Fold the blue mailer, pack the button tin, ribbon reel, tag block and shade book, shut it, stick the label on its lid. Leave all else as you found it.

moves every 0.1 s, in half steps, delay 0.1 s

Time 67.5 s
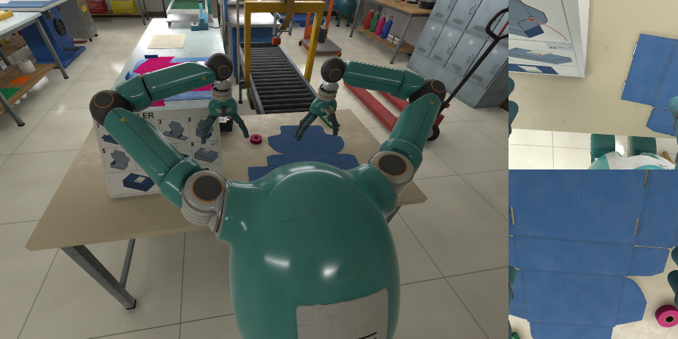C544 R560628431500600500402500482126t500425646i512574647m488574647e634582420 L479622418500600500598500517126t500575645i512426647m488426647e414579383

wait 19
B498498499
B494493497
B488487493
B483481490
B478475487
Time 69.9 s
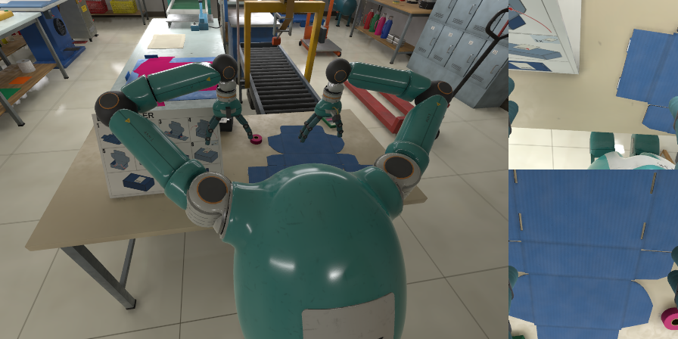C544 R568628427500600500401500484126t500425646i512574647m488574647e642582414 L486622416501600500599499515126t500575645i512426647m488426647e421579382

B473471485
B470468483
B469466482
B469466482
B470467482
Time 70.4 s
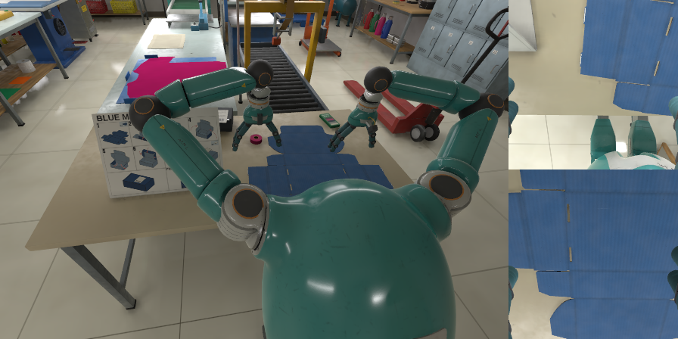C544 R594628412500600500400500490126t500425646i512574647m488574647e667582395 L512622406500600500600500509126t500575645i512426647m488426647e444579376

B472469484
B475472486
B479477488
B484483490
B490489494
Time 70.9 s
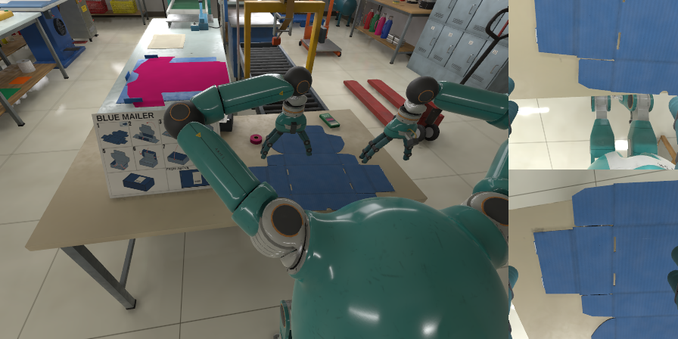C544 R615628398499600501400499496126t500425646i512574647m488574647e686582378 L532622396500600500600500504126t500575645i512426647m488426647e463579370

B496495498
hold
hold
hold
hold
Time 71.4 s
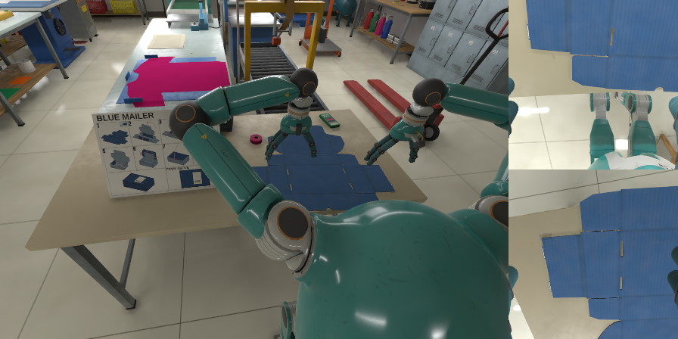C544 R616628398500600500400500496126t500425646i512574647m488574647e688582376 L533622396500600500600500504126t500575645i512426647m488426647e464579370

hold
hold
hold
R499502507t500507500i500493500m500493500 L500504512500488500500t500492500i500508500m500508500
R500506516501500502500t500512500i500488500m500488500 L497508524500472500500t500488500i500512500m500512500
R499514532503500501500t500511500i500489500m500489500 L496514539500456500500t500489500i500511500m500511500
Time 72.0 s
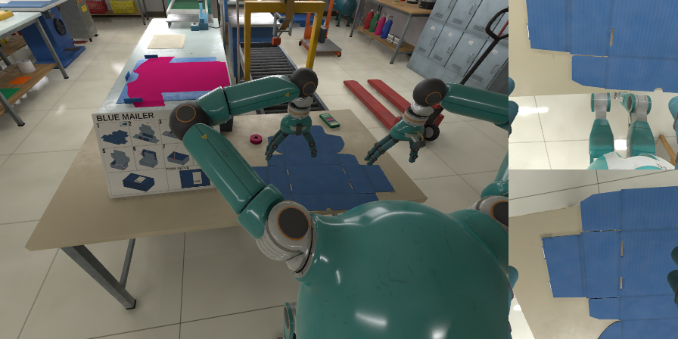C544 R616628399500600501400500496124t500429646i512570647m488570647e688583377 L533623397500600500600500510124t500571646i512430647m488430647e465579370

R497518545504500503500t500509499i500490499m500490499 L496518550500442500500t500491499i500511499m500511499
R496520555504500503500t500507500i500489500m500489500 L495518557500436500500t500493500i500511500m500511500
R496522559505500504500t500506500i500489500m500489500 L495518557500436500500t500494500i500511500m500511500
R497522561506500503500t500506500i500488500m500488500 L494518556501436502500t500494500i500512500m500512500e517498514
R497522561506500503500t500507500i500489498m500489498 L496518555501436502500t500493500i500512497m500512497
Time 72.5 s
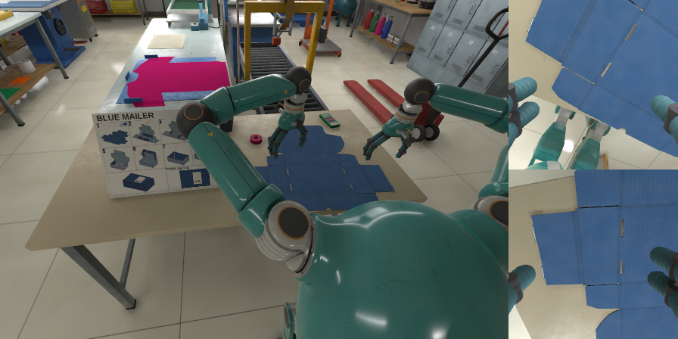C544 R615633412497600504400497496093t500442646i512552647m488552647e685587381 L532627411501600500580500561093t500558646i512448647m488448647e469580375

R496522559t500507500i500489494m500489494 L497518557501436502500t500493500i500512493m500512493
R496524559505498504500t500508500i500488488m500488488e485510515 L494520556500436500500t500492500i500513487m500513487
R497522561506498503500t500508499i500488486m500488486 L494520556502434499500t500491498i500512486m500512486
R496522559506500503500t500509495i500490489m500490489 L494518556502434499500t500491495i500505493m500505493
R496522559506500503500t500509491i500497494m500497494 L495520557500436500500t500491491i500503496m500503496
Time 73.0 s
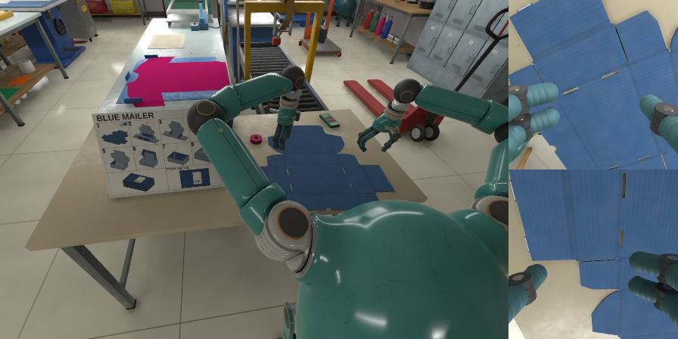C544 R614639429494599508400494495062t500453645i512533634m488533634e681591385 L531632427501600500530500595061t500546645i512468633m488468633e474582380

R497522561505500504500t500510488i500498498m500498498 L495522557502438499500t500490488i500502499m500502499
R497522561505500504500t500511490 L496524555503436496500t500488491i500500499m500500499e519506514
R496524559506500503500t500510499i500494499m500494499 L493528554502436492500t500487499i500506497m500506497e518508515
R495522557506500503500t500496504i500499500m500499500 L494530556503438489500t500501500i500501499m500501499
R496522559506500503500t500498500 L494532556503438489500t500502496
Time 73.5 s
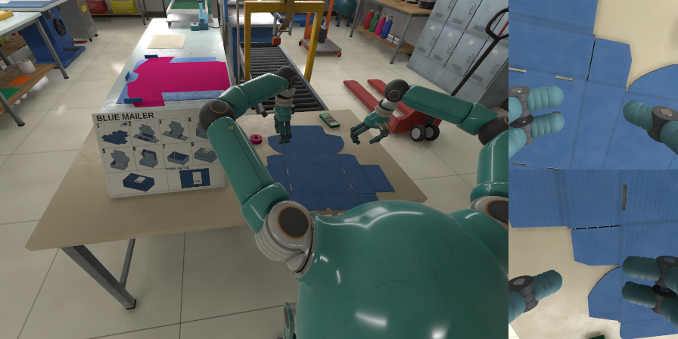C544 R613645445490599512401491495042t500469634i512528630m488528630e676595390 L530639442505600501471500596040t500529634i512472630m488472630e480585384

R497524561t500500494 L494532556504436491500t500502495
R497522561504500503500t500504493 L494534556506436490500t500499498i500501500m500501500
R496522559506500503500t500508496i500494498m500494498e472512515 L494534556505436488500t500492499i500507498m500507498
R496522559506500503500t500500499i500501500m500501500e469508515 L495532553505438488500t500499500i500501500m500501500
R497522561506500503500t500500499 L496532555505438488500t500501499i500498501m500498501
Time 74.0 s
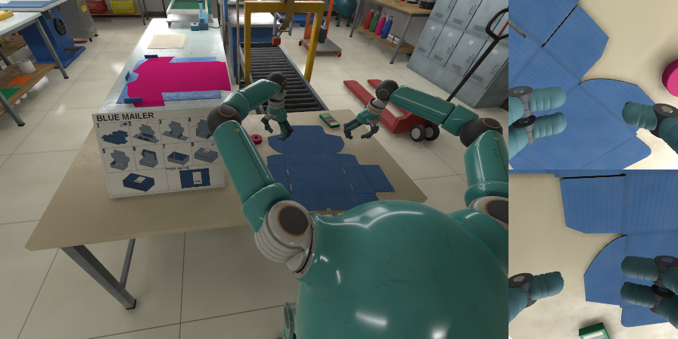C544 R612651462488598516401489494039t500471630i512527630m488527630e667599395 L529648457513599509422504563037t500528630i512474629m488474629e484591388

R496522559506500503500 L494532556503436489500t500503499
R497522557505500504500 L494532556503436489500
R497518552505500504500 L497532552505440488500
R497514536 L495526541504452491500
R498508522 L496516530503466494500
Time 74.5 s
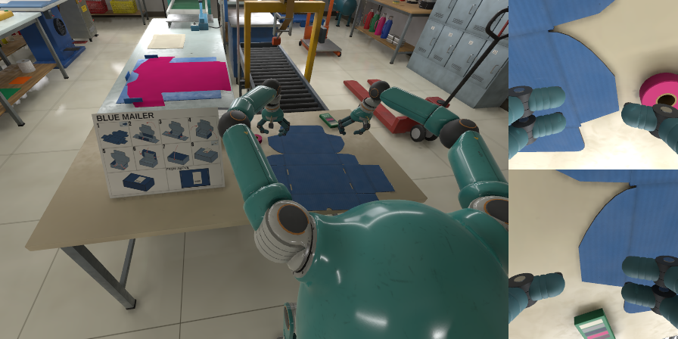C544 R611657477484597520401485493043t500470629i512529630m488529630e656604399 L528656472515597520401513511042t500530629i512471631m488471631e490597392

R500504512 L499508514501482497500
R500500504503500501500
hold
hold
R497512499496500500500 L501508502497494499500
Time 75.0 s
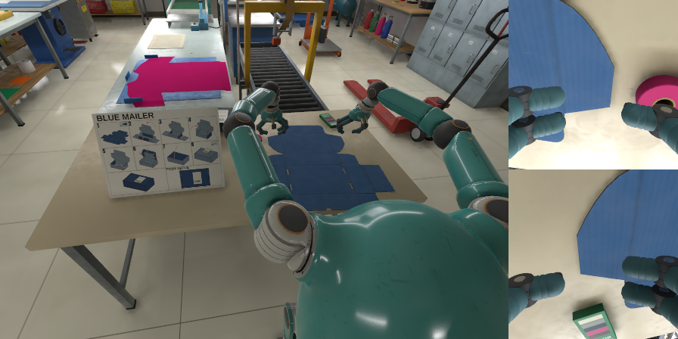C544 R611658479484596521401485493043t500470629i512529630m488529630e656605400 L528658475514597522401515499042t500530629i512471631m488471631e492598393

R496524502490500499500 L500520504493488499500
R492538507486500499500 L501536506488480500500
R492548507483500498500 L500544509486474499500
R491550505484500500500 L499546507485474497500
R493544504488500500500 L500540504487480498500
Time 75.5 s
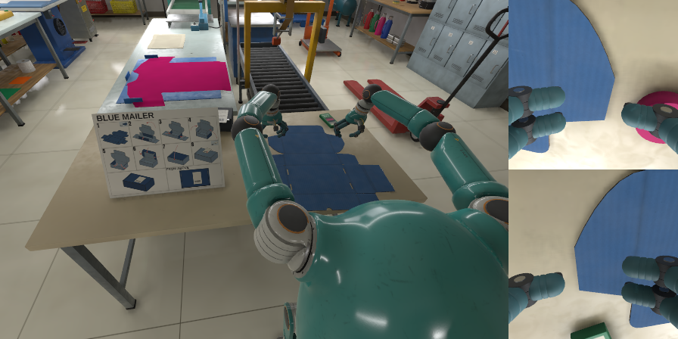C544 R609667479485598510401485495043t500470629i512529630m488529630e640610403 L528666477513598514403515482042t500530629i512471631m488471631e502605396

R496534502495500498500 L499534503493488499500
R500524500 L500530500497494499500
R503518501500500500500 L500522500
R501510502 L501514502
R498504501
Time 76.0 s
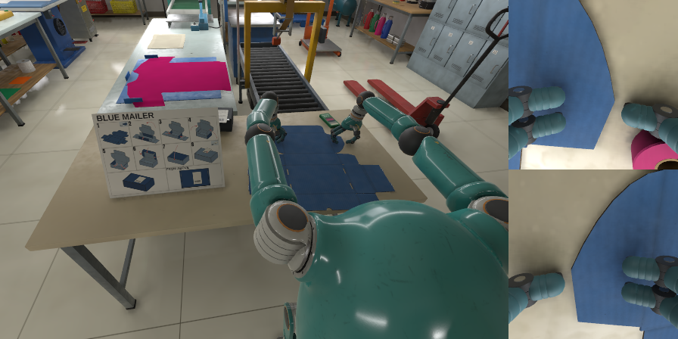C544 R609674480485599506401485495043t500470629i512529630m488529630e631613402 L527673477513599511405515473042t500530629i512471631m488471631e508610397

Rt500500501
hold
Lt500501502
hold
R496504500t500499501 L505506502
R493504499 L509506504
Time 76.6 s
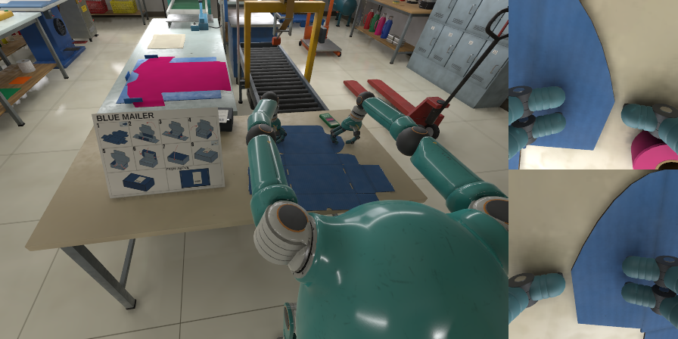C544 R608674479485599506401485495043t500470629i512529630m488529630e631613403 L528673477512599511405515473042t500530629i512471631m488471631e509610397

R488506500 L515508506t500501502
R485506501t500499501 L517508506499500498500
R485506501 L515508506
R487506501 L512506505
R489500501 L511500503e510502501
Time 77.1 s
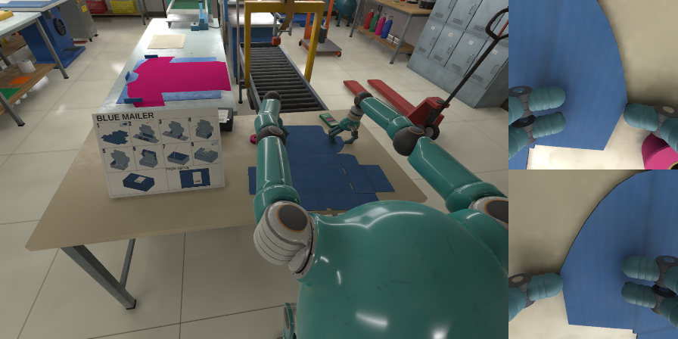C544 R606674479486599506401486495045t500467629i512529630m488529630e627613402 L530673478512599510405515472045t500533630i512471631m488471631e517612398

R491492500t500503501 L509494504e496494500
R491484500499500503500t500504501 L507484501501508497500t500496501e487488501
R491474500500500504500t500505500 L511474499503514496500t500495500e478482501
R488468500505500504500t500506499 L513470495505518497500t500494499e457472501
R484466500507498505500t500507498 L518468495507520496500t500493497e446466493
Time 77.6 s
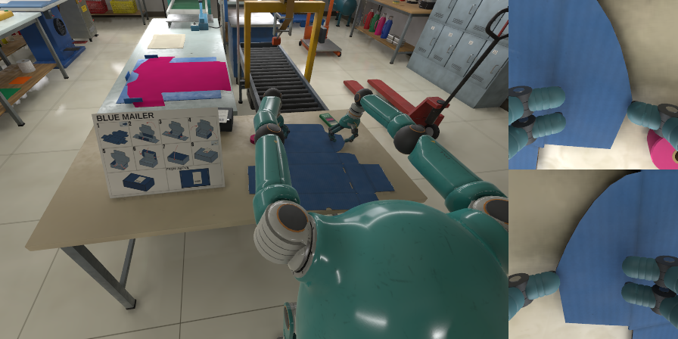C544 R605669480484599507401485496048t500465632i512529630m488529630e632611403 L531669478514598511403516480048t500536633i512471631m488471631e512609398

R477470496508498507500t500508497 L525468495509522495500t500492496
R470470496509498509500t500510496 L530470493511522494500t500490496
R468470495511498508500 L534470495512518493500t500489495
R464476497511498508500t500511496 L537476496512514493500t500488496
R460484497509498509500t500511496 L542484497510510492500t500489496
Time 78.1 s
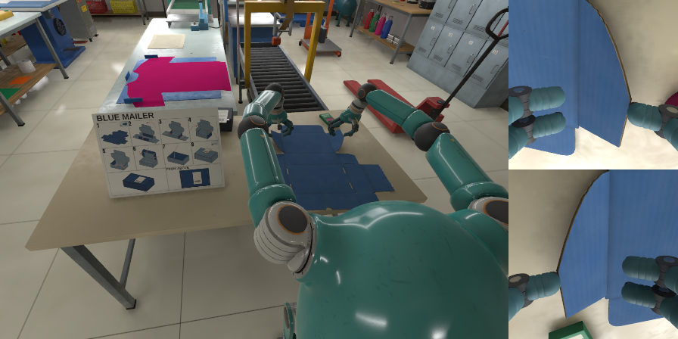C544 R601661479480597516402481493045t500468629i512529630m488529630e644608402 L536660477519596518402520498045t500533629i512471631m488471631e501601396

R457490496508498511500t500509498 L545490498509506491500t500490498
R457498496508502510500t500506500 L545498498507508492500
R460502497507508508500t500502502 L542502497505510493500t500497502
R459506500504514507500t500499503 L541508496503516494500t500501504
R463512504500518504500t500498504i500496500m500496500e480498502 L537512496501522497500t500502504i500503500m500503500
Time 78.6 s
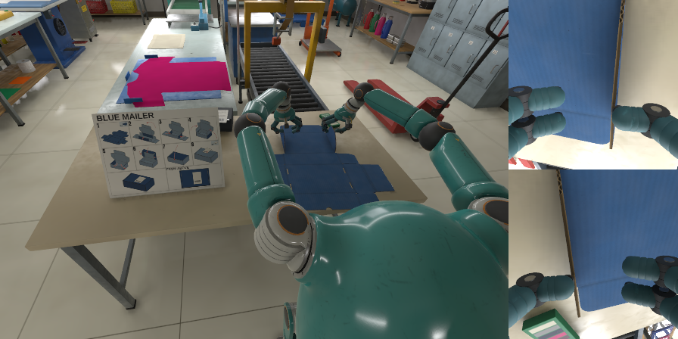C544 R591658479475594524403475496035t500478625i512529630m488529630e646608402 L546657477527594522404525508034t500522625i512471631m488471631e500600395

R466516505499522503500t500498503i500496499m500496499 L532518496499524498500i500504499m500504499
R473522506500524500500t500503501i500491497m500491497 L528524496499524498500t500498501i500508497m500508497
R476528506500526500500t500509498i500488496m500488496 L523526496499524498500t500494499i500509497m500509497
R480524504501526502500t500507498i500493498m500493498 L521522497500524500500t500496499i500505498m500505498
R482526501501524502500t500504500i500496500m500496500 L518526499500524500500t500498500i500502500m500502500
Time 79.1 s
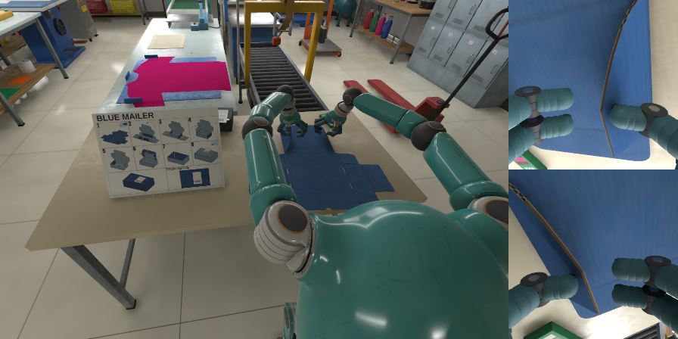C544 R584663481480594529405474517018t500483625i512518627m488518627e640609403 L553662476531594516408526529023t500519627i512480628m488480628e507605397

R485528501500522500500t500500502i500500502m500500502 L515530499500524500500t500502502i500499502m500499502
R489530501500520500500 L511530499500522500500t500501502i500500502m500500502
R492530502500518500500t500501501i500498501m500498501 L507530501500516500500t500500502i500501501m500501501
R496528500t500502501i500496500m500496500 L505526502500508500500t500498500i500503499m500503499
R496524500t500503500i500496499m500496499 L504522500500504500500t500497500i500504499m500504499
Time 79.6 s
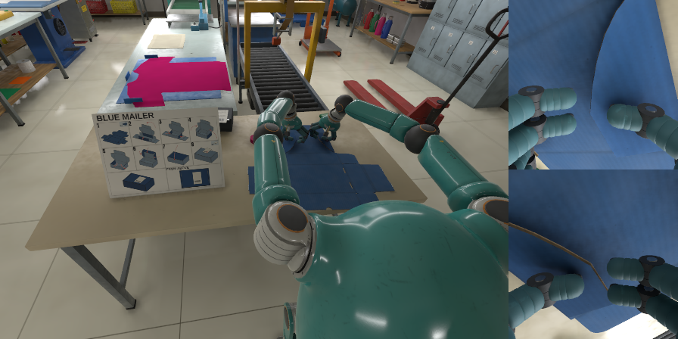C544 R581670481484594532409474533014t500485626i512517629m488517629e636612403 L556669475534594510414526544021t500518627i512480630m488480630e515611398

R497516499500500500500t500504500i500496499m500496499 L503518501t500497500i500504499m500504499
R498510501t500495504i500502502m500502502 L501512502i500504499m500504499
Rt500493504 Lt500497499i500503499m500503499
Rt500491505 Lt500497499i500504499m500504499
R503498501t500491505i500501501m500501501 L502498499t500496499
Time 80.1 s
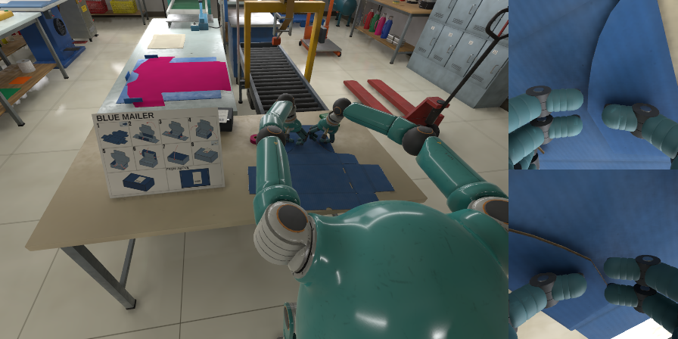C544 R580672481484593532409474532015t500485627i512517630m488517630e636613403 L556671475534594510414526545012t500514626i512485628m488485628e516612398

R505490502t500490504i500502500m500502500 L500488500500498500500t500507504i500496503m500496503
R507480501500494500500t500491504 L496476500500494500500t500509505
R509470500500488500500t500492502i500504500m500504500 L491468500500488500500t500512505i500493502m500493502
R511464499500480500500t500491501i500505500m500505500 L488464502500480500500t500512504i500493501m500493501
R515464499500474500500t500494500i500504500m500504500 L485464501502474499500t500508502i500497500m500497500
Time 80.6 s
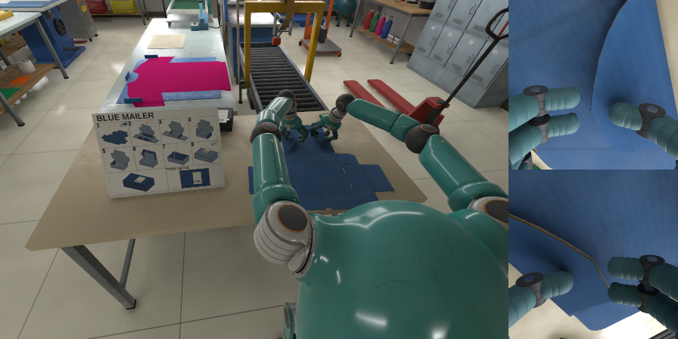C544 R582666481482594530407474525030t500473632i512520631m488520631e638610403 L555665475532594513411526537027t500524631i512480631m488480631e510607398

R521468497500470500500t500491500i500507500m500507500 L480468502500470500500t500512500i500493500m500493500
R523472496500472500500t500491498i500508500m500508500 L476472502500470500500t500505499i500498500m500498500
R525482495498478496500t500494498 L477482499499478503500t500509499i500493500m500493500
R525490491496484493500t500502498 L477492496498484505500t500500499
R534492483494484489500t500506499e519484497 L470494491495480512500t500498499
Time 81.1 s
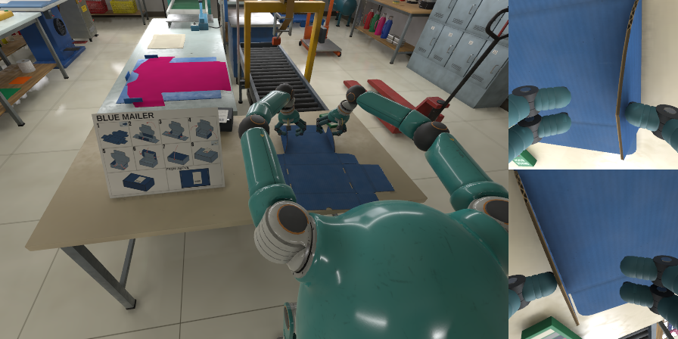C544 R588659479478594524403477503048t500464630i512529631m488529631e643608402 L549659475527594520404524515045t500535630i512473631m488473631e502601396

R546492475491482487500e525480495 L460490485494476515500t500496499
R550494459489486488500 L459492470491480512500
R549498444486490492500 L458496452489486508500
R549498432484496495500 L457498435487492505500t500499500
R553502425483498498500 L454502420482498501500
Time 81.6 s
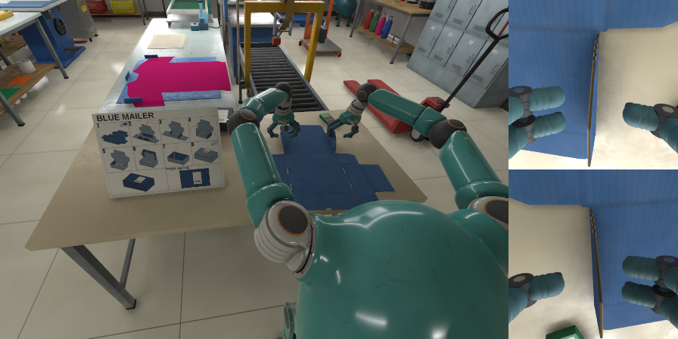C544 R601658466484598512401485494043t500469629i512530631m488530631e656605400 L537658465515598515401515498043t500531629i512471631m488471631e491595392

R556506428484500500500 L448504417481500499500
R557508434484500500500 L444506423483500498500
R547506449486500499500 L454508441486500499500
R534504466490500499500e531496485 L467506461488500500500
R516504484e514490492 L482504480
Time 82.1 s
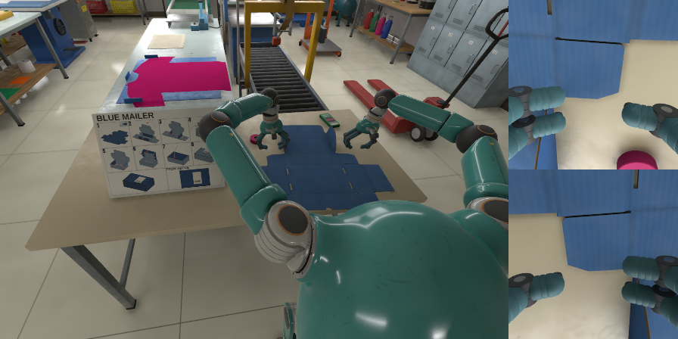C544 R614660451485599500401485496043t500469629i512530631m488530631e672605393 L525659447515599502401515496043t500531629i512471631m488471631e475593384

Re502494499
R500498500
hold
R500502500 L501502502
R498514501 L502514499
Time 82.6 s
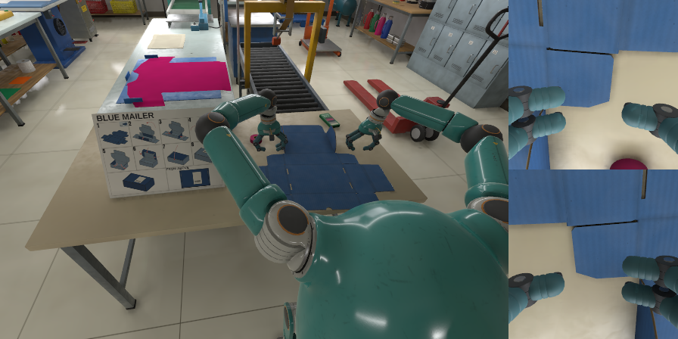C544 R615660450485599500401485496043t500469629i512530631m488530631e673604393 L524659447515599501401515496043t500531629i512471631m488471631e475593384

R498530501 L501530497
R498548501 L501548497
R500556500 L502556499
R500550500 L500550500
R500536500 L500536500
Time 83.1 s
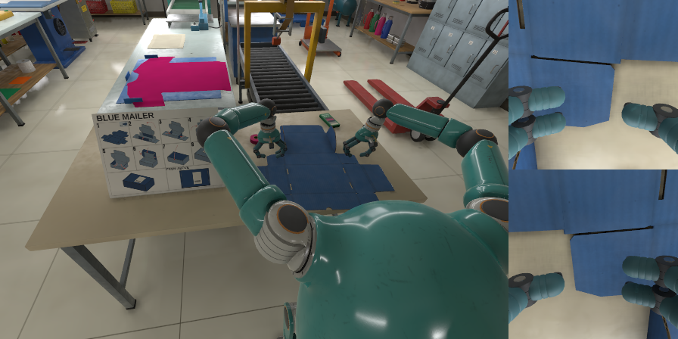C544 R615671450485599499401485496043t500469629i512530631m488530631e673610393 L524671446515599500401515496043t500531629i512471631m488471631e475598385

R500524500 L500524500
R500516500 L500516500
hold
R500508500
R500508500498500501500 L502508499t500501502
Rt500499502
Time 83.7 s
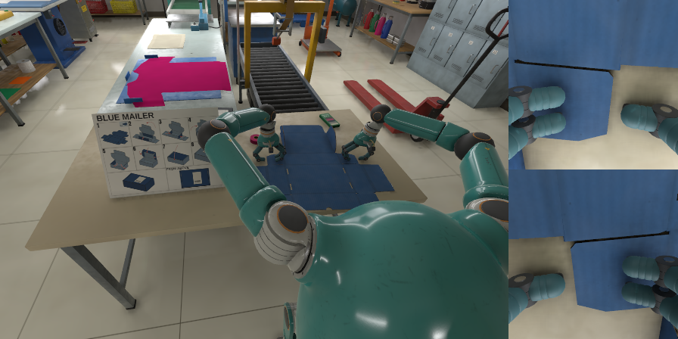C544 R615674450485599500401485496042t500470628i512530631m488530631e673611393 L524674446515599501401515496042t500530628i512471631m488471631e475600385

hold
R496506500t500499503 L506508499t500502503
R491506500 L512508500
R484506500t500499503 L516508500
R481508499 L519508501t500501503
R484508500 L516508500
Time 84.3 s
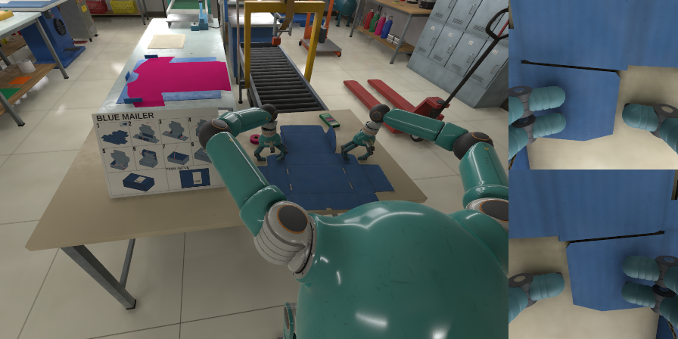C544 R613674450486599500401486496043t500469629i512530631m488530631e671611394 L526673446514599501401514496043t500531629i512471631m488471631e476600386

R487506501 L513506499
R488500500 L511500499
R491492500 L509492500
R493482499t500503500 L509482500t500497501e502486499
R491470500500500504500t500505499 L509470500500500496500t500495500
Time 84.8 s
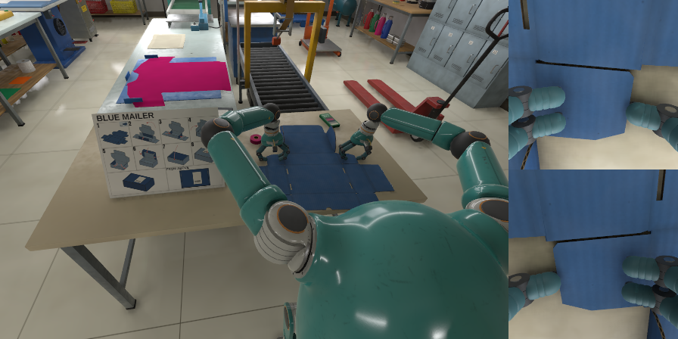C544 R611673450486599499401486496047t500465632i512530631m488530631e670611394 L528672446514599500401514496047t500535632i512471631m488471631e477598386

R488464500t500506498 L512464500t500494499
R483462498t500507498e496478500 L517464502500500496500t500493497
R477464499500500504500t500507497 L524462503t500492497
R470466498t500508497 L530464502t500491496
R465470499500498504500t500509496 L537470500500502496500t500490496
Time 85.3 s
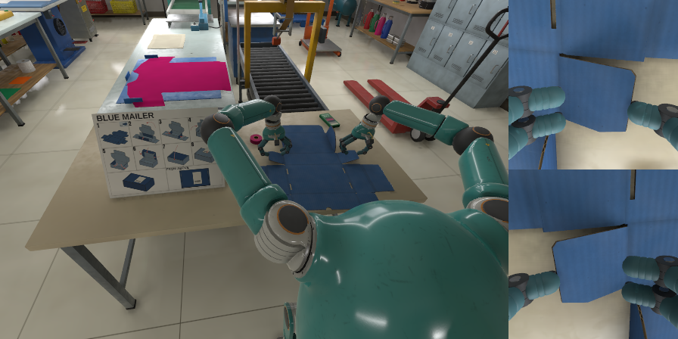C544 R609664450484599500401484497047t500465631i512530631m488530631e669606395 L530663447516599501401516495047t500535632i512471631m488471631e478594386

R461474499t500510497 L542474502t500490496
R456482499498498505500t500509498 L545482503500502496500t500490497
R454488500498500505500 L547490502500502496500
R454496500499504503500 L547496502500504496500
R455500502499508503500t500500503 L544500501500508496500t500500503
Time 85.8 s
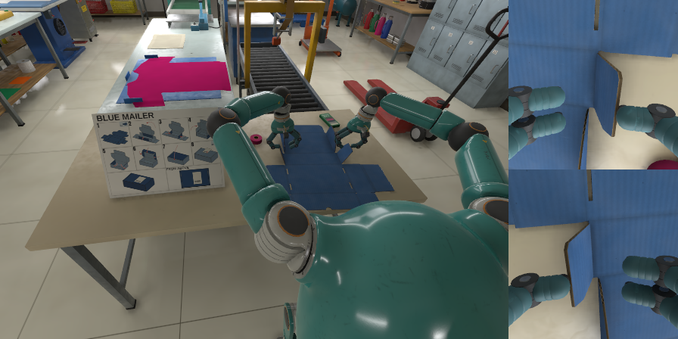C544 R599656449481598499402481497037t500476625i512530631m488530631e663604397 L540656447518598501402518497036t500524625i512471631m488471631e484592388

R456504503499514503500t500497504 L542504497499514498500t500503504
R458510507501520502500t500498504i500496500m500496500 L541508496499520498500t500503505i500503500m500503500
R460514506501522502500t500499502i500496499m500496499e478496505 L539516497499524498500t500502503i500504499m500504499
R465514503501524502500t500506497i500492497m500492497e479498507 L535520497499524498500t500497500i500508497m500508497
R470520503500524500500t500507496i500493497m500493497 L530520497500524500500t500495498
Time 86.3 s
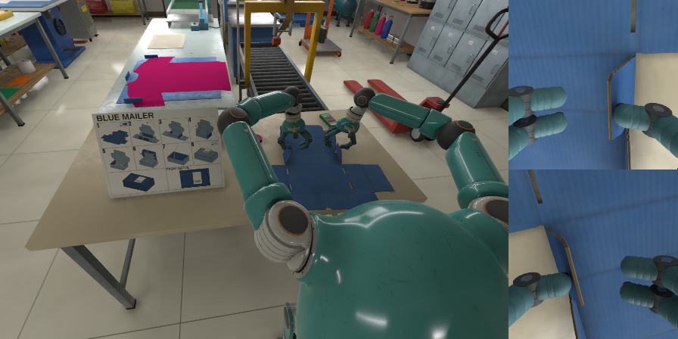C544 R588658451480598503403480513035t500475629i512527630m488527630e656604400 L551657446520598497403520512034t500525629i512474630m488474630e491594392

R476526502500524500500t500506498i500495499m500495499 L526526497500524500500t500497499i500504499m500504499
R479528503500524500500t500500501i500499501m500499501 L522528499500524500500t500500501i500500501m500500501
R482534501500522500500i500501502m500501502 L517534498500524500500i500500501m500500501
R487536501500520500500t500499502i500500501m500500501 L513536499500520500500t500500501
R491534500500516500500t500501501i500498500m500498500 L509534500500516500500t500498500i500502500m500502500
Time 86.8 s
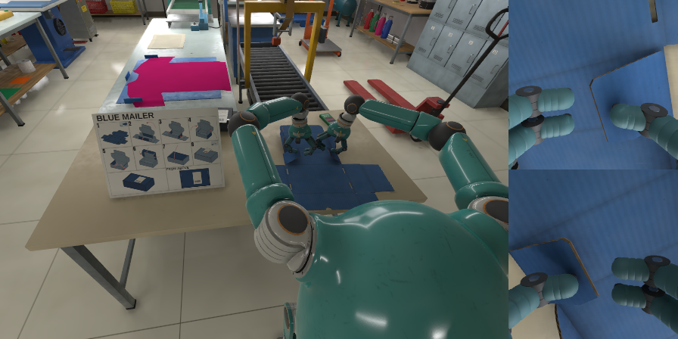C544 R582666451482598506408480533026t500479627i512522630m488522630e652608401 L557665445519598493408520534027t500522628i512478629m488478629e496600394

R493530499500510500500t500503500 L507530501500510500500t500497499i500503500m500503500
R493526499i500497499m500497499 L506526499t500497499i500503500m500503500
R496520500t500503499i500497499m500497499 L504518500t500497499i500503499m500503499
R498512501t500503499i500497499m500497499 L502512499t500496499i500503499m500503499
R500506500t500503500i500497500m500497500 Li500503499m500503499
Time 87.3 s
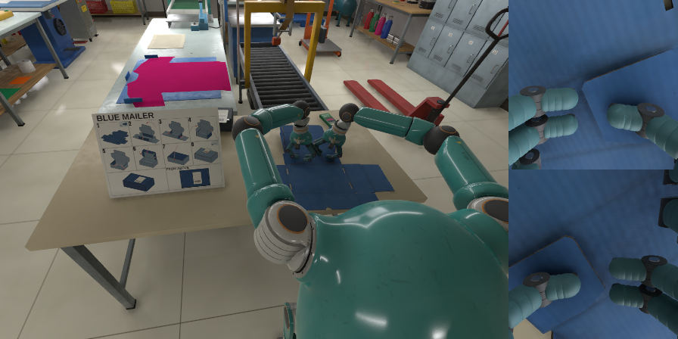C544 R581672451482598507410481539019t500482627i512519629m488519629e651611401 L558671445518598492410520539020t500518627i512481629m488481629e498603395

Rt500503500i500497500m500497500 Lt500497500i500503500m500503500
R500496500t500503500i500496499m500496499 L500496500t500497500i500504499m500504499
R503486501t500503500i500497499m500497499 L498486501t500497500
R505470502501494502500t500501501i500499500m500499500 L494470501499494498500t500499501i500501500m500501500
R510460501501488502500t500494503i500504502m500504502e511476496 L490462499500488500500t500505503i500496502m500496502
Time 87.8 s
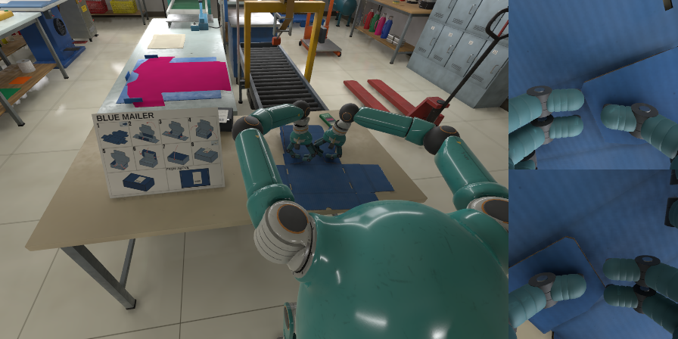C544 R581670451482598507410481539011t500487626i512514628m488514628e652610401 L558670446518598492410520539011t500513626i512486628m488486628e497601395

R515458499500480500500t500490503i500508503m500508503 L484458500500480500500t500510504i500491503m500491503
R520458498500474500500t500492502i500506502m500506502 L480458502500474500500t500508502i500494502m500494502
R526462497500470500500t500489501i500510501m500510501 L474462503500470500500t500511501i500490501m500490501
R529468498500470500500t500497500i500503500m500503500 L470468503500470500500t500503500i500498500m500498500
R526480497499478498500t500492500i500508500m500508500 L465478503501474502500t500508502i500492500m500492500
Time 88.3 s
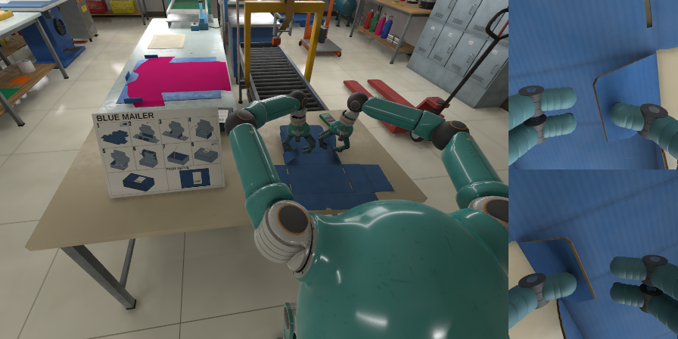C544 R586659451480598504404480518031t500475629i512523631m488523631e656605400 L553659446520598496404520518031t500524629i512477630m488477630e491594392

R520492498499488498500 L463488500500480504500t500506501
R528494496500488496500t500495501 L457488492499492507500t500505500
R536492491499484494500 L452484483500506509500
R534488479499490494500 L464480467502536508500
R526484468500504496500 L478480452503566505500
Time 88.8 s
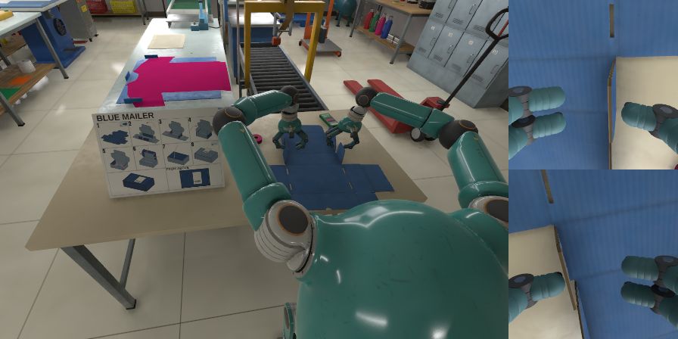C544 R594656449483599501401483503043t500469630i512529631m488529631e661603398 L541654444514599498402515512043t500531630i512471630m488471630e483591388

R512480452501522497500e539478483 L490480448502582504500e481484486
R501476440499538498500e536474482 L496480452500586504500t500494500i500504500m500504500
R496478431497546499500e532474483 L505482459502586504500t500493500i500511500m500511500
R494480430500548500500 L514484467503586501500
R491486430500548500500 L522486474503584501500i500505500m500505500
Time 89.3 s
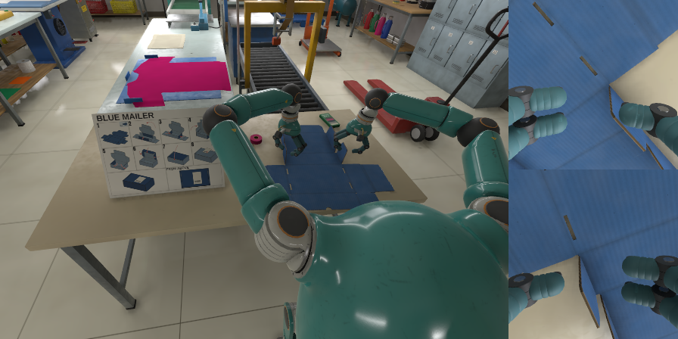C544 R596651434486599505406485531043t500469630i512530631m488529631e671597393 L540649431507600493437510577032t500526630i512476631m488476631e480588385

R488492429498548501500 L530490479504584500500i500503500m500503500
R486498428498550501500 L532494483504586498500t500499500
R483504427500550500500 L528500485504586498500t500497500i500502500m500502500
R483508427500550500500 L524510489504586498500t500498500i500501500m500501500
R483510427498550501500e486486503 L520520491504586498500t500496498i500504499m500504499
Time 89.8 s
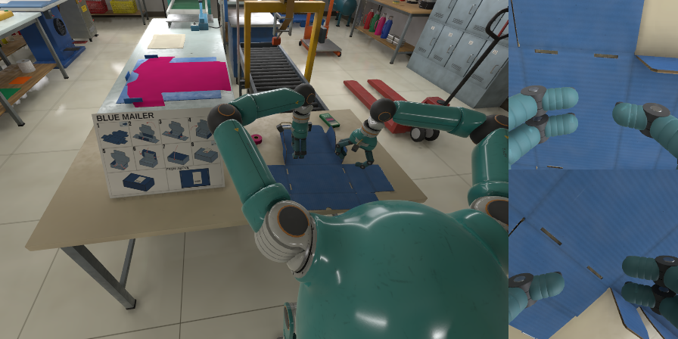C544 R593650415489599511429485569043t500469630i512530631m488529631e673594391 L547648426502600494512506599024t500523630i512481631m488481631e484590388

R484516429498550501500e481486506 L519528494504584498500t500497500i500501500m500501500
R482520430498550501500 L517534493504584498500t500496498i500503499m500503499
R484526433498548501500 L515536494504586498500t500499501i500499501m500499501
R486532437500548500500 L513536495504586498500e507520508
R487534443500546500500 L516534496505586497500t500501501e506514506
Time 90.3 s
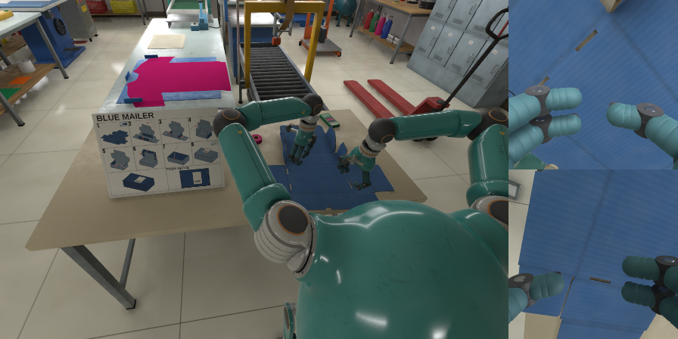C544 R589655396495599514467485593043t500469630i512530631m488529631e666593395 L551656424500600496579502561019t500519629i512483630m488483630e486595390

R490534448500542500500 L513534495505582497500i500499500m500499500
R492526461500532500500 L511528496504566498500
R494516476498520501500 L508518498502546499500
R496508489498510501500 L504508500500524500500
L502504499500508500500
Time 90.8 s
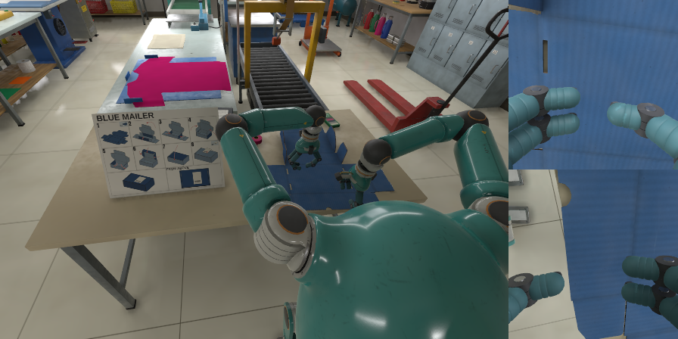C544 R586662385499599515495485599043t500469630i512530631m488529631e659595398 L554663423500600500600500506020t500519630i512482631m488482631e487599391

hold
hold
R501512502 L500508500
R502526499 L500520500
R502538499e495518503 L500536500
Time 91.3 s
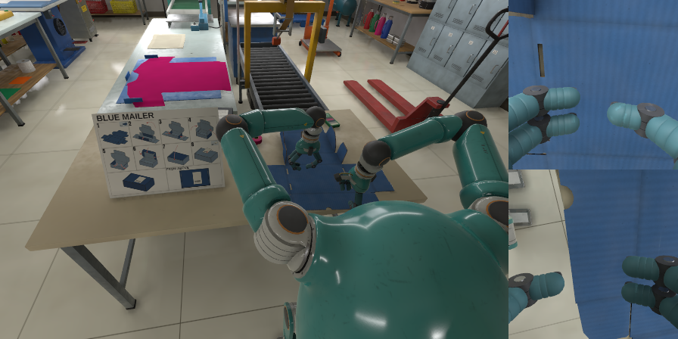C544 R586664385499599515496485599043t500469630i512530631m488529631e659597398 L555664423500600500600500504020t500519630i512482631m488482631e487600391

R500544500 L498546501
R500540500 L498544501
R501532497 L499536498
R500520500 L500522500
R500514500 L499516498
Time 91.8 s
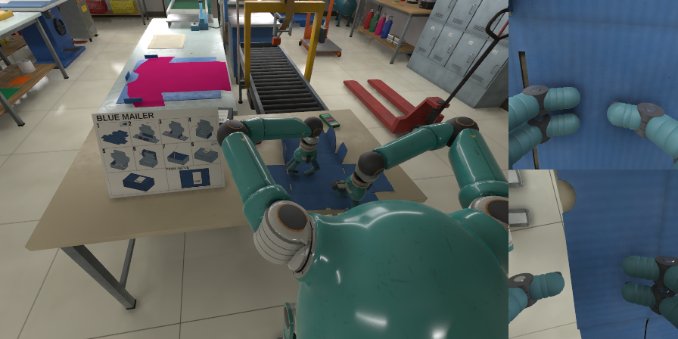C544 R587674385499599515496485599043t500469630i512530631m488529631e658603399 L554674423500600500600500505020t500519629i512482630m488482630e487604392

L499516498
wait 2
Lt500500502
Li500500502m500500502
R499500503
hold
R499500503 Lt500501502
Li500499502
Lm500499502
hold
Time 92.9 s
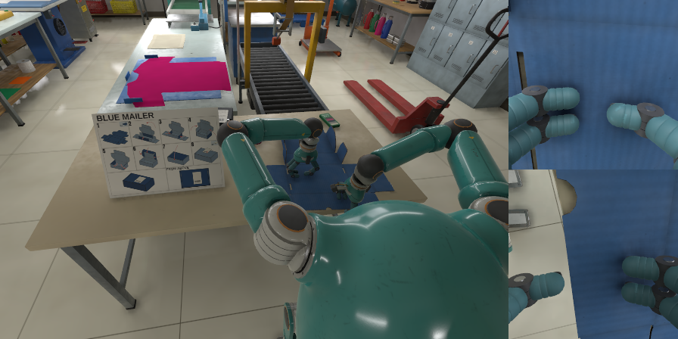C544 R586675385499599515496485599043t500469630i512530631m488530631e658603399 L554674423500600501600500505020t500519629i512482630m488482630e487604392

R500500504 Lt500501502
R499500507
R500500512
R500502516
R500502516 Lt500501503m500499503
R501502513t500501499
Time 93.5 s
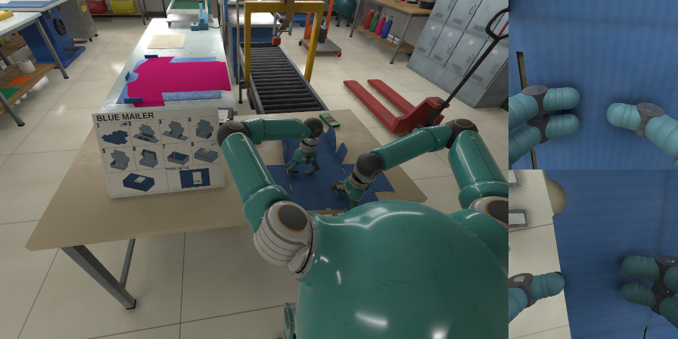C544 R586675387499599515496485599045t500467630i512530631m488529631e659603399 L555674423500600501600500505020t500519629i512482630m488482630e487604392

R501496513t500503499 Lt500502503
R500488512t500504499 Li500499502
R499478510t500505499
R499472510t500506499
R500466512503500501500t500507498 L499518498498502501500
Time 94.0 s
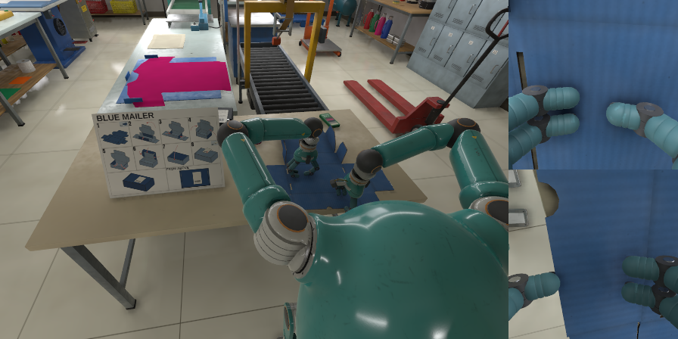C544 R587672389499599515496485599047t500465630i512530631m488529631e659601398 L555674423500600501600500505020t500519630i512482631m488482631e487604392

R497464515504500500500t500508498
R497462520t500508497
R497462527t500508497 L498518496t500503502
R497464531503502501500t500509496e505472493 Lm500498502e500506500
R496468534
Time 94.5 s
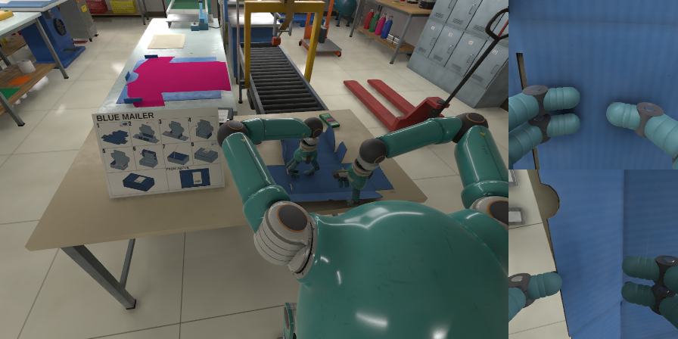C544 R587663392499599516495484599045t500467631i512530631m488529631e661595397 L555674424500600501600500504020t500519630i512482631m488482631e487604392

R494472540
R496478543503502501500t500507497 Lm500497502
R496484546
R496490548504500500500t500505499
R496496548 Lm500496502
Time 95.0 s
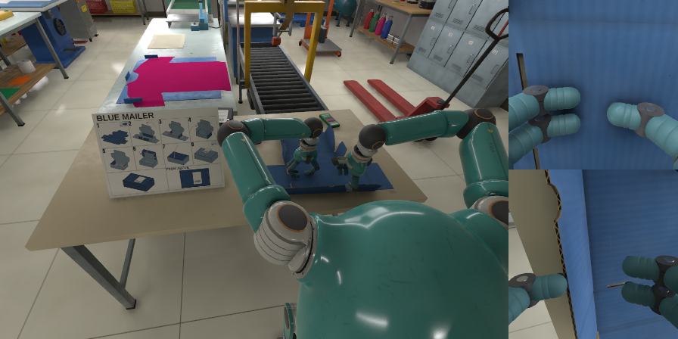C544 R586657402499598518496482598040t500472627i512530631m488530631e662593396 L555674424500600501600500504020t500519630i512482631m488483631e487604392

R498502547t500502500
R499508544t500501501i500498499m500498499 Li500498501
R500514541t500505499i500493498m500493498
R501522538t500510497i500489496m500489496 Lt500503502m500496502
R500528534t500512496i500489496m500489496 Li500498502
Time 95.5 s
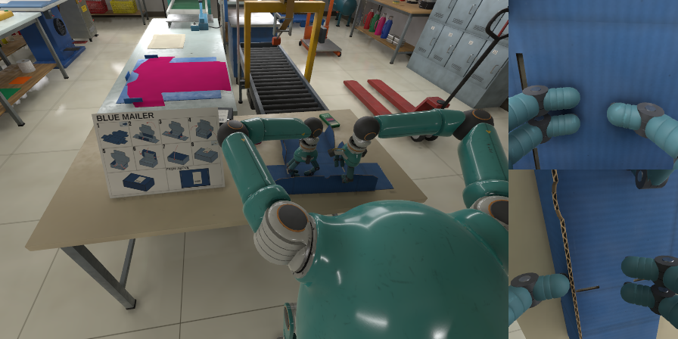C544 R585658412499598519496481598034t500475627i512526629m488526629e661595397 L555674424500600501600499504020t500519629i512482630m488482630e487604392

R500532530t500506499i500496499m500496499 Lm500496502
R497534524t500503501i500498501m500498501
R499534519t500499502i500501502m500501502e493512504 Lm500495503
R501534513t500496504i500502502m500502502
R500530512t500497506i500501502m500501502 Li500497502
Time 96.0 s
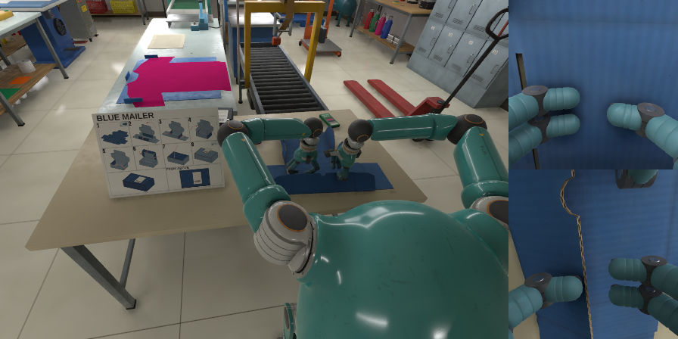C544 R585665418499598520496480598019t500484622i512519628m488519628e660598398 L555674424500600501600500504020t500519629i512482630m488482630e487604392

R500526509t500497507i500500501m500500501
R500512504t500498507i500498500m500498500 Lm500495503
R501490497
R500474488 Lt500503503
R502466478t500494505i500502500m500502500
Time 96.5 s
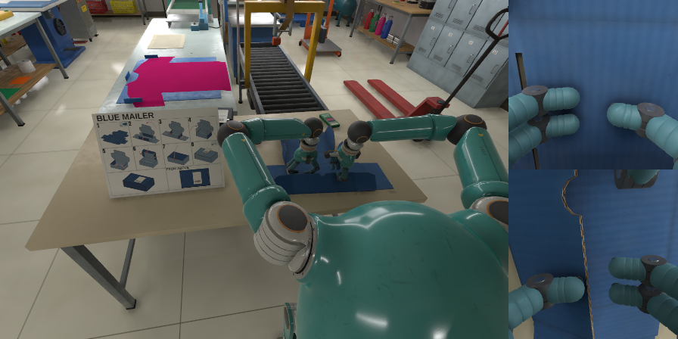C544 R585664418499598520496480598018t500484625i512519629m488519629e661597397 L555674424500600501600500504021t500519629i512482630m488482630e487604392

R501466468t500488505i500508501m500508501
R501470461t500487503i500511501m500511501
R507482462497496499500t500488502
R518498470493490499500t500492501
R532510471485480497500t500495500
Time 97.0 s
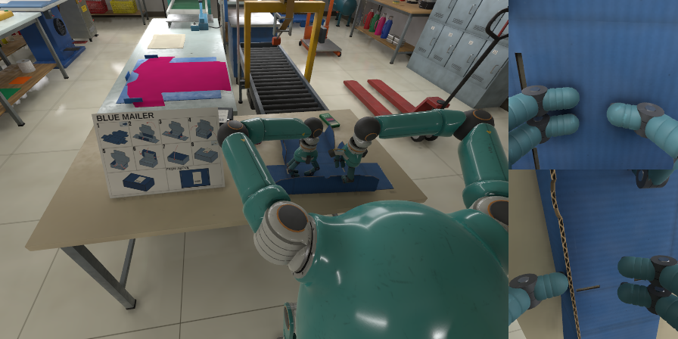C544 R586657408499598519494481598042t500469630i512528630m488528630e663594396 L555674424501600501600499504021t500519629i512482630m488482630e487604392

R546518463477470496500 Lt500504503i500498503
R548518462475470496500t500500499e544506480 Lm500495504
R538514470480476497500t500503499
R522508481489484497500
Rt500503500 Lt500504503
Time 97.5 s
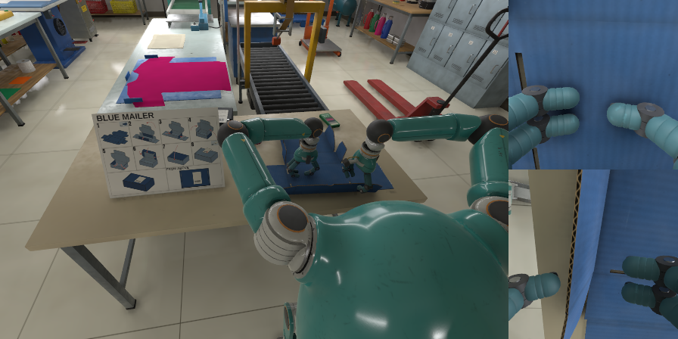C544 R597660399499600501471499596045t500467629i512530630m488530630e673596392 L555674424500600501600500504021t500519629i512482631m488482630e487604392

hold
hold
Li500497502
R501502502498500501500
R512510505498496501500 Lm500494503
R525518509500490500500
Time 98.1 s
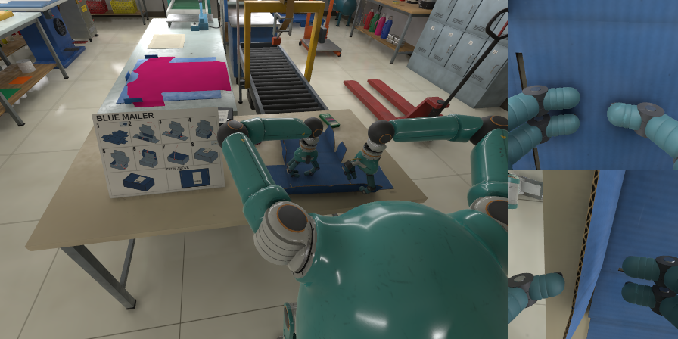C544 R598661399500600500469500595043t500469629i512530630m488530630e674596391 L555674424500600501600500504021t500519629i512482631m488482631e487604392

R541530512500484500500
R551538513500478500500
R555538518500476500500
R549532519500472500500
R530518525500462500500
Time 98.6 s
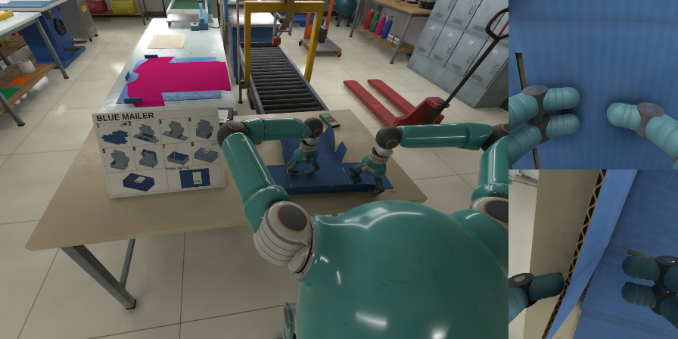C544 R610669402500600500452500588043t500469629i512530630m488530630e684601385 L555674424500600501600500504021t500519629i512482631m488482630e487604392

R510506531500450500500
R493496533500442500500e487496509
R482492533499440498500e476494518 Lm500494504
R474490532500438500500e472496520
R468492529500438500500
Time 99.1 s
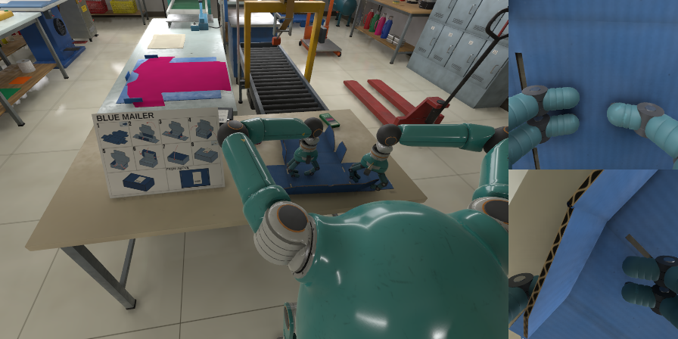C544 R610669410500600500416500555043t500469629i512530630m488530630e681600388 L555674424500600501600500504021t500519629i512482631m488482630e487604392

R460492527500438500500
R451492522500440500500
R441492514500448500500
R437494505500458500500t500501500
R435500494500476500500
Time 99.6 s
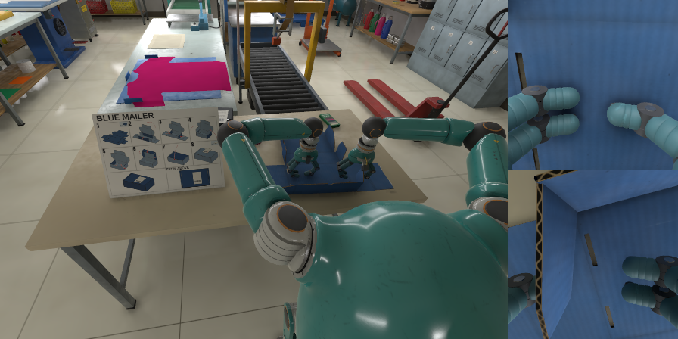C544 R598667415500600500400500505044t500469630i512530630m488530630e668602395 L555674424500600501600500504021t500519629i512482631m488482630e487604392

R438504486
R441510475501512502500e452500517
R450512471501526502500 Lt500505503
R473502480500522500500
R497484495 Lm500493504
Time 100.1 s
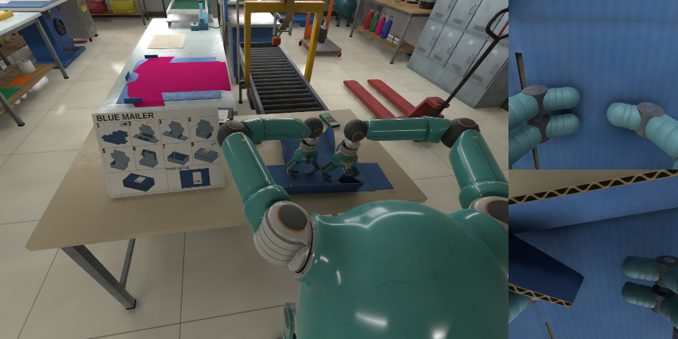C544 R583669409500600500400500509043t500469630i512530630m488530630e657602399 L555674424500600501600500504021t500519629i512482631m488482630e487604392

R516458505500494500500 Li500497503
R527440508500482500500
R535434506499478503500
R545436507500480504500
R565456523499486507500
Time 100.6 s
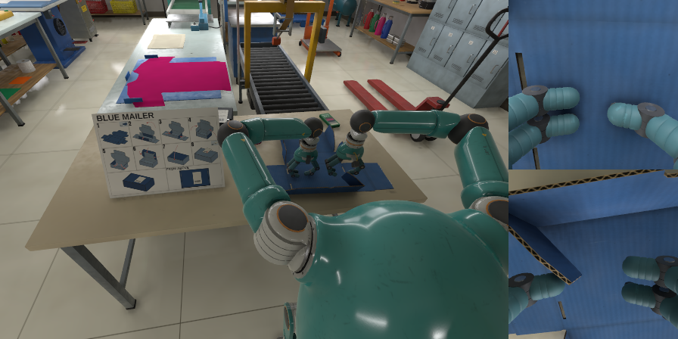C544 R589655410499600500400499499043t500470630i512530630m488530630e666596395 L555674424500600501600500504021t500520629i512482631m488482631e487604392

R585478542498492513500
R601494554498496517500e592506447 Lt500504503
R605504563499500519500e586504441
R605514566499500514500
R598524567498500508500 Li500497502
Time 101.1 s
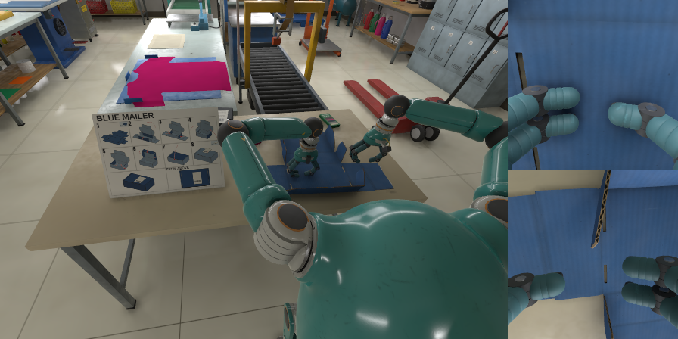C544 R613651423485599499401485494043t500470630i512530630m488530630e687597382 L555674424500600501600500504022t500520630i512482631m488481631e487604392

R591528571
R582536567501500497500
R566534553502500495500 Lt500503502
R546526538502500495500
R523514521
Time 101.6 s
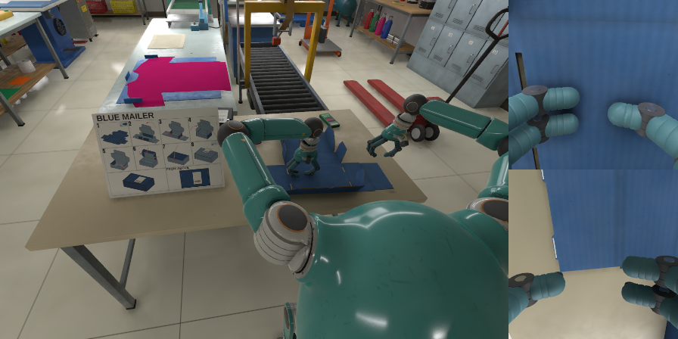C544 R635659439484599499402484493043t500470630i512530630m488530630e690602380 L555674424500600501600500504022t500520630i512481631m488481631e487604392

hold
Lm500494504
hold
R501500502
Lt500502502
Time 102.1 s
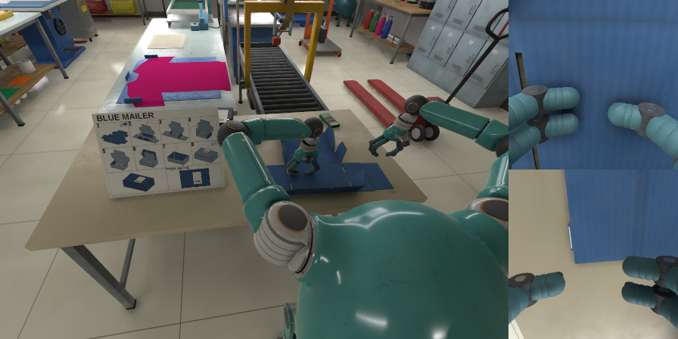C544 R637660441485599499401485493043t500470630i512530630m488530630e690602380 L555674424500600501600500504022t500520630i512481631m488481631e487604392

R499508503
R496522502
R496540502 Lm500495503
R497554504e497512504 Lt500502501
R499554503e497512504
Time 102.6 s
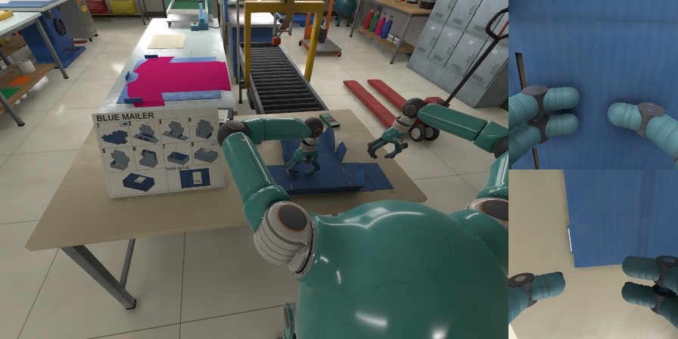C544 R636666441485599499401485493043t500470630i512530630m488530630e690604381 L555674424500600501600500504022t500520630i512481631m488481631e487604392

R499542503e497514504
R501532502e499518503 Li500497502
R499520503500500500500e497512504
R498514501e500506500
R498508501 Lt500501502
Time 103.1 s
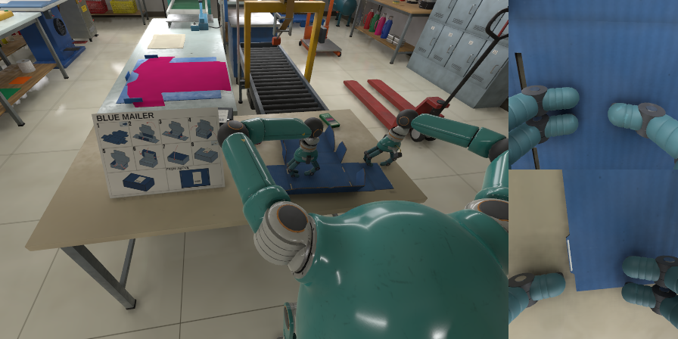C544 R636674441485599499401485493042t500470629i512530630m488530630e689607381 L555674424500600501600500504022t500520629i512481630m488481630e488604392

Rt500499501
Lm500496504
Rt500498502 Lt500501501
R496506500
R494506501
R488504500
R484504500t500499502
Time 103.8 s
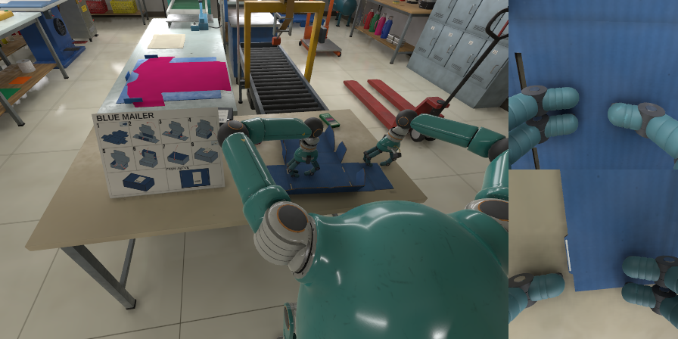C544 R636674441486599499401486494043t500469629i512530630m488530630e689607382 L555674424500600501600500504022t500520629i512481630m488481630e488604392

R481504499t500499502 Lt500500501
R484504500t500499502 Li500498502
R487500501
R491494500t500502501 Lm500497504
R493484499498500508500t500503501
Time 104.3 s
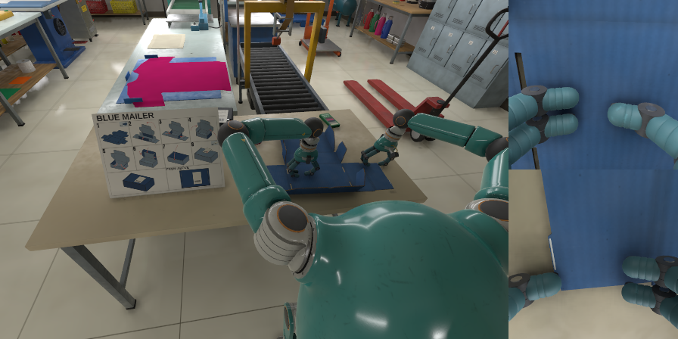C544 R633674441486599499401486493047t500466631i512530630m488530630e688607383 L555674424500600501600500504022t500520629i512481630m488481630e488604392

R493472499498500517500t500504500
R493464499498500526500t500506499
R490460499498500530500t500507498
R488454500498500530500t500508497
R484450500498498529500t500509496
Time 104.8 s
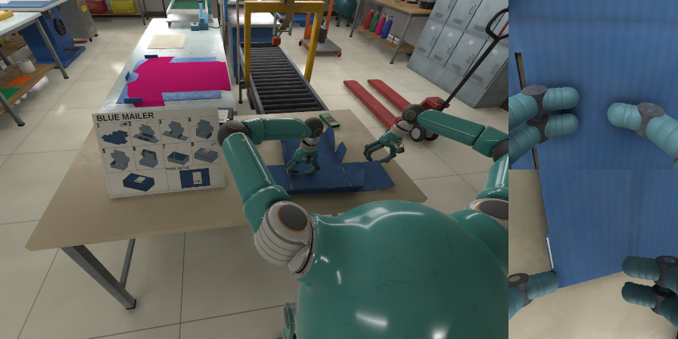C544 R632665441468595498406468494048t500465632i512530630m488530630e692606378 L555674423500600500600500504022t500520629i512481631m488481631e487604392

R479450500497498527500t500509496 Lm500498504
R477450499499500523500t500508497
R472452499499500519500e503490496
R472456499498500517500t500501500e498486501
R468458499498500517500t500496501
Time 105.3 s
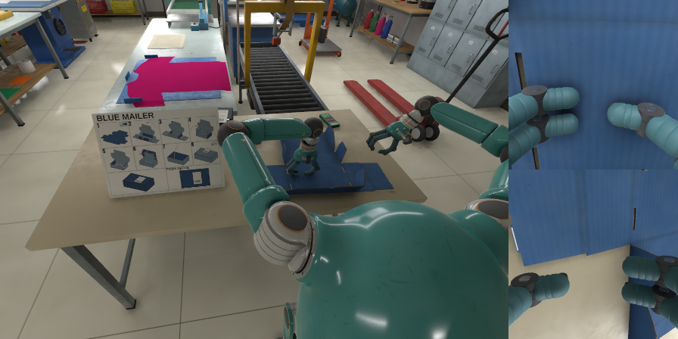C544 R626652441449586497414449494038t500474628i512530630m488530630e693604377 L555674423500600500600500504021t500520629i512481631m488481631e487604392

R462462498499500519500
R474478498499500514500t500496501 Li500499502
R501500502499500503500t500498501
R530522504500500491500 Lt500499500
R549540505500500484500
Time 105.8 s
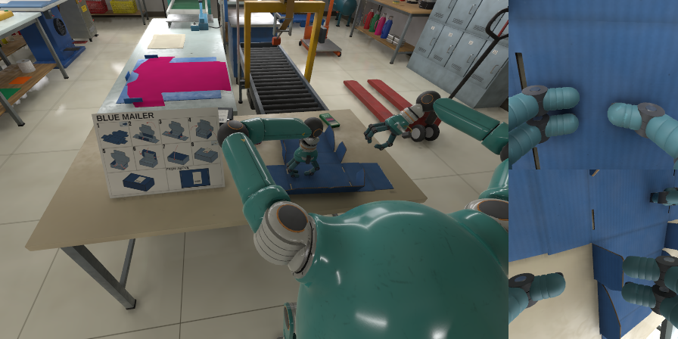C544 R622646440441581496419441495043t500470629i512530630m488530630e694604377 L555674423500600500600500504021t500520629i512482631m488481631e487604392

R553552505502498478500
R545558503502496478500 Li500498502
R532558501503482480500
R524554498502464483500
R516542496504448486500e474512528
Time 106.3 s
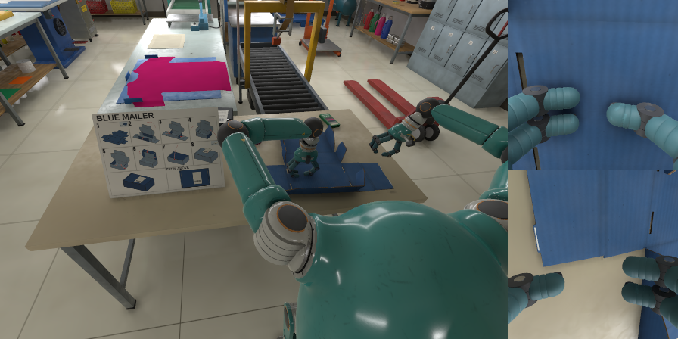C544 R634660441457590493411457485043t500469629i512530630m488530630e693608378 L554674423500600501600500504020t500519629i512482631m488482631e487604392

R512536493503438489500e472510527
R511528492502434492500e472510524 Lm500498503
R510526490502434495500e475512521 Lt500501500
R509520491503442496500e478510519
R505514493503454496500e484506513
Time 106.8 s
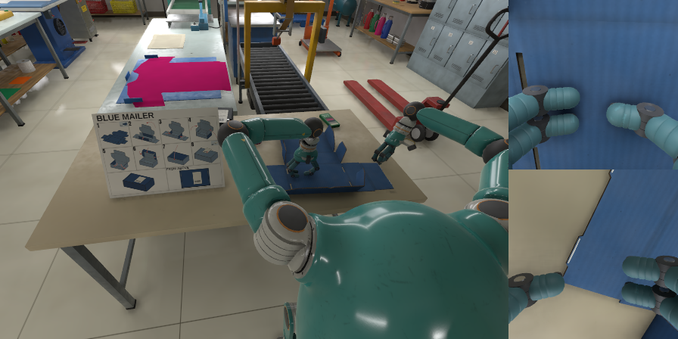C544 R638669438473593476431464437043t500469629i512530630m488530630e686610384 L554674423500600500600500504020t500519629i512482631m488482631e488604392

R503510496501472497500e490504508 Lm500497503
R500506500500488500500 Lt500501501
Li500497502
hold
hold
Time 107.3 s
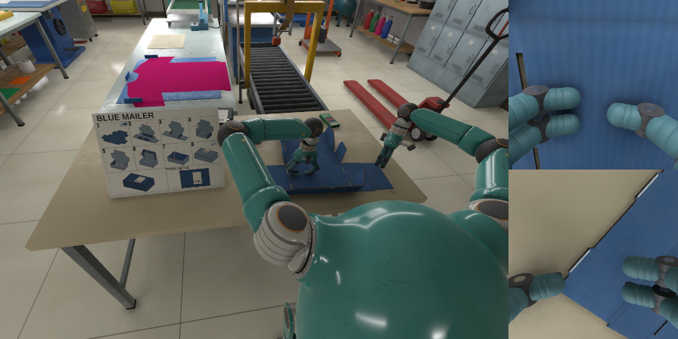C544 R638671437479594473443466425043t500469629i512530630m488530630e685611385 L554674423500600501600500504020t500519629i512482630m488482630e487604392

Lm500497504
hold
R500502500 Lt500501502
Li500497503
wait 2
R498502505501514497500
R498504508503528494500
R496504509506546490500
R493506513507558487500 Lt500502501
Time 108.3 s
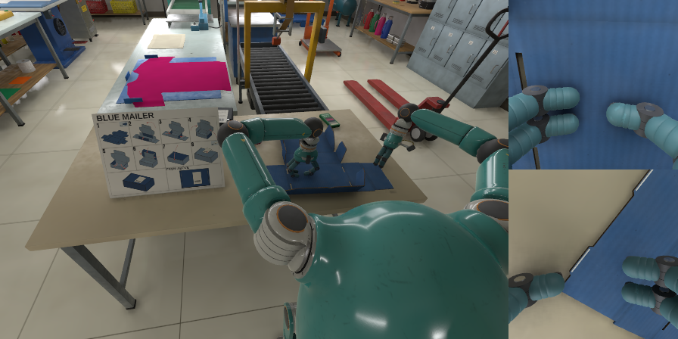C544 R638671438478595477432469434043t500469629i512530630m488530630e687611384 L555674423500600501600500504020t500519629i512482631m488481631e487604392

R493506516507564484500
R491508516508566486500e508484493
R492508514507564487500
R493508513507556487500
R493512508505536493500
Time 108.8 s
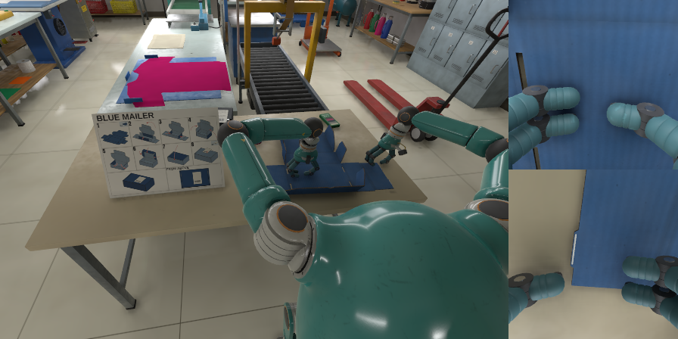C544 R636673442483598496403483483043t500469629i512530630m488530630e688608382 L554674423500600501600500504020t500519629i512482631m488482631e487604392

R496514505 Li500496502
R498512501500504500500
R496506500
R491506500 Lt500502501
R487506501
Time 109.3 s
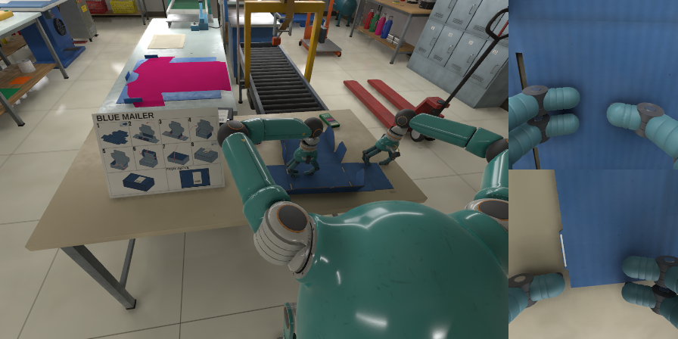C544 R635674442485599500401485494043t500470629i512530630m488530630e688608382 L555674423500600501600500504020t500519629i512482631m488482631e487604392

R486506499
R486506499t500500501
R486506499
Rt500502501 Lm500497503
R488502500t500504501
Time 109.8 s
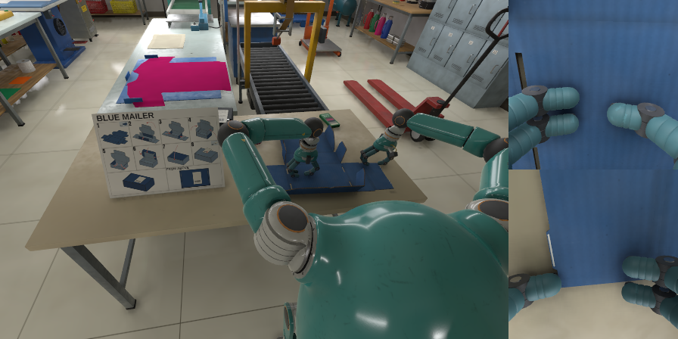C544 R633674442486599500401486494046t500466629i512530630m488530630e687608383 L555674423500600500600500504021t500519629i512481631m488481631e488604392

R488496500 Lt500502502
R488488500498498508500t500506500
R490478499499498514500t500508499
R488472500500498521500t500509498
R488470500497498524500t500510497
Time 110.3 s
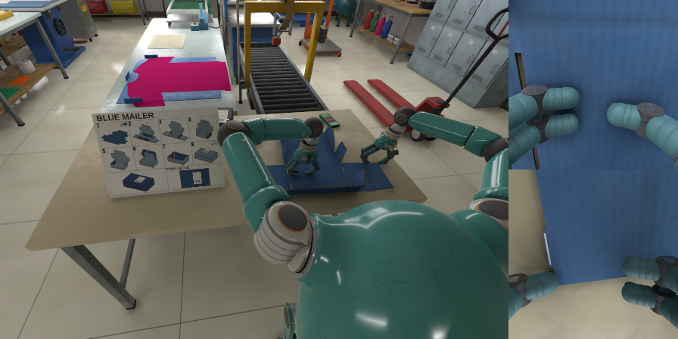C544 R632671442480598499402480494048t500464632i512530630m488530630e689608382 L555674423500600500600500504021t500519629i512481630m488481630e487604392

R487474501496498523500t500511496
R486480499498500517500t500512496 Lt500503502
R486488499500500512500 Li500498503
Rt500511497
Li500499502m500499503
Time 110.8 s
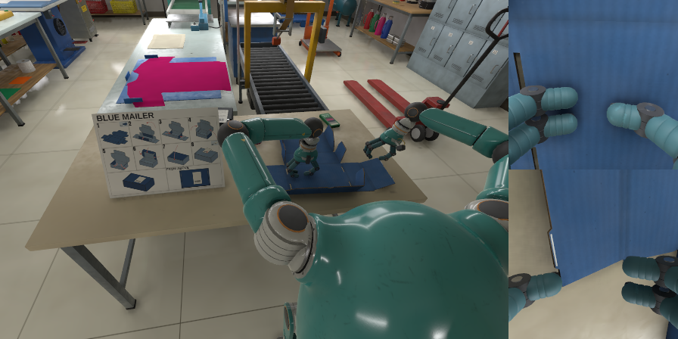C544 R632665442467594498406467495044t500468629i512530630m488530630e691608380 L554674423500600501600500504022t500519629i512480631m488480631e487604392

Rt500510498
Rt500509499
hold
R486502499 Li500500502m500500503
R483492498499498510500
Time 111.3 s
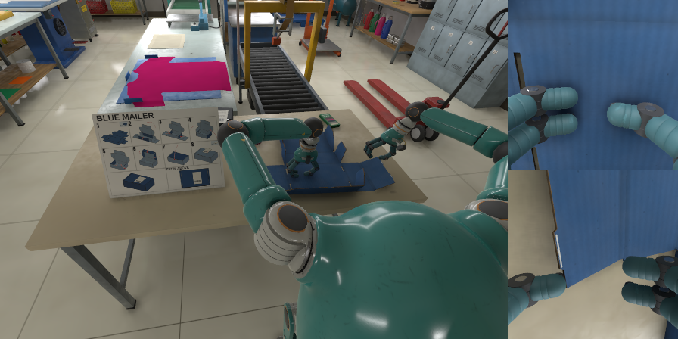C544 R632665442467594498406467495042t500471628i512530630m488530630e691607380 L554674423500600501600500504022t500519629i512480631m488480631e487604392

R480480497498498517500t500507500
R477468496497498520500 Li500500502
R476462497498498522500t500505501e504492495 Lt500502501m500500503
R476458497500498521500t500501501e504488495
R479456500498500517500t500494501
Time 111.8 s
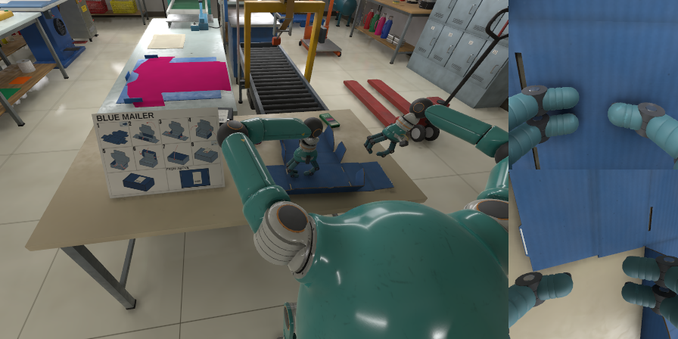C544 R627656442453588497412453494035t500477628i512530630m488530630e693606378 L554674423500600500600500504022t500520630i512482631m488482631e487604392

R475458500497500515500t500493501
R470460500498500517500
R468466499498500517500t500497500 Lt500501501
R470476500499500514500
R501500502499500503500
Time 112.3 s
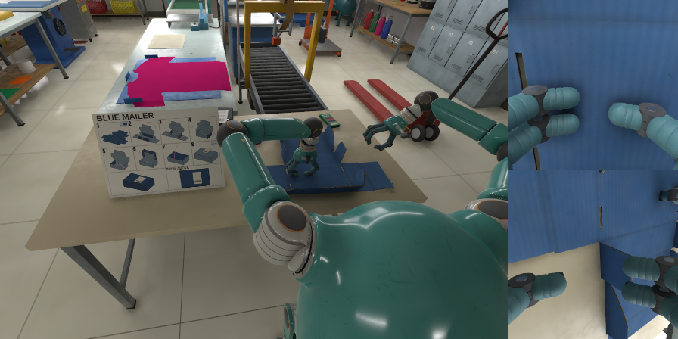C544 R619645441441580496420441495042t500470629i512530630m488530630e692606379 L554674423500600500600500504022t500520629i512482631m488482631e487604392

R536526503501500490500 Lt500500501
R554544507502500483500
R553552505500498479500 Lm500499502
R543556504502494478500
R533556502503486480500e496504505
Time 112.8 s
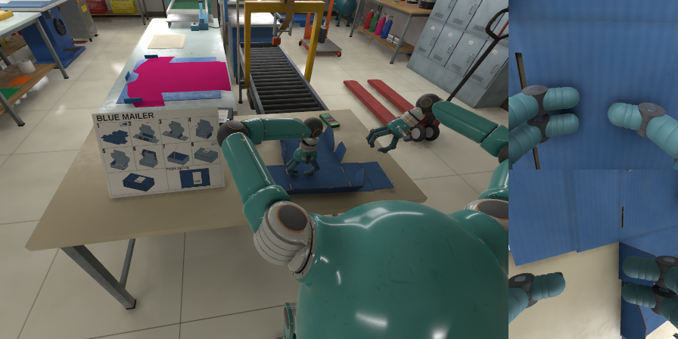C544 R629654442450587496414450493043t500470629i512530630m488530630e693607377 L554674423500600500600500504022t500520629i512481631m488481631e487604392

R524552498503468485500e485508518 Li500500501
R518542495502452487500e477512524
R512536493503442489500 Lt500500501
R511530492504438491500 Lt500499500
R510526490503438494500
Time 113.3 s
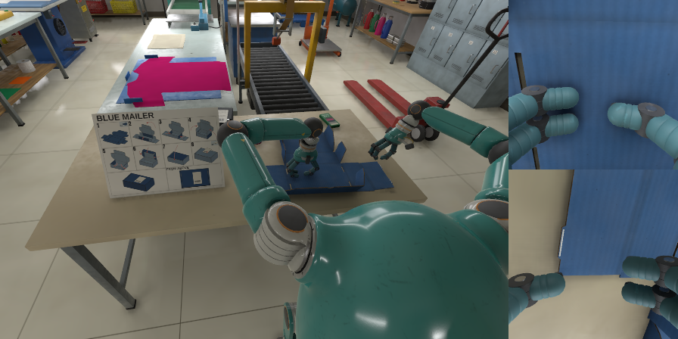C544 R635666440466593483417462458043t500470629i512530630m488530630e688610383 L554674423500600501600500504022t500520629i512481631m488481631e487604392

R509522491503440496500
R505518493501450497500 Lm500500502
R503512494501464497500
R504506498499482498500
hold
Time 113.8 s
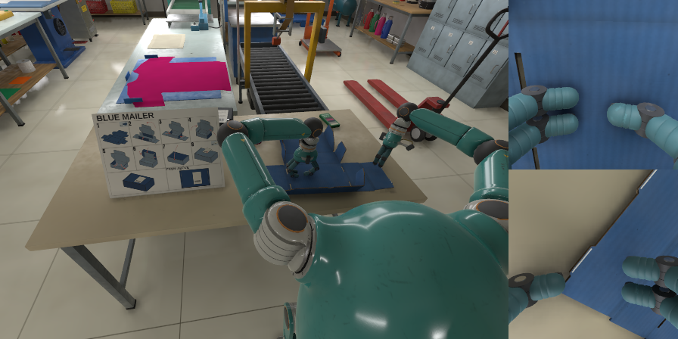C544 R637671437479594473443466426043t500470629i512530630m488530630e684613386 L554674423500600501600500504021t500519629i512481631m488481631e487604392

R499502503500500500500
hold
R500502500500502500500 Li500501501
R499502503501512497500
R498504505503526494500e510488492
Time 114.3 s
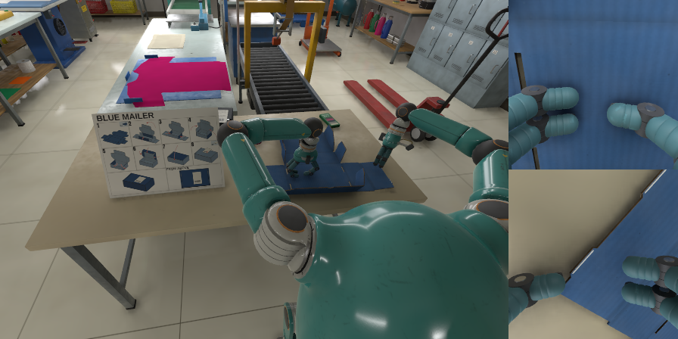C544 R637671437479594473442466426043t500470629i512530630m488530630e684613386 L554674423500600501600500504021t500519629i512481631m488481630e487604392

R496504509506544490500
R493506513507558487500
R493508513507564487500 Lm500501502
R493508513508564486500 Lt500500501
R493508513508562486500
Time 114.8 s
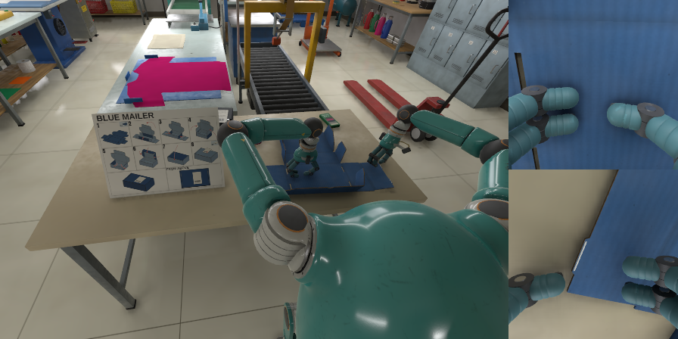C544 R636672440480597488411477460043t500470629i512530630m488530630e688610383 L554674423500600500600500504021t500519629i512481630m488481630e487604392

R493508513508558489500e504490498
R494510510505540493500e500492500
R496514505503518496500
R496510502
R493506499
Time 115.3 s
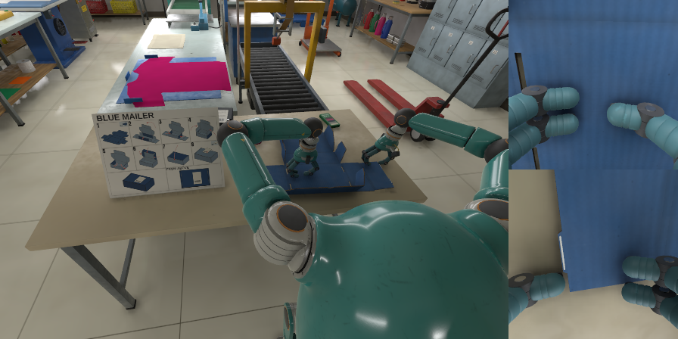C544 R634674443485599500401485493043t500470629i512530630m488530630e688609383 L554674423500600500600500504021t500519629i512481630m488481630e487604392

R488506500498500501500
R486504499t500499501
R486504499
R486504499
R488498500t500503501
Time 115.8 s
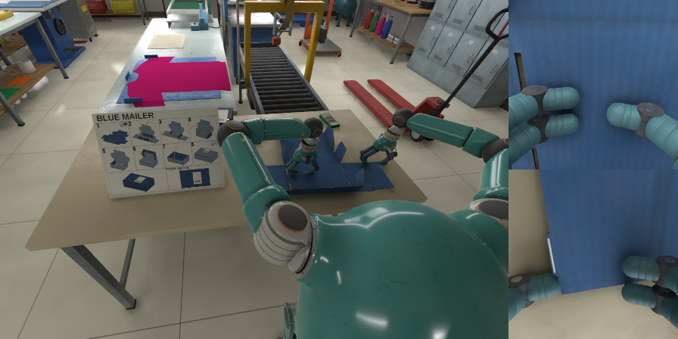C544 R632674442485599500401485494046t500466629i512530630m488530630e687609383 L554674423500600500600500504021t500519629i512481630m488481630e487604392

R491490500 Lt500501500
R491480500t500506500 Lt500501501i500501502
R488474500499498503500t500507499
R486470499t500508499
R484470500499498503500
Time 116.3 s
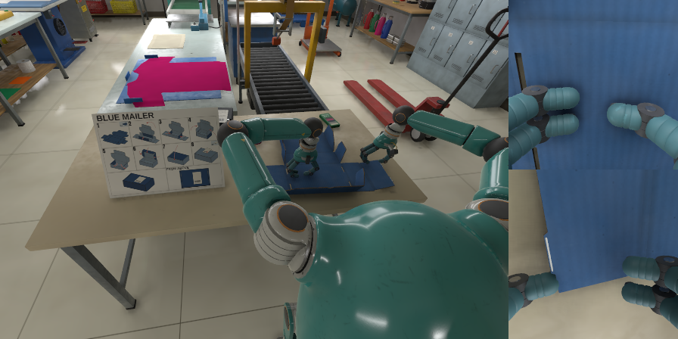C544 R631670442485599499401485494047t500466631i512530630m488530630e687607383 L554674423500600500600500504021t500519629i512482631m488482630e487604392

R479468500t500508498
R475470500499500503500t500507498 Lt500501501
R470470500t500506498
R468472499499498503500t500505499
R465476499499498503500
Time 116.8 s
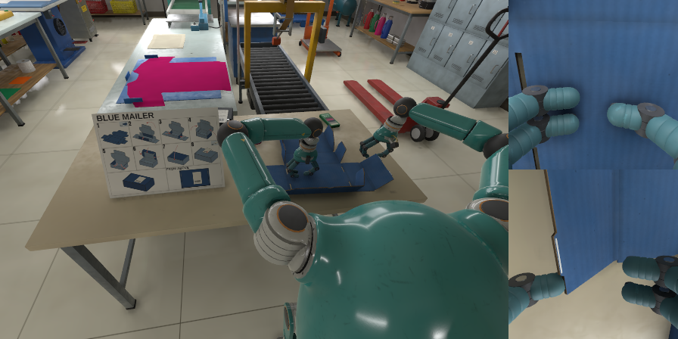C544 R626661442483599499402483494040t500472629i512530630m488530630e685605385 L554674423500600501600500504021t500520629i512482631m488482630e487604392

R468478499499500503500t500502500e485488510
R465482499499500503500t500501500e483488511
R465488499499500503500t500499500e483494511
R478494501
Rt500499500
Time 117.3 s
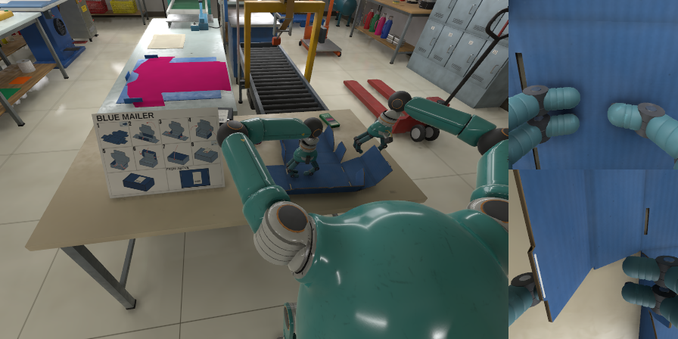C544 R618656441481598499402481494040t500472629i512530630m488530630e681603388 L554674423500600501600500504021t500520629i512482631m488482630e487604392

R511500503499498503500t500499500
R527498503499498507500 Li500500501
R546502504500500512500 Lt500500501
R559510504499500514500 Lm500500502
R559526504497494515500 Li500499501
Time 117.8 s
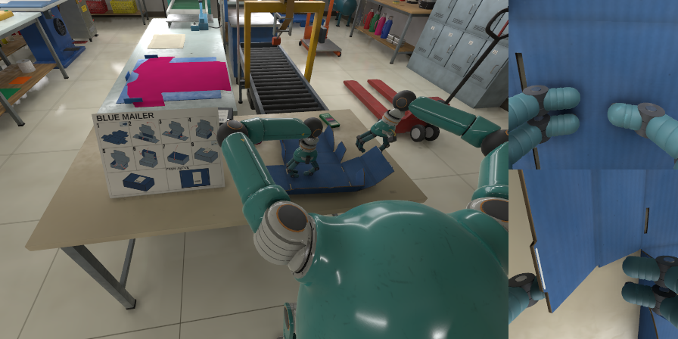C544 R624656442475597498403475493042t500470629i512530630m488530630e687604383 L554674423500600501600500504021t500520629i512482630m488482630e487604392

R551538502498486517500t500499500
R536540499498468513500 Lm500500502
R522536495498452508500 Li500499502
R511532492497442504500e482516517
R510528490500438500500e478510521
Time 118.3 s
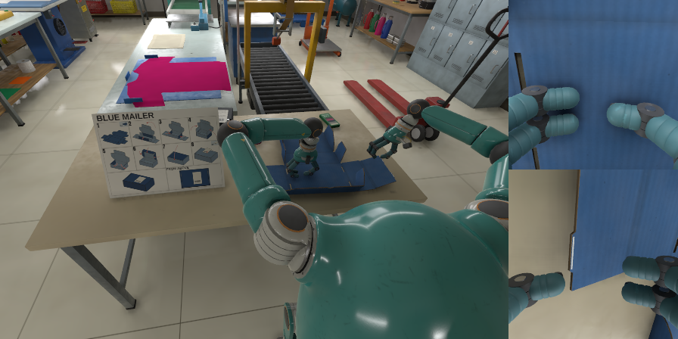C544 R634665441466593487412464468043t500470629i512530630m488530630e689610382 L554674423500600500600500504021t500519629i512482630m488481630e487604392

R510524490502436499500e476510522
R509522491501438497500
R507516492501452497500
R504512495501466497500
R504506498502482499500 Lm500500503
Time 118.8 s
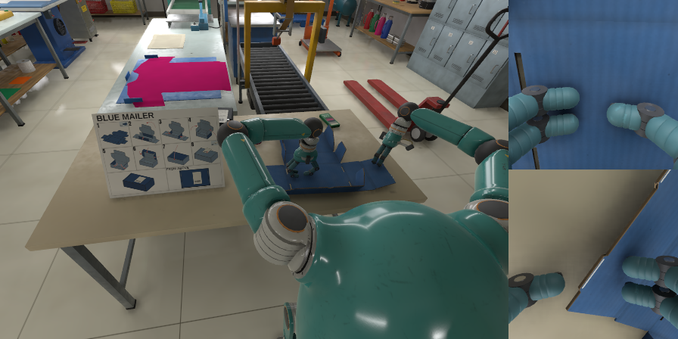C544 R637670437477594473439465428043t500470629i512530630m488530630e684612386 L554674423500600501600500504021t500519629i512482630m488481630e487604392

hold
Lt500501502
hold
R498502501
R489504501
R478504498
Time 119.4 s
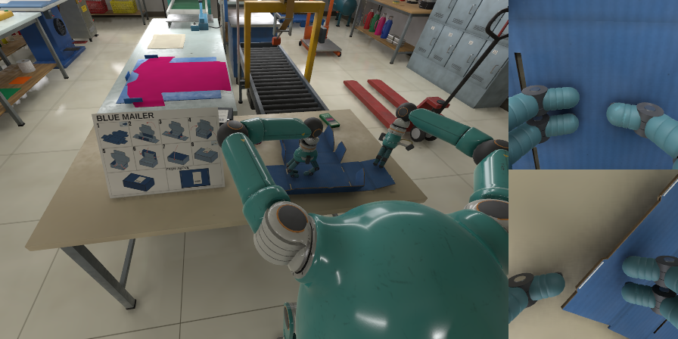C544 R636671437479594473443466425043t500470629i512530630m488530630e684613386 L554674423500600500600500504021t500519629i512481631m488481631e487604392

R464504497502500499500 Lt500502501m500500502
R455504497504500498500
R451502497
R452500499501500497500
R462502501508500493500e485492510
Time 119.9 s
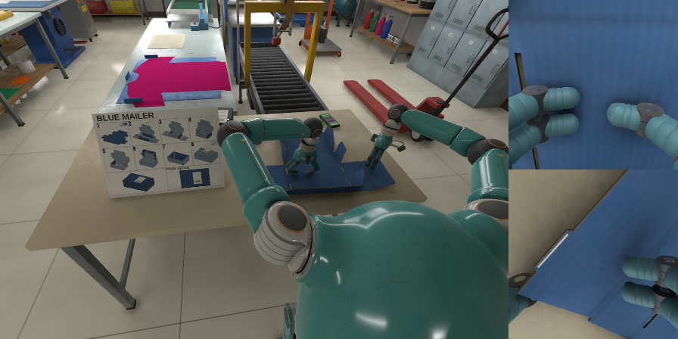C544 R626671436480595475443468425043t500469629i512530630m488530630e680614389 L554674423500600500600500504021t500519629i512482631m488481631e487604392

R470508498515500490500
R481512499523500483500
R488516500527500478500
R494514501529500477500
R494510501530500479500i500500501
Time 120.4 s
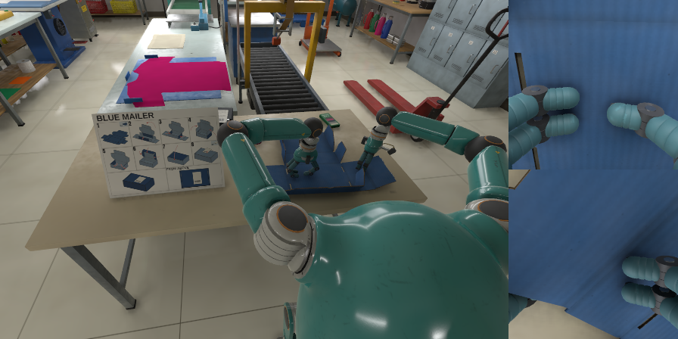C544 R620674436495600492439491421044t500468630i512529629m488530630e679611389 L554674423500600501600500504021t500519629i512482631m488481631e487604392

R494506501530500479500t500500499i500500501m500499500
R495506503526500481500t500506497i500496500m500495499
R493506504519500485500t500513495i500492499m500492499
R493506504513500491500t500516494i500491499m500491499
R492504502505500497500t500513494i500494500
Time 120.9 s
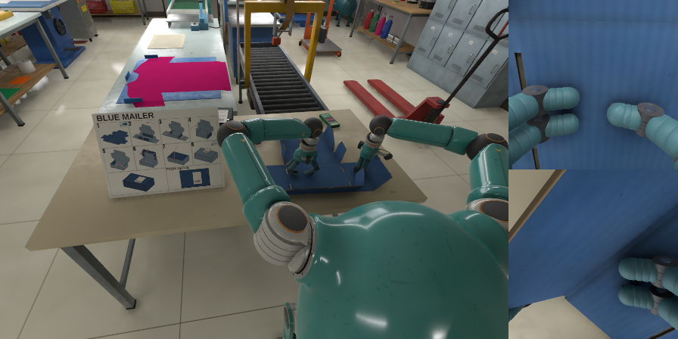C544 R620674436510599513440517422038t500468631i512524627m488524627e678609390 L554674423500600501600500504021t500519629i512482631m488481631e487604392

R489500501496500505500t500513494i500494501m500495501
R491488500477498517500t500510495i500496502m500499501
R493478499464498529500t500505497i500503503m500506502
R493476499456498536500t500505498i500500502m500502502
R493474499454496537500t500503500m500502502
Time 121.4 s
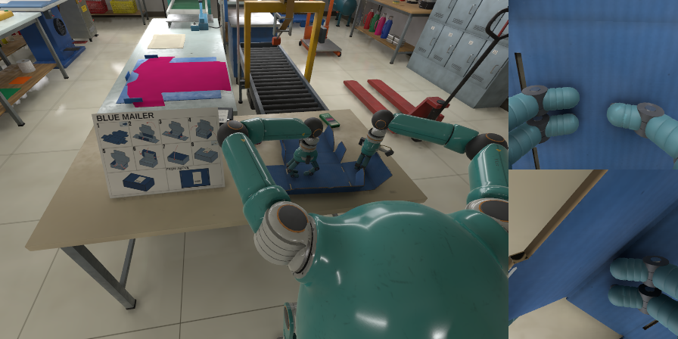C544 R619671436496600495438493422031t500473629i512521628m488521629e678610390 L554674423500600501600500504021t500519629i512482631m488481631e487604392

R491466500458498532500m500499501
R488458502466500525500t500497501i500505501m500505501e475498513 Lt500502501
R480450502475504521500t500493502i500508501m500508501
R471444502482508517500t500493501
R465446503486518512500 Lt500502502
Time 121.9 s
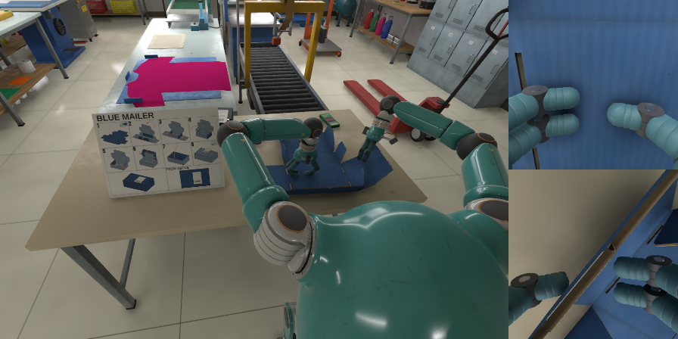C544 R615659435471589465444454431040t500470631i512526630m488526631e673611393 L554674423500600501600500504021t500519629i512482631m488482630e487604392

R464450506488528511500
R464456509489540513500t500500499
R464462513490548515500t500502498
R467470514489552517500e530496484
R467472511491552521500t500503499
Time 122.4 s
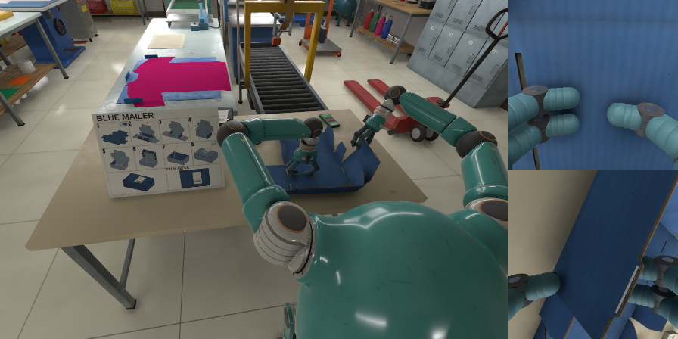C544 R604646437449580469432440457046t500466630i512529631m488529631e675609392 L554674423500600501600500504021t500519629i512482631m488482631e487604392

R467480507491550525500t500503499
R468484504491548533500t500503499
R469490501491540537500t500503499
R469494501492532539500t500503500
R469496510495518532500 Li500498502
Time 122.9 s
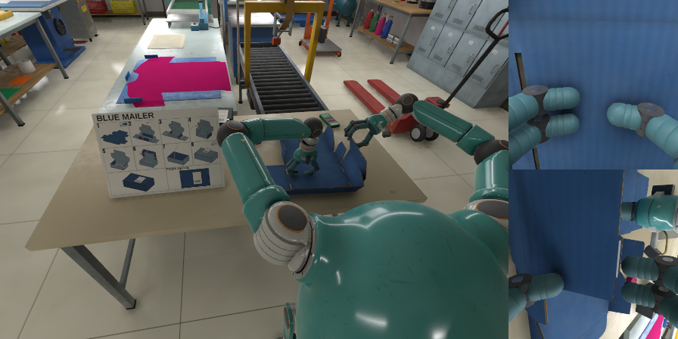C544 R595641439420560490441420492043t500469628i512529631m488529631e687615383 L554674423500600501600500504021t500519629i512482631m488482631e487604392

R474496523498506522500t500498502i500504502m500504502e489520508
R476494540503496494500t500493511i500513513m500512513
R482490551510488469500t500483518i500509513m500509513
R491488542520470462500t500484515i500506509m500505509
R503494526526454465500t500492506i500504504m500504504
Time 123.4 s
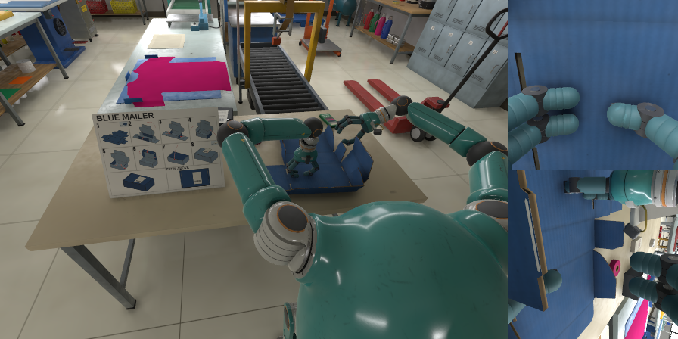C544 R589639447422562491440421488063t500459642i512540642m488540642e675612392 L554674423500600501600500504021t500519629i512482631m488481631e487604392

R508496514530442468500i500503502
R508498510533436468500t500502498e426458527
R507498508534436470500t500502498e432456521
R508498507534434470500t500501499e440460512
R509500504534434470500
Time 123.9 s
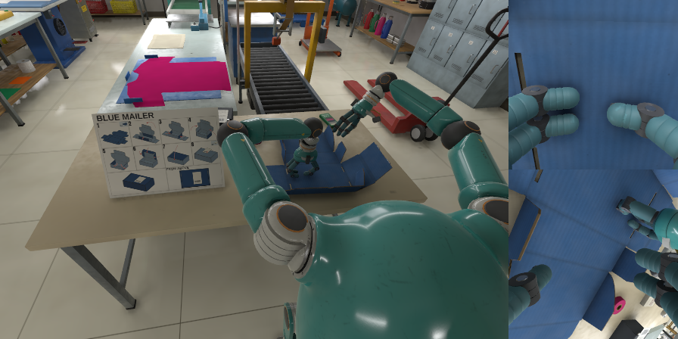C544 R591638450453586478443452434070t500456644i512543645m488543645e656601399 L554674423500600501600500504021t500519629i512482631m488481631e487604392

R507498505534434470500
R506498503534434470500
R504502500532436471500
R503506489529444475500
R499510473523454480500e520486491
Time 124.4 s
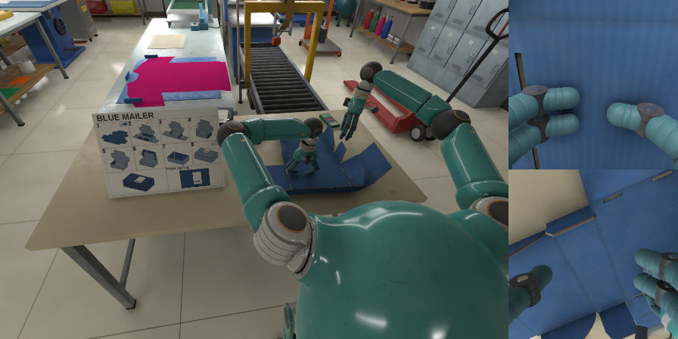C544 R594638450490599490487489402070t500456644i512543645m488543645e650596400 L554674423500600501600500504021t500519629i512482631m488481631e487604392

R492516448516470487500e532488492
R483524427510484492500
R479536416503492496500
R479542416 Lt500503502
R484558429
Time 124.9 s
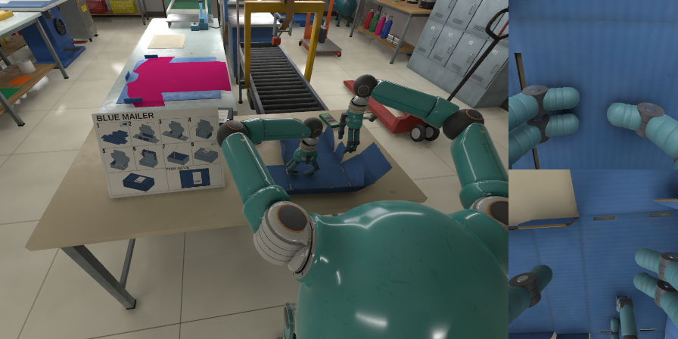C544 R591644432500600501507501400070t500456644i512543645m488543645e658596398 L554674423500600501600500504021t500519629i512482631m488481631e487604392

R489572447
R495568466e509524500
R498552480e504516500
R500528491
R501514497
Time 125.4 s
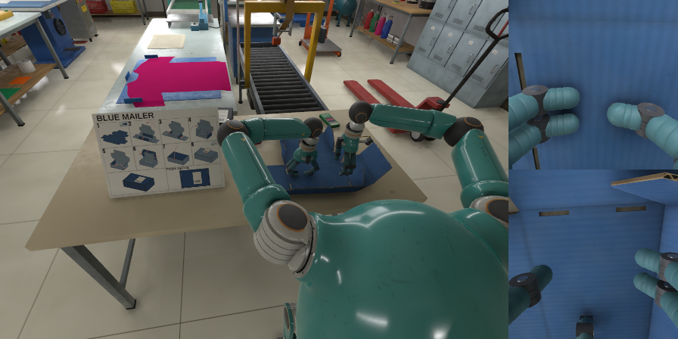C544 R589660421500600500507500400070t500456644i512543645m488543645e661602398 L554674423500600501600500504021t500519629i512482630m488482630e487604392

R499500503
hold
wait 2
R501510502 Lm500499502
R501522502
R501538502
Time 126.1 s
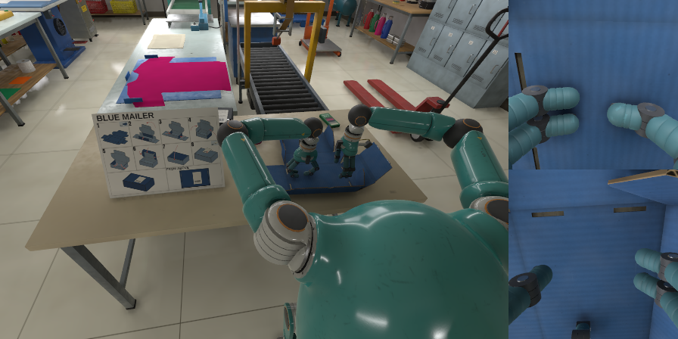C544 R589662421500600500507500400070t500456644i512543645m488543645e661603398 L554674423500600500600500504021t500519629i512482631m488482630e487604392

R501548502
R501544502
R501536502
R501524502
R500520500 L502514499t500507502i500493502m500494502
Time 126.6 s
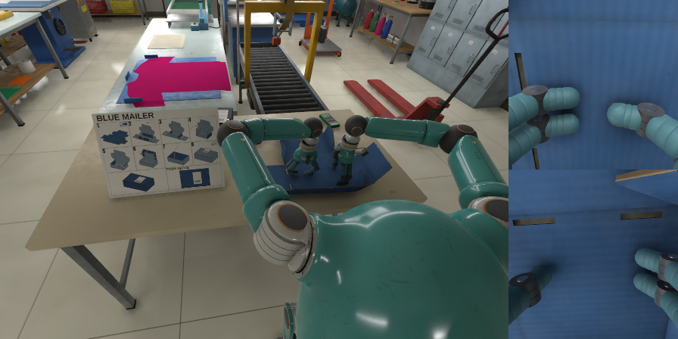C544 R589671421500600500507500400070t500456644i512543645m488543645e661608398 L554674423500600501600500504021t500519629i512482631m488481630e487604392

L502496499t500516502i500484501m500486502
L501472497t500517503i500482501m500484502
Ri500499501m500499501 L499436498500498500500t500514501i500487500m500487500
L495416496500494500500t500501499i500499499m500498499
Rt500499501 L489422483500482500500t500496498i500504499m500503498
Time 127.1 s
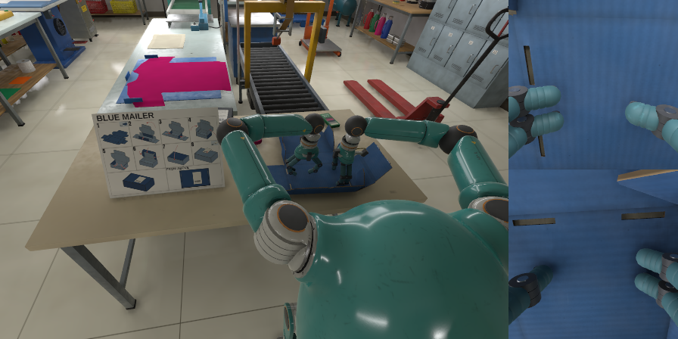C544 R589671421500600500507500400070t500457644i512543644m488544644e661608398 L554665423500600500600500505053t500536632i512465632m488467632e486598391

R500520500i500499502m500499502 L481442465500468500500t500494498
L470468446500454500500
Rt500498501 L462486432499442498500
L458496423497434499500i500501500e447476461
R500522500502500499500i500499501m500498501 L457498418498432501500
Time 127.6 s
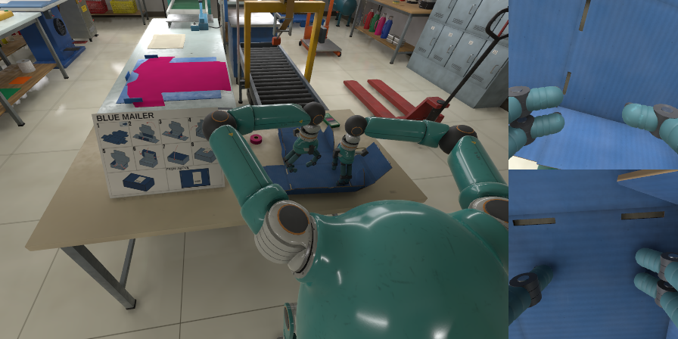C544 R589670421500600499507499400070t500457644i512543645m488543645e661608398 L547654409501600501590499543044t500531629i512470631m488470630e474591383

L457500418498430501500
Rt500498500 L456502424499430498500
L456514444497434499500
L456530469498442501500
Rt500498500 L464550497498458501500
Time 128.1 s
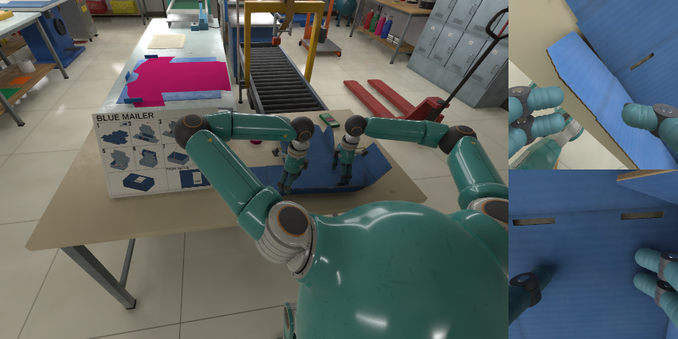C544 R589670421500600499507499400070t500456644i512543646m488543645e661609398 L535655390501600500548499588043t500530629i512470631m488470630e461589371

Ri500499500m500499500 L473562517498476501500
L485564527498498501500e497526506
L496556530500518500500e508520514
L502534533500536500500
L504510537500550500500
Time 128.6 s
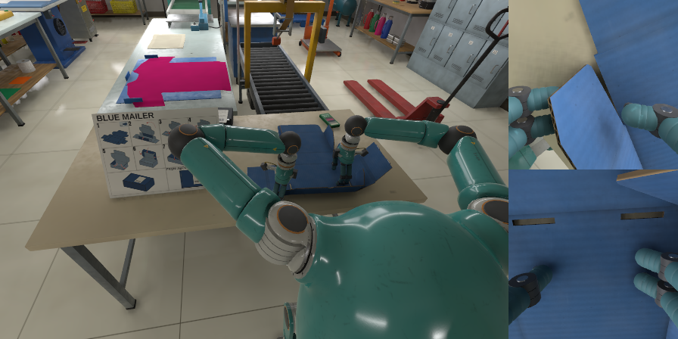C544 R589671421500600500507500400070t500456644i512543645m488543645e661609398 L530670394500600500543500591043t500530629i512470631m488470630e461596373

L507494537500558500500
Rm500498501 L512488539500562500500
Ri500499501 L519486540500564500500
L526486538500564500500
L538486536500564500500e537496530
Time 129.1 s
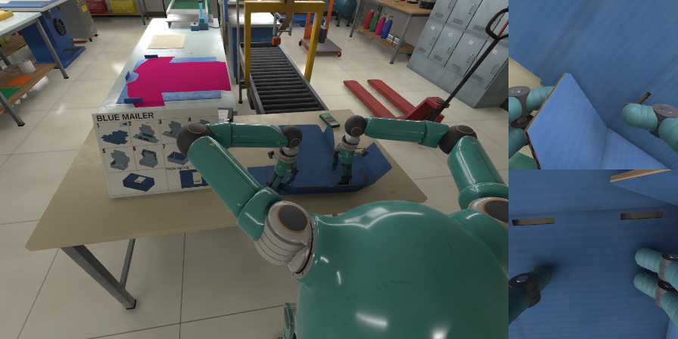C544 R589671421500600500507500400070t500456644i512543645m488543645e661609398 L534668404500600500584500554044t500530629i512470631m488470630e466597378

L551486534499560498500e543494533
L559490525499550498500i500502499
L564494517502538499500
L567500506
L567506497500496500500
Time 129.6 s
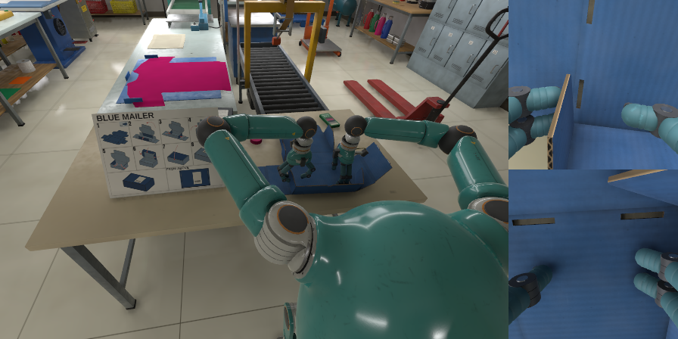C544 R589671421500600500507500400070t500456644i512543645m488543645e661609398 L549665410500600500599500512043t500530629i512471630m488469631e480597387

Rt500497501 L559512491500476500500i500500501
Rm500498502 L544510489500468500500m500502500
L511488494500486500500
Ri500499501 L479460500500508500500m500502500
Ri500499501 L468438492499522498500e470462478
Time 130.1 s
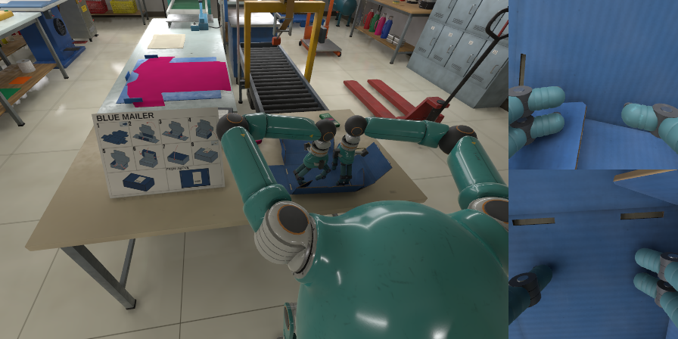C544 R589670421500600500507500400070t500456644i512543645m488543645e661609398 L558664408500600500597500525043t500530629i512471631m488471631e485596390

L470430482499524498500
L478438480500520500500
Rt500497500 L484456488498514501500t500495501i500505500m500505500
Rm500499501 L484478513497508499500
L482496542t500495500i500505500m500505500
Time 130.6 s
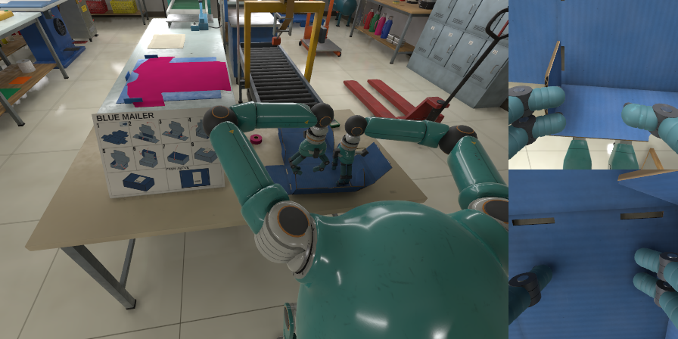C544 R589670421500600499507499400070t500456644i512543645m488543646e661609398 L552648404500600500600500508038t500528630i512473631m488473631e479589385

Rt500498500 L475504571495500498500t500497500i500505500m500505500
R501520502 L468506591492500498500t500498500
R501514502 L464508597494500497500t500498500
R498506501m500499500 L465508599494500497500t500502500m500501500e518514513
R491494500e492488502 L465506599494500497500t500497498i500504498m500504499e528510514
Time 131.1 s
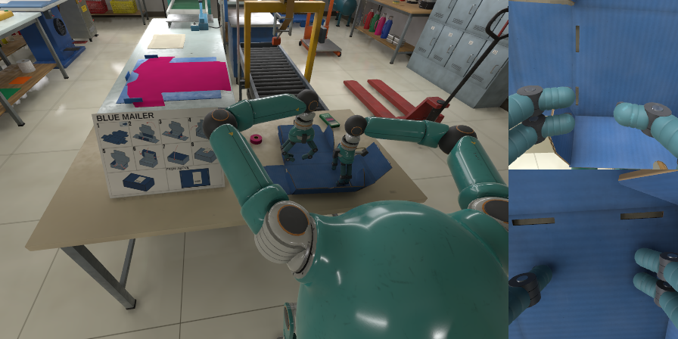C544 R589670421500600499507499400070t500456644i512543646m488543646e661609398 L545649425503600495600497507028t500524630i512479631m488479631e481593387

R481484499t500499500 L467504593496500497500t500498500i500500499m500501500
R461484499t500501500i500500499 L471504575498498496500t500496499i500503499m500503499
R443494495i500501499m500501500 L480504554497498499500t500499501i500499501m500498501
R434498495 L490502531500500500500i500499501m500498500
R436500496t500501500
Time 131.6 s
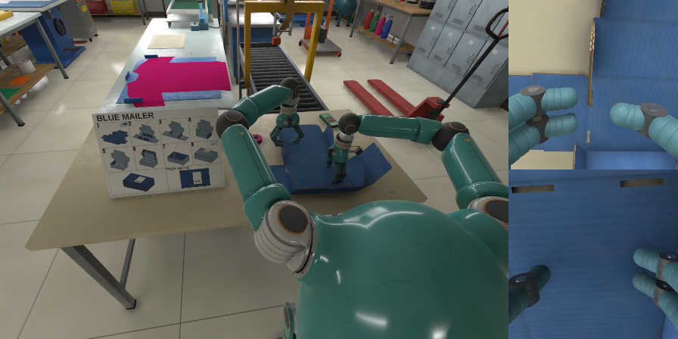C544 R579668420500600500507500400070t500455644i512542645m488542646e650607401 L538650445506599490600495508024t500522629i512481630m488480630e489596391

R441502496 Lm500499500
R448506497 L499500498500500500500
R467516498
R488524500
R500522500
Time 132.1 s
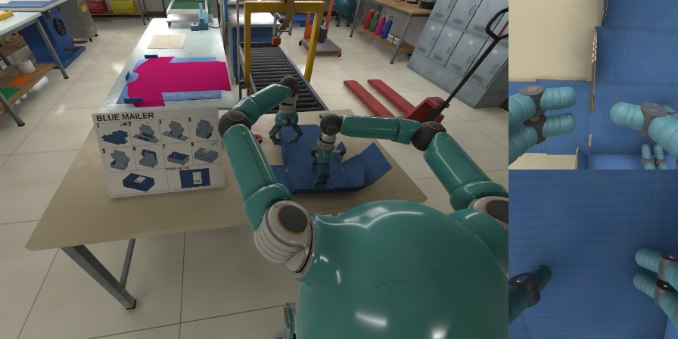C544 R566670420500600500507500400070t500455644i512543645m488543645e640609403 L537650445506599490600495507026t500522630i512480631m488479630e489596391

R501520502
hold
R502520499
R502520499i500499501
Rm500499501
Ri500499501
Rt500501500
Ri500498501 L500502504
Rm500499501
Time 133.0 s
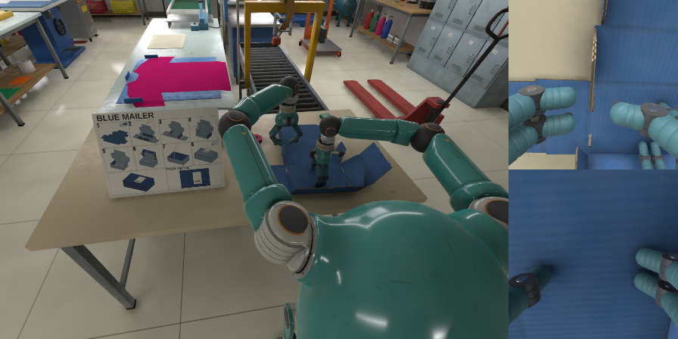C544 R566671420500600500507500400071t500456644i512544645m488543645e640610403 L538650445506599490600495508026t500522630i512480631m488479630e489596391

L500502504
hold
hold
Rm500498501
L498506501t500498499i500501500m500501500
L499512503t500493497i500505498m500505498
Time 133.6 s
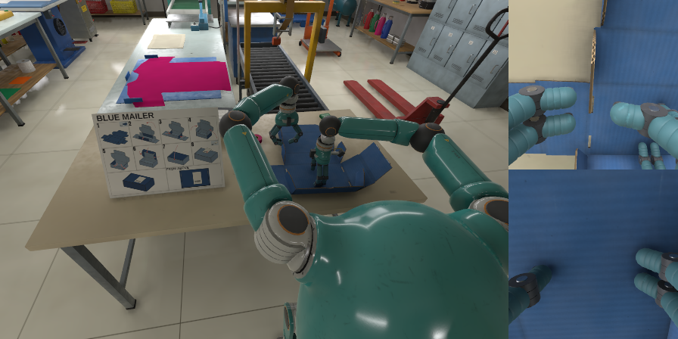C544 R566671420500600499507499400071t500456644i512543645m488543645e640610403 L538650446506599490600495507026t500522630i512480631m488479630e489596392

L501524502t500497498i500502499m500502499
L504534503t500493497i500506498m500505498
Rt500502501i500498502 L502542504t500501500i500501500m500500501
Rm500498502 L502544504t500497499i500504499m500504499
L504538503t500504503i500497502m500499502
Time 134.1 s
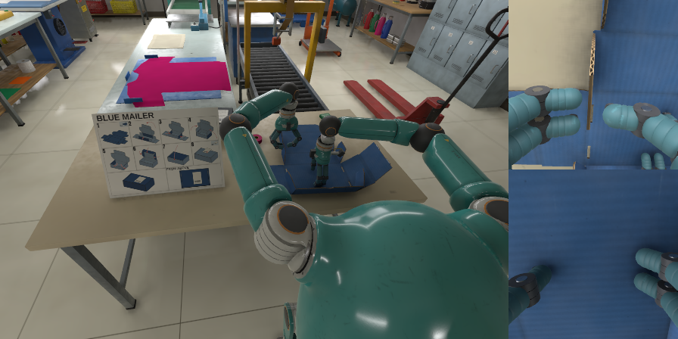C544 R566670420500600499507499400071t500456644i512543645m488543645e640610403 L538658446506599490600495508016t500516627i512484629m488483629e489600392

L504528503t500503502i500497501
Ri500498501m500498501 L499518503
Rt500502500
Rm500498500 Lm500499500
Ri500497500 Lt500495500i500504500m500504500
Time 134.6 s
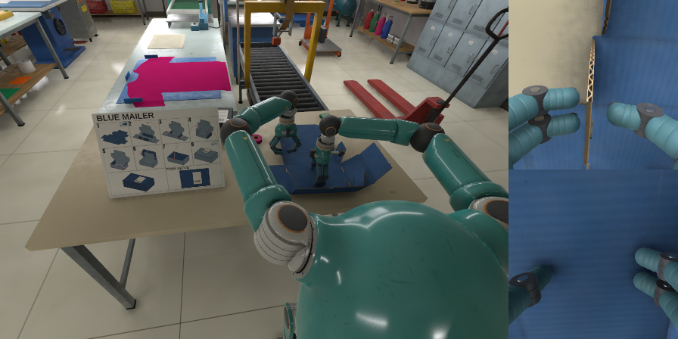C544 R566670420500600499507499400070t500456645i512543646m488543646e640610403 L539663446506599490600495508020t500519629i512482630m488482631e489602392

Lt500494500m500505500
Lt500495500i500505500m500505500
Lt500497500i500505500m500505499
Lt500497500i500505500m500505499
Rt500503499 Li500505500m500505500
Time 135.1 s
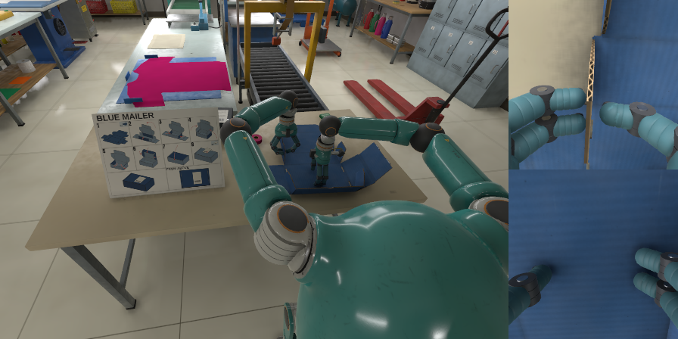C544 R566670420500600499507500400070t500455644i512543645m488543645e640610403 L539663446506599490600495508008t500513629i512488630m488489630e489602392

Lt500497500i500505500m500505500
Lt500496500i500505500m500505500
Rt500502500i500498500 Lt500496500i500505500m500505500
Lt500498498i500502499m500502499
Lt500492493i500507495m500507495
Lt500485488i500512492m500513491
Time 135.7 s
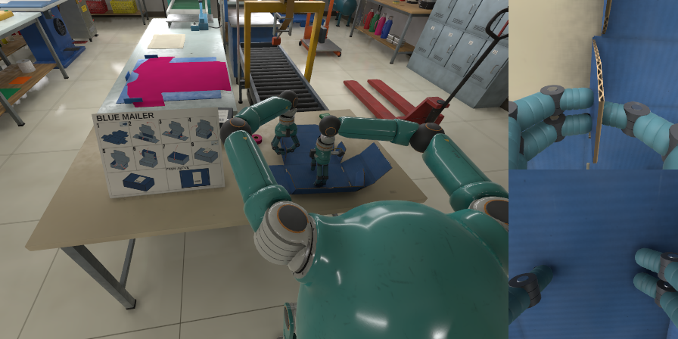C544 R566671420500600499507499400069t500457644i512543645m488543645e640610403 L539663446506599490600495508000t500510630i512493631m488493631e489602392

Rm500499501 L500500500t500484487i500513491m500514490
Rt500501501 L502496495504500500500t500483488i500514491m500515490
L503492489510500497500
L505490479515500494500
L504490470519500494500m500516489
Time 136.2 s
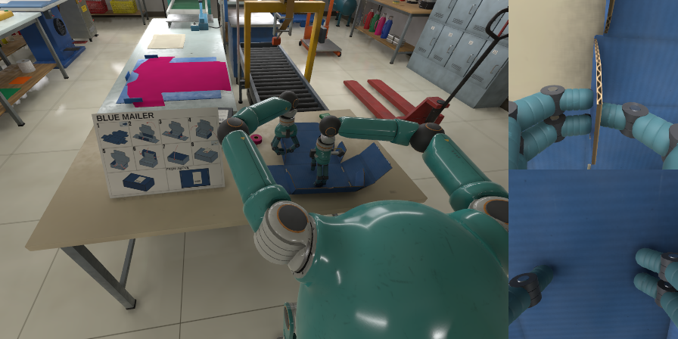C544 R566671420500600499507500400069t500457644i512543645m488543645e640610403 L538662445507600496600494507000t500508629i512493630m488493631e484601390

Rt500500501i500497501 L506494465519500494500
L508498461519502494500
Rt500497501m500497501 L510504460519502494500
Rt500495500m500496500 L510508460520502496500
L510516460521504497500e466494475
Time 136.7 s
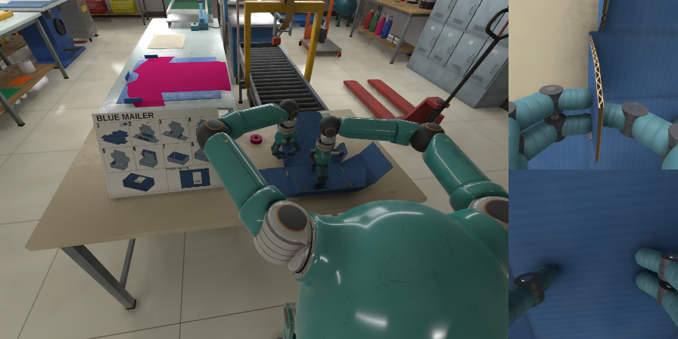C544 R566670419500600500507500400067t500460644i512543645m488545645e640610403 L538661437510598516599489507000t500508629i512492630m488493631e472599383

Rt500494500m500495500e500504500 L511524462520504498500
L511534462518504499500
Rt500495501m500496501 L509544463516504500500
L508554464514504501500
L507560471512504500500
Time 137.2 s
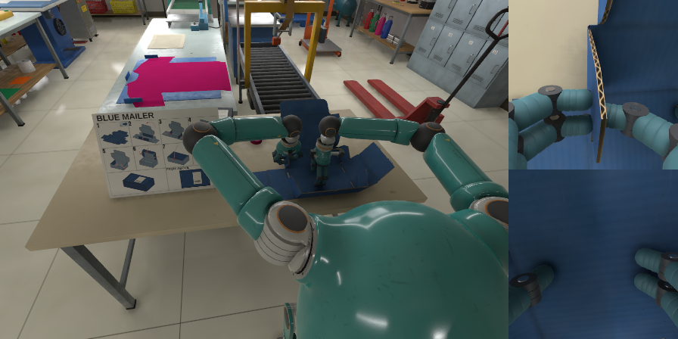C544 R566670419500600499507499400069t500457644i512542645m488543645e640609403 L539662430510592537599488503000t500509627i512492628m488493629e466598378

Rt500496500 L505558484507502501500m500516492
L502554492503502501500
L503540501
Ri500501501m500500501 L499528503
Rt500500501i500502501
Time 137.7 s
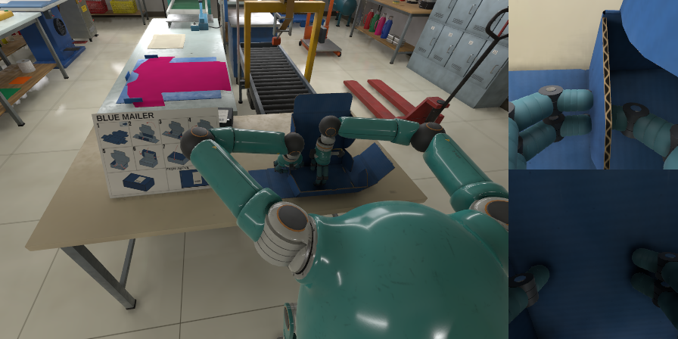C544 R566670419500600499507499400070t500453644i512540645m488540645e640609403 L540668426510589545599488502000t500508627i512493628m488493631e465601378

Rt500501500m500501501
Ri500503501m500502501
Rt500502500
R503510501i500503501m500502501
R504498498t500502500i500503501m500502501
R506484485t500502500i500504501m500503501
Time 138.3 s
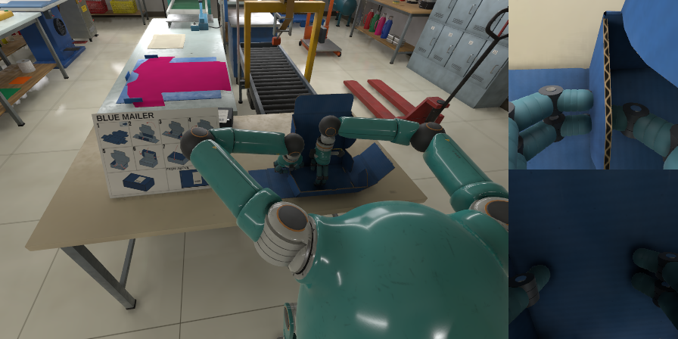C544 R566670419500600499507499400069t500455644i512541645m488541645e640609403 L540668426510589544599488501000t500508627i512493628m488493631e465601378

R510466476t500504496i500498494m500498494 L499526503497498499500
R514442481t500508492i500489485m500489485 L501524497497496499500
R520426491500502500500t500512486i500488485 L501524497495496498500
R529426498501510502500t500510488i500489490m500490490e530456493 L503522496495496498500m500516489
R536438499502522504500t500507492i500495496m500496496e538462490 L502522495496494500500
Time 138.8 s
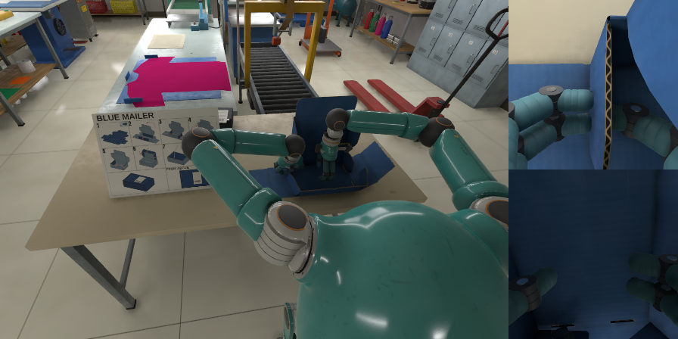C544 R570657415500600501505501400049t500466634i512532632m488531633e646600401 L541669426509589545599488504000t500508627i512493628m488493632e466602379

R543458495503540505500t500503497i500496499m500497499e554470486 L502522495
R548478492507554508500t500503500i500496500m500496500
R552490490508562510500t500500503i500499500m500499500 L501516497
R552496487508566510500t500501502i500493499m500493499
R551496488508568510500t500501500i500499500m500499500
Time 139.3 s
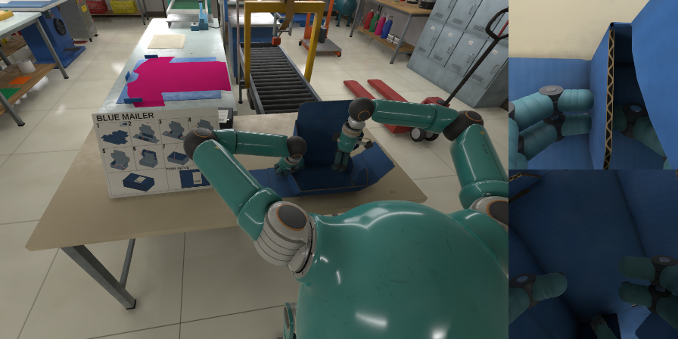C544 R583648413494600508461505408038t500471630i512526631m488527631e662596397 L541670426507589545599489506000t500508627i512493628m488493632e466603379

R551496488508568510500t500507496i500496498m500496498
R552496487508566510500t500513494i500493497m500493497
R552496487508566510500t500501500i500501501m500501501e552484469
R551496488506568511500e544482469
R549498489505566509500m500504502
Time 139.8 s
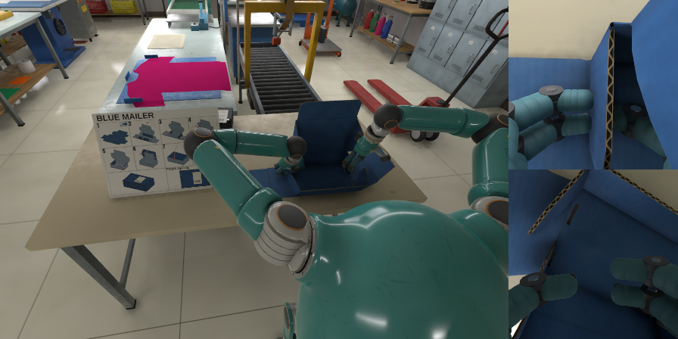C544 R596646409493598520414504449026t500479628i512521629m488522629e677592389 L541670426507589545599489506000t500508627i512493628m488493632e466602379

R544504489507560508500
R536508491506548506500i500501500
R520510496502528504500
hold
hold
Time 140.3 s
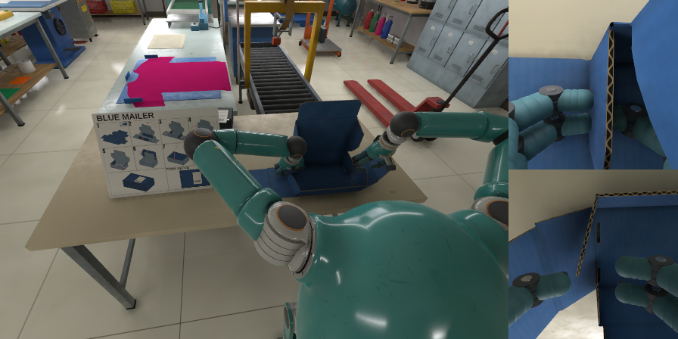C544 R606648407497597526401500488034t500474630i512525631m488524631e683592384 L541670426507589545599489506000t500508627i512493628m488493632e466603379

hold
R505516502t500499500i500502500m500502500
R509534504497500499500 Li500515494m500517488
R509546504i500501500
R504548503
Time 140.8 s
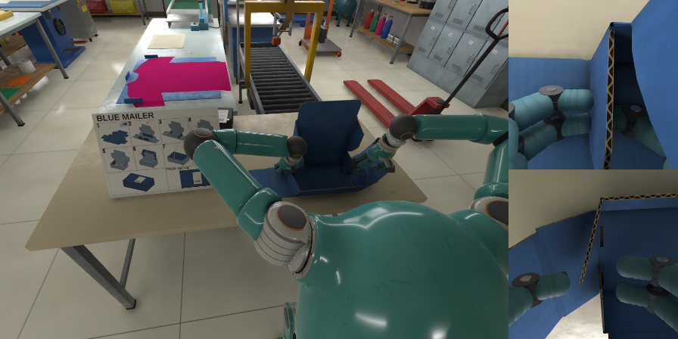C544 R607652408497597525401500488036t500473630i512526631m488526631e684595384 L541670426507589545599489506000t500508627i512493628m488493632e466603379

R500542500
R498530501
R498516501
hold
hold
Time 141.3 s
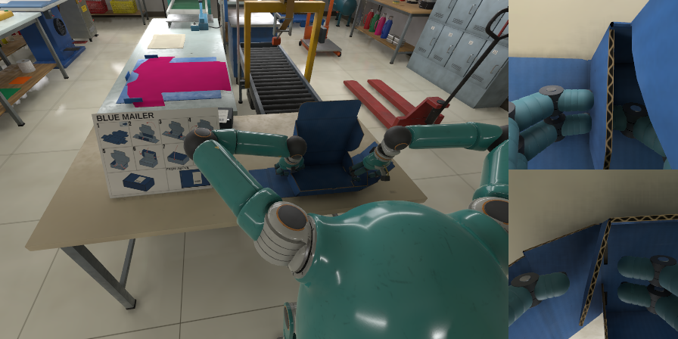C544 R607660408497597524401500488036t500473630i512526631m488526631e684599385 L541670425507589545599489506000t500508627i512493628m488493632e466603379

Rt500505500i500496500m500496500
Rt500506500i500495500m500495500
Ri500495500m500495500
Ri500495500m500495500
Ri500495500m500495500
Rt500502500i500495500m500495500
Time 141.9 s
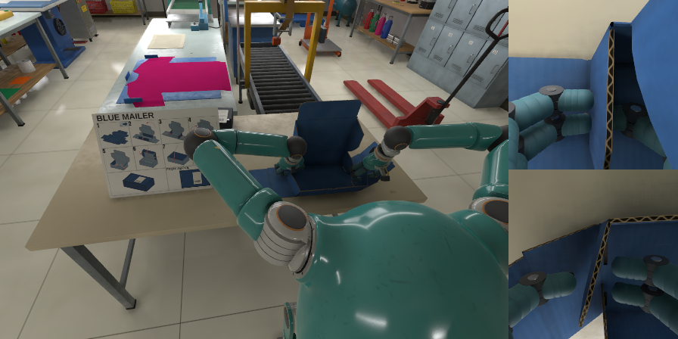C544 R607660408497597524401500488024t500479630i512520631m488520631e684599385 L541670425507589545599489506000t500508627i512493628m488493632e466603379

Rt500502500i500495500m500495500
Rt500503500i500495500m500495500
Rt500504500i500495500m500495500
Rt500504500i500495500m500495500
Rt500504500i500495500m500495500
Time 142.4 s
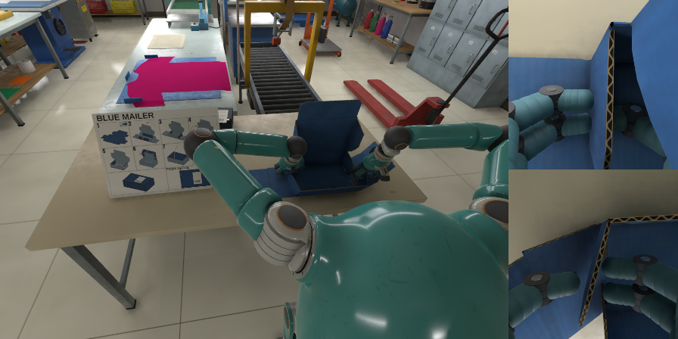C544 R607660408497597525401500488014t500483630i512513631m488513631e684599385 L541670425507589545599489506000t500508627i512493628m488493632e466603379

Rt500504500i500495500m500495500
Rt500504500i500495500m500495500
Rt500505500i500495500m500495500
Rt500503497i500497497m500498498
Rt500509493i500491494m500493495
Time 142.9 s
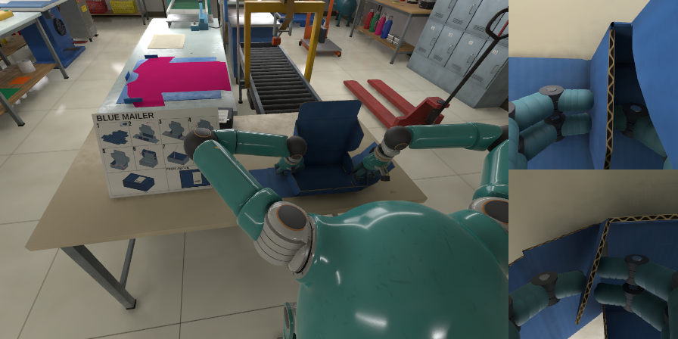C544 R607660408497597525401500488003t500487631i512509632m488506631e684599385 L541670425507589545599489506000t500508627i512493628m488493632e466603379

Rt500515487i500485489m500489491
Rt500516488i500484489m500489492
R501502502t500516490i500482489m500488493
R498504505493500499500
R492506511483500498500
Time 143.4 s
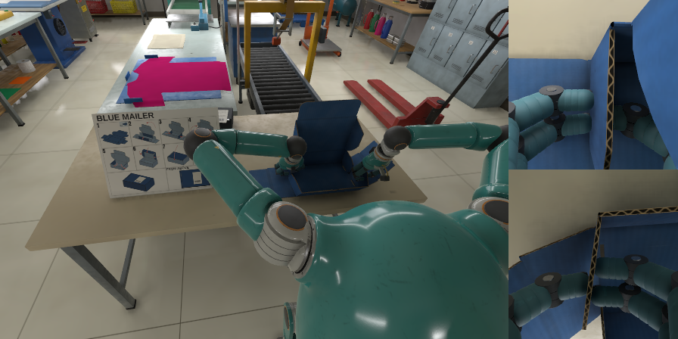C544 R606660408497597524401500488000t500490628i512508631m488505628e683599386 L541670425507589545599489506000t500509627i512493628m488493632e466603379

R489510517475500496500t500515489m500486491
R486516519468500495500e463504525
R487522518468500495500e465508524
R491528516471500498500
R495526512476500497500i500487491
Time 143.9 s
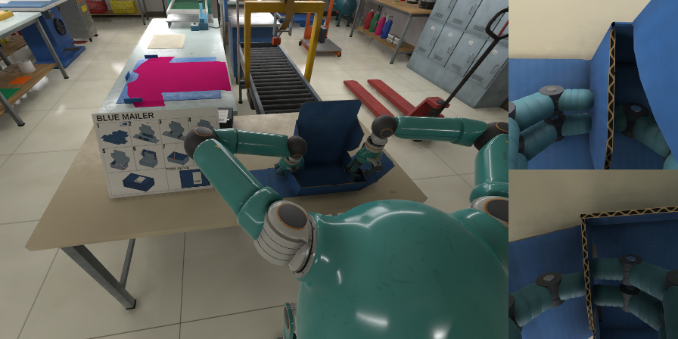C544 R604663412500600500401500489000t500490628i512505629m488505629e676601391 L541670425507589545599489506000t500509627i512493628m488493632e467602379

R495524507483500498500 L499516498496500497500
R496520502
R498516496497500499500
hold
Rt500515491i500488493m500485489
L499516498497500499500
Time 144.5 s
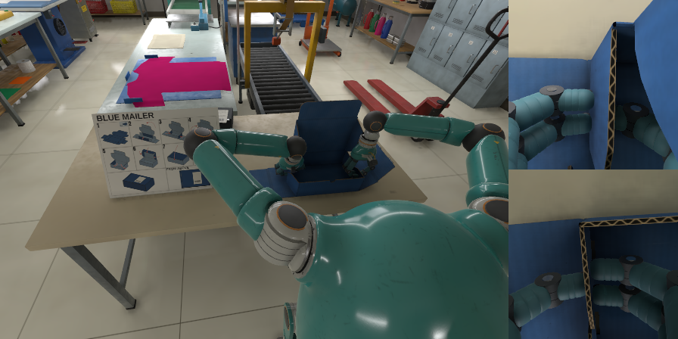C544 R603665414501599490401500488000t500490628i512505629m488505629e673603393 L541670425508589545599488506000t500509627i512493628m488493632e466602379

L499516498503500501500
L499514498510498501500
L497514499520498503500
L498514501525500504500
Rm500485487 L499512503528500505500
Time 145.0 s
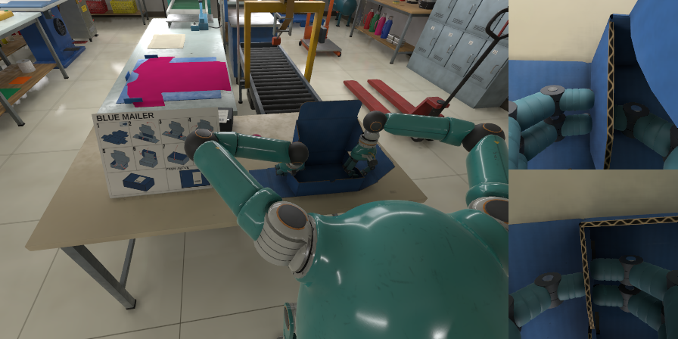C544 R603665414501599490401500488000t500490628i512505629m488505629e673603393 L541670426505582557599491505000t500509628i512494630m488493631e467605380

L499512503530498504500e507522508
L500512504524498503500i500515490m500515490
Rt500512494i500491496m500488491 L500512504517500502500
Rt500504498i500497499m500496497 L497512504512500500500
Rt500499500i500501500m500501500
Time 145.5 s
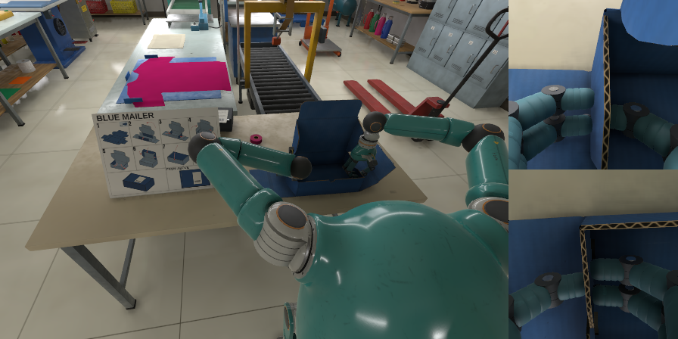C544 R603665413501599489401500488000t500489628i512505629m488505629e673603393 L541670426502572570600493504000t500509628i512494631m488493630e468607381

Rt500498500i500502500m500502500
R500508500t500496500i500504500m500504500 Li500515488m500515492
Rt500496500i500504500m500505500
Rt500487502i500515501m500515501
Rt500486501i500517501m500516501
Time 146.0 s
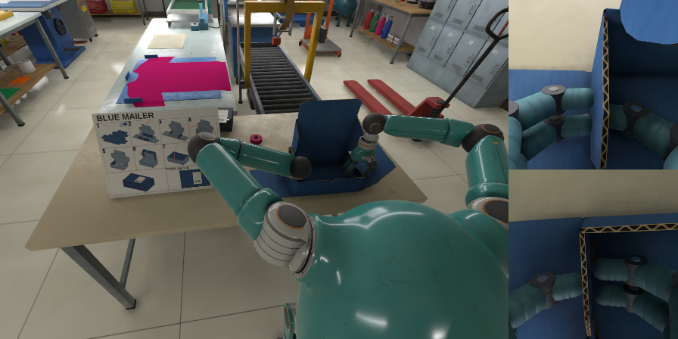C544 R603666413501599489401500488010t500483628i512510629m488511629e673603393 L541670426503572570600493504000t500509628i512494631m488493630e468607381

Rt500490501i500514501 L499512503507498501500
Rt500497500i500508501m500507501 Li500516487m500514493
Rt500500501
hold
Rm500501500
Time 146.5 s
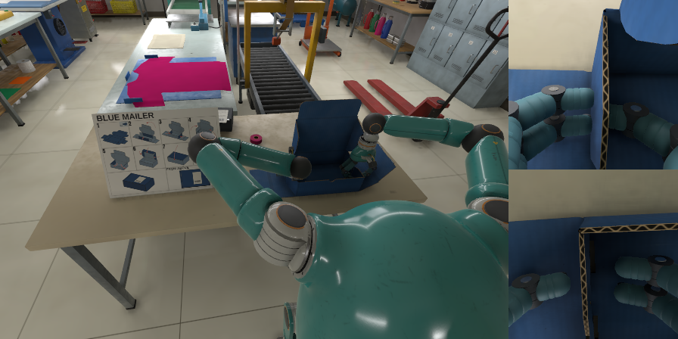C544 R603666413501599490401500489033t500474630i512525631m488524631e673603393 L541670426502572570600493504000t500509628i512494631m488493630e468607381

hold
R500498500t500499500i500502500m500502500 Li500516486m500513494
R500486500502500499500
R500470500503500501500i500501500
R502448499505500502500
R505432502505500502500t500496500i500503500m500504500 Li500517485m500513495
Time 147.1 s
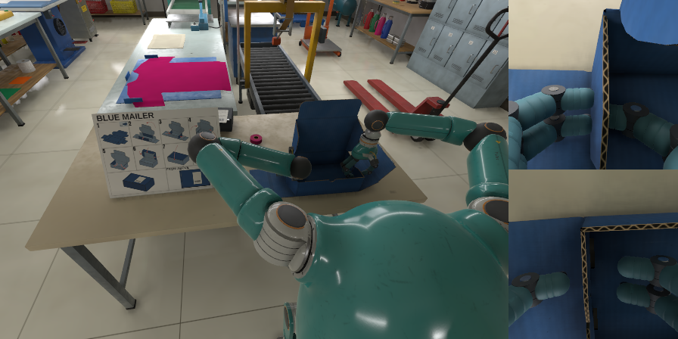C544 R603660413501600492401500489036t500473630i512526631m488526631e674600392 L541670426502572570600493504000t500509628i512494631m488493630e468607381

R513418507506500506500
R526412511507500512500i500503500e536458469
R544416514506500524500
R565428519502502538500
R589456517496502550500
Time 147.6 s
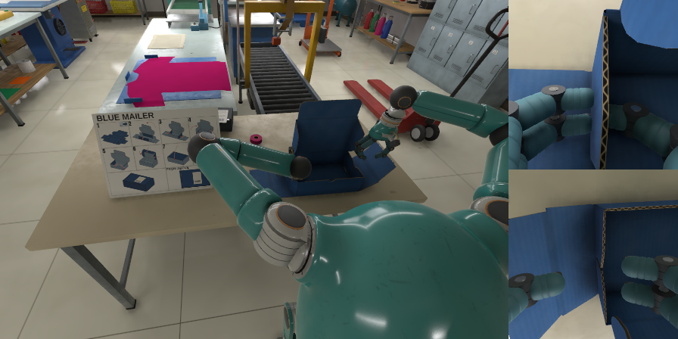C544 R612637416483598497402482489043t500470630i512529631m488530631e687592381 L541670426502572569600493504000t500509628i512494631m488493631e468607381

R604480516493500561500 Li500517484m500512495
R604500516493500566500
R597516520494500565500
R578544526494500560500
R557568533495500553500e513532486
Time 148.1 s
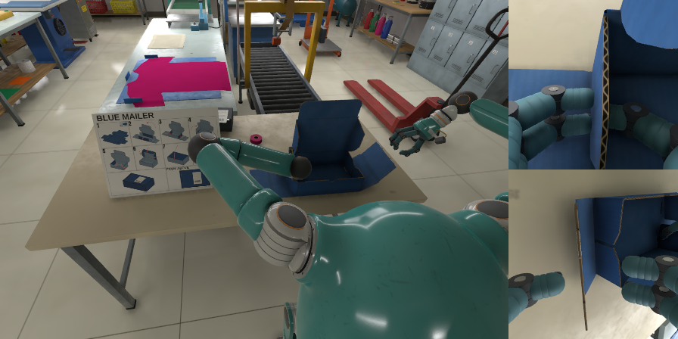C544 R637638421431572492428431492043t500469630i512529631m488530631e707598356 L541670426502572570600493504000t500509628i512494630m488493631e468607381

R537570530496500543500e502536508 Li500518483
R521556522498500530500
R508532511499498514500 L496512502
hold
R498502501500500500500 Lm500511496
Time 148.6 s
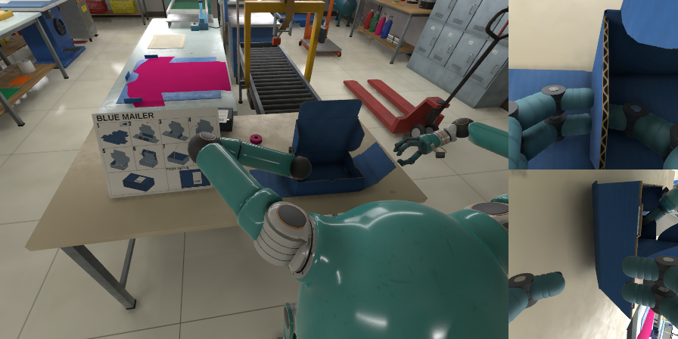C544 R642650426416554490446416493043t500469630i512529631m488530631e707605358 L541670426502572570600493504000t500509628i512494630m488493631e468607381

hold
hold
R493520499498500505500m500499500
R486538496498500513500
R474552494498502517500 Li500518482
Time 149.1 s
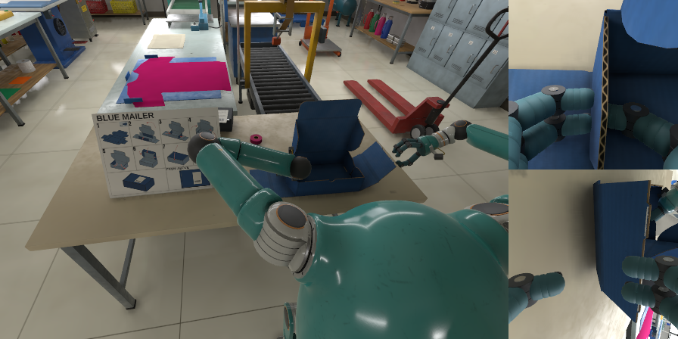C544 R641654425414550490450413494043t500469630i512529631m488529631e707607359 L541670426502572570600493504000t500509628i512494630m488493631e468607381

R463550495498502517500m500500499e499548503
R451532495e500550500
R444508494m500501500e498536501
R445488496500500500500e499520498
R451480497e498514501
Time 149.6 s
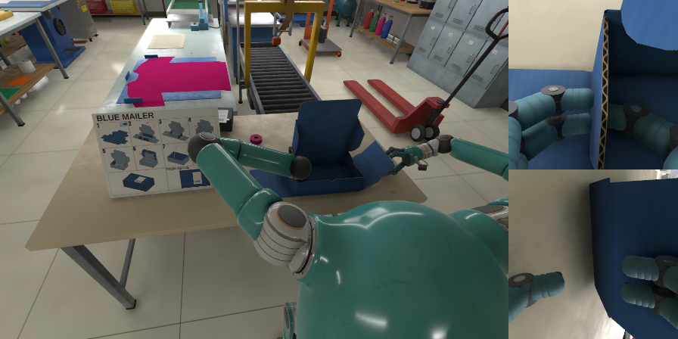C544 R628659424410543491457410496043t500469630i512529631m488529630e706617360 L541670426502572570600493504000t500509628i512494630m488493631e468607381

R451482495e495516507
R451478497e496514505 Li500519482m500510497
R451482497e493516508
R450488496
R450492496
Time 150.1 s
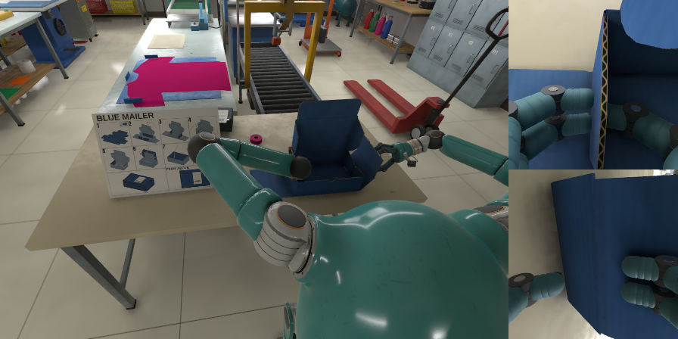C544 R615654422410543491457410496043t500469630i512529631m488530631e704621362 L541670426502572570600493504000t500509628i512494630m488493632e468607381

R448496497
R450500496502500499500
R452504496502502495500 Li500519481
R461506496500500484500
R466510496502500474500t500501499
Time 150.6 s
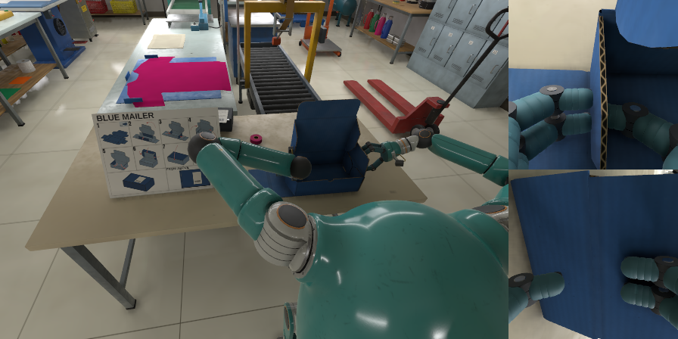C544 R604653421412547492454412495043t500469630i512529630m488529630e702622367 L540670427501571570600493506000t500508628i512492630m488493632e468608381

R471514498503500464500t500505498i500498500m500498500
R477518499503500455500t500510497i500493499m500493499e474456539 Li500518490m500517487
R482516501503500448500t500514495i500489498m500489498
R489516501504500445500i500490498
R496518500504500445500t500510496i500490498m500490498
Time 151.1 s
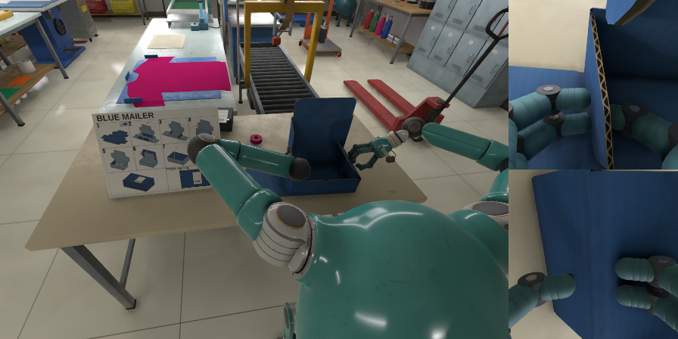C544 R599655421435576494425435492022t500482625i512521627m488521627e695612376 L540670427500569572600493506000t500508628i512490630m488492632e468608381

R497524499504502445500t500492504i500505504m500505504
R497530499502502446500i500509506m500508506 L509514495
R498534501502500446500t500493504i500506506m500506506e438474550 L510516497497506499500
R498534501503500448500t500501501i500502505m500502505e433476548 L511518494
R501536502503500451500t500507498i500498503m500498503 L511522494495506498500
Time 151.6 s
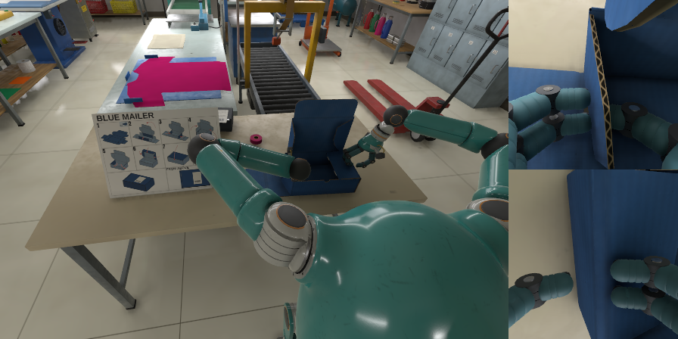C544 R599657421475597499404475490025t500477629i512519625m488519625e682604387 L540670427500569572600493506000t500508628i512490630m488492632e468608381

R505544502500500454500t500501501i500502506m500502506 L511524494495508498500
R511548503499502457500t500504501i500503508m500502507
R515548503499502462500i500502509m500502508 L511524494
R520548503500502466500t500501500i500506508m500505507
R514524504503500476500t500501499i500501501m500501501
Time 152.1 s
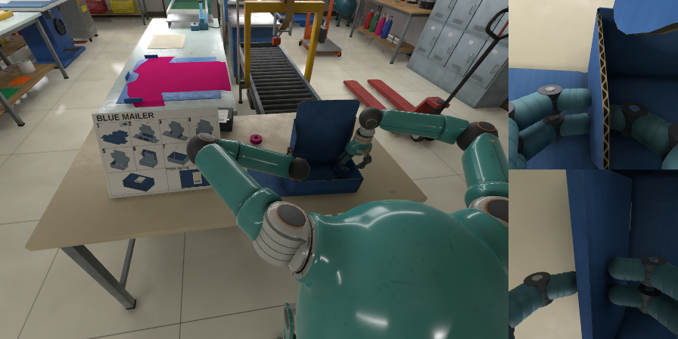C544 R601663421508600501401508490021t500482630i512520630m488520630e667603395 L540670427502570571600493504000t500507627i512492629m488492631e468608380

R511514503503500480500
R511512503m500499499
R511512503497500499500t500500499
R513514502497500511500
R513514502496500523500
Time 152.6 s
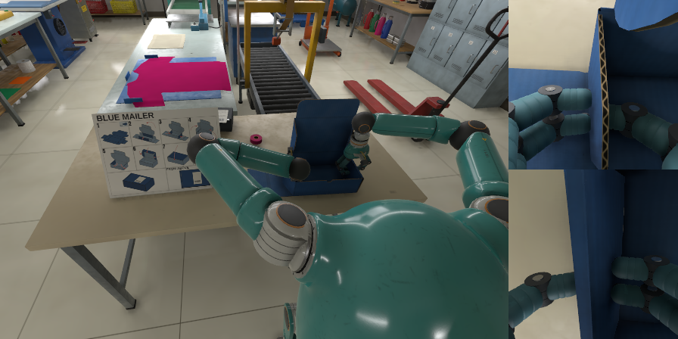C544 R602666421512599502401512490022t500482628i512521630m488521629e667603396 L540670427502570571600493504000t500507627i512492630m488492631e468607381

R513514502496500530500i500498500m500498500
R513514502495500532500t500501500
R511512503495502528500t500502499i500496499m500497499
R511510503496502518500t500503499m500496499 L503524496496502500500
R508508502499500510500t500503499i500496499
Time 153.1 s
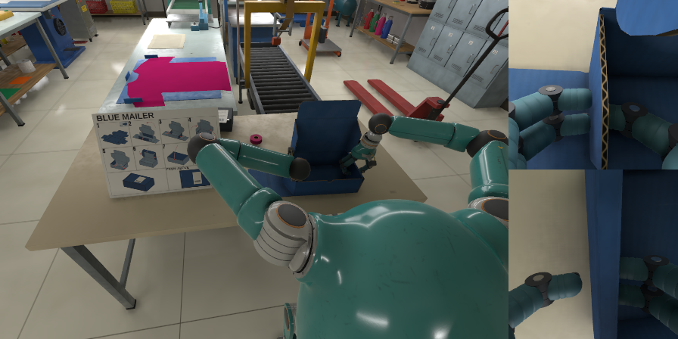C544 R602667421487599499401487490020t500484627i512521630m488521629e679607389 L541670427502570571600493504000t500508627i512492630m488492631e468607381

Rt500503499i500495499m500495499
hold
Rt500502499i500495499m500495499
Rt500503499i500494498m500494499
Rt500503499i500494498
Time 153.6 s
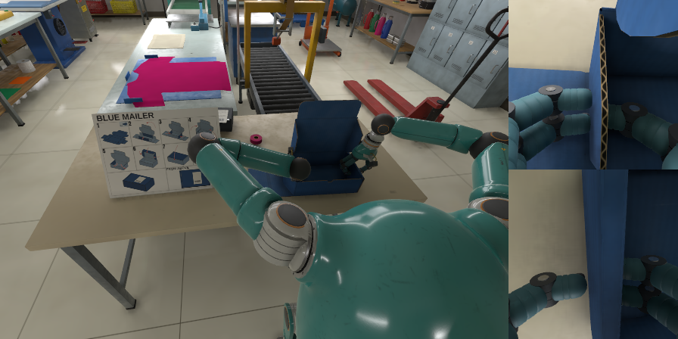C544 R602668421484599499402485490015t500487626i512519629m488519629e680608389 L541670427502570571600493504000t500508627i512492630m488492631e468607381

Rt500503499i500493498m500494498 L501522497
Rt500503499i500493498m500493498
Rt500503499i500492498m500493498
Rt500504499m500492498
R508508502498500492500t500505498i500492497
R508510502499500482500i500491497m500491497
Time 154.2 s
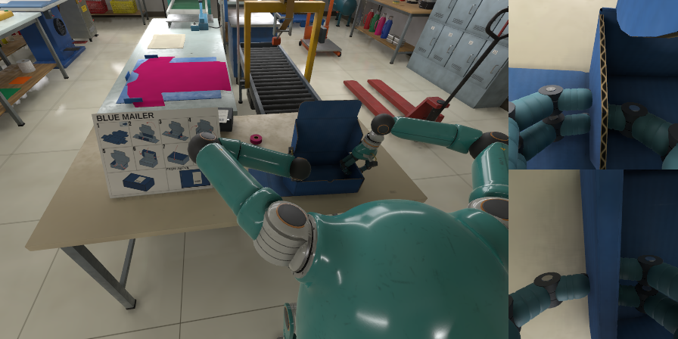C544 R602667421486599499401486490010t500490626i512517630m488517629e679607389 L541670427502570571600493504000t500508627i512492630m488492631e468607381

R508512502500500475500t500506497i500490496e466486521
R509514504502502470500m500491497
R511518503502502467500t500507496m500491497
R511520503501500468500t500508495m500491497
R511520503499500473500m500491497
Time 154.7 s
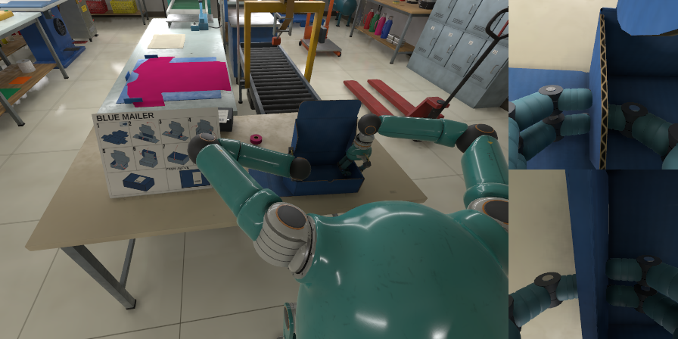C544 R603668421511599502401511490008t500490626i512515628m488515628e668604395 L541670427502570571600493504000t500508627i512492630m488492631e468608381

R511518503501500481500
R508516502500500488500t500508496i500492498m500492498
Ri500491498m500491498
Rt500509495
Rt500510495
hold
Rt500511494i500490497m500490497
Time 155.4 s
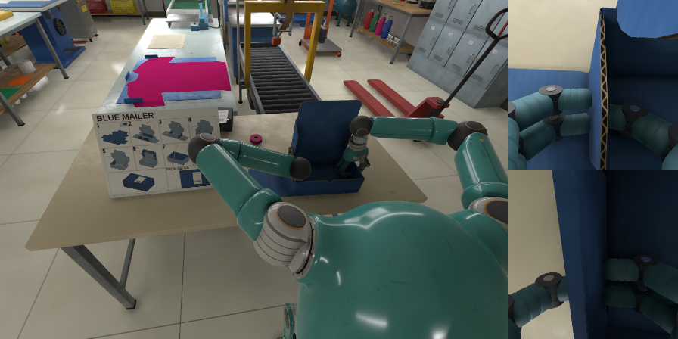C544 R603668421518598503402518490006t500491625i512514628m488514628e664604397 L541670427502570571600493504000t500508627i512492630m488492631e468608381

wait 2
Rt500512492i500489496m500489496
hold
R508516502496500502500
R508516502496500509500
R510516501496500518500
R510516501496500525500
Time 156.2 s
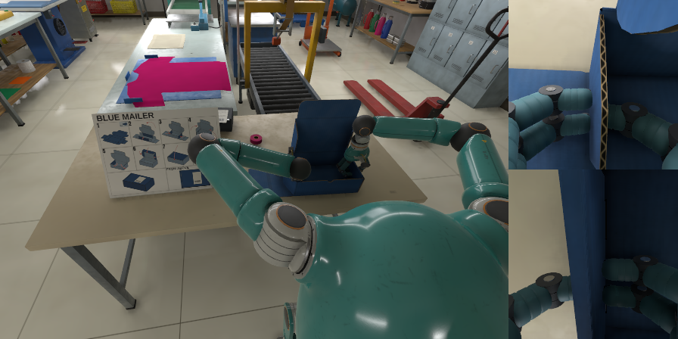C544 R603668421509600502401510490006t500491625i512514628m488514628e669605395 L541670427502570571600493504000t500508627i512492630m488492631e468608381

R508516502495500528500
R508516502493500529500
R508516502495500523500
R505516502497500515500
R505518502498500501500t500510495i500487495m500487494
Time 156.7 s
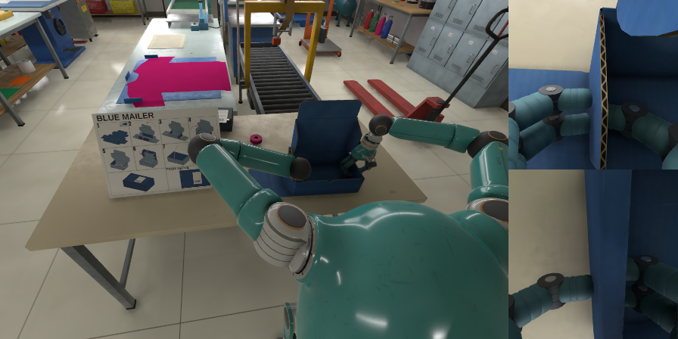C544 R603669421486599499401486490005t500492623i512515629m488514629e679608389 L541670427502570571600493504000t500508627i512492630m488492631e468608381

R505518502499500489500
R505520502499500478500
R505520502501500472500
R505522502501500468500
R505522502500500466500e450494525
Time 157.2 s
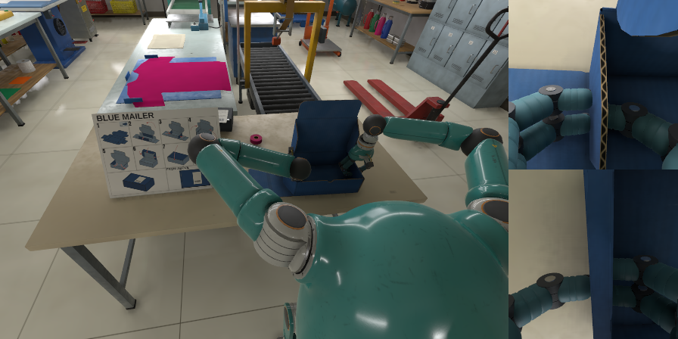C544 R603669421504600502401504490005t500492624i512514628m488514628e671606394 L541670427502570571600493504000t500508627i512492630m488492631e468608381

R506522503500500470500e454494521
R508522502499500478500
R508522502499500487500
hold
hold
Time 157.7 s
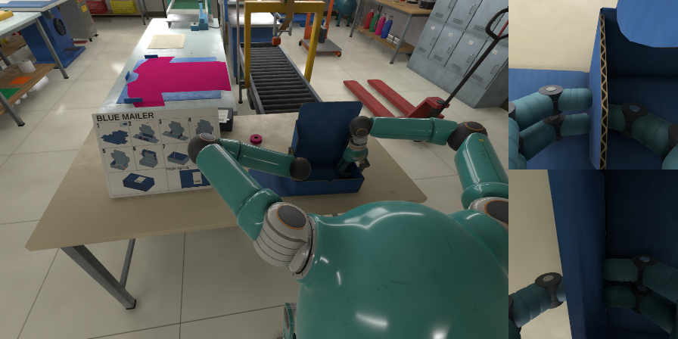C544 R603669421518598503402518491006t500490625i512513627m488513627e664604397 L541670427502570571600493504000t500508627i512492630m488492631e468608381

hold
R508518502496500502500
R505514502497502506500
R503510501496502509500
R500506500496502509500t500509495i500491496m500491496
Rt500503498i500497498m500497498
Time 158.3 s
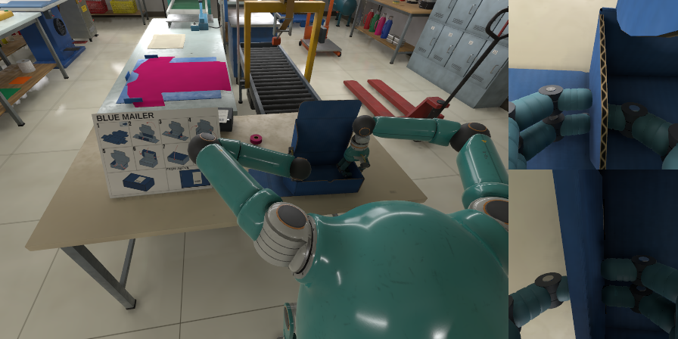C544 R602668421511599501401511491005t500490626i512513629m488512628e668605395 L541670427502570571600493504000t500508627i512492630m488492631e468608381

Rt500499499i500501499m500501499
Rt500498500i500503500m500502500
R500506500500500500500t500497501i500504500m500504500
Rt500496501i500505500m500505500
Rt500492503i500507501m500507501
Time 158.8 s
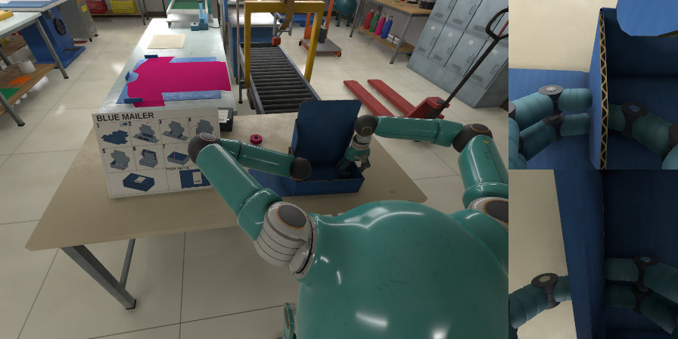C544 R602669421509600501401509492011t500487626i512515628m488515628e668605395 L541670427502570571600493504000t500508627i512492630m488492631e468608381

Rt500491503i500507502m500508502
Ri500507503m500507503
Rt500497501i500505502m500505503
Rt500499501i500504502m500503502
Ri500502501
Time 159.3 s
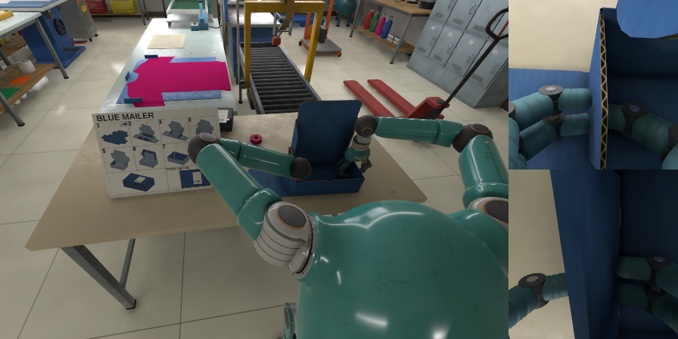C544 R602669421510600501401510492029t500478629i512525631m488525631e668605395 L541670427502570571600493504000t500508627i512492630m488492631e468608381

Ri500500501
Ri500498500m500499501
Ri500497499
Rt500503500i500499499m500500499
Rm500500499
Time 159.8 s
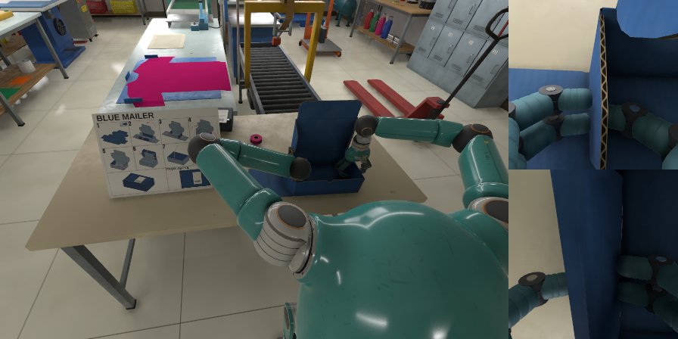C544 R602669421510600501401510492029t500478630i512525631m488525632e668605395 L541670427502570571600493504000t500508627i512492630m488492631e468608381

Rm500500499
Rt500502500
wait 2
Rt500501500
Rt500501500
hold
Rt500501500
Rt500498499i500498499m500498499
Rt500504496i500493497m500493497
Rt500511492i500487494m500487494
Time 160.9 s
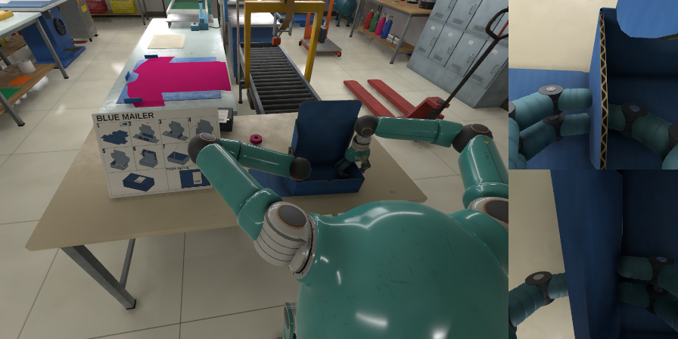C544 R602669421510600501401510492026t500482629i512525631m488525631e668605395 L541670427502570571600493504000t500508627i512492630m488492631e468608381

Rt500516490i500484493m500484493
Rt500512493
Rt500510496i500490497m500490497
Rt500510497
Rt500511496i500490497m500490497
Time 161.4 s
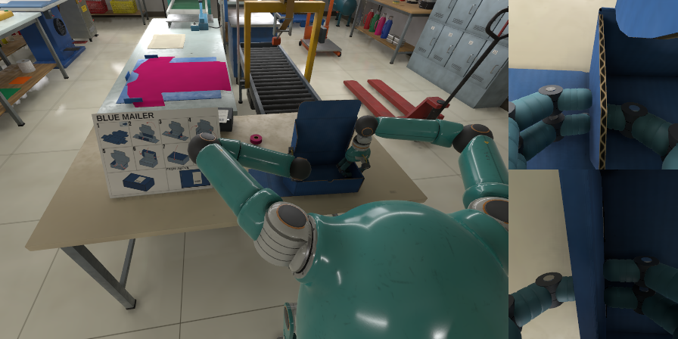C544 R603669421510600501401510492006t500491624i512514627m488514627e668605395 L541670427502570571600493504000t500508627i512492630m488492631e468608381

Rt500512494i500488495m500488495
Rt500513492i500487494m500487494
Rt500514492
R496502502499500498500i500487493m500487493
R498504501500500496500 L499520498495502498500
R496508502501500493500t500514491 L499516498490502499500
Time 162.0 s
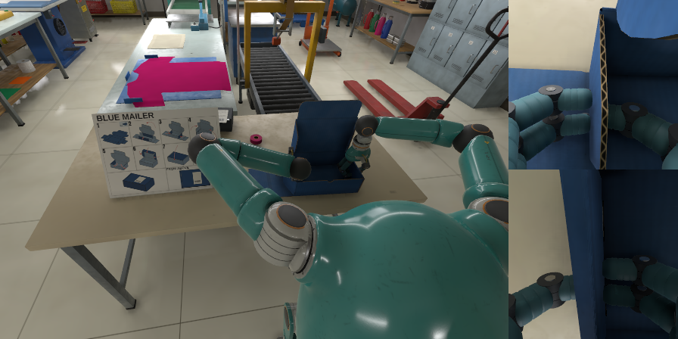C544 R603669421510599501401510492005t500492626i512513629m488514629e668605395 L541670427502571571600493504000t500508627i512492630m488492631e468608381

R498512501500500491500 L499510498483504498500
R498514501500500488500 L499504498480504497500
R498516501500500488500 L501502497485502497500
R499518503499500489500 L502500499489502497500t500488492i500512494m500513491
L502500499492502498500t500496497i500504498m500505497
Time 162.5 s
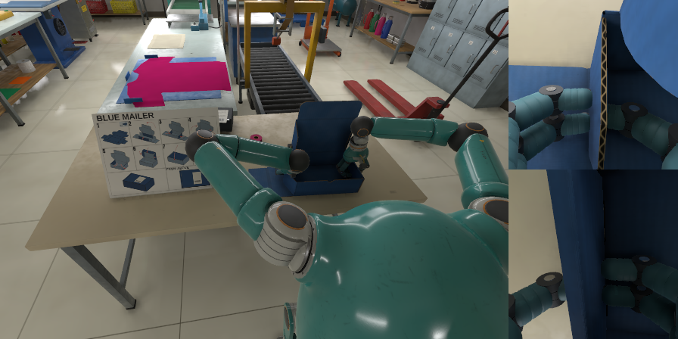C544 R603669421517598502402517492005t500491626i512513628m488513628e664605397 L541670426504579562600493503000t500507628i512492630m488492632e467604380

R501516502500500496500 L502500499t500501500i500499500m500499500
Lt500502500i500498500m500498500
Lt500503500i500497500m500497500
Lt500504500i500496500m500496499
Lt500513500i500488500m500487498
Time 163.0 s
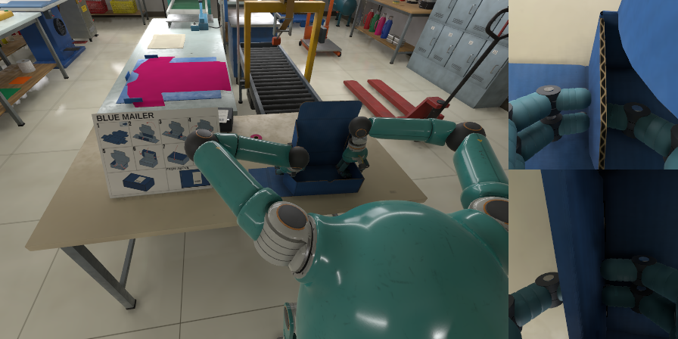C544 R603669421518598502402519492005t500490626i512513628m488513628e664605397 L541670426505580560600492502004t500510628i512490630m488490633e467604380

Lt500513502i500487501m500487499
Lt500511502m500490499
Lt500505501i500495500
Li500498500
hold
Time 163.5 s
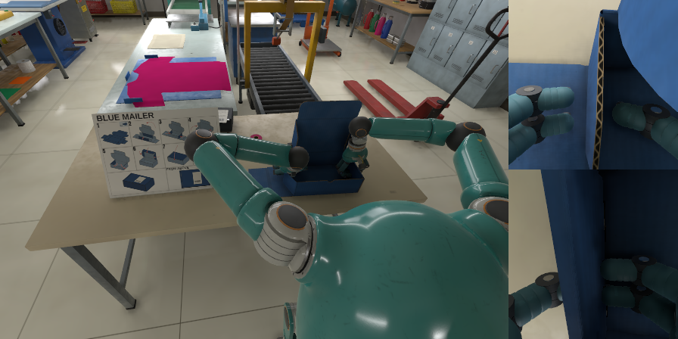C544 R603669421518598502402519492005t500490626i512513628m488513628e664605397 L541670426505580559600492502030t500524630i512477631m488477631e467604380

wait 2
L501500502t500501500i500498500m500498500
L501492497501498502500
L499480494504494503500
L499466487505490504500t500501500
L498454480505488504500t500504500i500497500m500497500
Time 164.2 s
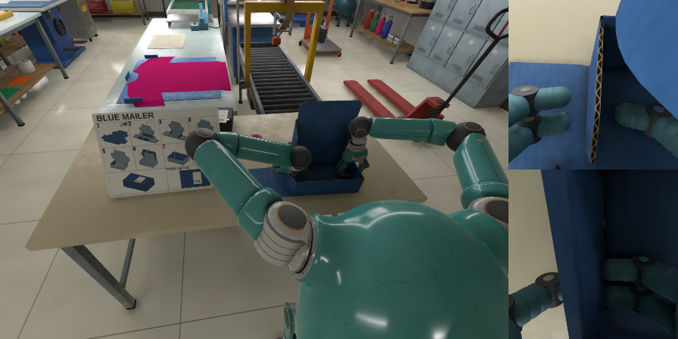C544 R603669421518598502402519492005t500490626i512513628m488513628e664605397 L541665424501579561600494506033t500525630i512475631m488475631e468602380

L500446475498484501500t500505500i500495500m500496500e512464505
Re496506502 L498446467489480497500i500496500e509458500
L497446461476476490500e505458493
L496452455466472484500e490464485
L498460462468476483500e490474485
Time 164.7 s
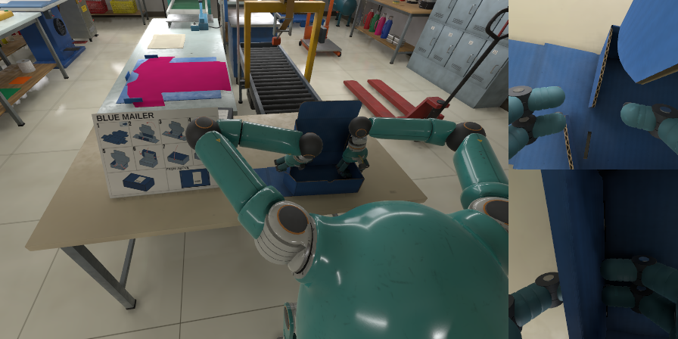C544 R603669421518598502402519492005t500490626i512513628m488513628e664605397 L540651414495587549596490527042t500530630i512471631m488471631e468592379

L498474476477484487500e493482488
L499488489487492493500
hold
hold
hold
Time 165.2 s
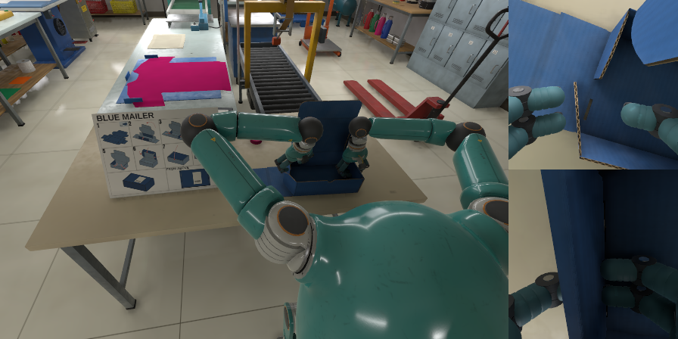C544 R603669421518598502402519492005t500490626i512513628m488513628e664605397 L540647410497592539593488535042t500530630i512471631m488471631e467590377

hold
hold
hold
L499504503
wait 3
Rt500508496i500493498m500493498
Rt500499500i500499500m500499500
Rt500499500i500501500m500501500
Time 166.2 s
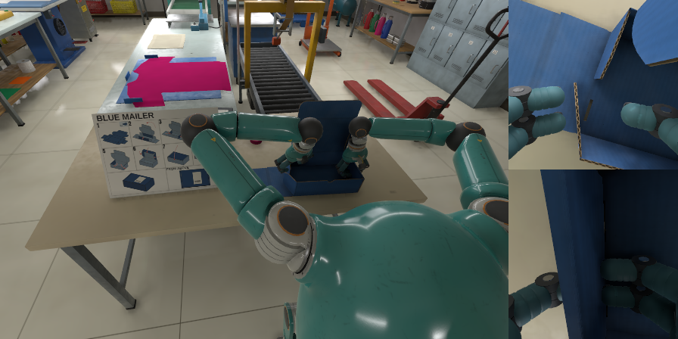C544 R602669421519598502402519492006t500489626i512513628m488513628e664605397 L539648410497592539593488535042t500530630i512471631m488471631e467590377

R501516502t500498500i500503500m500503500
Rt500497500i500504500m500504500
hold
Ri500503500m500503500
hold
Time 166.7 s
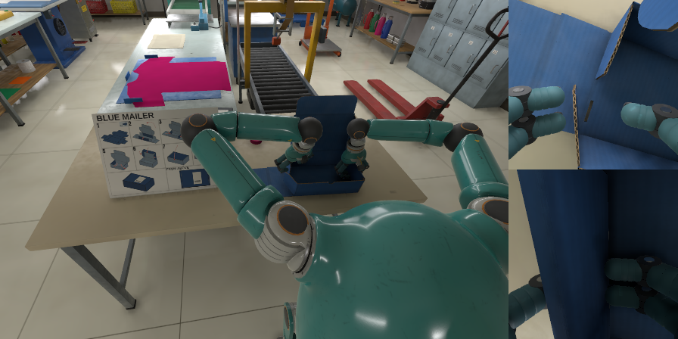C544 R603671421520598502402520492014t500486626i512517628m488517628e663606397 L539648410497592539593488535042t500530630i512471631m488471631e467590377

hold
hold
hold
hold
R501500497507498508500t500499502i500502502m500502502 L506498499500486496500t500492500i500505500m500505500
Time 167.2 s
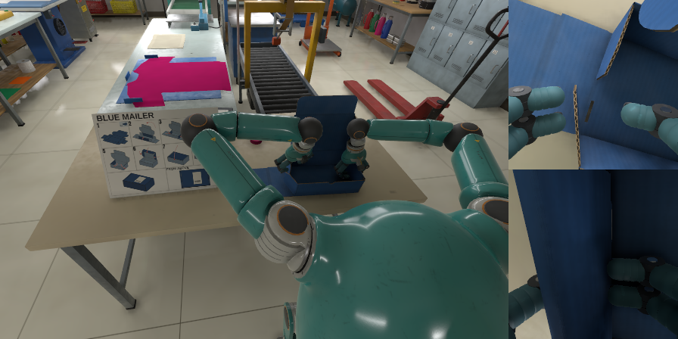C544 R603671421520598502402520492016t500485627i512518628m488518628e663606397 L539648410497592539593488535042t500530630i512471631m488471631e467590377

R500498496516496516500t500503500i500499501m500499501 L515496499499468489500
R503496494527494524500t500506498i500496500m500496500 L527492499498450483500i500505500m500506500
R504496491532492530500t500507497i500494498 L533492498495438478500t500498500i500505500m500506500
R502496492536490533500i500494498m500495498 L536490499494430476500i500505500m500505500e536492524
R501496490537490534500t500504499i500495499m500496499 L536490499494428476500t500504500i500505500m500506500
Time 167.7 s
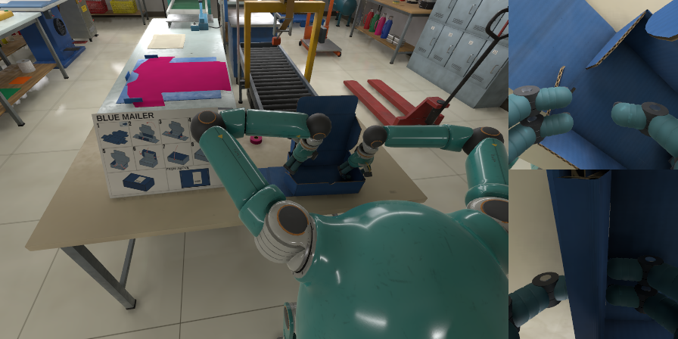C544 R603670420497596527401500488009t500489626i512516628m488515628e678606390 L546646409495594533564477574028t500523630i512478631m488479631e475590383

R500494491537490534500t500502501i500497500m500498500 L535490497496428477500i500505500m500506500
R501496490534490534500t500500502i500499501m500500501 L535492497495428475500i500505500m500506500
R501496493529492528500 L534492500495430475500i500505500m500506500
R500496496520494519500t500501500i500498500m500499500 L533492502494430476500i500505500m500506500
R499498498510496510500t500504498i500495498m500497499 L532494505494430476500i500505500m500506500e522498511
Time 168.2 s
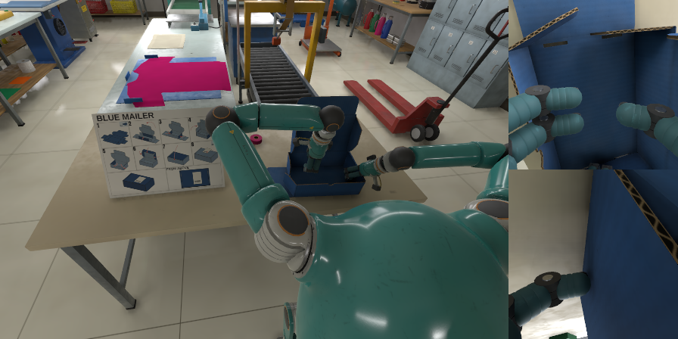C544 R602669418469581551405478477009t500489628i512515630m488515629e693609377 L556643409497597525499475597024t500527630i512485631m488487631e483590387

Rt500506496i500494497m500495498 L532496508493430474500i500505500m500506500e516498507
L533500509492430473500i500505500m500506500e513502507
Rt500507496i500495498m500494498 L532500512492430473500i500505500m500506500
L531500515493430474500i500505500
L533500514492430473500i500505500
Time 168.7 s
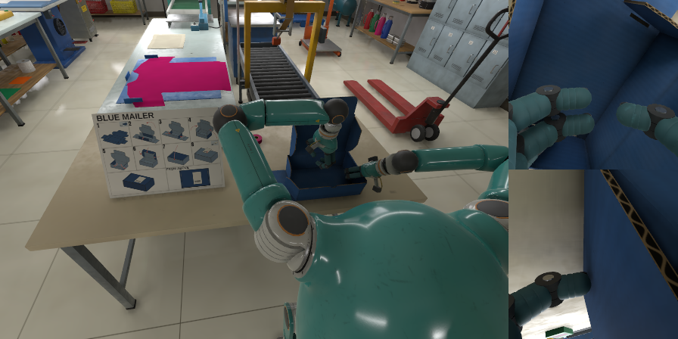C544 R602669418468579552406477476007t500490628i512514629m488514630e694609377 L565643411507598519435490576016t500527630i512492631m488495631e487590389

Rt500507496m500494497 L533500514492430473500t500493499i500501499m500502499
L530500513492430473500t500489498i500503498m500503498
L532502512492430473500t500489500i500502500m500500499
L532502512491436475500t500492500m500499500
L526502511495456482500t500494501e509502504
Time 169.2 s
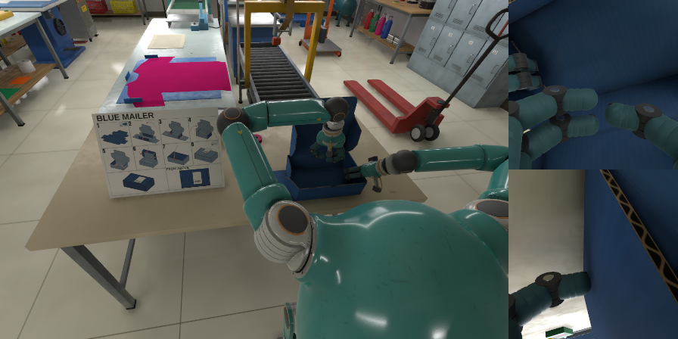C544 R602669418468580552405477476007t500490628i512514629m488514630e694609377 L574643415519596519404515522002t500516629i512495630m488497630e489594391

R502500499501500502500 L521502509499476489500t500494500e508496502
L523504501499490494500t500494500e514448492
L521506500497492495500t500495500e523392476
R500498500 L515500506499490494500t500495500e532370462
L511500508498488492500t500498499i500502499m500502499e542380456
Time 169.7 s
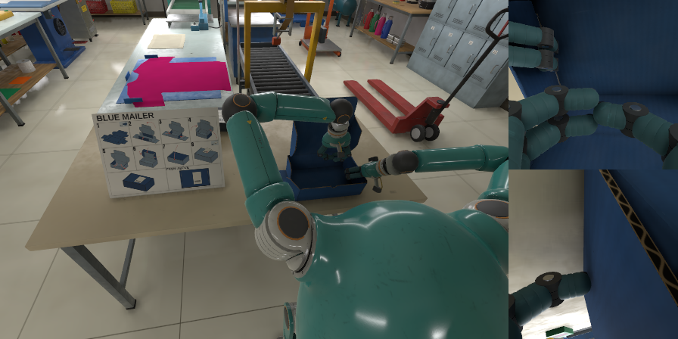C544 R602669418468579552406477476007t500490628i512513629m488514630e694610376 L580644416523595520403523507000t500508629i512496631m488496630e494575387

L517502514500486491500t500496496i500505497m500505497e550408463
L541506525500488488500t500493495i500507496m500507496e555456488
L566516532500494484500e559496511
L579522536500498484500t500498499i500502499m500502499e556520524
L578520535501502486500t500501501i500499501m500499501e551532527
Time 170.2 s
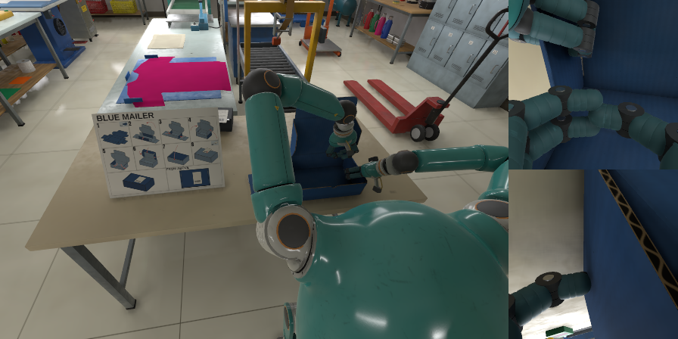C544 R602669418468579552406477476007t500490628i512513629m488514630e694610376 L593647423533592521406534499000t500505628i512498629m488499629e509565385

L562516525502502487500
L541510516501502490500
L518504508
L506502503
hold
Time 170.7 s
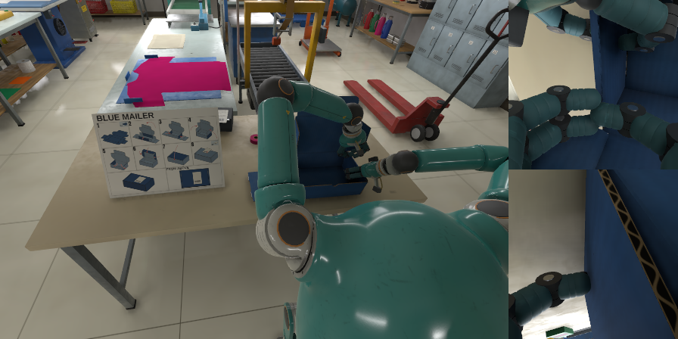C544 R602669418468579552406477476007t500490628i512513629m488514630e694610376 L603649427539589521408540500000t500507629i512497630m488497630e515570388

L500500500
hold
hold
R499498498 L499498498
hold
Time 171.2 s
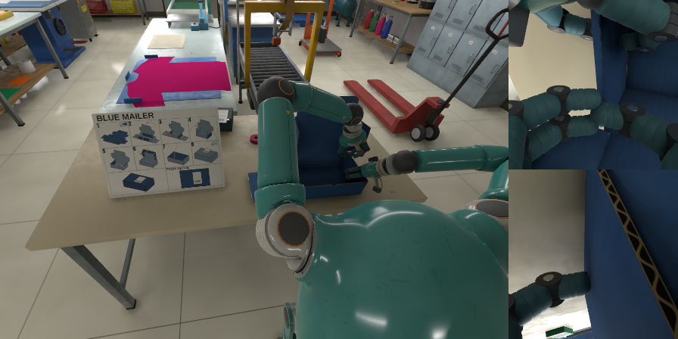C544 R602669418468579552406477476007t500490628i512513629m488514630e694610376 L603649427539589521408540500000t500507629i512497630m488497630e515570388

L499498498
hold
hold
L502504495503500496500e508480489
L503506489506498490500e519456476
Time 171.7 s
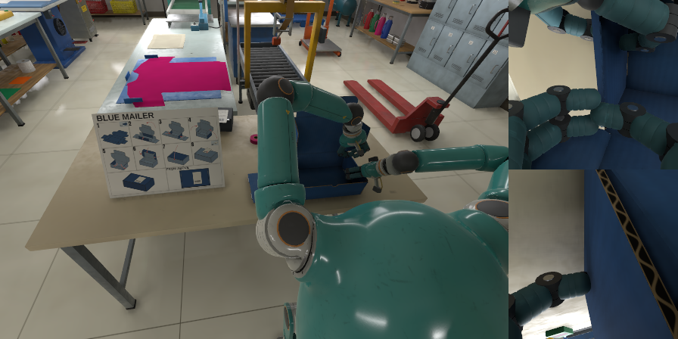C544 R602669418468579552406477476007t500490628i512513629m488514630e694610376 L603649426540589522409541500000t500507629i512497630m488497630e516568387

L503510485507496484500e539434458
L500512484507494484500e555432451
L498514492506496490500e547456465
L499514498504498495500e529484486
L500518500e519498497
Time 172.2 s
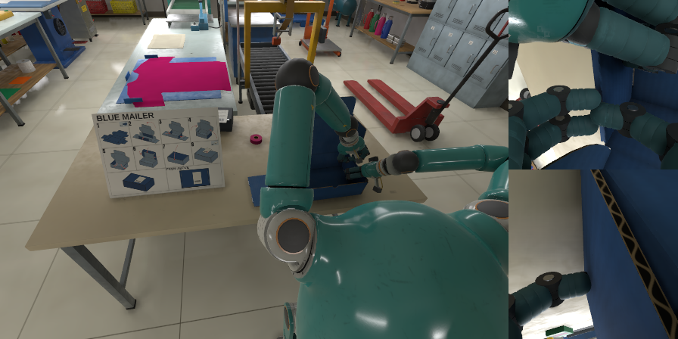C544 R602669418468579552406477476007t500490629i512513629m488514630e694610376 L603652424548583529414551500000t500507629i512497630m488497630e526556378

L499520498i500502500m500502500e518502499
Rt500508495i500495498m500492496 L498522496e516504500
L499526498t500499499i500504499m500503499e517506502
L497526499e518508504
L497528499e518508504
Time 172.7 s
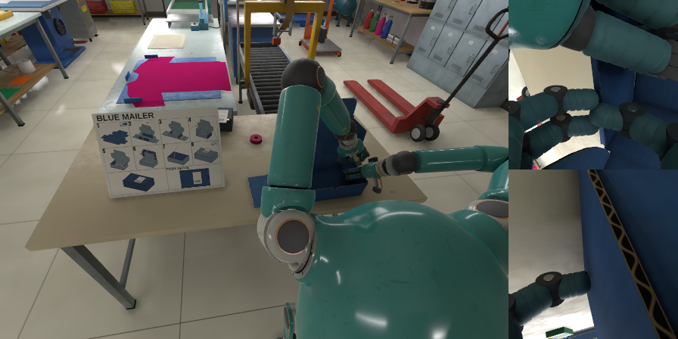C544 R602669418468579552406477476007t500490629i512513630m488514631e694610376 L604654424549582529414552500000t500506627i512495629m488498630e528555378

L497528499e517508502
Le515508503
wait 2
Rt500507496m500494497
Rt500502499i500499499m500498499
Rt500499500i500501500m500501500
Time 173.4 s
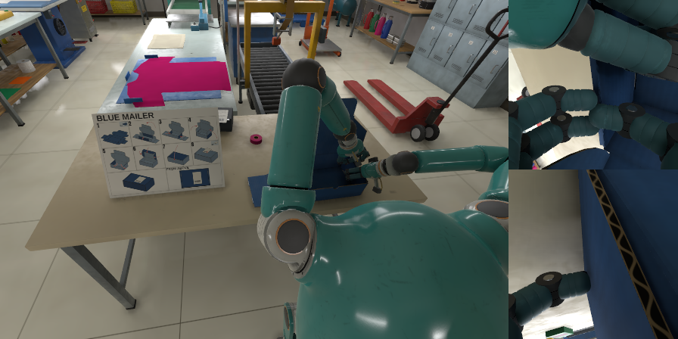C544 R602669418468579552406477476007t500490629i512513630m488514631e694610376 L604654424549582529414552500000t500506626i512495628m488498630e528556378

Rt500498500i500502500m500502500
Rt500497499i500504500m500504500
Rt500496500i500505500m500504500
Rt500491500i500507500m500507499
Ri500507500m500507499
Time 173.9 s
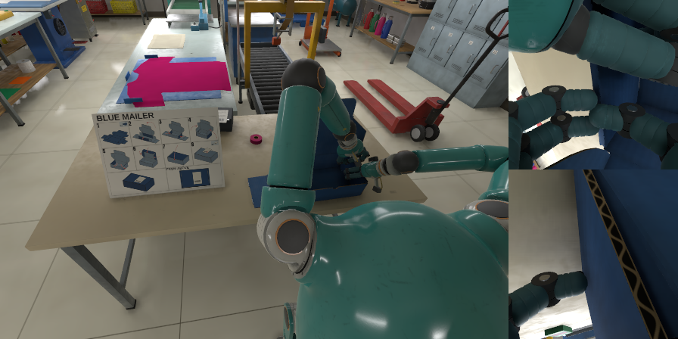C544 R602668418467579552406477476016t500485629i512518631m488518631e694610376 L604654424549582529414552500000t500506626i512495628m488498630e528556378

hold
Rt500498500i500503499m500501500
Rm500498500
Ri500500499m500496500
Ri500499500
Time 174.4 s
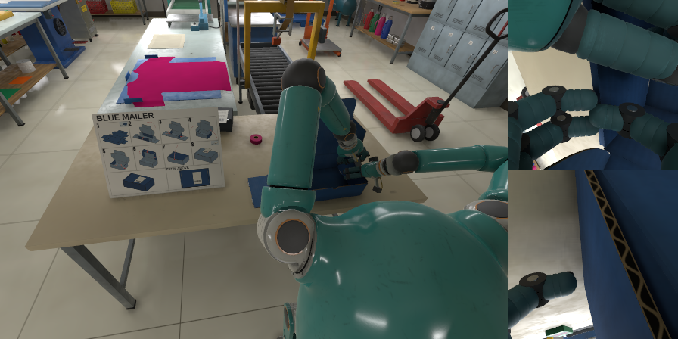C544 R602668418467579552406477476029t500479630i512525630m488523631e694610376 L604654424549582529414552500000t500506626i512495628m488498630e528556378

Ri500498500m500496500
Ri500496501
Ri500496500m500496499
hold
Ri500498500
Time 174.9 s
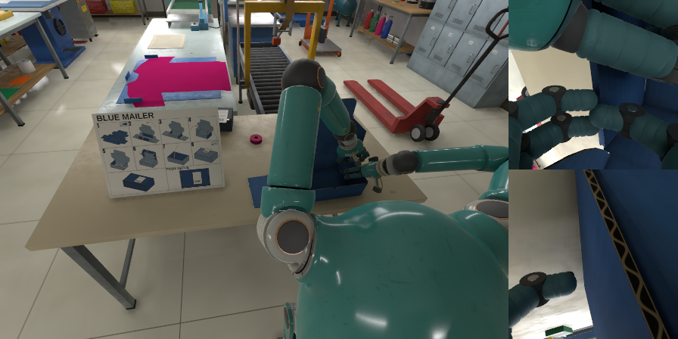C544 R602668418468579552406477476025t500479630i512522631m488521631e694610376 L604654424549582529414552500000t500506626i512495628m488499630e528556378

hold
Ri500498500
L497524499
L497516499
L495506498e504496495
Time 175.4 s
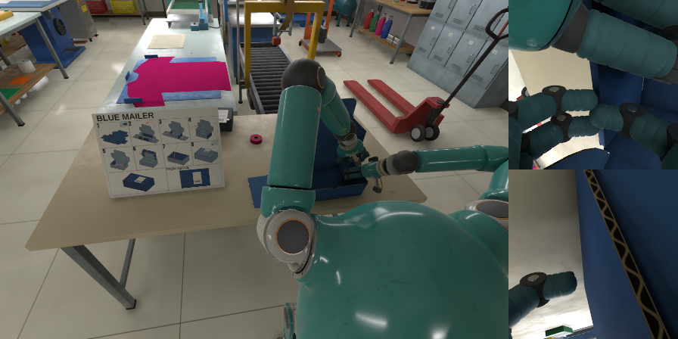C544 R602668418468579552406477476024t500479630i512520631m488520631e694610376 L604654424549582529414551500000t500506627i512495629m488499630e528556378

L493488499e497488490
L492474498t500499500e487484489
L495470498i500502499m500500499e484486491
L497478499i500501499e488492495
Rm500500499 Lt500498499i500502499m500501499
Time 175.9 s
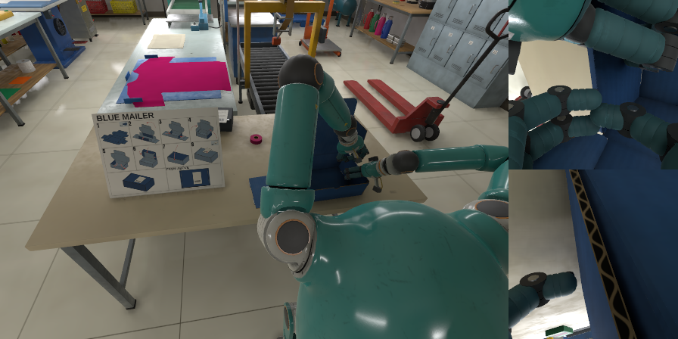C544 R602668418468579552406477476023t500479630i512520631m488519630e695609376 L602649423548583529414550500000t500507628i512498630m488498630e525553376

Rm500501500 Lt500497499m500502499
Li500503498m500502498
Lt500499500i500501499m500501499
Rm500501501 Lt500501501i500499500m500499500
Li500499500
Ri500500499 L503500501i500501500
Ri500501500 Li500501500m500501500
Ri500501500 L502502499m500501500
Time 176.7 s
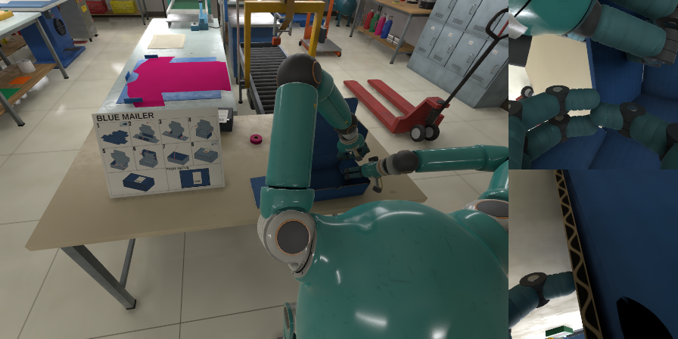C544 R602668418468579552406477476024t500479630i512520630m488520631e695609376 L602648424548583529414550500000t500507629i512497630m488497630e525553376

Ri500499500 L500502500i500501499
Ri500499500
Rt500502500i500500501m500498500
Rt500505500m500495500
hold
Rt500500499i500498499m500499499
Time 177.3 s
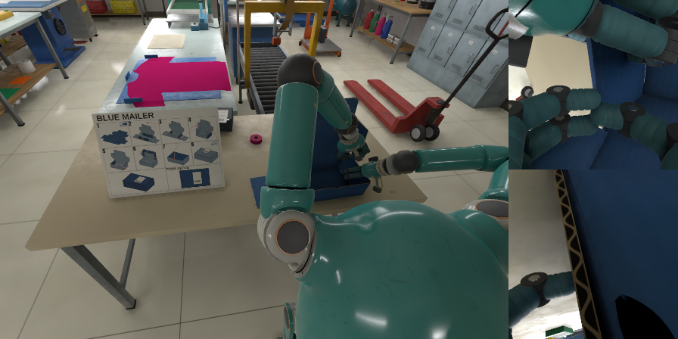C544 R602668418468579552406477476022t500480630i512521631m488518631e695609376 L602648424548583529414550500000t500507629i512497630m488497630e525553376

Rt500504497i500495497m500496497
Rt500508494i500491495m500492495
Rt500512493i500490495m500490495
Rt500510495i500492497
Rt500509497i500494499m500491497
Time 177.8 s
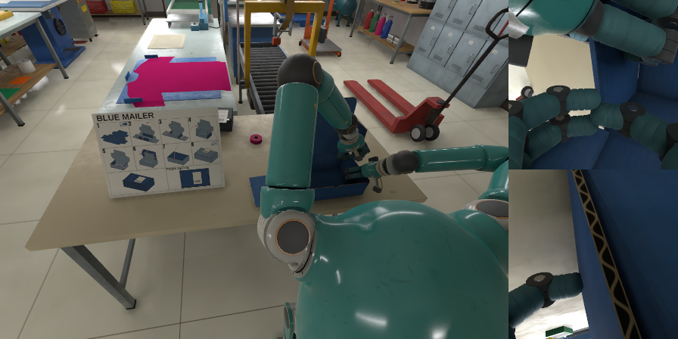C544 R602669418468579552406477476012t500486626i512515628m488514629e694610376 L602648424548583529414550500000t500507629i512497630m488497630e525553376

Ri500495499
Rt500508497i500494499m500491497
Rt500508496i500494499m500490496
Rt500509495m500489495 L500506500
Rt500511494i500492497m500488494 L500514500
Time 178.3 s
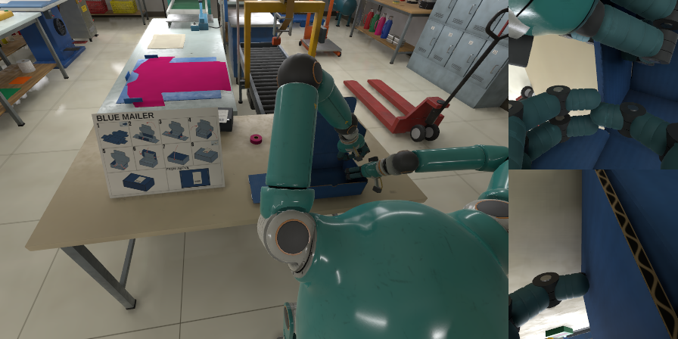C544 R602669418468579552406477476007t500488628i512512629m488512630e694610376 L602648424548583529414550500000t500507629i512497630m488497630e526553376

L499520498
R500502500i500492497m500488494 L499520498
R500504500500500500500t500512494i500492497 L500518500
R500506500 L500516500
R500508500 L500516500
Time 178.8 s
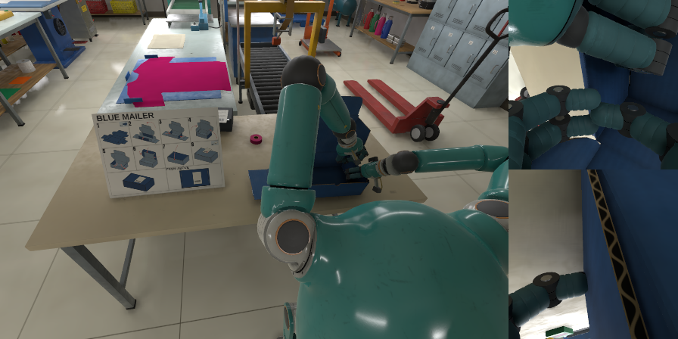C544 R602669418468579552405478476005t500488629i512511630m488510630e694610377 L602653423548583529414550500000t500507629i512497630m488497630e528554377

R500510500 L500514500
R500514500 L500514500
R499516498 L500514500e513504499
R499518498 L500516500e513504499
R499518498 L501514502e512504500
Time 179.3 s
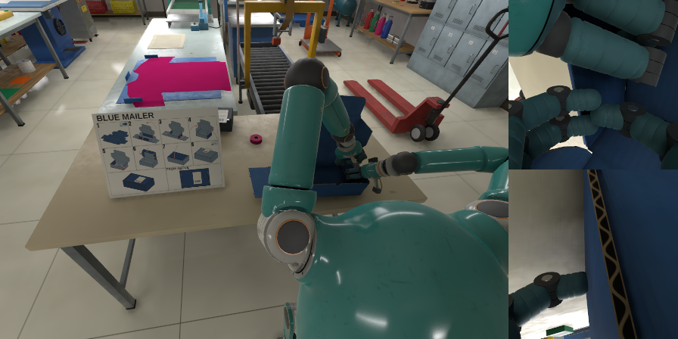C544 R602669418468579553405478476005t500489628i512511629m488510629e694611376 L602656423549582529414551500000t500507629i512497629m488497630e531555377

Le507502501
Rt500512492i500491495m500490495
hold
hold
R496516497496498497500 L500500500
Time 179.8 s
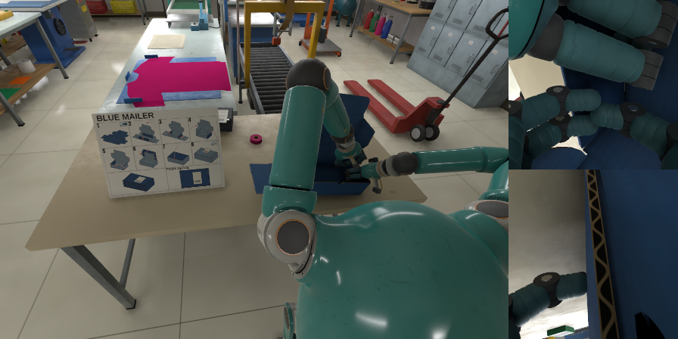C544 R602670419468579553405477477005t500489628i512511629m488510629e695611376 L602657423549582529414551500000t500507629i512497629m488497630e531555377

R496514497497498495500 L497490499
R498510496498500492500 L493474499500500500500
R499508498500500491500e487494514 L485462497
R501504497500500488500e485496515 L472458490
R502502499500500488500 L461458487
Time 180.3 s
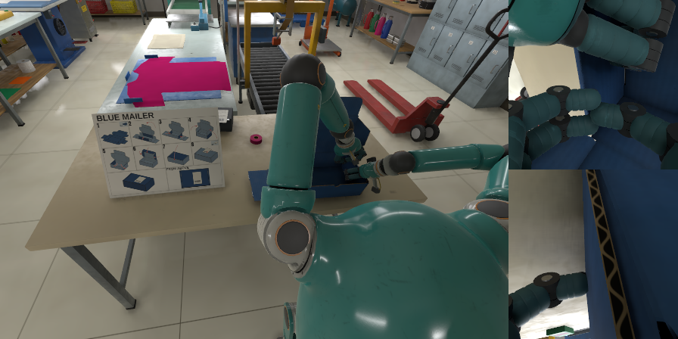C544 R602669418474581553404485477005t500489628i512510629m488510629e691610380 L598650422549582529414551500000t500507629i512497630m488497630e525551374

R500500500501498493500 L465468490
R500500500500498496500 L474480494
R500500500501500497500i500492496m500489495 L486492496
hold
L500500500
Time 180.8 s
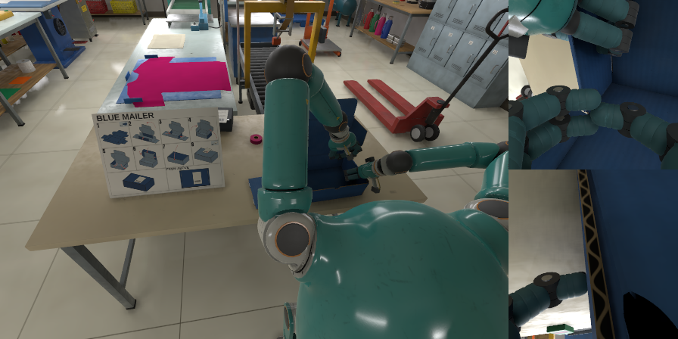C544 R602669418478581554403489476005t500489628i512510629m488510629e690610381 L593645420549582529414551500000t500507629i512497630m488497630e518547371

hold
L500500500501502502500
R500500500498500501500 L493498495503512510500t500504500i500495500m500495500
L483496486504524520500t500511501i500487501m500487500
L473496476507538533500t500515501i500482501m500483500e476504502
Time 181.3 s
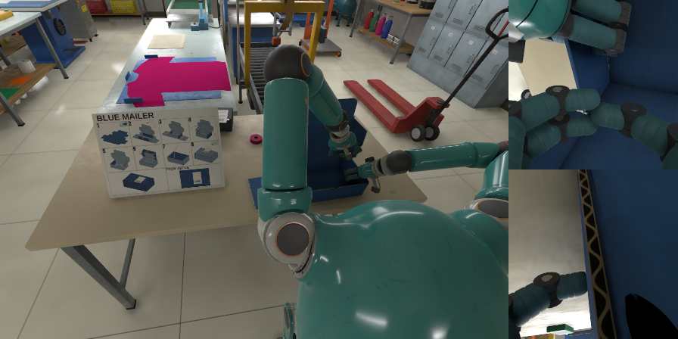C544 R602669418478582553404489476005t500489628i512510629m488510629e690610381 L591644419545585526411544509000t500510629i512493630m488493630e517547371

L467494468508550544500t500513501i500484501m500484501e466512509
L461492467510556547500t500508500e461522517
L461492467511556549500m500495500e464528522
L461494467511556549500e475532525
L461494467511556549500t500501500m500499500e482534526
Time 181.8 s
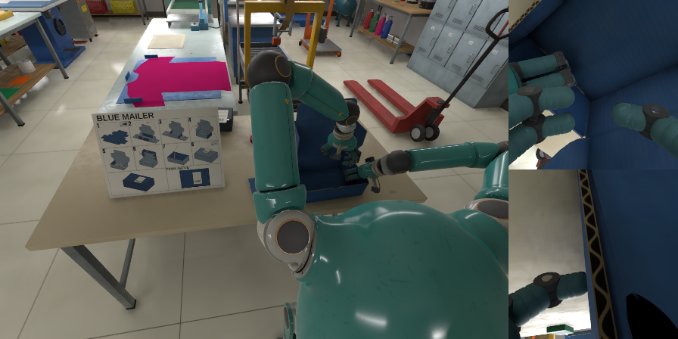C544 R602669418478582553403489476005t500489628i512510629m488510629e690610381 L580643410516597520417502556029t500523629i512478631m488478631e508553376

L460494469509558545500t500507501i500493500m500493500e482534526
L460496472509560541500e479534523
L457498476505564534500t500506500m500494500e468536520
L453500480502566529500e460528510
L450500484502570524500
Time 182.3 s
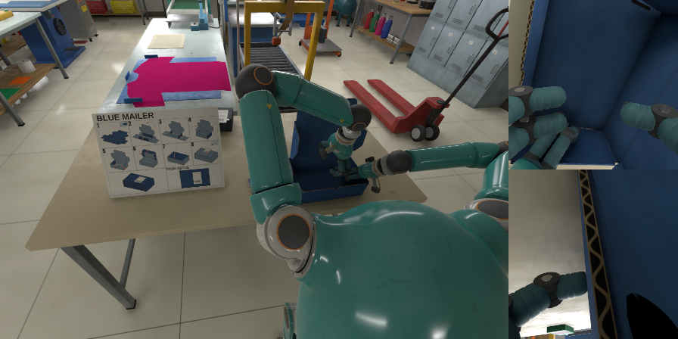C544 R602669418478582553403489476005t500489628i512510629m488510629e690610381 L568641403495597525466475591042t500530630i512471631m488471631e500562381

L452500483501572522500
L454502487501570522500
L455504488499570523500
L457508492500570525500e465504485
L460510494503566526500
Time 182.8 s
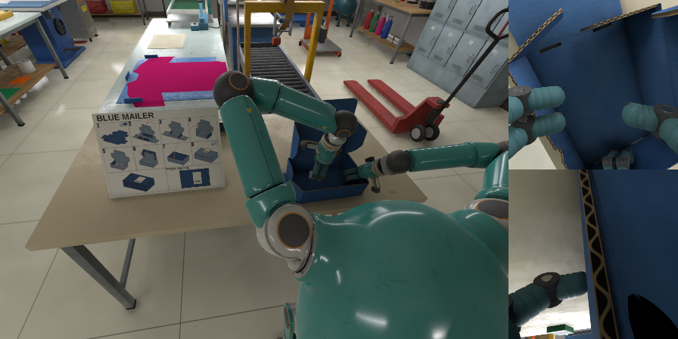C544 R602669418478582553403489476005t500489628i512510629m488510629e690610381 L555642400493595530535474590043t500531630i512471631m488471631e488564378

L464510497505564525500
L462512498504566528500
L462514498504566528500e474506489
L465514499506562527500e473504488
L472510499504550520500e479504486
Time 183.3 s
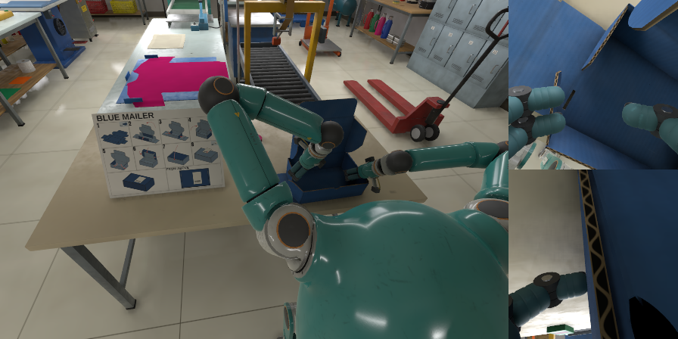C544 R602669418478582553403489476005t500489629i512510629m488510629e690610381 L545645400491591540584485552043t500531630i512471631m488471631e480565375

L479508500503534514500e481506490
L491502500502518508500
L497502499
L500500500
hold
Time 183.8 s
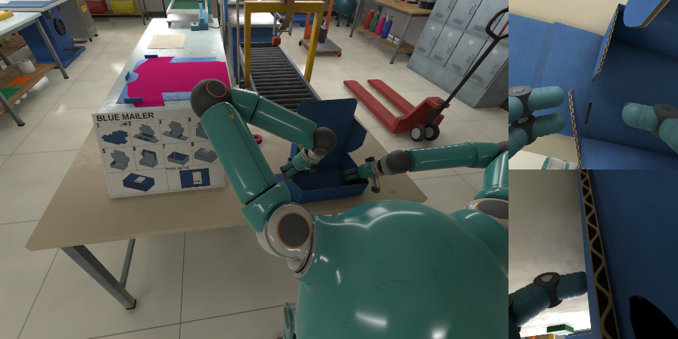C544 R602669418478582553403489476005t500489629i512510629m488510629e690610381 L542646400492590543593491537043t500531630i512471631m488471631e478566373

Ri500493497 L499502503500500500500t500497500i500501500
Rt500511493i500494498m500490495 L499510510504504503500t500498500i500502500m500502500
R500500500500500500500t500510494m500491495 L497520520508508507500t500498500
R500500500501500497500t500509494i500495498 L497534531512514509500
Rm500491496 L495544541515518510500t500496500i500504500m500504500
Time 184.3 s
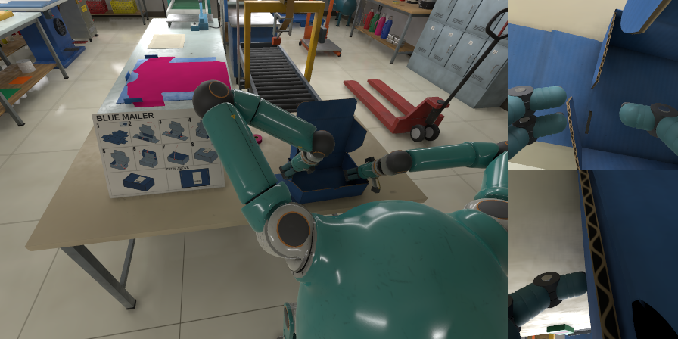C544 R602669418479582554403490476005t500488629i512510629m488510629e689610382 L542650404491587548595493531039t500529629i512472631m488472631e479569376

R500500500501500497500m500492496 L494550540514518508500t500496500i500505500m500505500
Rt500509495i500496498 L496548534511518503500t500496500e500532516
R500500500501500497500 L498548529506516494500t500499500i500501500m500501500
Rt500508495 L498546522502514492500t500499499i500502499m500502499
L500538516501510493500t500499500i500501500m500501500
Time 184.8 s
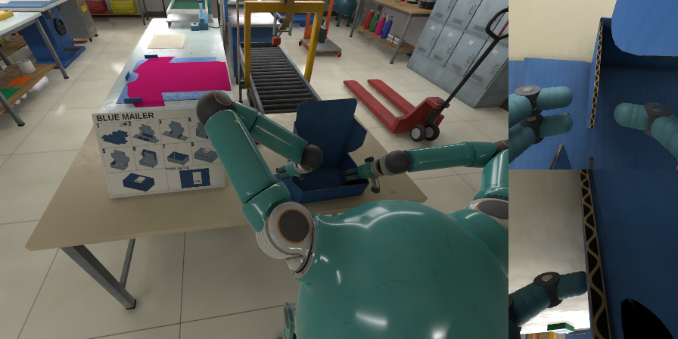C544 R602669418481582554403493476005t500489629i512511630m488510629e688610382 L541663413498583556599492515031t500525629i512477631m488477631e477578380

L500526512501508493500t500499499i500503499m500503499
L499512507t500496498i500505498m500505498
Lt500499500i500500501m500500501
L502500499i500499501m500499501
hold
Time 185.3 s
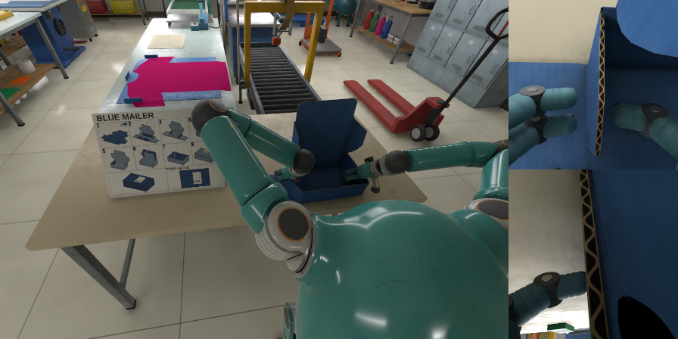C544 R602669418481582554403493476005t500489629i512511630m488510629e688610382 L541667415503583556599489512026t500522629i512479631m488479630e475582380

L500500500t500497501i500504500m500504500
Lt500495501i500505500m500505500
Lt500495500i500505500m500505500
Lt500496500i500505500m500505500
Lt500497500i500505500m500505500
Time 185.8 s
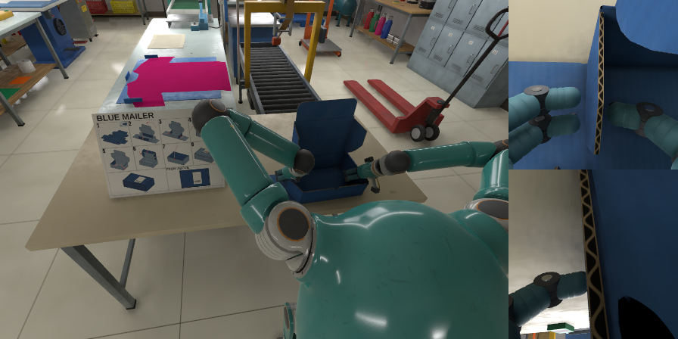C544 R602669418481582554403493476005t500489629i512511630m488510629e688610382 L541667415503583556599489512017t500518630i512484631m488484631e475582380

Lt500497500i500505500m500505500
Lt500497500i500505500m500505500
Lt500496500i500505500m500505500
Lt500496500i500505500m500505500
Lt500496500i500505500m500505500
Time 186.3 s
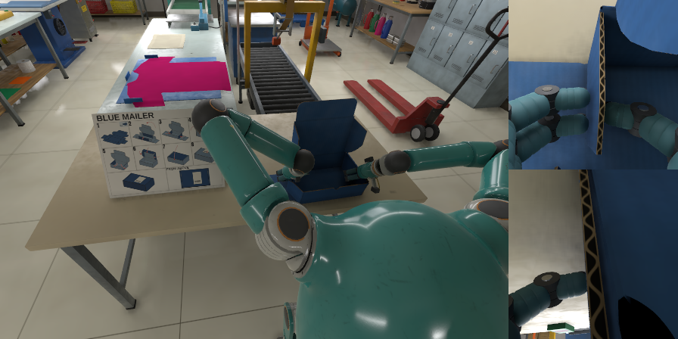C544 R602669418481582554403493476005t500489629i512511630m488510629e688610382 L541667415503583556599489512005t500513630i512491631m488491631e475582380

Lt500496500i500505500m500505500
Lt500495500
Lt500497497i500503498m500502498
Lt500490492i500508494m500508494
Lt500484486i500514489m500513490
Lt500483486i500515489m500514490
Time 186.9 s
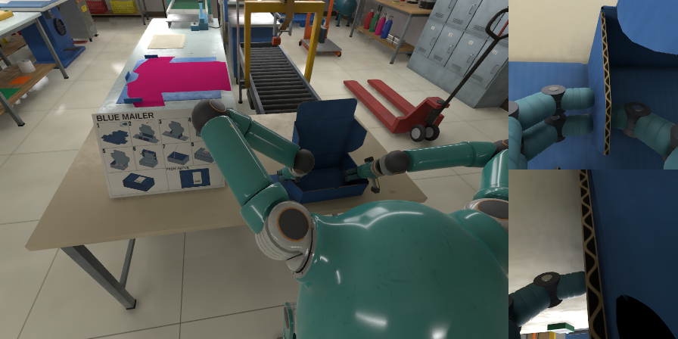C544 R602669418481582554403493476005t500488629i512510629m488510629e688610382 L541667415503583556599489512000t500510629i512494631m488494630e475582380

Lt500483487i500516490m500515491
L502502499503500501500
L503506496507500501500
L503512494513500502500
L503516494517500502500
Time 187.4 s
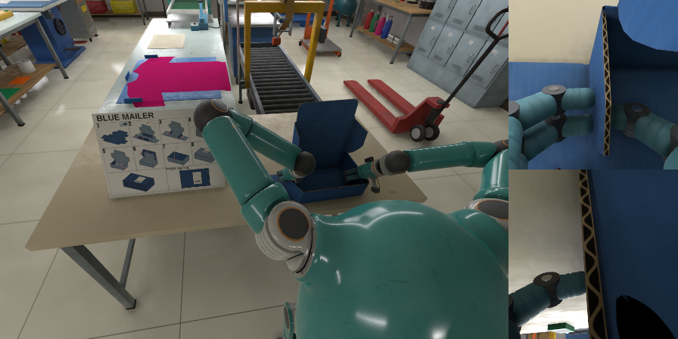C544 R602669418481582554403493476005t500488629i512510629m488510629e688610382 L541668415501580560599490512000t500510629i512494631m488494630e477583382

L502516495520500503500e523522521
L501514497521500505500
L502512499520500507500
L502514499519500506500
L502514499516500505500
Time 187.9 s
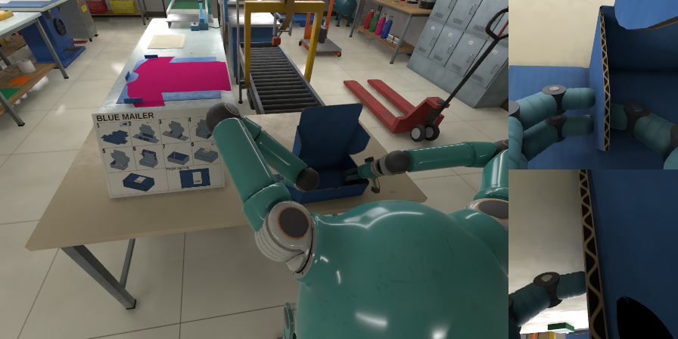C544 R602669418481582554403493476005t500488629i512510629m488510629e688610382 L542669415497568573599493511000t500510629i512494631m488494629e483588387

L501514497513500502500
L501514497514500501500
hold
L501516497
hold
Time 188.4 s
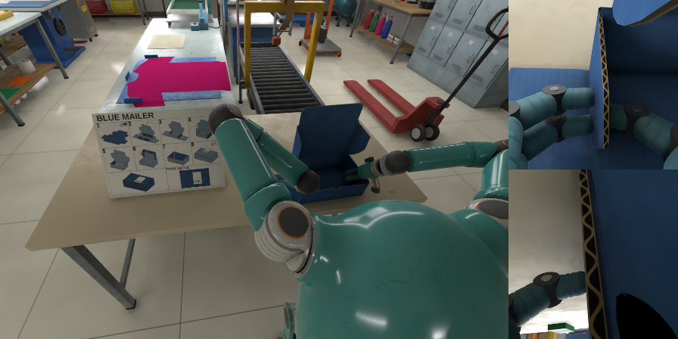C544 R602669418481582554403493476005t500488629i512510629m488510629e688610382 L542669415496567574599493512000t500509629i512494631m488494629e483589387

L501516497513500502500
R499502503
R498504501503500501500
R498508501505500502500
R498510501507500501500
R498512501507500501500
R498516501507500501500
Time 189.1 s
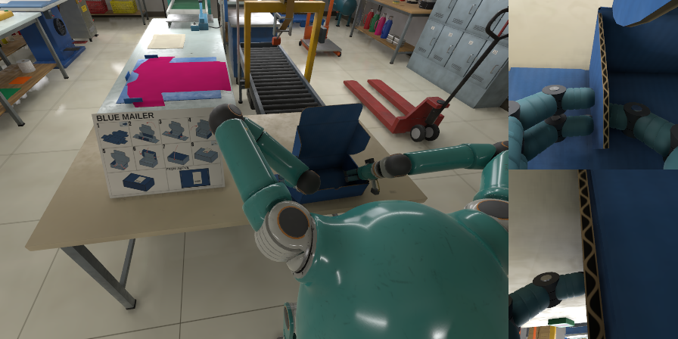C544 R602670418480579559403494476005t500488628i512510629m488510629e689611382 L542669415496567574599493512000t500509629i512494631m488494629e484589387

R498518501505500502500i500497500m500493497
R498522501505498502500
R500524500507498501500i500496499m500494498
R500526500508500502500
R500530500
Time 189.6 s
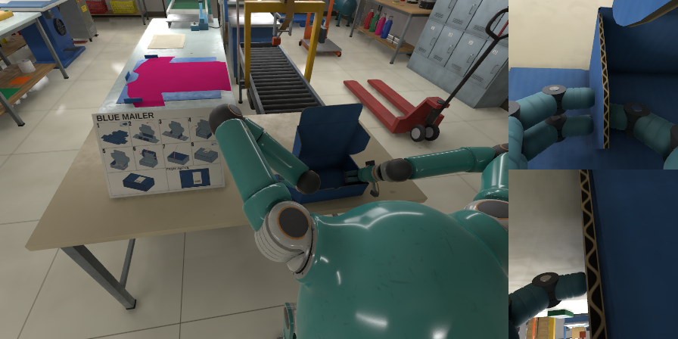C544 R602670418479575562403493475005t500488628i512510629m488510629e689613381 L542669415496567574599493512000t500509629i512494631m488494629e484589387

R500530500507500501500
R500532500509500500500
hold
hold
Rt500508497
Rt500507498m500495499
Rt500506498i500497499
Rm500496499
hold
Rt500505499i500498500
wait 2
Rt500503499i500499500m500498500
R500530500t500500499i500499500m500499500
Rt500499500i500501500m500501500
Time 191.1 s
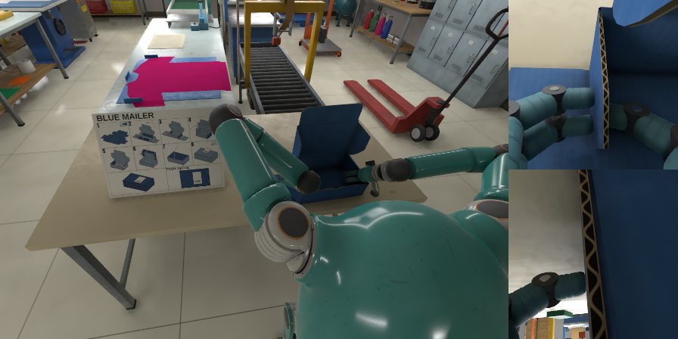C544 R602670418478576562404493475006t500487628i512510629m488510629e689613381 L542669415496567574599493512000t500509629i512494631m488494629e484589387

Rt500497500i500503500m500503500
Rt500496500i500505500m500505500
Rt500494501i500507500m500508500
Rt500494501i500507501m500508501
Rt500497501i500506501m500505501
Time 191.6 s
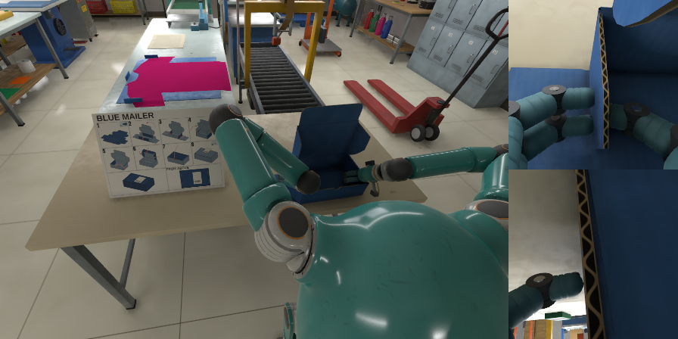C544 R602670418477576561404492474017t500482628i512516629m488516630e690613381 L542669415496567574599493512000t500509629i512494631m488494629e484589388

Ri500505501
Ri500503501
R504528503508504498500
R504524503503504496500i500500501
R504516503494504494500e488496511
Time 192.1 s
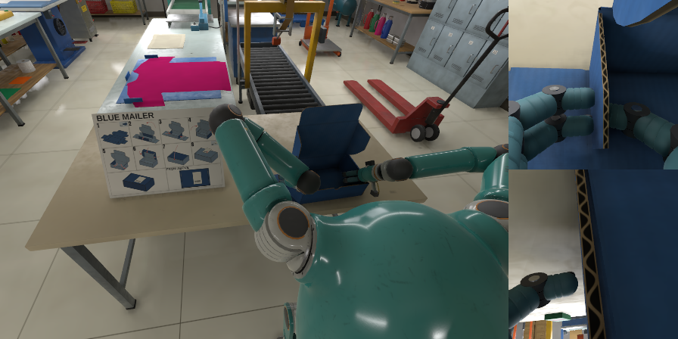C544 R602670418477577559404492474024t500480629i512522631m488519631e689612381 L542669415496567574599493512000t500509629i512494631m488494629e484589387

R503504505483504494500i500498500
R502494508475504491500
R500486504469502490500i500497500
R501486502463502486500
R503490501461504483500i500497499
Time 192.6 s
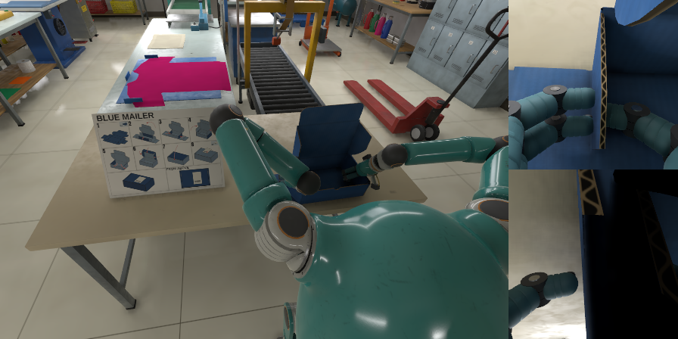C544 R602669418485591539403494477024t500480629i512522632m488519631e685605385 L542669415496566575599493511000t500509628i512495631m488494629e484589388

R502494499460506481500i500497499
R502496499460504481500i500497498 L499514498
R502498499464504481500i500497498
R502498499473502485500
R500500500484502491500i500497499
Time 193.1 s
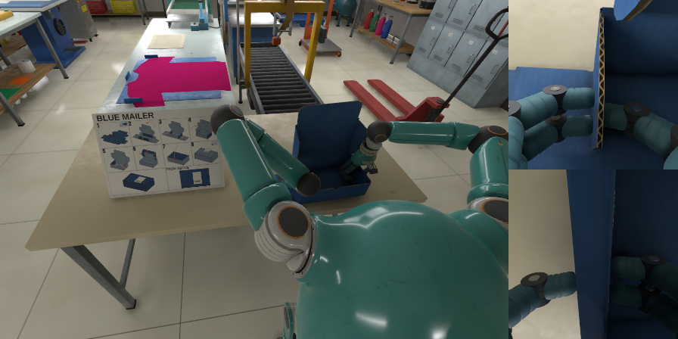C544 R603668417502600506402503482023t500480629i512520631m488519631e674603392 L542669415496565576599493511000t500509628i512495631m488494629e485589388

hold
hold
hold
hold
R501500502509498504500
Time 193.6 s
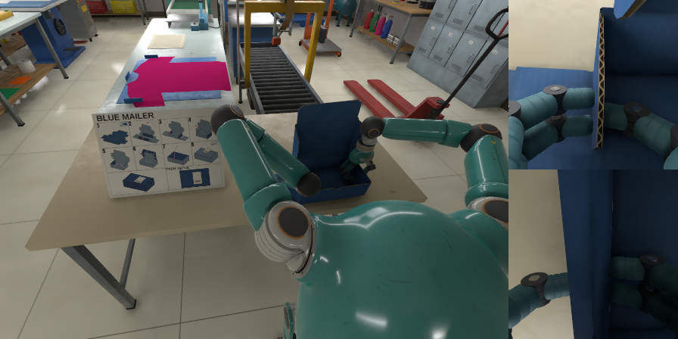C544 R603668416505600501402505482022t500480629i512519630m488519631e672604393 L542669415496565576599493511000t500509628i512495631m488494629e485590388

R501502502520498507500
R502502504532498512500
R499502507540498515500
R498500505545498516500e537498475
R498502505546496518500
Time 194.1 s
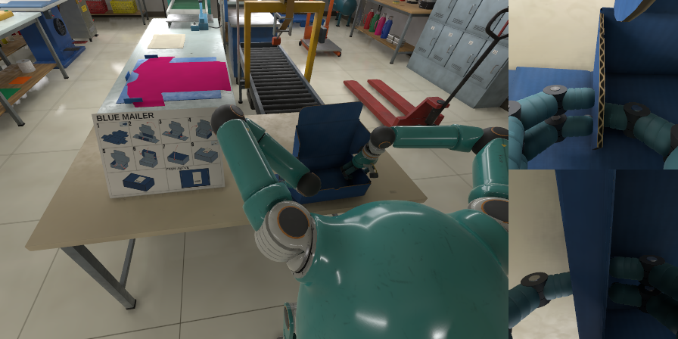C544 R603668418494595531402500481022t500480629i512518630m488519631e680603388 L542669415496565576599494511000t500509628i512495631m488494629e485589388

R498504505544496517500i500499500
R500506504540496515500
R497506504535498513500
R497510504526498511500
R499514503516500505500
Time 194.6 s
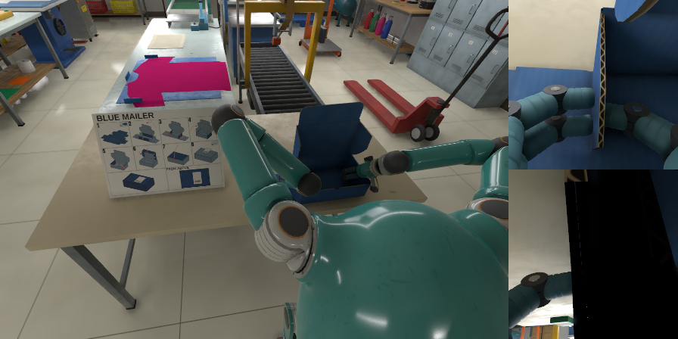C544 R602669420481578560403494477022t500480629i512518630m488519631e687609383 L542669414495565576599494511000t500510629i512495631m488494629e485589388

R500518500510500501500i500500501
R498516501
R500518500504500500500
R500518500
Ri500500499
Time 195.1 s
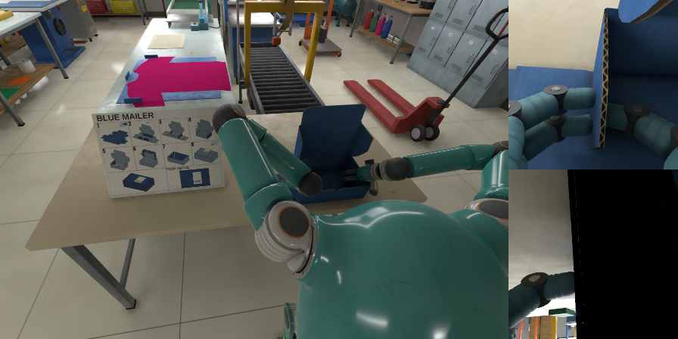C544 R602669420479575563403493476022t500480629i512519631m488519631e688611382 L542669414495565576599495512000t500510629i512495631m488494629e486589389

hold
hold
R501518502506502499500t500505500m500495500
hold
Rm500495500
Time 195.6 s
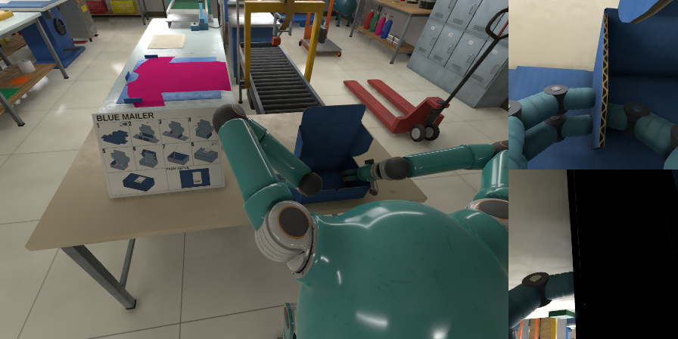C544 R602670420480576562403493477018t500483629i512520631m488516631e688611383 L542669414495565576599495512000t500510629i512495631m488494629e486589389

R498516501t500498500m500495500
Rt500502499i500497499m500497499
Rt500509494i500491496m500492495
Rt500517490i500486493m500487492
Rt500517489i500487493m500487492
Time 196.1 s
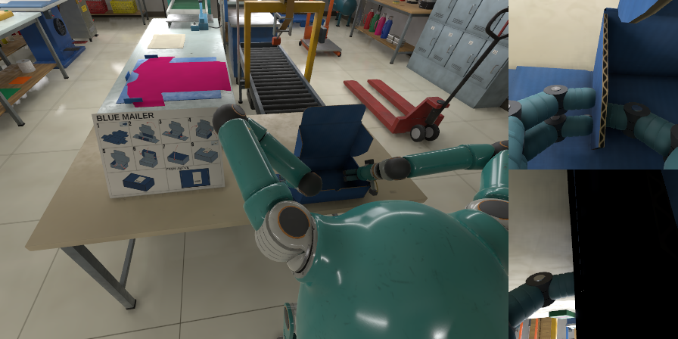C544 R602670420480576562403494477010t500484629i512513628m488510628e688611383 L542669414495565576599495512000t500510629i512495631m488494629e486589389

Rt500518488i500489495m500488493
Rt500518488i500492497m500489494
Ri500492497
Rm500489494
hold
Rt500510494i500496498m500494497
Rt500499500i500499500m500499500
Rt500498500i500501500m500501500
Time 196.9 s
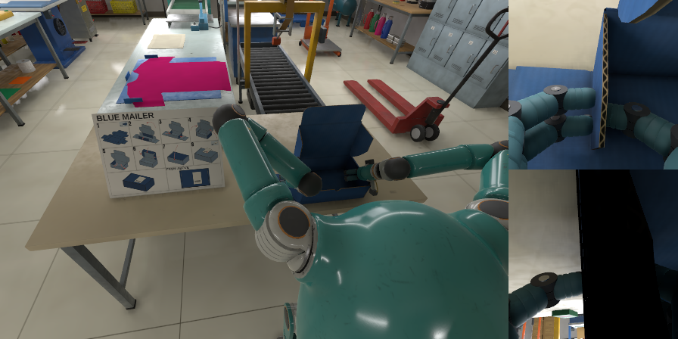C544 R603670420481576563403494478005t500486629i512509627m488508628e688611383 L542669414495565576599494512000t500510629i512495631m488494629e486589389

R496516500i500502500m500502500
hold
hold
hold
Rm500500499
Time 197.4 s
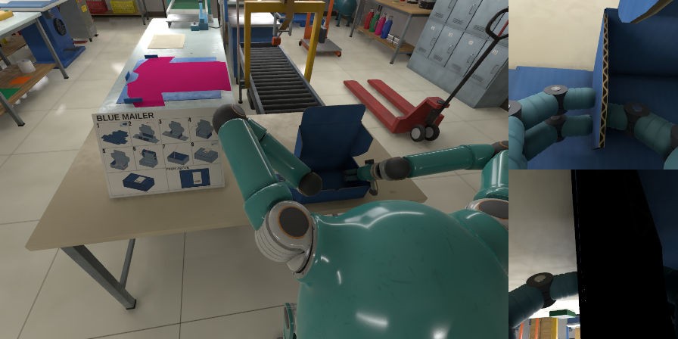C544 R602670420480576562403493477010t500484629i512511627m488510629e688611383 L542669414495565576599495512000t500510629i512495631m488494629e486589389

hold
Rt500502499
hold
Ri500499499
R498512501504502498500m500499500 L495516498
R500508500502504499500
R499500498500506500500t500502499i500498499 L495518498
R500496496499506498500
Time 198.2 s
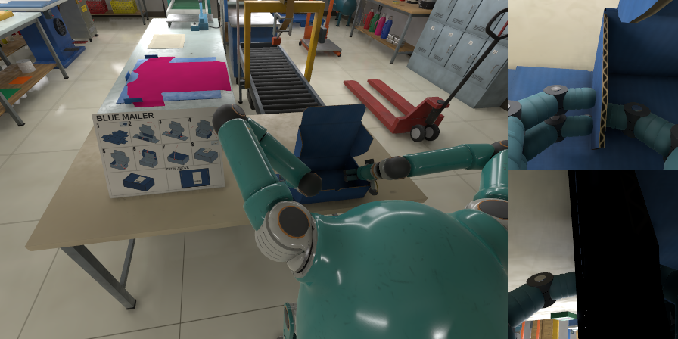C544 R602669419481577561403493479010t500484629i512511627m488510628e688610383 L542669414495565576599494512000t500510629i512495631m488494629e486589389

R500496496500506496500 L493520499
R500498491502508495500t500502500
R500500488501508493500t500502500
R502502487501508490500
R502502487501508490500m500498499
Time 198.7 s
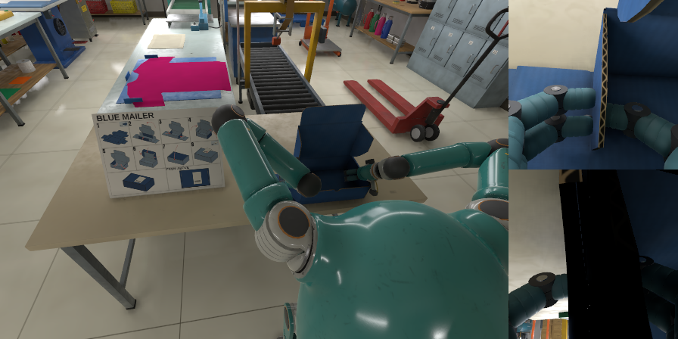C544 R603668417488578562401497484008t500485629i512511627m488510629e685611385 L542669414496565576599494511000t500510628i512495631m488494629e485590388

R500502488501506490500
R501502490501506493500
Rt500500499i500498500m500498499
R499502498501502497500
hold
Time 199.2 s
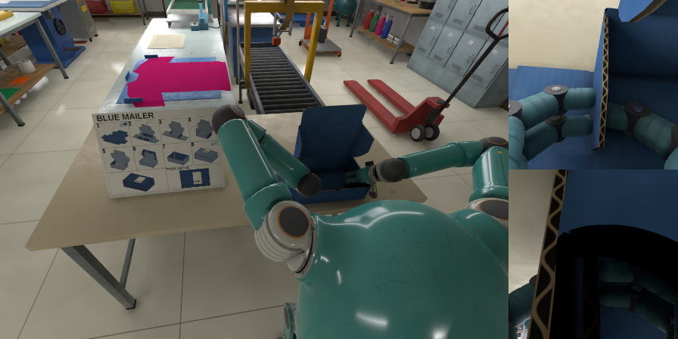C544 R604669415494578562401502488008t500485629i512510627m488510628e681611388 L542669414496565576599494511000t500510628i512495631m488494629e485590389

R500502500m500498499
Ri500499499m500498499
Rt500502500i500502503m500501501 Lt500485490i500512491m500512494
Rt500504499i500501502m500500501 L496518500t500488493i500509493m500510496
Rt500505498i500499501m500498500 Lt500490495i500508495m500508497
Lt500492495i500507495m500507497
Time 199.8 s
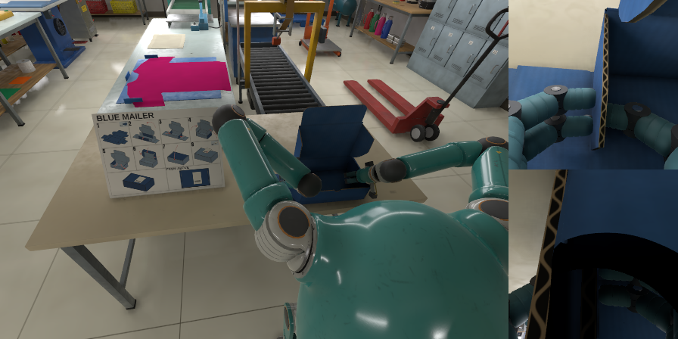C544 R604669415494578562401502488007t500487629i512511629m488511629e681611388 L543669414496565576599494511000t500510628i512495631m488494629e486590389

Ri500497499m500496499 Lt500493496i500506496m500506498
R498504501t500504499i500497499 L496516500t500493497i500505496
R498506501 Lt500494498m500505499
R498508501i500497499 L498516501i500504497
R498508501t500505498e495500503
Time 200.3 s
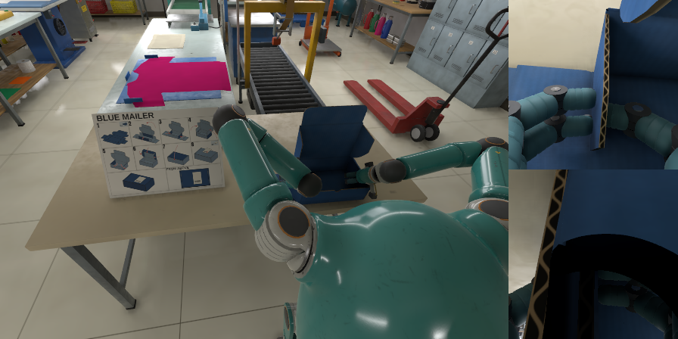C544 R604669415494578562401502488005t500487629i512510629m488509629e681612388 L543669414495565576599494511000t500510628i512495631m488494629e486590389

R498510501502500499500m500497499e497502504 Lt500495498
R498514501e497504504 L496514500
R498516501502500499500e499510503
R498518501
R498520501 Lm500505499
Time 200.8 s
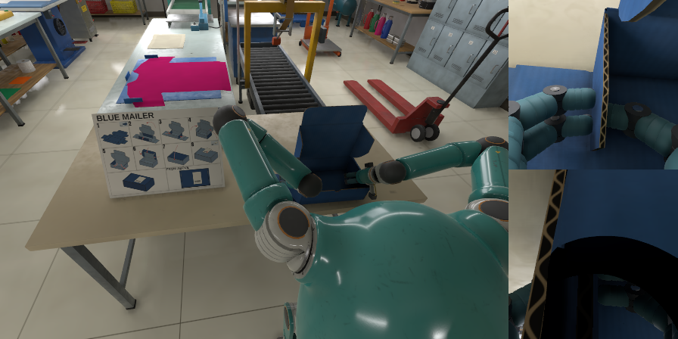C544 R604669415494577563401502488005t500487629i512510628m488509629e681611388 L543669414495564576599494511000t500510628i512495631m488494630e486590389

R498520501503500501500i500499500
hold
Li500504498
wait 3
R498522501
R500524500
R500526500
R500528500504500500500
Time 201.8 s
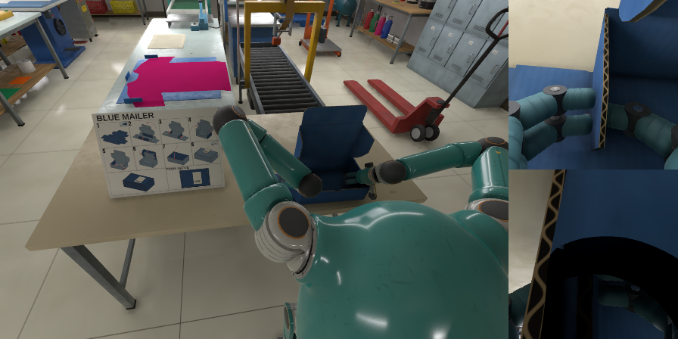C544 R604670415494578563401502488005t500487628i512510628m488509629e681612388 L543669414495564577599494511000t500510628i512495631m488494630e486590389

hold
R500530500
R498530501506500499500
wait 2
R501526502t500507497i500497500m500496499
R500522500504500500500t500513493i500493497m500492496
R500516500504500498500t500519488i500488493m500487492
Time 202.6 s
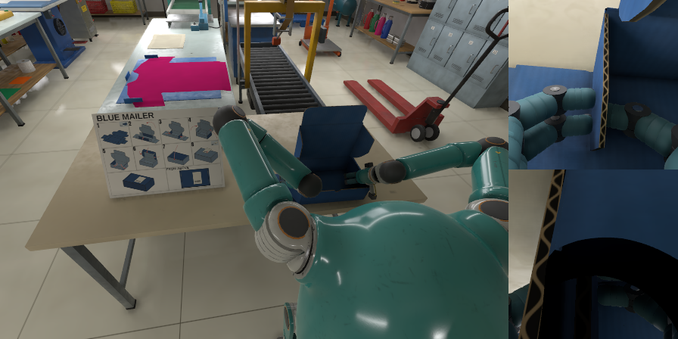C544 R604670415494578562401501488005t500487628i512509629m488509629e681611388 L543669414495564576599494511000t500510628i512495631m488494630e486590389

R500508500502500499500i500488493
R498504501502500499500t500519487i500487492m500486491
R498502501502500499500t500514491i500490494m500489494
Rt500505497i500496498m500496498
Rt500499500i500501500m500501500 Lt500496499m500505497
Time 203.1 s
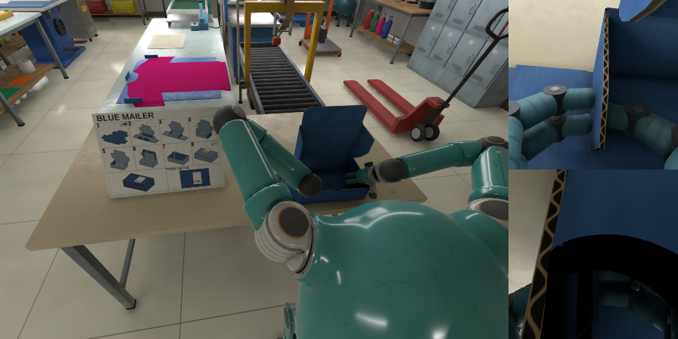C544 R604670415494579561401502488004t500488629i512509629m488509630e681611388 L543669414495564576599494511000t500510628i512495631m488494630e486590389

Rt500497500i500502500m500502500
Rt500497500i500504500m500504500
Rt500496500i500504500m500504500
Rt500493500i500508500m500509500
Rt500495500i500508501
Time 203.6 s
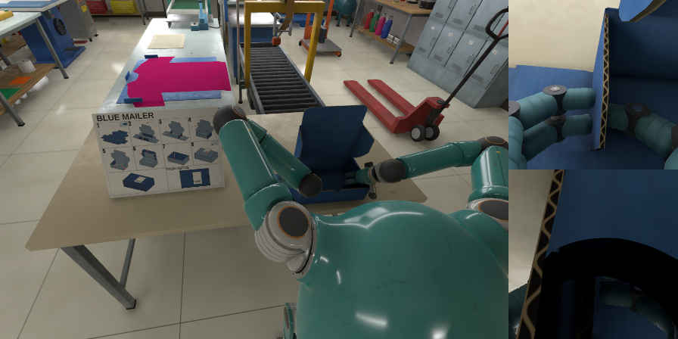C544 R604670415494579561401502488013t500483629i512514630m488513630e681611388 L543669415495564576599494511000t500510628i512495631m488494630e486590389

Rt500497500i500507501m500505501
Ri500505501
hold
R501502502
R501500502t500501500
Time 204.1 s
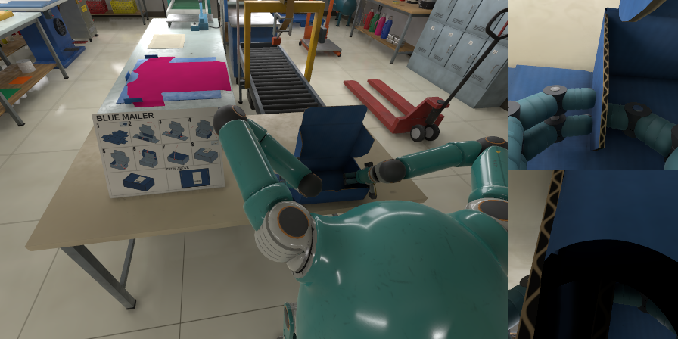C544 R604670415494579561401502488025t500479629i512523630m488519631e681611388 L543669415495564576599494511000t500510628i512495631m488494630e486590389

R499496503i500499500
R499492503i500498501
R501492502i500497501
Ri500496500
R501498502
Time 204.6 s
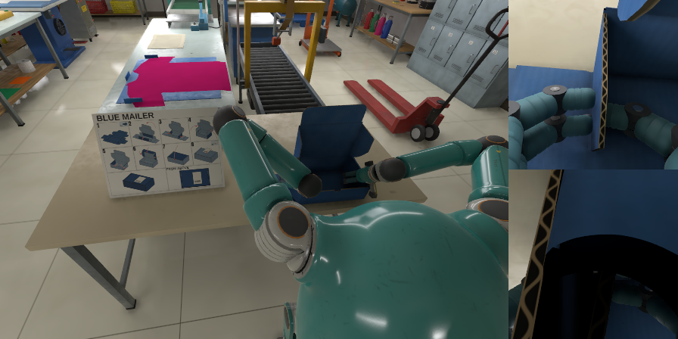C544 R604668415494579562401502488024t500480629i512522632m488519631e681610388 L543669415495564577599494511000t500510628i512495631m488494630e486590389

Ri500496499
hold
Ri500496499
hold
Ri500497498
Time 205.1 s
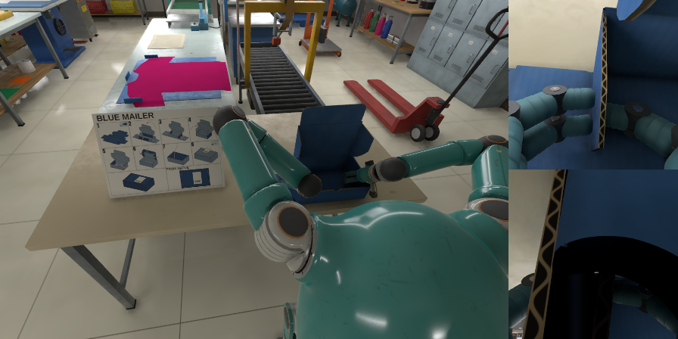C544 R604668415494578562401502488022t500480629i512520631m488519631e681610388 L543669415495564577599494511000t500510628i512495631m488494630e486590389

Ri500497498
hold
R501504502
R501506502
R500508500
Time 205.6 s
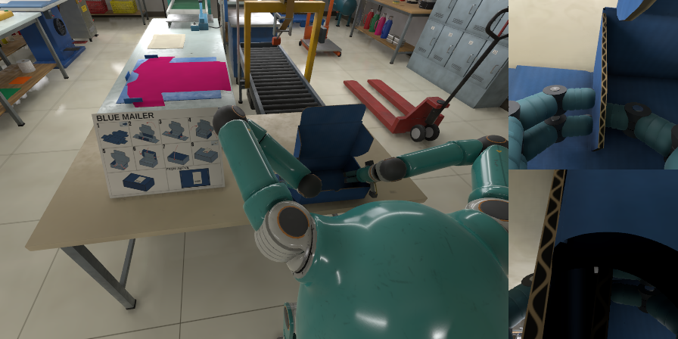C544 R604668415495578562401502488022t500480629i512519631m488519631e681611388 L543669415495564577599494511000t500510628i512495631m488494630e486590389

R500510500503500501500i500498499
R498510501
R498510501
R500512500i500499499
R501514502502500499500
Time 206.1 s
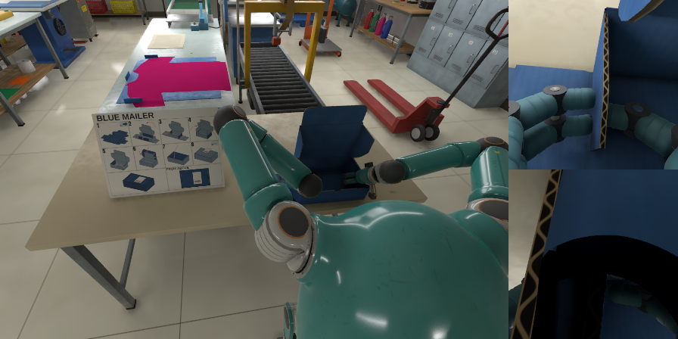C544 R604670415494578563401502488021t500480629i512518630m488519631e681612388 L543669415495564577599494512000t500510628i512495631m488494630e486590389

R501516502
R501516502
R501516502504500500500i500500501
Ri500501501
hold
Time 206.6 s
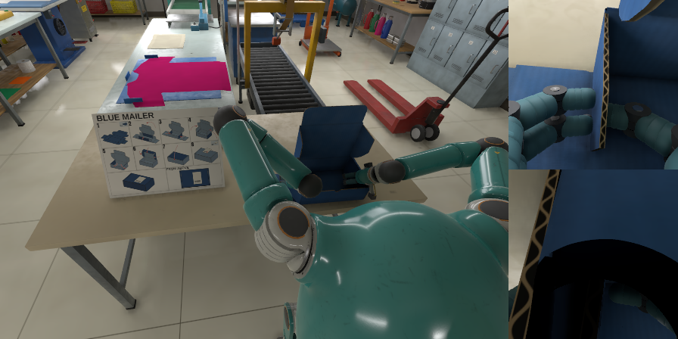C544 R603670415494578562401502488021t500480629i512518630m488519631e681612388 L543669415495564577599494512000t500510628i512495631m488494630e486590389

hold
Rt500505500m500495500
hold
Rm500495500
Rt500498500m500495500
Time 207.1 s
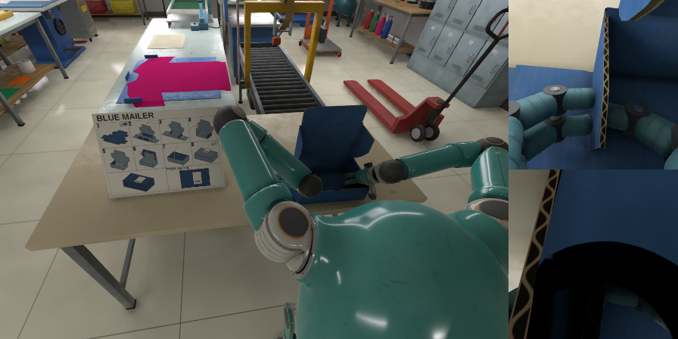C544 R603670415494579562401502488016t500484629i512519630m488516631e681612388 L543669415495564577599494512000t500510628i512495631m488494630e486590389

Rt500502498i500497499m500497498
Rt500509494i500491496m500492495
Rt500516490i500486493m500487492
Rt500516490i500487493m500486492
Rt500517489i500486493m500485491
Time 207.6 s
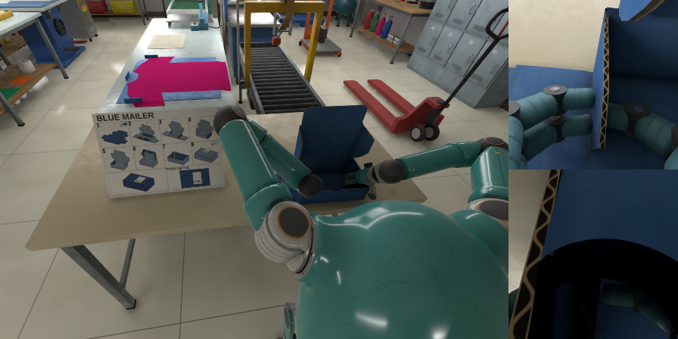C544 R603670415494579561401502488010t500486628i512514629m488513630e681612388 L543669414495564577599494512000t500510628i512495631m488494630e486590389

hold
R501514502t500517489i500487493m500485491
Rt500517489m500486492
Rt500517489i500490495
hold
Rt500517488m500487492
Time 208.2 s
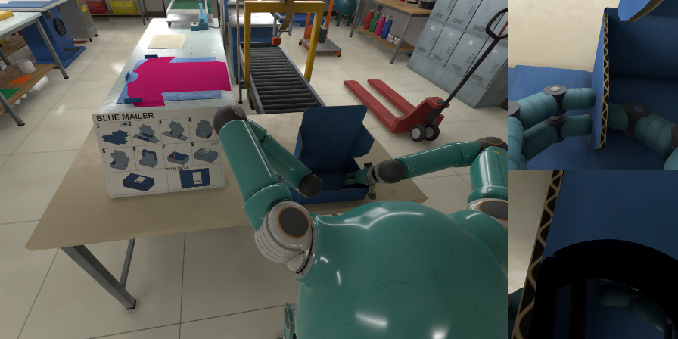C544 R604670415495579562401503489004t500488629i512509628m488509629e680612388 L543669414495564577599494512000t500510628i512495631m488494630e486590389

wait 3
R499516503t500516489i500491495m500488493
R499518503t500513492i500494497m500491495
R499520503t500510494i500495498m500493496
R499522503508498502500t500509495i500497499m500494497
R499526503t500508495i500498499m500495497
R501528502510498501500t500507496m500496498
Ri500499499
R501530502t500506497i500499500
Rm500497498
hold
Ri500499500m500497499
hold
Rt500504498i500500499m500498499
Rt500501500i500499500m500499500
Rt500499500i500501500m500501500
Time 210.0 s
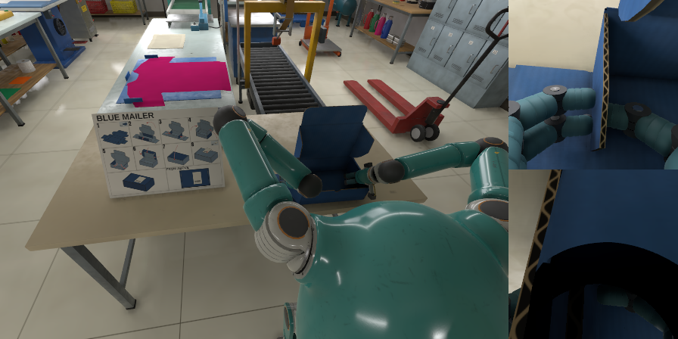C544 R604670415495579561401502489006t500486629i512510628m488509630e681612388 L543669414495564577599494512000t500510628i512495631m488494630e486591389

Rt500498500i500502500m500502500
Rt500497500i500504500m500504500
Rt500497500i500505500m500505500
Rt500496500i500506501m500507500
Rt500496500
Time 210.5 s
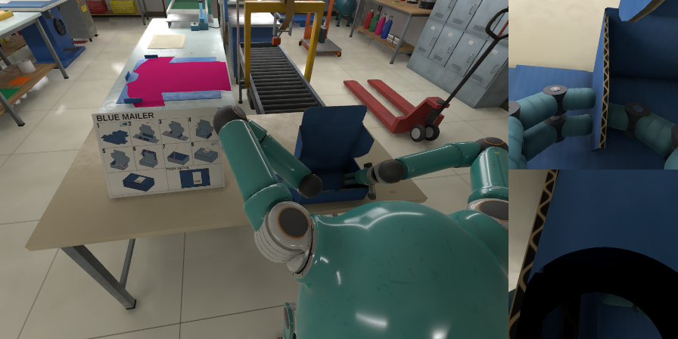C544 R603670414494579561401502488015t500482629i512514629m488514630e681612388 L543669414495564577599494512000t500510628i512495631m488494630e486591389

R505528504t500499501i500503502m500504501
hold
Rt500501500i500502501
R505526504m500501500
R505524504512500500500i500501500
R505520504511500499500
R505516504509500500500
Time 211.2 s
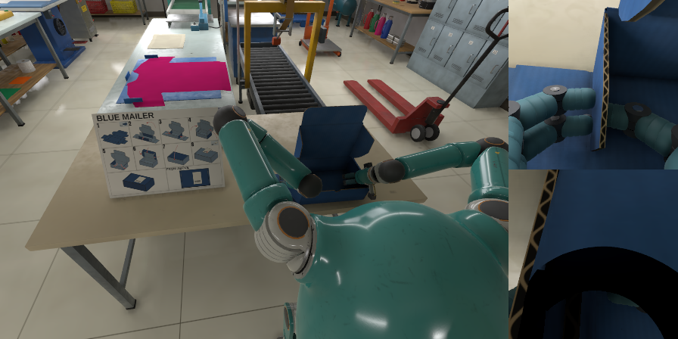C544 R603670414494579560401502488021t500481629i512518631m488518630e681612388 L543669414495564577599494512000t500510628i512495631m488494630e486591389

R505512504
R505508504507500501500
R503506505
hold
R502506504504500500500
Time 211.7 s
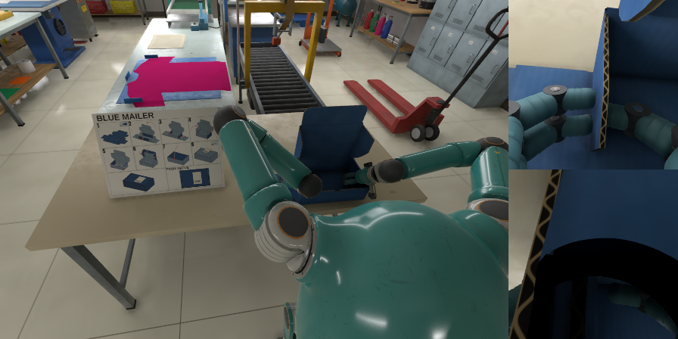C544 R603670415494579561401502488021t500481629i512518631m488518630e681612388 L543669414495564577599494512000t500510628i512495631m488494630e486591389

hold
hold
hold
R502504504501500502500
R502500504
R502496504497500499500
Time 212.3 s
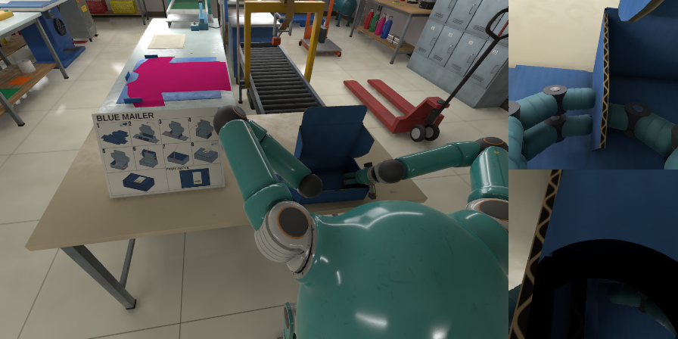C544 R604670415495579561401502488021t500481629i512518631m488518630e681612388 L543669414495564577599494512000t500510628i512495631m488494630e486590389

R501490502493500499500t500499500i500501500m500501500e502480499
R501488502484500500500
R501490502477500499500
R500494500470500498500
R500494500462500498500
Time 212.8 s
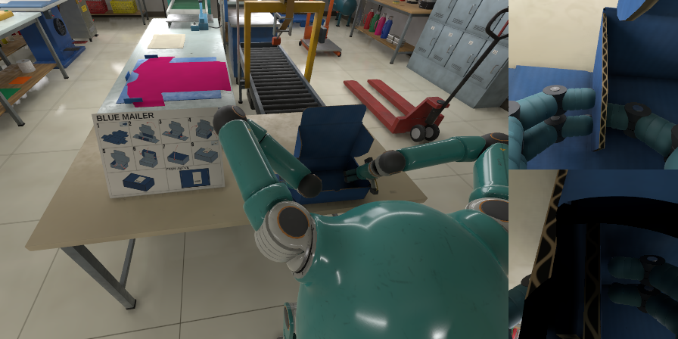C544 R604667415496587550401502488022t500480629i512519631m488519631e681606388 L543669414495564577599494511000t500510628i512495631m488494629e486591389

R500496500458502498500
R501496502460502497500
R498498501467500498500
R498498501477500499500
hold
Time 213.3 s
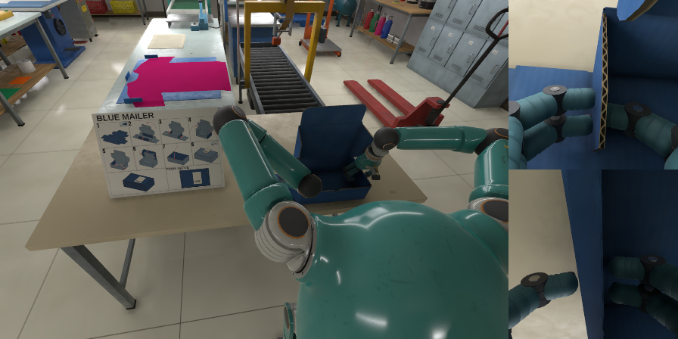C544 R604666414498598518401500488022t500480629i512519631m488519631e679604389 L543669414495564577599494511000t500510628i512495631m488494629e486591389

R500500500497500499500
hold
hold
hold
Ri500499500
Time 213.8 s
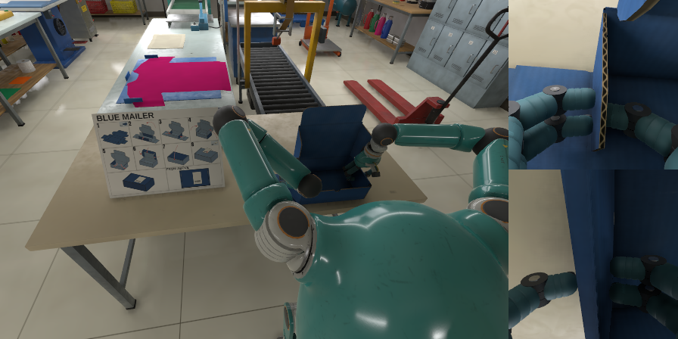C544 R604666413498599515401500488023t500480629i512520631m488520631e679604389 L543669414495564577599494511000t500510628i512495631m488494629e486591389

R502502504
R502504504
hold
Rm500499500
Ri500498499
hold
R501502502503500501500 Lt500494498
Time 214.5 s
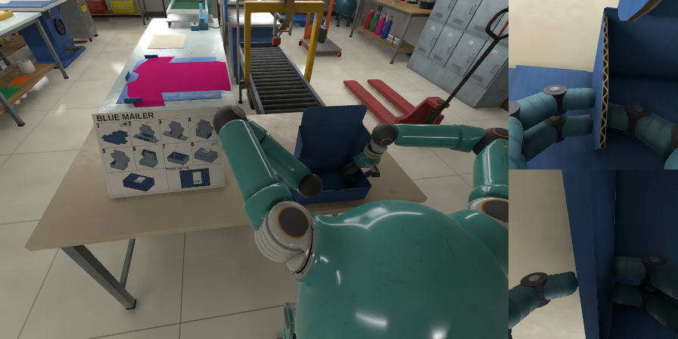C544 R604667414498599515401500488023t500480629i512520631m488520631e679604389 L543669414495564577599494512000t500510628i512495631m488494629e486591389

R501502502508500502500 Lm500506498
R501502502516500505500i500498500m500499500
R501502502527498508500
R501502502533498509500i500498500 Li500505497
R500502500534498511500i500498500e526502481 Lt500494497
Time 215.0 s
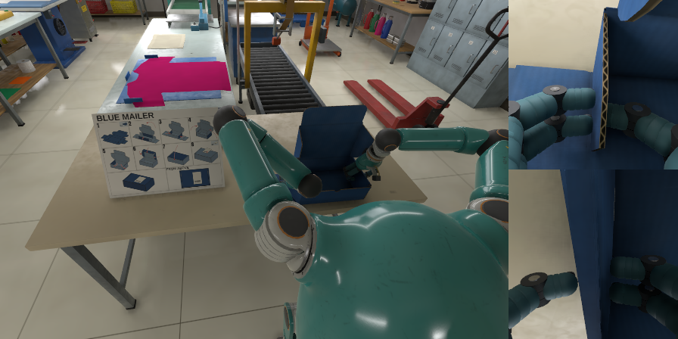C544 R604667414494595530401497487023t500479629i512520631m488519631e683605386 L543669414495564577599494511000t500510629i512495631m488494630e486591389

R500502500531496510500 L496512500502500499500
R500504500528496510500 L496510500499500498500
R501508502521498509500 L496508500497500499500
R501512502513498507500 L496504500493502499500
R501512502509496504500 L496500502489502497500
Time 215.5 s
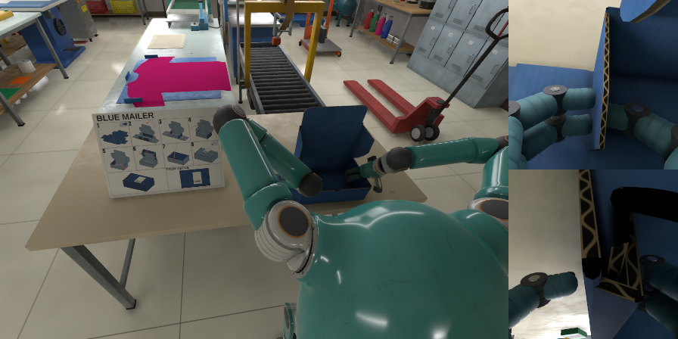C544 R604667415484584552402492484022t500479629i512519631m488519631e688608382 L543669414495566575599494512000t500510628i512495630m488494630e485589388

R500510500506498503500 L496500502490502499500
L498500501495500498500
R500504500501498502500 L500500500
hold
hold
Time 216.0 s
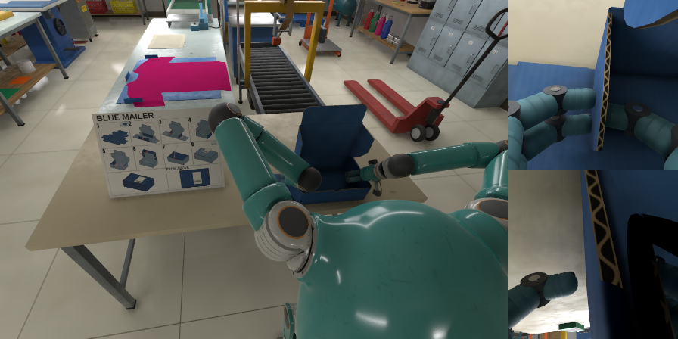C544 R604669415481581555402490482022t500479629i512519631m488519631e689609381 L542669414496570571599494512000t500510629i512495630m488494631e483588387

Rt500505501i500499500m500495500 Lt500497499i500502499m500504498
Rt500505500 Lt500500499i500501500m500501500
Ri500499500m500495500 Lt500502500i500498500m500498500
Rt500504500i500500499m500500499 Lt500503500i500497500m500497500
Ri500501500 Lt500504500i500495500m500496500
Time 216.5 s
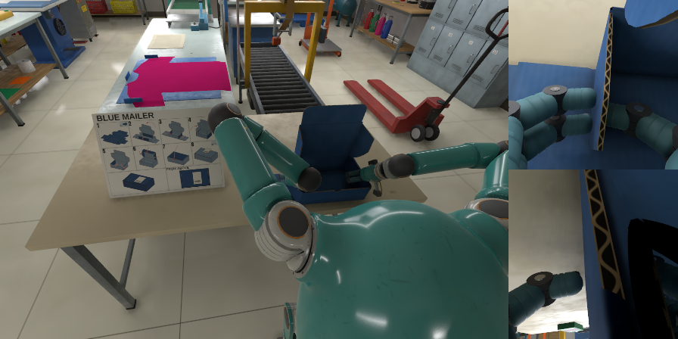C544 R604669415481581555402490482016t500484629i512518631m488515631e689609381 L542669414496570571599493512001t500512629i512494631m488493631e483588387

Rt500503500 Lt500508500i500490500m500490500
R500500500t500499499i500498499m500497499 Lt500513501i500484500m500485500
Rt500501498i500495499m500494499 Lt500509501
Rt500503497i500493498m500493498 Lm500492500
Ri500495498
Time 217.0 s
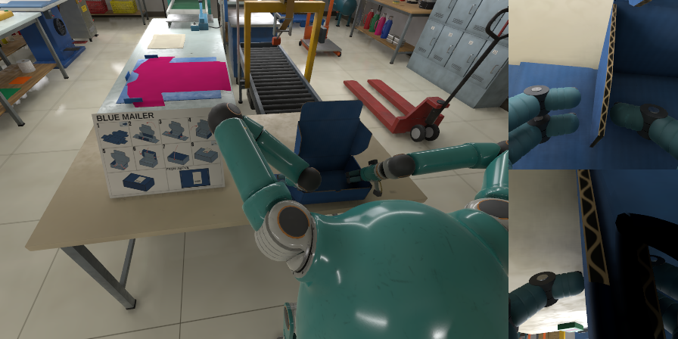C544 R604669415481581555402490482014t500485629i512517630m488515630e690609381 L542669414496570571599493512028t500524630i512479631m488478631e483588387

Rt500505497i500496498m500495498
Rt500505498i500498499
Ri500498500
Rm500496499
Rt500504499i500497500 L501494497498500501500
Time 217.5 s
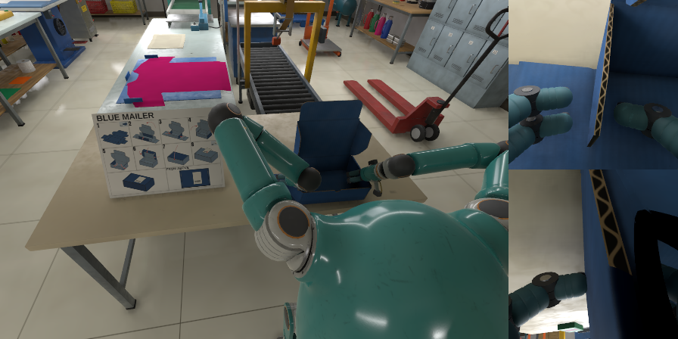C544 R604669415481581555402490482007t500488628i512513629m488512629e690609381 L542669414496570571599493512031t500524630i512477631m488476631e483588387

Ri500497499m500495499 L501484493496500502500e506478494
Ri500497499 L502476487497502504500
Rt500504498i500497499m500495498 L503476485496502505500
Rt500505498i500496499m500495498 L510478485495502503500e536436491
L507480487495502503500e583376477
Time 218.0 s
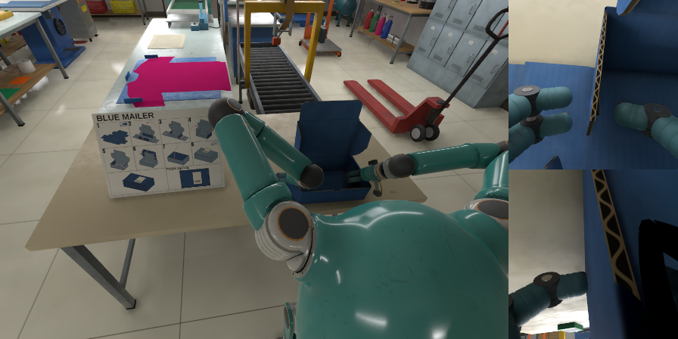C544 R604669415481581555402490482006t500489628i512512629m488511630e690609381 L543664411495572569599496511031t500524630i512476631m488476631e487579385

Ri500496498m500494498 L507478487495502503500e625344454
L499468485492498502500t500495500i500505500m500505500e630348424
L497466486490496503500t500496499i500502499m500502499e585390426
L498478492t500498500i500501500m500501500e531452460
Li500501500m500501500e506488490
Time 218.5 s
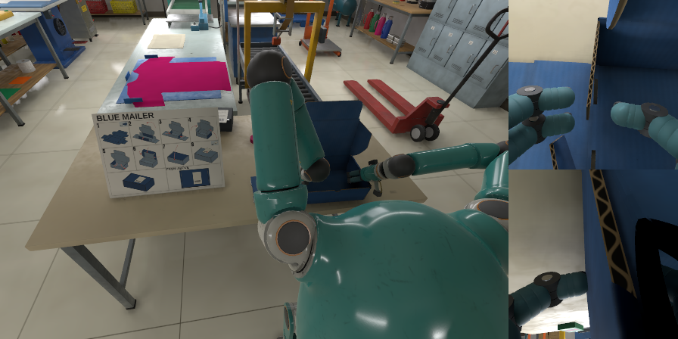C544 R604669415481581555402490482005t500489629i512512630m488511631e690609381 L543657408493576565599499512025t500521629i512479630m488479631e510548371

Lt500498499i500502500m500503499
L502500499t500501500i500501500m500501500
Lt500499500i500501500m500501500
Lt500501500
Lt500499500i500501500m500501500
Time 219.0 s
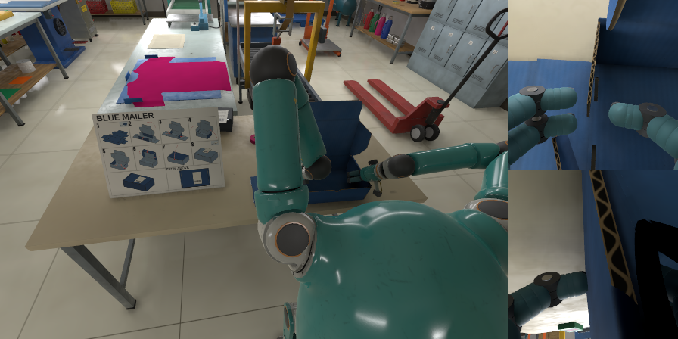C544 R604669415481581555402490482005t500489629i512511630m488511631e690609381 L543657407493576564599499512023t500521629i512480630m488480631e510548371

R500498500 Lt500496498i500503499m500503499
Lt500494497i500505498m500505498
Lt500501500i500500501m500501500
Lt500502502i500499501m500499501
Ri500495497 Lt500503502
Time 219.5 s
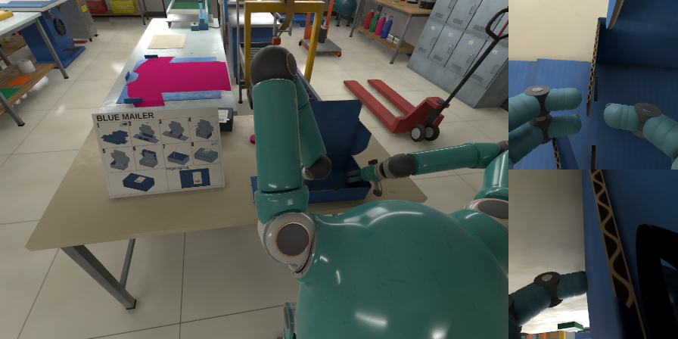C544 R604669415481581555402490482005t500489629i512511630m488511631e690609381 L543657407493576564599499512019t500519628i512482630m488483630e510548371

hold
R499500498 L506488499490500499500e465500494
L514470497478500498500t500498500i500501500m500502500e428502485
L538458498469502494500t500494500i500505500m500505500e425508489
L565458498469506490500e448522506
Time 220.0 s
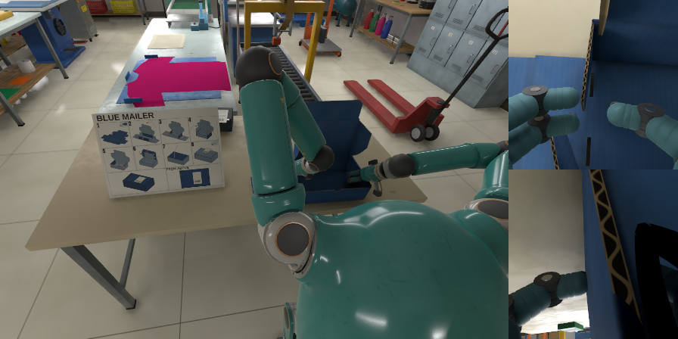C544 R604669415481581555402490482005t500489629i512511629m488511631e689609381 L547652407495584553599499511018t500518629i512483630m488483631e499549369

L592466502473508485500i500505500m500505500e476542531
L609480507481508483500t500499499i500502499m500502499e496562555
L611490512487508480500t500502500i500501500m500501500e512572564
L609494515487508477500t500497500i500505500m500505500e527560554
L609496520489508476500
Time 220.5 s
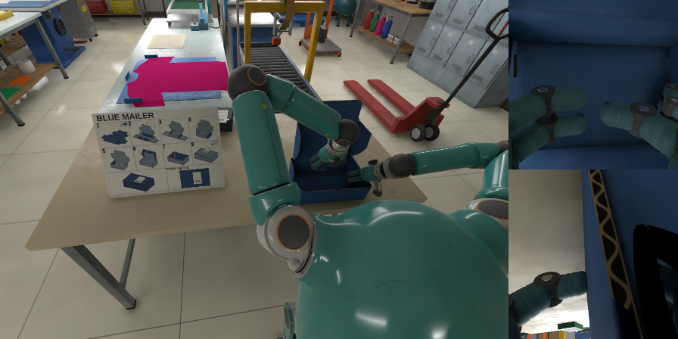C544 R604669415481581555402490482005t500489629i512511629m488511631e689609381 L576646408513592537599484505010t500515629i512488630m488488630e500563382

R500500500 L608500523491508475500t500495500m500505500
L606502526491508475500t500496500i500505500m500505500
L604502527491508475500t500496500i500505500m500504500e548536526
L588502523493506479500t500496500
L566500516496504484500t500496500m500502500
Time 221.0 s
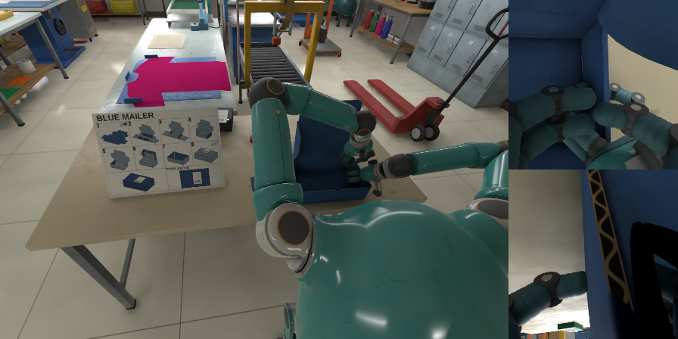C544 R604669415481581555402490482005t500489629i512511629m488511631e689609381 L604646414534590527593464501000t500508629i512495630m488495631e513573389

L537498509497502490500t500494496i500505497m500506497
L514500504500502496500t500488491i500511493m500512493
Lt500483486i500515489m500515489
Lt500489492i500510494m500510494
Lt500496498i500504499m500504498
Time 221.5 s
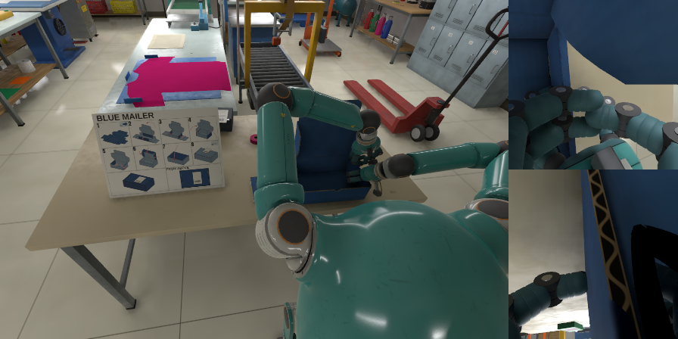C544 R604669415481581555402490482005t500489629i512511629m488511631e689609381 L609646415538589526592460500000t500503627i512499629m488499629e515575390

Lt500500501i500500501m500500501
Lt500503501i500498501m500498501
Rt500505498i500495496 Lt500503501i500497501m500497501
hold
Li500499500
L501506502
L500516504
L498526505t500499500m500500499
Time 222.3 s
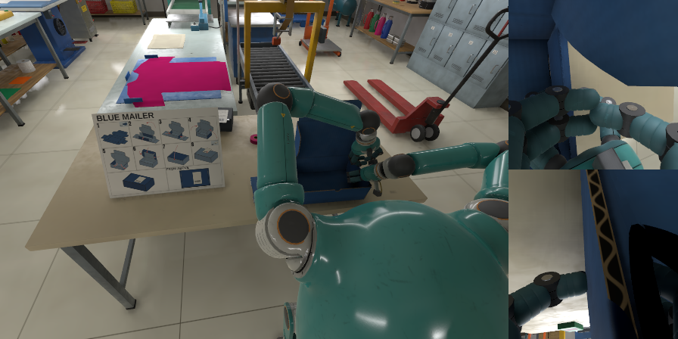C544 R604669415481581555402490482005t500489629i512511629m488511631e689609381 L609648416538589526592460500000t500506628i512496630m488496630e515576391

L498532505
L499530503i500501500m500501500
L500522500m500501500
L500516500
L500518500
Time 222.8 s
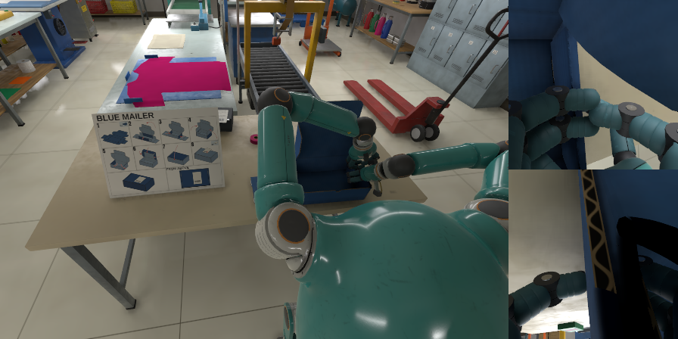C544 R604669415482581555402490482005t500488630i512511628m488510631e689609381 L609653417539589526592460500000t500506628i512497630m488499628e516579392

L500518500
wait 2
Lm500497503
Lt500500501
L500518500
L500522500
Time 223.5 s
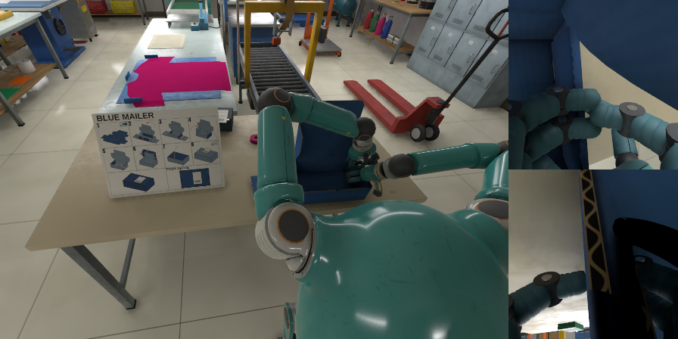C544 R604669415481581555402490482005t500488630i512511628m488510631e690609381 L609653417539589526592460500000t500506628i512497630m488499627e516579392

L500526500m500496503
L500528500
L500530500t500500501
L499530498
Lm500495504
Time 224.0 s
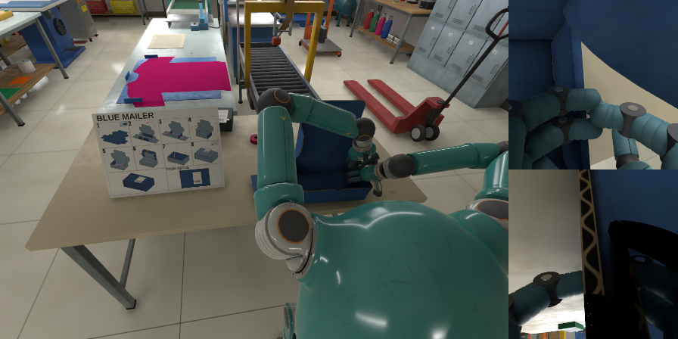C544 R604669415482581555402490482005t500488630i512510628m488510631e690609381 L609654417539588526592460500000t500507627i512497630m488500626e516579392

Lt500500501
hold
Lt500501502
Rt500511493i500492495m500492495 L500526500m500494505
Rt500517488i500488492m500487492 L500520500
Rt500519486i500486491m500485490 L499512498t500501502e506496499
L499500498
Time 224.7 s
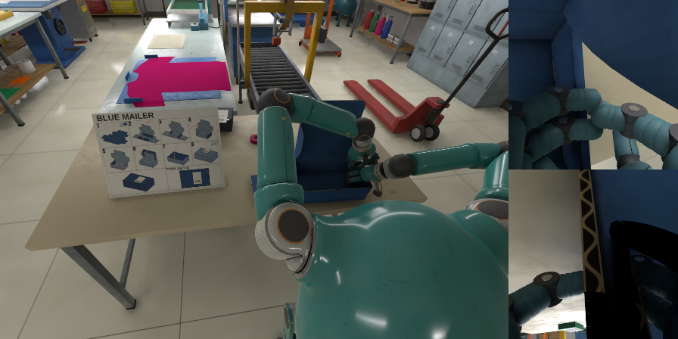C544 R604669415482581555402490482004t500488630i512510628m488509631e690609381 L609654417539589525592460500000t500507626i512497630m488500625e516579392

Rm500485491 L502494499m500494504
L502490499
Rt500510494i500493496m500492496 L500490500
Rt500499500i500499500m500499500 Lt500497498i500503498m500502499
Rt500498500i500501500m500501500 Lt500490493i500508494m500509495
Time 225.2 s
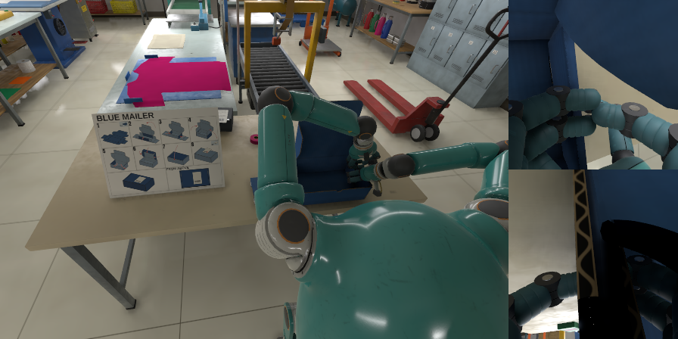C544 R604669415482581555402490482004t500489630i512510628m488510631e689609382 L609652416538589526592460500000t500508628i512497630m488495629e516577392

Rt500497500i500503500m500502500 Lt500484488i500513491m500514491
Rt500497499i500504499m500504499 Lt500487490m500512493
Rt500496499i500506500m500506499 Lt500492495i500508496m500507496
Ri500504501 Lt500497498i500504498m500503499
Ri500502502m500503500 Lt500501501i500501500m500500501
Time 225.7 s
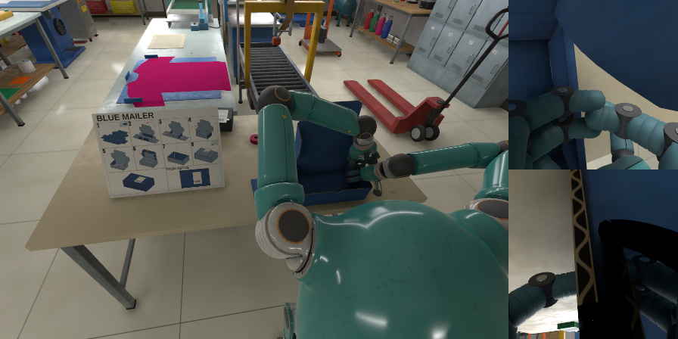C544 R604669415481581555402490482014t500483629i512515628m488515631e689609381 L609652416538589526592460500000t500503625i512500628m488499627e516577392

Rm500501500 Lt500504502i500498501m500497502
Lt500505503i500496502m500496502
Ri500500501 L500502500t500504502i500497501
L500504500
L500508500t500498499i500501499m500502499
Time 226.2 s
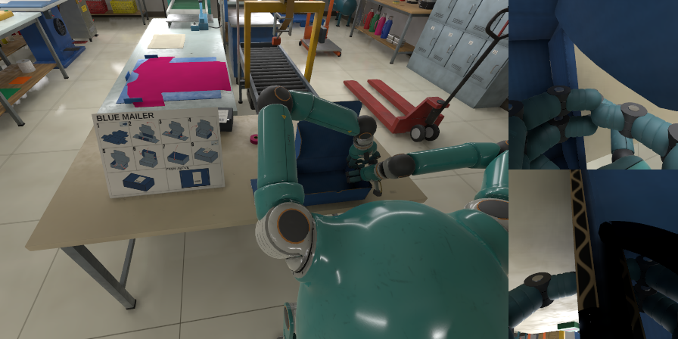C544 R604669415481581555402490482018t500482629i512516630m488517631e689609381 L609652417538589526592460500000t500508628i512497630m488496630e516578392

L500512500t500490493i500508495m500508495
L500512500t500483488i500513491m500514491
L500512500m500511493
Lt500492495i500507496m500506497
L502508499t500497498i500503498m500502500
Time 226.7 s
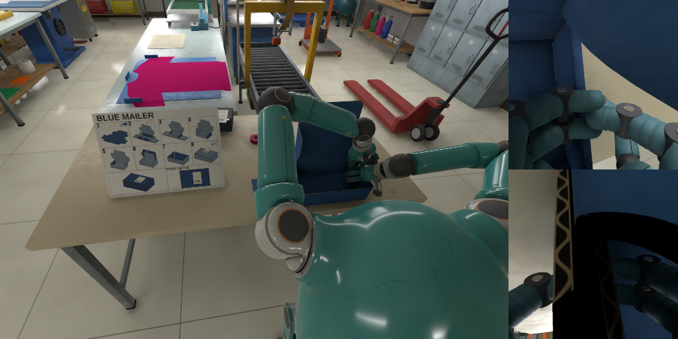C544 R604669415481581555402490482018t500482629i512516631m488517631e689609381 L609654417539589526592460500000t500503625i512500628m488500626e516579392

Lt500501500i500501500m500499502
Lt500504502i500497501m500496503
Lt500505503i500496502m500494504
L500504500
L500496500
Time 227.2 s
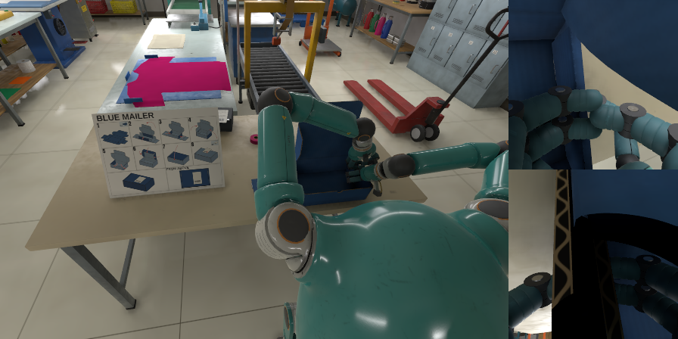C544 R604669415481581555402490482018t500482629i512516631m488517631e689609381 L609653417539589526592460500000t500507627i512497629m488499626e516579392

L497486499
L495472498t500498498i500503499m500499501
L480466497t500489493i500509495m500507496
L458466491t500483488i500514491m500513491
L450472488t500485489i500512491m500513491
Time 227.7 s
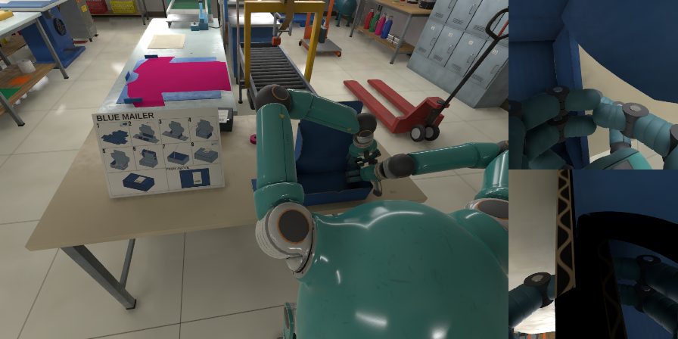C544 R604669415481581555402490482018t500482629i512516631m488517631e689609381 L606648416538589526592460500000t500505626i512499628m488498628e510575390

L458478489t500491494i500508495m500508495
L474488494t500496497i500505497m500504498e474488489
L489496497t500499500i500501500m500501500e492490493
Lt500502501i500498501m500498501
Lt500505503i500496502m500495502
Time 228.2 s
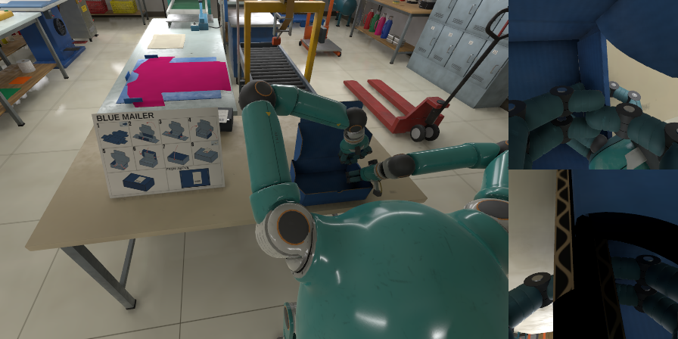C544 R604669415481581555402490482018t500482629i512516631m488517631e689609381 L598644414539589526592460500000t500504625i512499628m488499628e504572388

Li500496502m500496502
Rt500495500i500506500m500506500 L487500493498498505500t500506503i500495502m500495502
L469500481496494514500t500511502i500489502m500490502
R500496500495500498500 L444500465492488523500t500516501i500483501m500484501
R502490499485502494500 L425500450489480529500t500515501i500483500m500484500
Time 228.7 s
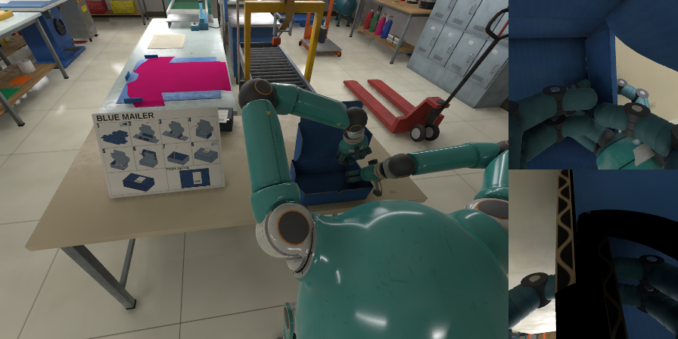C544 R604669415481582555402490482026t500478629i512521631m488521631e689609381 L593644411532591525594466504006t500513629i512491631m488490631e503569386

R503480496475502488500t500494500i500506500m500506500 L419500449485464527500t500505501i500493500m500494500
R504466491462502484500t500491501i500508500m500508500 L430500461484446516500t500507500i500491500m500491500e492466477
R504448486455502484500 L443502474487430505500t500509502i500491500m500490500
R500430479455500484500t500496500 L451502481487418498500e484490488
R494432473460488485500t500497500i500505501m500504501 L455504484488412495500t500505501e477506496
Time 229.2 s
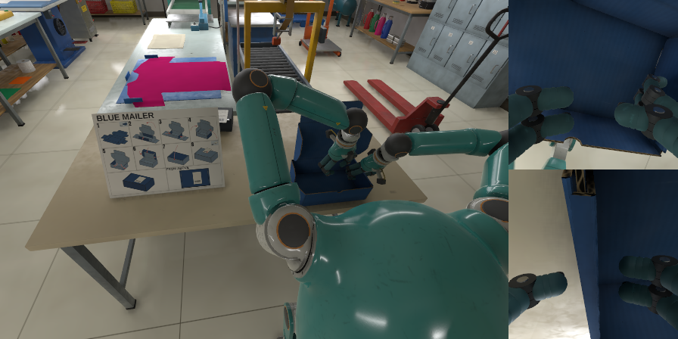C544 R605659412493596528401497485043t500469630i512529631m488529631e683598385 L574644401507598521585483550038t500529630i512474631m488473631e499562381

R489446476470472487500t500494506i500512512m500512512 L457502485489412492500t500501499m500498500
R485466485481456490500t500489513i500513514m500513514 L458502486489412492500
R480482493489440492500t500490513e476494515 L458502486490410494500t500499499m500501500
R477492496493432495500e476496515 L458504486490410494500e469508494
R476496497495430496500e478502514 L461504487492412493500
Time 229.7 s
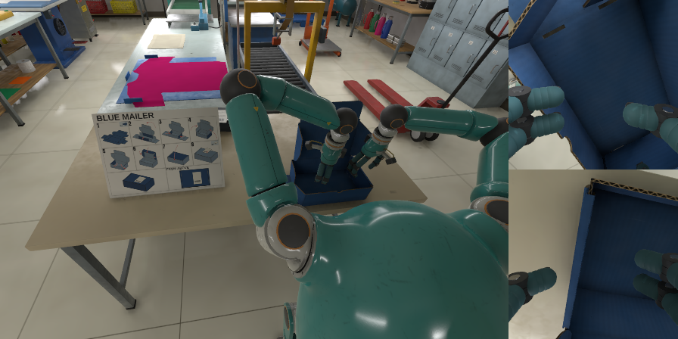C544 R601648407498600507414501449068t500458642i512543644m488543644e676594389 L562645397499599513519487597044t500531630i512470631m488470631e491563379

R476498497495430496500e476506515 L464508488494412494500
R477494499495430496500e474504514 L470504491495412496500e479500491
R478496498496430497500t500499499e474504514 L475506491495410496500e476510497
R479504500496432497500t500499500 L473510492495410496500
R483516502496440497500 L472510490497410495500
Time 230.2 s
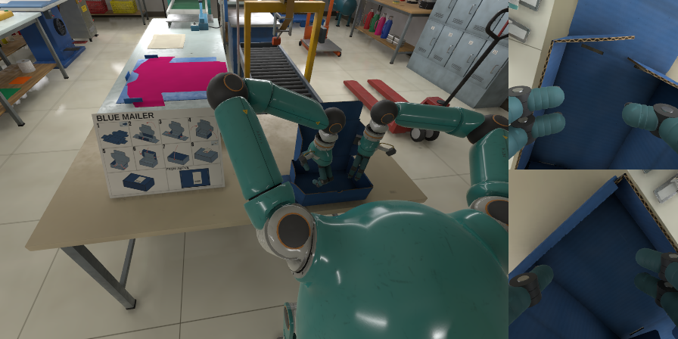C544 R595648406499600501462500407070t500457644i512543645m488543645e670596393 L553647394497600506440494580044t500531630i512470631m488471631e485565376

R488528507499448498500 L474506489497410495500
R494542510499454498500 L475506491495410496500e481492483
R499554514500460500500 L473508492495412496500e480492481
R501558513500470500500 L476506493498424496500e480492481
R500558509500480500500 L483506494498444496500e497476479
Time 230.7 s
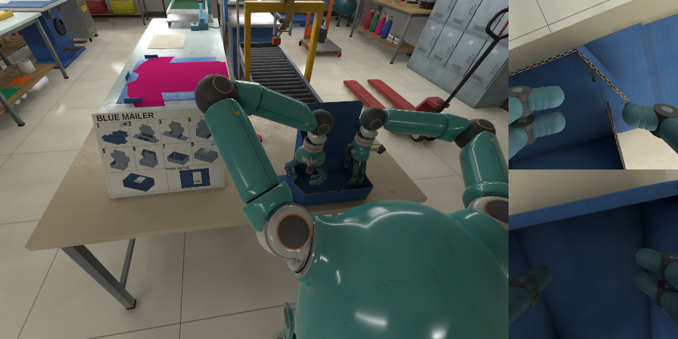C544 R593658409500600499506499400070t500456644i512543645m488543645e667604395 L546649391499600501400499510044t500531630i512470631m488471631e479563372

R500554504500488500500 L488504495497462499500e527444469
R501552502500494500500 L495500498500480500500e528452476
R501546502
R498530501
R499520498
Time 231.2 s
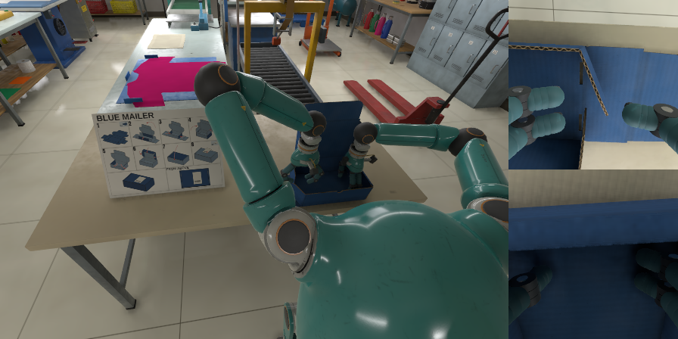C544 R593671410500600500514500401070t500457644i512543645m488544645e667609396 L544649391500600500401500486044t500531630i512470631m488471631e482555367

hold
R499520498500500500500m500498501
Ri500500501
hold
hold
Rt500499501i500499502m500498502
hold
Rm500497502 L499500503
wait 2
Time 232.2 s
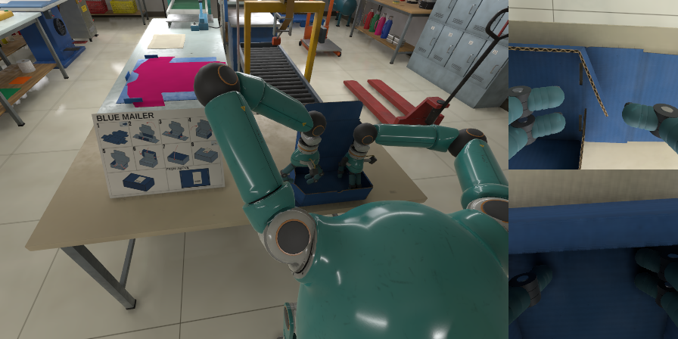C544 R593670410500600499514499401070t500456644i512543645m488543645e667610396 L544649390500600500401500486044t500531630i512470631m488471631e482555367

L497516504e507500505
Ri500500501 L496534505e518496508
L496554505e537492514
L498566505e554488519
L501566511e562494525
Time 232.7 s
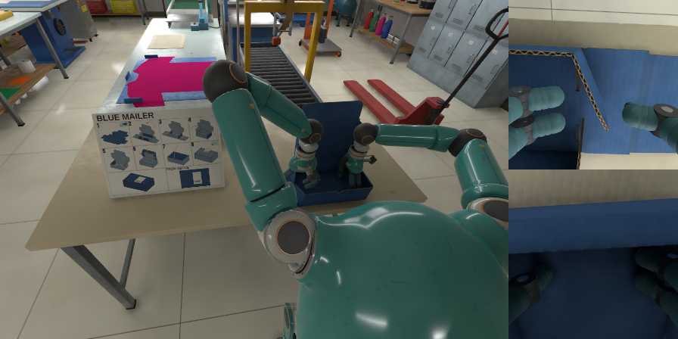C544 R593670410500600499514499401070t500456644i512543645m488543645e667610396 L543660391500600500401500486044t500531630i512470631m488471631e490554370

Rm500497501 L510554518e558502527
L526534527e552510528
L541518532
L555508529
L558504518500498500500e554508519
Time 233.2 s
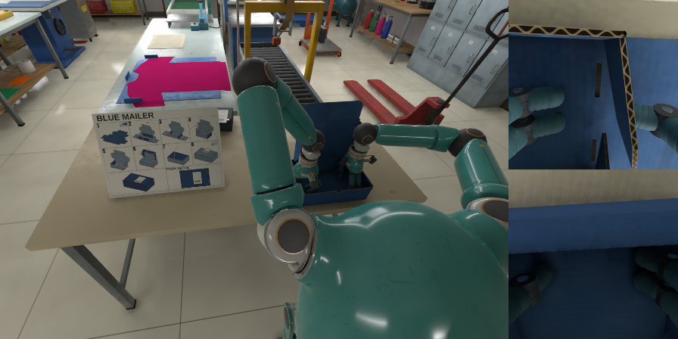C544 R593670410500600499514499401070t500456644i512543645m488543645e667610396 L552668397500600500401500486044t500531630i512470631m488471631e504556378

Rt500499500i500501500 L561504507500492500500e579488502
L562506496499486498500e598476487
L557508483500480500500t500499500e606470474
L547508477500478500500e601472467
L533508477499482498500e572482474
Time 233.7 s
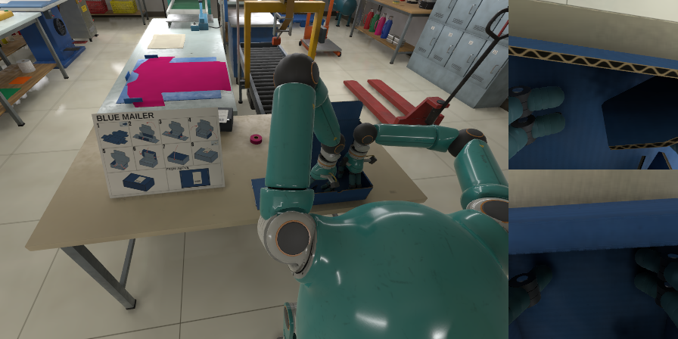C544 R593671410500600499514499401070t500456644i512543645m488543645e667610396 L567670395500600500404500472043t500531630i512470631m488471631e529551374

L519506485499488498500e540492485
L500498500500498500500e502496495
Rm500496501 L484484513500506500500e470494500
L471466523500514500500e441490500
L462452526500518500500e421488498
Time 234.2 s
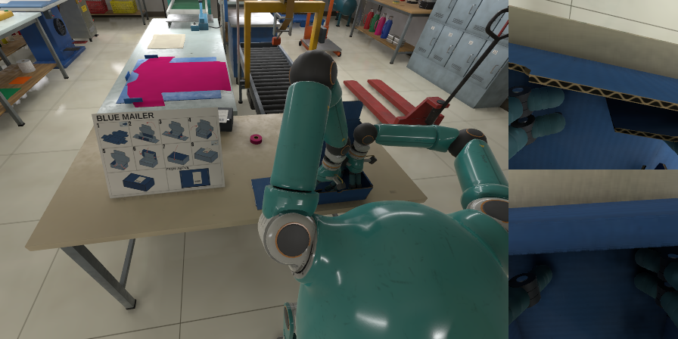C544 R593671410500600499514499401070t500456644i512543645m488543645e667610396 L566667395500600500404500472043t500530630i512470631m488471631e527549372

L458438519500518500500e401490495
L454432512499516498500e387494489
L437442510501512493500e368508484
L418460513502508487500e345530480
R498514501i500502501 L398482517502504483500e324562474
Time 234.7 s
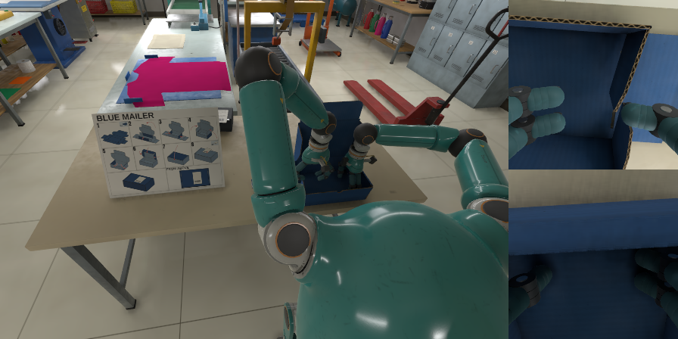C544 R593671410500600499514499401070t500456644i512542645m488543645e667610396 L551651399506600501401506485043t500530630i512470631m488471631e494550369

R498508501t500500501 L384498522501500481500e320590462
R493496499 L381510529501498486500e345604455
R483486498 L384520534501498490500e379602455
R466484496i500499500m500499500 L390530540e421580464
R449490494t500500499m500502499 L397534545499500503500
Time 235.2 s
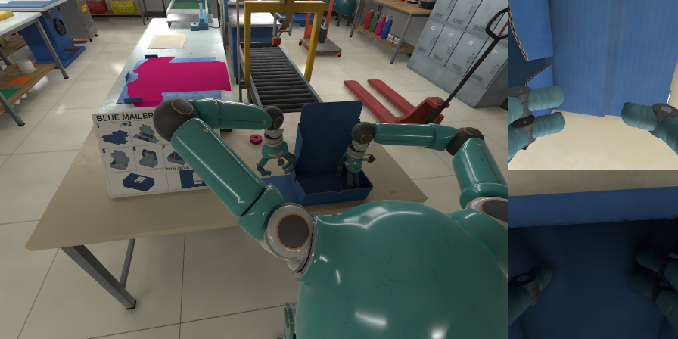C544 R589668409500600500514500401069t500456645i512544646m488540646e664609397 L520654407518598502403518485043t500530630i512470631m488471631e457575358

R448502492i500499499m500503499 L418532538500500504500
R456508495 L440524528500500504500
R473516497 L467514516
R489522497
R500520500
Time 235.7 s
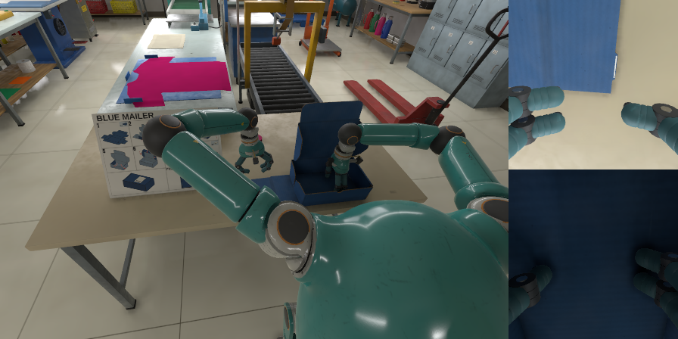C544 R579671408500600500514500401070t500456644i512543645m488543645e655611400 L506659414516599502402516486043t500530630i512470631m488471631e454579356

R500520500 L503500501
Ri500500501
R502520499t500500501m500500501
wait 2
Rm500500502 L499516503
L499532503
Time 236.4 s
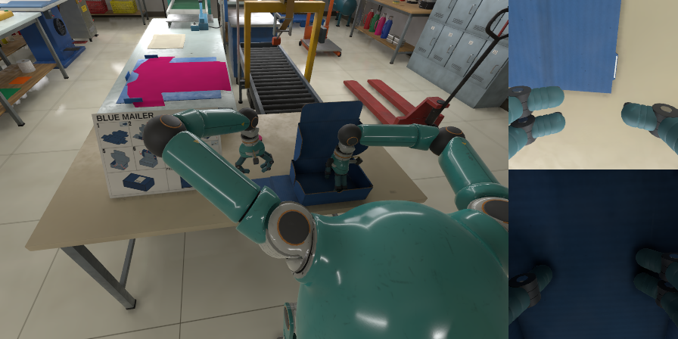C544 R579671408500600500514500401070t500456644i512543645m488543644e655611400 L507659414515599502402515486043t500530630i512470631m488471631e454579357

Ri500499502 L499548503
L499556503
L496550502
L498538501
L498526501
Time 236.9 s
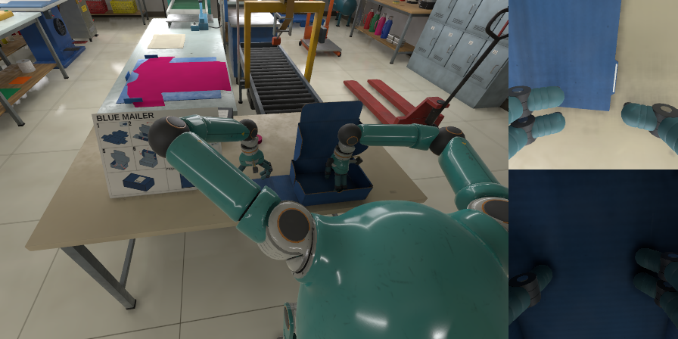C544 R579670408500600499514499401070t500456644i512543645m488543645e655611400 L506672414515599502402515486043t500530630i512470631m488471631e455583361

L501518502
hold
Rm500501501 Lt500501502
hold
hold
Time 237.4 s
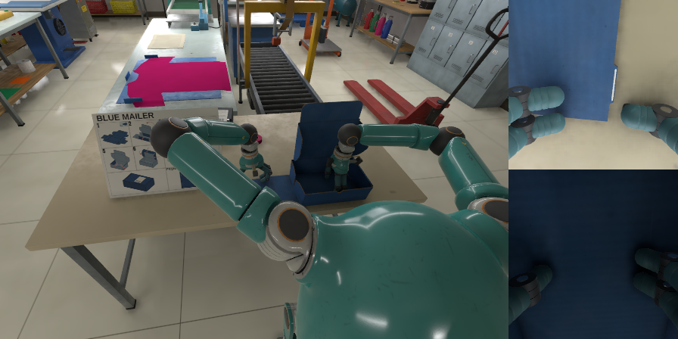C544 R579670408500600499514499401070t500456644i512543645m488542645e655611400 L506674414515599502402515485042t500530628i512470631m488471631e455584361

L504508503t500502503
Ri500499500 L508506502
L514506504
L518506504e511494512
Rm500502500 L515506503
Ri500500501 L511504503
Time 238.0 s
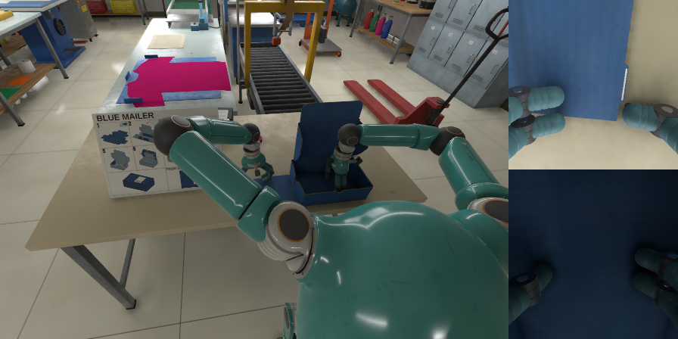C544 R579670408500600499514499401070t500456644i512543645m488543645e655611400 L509673415514599502402515486044t500531629i512470631m488471631e457582363

L507500501t500500502
L505492502500500496500
Ri500499501 L505482502500500488500
L507472501503500480500t500497500
Rm500501501 L508464502504500475500t500496499
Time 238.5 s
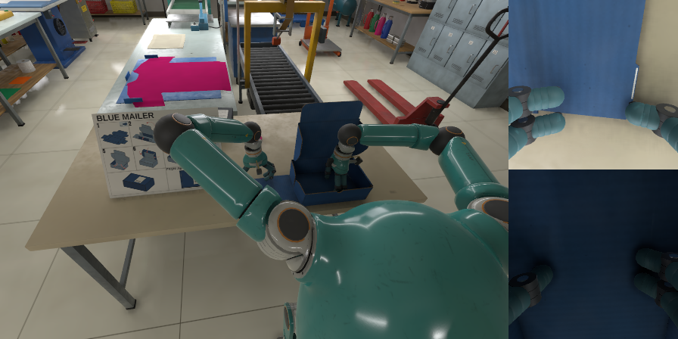C544 R579671408500600500514500401070t500456644i512543645m488543645e655611400 L510671415519598502403520486047t500534632i512470631m488471631e455583360

L510460501504500470500t500494498
L513462502503500473500t500493497
L513468502503500480500t500491497
L511480503502500487500t500491497
Lt500491497
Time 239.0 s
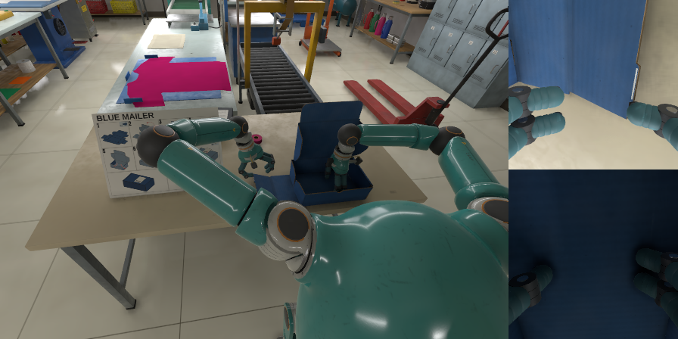C544 R579671408500600500514500401070t500456644i512543645m488543645e655611400 L512661415539592506409539487046t500534631i512470631m488471631e450584353

hold
Lt500493498
hold
hold
Lt500497500
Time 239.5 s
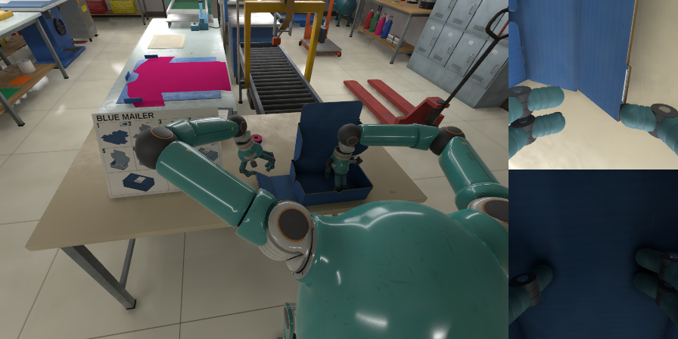C544 R579671408500600500514500401070t500456644i512543645m488543645e655611400 L512661415540592506409540487041t500528628i512470631m488471631e449584353

Ri500498501
Rm500501502 L505500502t500498501
L508490502501500493500
L513476502500500488500t500499502
L518466504501500486500
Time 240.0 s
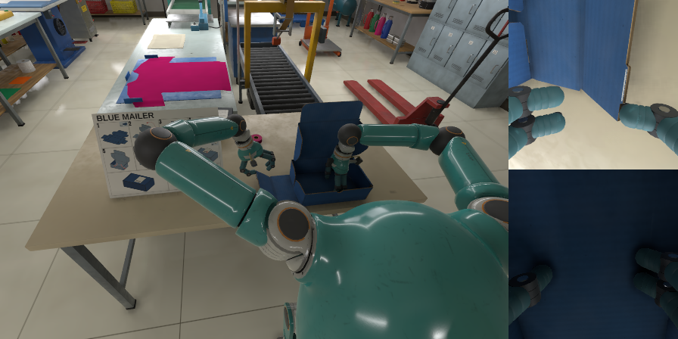C544 R579670408500600499514499401070t500456644i512543645m488543645e655611400 L513658415543590506411544487041t500529629i512470631m488471631e449584352

Rm500502501 L523458504502500483500
L525454504502500483500t500499501
Rt500499500 L529456507502500483500
L536460508504500482500
L534464509504500482500t500502500
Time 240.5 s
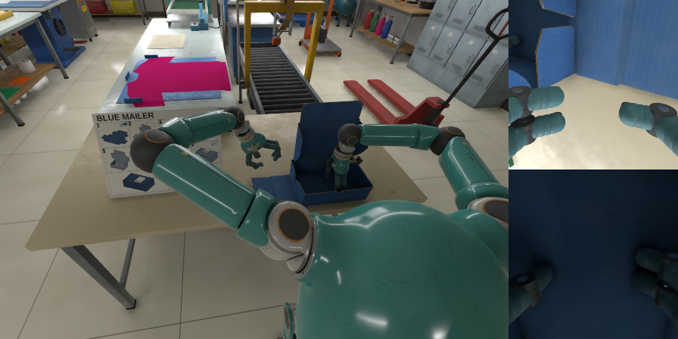C544 R579670408500600499514499401070t500456644i512543645m488543645e655611400 L521647416556582508419557488041t500528630i512470631m488471631e448584350

L508488502501500493500
Ri500498500 L476516497498500505500
L453538494496500514500
L446548493496502518500
L453556494497504520500e502500504
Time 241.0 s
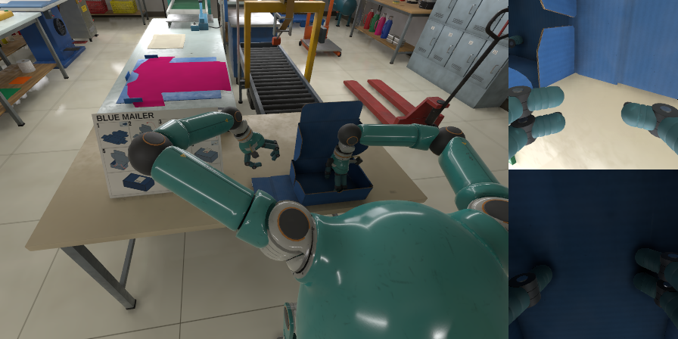C544 R579671408500600499514499401070t500456644i512543645m488543645e655611400 L514651415552585507416553488043t500530630i512470631m488471631e447585348

Rt500501500 L465560494498510522500
Rt500501500 L476552493499528519500
L482546492499546514500
L486538492501558511500
Rm500502501 L491532491500562509500
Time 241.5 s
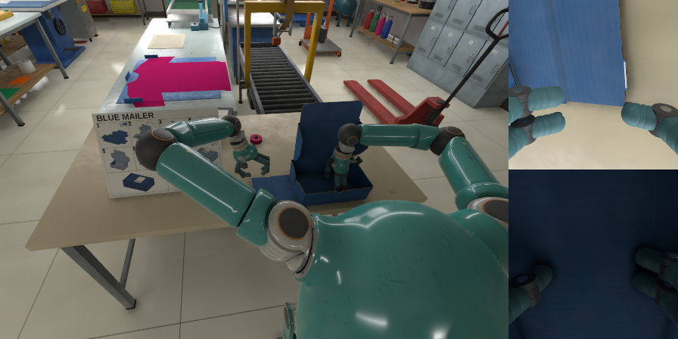C544 R579671408500600499514499401070t500456644i512543645m488543645e655611400 L507664413539592494409540516043t500530630i512470631m488471631e450586355

L493528488502564508500
L495522487503564505500e520502532
Rm500502501 L495516491502552504500
L497512495501538502500
L498508496498520501500
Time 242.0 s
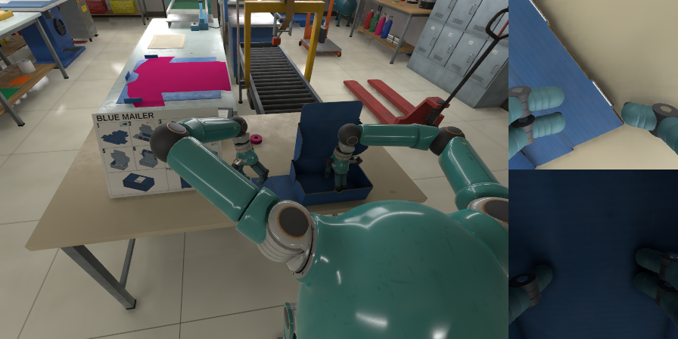C544 R579671408500600499514499401070t500456644i512543645m488543645e655611400 L506670409527594478427535559043t500530630i512470631m488471631e454588362

hold
L501500502500500500500
hold
Ri500497501
Rt500501501 L500504504502490504500
L501506506504476507500
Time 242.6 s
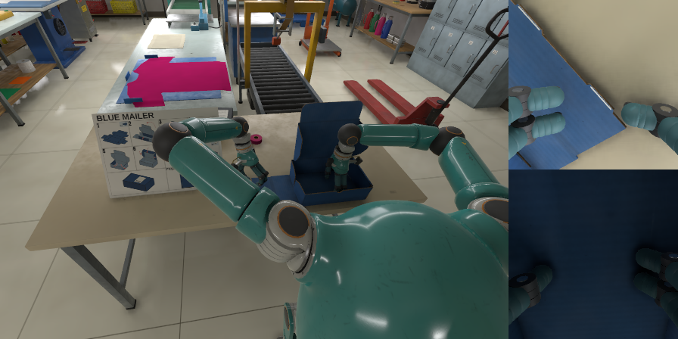C544 R579671408500600499514499401070t500456644i512543645m488543645e655611400 L506670409526594478427534559043t500530630i512470631m488471631e454588363

L505506509504460511500
L506508511506450515500
L507510512508444518500
L507510512507444517500
L506510511505458513500e510486506
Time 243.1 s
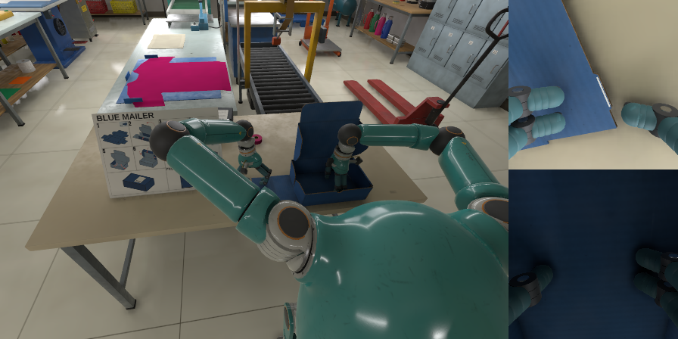C544 R579670408500600500514500401070t500456644i512543645m488543645e655611400 L507672412519598494404520522043t500530630i512470631m488471631e454585361

Re500504500 L504508507504474507500
L506506503502488504500
L506504503
L508504502499500498500t500500499
L508502502499500494500
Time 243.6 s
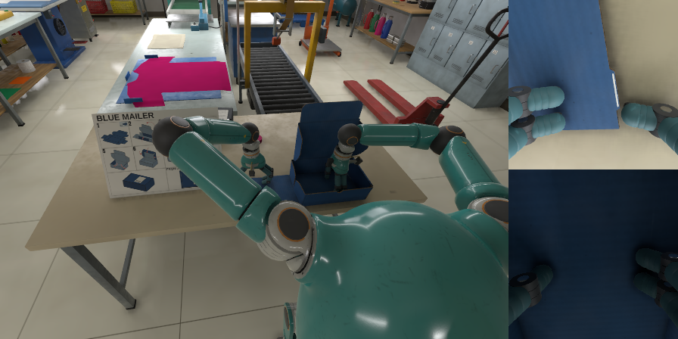C544 R579670408500600500514500401070t500456644i512543645m488543645e655610400 L509673413516599498402516510043t500530629i512470631m488471631e456584363

Rt500501500i500496501 L505498502498500483500t500501500
L501492502496500472500
L499488503497500465500
L499488503496500463500
L499490503496500463500t500499500
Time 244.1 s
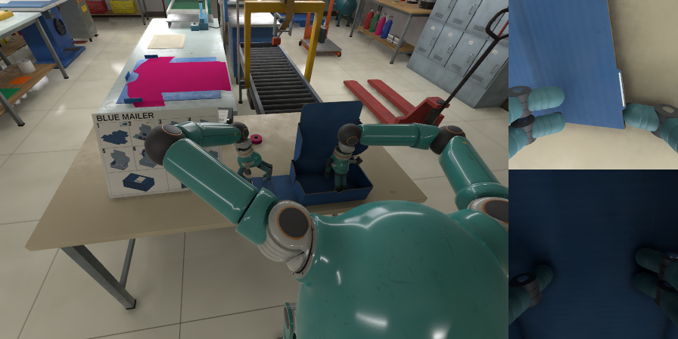C544 R579670408500600499514499401070t500456644i512543645m488543645e655610400 L510670413539592496409540509044t500532629i512470631m488471631e451588357

L499490503496500463500
Rt500501500 L501492502496500463500
L501492502495502466500t500498501
L508498502498512483500
L517504502501520502500
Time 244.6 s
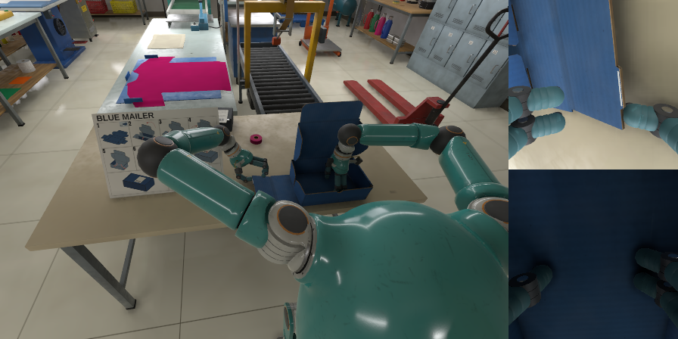C544 R579671408500600499514499401070t500456644i512543645m488543645e655610400 L510667413562578491423562510043t500530630i512470631m488471631e448592355

L519506501501520511500
L514506501501516511500
L508504502501510506500
Lt500500499
Lt500501499
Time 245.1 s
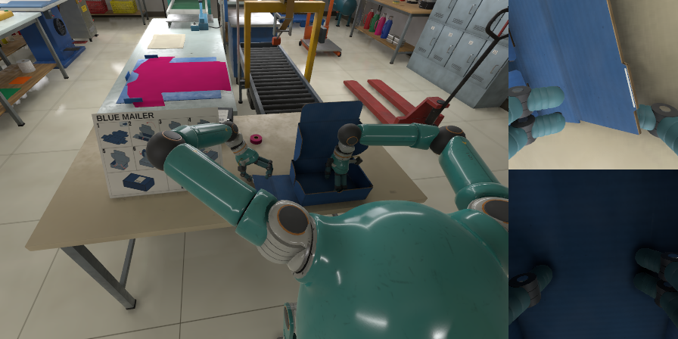C544 R579671408500600499514499401070t500456644i512543645m488543645e655610400 L513668413555582486420557521043t500530629i512470631m488471631e451592359

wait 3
L500502500
L500504500
Rt500502500
Ri500496500
hold
hold
L502504499502510504500
L503506496505522509500
L502508495508534514500t500501501e519486522
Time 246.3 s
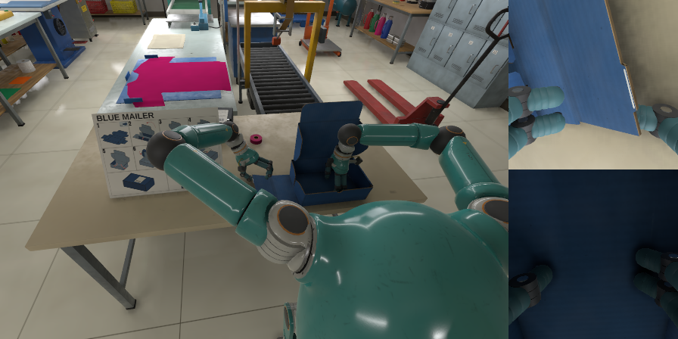C544 R579671408500600499514499401070t500456644i512543645m488543645e655610400 L513668413552584484420554525043t500530629i512470631m488471631e452591361

L503510494511542519500e524484528
L508510493509542520500t500501501
L511508496508538518500
L523504501508528514500
Ri500495501 L533502502506516511500
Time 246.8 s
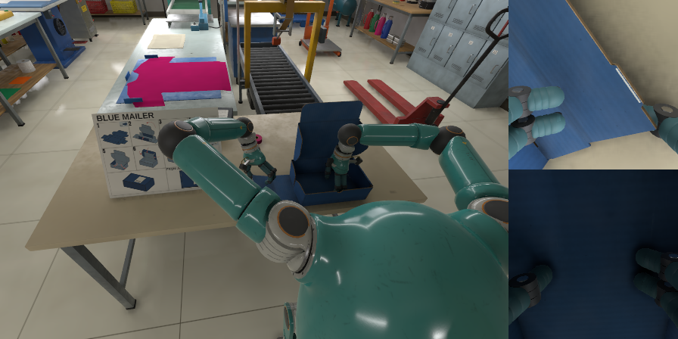C544 R579671408500600499514499401070t500456644i512543645m488543645e655610400 L515670411530593477427538557044t500531630i512470631m488471631e458588368

L535502506508506510500
Rt500502501 L533504507508502511500
L525510504514500517500
Rm500502502 L517514502520500523500t500499499
L510514501523500526500
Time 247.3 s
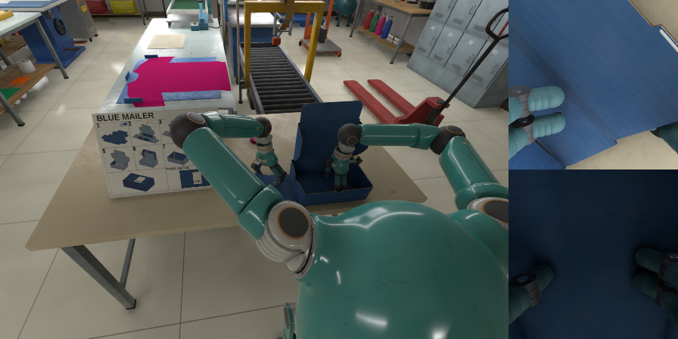C544 R579670408500600499514499401070t500456644i512543645m488543645e655610400 L523672411516598486426522563044t500532630i512470631m488471631e464585373

L508512502523500526500
Rt500502500 L506508503523500526500i500503499m500503499
L505504504521500525500t500496499e537474518
Rm500503501 L505502504520500523500i500503500m500503500
L505504504518500520500t500494498
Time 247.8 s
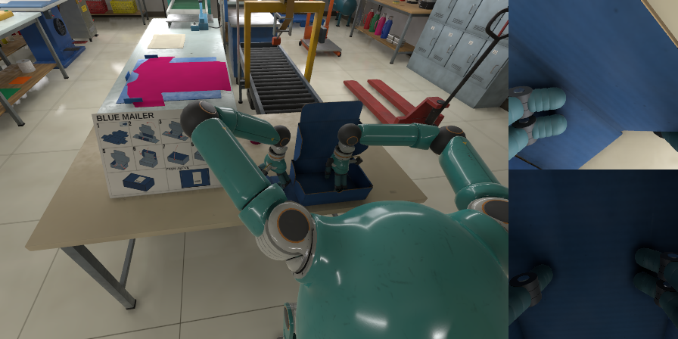C544 R579670408500600499514499401070t500456644i512543646m488543646e655610400 L524674412494600505424492565044t500533631i512473629m488473628e472578376

L506504506512500514500t500494497i500502501m500502501
Ri500495500 L505506504
L506506503t500492496i500502502m500502502
Lt500491495i500502501
L505506504i500502501m500502501
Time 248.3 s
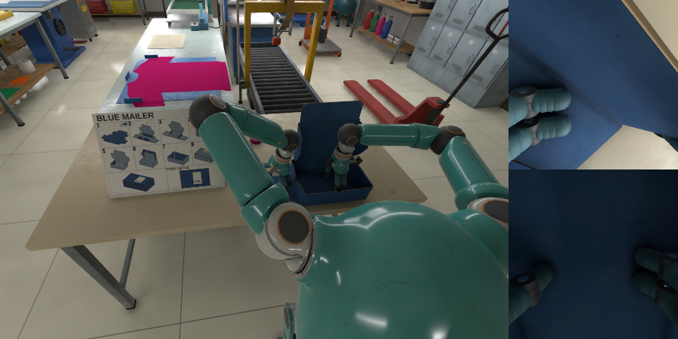C544 R579670408500600499514499401070t500456644i512543645m488543645e655610400 L524674412487598511425483564040t500534632i512476627m488477627e475577378

Lt500492496i500500502m500500502
Lt500494497i500499502m500499502
Rt500502499m500503500 Lt500495497i500498502m500498502
Lt500496498i500497503m500497503
L505500504495500496500t500496498
Ri500496500 L503492505487500484500t500497498i500496503m500496503
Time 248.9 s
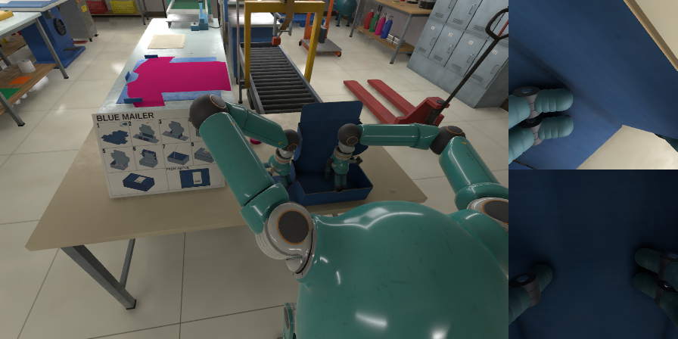C544 R579671408500600499514499401070t500456643i512543645m488543645e655610400 L524674412487599511425483564039t500534631i512477628m488477628e474578378

Rm500503501 L503484505477500471500
L500478504468502463500i500496501m500496501
L498474505463502458500i500498500m500499500
Rt500502501 L500472504465500457500i500497501m500497501
L506462506471498464500t500498500
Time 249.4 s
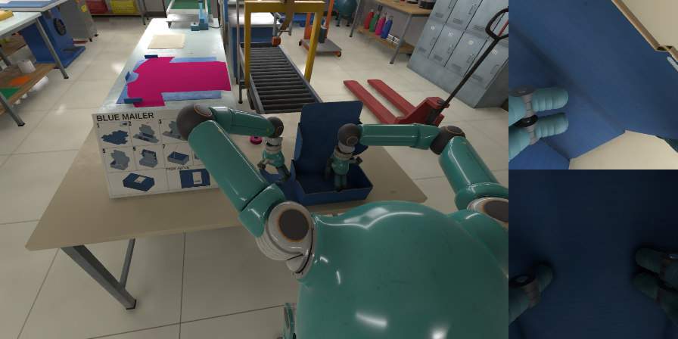C544 R579671408500600499514499401070t500456643i512543645m488543645e655610400 L525668412517597485426523563042t500532630i512473630m488473630e465584373

L514454508476498470500m500498500
Ri500495501 L525446509483494477500i500499500
L531446506487488484500t500498499
Rm500502502 L534448504490478485500
L537454500492468486500
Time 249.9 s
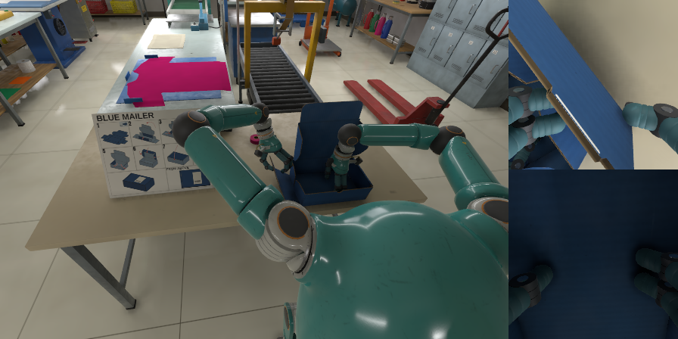C544 R579671408500600500514500401070t500456644i512543645m488543645e655610400 L531654413540587471430550552043t500531630i512471631m488471630e464585372

L536460494492458486500t500498499e480484472
L535466490493452483500e472484461
L535470485493448479500
L534474483494450476500
L533478482496452472500
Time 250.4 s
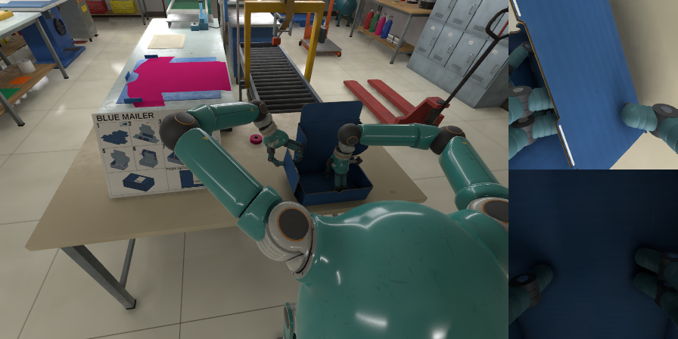C544 R579670408500600499514499401070t500456644i512543645m488543645e655610400 L541644410563577487425564517042t500530629i512471631m488471630e456583362

L534484479498456467500m500499501
L533490477499464462500
L531496481501472456500
L523504483503484455500
L515512485504494461500t500504502i500496501m500497501
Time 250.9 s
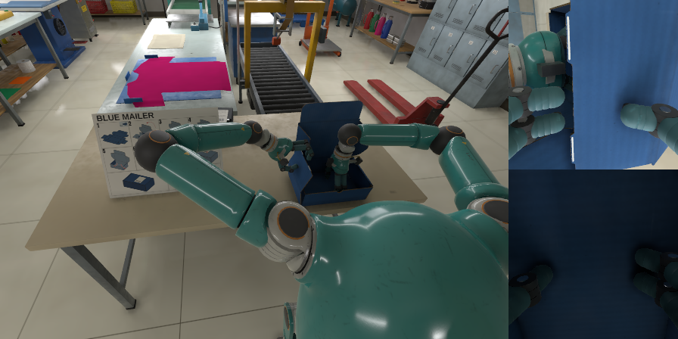C544 R579670408500600499514499401070t500456644i512543645m488543645e655610400 L550640405586550511450586493041t500529628i512471631m488470631e446590350

L504524491t500507504i500495502m500496502
L494534494500500500500t500506503i500498500m500498500
L491540496499502514500t500507503m500500499
L489544497498502522500
Rm500503501 L495546498495502521500t500507503i500507498m500507497
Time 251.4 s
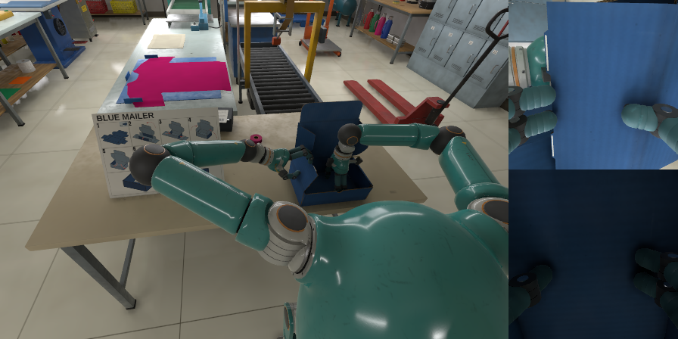C544 R579670408500600499514499401070t500456644i512543645m488543645e655610400 L549645403588545513455589494052t500529627i512461633m488461633e445592349

L502544499496502518500t500504504i500508500m500508500
Ri500497501 L506544499495502516500t500499503i500515498m500515498
L506546499494502515500t500494502i500523496m500523496
L509544500495504516500t500490500i500531491m500531491
Rt500503500i500497500 L509544500494504522500e530472538
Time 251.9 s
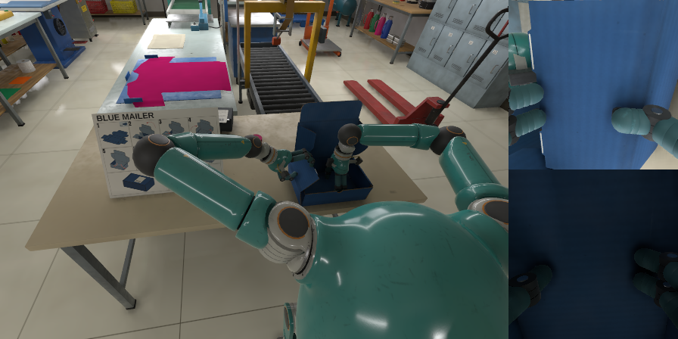C544 R579670408500600499514499401069t500456644i512542645m488542645e655610400 L548649403579560513441580492050t500520621i512453635m488453636e449586353

L511544499491502530500t500493503
L511546499490502540500
Rm500504500 L509548500489502547500e567450559
Ri500498500 L506550499490502549500e568468561
Rt500503500m500504501 L504550500489502547500e573476563
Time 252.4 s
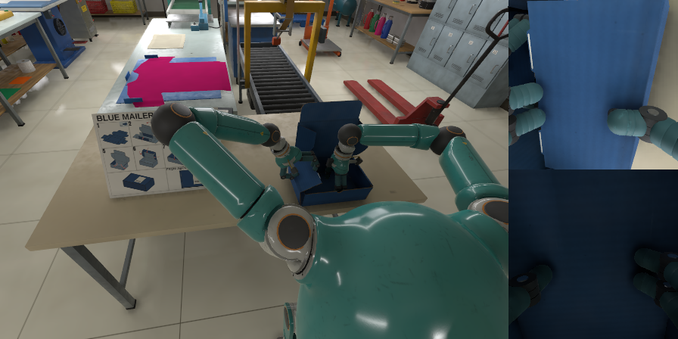C544 R579671408500600499514500401069t500456644i512542645m488543645e655610400 L550652403552585509416553488046t500519620i512456635m488456636e464570364

Rm500504501 L504552500488502545500e584474561
Rt500503500i500497501 L505550502491502542500t500490499i500525491e580488559
L498552501493502541500t500485497i500520491m500520491e573500554
L490554499492500539500e572502547
R497502504500500500500i500498501 L497502504500500500500t500489499i500515496m500515496
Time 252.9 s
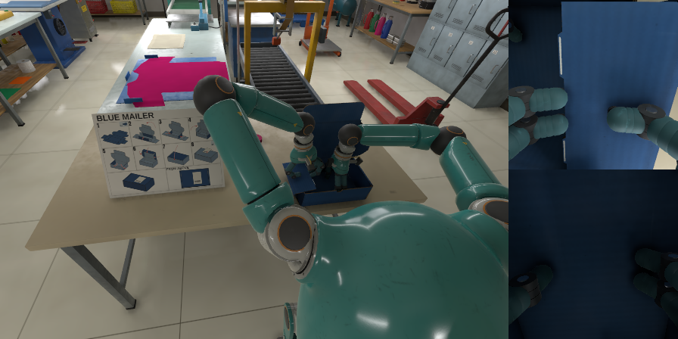C544 R579671408500600500514500401069t500456644i512543645m488543645e655610400 L551656403513599503402513486024t500516622i512475627m488475627e486562376

L496500505502500487500
Rm500503501 Lt500495500i500509499m500509499
Rt500500501m500500501 L496508502500502500500t500494500i500508499m500508499
Rt500498500m500499500 L496508502t500494500i500508499m500508499
Rt500497500i500501500 Lt500494499i500509499m500508499
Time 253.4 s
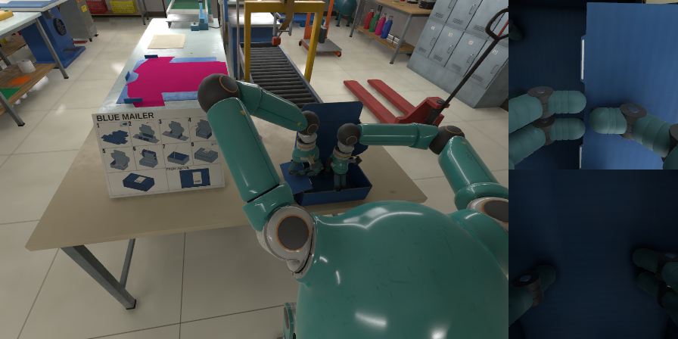C544 R579670408499600499514500401068t500459644i512541646m488546646e655610400 L552655404515599503402516486000t500504621i512488625m488488625e482564374

R500506500i500502500m500498500 L491500500500500500500t500500502i500504500m500504500
R500508500m500498500 L494490501500500496500t500512507i500496503m500496503
R502512499i500502500m500497500 L496476500500502491500t500520509i500488504m500488504
R502518499i500502500 L496462500500502488500t500512507i500495504m500495504
R502520499i500503500 L488452500500500484500t500513504i500490503m500490503
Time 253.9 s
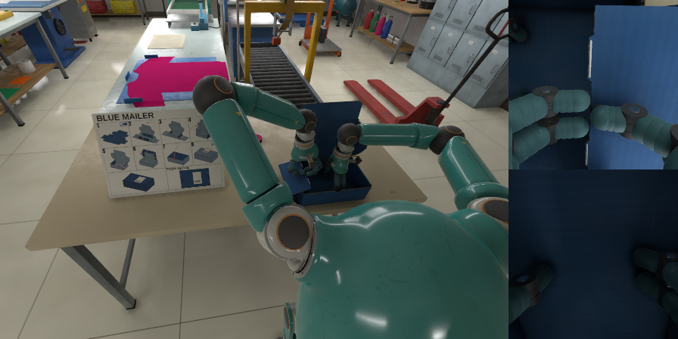C544 R579670408499600499514499401070t500456644i512541645m488545645e655610400 L551651403520598503403521487013t500514628i512485628m488485629e477564371

R503522501m500496500 L478450498500500479500t500505501i500497501m500497501
L464452497503500476500t500510501i500490501m500490501
R502522499i500504500m500495500 L450454496505500472500t500514502i500484504m500484504e411546433
R502522499i500504501m500494501 L437462493504500470500t500516509i500477515m500477515e408556420
L425472493503500469500t500522515e420556412
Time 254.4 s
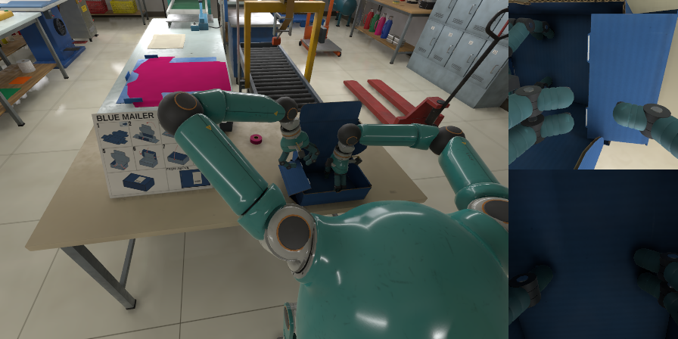C544 R579671408499600500514500401070t500456644i512542644m488546645e655611400 L542637402541591506410542488041t500529631i512471633m488471633e455573354

Rm500493501 L424480491503500469500t500517513
Rm500492501 L424488491502500471500i500493504m500493504
Ri500505502 L432502492503500473500
Rm500491501 L440516494503500473500
L450534496503500476500
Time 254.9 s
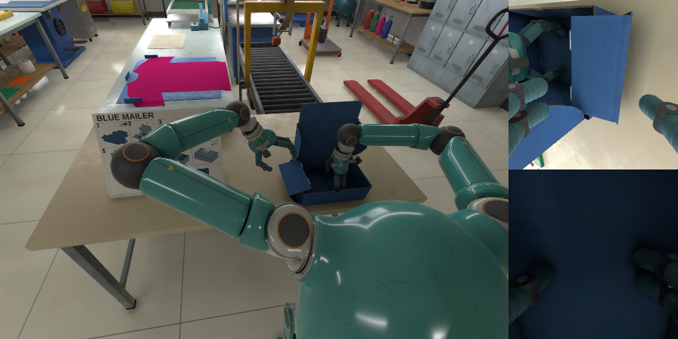C544 R579671408499600499514499401070t500456644i512541645m488545645e655611400 L524634399565576509425566490080t500549646i512452646m488452647e441586332

Rt500500501i500506502m500491501 L457546496502500478500
Rm500490501 L464544497501500481500
Ri500507501 L474532498501500486500
Rm500490500 L486518499502500492500
Ri500508501
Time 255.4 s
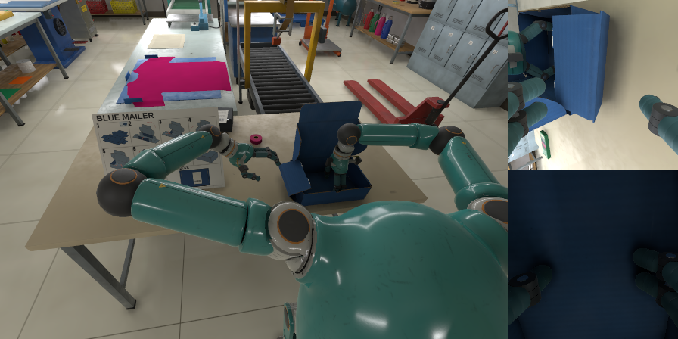C544 R579670408499600499514499401070t500456644i512541645m488545646e655611400 L514643398577563510438578491080t500549646i512452647m488452647e439591325

L499504503
Rm500491500
Rt500499500i500508501 L501502502t500497500i500502500m500502500
Rm500493500 L511508503t500494497i500505499m500505499
Ri500509501m500494500 L526518506499500498500
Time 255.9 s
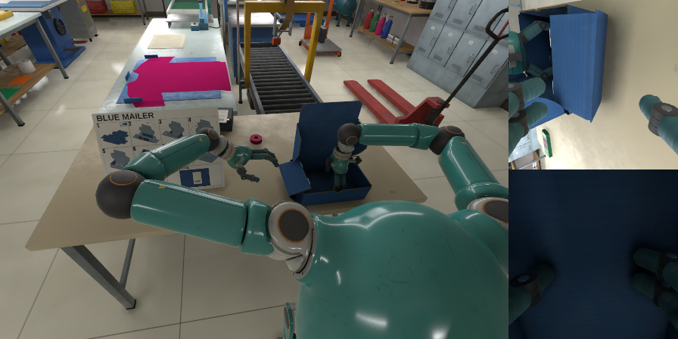C544 R579670408499600499514499401068t500457644i512542645m488541645e654611400 L514643398578562511438578492078t500548646i512452647m488453647e439591326

L543532508500500496500i500505497m500505497
Rm500495500 L558542509501500493500t500498500i500503500m500503500
Ri500509500 L562546509501500493500t500489498i500509498m500509498
Rt500498500m500496500 L560544510t500497495i500505493m500505493
Ri500510500 L550534509t500494491i500510486m500510486e517490552
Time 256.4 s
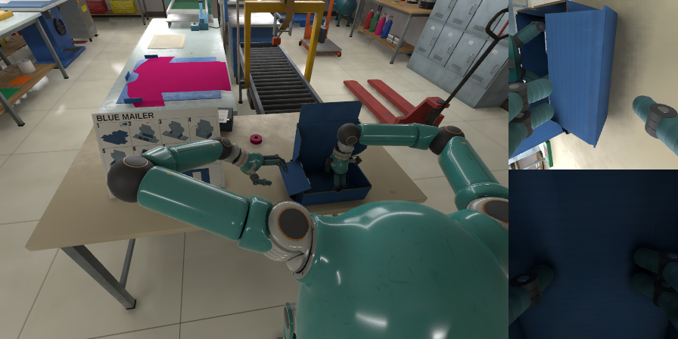C544 R579671408499600499514499401068t500457644i512542645m488541645e654611400 L528653400580558511442581492060t500538643i512461644m488461645e442589339

Rm500497500 L541526507499498503500t500494489i500505491m500505491
L531518506500500509500t500490496i500502501m500502501
Ri500508501m500497501 L523512504498500513500t500503501i500501497m500501497
Ri500507501m500498501 L521506505497500515500t500499497i500502496
Rt500497501 L519504506498500517500t500502496i500501494m500501494e516486525
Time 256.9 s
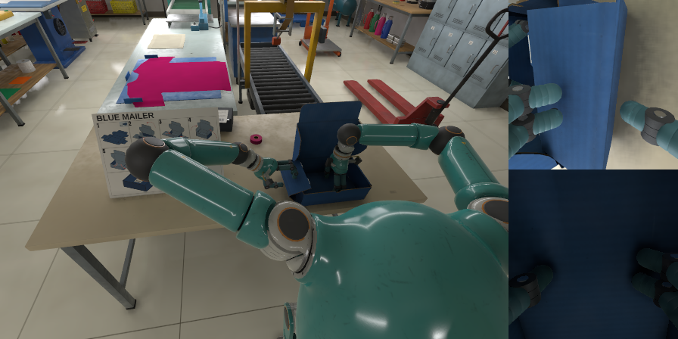C544 R579671408499600499514500401069t500457644i512544645m488541645e655611400 L537658401576564510437577491046t500532635i512469635m488469635e447585349

L519500506498500517500t500499495i500501497m500501497e515488524
Rm500499501 L519498506496500518500t500498498i500501499m500501499e519482526
Ri500506502 L521496505496500518500t500499501i500504499m500504499e525476529
L522498506497500515500e524478528
Rm500500502 L521498505499500514500t500498499i500506500m500506500e523480526
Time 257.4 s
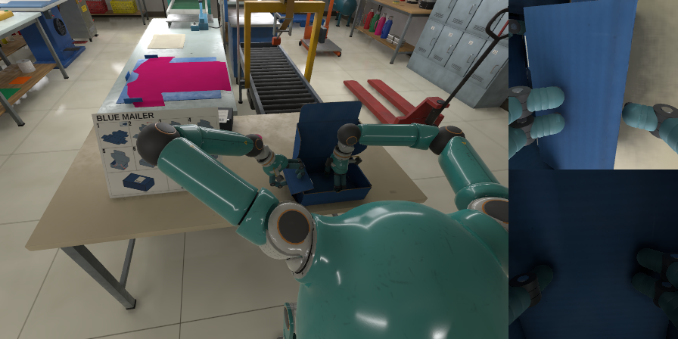C544 R579671408499600500514500401069t500457644i512544645m488541645e655611400 L542658402565576509425565489042t500531630i512472630m488471630e453580356

Rm500501501 L519500506499500514500i500504500m500505500e526480527
Ri500505501m500501501 L519502506497500515500t500496497e530480529
Rt500497500 L519504506496500518500m500502500e533476532
Rm500502501 L516504505498500517500
L512504505498500513500
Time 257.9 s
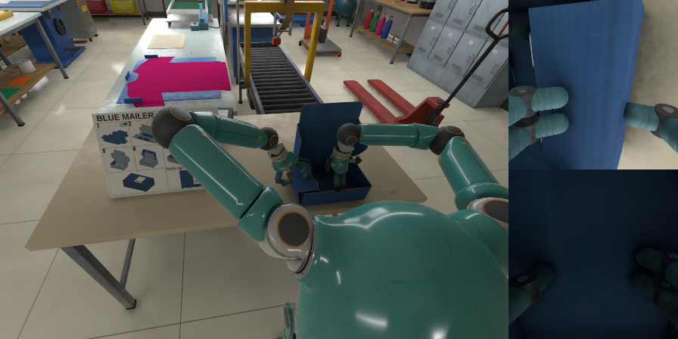C544 R579670408500600499514499401069t500456644i512544645m488541645e654610400 L547658403553585507416553488042t500532629i512473630m488473630e461574363

Ri500504501m500503501 L507504505498500508500t500496499
L505504504499500503500
Rm500504501 L502504504
hold
Ri500503501
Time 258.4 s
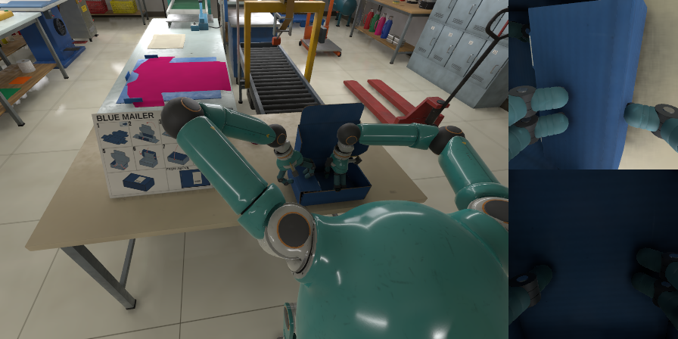C544 R579670408499600499514499401069t500456644i512544645m488541645e654610400 L548658403549587507414549488042t500532629i512473630m488473630e463573364

Rm500505501 L501502502499500494500
L499500503502500487500
Rm500506501 L497498504502500478500
Ri500502501 L495494503503500473500t500496499i500503499m500504499
L495494503504500475500t500496499
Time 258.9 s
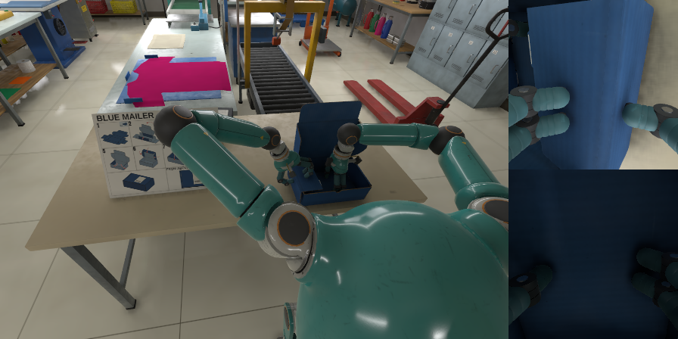C544 R579670408499600499514499401069t500456644i512544645m488541645e654610400 L547657403561579508422561489038t500530629i512475630m488475630e456579360

Rm500507501 L496496502503500480500i500503499
Rm500507500 L499498503500500488500t500497500
Ri500501500 Li500502500m500502500
Ri500501501m500508500 Lm500502500
Li500501501
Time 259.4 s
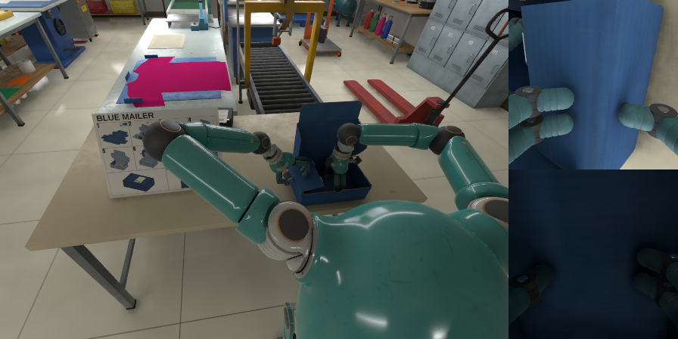C544 R579671408499600499514500401070t500456644i512544645m488543645e654610400 L547656403568573509428568490033t500528629i512478629m488478630e452583357

Ri500500501 Lt500499500i500500501m500500501
Rt500498501 L504502503500500504500
Ri500500501 L504504503499500510500
Rm500504501 L505506502495500521500t500499500i500501500m500502500
Ri500499502 L507510501494500531500
Ri500499501 L507512501493500538500t500499500i500500501m500501500
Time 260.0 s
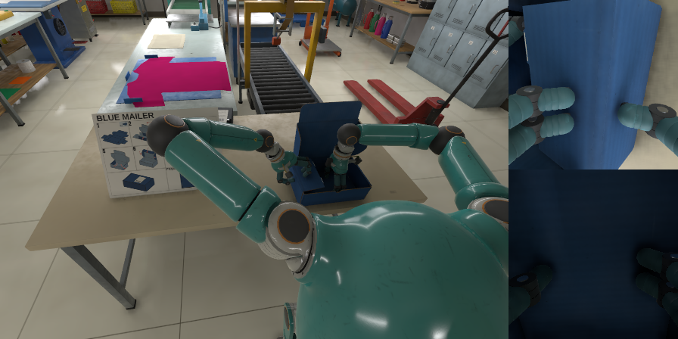C544 R579671408500600500514500401071t500456644i512544645m488545645e654610400 L548656403560580508421560488032t500527629i512479630m488478630e458577362

Rt500498500m500503501 L506514499494500542500i500498500m500498500e565456544
L504516500493500545500i500496501m500496501e571462546
Ri500498501m500503501 L501518502493500545500t500498500i500501500m500500501e582462546
Rm500502501 L499518503493500545500t500495499i500504500m500503500
Rt500499500 L499518503494500542500
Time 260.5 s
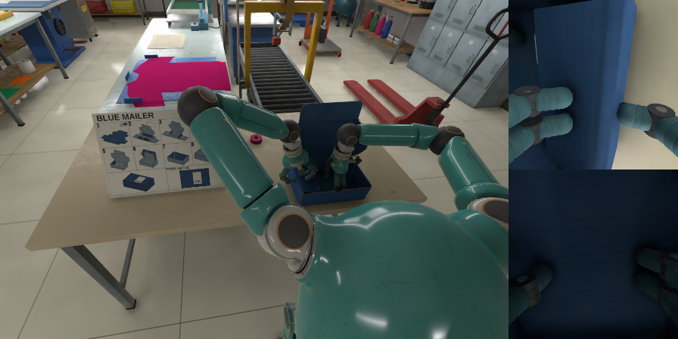C544 R579671408499600499514499401071t500456644i512544645m488544645e654611400 L548660403525597503404525486032t500526629i512477630m488477630e478565373

L496518502494500540500i500503500
L496518500494500535500
Rm500502501 L496518500494500531500
Rt500500501 L494518501494500526500
Ri500498502m500501501 L493516499495500521500
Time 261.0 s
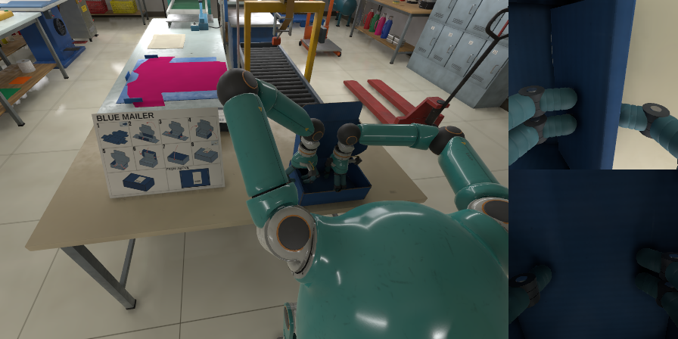C544 R579671408499600499514499401071t500456644i512544645m488544645e654611400 L547663403493600499401493486026t500523628i512480629m488480630e496562380

L493514499498500517500t500499500i500502500m500502500
L493512499t500499500
Ri500497501 L493512499499500498500t500499500
Rt500501500 L493512499501500486500t500498500i500502500m500502500
Rm500500501 L493512499503500476500i500502500m500502500
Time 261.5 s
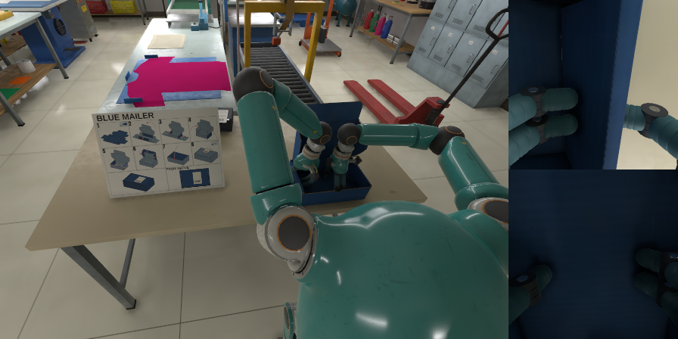C544 R579670408499600499514499401071t500456644i512544645m488544645e654611400 L545666402486599498402486486024t500521628i512481629m488481630e498563381

L491512500502500471500
L490514499503500469500
L490514499503500473500t500499499i500503500m500503500
Rm500500501 L490512499502500478500t500498499
Rm500499500 Li500504499m500504499
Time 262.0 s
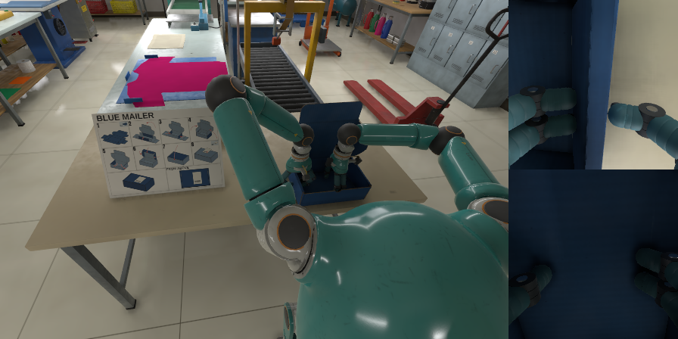C544 R579670408499600499514499401071t500456644i512543645m488544645e654611400 L545667403511599502402511486022t500520628i512480629m488481630e482567376

Rt500502500 Lt500498499i500505499
Lt500498499m500505499
Ri500497500 Lt500498499m500505499
Li500506499m500505499
Lt500498499m500506498
Rt500503500i500496501 Li500506498
Lt500498499i500507498m500506498
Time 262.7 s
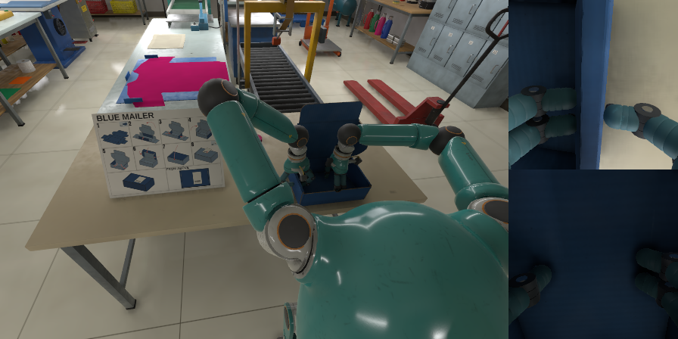C544 R579671408499600499514499401071t500456644i512544645m488544645e654611400 L545667403514599502402515486017t500516626i512481629m488481630e481567376

Lm500507498
Rm500498500 Lt500498499
Rm500498501 L493510499498500505500t500497499i500508497m500507497
L493510499496500514500m500508497
Rt500504501m500497501 L491514500495500523500
L490516499494500531500t500496497i500508497
L490518499493500533500t500495497i500508498e573490526
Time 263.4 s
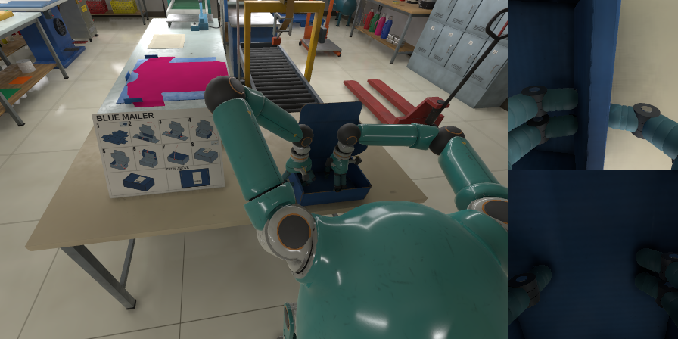C544 R579671408499600499514499401071t500455644i512543645m488544645e654611400 L546667403503600501401503486017t500516627i512482628m488482628e490565379

Rt500504500i500495501 L488520500492500532500t500494497i500509498m500508498e578488521
L487522498494500526500t500493496m500508498e568490515
Rm500497501 L486520499495500521500t500492496m500509498e550498512
L486520499496500514500t500491495e530504509
Rt500505500 Li500510498m500509498
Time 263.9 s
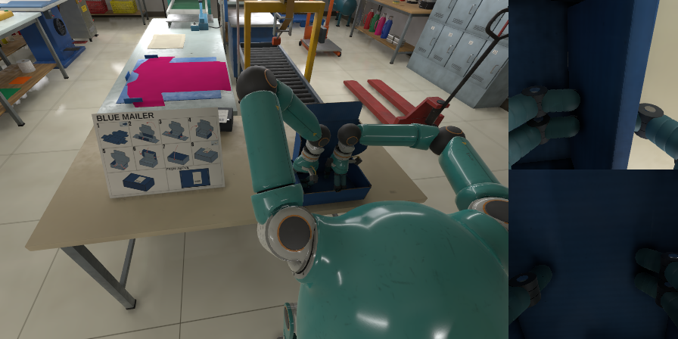C544 R579670408499600499514500401071t500455644i512543645m488543645e654611400 L546668403482598498403482486019t500519628i512483627m488483627e504561382

Lt500489494
Rm500497501
Lm500510498
hold
Lt500488493i500511498
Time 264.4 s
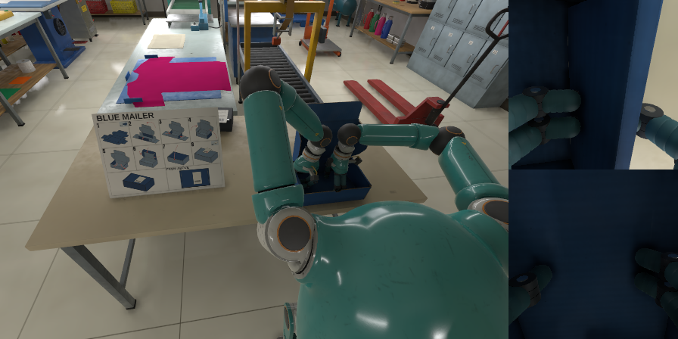C544 R579670408499600499514499401071t500456644i512543645m488543645e654611400 L545668403482598498403482486018t500518627i512483626m488483626e505561382

hold
Lt500487493i500511498m500511498
hold
hold
Ri500496501m500496500
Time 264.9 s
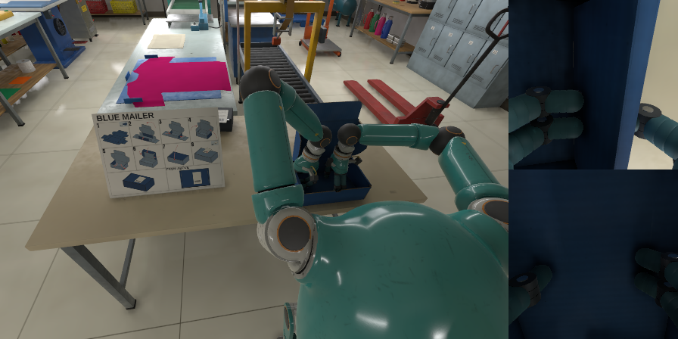C544 R579670408499600499514499401071t500456644i512543645m488543645e654611400 L545668402481598498403481486012t500516626i512486626m488486626e505562382

Rt500506499
Lt500487495i500511498m500510498
Lm500511497
Li500511497
Rt500503501i500496502 Li500511496m500511496
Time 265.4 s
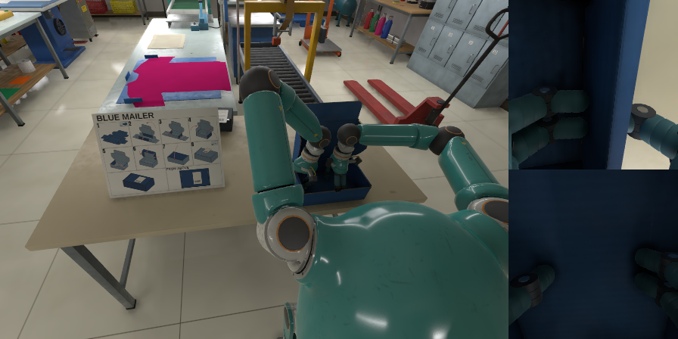C544 R579671408499600499514499401067t500458643i512543645m488543645e654611400 L544668402481598498403481486006t500512625i512489627m488489627e505562382

Rt500502501m500496501 L496514500500500496500
L496514500499500487500
Rt500501501 L495514498502500478500e441518496
Rt500501500 L495514498502500471500e421530493
Rm500498500 L496516500503500469500e420530487
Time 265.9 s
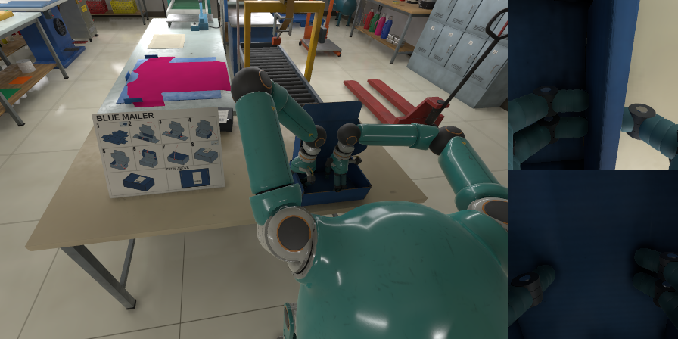C544 R579670408499600499514499401067t500459644i512543646m488542646e654611400 L544668402493600500401493486005t500512625i512489627m488490627e493564380

Rt500499500 L496516500503500469500i500512494m500511494e431526483
Ri500497501 L497516499503500476500e449522487
Rm500499500 L497516499499500487500e472516495
L497516499497500499500t500490496m500512493
Rt500499500 L497518499495500512500
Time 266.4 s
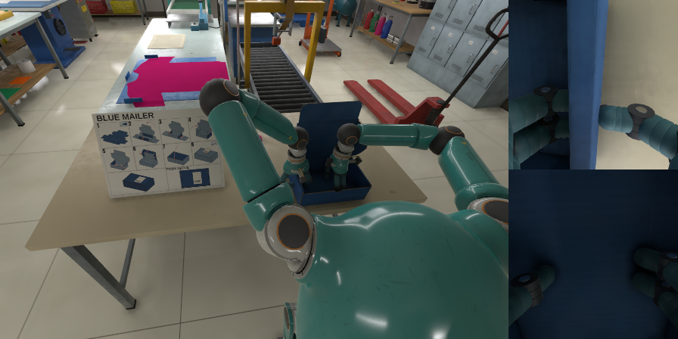C544 R579670408500600499514499401067t500458644i512542645m488542645e654611400 L545669402513599502402513486005t500511624i512489627m488489628e482567377

Rt500498500 L498520501494502522500
L498520501495502528500t500489495i500511495m500511495
Ri500498501m500500501 L497520499494500531500e581484524
Rt500498501m500501500 L496518500494500531500e588480518
Ri500499501 L496516500496500525500e572490515
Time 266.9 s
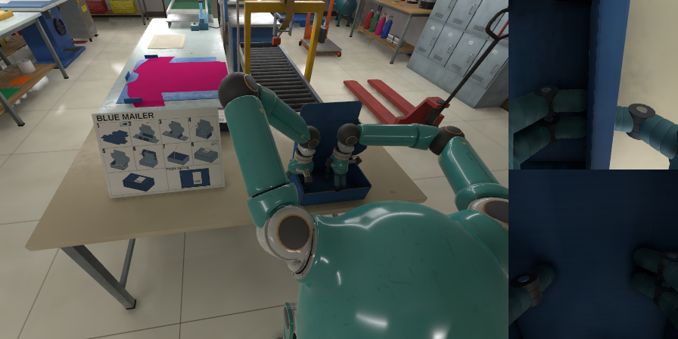C544 R579671408500600499514499401067t500458644i512542645m488541645e654611400 L544669402491600499401491486005t500512625i512490627m488490627e499563381

L496514500496500518500e550498512
Rt500497501 L496514500496500509500
Rm500501501 Lt500487492
Rt500496501i500499501
Rm500502501
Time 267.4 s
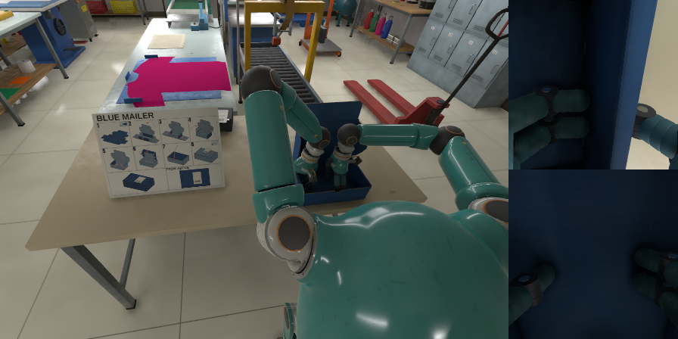C544 R579670408499600499514500401067t500458644i512542645m488542645e654610400 L544669402481598498403481486006t500513626i512490627m488490627e505562382

hold
Rt500495500 L495512498498500496500
L495508498500500491500
Rm500503500 L496504500500500488500
L496502500500500491500t500491495i500508497m500507497e464510497
Rt500495501i500500501 L496502500499500494500t500498499i500503499m500503499
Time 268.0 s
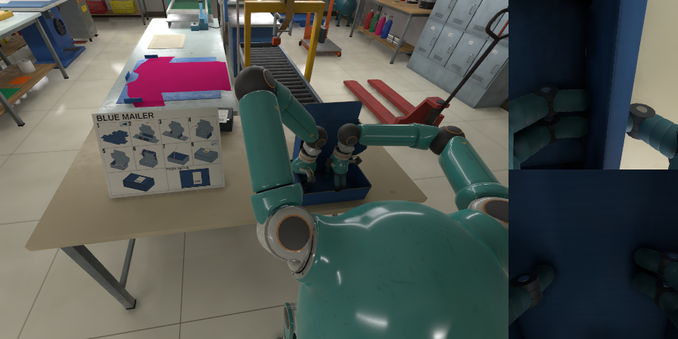C544 R579671408499600499514499401068t500458644i512543645m488542645e654611400 L544669402488599499402488486005t500512626i512489628m488489628e499562381

Lt500502500i500500499m500500499
Rt500494501 Lt500503500i500498499m500498499
Rm500503501 Lt500504500i500497499m500497499
Lt500505500i500496500m500496500
Lt500506502i500493502m500493502
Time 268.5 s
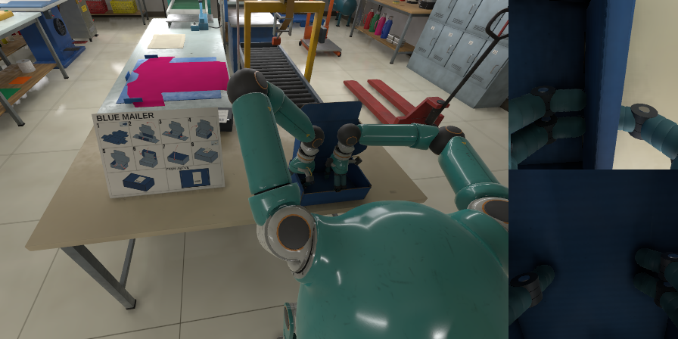C544 R579671408499600500514500401068t500458644i512543645m488542645e654610400 L544669402490599498402490486012t500515627i512486628m488487627e497563381

Rt500494500 Lt500505502i500492503m500492503
Lt500504502i500494502m500494502
Rt500494500 Li500497501m500497501
Rm500503501
Lt500501501m500500501
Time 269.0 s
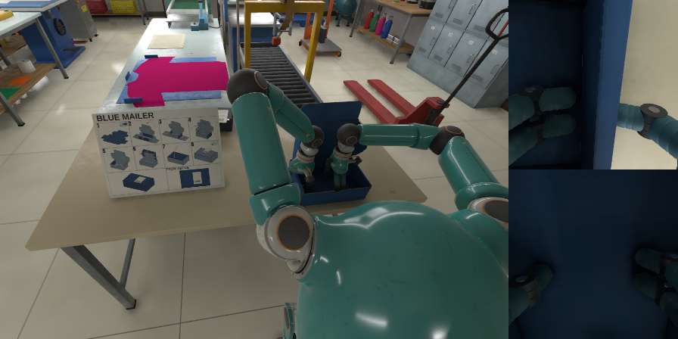C544 R579671408499600499514499401071t500455644i512543645m488543645e654611400 L544669402490599498402490486026t500522630i512479630m488479631e497563381

hold
Rm500504501
hold
Rt500497501
hold
R503518501 L501498502t500502500i500498501m500497500
R501504502t500498500 L501486502502500495500e476502493
R500484500t500503496i500494494m500496494 L498468501502500487500t500502500m500498500e449504482
R501454497502504499500t500506494i500495494 L497444495503500480500e420504466
R502432495502512499500t500506493i500496493m500494493 L496428489503500473500t500504500i500495500m500496500e403508453
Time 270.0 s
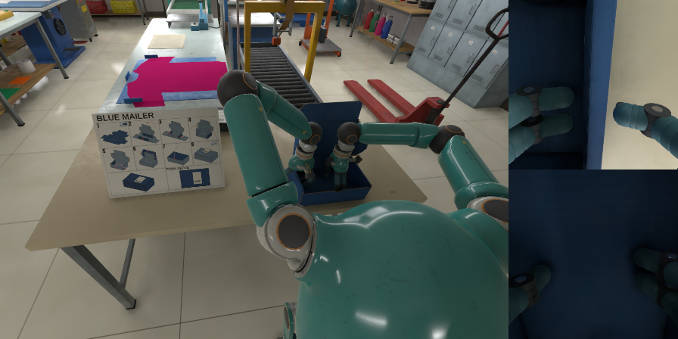C544 R579666408500600500513500401064t500458641i512538641m488540641e654608400 L544662402499600500401498486030t500524630i512477631m488477631e487563377

R509430491502522499500t500505494i500497494m500495494 L494426481504500466500t500510502i500488504m500488504e397512440
R515440490500532500500t500506492i500496493m500495493 L491438480506500460500t500511504i500488504
R518450490498540501500t500508492i500496493m500495493 L488462486507500455500
R520460491496546505500i500496495m500496495 L484484493505500451500
R521472497495556507500t500500499i500496497m500496497 L483492494506500449500
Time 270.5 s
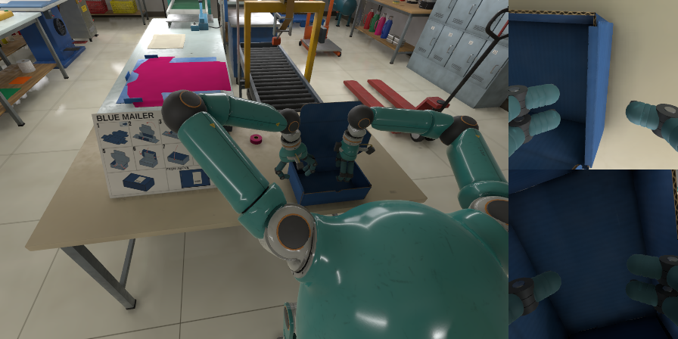C544 R583650406498600499481499402047t500468630i512533632m488532632e659600398 L542648398536593505408537487053t500535633i512465635m488465635e459571359

R522484502494564510500t500498500 L484494495507498450500
R522494506493568513500t500499500e545496482 L486496496506498460500
R523498508492570514500t500502499e552496478 L492498498503500473500
R525500509490572515500t500501501i500497499m500498499e553500476 L497500499501500486500
R524500507491572516500t500507500i500493498m500493498e554502473
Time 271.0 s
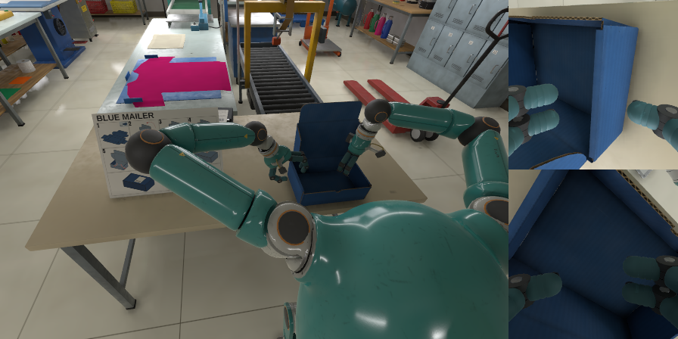C544 R588648407485599497428487432044t500468630i512530630m488530630e671599393 L540646397563577509424564489054t500536634i512465635m488465635e447582346

R523498508493572516500t500503499i500498499m500498499 L500500500
R522500506493568513500t500508497i500496499m500495499
R516500505494556510500t500498500i500504502m500504502
R511500503496540509500
R505500502498520505500i500504501m500504501
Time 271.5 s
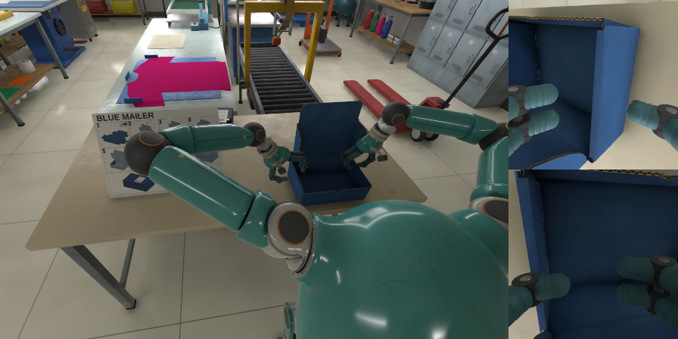C544 R593648409473596503405474481039t500471629i512528631m488528631e681599387 L540646397564577509424564488054t500536634i512465635m488465635e447582346

hold
hold
R500500500
hold
L502500499
R502500499 L502498499
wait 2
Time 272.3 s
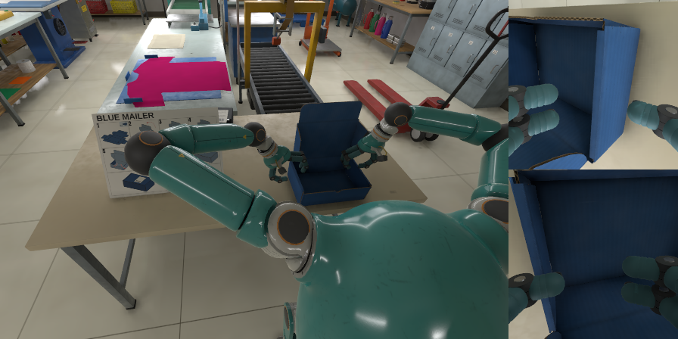C544 R594648409473596504405474484043t500469630i512530631m488529630e682599386 L540646397563577509424564489054t500536634i512465635m488465635e447582346

R500504500
R502514499
R504526498
R504528498
R502524499
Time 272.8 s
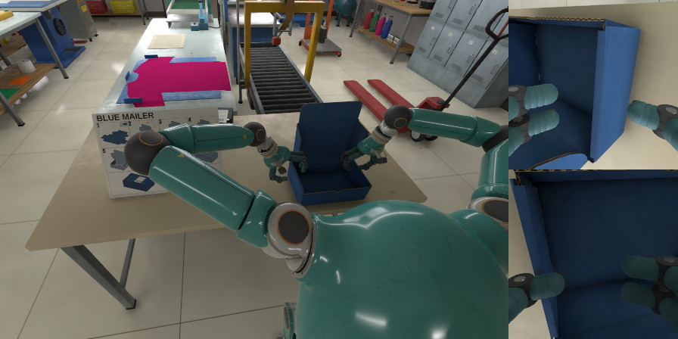C544 R594651408473596504405474484043t500469630i512530631m488529630e683601386 L540646397563577509424564488054t500536634i512465635m488465635e447582346

R500520500
R500522500
R498526501
R497526499
R497526499t500496505
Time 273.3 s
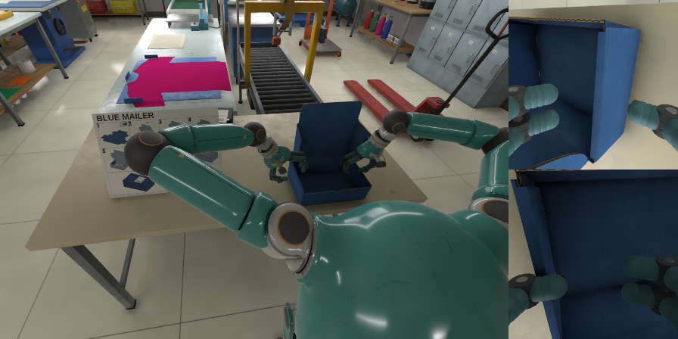C544 R595654409474596505405475484040t500472626i512530631m488529630e683602386 L540646397563577509424564489054t500536634i512465635m488465635e447582346

hold
Rt500495507
R496524500496500505500t500494508
Rt500493508
Rt500493508
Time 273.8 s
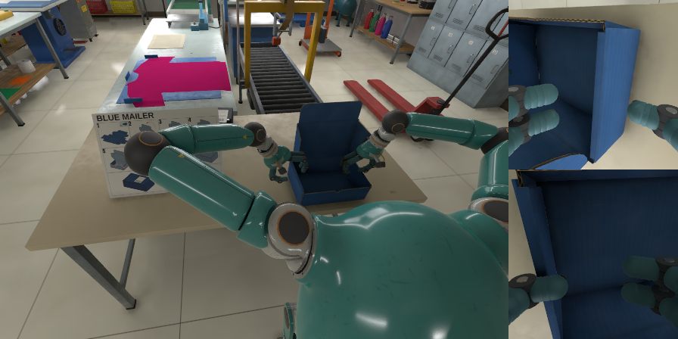C544 R595653409475597505404476484040t500472627i512530631m488529630e682601387 L540646397563577509424564489054t500536634i512465635m488465635e447582346

R497528499t500493508
R497532499t500492508
R497536499
R497540499t500491508
Re509514495
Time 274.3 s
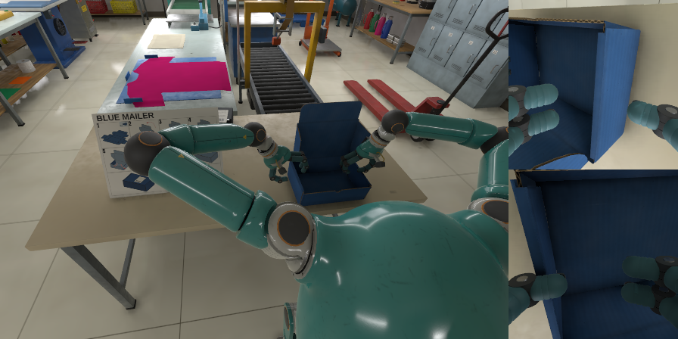C544 R595653409476597506404477484041t500472628i512530631m488529630e682601387 L540646397563577509424564489054t500536634i512465635m488465635e447582346

Rt500490508
Rt500490509
Rt500489509
hold
R498540501495500503500
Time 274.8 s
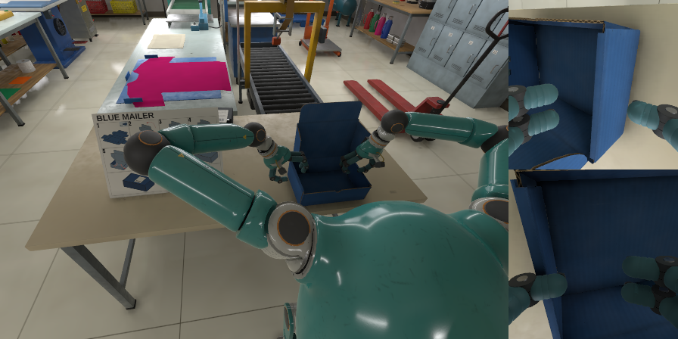C544 R594653409477597506404478484041t500471628i512530631m488529630e682600387 L540646397563577509424564489054t500536634i512465635m488465635e447582346

R498538501495500496500
R498538501496500489500t500488508
R498540501499502485500
R501542502499502482500
R504544503499502482500
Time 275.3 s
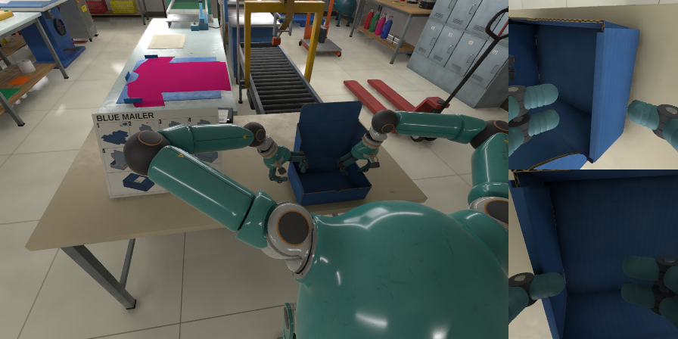C544 R594655409494599509401495485044t500468630i512530631m488529630e672598392 L540646397563577509424564489054t500536634i512465635m488465635e447582346

R504544503498500488500
R504544503497500495500t500494506
R503538501496500502500t500499504
Rt500505498
Rt500508494
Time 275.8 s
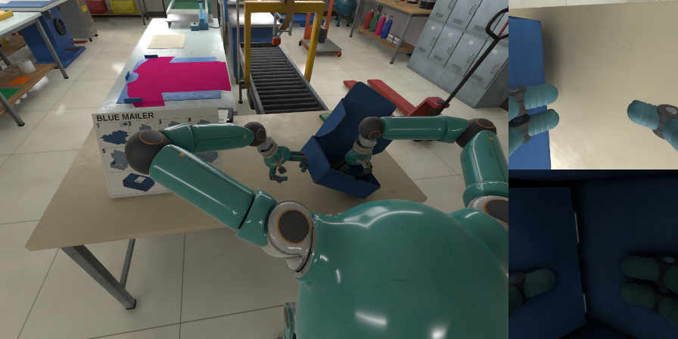C544 R595661409503600508401504485051t500462636i512530631m488529630e668600395 L540646397563577509424564488054t500536634i512465635m488465635e447582346

R500500500t500508493
Rt500506495
hold
hold
R500502500
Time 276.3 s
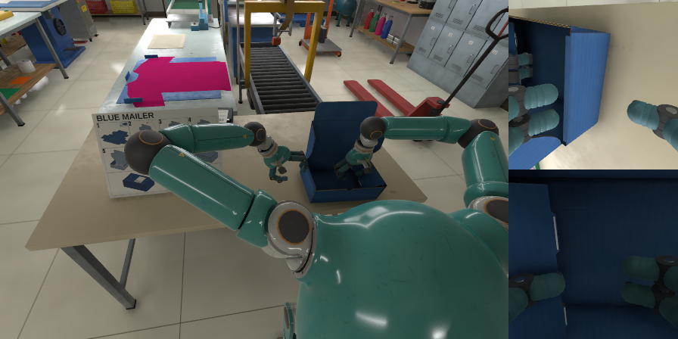C544 R595661409502600508401503485042t500470629i512530631m488529630e669600395 L540646397563577509424564488054t500536634i512465635m488465635e447582346

L500502500
hold
hold
hold
Rt500499500 L515500506503502510500t500495496i500508496m500508496
L532502512504504520500i500510496m500510496
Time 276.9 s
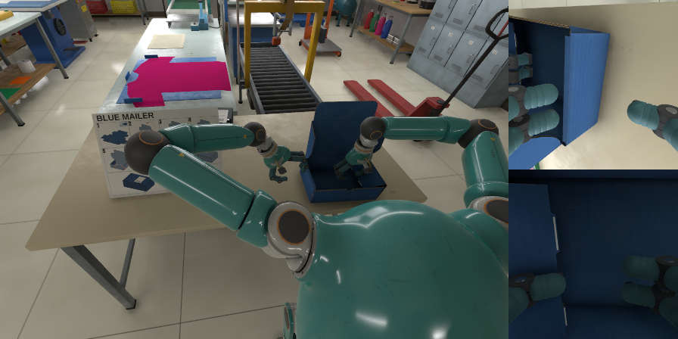C544 R595661409502600508401503485042t500470629i512530631m488529630e669600395 L541646398561578509422562489052t500535633i512466634m488466634e448581348

L551504518505504534500i500506496m500504496
L561506524506504545500t500494499m500502499
Rt500499501 L557518526506504545500t500503503i500501499m500501499
L547532522504502541500t500502503i500503499m500504499
L532548517503498535500t500496499i500503500m500503500e611458560
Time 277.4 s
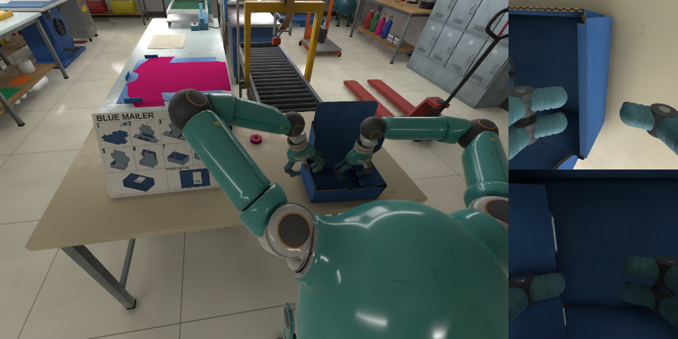C544 R595661409502600508401503485043t500469629i512530631m488529630e669600395 L554651403530595511405531495041t500532632i512473630m488473630e473567370

L521558514502498529500t500494497i500501500m500501500e629440539
L510560510501498522500t500493496i500501499m500501499e630438520
L505554509500498516500t500496499i500505500m500505500e613454511
L502542504e581476506
R498500501 L501528502500500504500t500498501i500504501e550488504
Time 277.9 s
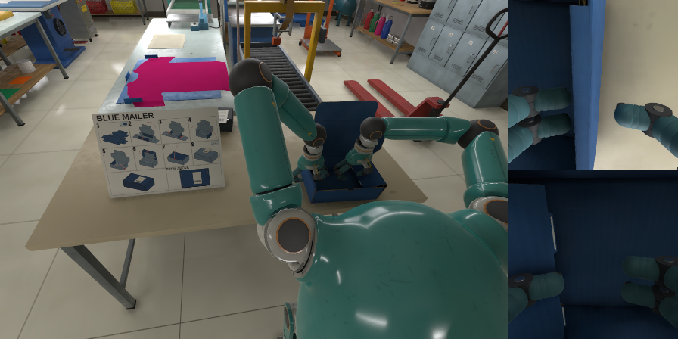C544 R595661409502600508401503485043t500469630i512530631m488529630e669601395 L557665406512599512401513493029t500524629i512478630m488478630e503555376

L499514498t500497500i500504500m500504500e524496503
Lt500497500i500505500m500505500
Lt500497500i500505500
Rt500501500 L500502500t500497500i500505500m500505500
Lt500496500i500505500m500505500
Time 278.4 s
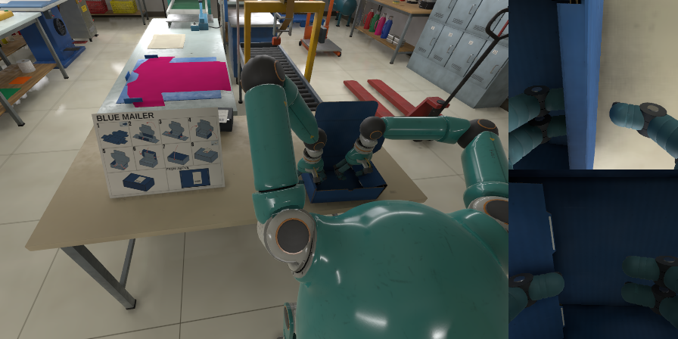C544 R595661409502600508401503485043t500469630i512530631m488529630e669601395 L557667406510599512401511493020t500520630i512484630m488484630e506554376

Lt500496500i500505500m500505500
Lt500496500i500499500m500505500
Lt500496500m500499500
Rt500499500 Lt500496500
Lt500496500
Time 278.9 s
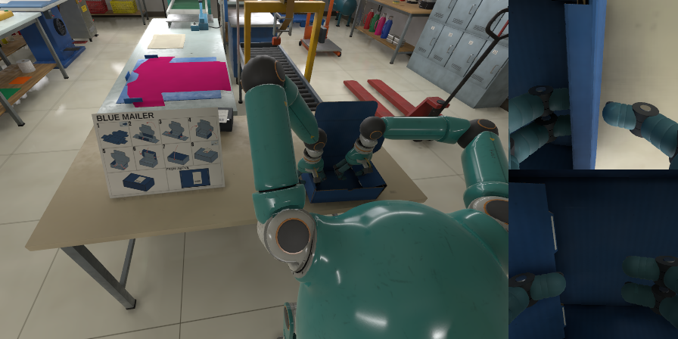C544 R595661409502600508401503485042t500470630i512530631m488529630e669601395 L557667406510599512401511493012t500515630i512485630m488486631e506554377

Lt500496500
Lt500496500
Lt500496500
Lt500496500
Lt500501499i500501500m500501500
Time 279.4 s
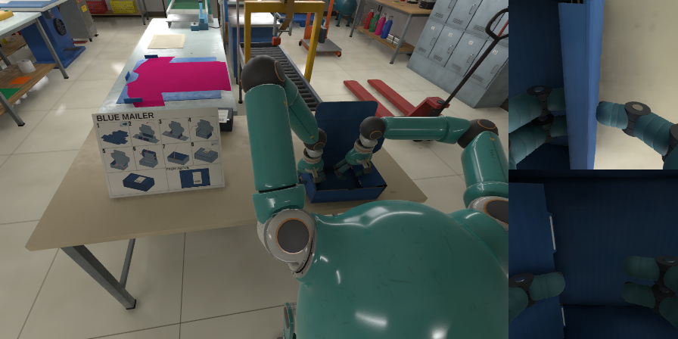C544 R595661409502600508401503485043t500469629i512530631m488529630e669601395 L557667406510599512401511493008t500509630i512484631m488485631e506554377

Lt500499498i500503499m500504499
Lt500497497i500505498m500506498
Lt500496497
Lt500496497
hold
Lm500504498
Lt500496498
Rt500496501i500504502m500504502 Li500504499
R504500500501502493500t500494504i500505504m500506504
R507500501501504486500t500493504m500505504
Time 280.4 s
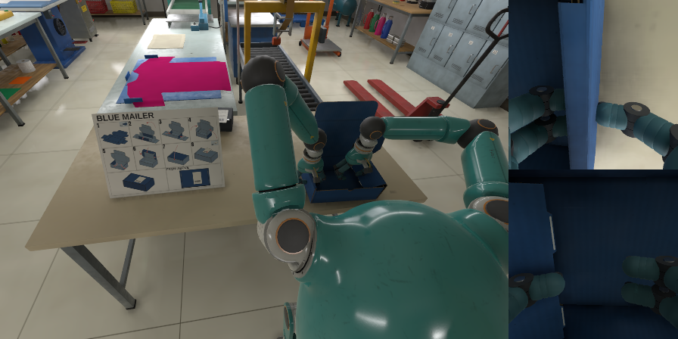C544 R595661409503600508401504486046t500468630i512531631m488531631e668600395 L557667406510599512401511493006t500509629i512486630m488487630e506554377

R513498502504506475500
R518498504504508466500e450480516
R521498505504510461500e442472516
R523496504504508461500t500497503i500503504m500503504e441460509
R528492501504506461500t500490510i500508511m500508511e443448504
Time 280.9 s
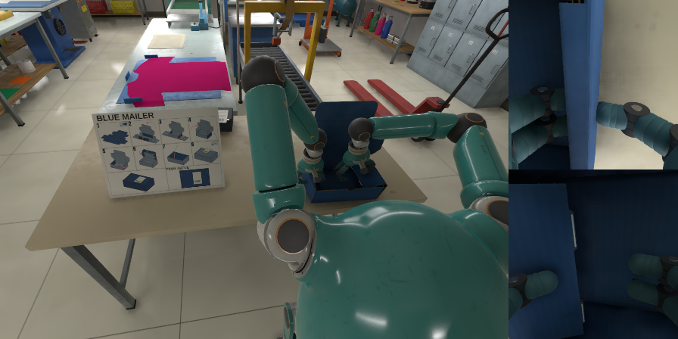C544 R600660410531594510405532493055t500463634i512535635m488535635e655594399 L557667406510599512401511493006t500509629i512487630m488487630e506554377

R532490501505504463500t500490511e447448499
R530492500502504470500t500494509i500505507e460460497
R523496501500502479500t500499504e476476497
R512498500t500504501
R503498501501500497500t500504499
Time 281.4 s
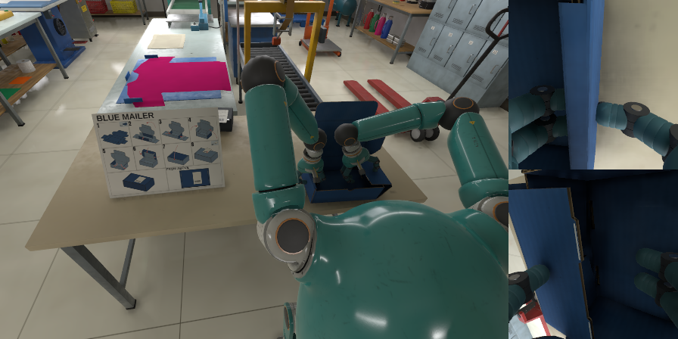C544 R607658410556582511417556497072t500454645i512543646m488543645e646585398 L557667406510599512401511493006t500509629i512487630m488487630e506554377

R500500500
Rt500501498
hold
hold
R512496500499500507500t500499501m500501500
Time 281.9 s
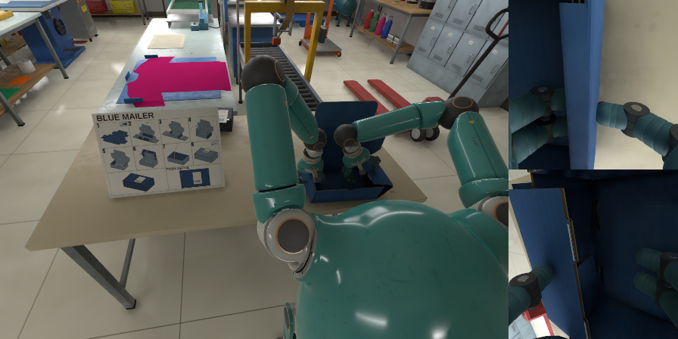C544 R607658410556582511418557497069t500457643i512543646m488543646e646585398 L557667406510599512401511493006t500509629i512487630m488487630e506554377

R526494502498498517500t500498502m500501501
R540490503498498526500
R549488503498496533500t500500499m500499500
R549488503496496539500t500501499m500499499
R546492504496496543500
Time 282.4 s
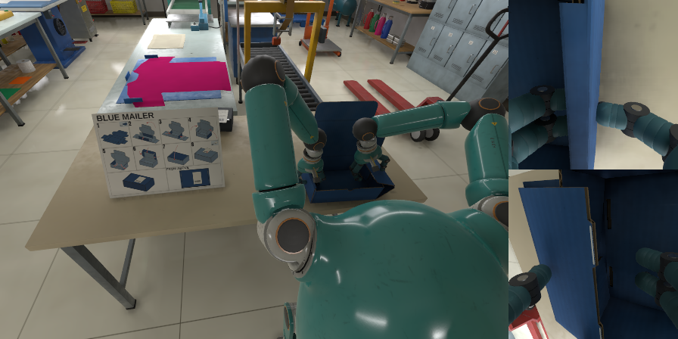C544 R616655411537592511408538494071t500456644i512543646m488544646e670584390 L557667406510599512401511493006t500509629i512487630m488487630e506554377

R540496506495498544500
R536500503495498544500t500498502i500502501m500502501
R529504502496496546500
R524508503497496545500t500498501m500502501
R520508503497498536500
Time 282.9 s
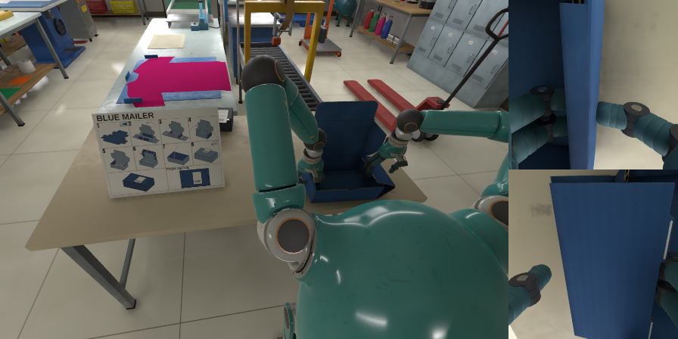C544 R625655412495600507401496490075t500454646i512546646m488546646e696589371 L557667406511599512401511493006t500509629i512487630m488487630e506554377

R513506502497498524500
R505502502498500513500i500499500
R501500502500500504500
Lt500496498i500504497m500505497
Ri500498500m500498500
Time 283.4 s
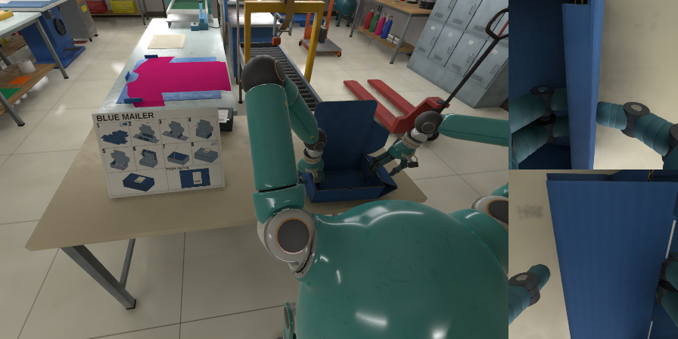C544 R626656412480598506403480489075t500454645i512546647m488546646e700590366 L557667406510599512401511493006t500509629i512487630m488487630e506554377

R497500499499500498500t500504496i500499500m500499500
R483500498499502487500t500505495i500499500e473490531
R467498498502502471500t500506494i500501500e451482556
R457494496505502463500t500505493i500501500e432482572
R452494496505504463500t500505497i500498500m500497500e418484575
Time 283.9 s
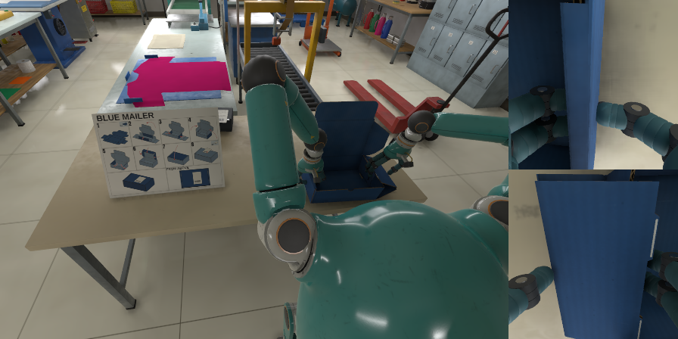C544 R622656412494600507401495490070t500459640i512546647m488546646e691587376 L556667406510599512401511493006t500509629i512487630m488487630e506554377

R454498496502504467500t500504502i500495500m500495500e416484567
R459502495503502476500e426490552
R469506497499500494500e463496525
R481508499496498514500t500506500i500497500m500498500
R490510499497498527500i500498500
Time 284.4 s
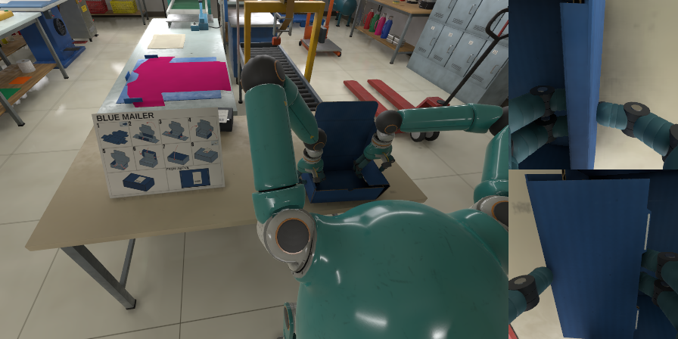C544 R613654411514598509401515492068t500457640i512541647m488541646e677584386 L556668406510599512401511493006t500509629i512487630m488487630e506554377

R495510498496496534500
R497510499493496538500
R500508500494496542500
R500508500495496544500
R498508501495496544500
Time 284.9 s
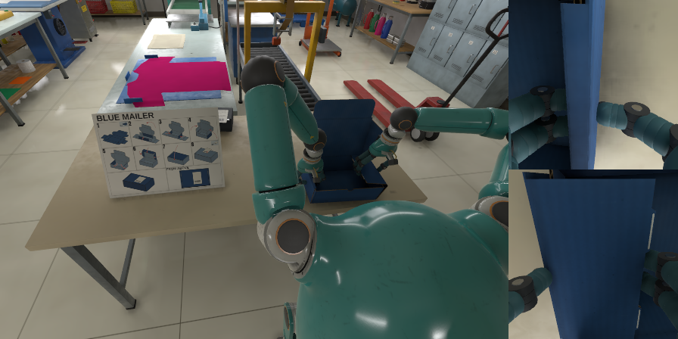C544 R611652411486599507401487490068t500458639i512543647m488544647e690588376 L556667406510599512401511493006t500510629i512487630m488487630e506554377

R497510499495496544500
R497510499495496544500
R497512499496496539500
R496516500496496530500t500507502i500495500m500494500 L501500502
R496518500497496520500
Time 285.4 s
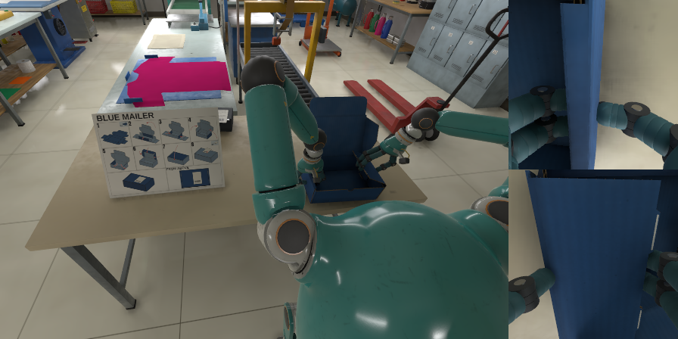C544 R611650411458591504410459488067t500461638i512545647m488545647e699591367 L556667406510599512401511493006t500510629i512487630m488487630e506554377

R496518502498498513500t500506501i500491499m500491499
hold
Rt500506500i500489499m500489499
hold
Rt500507501i500488500m500488500
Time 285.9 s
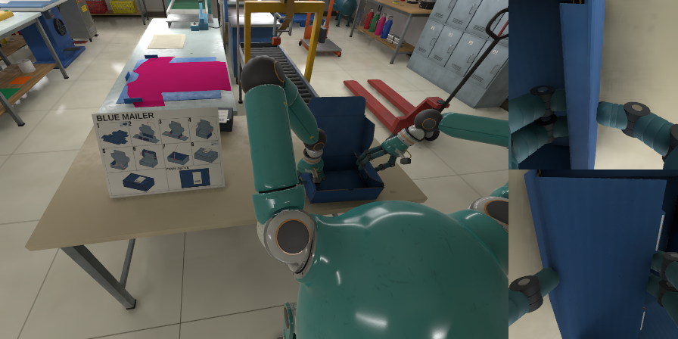C544 R611650411455589503411455489065t500464638i512546646m488546646e699592367 L556667406510599512401511493006t500510629i512487630m488487630e506554377

R498518501t500508501i500487500m500487500
hold
Rt500509500i500486499m500486499
Rt500510499i500485499m500485499
hold
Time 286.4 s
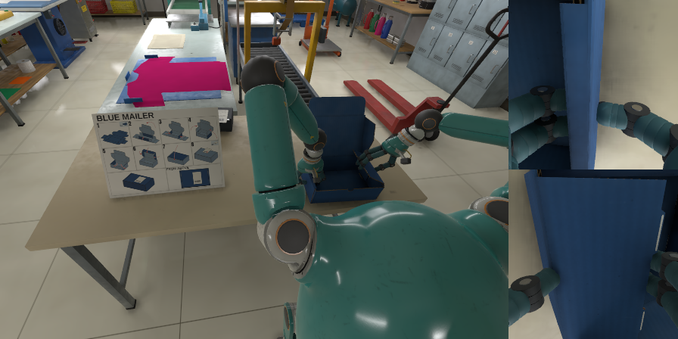C544 R611650411454589503411455489064t500464638i512545647m488546646e700592366 L556667406510599512401511493006t500510629i512487630m488487630e506554377

Rt500512499i500484499m500484499
hold
Rt500511499i500486499m500485499
R496514500499498503500t500505500i500494500m500494500
R496508500499498498500t500500501i500501500m500501500
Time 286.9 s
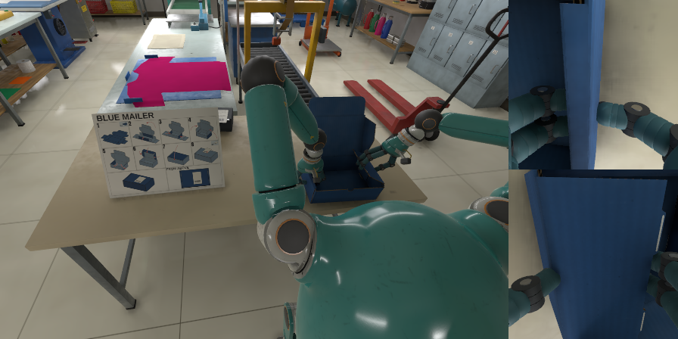C544 R611650411455589503411455489063t500465638i512545646m488545646e699591367 L556667406510599512401511493006t500510629i512487630m488487630e506554377

R493500499501500493500t500498503i500502500m500502500
R490490499501500486500t500500501i500501500m500501500
R486486496502500478500i500499500m500499500e471480530
R485486497502502474500t500499501m500497500e458472537
R480494497504502466500t500498502m500495497e443474550
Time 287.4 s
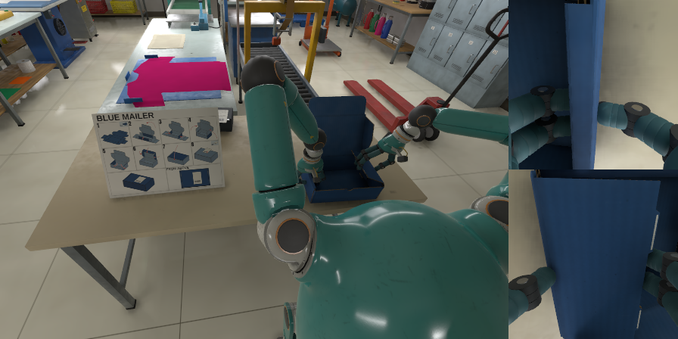C544 R609648411470595504405470489070t500460640i512547647m488547646e692587374 L556667406510599512401511493006t500510629i512487629m488487630e506554376

R476504497505502459500m500495496 Li500503499m500504498
R479514500505504456500t500507500i500496500m500499501
R488526500505504456500i500495500m500499502
R497528499504502461500t500508498i500494500m500497503
R502524499502502470500t500505498i500495500m500495501
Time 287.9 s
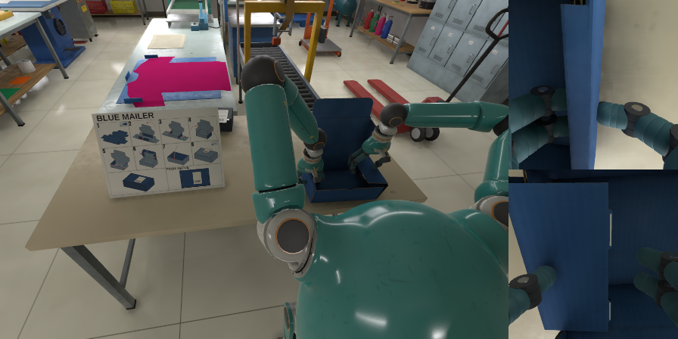C544 R606651410508599509401509491064t500462641i512543646m488543646e672583389 L557667406510599512401511493006t500510629i512487630m488487630e506554377

R504518500501502481500t500505498i500496500m500495500
R507512501501500490500t500504498i500497500
R507506501t500504499i500497500m500497500
R507504501499500498500t500503499i500497500m500497500
R508506502499502498500t500503500i500497500m500497500
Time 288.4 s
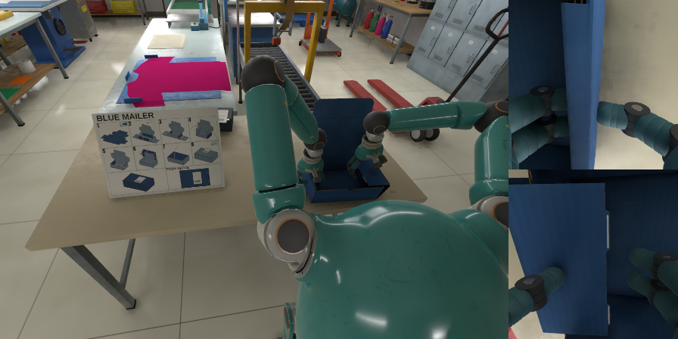C544 R607654410521597510403522492052t500468638i512538647m488537646e668584391 L557667406510599512401511493006t500510629i512487630m488487630e506554377

R510508501t500503500i500497500m500497500
R510508501501500497500t500502500i500497500
R510510501t500502500m500497500
R510510501i500497499m500497499e501498497
R512512500
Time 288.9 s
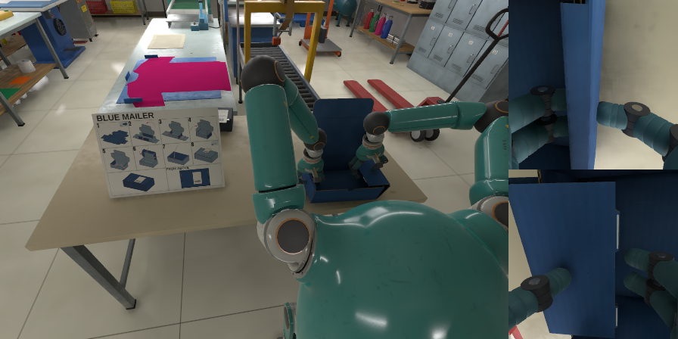C544 R609655411524596510403525493043t500474636i512534647m488534646e668583391 L557667406510599512401511493006t500510629i512487630m488487630e506554377

R519510501498500508500t500499501
R529510502497498520500
R539510504497496531500
R549512505495498541500t500493503i500499500
R550518504494498547500
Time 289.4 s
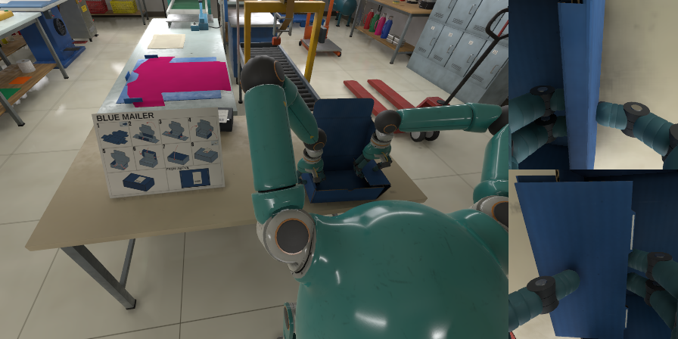C544 R615654411509599509401509491035t500481632i512533646m488533646e684586381 L557667406510599512401511493006t500509629i512487630m488487630e506554377

R548520504494496547500m500498500
R540518503494496547500
R531514503495496549500
R527508503496496548500
R524502503498496547500t500500501
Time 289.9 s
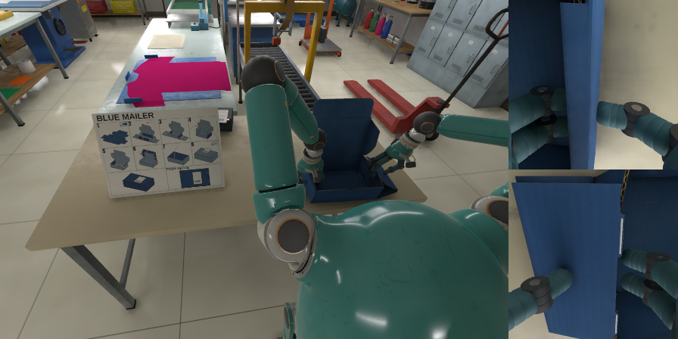C544 R624657412467594503406467489041t500474636i512532646m488531646e703591361 L556667406510599512401511493006t500510629i512487630m488487630e506554377

R521498505499498539500
R515498503498498529500
R508500502500498516500
hold
R500500500
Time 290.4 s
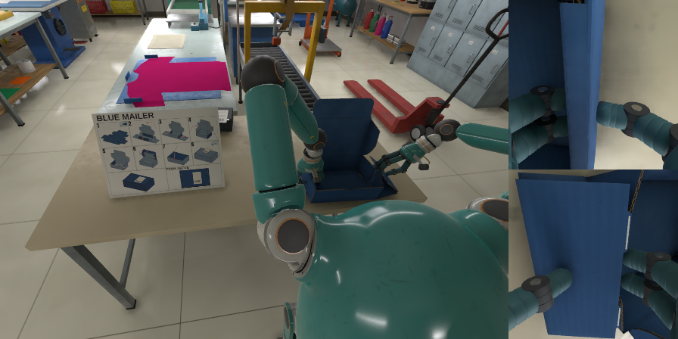C544 R628656413443582501418444487040t500474636i512532646m488531646e707593354 L557667406510599512401511493006t500510629i512487630m488487630e506554377

hold
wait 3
R499502498498500501500
hold
hold
R499500498501502490500
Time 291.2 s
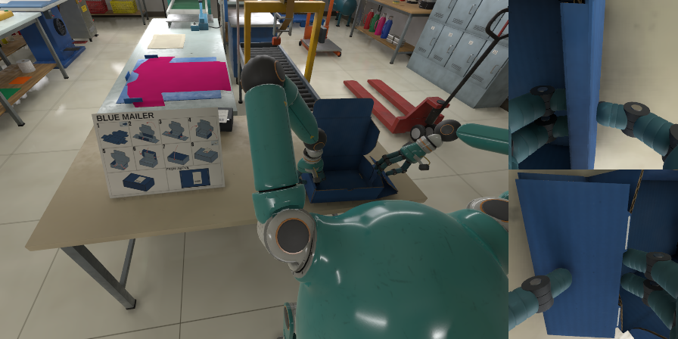C544 R628656413443582501418444488040t500474636i512532646m488531646e707593354 L557667406510599512401511493006t500510629i512487630m488487630e506554377

R501500497502502478500t500507497i500492499m500493499
R499498498503502469500t500515493i500485497m500485497
R500498500503502460500i500485496m500485496e480484534
R500498500503504455500t500509496i500490497m500490497
R504500500504504454500t500502500i500492498
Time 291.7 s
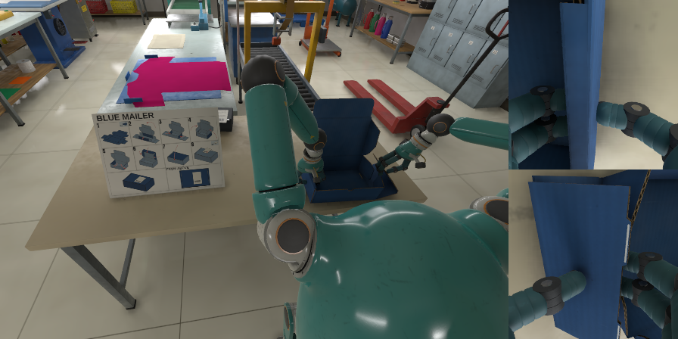C544 R628656412470595504405471489016t500488630i512524644m488517642e703590361 L557667406510599512401511493006t500509629i512487630m488487630e506554377

R514504501505504459500t500499501m500500501
R526506502503502464500t500500499i500492489m500498491
R539504501502502471500t500497494i500497486m500502487
R548502504502502478500t500499492i500500487m500502487
R553506505503502480500t500487500i500511496m500512496
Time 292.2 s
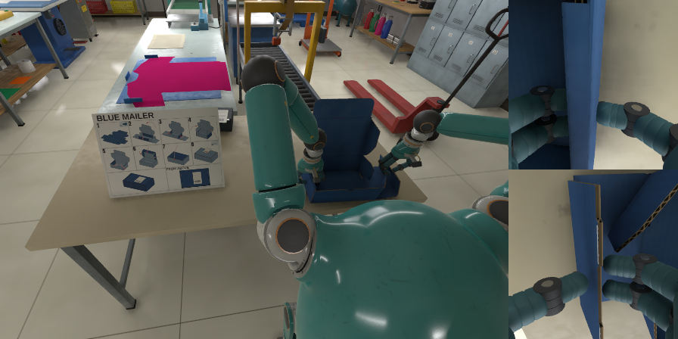C544 R637656413500600508400501491012t500487625i512516630m488516631e699589366 L557667406510599512401511493006t500509629i512487630m488487630e506554377

R553514505502502478500t500484503i500514500m500514500
R550522504500500484500t500484506
R546530504499500489500
R540538503500500496500t500495501
R538542502i500501500
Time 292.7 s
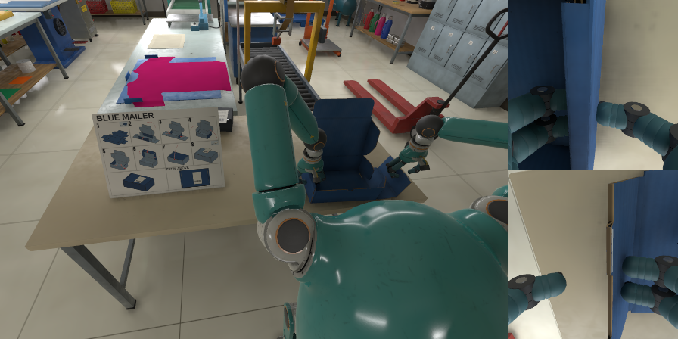C544 R650663414512599508401513491043t500469630i512530630m488530631e701591363 L557667406510599512401511493006t500509629i512487630m488487630e506554377

R536538503501500502500i500501500
R533536502
R524534503
R517530502e501498497
R507518501i500499500e500498500
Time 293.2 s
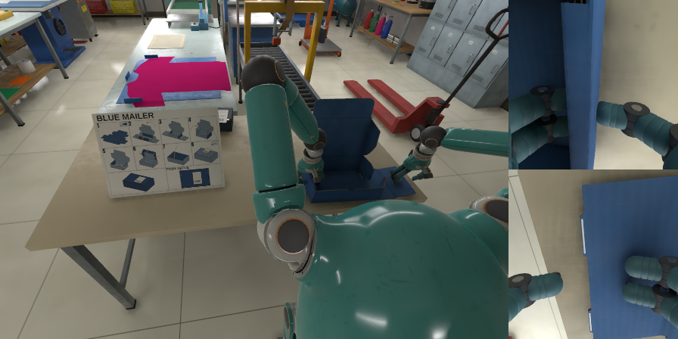C544 R657672415511599509401512491045t500468629i512531630m488530631e704593360 L557667406510599512401511493006t500509629i512487630m488487630e506554377

hold
Ri500499501
R500500500i500499501 L500500500
Lt500490493i500508496m500509496
L498498501502500499500t500484488i500513493m500514493
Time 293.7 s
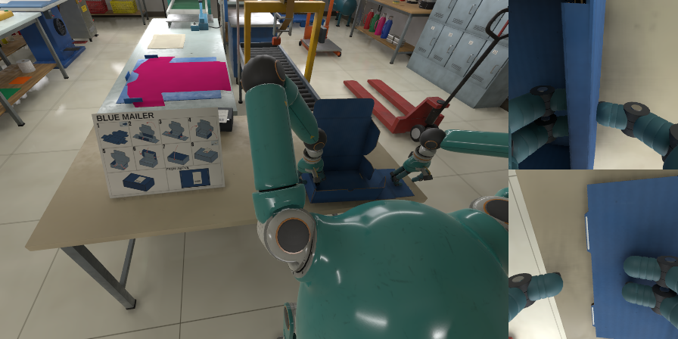C544 R658673415511599509401512491045t500468629i512530631m488530631e704593360 L557667406510599512401511493005t500509629i512487630m488487630e506554377

R500502500i500499500 Lt500482487i500514492m500515492
R500508500 Li500514492
Li500515492m500516491
Lt500483486
Ri500501501
hold
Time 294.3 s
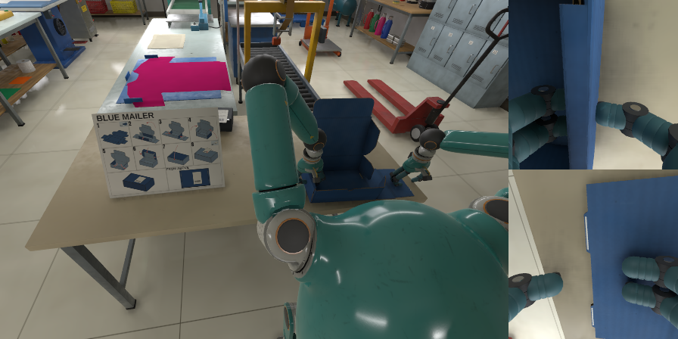C544 R657674415511599509401512491044t500468629i512529630m488530631e704593360 L556667406510599513401511493004t500509629i512487630m488487630e506554376

R502504499 Lt500483487i500514492m500515491
Ri500501502 Lt500491495i500507497m500508497
Ri500502502 Lt500501500i500501500m500501500
Lt500502500i500499500m500499500
Lt500503499i500497499m500497499
Lt500504499i500496499m500496499
Lt500511501i500491500m500491500
Ri500503503 Lt500512500i500489500m500490500
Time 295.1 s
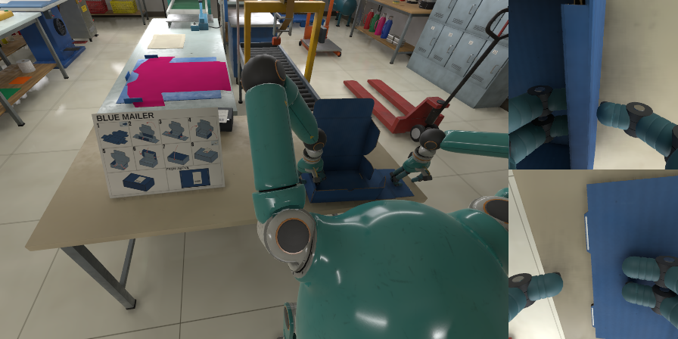C544 R657674415511599509401512492044t500468629i512529630m488530631e704593360 L556667406511599513401512493012t500513629i512484630m488484630e506554376

Lt500509501i500494501m500494501
Lt500505500i500499500m500498500
L500500500i500501500
Lm500501500
Ri500504503
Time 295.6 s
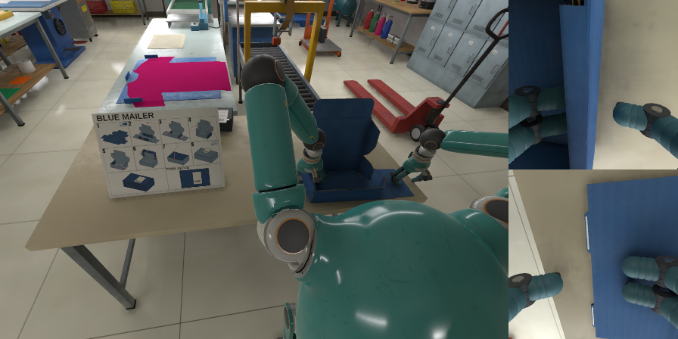C544 R657673415511599509401512492044t500468629i512529630m488530631e704593360 L556667406511599513401512493030t500524630i512477630m488477631e506554376

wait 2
L502484499m500499500
L503466496499500503500t500504500i500496500m500496500e475496491
Ri500504503 L505446493493498508500t500510502i500488504m500488504e460504494
L509434491486500512500t500504500i500496500m500496500e462510498
L514436488483512514500t500507502i500491504m500491504e478516505
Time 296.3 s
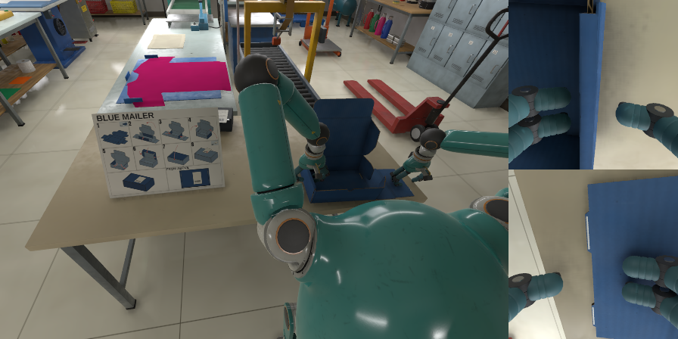C544 R657673415511599509401512492045t500468629i512530631m488530631e704593360 L557658404507599510401508492042t500530631i512471632m488471633e499554375

Ri500505502 L521446488484526513500t500508508i500489512m500488512e494520515
L529468495490546508500t500512513m500488512
L535488501495564503500m500493508
R500506500 L537498505498572501500i500497503m500498503
Ri500505503 L537498505500572500500
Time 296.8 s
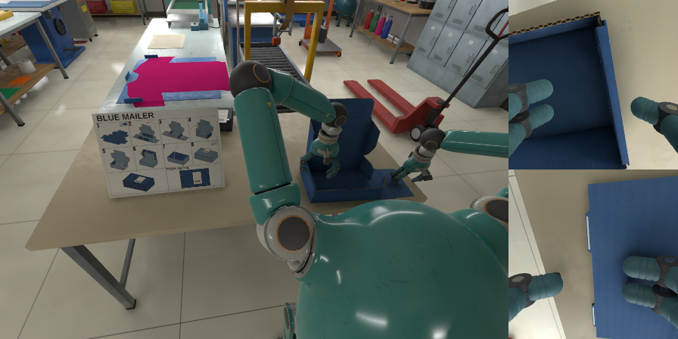C544 R658673415511599509401512492045t500468629i512530630m488530631e704593360 L564648403500600500405500531067t500542643i512458644m488458644e501559380

L537498505500572500500
L535498506500572500500t500501499
L536502508500570500500t500501500
L536506508500568500500
L532518508500560500500
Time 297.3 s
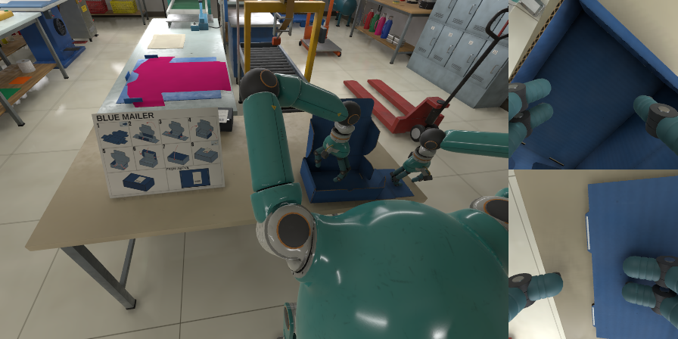C544 R658673415511599509401512491045t500468629i512530630m488530631e704593360 L574648404500600500445500583070t500544644i512457645m488457645e507566385

R500504500501500502500t500501500i500504503 L527532512499552498500
R500498504499500510500 L522544515500544500500
R497488511497498520500i500504503 L519554514500538500500e527534520
R495478521495494532500 L516560512500528500500
R493472529491486542500 L509564509500520500500
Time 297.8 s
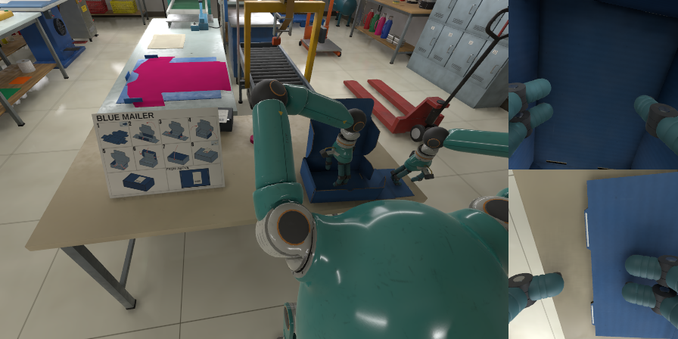C544 R657672416500600507400501490046t500469629i512533633m488530631e705592357 L580659407500600500485500599070t500544644i512457645m488457645e513575391

R492476543486470542500i500498499 L505558504
R490486553484456534500i500496498 L501550502
R488496550484446525500 L500536500
R491504537486438517500i500497498 L500522500
R498512522491434509500
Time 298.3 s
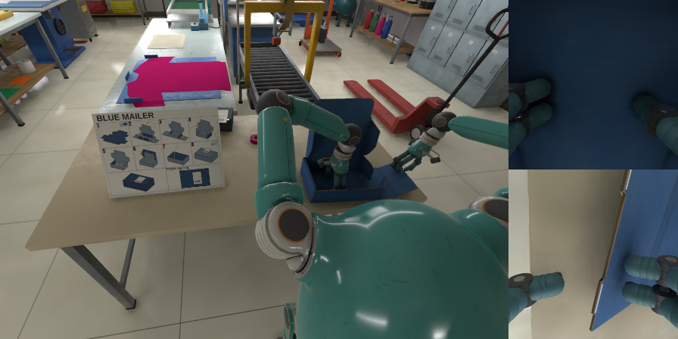C544 R654667427471595487415468459044t500469629i512531632m488530631e699597369 L581670408500600500491500600070t500544644i512457645m488457645e515581393

R504518507497436504500e471514539 L500522500500500500500m500500501
R507518496500446500500e479504525 Li500501501
R506512494501460497500
R504508498501480497500
R502502504502494499500
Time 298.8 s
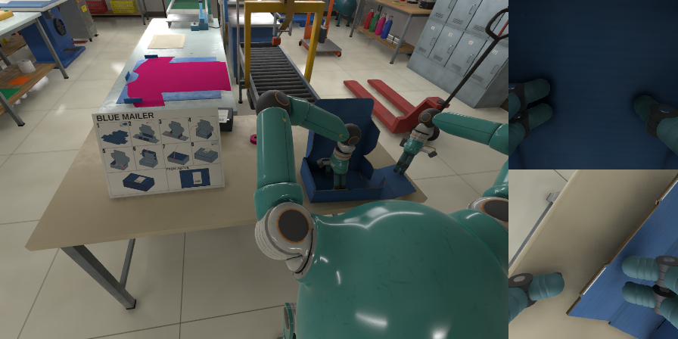C544 R654671427479594472444465425044t500469629i512529630m488530631e694599376 L581670408500600500492501600070t500544644i512456645m488457644e515581393

hold
Lm500501502
Li500502502
hold
Lt500500501
R502502504
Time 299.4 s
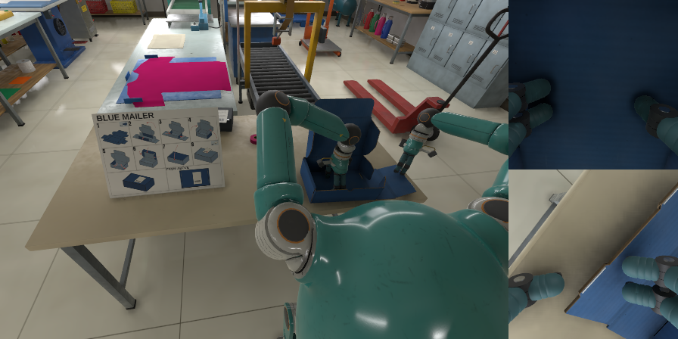C544 R655671428480594472444466424044t500469629i512529630m488530631e694599376 L581670408500600499492501600070t500544644i512457645m488457645e515581393

hold
Lm500500501
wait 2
R492502502
R480504502
R467504502502500499500
R459504500504502498500
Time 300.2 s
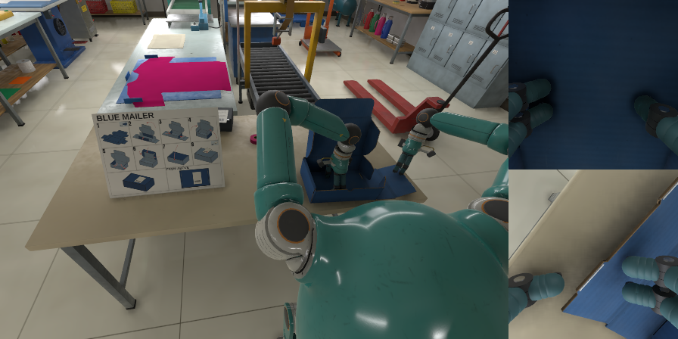C544 R652671428480594473444466424043t500469629i512529630m488530631e693600377 L581670408500600499492501600070t500544644i512457645m488457645e515581393

R456502499
R456502499
R456502499502500499500
R461502499505500497500
R470506498511500492500 Li500502500
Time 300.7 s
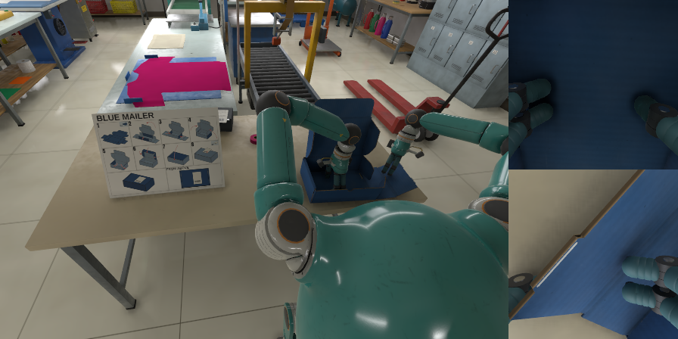C544 R640671427481595475443469424043t500469629i512529630m488530631e690600379 L581670408500600499492501600070t500544644i512457645m488457645e515581393

R478510501517500486500
R487514501524500482500e497484499
R491516500528500480500e502480495 Lm500499500
R496514500526500481500 Lm500499501
R496508500524500482500t500501500 L500522500
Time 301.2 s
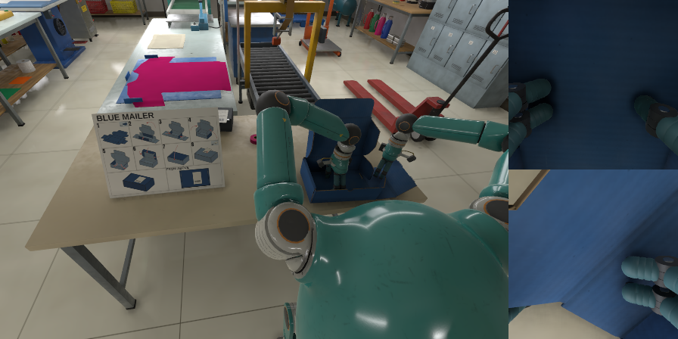C544 R635674427496600495440494420044t500468630i512529630m488530630e690596379 L581670408500600499492501600070t500544644i512457645m488457645e515581393

R496506502523500483500i500501501
R495504503521500484500t500503499i500498500m500498500
R495504503518500488500t500509496i500494499m500494499
R495506503517502489500t500515493i500490498m500490498 Li500503501
R492506502516502491500t500517493i500490499m500490499
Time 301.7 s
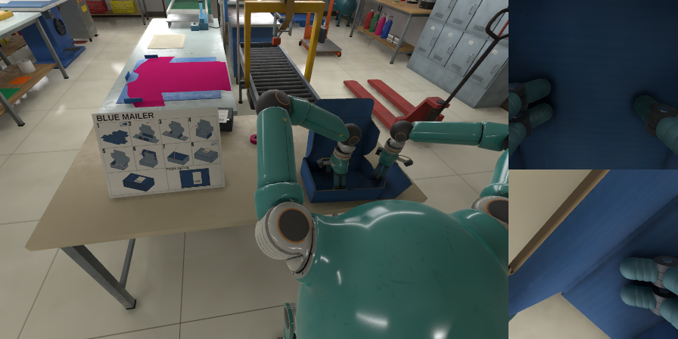C544 R635674427509599511441514420042t500467632i512525627m488527627e689595380 L581670408500600500492500600070t500544644i512457645m488457645e515581393

R488504500514500492500t500514493i500495500m500494500
R487502498t500509495i500500502m500500502 Lt500501500
R487504498510500497500t500505497i500503503m500503503
Rt500503497i500505503m500505503
Rt500502498i500506504m500506504
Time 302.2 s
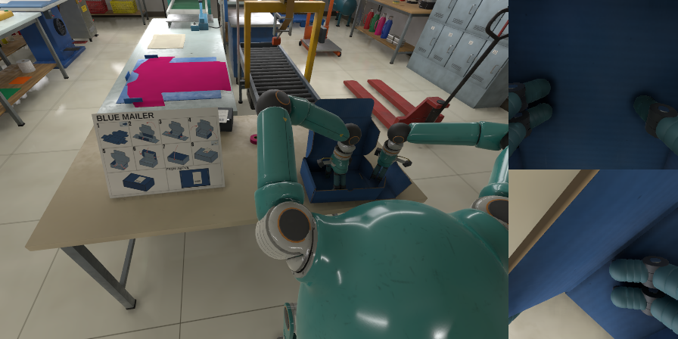C544 R635674428514598515442520421034t500469631i512519626m488520626e688595380 L581670408500600499492501600070t500544644i512457645m488457645e515581393

Rt500501498i500507504m500507504
Rt500501498i500508504m500508504
Rt500500499i500509504
R487504498510500497500m500509504
R488504500511500496500
R488504500512500493500t500501498 Li500504500
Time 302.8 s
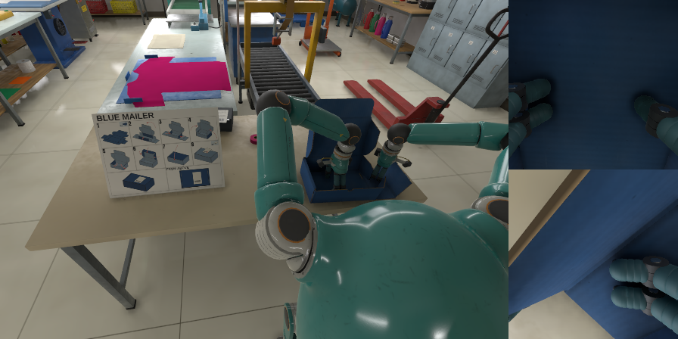C544 R635674428514598517442522422037t500466632i512520627m488521627e688595380 L581670408500600499492501600070t500544644i512457645m488457645e515581393

R486502499512500493500 Li500504501
R486504499513500495500
R484506500513498495500
R488506500512498493500t500504497m500505503
R488506500512500493500t500506496i500505503m500504503 Lm500501501
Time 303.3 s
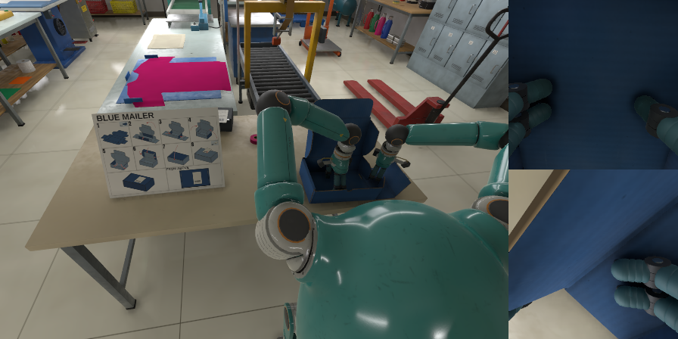C544 R633673428517596520443526422041t500465633i512521627m488524627e687594382 L582670408500600499492501600070t500544644i512459645m488456645e515581393

Rt500508496i500504503m500502503
R491508500511500496500i500503503 Lt500500501i500501501m500502501
hold
Rt500509495i500504503m500501503 Li500500501
hold
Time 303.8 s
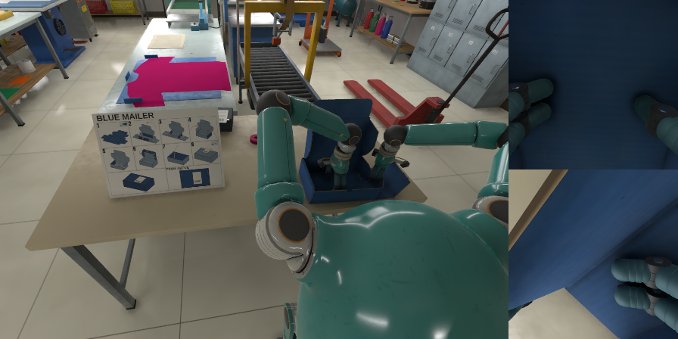C544 R633673428518596521443528422041t500465633i512521627m488524627e686594382 L582670408500600499492501600070t500544644i512459645m488456645e515581393

Lm500503501
Li500499501
R493510499507502501500 Li500499500
R496508500500500504500t500508495i500503503 Lm500504500
R499506498493500508500 Li500498500
R502504499487500514500t500507495m500502502
R504498498478498519500t500506496i500504502m500503502 Li500498501m500505501
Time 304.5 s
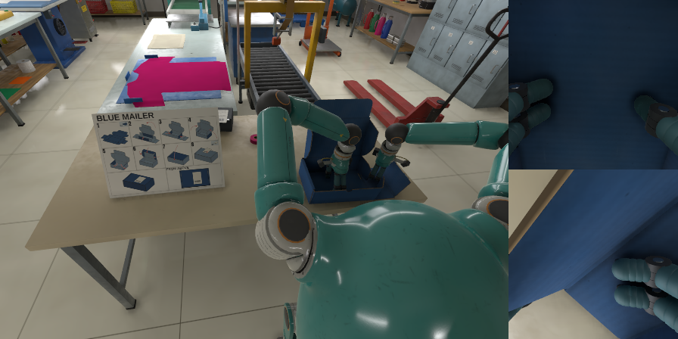C544 R633673427512598515441519421040t500465632i512522628m488524628e688595381 L582670408501600500492500600070t500544644i512458645m488455645e515581393

R504492500471498523500t500504497i500504502 Lt500499500
R503484501463498527500m500503501 Li500498501m500506501
R501478502457500533500i500503501 Li500497501
R497472504458500532500t500502500i500503500e487510514
R493468504462500530500t500501501i500504501m500502501e484510516 Lm500507501
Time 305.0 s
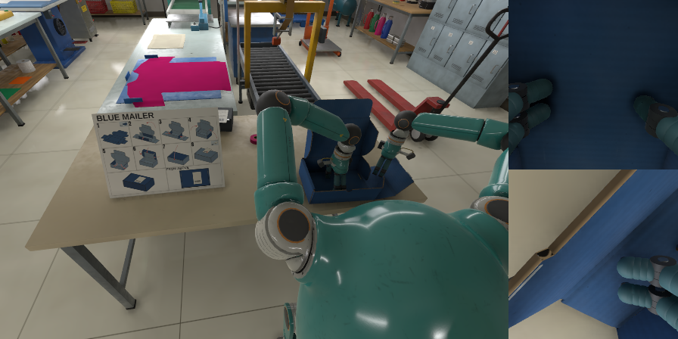C544 R633669426488598482442479422041t500469629i512526630m488527630e688597381 L582670408501600499492501600070t500544644i512458645m488455645e515581393

R486458503470500524500e480504518
R485468501484500513500m500502500 Li500497501m500508501
Li500496501
Rt500503499 Lm500509501
R501502502500500500500 L501502502500500500500
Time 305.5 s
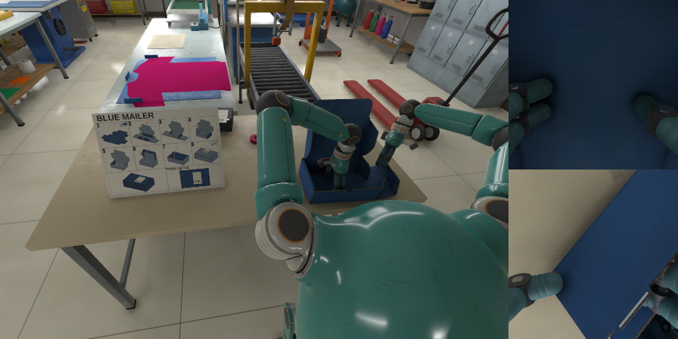C544 R631662426474591466446457427045t500467631i512530631m488529630e686598383 L582670408501600499492501600070t500544644i512458645m488455645e515581393

Rt500504498
hold
Lt500501500i500501500m500501500
hold
Ri500498500m500499500 Lm500499500
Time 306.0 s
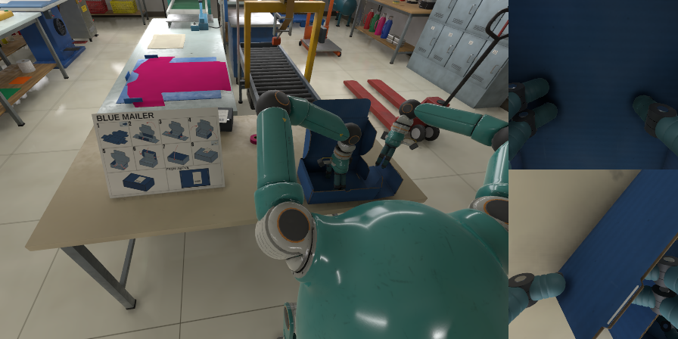C544 R631662426474590466446457427042t500470629i512530631m488530630e686598383 L582670408501600499492501600069t500544644i512455646m488461646e515581393

Rt500503500i500497499m500498500 L497510499i500502500m500498500
Rt500508498i500493498m500493498 L495520498503498501500i500502499m500497500
R495494498496500502500t500507498i500495498m500495498 L495524498i500503500
R487484498493502504500t500502500i500499500m500499500 L495524498502498504500i500503500m500496500
R477468496490508508500t500496501i500504501m500504501 Lm500495500
R466452496488516511500t500496501m500505502 Li500504501m500494501
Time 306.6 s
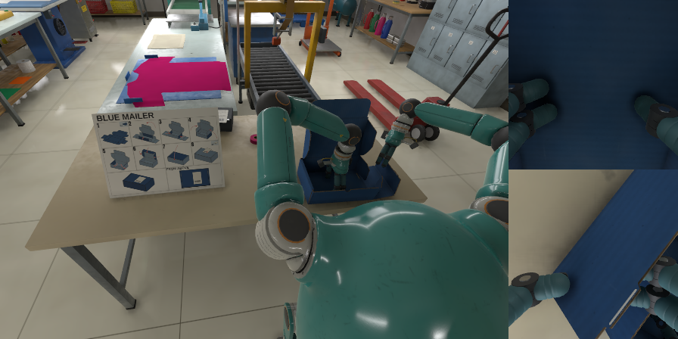C544 R629659425471588463445453431038t500471630i512527631m488526630e686597383 L582670408500600500492500600069t500544644i512455644m488461644e515581393

R460448494489526513500t500498500i500503500 Lm500493501
R462454489489538513500 Lm500493502
R467462482490546515500e534482466 Li500505502m500492502
R468468479489550517500 Li500506502m500491502
R470472478488550520500
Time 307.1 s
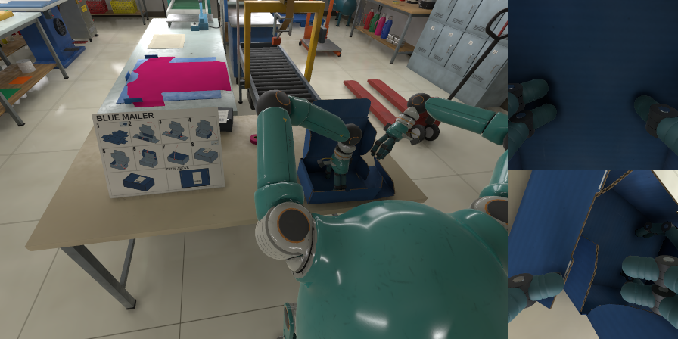C544 R619646422448580470432439459044t500469630i512530631m488529631e692594377 L582670408500600500492500600069t500544644i512455645m488461644e515581393

R470476475488550525500 Li500507502m500490502
R474482473489546529500 Lm500489502
R475488471490542535500t500501500 Lm500489501
R476492472491532542500 Lt500500501i500507501m500488501
R479498475491520546500t500499500m500501500 Li500508501m500488501
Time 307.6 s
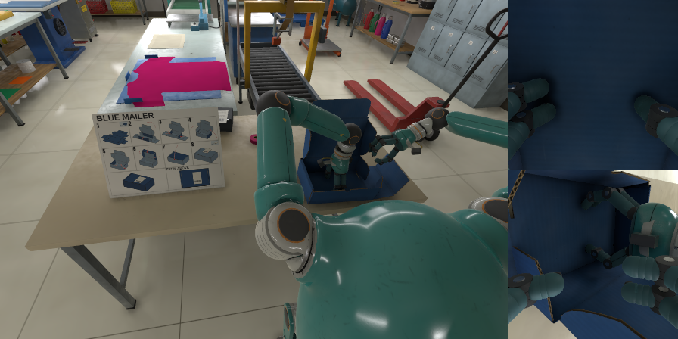C544 R611641414419557489443418492043t500469629i512530631m488529631e704595361 L582670408501600499492501600070t500544644i512456645m488458645e515581393

R487506484494510540500t500498500i500502500m500502500e521534475 Lm500489501
R493514492498504526500e516550487
R499520494499500514500e513552491 Li500508501
R510530497499498498500e508534493 Li500509501
R516540500501500486500t500503500i500497500m500497500e505518497
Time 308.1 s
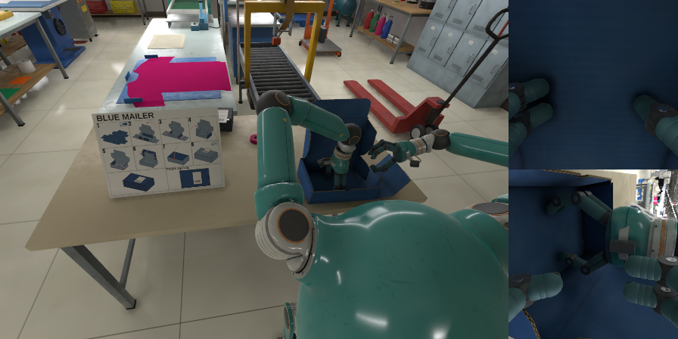C544 R610645411409540492460408497047t500468629i512531631m488531631e707605357 L582670408501600499492501600071t500544644i512455645m488457645e515581393

R515540503502500487500t500502500i500497499m500497499
R513538502t500509497i500491497m500491497 Li500509500
R510532501497500504500t500503499i500498499m500498499 Li500510500
R506526503499500510500t500509497i500494498m500494498 Lt500500499
R505522504500500512500t500498501i500501501m500501501
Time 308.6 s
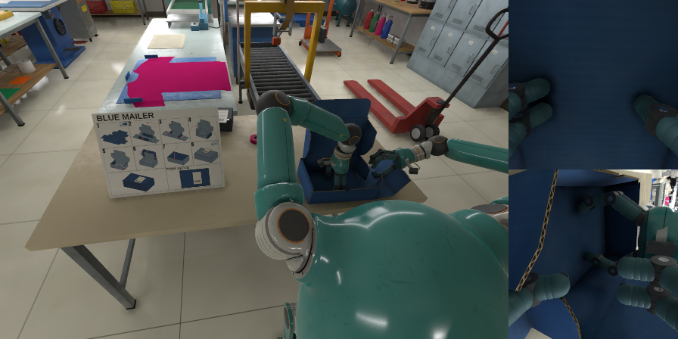C544 R613654411409541492459409496034t500474628i512526629m488525629e708609357 L582670408501600499491501600071t500544644i512456645m488456645e515581393

R504518503500500512500t500503500i500496500m500496500e503528496 Li500510500
R504512503499500510500t500497502i500502502m500502502e503530494
R503510501e501522497
R501504502499500503500 Lm500491500
Lt500499501
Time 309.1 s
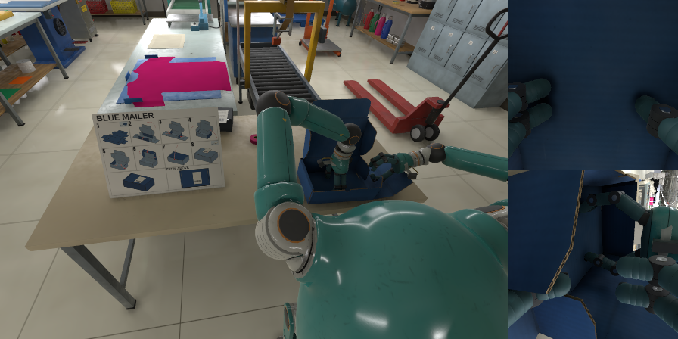C544 R614656411407535492465406497035t500474629i512526631m488525631e708615356 L582670408501600499491501600071t500545643i512457645m488457645e515581393

Rt500499500
hold
R501500502t500498500i500501500m500502500 Lt500498501m500494501
R501488502501500493500t500498501 Lm500495501
R502470504501498486500e500480500 Lm500496501
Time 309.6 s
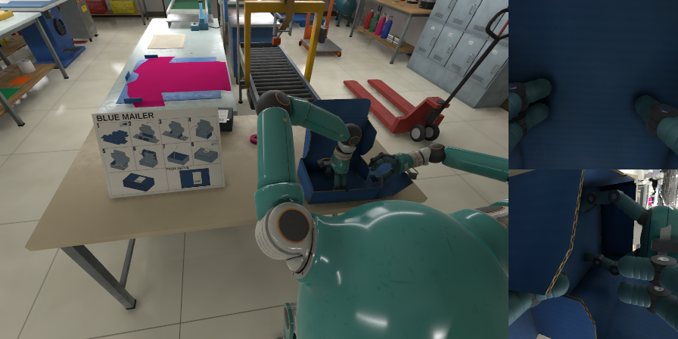C544 R614655411407536492464407497038t500472629i512527631m488527631e708614356 L582670408500600500491500600072t500545644i512457645m488453645e515581393

R503452505501498477500t500499500e500466500 Lm500497501
R510442506502500470500t500498500i500503500m500502500 Lt500498500m500498501
R526446511504500461500
R545458519505498456500i500502500 Lm500499501
R564474529505498451500 Lm500500501
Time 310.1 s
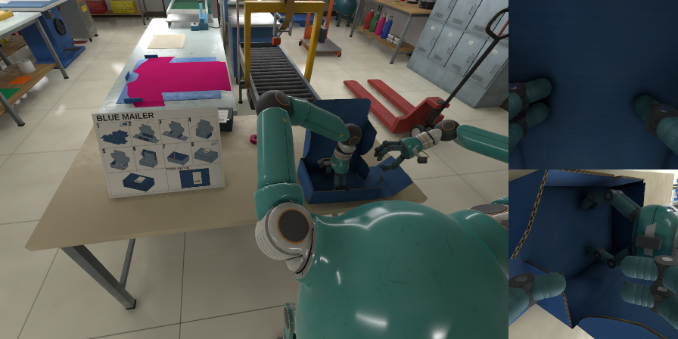C544 R620642413423563492437422493042t500470630i512529631m488529631e708603356 L582670408500600500491500600072t500545644i512457645m488454645e515581393

R575490532505496451500 Lt500497500
R576508534505488459500 Li500509501m500501501
R572522536505480468500 Lm500502501
R567534539504472475500e482510533
R557540537506466481500 Li500508501m500503501
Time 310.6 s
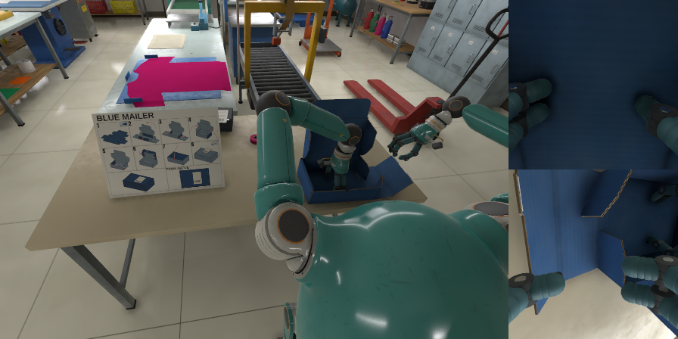C544 R640645422450586488417449479043t500470630i512529631m488529631e704602363 L582670408500600499491501600072t500545644i512458645m488454645e515581393

R540544531503460485500 Lt500496500
R520548523504454486500 Lm500504501
R494548515504446491500 Lm500505501
R476546506503444494500
R473538501504454495500 Lm500506501
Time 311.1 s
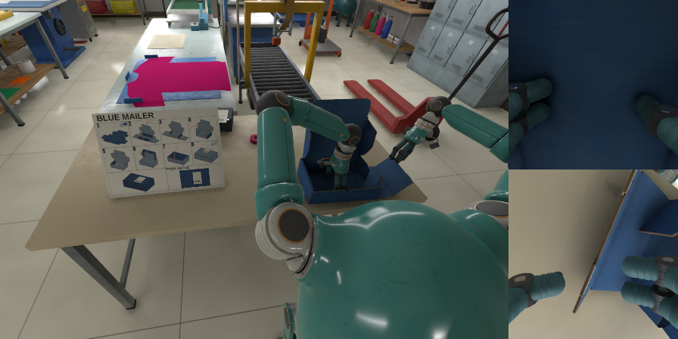C544 R643658426468591474430459442043t500470630i512529631m488529631e696610375 L582670408500600499491501600072t500545644i512458645m488454645e515581393

R479526500503466496500 Lt500495500i500507501
R489514501501482497500 Lm500507501
Lm500507501
Li500506501m500508501
Lt500495500
R496502502
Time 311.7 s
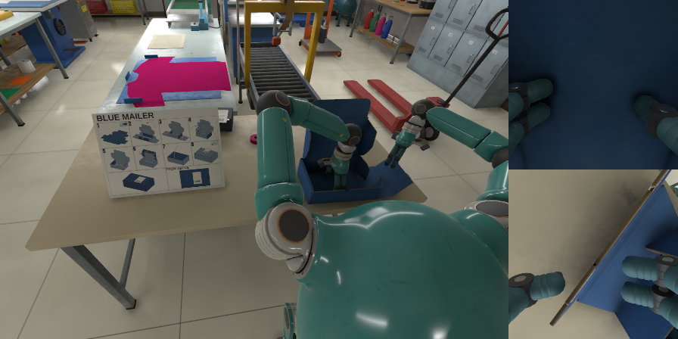C544 R641661426475592471439461431043t500470630i512529631m488529631e693612378 L582670408500600499491501600071t500544644i512458645m488455645e515581393

R489510501 Li500505501m500509501
R481518499500496500500
R471524498498494501500e490506510 L495524503m500510500
R464520497496492502500
R462500498496494505500 Li500504500
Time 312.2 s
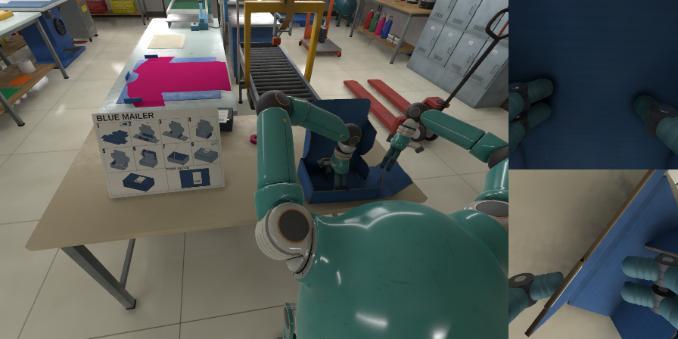C544 R635665425475592469442460429043t500470630i512529631m488529631e691614380 L582670408500600499491501600070t500544644i512458645m488456645e515581393

R468478499492498507500 Lm500510500
R470462500490504508500
R468456499490508510500t500501499 Li500503500
R465456499490514510500 Li500503501
R465458494490522510500t500501500i500499499m500499499 Lm500510500
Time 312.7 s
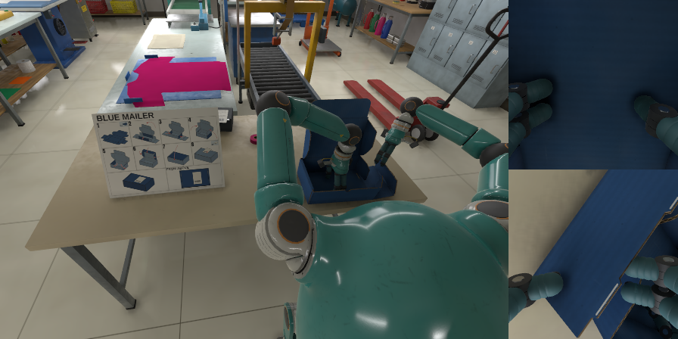C544 R626655424467587463442450435044t500468630i512530631m488529631e687613383 L582670408500600499491501600070t500544644i512458645m488456645e515581393

R465462490491532512500t500506498i500495498m500496498
R467466486490540515500t500501500i500500499m500501500 Li500503501
R469472481488544516500i500501501m500501501e535488467 Li500503501
R468474479489546517500m500502501
R470480478489548522500 Li500502501m500508501
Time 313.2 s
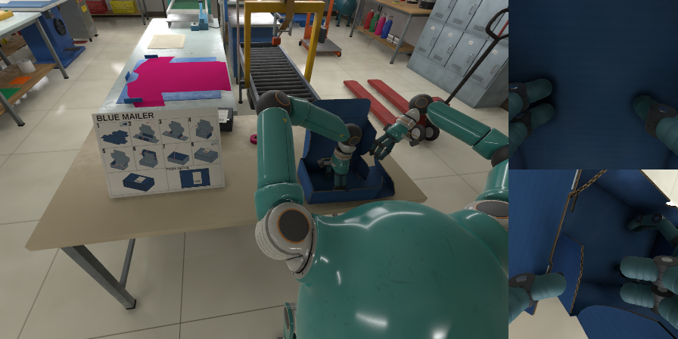C544 R616645419444578472431437464042t500470629i512529631m488529631e694610376 L582670408500600499491501600068t500543644i512458645m488458645e515581393

R473484476491546525500i500501500 Lm500507501
R474488473491542530500
R474494473491536533500
R475502475493522533500
R480506479496510530500 Lm500506501
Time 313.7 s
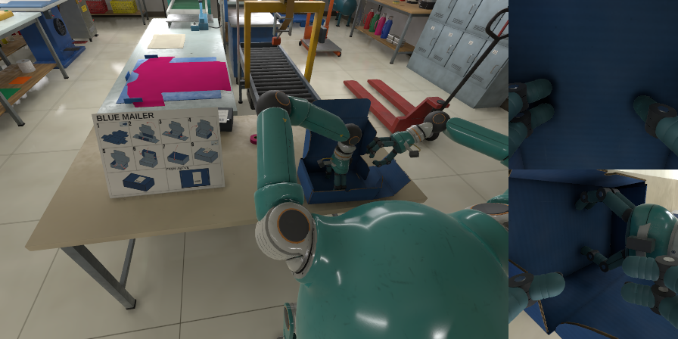C544 R608642412418557490443418493043t500469630i512530631m488529631e705609361 L582670408501600499491501600068t500543644i512458645m488458645e515581393

R487506489497504520500
Li500501501
hold
hold
R516492505501500497500t500496502i500504503m500505503 Lm500505501
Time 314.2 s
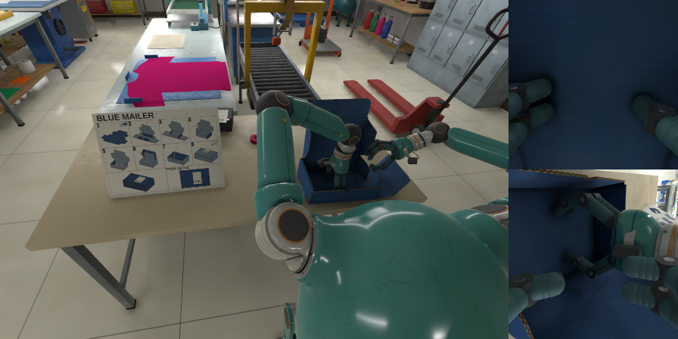C544 R607642411414550491451413495043t500469630i512530631m488529631e707611359 L582670408501600499491501600068t500543644i512457645m488458645e515581393

R536482508500500496500t500493508i500513514m500513514 Lt500497500
R558472509500500491500t500488514i500510513m500510513e510462476 Lt500498501e505504502
R571468509500500488500t500493509i500503502m500503502e510456472
R578468510500498488500t500493508i500506505m500506505e510464469 Lm500505501
R579476511501498490500t500488504i500514504m500514504e508470473
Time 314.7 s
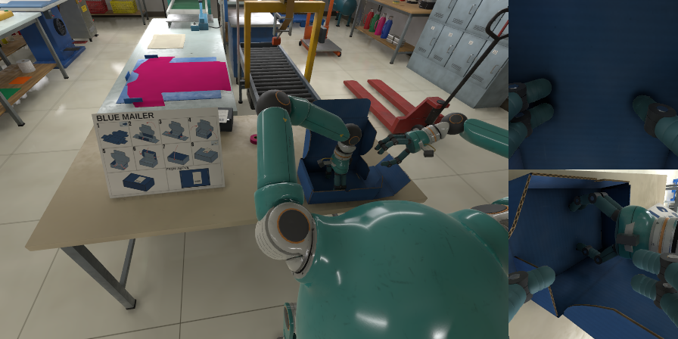C544 R622635412418556492444417494064t500458643i512539641m488539641e709602353 L582670408501600500491500600068t500543644i512457645m488458645e515581393

R579488511500500491500t500485503i500516505m500513505 Lm500504501
R576496510501500493500m500510502 Lt500499500i500501501
R569508510499500494500t500494500
R560516510500500496500i500502500m500504500
R545524507
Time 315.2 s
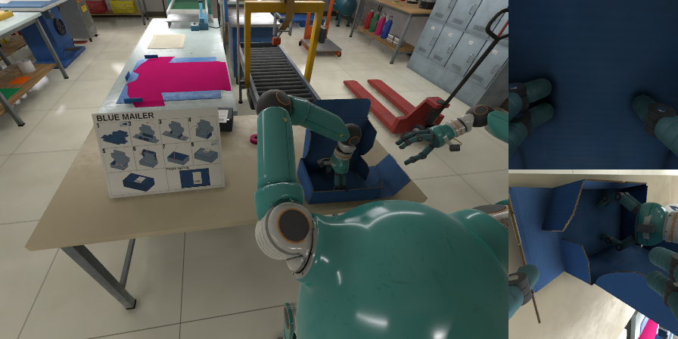C544 R642635414421561492439421494094t500444646i512555646m488555647e710597347 L582670408501600500491500600068t500543644i512457645m488458645e515581393

R530530504
R516536505 Lm500503501
R510540506498500501500 Lt500500499
R506534503 Lt500500499
R504524503
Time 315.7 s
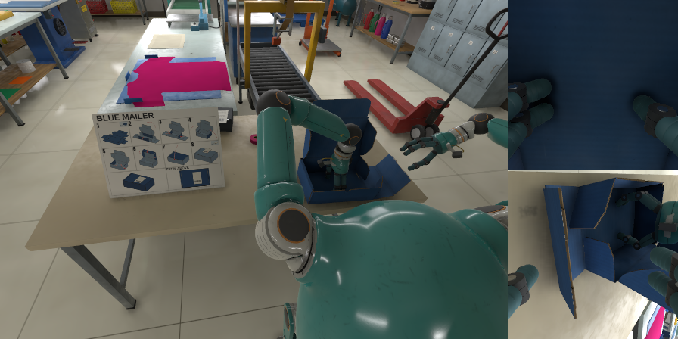C544 R647644415421561492439421494095t500443646i512555646m488556646e711600347 L582670408501600499491501600068t500543644i512457645m488458645e515581393

R501512502 Lt500500501
R501506502 Lt500500501m500502501
Li500500502
hold
R499502503501500502500
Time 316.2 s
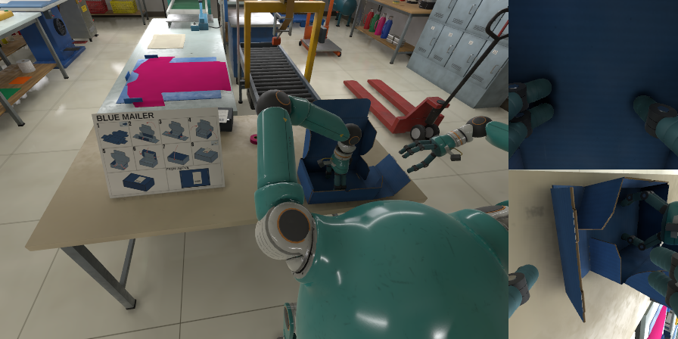C544 R647645415421561492439421494095t500443646i512555646m488556646e711600347 L582670408501600499491501600068t500543644i512457645m488458645e515581393

R494514501500500504500 Li500500501
R488528502499500507500 Lm500501501
R479546503498500513500
R471558502497500515500
R466554500497500515500e499534514
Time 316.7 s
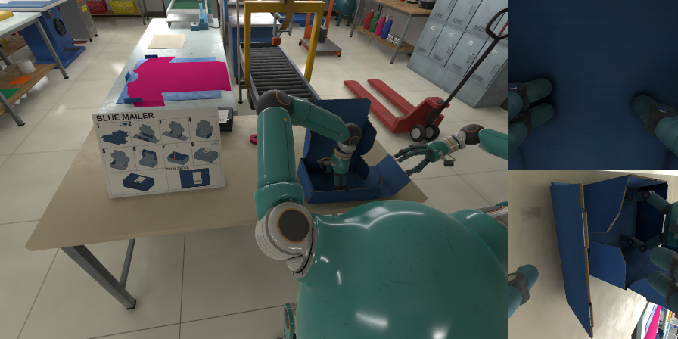C544 R643654415416554491446416495095t500443646i512555646m488556646e711606349 L582670408501600499491501600068t500543644i512457645m488458645e515581393

R462540501499500514500e498524513 Lt500501500
R456522499500500512500e497522511 Le504508503
R455512497500500509500 Li500500501m500501501
R461502499 Lm500500501
R462500498499500503500
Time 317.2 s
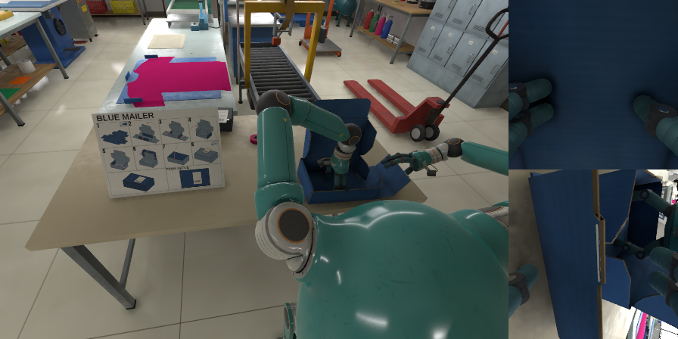C544 R632659414412546491455411495095t500444646i512556646m488556646e710612352 L582670408501600499491501600069t500543644i512457645m488458645e515581393

R472484499498500505500 Lt500501501m500500501
R478470501499500510500e500510500 Li500499501
R475456500499500514500e501518497
R472448499497500520500t500512502i500495500m500495500e501522497 Lm500500501
R470450498497500524500t500517504i500487499m500487500e502528495 Lm500500501
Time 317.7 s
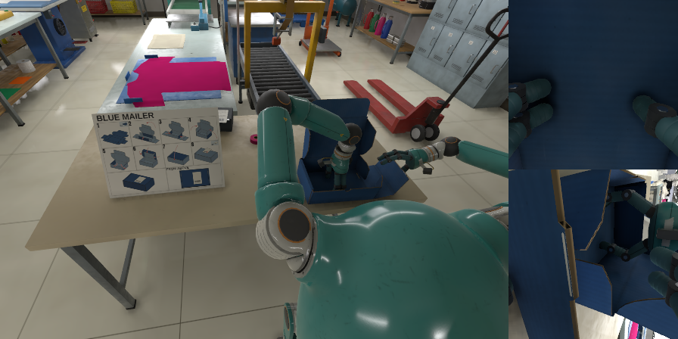C544 R627652414408539491461408497116t500422640i512555646m488555646e710614351 L581669408500600500491500600069t500543644i512457645m488457645e515580393

R469460497497498527500t500520505i500487498m500487498e499538498 Lt500502500
R471472498498498522500t500520507i500487493m500487494e496536502 Lm500500502
R478484498t500520507i500487486m500487486e496530502 Li500501501
R481490499t500525508i500498501m500498501e496524502 Lt500500501
R486492499t500537510i500495505m500495505e496522502 Li500502501
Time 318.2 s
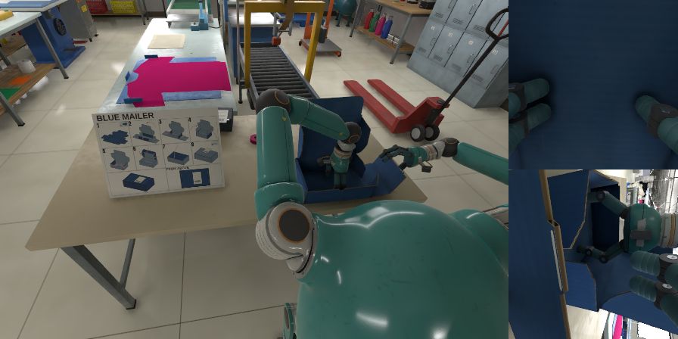C544 R623649413405529491471404498103t500415637i512535637m488536638e710621351 L581669408501600499492501600073t500545644i512456645m488456644e514580393

R487494501t500551509i500489506m500488506e496520502
R487494501t500559506i500478499m500478499e496520502 Lt500499501m500503503
R487490501t500555503m500481496e496518502 Lt500498501i500503501
R484488500t500549500m500489497e496516502
R484486500t500543499i500496499m500496499e496518502 Lt500497501m500504503
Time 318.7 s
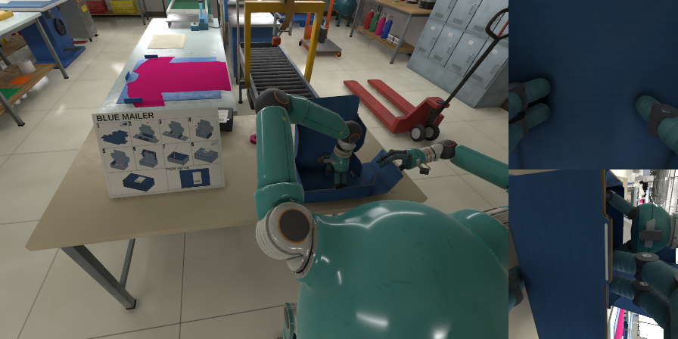C544 R623651413405530491470405498062t500439644i512518642m488517641e710626351 L582667408502600500492501600072t500545644i512457645m488455644e514580392

R481486499i500499500m500500501e495522503
R498500501500500500500t500520493i500516492m500516493e500500500 L498502501500500500500m500504504
Rt500528480i500518492m500518492
R494496501 Lm500505503
Ri500507496m500506495 Li500499500
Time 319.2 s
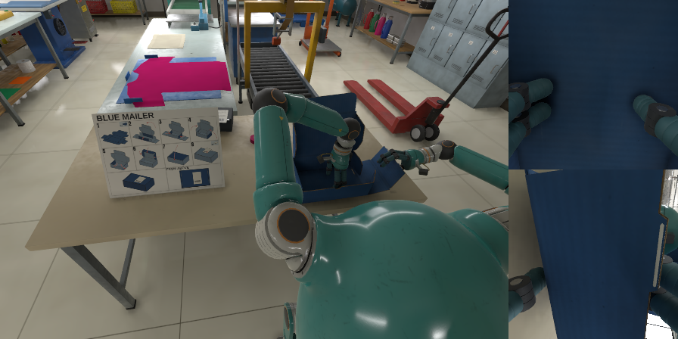C544 R622653413405530491470405498057t500457633i512531634m488531634e709627351 L581665409503600498492502600069t500543645i512458646m488456646e512579392

Rt500515492i500501497 Lt500500499i500499499m500505501
Rt500511497m500500498 L498520501
Rt500511500i500500499 Lm500505500
Rt500510505i500504505m500505505 Lm500506501
R500496500t500506514i500511514m500511514
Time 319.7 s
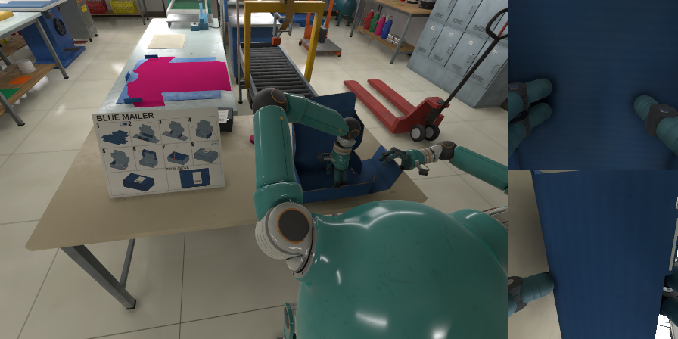C544 R623652413405530491470405498055t500461632i512533632m488534633e710627350 L581665409503600498492502600070t500544644i512458645m488456645e512579392

R500494500t500500519e499508498
R497494499e497516499 Lm500506501
R496496497t500506508e497516499
R499498498500498500500t500512501i500500501e499510498
R502498499t500514498e497514499
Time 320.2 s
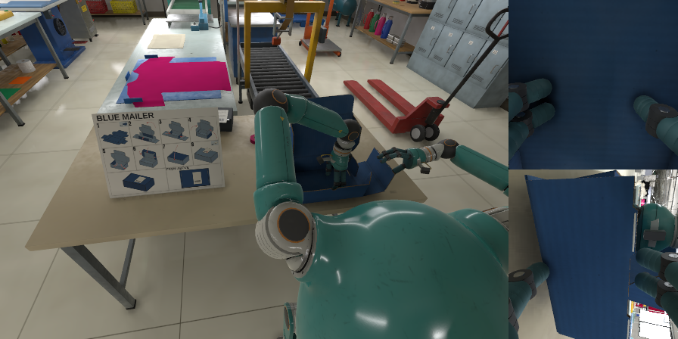C544 R625651414405531491469405497072t500454650i512543645m488544646e709628350 L581667409502600498492502600068t500544644i512458645m488460646e513580392

R504498500t500511496e497514499 L502504499
R507502501t500501497i500506501m500506501e498514496 Lm500499500
R507504501501500497500t500492497e499510498 Lm500497499
R504506500500500496500t500487499e499508498 Lm500496499
R504512500501500493500t500489499e499506498
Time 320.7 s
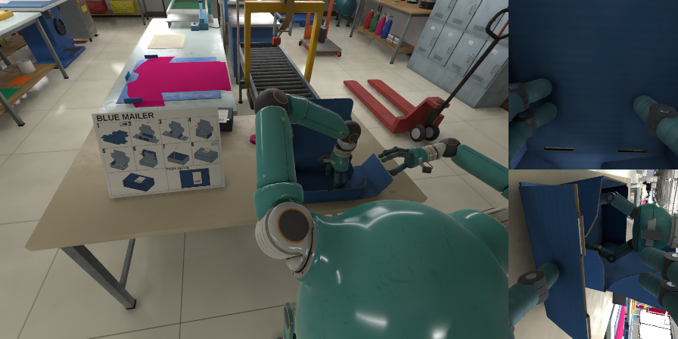C544 R626651414406532491468405497075t500457646i512549647m488549647e709631350 L581668409502600500492501600068t500544644i512458645m488459646e514580392

R504518500501500490500i500501500m500500501e497510499
R503520501500500488500t500492499i500504500m500504500 Lm500499500
R503520501500500488500
R504520500500500488500
R507520501500500488500t500499500i500501500m500501500
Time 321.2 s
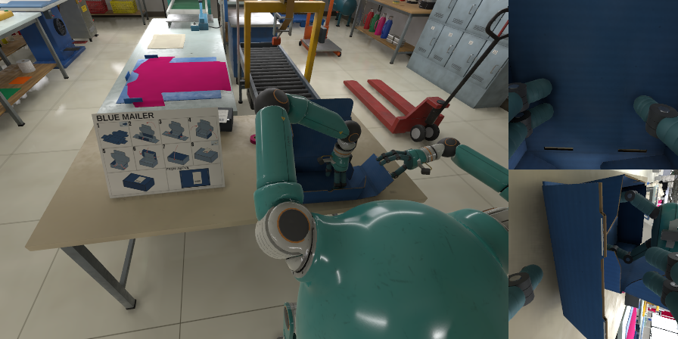C544 R627656414409541491459409496089t500446645i512552647m488552647e709632350 L581667409502600500492500600069t500544644i512458645m488458645e514579392

R517512502501500490500t500498500i500502500m500502500
R527506503501500493500m500502500
R529502502500500496500
R524502503501500497500
R514500501
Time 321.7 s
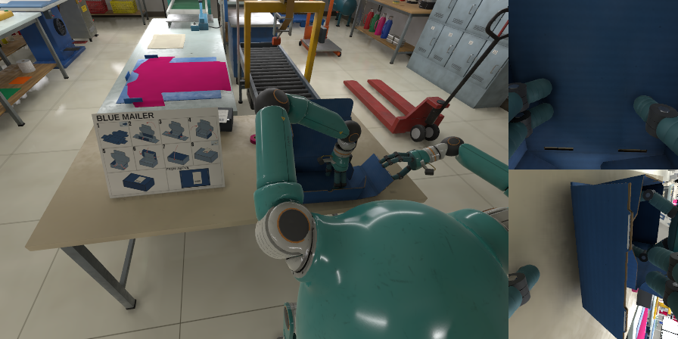C544 R633658415412547491453412495093t500444645i512554647m488554647e710629349 L581667409502600500492500600069t500544644i512458645m488458645e514579392

hold
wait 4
R499500498
hold
hold
R497484499501500493500t500504500i500498500m500498500 L488500500
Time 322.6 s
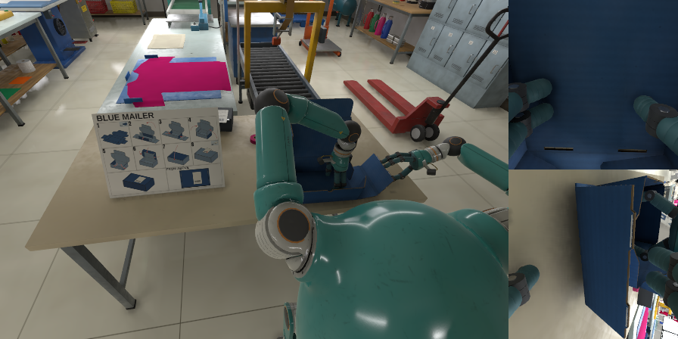C544 R633658414412547491453412495093t500444645i512554647m488554647e710629349 L581667409502600500492500600069t500544644i512458645m488458645e514579392

R494466497502500483500t500507500i500495500m500495500 L474500498
R487446493503500469500t500506500e506428511 L454500496501498502500
R478438489505500459500t500508500i500492500m500492500e498422522 L440502494
R464446484505500451500t500508497i500488493m500488493e489436534 L431502495499498503500
R450464480504502445500t500507496i500488491m500488491e478462551 L428500494
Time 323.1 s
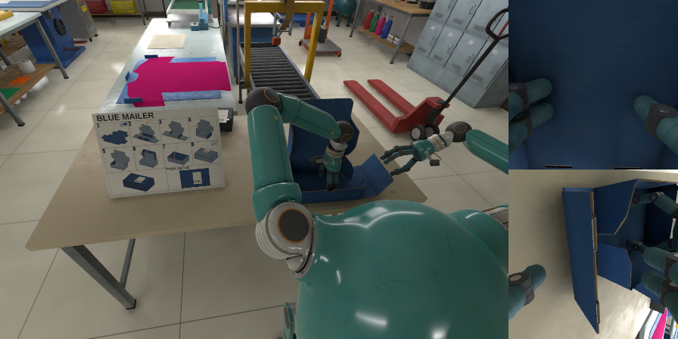C544 R630647413427568493432427493078t500452645i512547646m488548647e709613353 L571668408501600500491500600069t500544644i512458645m488458645e503578390

R444482476503506443500t500506494i500487485m500487485e463482570 L427502492
R437492477501512444500t500506492i500490489m500490489e446490589 L427500492
R436506476499522448500t500511488i500496493m500496493e430498598 L432504492
R436514476497530449500t500509491i500501500m500501500e418498600 L442506493
R439520476498536451500t500508499i500497498m500497498e405496598 L466514496
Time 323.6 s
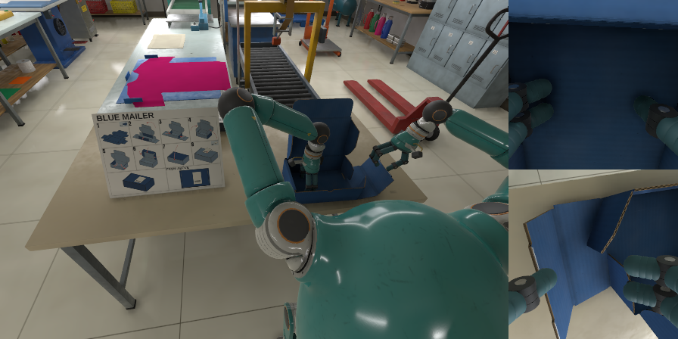C544 R614645406470595498405470502048t500466633i512531631m488531631e694611377 L552668406500600500490500600069t500544644i512458645m488458645e487577385

R444524481499534457500t500494504i500498499m500498499 L487522498
R458538486499526469500t500497500i500498499e424496558 L497522499
R476546493498516483500t500501496e456496529 L500520500
R490544499498508492500t500508495i500494498m500494498e485504510 L500522500t500501501
R499532503t500503497i500500501m500500501 Li500500501m500499501
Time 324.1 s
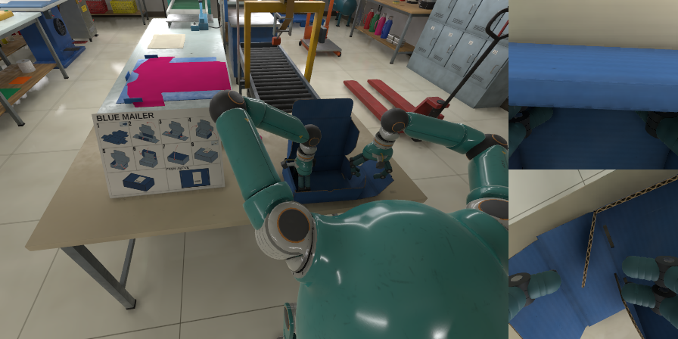C544 R604655402500600500403500525045t500468631i512529631m488529630e677610390 L549670406501600500490500600069t500543643i512457644m488458644e486578385

R499518503t500505497i500496499m500496499
Rt500498500i500503501m500503501
hold
Lt500502501
Li500500502m500499502
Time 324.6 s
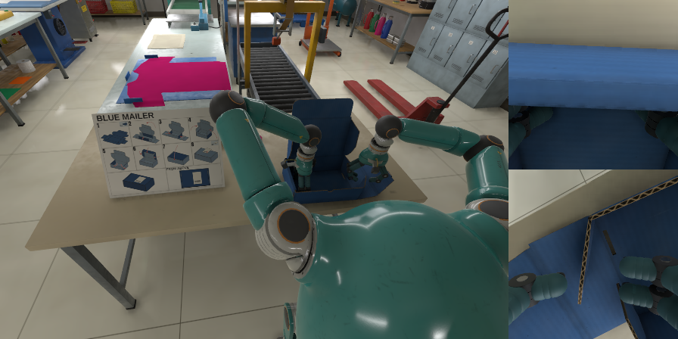C544 R604658402500600500403500525042t500470629i512529631m488529630e678612390 L549670406500600500490500600069t500543644i512457644m488457644e486578385

hold
R502500504
hold
R500500504 Lt500503500i500499501
hold
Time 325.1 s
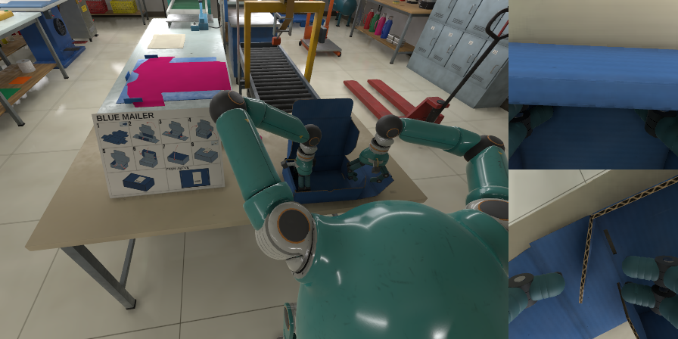C544 R604658402500600500403500525043t500469630i512529631m488529630e678611390 L549670406500600499490501600069t500543644i512457645m488458645e486578385

hold
Lm500498501
R499508503
R499522503 Lt500503501
R498536505500498500500 Lt500504501
R496548509500494500500
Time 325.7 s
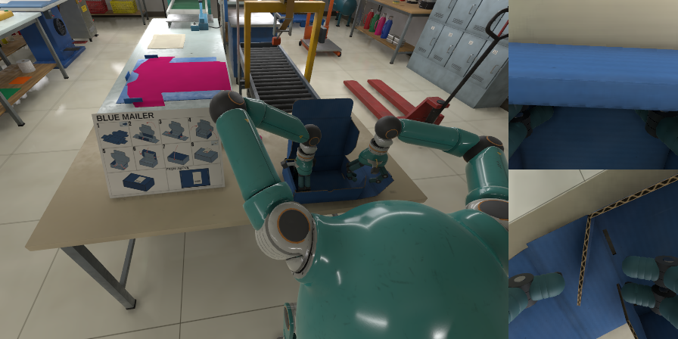C544 R604661402500600500403500525043t500469630i512529631m488529630e678614390 L549670406500600499490501600069t500543644i512457645m488458645e486578385

R484544516500486500500
R465530524500472500500 Li500498501
R452518524500464500500 Lm500497501
R442510518500464500500
R438506504500474500500
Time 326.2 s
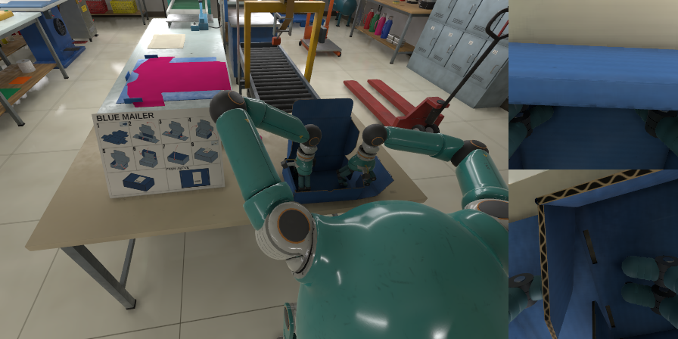C544 R596669407500600500400500503043t500469630i512529631m488529630e668619395 L549670406500600499490501600069t500543644i512457645m488458645e486578385

R435506490 Lt500505500
R440506478501504502500
R449508469501520502500
R461508467500528500500e466504509
R476508472500526500500t500501500
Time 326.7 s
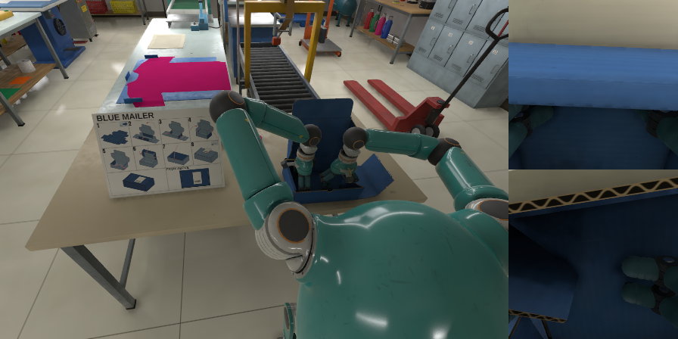C544 R580671401500600500400500504043t500469630i512529631m488529630e654621399 L549670406500600499491501600069t500544644i512457645m488458645e486578385

R486504483498518501500
R495504491498508501500
Lm500496501
hold
R502496508500498500500 Li500497501
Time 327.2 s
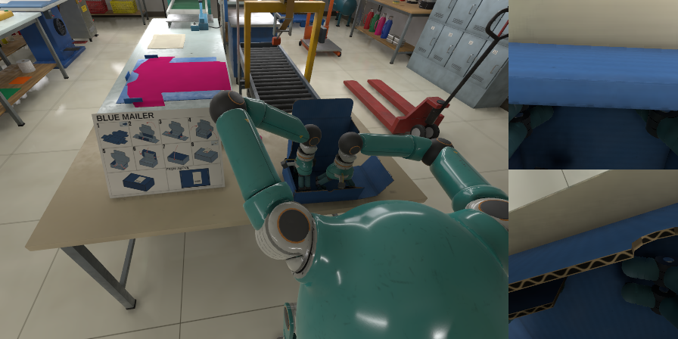C544 R578671398500600500401500515043t500470630i512529631m488529630e653622400 L549670406500600499491501600070t500544644i512457645m488458645e486578385

R507490517500494500500
R515480524500488500500
R524466530500482500500
R527448528500480500500
R527436520500478500500e521454497 Lm500496501
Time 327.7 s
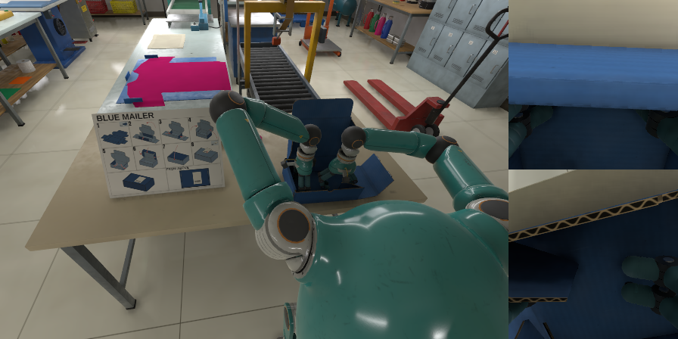C544 R581665403500600500400500504042t500470630i512529631m488529630e657617399 L549670406500600499491501600070t500544644i512457645m488457645e486578385

R523436513500480500500e519440497 Lt500504501
R518450508500484500500e518446495
R510470506500490500500
R504488503 Lm500496501
hold
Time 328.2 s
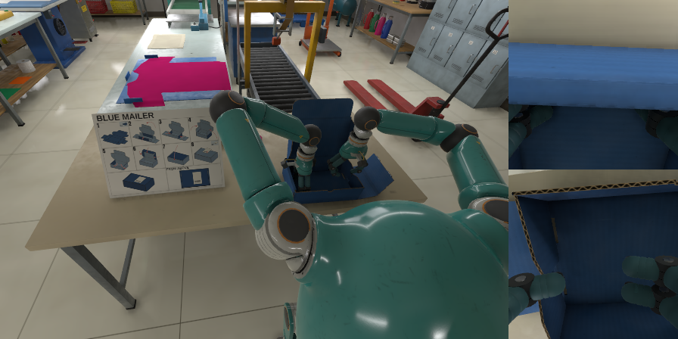C544 R586652405500600501400500490042t500470630i512529631m488529630e661607398 L549670406500600500491501600070t500544644i512457645m488457645e486578385

hold
hold
hold
hold
R518484508498500513500t500495504i500508508m500508508
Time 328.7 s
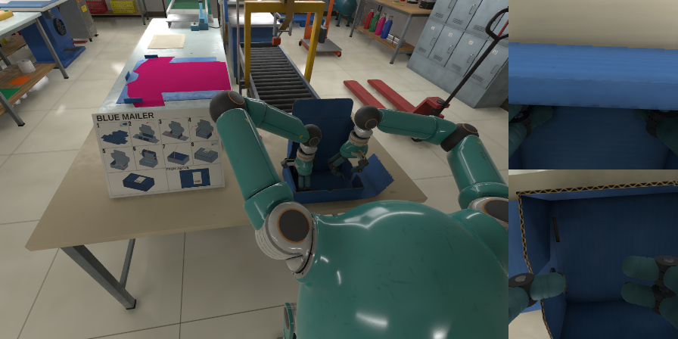C544 R586652405500600501400500490042t500470630i512529631m488529630e661607398 L549670406500600500491501600070t500544644i512457645m488457645e486578385

R540464515495500528500t500490512i500516516m500516516
R566450521495498544500t500477515i500522514m500522514 Lt500504500
R585444522493498554500t500477512 L499522498
R604454523494500556500t500484505i500511502m500511502 L499514498
R613470523494500556500m500506501 L502506499m500495501
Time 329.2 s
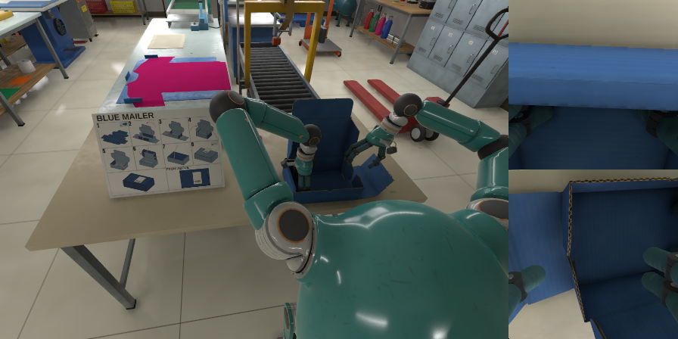C544 R604640410460592496409460491091t500445646i512552646m488552646e692608379 L549670406500600499491501600070t500545644i512457645m488457645e485578385

R612486521493498554500 L511494499t500502500
R605500517494498551500 L524486498503498501500i500498500
R585532513496500546500e545496416 L545486503t500498500i500501499m500501499
R558560509495500541500e529510441 L559494508t500497500i500502499m500504499
R523574504495498532500 L562500509
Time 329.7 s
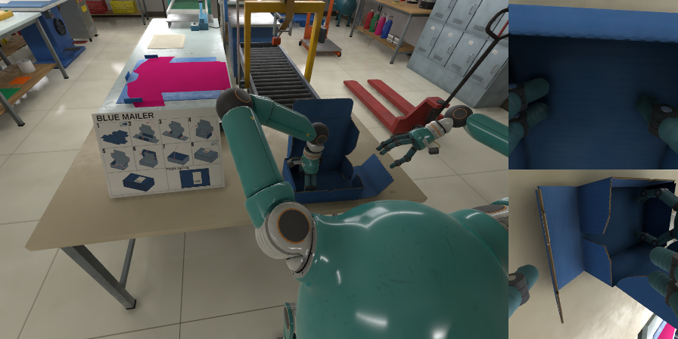C544 R628643414423564492436423494095t500443645i512555646m488556647e709608353 L557668406500600500490500599073t500545644i512456645m488455645e493577387

R495574498497498524500 L557506508
R477566495499500519500 L534516504
R468556495498500517500 L512524500
R460536494498500513500 L500522500
R456520495499500510500 L500520500
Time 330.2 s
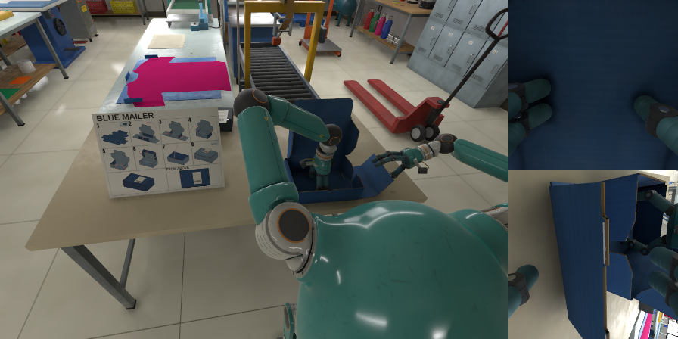C544 R622658413413548491452412495095t500443645i512555646m488556647e709622353 L565670407500600500490500599070t500544644i512457645m488456645e500579390

R455510497499500507500 L500522500
R457504496500500504500e492512514 Lm500501501
R465490499500500504500 Li500501501
R475478500499500507500
R481466499499500510500
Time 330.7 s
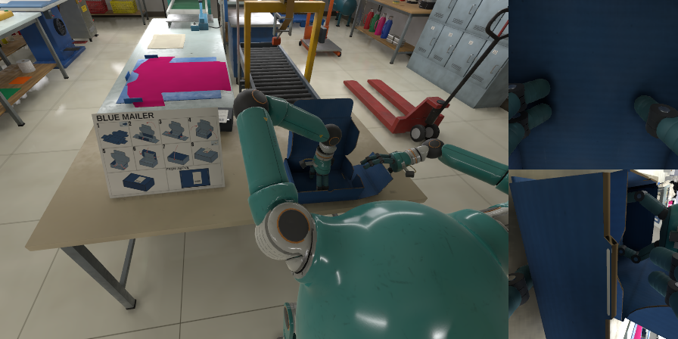C544 R612657412410543490457410495096t500443645i512555646m488556647e707625356 L565670407500600500490500599070t500544644i512456644m488456644e500579390

R484460500498500513500 Li500501502m500502502
R487466501498500513500
R491476500499500510500 Lt500500501
R496486502499500507500
Lt500500501
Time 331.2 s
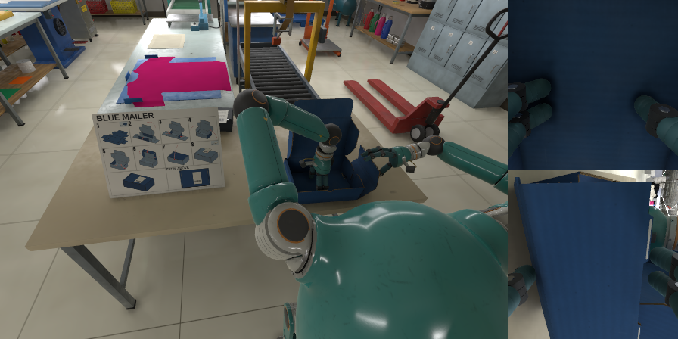C544 R609649412407535490466406496097t500442645i512555646m488556647e707626356 L565670407500600499490501599070t500544644i512457645m488457645e500579390

R499500503 Li500501501
hold
R499500503t500504500i500495500m500496500
R496492505499500507500i500487498m500488500
R495486507499502514500e494534497
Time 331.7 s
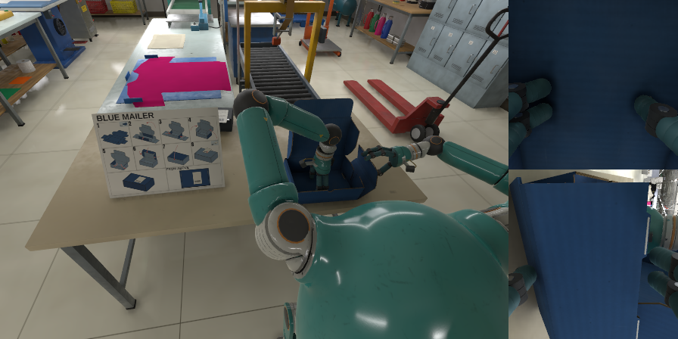C544 R608648412406532490468405496091t500443645i512551646m488552647e707627356 L565670407500600500490501599070t500544644i512457645m488457645e500579390

R497492506498502513500t500501500i500487492m500488495e493538495
R497502504i500487486m500488489e494530497
R495506503i500495493m500488485e494520501 Lm500502501
R495508503i500496493m500496493e496518500
R496510502t500503501i500500499m500498497
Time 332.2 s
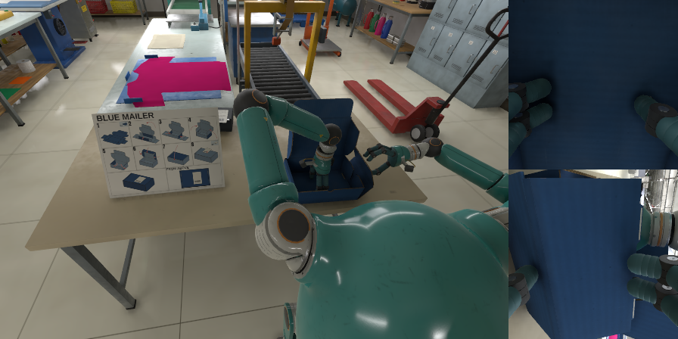C544 R607647413404527490473404497074t500443645i512535635m488533634e705635356 L565670407500600500490500599070t500544644i512457645m488457645e500579390

R496510500t500511501i500497499m500500503 Lt500501500
R496508500
R496508502t500509500i500497499m500498501
R496508502
R496506502m500499499
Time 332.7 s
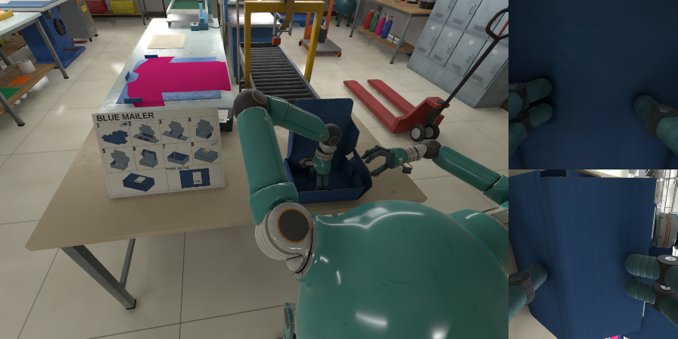C544 R606649412404527490473404497063t500452646i512531633m488533636e705636356 L565670407500600499490501599070t500544644i512457645m488457645e500579390

R496506500
R496508500
R496508502
R496508502
R494508501
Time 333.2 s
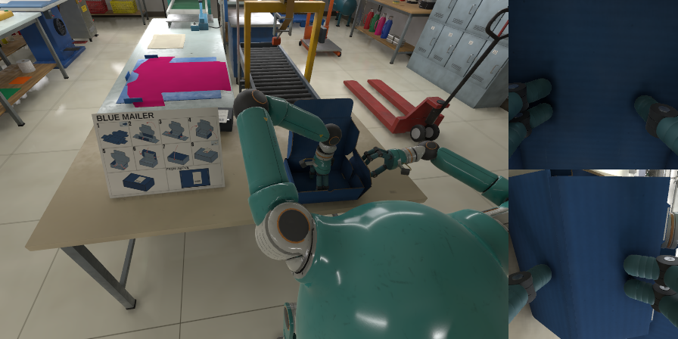C544 R605651412404527490473404497059t500455645i512531633m488533635e704637356 L565670407500600499490501599070t500544644i512457645m488457645e500579390

R494510501500500500500 Lt500500499
R492510502501500490500
R487508501502500478500
R484508500501500477500 Lt500499500
R485510501502500478500 Lt500499501
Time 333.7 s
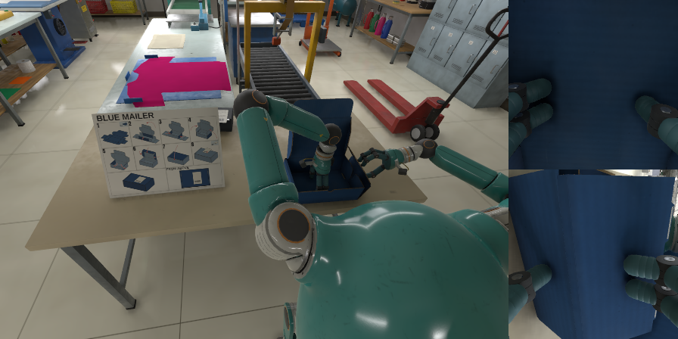C544 R603652412408538491462407496060t500455645i512531633m488534635e704633359 L565670407500600498490502599070t500545643i512457645m488457645e500580390

R487512501502500483500
R487510501500500488500
R488510502500500488500e496484514 Lt500499501i500500501
R488512502500500488500
R487512501500500491500
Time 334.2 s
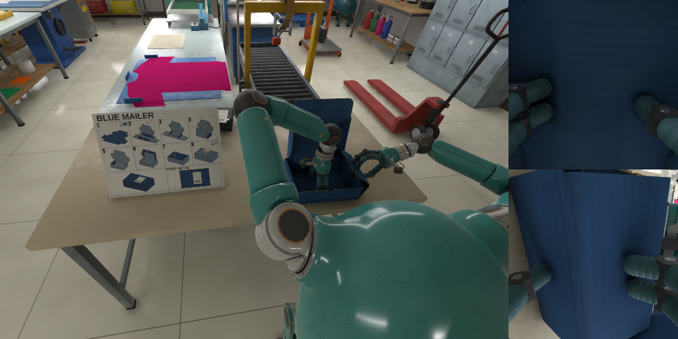C544 R600654412413549491451413495061t500455645i512531633m488535635e703629363 L565670407500600499490501600070t500544644i512457645m488457645e500580390

R487512501501500493500 Lm500501501
R487512501501500493500
R489510501499500494500
R489508501499500494500
R492508502
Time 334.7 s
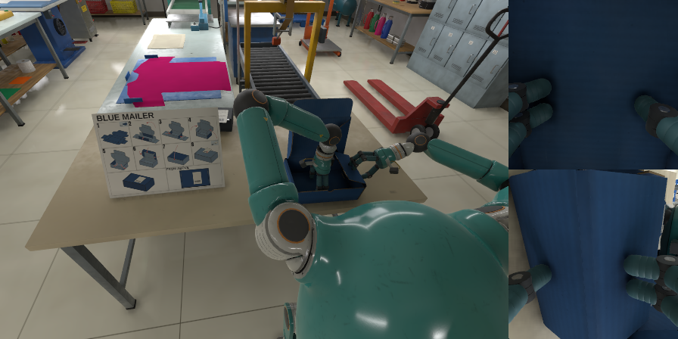C544 R597656411417555491445417494060t500455645i512531633m488534636e701628365 L565670407500600499490501600070t500544644i512457645m488457645e500579390

hold
R496506502500500500500
hold
hold
R498506501500500500500
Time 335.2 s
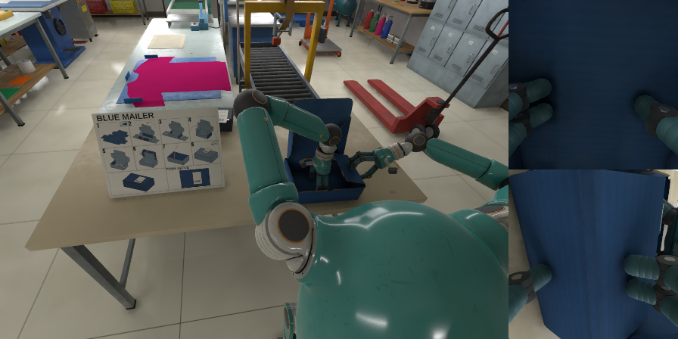C544 R597656411418556492444417494060t500455645i512531633m488534636e701628366 L565670407500600499490501600070t500544644i512457645m488457645e500579390

R498508501499500498500
R498510501500500496500 Lt500499500
R498512501500500491500
R500512500500500488500
R500510500501500486500
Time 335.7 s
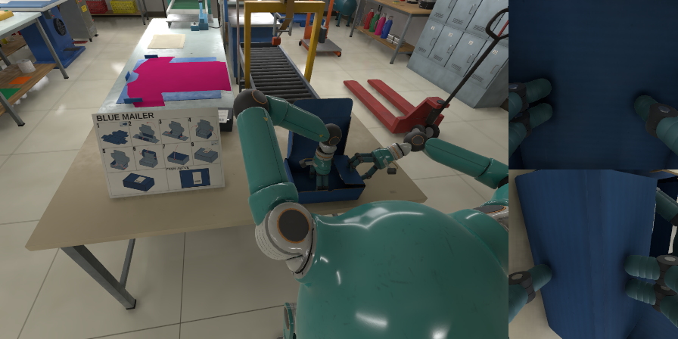C544 R597658411421561492439421494060t500455645i512531632m488533635e700626367 L565670407500600499490501600070t500544644i512457645m488457645e500579390

R501510502502500483500
R500508504503500480500 Lt500498500
R499508503502500478500
R501508502502500478500
R501508502501500481500
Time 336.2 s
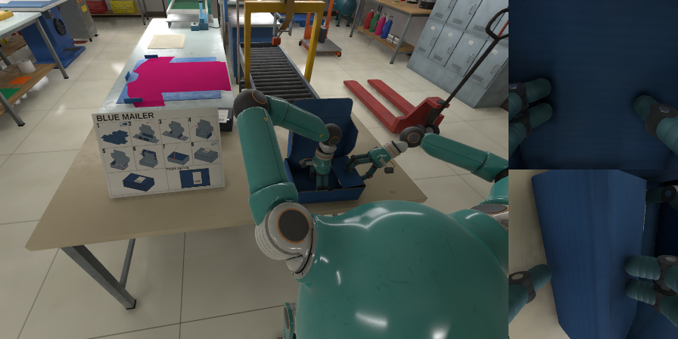C544 R597660411434575493426433492060t500455645i512531632m488533635e697623372 L565670407500600499490501600070t500544644i512457645m488457645e500580390

R501506502502500483500e487480518
R499504503501500486500
R502504504501500490500 Lt500498501
hold
hold
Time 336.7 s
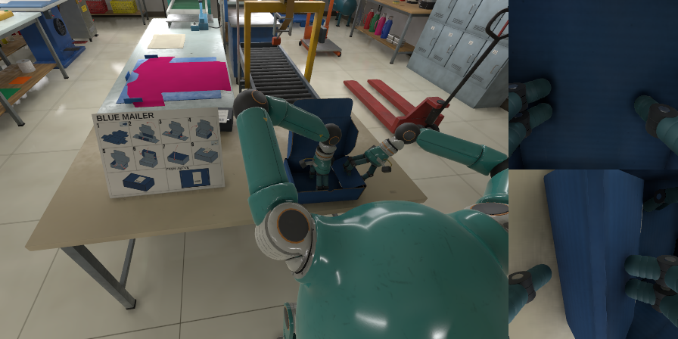C544 R597661411442581494419442491060t500455646i512531632m488533635e695620375 L565670407500600499490501600070t500544644i512457645m488457645e500580390

hold
Li500500501m500502501
Li500500501
Li500501500
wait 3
Lt500498500
hold
hold
Lt500499500
Lm500503502
Li500501501
hold
hold
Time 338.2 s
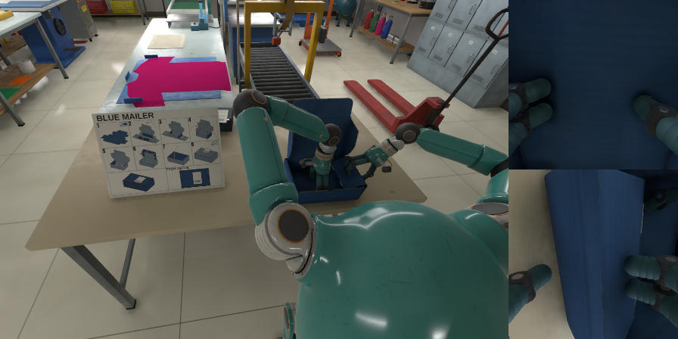C544 R597661411442581494419442491060t500455646i512531632m488533635e695620375 L565670407501600499490501600070t500544644i512457645m488457645e500580390

hold
Lm500503501
hold
Lt500498500
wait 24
Lt500497500
hold
hold
hold
Li500501500
Lm500503500
hold
hold
Lm500504501
hold
Li500502501
hold
hold
hold
hold
Li500502502m500505502
Rt500501500
R498502501499500498500t500499500i500503505m500503504
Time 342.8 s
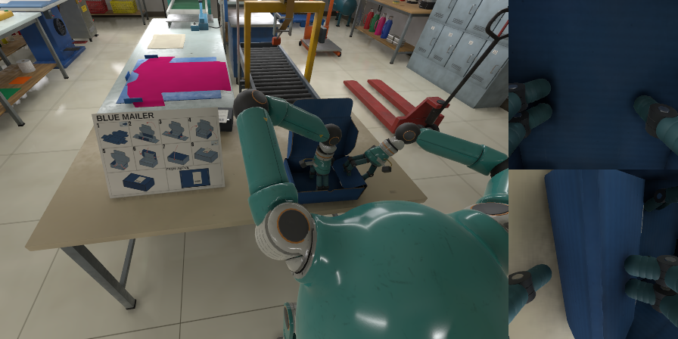C544 R597661411442581494419442491060t500455646i512531632m488533635e695620375 L565670407500600499490501600069t500544644i512457645m488457645e500580390

R498504501500500496500t500497500i500511511m500507507
R499504503500500496500t500495500i500518513m500516510
R499504503501500493500t500488500i500502500m500503501 Lm500504501
R497502504501500493500t500497500i500498500m500499500
R496502502501500493500t500501500i500497500m500497500
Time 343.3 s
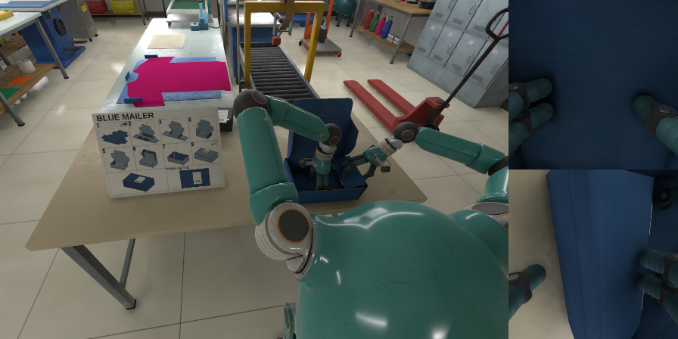C544 R597661411446584494417446491079t500446646i512542641m488543642e694619377 L565670407500600499490501600069t500544644i512457646m488457645e500580390

R499504503501500493500t500508500
R499504503501500493500t500511493
R499504503500500491500t500512490
R499504503500502491500t500511487 Li500501500
R497506504501502493500t500511488
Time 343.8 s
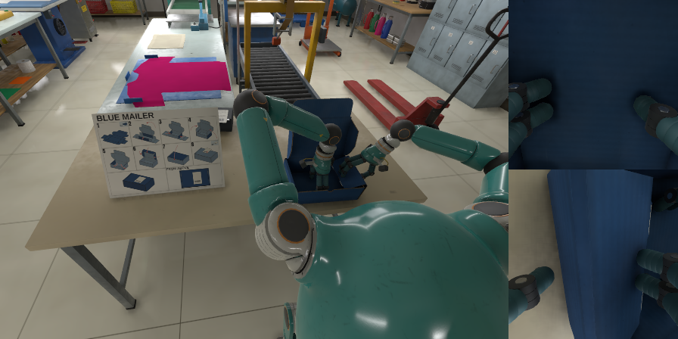C544 R597662411452588495413452491064t500462637i512543643m488544644e691618379 L565670407500600499490501600069t500544644i512457645m488457645e500580390

R497506504501500493500t500509492 Lm500503500
R497504504500500491500t500506496
R497504504500500491500
R499506503501500493500t500501500 Lt500498501
R499506503501500493500 Li500501501
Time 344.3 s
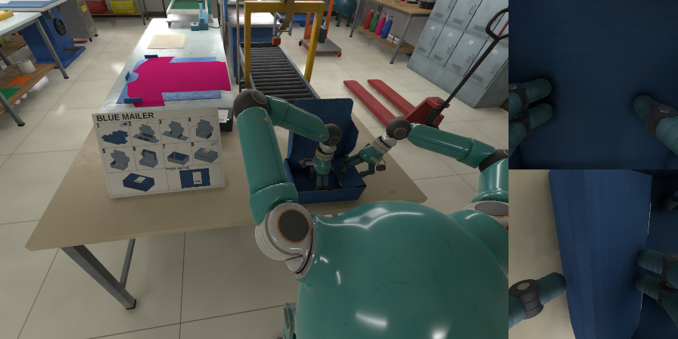C544 R596662411458591496410457490055t500471629i512543643m488543644e689618382 L565670407500600499490501600069t500543644i512457645m488457645e500580390

R499506503501500493500t500501500 Lm500503501
Rt500502500
R500504504 L498522501500498500500
hold
Lt500499500
R499502503499502498500t500499501 Lm500504501
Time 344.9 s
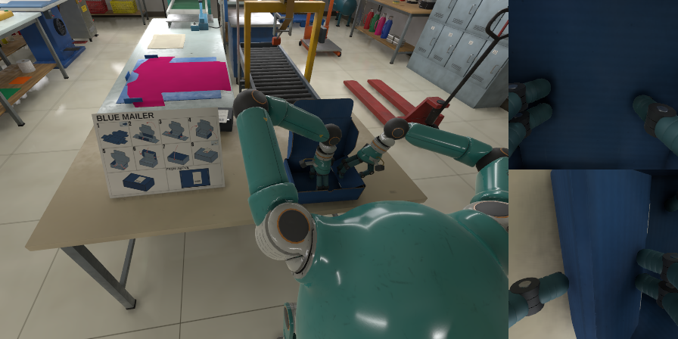C544 R596662411460592496409460490053t500473629i512543644m488543644e687617383 L565670407500600500490500600069t500543644i512457645m488457645e500579390

Rt500495507i500494500m500494500
Rt500493508
Rt500494506
Rt500497502
hold
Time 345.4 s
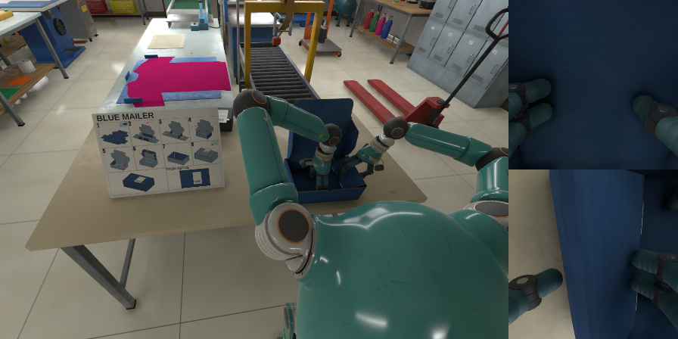C544 R596662411461592496408461491056t500466637i512539644m488539644e687617383 L565670407501600500490501600069t500543644i512457645m488457645e500580390

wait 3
Lt500499500
Lt500499500
Lt500500499
Lt500499500
Lt500500501
Lt500500501m500504502
hold
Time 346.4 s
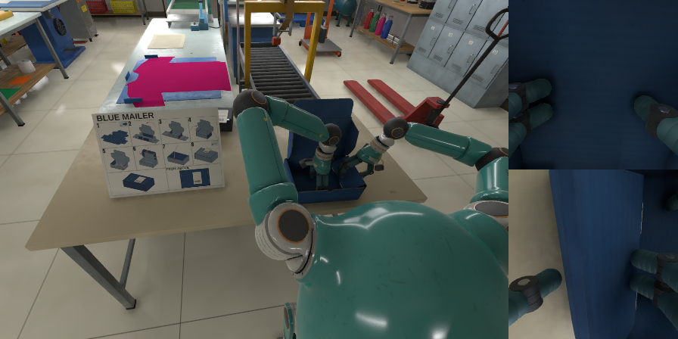C544 R596662411461592496408461491056t500466637i512539644m488539644e687617383 L565670407501600499490501600069t500544644i512457645m488457645e500580390

Li500501501
L498522501m500503501
hold
Lt500499500
hold
hold
Li500500501
hold
Lm500502501
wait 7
Li500499501
hold
Lm500502500
hold
Li500499500
Lt500499501
Lm500502501
Lm500502501
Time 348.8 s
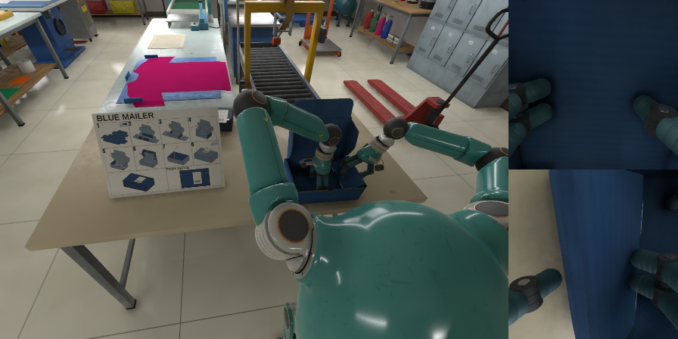C544 R596662411461592496408461491056t500466637i512539644m488539644e687617383 L565670407500600500490500600069t500543644i512457645m488457645e500580390

Li500500501
hold
hold
hold
hold
hold
Lt500501500
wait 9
Li500500501
Li500500502
Lm500502502
hold
hold
Lm500502501
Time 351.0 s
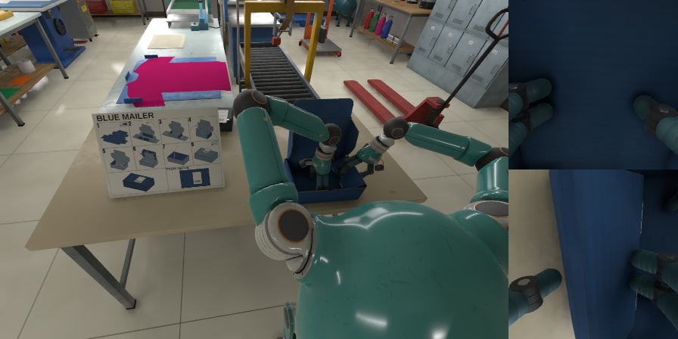C544 R596662411461592496408461491056t500466637i512539644m488539644e687617383 L565670407501600499490501599069t500544644i512457646m488457646e500580390

hold
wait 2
Li500499500
Lm500501500
hold
hold
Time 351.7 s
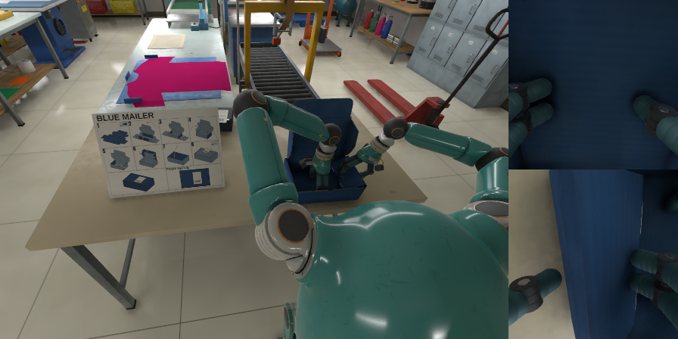C544 R596662411461592496408461491056t500466637i512538644m488539644e687617383 L565670407501600499490501599069t500544644i512457645m488457645e500580390

hold
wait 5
R502502504501500502500
R504498503500500509500t500499501m500499500 Li500499501
R506494503498500517500t500495505i500502501m500502501
R510488501496500530500t500491507i500504502m500504502
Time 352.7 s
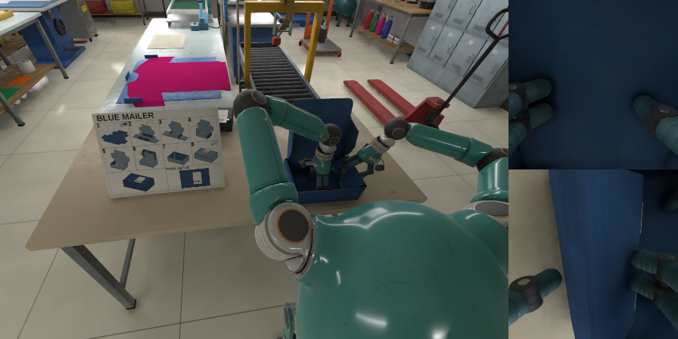C544 R596662412457590496410457491056t500465637i512539644m488539644e690618381 L565670407501600499490501599069t500544644i512457645m488457645e500580390

R513484502494500540500t500491507i500504502m500504502
R520482503496498546500i500504502m500504502
R525482504496498546500
R534484504495500544500
R542486506494500540500m500499500
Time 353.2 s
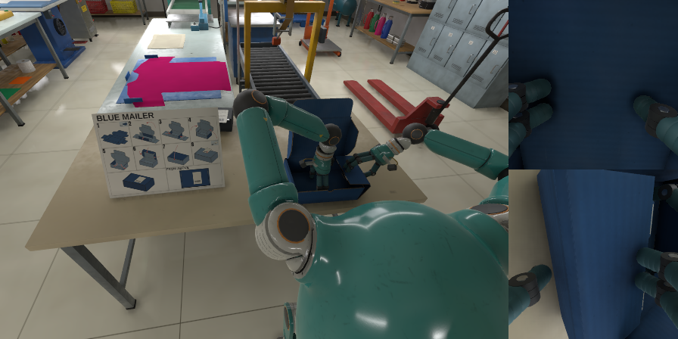C544 R601656412426567492433426493072t500455645i512545646m488545646e702622366 L565670407501600499490501599069t500543644i512457645m488457645e500580390

R555492509496500534500i500499500
R564498508497500527500
R567508509497500520500e518508463
R565516510499498514500e515502469
R564524508e512502475 Li500499502
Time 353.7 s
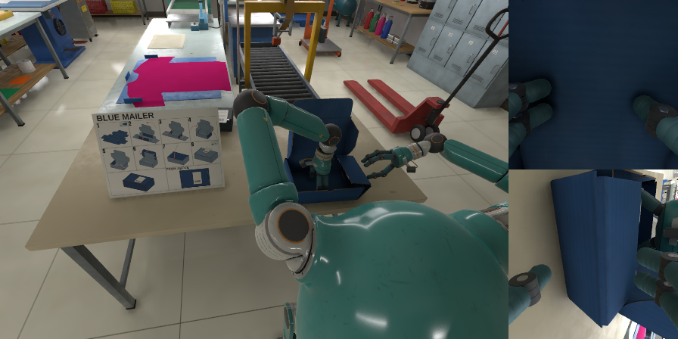C544 R617655414411546491455411496072t500455645i512544646m488544646e708625354 L565670407501600499490501599069t500543644i512457645m488457645e500579390

R561526507499500503500 Lm500501502
R551522506499500503500
R535516506t500503496i500496495m500496495
R518510504t500508491i500488484m500488484 Li500499501m500501501
Rt500512486i500488485m500488485
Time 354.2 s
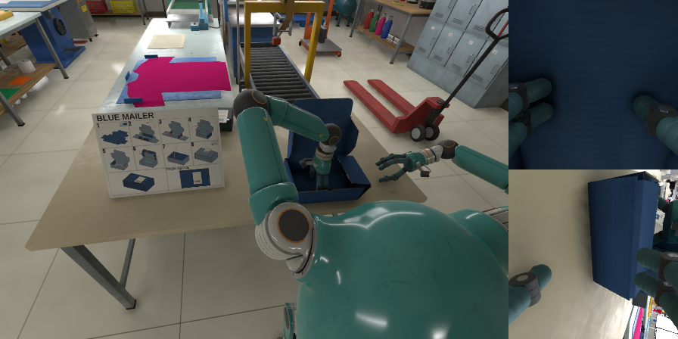C544 R630660415410543491458410496067t500457643i512541644m488541644e709627351 L565670407501600499490501599069t500544644i512457646m488457646e500580390

Rt500511488i500490489m500490489
Rt500508492
Rt500504497i500497499m500496499
Rt500502499i500495500m500496500
Rt500500503i500499500m500499500 Li500499500m500501500
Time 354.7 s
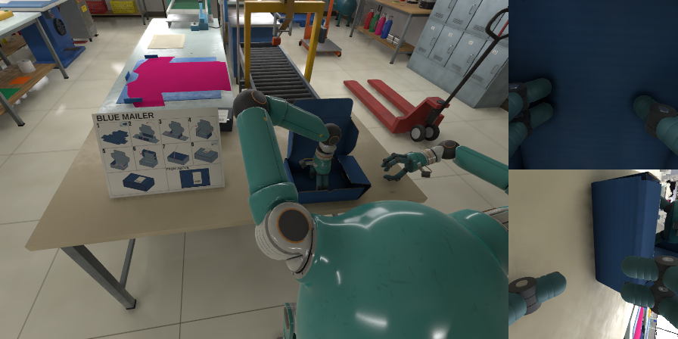C544 R630660415410543491457410496040t500471629i512528630m488528630e709627351 L565670407501600499490501599069t500544644i512457646m488457646e500580390

Rt500501502i500493499m500493499
Rt500502500i500499500m500499500
Rt500507496i500496499m500496499
Rt500502499i500501501m500501501
Rt500501500
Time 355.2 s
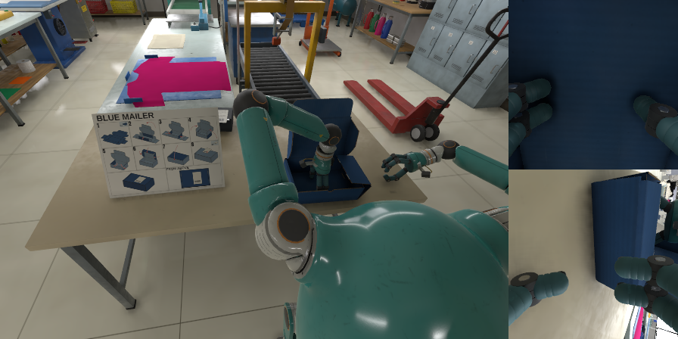C544 R630660415410543491457410496032t500475629i512524630m488523630e709626351 L565670407501600499490501599070t500543644i512457645m488457645e500579390

hold
Ri500501500m500501500 Lt500501501
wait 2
R485498501499500503500
R468496499
R448494497498500505500
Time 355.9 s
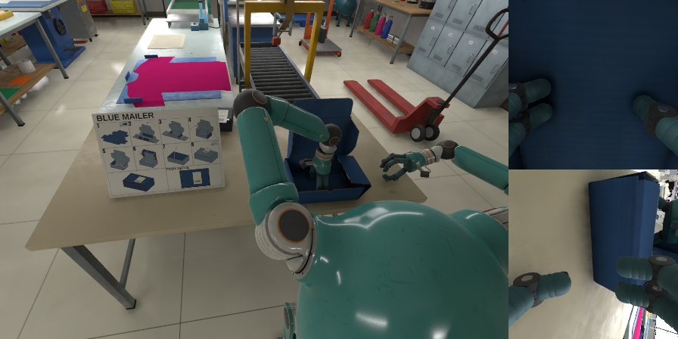C544 R626660415410542491458409496033t500474630i512525631m488525631e709628351 L565670407500600500490500599069t500543644i512457645m488457645e500579390

R434490495499500507500t500501500e489512517
R429488496499500510500t500504498i500497499m500497499 Li500500501
R434488495499500510500t500501500i500499500m500499500
R440492494t500504498i500496499m500497499 Lm500502501
R445492496t500498500i500500501m500500501 Lt500501500
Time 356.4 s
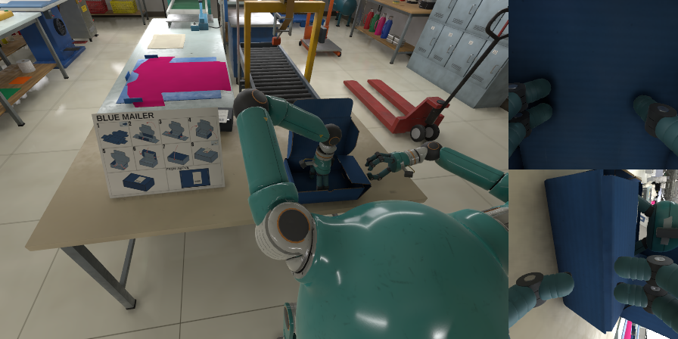C544 R609656413407535490465406496030t500477629i512523630m488523630e705633356 L565670407500600500490500599069t500543644i512457645m488457645e500579390

R451498497500500488500t500502499i500498499m500498499
R458502498503500476500t500499501i500500501m500500501e491466533
R465506499504500470500
R472510499504502470500t500498501i500497500m500497500 Li500500502
R482512501502502471500t500502500i500497499m500497499
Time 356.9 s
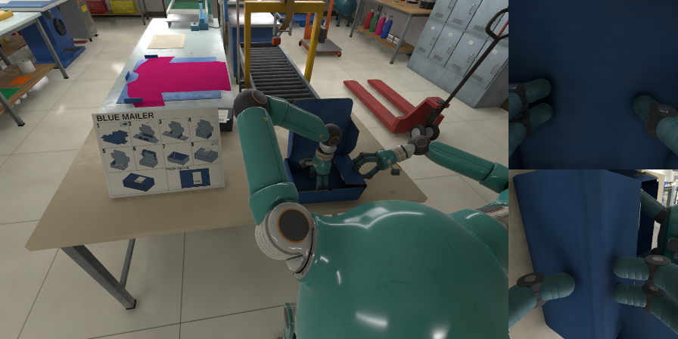C544 R598657412416553491447415494029t500477628i512523631m488523631e702626365 L565670407500600499490501599069t500543644i512457645m488457645e500579390

R492514502502500471500 Lm500502502
R496514502502500471500t500503500
R496514502502500471500 Lm500501501
R496516502502500471500 Li500499501
R496516502502500470500
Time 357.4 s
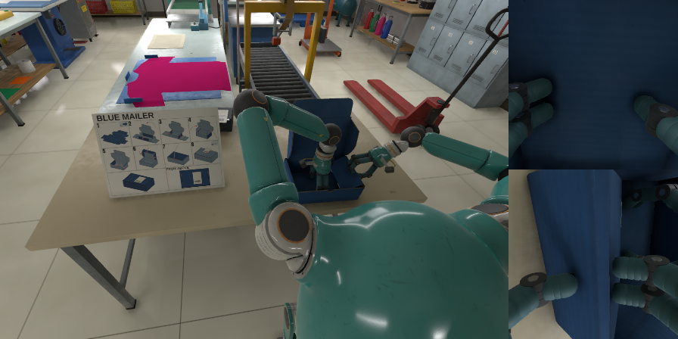C544 R597660412433574494427433492025t500480628i512521630m488521630e698620372 L565670407500600499490501599069t500544644i512458646m488458646e500580390

R496518502502500467500e468478538
R496518502501500465500
R498518501502500467500
R498518501503500469500t500501500i500497500m500497500
R499518503502500471500t500502499i500497499 Li500498500
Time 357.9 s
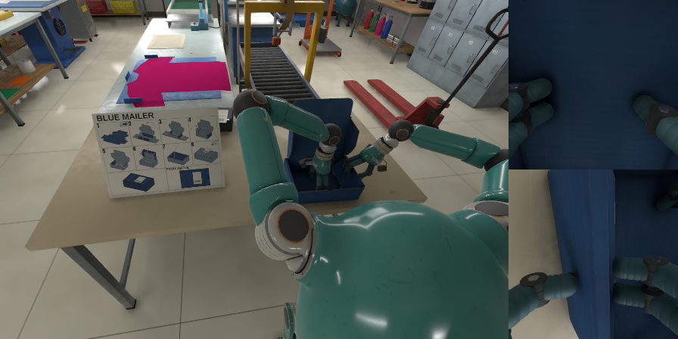C544 R596663412458591496410458491024t500479628i512521630m488521630e689615381 L565670407500600499490501599069t500544644i512457646m488457646e500580390

R501518502500500475500t500503499i500496499m500496499
R501516502501500481500t500504499i500496499
R501514502499500487500t500504499m500496499 Lm500500501
Rt500504499i500497500
Rt500505499i500496500m500496500
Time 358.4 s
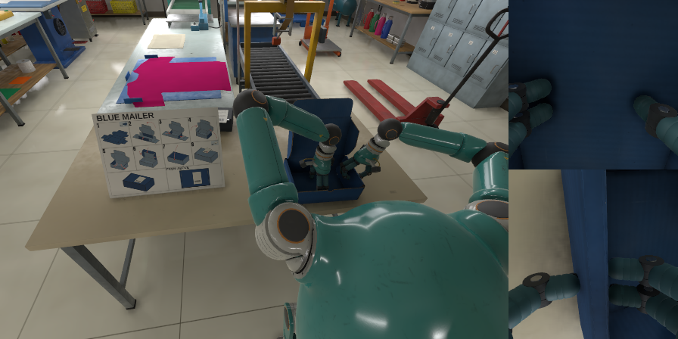C544 R597665412472596498405472490018t500482627i512517629m488517629e684615386 L565670407501600499490501599069t500543644i512457645m488457645e500580390

Rt500505499m500496500
Rt500506499i500496499m500495499
Rt500506499i500495499m500495499
Rt500507498i500495499m500495499 Lm500501501
Rt500504499i500497500m500497500
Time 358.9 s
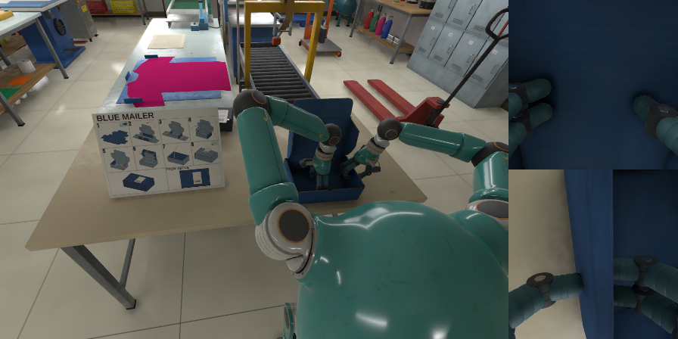C544 R597666412472596498404472490012t500485627i512514629m488514629e684614386 L565670407501600499490501599069t500543644i512457645m488457645e500580390

Rt500502500i500500501m500500501
Rt500500501i500502501m500502501
R496506500499498498500t500505498i500498499m500498499
R497508499t500509496i500494497m500494497 Li500499501
R500510500499500494500m500493497
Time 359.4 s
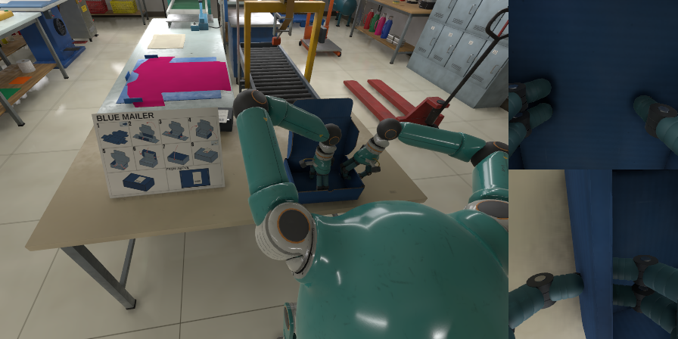C544 R597666412474596498404474490011t500485627i512513629m488513629e683614386 L565670407501600499490501599069t500543644i512457645m488457645e500580390

R500510500500500491500t500511495i500492497m500492497
R500508500499500489500t500510496
R501510502499500489500t500510496i500494498m500493498
R503512501499500489500t500511495i500493498
R503514501501498493500i500492497m500491497
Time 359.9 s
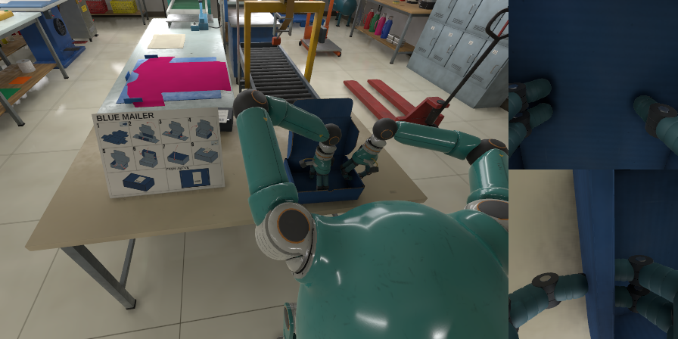C544 R598666412483599499402483490006t500489626i512511628m488511628e680613389 L565670407501600499490501599069t500544644i512457645m488457645e500580390

R503514501500498496500t500512494i500491497
Ri500490497m500490497
R501514502497500495500t500512493m500490496
R501516502499500489500t500513493i500489496m500489496
R501520502498500480500
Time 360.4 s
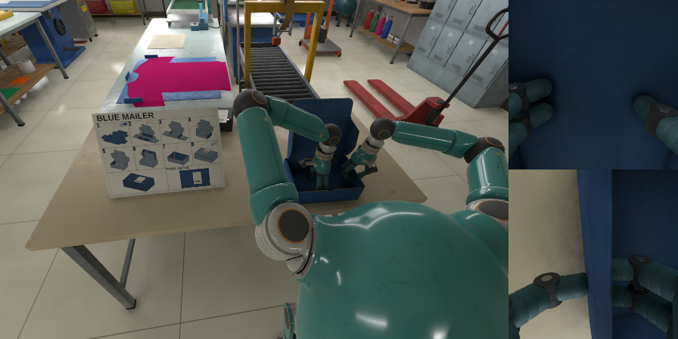C544 R598666412489599500401489489005t500489627i512511629m488511629e677613390 L565670407501600499490501599069t500544644i512457645m488457645e500580390

R501524502499500473500 Lm500500501
R503526501500500470500t500514492i500488494m500488494
R503528501501500472500 Li500498501
R503526501499500478500
R503526501498500483500
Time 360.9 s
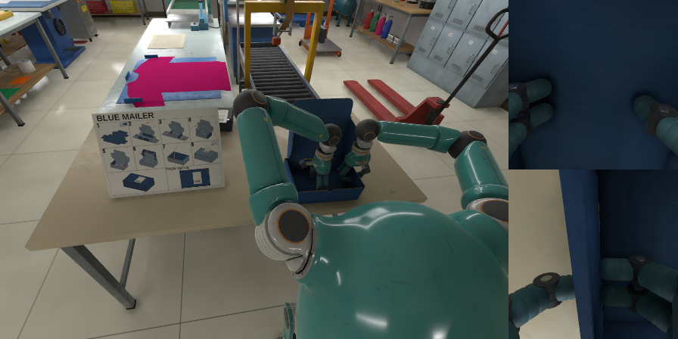C544 R599667412511599503401512490005t500489626i512511628m488511628e666611396 L565670407501600499490501599069t500544644i512457645m488457645e500580390

R504526500498500488500
Rt500515491i500487494m500487494
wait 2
R505526502t500513494i500490496m500490496
Rt500510496i500492498m500492498
Rt500509497i500494498m500494498 Lm500499501
R505528502t500508498i500495499m500495499e500506500 Lt500500501
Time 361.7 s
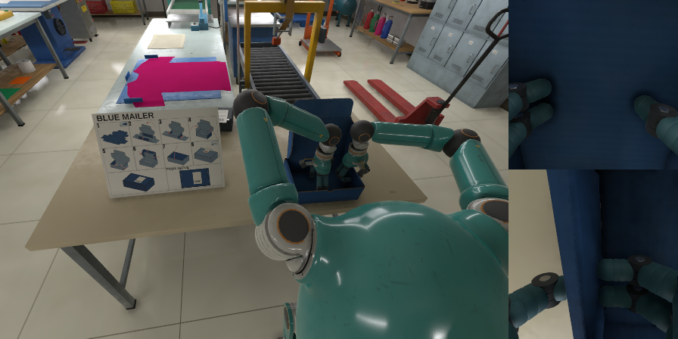C544 R599667412515599503402516490005t500488626i512510628m488510628e664611397 L565670407501600499490501599069t500544644i512457645m488457645e500580390

Rt500507498 Li500497501
Rt500506500i500496500m500496500
R504524500t500505500 Lm500499500
hold
hold
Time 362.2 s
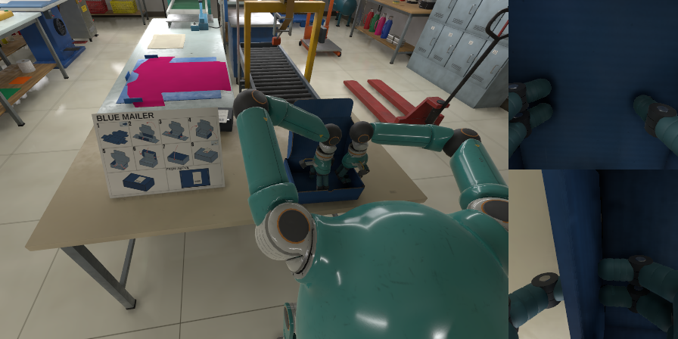C544 R599669412516599503402516490006t500488627i512511628m488511629e664611397 L565670407501600500490500599069t500543644i512457645m488457645e500579390

Lt500501500i500498501
Rt500504499i500497499m500497499
Rt500503500i500498500m500498500 Lm500500501
R504516500
Rt500502501 Li500499501
R503514501t500502500i500499501m500499501
R503514501 Lt500502500
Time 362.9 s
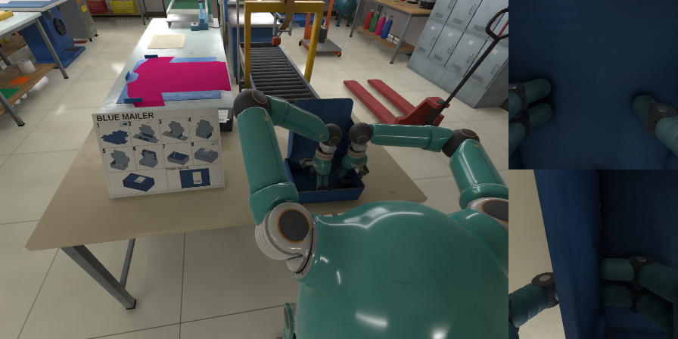C544 R599670412516599503402517490007t500487628i512511629m488511629e664611397 L565670407500600500490500599069t500543644i512457645m488457645e500579390

hold
R502510499
R502510499 Lm500500501
Rt500501500
hold
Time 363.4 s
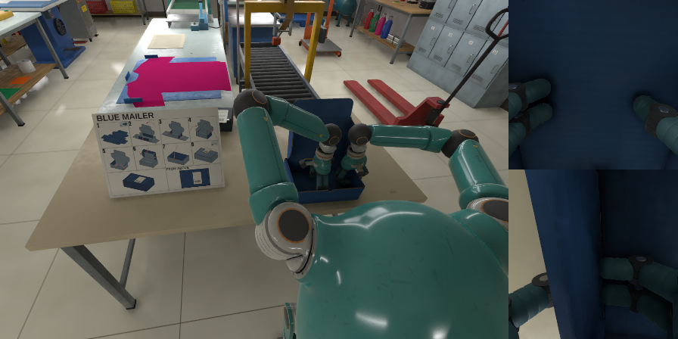C544 R599671412517599503402517490007t500487628i512511630m488511630e664612397 L565670407501600499490501599070t500543644i512457645m488457645e500579390

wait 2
Rt500501500i500500501m500500501
Rt500499500i500502500m500502500
R503508501t500497500i500503500m500503500 Lm500501501
hold
Ri500502500m500502500
hold
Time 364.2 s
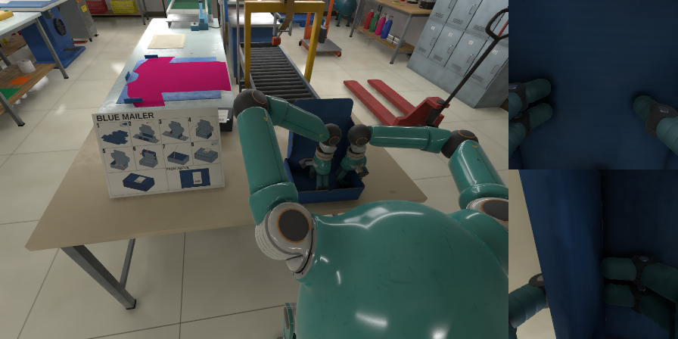C544 R599672412517599502402517490012t500485628i512514630m488514630e664612397 L565670407501600499490501599070t500543644i512457645m488457645e500579390

Ri500501500m500501500
hold
hold
hold
Li500499502
hold
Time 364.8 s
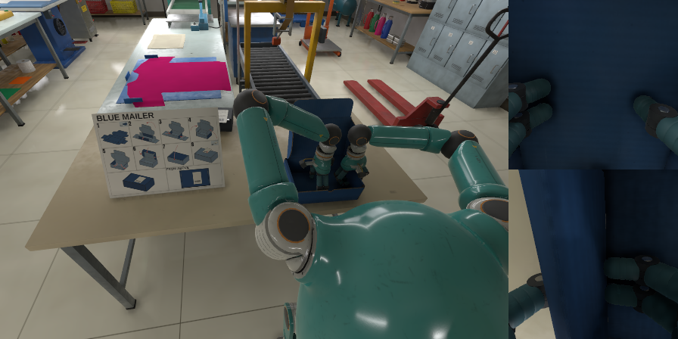C544 R599672412517599502402517490014t500484628i512515630m488515630e664612397 L565670407501600499490501599070t500544644i512457645m488457645e500579390

R503504501i500499500
Rm500499500
hold
hold
R502500499507500505500 Li500499501
R501500497516498512500
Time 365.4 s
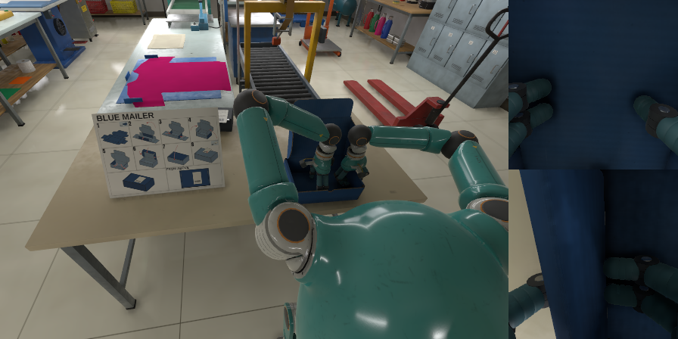C544 R599672412516599504402516490014t500484628i512515630m488515630e665612397 L565670407501600499490501599069t500544644i512457645m488457645e500580390

R502498495525494521500
R502496495532492526500 Lt500501501
R502496495538492527500
R502496495538492527500m500499499
R502496492536492528500i500498499
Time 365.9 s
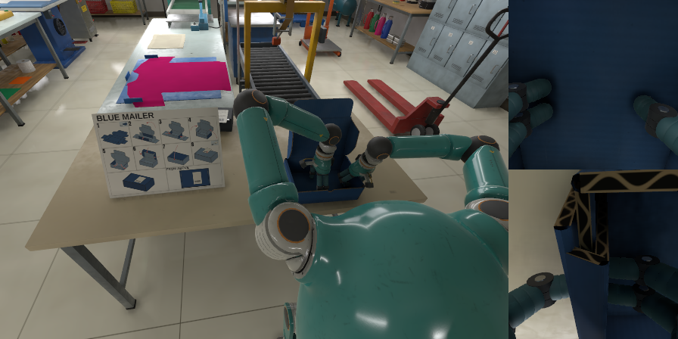C544 R599671411493594534401497486014t500484628i512516630m488515630e679613389 L565670407501600499490501599069t500543644i512457645m488457645e500579390

R501496493534492529500 Lm500500501
R502496495529494523500
R501498497520496516500t500503502i500499500m500501501
R500500500511498508500t500504501i500501500
Rt500504501
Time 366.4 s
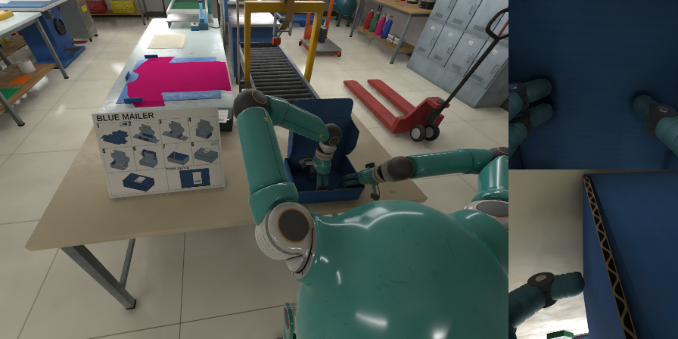C544 R599669410475581553404484479012t500486629i512516631m488516630e689617382 L565670407501600499490501599069t500543644i512457645m488457645e500579390

Rt500504500
Rt500499499i500498499m500499499
Rt500501498i500496498m500497498 Lt500502500
Rt500503497i500494498m500495498
Rt500505497i500494497m500495498
Ri500495498 Li500499500
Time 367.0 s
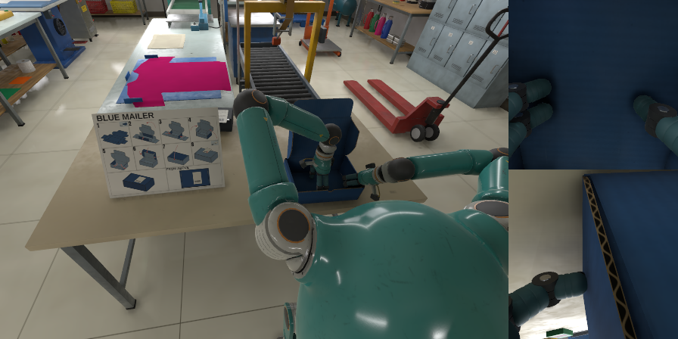C544 R599669410475581553404484479009t500488628i512515630m488514630e689617382 L565670407501600499490501599069t500543644i512457645m488457645e500579390

Rm500497499
Rt500504498m500497499
hold
Rt500505498m500497499 Lm500500501
Ri500497499 L497518499
L497504499
Rm500496499 L498484501t500498497i500504495m500504495
Ri500496499 L498448501t500495493i500505493m500505493e496464484
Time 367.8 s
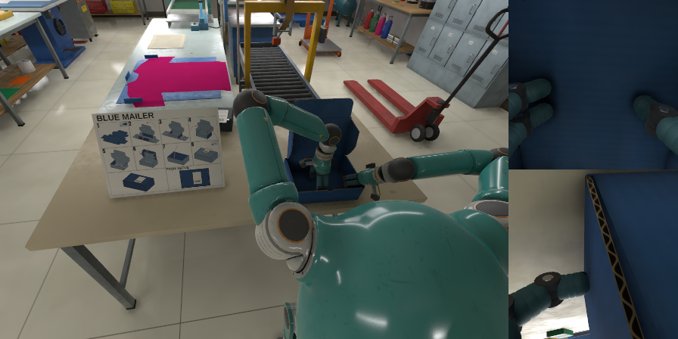C544 R599669410475581553404484479006t500489628i512513630m488513630e689617382 L565670407500600499490501599071t500544644i512457645m488457646e500579390

L500416500i500505493
Rt500505498 L502410499500494500500t500496493i500504493m500504493
Rm500495498 L501420502498484496500t500497495i500505493m500504493
L500440504495468496500i500505493m500504493
L502460504493452492500t500498498i500505495m500504495
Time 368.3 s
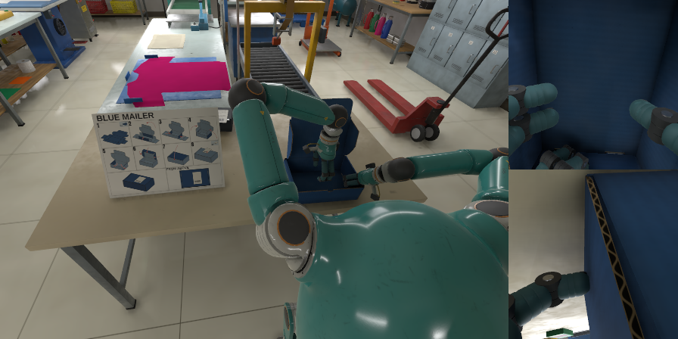C544 R599669410475581553404484479006t500490629i512513630m488513630e689617382 L565649407502600499481501598054t500537635i512466634m488466634e496569384

L504478503492440490500t500498498i500505498m500504498
L504488503492430489500t500497497i500504500m500505499
L503492505489426488500t500497497i500505500e486488487
L505494504489426488500t500496498i500505500m500505500
L505492504491426487500t500496499i500505500m500505500
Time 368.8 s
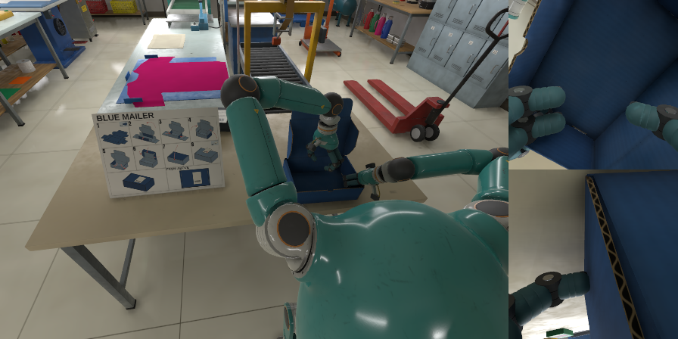C544 R599669410475581553404484479006t500490629i512513630m488512630e689617382 L566644408514599495429513569044t500533630i512473631m488472631e493565381

L504492503491426487500i500505500m500505500
L505494502491428487500t500495500i500505500m500505500
L508494502492432489500t500494500i500505500m500505500
L519498506492440490500i500505500m500505500
L535502510493452492500t500496500i500505500m500505500
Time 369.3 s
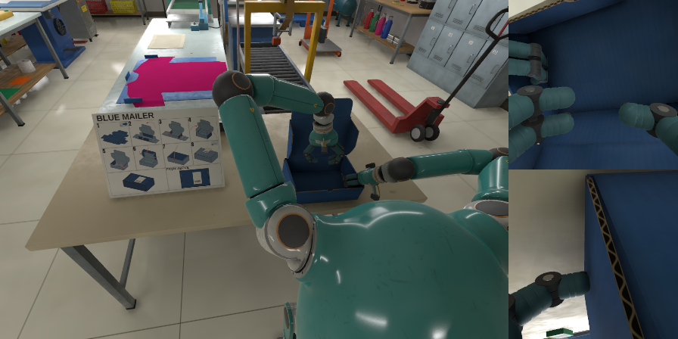C544 R599669410475581553404484479006t500490629i512513630m488512630e689617382 L569642409527596500404527510030t500526630i512480631m488479631e490562377

L554510516495472496500t500496500i500505500m500505500
L570514519499486498500t500496500i500505500m500505500
L580518520499494498500t500495500i500505500m500505500e579506527
L583518523t500495500i500505500m500505500
L577522519t500495500i500505500m500505500
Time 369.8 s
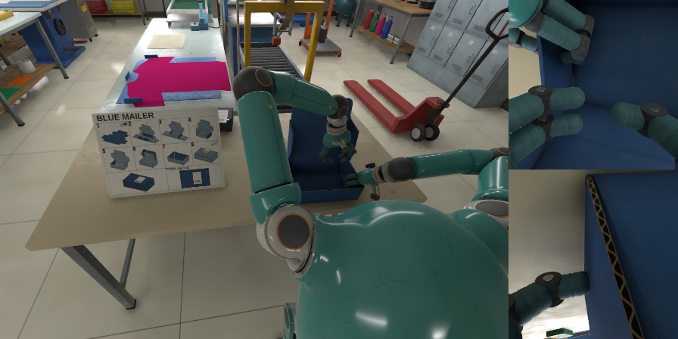C544 R599669410475581553404484479006t500490629i512513630m488513630e689617382 L586645414530595503405530490017t500520630i512487631m488486631e508563383

L563524515t500495500i500505500m500505500
L538524511t500495500i500505500m500505500
L514524504t500495500i500505500m500505500
L502516499t500495500i500504500m500505500
L500506500t500495500
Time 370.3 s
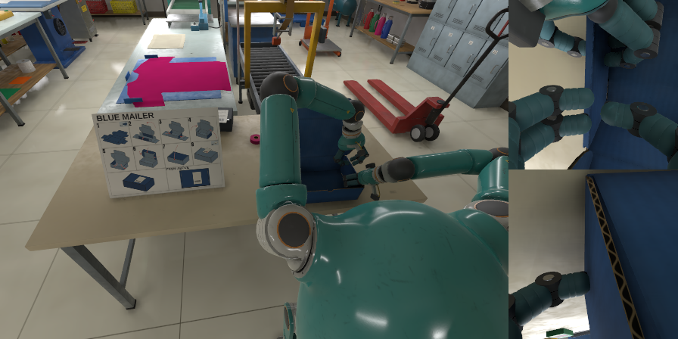C544 R599669410475581553404484479006t500490629i512513630m488513630e689617382 L597651416530595503405530490003t500513630i512494631m488493631e517567387

Lt500495499
Lt500495499
Lt500496497i500504498m500504498
Lt500490492i500509494m500509494
L500504500t500485487i500514490m500514490
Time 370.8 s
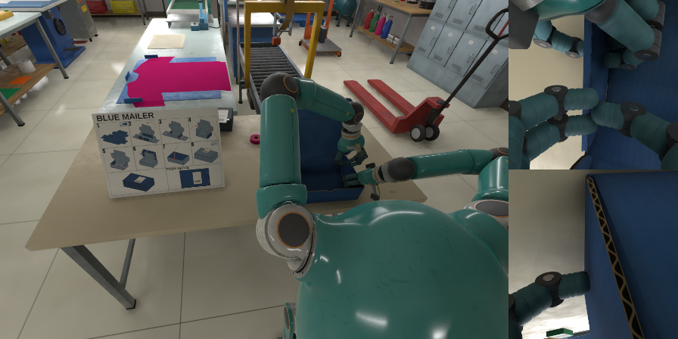C544 R599669410475581553404484479006t500490629i512513630m488513630e689617382 L597652416530595503405530490000t500507629i512497630m488497630e517567387

L500512500t500485488
L500518500t500490494i500508495m500508495
L500520500t500496498i500504498m500504498
L500518500t500500501i500500501m500500501
L500516500t500503502i500497502m500497502
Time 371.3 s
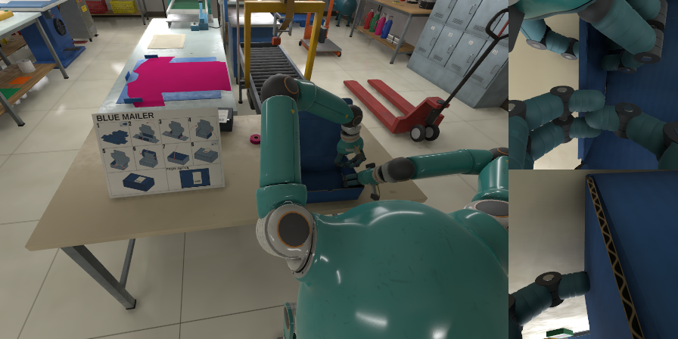C544 R599669410475581553404484479006t500490629i512513630m488513630e689617382 L597655416530595503405530490000t500504626i512500628m488500628e518569388

L498518501t500504502i500496502m500496502
L497520499i500497501
L497520499t500502501
L500520500
hold
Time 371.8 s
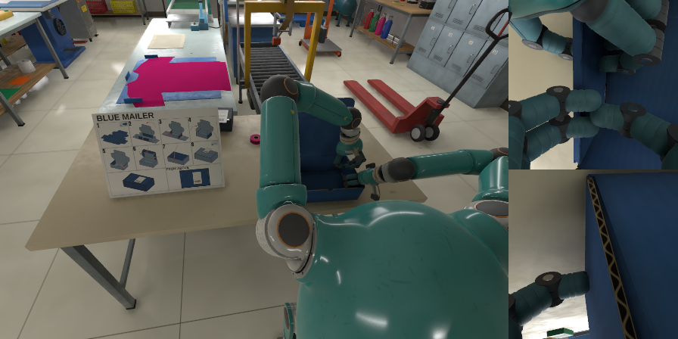C544 R599669410475581553403484479006t500490629i512513631m488512630e689617382 L597656416531595504405531490000t500507628i512497628m488497628e517569388

Li500499502m500499502
hold
L497518499
Lt500500501
R498504501 L497520499
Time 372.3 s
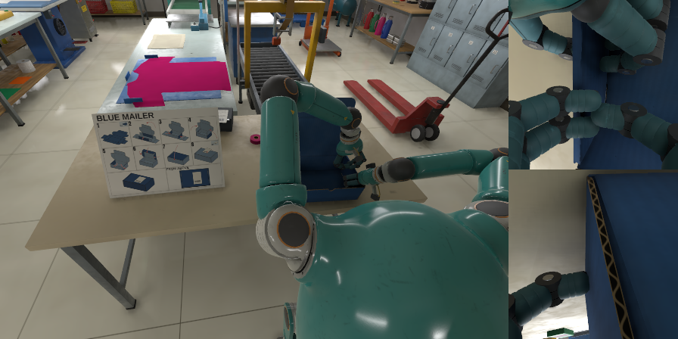C544 R599669410475581553403484479006t500490629i512513631m488512630e689617382 L598656416531595504406531490000t500507628i512497628m488498628e517569388

R498506501 Li500500502
R498508501 L500522500t500499500
R498510501 L500524500m500500502
R498510501 L499526498
R498512501 L497526499
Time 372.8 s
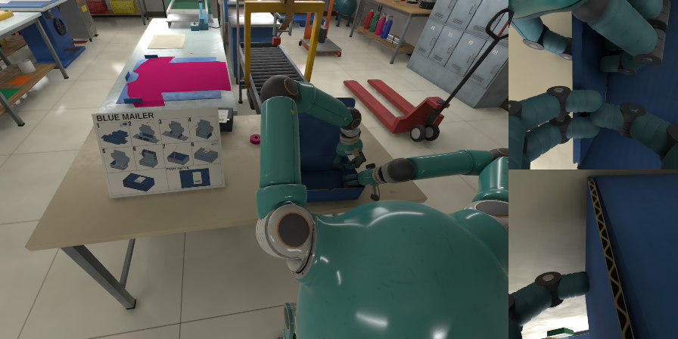C544 R599670410475581553404484479006t500489628i512513630m488512630e689617382 L598656416531595504406532490000t500507628i512498627m488498628e517569388

R498512501 L497526499
R498512501
hold
hold
L497516499
L497502499
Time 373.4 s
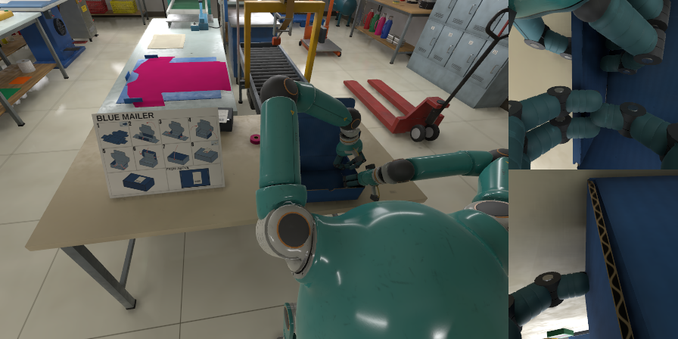C544 R599670410475581553404484479006t500489628i512512630m488512630e689618382 L598656416531595504406532490000t500507628i512498627m488498627e517569388

R498510501 L497482499
L494460497
R498506501 L475452488501500497500
R500504500 L457460480501500493500
R500502500 L437468473500500491500
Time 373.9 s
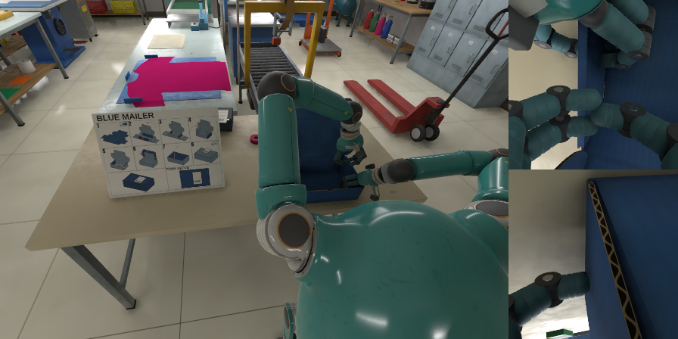C544 R599670410475581553404484479006t500489628i512513630m488512630e689618382 L594648414532595503406532490000t500507628i512497630m488497630e510564384

L427474467501500490500
R500500500 L438480470501500490500
L457488480
L479494491499500498500
R501502502501500502500
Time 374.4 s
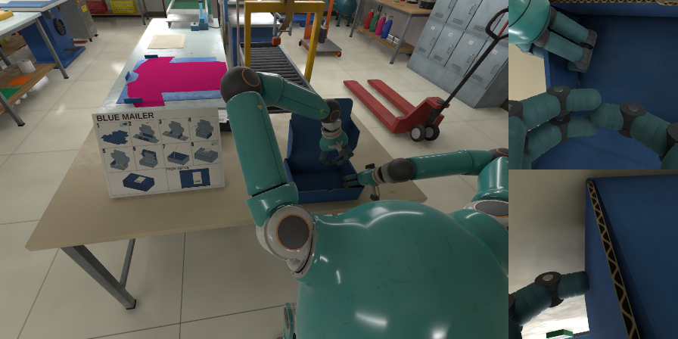C544 R599670410475581553404484479006t500489629i512513630m488512630e689617382 L579643408539592504408539490000t500507628i512497630m488497630e492561378

hold
Rm500494497
Rt500504498m500496497
Rt500501499i500499499m500498499
Rt500499500i500501500m500501500
Rt500498500i500502500m500502500
Rt500496500i500504500m500503500
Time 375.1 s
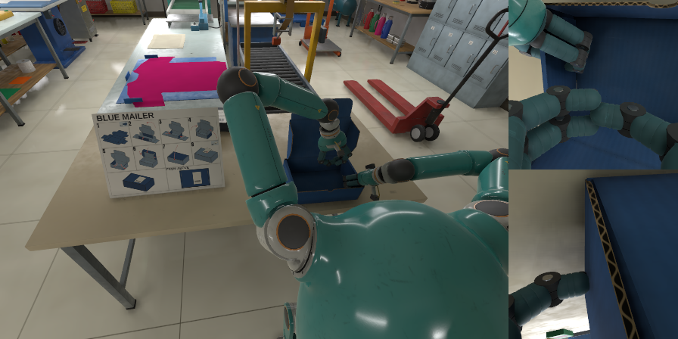C544 R599670410475581553404484479008t500489629i512514630m488514630e689618381 L579643408539592504408539490000t500507628i512497630m488497630e492561378

Rt500495500i500505500m500504500
Rt500491500i500508500m500508500
Ri500505500m500505500
hold
hold
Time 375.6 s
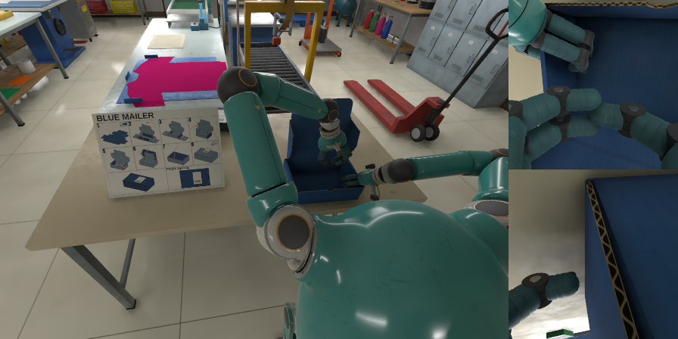C544 R599670410474581553404483479024t500479629i512521630m488521630e689618381 L579643408539592504408539490000t500507628i512497630m488497630e492561378

Rt500499501
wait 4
R497498499
hold
hold
hold
R496492497500498500500t500497500i500502500m500503500e500558491 L486500496499500503500t500501500i500498501m500498501
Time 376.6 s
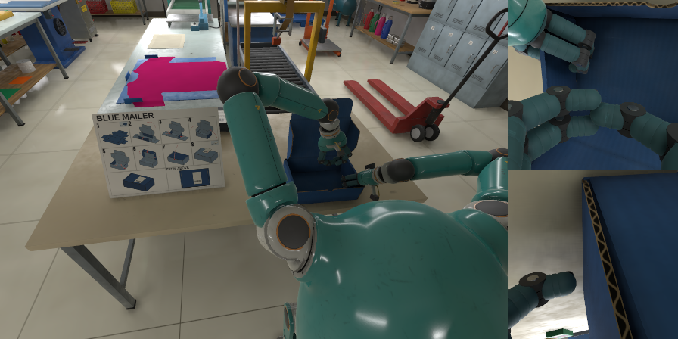C544 R598670410474581553404483479026t500478630i512521630m488521630e689618382 L579643408539592504408539490000t500507628i512497630m488497630e492561378

R498484496e493616479 L470498491500500504500t500508501i500491502m500491502
R504482498i500502500e483634473 L465498490498500505500t500515501i500482501m500486501
R507466496499502498500e459626479 L444494485499500510500t500517502i500481500m500481500
R510448492495502496500e447586499 L410492477497500515500
R512434489485502494500e461504528 L387490469499500519500i500493500m500491500e421506452
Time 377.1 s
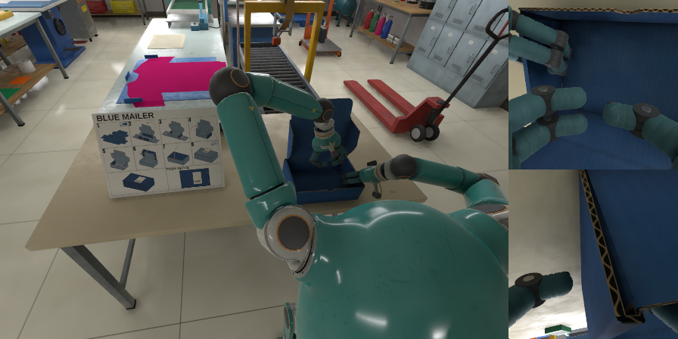C544 R599663409474582551404483479031t500476630i512523631m488523630e682647377 L568642405533594504406533490023t500521630i512481631m488483631e483559372

R513430486476502490500e483430548 L379494466500498521500t500502500e409528454
R528434489472504486500e508396539 L380496468501498522500t500500499e409542454
R552444494471504484500e533390514 L382498471505498525500e414546451
R575456500470504482500e554394486 L380502472509498525500e423544442
R591464505469506481500e564394463 L380502472512498526500e427546433
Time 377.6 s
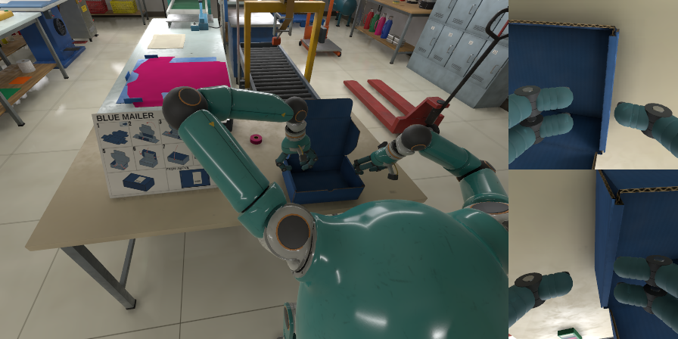C544 R608647406485594532402490484031t500475630i512523631m488523630e686623383 L535641397514599506402514489031t500525630i512477631m488477631e459569357

R588472506474506482500e555412459 L395502475513498523500
R567482506481504486500e536436466 L421504482508498518500
R540490503488502491500e519462480 L453502489504500511500
R517496502 L480500497
L496500500
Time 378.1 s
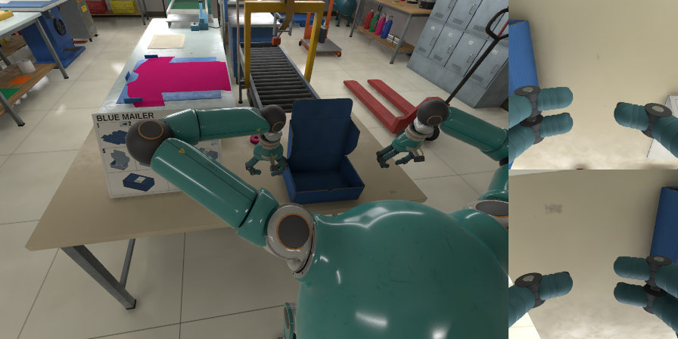C544 R626642407498599515401500489031t500475630i512523631m488523630e695608375 L513641392499599515401501488031t500525630i512477631m488477631e449576346

hold
hold
Lt500502503i500497503m500497503
Lt500512511i500486511m500486511
Lt500530517i500467517m500467517
Lt500542513i500458513m500458513
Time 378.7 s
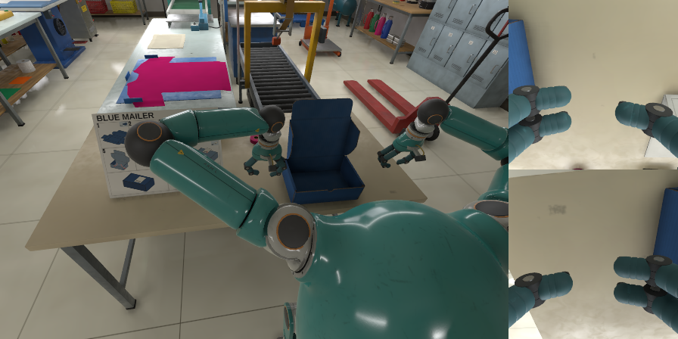C544 R626642407498599515401500489031t500475630i512523631m488523630e695608375 L513641392499599515401500488045t500531636i512469638m488469638e449576346

Lt500535506i500464505m500464505
Lt500522500
Lt500511499i500491499m500491499
hold
Lt500502499
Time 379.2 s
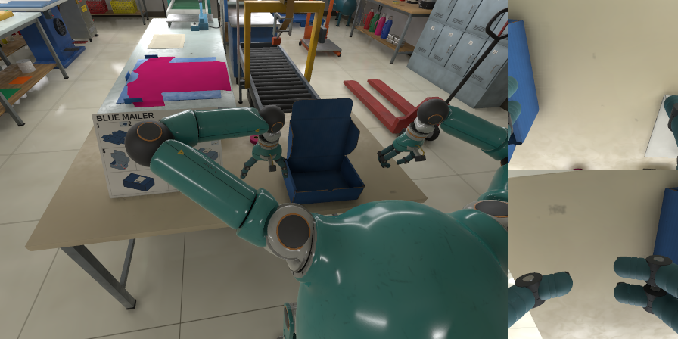C544 R626642407498599515401500489031t500475630i512523631m488523630e695608375 L513641392499599514401500488126t500574646i512427647m488427647e450576346

Rt500497503i500503503m500503503
Rt500486512i500514512m500514512
Rt500471517i500533517m500533517
Rt500458513i500542513m500541513
Ri500536505m500536505
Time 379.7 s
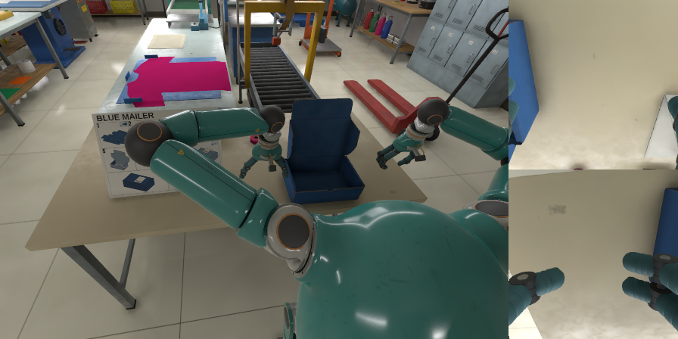C544 R626642407498599515401500489072t500456644i512545645m488545645e695608375 L513641392499599514401500488126t500575645i512426647m488426647e450576346

Rt500477499
Rt500489498i500509499m500509499
Ri500503499
Rt500499500i500500499m500500499 Li500501500m500501500
R511500496t500510500i500491500m500491500e512486484 L490500494500504500500t500491500i500509500m500509500
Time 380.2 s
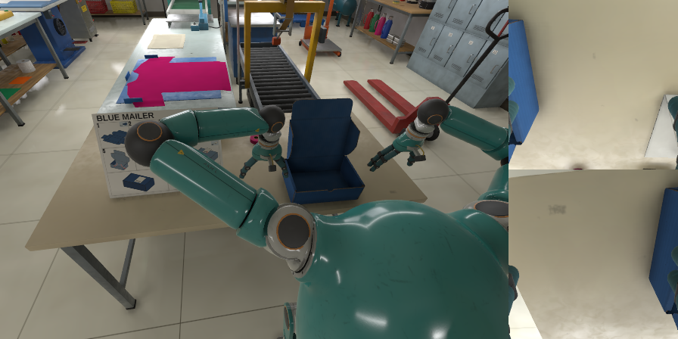C544 R626642407498599515401500489126t500425646i512574647m488574647e695608375 L513641392499599514401500488126t500575645i512426647m488426647e450576346

R530500488t500512500i500488500m500488500e531472460 L474498487498510501500t500488500i500512500m500512500e478522473
R557502475t500511499i500488500m500488500e551458426 L450496475498518501500t500489500i500511500m500511500
R585504464497500499500t500508499i500489499m500489499 L427496463496528500500t500492499i500510499m500510499
R601498460t500507500i500489500m500489500 L417490457496534500500t500493499i500509499m500509499
R604502457497500499500t500506500i500491500m500496500 L414492456496534500500t500494500i500503500m500503500
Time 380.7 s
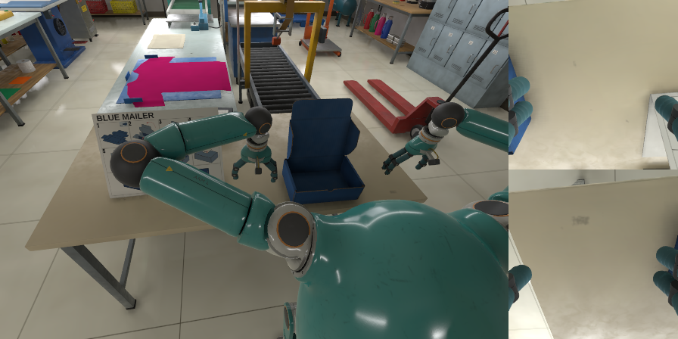C544 R641642401498599514401500489101t500439646i512558647m488557647e708595352 L500640386501599513400500505102t500561646i512442647m488442647e441586329

R603502459497502499500t500506500i500495500m500495500 L425496463496528500500
R603500459497502499500t500506500i500497500m500496500 L444498474496522500500t500495502i500508501m500508501
R606500460t500500501i500496500m500495500 L469498485496514502500t500501500i500503500m500503500
R608500459t500513501i500485500m500485500 L487498493t500499500i500501500m500501500
R606500460498502501500t500502500i500499500m500499500 Lt500484499i500510500m500510500
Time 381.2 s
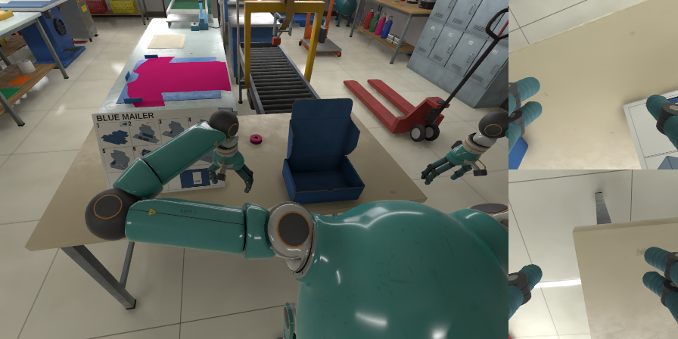C544 R669643390498599513401500490087t500446646i512549647m488550647e704570314 L485639379503600509403501526090t500556646i512448647m488448647e438593315

R603500459t500512499i500492500m500492500 L501500502t500498499i500499499m500499499
R588502465t500497499i500507500m500506500 Lt500491500i500508500m500508500
R566502475499500498500 Lt500507499i500495499m500495499
R538500486 Lt500505500
R515500494
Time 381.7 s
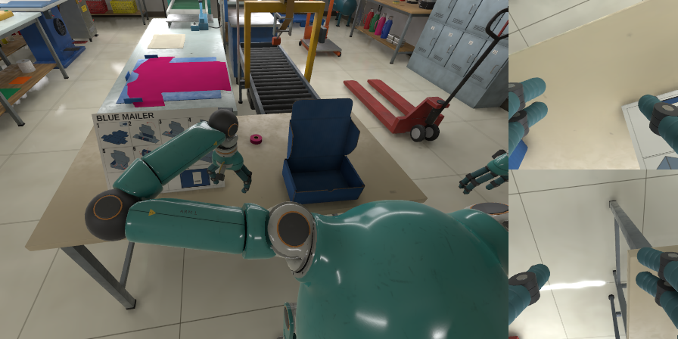C544 R692643382498599513400499491080t500451646i512548647m488548647e699566301 L485639379503600509403500525081t500550646i512451647m488451647e438593315

Li500497500m500497500
hold
Rt500499500
hold
B500502501
B499505502
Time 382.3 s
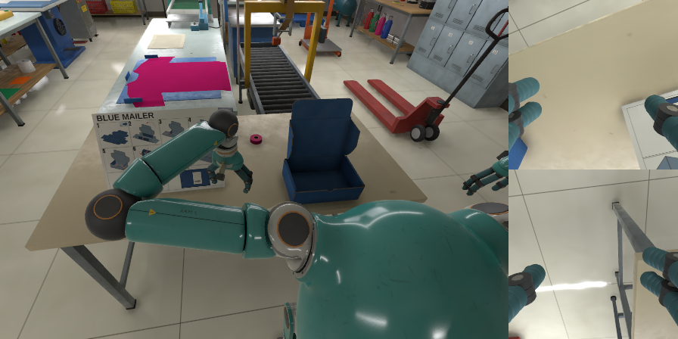C544 R693643381499599512400500491083t500449646i512549647m488549647e699566301 L485639379503600509403500525090t500554646i512447647m488447647e438593315

B499508503
R497498499 B499511503
B498513504
B498515506
B497517507
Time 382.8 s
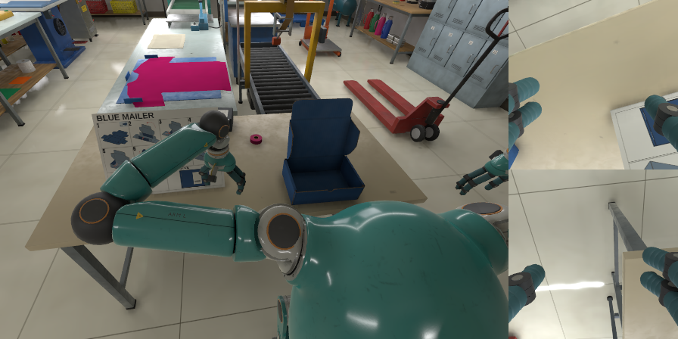C544 R685643382498599512401500489083t500449646i512549647m488549647e693566302 L478639376502600509403500524090t500554646i512447647m488447647e432593312

B497519507
B497521507
B497524509
B496526510
B496528510
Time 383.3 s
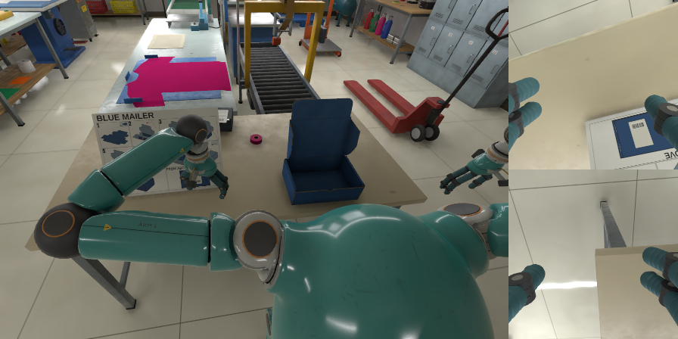C544 R671643383498599512401500486083t500449646i512549647m488549647e681566303 L463639371502600509402500521090t500554646i512447647m488447647e419593305

B496529510
B496531511
B495533512
B495534513
B494535513
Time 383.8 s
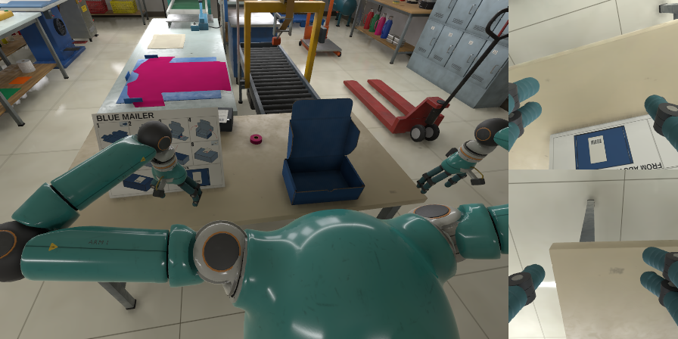C544 R650643383498599512402500482083t500449646i512549647m488549647e663566304 L443639362502600509401500516090t500554646i512447647m488447647e402593295

B494536513
B494538514
B495539514
B495539514
B494539514
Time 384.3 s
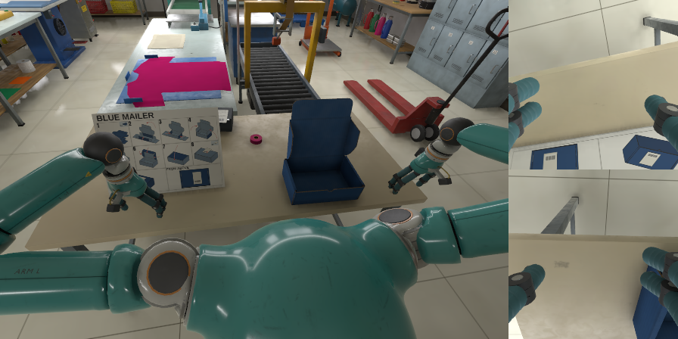C544 R625643383497599512403500477083t500449646i512549647m488549647e642566304 L419639351501600509401500511090t500554646i512447647m488447647e382593281

B494540515
B494540515
B494540515
B494540515
B494540514
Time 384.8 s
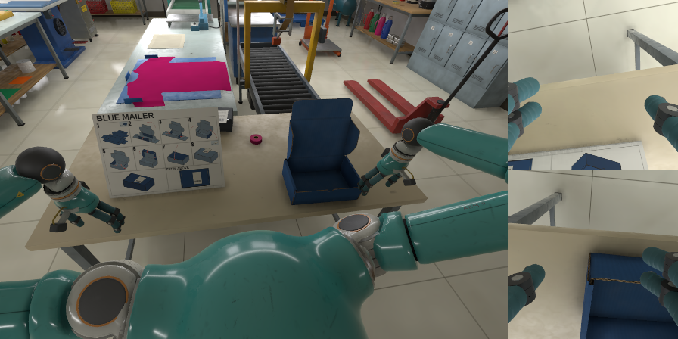C544 R598643381496599512404500471083t500449646i512549647m488549647e620566304 L395639338501600509400500506090t500554646i512447647m488447647e362593266

B494539514
B494539514
B494538514
B494537514
B495537514
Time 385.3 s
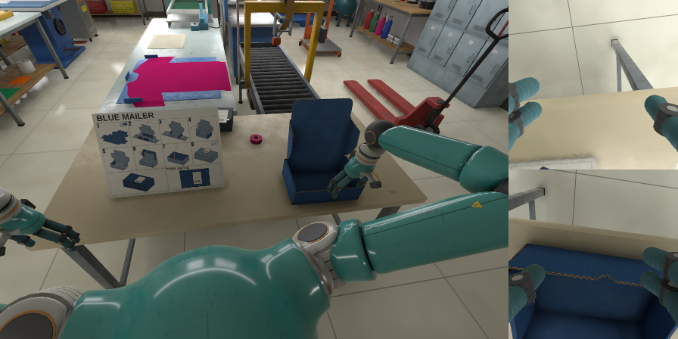C544 R573643378496599512406500466083t500449646i512549647m488549647e599566302 L372639323500600510400500500090t500554646i512447647m488447647e343593250

B495535513
B495534512
B495532512
B496531511
B496529510
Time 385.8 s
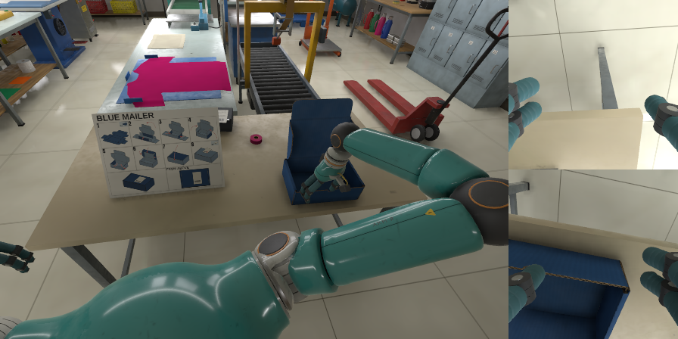C544 R551643374495599511408500462083t500449646i512549647m488549647e580566299 L353639310500600510400500496090t500554646i512447647m488447647e327593236

B496528510
B496526510
B496523509
B497521508
B498519507
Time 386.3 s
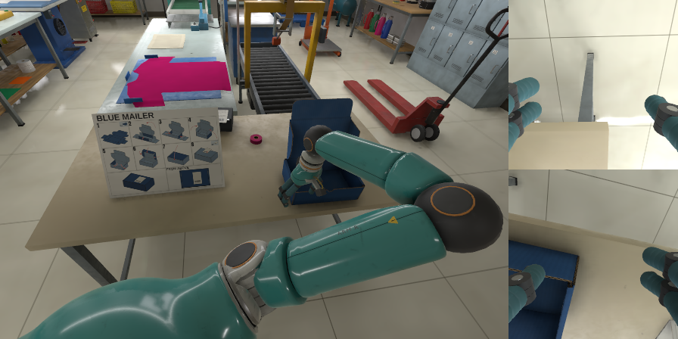C544 R535643370495599511409500459083t500449646i512549647m488549647e567566296 L340639300500600510400500492090t500554646i512447647m488447647e316593224

B498517506
B498515505
B498512504
B498510503
B499507503
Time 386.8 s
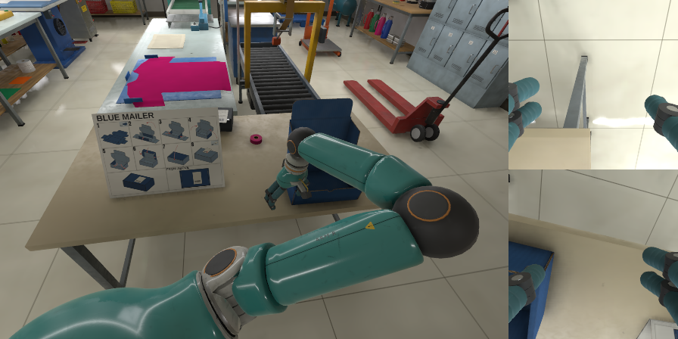C544 R526643368495599511410500457083t500449646i512549647m488549647e559566295 L332639294499600510400500490090t500554646i512447647m488447647e310593218

B500505502
hold
B504498504
B514491513
B527483524
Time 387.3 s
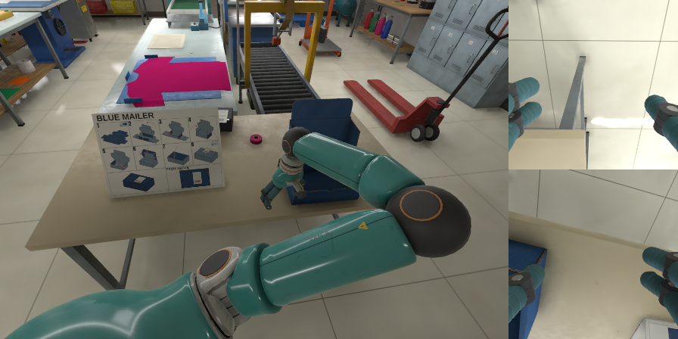C544 R523643371494599512411500455083t500449646i512549647m488549647e558566299 L330639293499599510401500489090t500554646i512447647m488447647e310593218

B539476533
B547473539
L499500503500500500500 B550471541
B548472540
L500500500 B542476536
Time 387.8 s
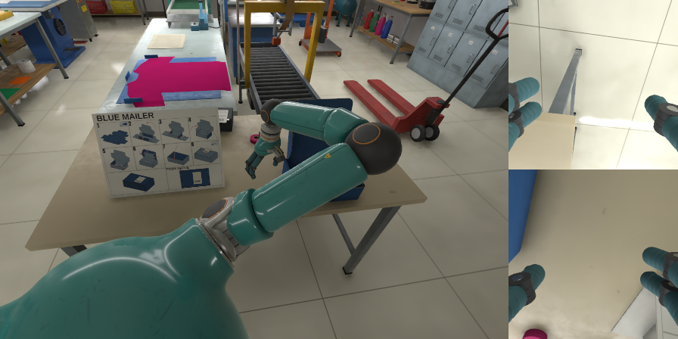C544 R508643409493599510418500443083t500449646i512549647m488549647e552566342 L328639305498600510403500475090t500554646i512447647m488447647e318593226

B533481528
B521488518
hold
hold
hold
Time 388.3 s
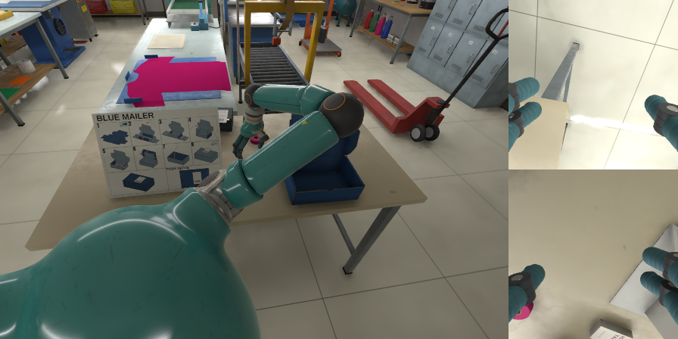C544 R499643424492599509421500438083t500449646i512549647m488549647e548566360 L326639310497600509405500469090t500554646i512447647m488447647e321593230

hold
hold
hold
hold
hold
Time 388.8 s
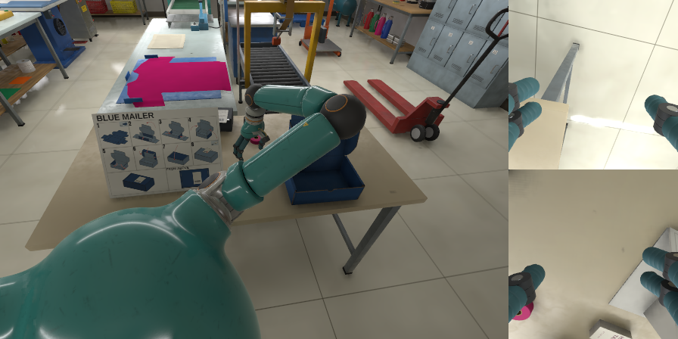C544 R500643423492599510421500438083t500449646i512549647m488549647e548566359 L326639309497600509405500469090t500554646i512447647m488447647e321593230

hold
R494502522502490504500
R486502549504478507500
R475504580504464511500
R467504602506454515500
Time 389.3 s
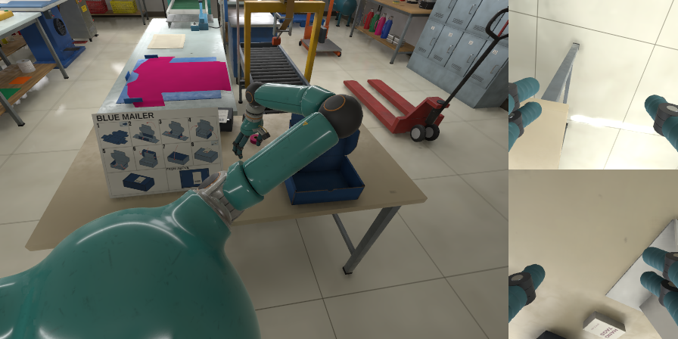C544 R496644433486598510432498427083t500449646i512549647m488549647e548571367 L326639309497600510405500469090t500554646i512447647m488447647e321593230

R459506609508450518500
R452508604510450518500
R443508595509450516500
R434510587509450516500
R426510582509452516500
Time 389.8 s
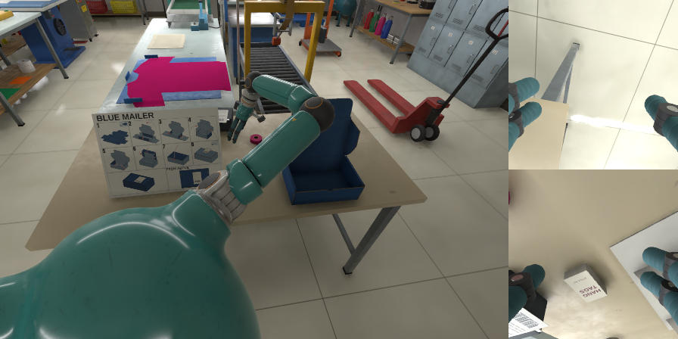C544 R482646460466594505473495404083t500449646i512549647m488549647e541586392 L326639309497600509405500469090t500554646i512447647m488447647e321593230

R426510577509454516500
R438508561508462514500
R457506542507474508500
R480502522505488504500
R495500507
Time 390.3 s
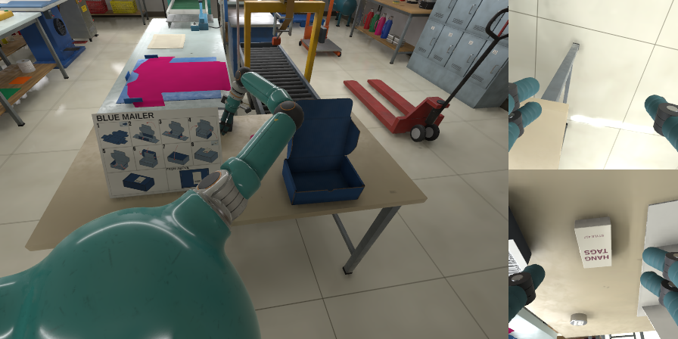C544 R467647474457590498503499400083t500449646i512549647m488549647e528597408 L326639309497600509405500469090t500554646i512447647m488447647e321593230

hold
hold
R488512500500498500500t500504500i500497500m500497500
R476526497i500498500
R459542495500498500500i500498500
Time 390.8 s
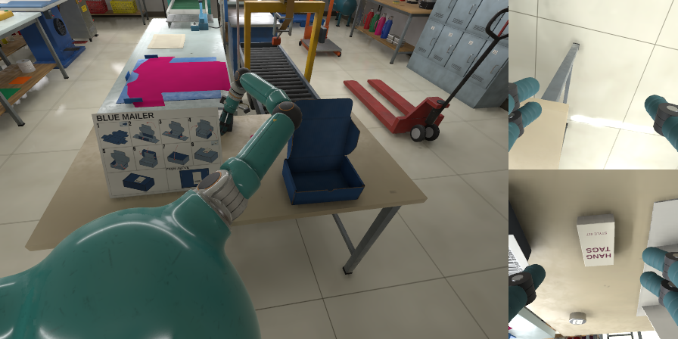C544 R465650474456590498504500400079t500451646i512548647m488548647e527598408 L326639309497600509405500469090t500554646i512447647m488447647e321593230

R448552492500496500500t500503500i500498500m500498500
R450556491500496500500t500507500i500494500m500494500
R460554494500496500500t500502500i500496500m500495500e482518512
R476550497t500502500i500495500m500495500e485514510
R488544500i500499500m500499500e492514507
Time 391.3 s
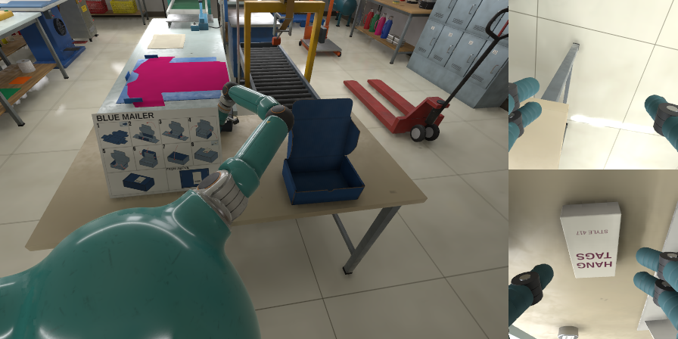C544 R454664472457590497507500400070t500456646i512543647m488542647e522603412 L326639309497600509405500469090t500554646i512447647m488447647e321593230

R497536499t500507499i500495499m500495499e496512505
R500526500t500503500i500497500m500497500
R500512500t500510500i500489500m500489500
Rt500512500i500488500m500488500
Rt500512500i500488500m500488500
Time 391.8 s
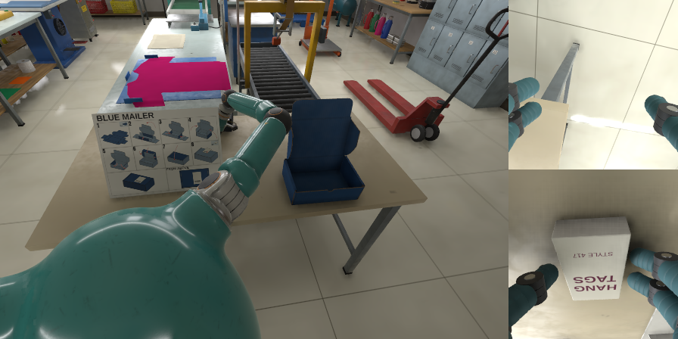C544 R453670472456590497507500400051t500465646i512534647m488533647e522605413 L326639309497600509405500469090t500554646i512447647m488447647e321593230

Rt500511500i500489500m500490500
Rt500504498i500498499m500497499
Rt500510497i500494498m500493498
R500502500t500515495i500491497m500489497
R500498500i500490498
R503486501t500516496i500488498m500487497
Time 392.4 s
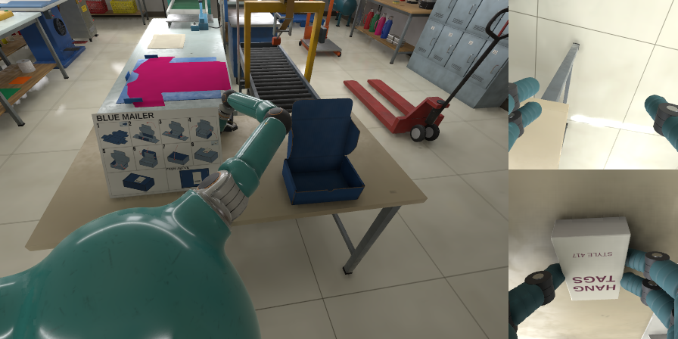C544 R453670472457590497507500400045t500469645i512531646m488531647e522605413 L326639309497600509405500469090t500554646i512447647m488447647e321593230

R508472502
R517452502
R526436502
R539428501
R555430500499502498500
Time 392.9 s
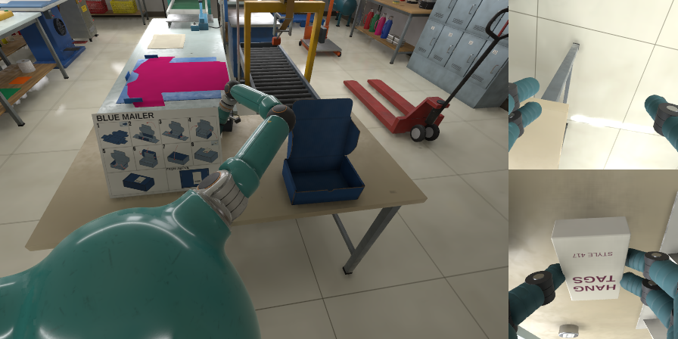C544 R459656472457590497507500400045t500469645i512531647m488531647e525600410 L326639309497600509405500469090t500554646i512447647m488447647e321593230

R565440485498512496500
R572454465496524493500
R579468445496536489500
R581478431495546487500
R577484419494550485500e557438409
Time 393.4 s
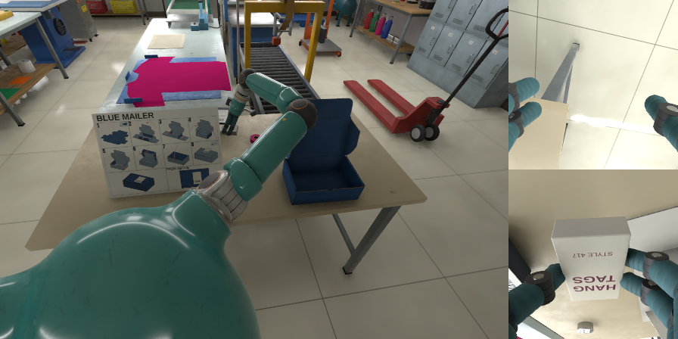C544 R479645462464593505481498402045t500469645i512531647m488531647e539586394 L326639309497600509405500469090t500554646i512447647m488447647e321593230

R568488412491550484500
R556490407492552486500
R546492402491552484500
R534492395491550484500
R526494394494548485500
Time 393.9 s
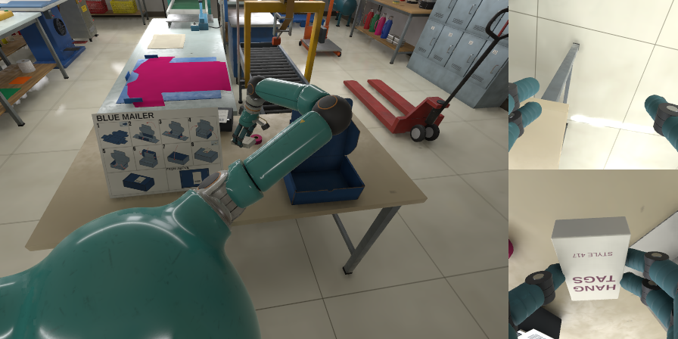C544 R494643436482598512437498422045t500469645i512531647m488531647e548571369 L326639309497600509405500469090t500554646i512447647m488447647e321593230

R519496414496540489500
R512496443495528491500e505488459
R507500471495514496500
hold
R500500500
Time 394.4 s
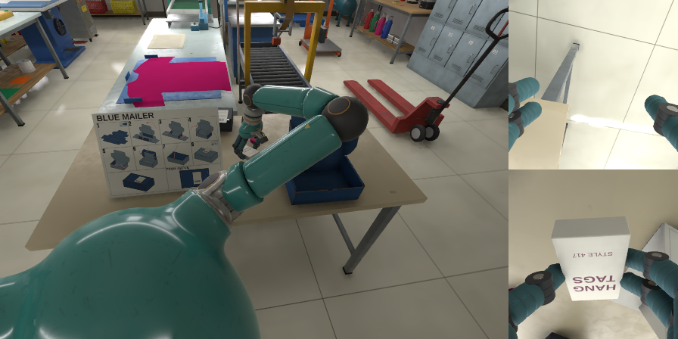C544 R498642422491599512421501438045t500469645i512531647m488531647e549567358 L326639309497600509405500469090t500554646i512447647m488447647e321593230

hold
B500500499
B502502493
B506505482
B511509469
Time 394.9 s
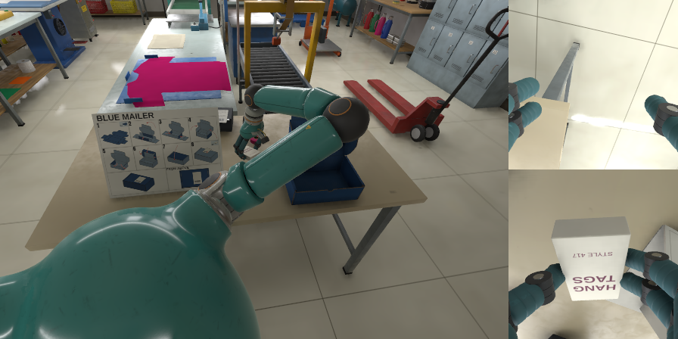C544 R500642422491599512420500440045t500469645i512531647m488531647e549567356 L326639313497599510404500471090t500554646i512447647m488447647e318593234

B516512457
B520514446
B523516436
B525518430
B527519426
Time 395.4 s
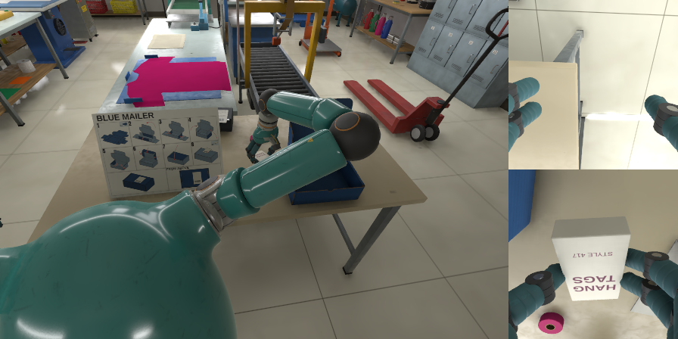C544 R514642413494599514409500458045t500469645i512531647m488531647e548567338 L321639343499600510400500492090t500554646i512447647m488447647e297593267

B528519425
B527519425
B526518428
B524517433
B522515440
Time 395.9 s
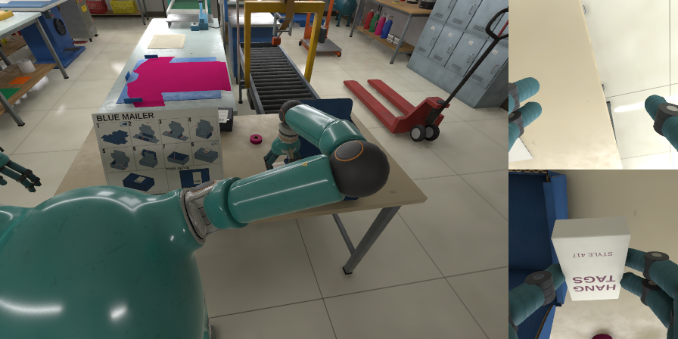C544 R529642398498599515401500484045t500469645i512531647m488531647e542567316 L324639383502600509402500520090t500554646i512447647m488447647e281593316

B518512450
B514510461
B509507473
B504504486
hold
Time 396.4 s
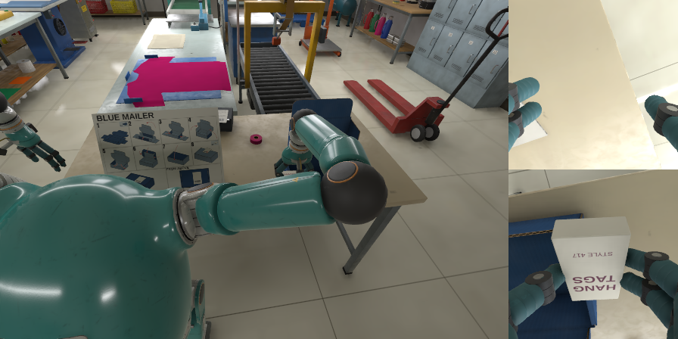C544 R535642389500599515400500497045t500469645i512531647m488531647e537567307 L330639401503600509405500532090t500554646i512447647m488447647e278593341

hold
hold
hold
L500500504
L504502520500504500500
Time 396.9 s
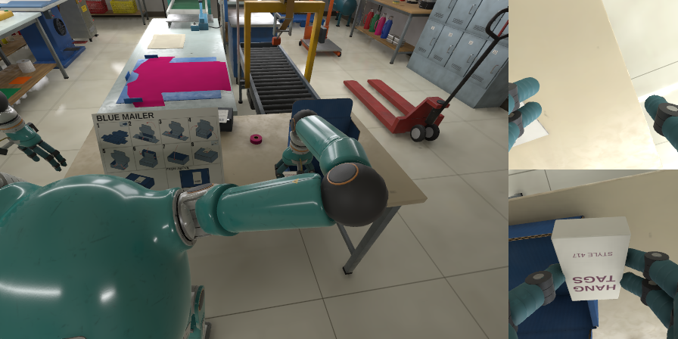C544 R535642389500599515400500497045t500469645i512531647m488531647e537567307 L330639401503600509405500532090t500554646i512447647m488447647e278593341

L510504543502508499500
L515506574502512499500
L520508599504516498500
L524510610504520498500
L525508612504520498500
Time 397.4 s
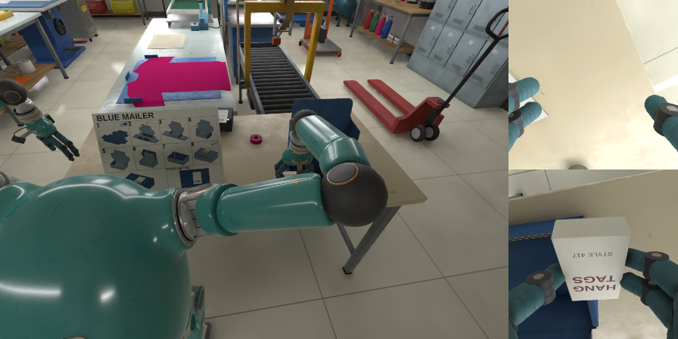C544 R535642389500599515400500497045t500469645i512531647m488531647e537567307 L335641422506599510410501544090t500554646i512447647m488447647e283585358

L524508610505520497500e540476585
L526508609505520497500e545478582
L530510609506520499500e550486582
L537512605506520499500e556490581
L545512603505520497500
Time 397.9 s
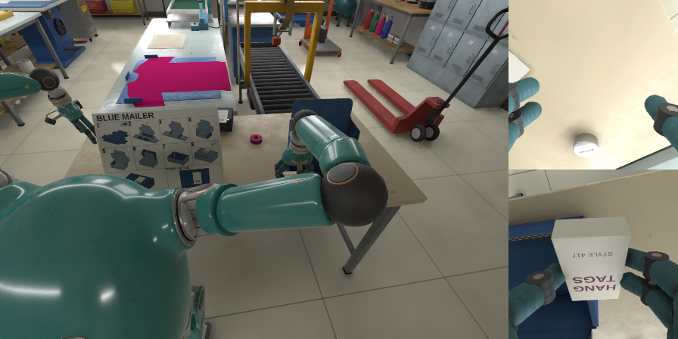C544 R535642389500599515400500497045t500469645i512531647m488531647e537567307 L343643451510599512420501560090t500554646i512447647m488447647e296580382

L549512601505518497500
L554516598505518497500
L555516593504518498500
L545512573504516500500
L530508550504510500500
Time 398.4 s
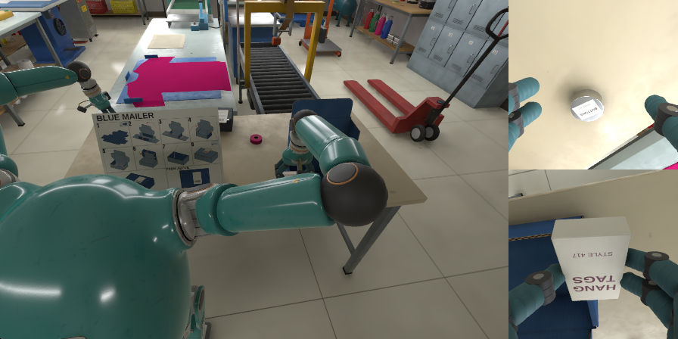C544 R535642389500599515400500497045t500469645i512531647m488531647e537567307 L357647476514598512431501573090t500554646i512447647m488447647e316585402

L513502525
L504500507502502499500
hold
L499500498
L500502500t500496500i500504500m500504500
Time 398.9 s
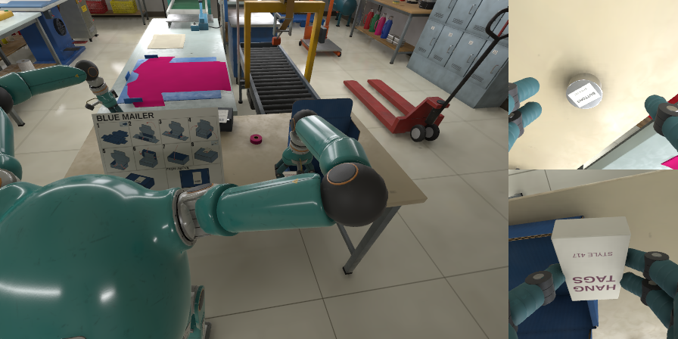C544 R535642389500599515400500497045t500469645i512531647m488531647e537567307 L359647479515598513433500574090t500554646i512447647m488447647e318586404

L508510507t500494500i500503500m500503500
L519524514t500497500i500503500m500503500
L535540522t500496500i500503500m500503500
L543552529t500492500i500507500m500507500
L541556530t500498500i500505500m500505500
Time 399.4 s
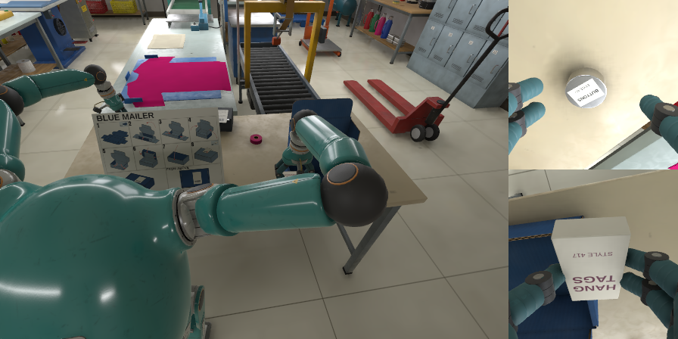C544 R535642389500599515400500497045t500469645i512531647m488531647e537567307 L366655484515598513433500574078t500547646i512452646m488452647e325590409

L533556523t500499500i500505500m500505500
L521552514t500501500
L510546506t500499500
L501536502i500503500m500503500
L500524500t500493500i500507500m500507500
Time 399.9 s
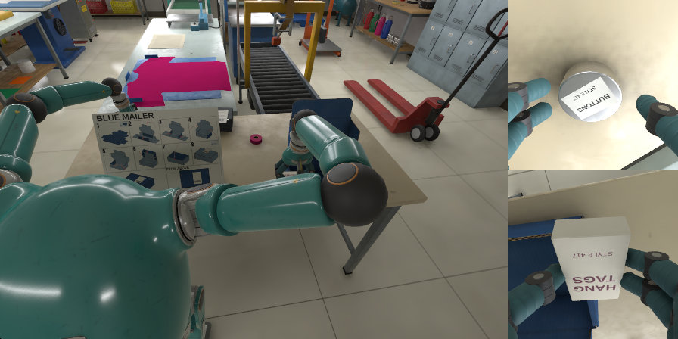C544 R535642389500599515400500497045t500469645i512531647m488531647e537567307 L371668487515598513433500574072t500545646i512457646m488457647e331598413

L500512500i500507500m500507500
Lt500488500i500512500m500512500
Lt500488500i500512500m500512500
Lt500489500i500512500m500510500
Lt500499500i500502501m500501500
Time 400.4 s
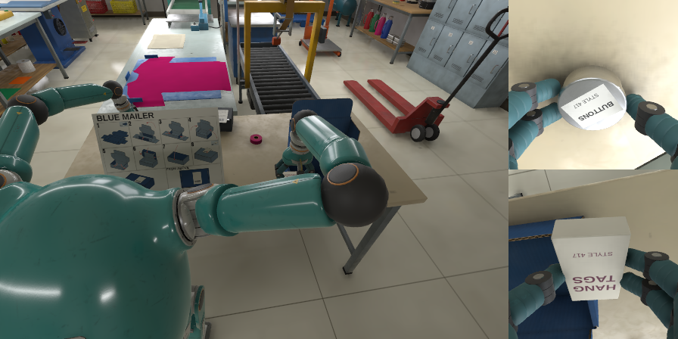C544 R535642389500599515400500497045t500469645i512531647m488531647e537567307 L371669487516598513433501574050t500534646i512466647m488468647e331599413

Lt500494498i500503500m500505499
Lt500487497i500507499m500510498
Lt500483495i500511498m500513497
Lt500485496
Lt500484496i500513498m500515497e494518501
Le489532501
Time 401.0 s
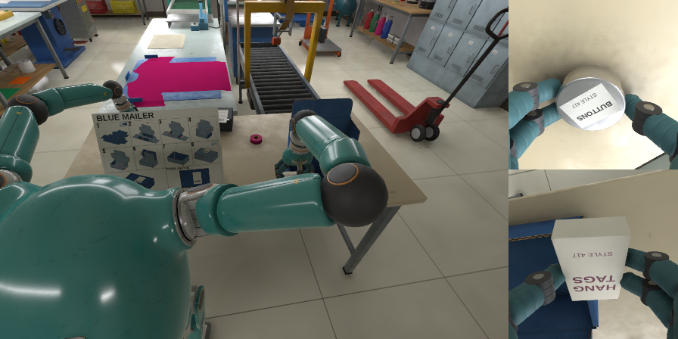C544 R535642389500599515400500497045t500469645i512531647m488531647e537567307 L371669487515598513433501574048t500532645i512466646m488468647e331600413

Le489534501
Le491534500
Le490538499
Le492538498
L500504500e497538499
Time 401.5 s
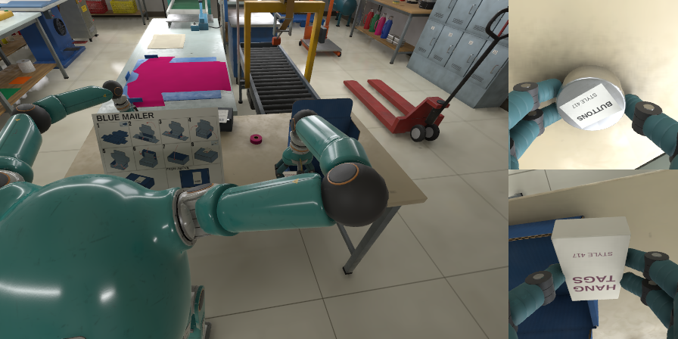C544 R535642389500599515400500497045t500469645i512531647m488531647e537567307 L371669487516598513433501574048t500532645i512466646m488468647e328609412

Le499536498
Le502536499
Le504536498
L498494501
L497478499
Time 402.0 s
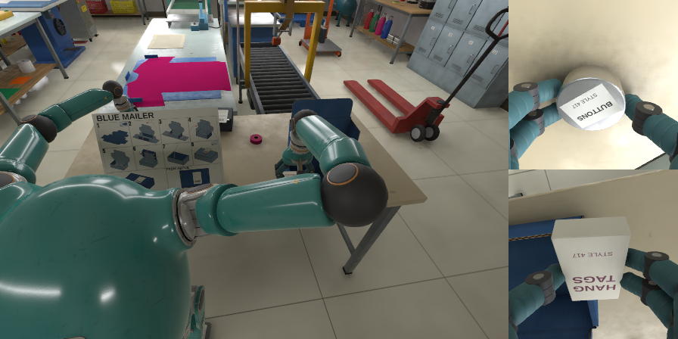C544 R535642389500599515400500497045t500469645i512531647m488531647e537567307 L371669487516598513433501574048t500532645i512467646m488468647e329617412

L495454496
L490434490
L476428477
L459430463500498500500
L447442445498494501500
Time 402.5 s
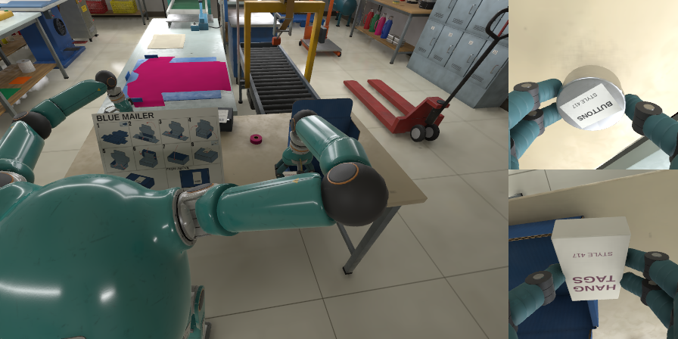C544 R535642389500599515400500497045t500469645i512531647m488531647e537567307 L367655484515598514433500574048t500532645i512466646m488468647e321610409

L439454431498488501500
L434466418498480501500e413492441
L434476409496474500500e415490433
L439482401496472500500
L444484398496470500500
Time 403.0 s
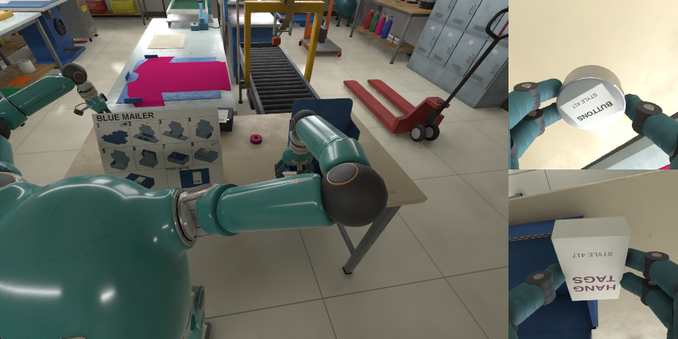C544 R535642389500599515400500497045t500469645i512531647m488531647e537567307 L350645463512598515421500562048t500532645i512466646m488468647e299606393

L453488394496470500500
L463490390496470500500
L474494386496470500500
L484496383496468500500
L487496381496468500500
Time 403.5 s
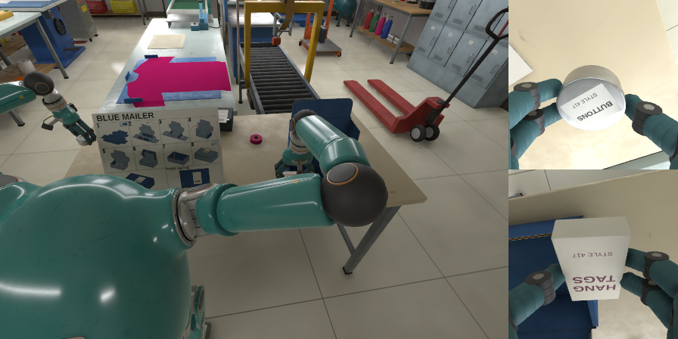C544 R535642389500599515400500497045t500469645i512531647m488531647e537567307 L339642433507599515407500537048t500532645i512466646m488468647e284595368

L489496380496470500500
L489496380496470500500
L489496380496470500500
L492496402496474500500
L493498429497482499500e528442414
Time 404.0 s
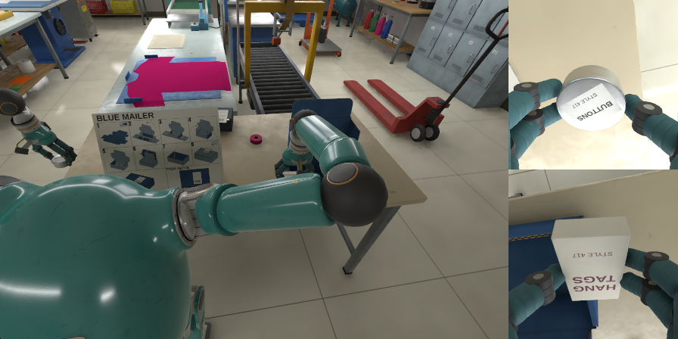C544 R535642389500599515400500497045t500469645i512531647m488531647e537567307 L335642401501599513400500510048t500532645i512466646m488468647e283578338

L496498459497490499500e534442441
Le522464474
hold
hold
L498500501
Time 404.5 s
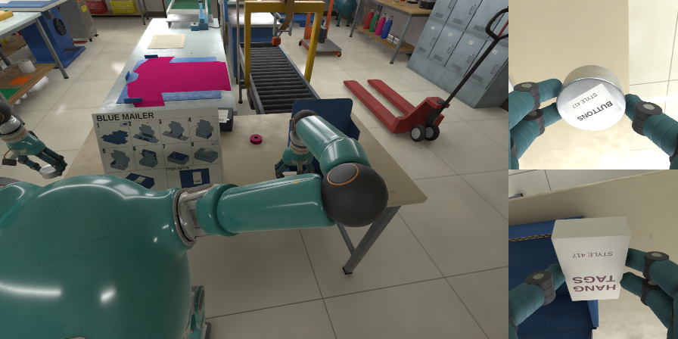C544 R535642389500599515400500497045t500469645i512531647m488531647e537567307 L335641394500599512400500503048t500532645i512466646m488468647e288570330

hold
B499498500
Rt500515497i500487497m500486497 B499495501
B499493501
B499492501
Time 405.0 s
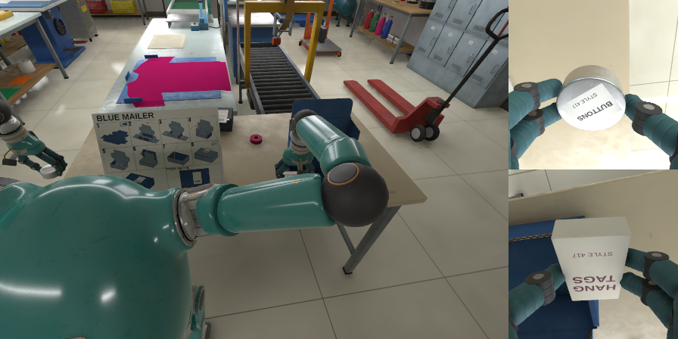C544 R536642389500599515400500497045t500469645i512531647m488531647e539567306 L336641393500599512400500503048t500532645i512466646m488468647e289570329

B498490501
B497487502
B497485502
B497483502
B497481503
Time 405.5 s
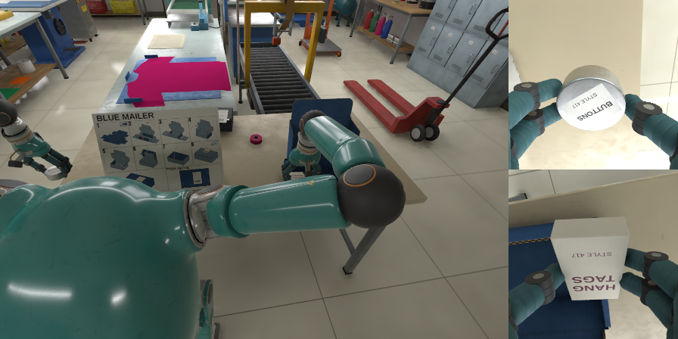C544 R542642388500599515400500496045t500468646i512530646m488530647e546567306 L342641391500599512400500503048t500532645i512466646m488468647e296570327

L500500500 B496479503
B496477503
B495476503
B495474504
B495472504
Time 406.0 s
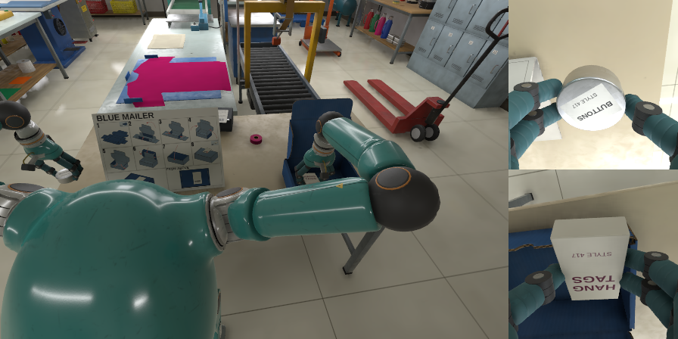C544 R553642387499599515400500495045t500468646i512530646m488530647e559567305 L353641388500599512400500502048t500532645i512466646m488468647e309570323

B495471504
B494470504
B494468504
B494466504
B494465505
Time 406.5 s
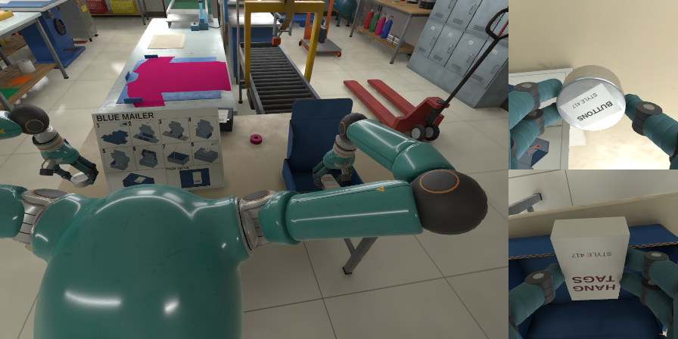C544 R568642385499599515400500494045t500468646i512530646m488530647e576567303 L368641383500599512400500500048t500532645i512466646m488468647e325570318

B493464505
B493463505
B493463505
B493462505
B493461505
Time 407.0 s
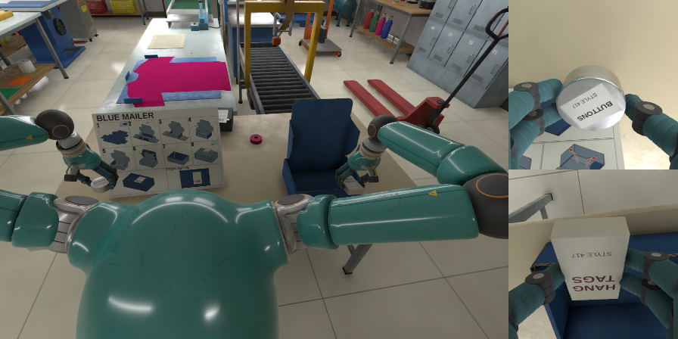C544 R587642384499599515400500492045t500468646i512530646m488530647e596567302 L387641378500599512400500498048t500532645i512466646m488468647e345570312

B493460505
B492460505
B492460506
B493459506
B493459505
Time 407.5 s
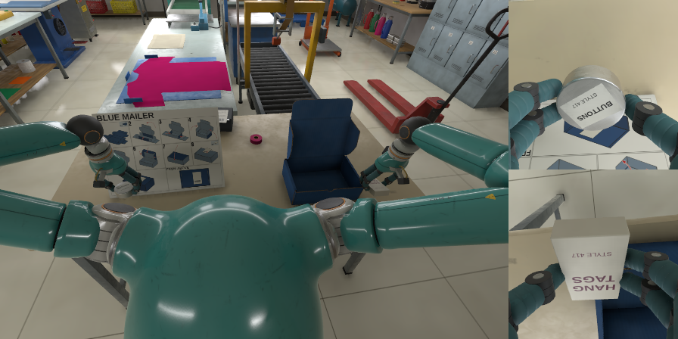C544 R607642383499599515401500490045t500468646i512530646m488530647e618567301 L407641373499599512400500496048t500532645i512466646m488468647e367570306

B492459505
B492460506
B493460506
B493460505
B493460505
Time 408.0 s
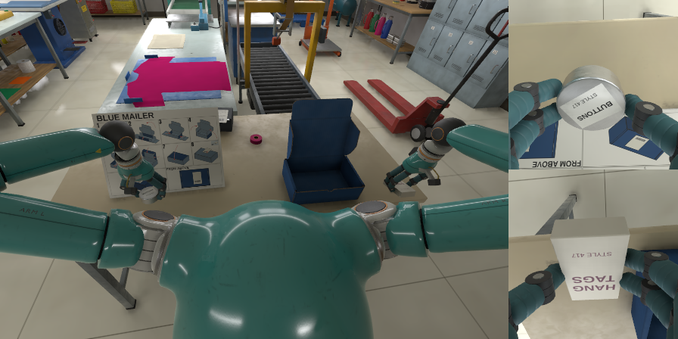C544 R627642382498599515401500488045t500468646i512530646m488530647e640567301 L428641368499599512400500494048t500532645i512466646m488468647e389570300

B493461505
B493462505
B493463505
B493464505
B493465505
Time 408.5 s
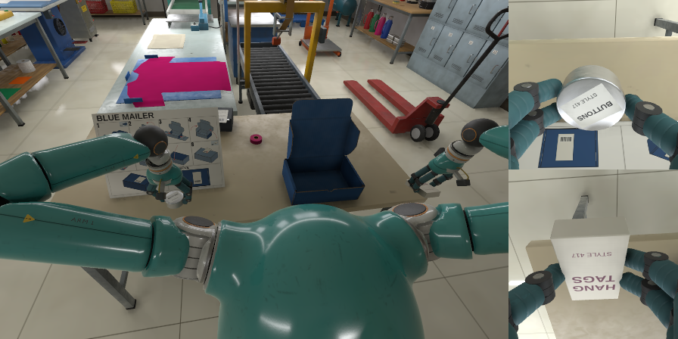C544 R647642382498599515401500486045t500468646i512530646m488530647e660567301 L447641364499599512400500492048t500532645i512466646m488468647e410570295

B494466505
B494467504
B494468504
B494470504
Lt500485497i500513497m500515496 B495471504
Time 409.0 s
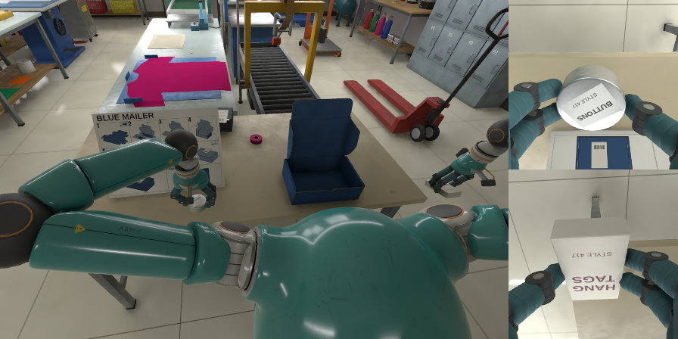C544 R664642382498599515401500484045t500468646i512530646m488530647e678567301 L464641361499599512400500490048t500532645i512466646m488468647e428570291

B495473504
B495475503
B496477503
B496478503
B496480503
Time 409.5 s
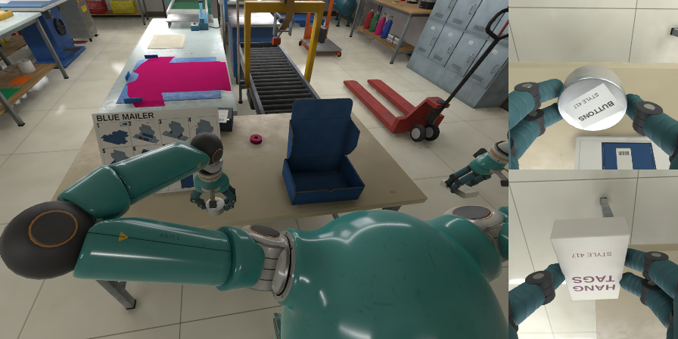C544 R677642383498599515401500483045t500468646i512530646m488530647e692567302 L477641359499599512401500489048t500533646i512467646m488469646e441570289

B497482502
B497484502
B497486502
B498488502
B498490501
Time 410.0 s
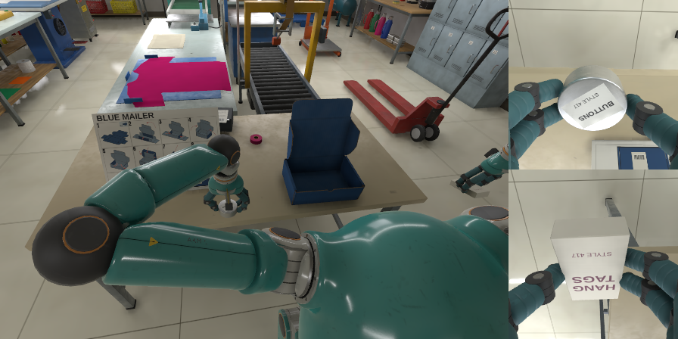C544 R685642383497599515402500482045t500468646i512530646m488530647e700567302 L486641357498599512401500488048t500533646i512467646m488469646e450570287

B499492501
B499495501
B499497501
hold
hold
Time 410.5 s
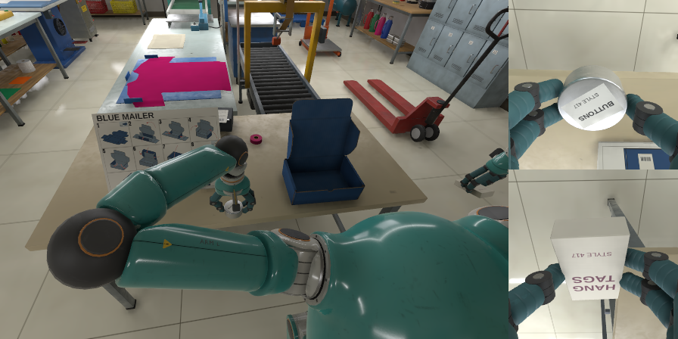C544 R688642383497599515402500482045t500468646i512530646m488530647e703567302 L489641357498599512401500488048t500533646i512467646m488469646e452570286

hold
R477500508e511512512
R452500517e521522530
R423500531500502500500e525524557
R400500539e525526587
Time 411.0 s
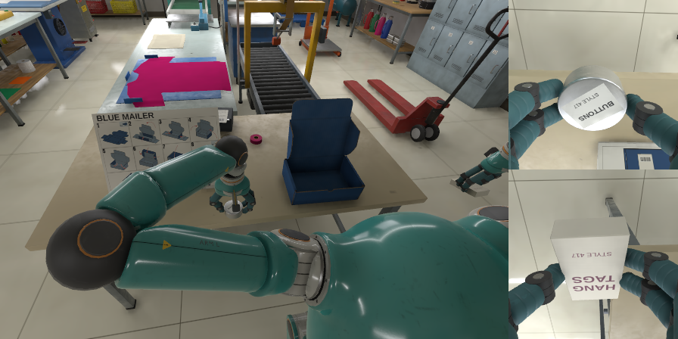C544 R681642386498599515402500482045t500468646i512530646m488530647e706571309 L489641357498599512401500488048t500533646i512467646m488469646e452570287

R389500543500502500500e524536610
R387500544e520556628
R389500543500502500500
R389500543503504501500
R388500541e468604661
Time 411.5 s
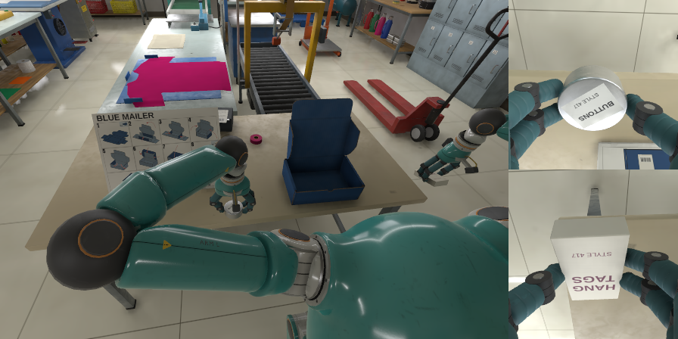C544 R651642397498599514401501484045t500468646i512530646m488530647e710589345 L489641357498599512401500488048t500533646i512467646m488469646e452570286

R385500536501502502500e439588655
R383500528500502500500e420564637
R382500517500502500500e410544618
R380500506501502502500e403512597
R381502499499502503500e405488577
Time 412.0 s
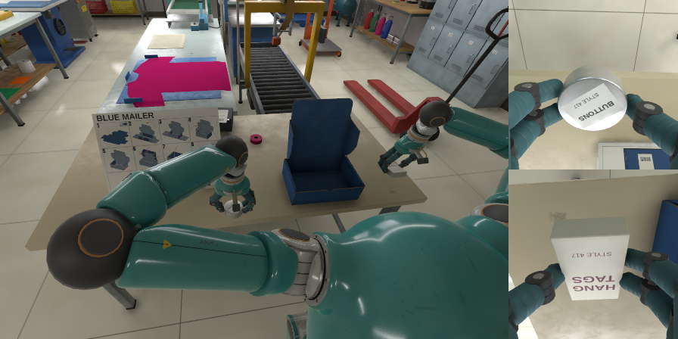C544 R620641404499599515401501486045t500468646i512530646m488530647e688604381 L489642357498599512401500488048t500533646i512467646m488469646e452570287

R380500497499502503500e400478567
R382500497501502502500e391486560
R393506504503502501500e400486546
R408514516505502502500e421482530 L502500504
R430524534511500503500 L511498517
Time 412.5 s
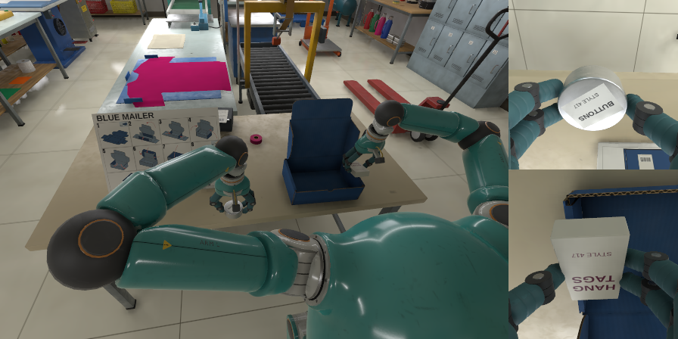C544 R589642404499599516401501488045t500468646i512530646m488530647e662599395 L489641357498599512401500488048t500533646i512467646m488469646e452570287

R449532544514500504500 L522500531
R468540538508500502500 L529502545
R483542523505500502500 L534500554503500501500
R491544516505500502500 L537500555
R494552510 L542500564502500499500e481624640
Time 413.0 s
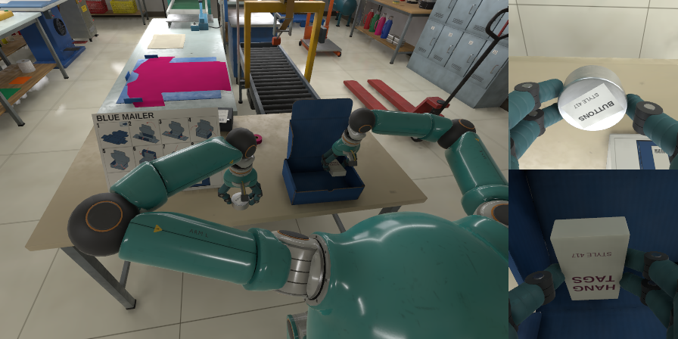C544 R578652413498597524401500489045t500468646i512530646m488530647e655604397 L496641367498599513401500488048t500533646i512467646m488469646e442590312

R497562504 L550500575502500499500e509604646
R502558499 L559500582503500501500e533570639
R502548499 L559500582503500501500e542530614
R500532500 L546500568e539500579
R500520500t500513497i500490498m500489497 L533500548e527494549
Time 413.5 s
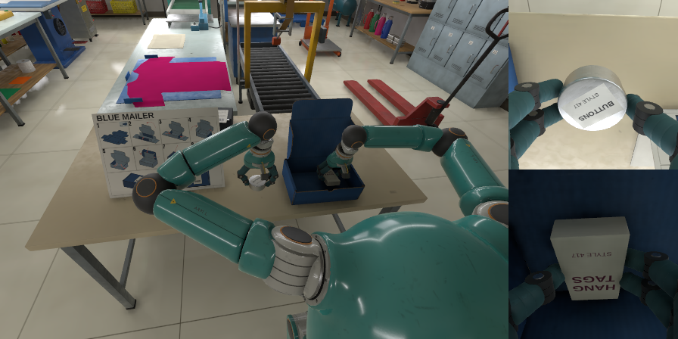C544 R578666414497597524401500489045t500468646i512530646m488530647e655612398 L510641387498599514401500488048t500533646i512467646m488469646e450605344

R502510499t500506499i500496499m500495499 L519500526
R502506499t500499500i500501500m500501500 L506500511
Rt500498500i500502500m500502501 L499500503503502501500
Rt500497500i500503500m500503501
Rt500496500i500504500m500504500
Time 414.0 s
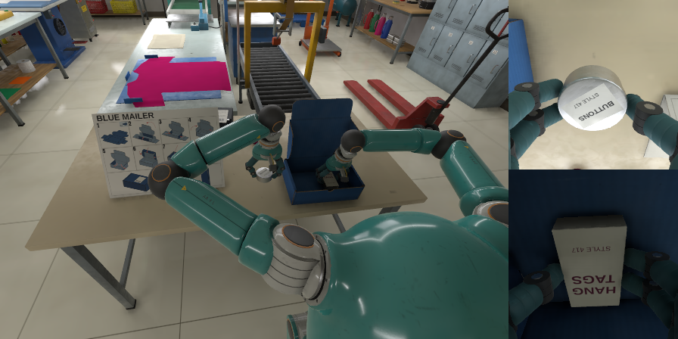C544 R578668414497597525401500489049t500466646i512532647m488532647e655613397 L513641393498599515401500489048t500533646i512467646m488469646e452605347

Rt500494500i500506500m500506500
hold
hold
hold
hold
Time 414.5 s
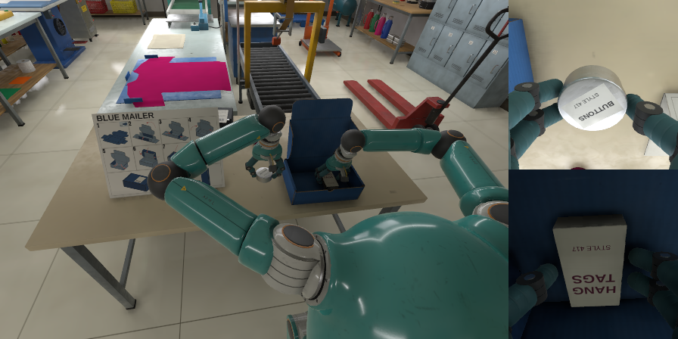C544 R578668414497597524401500489061t500460646i512538647m488538647e655612397 L513641393498599515401500489048t500533646i512467646m488469646e452605347

R499486498
R499466498497500499500 L502500499
R501440493493500499500 L521500500e510492515
R506420485490500499500 L546502504497500499500e524488535
R516414475490500499500 L580504509e547480561
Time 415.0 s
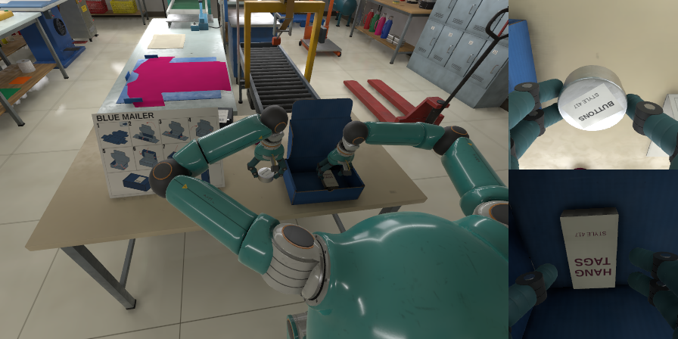C544 R578656412498598520401500489061t500460646i512538647m488538647e655606397 L517641393498599514401500489048t500533646i512467646m488469646e454603351

R529420466490500499500t500498500i500503500m500503500 L607506512497500499500e568476579
R535446472493500499500t500490500i500511500m500511500 L593502511497500499500e563478566
R533474486t500486500i500514500m500514500e516488491 L560502506e542454531
R529492495e528492489 L539504504e529412502
R529496498 L532500505499500498500e527396492
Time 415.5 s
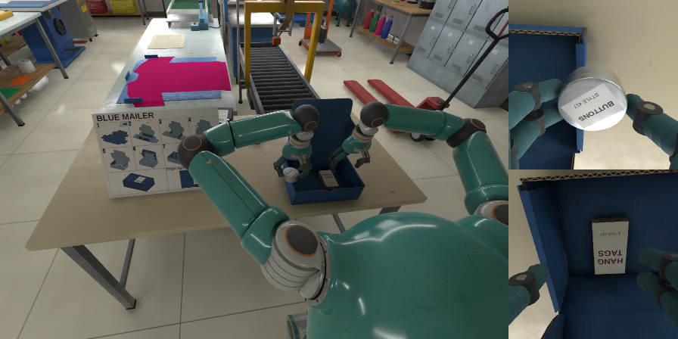C544 R586644406498599516401500488085t500448646i512550647m488550647e662600395 L538643395498599512401500489048t500533646i512467646m488469646e468591363

R533498498 L532500505e536410494
R531494499 L534500504e538430499
R536494499 L534502509e543442504
R566496500499500498500 L548508521e559452516
R601496501 L560514535e571470529
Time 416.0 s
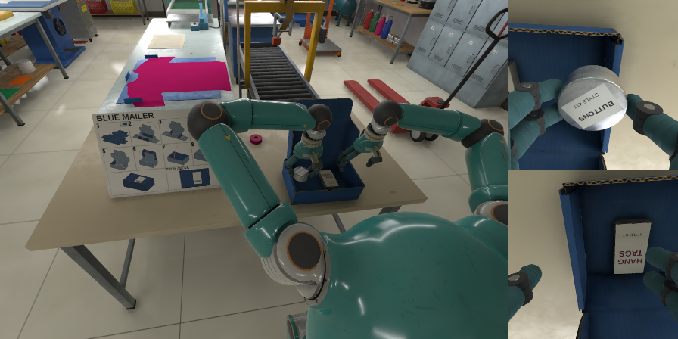C544 R598643406498599515401500488089t500446646i512552647m488552647e673599390 L548643397499599512401500488048t500533646i512467646m488469646e480572364

R619496505 L550520554503500501500e561494533
R617496504 L530524568507500501500
R590496501 L511534569509500500500
R562496500 L504542562509500500500
R532498501 L502558540
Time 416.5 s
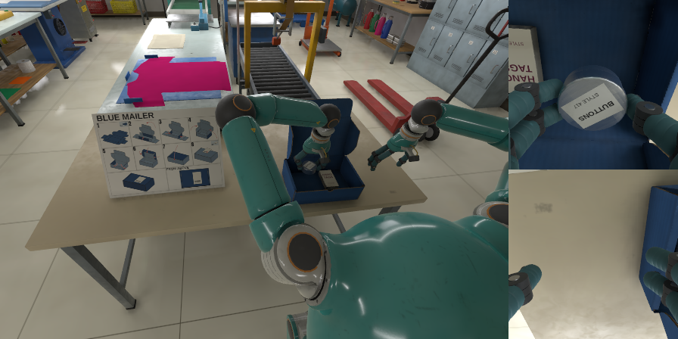C544 R624642407498599515401500488089t500446646i512552647m488552647e695596373 L556651414498599516401500488048t500533646i512467646m488469646e492575372

L500570521503500501500
L499568507
L500558500
L499540498
L500524500t500487497i500508499m500510498
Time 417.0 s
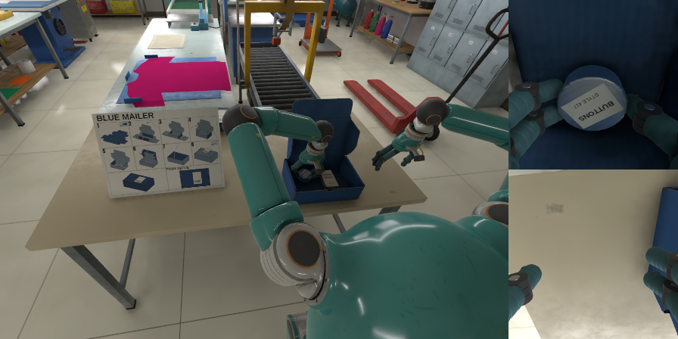C544 R625642407498599515401500488089t500446646i512552647m488552647e696596372 L556667417498598518401500488048t500533646i512467646m488469646e494584376

L502512499t500496500i500503500m500503500
L500504500t500501500i500499500m500499500
Lt500502500i500498500m500498500
Lt500503500i500497500m500497500
Lt500504500i500496500m500496500
Lt500508499i500491500m500492500
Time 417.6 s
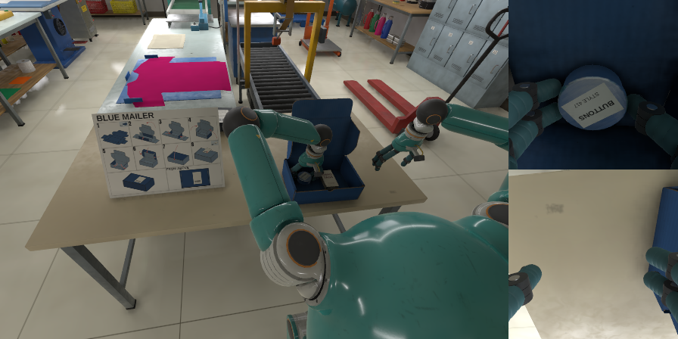C544 R625642407498599515401500488089t500446646i512552647m488552647e696596372 L556669417498598518401500488054t500536646i512465646m488466647e494584377

Lt500506499i500494500
hold
Lt500501500
L500496500
L502480499
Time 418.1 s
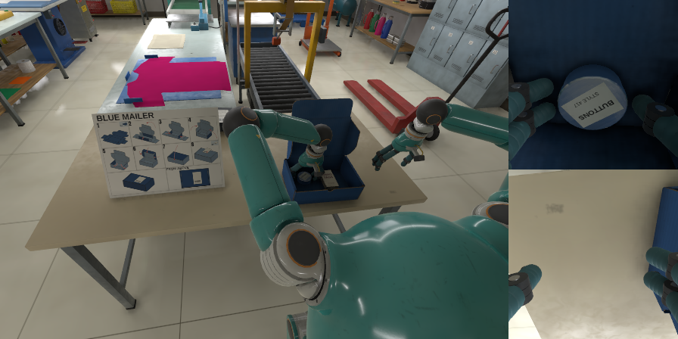C544 R625642407498599515401500488089t500446646i512552647m488552647e696596372 L556669417498598518401500488067t500543645i512459646m488459647e494584377

L500458496497500499500e497476490
L500434488e493462483
R500500500 L499416478496500500500e487456477
L496416452e478452469
L488428433t500504500i500496500m500495500e468454463
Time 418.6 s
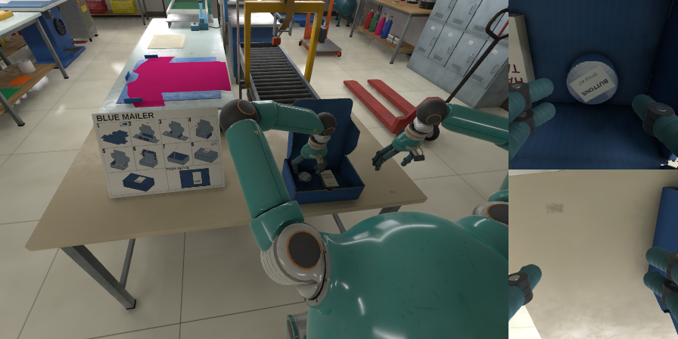C544 R625642407498599515401500488089t500446646i512552647m488552647e696596372 L556653413498599515401500488067t500543645i512459646m488459647e491574371

L462446434t500512500i500488500m500487500e447464454
L431462444t500512500i500488500e426480445
L403482457i500491500e410498435
L384492468e402510426
L375496473e404518416
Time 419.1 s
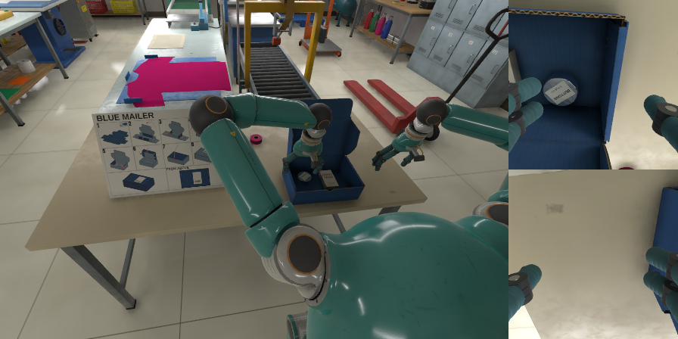C544 R625642407498599515401500488089t500446646i512552647m488552647e696596372 L539642398498599516401500488091t500554646i512447646m488447647e470570355

L381496474e413524413
L403496478e435524426
L432498485498500501500e456516444
L464500492
hold
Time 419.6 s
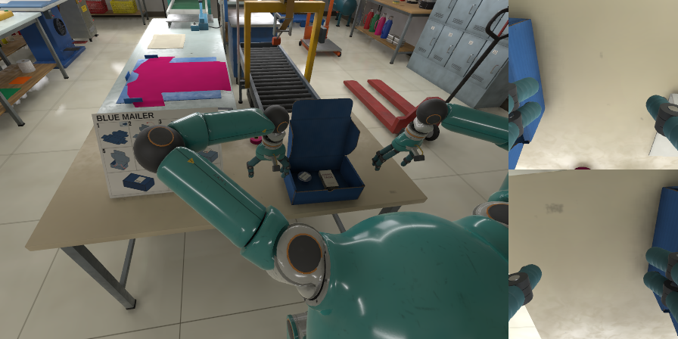C544 R625642407498599515401500488089t500446646i512552647m488552647e696596372 L513641392499599515401500489092t500555646i512446646m488446647e455575338

hold
L501500502
hold
B506496504
B518490510
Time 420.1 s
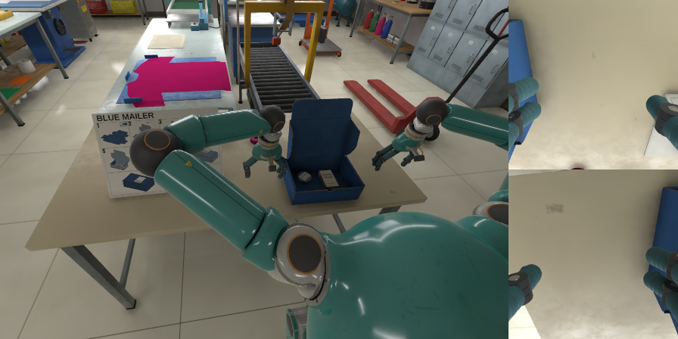C544 R625642407498599515401500488089t500446646i512552647m488552647e696596373 L513641392498599515401500488092t500555646i512446646m488446647e455575339

B530483518
B541478523
B548474528
B553472530
B553471531
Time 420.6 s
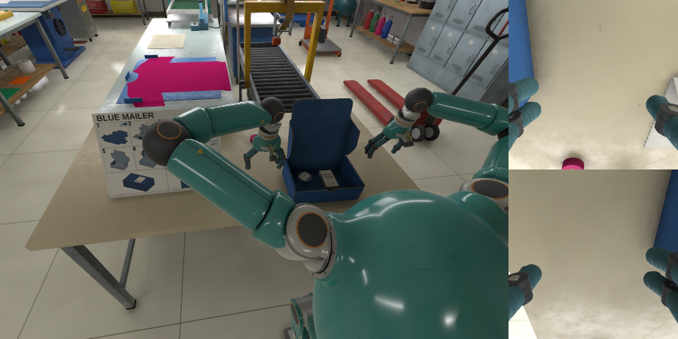C544 R623642431497599515402500480089t500446646i512552647m488552647e697596406 L513641408497599515402500480092t500555646i512446646m488446647e460575351

B551472530
B546475527
B537480522
B526486516
B514493508
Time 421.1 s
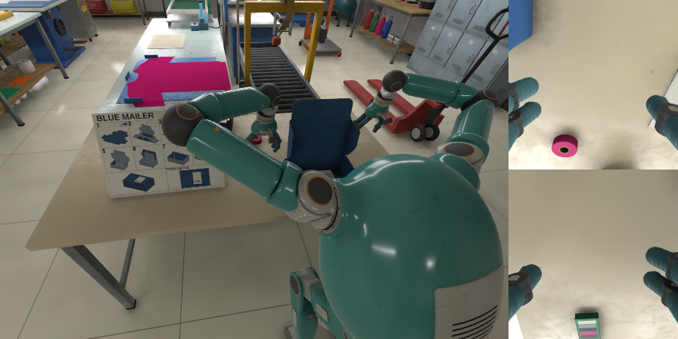C544 R619642462496599514404500471089t500446646i512552647m488552647e694596441 L511641427495599514404500471092t500555646i512446646m488446647e463575364

R499498494500500500500
hold
R501498497
R501500502
hold
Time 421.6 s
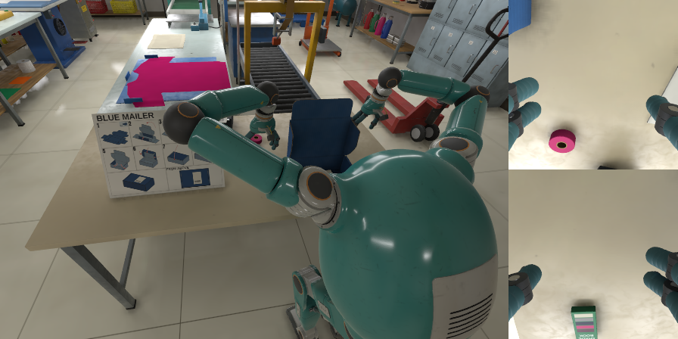C544 R618642463495599514405500470089t500446646i512552647m488552647e694596442 L510641428495599514405500470092t500555646i512446646m488446647e463575364

hold
hold
R498502517 L500502512
R496504539500498500500 L499504528
R493508566 L501508552
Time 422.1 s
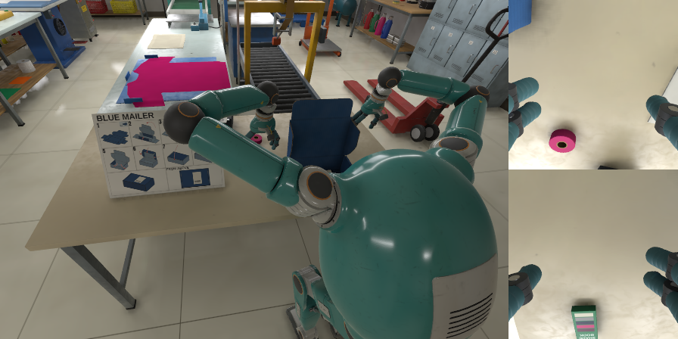C544 R617642466495599514405500470089t500446646i512552647m488552647e693597443 L510641430495599514405500470092t500555646i512446646m488446647e464575366

R489512588500498500500 L500512571
R488514598500496500500 L499514581
R489512600 L500512582
R489510600503496501500 L501512581e533502560
R486510599503496501500 L500512582
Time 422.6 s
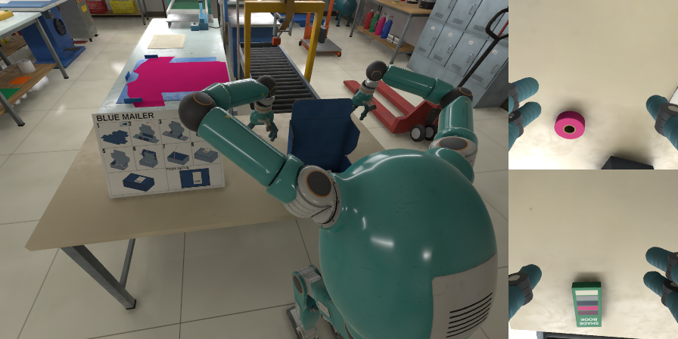C544 R615645490495599513405500467089t500446646i512552647m488552647e683602450 L510644450496599514405500470092t500555646i512446646m488446647e471576383

R486512599502496499500e445506525 L499512581501498502500
R488512595 L500512575
R491508576503498501500 L500510557
R494506551 L500506537502500499500
R496500525503498501500 L500502516
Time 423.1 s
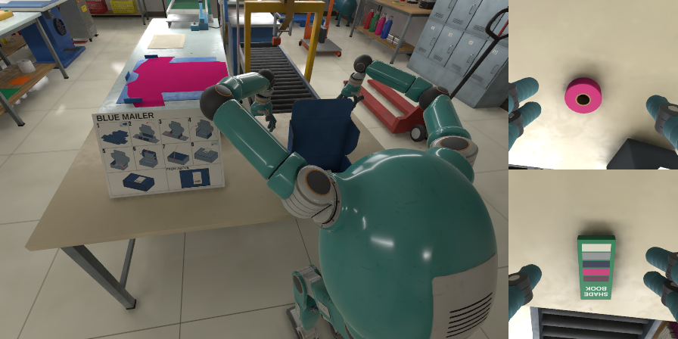C544 R612648513495599513406500465089t500446646i512552647m488552647e669604456 L510647468495599513405500469092t500555646i512446646m488446647e479580395

hold
hold
hold
hold
hold
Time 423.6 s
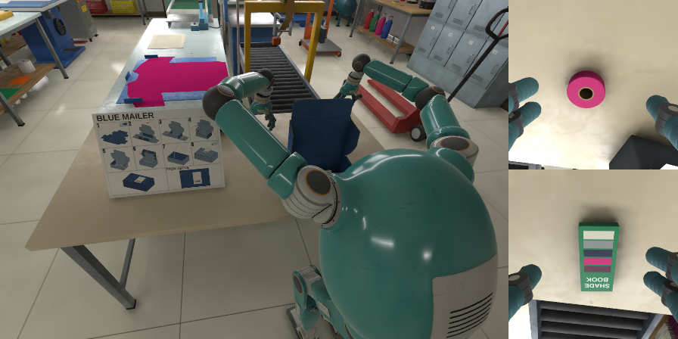C544 R611648515495599514407500464089t500446646i512552647m488552647e669604456 L510647470496599514405500469092t500555646i512446646m488446647e479580395

hold
L499498498
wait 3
R496512509500502500500t500504500i500499500m500499500 L497512511t500496500i500502500m500501500
R491524521500504500500t500509500i500495500m500495500 L496526523t500490500i500506500m500505500
R483542535500506500500t500503500i500499500m500499500 L492544536t500496500i500502500m500501500
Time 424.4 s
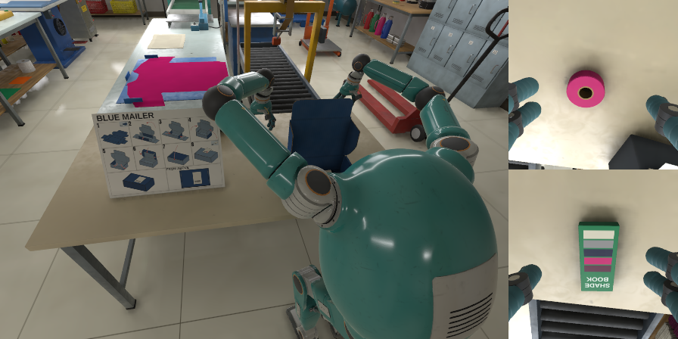C544 R611650517495599514406500465087t500448646i512552647m488552647e667605457 L510649471496599514405500469090t500553646i512447646m488447647e480581397

R478554544500508500500t500506500i500495500m500496500 L490554544t500494500i500504500m500504500
R479558541500506500500t500499500 L491558542t500502500i500504500m500503500
R485554531500506500500t500501500i500495500m500496500 L493554533t500499500i500505500m500505500
R492550518t500501500i500495500m500495500 L497550520i500505500m500505500
R496546509t500502500 L498546508t500497500i500503500m500504500
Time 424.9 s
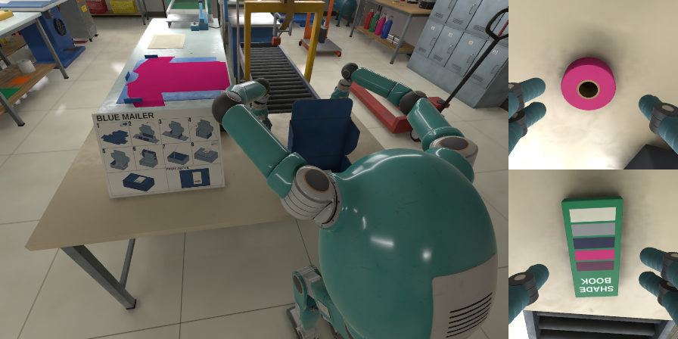C544 R606664526496599514404500470077t500452646i512546647m488547647e655612459 L508663481496599514405500469079t500549646i512453646m488452647e485591405

R499534503t500503500m500497500 L498536501t500501500m500501500
R500524500t500506500i500495500m500494500 L500524500t500495500i500505500m500505500
R500512500t500510500i500488500m500488500 Lt500499500i500504500m500503500
Rt500511500i500488500m500488500 Lt500490500i500511500m500511500
Rt500511500i500488500m500488500 Lt500489500i500512500m500512500
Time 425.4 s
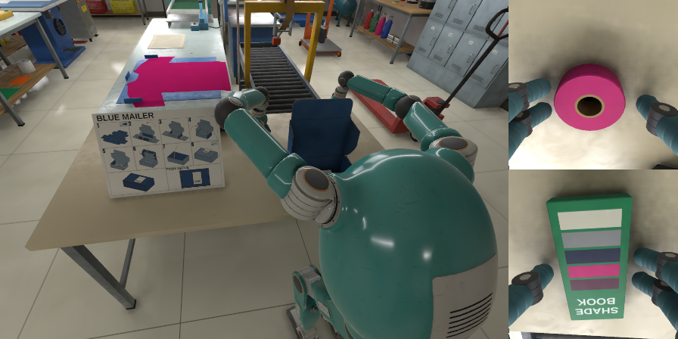C544 R606670527495599514404500470060t500460646i512538647m488537647e655615459 L508669482496599514405500469071t500545646i512458646m488457647e485594405

Rt500505500i500497500m500498500 Lt500489500i500512500m500512500
Rt500505499i500497500m500496499 Lt500488500i500510500m500510500
Rt500511497i500493499m500492498 Lt500495499i500504500m500503500
Rt500516496i500488498m500487497 Lt500490498i500507499m500507499
Rt500515496 Lt500485496i500512498m500511497
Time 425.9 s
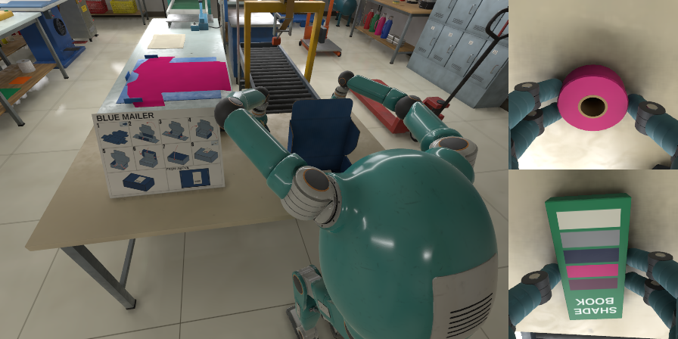C544 R606670527495599514404500470051t500466646i512534647m488533647e655615459 L508669481496599514405501469052t500535646i512467647m488467647e485593405

Rt500516496i500486497m500485497
R502498499 L500500500t500484496i500514497m500513497
R501484497 L501484497
R501462493e511478499 L501460493
R502432487e513462499 L505428488
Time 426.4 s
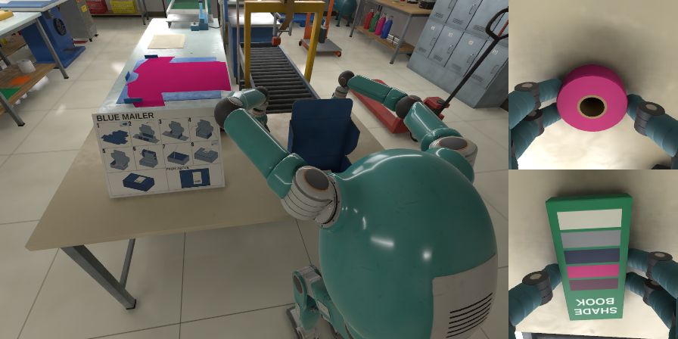C544 R606668526496599514404500471050t500466645i512533646m488533647e656613459 L508667481496599514405500469050t500534645i512467646m488468647e484591404

R504414482e515454499 L506410483
R504412475 L507412471e491446471
R507424462 L504424457
R509440442 L500442434
R511460421 L498464410
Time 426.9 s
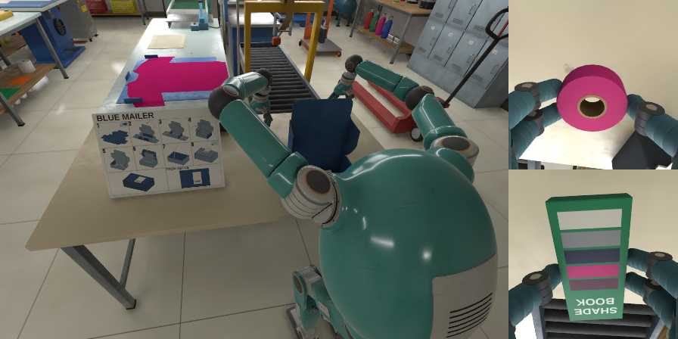C544 R607647519496599515404500470050t500466645i512533646m488533647e664603457 L509646473495599515405500469050t500534645i512467646m488468647e479579395

R514478401 L497478390
R515488387 L495488379
R516494379500498500500 L495492375
R516496379 L495494379e459494408
R516496379 L498494401
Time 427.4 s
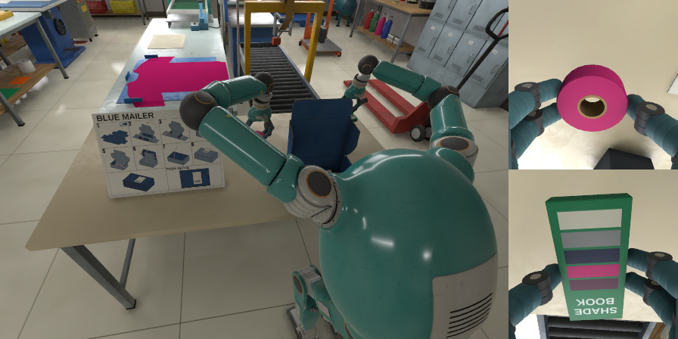C544 R611643490496599516405500470050t500466645i512533646m488533647e683601450 L508642442495599515405500469050t500534645i512467646m488468647e465575371

R514496385e544482471 L498496430
R513498406496498500500e535484476 L499500464
R507498434e519488485
R502500467 L500500500
hold
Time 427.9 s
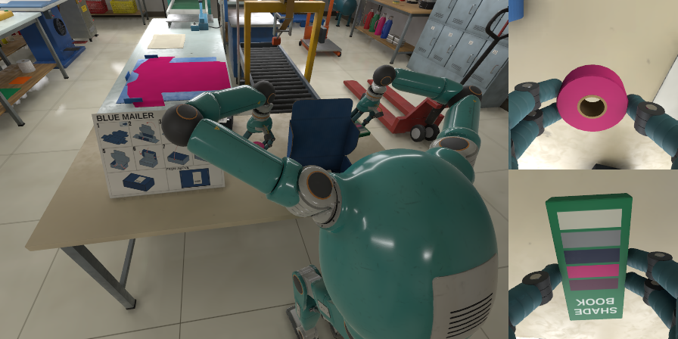C544 R615642466495599515405500469050t500466645i512533646m488533647e691597445 L507641429495599514405500469050t500534645i512467646m488468647e463576363

hold
R500500500
B499501499
B493504496
B483509490
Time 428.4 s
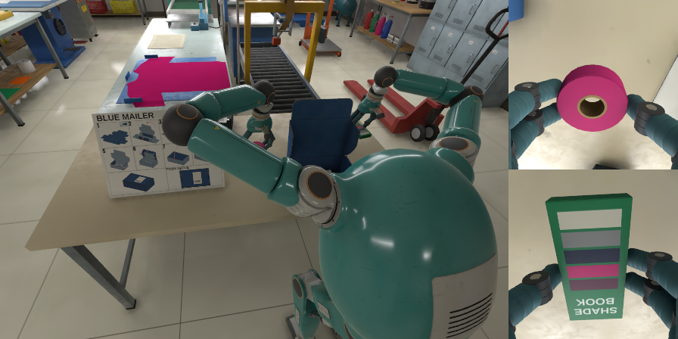C544 R615642465495599514405500469050t500466645i512533646m488533647e691597443 L507641429495599514405500470050t500534645i512467646m488468647e462576363

B471516482
B460522475
B452526471
R499498498502500499500 B448529469
B447530468
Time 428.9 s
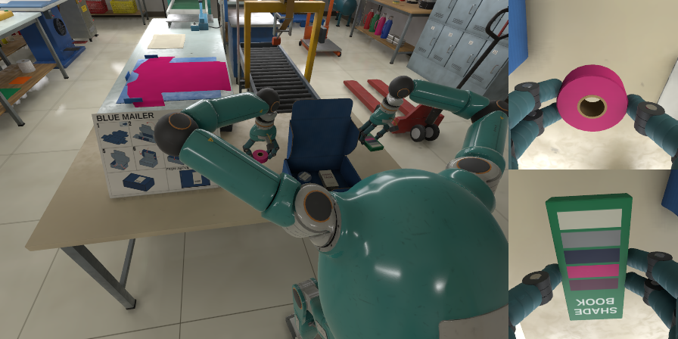C544 R622642438497599514402500478050t500466645i512533646m488533647e695597410 L511641412497599514402500478050t500534645i512467646m488468647e460576351

B448529468
B453526471
B461522475
B471516482
R500502504 B483510489
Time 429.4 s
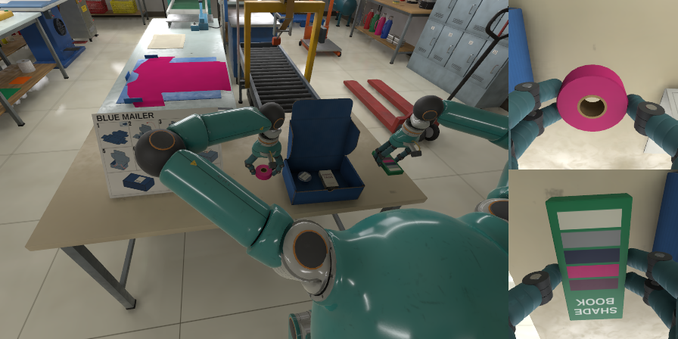C544 R625641408498599515401500488050t500466645i512533646m488533647e696597373 L513641393498599515401500488050t500534645i512467646m488468647e456576338

hold
hold
hold
hold
hold
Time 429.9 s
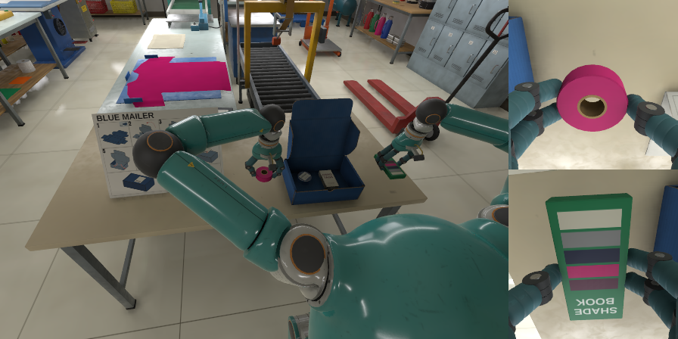C544 R626642407498599515401500489050t500466645i512533646m488533647e696597371 L513641393498599515401500489050t500534645i512467646m488468647e456576338

hold
hold
L527502503
L559502504497500499500
L593504508
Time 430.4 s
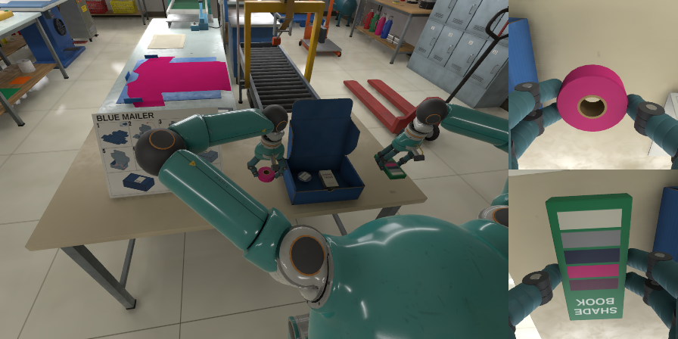C544 R626642407499599515401500489050t500466645i512533646m488533647e696597371 L519641393498599514401500489050t500534645i512467646m488468647e459575342

L618506511497500499500e580474584
L628508512496500500500e596474587
L625506511495500498500e600480578
L602506508
L572504506499498498500e564484533
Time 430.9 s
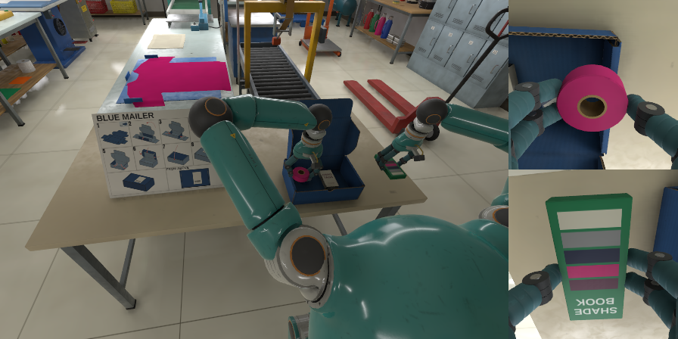C544 R626642407499599515401500489050t500466645i512533646m488533647e696597371 L550643396498599510401499489050t500534645i512467646m488468647e483569363

L536502503e536484512
hold
L500500500
hold
hold
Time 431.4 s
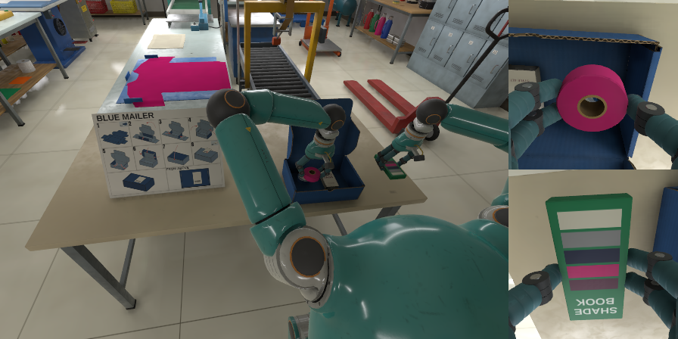C544 R626642407498599515401500489050t500466645i512533646m488533647e696597371 L555643396499599510401500488050t500534645i512467646m488468647e488567364

hold
L511514508504502500500e528474496
L522532515507502501500e558448493
L519550514507500501500e571444493
L509564509e575456495
L501570502503500501500e573470501
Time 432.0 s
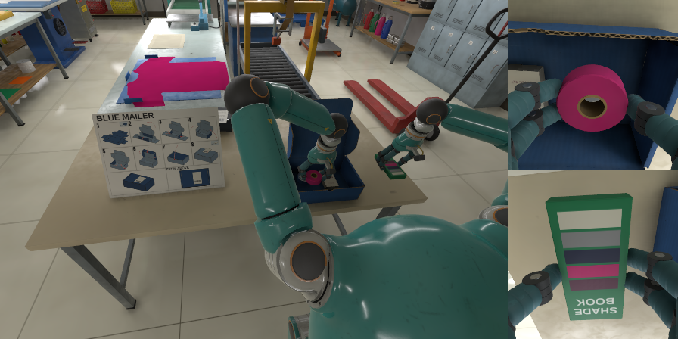C544 R626642407498599515401500489050t500466645i512533646m488533647e696597371 L558654399499599514401500488050t500534645i512467646m488468647e502557363

L500568500e571482504
L500558500e562490505
L500546500e550496504
L500528500e533498502
L499518498t500488498i500511498m500510498e522500502
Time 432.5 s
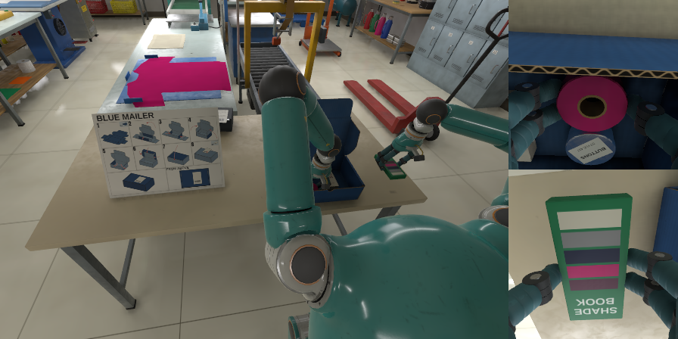C544 R626642407498599515401500489050t500466645i512533646m488533647e696597371 L558668399498599515401500489050t500534645i512467646m488468647e517555364

Lt500496500i500504500m500503500
L500502500t500501500i500499500m500499500
Lt500502500i500498500m500498500
Lt500503500i500497500m500497500
Lt500504500i500496500m500496500
Lt500507500i500492500m500492500
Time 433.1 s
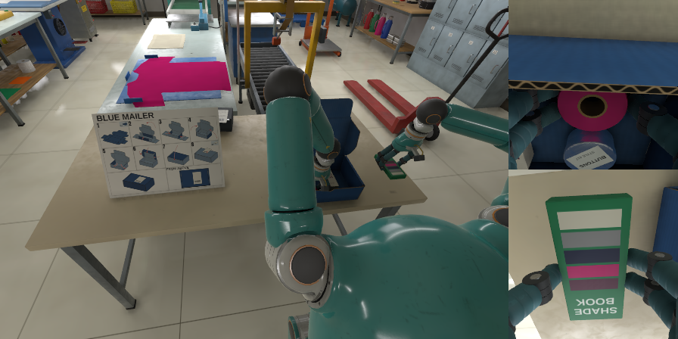C544 R626642407498599515401500489050t500466645i512533646m488533647e696597371 L558669399498599515401500489055t500537646i512465647m488465647e518555365

hold
Li500495500
Li500498500
L500498500
L500480500
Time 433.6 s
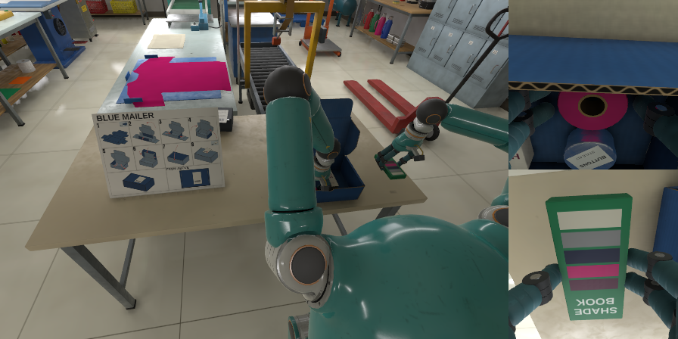C544 R626642407498599515401500489050t500466645i512533646m488533647e696597371 L558669399498599515401500489069t500544646i512458647m488458647e518555364

L500456500e467488486
L499428498e436492483
R496500500 L495408498e416498480
R476500497 L477404495t500495500i500503500m500504500e404504475
R451502495497500499500 L453416489t500498500i500502500m500502500e396516473
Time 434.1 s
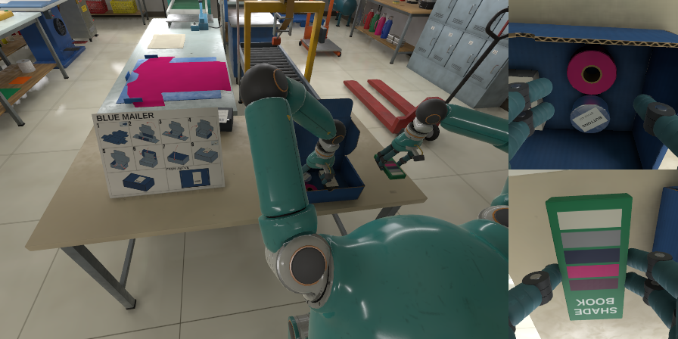C544 R624642407498599515401500489050t500466645i512533646m488533647e694598373 L556649398498599515401500489068t500543646i512458647m488458647e500553359

R417504491 L418448483t500494500i500505500m500505500e375538468
R393506488497500499500 L387480482t500501500i500501500m500499500e362564461
R379506487496500500500 L372494479t500501500m500499500e369564444
R380506489 L377496479e387556432
R392508498498500501500 L401496481e418546438
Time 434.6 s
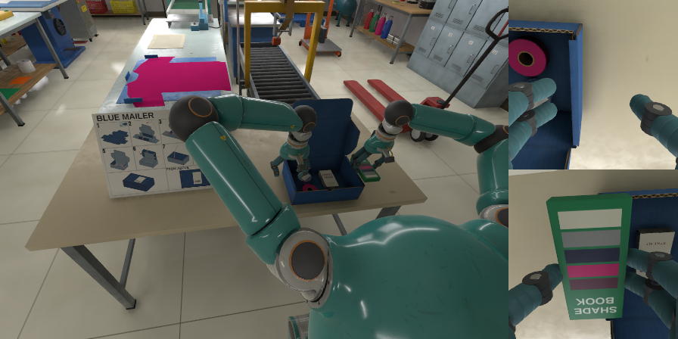C544 R596643404499599511401500489050t500466645i512533646m488533647e670600390 L528641393499599515401500489064t500541646i512460647m488460647e467567346

R408516512 L429498487e446534452
R431524533504500503500t500515497i500484497m500491498 L463498495
R452532545506500503500
R475550537505500502500
R488564520 L502500499
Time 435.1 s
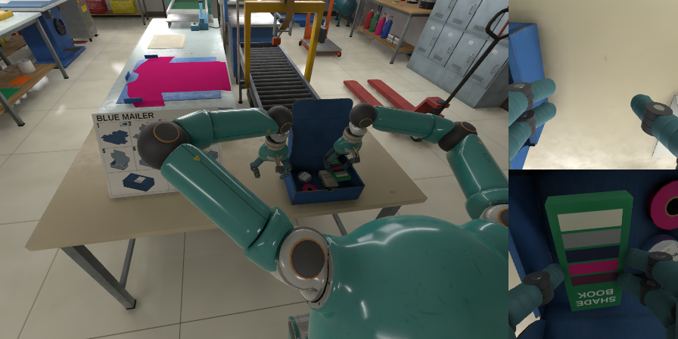C544 R579651411499599514401500489047t500467645i512534647m488529646e654605395 L518641392498599515401500489064t500541646i512460647m488460647e459572340

R496566509503500501500
R499556503
R500538500
R502524499t500511498i500488498m500493499
Rt500504499i500498500m500498499
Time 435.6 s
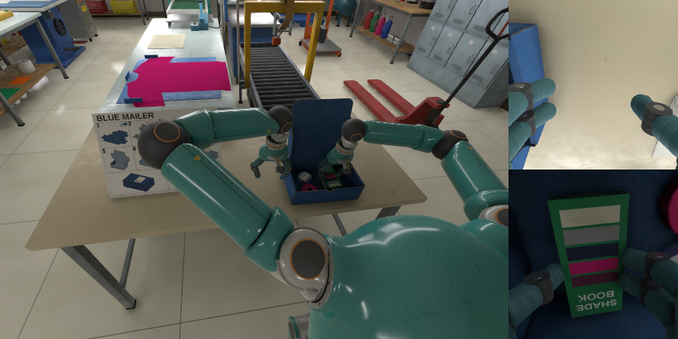C544 R578662412497599516401499489046t500467645i512531646m488529646e654611395 L518641391498599515401500489064t500541646i512460647m488460647e459571339

Rt500499500i500503501m500501500
R504518500t500498500i500504501m500502500
Rt500497500i500505501m500504501
Rt500496500i500505500m500506502
Rt500492500i500507500m500514503
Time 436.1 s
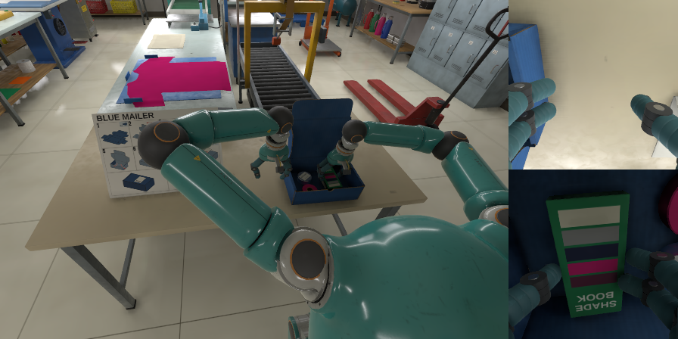C544 R578663412497599516401498489054t500463645i512537647m488531644e655612395 L518641392498599515401500489064t500541646i512460647m488460647e459572340

Rt500494500i500505500m500514503
Rt500497500m500512502
Rm500504500
R500496500i500499500m500499499
R500482500m500496499
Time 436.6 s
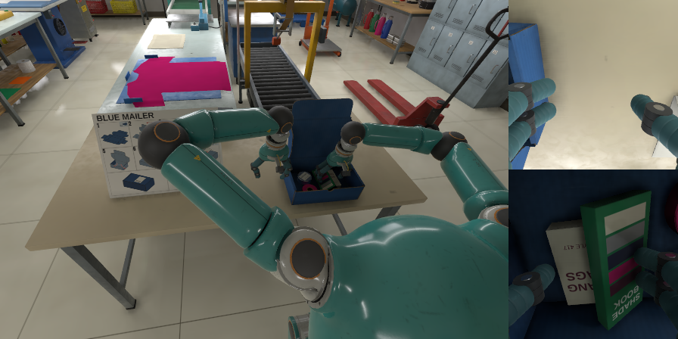C544 R578665412498599515401500489068t500458645i512542647m488544647e654612395 L518641392498599515401500489064t500541646i512460647m488460647e459572340

R501464497t500504500i500496500
R500440491t500511500i500488500m500490500e500460500
R499418485t500501500i500499500m500499500
R499406473t500506499i500495499m500494500
R499410464t500504500i500495500m500495500
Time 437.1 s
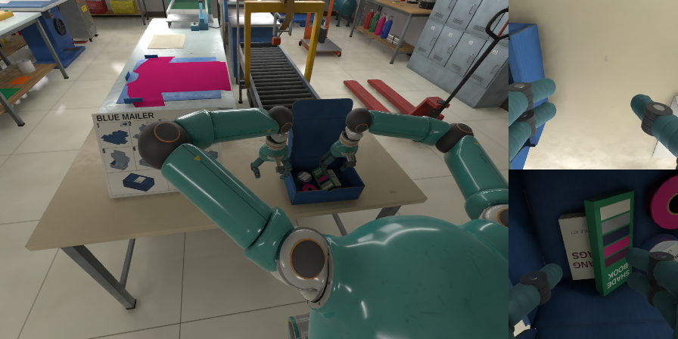C544 R578647409498599515401500489057t500463645i512536647m488538647e654602395 L518641392498599515401500489064t500541646i512460647m488460647e459572339

R499428469t500505500i500495500m500495500e497448495
R499450478t500503500i500496500m500495500e500446491
R500474488t500503500m500498500e499466494
Rt500509498i500493499m500493499e501488497
Rt500502500i500498500m500498500
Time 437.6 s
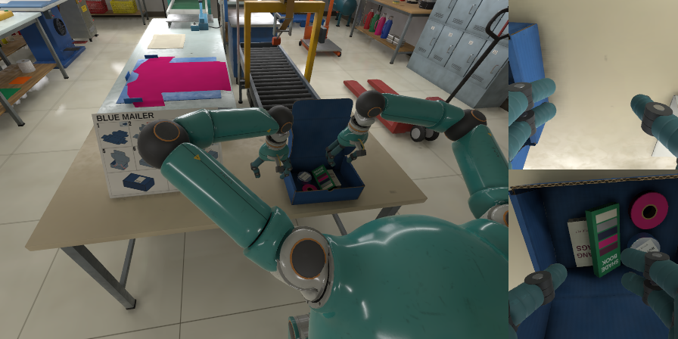C544 R578635404498599515401500489043t500471645i512530646m488531646e653592394 L518641392498599515401500489064t500541646i512460647m488460647e459571340

Rt500498500i500500501
Ri500502500
hold
R499492503501506502500t500500501i500499499m500499500
R497478506500516504500t500509499i500492499m500493499
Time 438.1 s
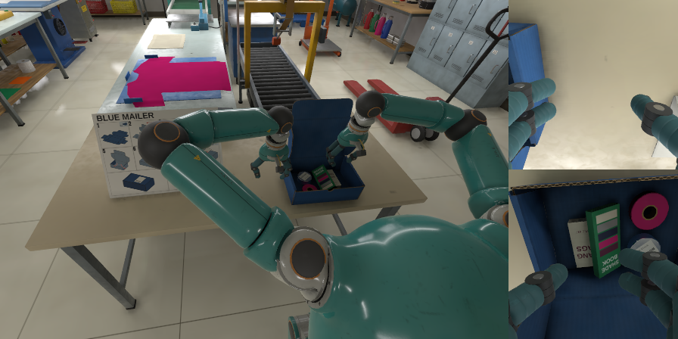C544 R578635404498599515400500491043t500469645i512529646m488530647e653592394 L518641392498599515401500489064t500541646i512460647m488460647e459571340

R494456510501530506500t500503500i500497500m500497500
R490436515500546509500t500506499i500496500m500495500
R487424518501556511500t500517495i500487497m500486497e487438484
R488422525502560512500t500504499i500497499m500497499e485432481
R489426534502560512500t500496502i500502501m500502501e484448484
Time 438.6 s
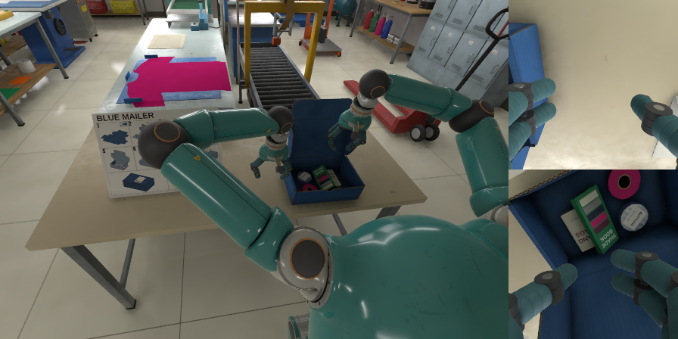C544 R575618408497598517406491533017t500484642i512518644m488518645e650580391 L518641392498599515401500489064t500541646i512460647m488460647e459572340

R489436542502558512500t500490503
R488442552502560512500
R486448562502560512500
R486452567502558512500
R487454569502558512500
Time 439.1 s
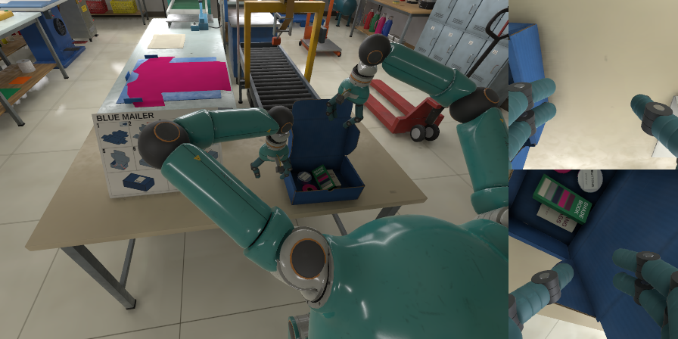C544 R572602423496598520439481577033t500474645i512524647m488525647e641573389 L518641392498599515401500489064t500541646i512460647m488460647e459572340

R487454569502560512500
R486452569502560512500
R487460560503552510500
R490470544503538505500
R495482528502522504500
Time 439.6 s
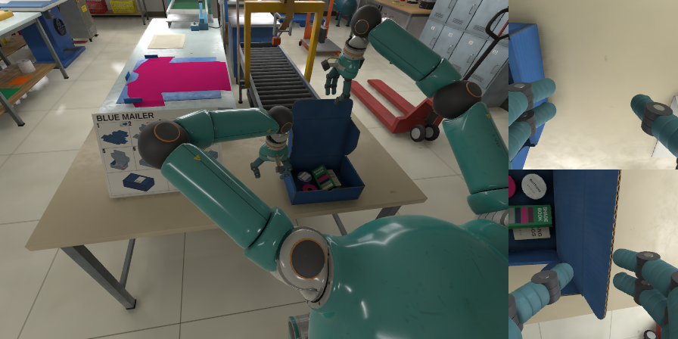C544 R569591439497597523485477596034t500474645i512524647m488525647e624568385 L518641392498599515401500489064t500541646i512460647m488460647e459572340

R498492513
R500498504503502501500
hold
R500500500500500500500
hold
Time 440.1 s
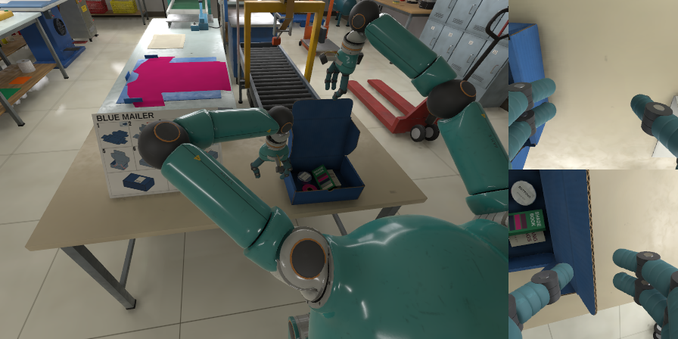C544 R569590441497597524489476596034t500474645i512524647m488525647e622568385 L518641392498599515401500489064t500541646i512460647m488460647e459572340

hold
R500518509498500501500t500505500i500495500m500494500 L507506501498500488500
R500538516497500499500 L514514501496502472500
R499554510495500498500t500505500i500495500e513520511 L522526502497502456500
R500558496t500503499i500497499m500497499 L530532502496504443500
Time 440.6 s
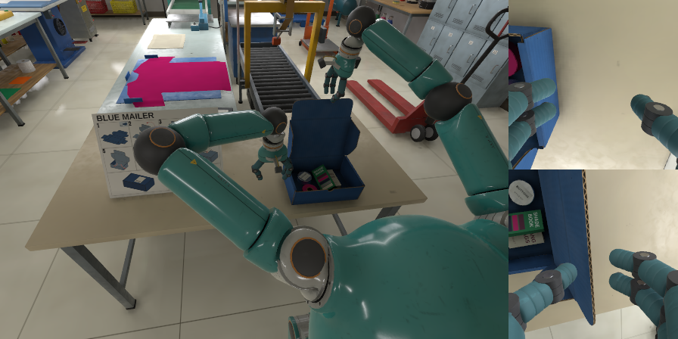C544 R568597443498598522489478597024t500478645i512520647m488520647e623571386 L522644392517598513402518490064t500541646i512460647m488460647e455576336

R503554489496500500500t500513495i500490496m500489496 L534534500495504437500
R503550489t500504500i500495500m500495500 L533536502496504438500
R500538491t500502501 L527540503497504449500
R502524495497500499500t500499503i500500502m500500502 L519542501498502462500
R501510497t500506498i500496499m500495498 L510538501498500480500
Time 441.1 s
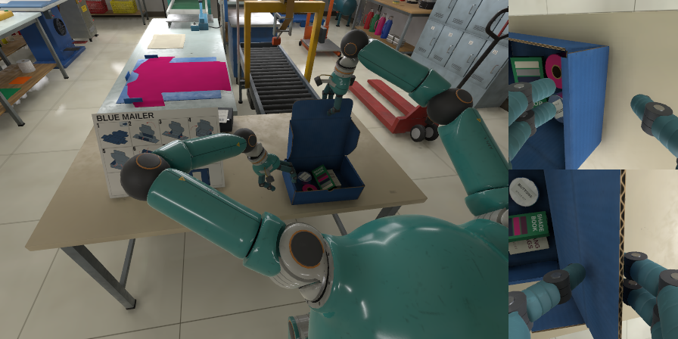C544 R569609441498598519489481597013t500484645i512515646m488514647e630576390 L530654392562578508422562491064t500541646i512460647m488460647e449587332

Rt500519491i500485494m500484493 L504532500
R499500498t500504499i500497499m500496499 L502524499
Rt500507497i500494498m500493498 L499516498
Rt500516492i500488495m500486494 L499512498
Rt500524485i500481490m500479489 Lm500503500
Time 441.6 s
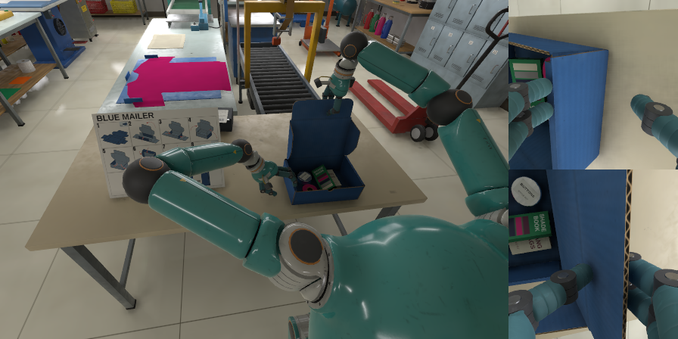C544 R569609440498598519489481598000t500492642i512508644m488508645e630576390 L531658393565576508425565491068t500541646i512457646m488456646e449589333

Li500504500m500504500
Rt500523486i500481491m500479489 Li500505500m500505500
Lm500506500
Li500506500m500506500
Ri500481490m500478488 L501508497499502503500m500507501
Li500507501
R500500504 L499508498m500508501
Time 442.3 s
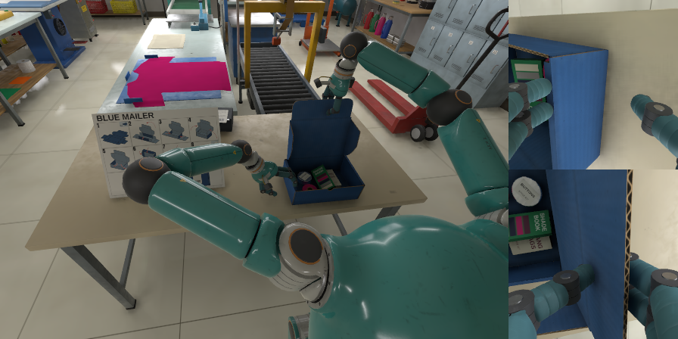C544 R569609440498598519489481598000t500494642i512507644m488508645e630576390 L531658393565575508425566492067t500541646i512457646m488457647e449589333

Lm500508500
Li500508500m500508500
Lm500509500
hold
Li500508500
R500500500505500502500 Li500508500
R500500496515500503500 Li500509500m500509499
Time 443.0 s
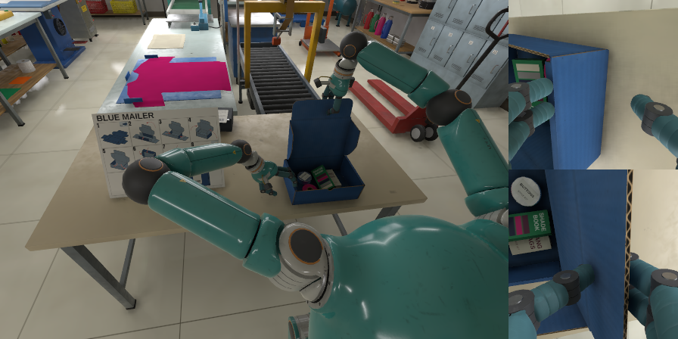C544 R569609440498598519489481597000t500494642i512507644m488507645e630576390 L531658393565575508425566492066t500541646i512458647m488458647e449589333

R501500490527500503500
R503502485539500504500 Li500509499m500509499
R502504483543500504500 Lm500509499
R504506482546500504500e552488492
R502510483546500504500
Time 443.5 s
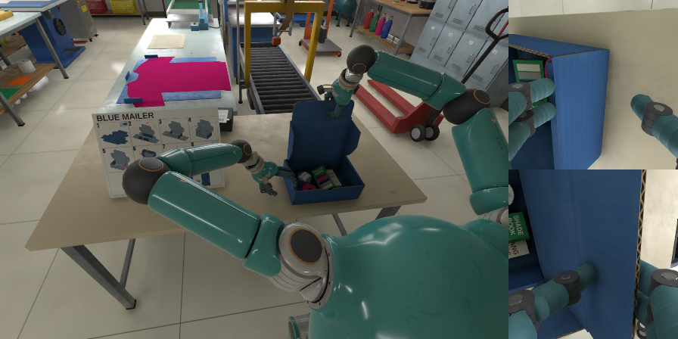C544 R569609438495587548490451587000t500494641i512508645m488508645e645575389 L531658393565575508425566492065t500541646i512460646m488460646e449589333

R502512483544500505500t500521488i500479489m500477487
R503514485544500505500
R502518487546500504500 Li500508500
R500520488546502504500 Lm500508500
R500522488546502504500
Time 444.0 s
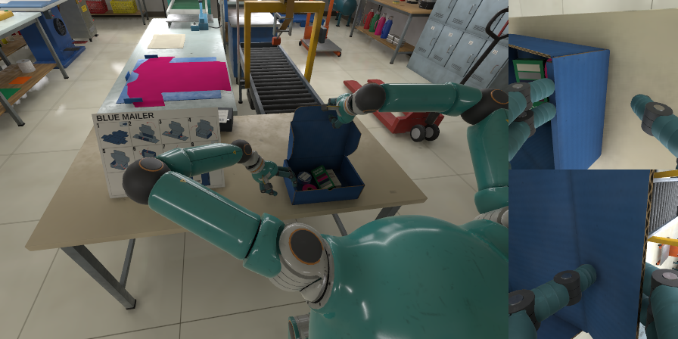C544 R570610433490559580493419558000t500495641i512509645m488509645e651575389 L531658393565575508425566492065t500541646i512460646m488460646e449589333

R501524490546500504500e489516508
R501526493545500503500t500520489i500478488m500475486e481520511
R501528493543502504500e474526514 Le506492506
R499530494543502504500e464536518
R500530496545500503500e461538517
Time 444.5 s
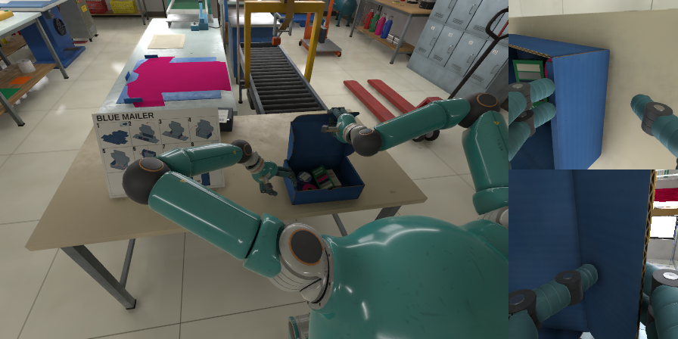C544 R570612431488520597499402520000t500496641i512509645m488509646e646580391 L531658393565575508425566492065t500541646i512460646m488460646e449588333

R499532498545500503500e459540516 L499512498497500504500
R499530498540502503500t500509495i500488494m500486493e458538514
R499526498536502503500t500500499i500499500m500499500
R500510491513502499500t500499500i500501500m500501500 Lm500508500
R502488478482500496500t500497500i500501500m500502500
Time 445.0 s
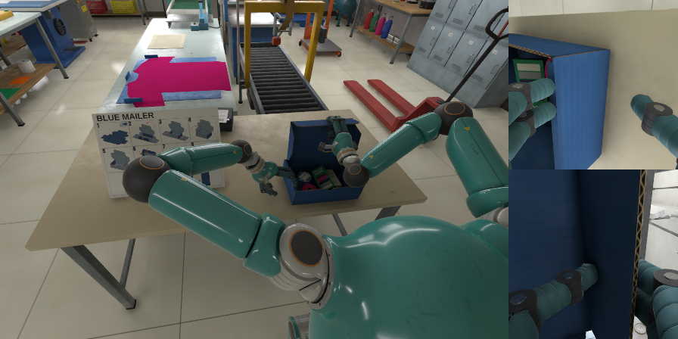C544 R570615429488482598503402483000t500496641i512512646m488512647e639588394 L531658393565575508425566491065t500541646i512460646m488460646e449588333

R502462478458500494500t500495501i500501499m500501499e537452484
R500448488445502491500t500491501i500504499m500505499e547436477
R501438497441502492500t500489502i500508500m500508500e548436471
R501436502439500493500t500481502i500517501m500516500e543444470
R499440507439500493500t500484502i500513501m500512500e530452472
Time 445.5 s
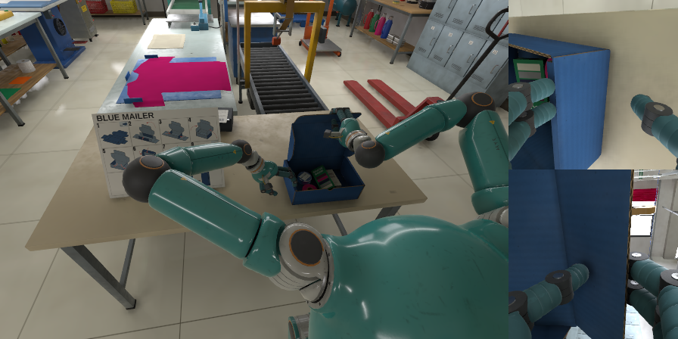C544 R571604425489526596497403526017t500484643i512518646m488518646e650573388 L531658393566575508425566492065t500541646i512460646m488460646e449588333

R498444513439500493500m500508500
R498454513444498494500t500496501i500503500
R497466511457498496500 Li500507501
R498482508473500497500
hold
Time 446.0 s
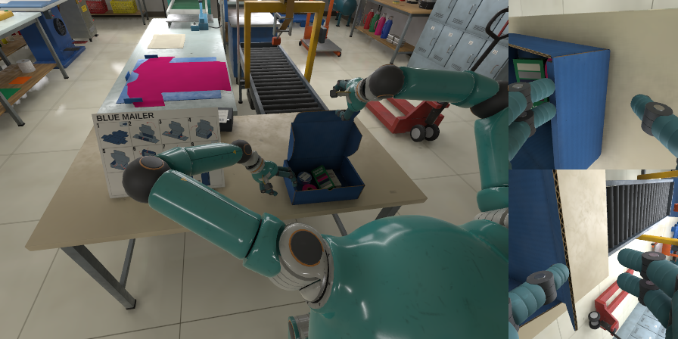C544 R570592427491568573492426567041t500470646i512529647m488528646e650567385 L531658393566575508425566491065t500541646i512459647m488460646e449588333

R501500502 Li500508500
hold
hold
hold
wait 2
R499504503
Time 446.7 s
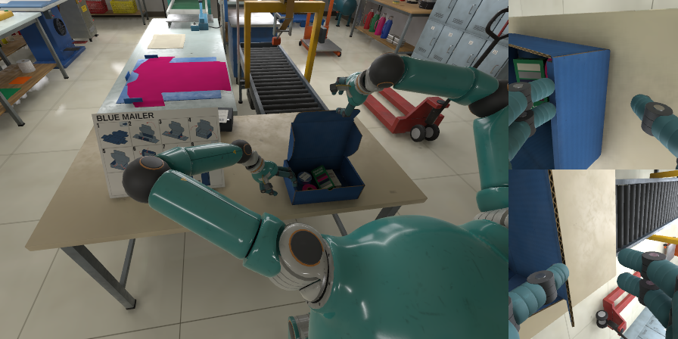C544 R570592427491569572492428569041t500470646i512529647m488528646e650567385 L531658393566575508425566491065t500541646i512459647m488460647e449588333

Li500508499
R498502501
hold
R500500500t500505500i500496500m500497500
R502506495497500499500i500495500m500496500
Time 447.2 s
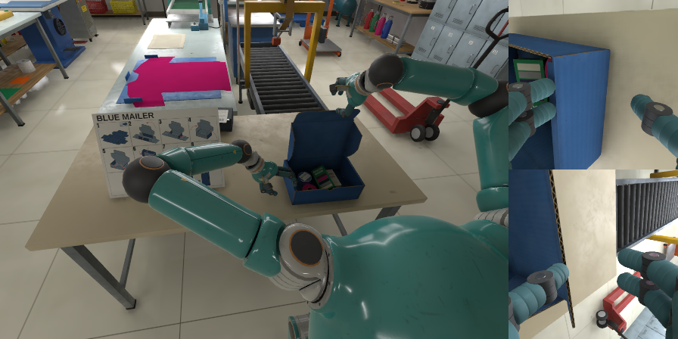C544 R570592427491569572492428569040t500471646i512528647m488528646e649567385 L531658393566575508425566491065t500541646i512460646m488460647e449588333

R500514488t500509500i500491500m500492500
R501526486496500500500t500512500i500488500m500489500
R502534487493500499500t500508500i500489500m500489500
R500538500493500499500t500506500i500495500m500496500
R498538513495500498500t500503500i500496500m500496500 Li500507500
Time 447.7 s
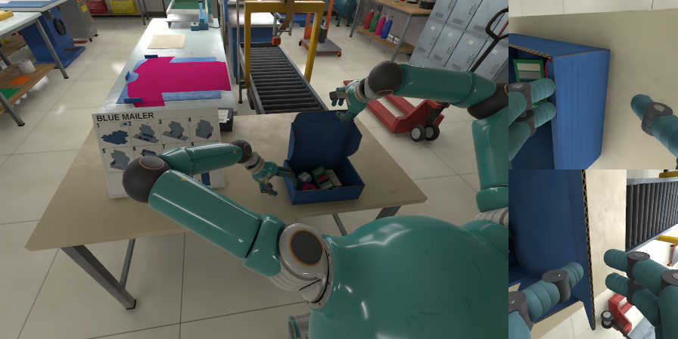C544 R571599424492573568491431572015t500484646i512515647m488516646e650570386 L531658393566575508425566491065t500541646i512460646m488460647e449588333

R497530515495500498500t500504498i500497499e498508505
R497520511t500511495i500492497m500492497
R498508505t500505500i500495500m500496500
Rt500502502m500497501 Lm500508500
Rt500499503i500503502m500499502
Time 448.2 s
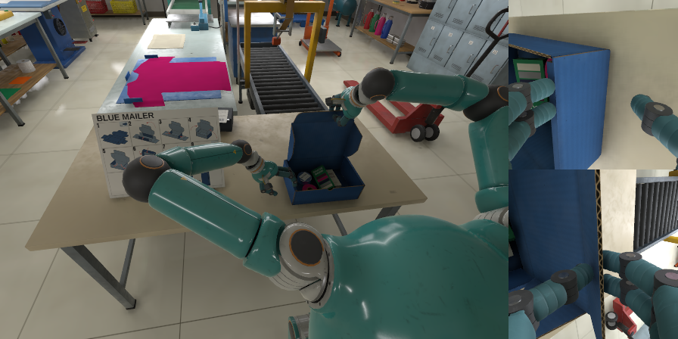C544 R570604427492574567491433574003t500490645i512510646m488511646e650571387 L531658393566575508425566492065t500541646i512460646m488460647e449588333

Rt500496501m500496501
Ri500503500m500495500
R500502500m500494500
R501508493510500501500t500510496i500492497m500494497
R501516486520500503500t500522489i500483493m500486492
R502526478531500503500t500531482i500475488m500478487
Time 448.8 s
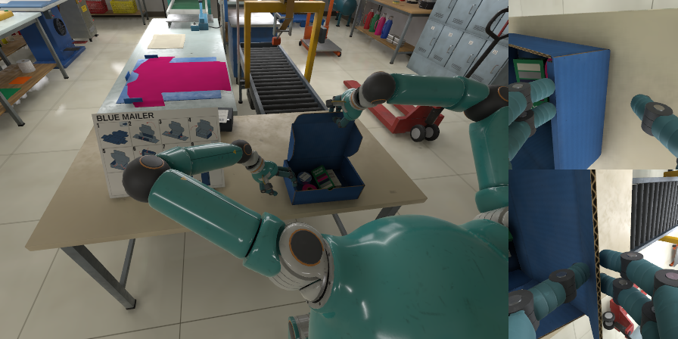C544 R570605425491569572492428569000t500492644i512508645m488507646e651572387 L531658393566575508425566492065t500541646i512460646m488460647e449588333

R503534476539500504500t500528482i500478489m500475485 Li500507501
R502538478541500505500t500526483
R501542486541500505500i500478488e481518511
R501544493540500506500e473522513 Li500507500
R500546496539500504500
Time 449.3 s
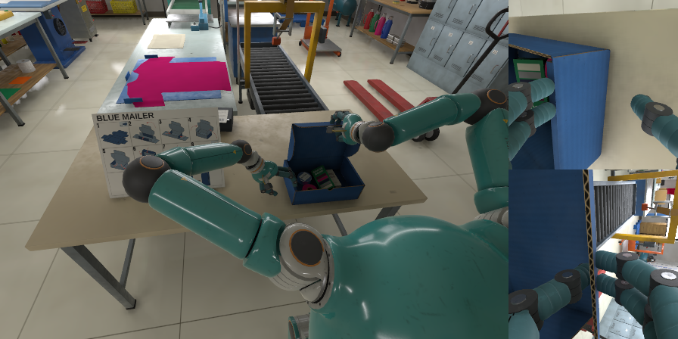C544 R571612420489536593496407536000t500494644i512507645m488507646e648576389 L531658393566575508425566491065t500541646i512459647m488460647e449588333

R499548503539500504500
R498550508539500504500
R498544508531500503500e463540516
R498534508519500501500e470526507
R498526505506500499500
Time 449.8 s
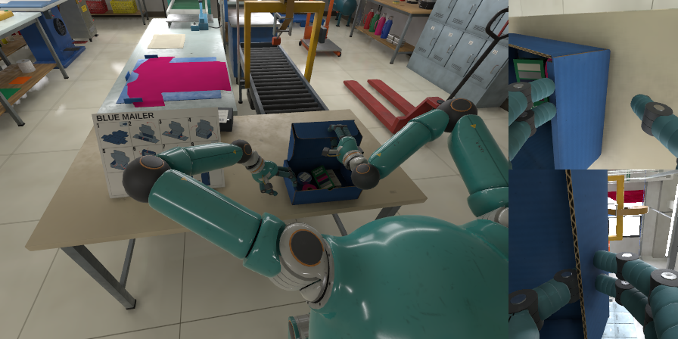C544 R571619421488503599500400503000t500493644i512507645m488507646e639584393 L531658393566575508425566491065t500541646i512460647m488460647e449588333

R499520503499500498500 Li500507499
hold
Rt500522487i500484492m500480490
Rt500508496i500494498m500493497
Rt500499500i500501500m500501500
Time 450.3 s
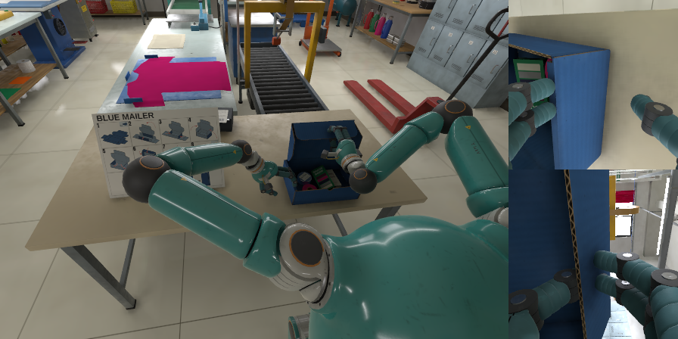C544 R571620421488501599501400501000t500492645i512508645m488508646e638585394 L531658393565575508425566491065t500541646i512460646m488460647e449588333

Rt500498500i500502500m500502500
Rt500497500i500502500m500502500
Rt500496499i500502499m500502499
Rt500493500i500504500m500503499
Ri500505500m500503499 Li500506500
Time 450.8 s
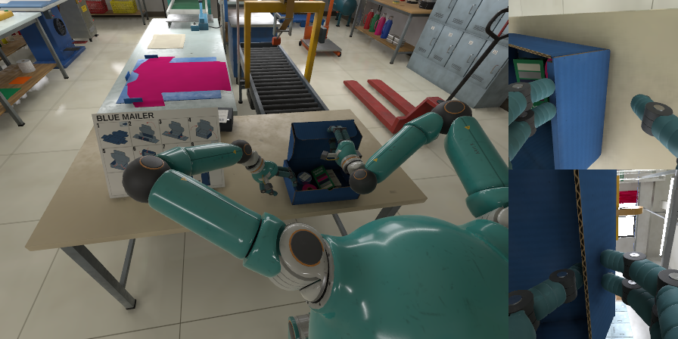C544 R571621421488503599500400503011t500487644i512515646m488516647e638586394 L531658393565575508425566491065t500541646i512460646m488460647e449588333

Rt500495501i500505501m500502500
hold
R499500503497500499500t500496500i500505500m500501499
R501480497485502497500t500496500
R501458490472502495500t500494500i500506500m500502499
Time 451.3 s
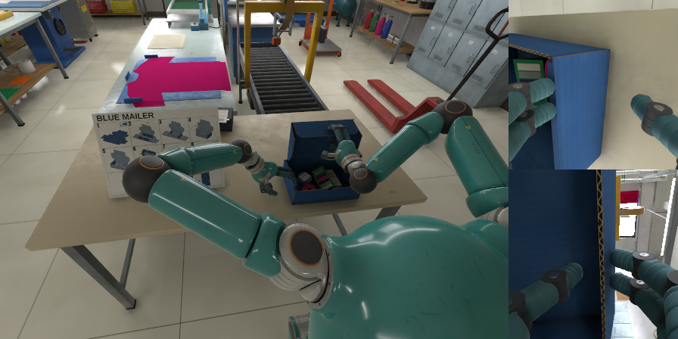C544 R571620421488508599499400508025t500481645i512523646m488522647e640584393 L531658393566575508425566491065t500541646i512460646m488460647e449588333

R502436483458500494500t500493500i500506500m500504499e546438475 Li500506501
R501424481449500494500t500494500i500503500m500505499e548428467
R502418487444500494500t500492500i500504500m500508500e545440466
R500420500439500493500i500502500m500505500
R497426520436500492500t500490500i500507500m500509501 Li500507500
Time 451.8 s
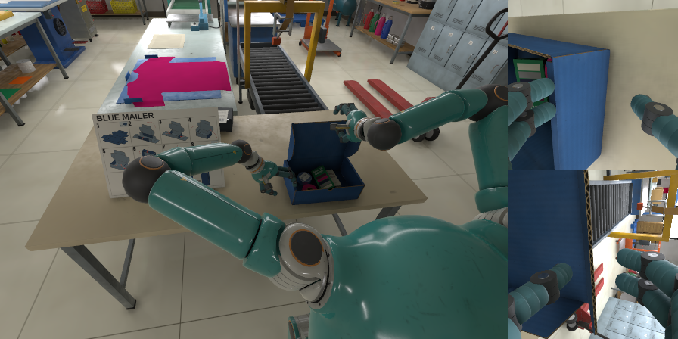C544 R572601417491552585494415552041t500471645i512529647m488529646e651569386 L531658393566575508425566492065t500541646i512459647m488460647e449588333

R494438540436500492500t500495500i500504500m500504500
R492462552440498494500t500493500i500507500m500507500
R493482561445500496500
R494502560456500495500 Lm500508499
R496518550468500495500 Li500507499
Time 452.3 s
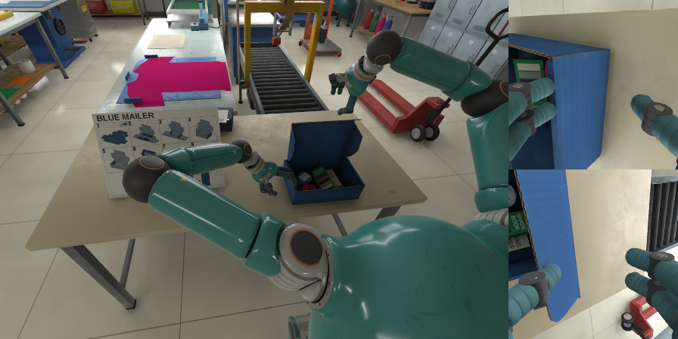C544 R570592429494588547490453588057t500463645i512536647m488536646e642568386 L531658393566575508425566491065t500541646i512459647m488460647e449588333

R498518533480500497500
R500510516
R500502504
hold
hold
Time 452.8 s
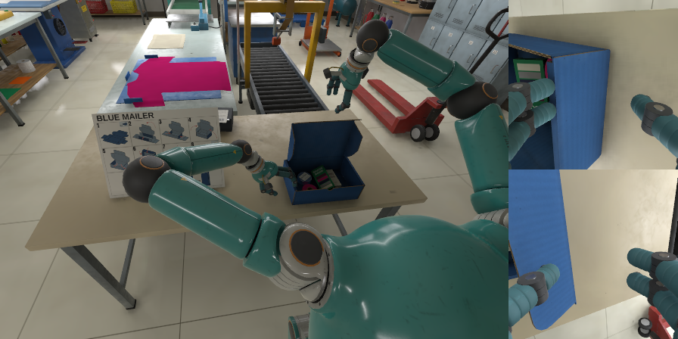C544 R570595433495592539489461591058t500462645i512537647m488537646e638570387 L531658393565575508425566492065t500541646i512460646m488460646e449588333

R498508496497500499500 Li500507500
R499516489495500498500
R500528479490500499500
R502536470486500499500e511506503 Lm500507500
R503540464481500499500e510510506
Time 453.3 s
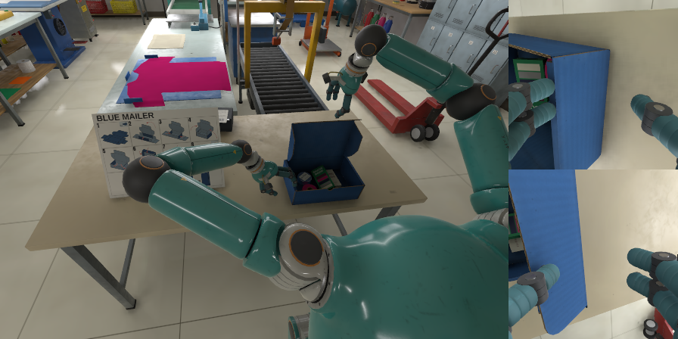C544 R570600428496595532489468594058t500462645i512537647m488537646e639571388 L531658393565575508425566491065t500541646i512460646m488460646e449588333

R506538460478500498500t500501500i500499500m500499500
R505542463476500497500 Li500507501
R502546471473500497500t500501500i500498500 Lm500507501
R500552484468500495500t500503500i500497500m500497500e489522508
R500556496461500496500t500510499i500492499m500493500e479516507
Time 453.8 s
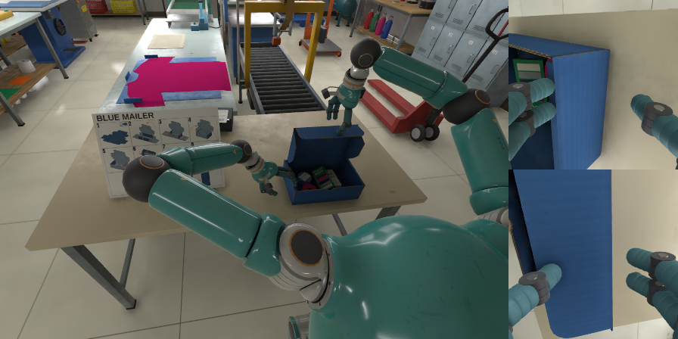C544 R571612419499600509488491599054t500464645i512535647m488536646e639576390 L531658393565575508425566491065t500541646i512459647m488459647e449588333

R500550500463500495500t500519496i500486497m500485498 L496500497m500508500
R499542503469500497500t500529490i500477494m500477494 L495486498i500508500
R499530503480500497500t500527490i500478494m500478494e482516505 L482470501
Rt500519494i500484497m500485497e492504502 L467458502i500501500m500502500
R500508500t500509499i500494501m500494501 L466454512498500505500i500495500m500496500
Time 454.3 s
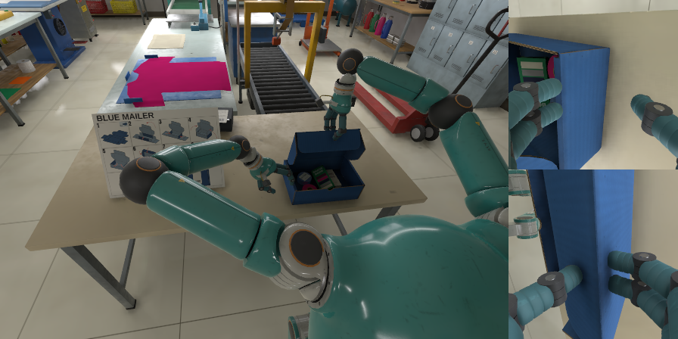C544 R571620419502599485488515598017t500484641i512517642m488518643e634580392 L527652393564576508424565491059t500541646i512466647m488466647e448587329

R500508500500500500500t500502501i500500502m500500502 L473454531499500510500m500494500
Rt500499501i500503502m500503502 L484454545498500513500
Rt500498501i500505502m500505502 L490454553498500513500i500497500
Rt500497501i500505502m500506502 L496456555498500513500
Rt500496501i500504501m500504501 L498458551500500512500
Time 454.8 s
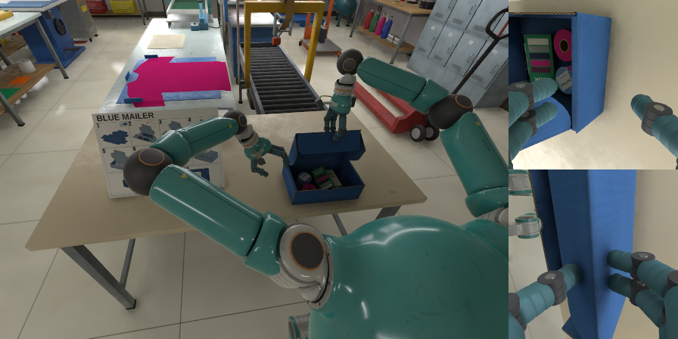C544 R571620418501599485488515598024t500480643i512521645m488521646e634581392 L523640404556582506418557490064t500542646i512460647m488461647e452583336

L510470535499500510500
Rt500497501m500502500 L522484515
Rt500491502i500507501m500506501 L529494502501500502500
Rt500493502i500504501m500503501 L525500495
R500504500504500500500t500492502i500504501m500503501 L515504494
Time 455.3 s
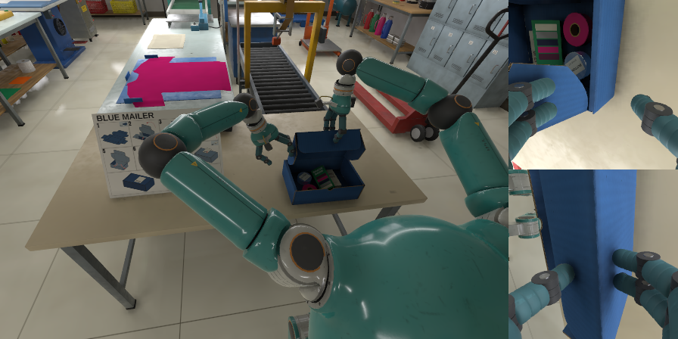C544 R571621418502599485488515598038t500472645i512527646m488527647e634581392 L528635408552585506415553490064t500542646i512460647m488460647e456580342

R502506495512500500500m500501500 L506506494
R503510485519500501500i500501500 L502510492m500499500
R504514477524500503500 L500512488
R503516476527500503500e546488493 L501512486
R504518475527500503500t500501500e541484491 L501514486
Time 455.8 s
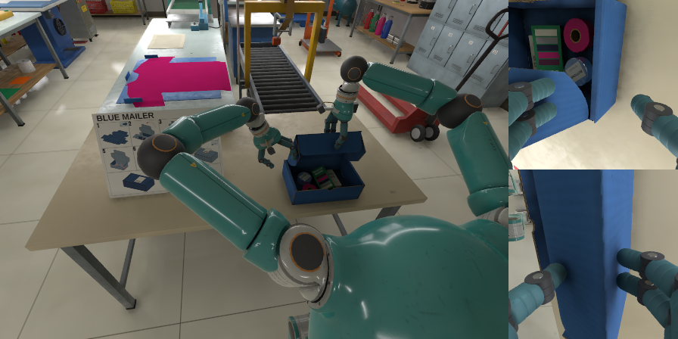C544 R571623414500600501488499599043t500468646i512528647m488528647e642579391 L529638405552585506416553490065t500542646i512460647m488460647e455580340

R503518473527500503500e535488492 L502516487
R503520473527500503500t500503499i500498499m500498499 L504518486
R503520473528500505500t500506499i500495499m500495499 L503520485
R503522473528500505500 L501522486
R502524471530500504500t500505499 L501524486
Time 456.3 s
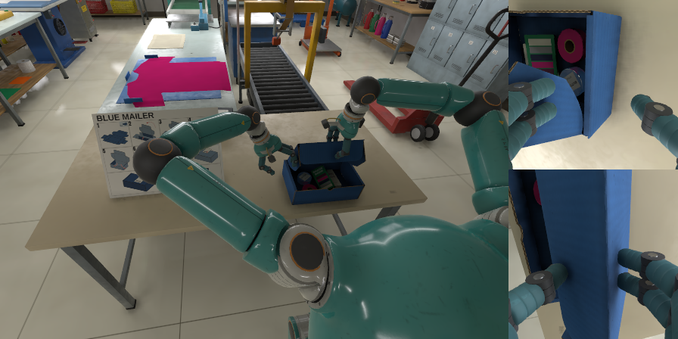C544 R572628408497597525488475596040t500470645i512527646m488527646e650577389 L529642401552585506416553490065t500542646i512460647m488460647e454582338

R502526471529500502500m500495499 L502524487
R502526471530500504500 L502526487
R502528471530500504500 L500526488
R503524476525500504500 L501524490
R501518481520500503500i500495499 L501518493
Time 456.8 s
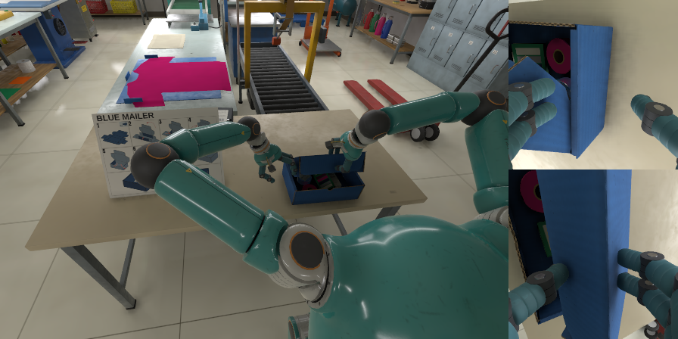C544 R573634401494587549490451586040t500470645i512528647m488527646e650576389 L530649398552585506416553490065t500542646i512460647m488460647e453584338

R500510488512500500500 L500510496
hold
L500500500
hold
hold
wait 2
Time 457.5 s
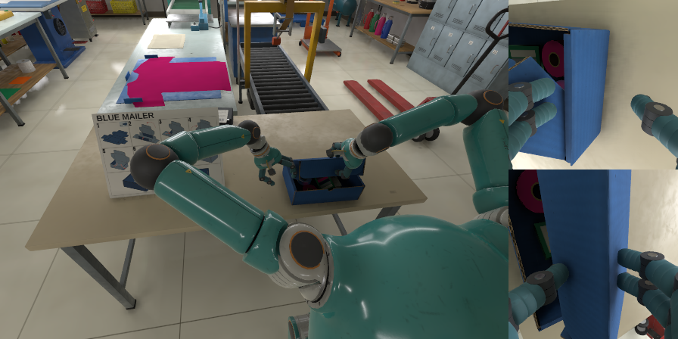C544 R573635400494584553490446584040t500470645i512528647m488527646e649576389 L530650397552585506416553490065t500542646i512460647m488460647e453584337

L501500502
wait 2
L489498501
R499502498503500501500 L476492502499500503500t500496500i500504500m500504500
R499508494508500502500e495494498 L464486501500498509500t500495500i500505500m500505500
R499516489517500502500 L458480498503498519500
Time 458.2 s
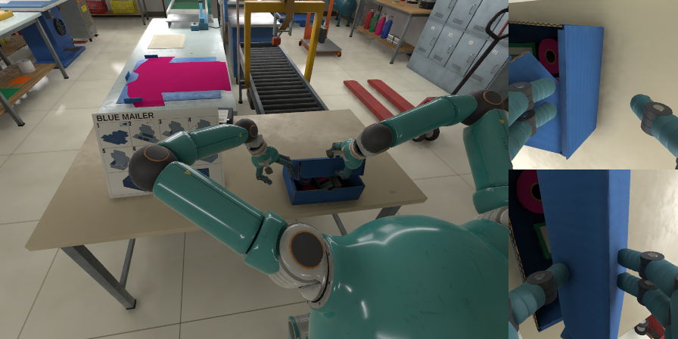C544 R573636399493583555491444582040t500470645i512527647m488527646e648575389 L525649398550586507414550490060t500539646i512462647m488462647e452584335

R499528482527500503500 L460476490505498534500t500495500i500505500m500505500e504474486
R499538478534500504500 L467476482505498547500t500495500i500506500m500505500e512464498
R499542478531500503500 L472476479507496553500t500495500m500505500
R500540479522498502500t500503499i500496499m500496499 L473476480506496552500t500495500i500506500m500506500
R501528486500498500500t500501500i500499500m500499500 L478480485504496541500t500494500i500506500m500506500
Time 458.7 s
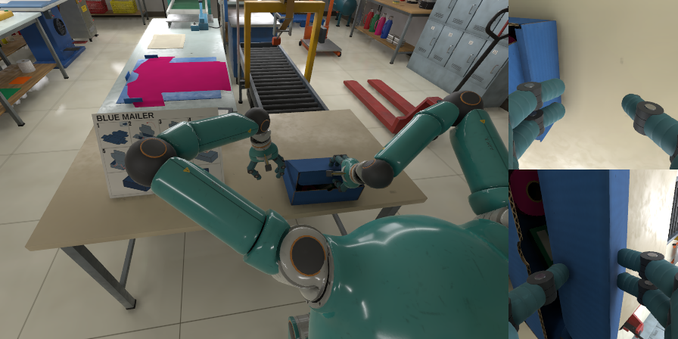C544 R573645395491566574492425566040t500470645i512527647m488527646e636579391 L515643394512598513401513489046t500532646i512469647m488469647e454576335

R501516490478500498500t500499500i500501500m500501500 L485486490504498528500t500494500i500506500m500506500
R501508493468502495500i500501500m500501500 L493494495501500515500t500494500i500506500m500506500
R502506495465500494500 Lt500494500i500506500m500506500
R502506495463500495500 L500500500500500500500t500494500i500506500m500506500
R502506495463500495500e534502500 L501500502t500494500i500507500m500506500
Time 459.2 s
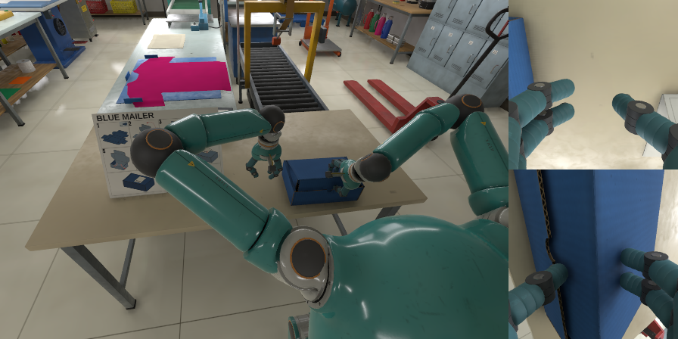C544 R573648392494583555490445583044t500470645i512531647m488530647e643580392 L512641392498599515401500488029t500523646i512478647m488478647e456574336

R502506495463500495500 Lt500494500i500507500m500506500
R500504496464500497500i500497500m500498500 Lt500494500i500507500m500506500
R500506496464500497500 Lt500494500i500507500m500506500
R501506497466500496500i500496499m500497499 Lt500494500i500507500m500506500
R502508499464498497500 Lt500494499i500507499m500506499
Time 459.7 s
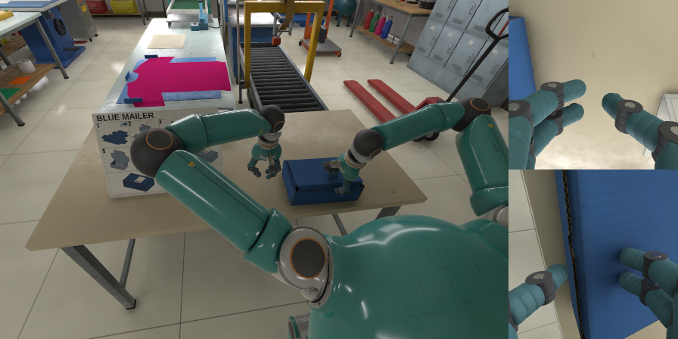C544 R574649390497597524489475596043t500470645i512530647m488529647e649584392 L513641392498599515401500488011t500515646i512488647m488486647e456574336

R500508500464498497500 Lt500494499i500507499m500506499
R501510502466500496500m500500501 Lt500495500i500506500m500506500
R499510503468500495500i500497500m500501501 Lt500496500i500504500m500505500
R499510503472500495500 Lt500496500i500503500m500505500
R499506503480500497500i500500501 Lt500496498i500504498m500503498
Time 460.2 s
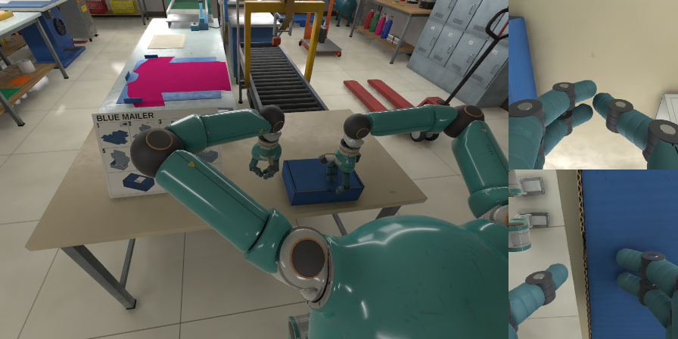C544 R574651390501600494488506599041t500470645i512527646m488529647e649590394 L513641392498599515401500488000t500507645i512495647m488494647e456574336

R500504500i500502500 Lt500487493i500512494m500510495
R501504497i500502500 Lt500477486i500519489m500518490
R501494497i500502500e499492498 Lt500475484i500521488m500520489
R500482500e500482496 Lt500482490i500515492m500514493
R501460502i500502500m500501500 Lt500490494i500509495m500508496
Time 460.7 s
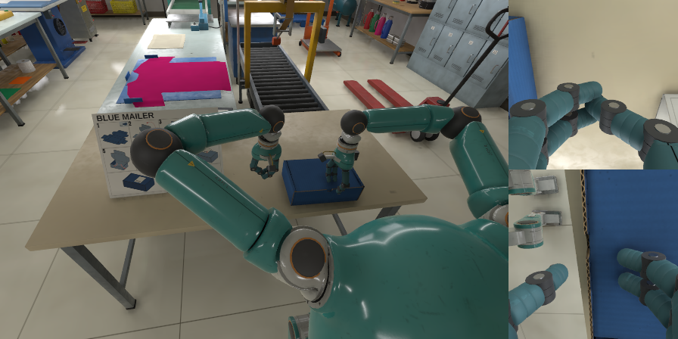C544 R574649390501599490488510599042t500470645i512528646m488529647e649589394 L513641392498599515401500488000t500501643i512499645m488499644e456574336

R500448500m500501500 Lt500496498i500504498m500503499
R500452500 Lt500502501i500499501m500498501
R500468500 Lt500503501i500499501m500497501
R500484500 Li500499500
hold
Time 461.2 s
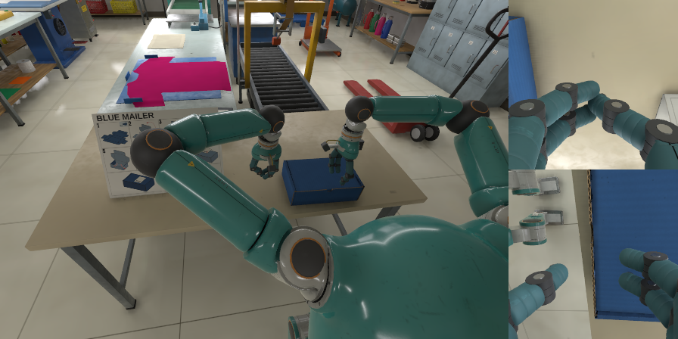C544 R574639390501599490488510599043t500470645i512530646m488530647e649584392 L513641392498599515401500488000t500505644i512497646m488496646e456574336

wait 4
R500500500 Lm500501500
hold
hold
R494498515505502502500t500502500i500498500m500498500 L497500495498512501500
R488496532514502504500t500510498i500492499m500492498 L492498490496526502500
R478494555527504508500t500504499i500497499m500496499 L488496486496542502500m500501500
R471494575538506511500t500512497i500490498m500490498 L486496483495554503500
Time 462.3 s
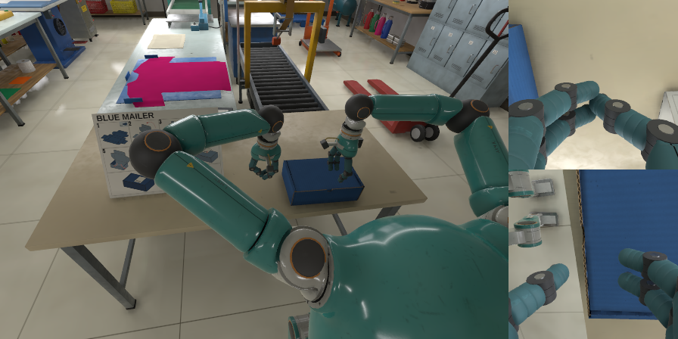C544 R572639394499600497489503599035t500474644i512526646m488526646e648584392 L512641391499599514400499501000t500505644i512497646m488496646e455575334

R468492586542506514500t500495502i500503501m500503501e494486497 L483496482496560505500i500501500e488506479
R467494589543506515500i500503501 L483496482496560505500e490502478
R467494589544506514500t500492502 L485496481495560503500
R467494589544508514500 L485496481493560504500
R467492589544508514500 L483496482493560504500t500499500
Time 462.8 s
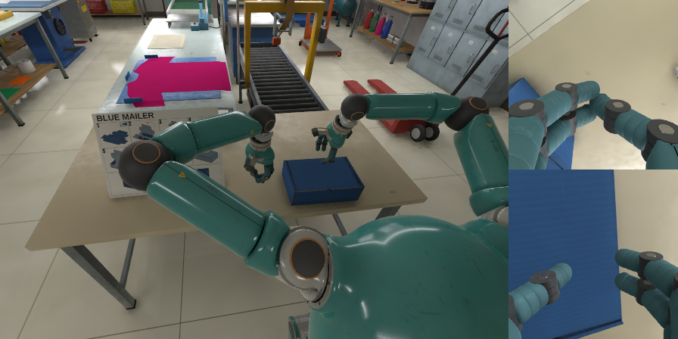C544 R563637419488593536497464593039t500471646i512527646m488527646e645582392 L507640386502600509416497554000t500506644i512497646m488496646e452577329

R468494591544506514500e481506503 L483494482495562503500
R468496591545506512500 L485496481495562503500
R467496589543506513500 L485496481496560505500
R466496587544506514500 L485496481496560505500
R468498586542506514500e468530508 L485496481495558503500
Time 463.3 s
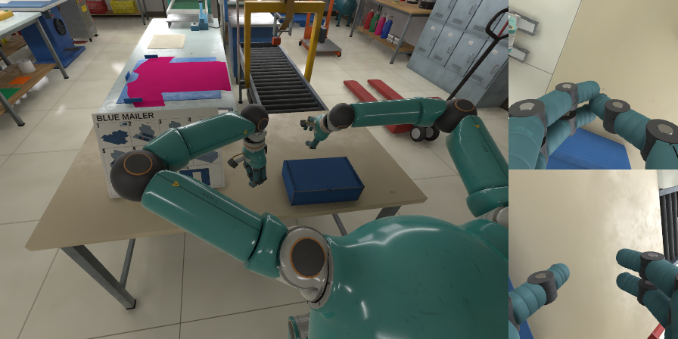C544 R554635444481569570509431571040t500471645i512527646m488528647e638587394 L503638381502600503458498591000t500505644i512497646m488496646e449579325

R475498566534504511500e473522506 L488496486495548503500
R485500543523504508500 L492498489496534502500
R493502520511502503500 L497498495498518501500
L499500498
hold
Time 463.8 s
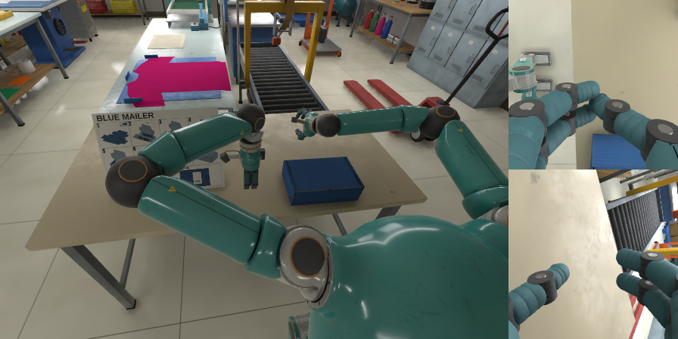C544 R549634457480551583516418554040t500471645i512527646m488528647e634591395 L501638378500600500489500599000t500505644i512497646m488496646e449580324

R500500500
B501500501
B508502506
B520506517
R497504504500500500500 B533512529
B544516539
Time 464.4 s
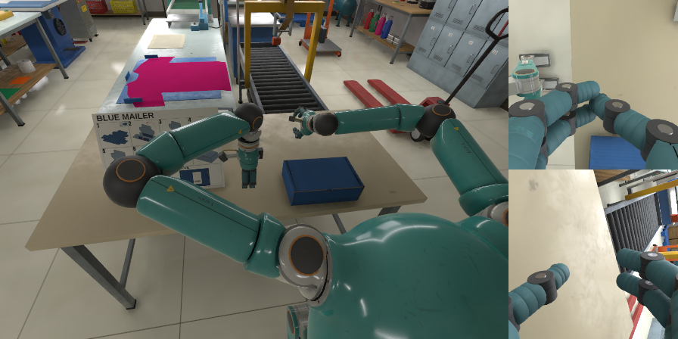C544 R541633460476551583514417555040t500471645i512527646m488528647e625591405 L496637379500600500486500599000t500505644i512497646m488496646e444580325

R496504505 B552519545
B556520548
B555520548
B550519544
B542516537
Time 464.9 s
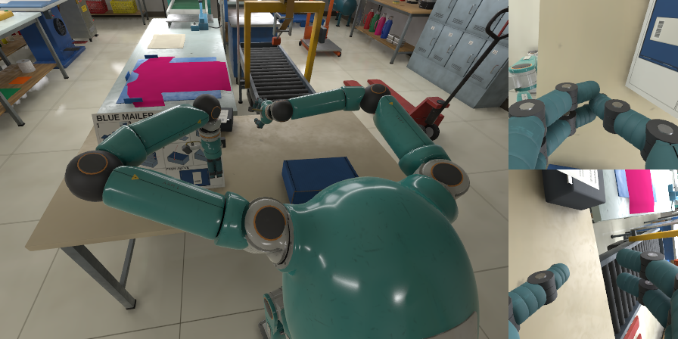C544 R497634478463551578504418557040t500471645i512527646m488528647e589591437 L466638391500600500469500595000t500505644i512497646m488496646e424580327

B532511528
B519506517
hold
hold
hold
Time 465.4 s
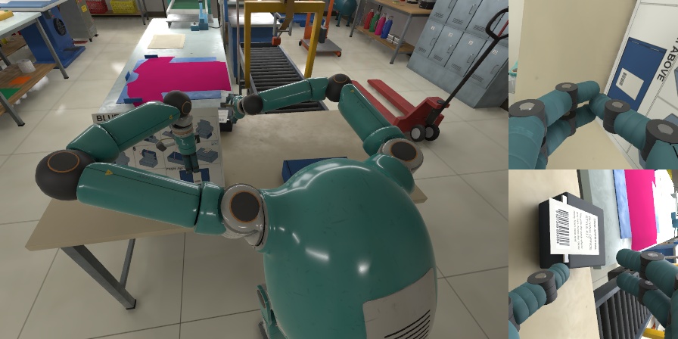C544 R477634483457551575500418557040t500471645i512527646m488528647e577591446 L453638393501600500462500593000t500505644i512497646m488496646e418580327

hold
hold
hold
hold
R491512500
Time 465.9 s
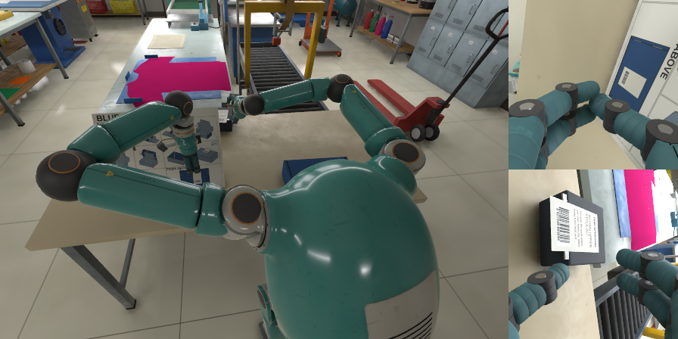C544 R478634482457551575500417556040t500471645i512527646m488528647e577591446 L453638393500600500462500593000t500505644i512497646m488496646e418580327

R480528502
R469546501
R461558503
R458560507e456536486
R462554510t500504500i500496500m500496500
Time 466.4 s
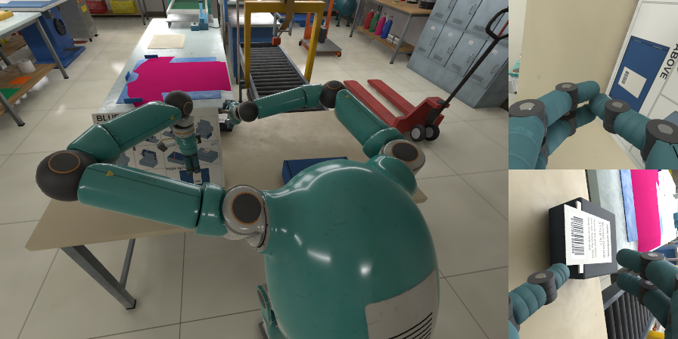C544 R470644483457551575500418557040t500471645i512527646m488528647e568599444 L453638393500600500462500593000t500505644i512497646m488496646e418580327

R470538516t500505500m500495500
R476530522t500505500i500496500
R481516528t500502500i500499500m500498500
R487510530t500506498i500495499m500495499
R493506524t500502500i500499500m500498500
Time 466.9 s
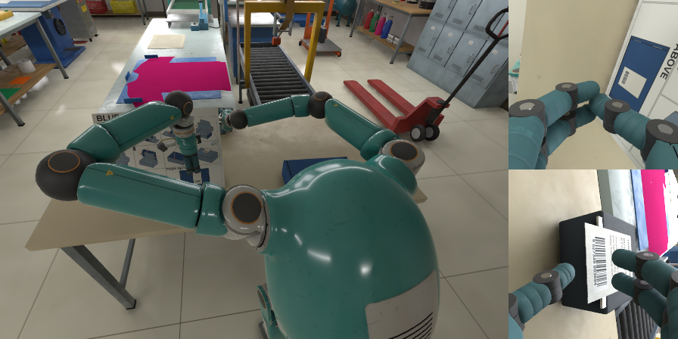C544 R463653489457551575500417557031t500476645i512524646m488523646e561606441 L453638393500600500462500593000t500505644i512497646m488496646e418580327

R495504516t500507498i500495499m500495499
R498502508t500498501i500501501m500501501
hold
hold
Rt500503500i500496500m500496500
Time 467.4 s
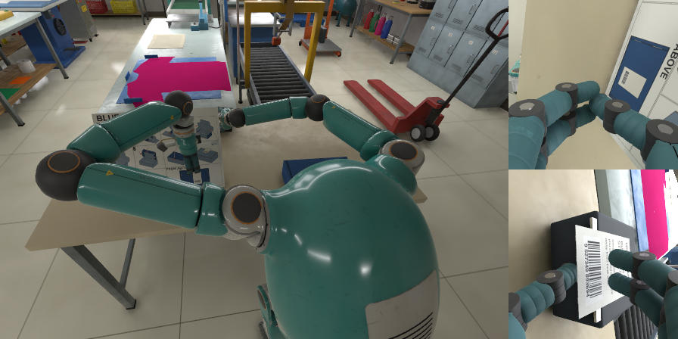C544 R462653492457551575501417556027t500477645i512522647m488521647e560607441 L453638393500600500462500593000t500505644i512497646m488496646e418580327

Ri500495500m500494500
Rt500505500i500495500
Rt500504500i500495500m500494500
Rt500504501i500495500m500494500
Rt500504501i500495500m500494500
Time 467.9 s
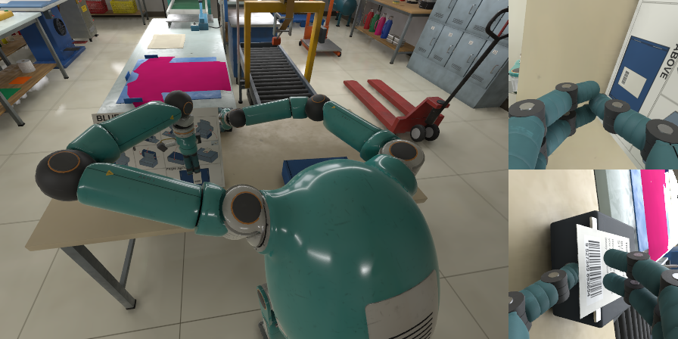C544 R462653492457551575501417556014t500483645i512515647m488514647e561607441 L453638393500600500462500593000t500505644i512497646m488496646e418580327

Rt500505500i500495500m500494500
Rt500506500i500495500m500494500
Rt500506500i500495500m500494500
Rt500505500i500495500
Rt500506500i500494500m500499499
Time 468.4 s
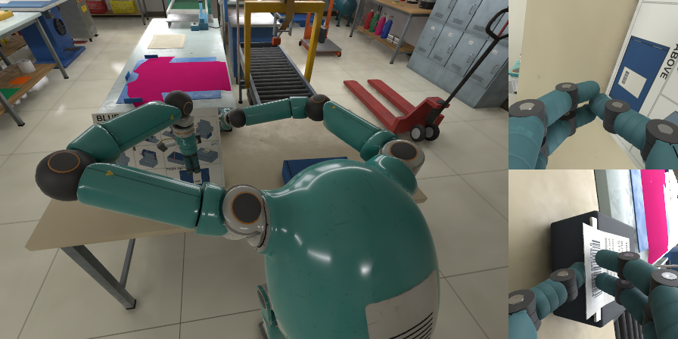C544 R462653492457551575501417556002t500490646i512509647m488509648e561606441 L453638393500600500462500593000t500505644i512497646m488496646e418580327

Rt500504498i500498499m500495498
R499502503t500507496i500496497m500490496
Rt500511494i500493496m500486494
R500502500t500512494i500492496m500486494
R500500496m500486494
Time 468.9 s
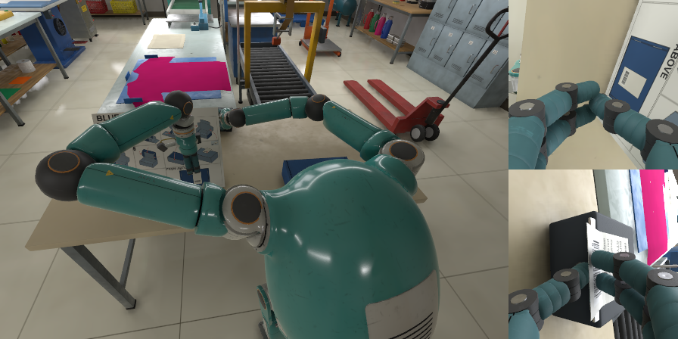C544 R462653492457551575501417556000t500492645i512506646m488508647e560606441 L453638393500600500462500593000t500505644i512497646m488496646e418580327

R500496488
R502492478
R502484470
R503474476t500508497i500493497m500488495e508478502
R506464485t500505497i500494497m500491496e508468502
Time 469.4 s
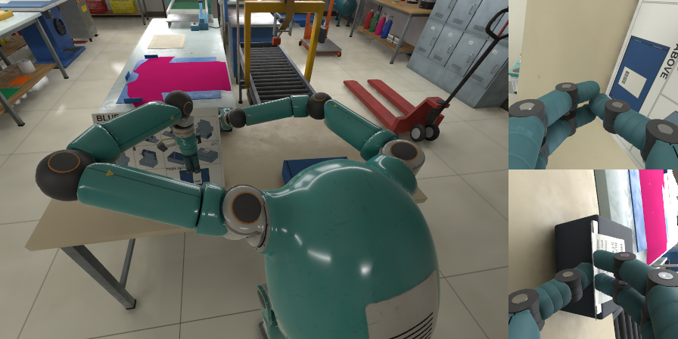C544 R463650487457551575501417556000t500494644i512507646m488506647e562604441 L453638393500600500462500593000t500505644i512497646m488496646e418580327

R510450492m500492496 Lt500499500i500501500
R511438494t500506497
R514434497m500493497
R517436498500498500500e523458505
R527442492500494500500
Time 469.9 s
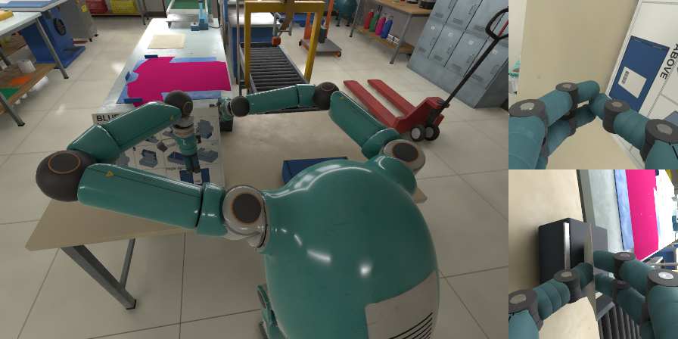C544 R466634485457551575500417556000t500493644i512506646m488505647e566594442 L453638393500600500462500593000t500505644i512497646m488496646e418580327

R542450486498488501500
R564466479497480499500
R582474471497474499500
R597484465497468499500m500492497e634476520
R604488461497466499500t500508497i500493497m500491496e644482510
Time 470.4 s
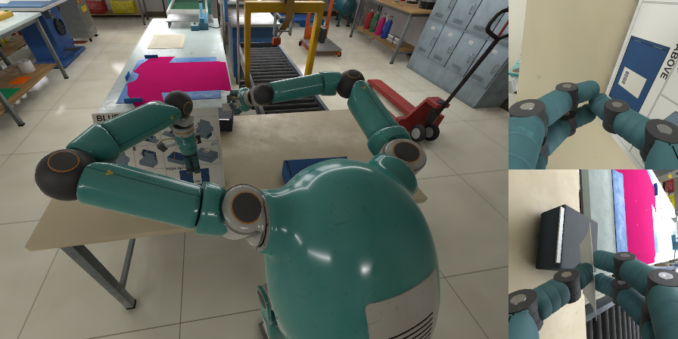C544 R484625479443552564489418557000t500493644i512506646m488505647e593586448 L453638393500600500462500593000t500505644i512497646m488496646e418580327

R605492458497464499500t500509496i500492496e647488497
R601492460497464499500t500510496i500491496m500490495e643486483
R583494468497470499500e613490477
R556496478497480499500
R528500489497490499500t500508497i500493497m500492496
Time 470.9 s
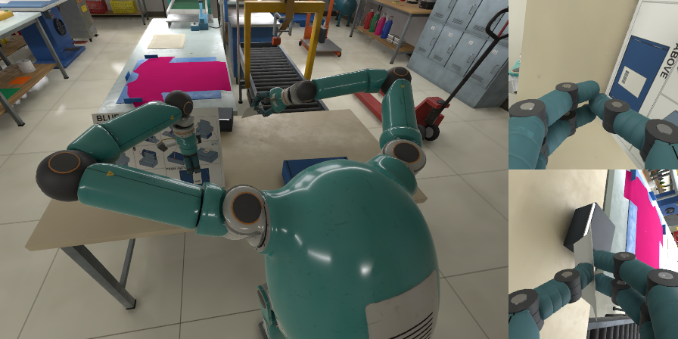C544 R507622469428553545474419553000t500493644i512506646m488505647e625583444 L453638393500600500462500593000t500505644i512497646m488496646e418580327

Rt500506498i500494498m500493497
R500502500499498498500
hold
Ri500493497
B499500499
B494498495
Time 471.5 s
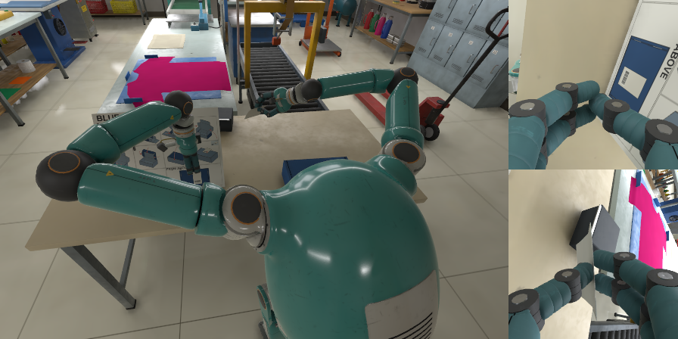C544 R509623469428554543472420553000t500493645i512506646m488505647e626583444 L453638393500600500462500593000t500505644i512497646m488496646e418580327

B484495488
B472492480
B461490472
B452488464
B445486459
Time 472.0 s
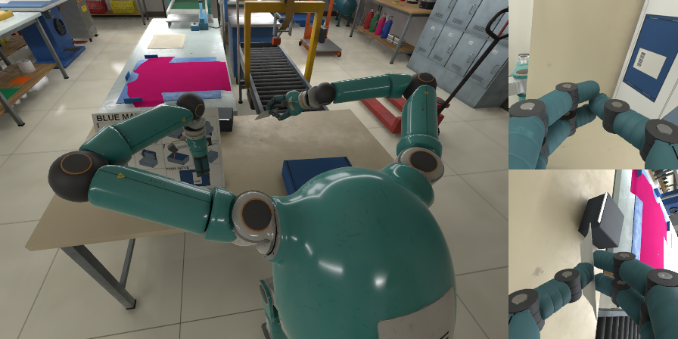C544 R527623461431554548476420555000t500493645i512506646m488505647e646583424 L466638389500600500469500595000t500505644i512497646m488496646e429580325

R501498497 B440485455
B438484453
B437484452
B438485454
B441486457
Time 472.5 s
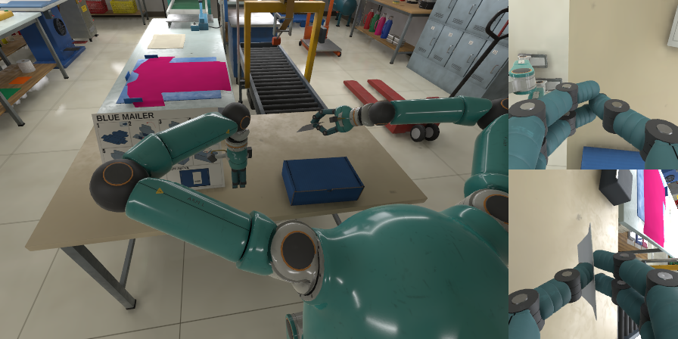C544 R570623435440554559485420558000t500493645i512506646m488505647e681583378 L498638375500600500486500599000t500505644i512497646m488496646e449580319

B448487461
B456489467
B465491473
B476493481
B488496490
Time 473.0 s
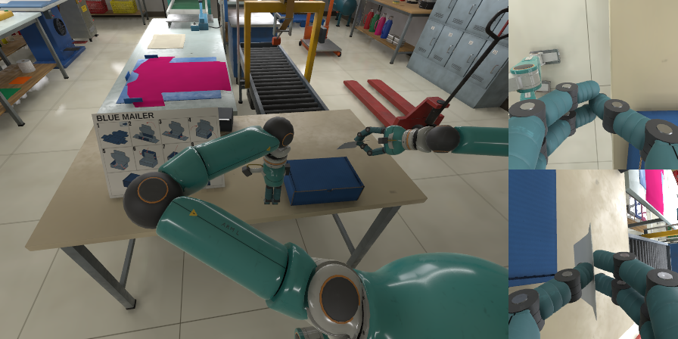C544 R598622411448553567493420559000t500493645i512506646m488505647e699583345 L519637361500600500499500600000t500505644i512497646m488496646e462580312

hold
hold
hold
hold
hold
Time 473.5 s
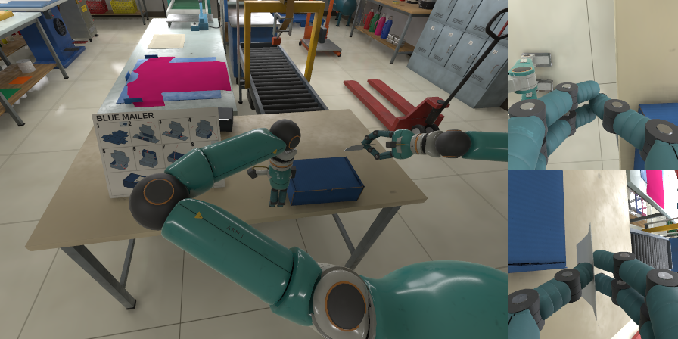C544 R599623411449554567493420559000t500493645i512506646m488505647e699583344 L520638361500600500500500600000t500505644i512497646m488496646e463580312

hold
hold
R482504496 L504500511
R461508492 L509500525500498500500
R436512487 L514500547
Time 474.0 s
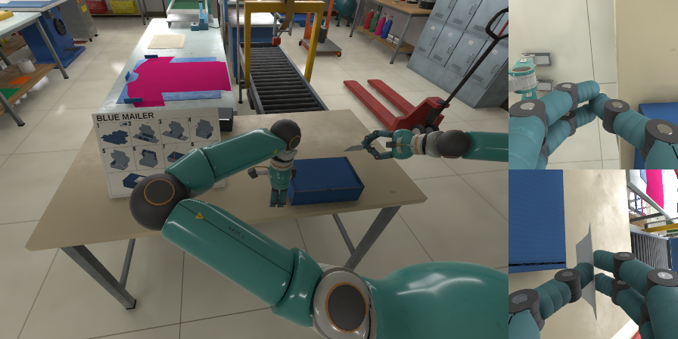C544 R597623409449554567493420559000t500493645i512506646m488505647e697583346 L521638362500600500499500600000t500505644i512497646m488496646e464579314

R416516484 L519500565500496500500
R409518484e421506548 L523500574
R416522484e422506541 L524500576502496499500
R441530484e447514529 L524498573503496501500
R468538488e469522519 L524498573501496502500
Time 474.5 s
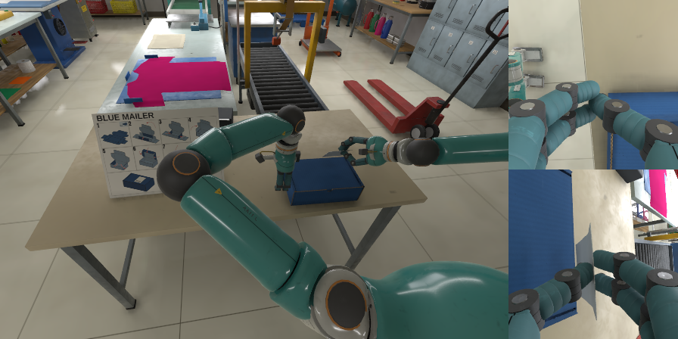C544 R575628405449554567493420559000t500493645i512506646m488505647e679586357 L526638380501600499496501600000t500505644i512497646m488496646e474576329

R489538488 L525498575500496500500
R499538487498500501500 L524500576502496499500e550496550
R502534483 L524500576503496501500
R503534480497500499500 L524498573503496501500
R501532481 L524500573500496500500
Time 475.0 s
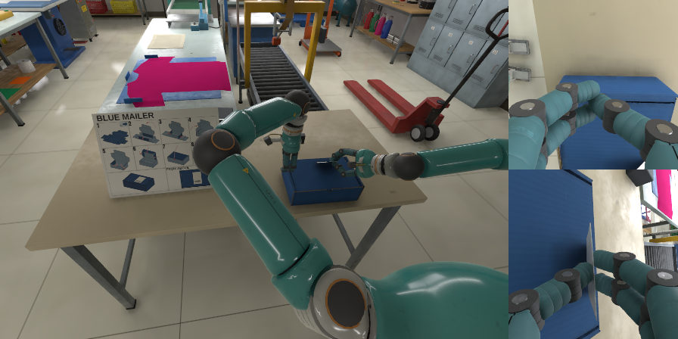C544 R573638401449554567494420560000t500493645i512506646m488505647e677592359 L533637400500600500492500600000t500505644i512497646m488496646e488576343

R502532483 L520500569500496500500
R501528486503500501500 L515500551
R502522487 L514500533503498501500
R501512493 L521504518
L535508510
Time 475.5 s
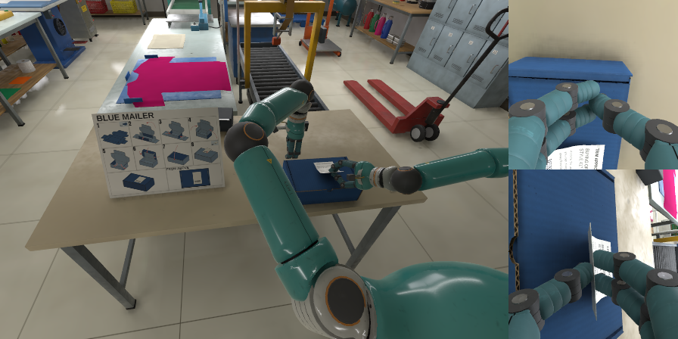C544 R574646397449554567494420560000t500493645i512506646m488505647e677598360 L538637414500600500490500599000t500505644i512497646m488496646e499579351

R500500500 L558514507
Rt500505498i500492496 L578522510
L588526511e566506528
L588526511
L587526509
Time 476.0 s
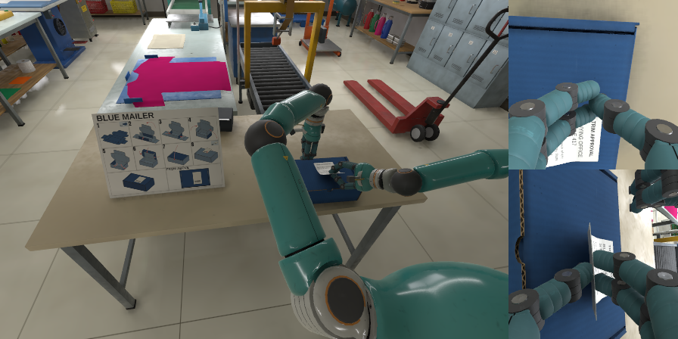C544 R574646397449554567494420560000t500493645i512506646m488505647e677597360 L557642417500600500490500599000t500505644i512497646m488496646e514581358

R500502500 L577530508
L556530506
L534530504
L514526501
L504518500
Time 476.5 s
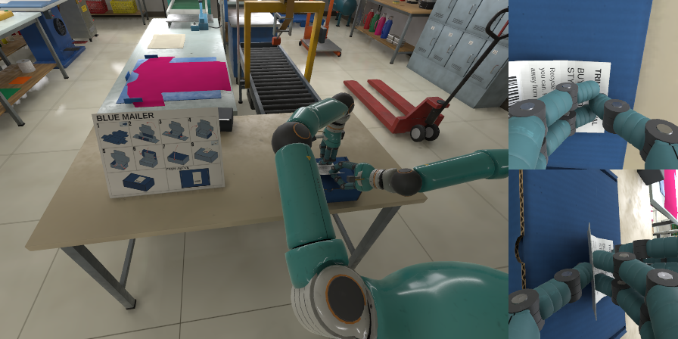C544 R574646397449554567494420560000t500493645i512506646m488505647e677598360 L573650418500600500489500599000t500505644i512497646m488496646e525586361

L500512500t500497499i500503499m500502499
Lt500493496i500506497m500506497
Lt500490495i500508496m500508496
hold
Rt500504498i500495497m500495497
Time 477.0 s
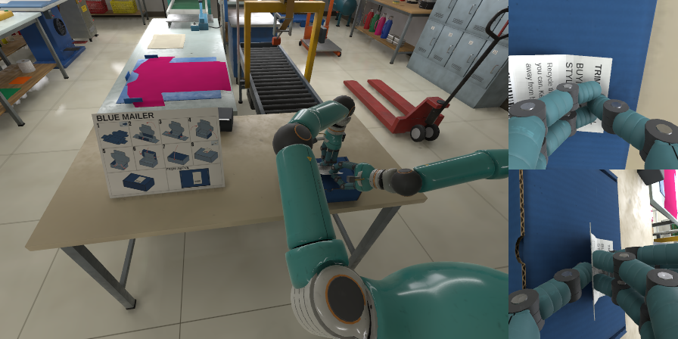C544 R574646397449554567494420560000t500492645i512506646m488505647e677598360 L573651418500600500489500599000t500503643i512499645m488497645e525586361

Rt500502499i500498499m500498499
Rt500499500i500501500m500501500
Rt500498500i500502500m500502500
Rt500496500i500504500m500504500
Rt500495500i500505500m500505500
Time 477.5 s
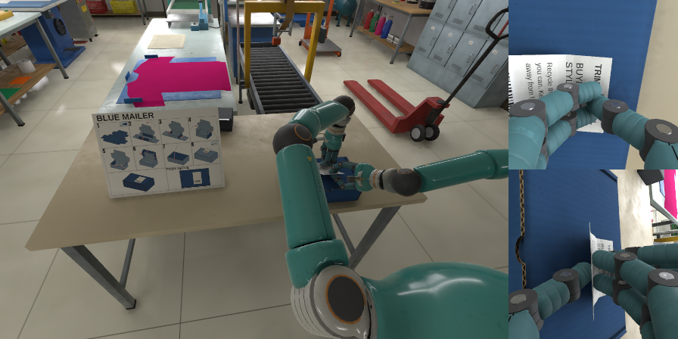C544 R574646397449554567494420560000t500491645i512507646m488507647e677598360 L573651418500600500489500599000t500503643i512499645m488497645e525586361

Rt500490500i500508501m500510500
Rt500490500m500508500
Rt500492500
Rt500495500
Ri500501500
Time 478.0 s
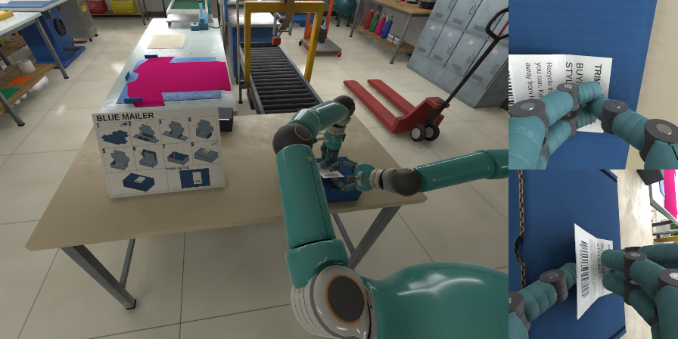C544 R574646397449554567494420560020t500479645i512515647m488516647e677598360 L573651418500600500489500599000t500503643i512499645m488497645e525586361

R500500496t500499500i500501500
R501500490t500501500
R503498480500500500500t500502500e499490498
R502496471t500503500
R503494464t500503500
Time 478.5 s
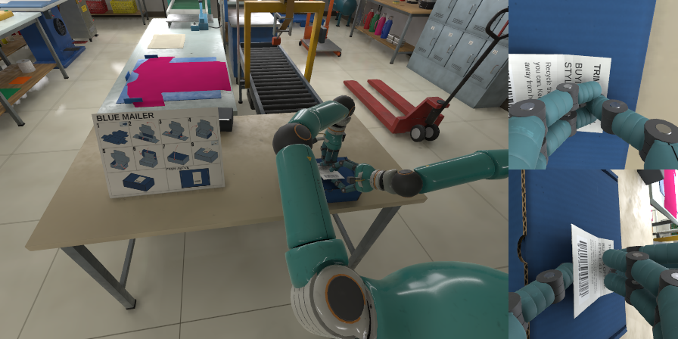C544 R574646395449554568494420559021t500478646i512516647m488517647e677596360 L573651418500600500489500599000t500503643i512498645m488497645e525585361

R503496460t500503499
R505492459t500503499 Li500507497
R504492461
R503494469
R502498478
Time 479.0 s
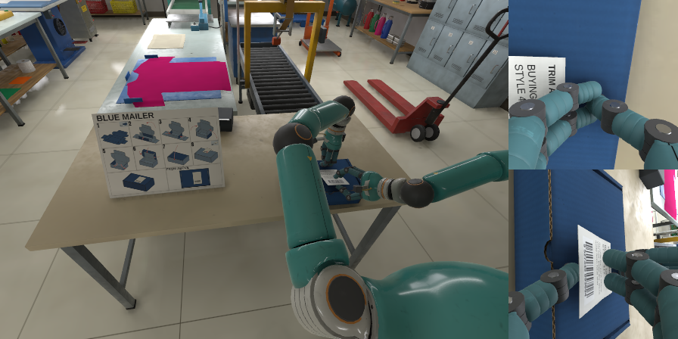C544 R575644385449554567494420559018t500482645i512516647m488517647e677596360 L573651418500600500489500599000t500503643i512499645m488497645e525585361

hold
hold
hold
R500500500
hold
L496500500
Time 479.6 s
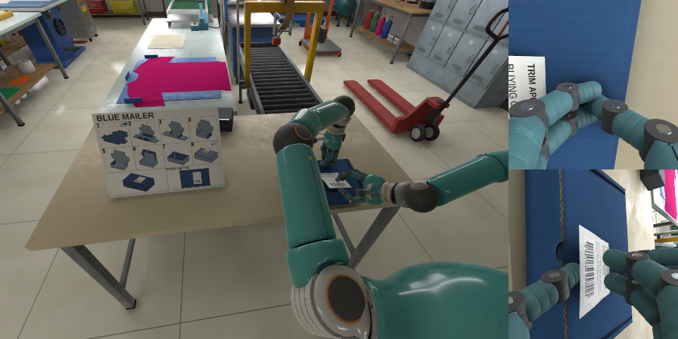C544 R575644382449554567494420559017t500482645i512516647m488517647e677596360 L573651418500600500489500599000t500503643i512499645m488497645e525585361

L497490499
L501474497
L504462495
R500500504e497494499 L503466494
R500502512e502492499 L503478494
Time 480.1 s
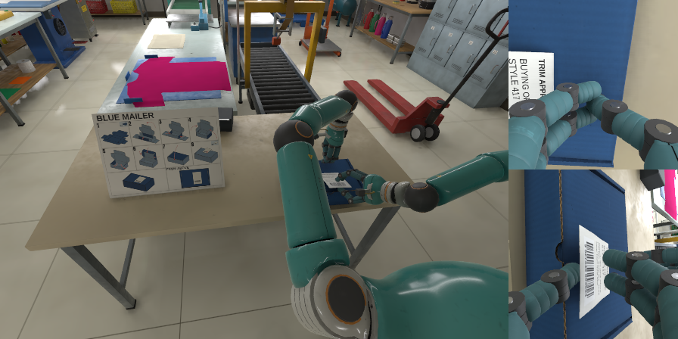C544 R575644383449554567494420559017t500482645i512516647m488517647e677596360 L573644417500600500489500599000t500503643i512498645m488497645e525583360

R498504522 L503488496
R497504527t500499500
R498506529
R498506529 Lt500498499i500503499m500502499
R500506530 Lt500502501i500500501m500499501
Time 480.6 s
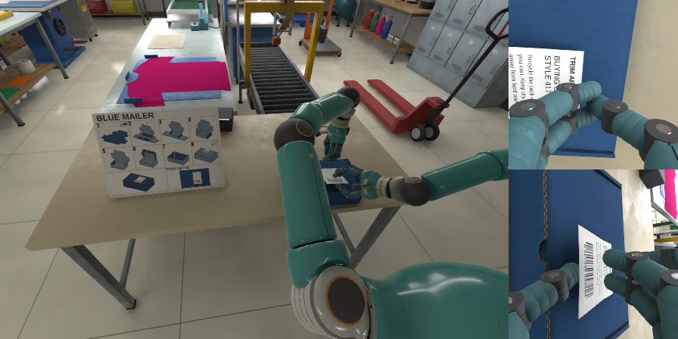C544 R575645390449554567494420560018t500481645i512516647m488517647e678596360 L574643417500600500489500599000t500503643i512498645m488497645e525582360

R499506528 Li500499500
R499504523500502500500 Lt500501500
R499502514
hold
Rt500501501
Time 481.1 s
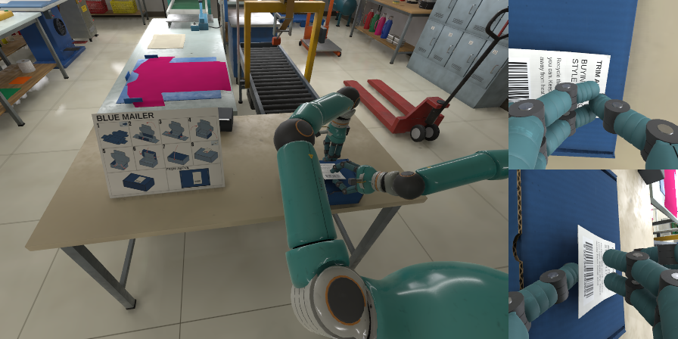C544 R574646395450554567494420560018t500481645i512516647m488517647e678598360 L574643417500600500489500599000t500505644i512497646m488496646e525582360

R500500500
Rt500501500
hold
hold
R497500495
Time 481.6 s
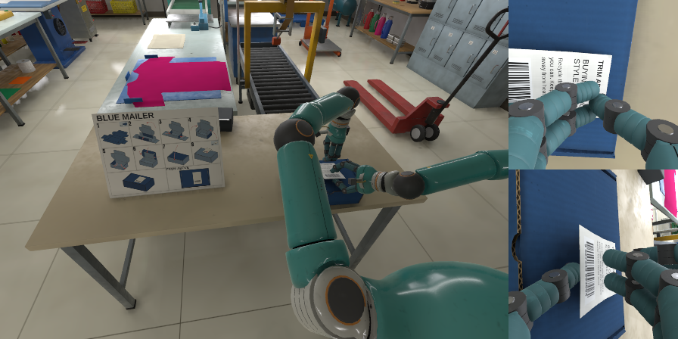C544 R574646395450554568494420560017t500482646i512516647m488517647e678598360 L574643417500600500489500599000t500505644i512497646m488496646e525582360

R494500489 L500502500
L499512498
Rt500499500 L500524496
L500530496
L500528496
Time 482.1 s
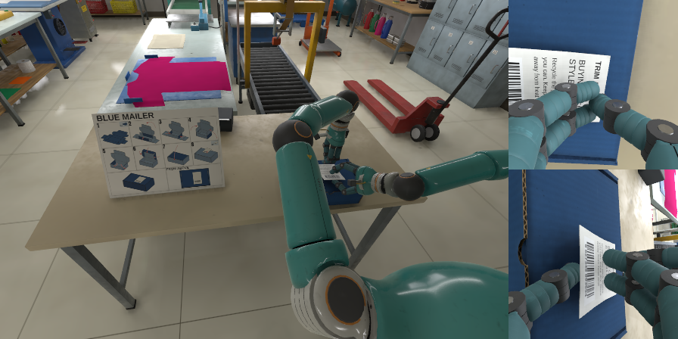C544 R574646394450554568494420560018t500482646i512516647m488517647e677598360 L574647416500600500489500599000t500505644i512497646m488496646e524584361

L501526497
L499522498
L500518500
L500516500t500498499i500502499m500502499
Lt500493497i500506498m500505498
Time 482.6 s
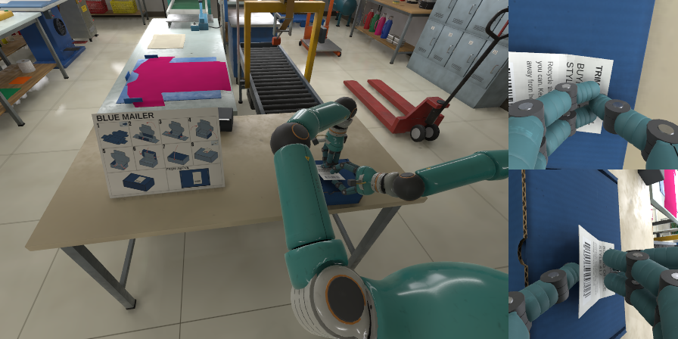C544 R574646393450554568494420559018t500481646i512516647m488517647e677598360 L574651416501600500489500599000t500505644i512497645m488497645e523585361

Lt500490496i500508497m500507497
L498516501i500508497
hold
hold
R498500501501500493500t500501500e489480501
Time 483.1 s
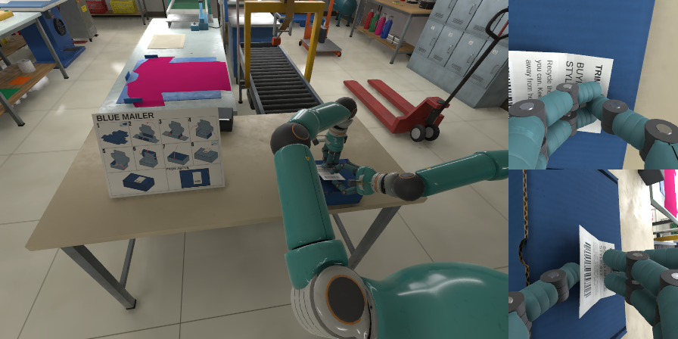C544 R574646393450554568494420560018t500481646i512516647m488517647e677598360 L574651416501600501489500599000t500503643i512498645m488497645e523585361

R498500501502500483500
R496500500503500476500
R496500500502500470500
R496500500502500467500
R496500500503500464500
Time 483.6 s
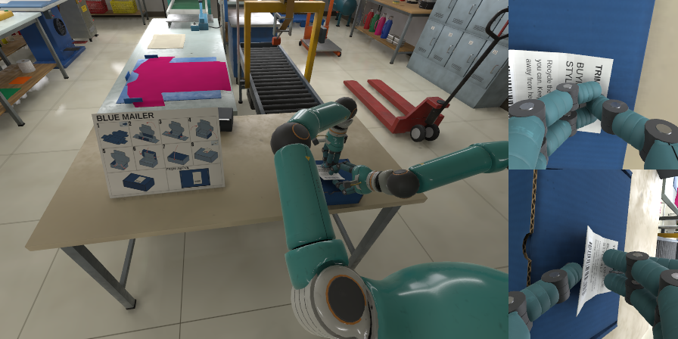C544 R573646393463562569476422558017t500482646i512516647m488517647e667589361 L574651416500600500489500599000t500503643i512498645m488497645e523585361

R494500501503500464500e440460499
R495500498503500469500
R496498493503500476500
R499500489500500484500
R500500484
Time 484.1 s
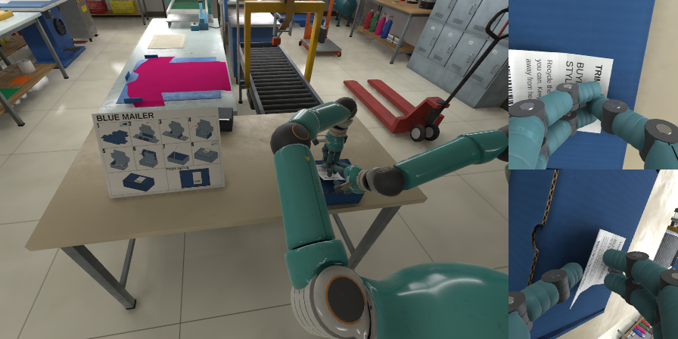C544 R572646391479568571456429555017t500482646i512516647m488517647e655582361 L574651416500600500489500599000t500503643i512498645m488497645e523585361

R501500481501500497500
R500500484
R501500490
hold
R500500500
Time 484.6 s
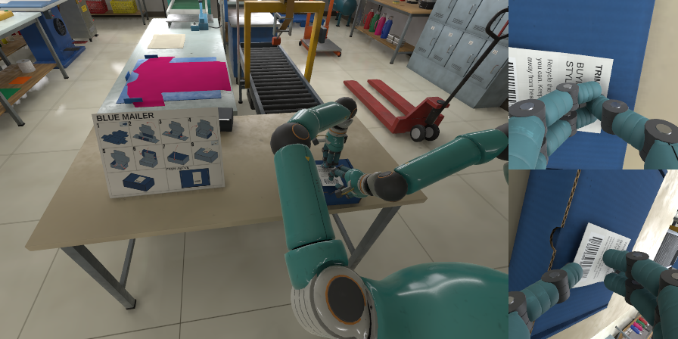C544 R573645387480568571456429555017t500482646i512516647m488517647e654581361 L574651416500600501489500599000t500503643i512498645m488497645e523585361

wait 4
R499502503
hold
R499502503
hold
R499502503
hold
R507496501t500494500i500506500m500505500
R519486494
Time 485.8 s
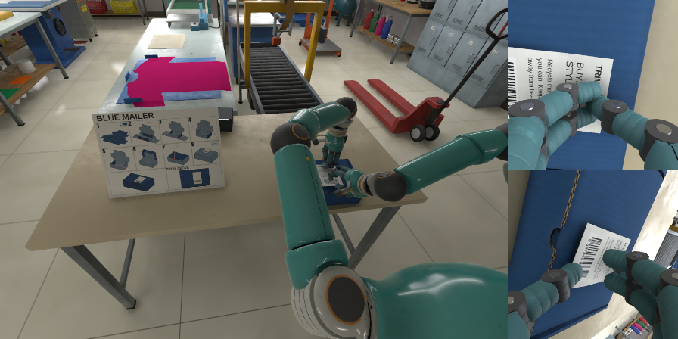C544 R573645387480568571456429555019t500481646i512517647m488517647e655581361 L574651416501600500489500599000t500503643i512498645m488497645e523585361

R537472489498502501500e541474487 L498510501
R557462487496502505500t500498500e565468478 L498500501
R578460492492502511500t500494500i500507500m500507500 L500492491
R593468499486502519500t500486500i500515500m500515500 L502486474
R604478507479504528500t500480500i500520500m500520500 L506486460
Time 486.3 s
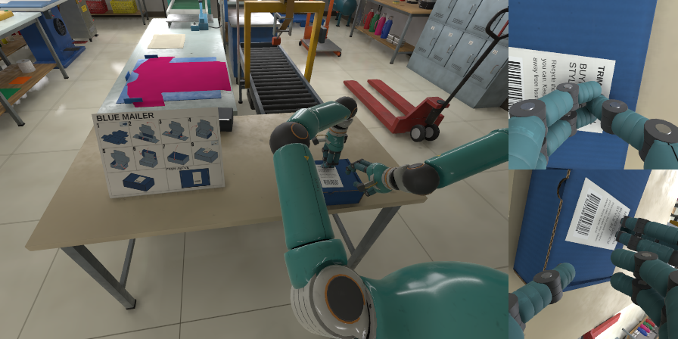C544 R590636385476570567462430560038t500472646i512527647m488527647e678577354 L574649413500600500489500599000t500503643i512498645m488497645e522583360

R610482513474506532500e660520417 L505496456
R613486518471506534500e647524399 L505508463
R613488518471506534500e627526387 L502516483e495492498
R603488517476506531500e596524397 L501518497
R577490512481506524500e562516422 L500514500t500494497i500506498m500505498
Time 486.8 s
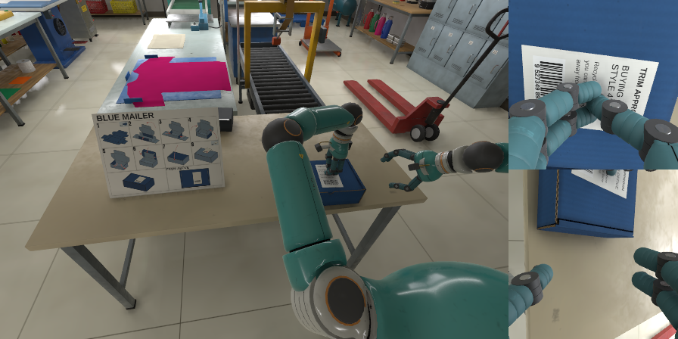C544 R619632389456574551487439578069t500456646i512542647m488542647e713583328 L575651406500600500489500599000t500503643i512498645m488497645e518581359

R546494509490504515500 L500510500t500501500i500500501m500499500
R519500506 L498512501t500497499i500503499m500502499
R504502503498500501500 L500504500t500492496i500506497m500506497
L499490498t500491496i500507497m500507497
R500500500 L501482481
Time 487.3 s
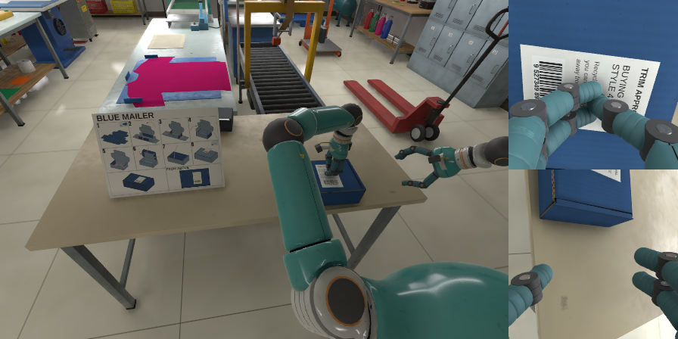C544 R625631390451573548492442581069t500456646i512543647m488542647e718584322 L575650406500600500489500599000t500503643i512499645m488497645e518580359

L505484451
L507498446
L504514466
L499520487
L501518497
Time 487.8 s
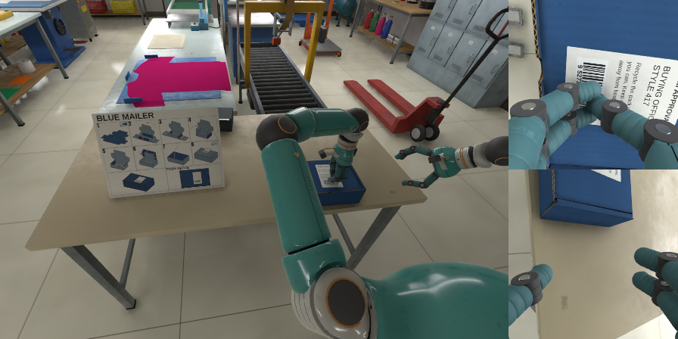C544 R625631390452573548492442581069t500456646i512543647m488542647e718584322 L576651397500600500489500599000t500503643i512498646m488497645e514578357

L500512500
hold
hold
hold
L500512500500502500500
L500516500
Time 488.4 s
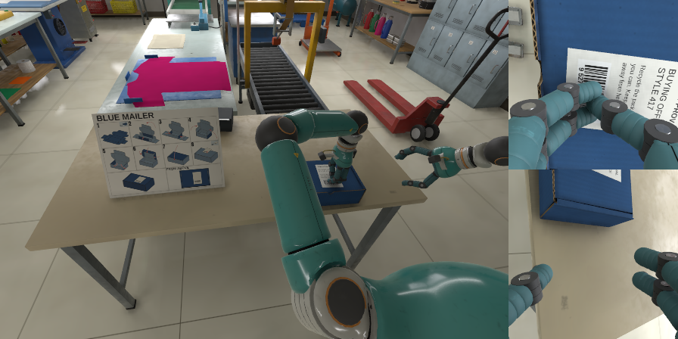C544 R625631389452573548492442581069t500456646i512543647m488542647e718584322 L576651397500600501490499599000t500503643i512499645m488497645e514578357

hold
hold
L500506500
L499496503
L499488519
L496484534
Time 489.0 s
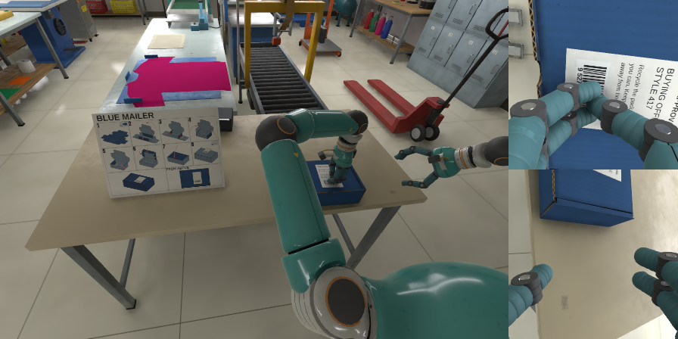C544 R625631390452573548492442581069t500456646i512543647m488542647e718584322 L576650398500600500490500600000t500503643i512498646m488497645e515578357

L495492541
L495504541
L497514527
L499518510
L500516500
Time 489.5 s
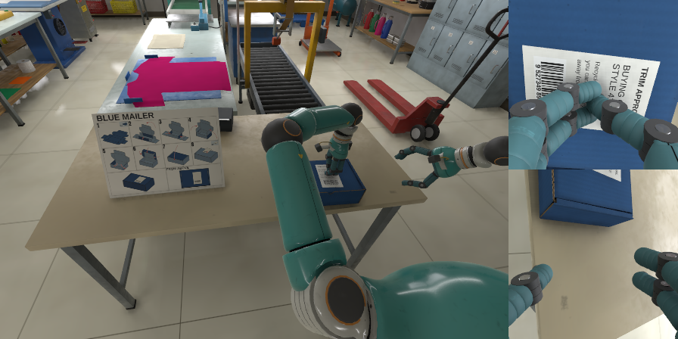C544 R625631390452573548492442581069t500456646i512543647m488542647e718584322 L575651406500600500490500600000t500503643i512499645m488497645e518581359

L500516500t500493496i500506497
Lt500492496i500507497
R499502503
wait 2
L500502500t500489494i500509496m500509496
L498486501t500485491i500512494m500512494
L492460498t500497497i500501498m500500498
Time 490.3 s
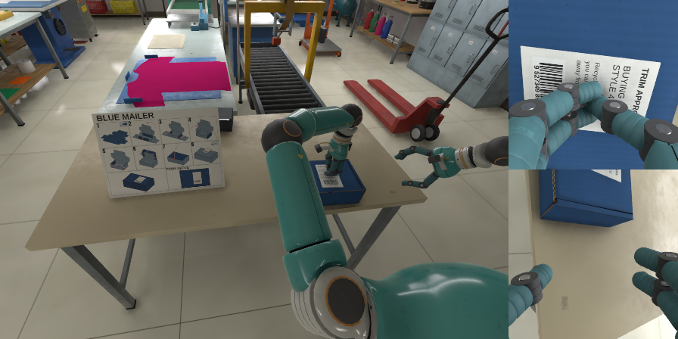C544 R625631390452573548492442581069t500456646i512543647m488542647e718584322 L575651406500600500490500600000t500503643i512499645m488498645e518581359

L478442489t500521502i500480502m500479502
L453446476t500534503i500465502m500464502
L426458465i500469502e430468463
L408468457t500524501i500475500m500477500e412472452
L401472452
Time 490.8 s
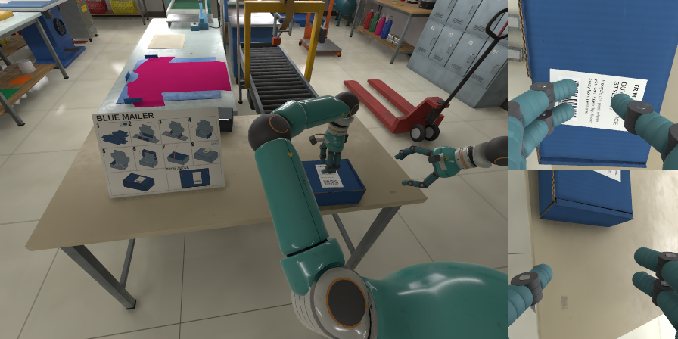C544 R625631390452573548492442581069t500456646i512543647m488542647e718584322 L562638401500600501490499600047t500532646i512470647m488467647e503573350

L398472451
L398472451m500498500
L398470451
L401472452
L420480462
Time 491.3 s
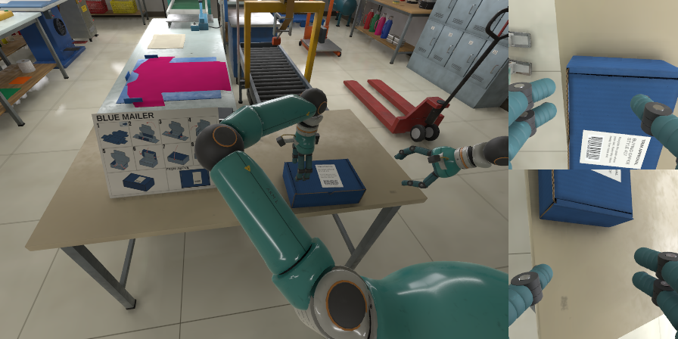C544 R625631390452573548492442581069t500456646i512543647m488542647e718584322 L535631387500600501490499600064t500541646i512460647m488460647e479573333

L444486474
L472492486
hold
hold
hold
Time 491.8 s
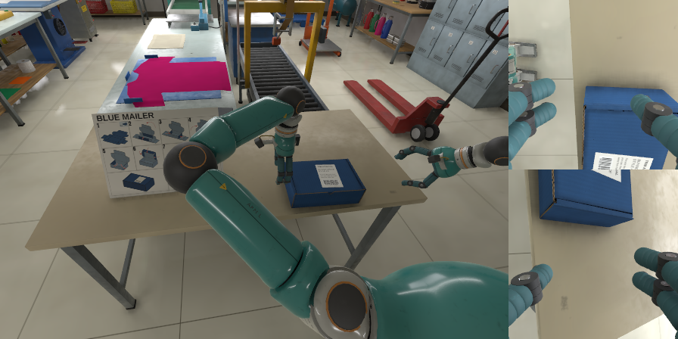C544 R625631390452573548492442581069t500456646i512543647m488542647e718584322 L524628382500600501490499600064t500541646i512460647m488460647e474574327

hold
hold
hold
hold
hold
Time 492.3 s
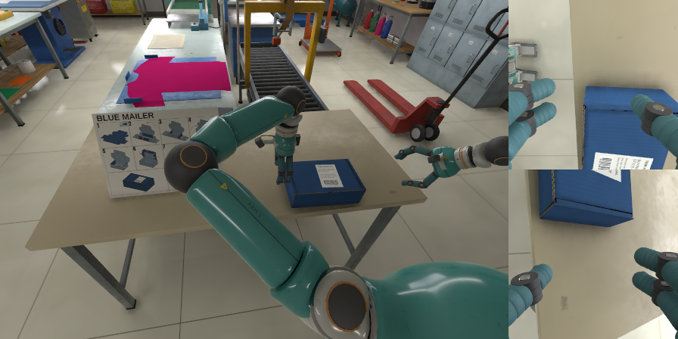C544 R625631390452573548492442581069t500456646i512543647m488542647e718584322 L524628383500600501490499600064t500541646i512460647m488460647e474574327

hold
hold
hold
hold
hold
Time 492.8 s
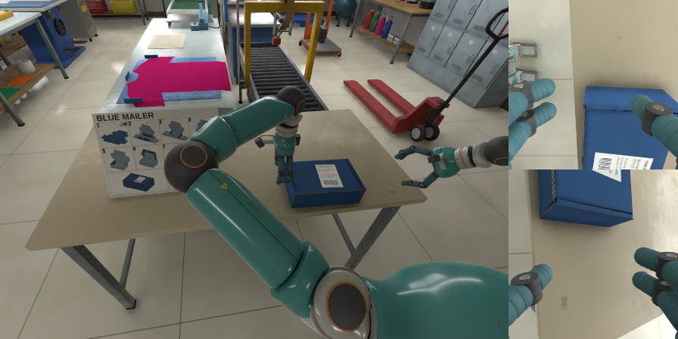C544 R625631390452573548492442581069t500456646i512543647m488542647e718584322 L524628383500600501490499600064t500541646i512460647m488460647e474574327

done
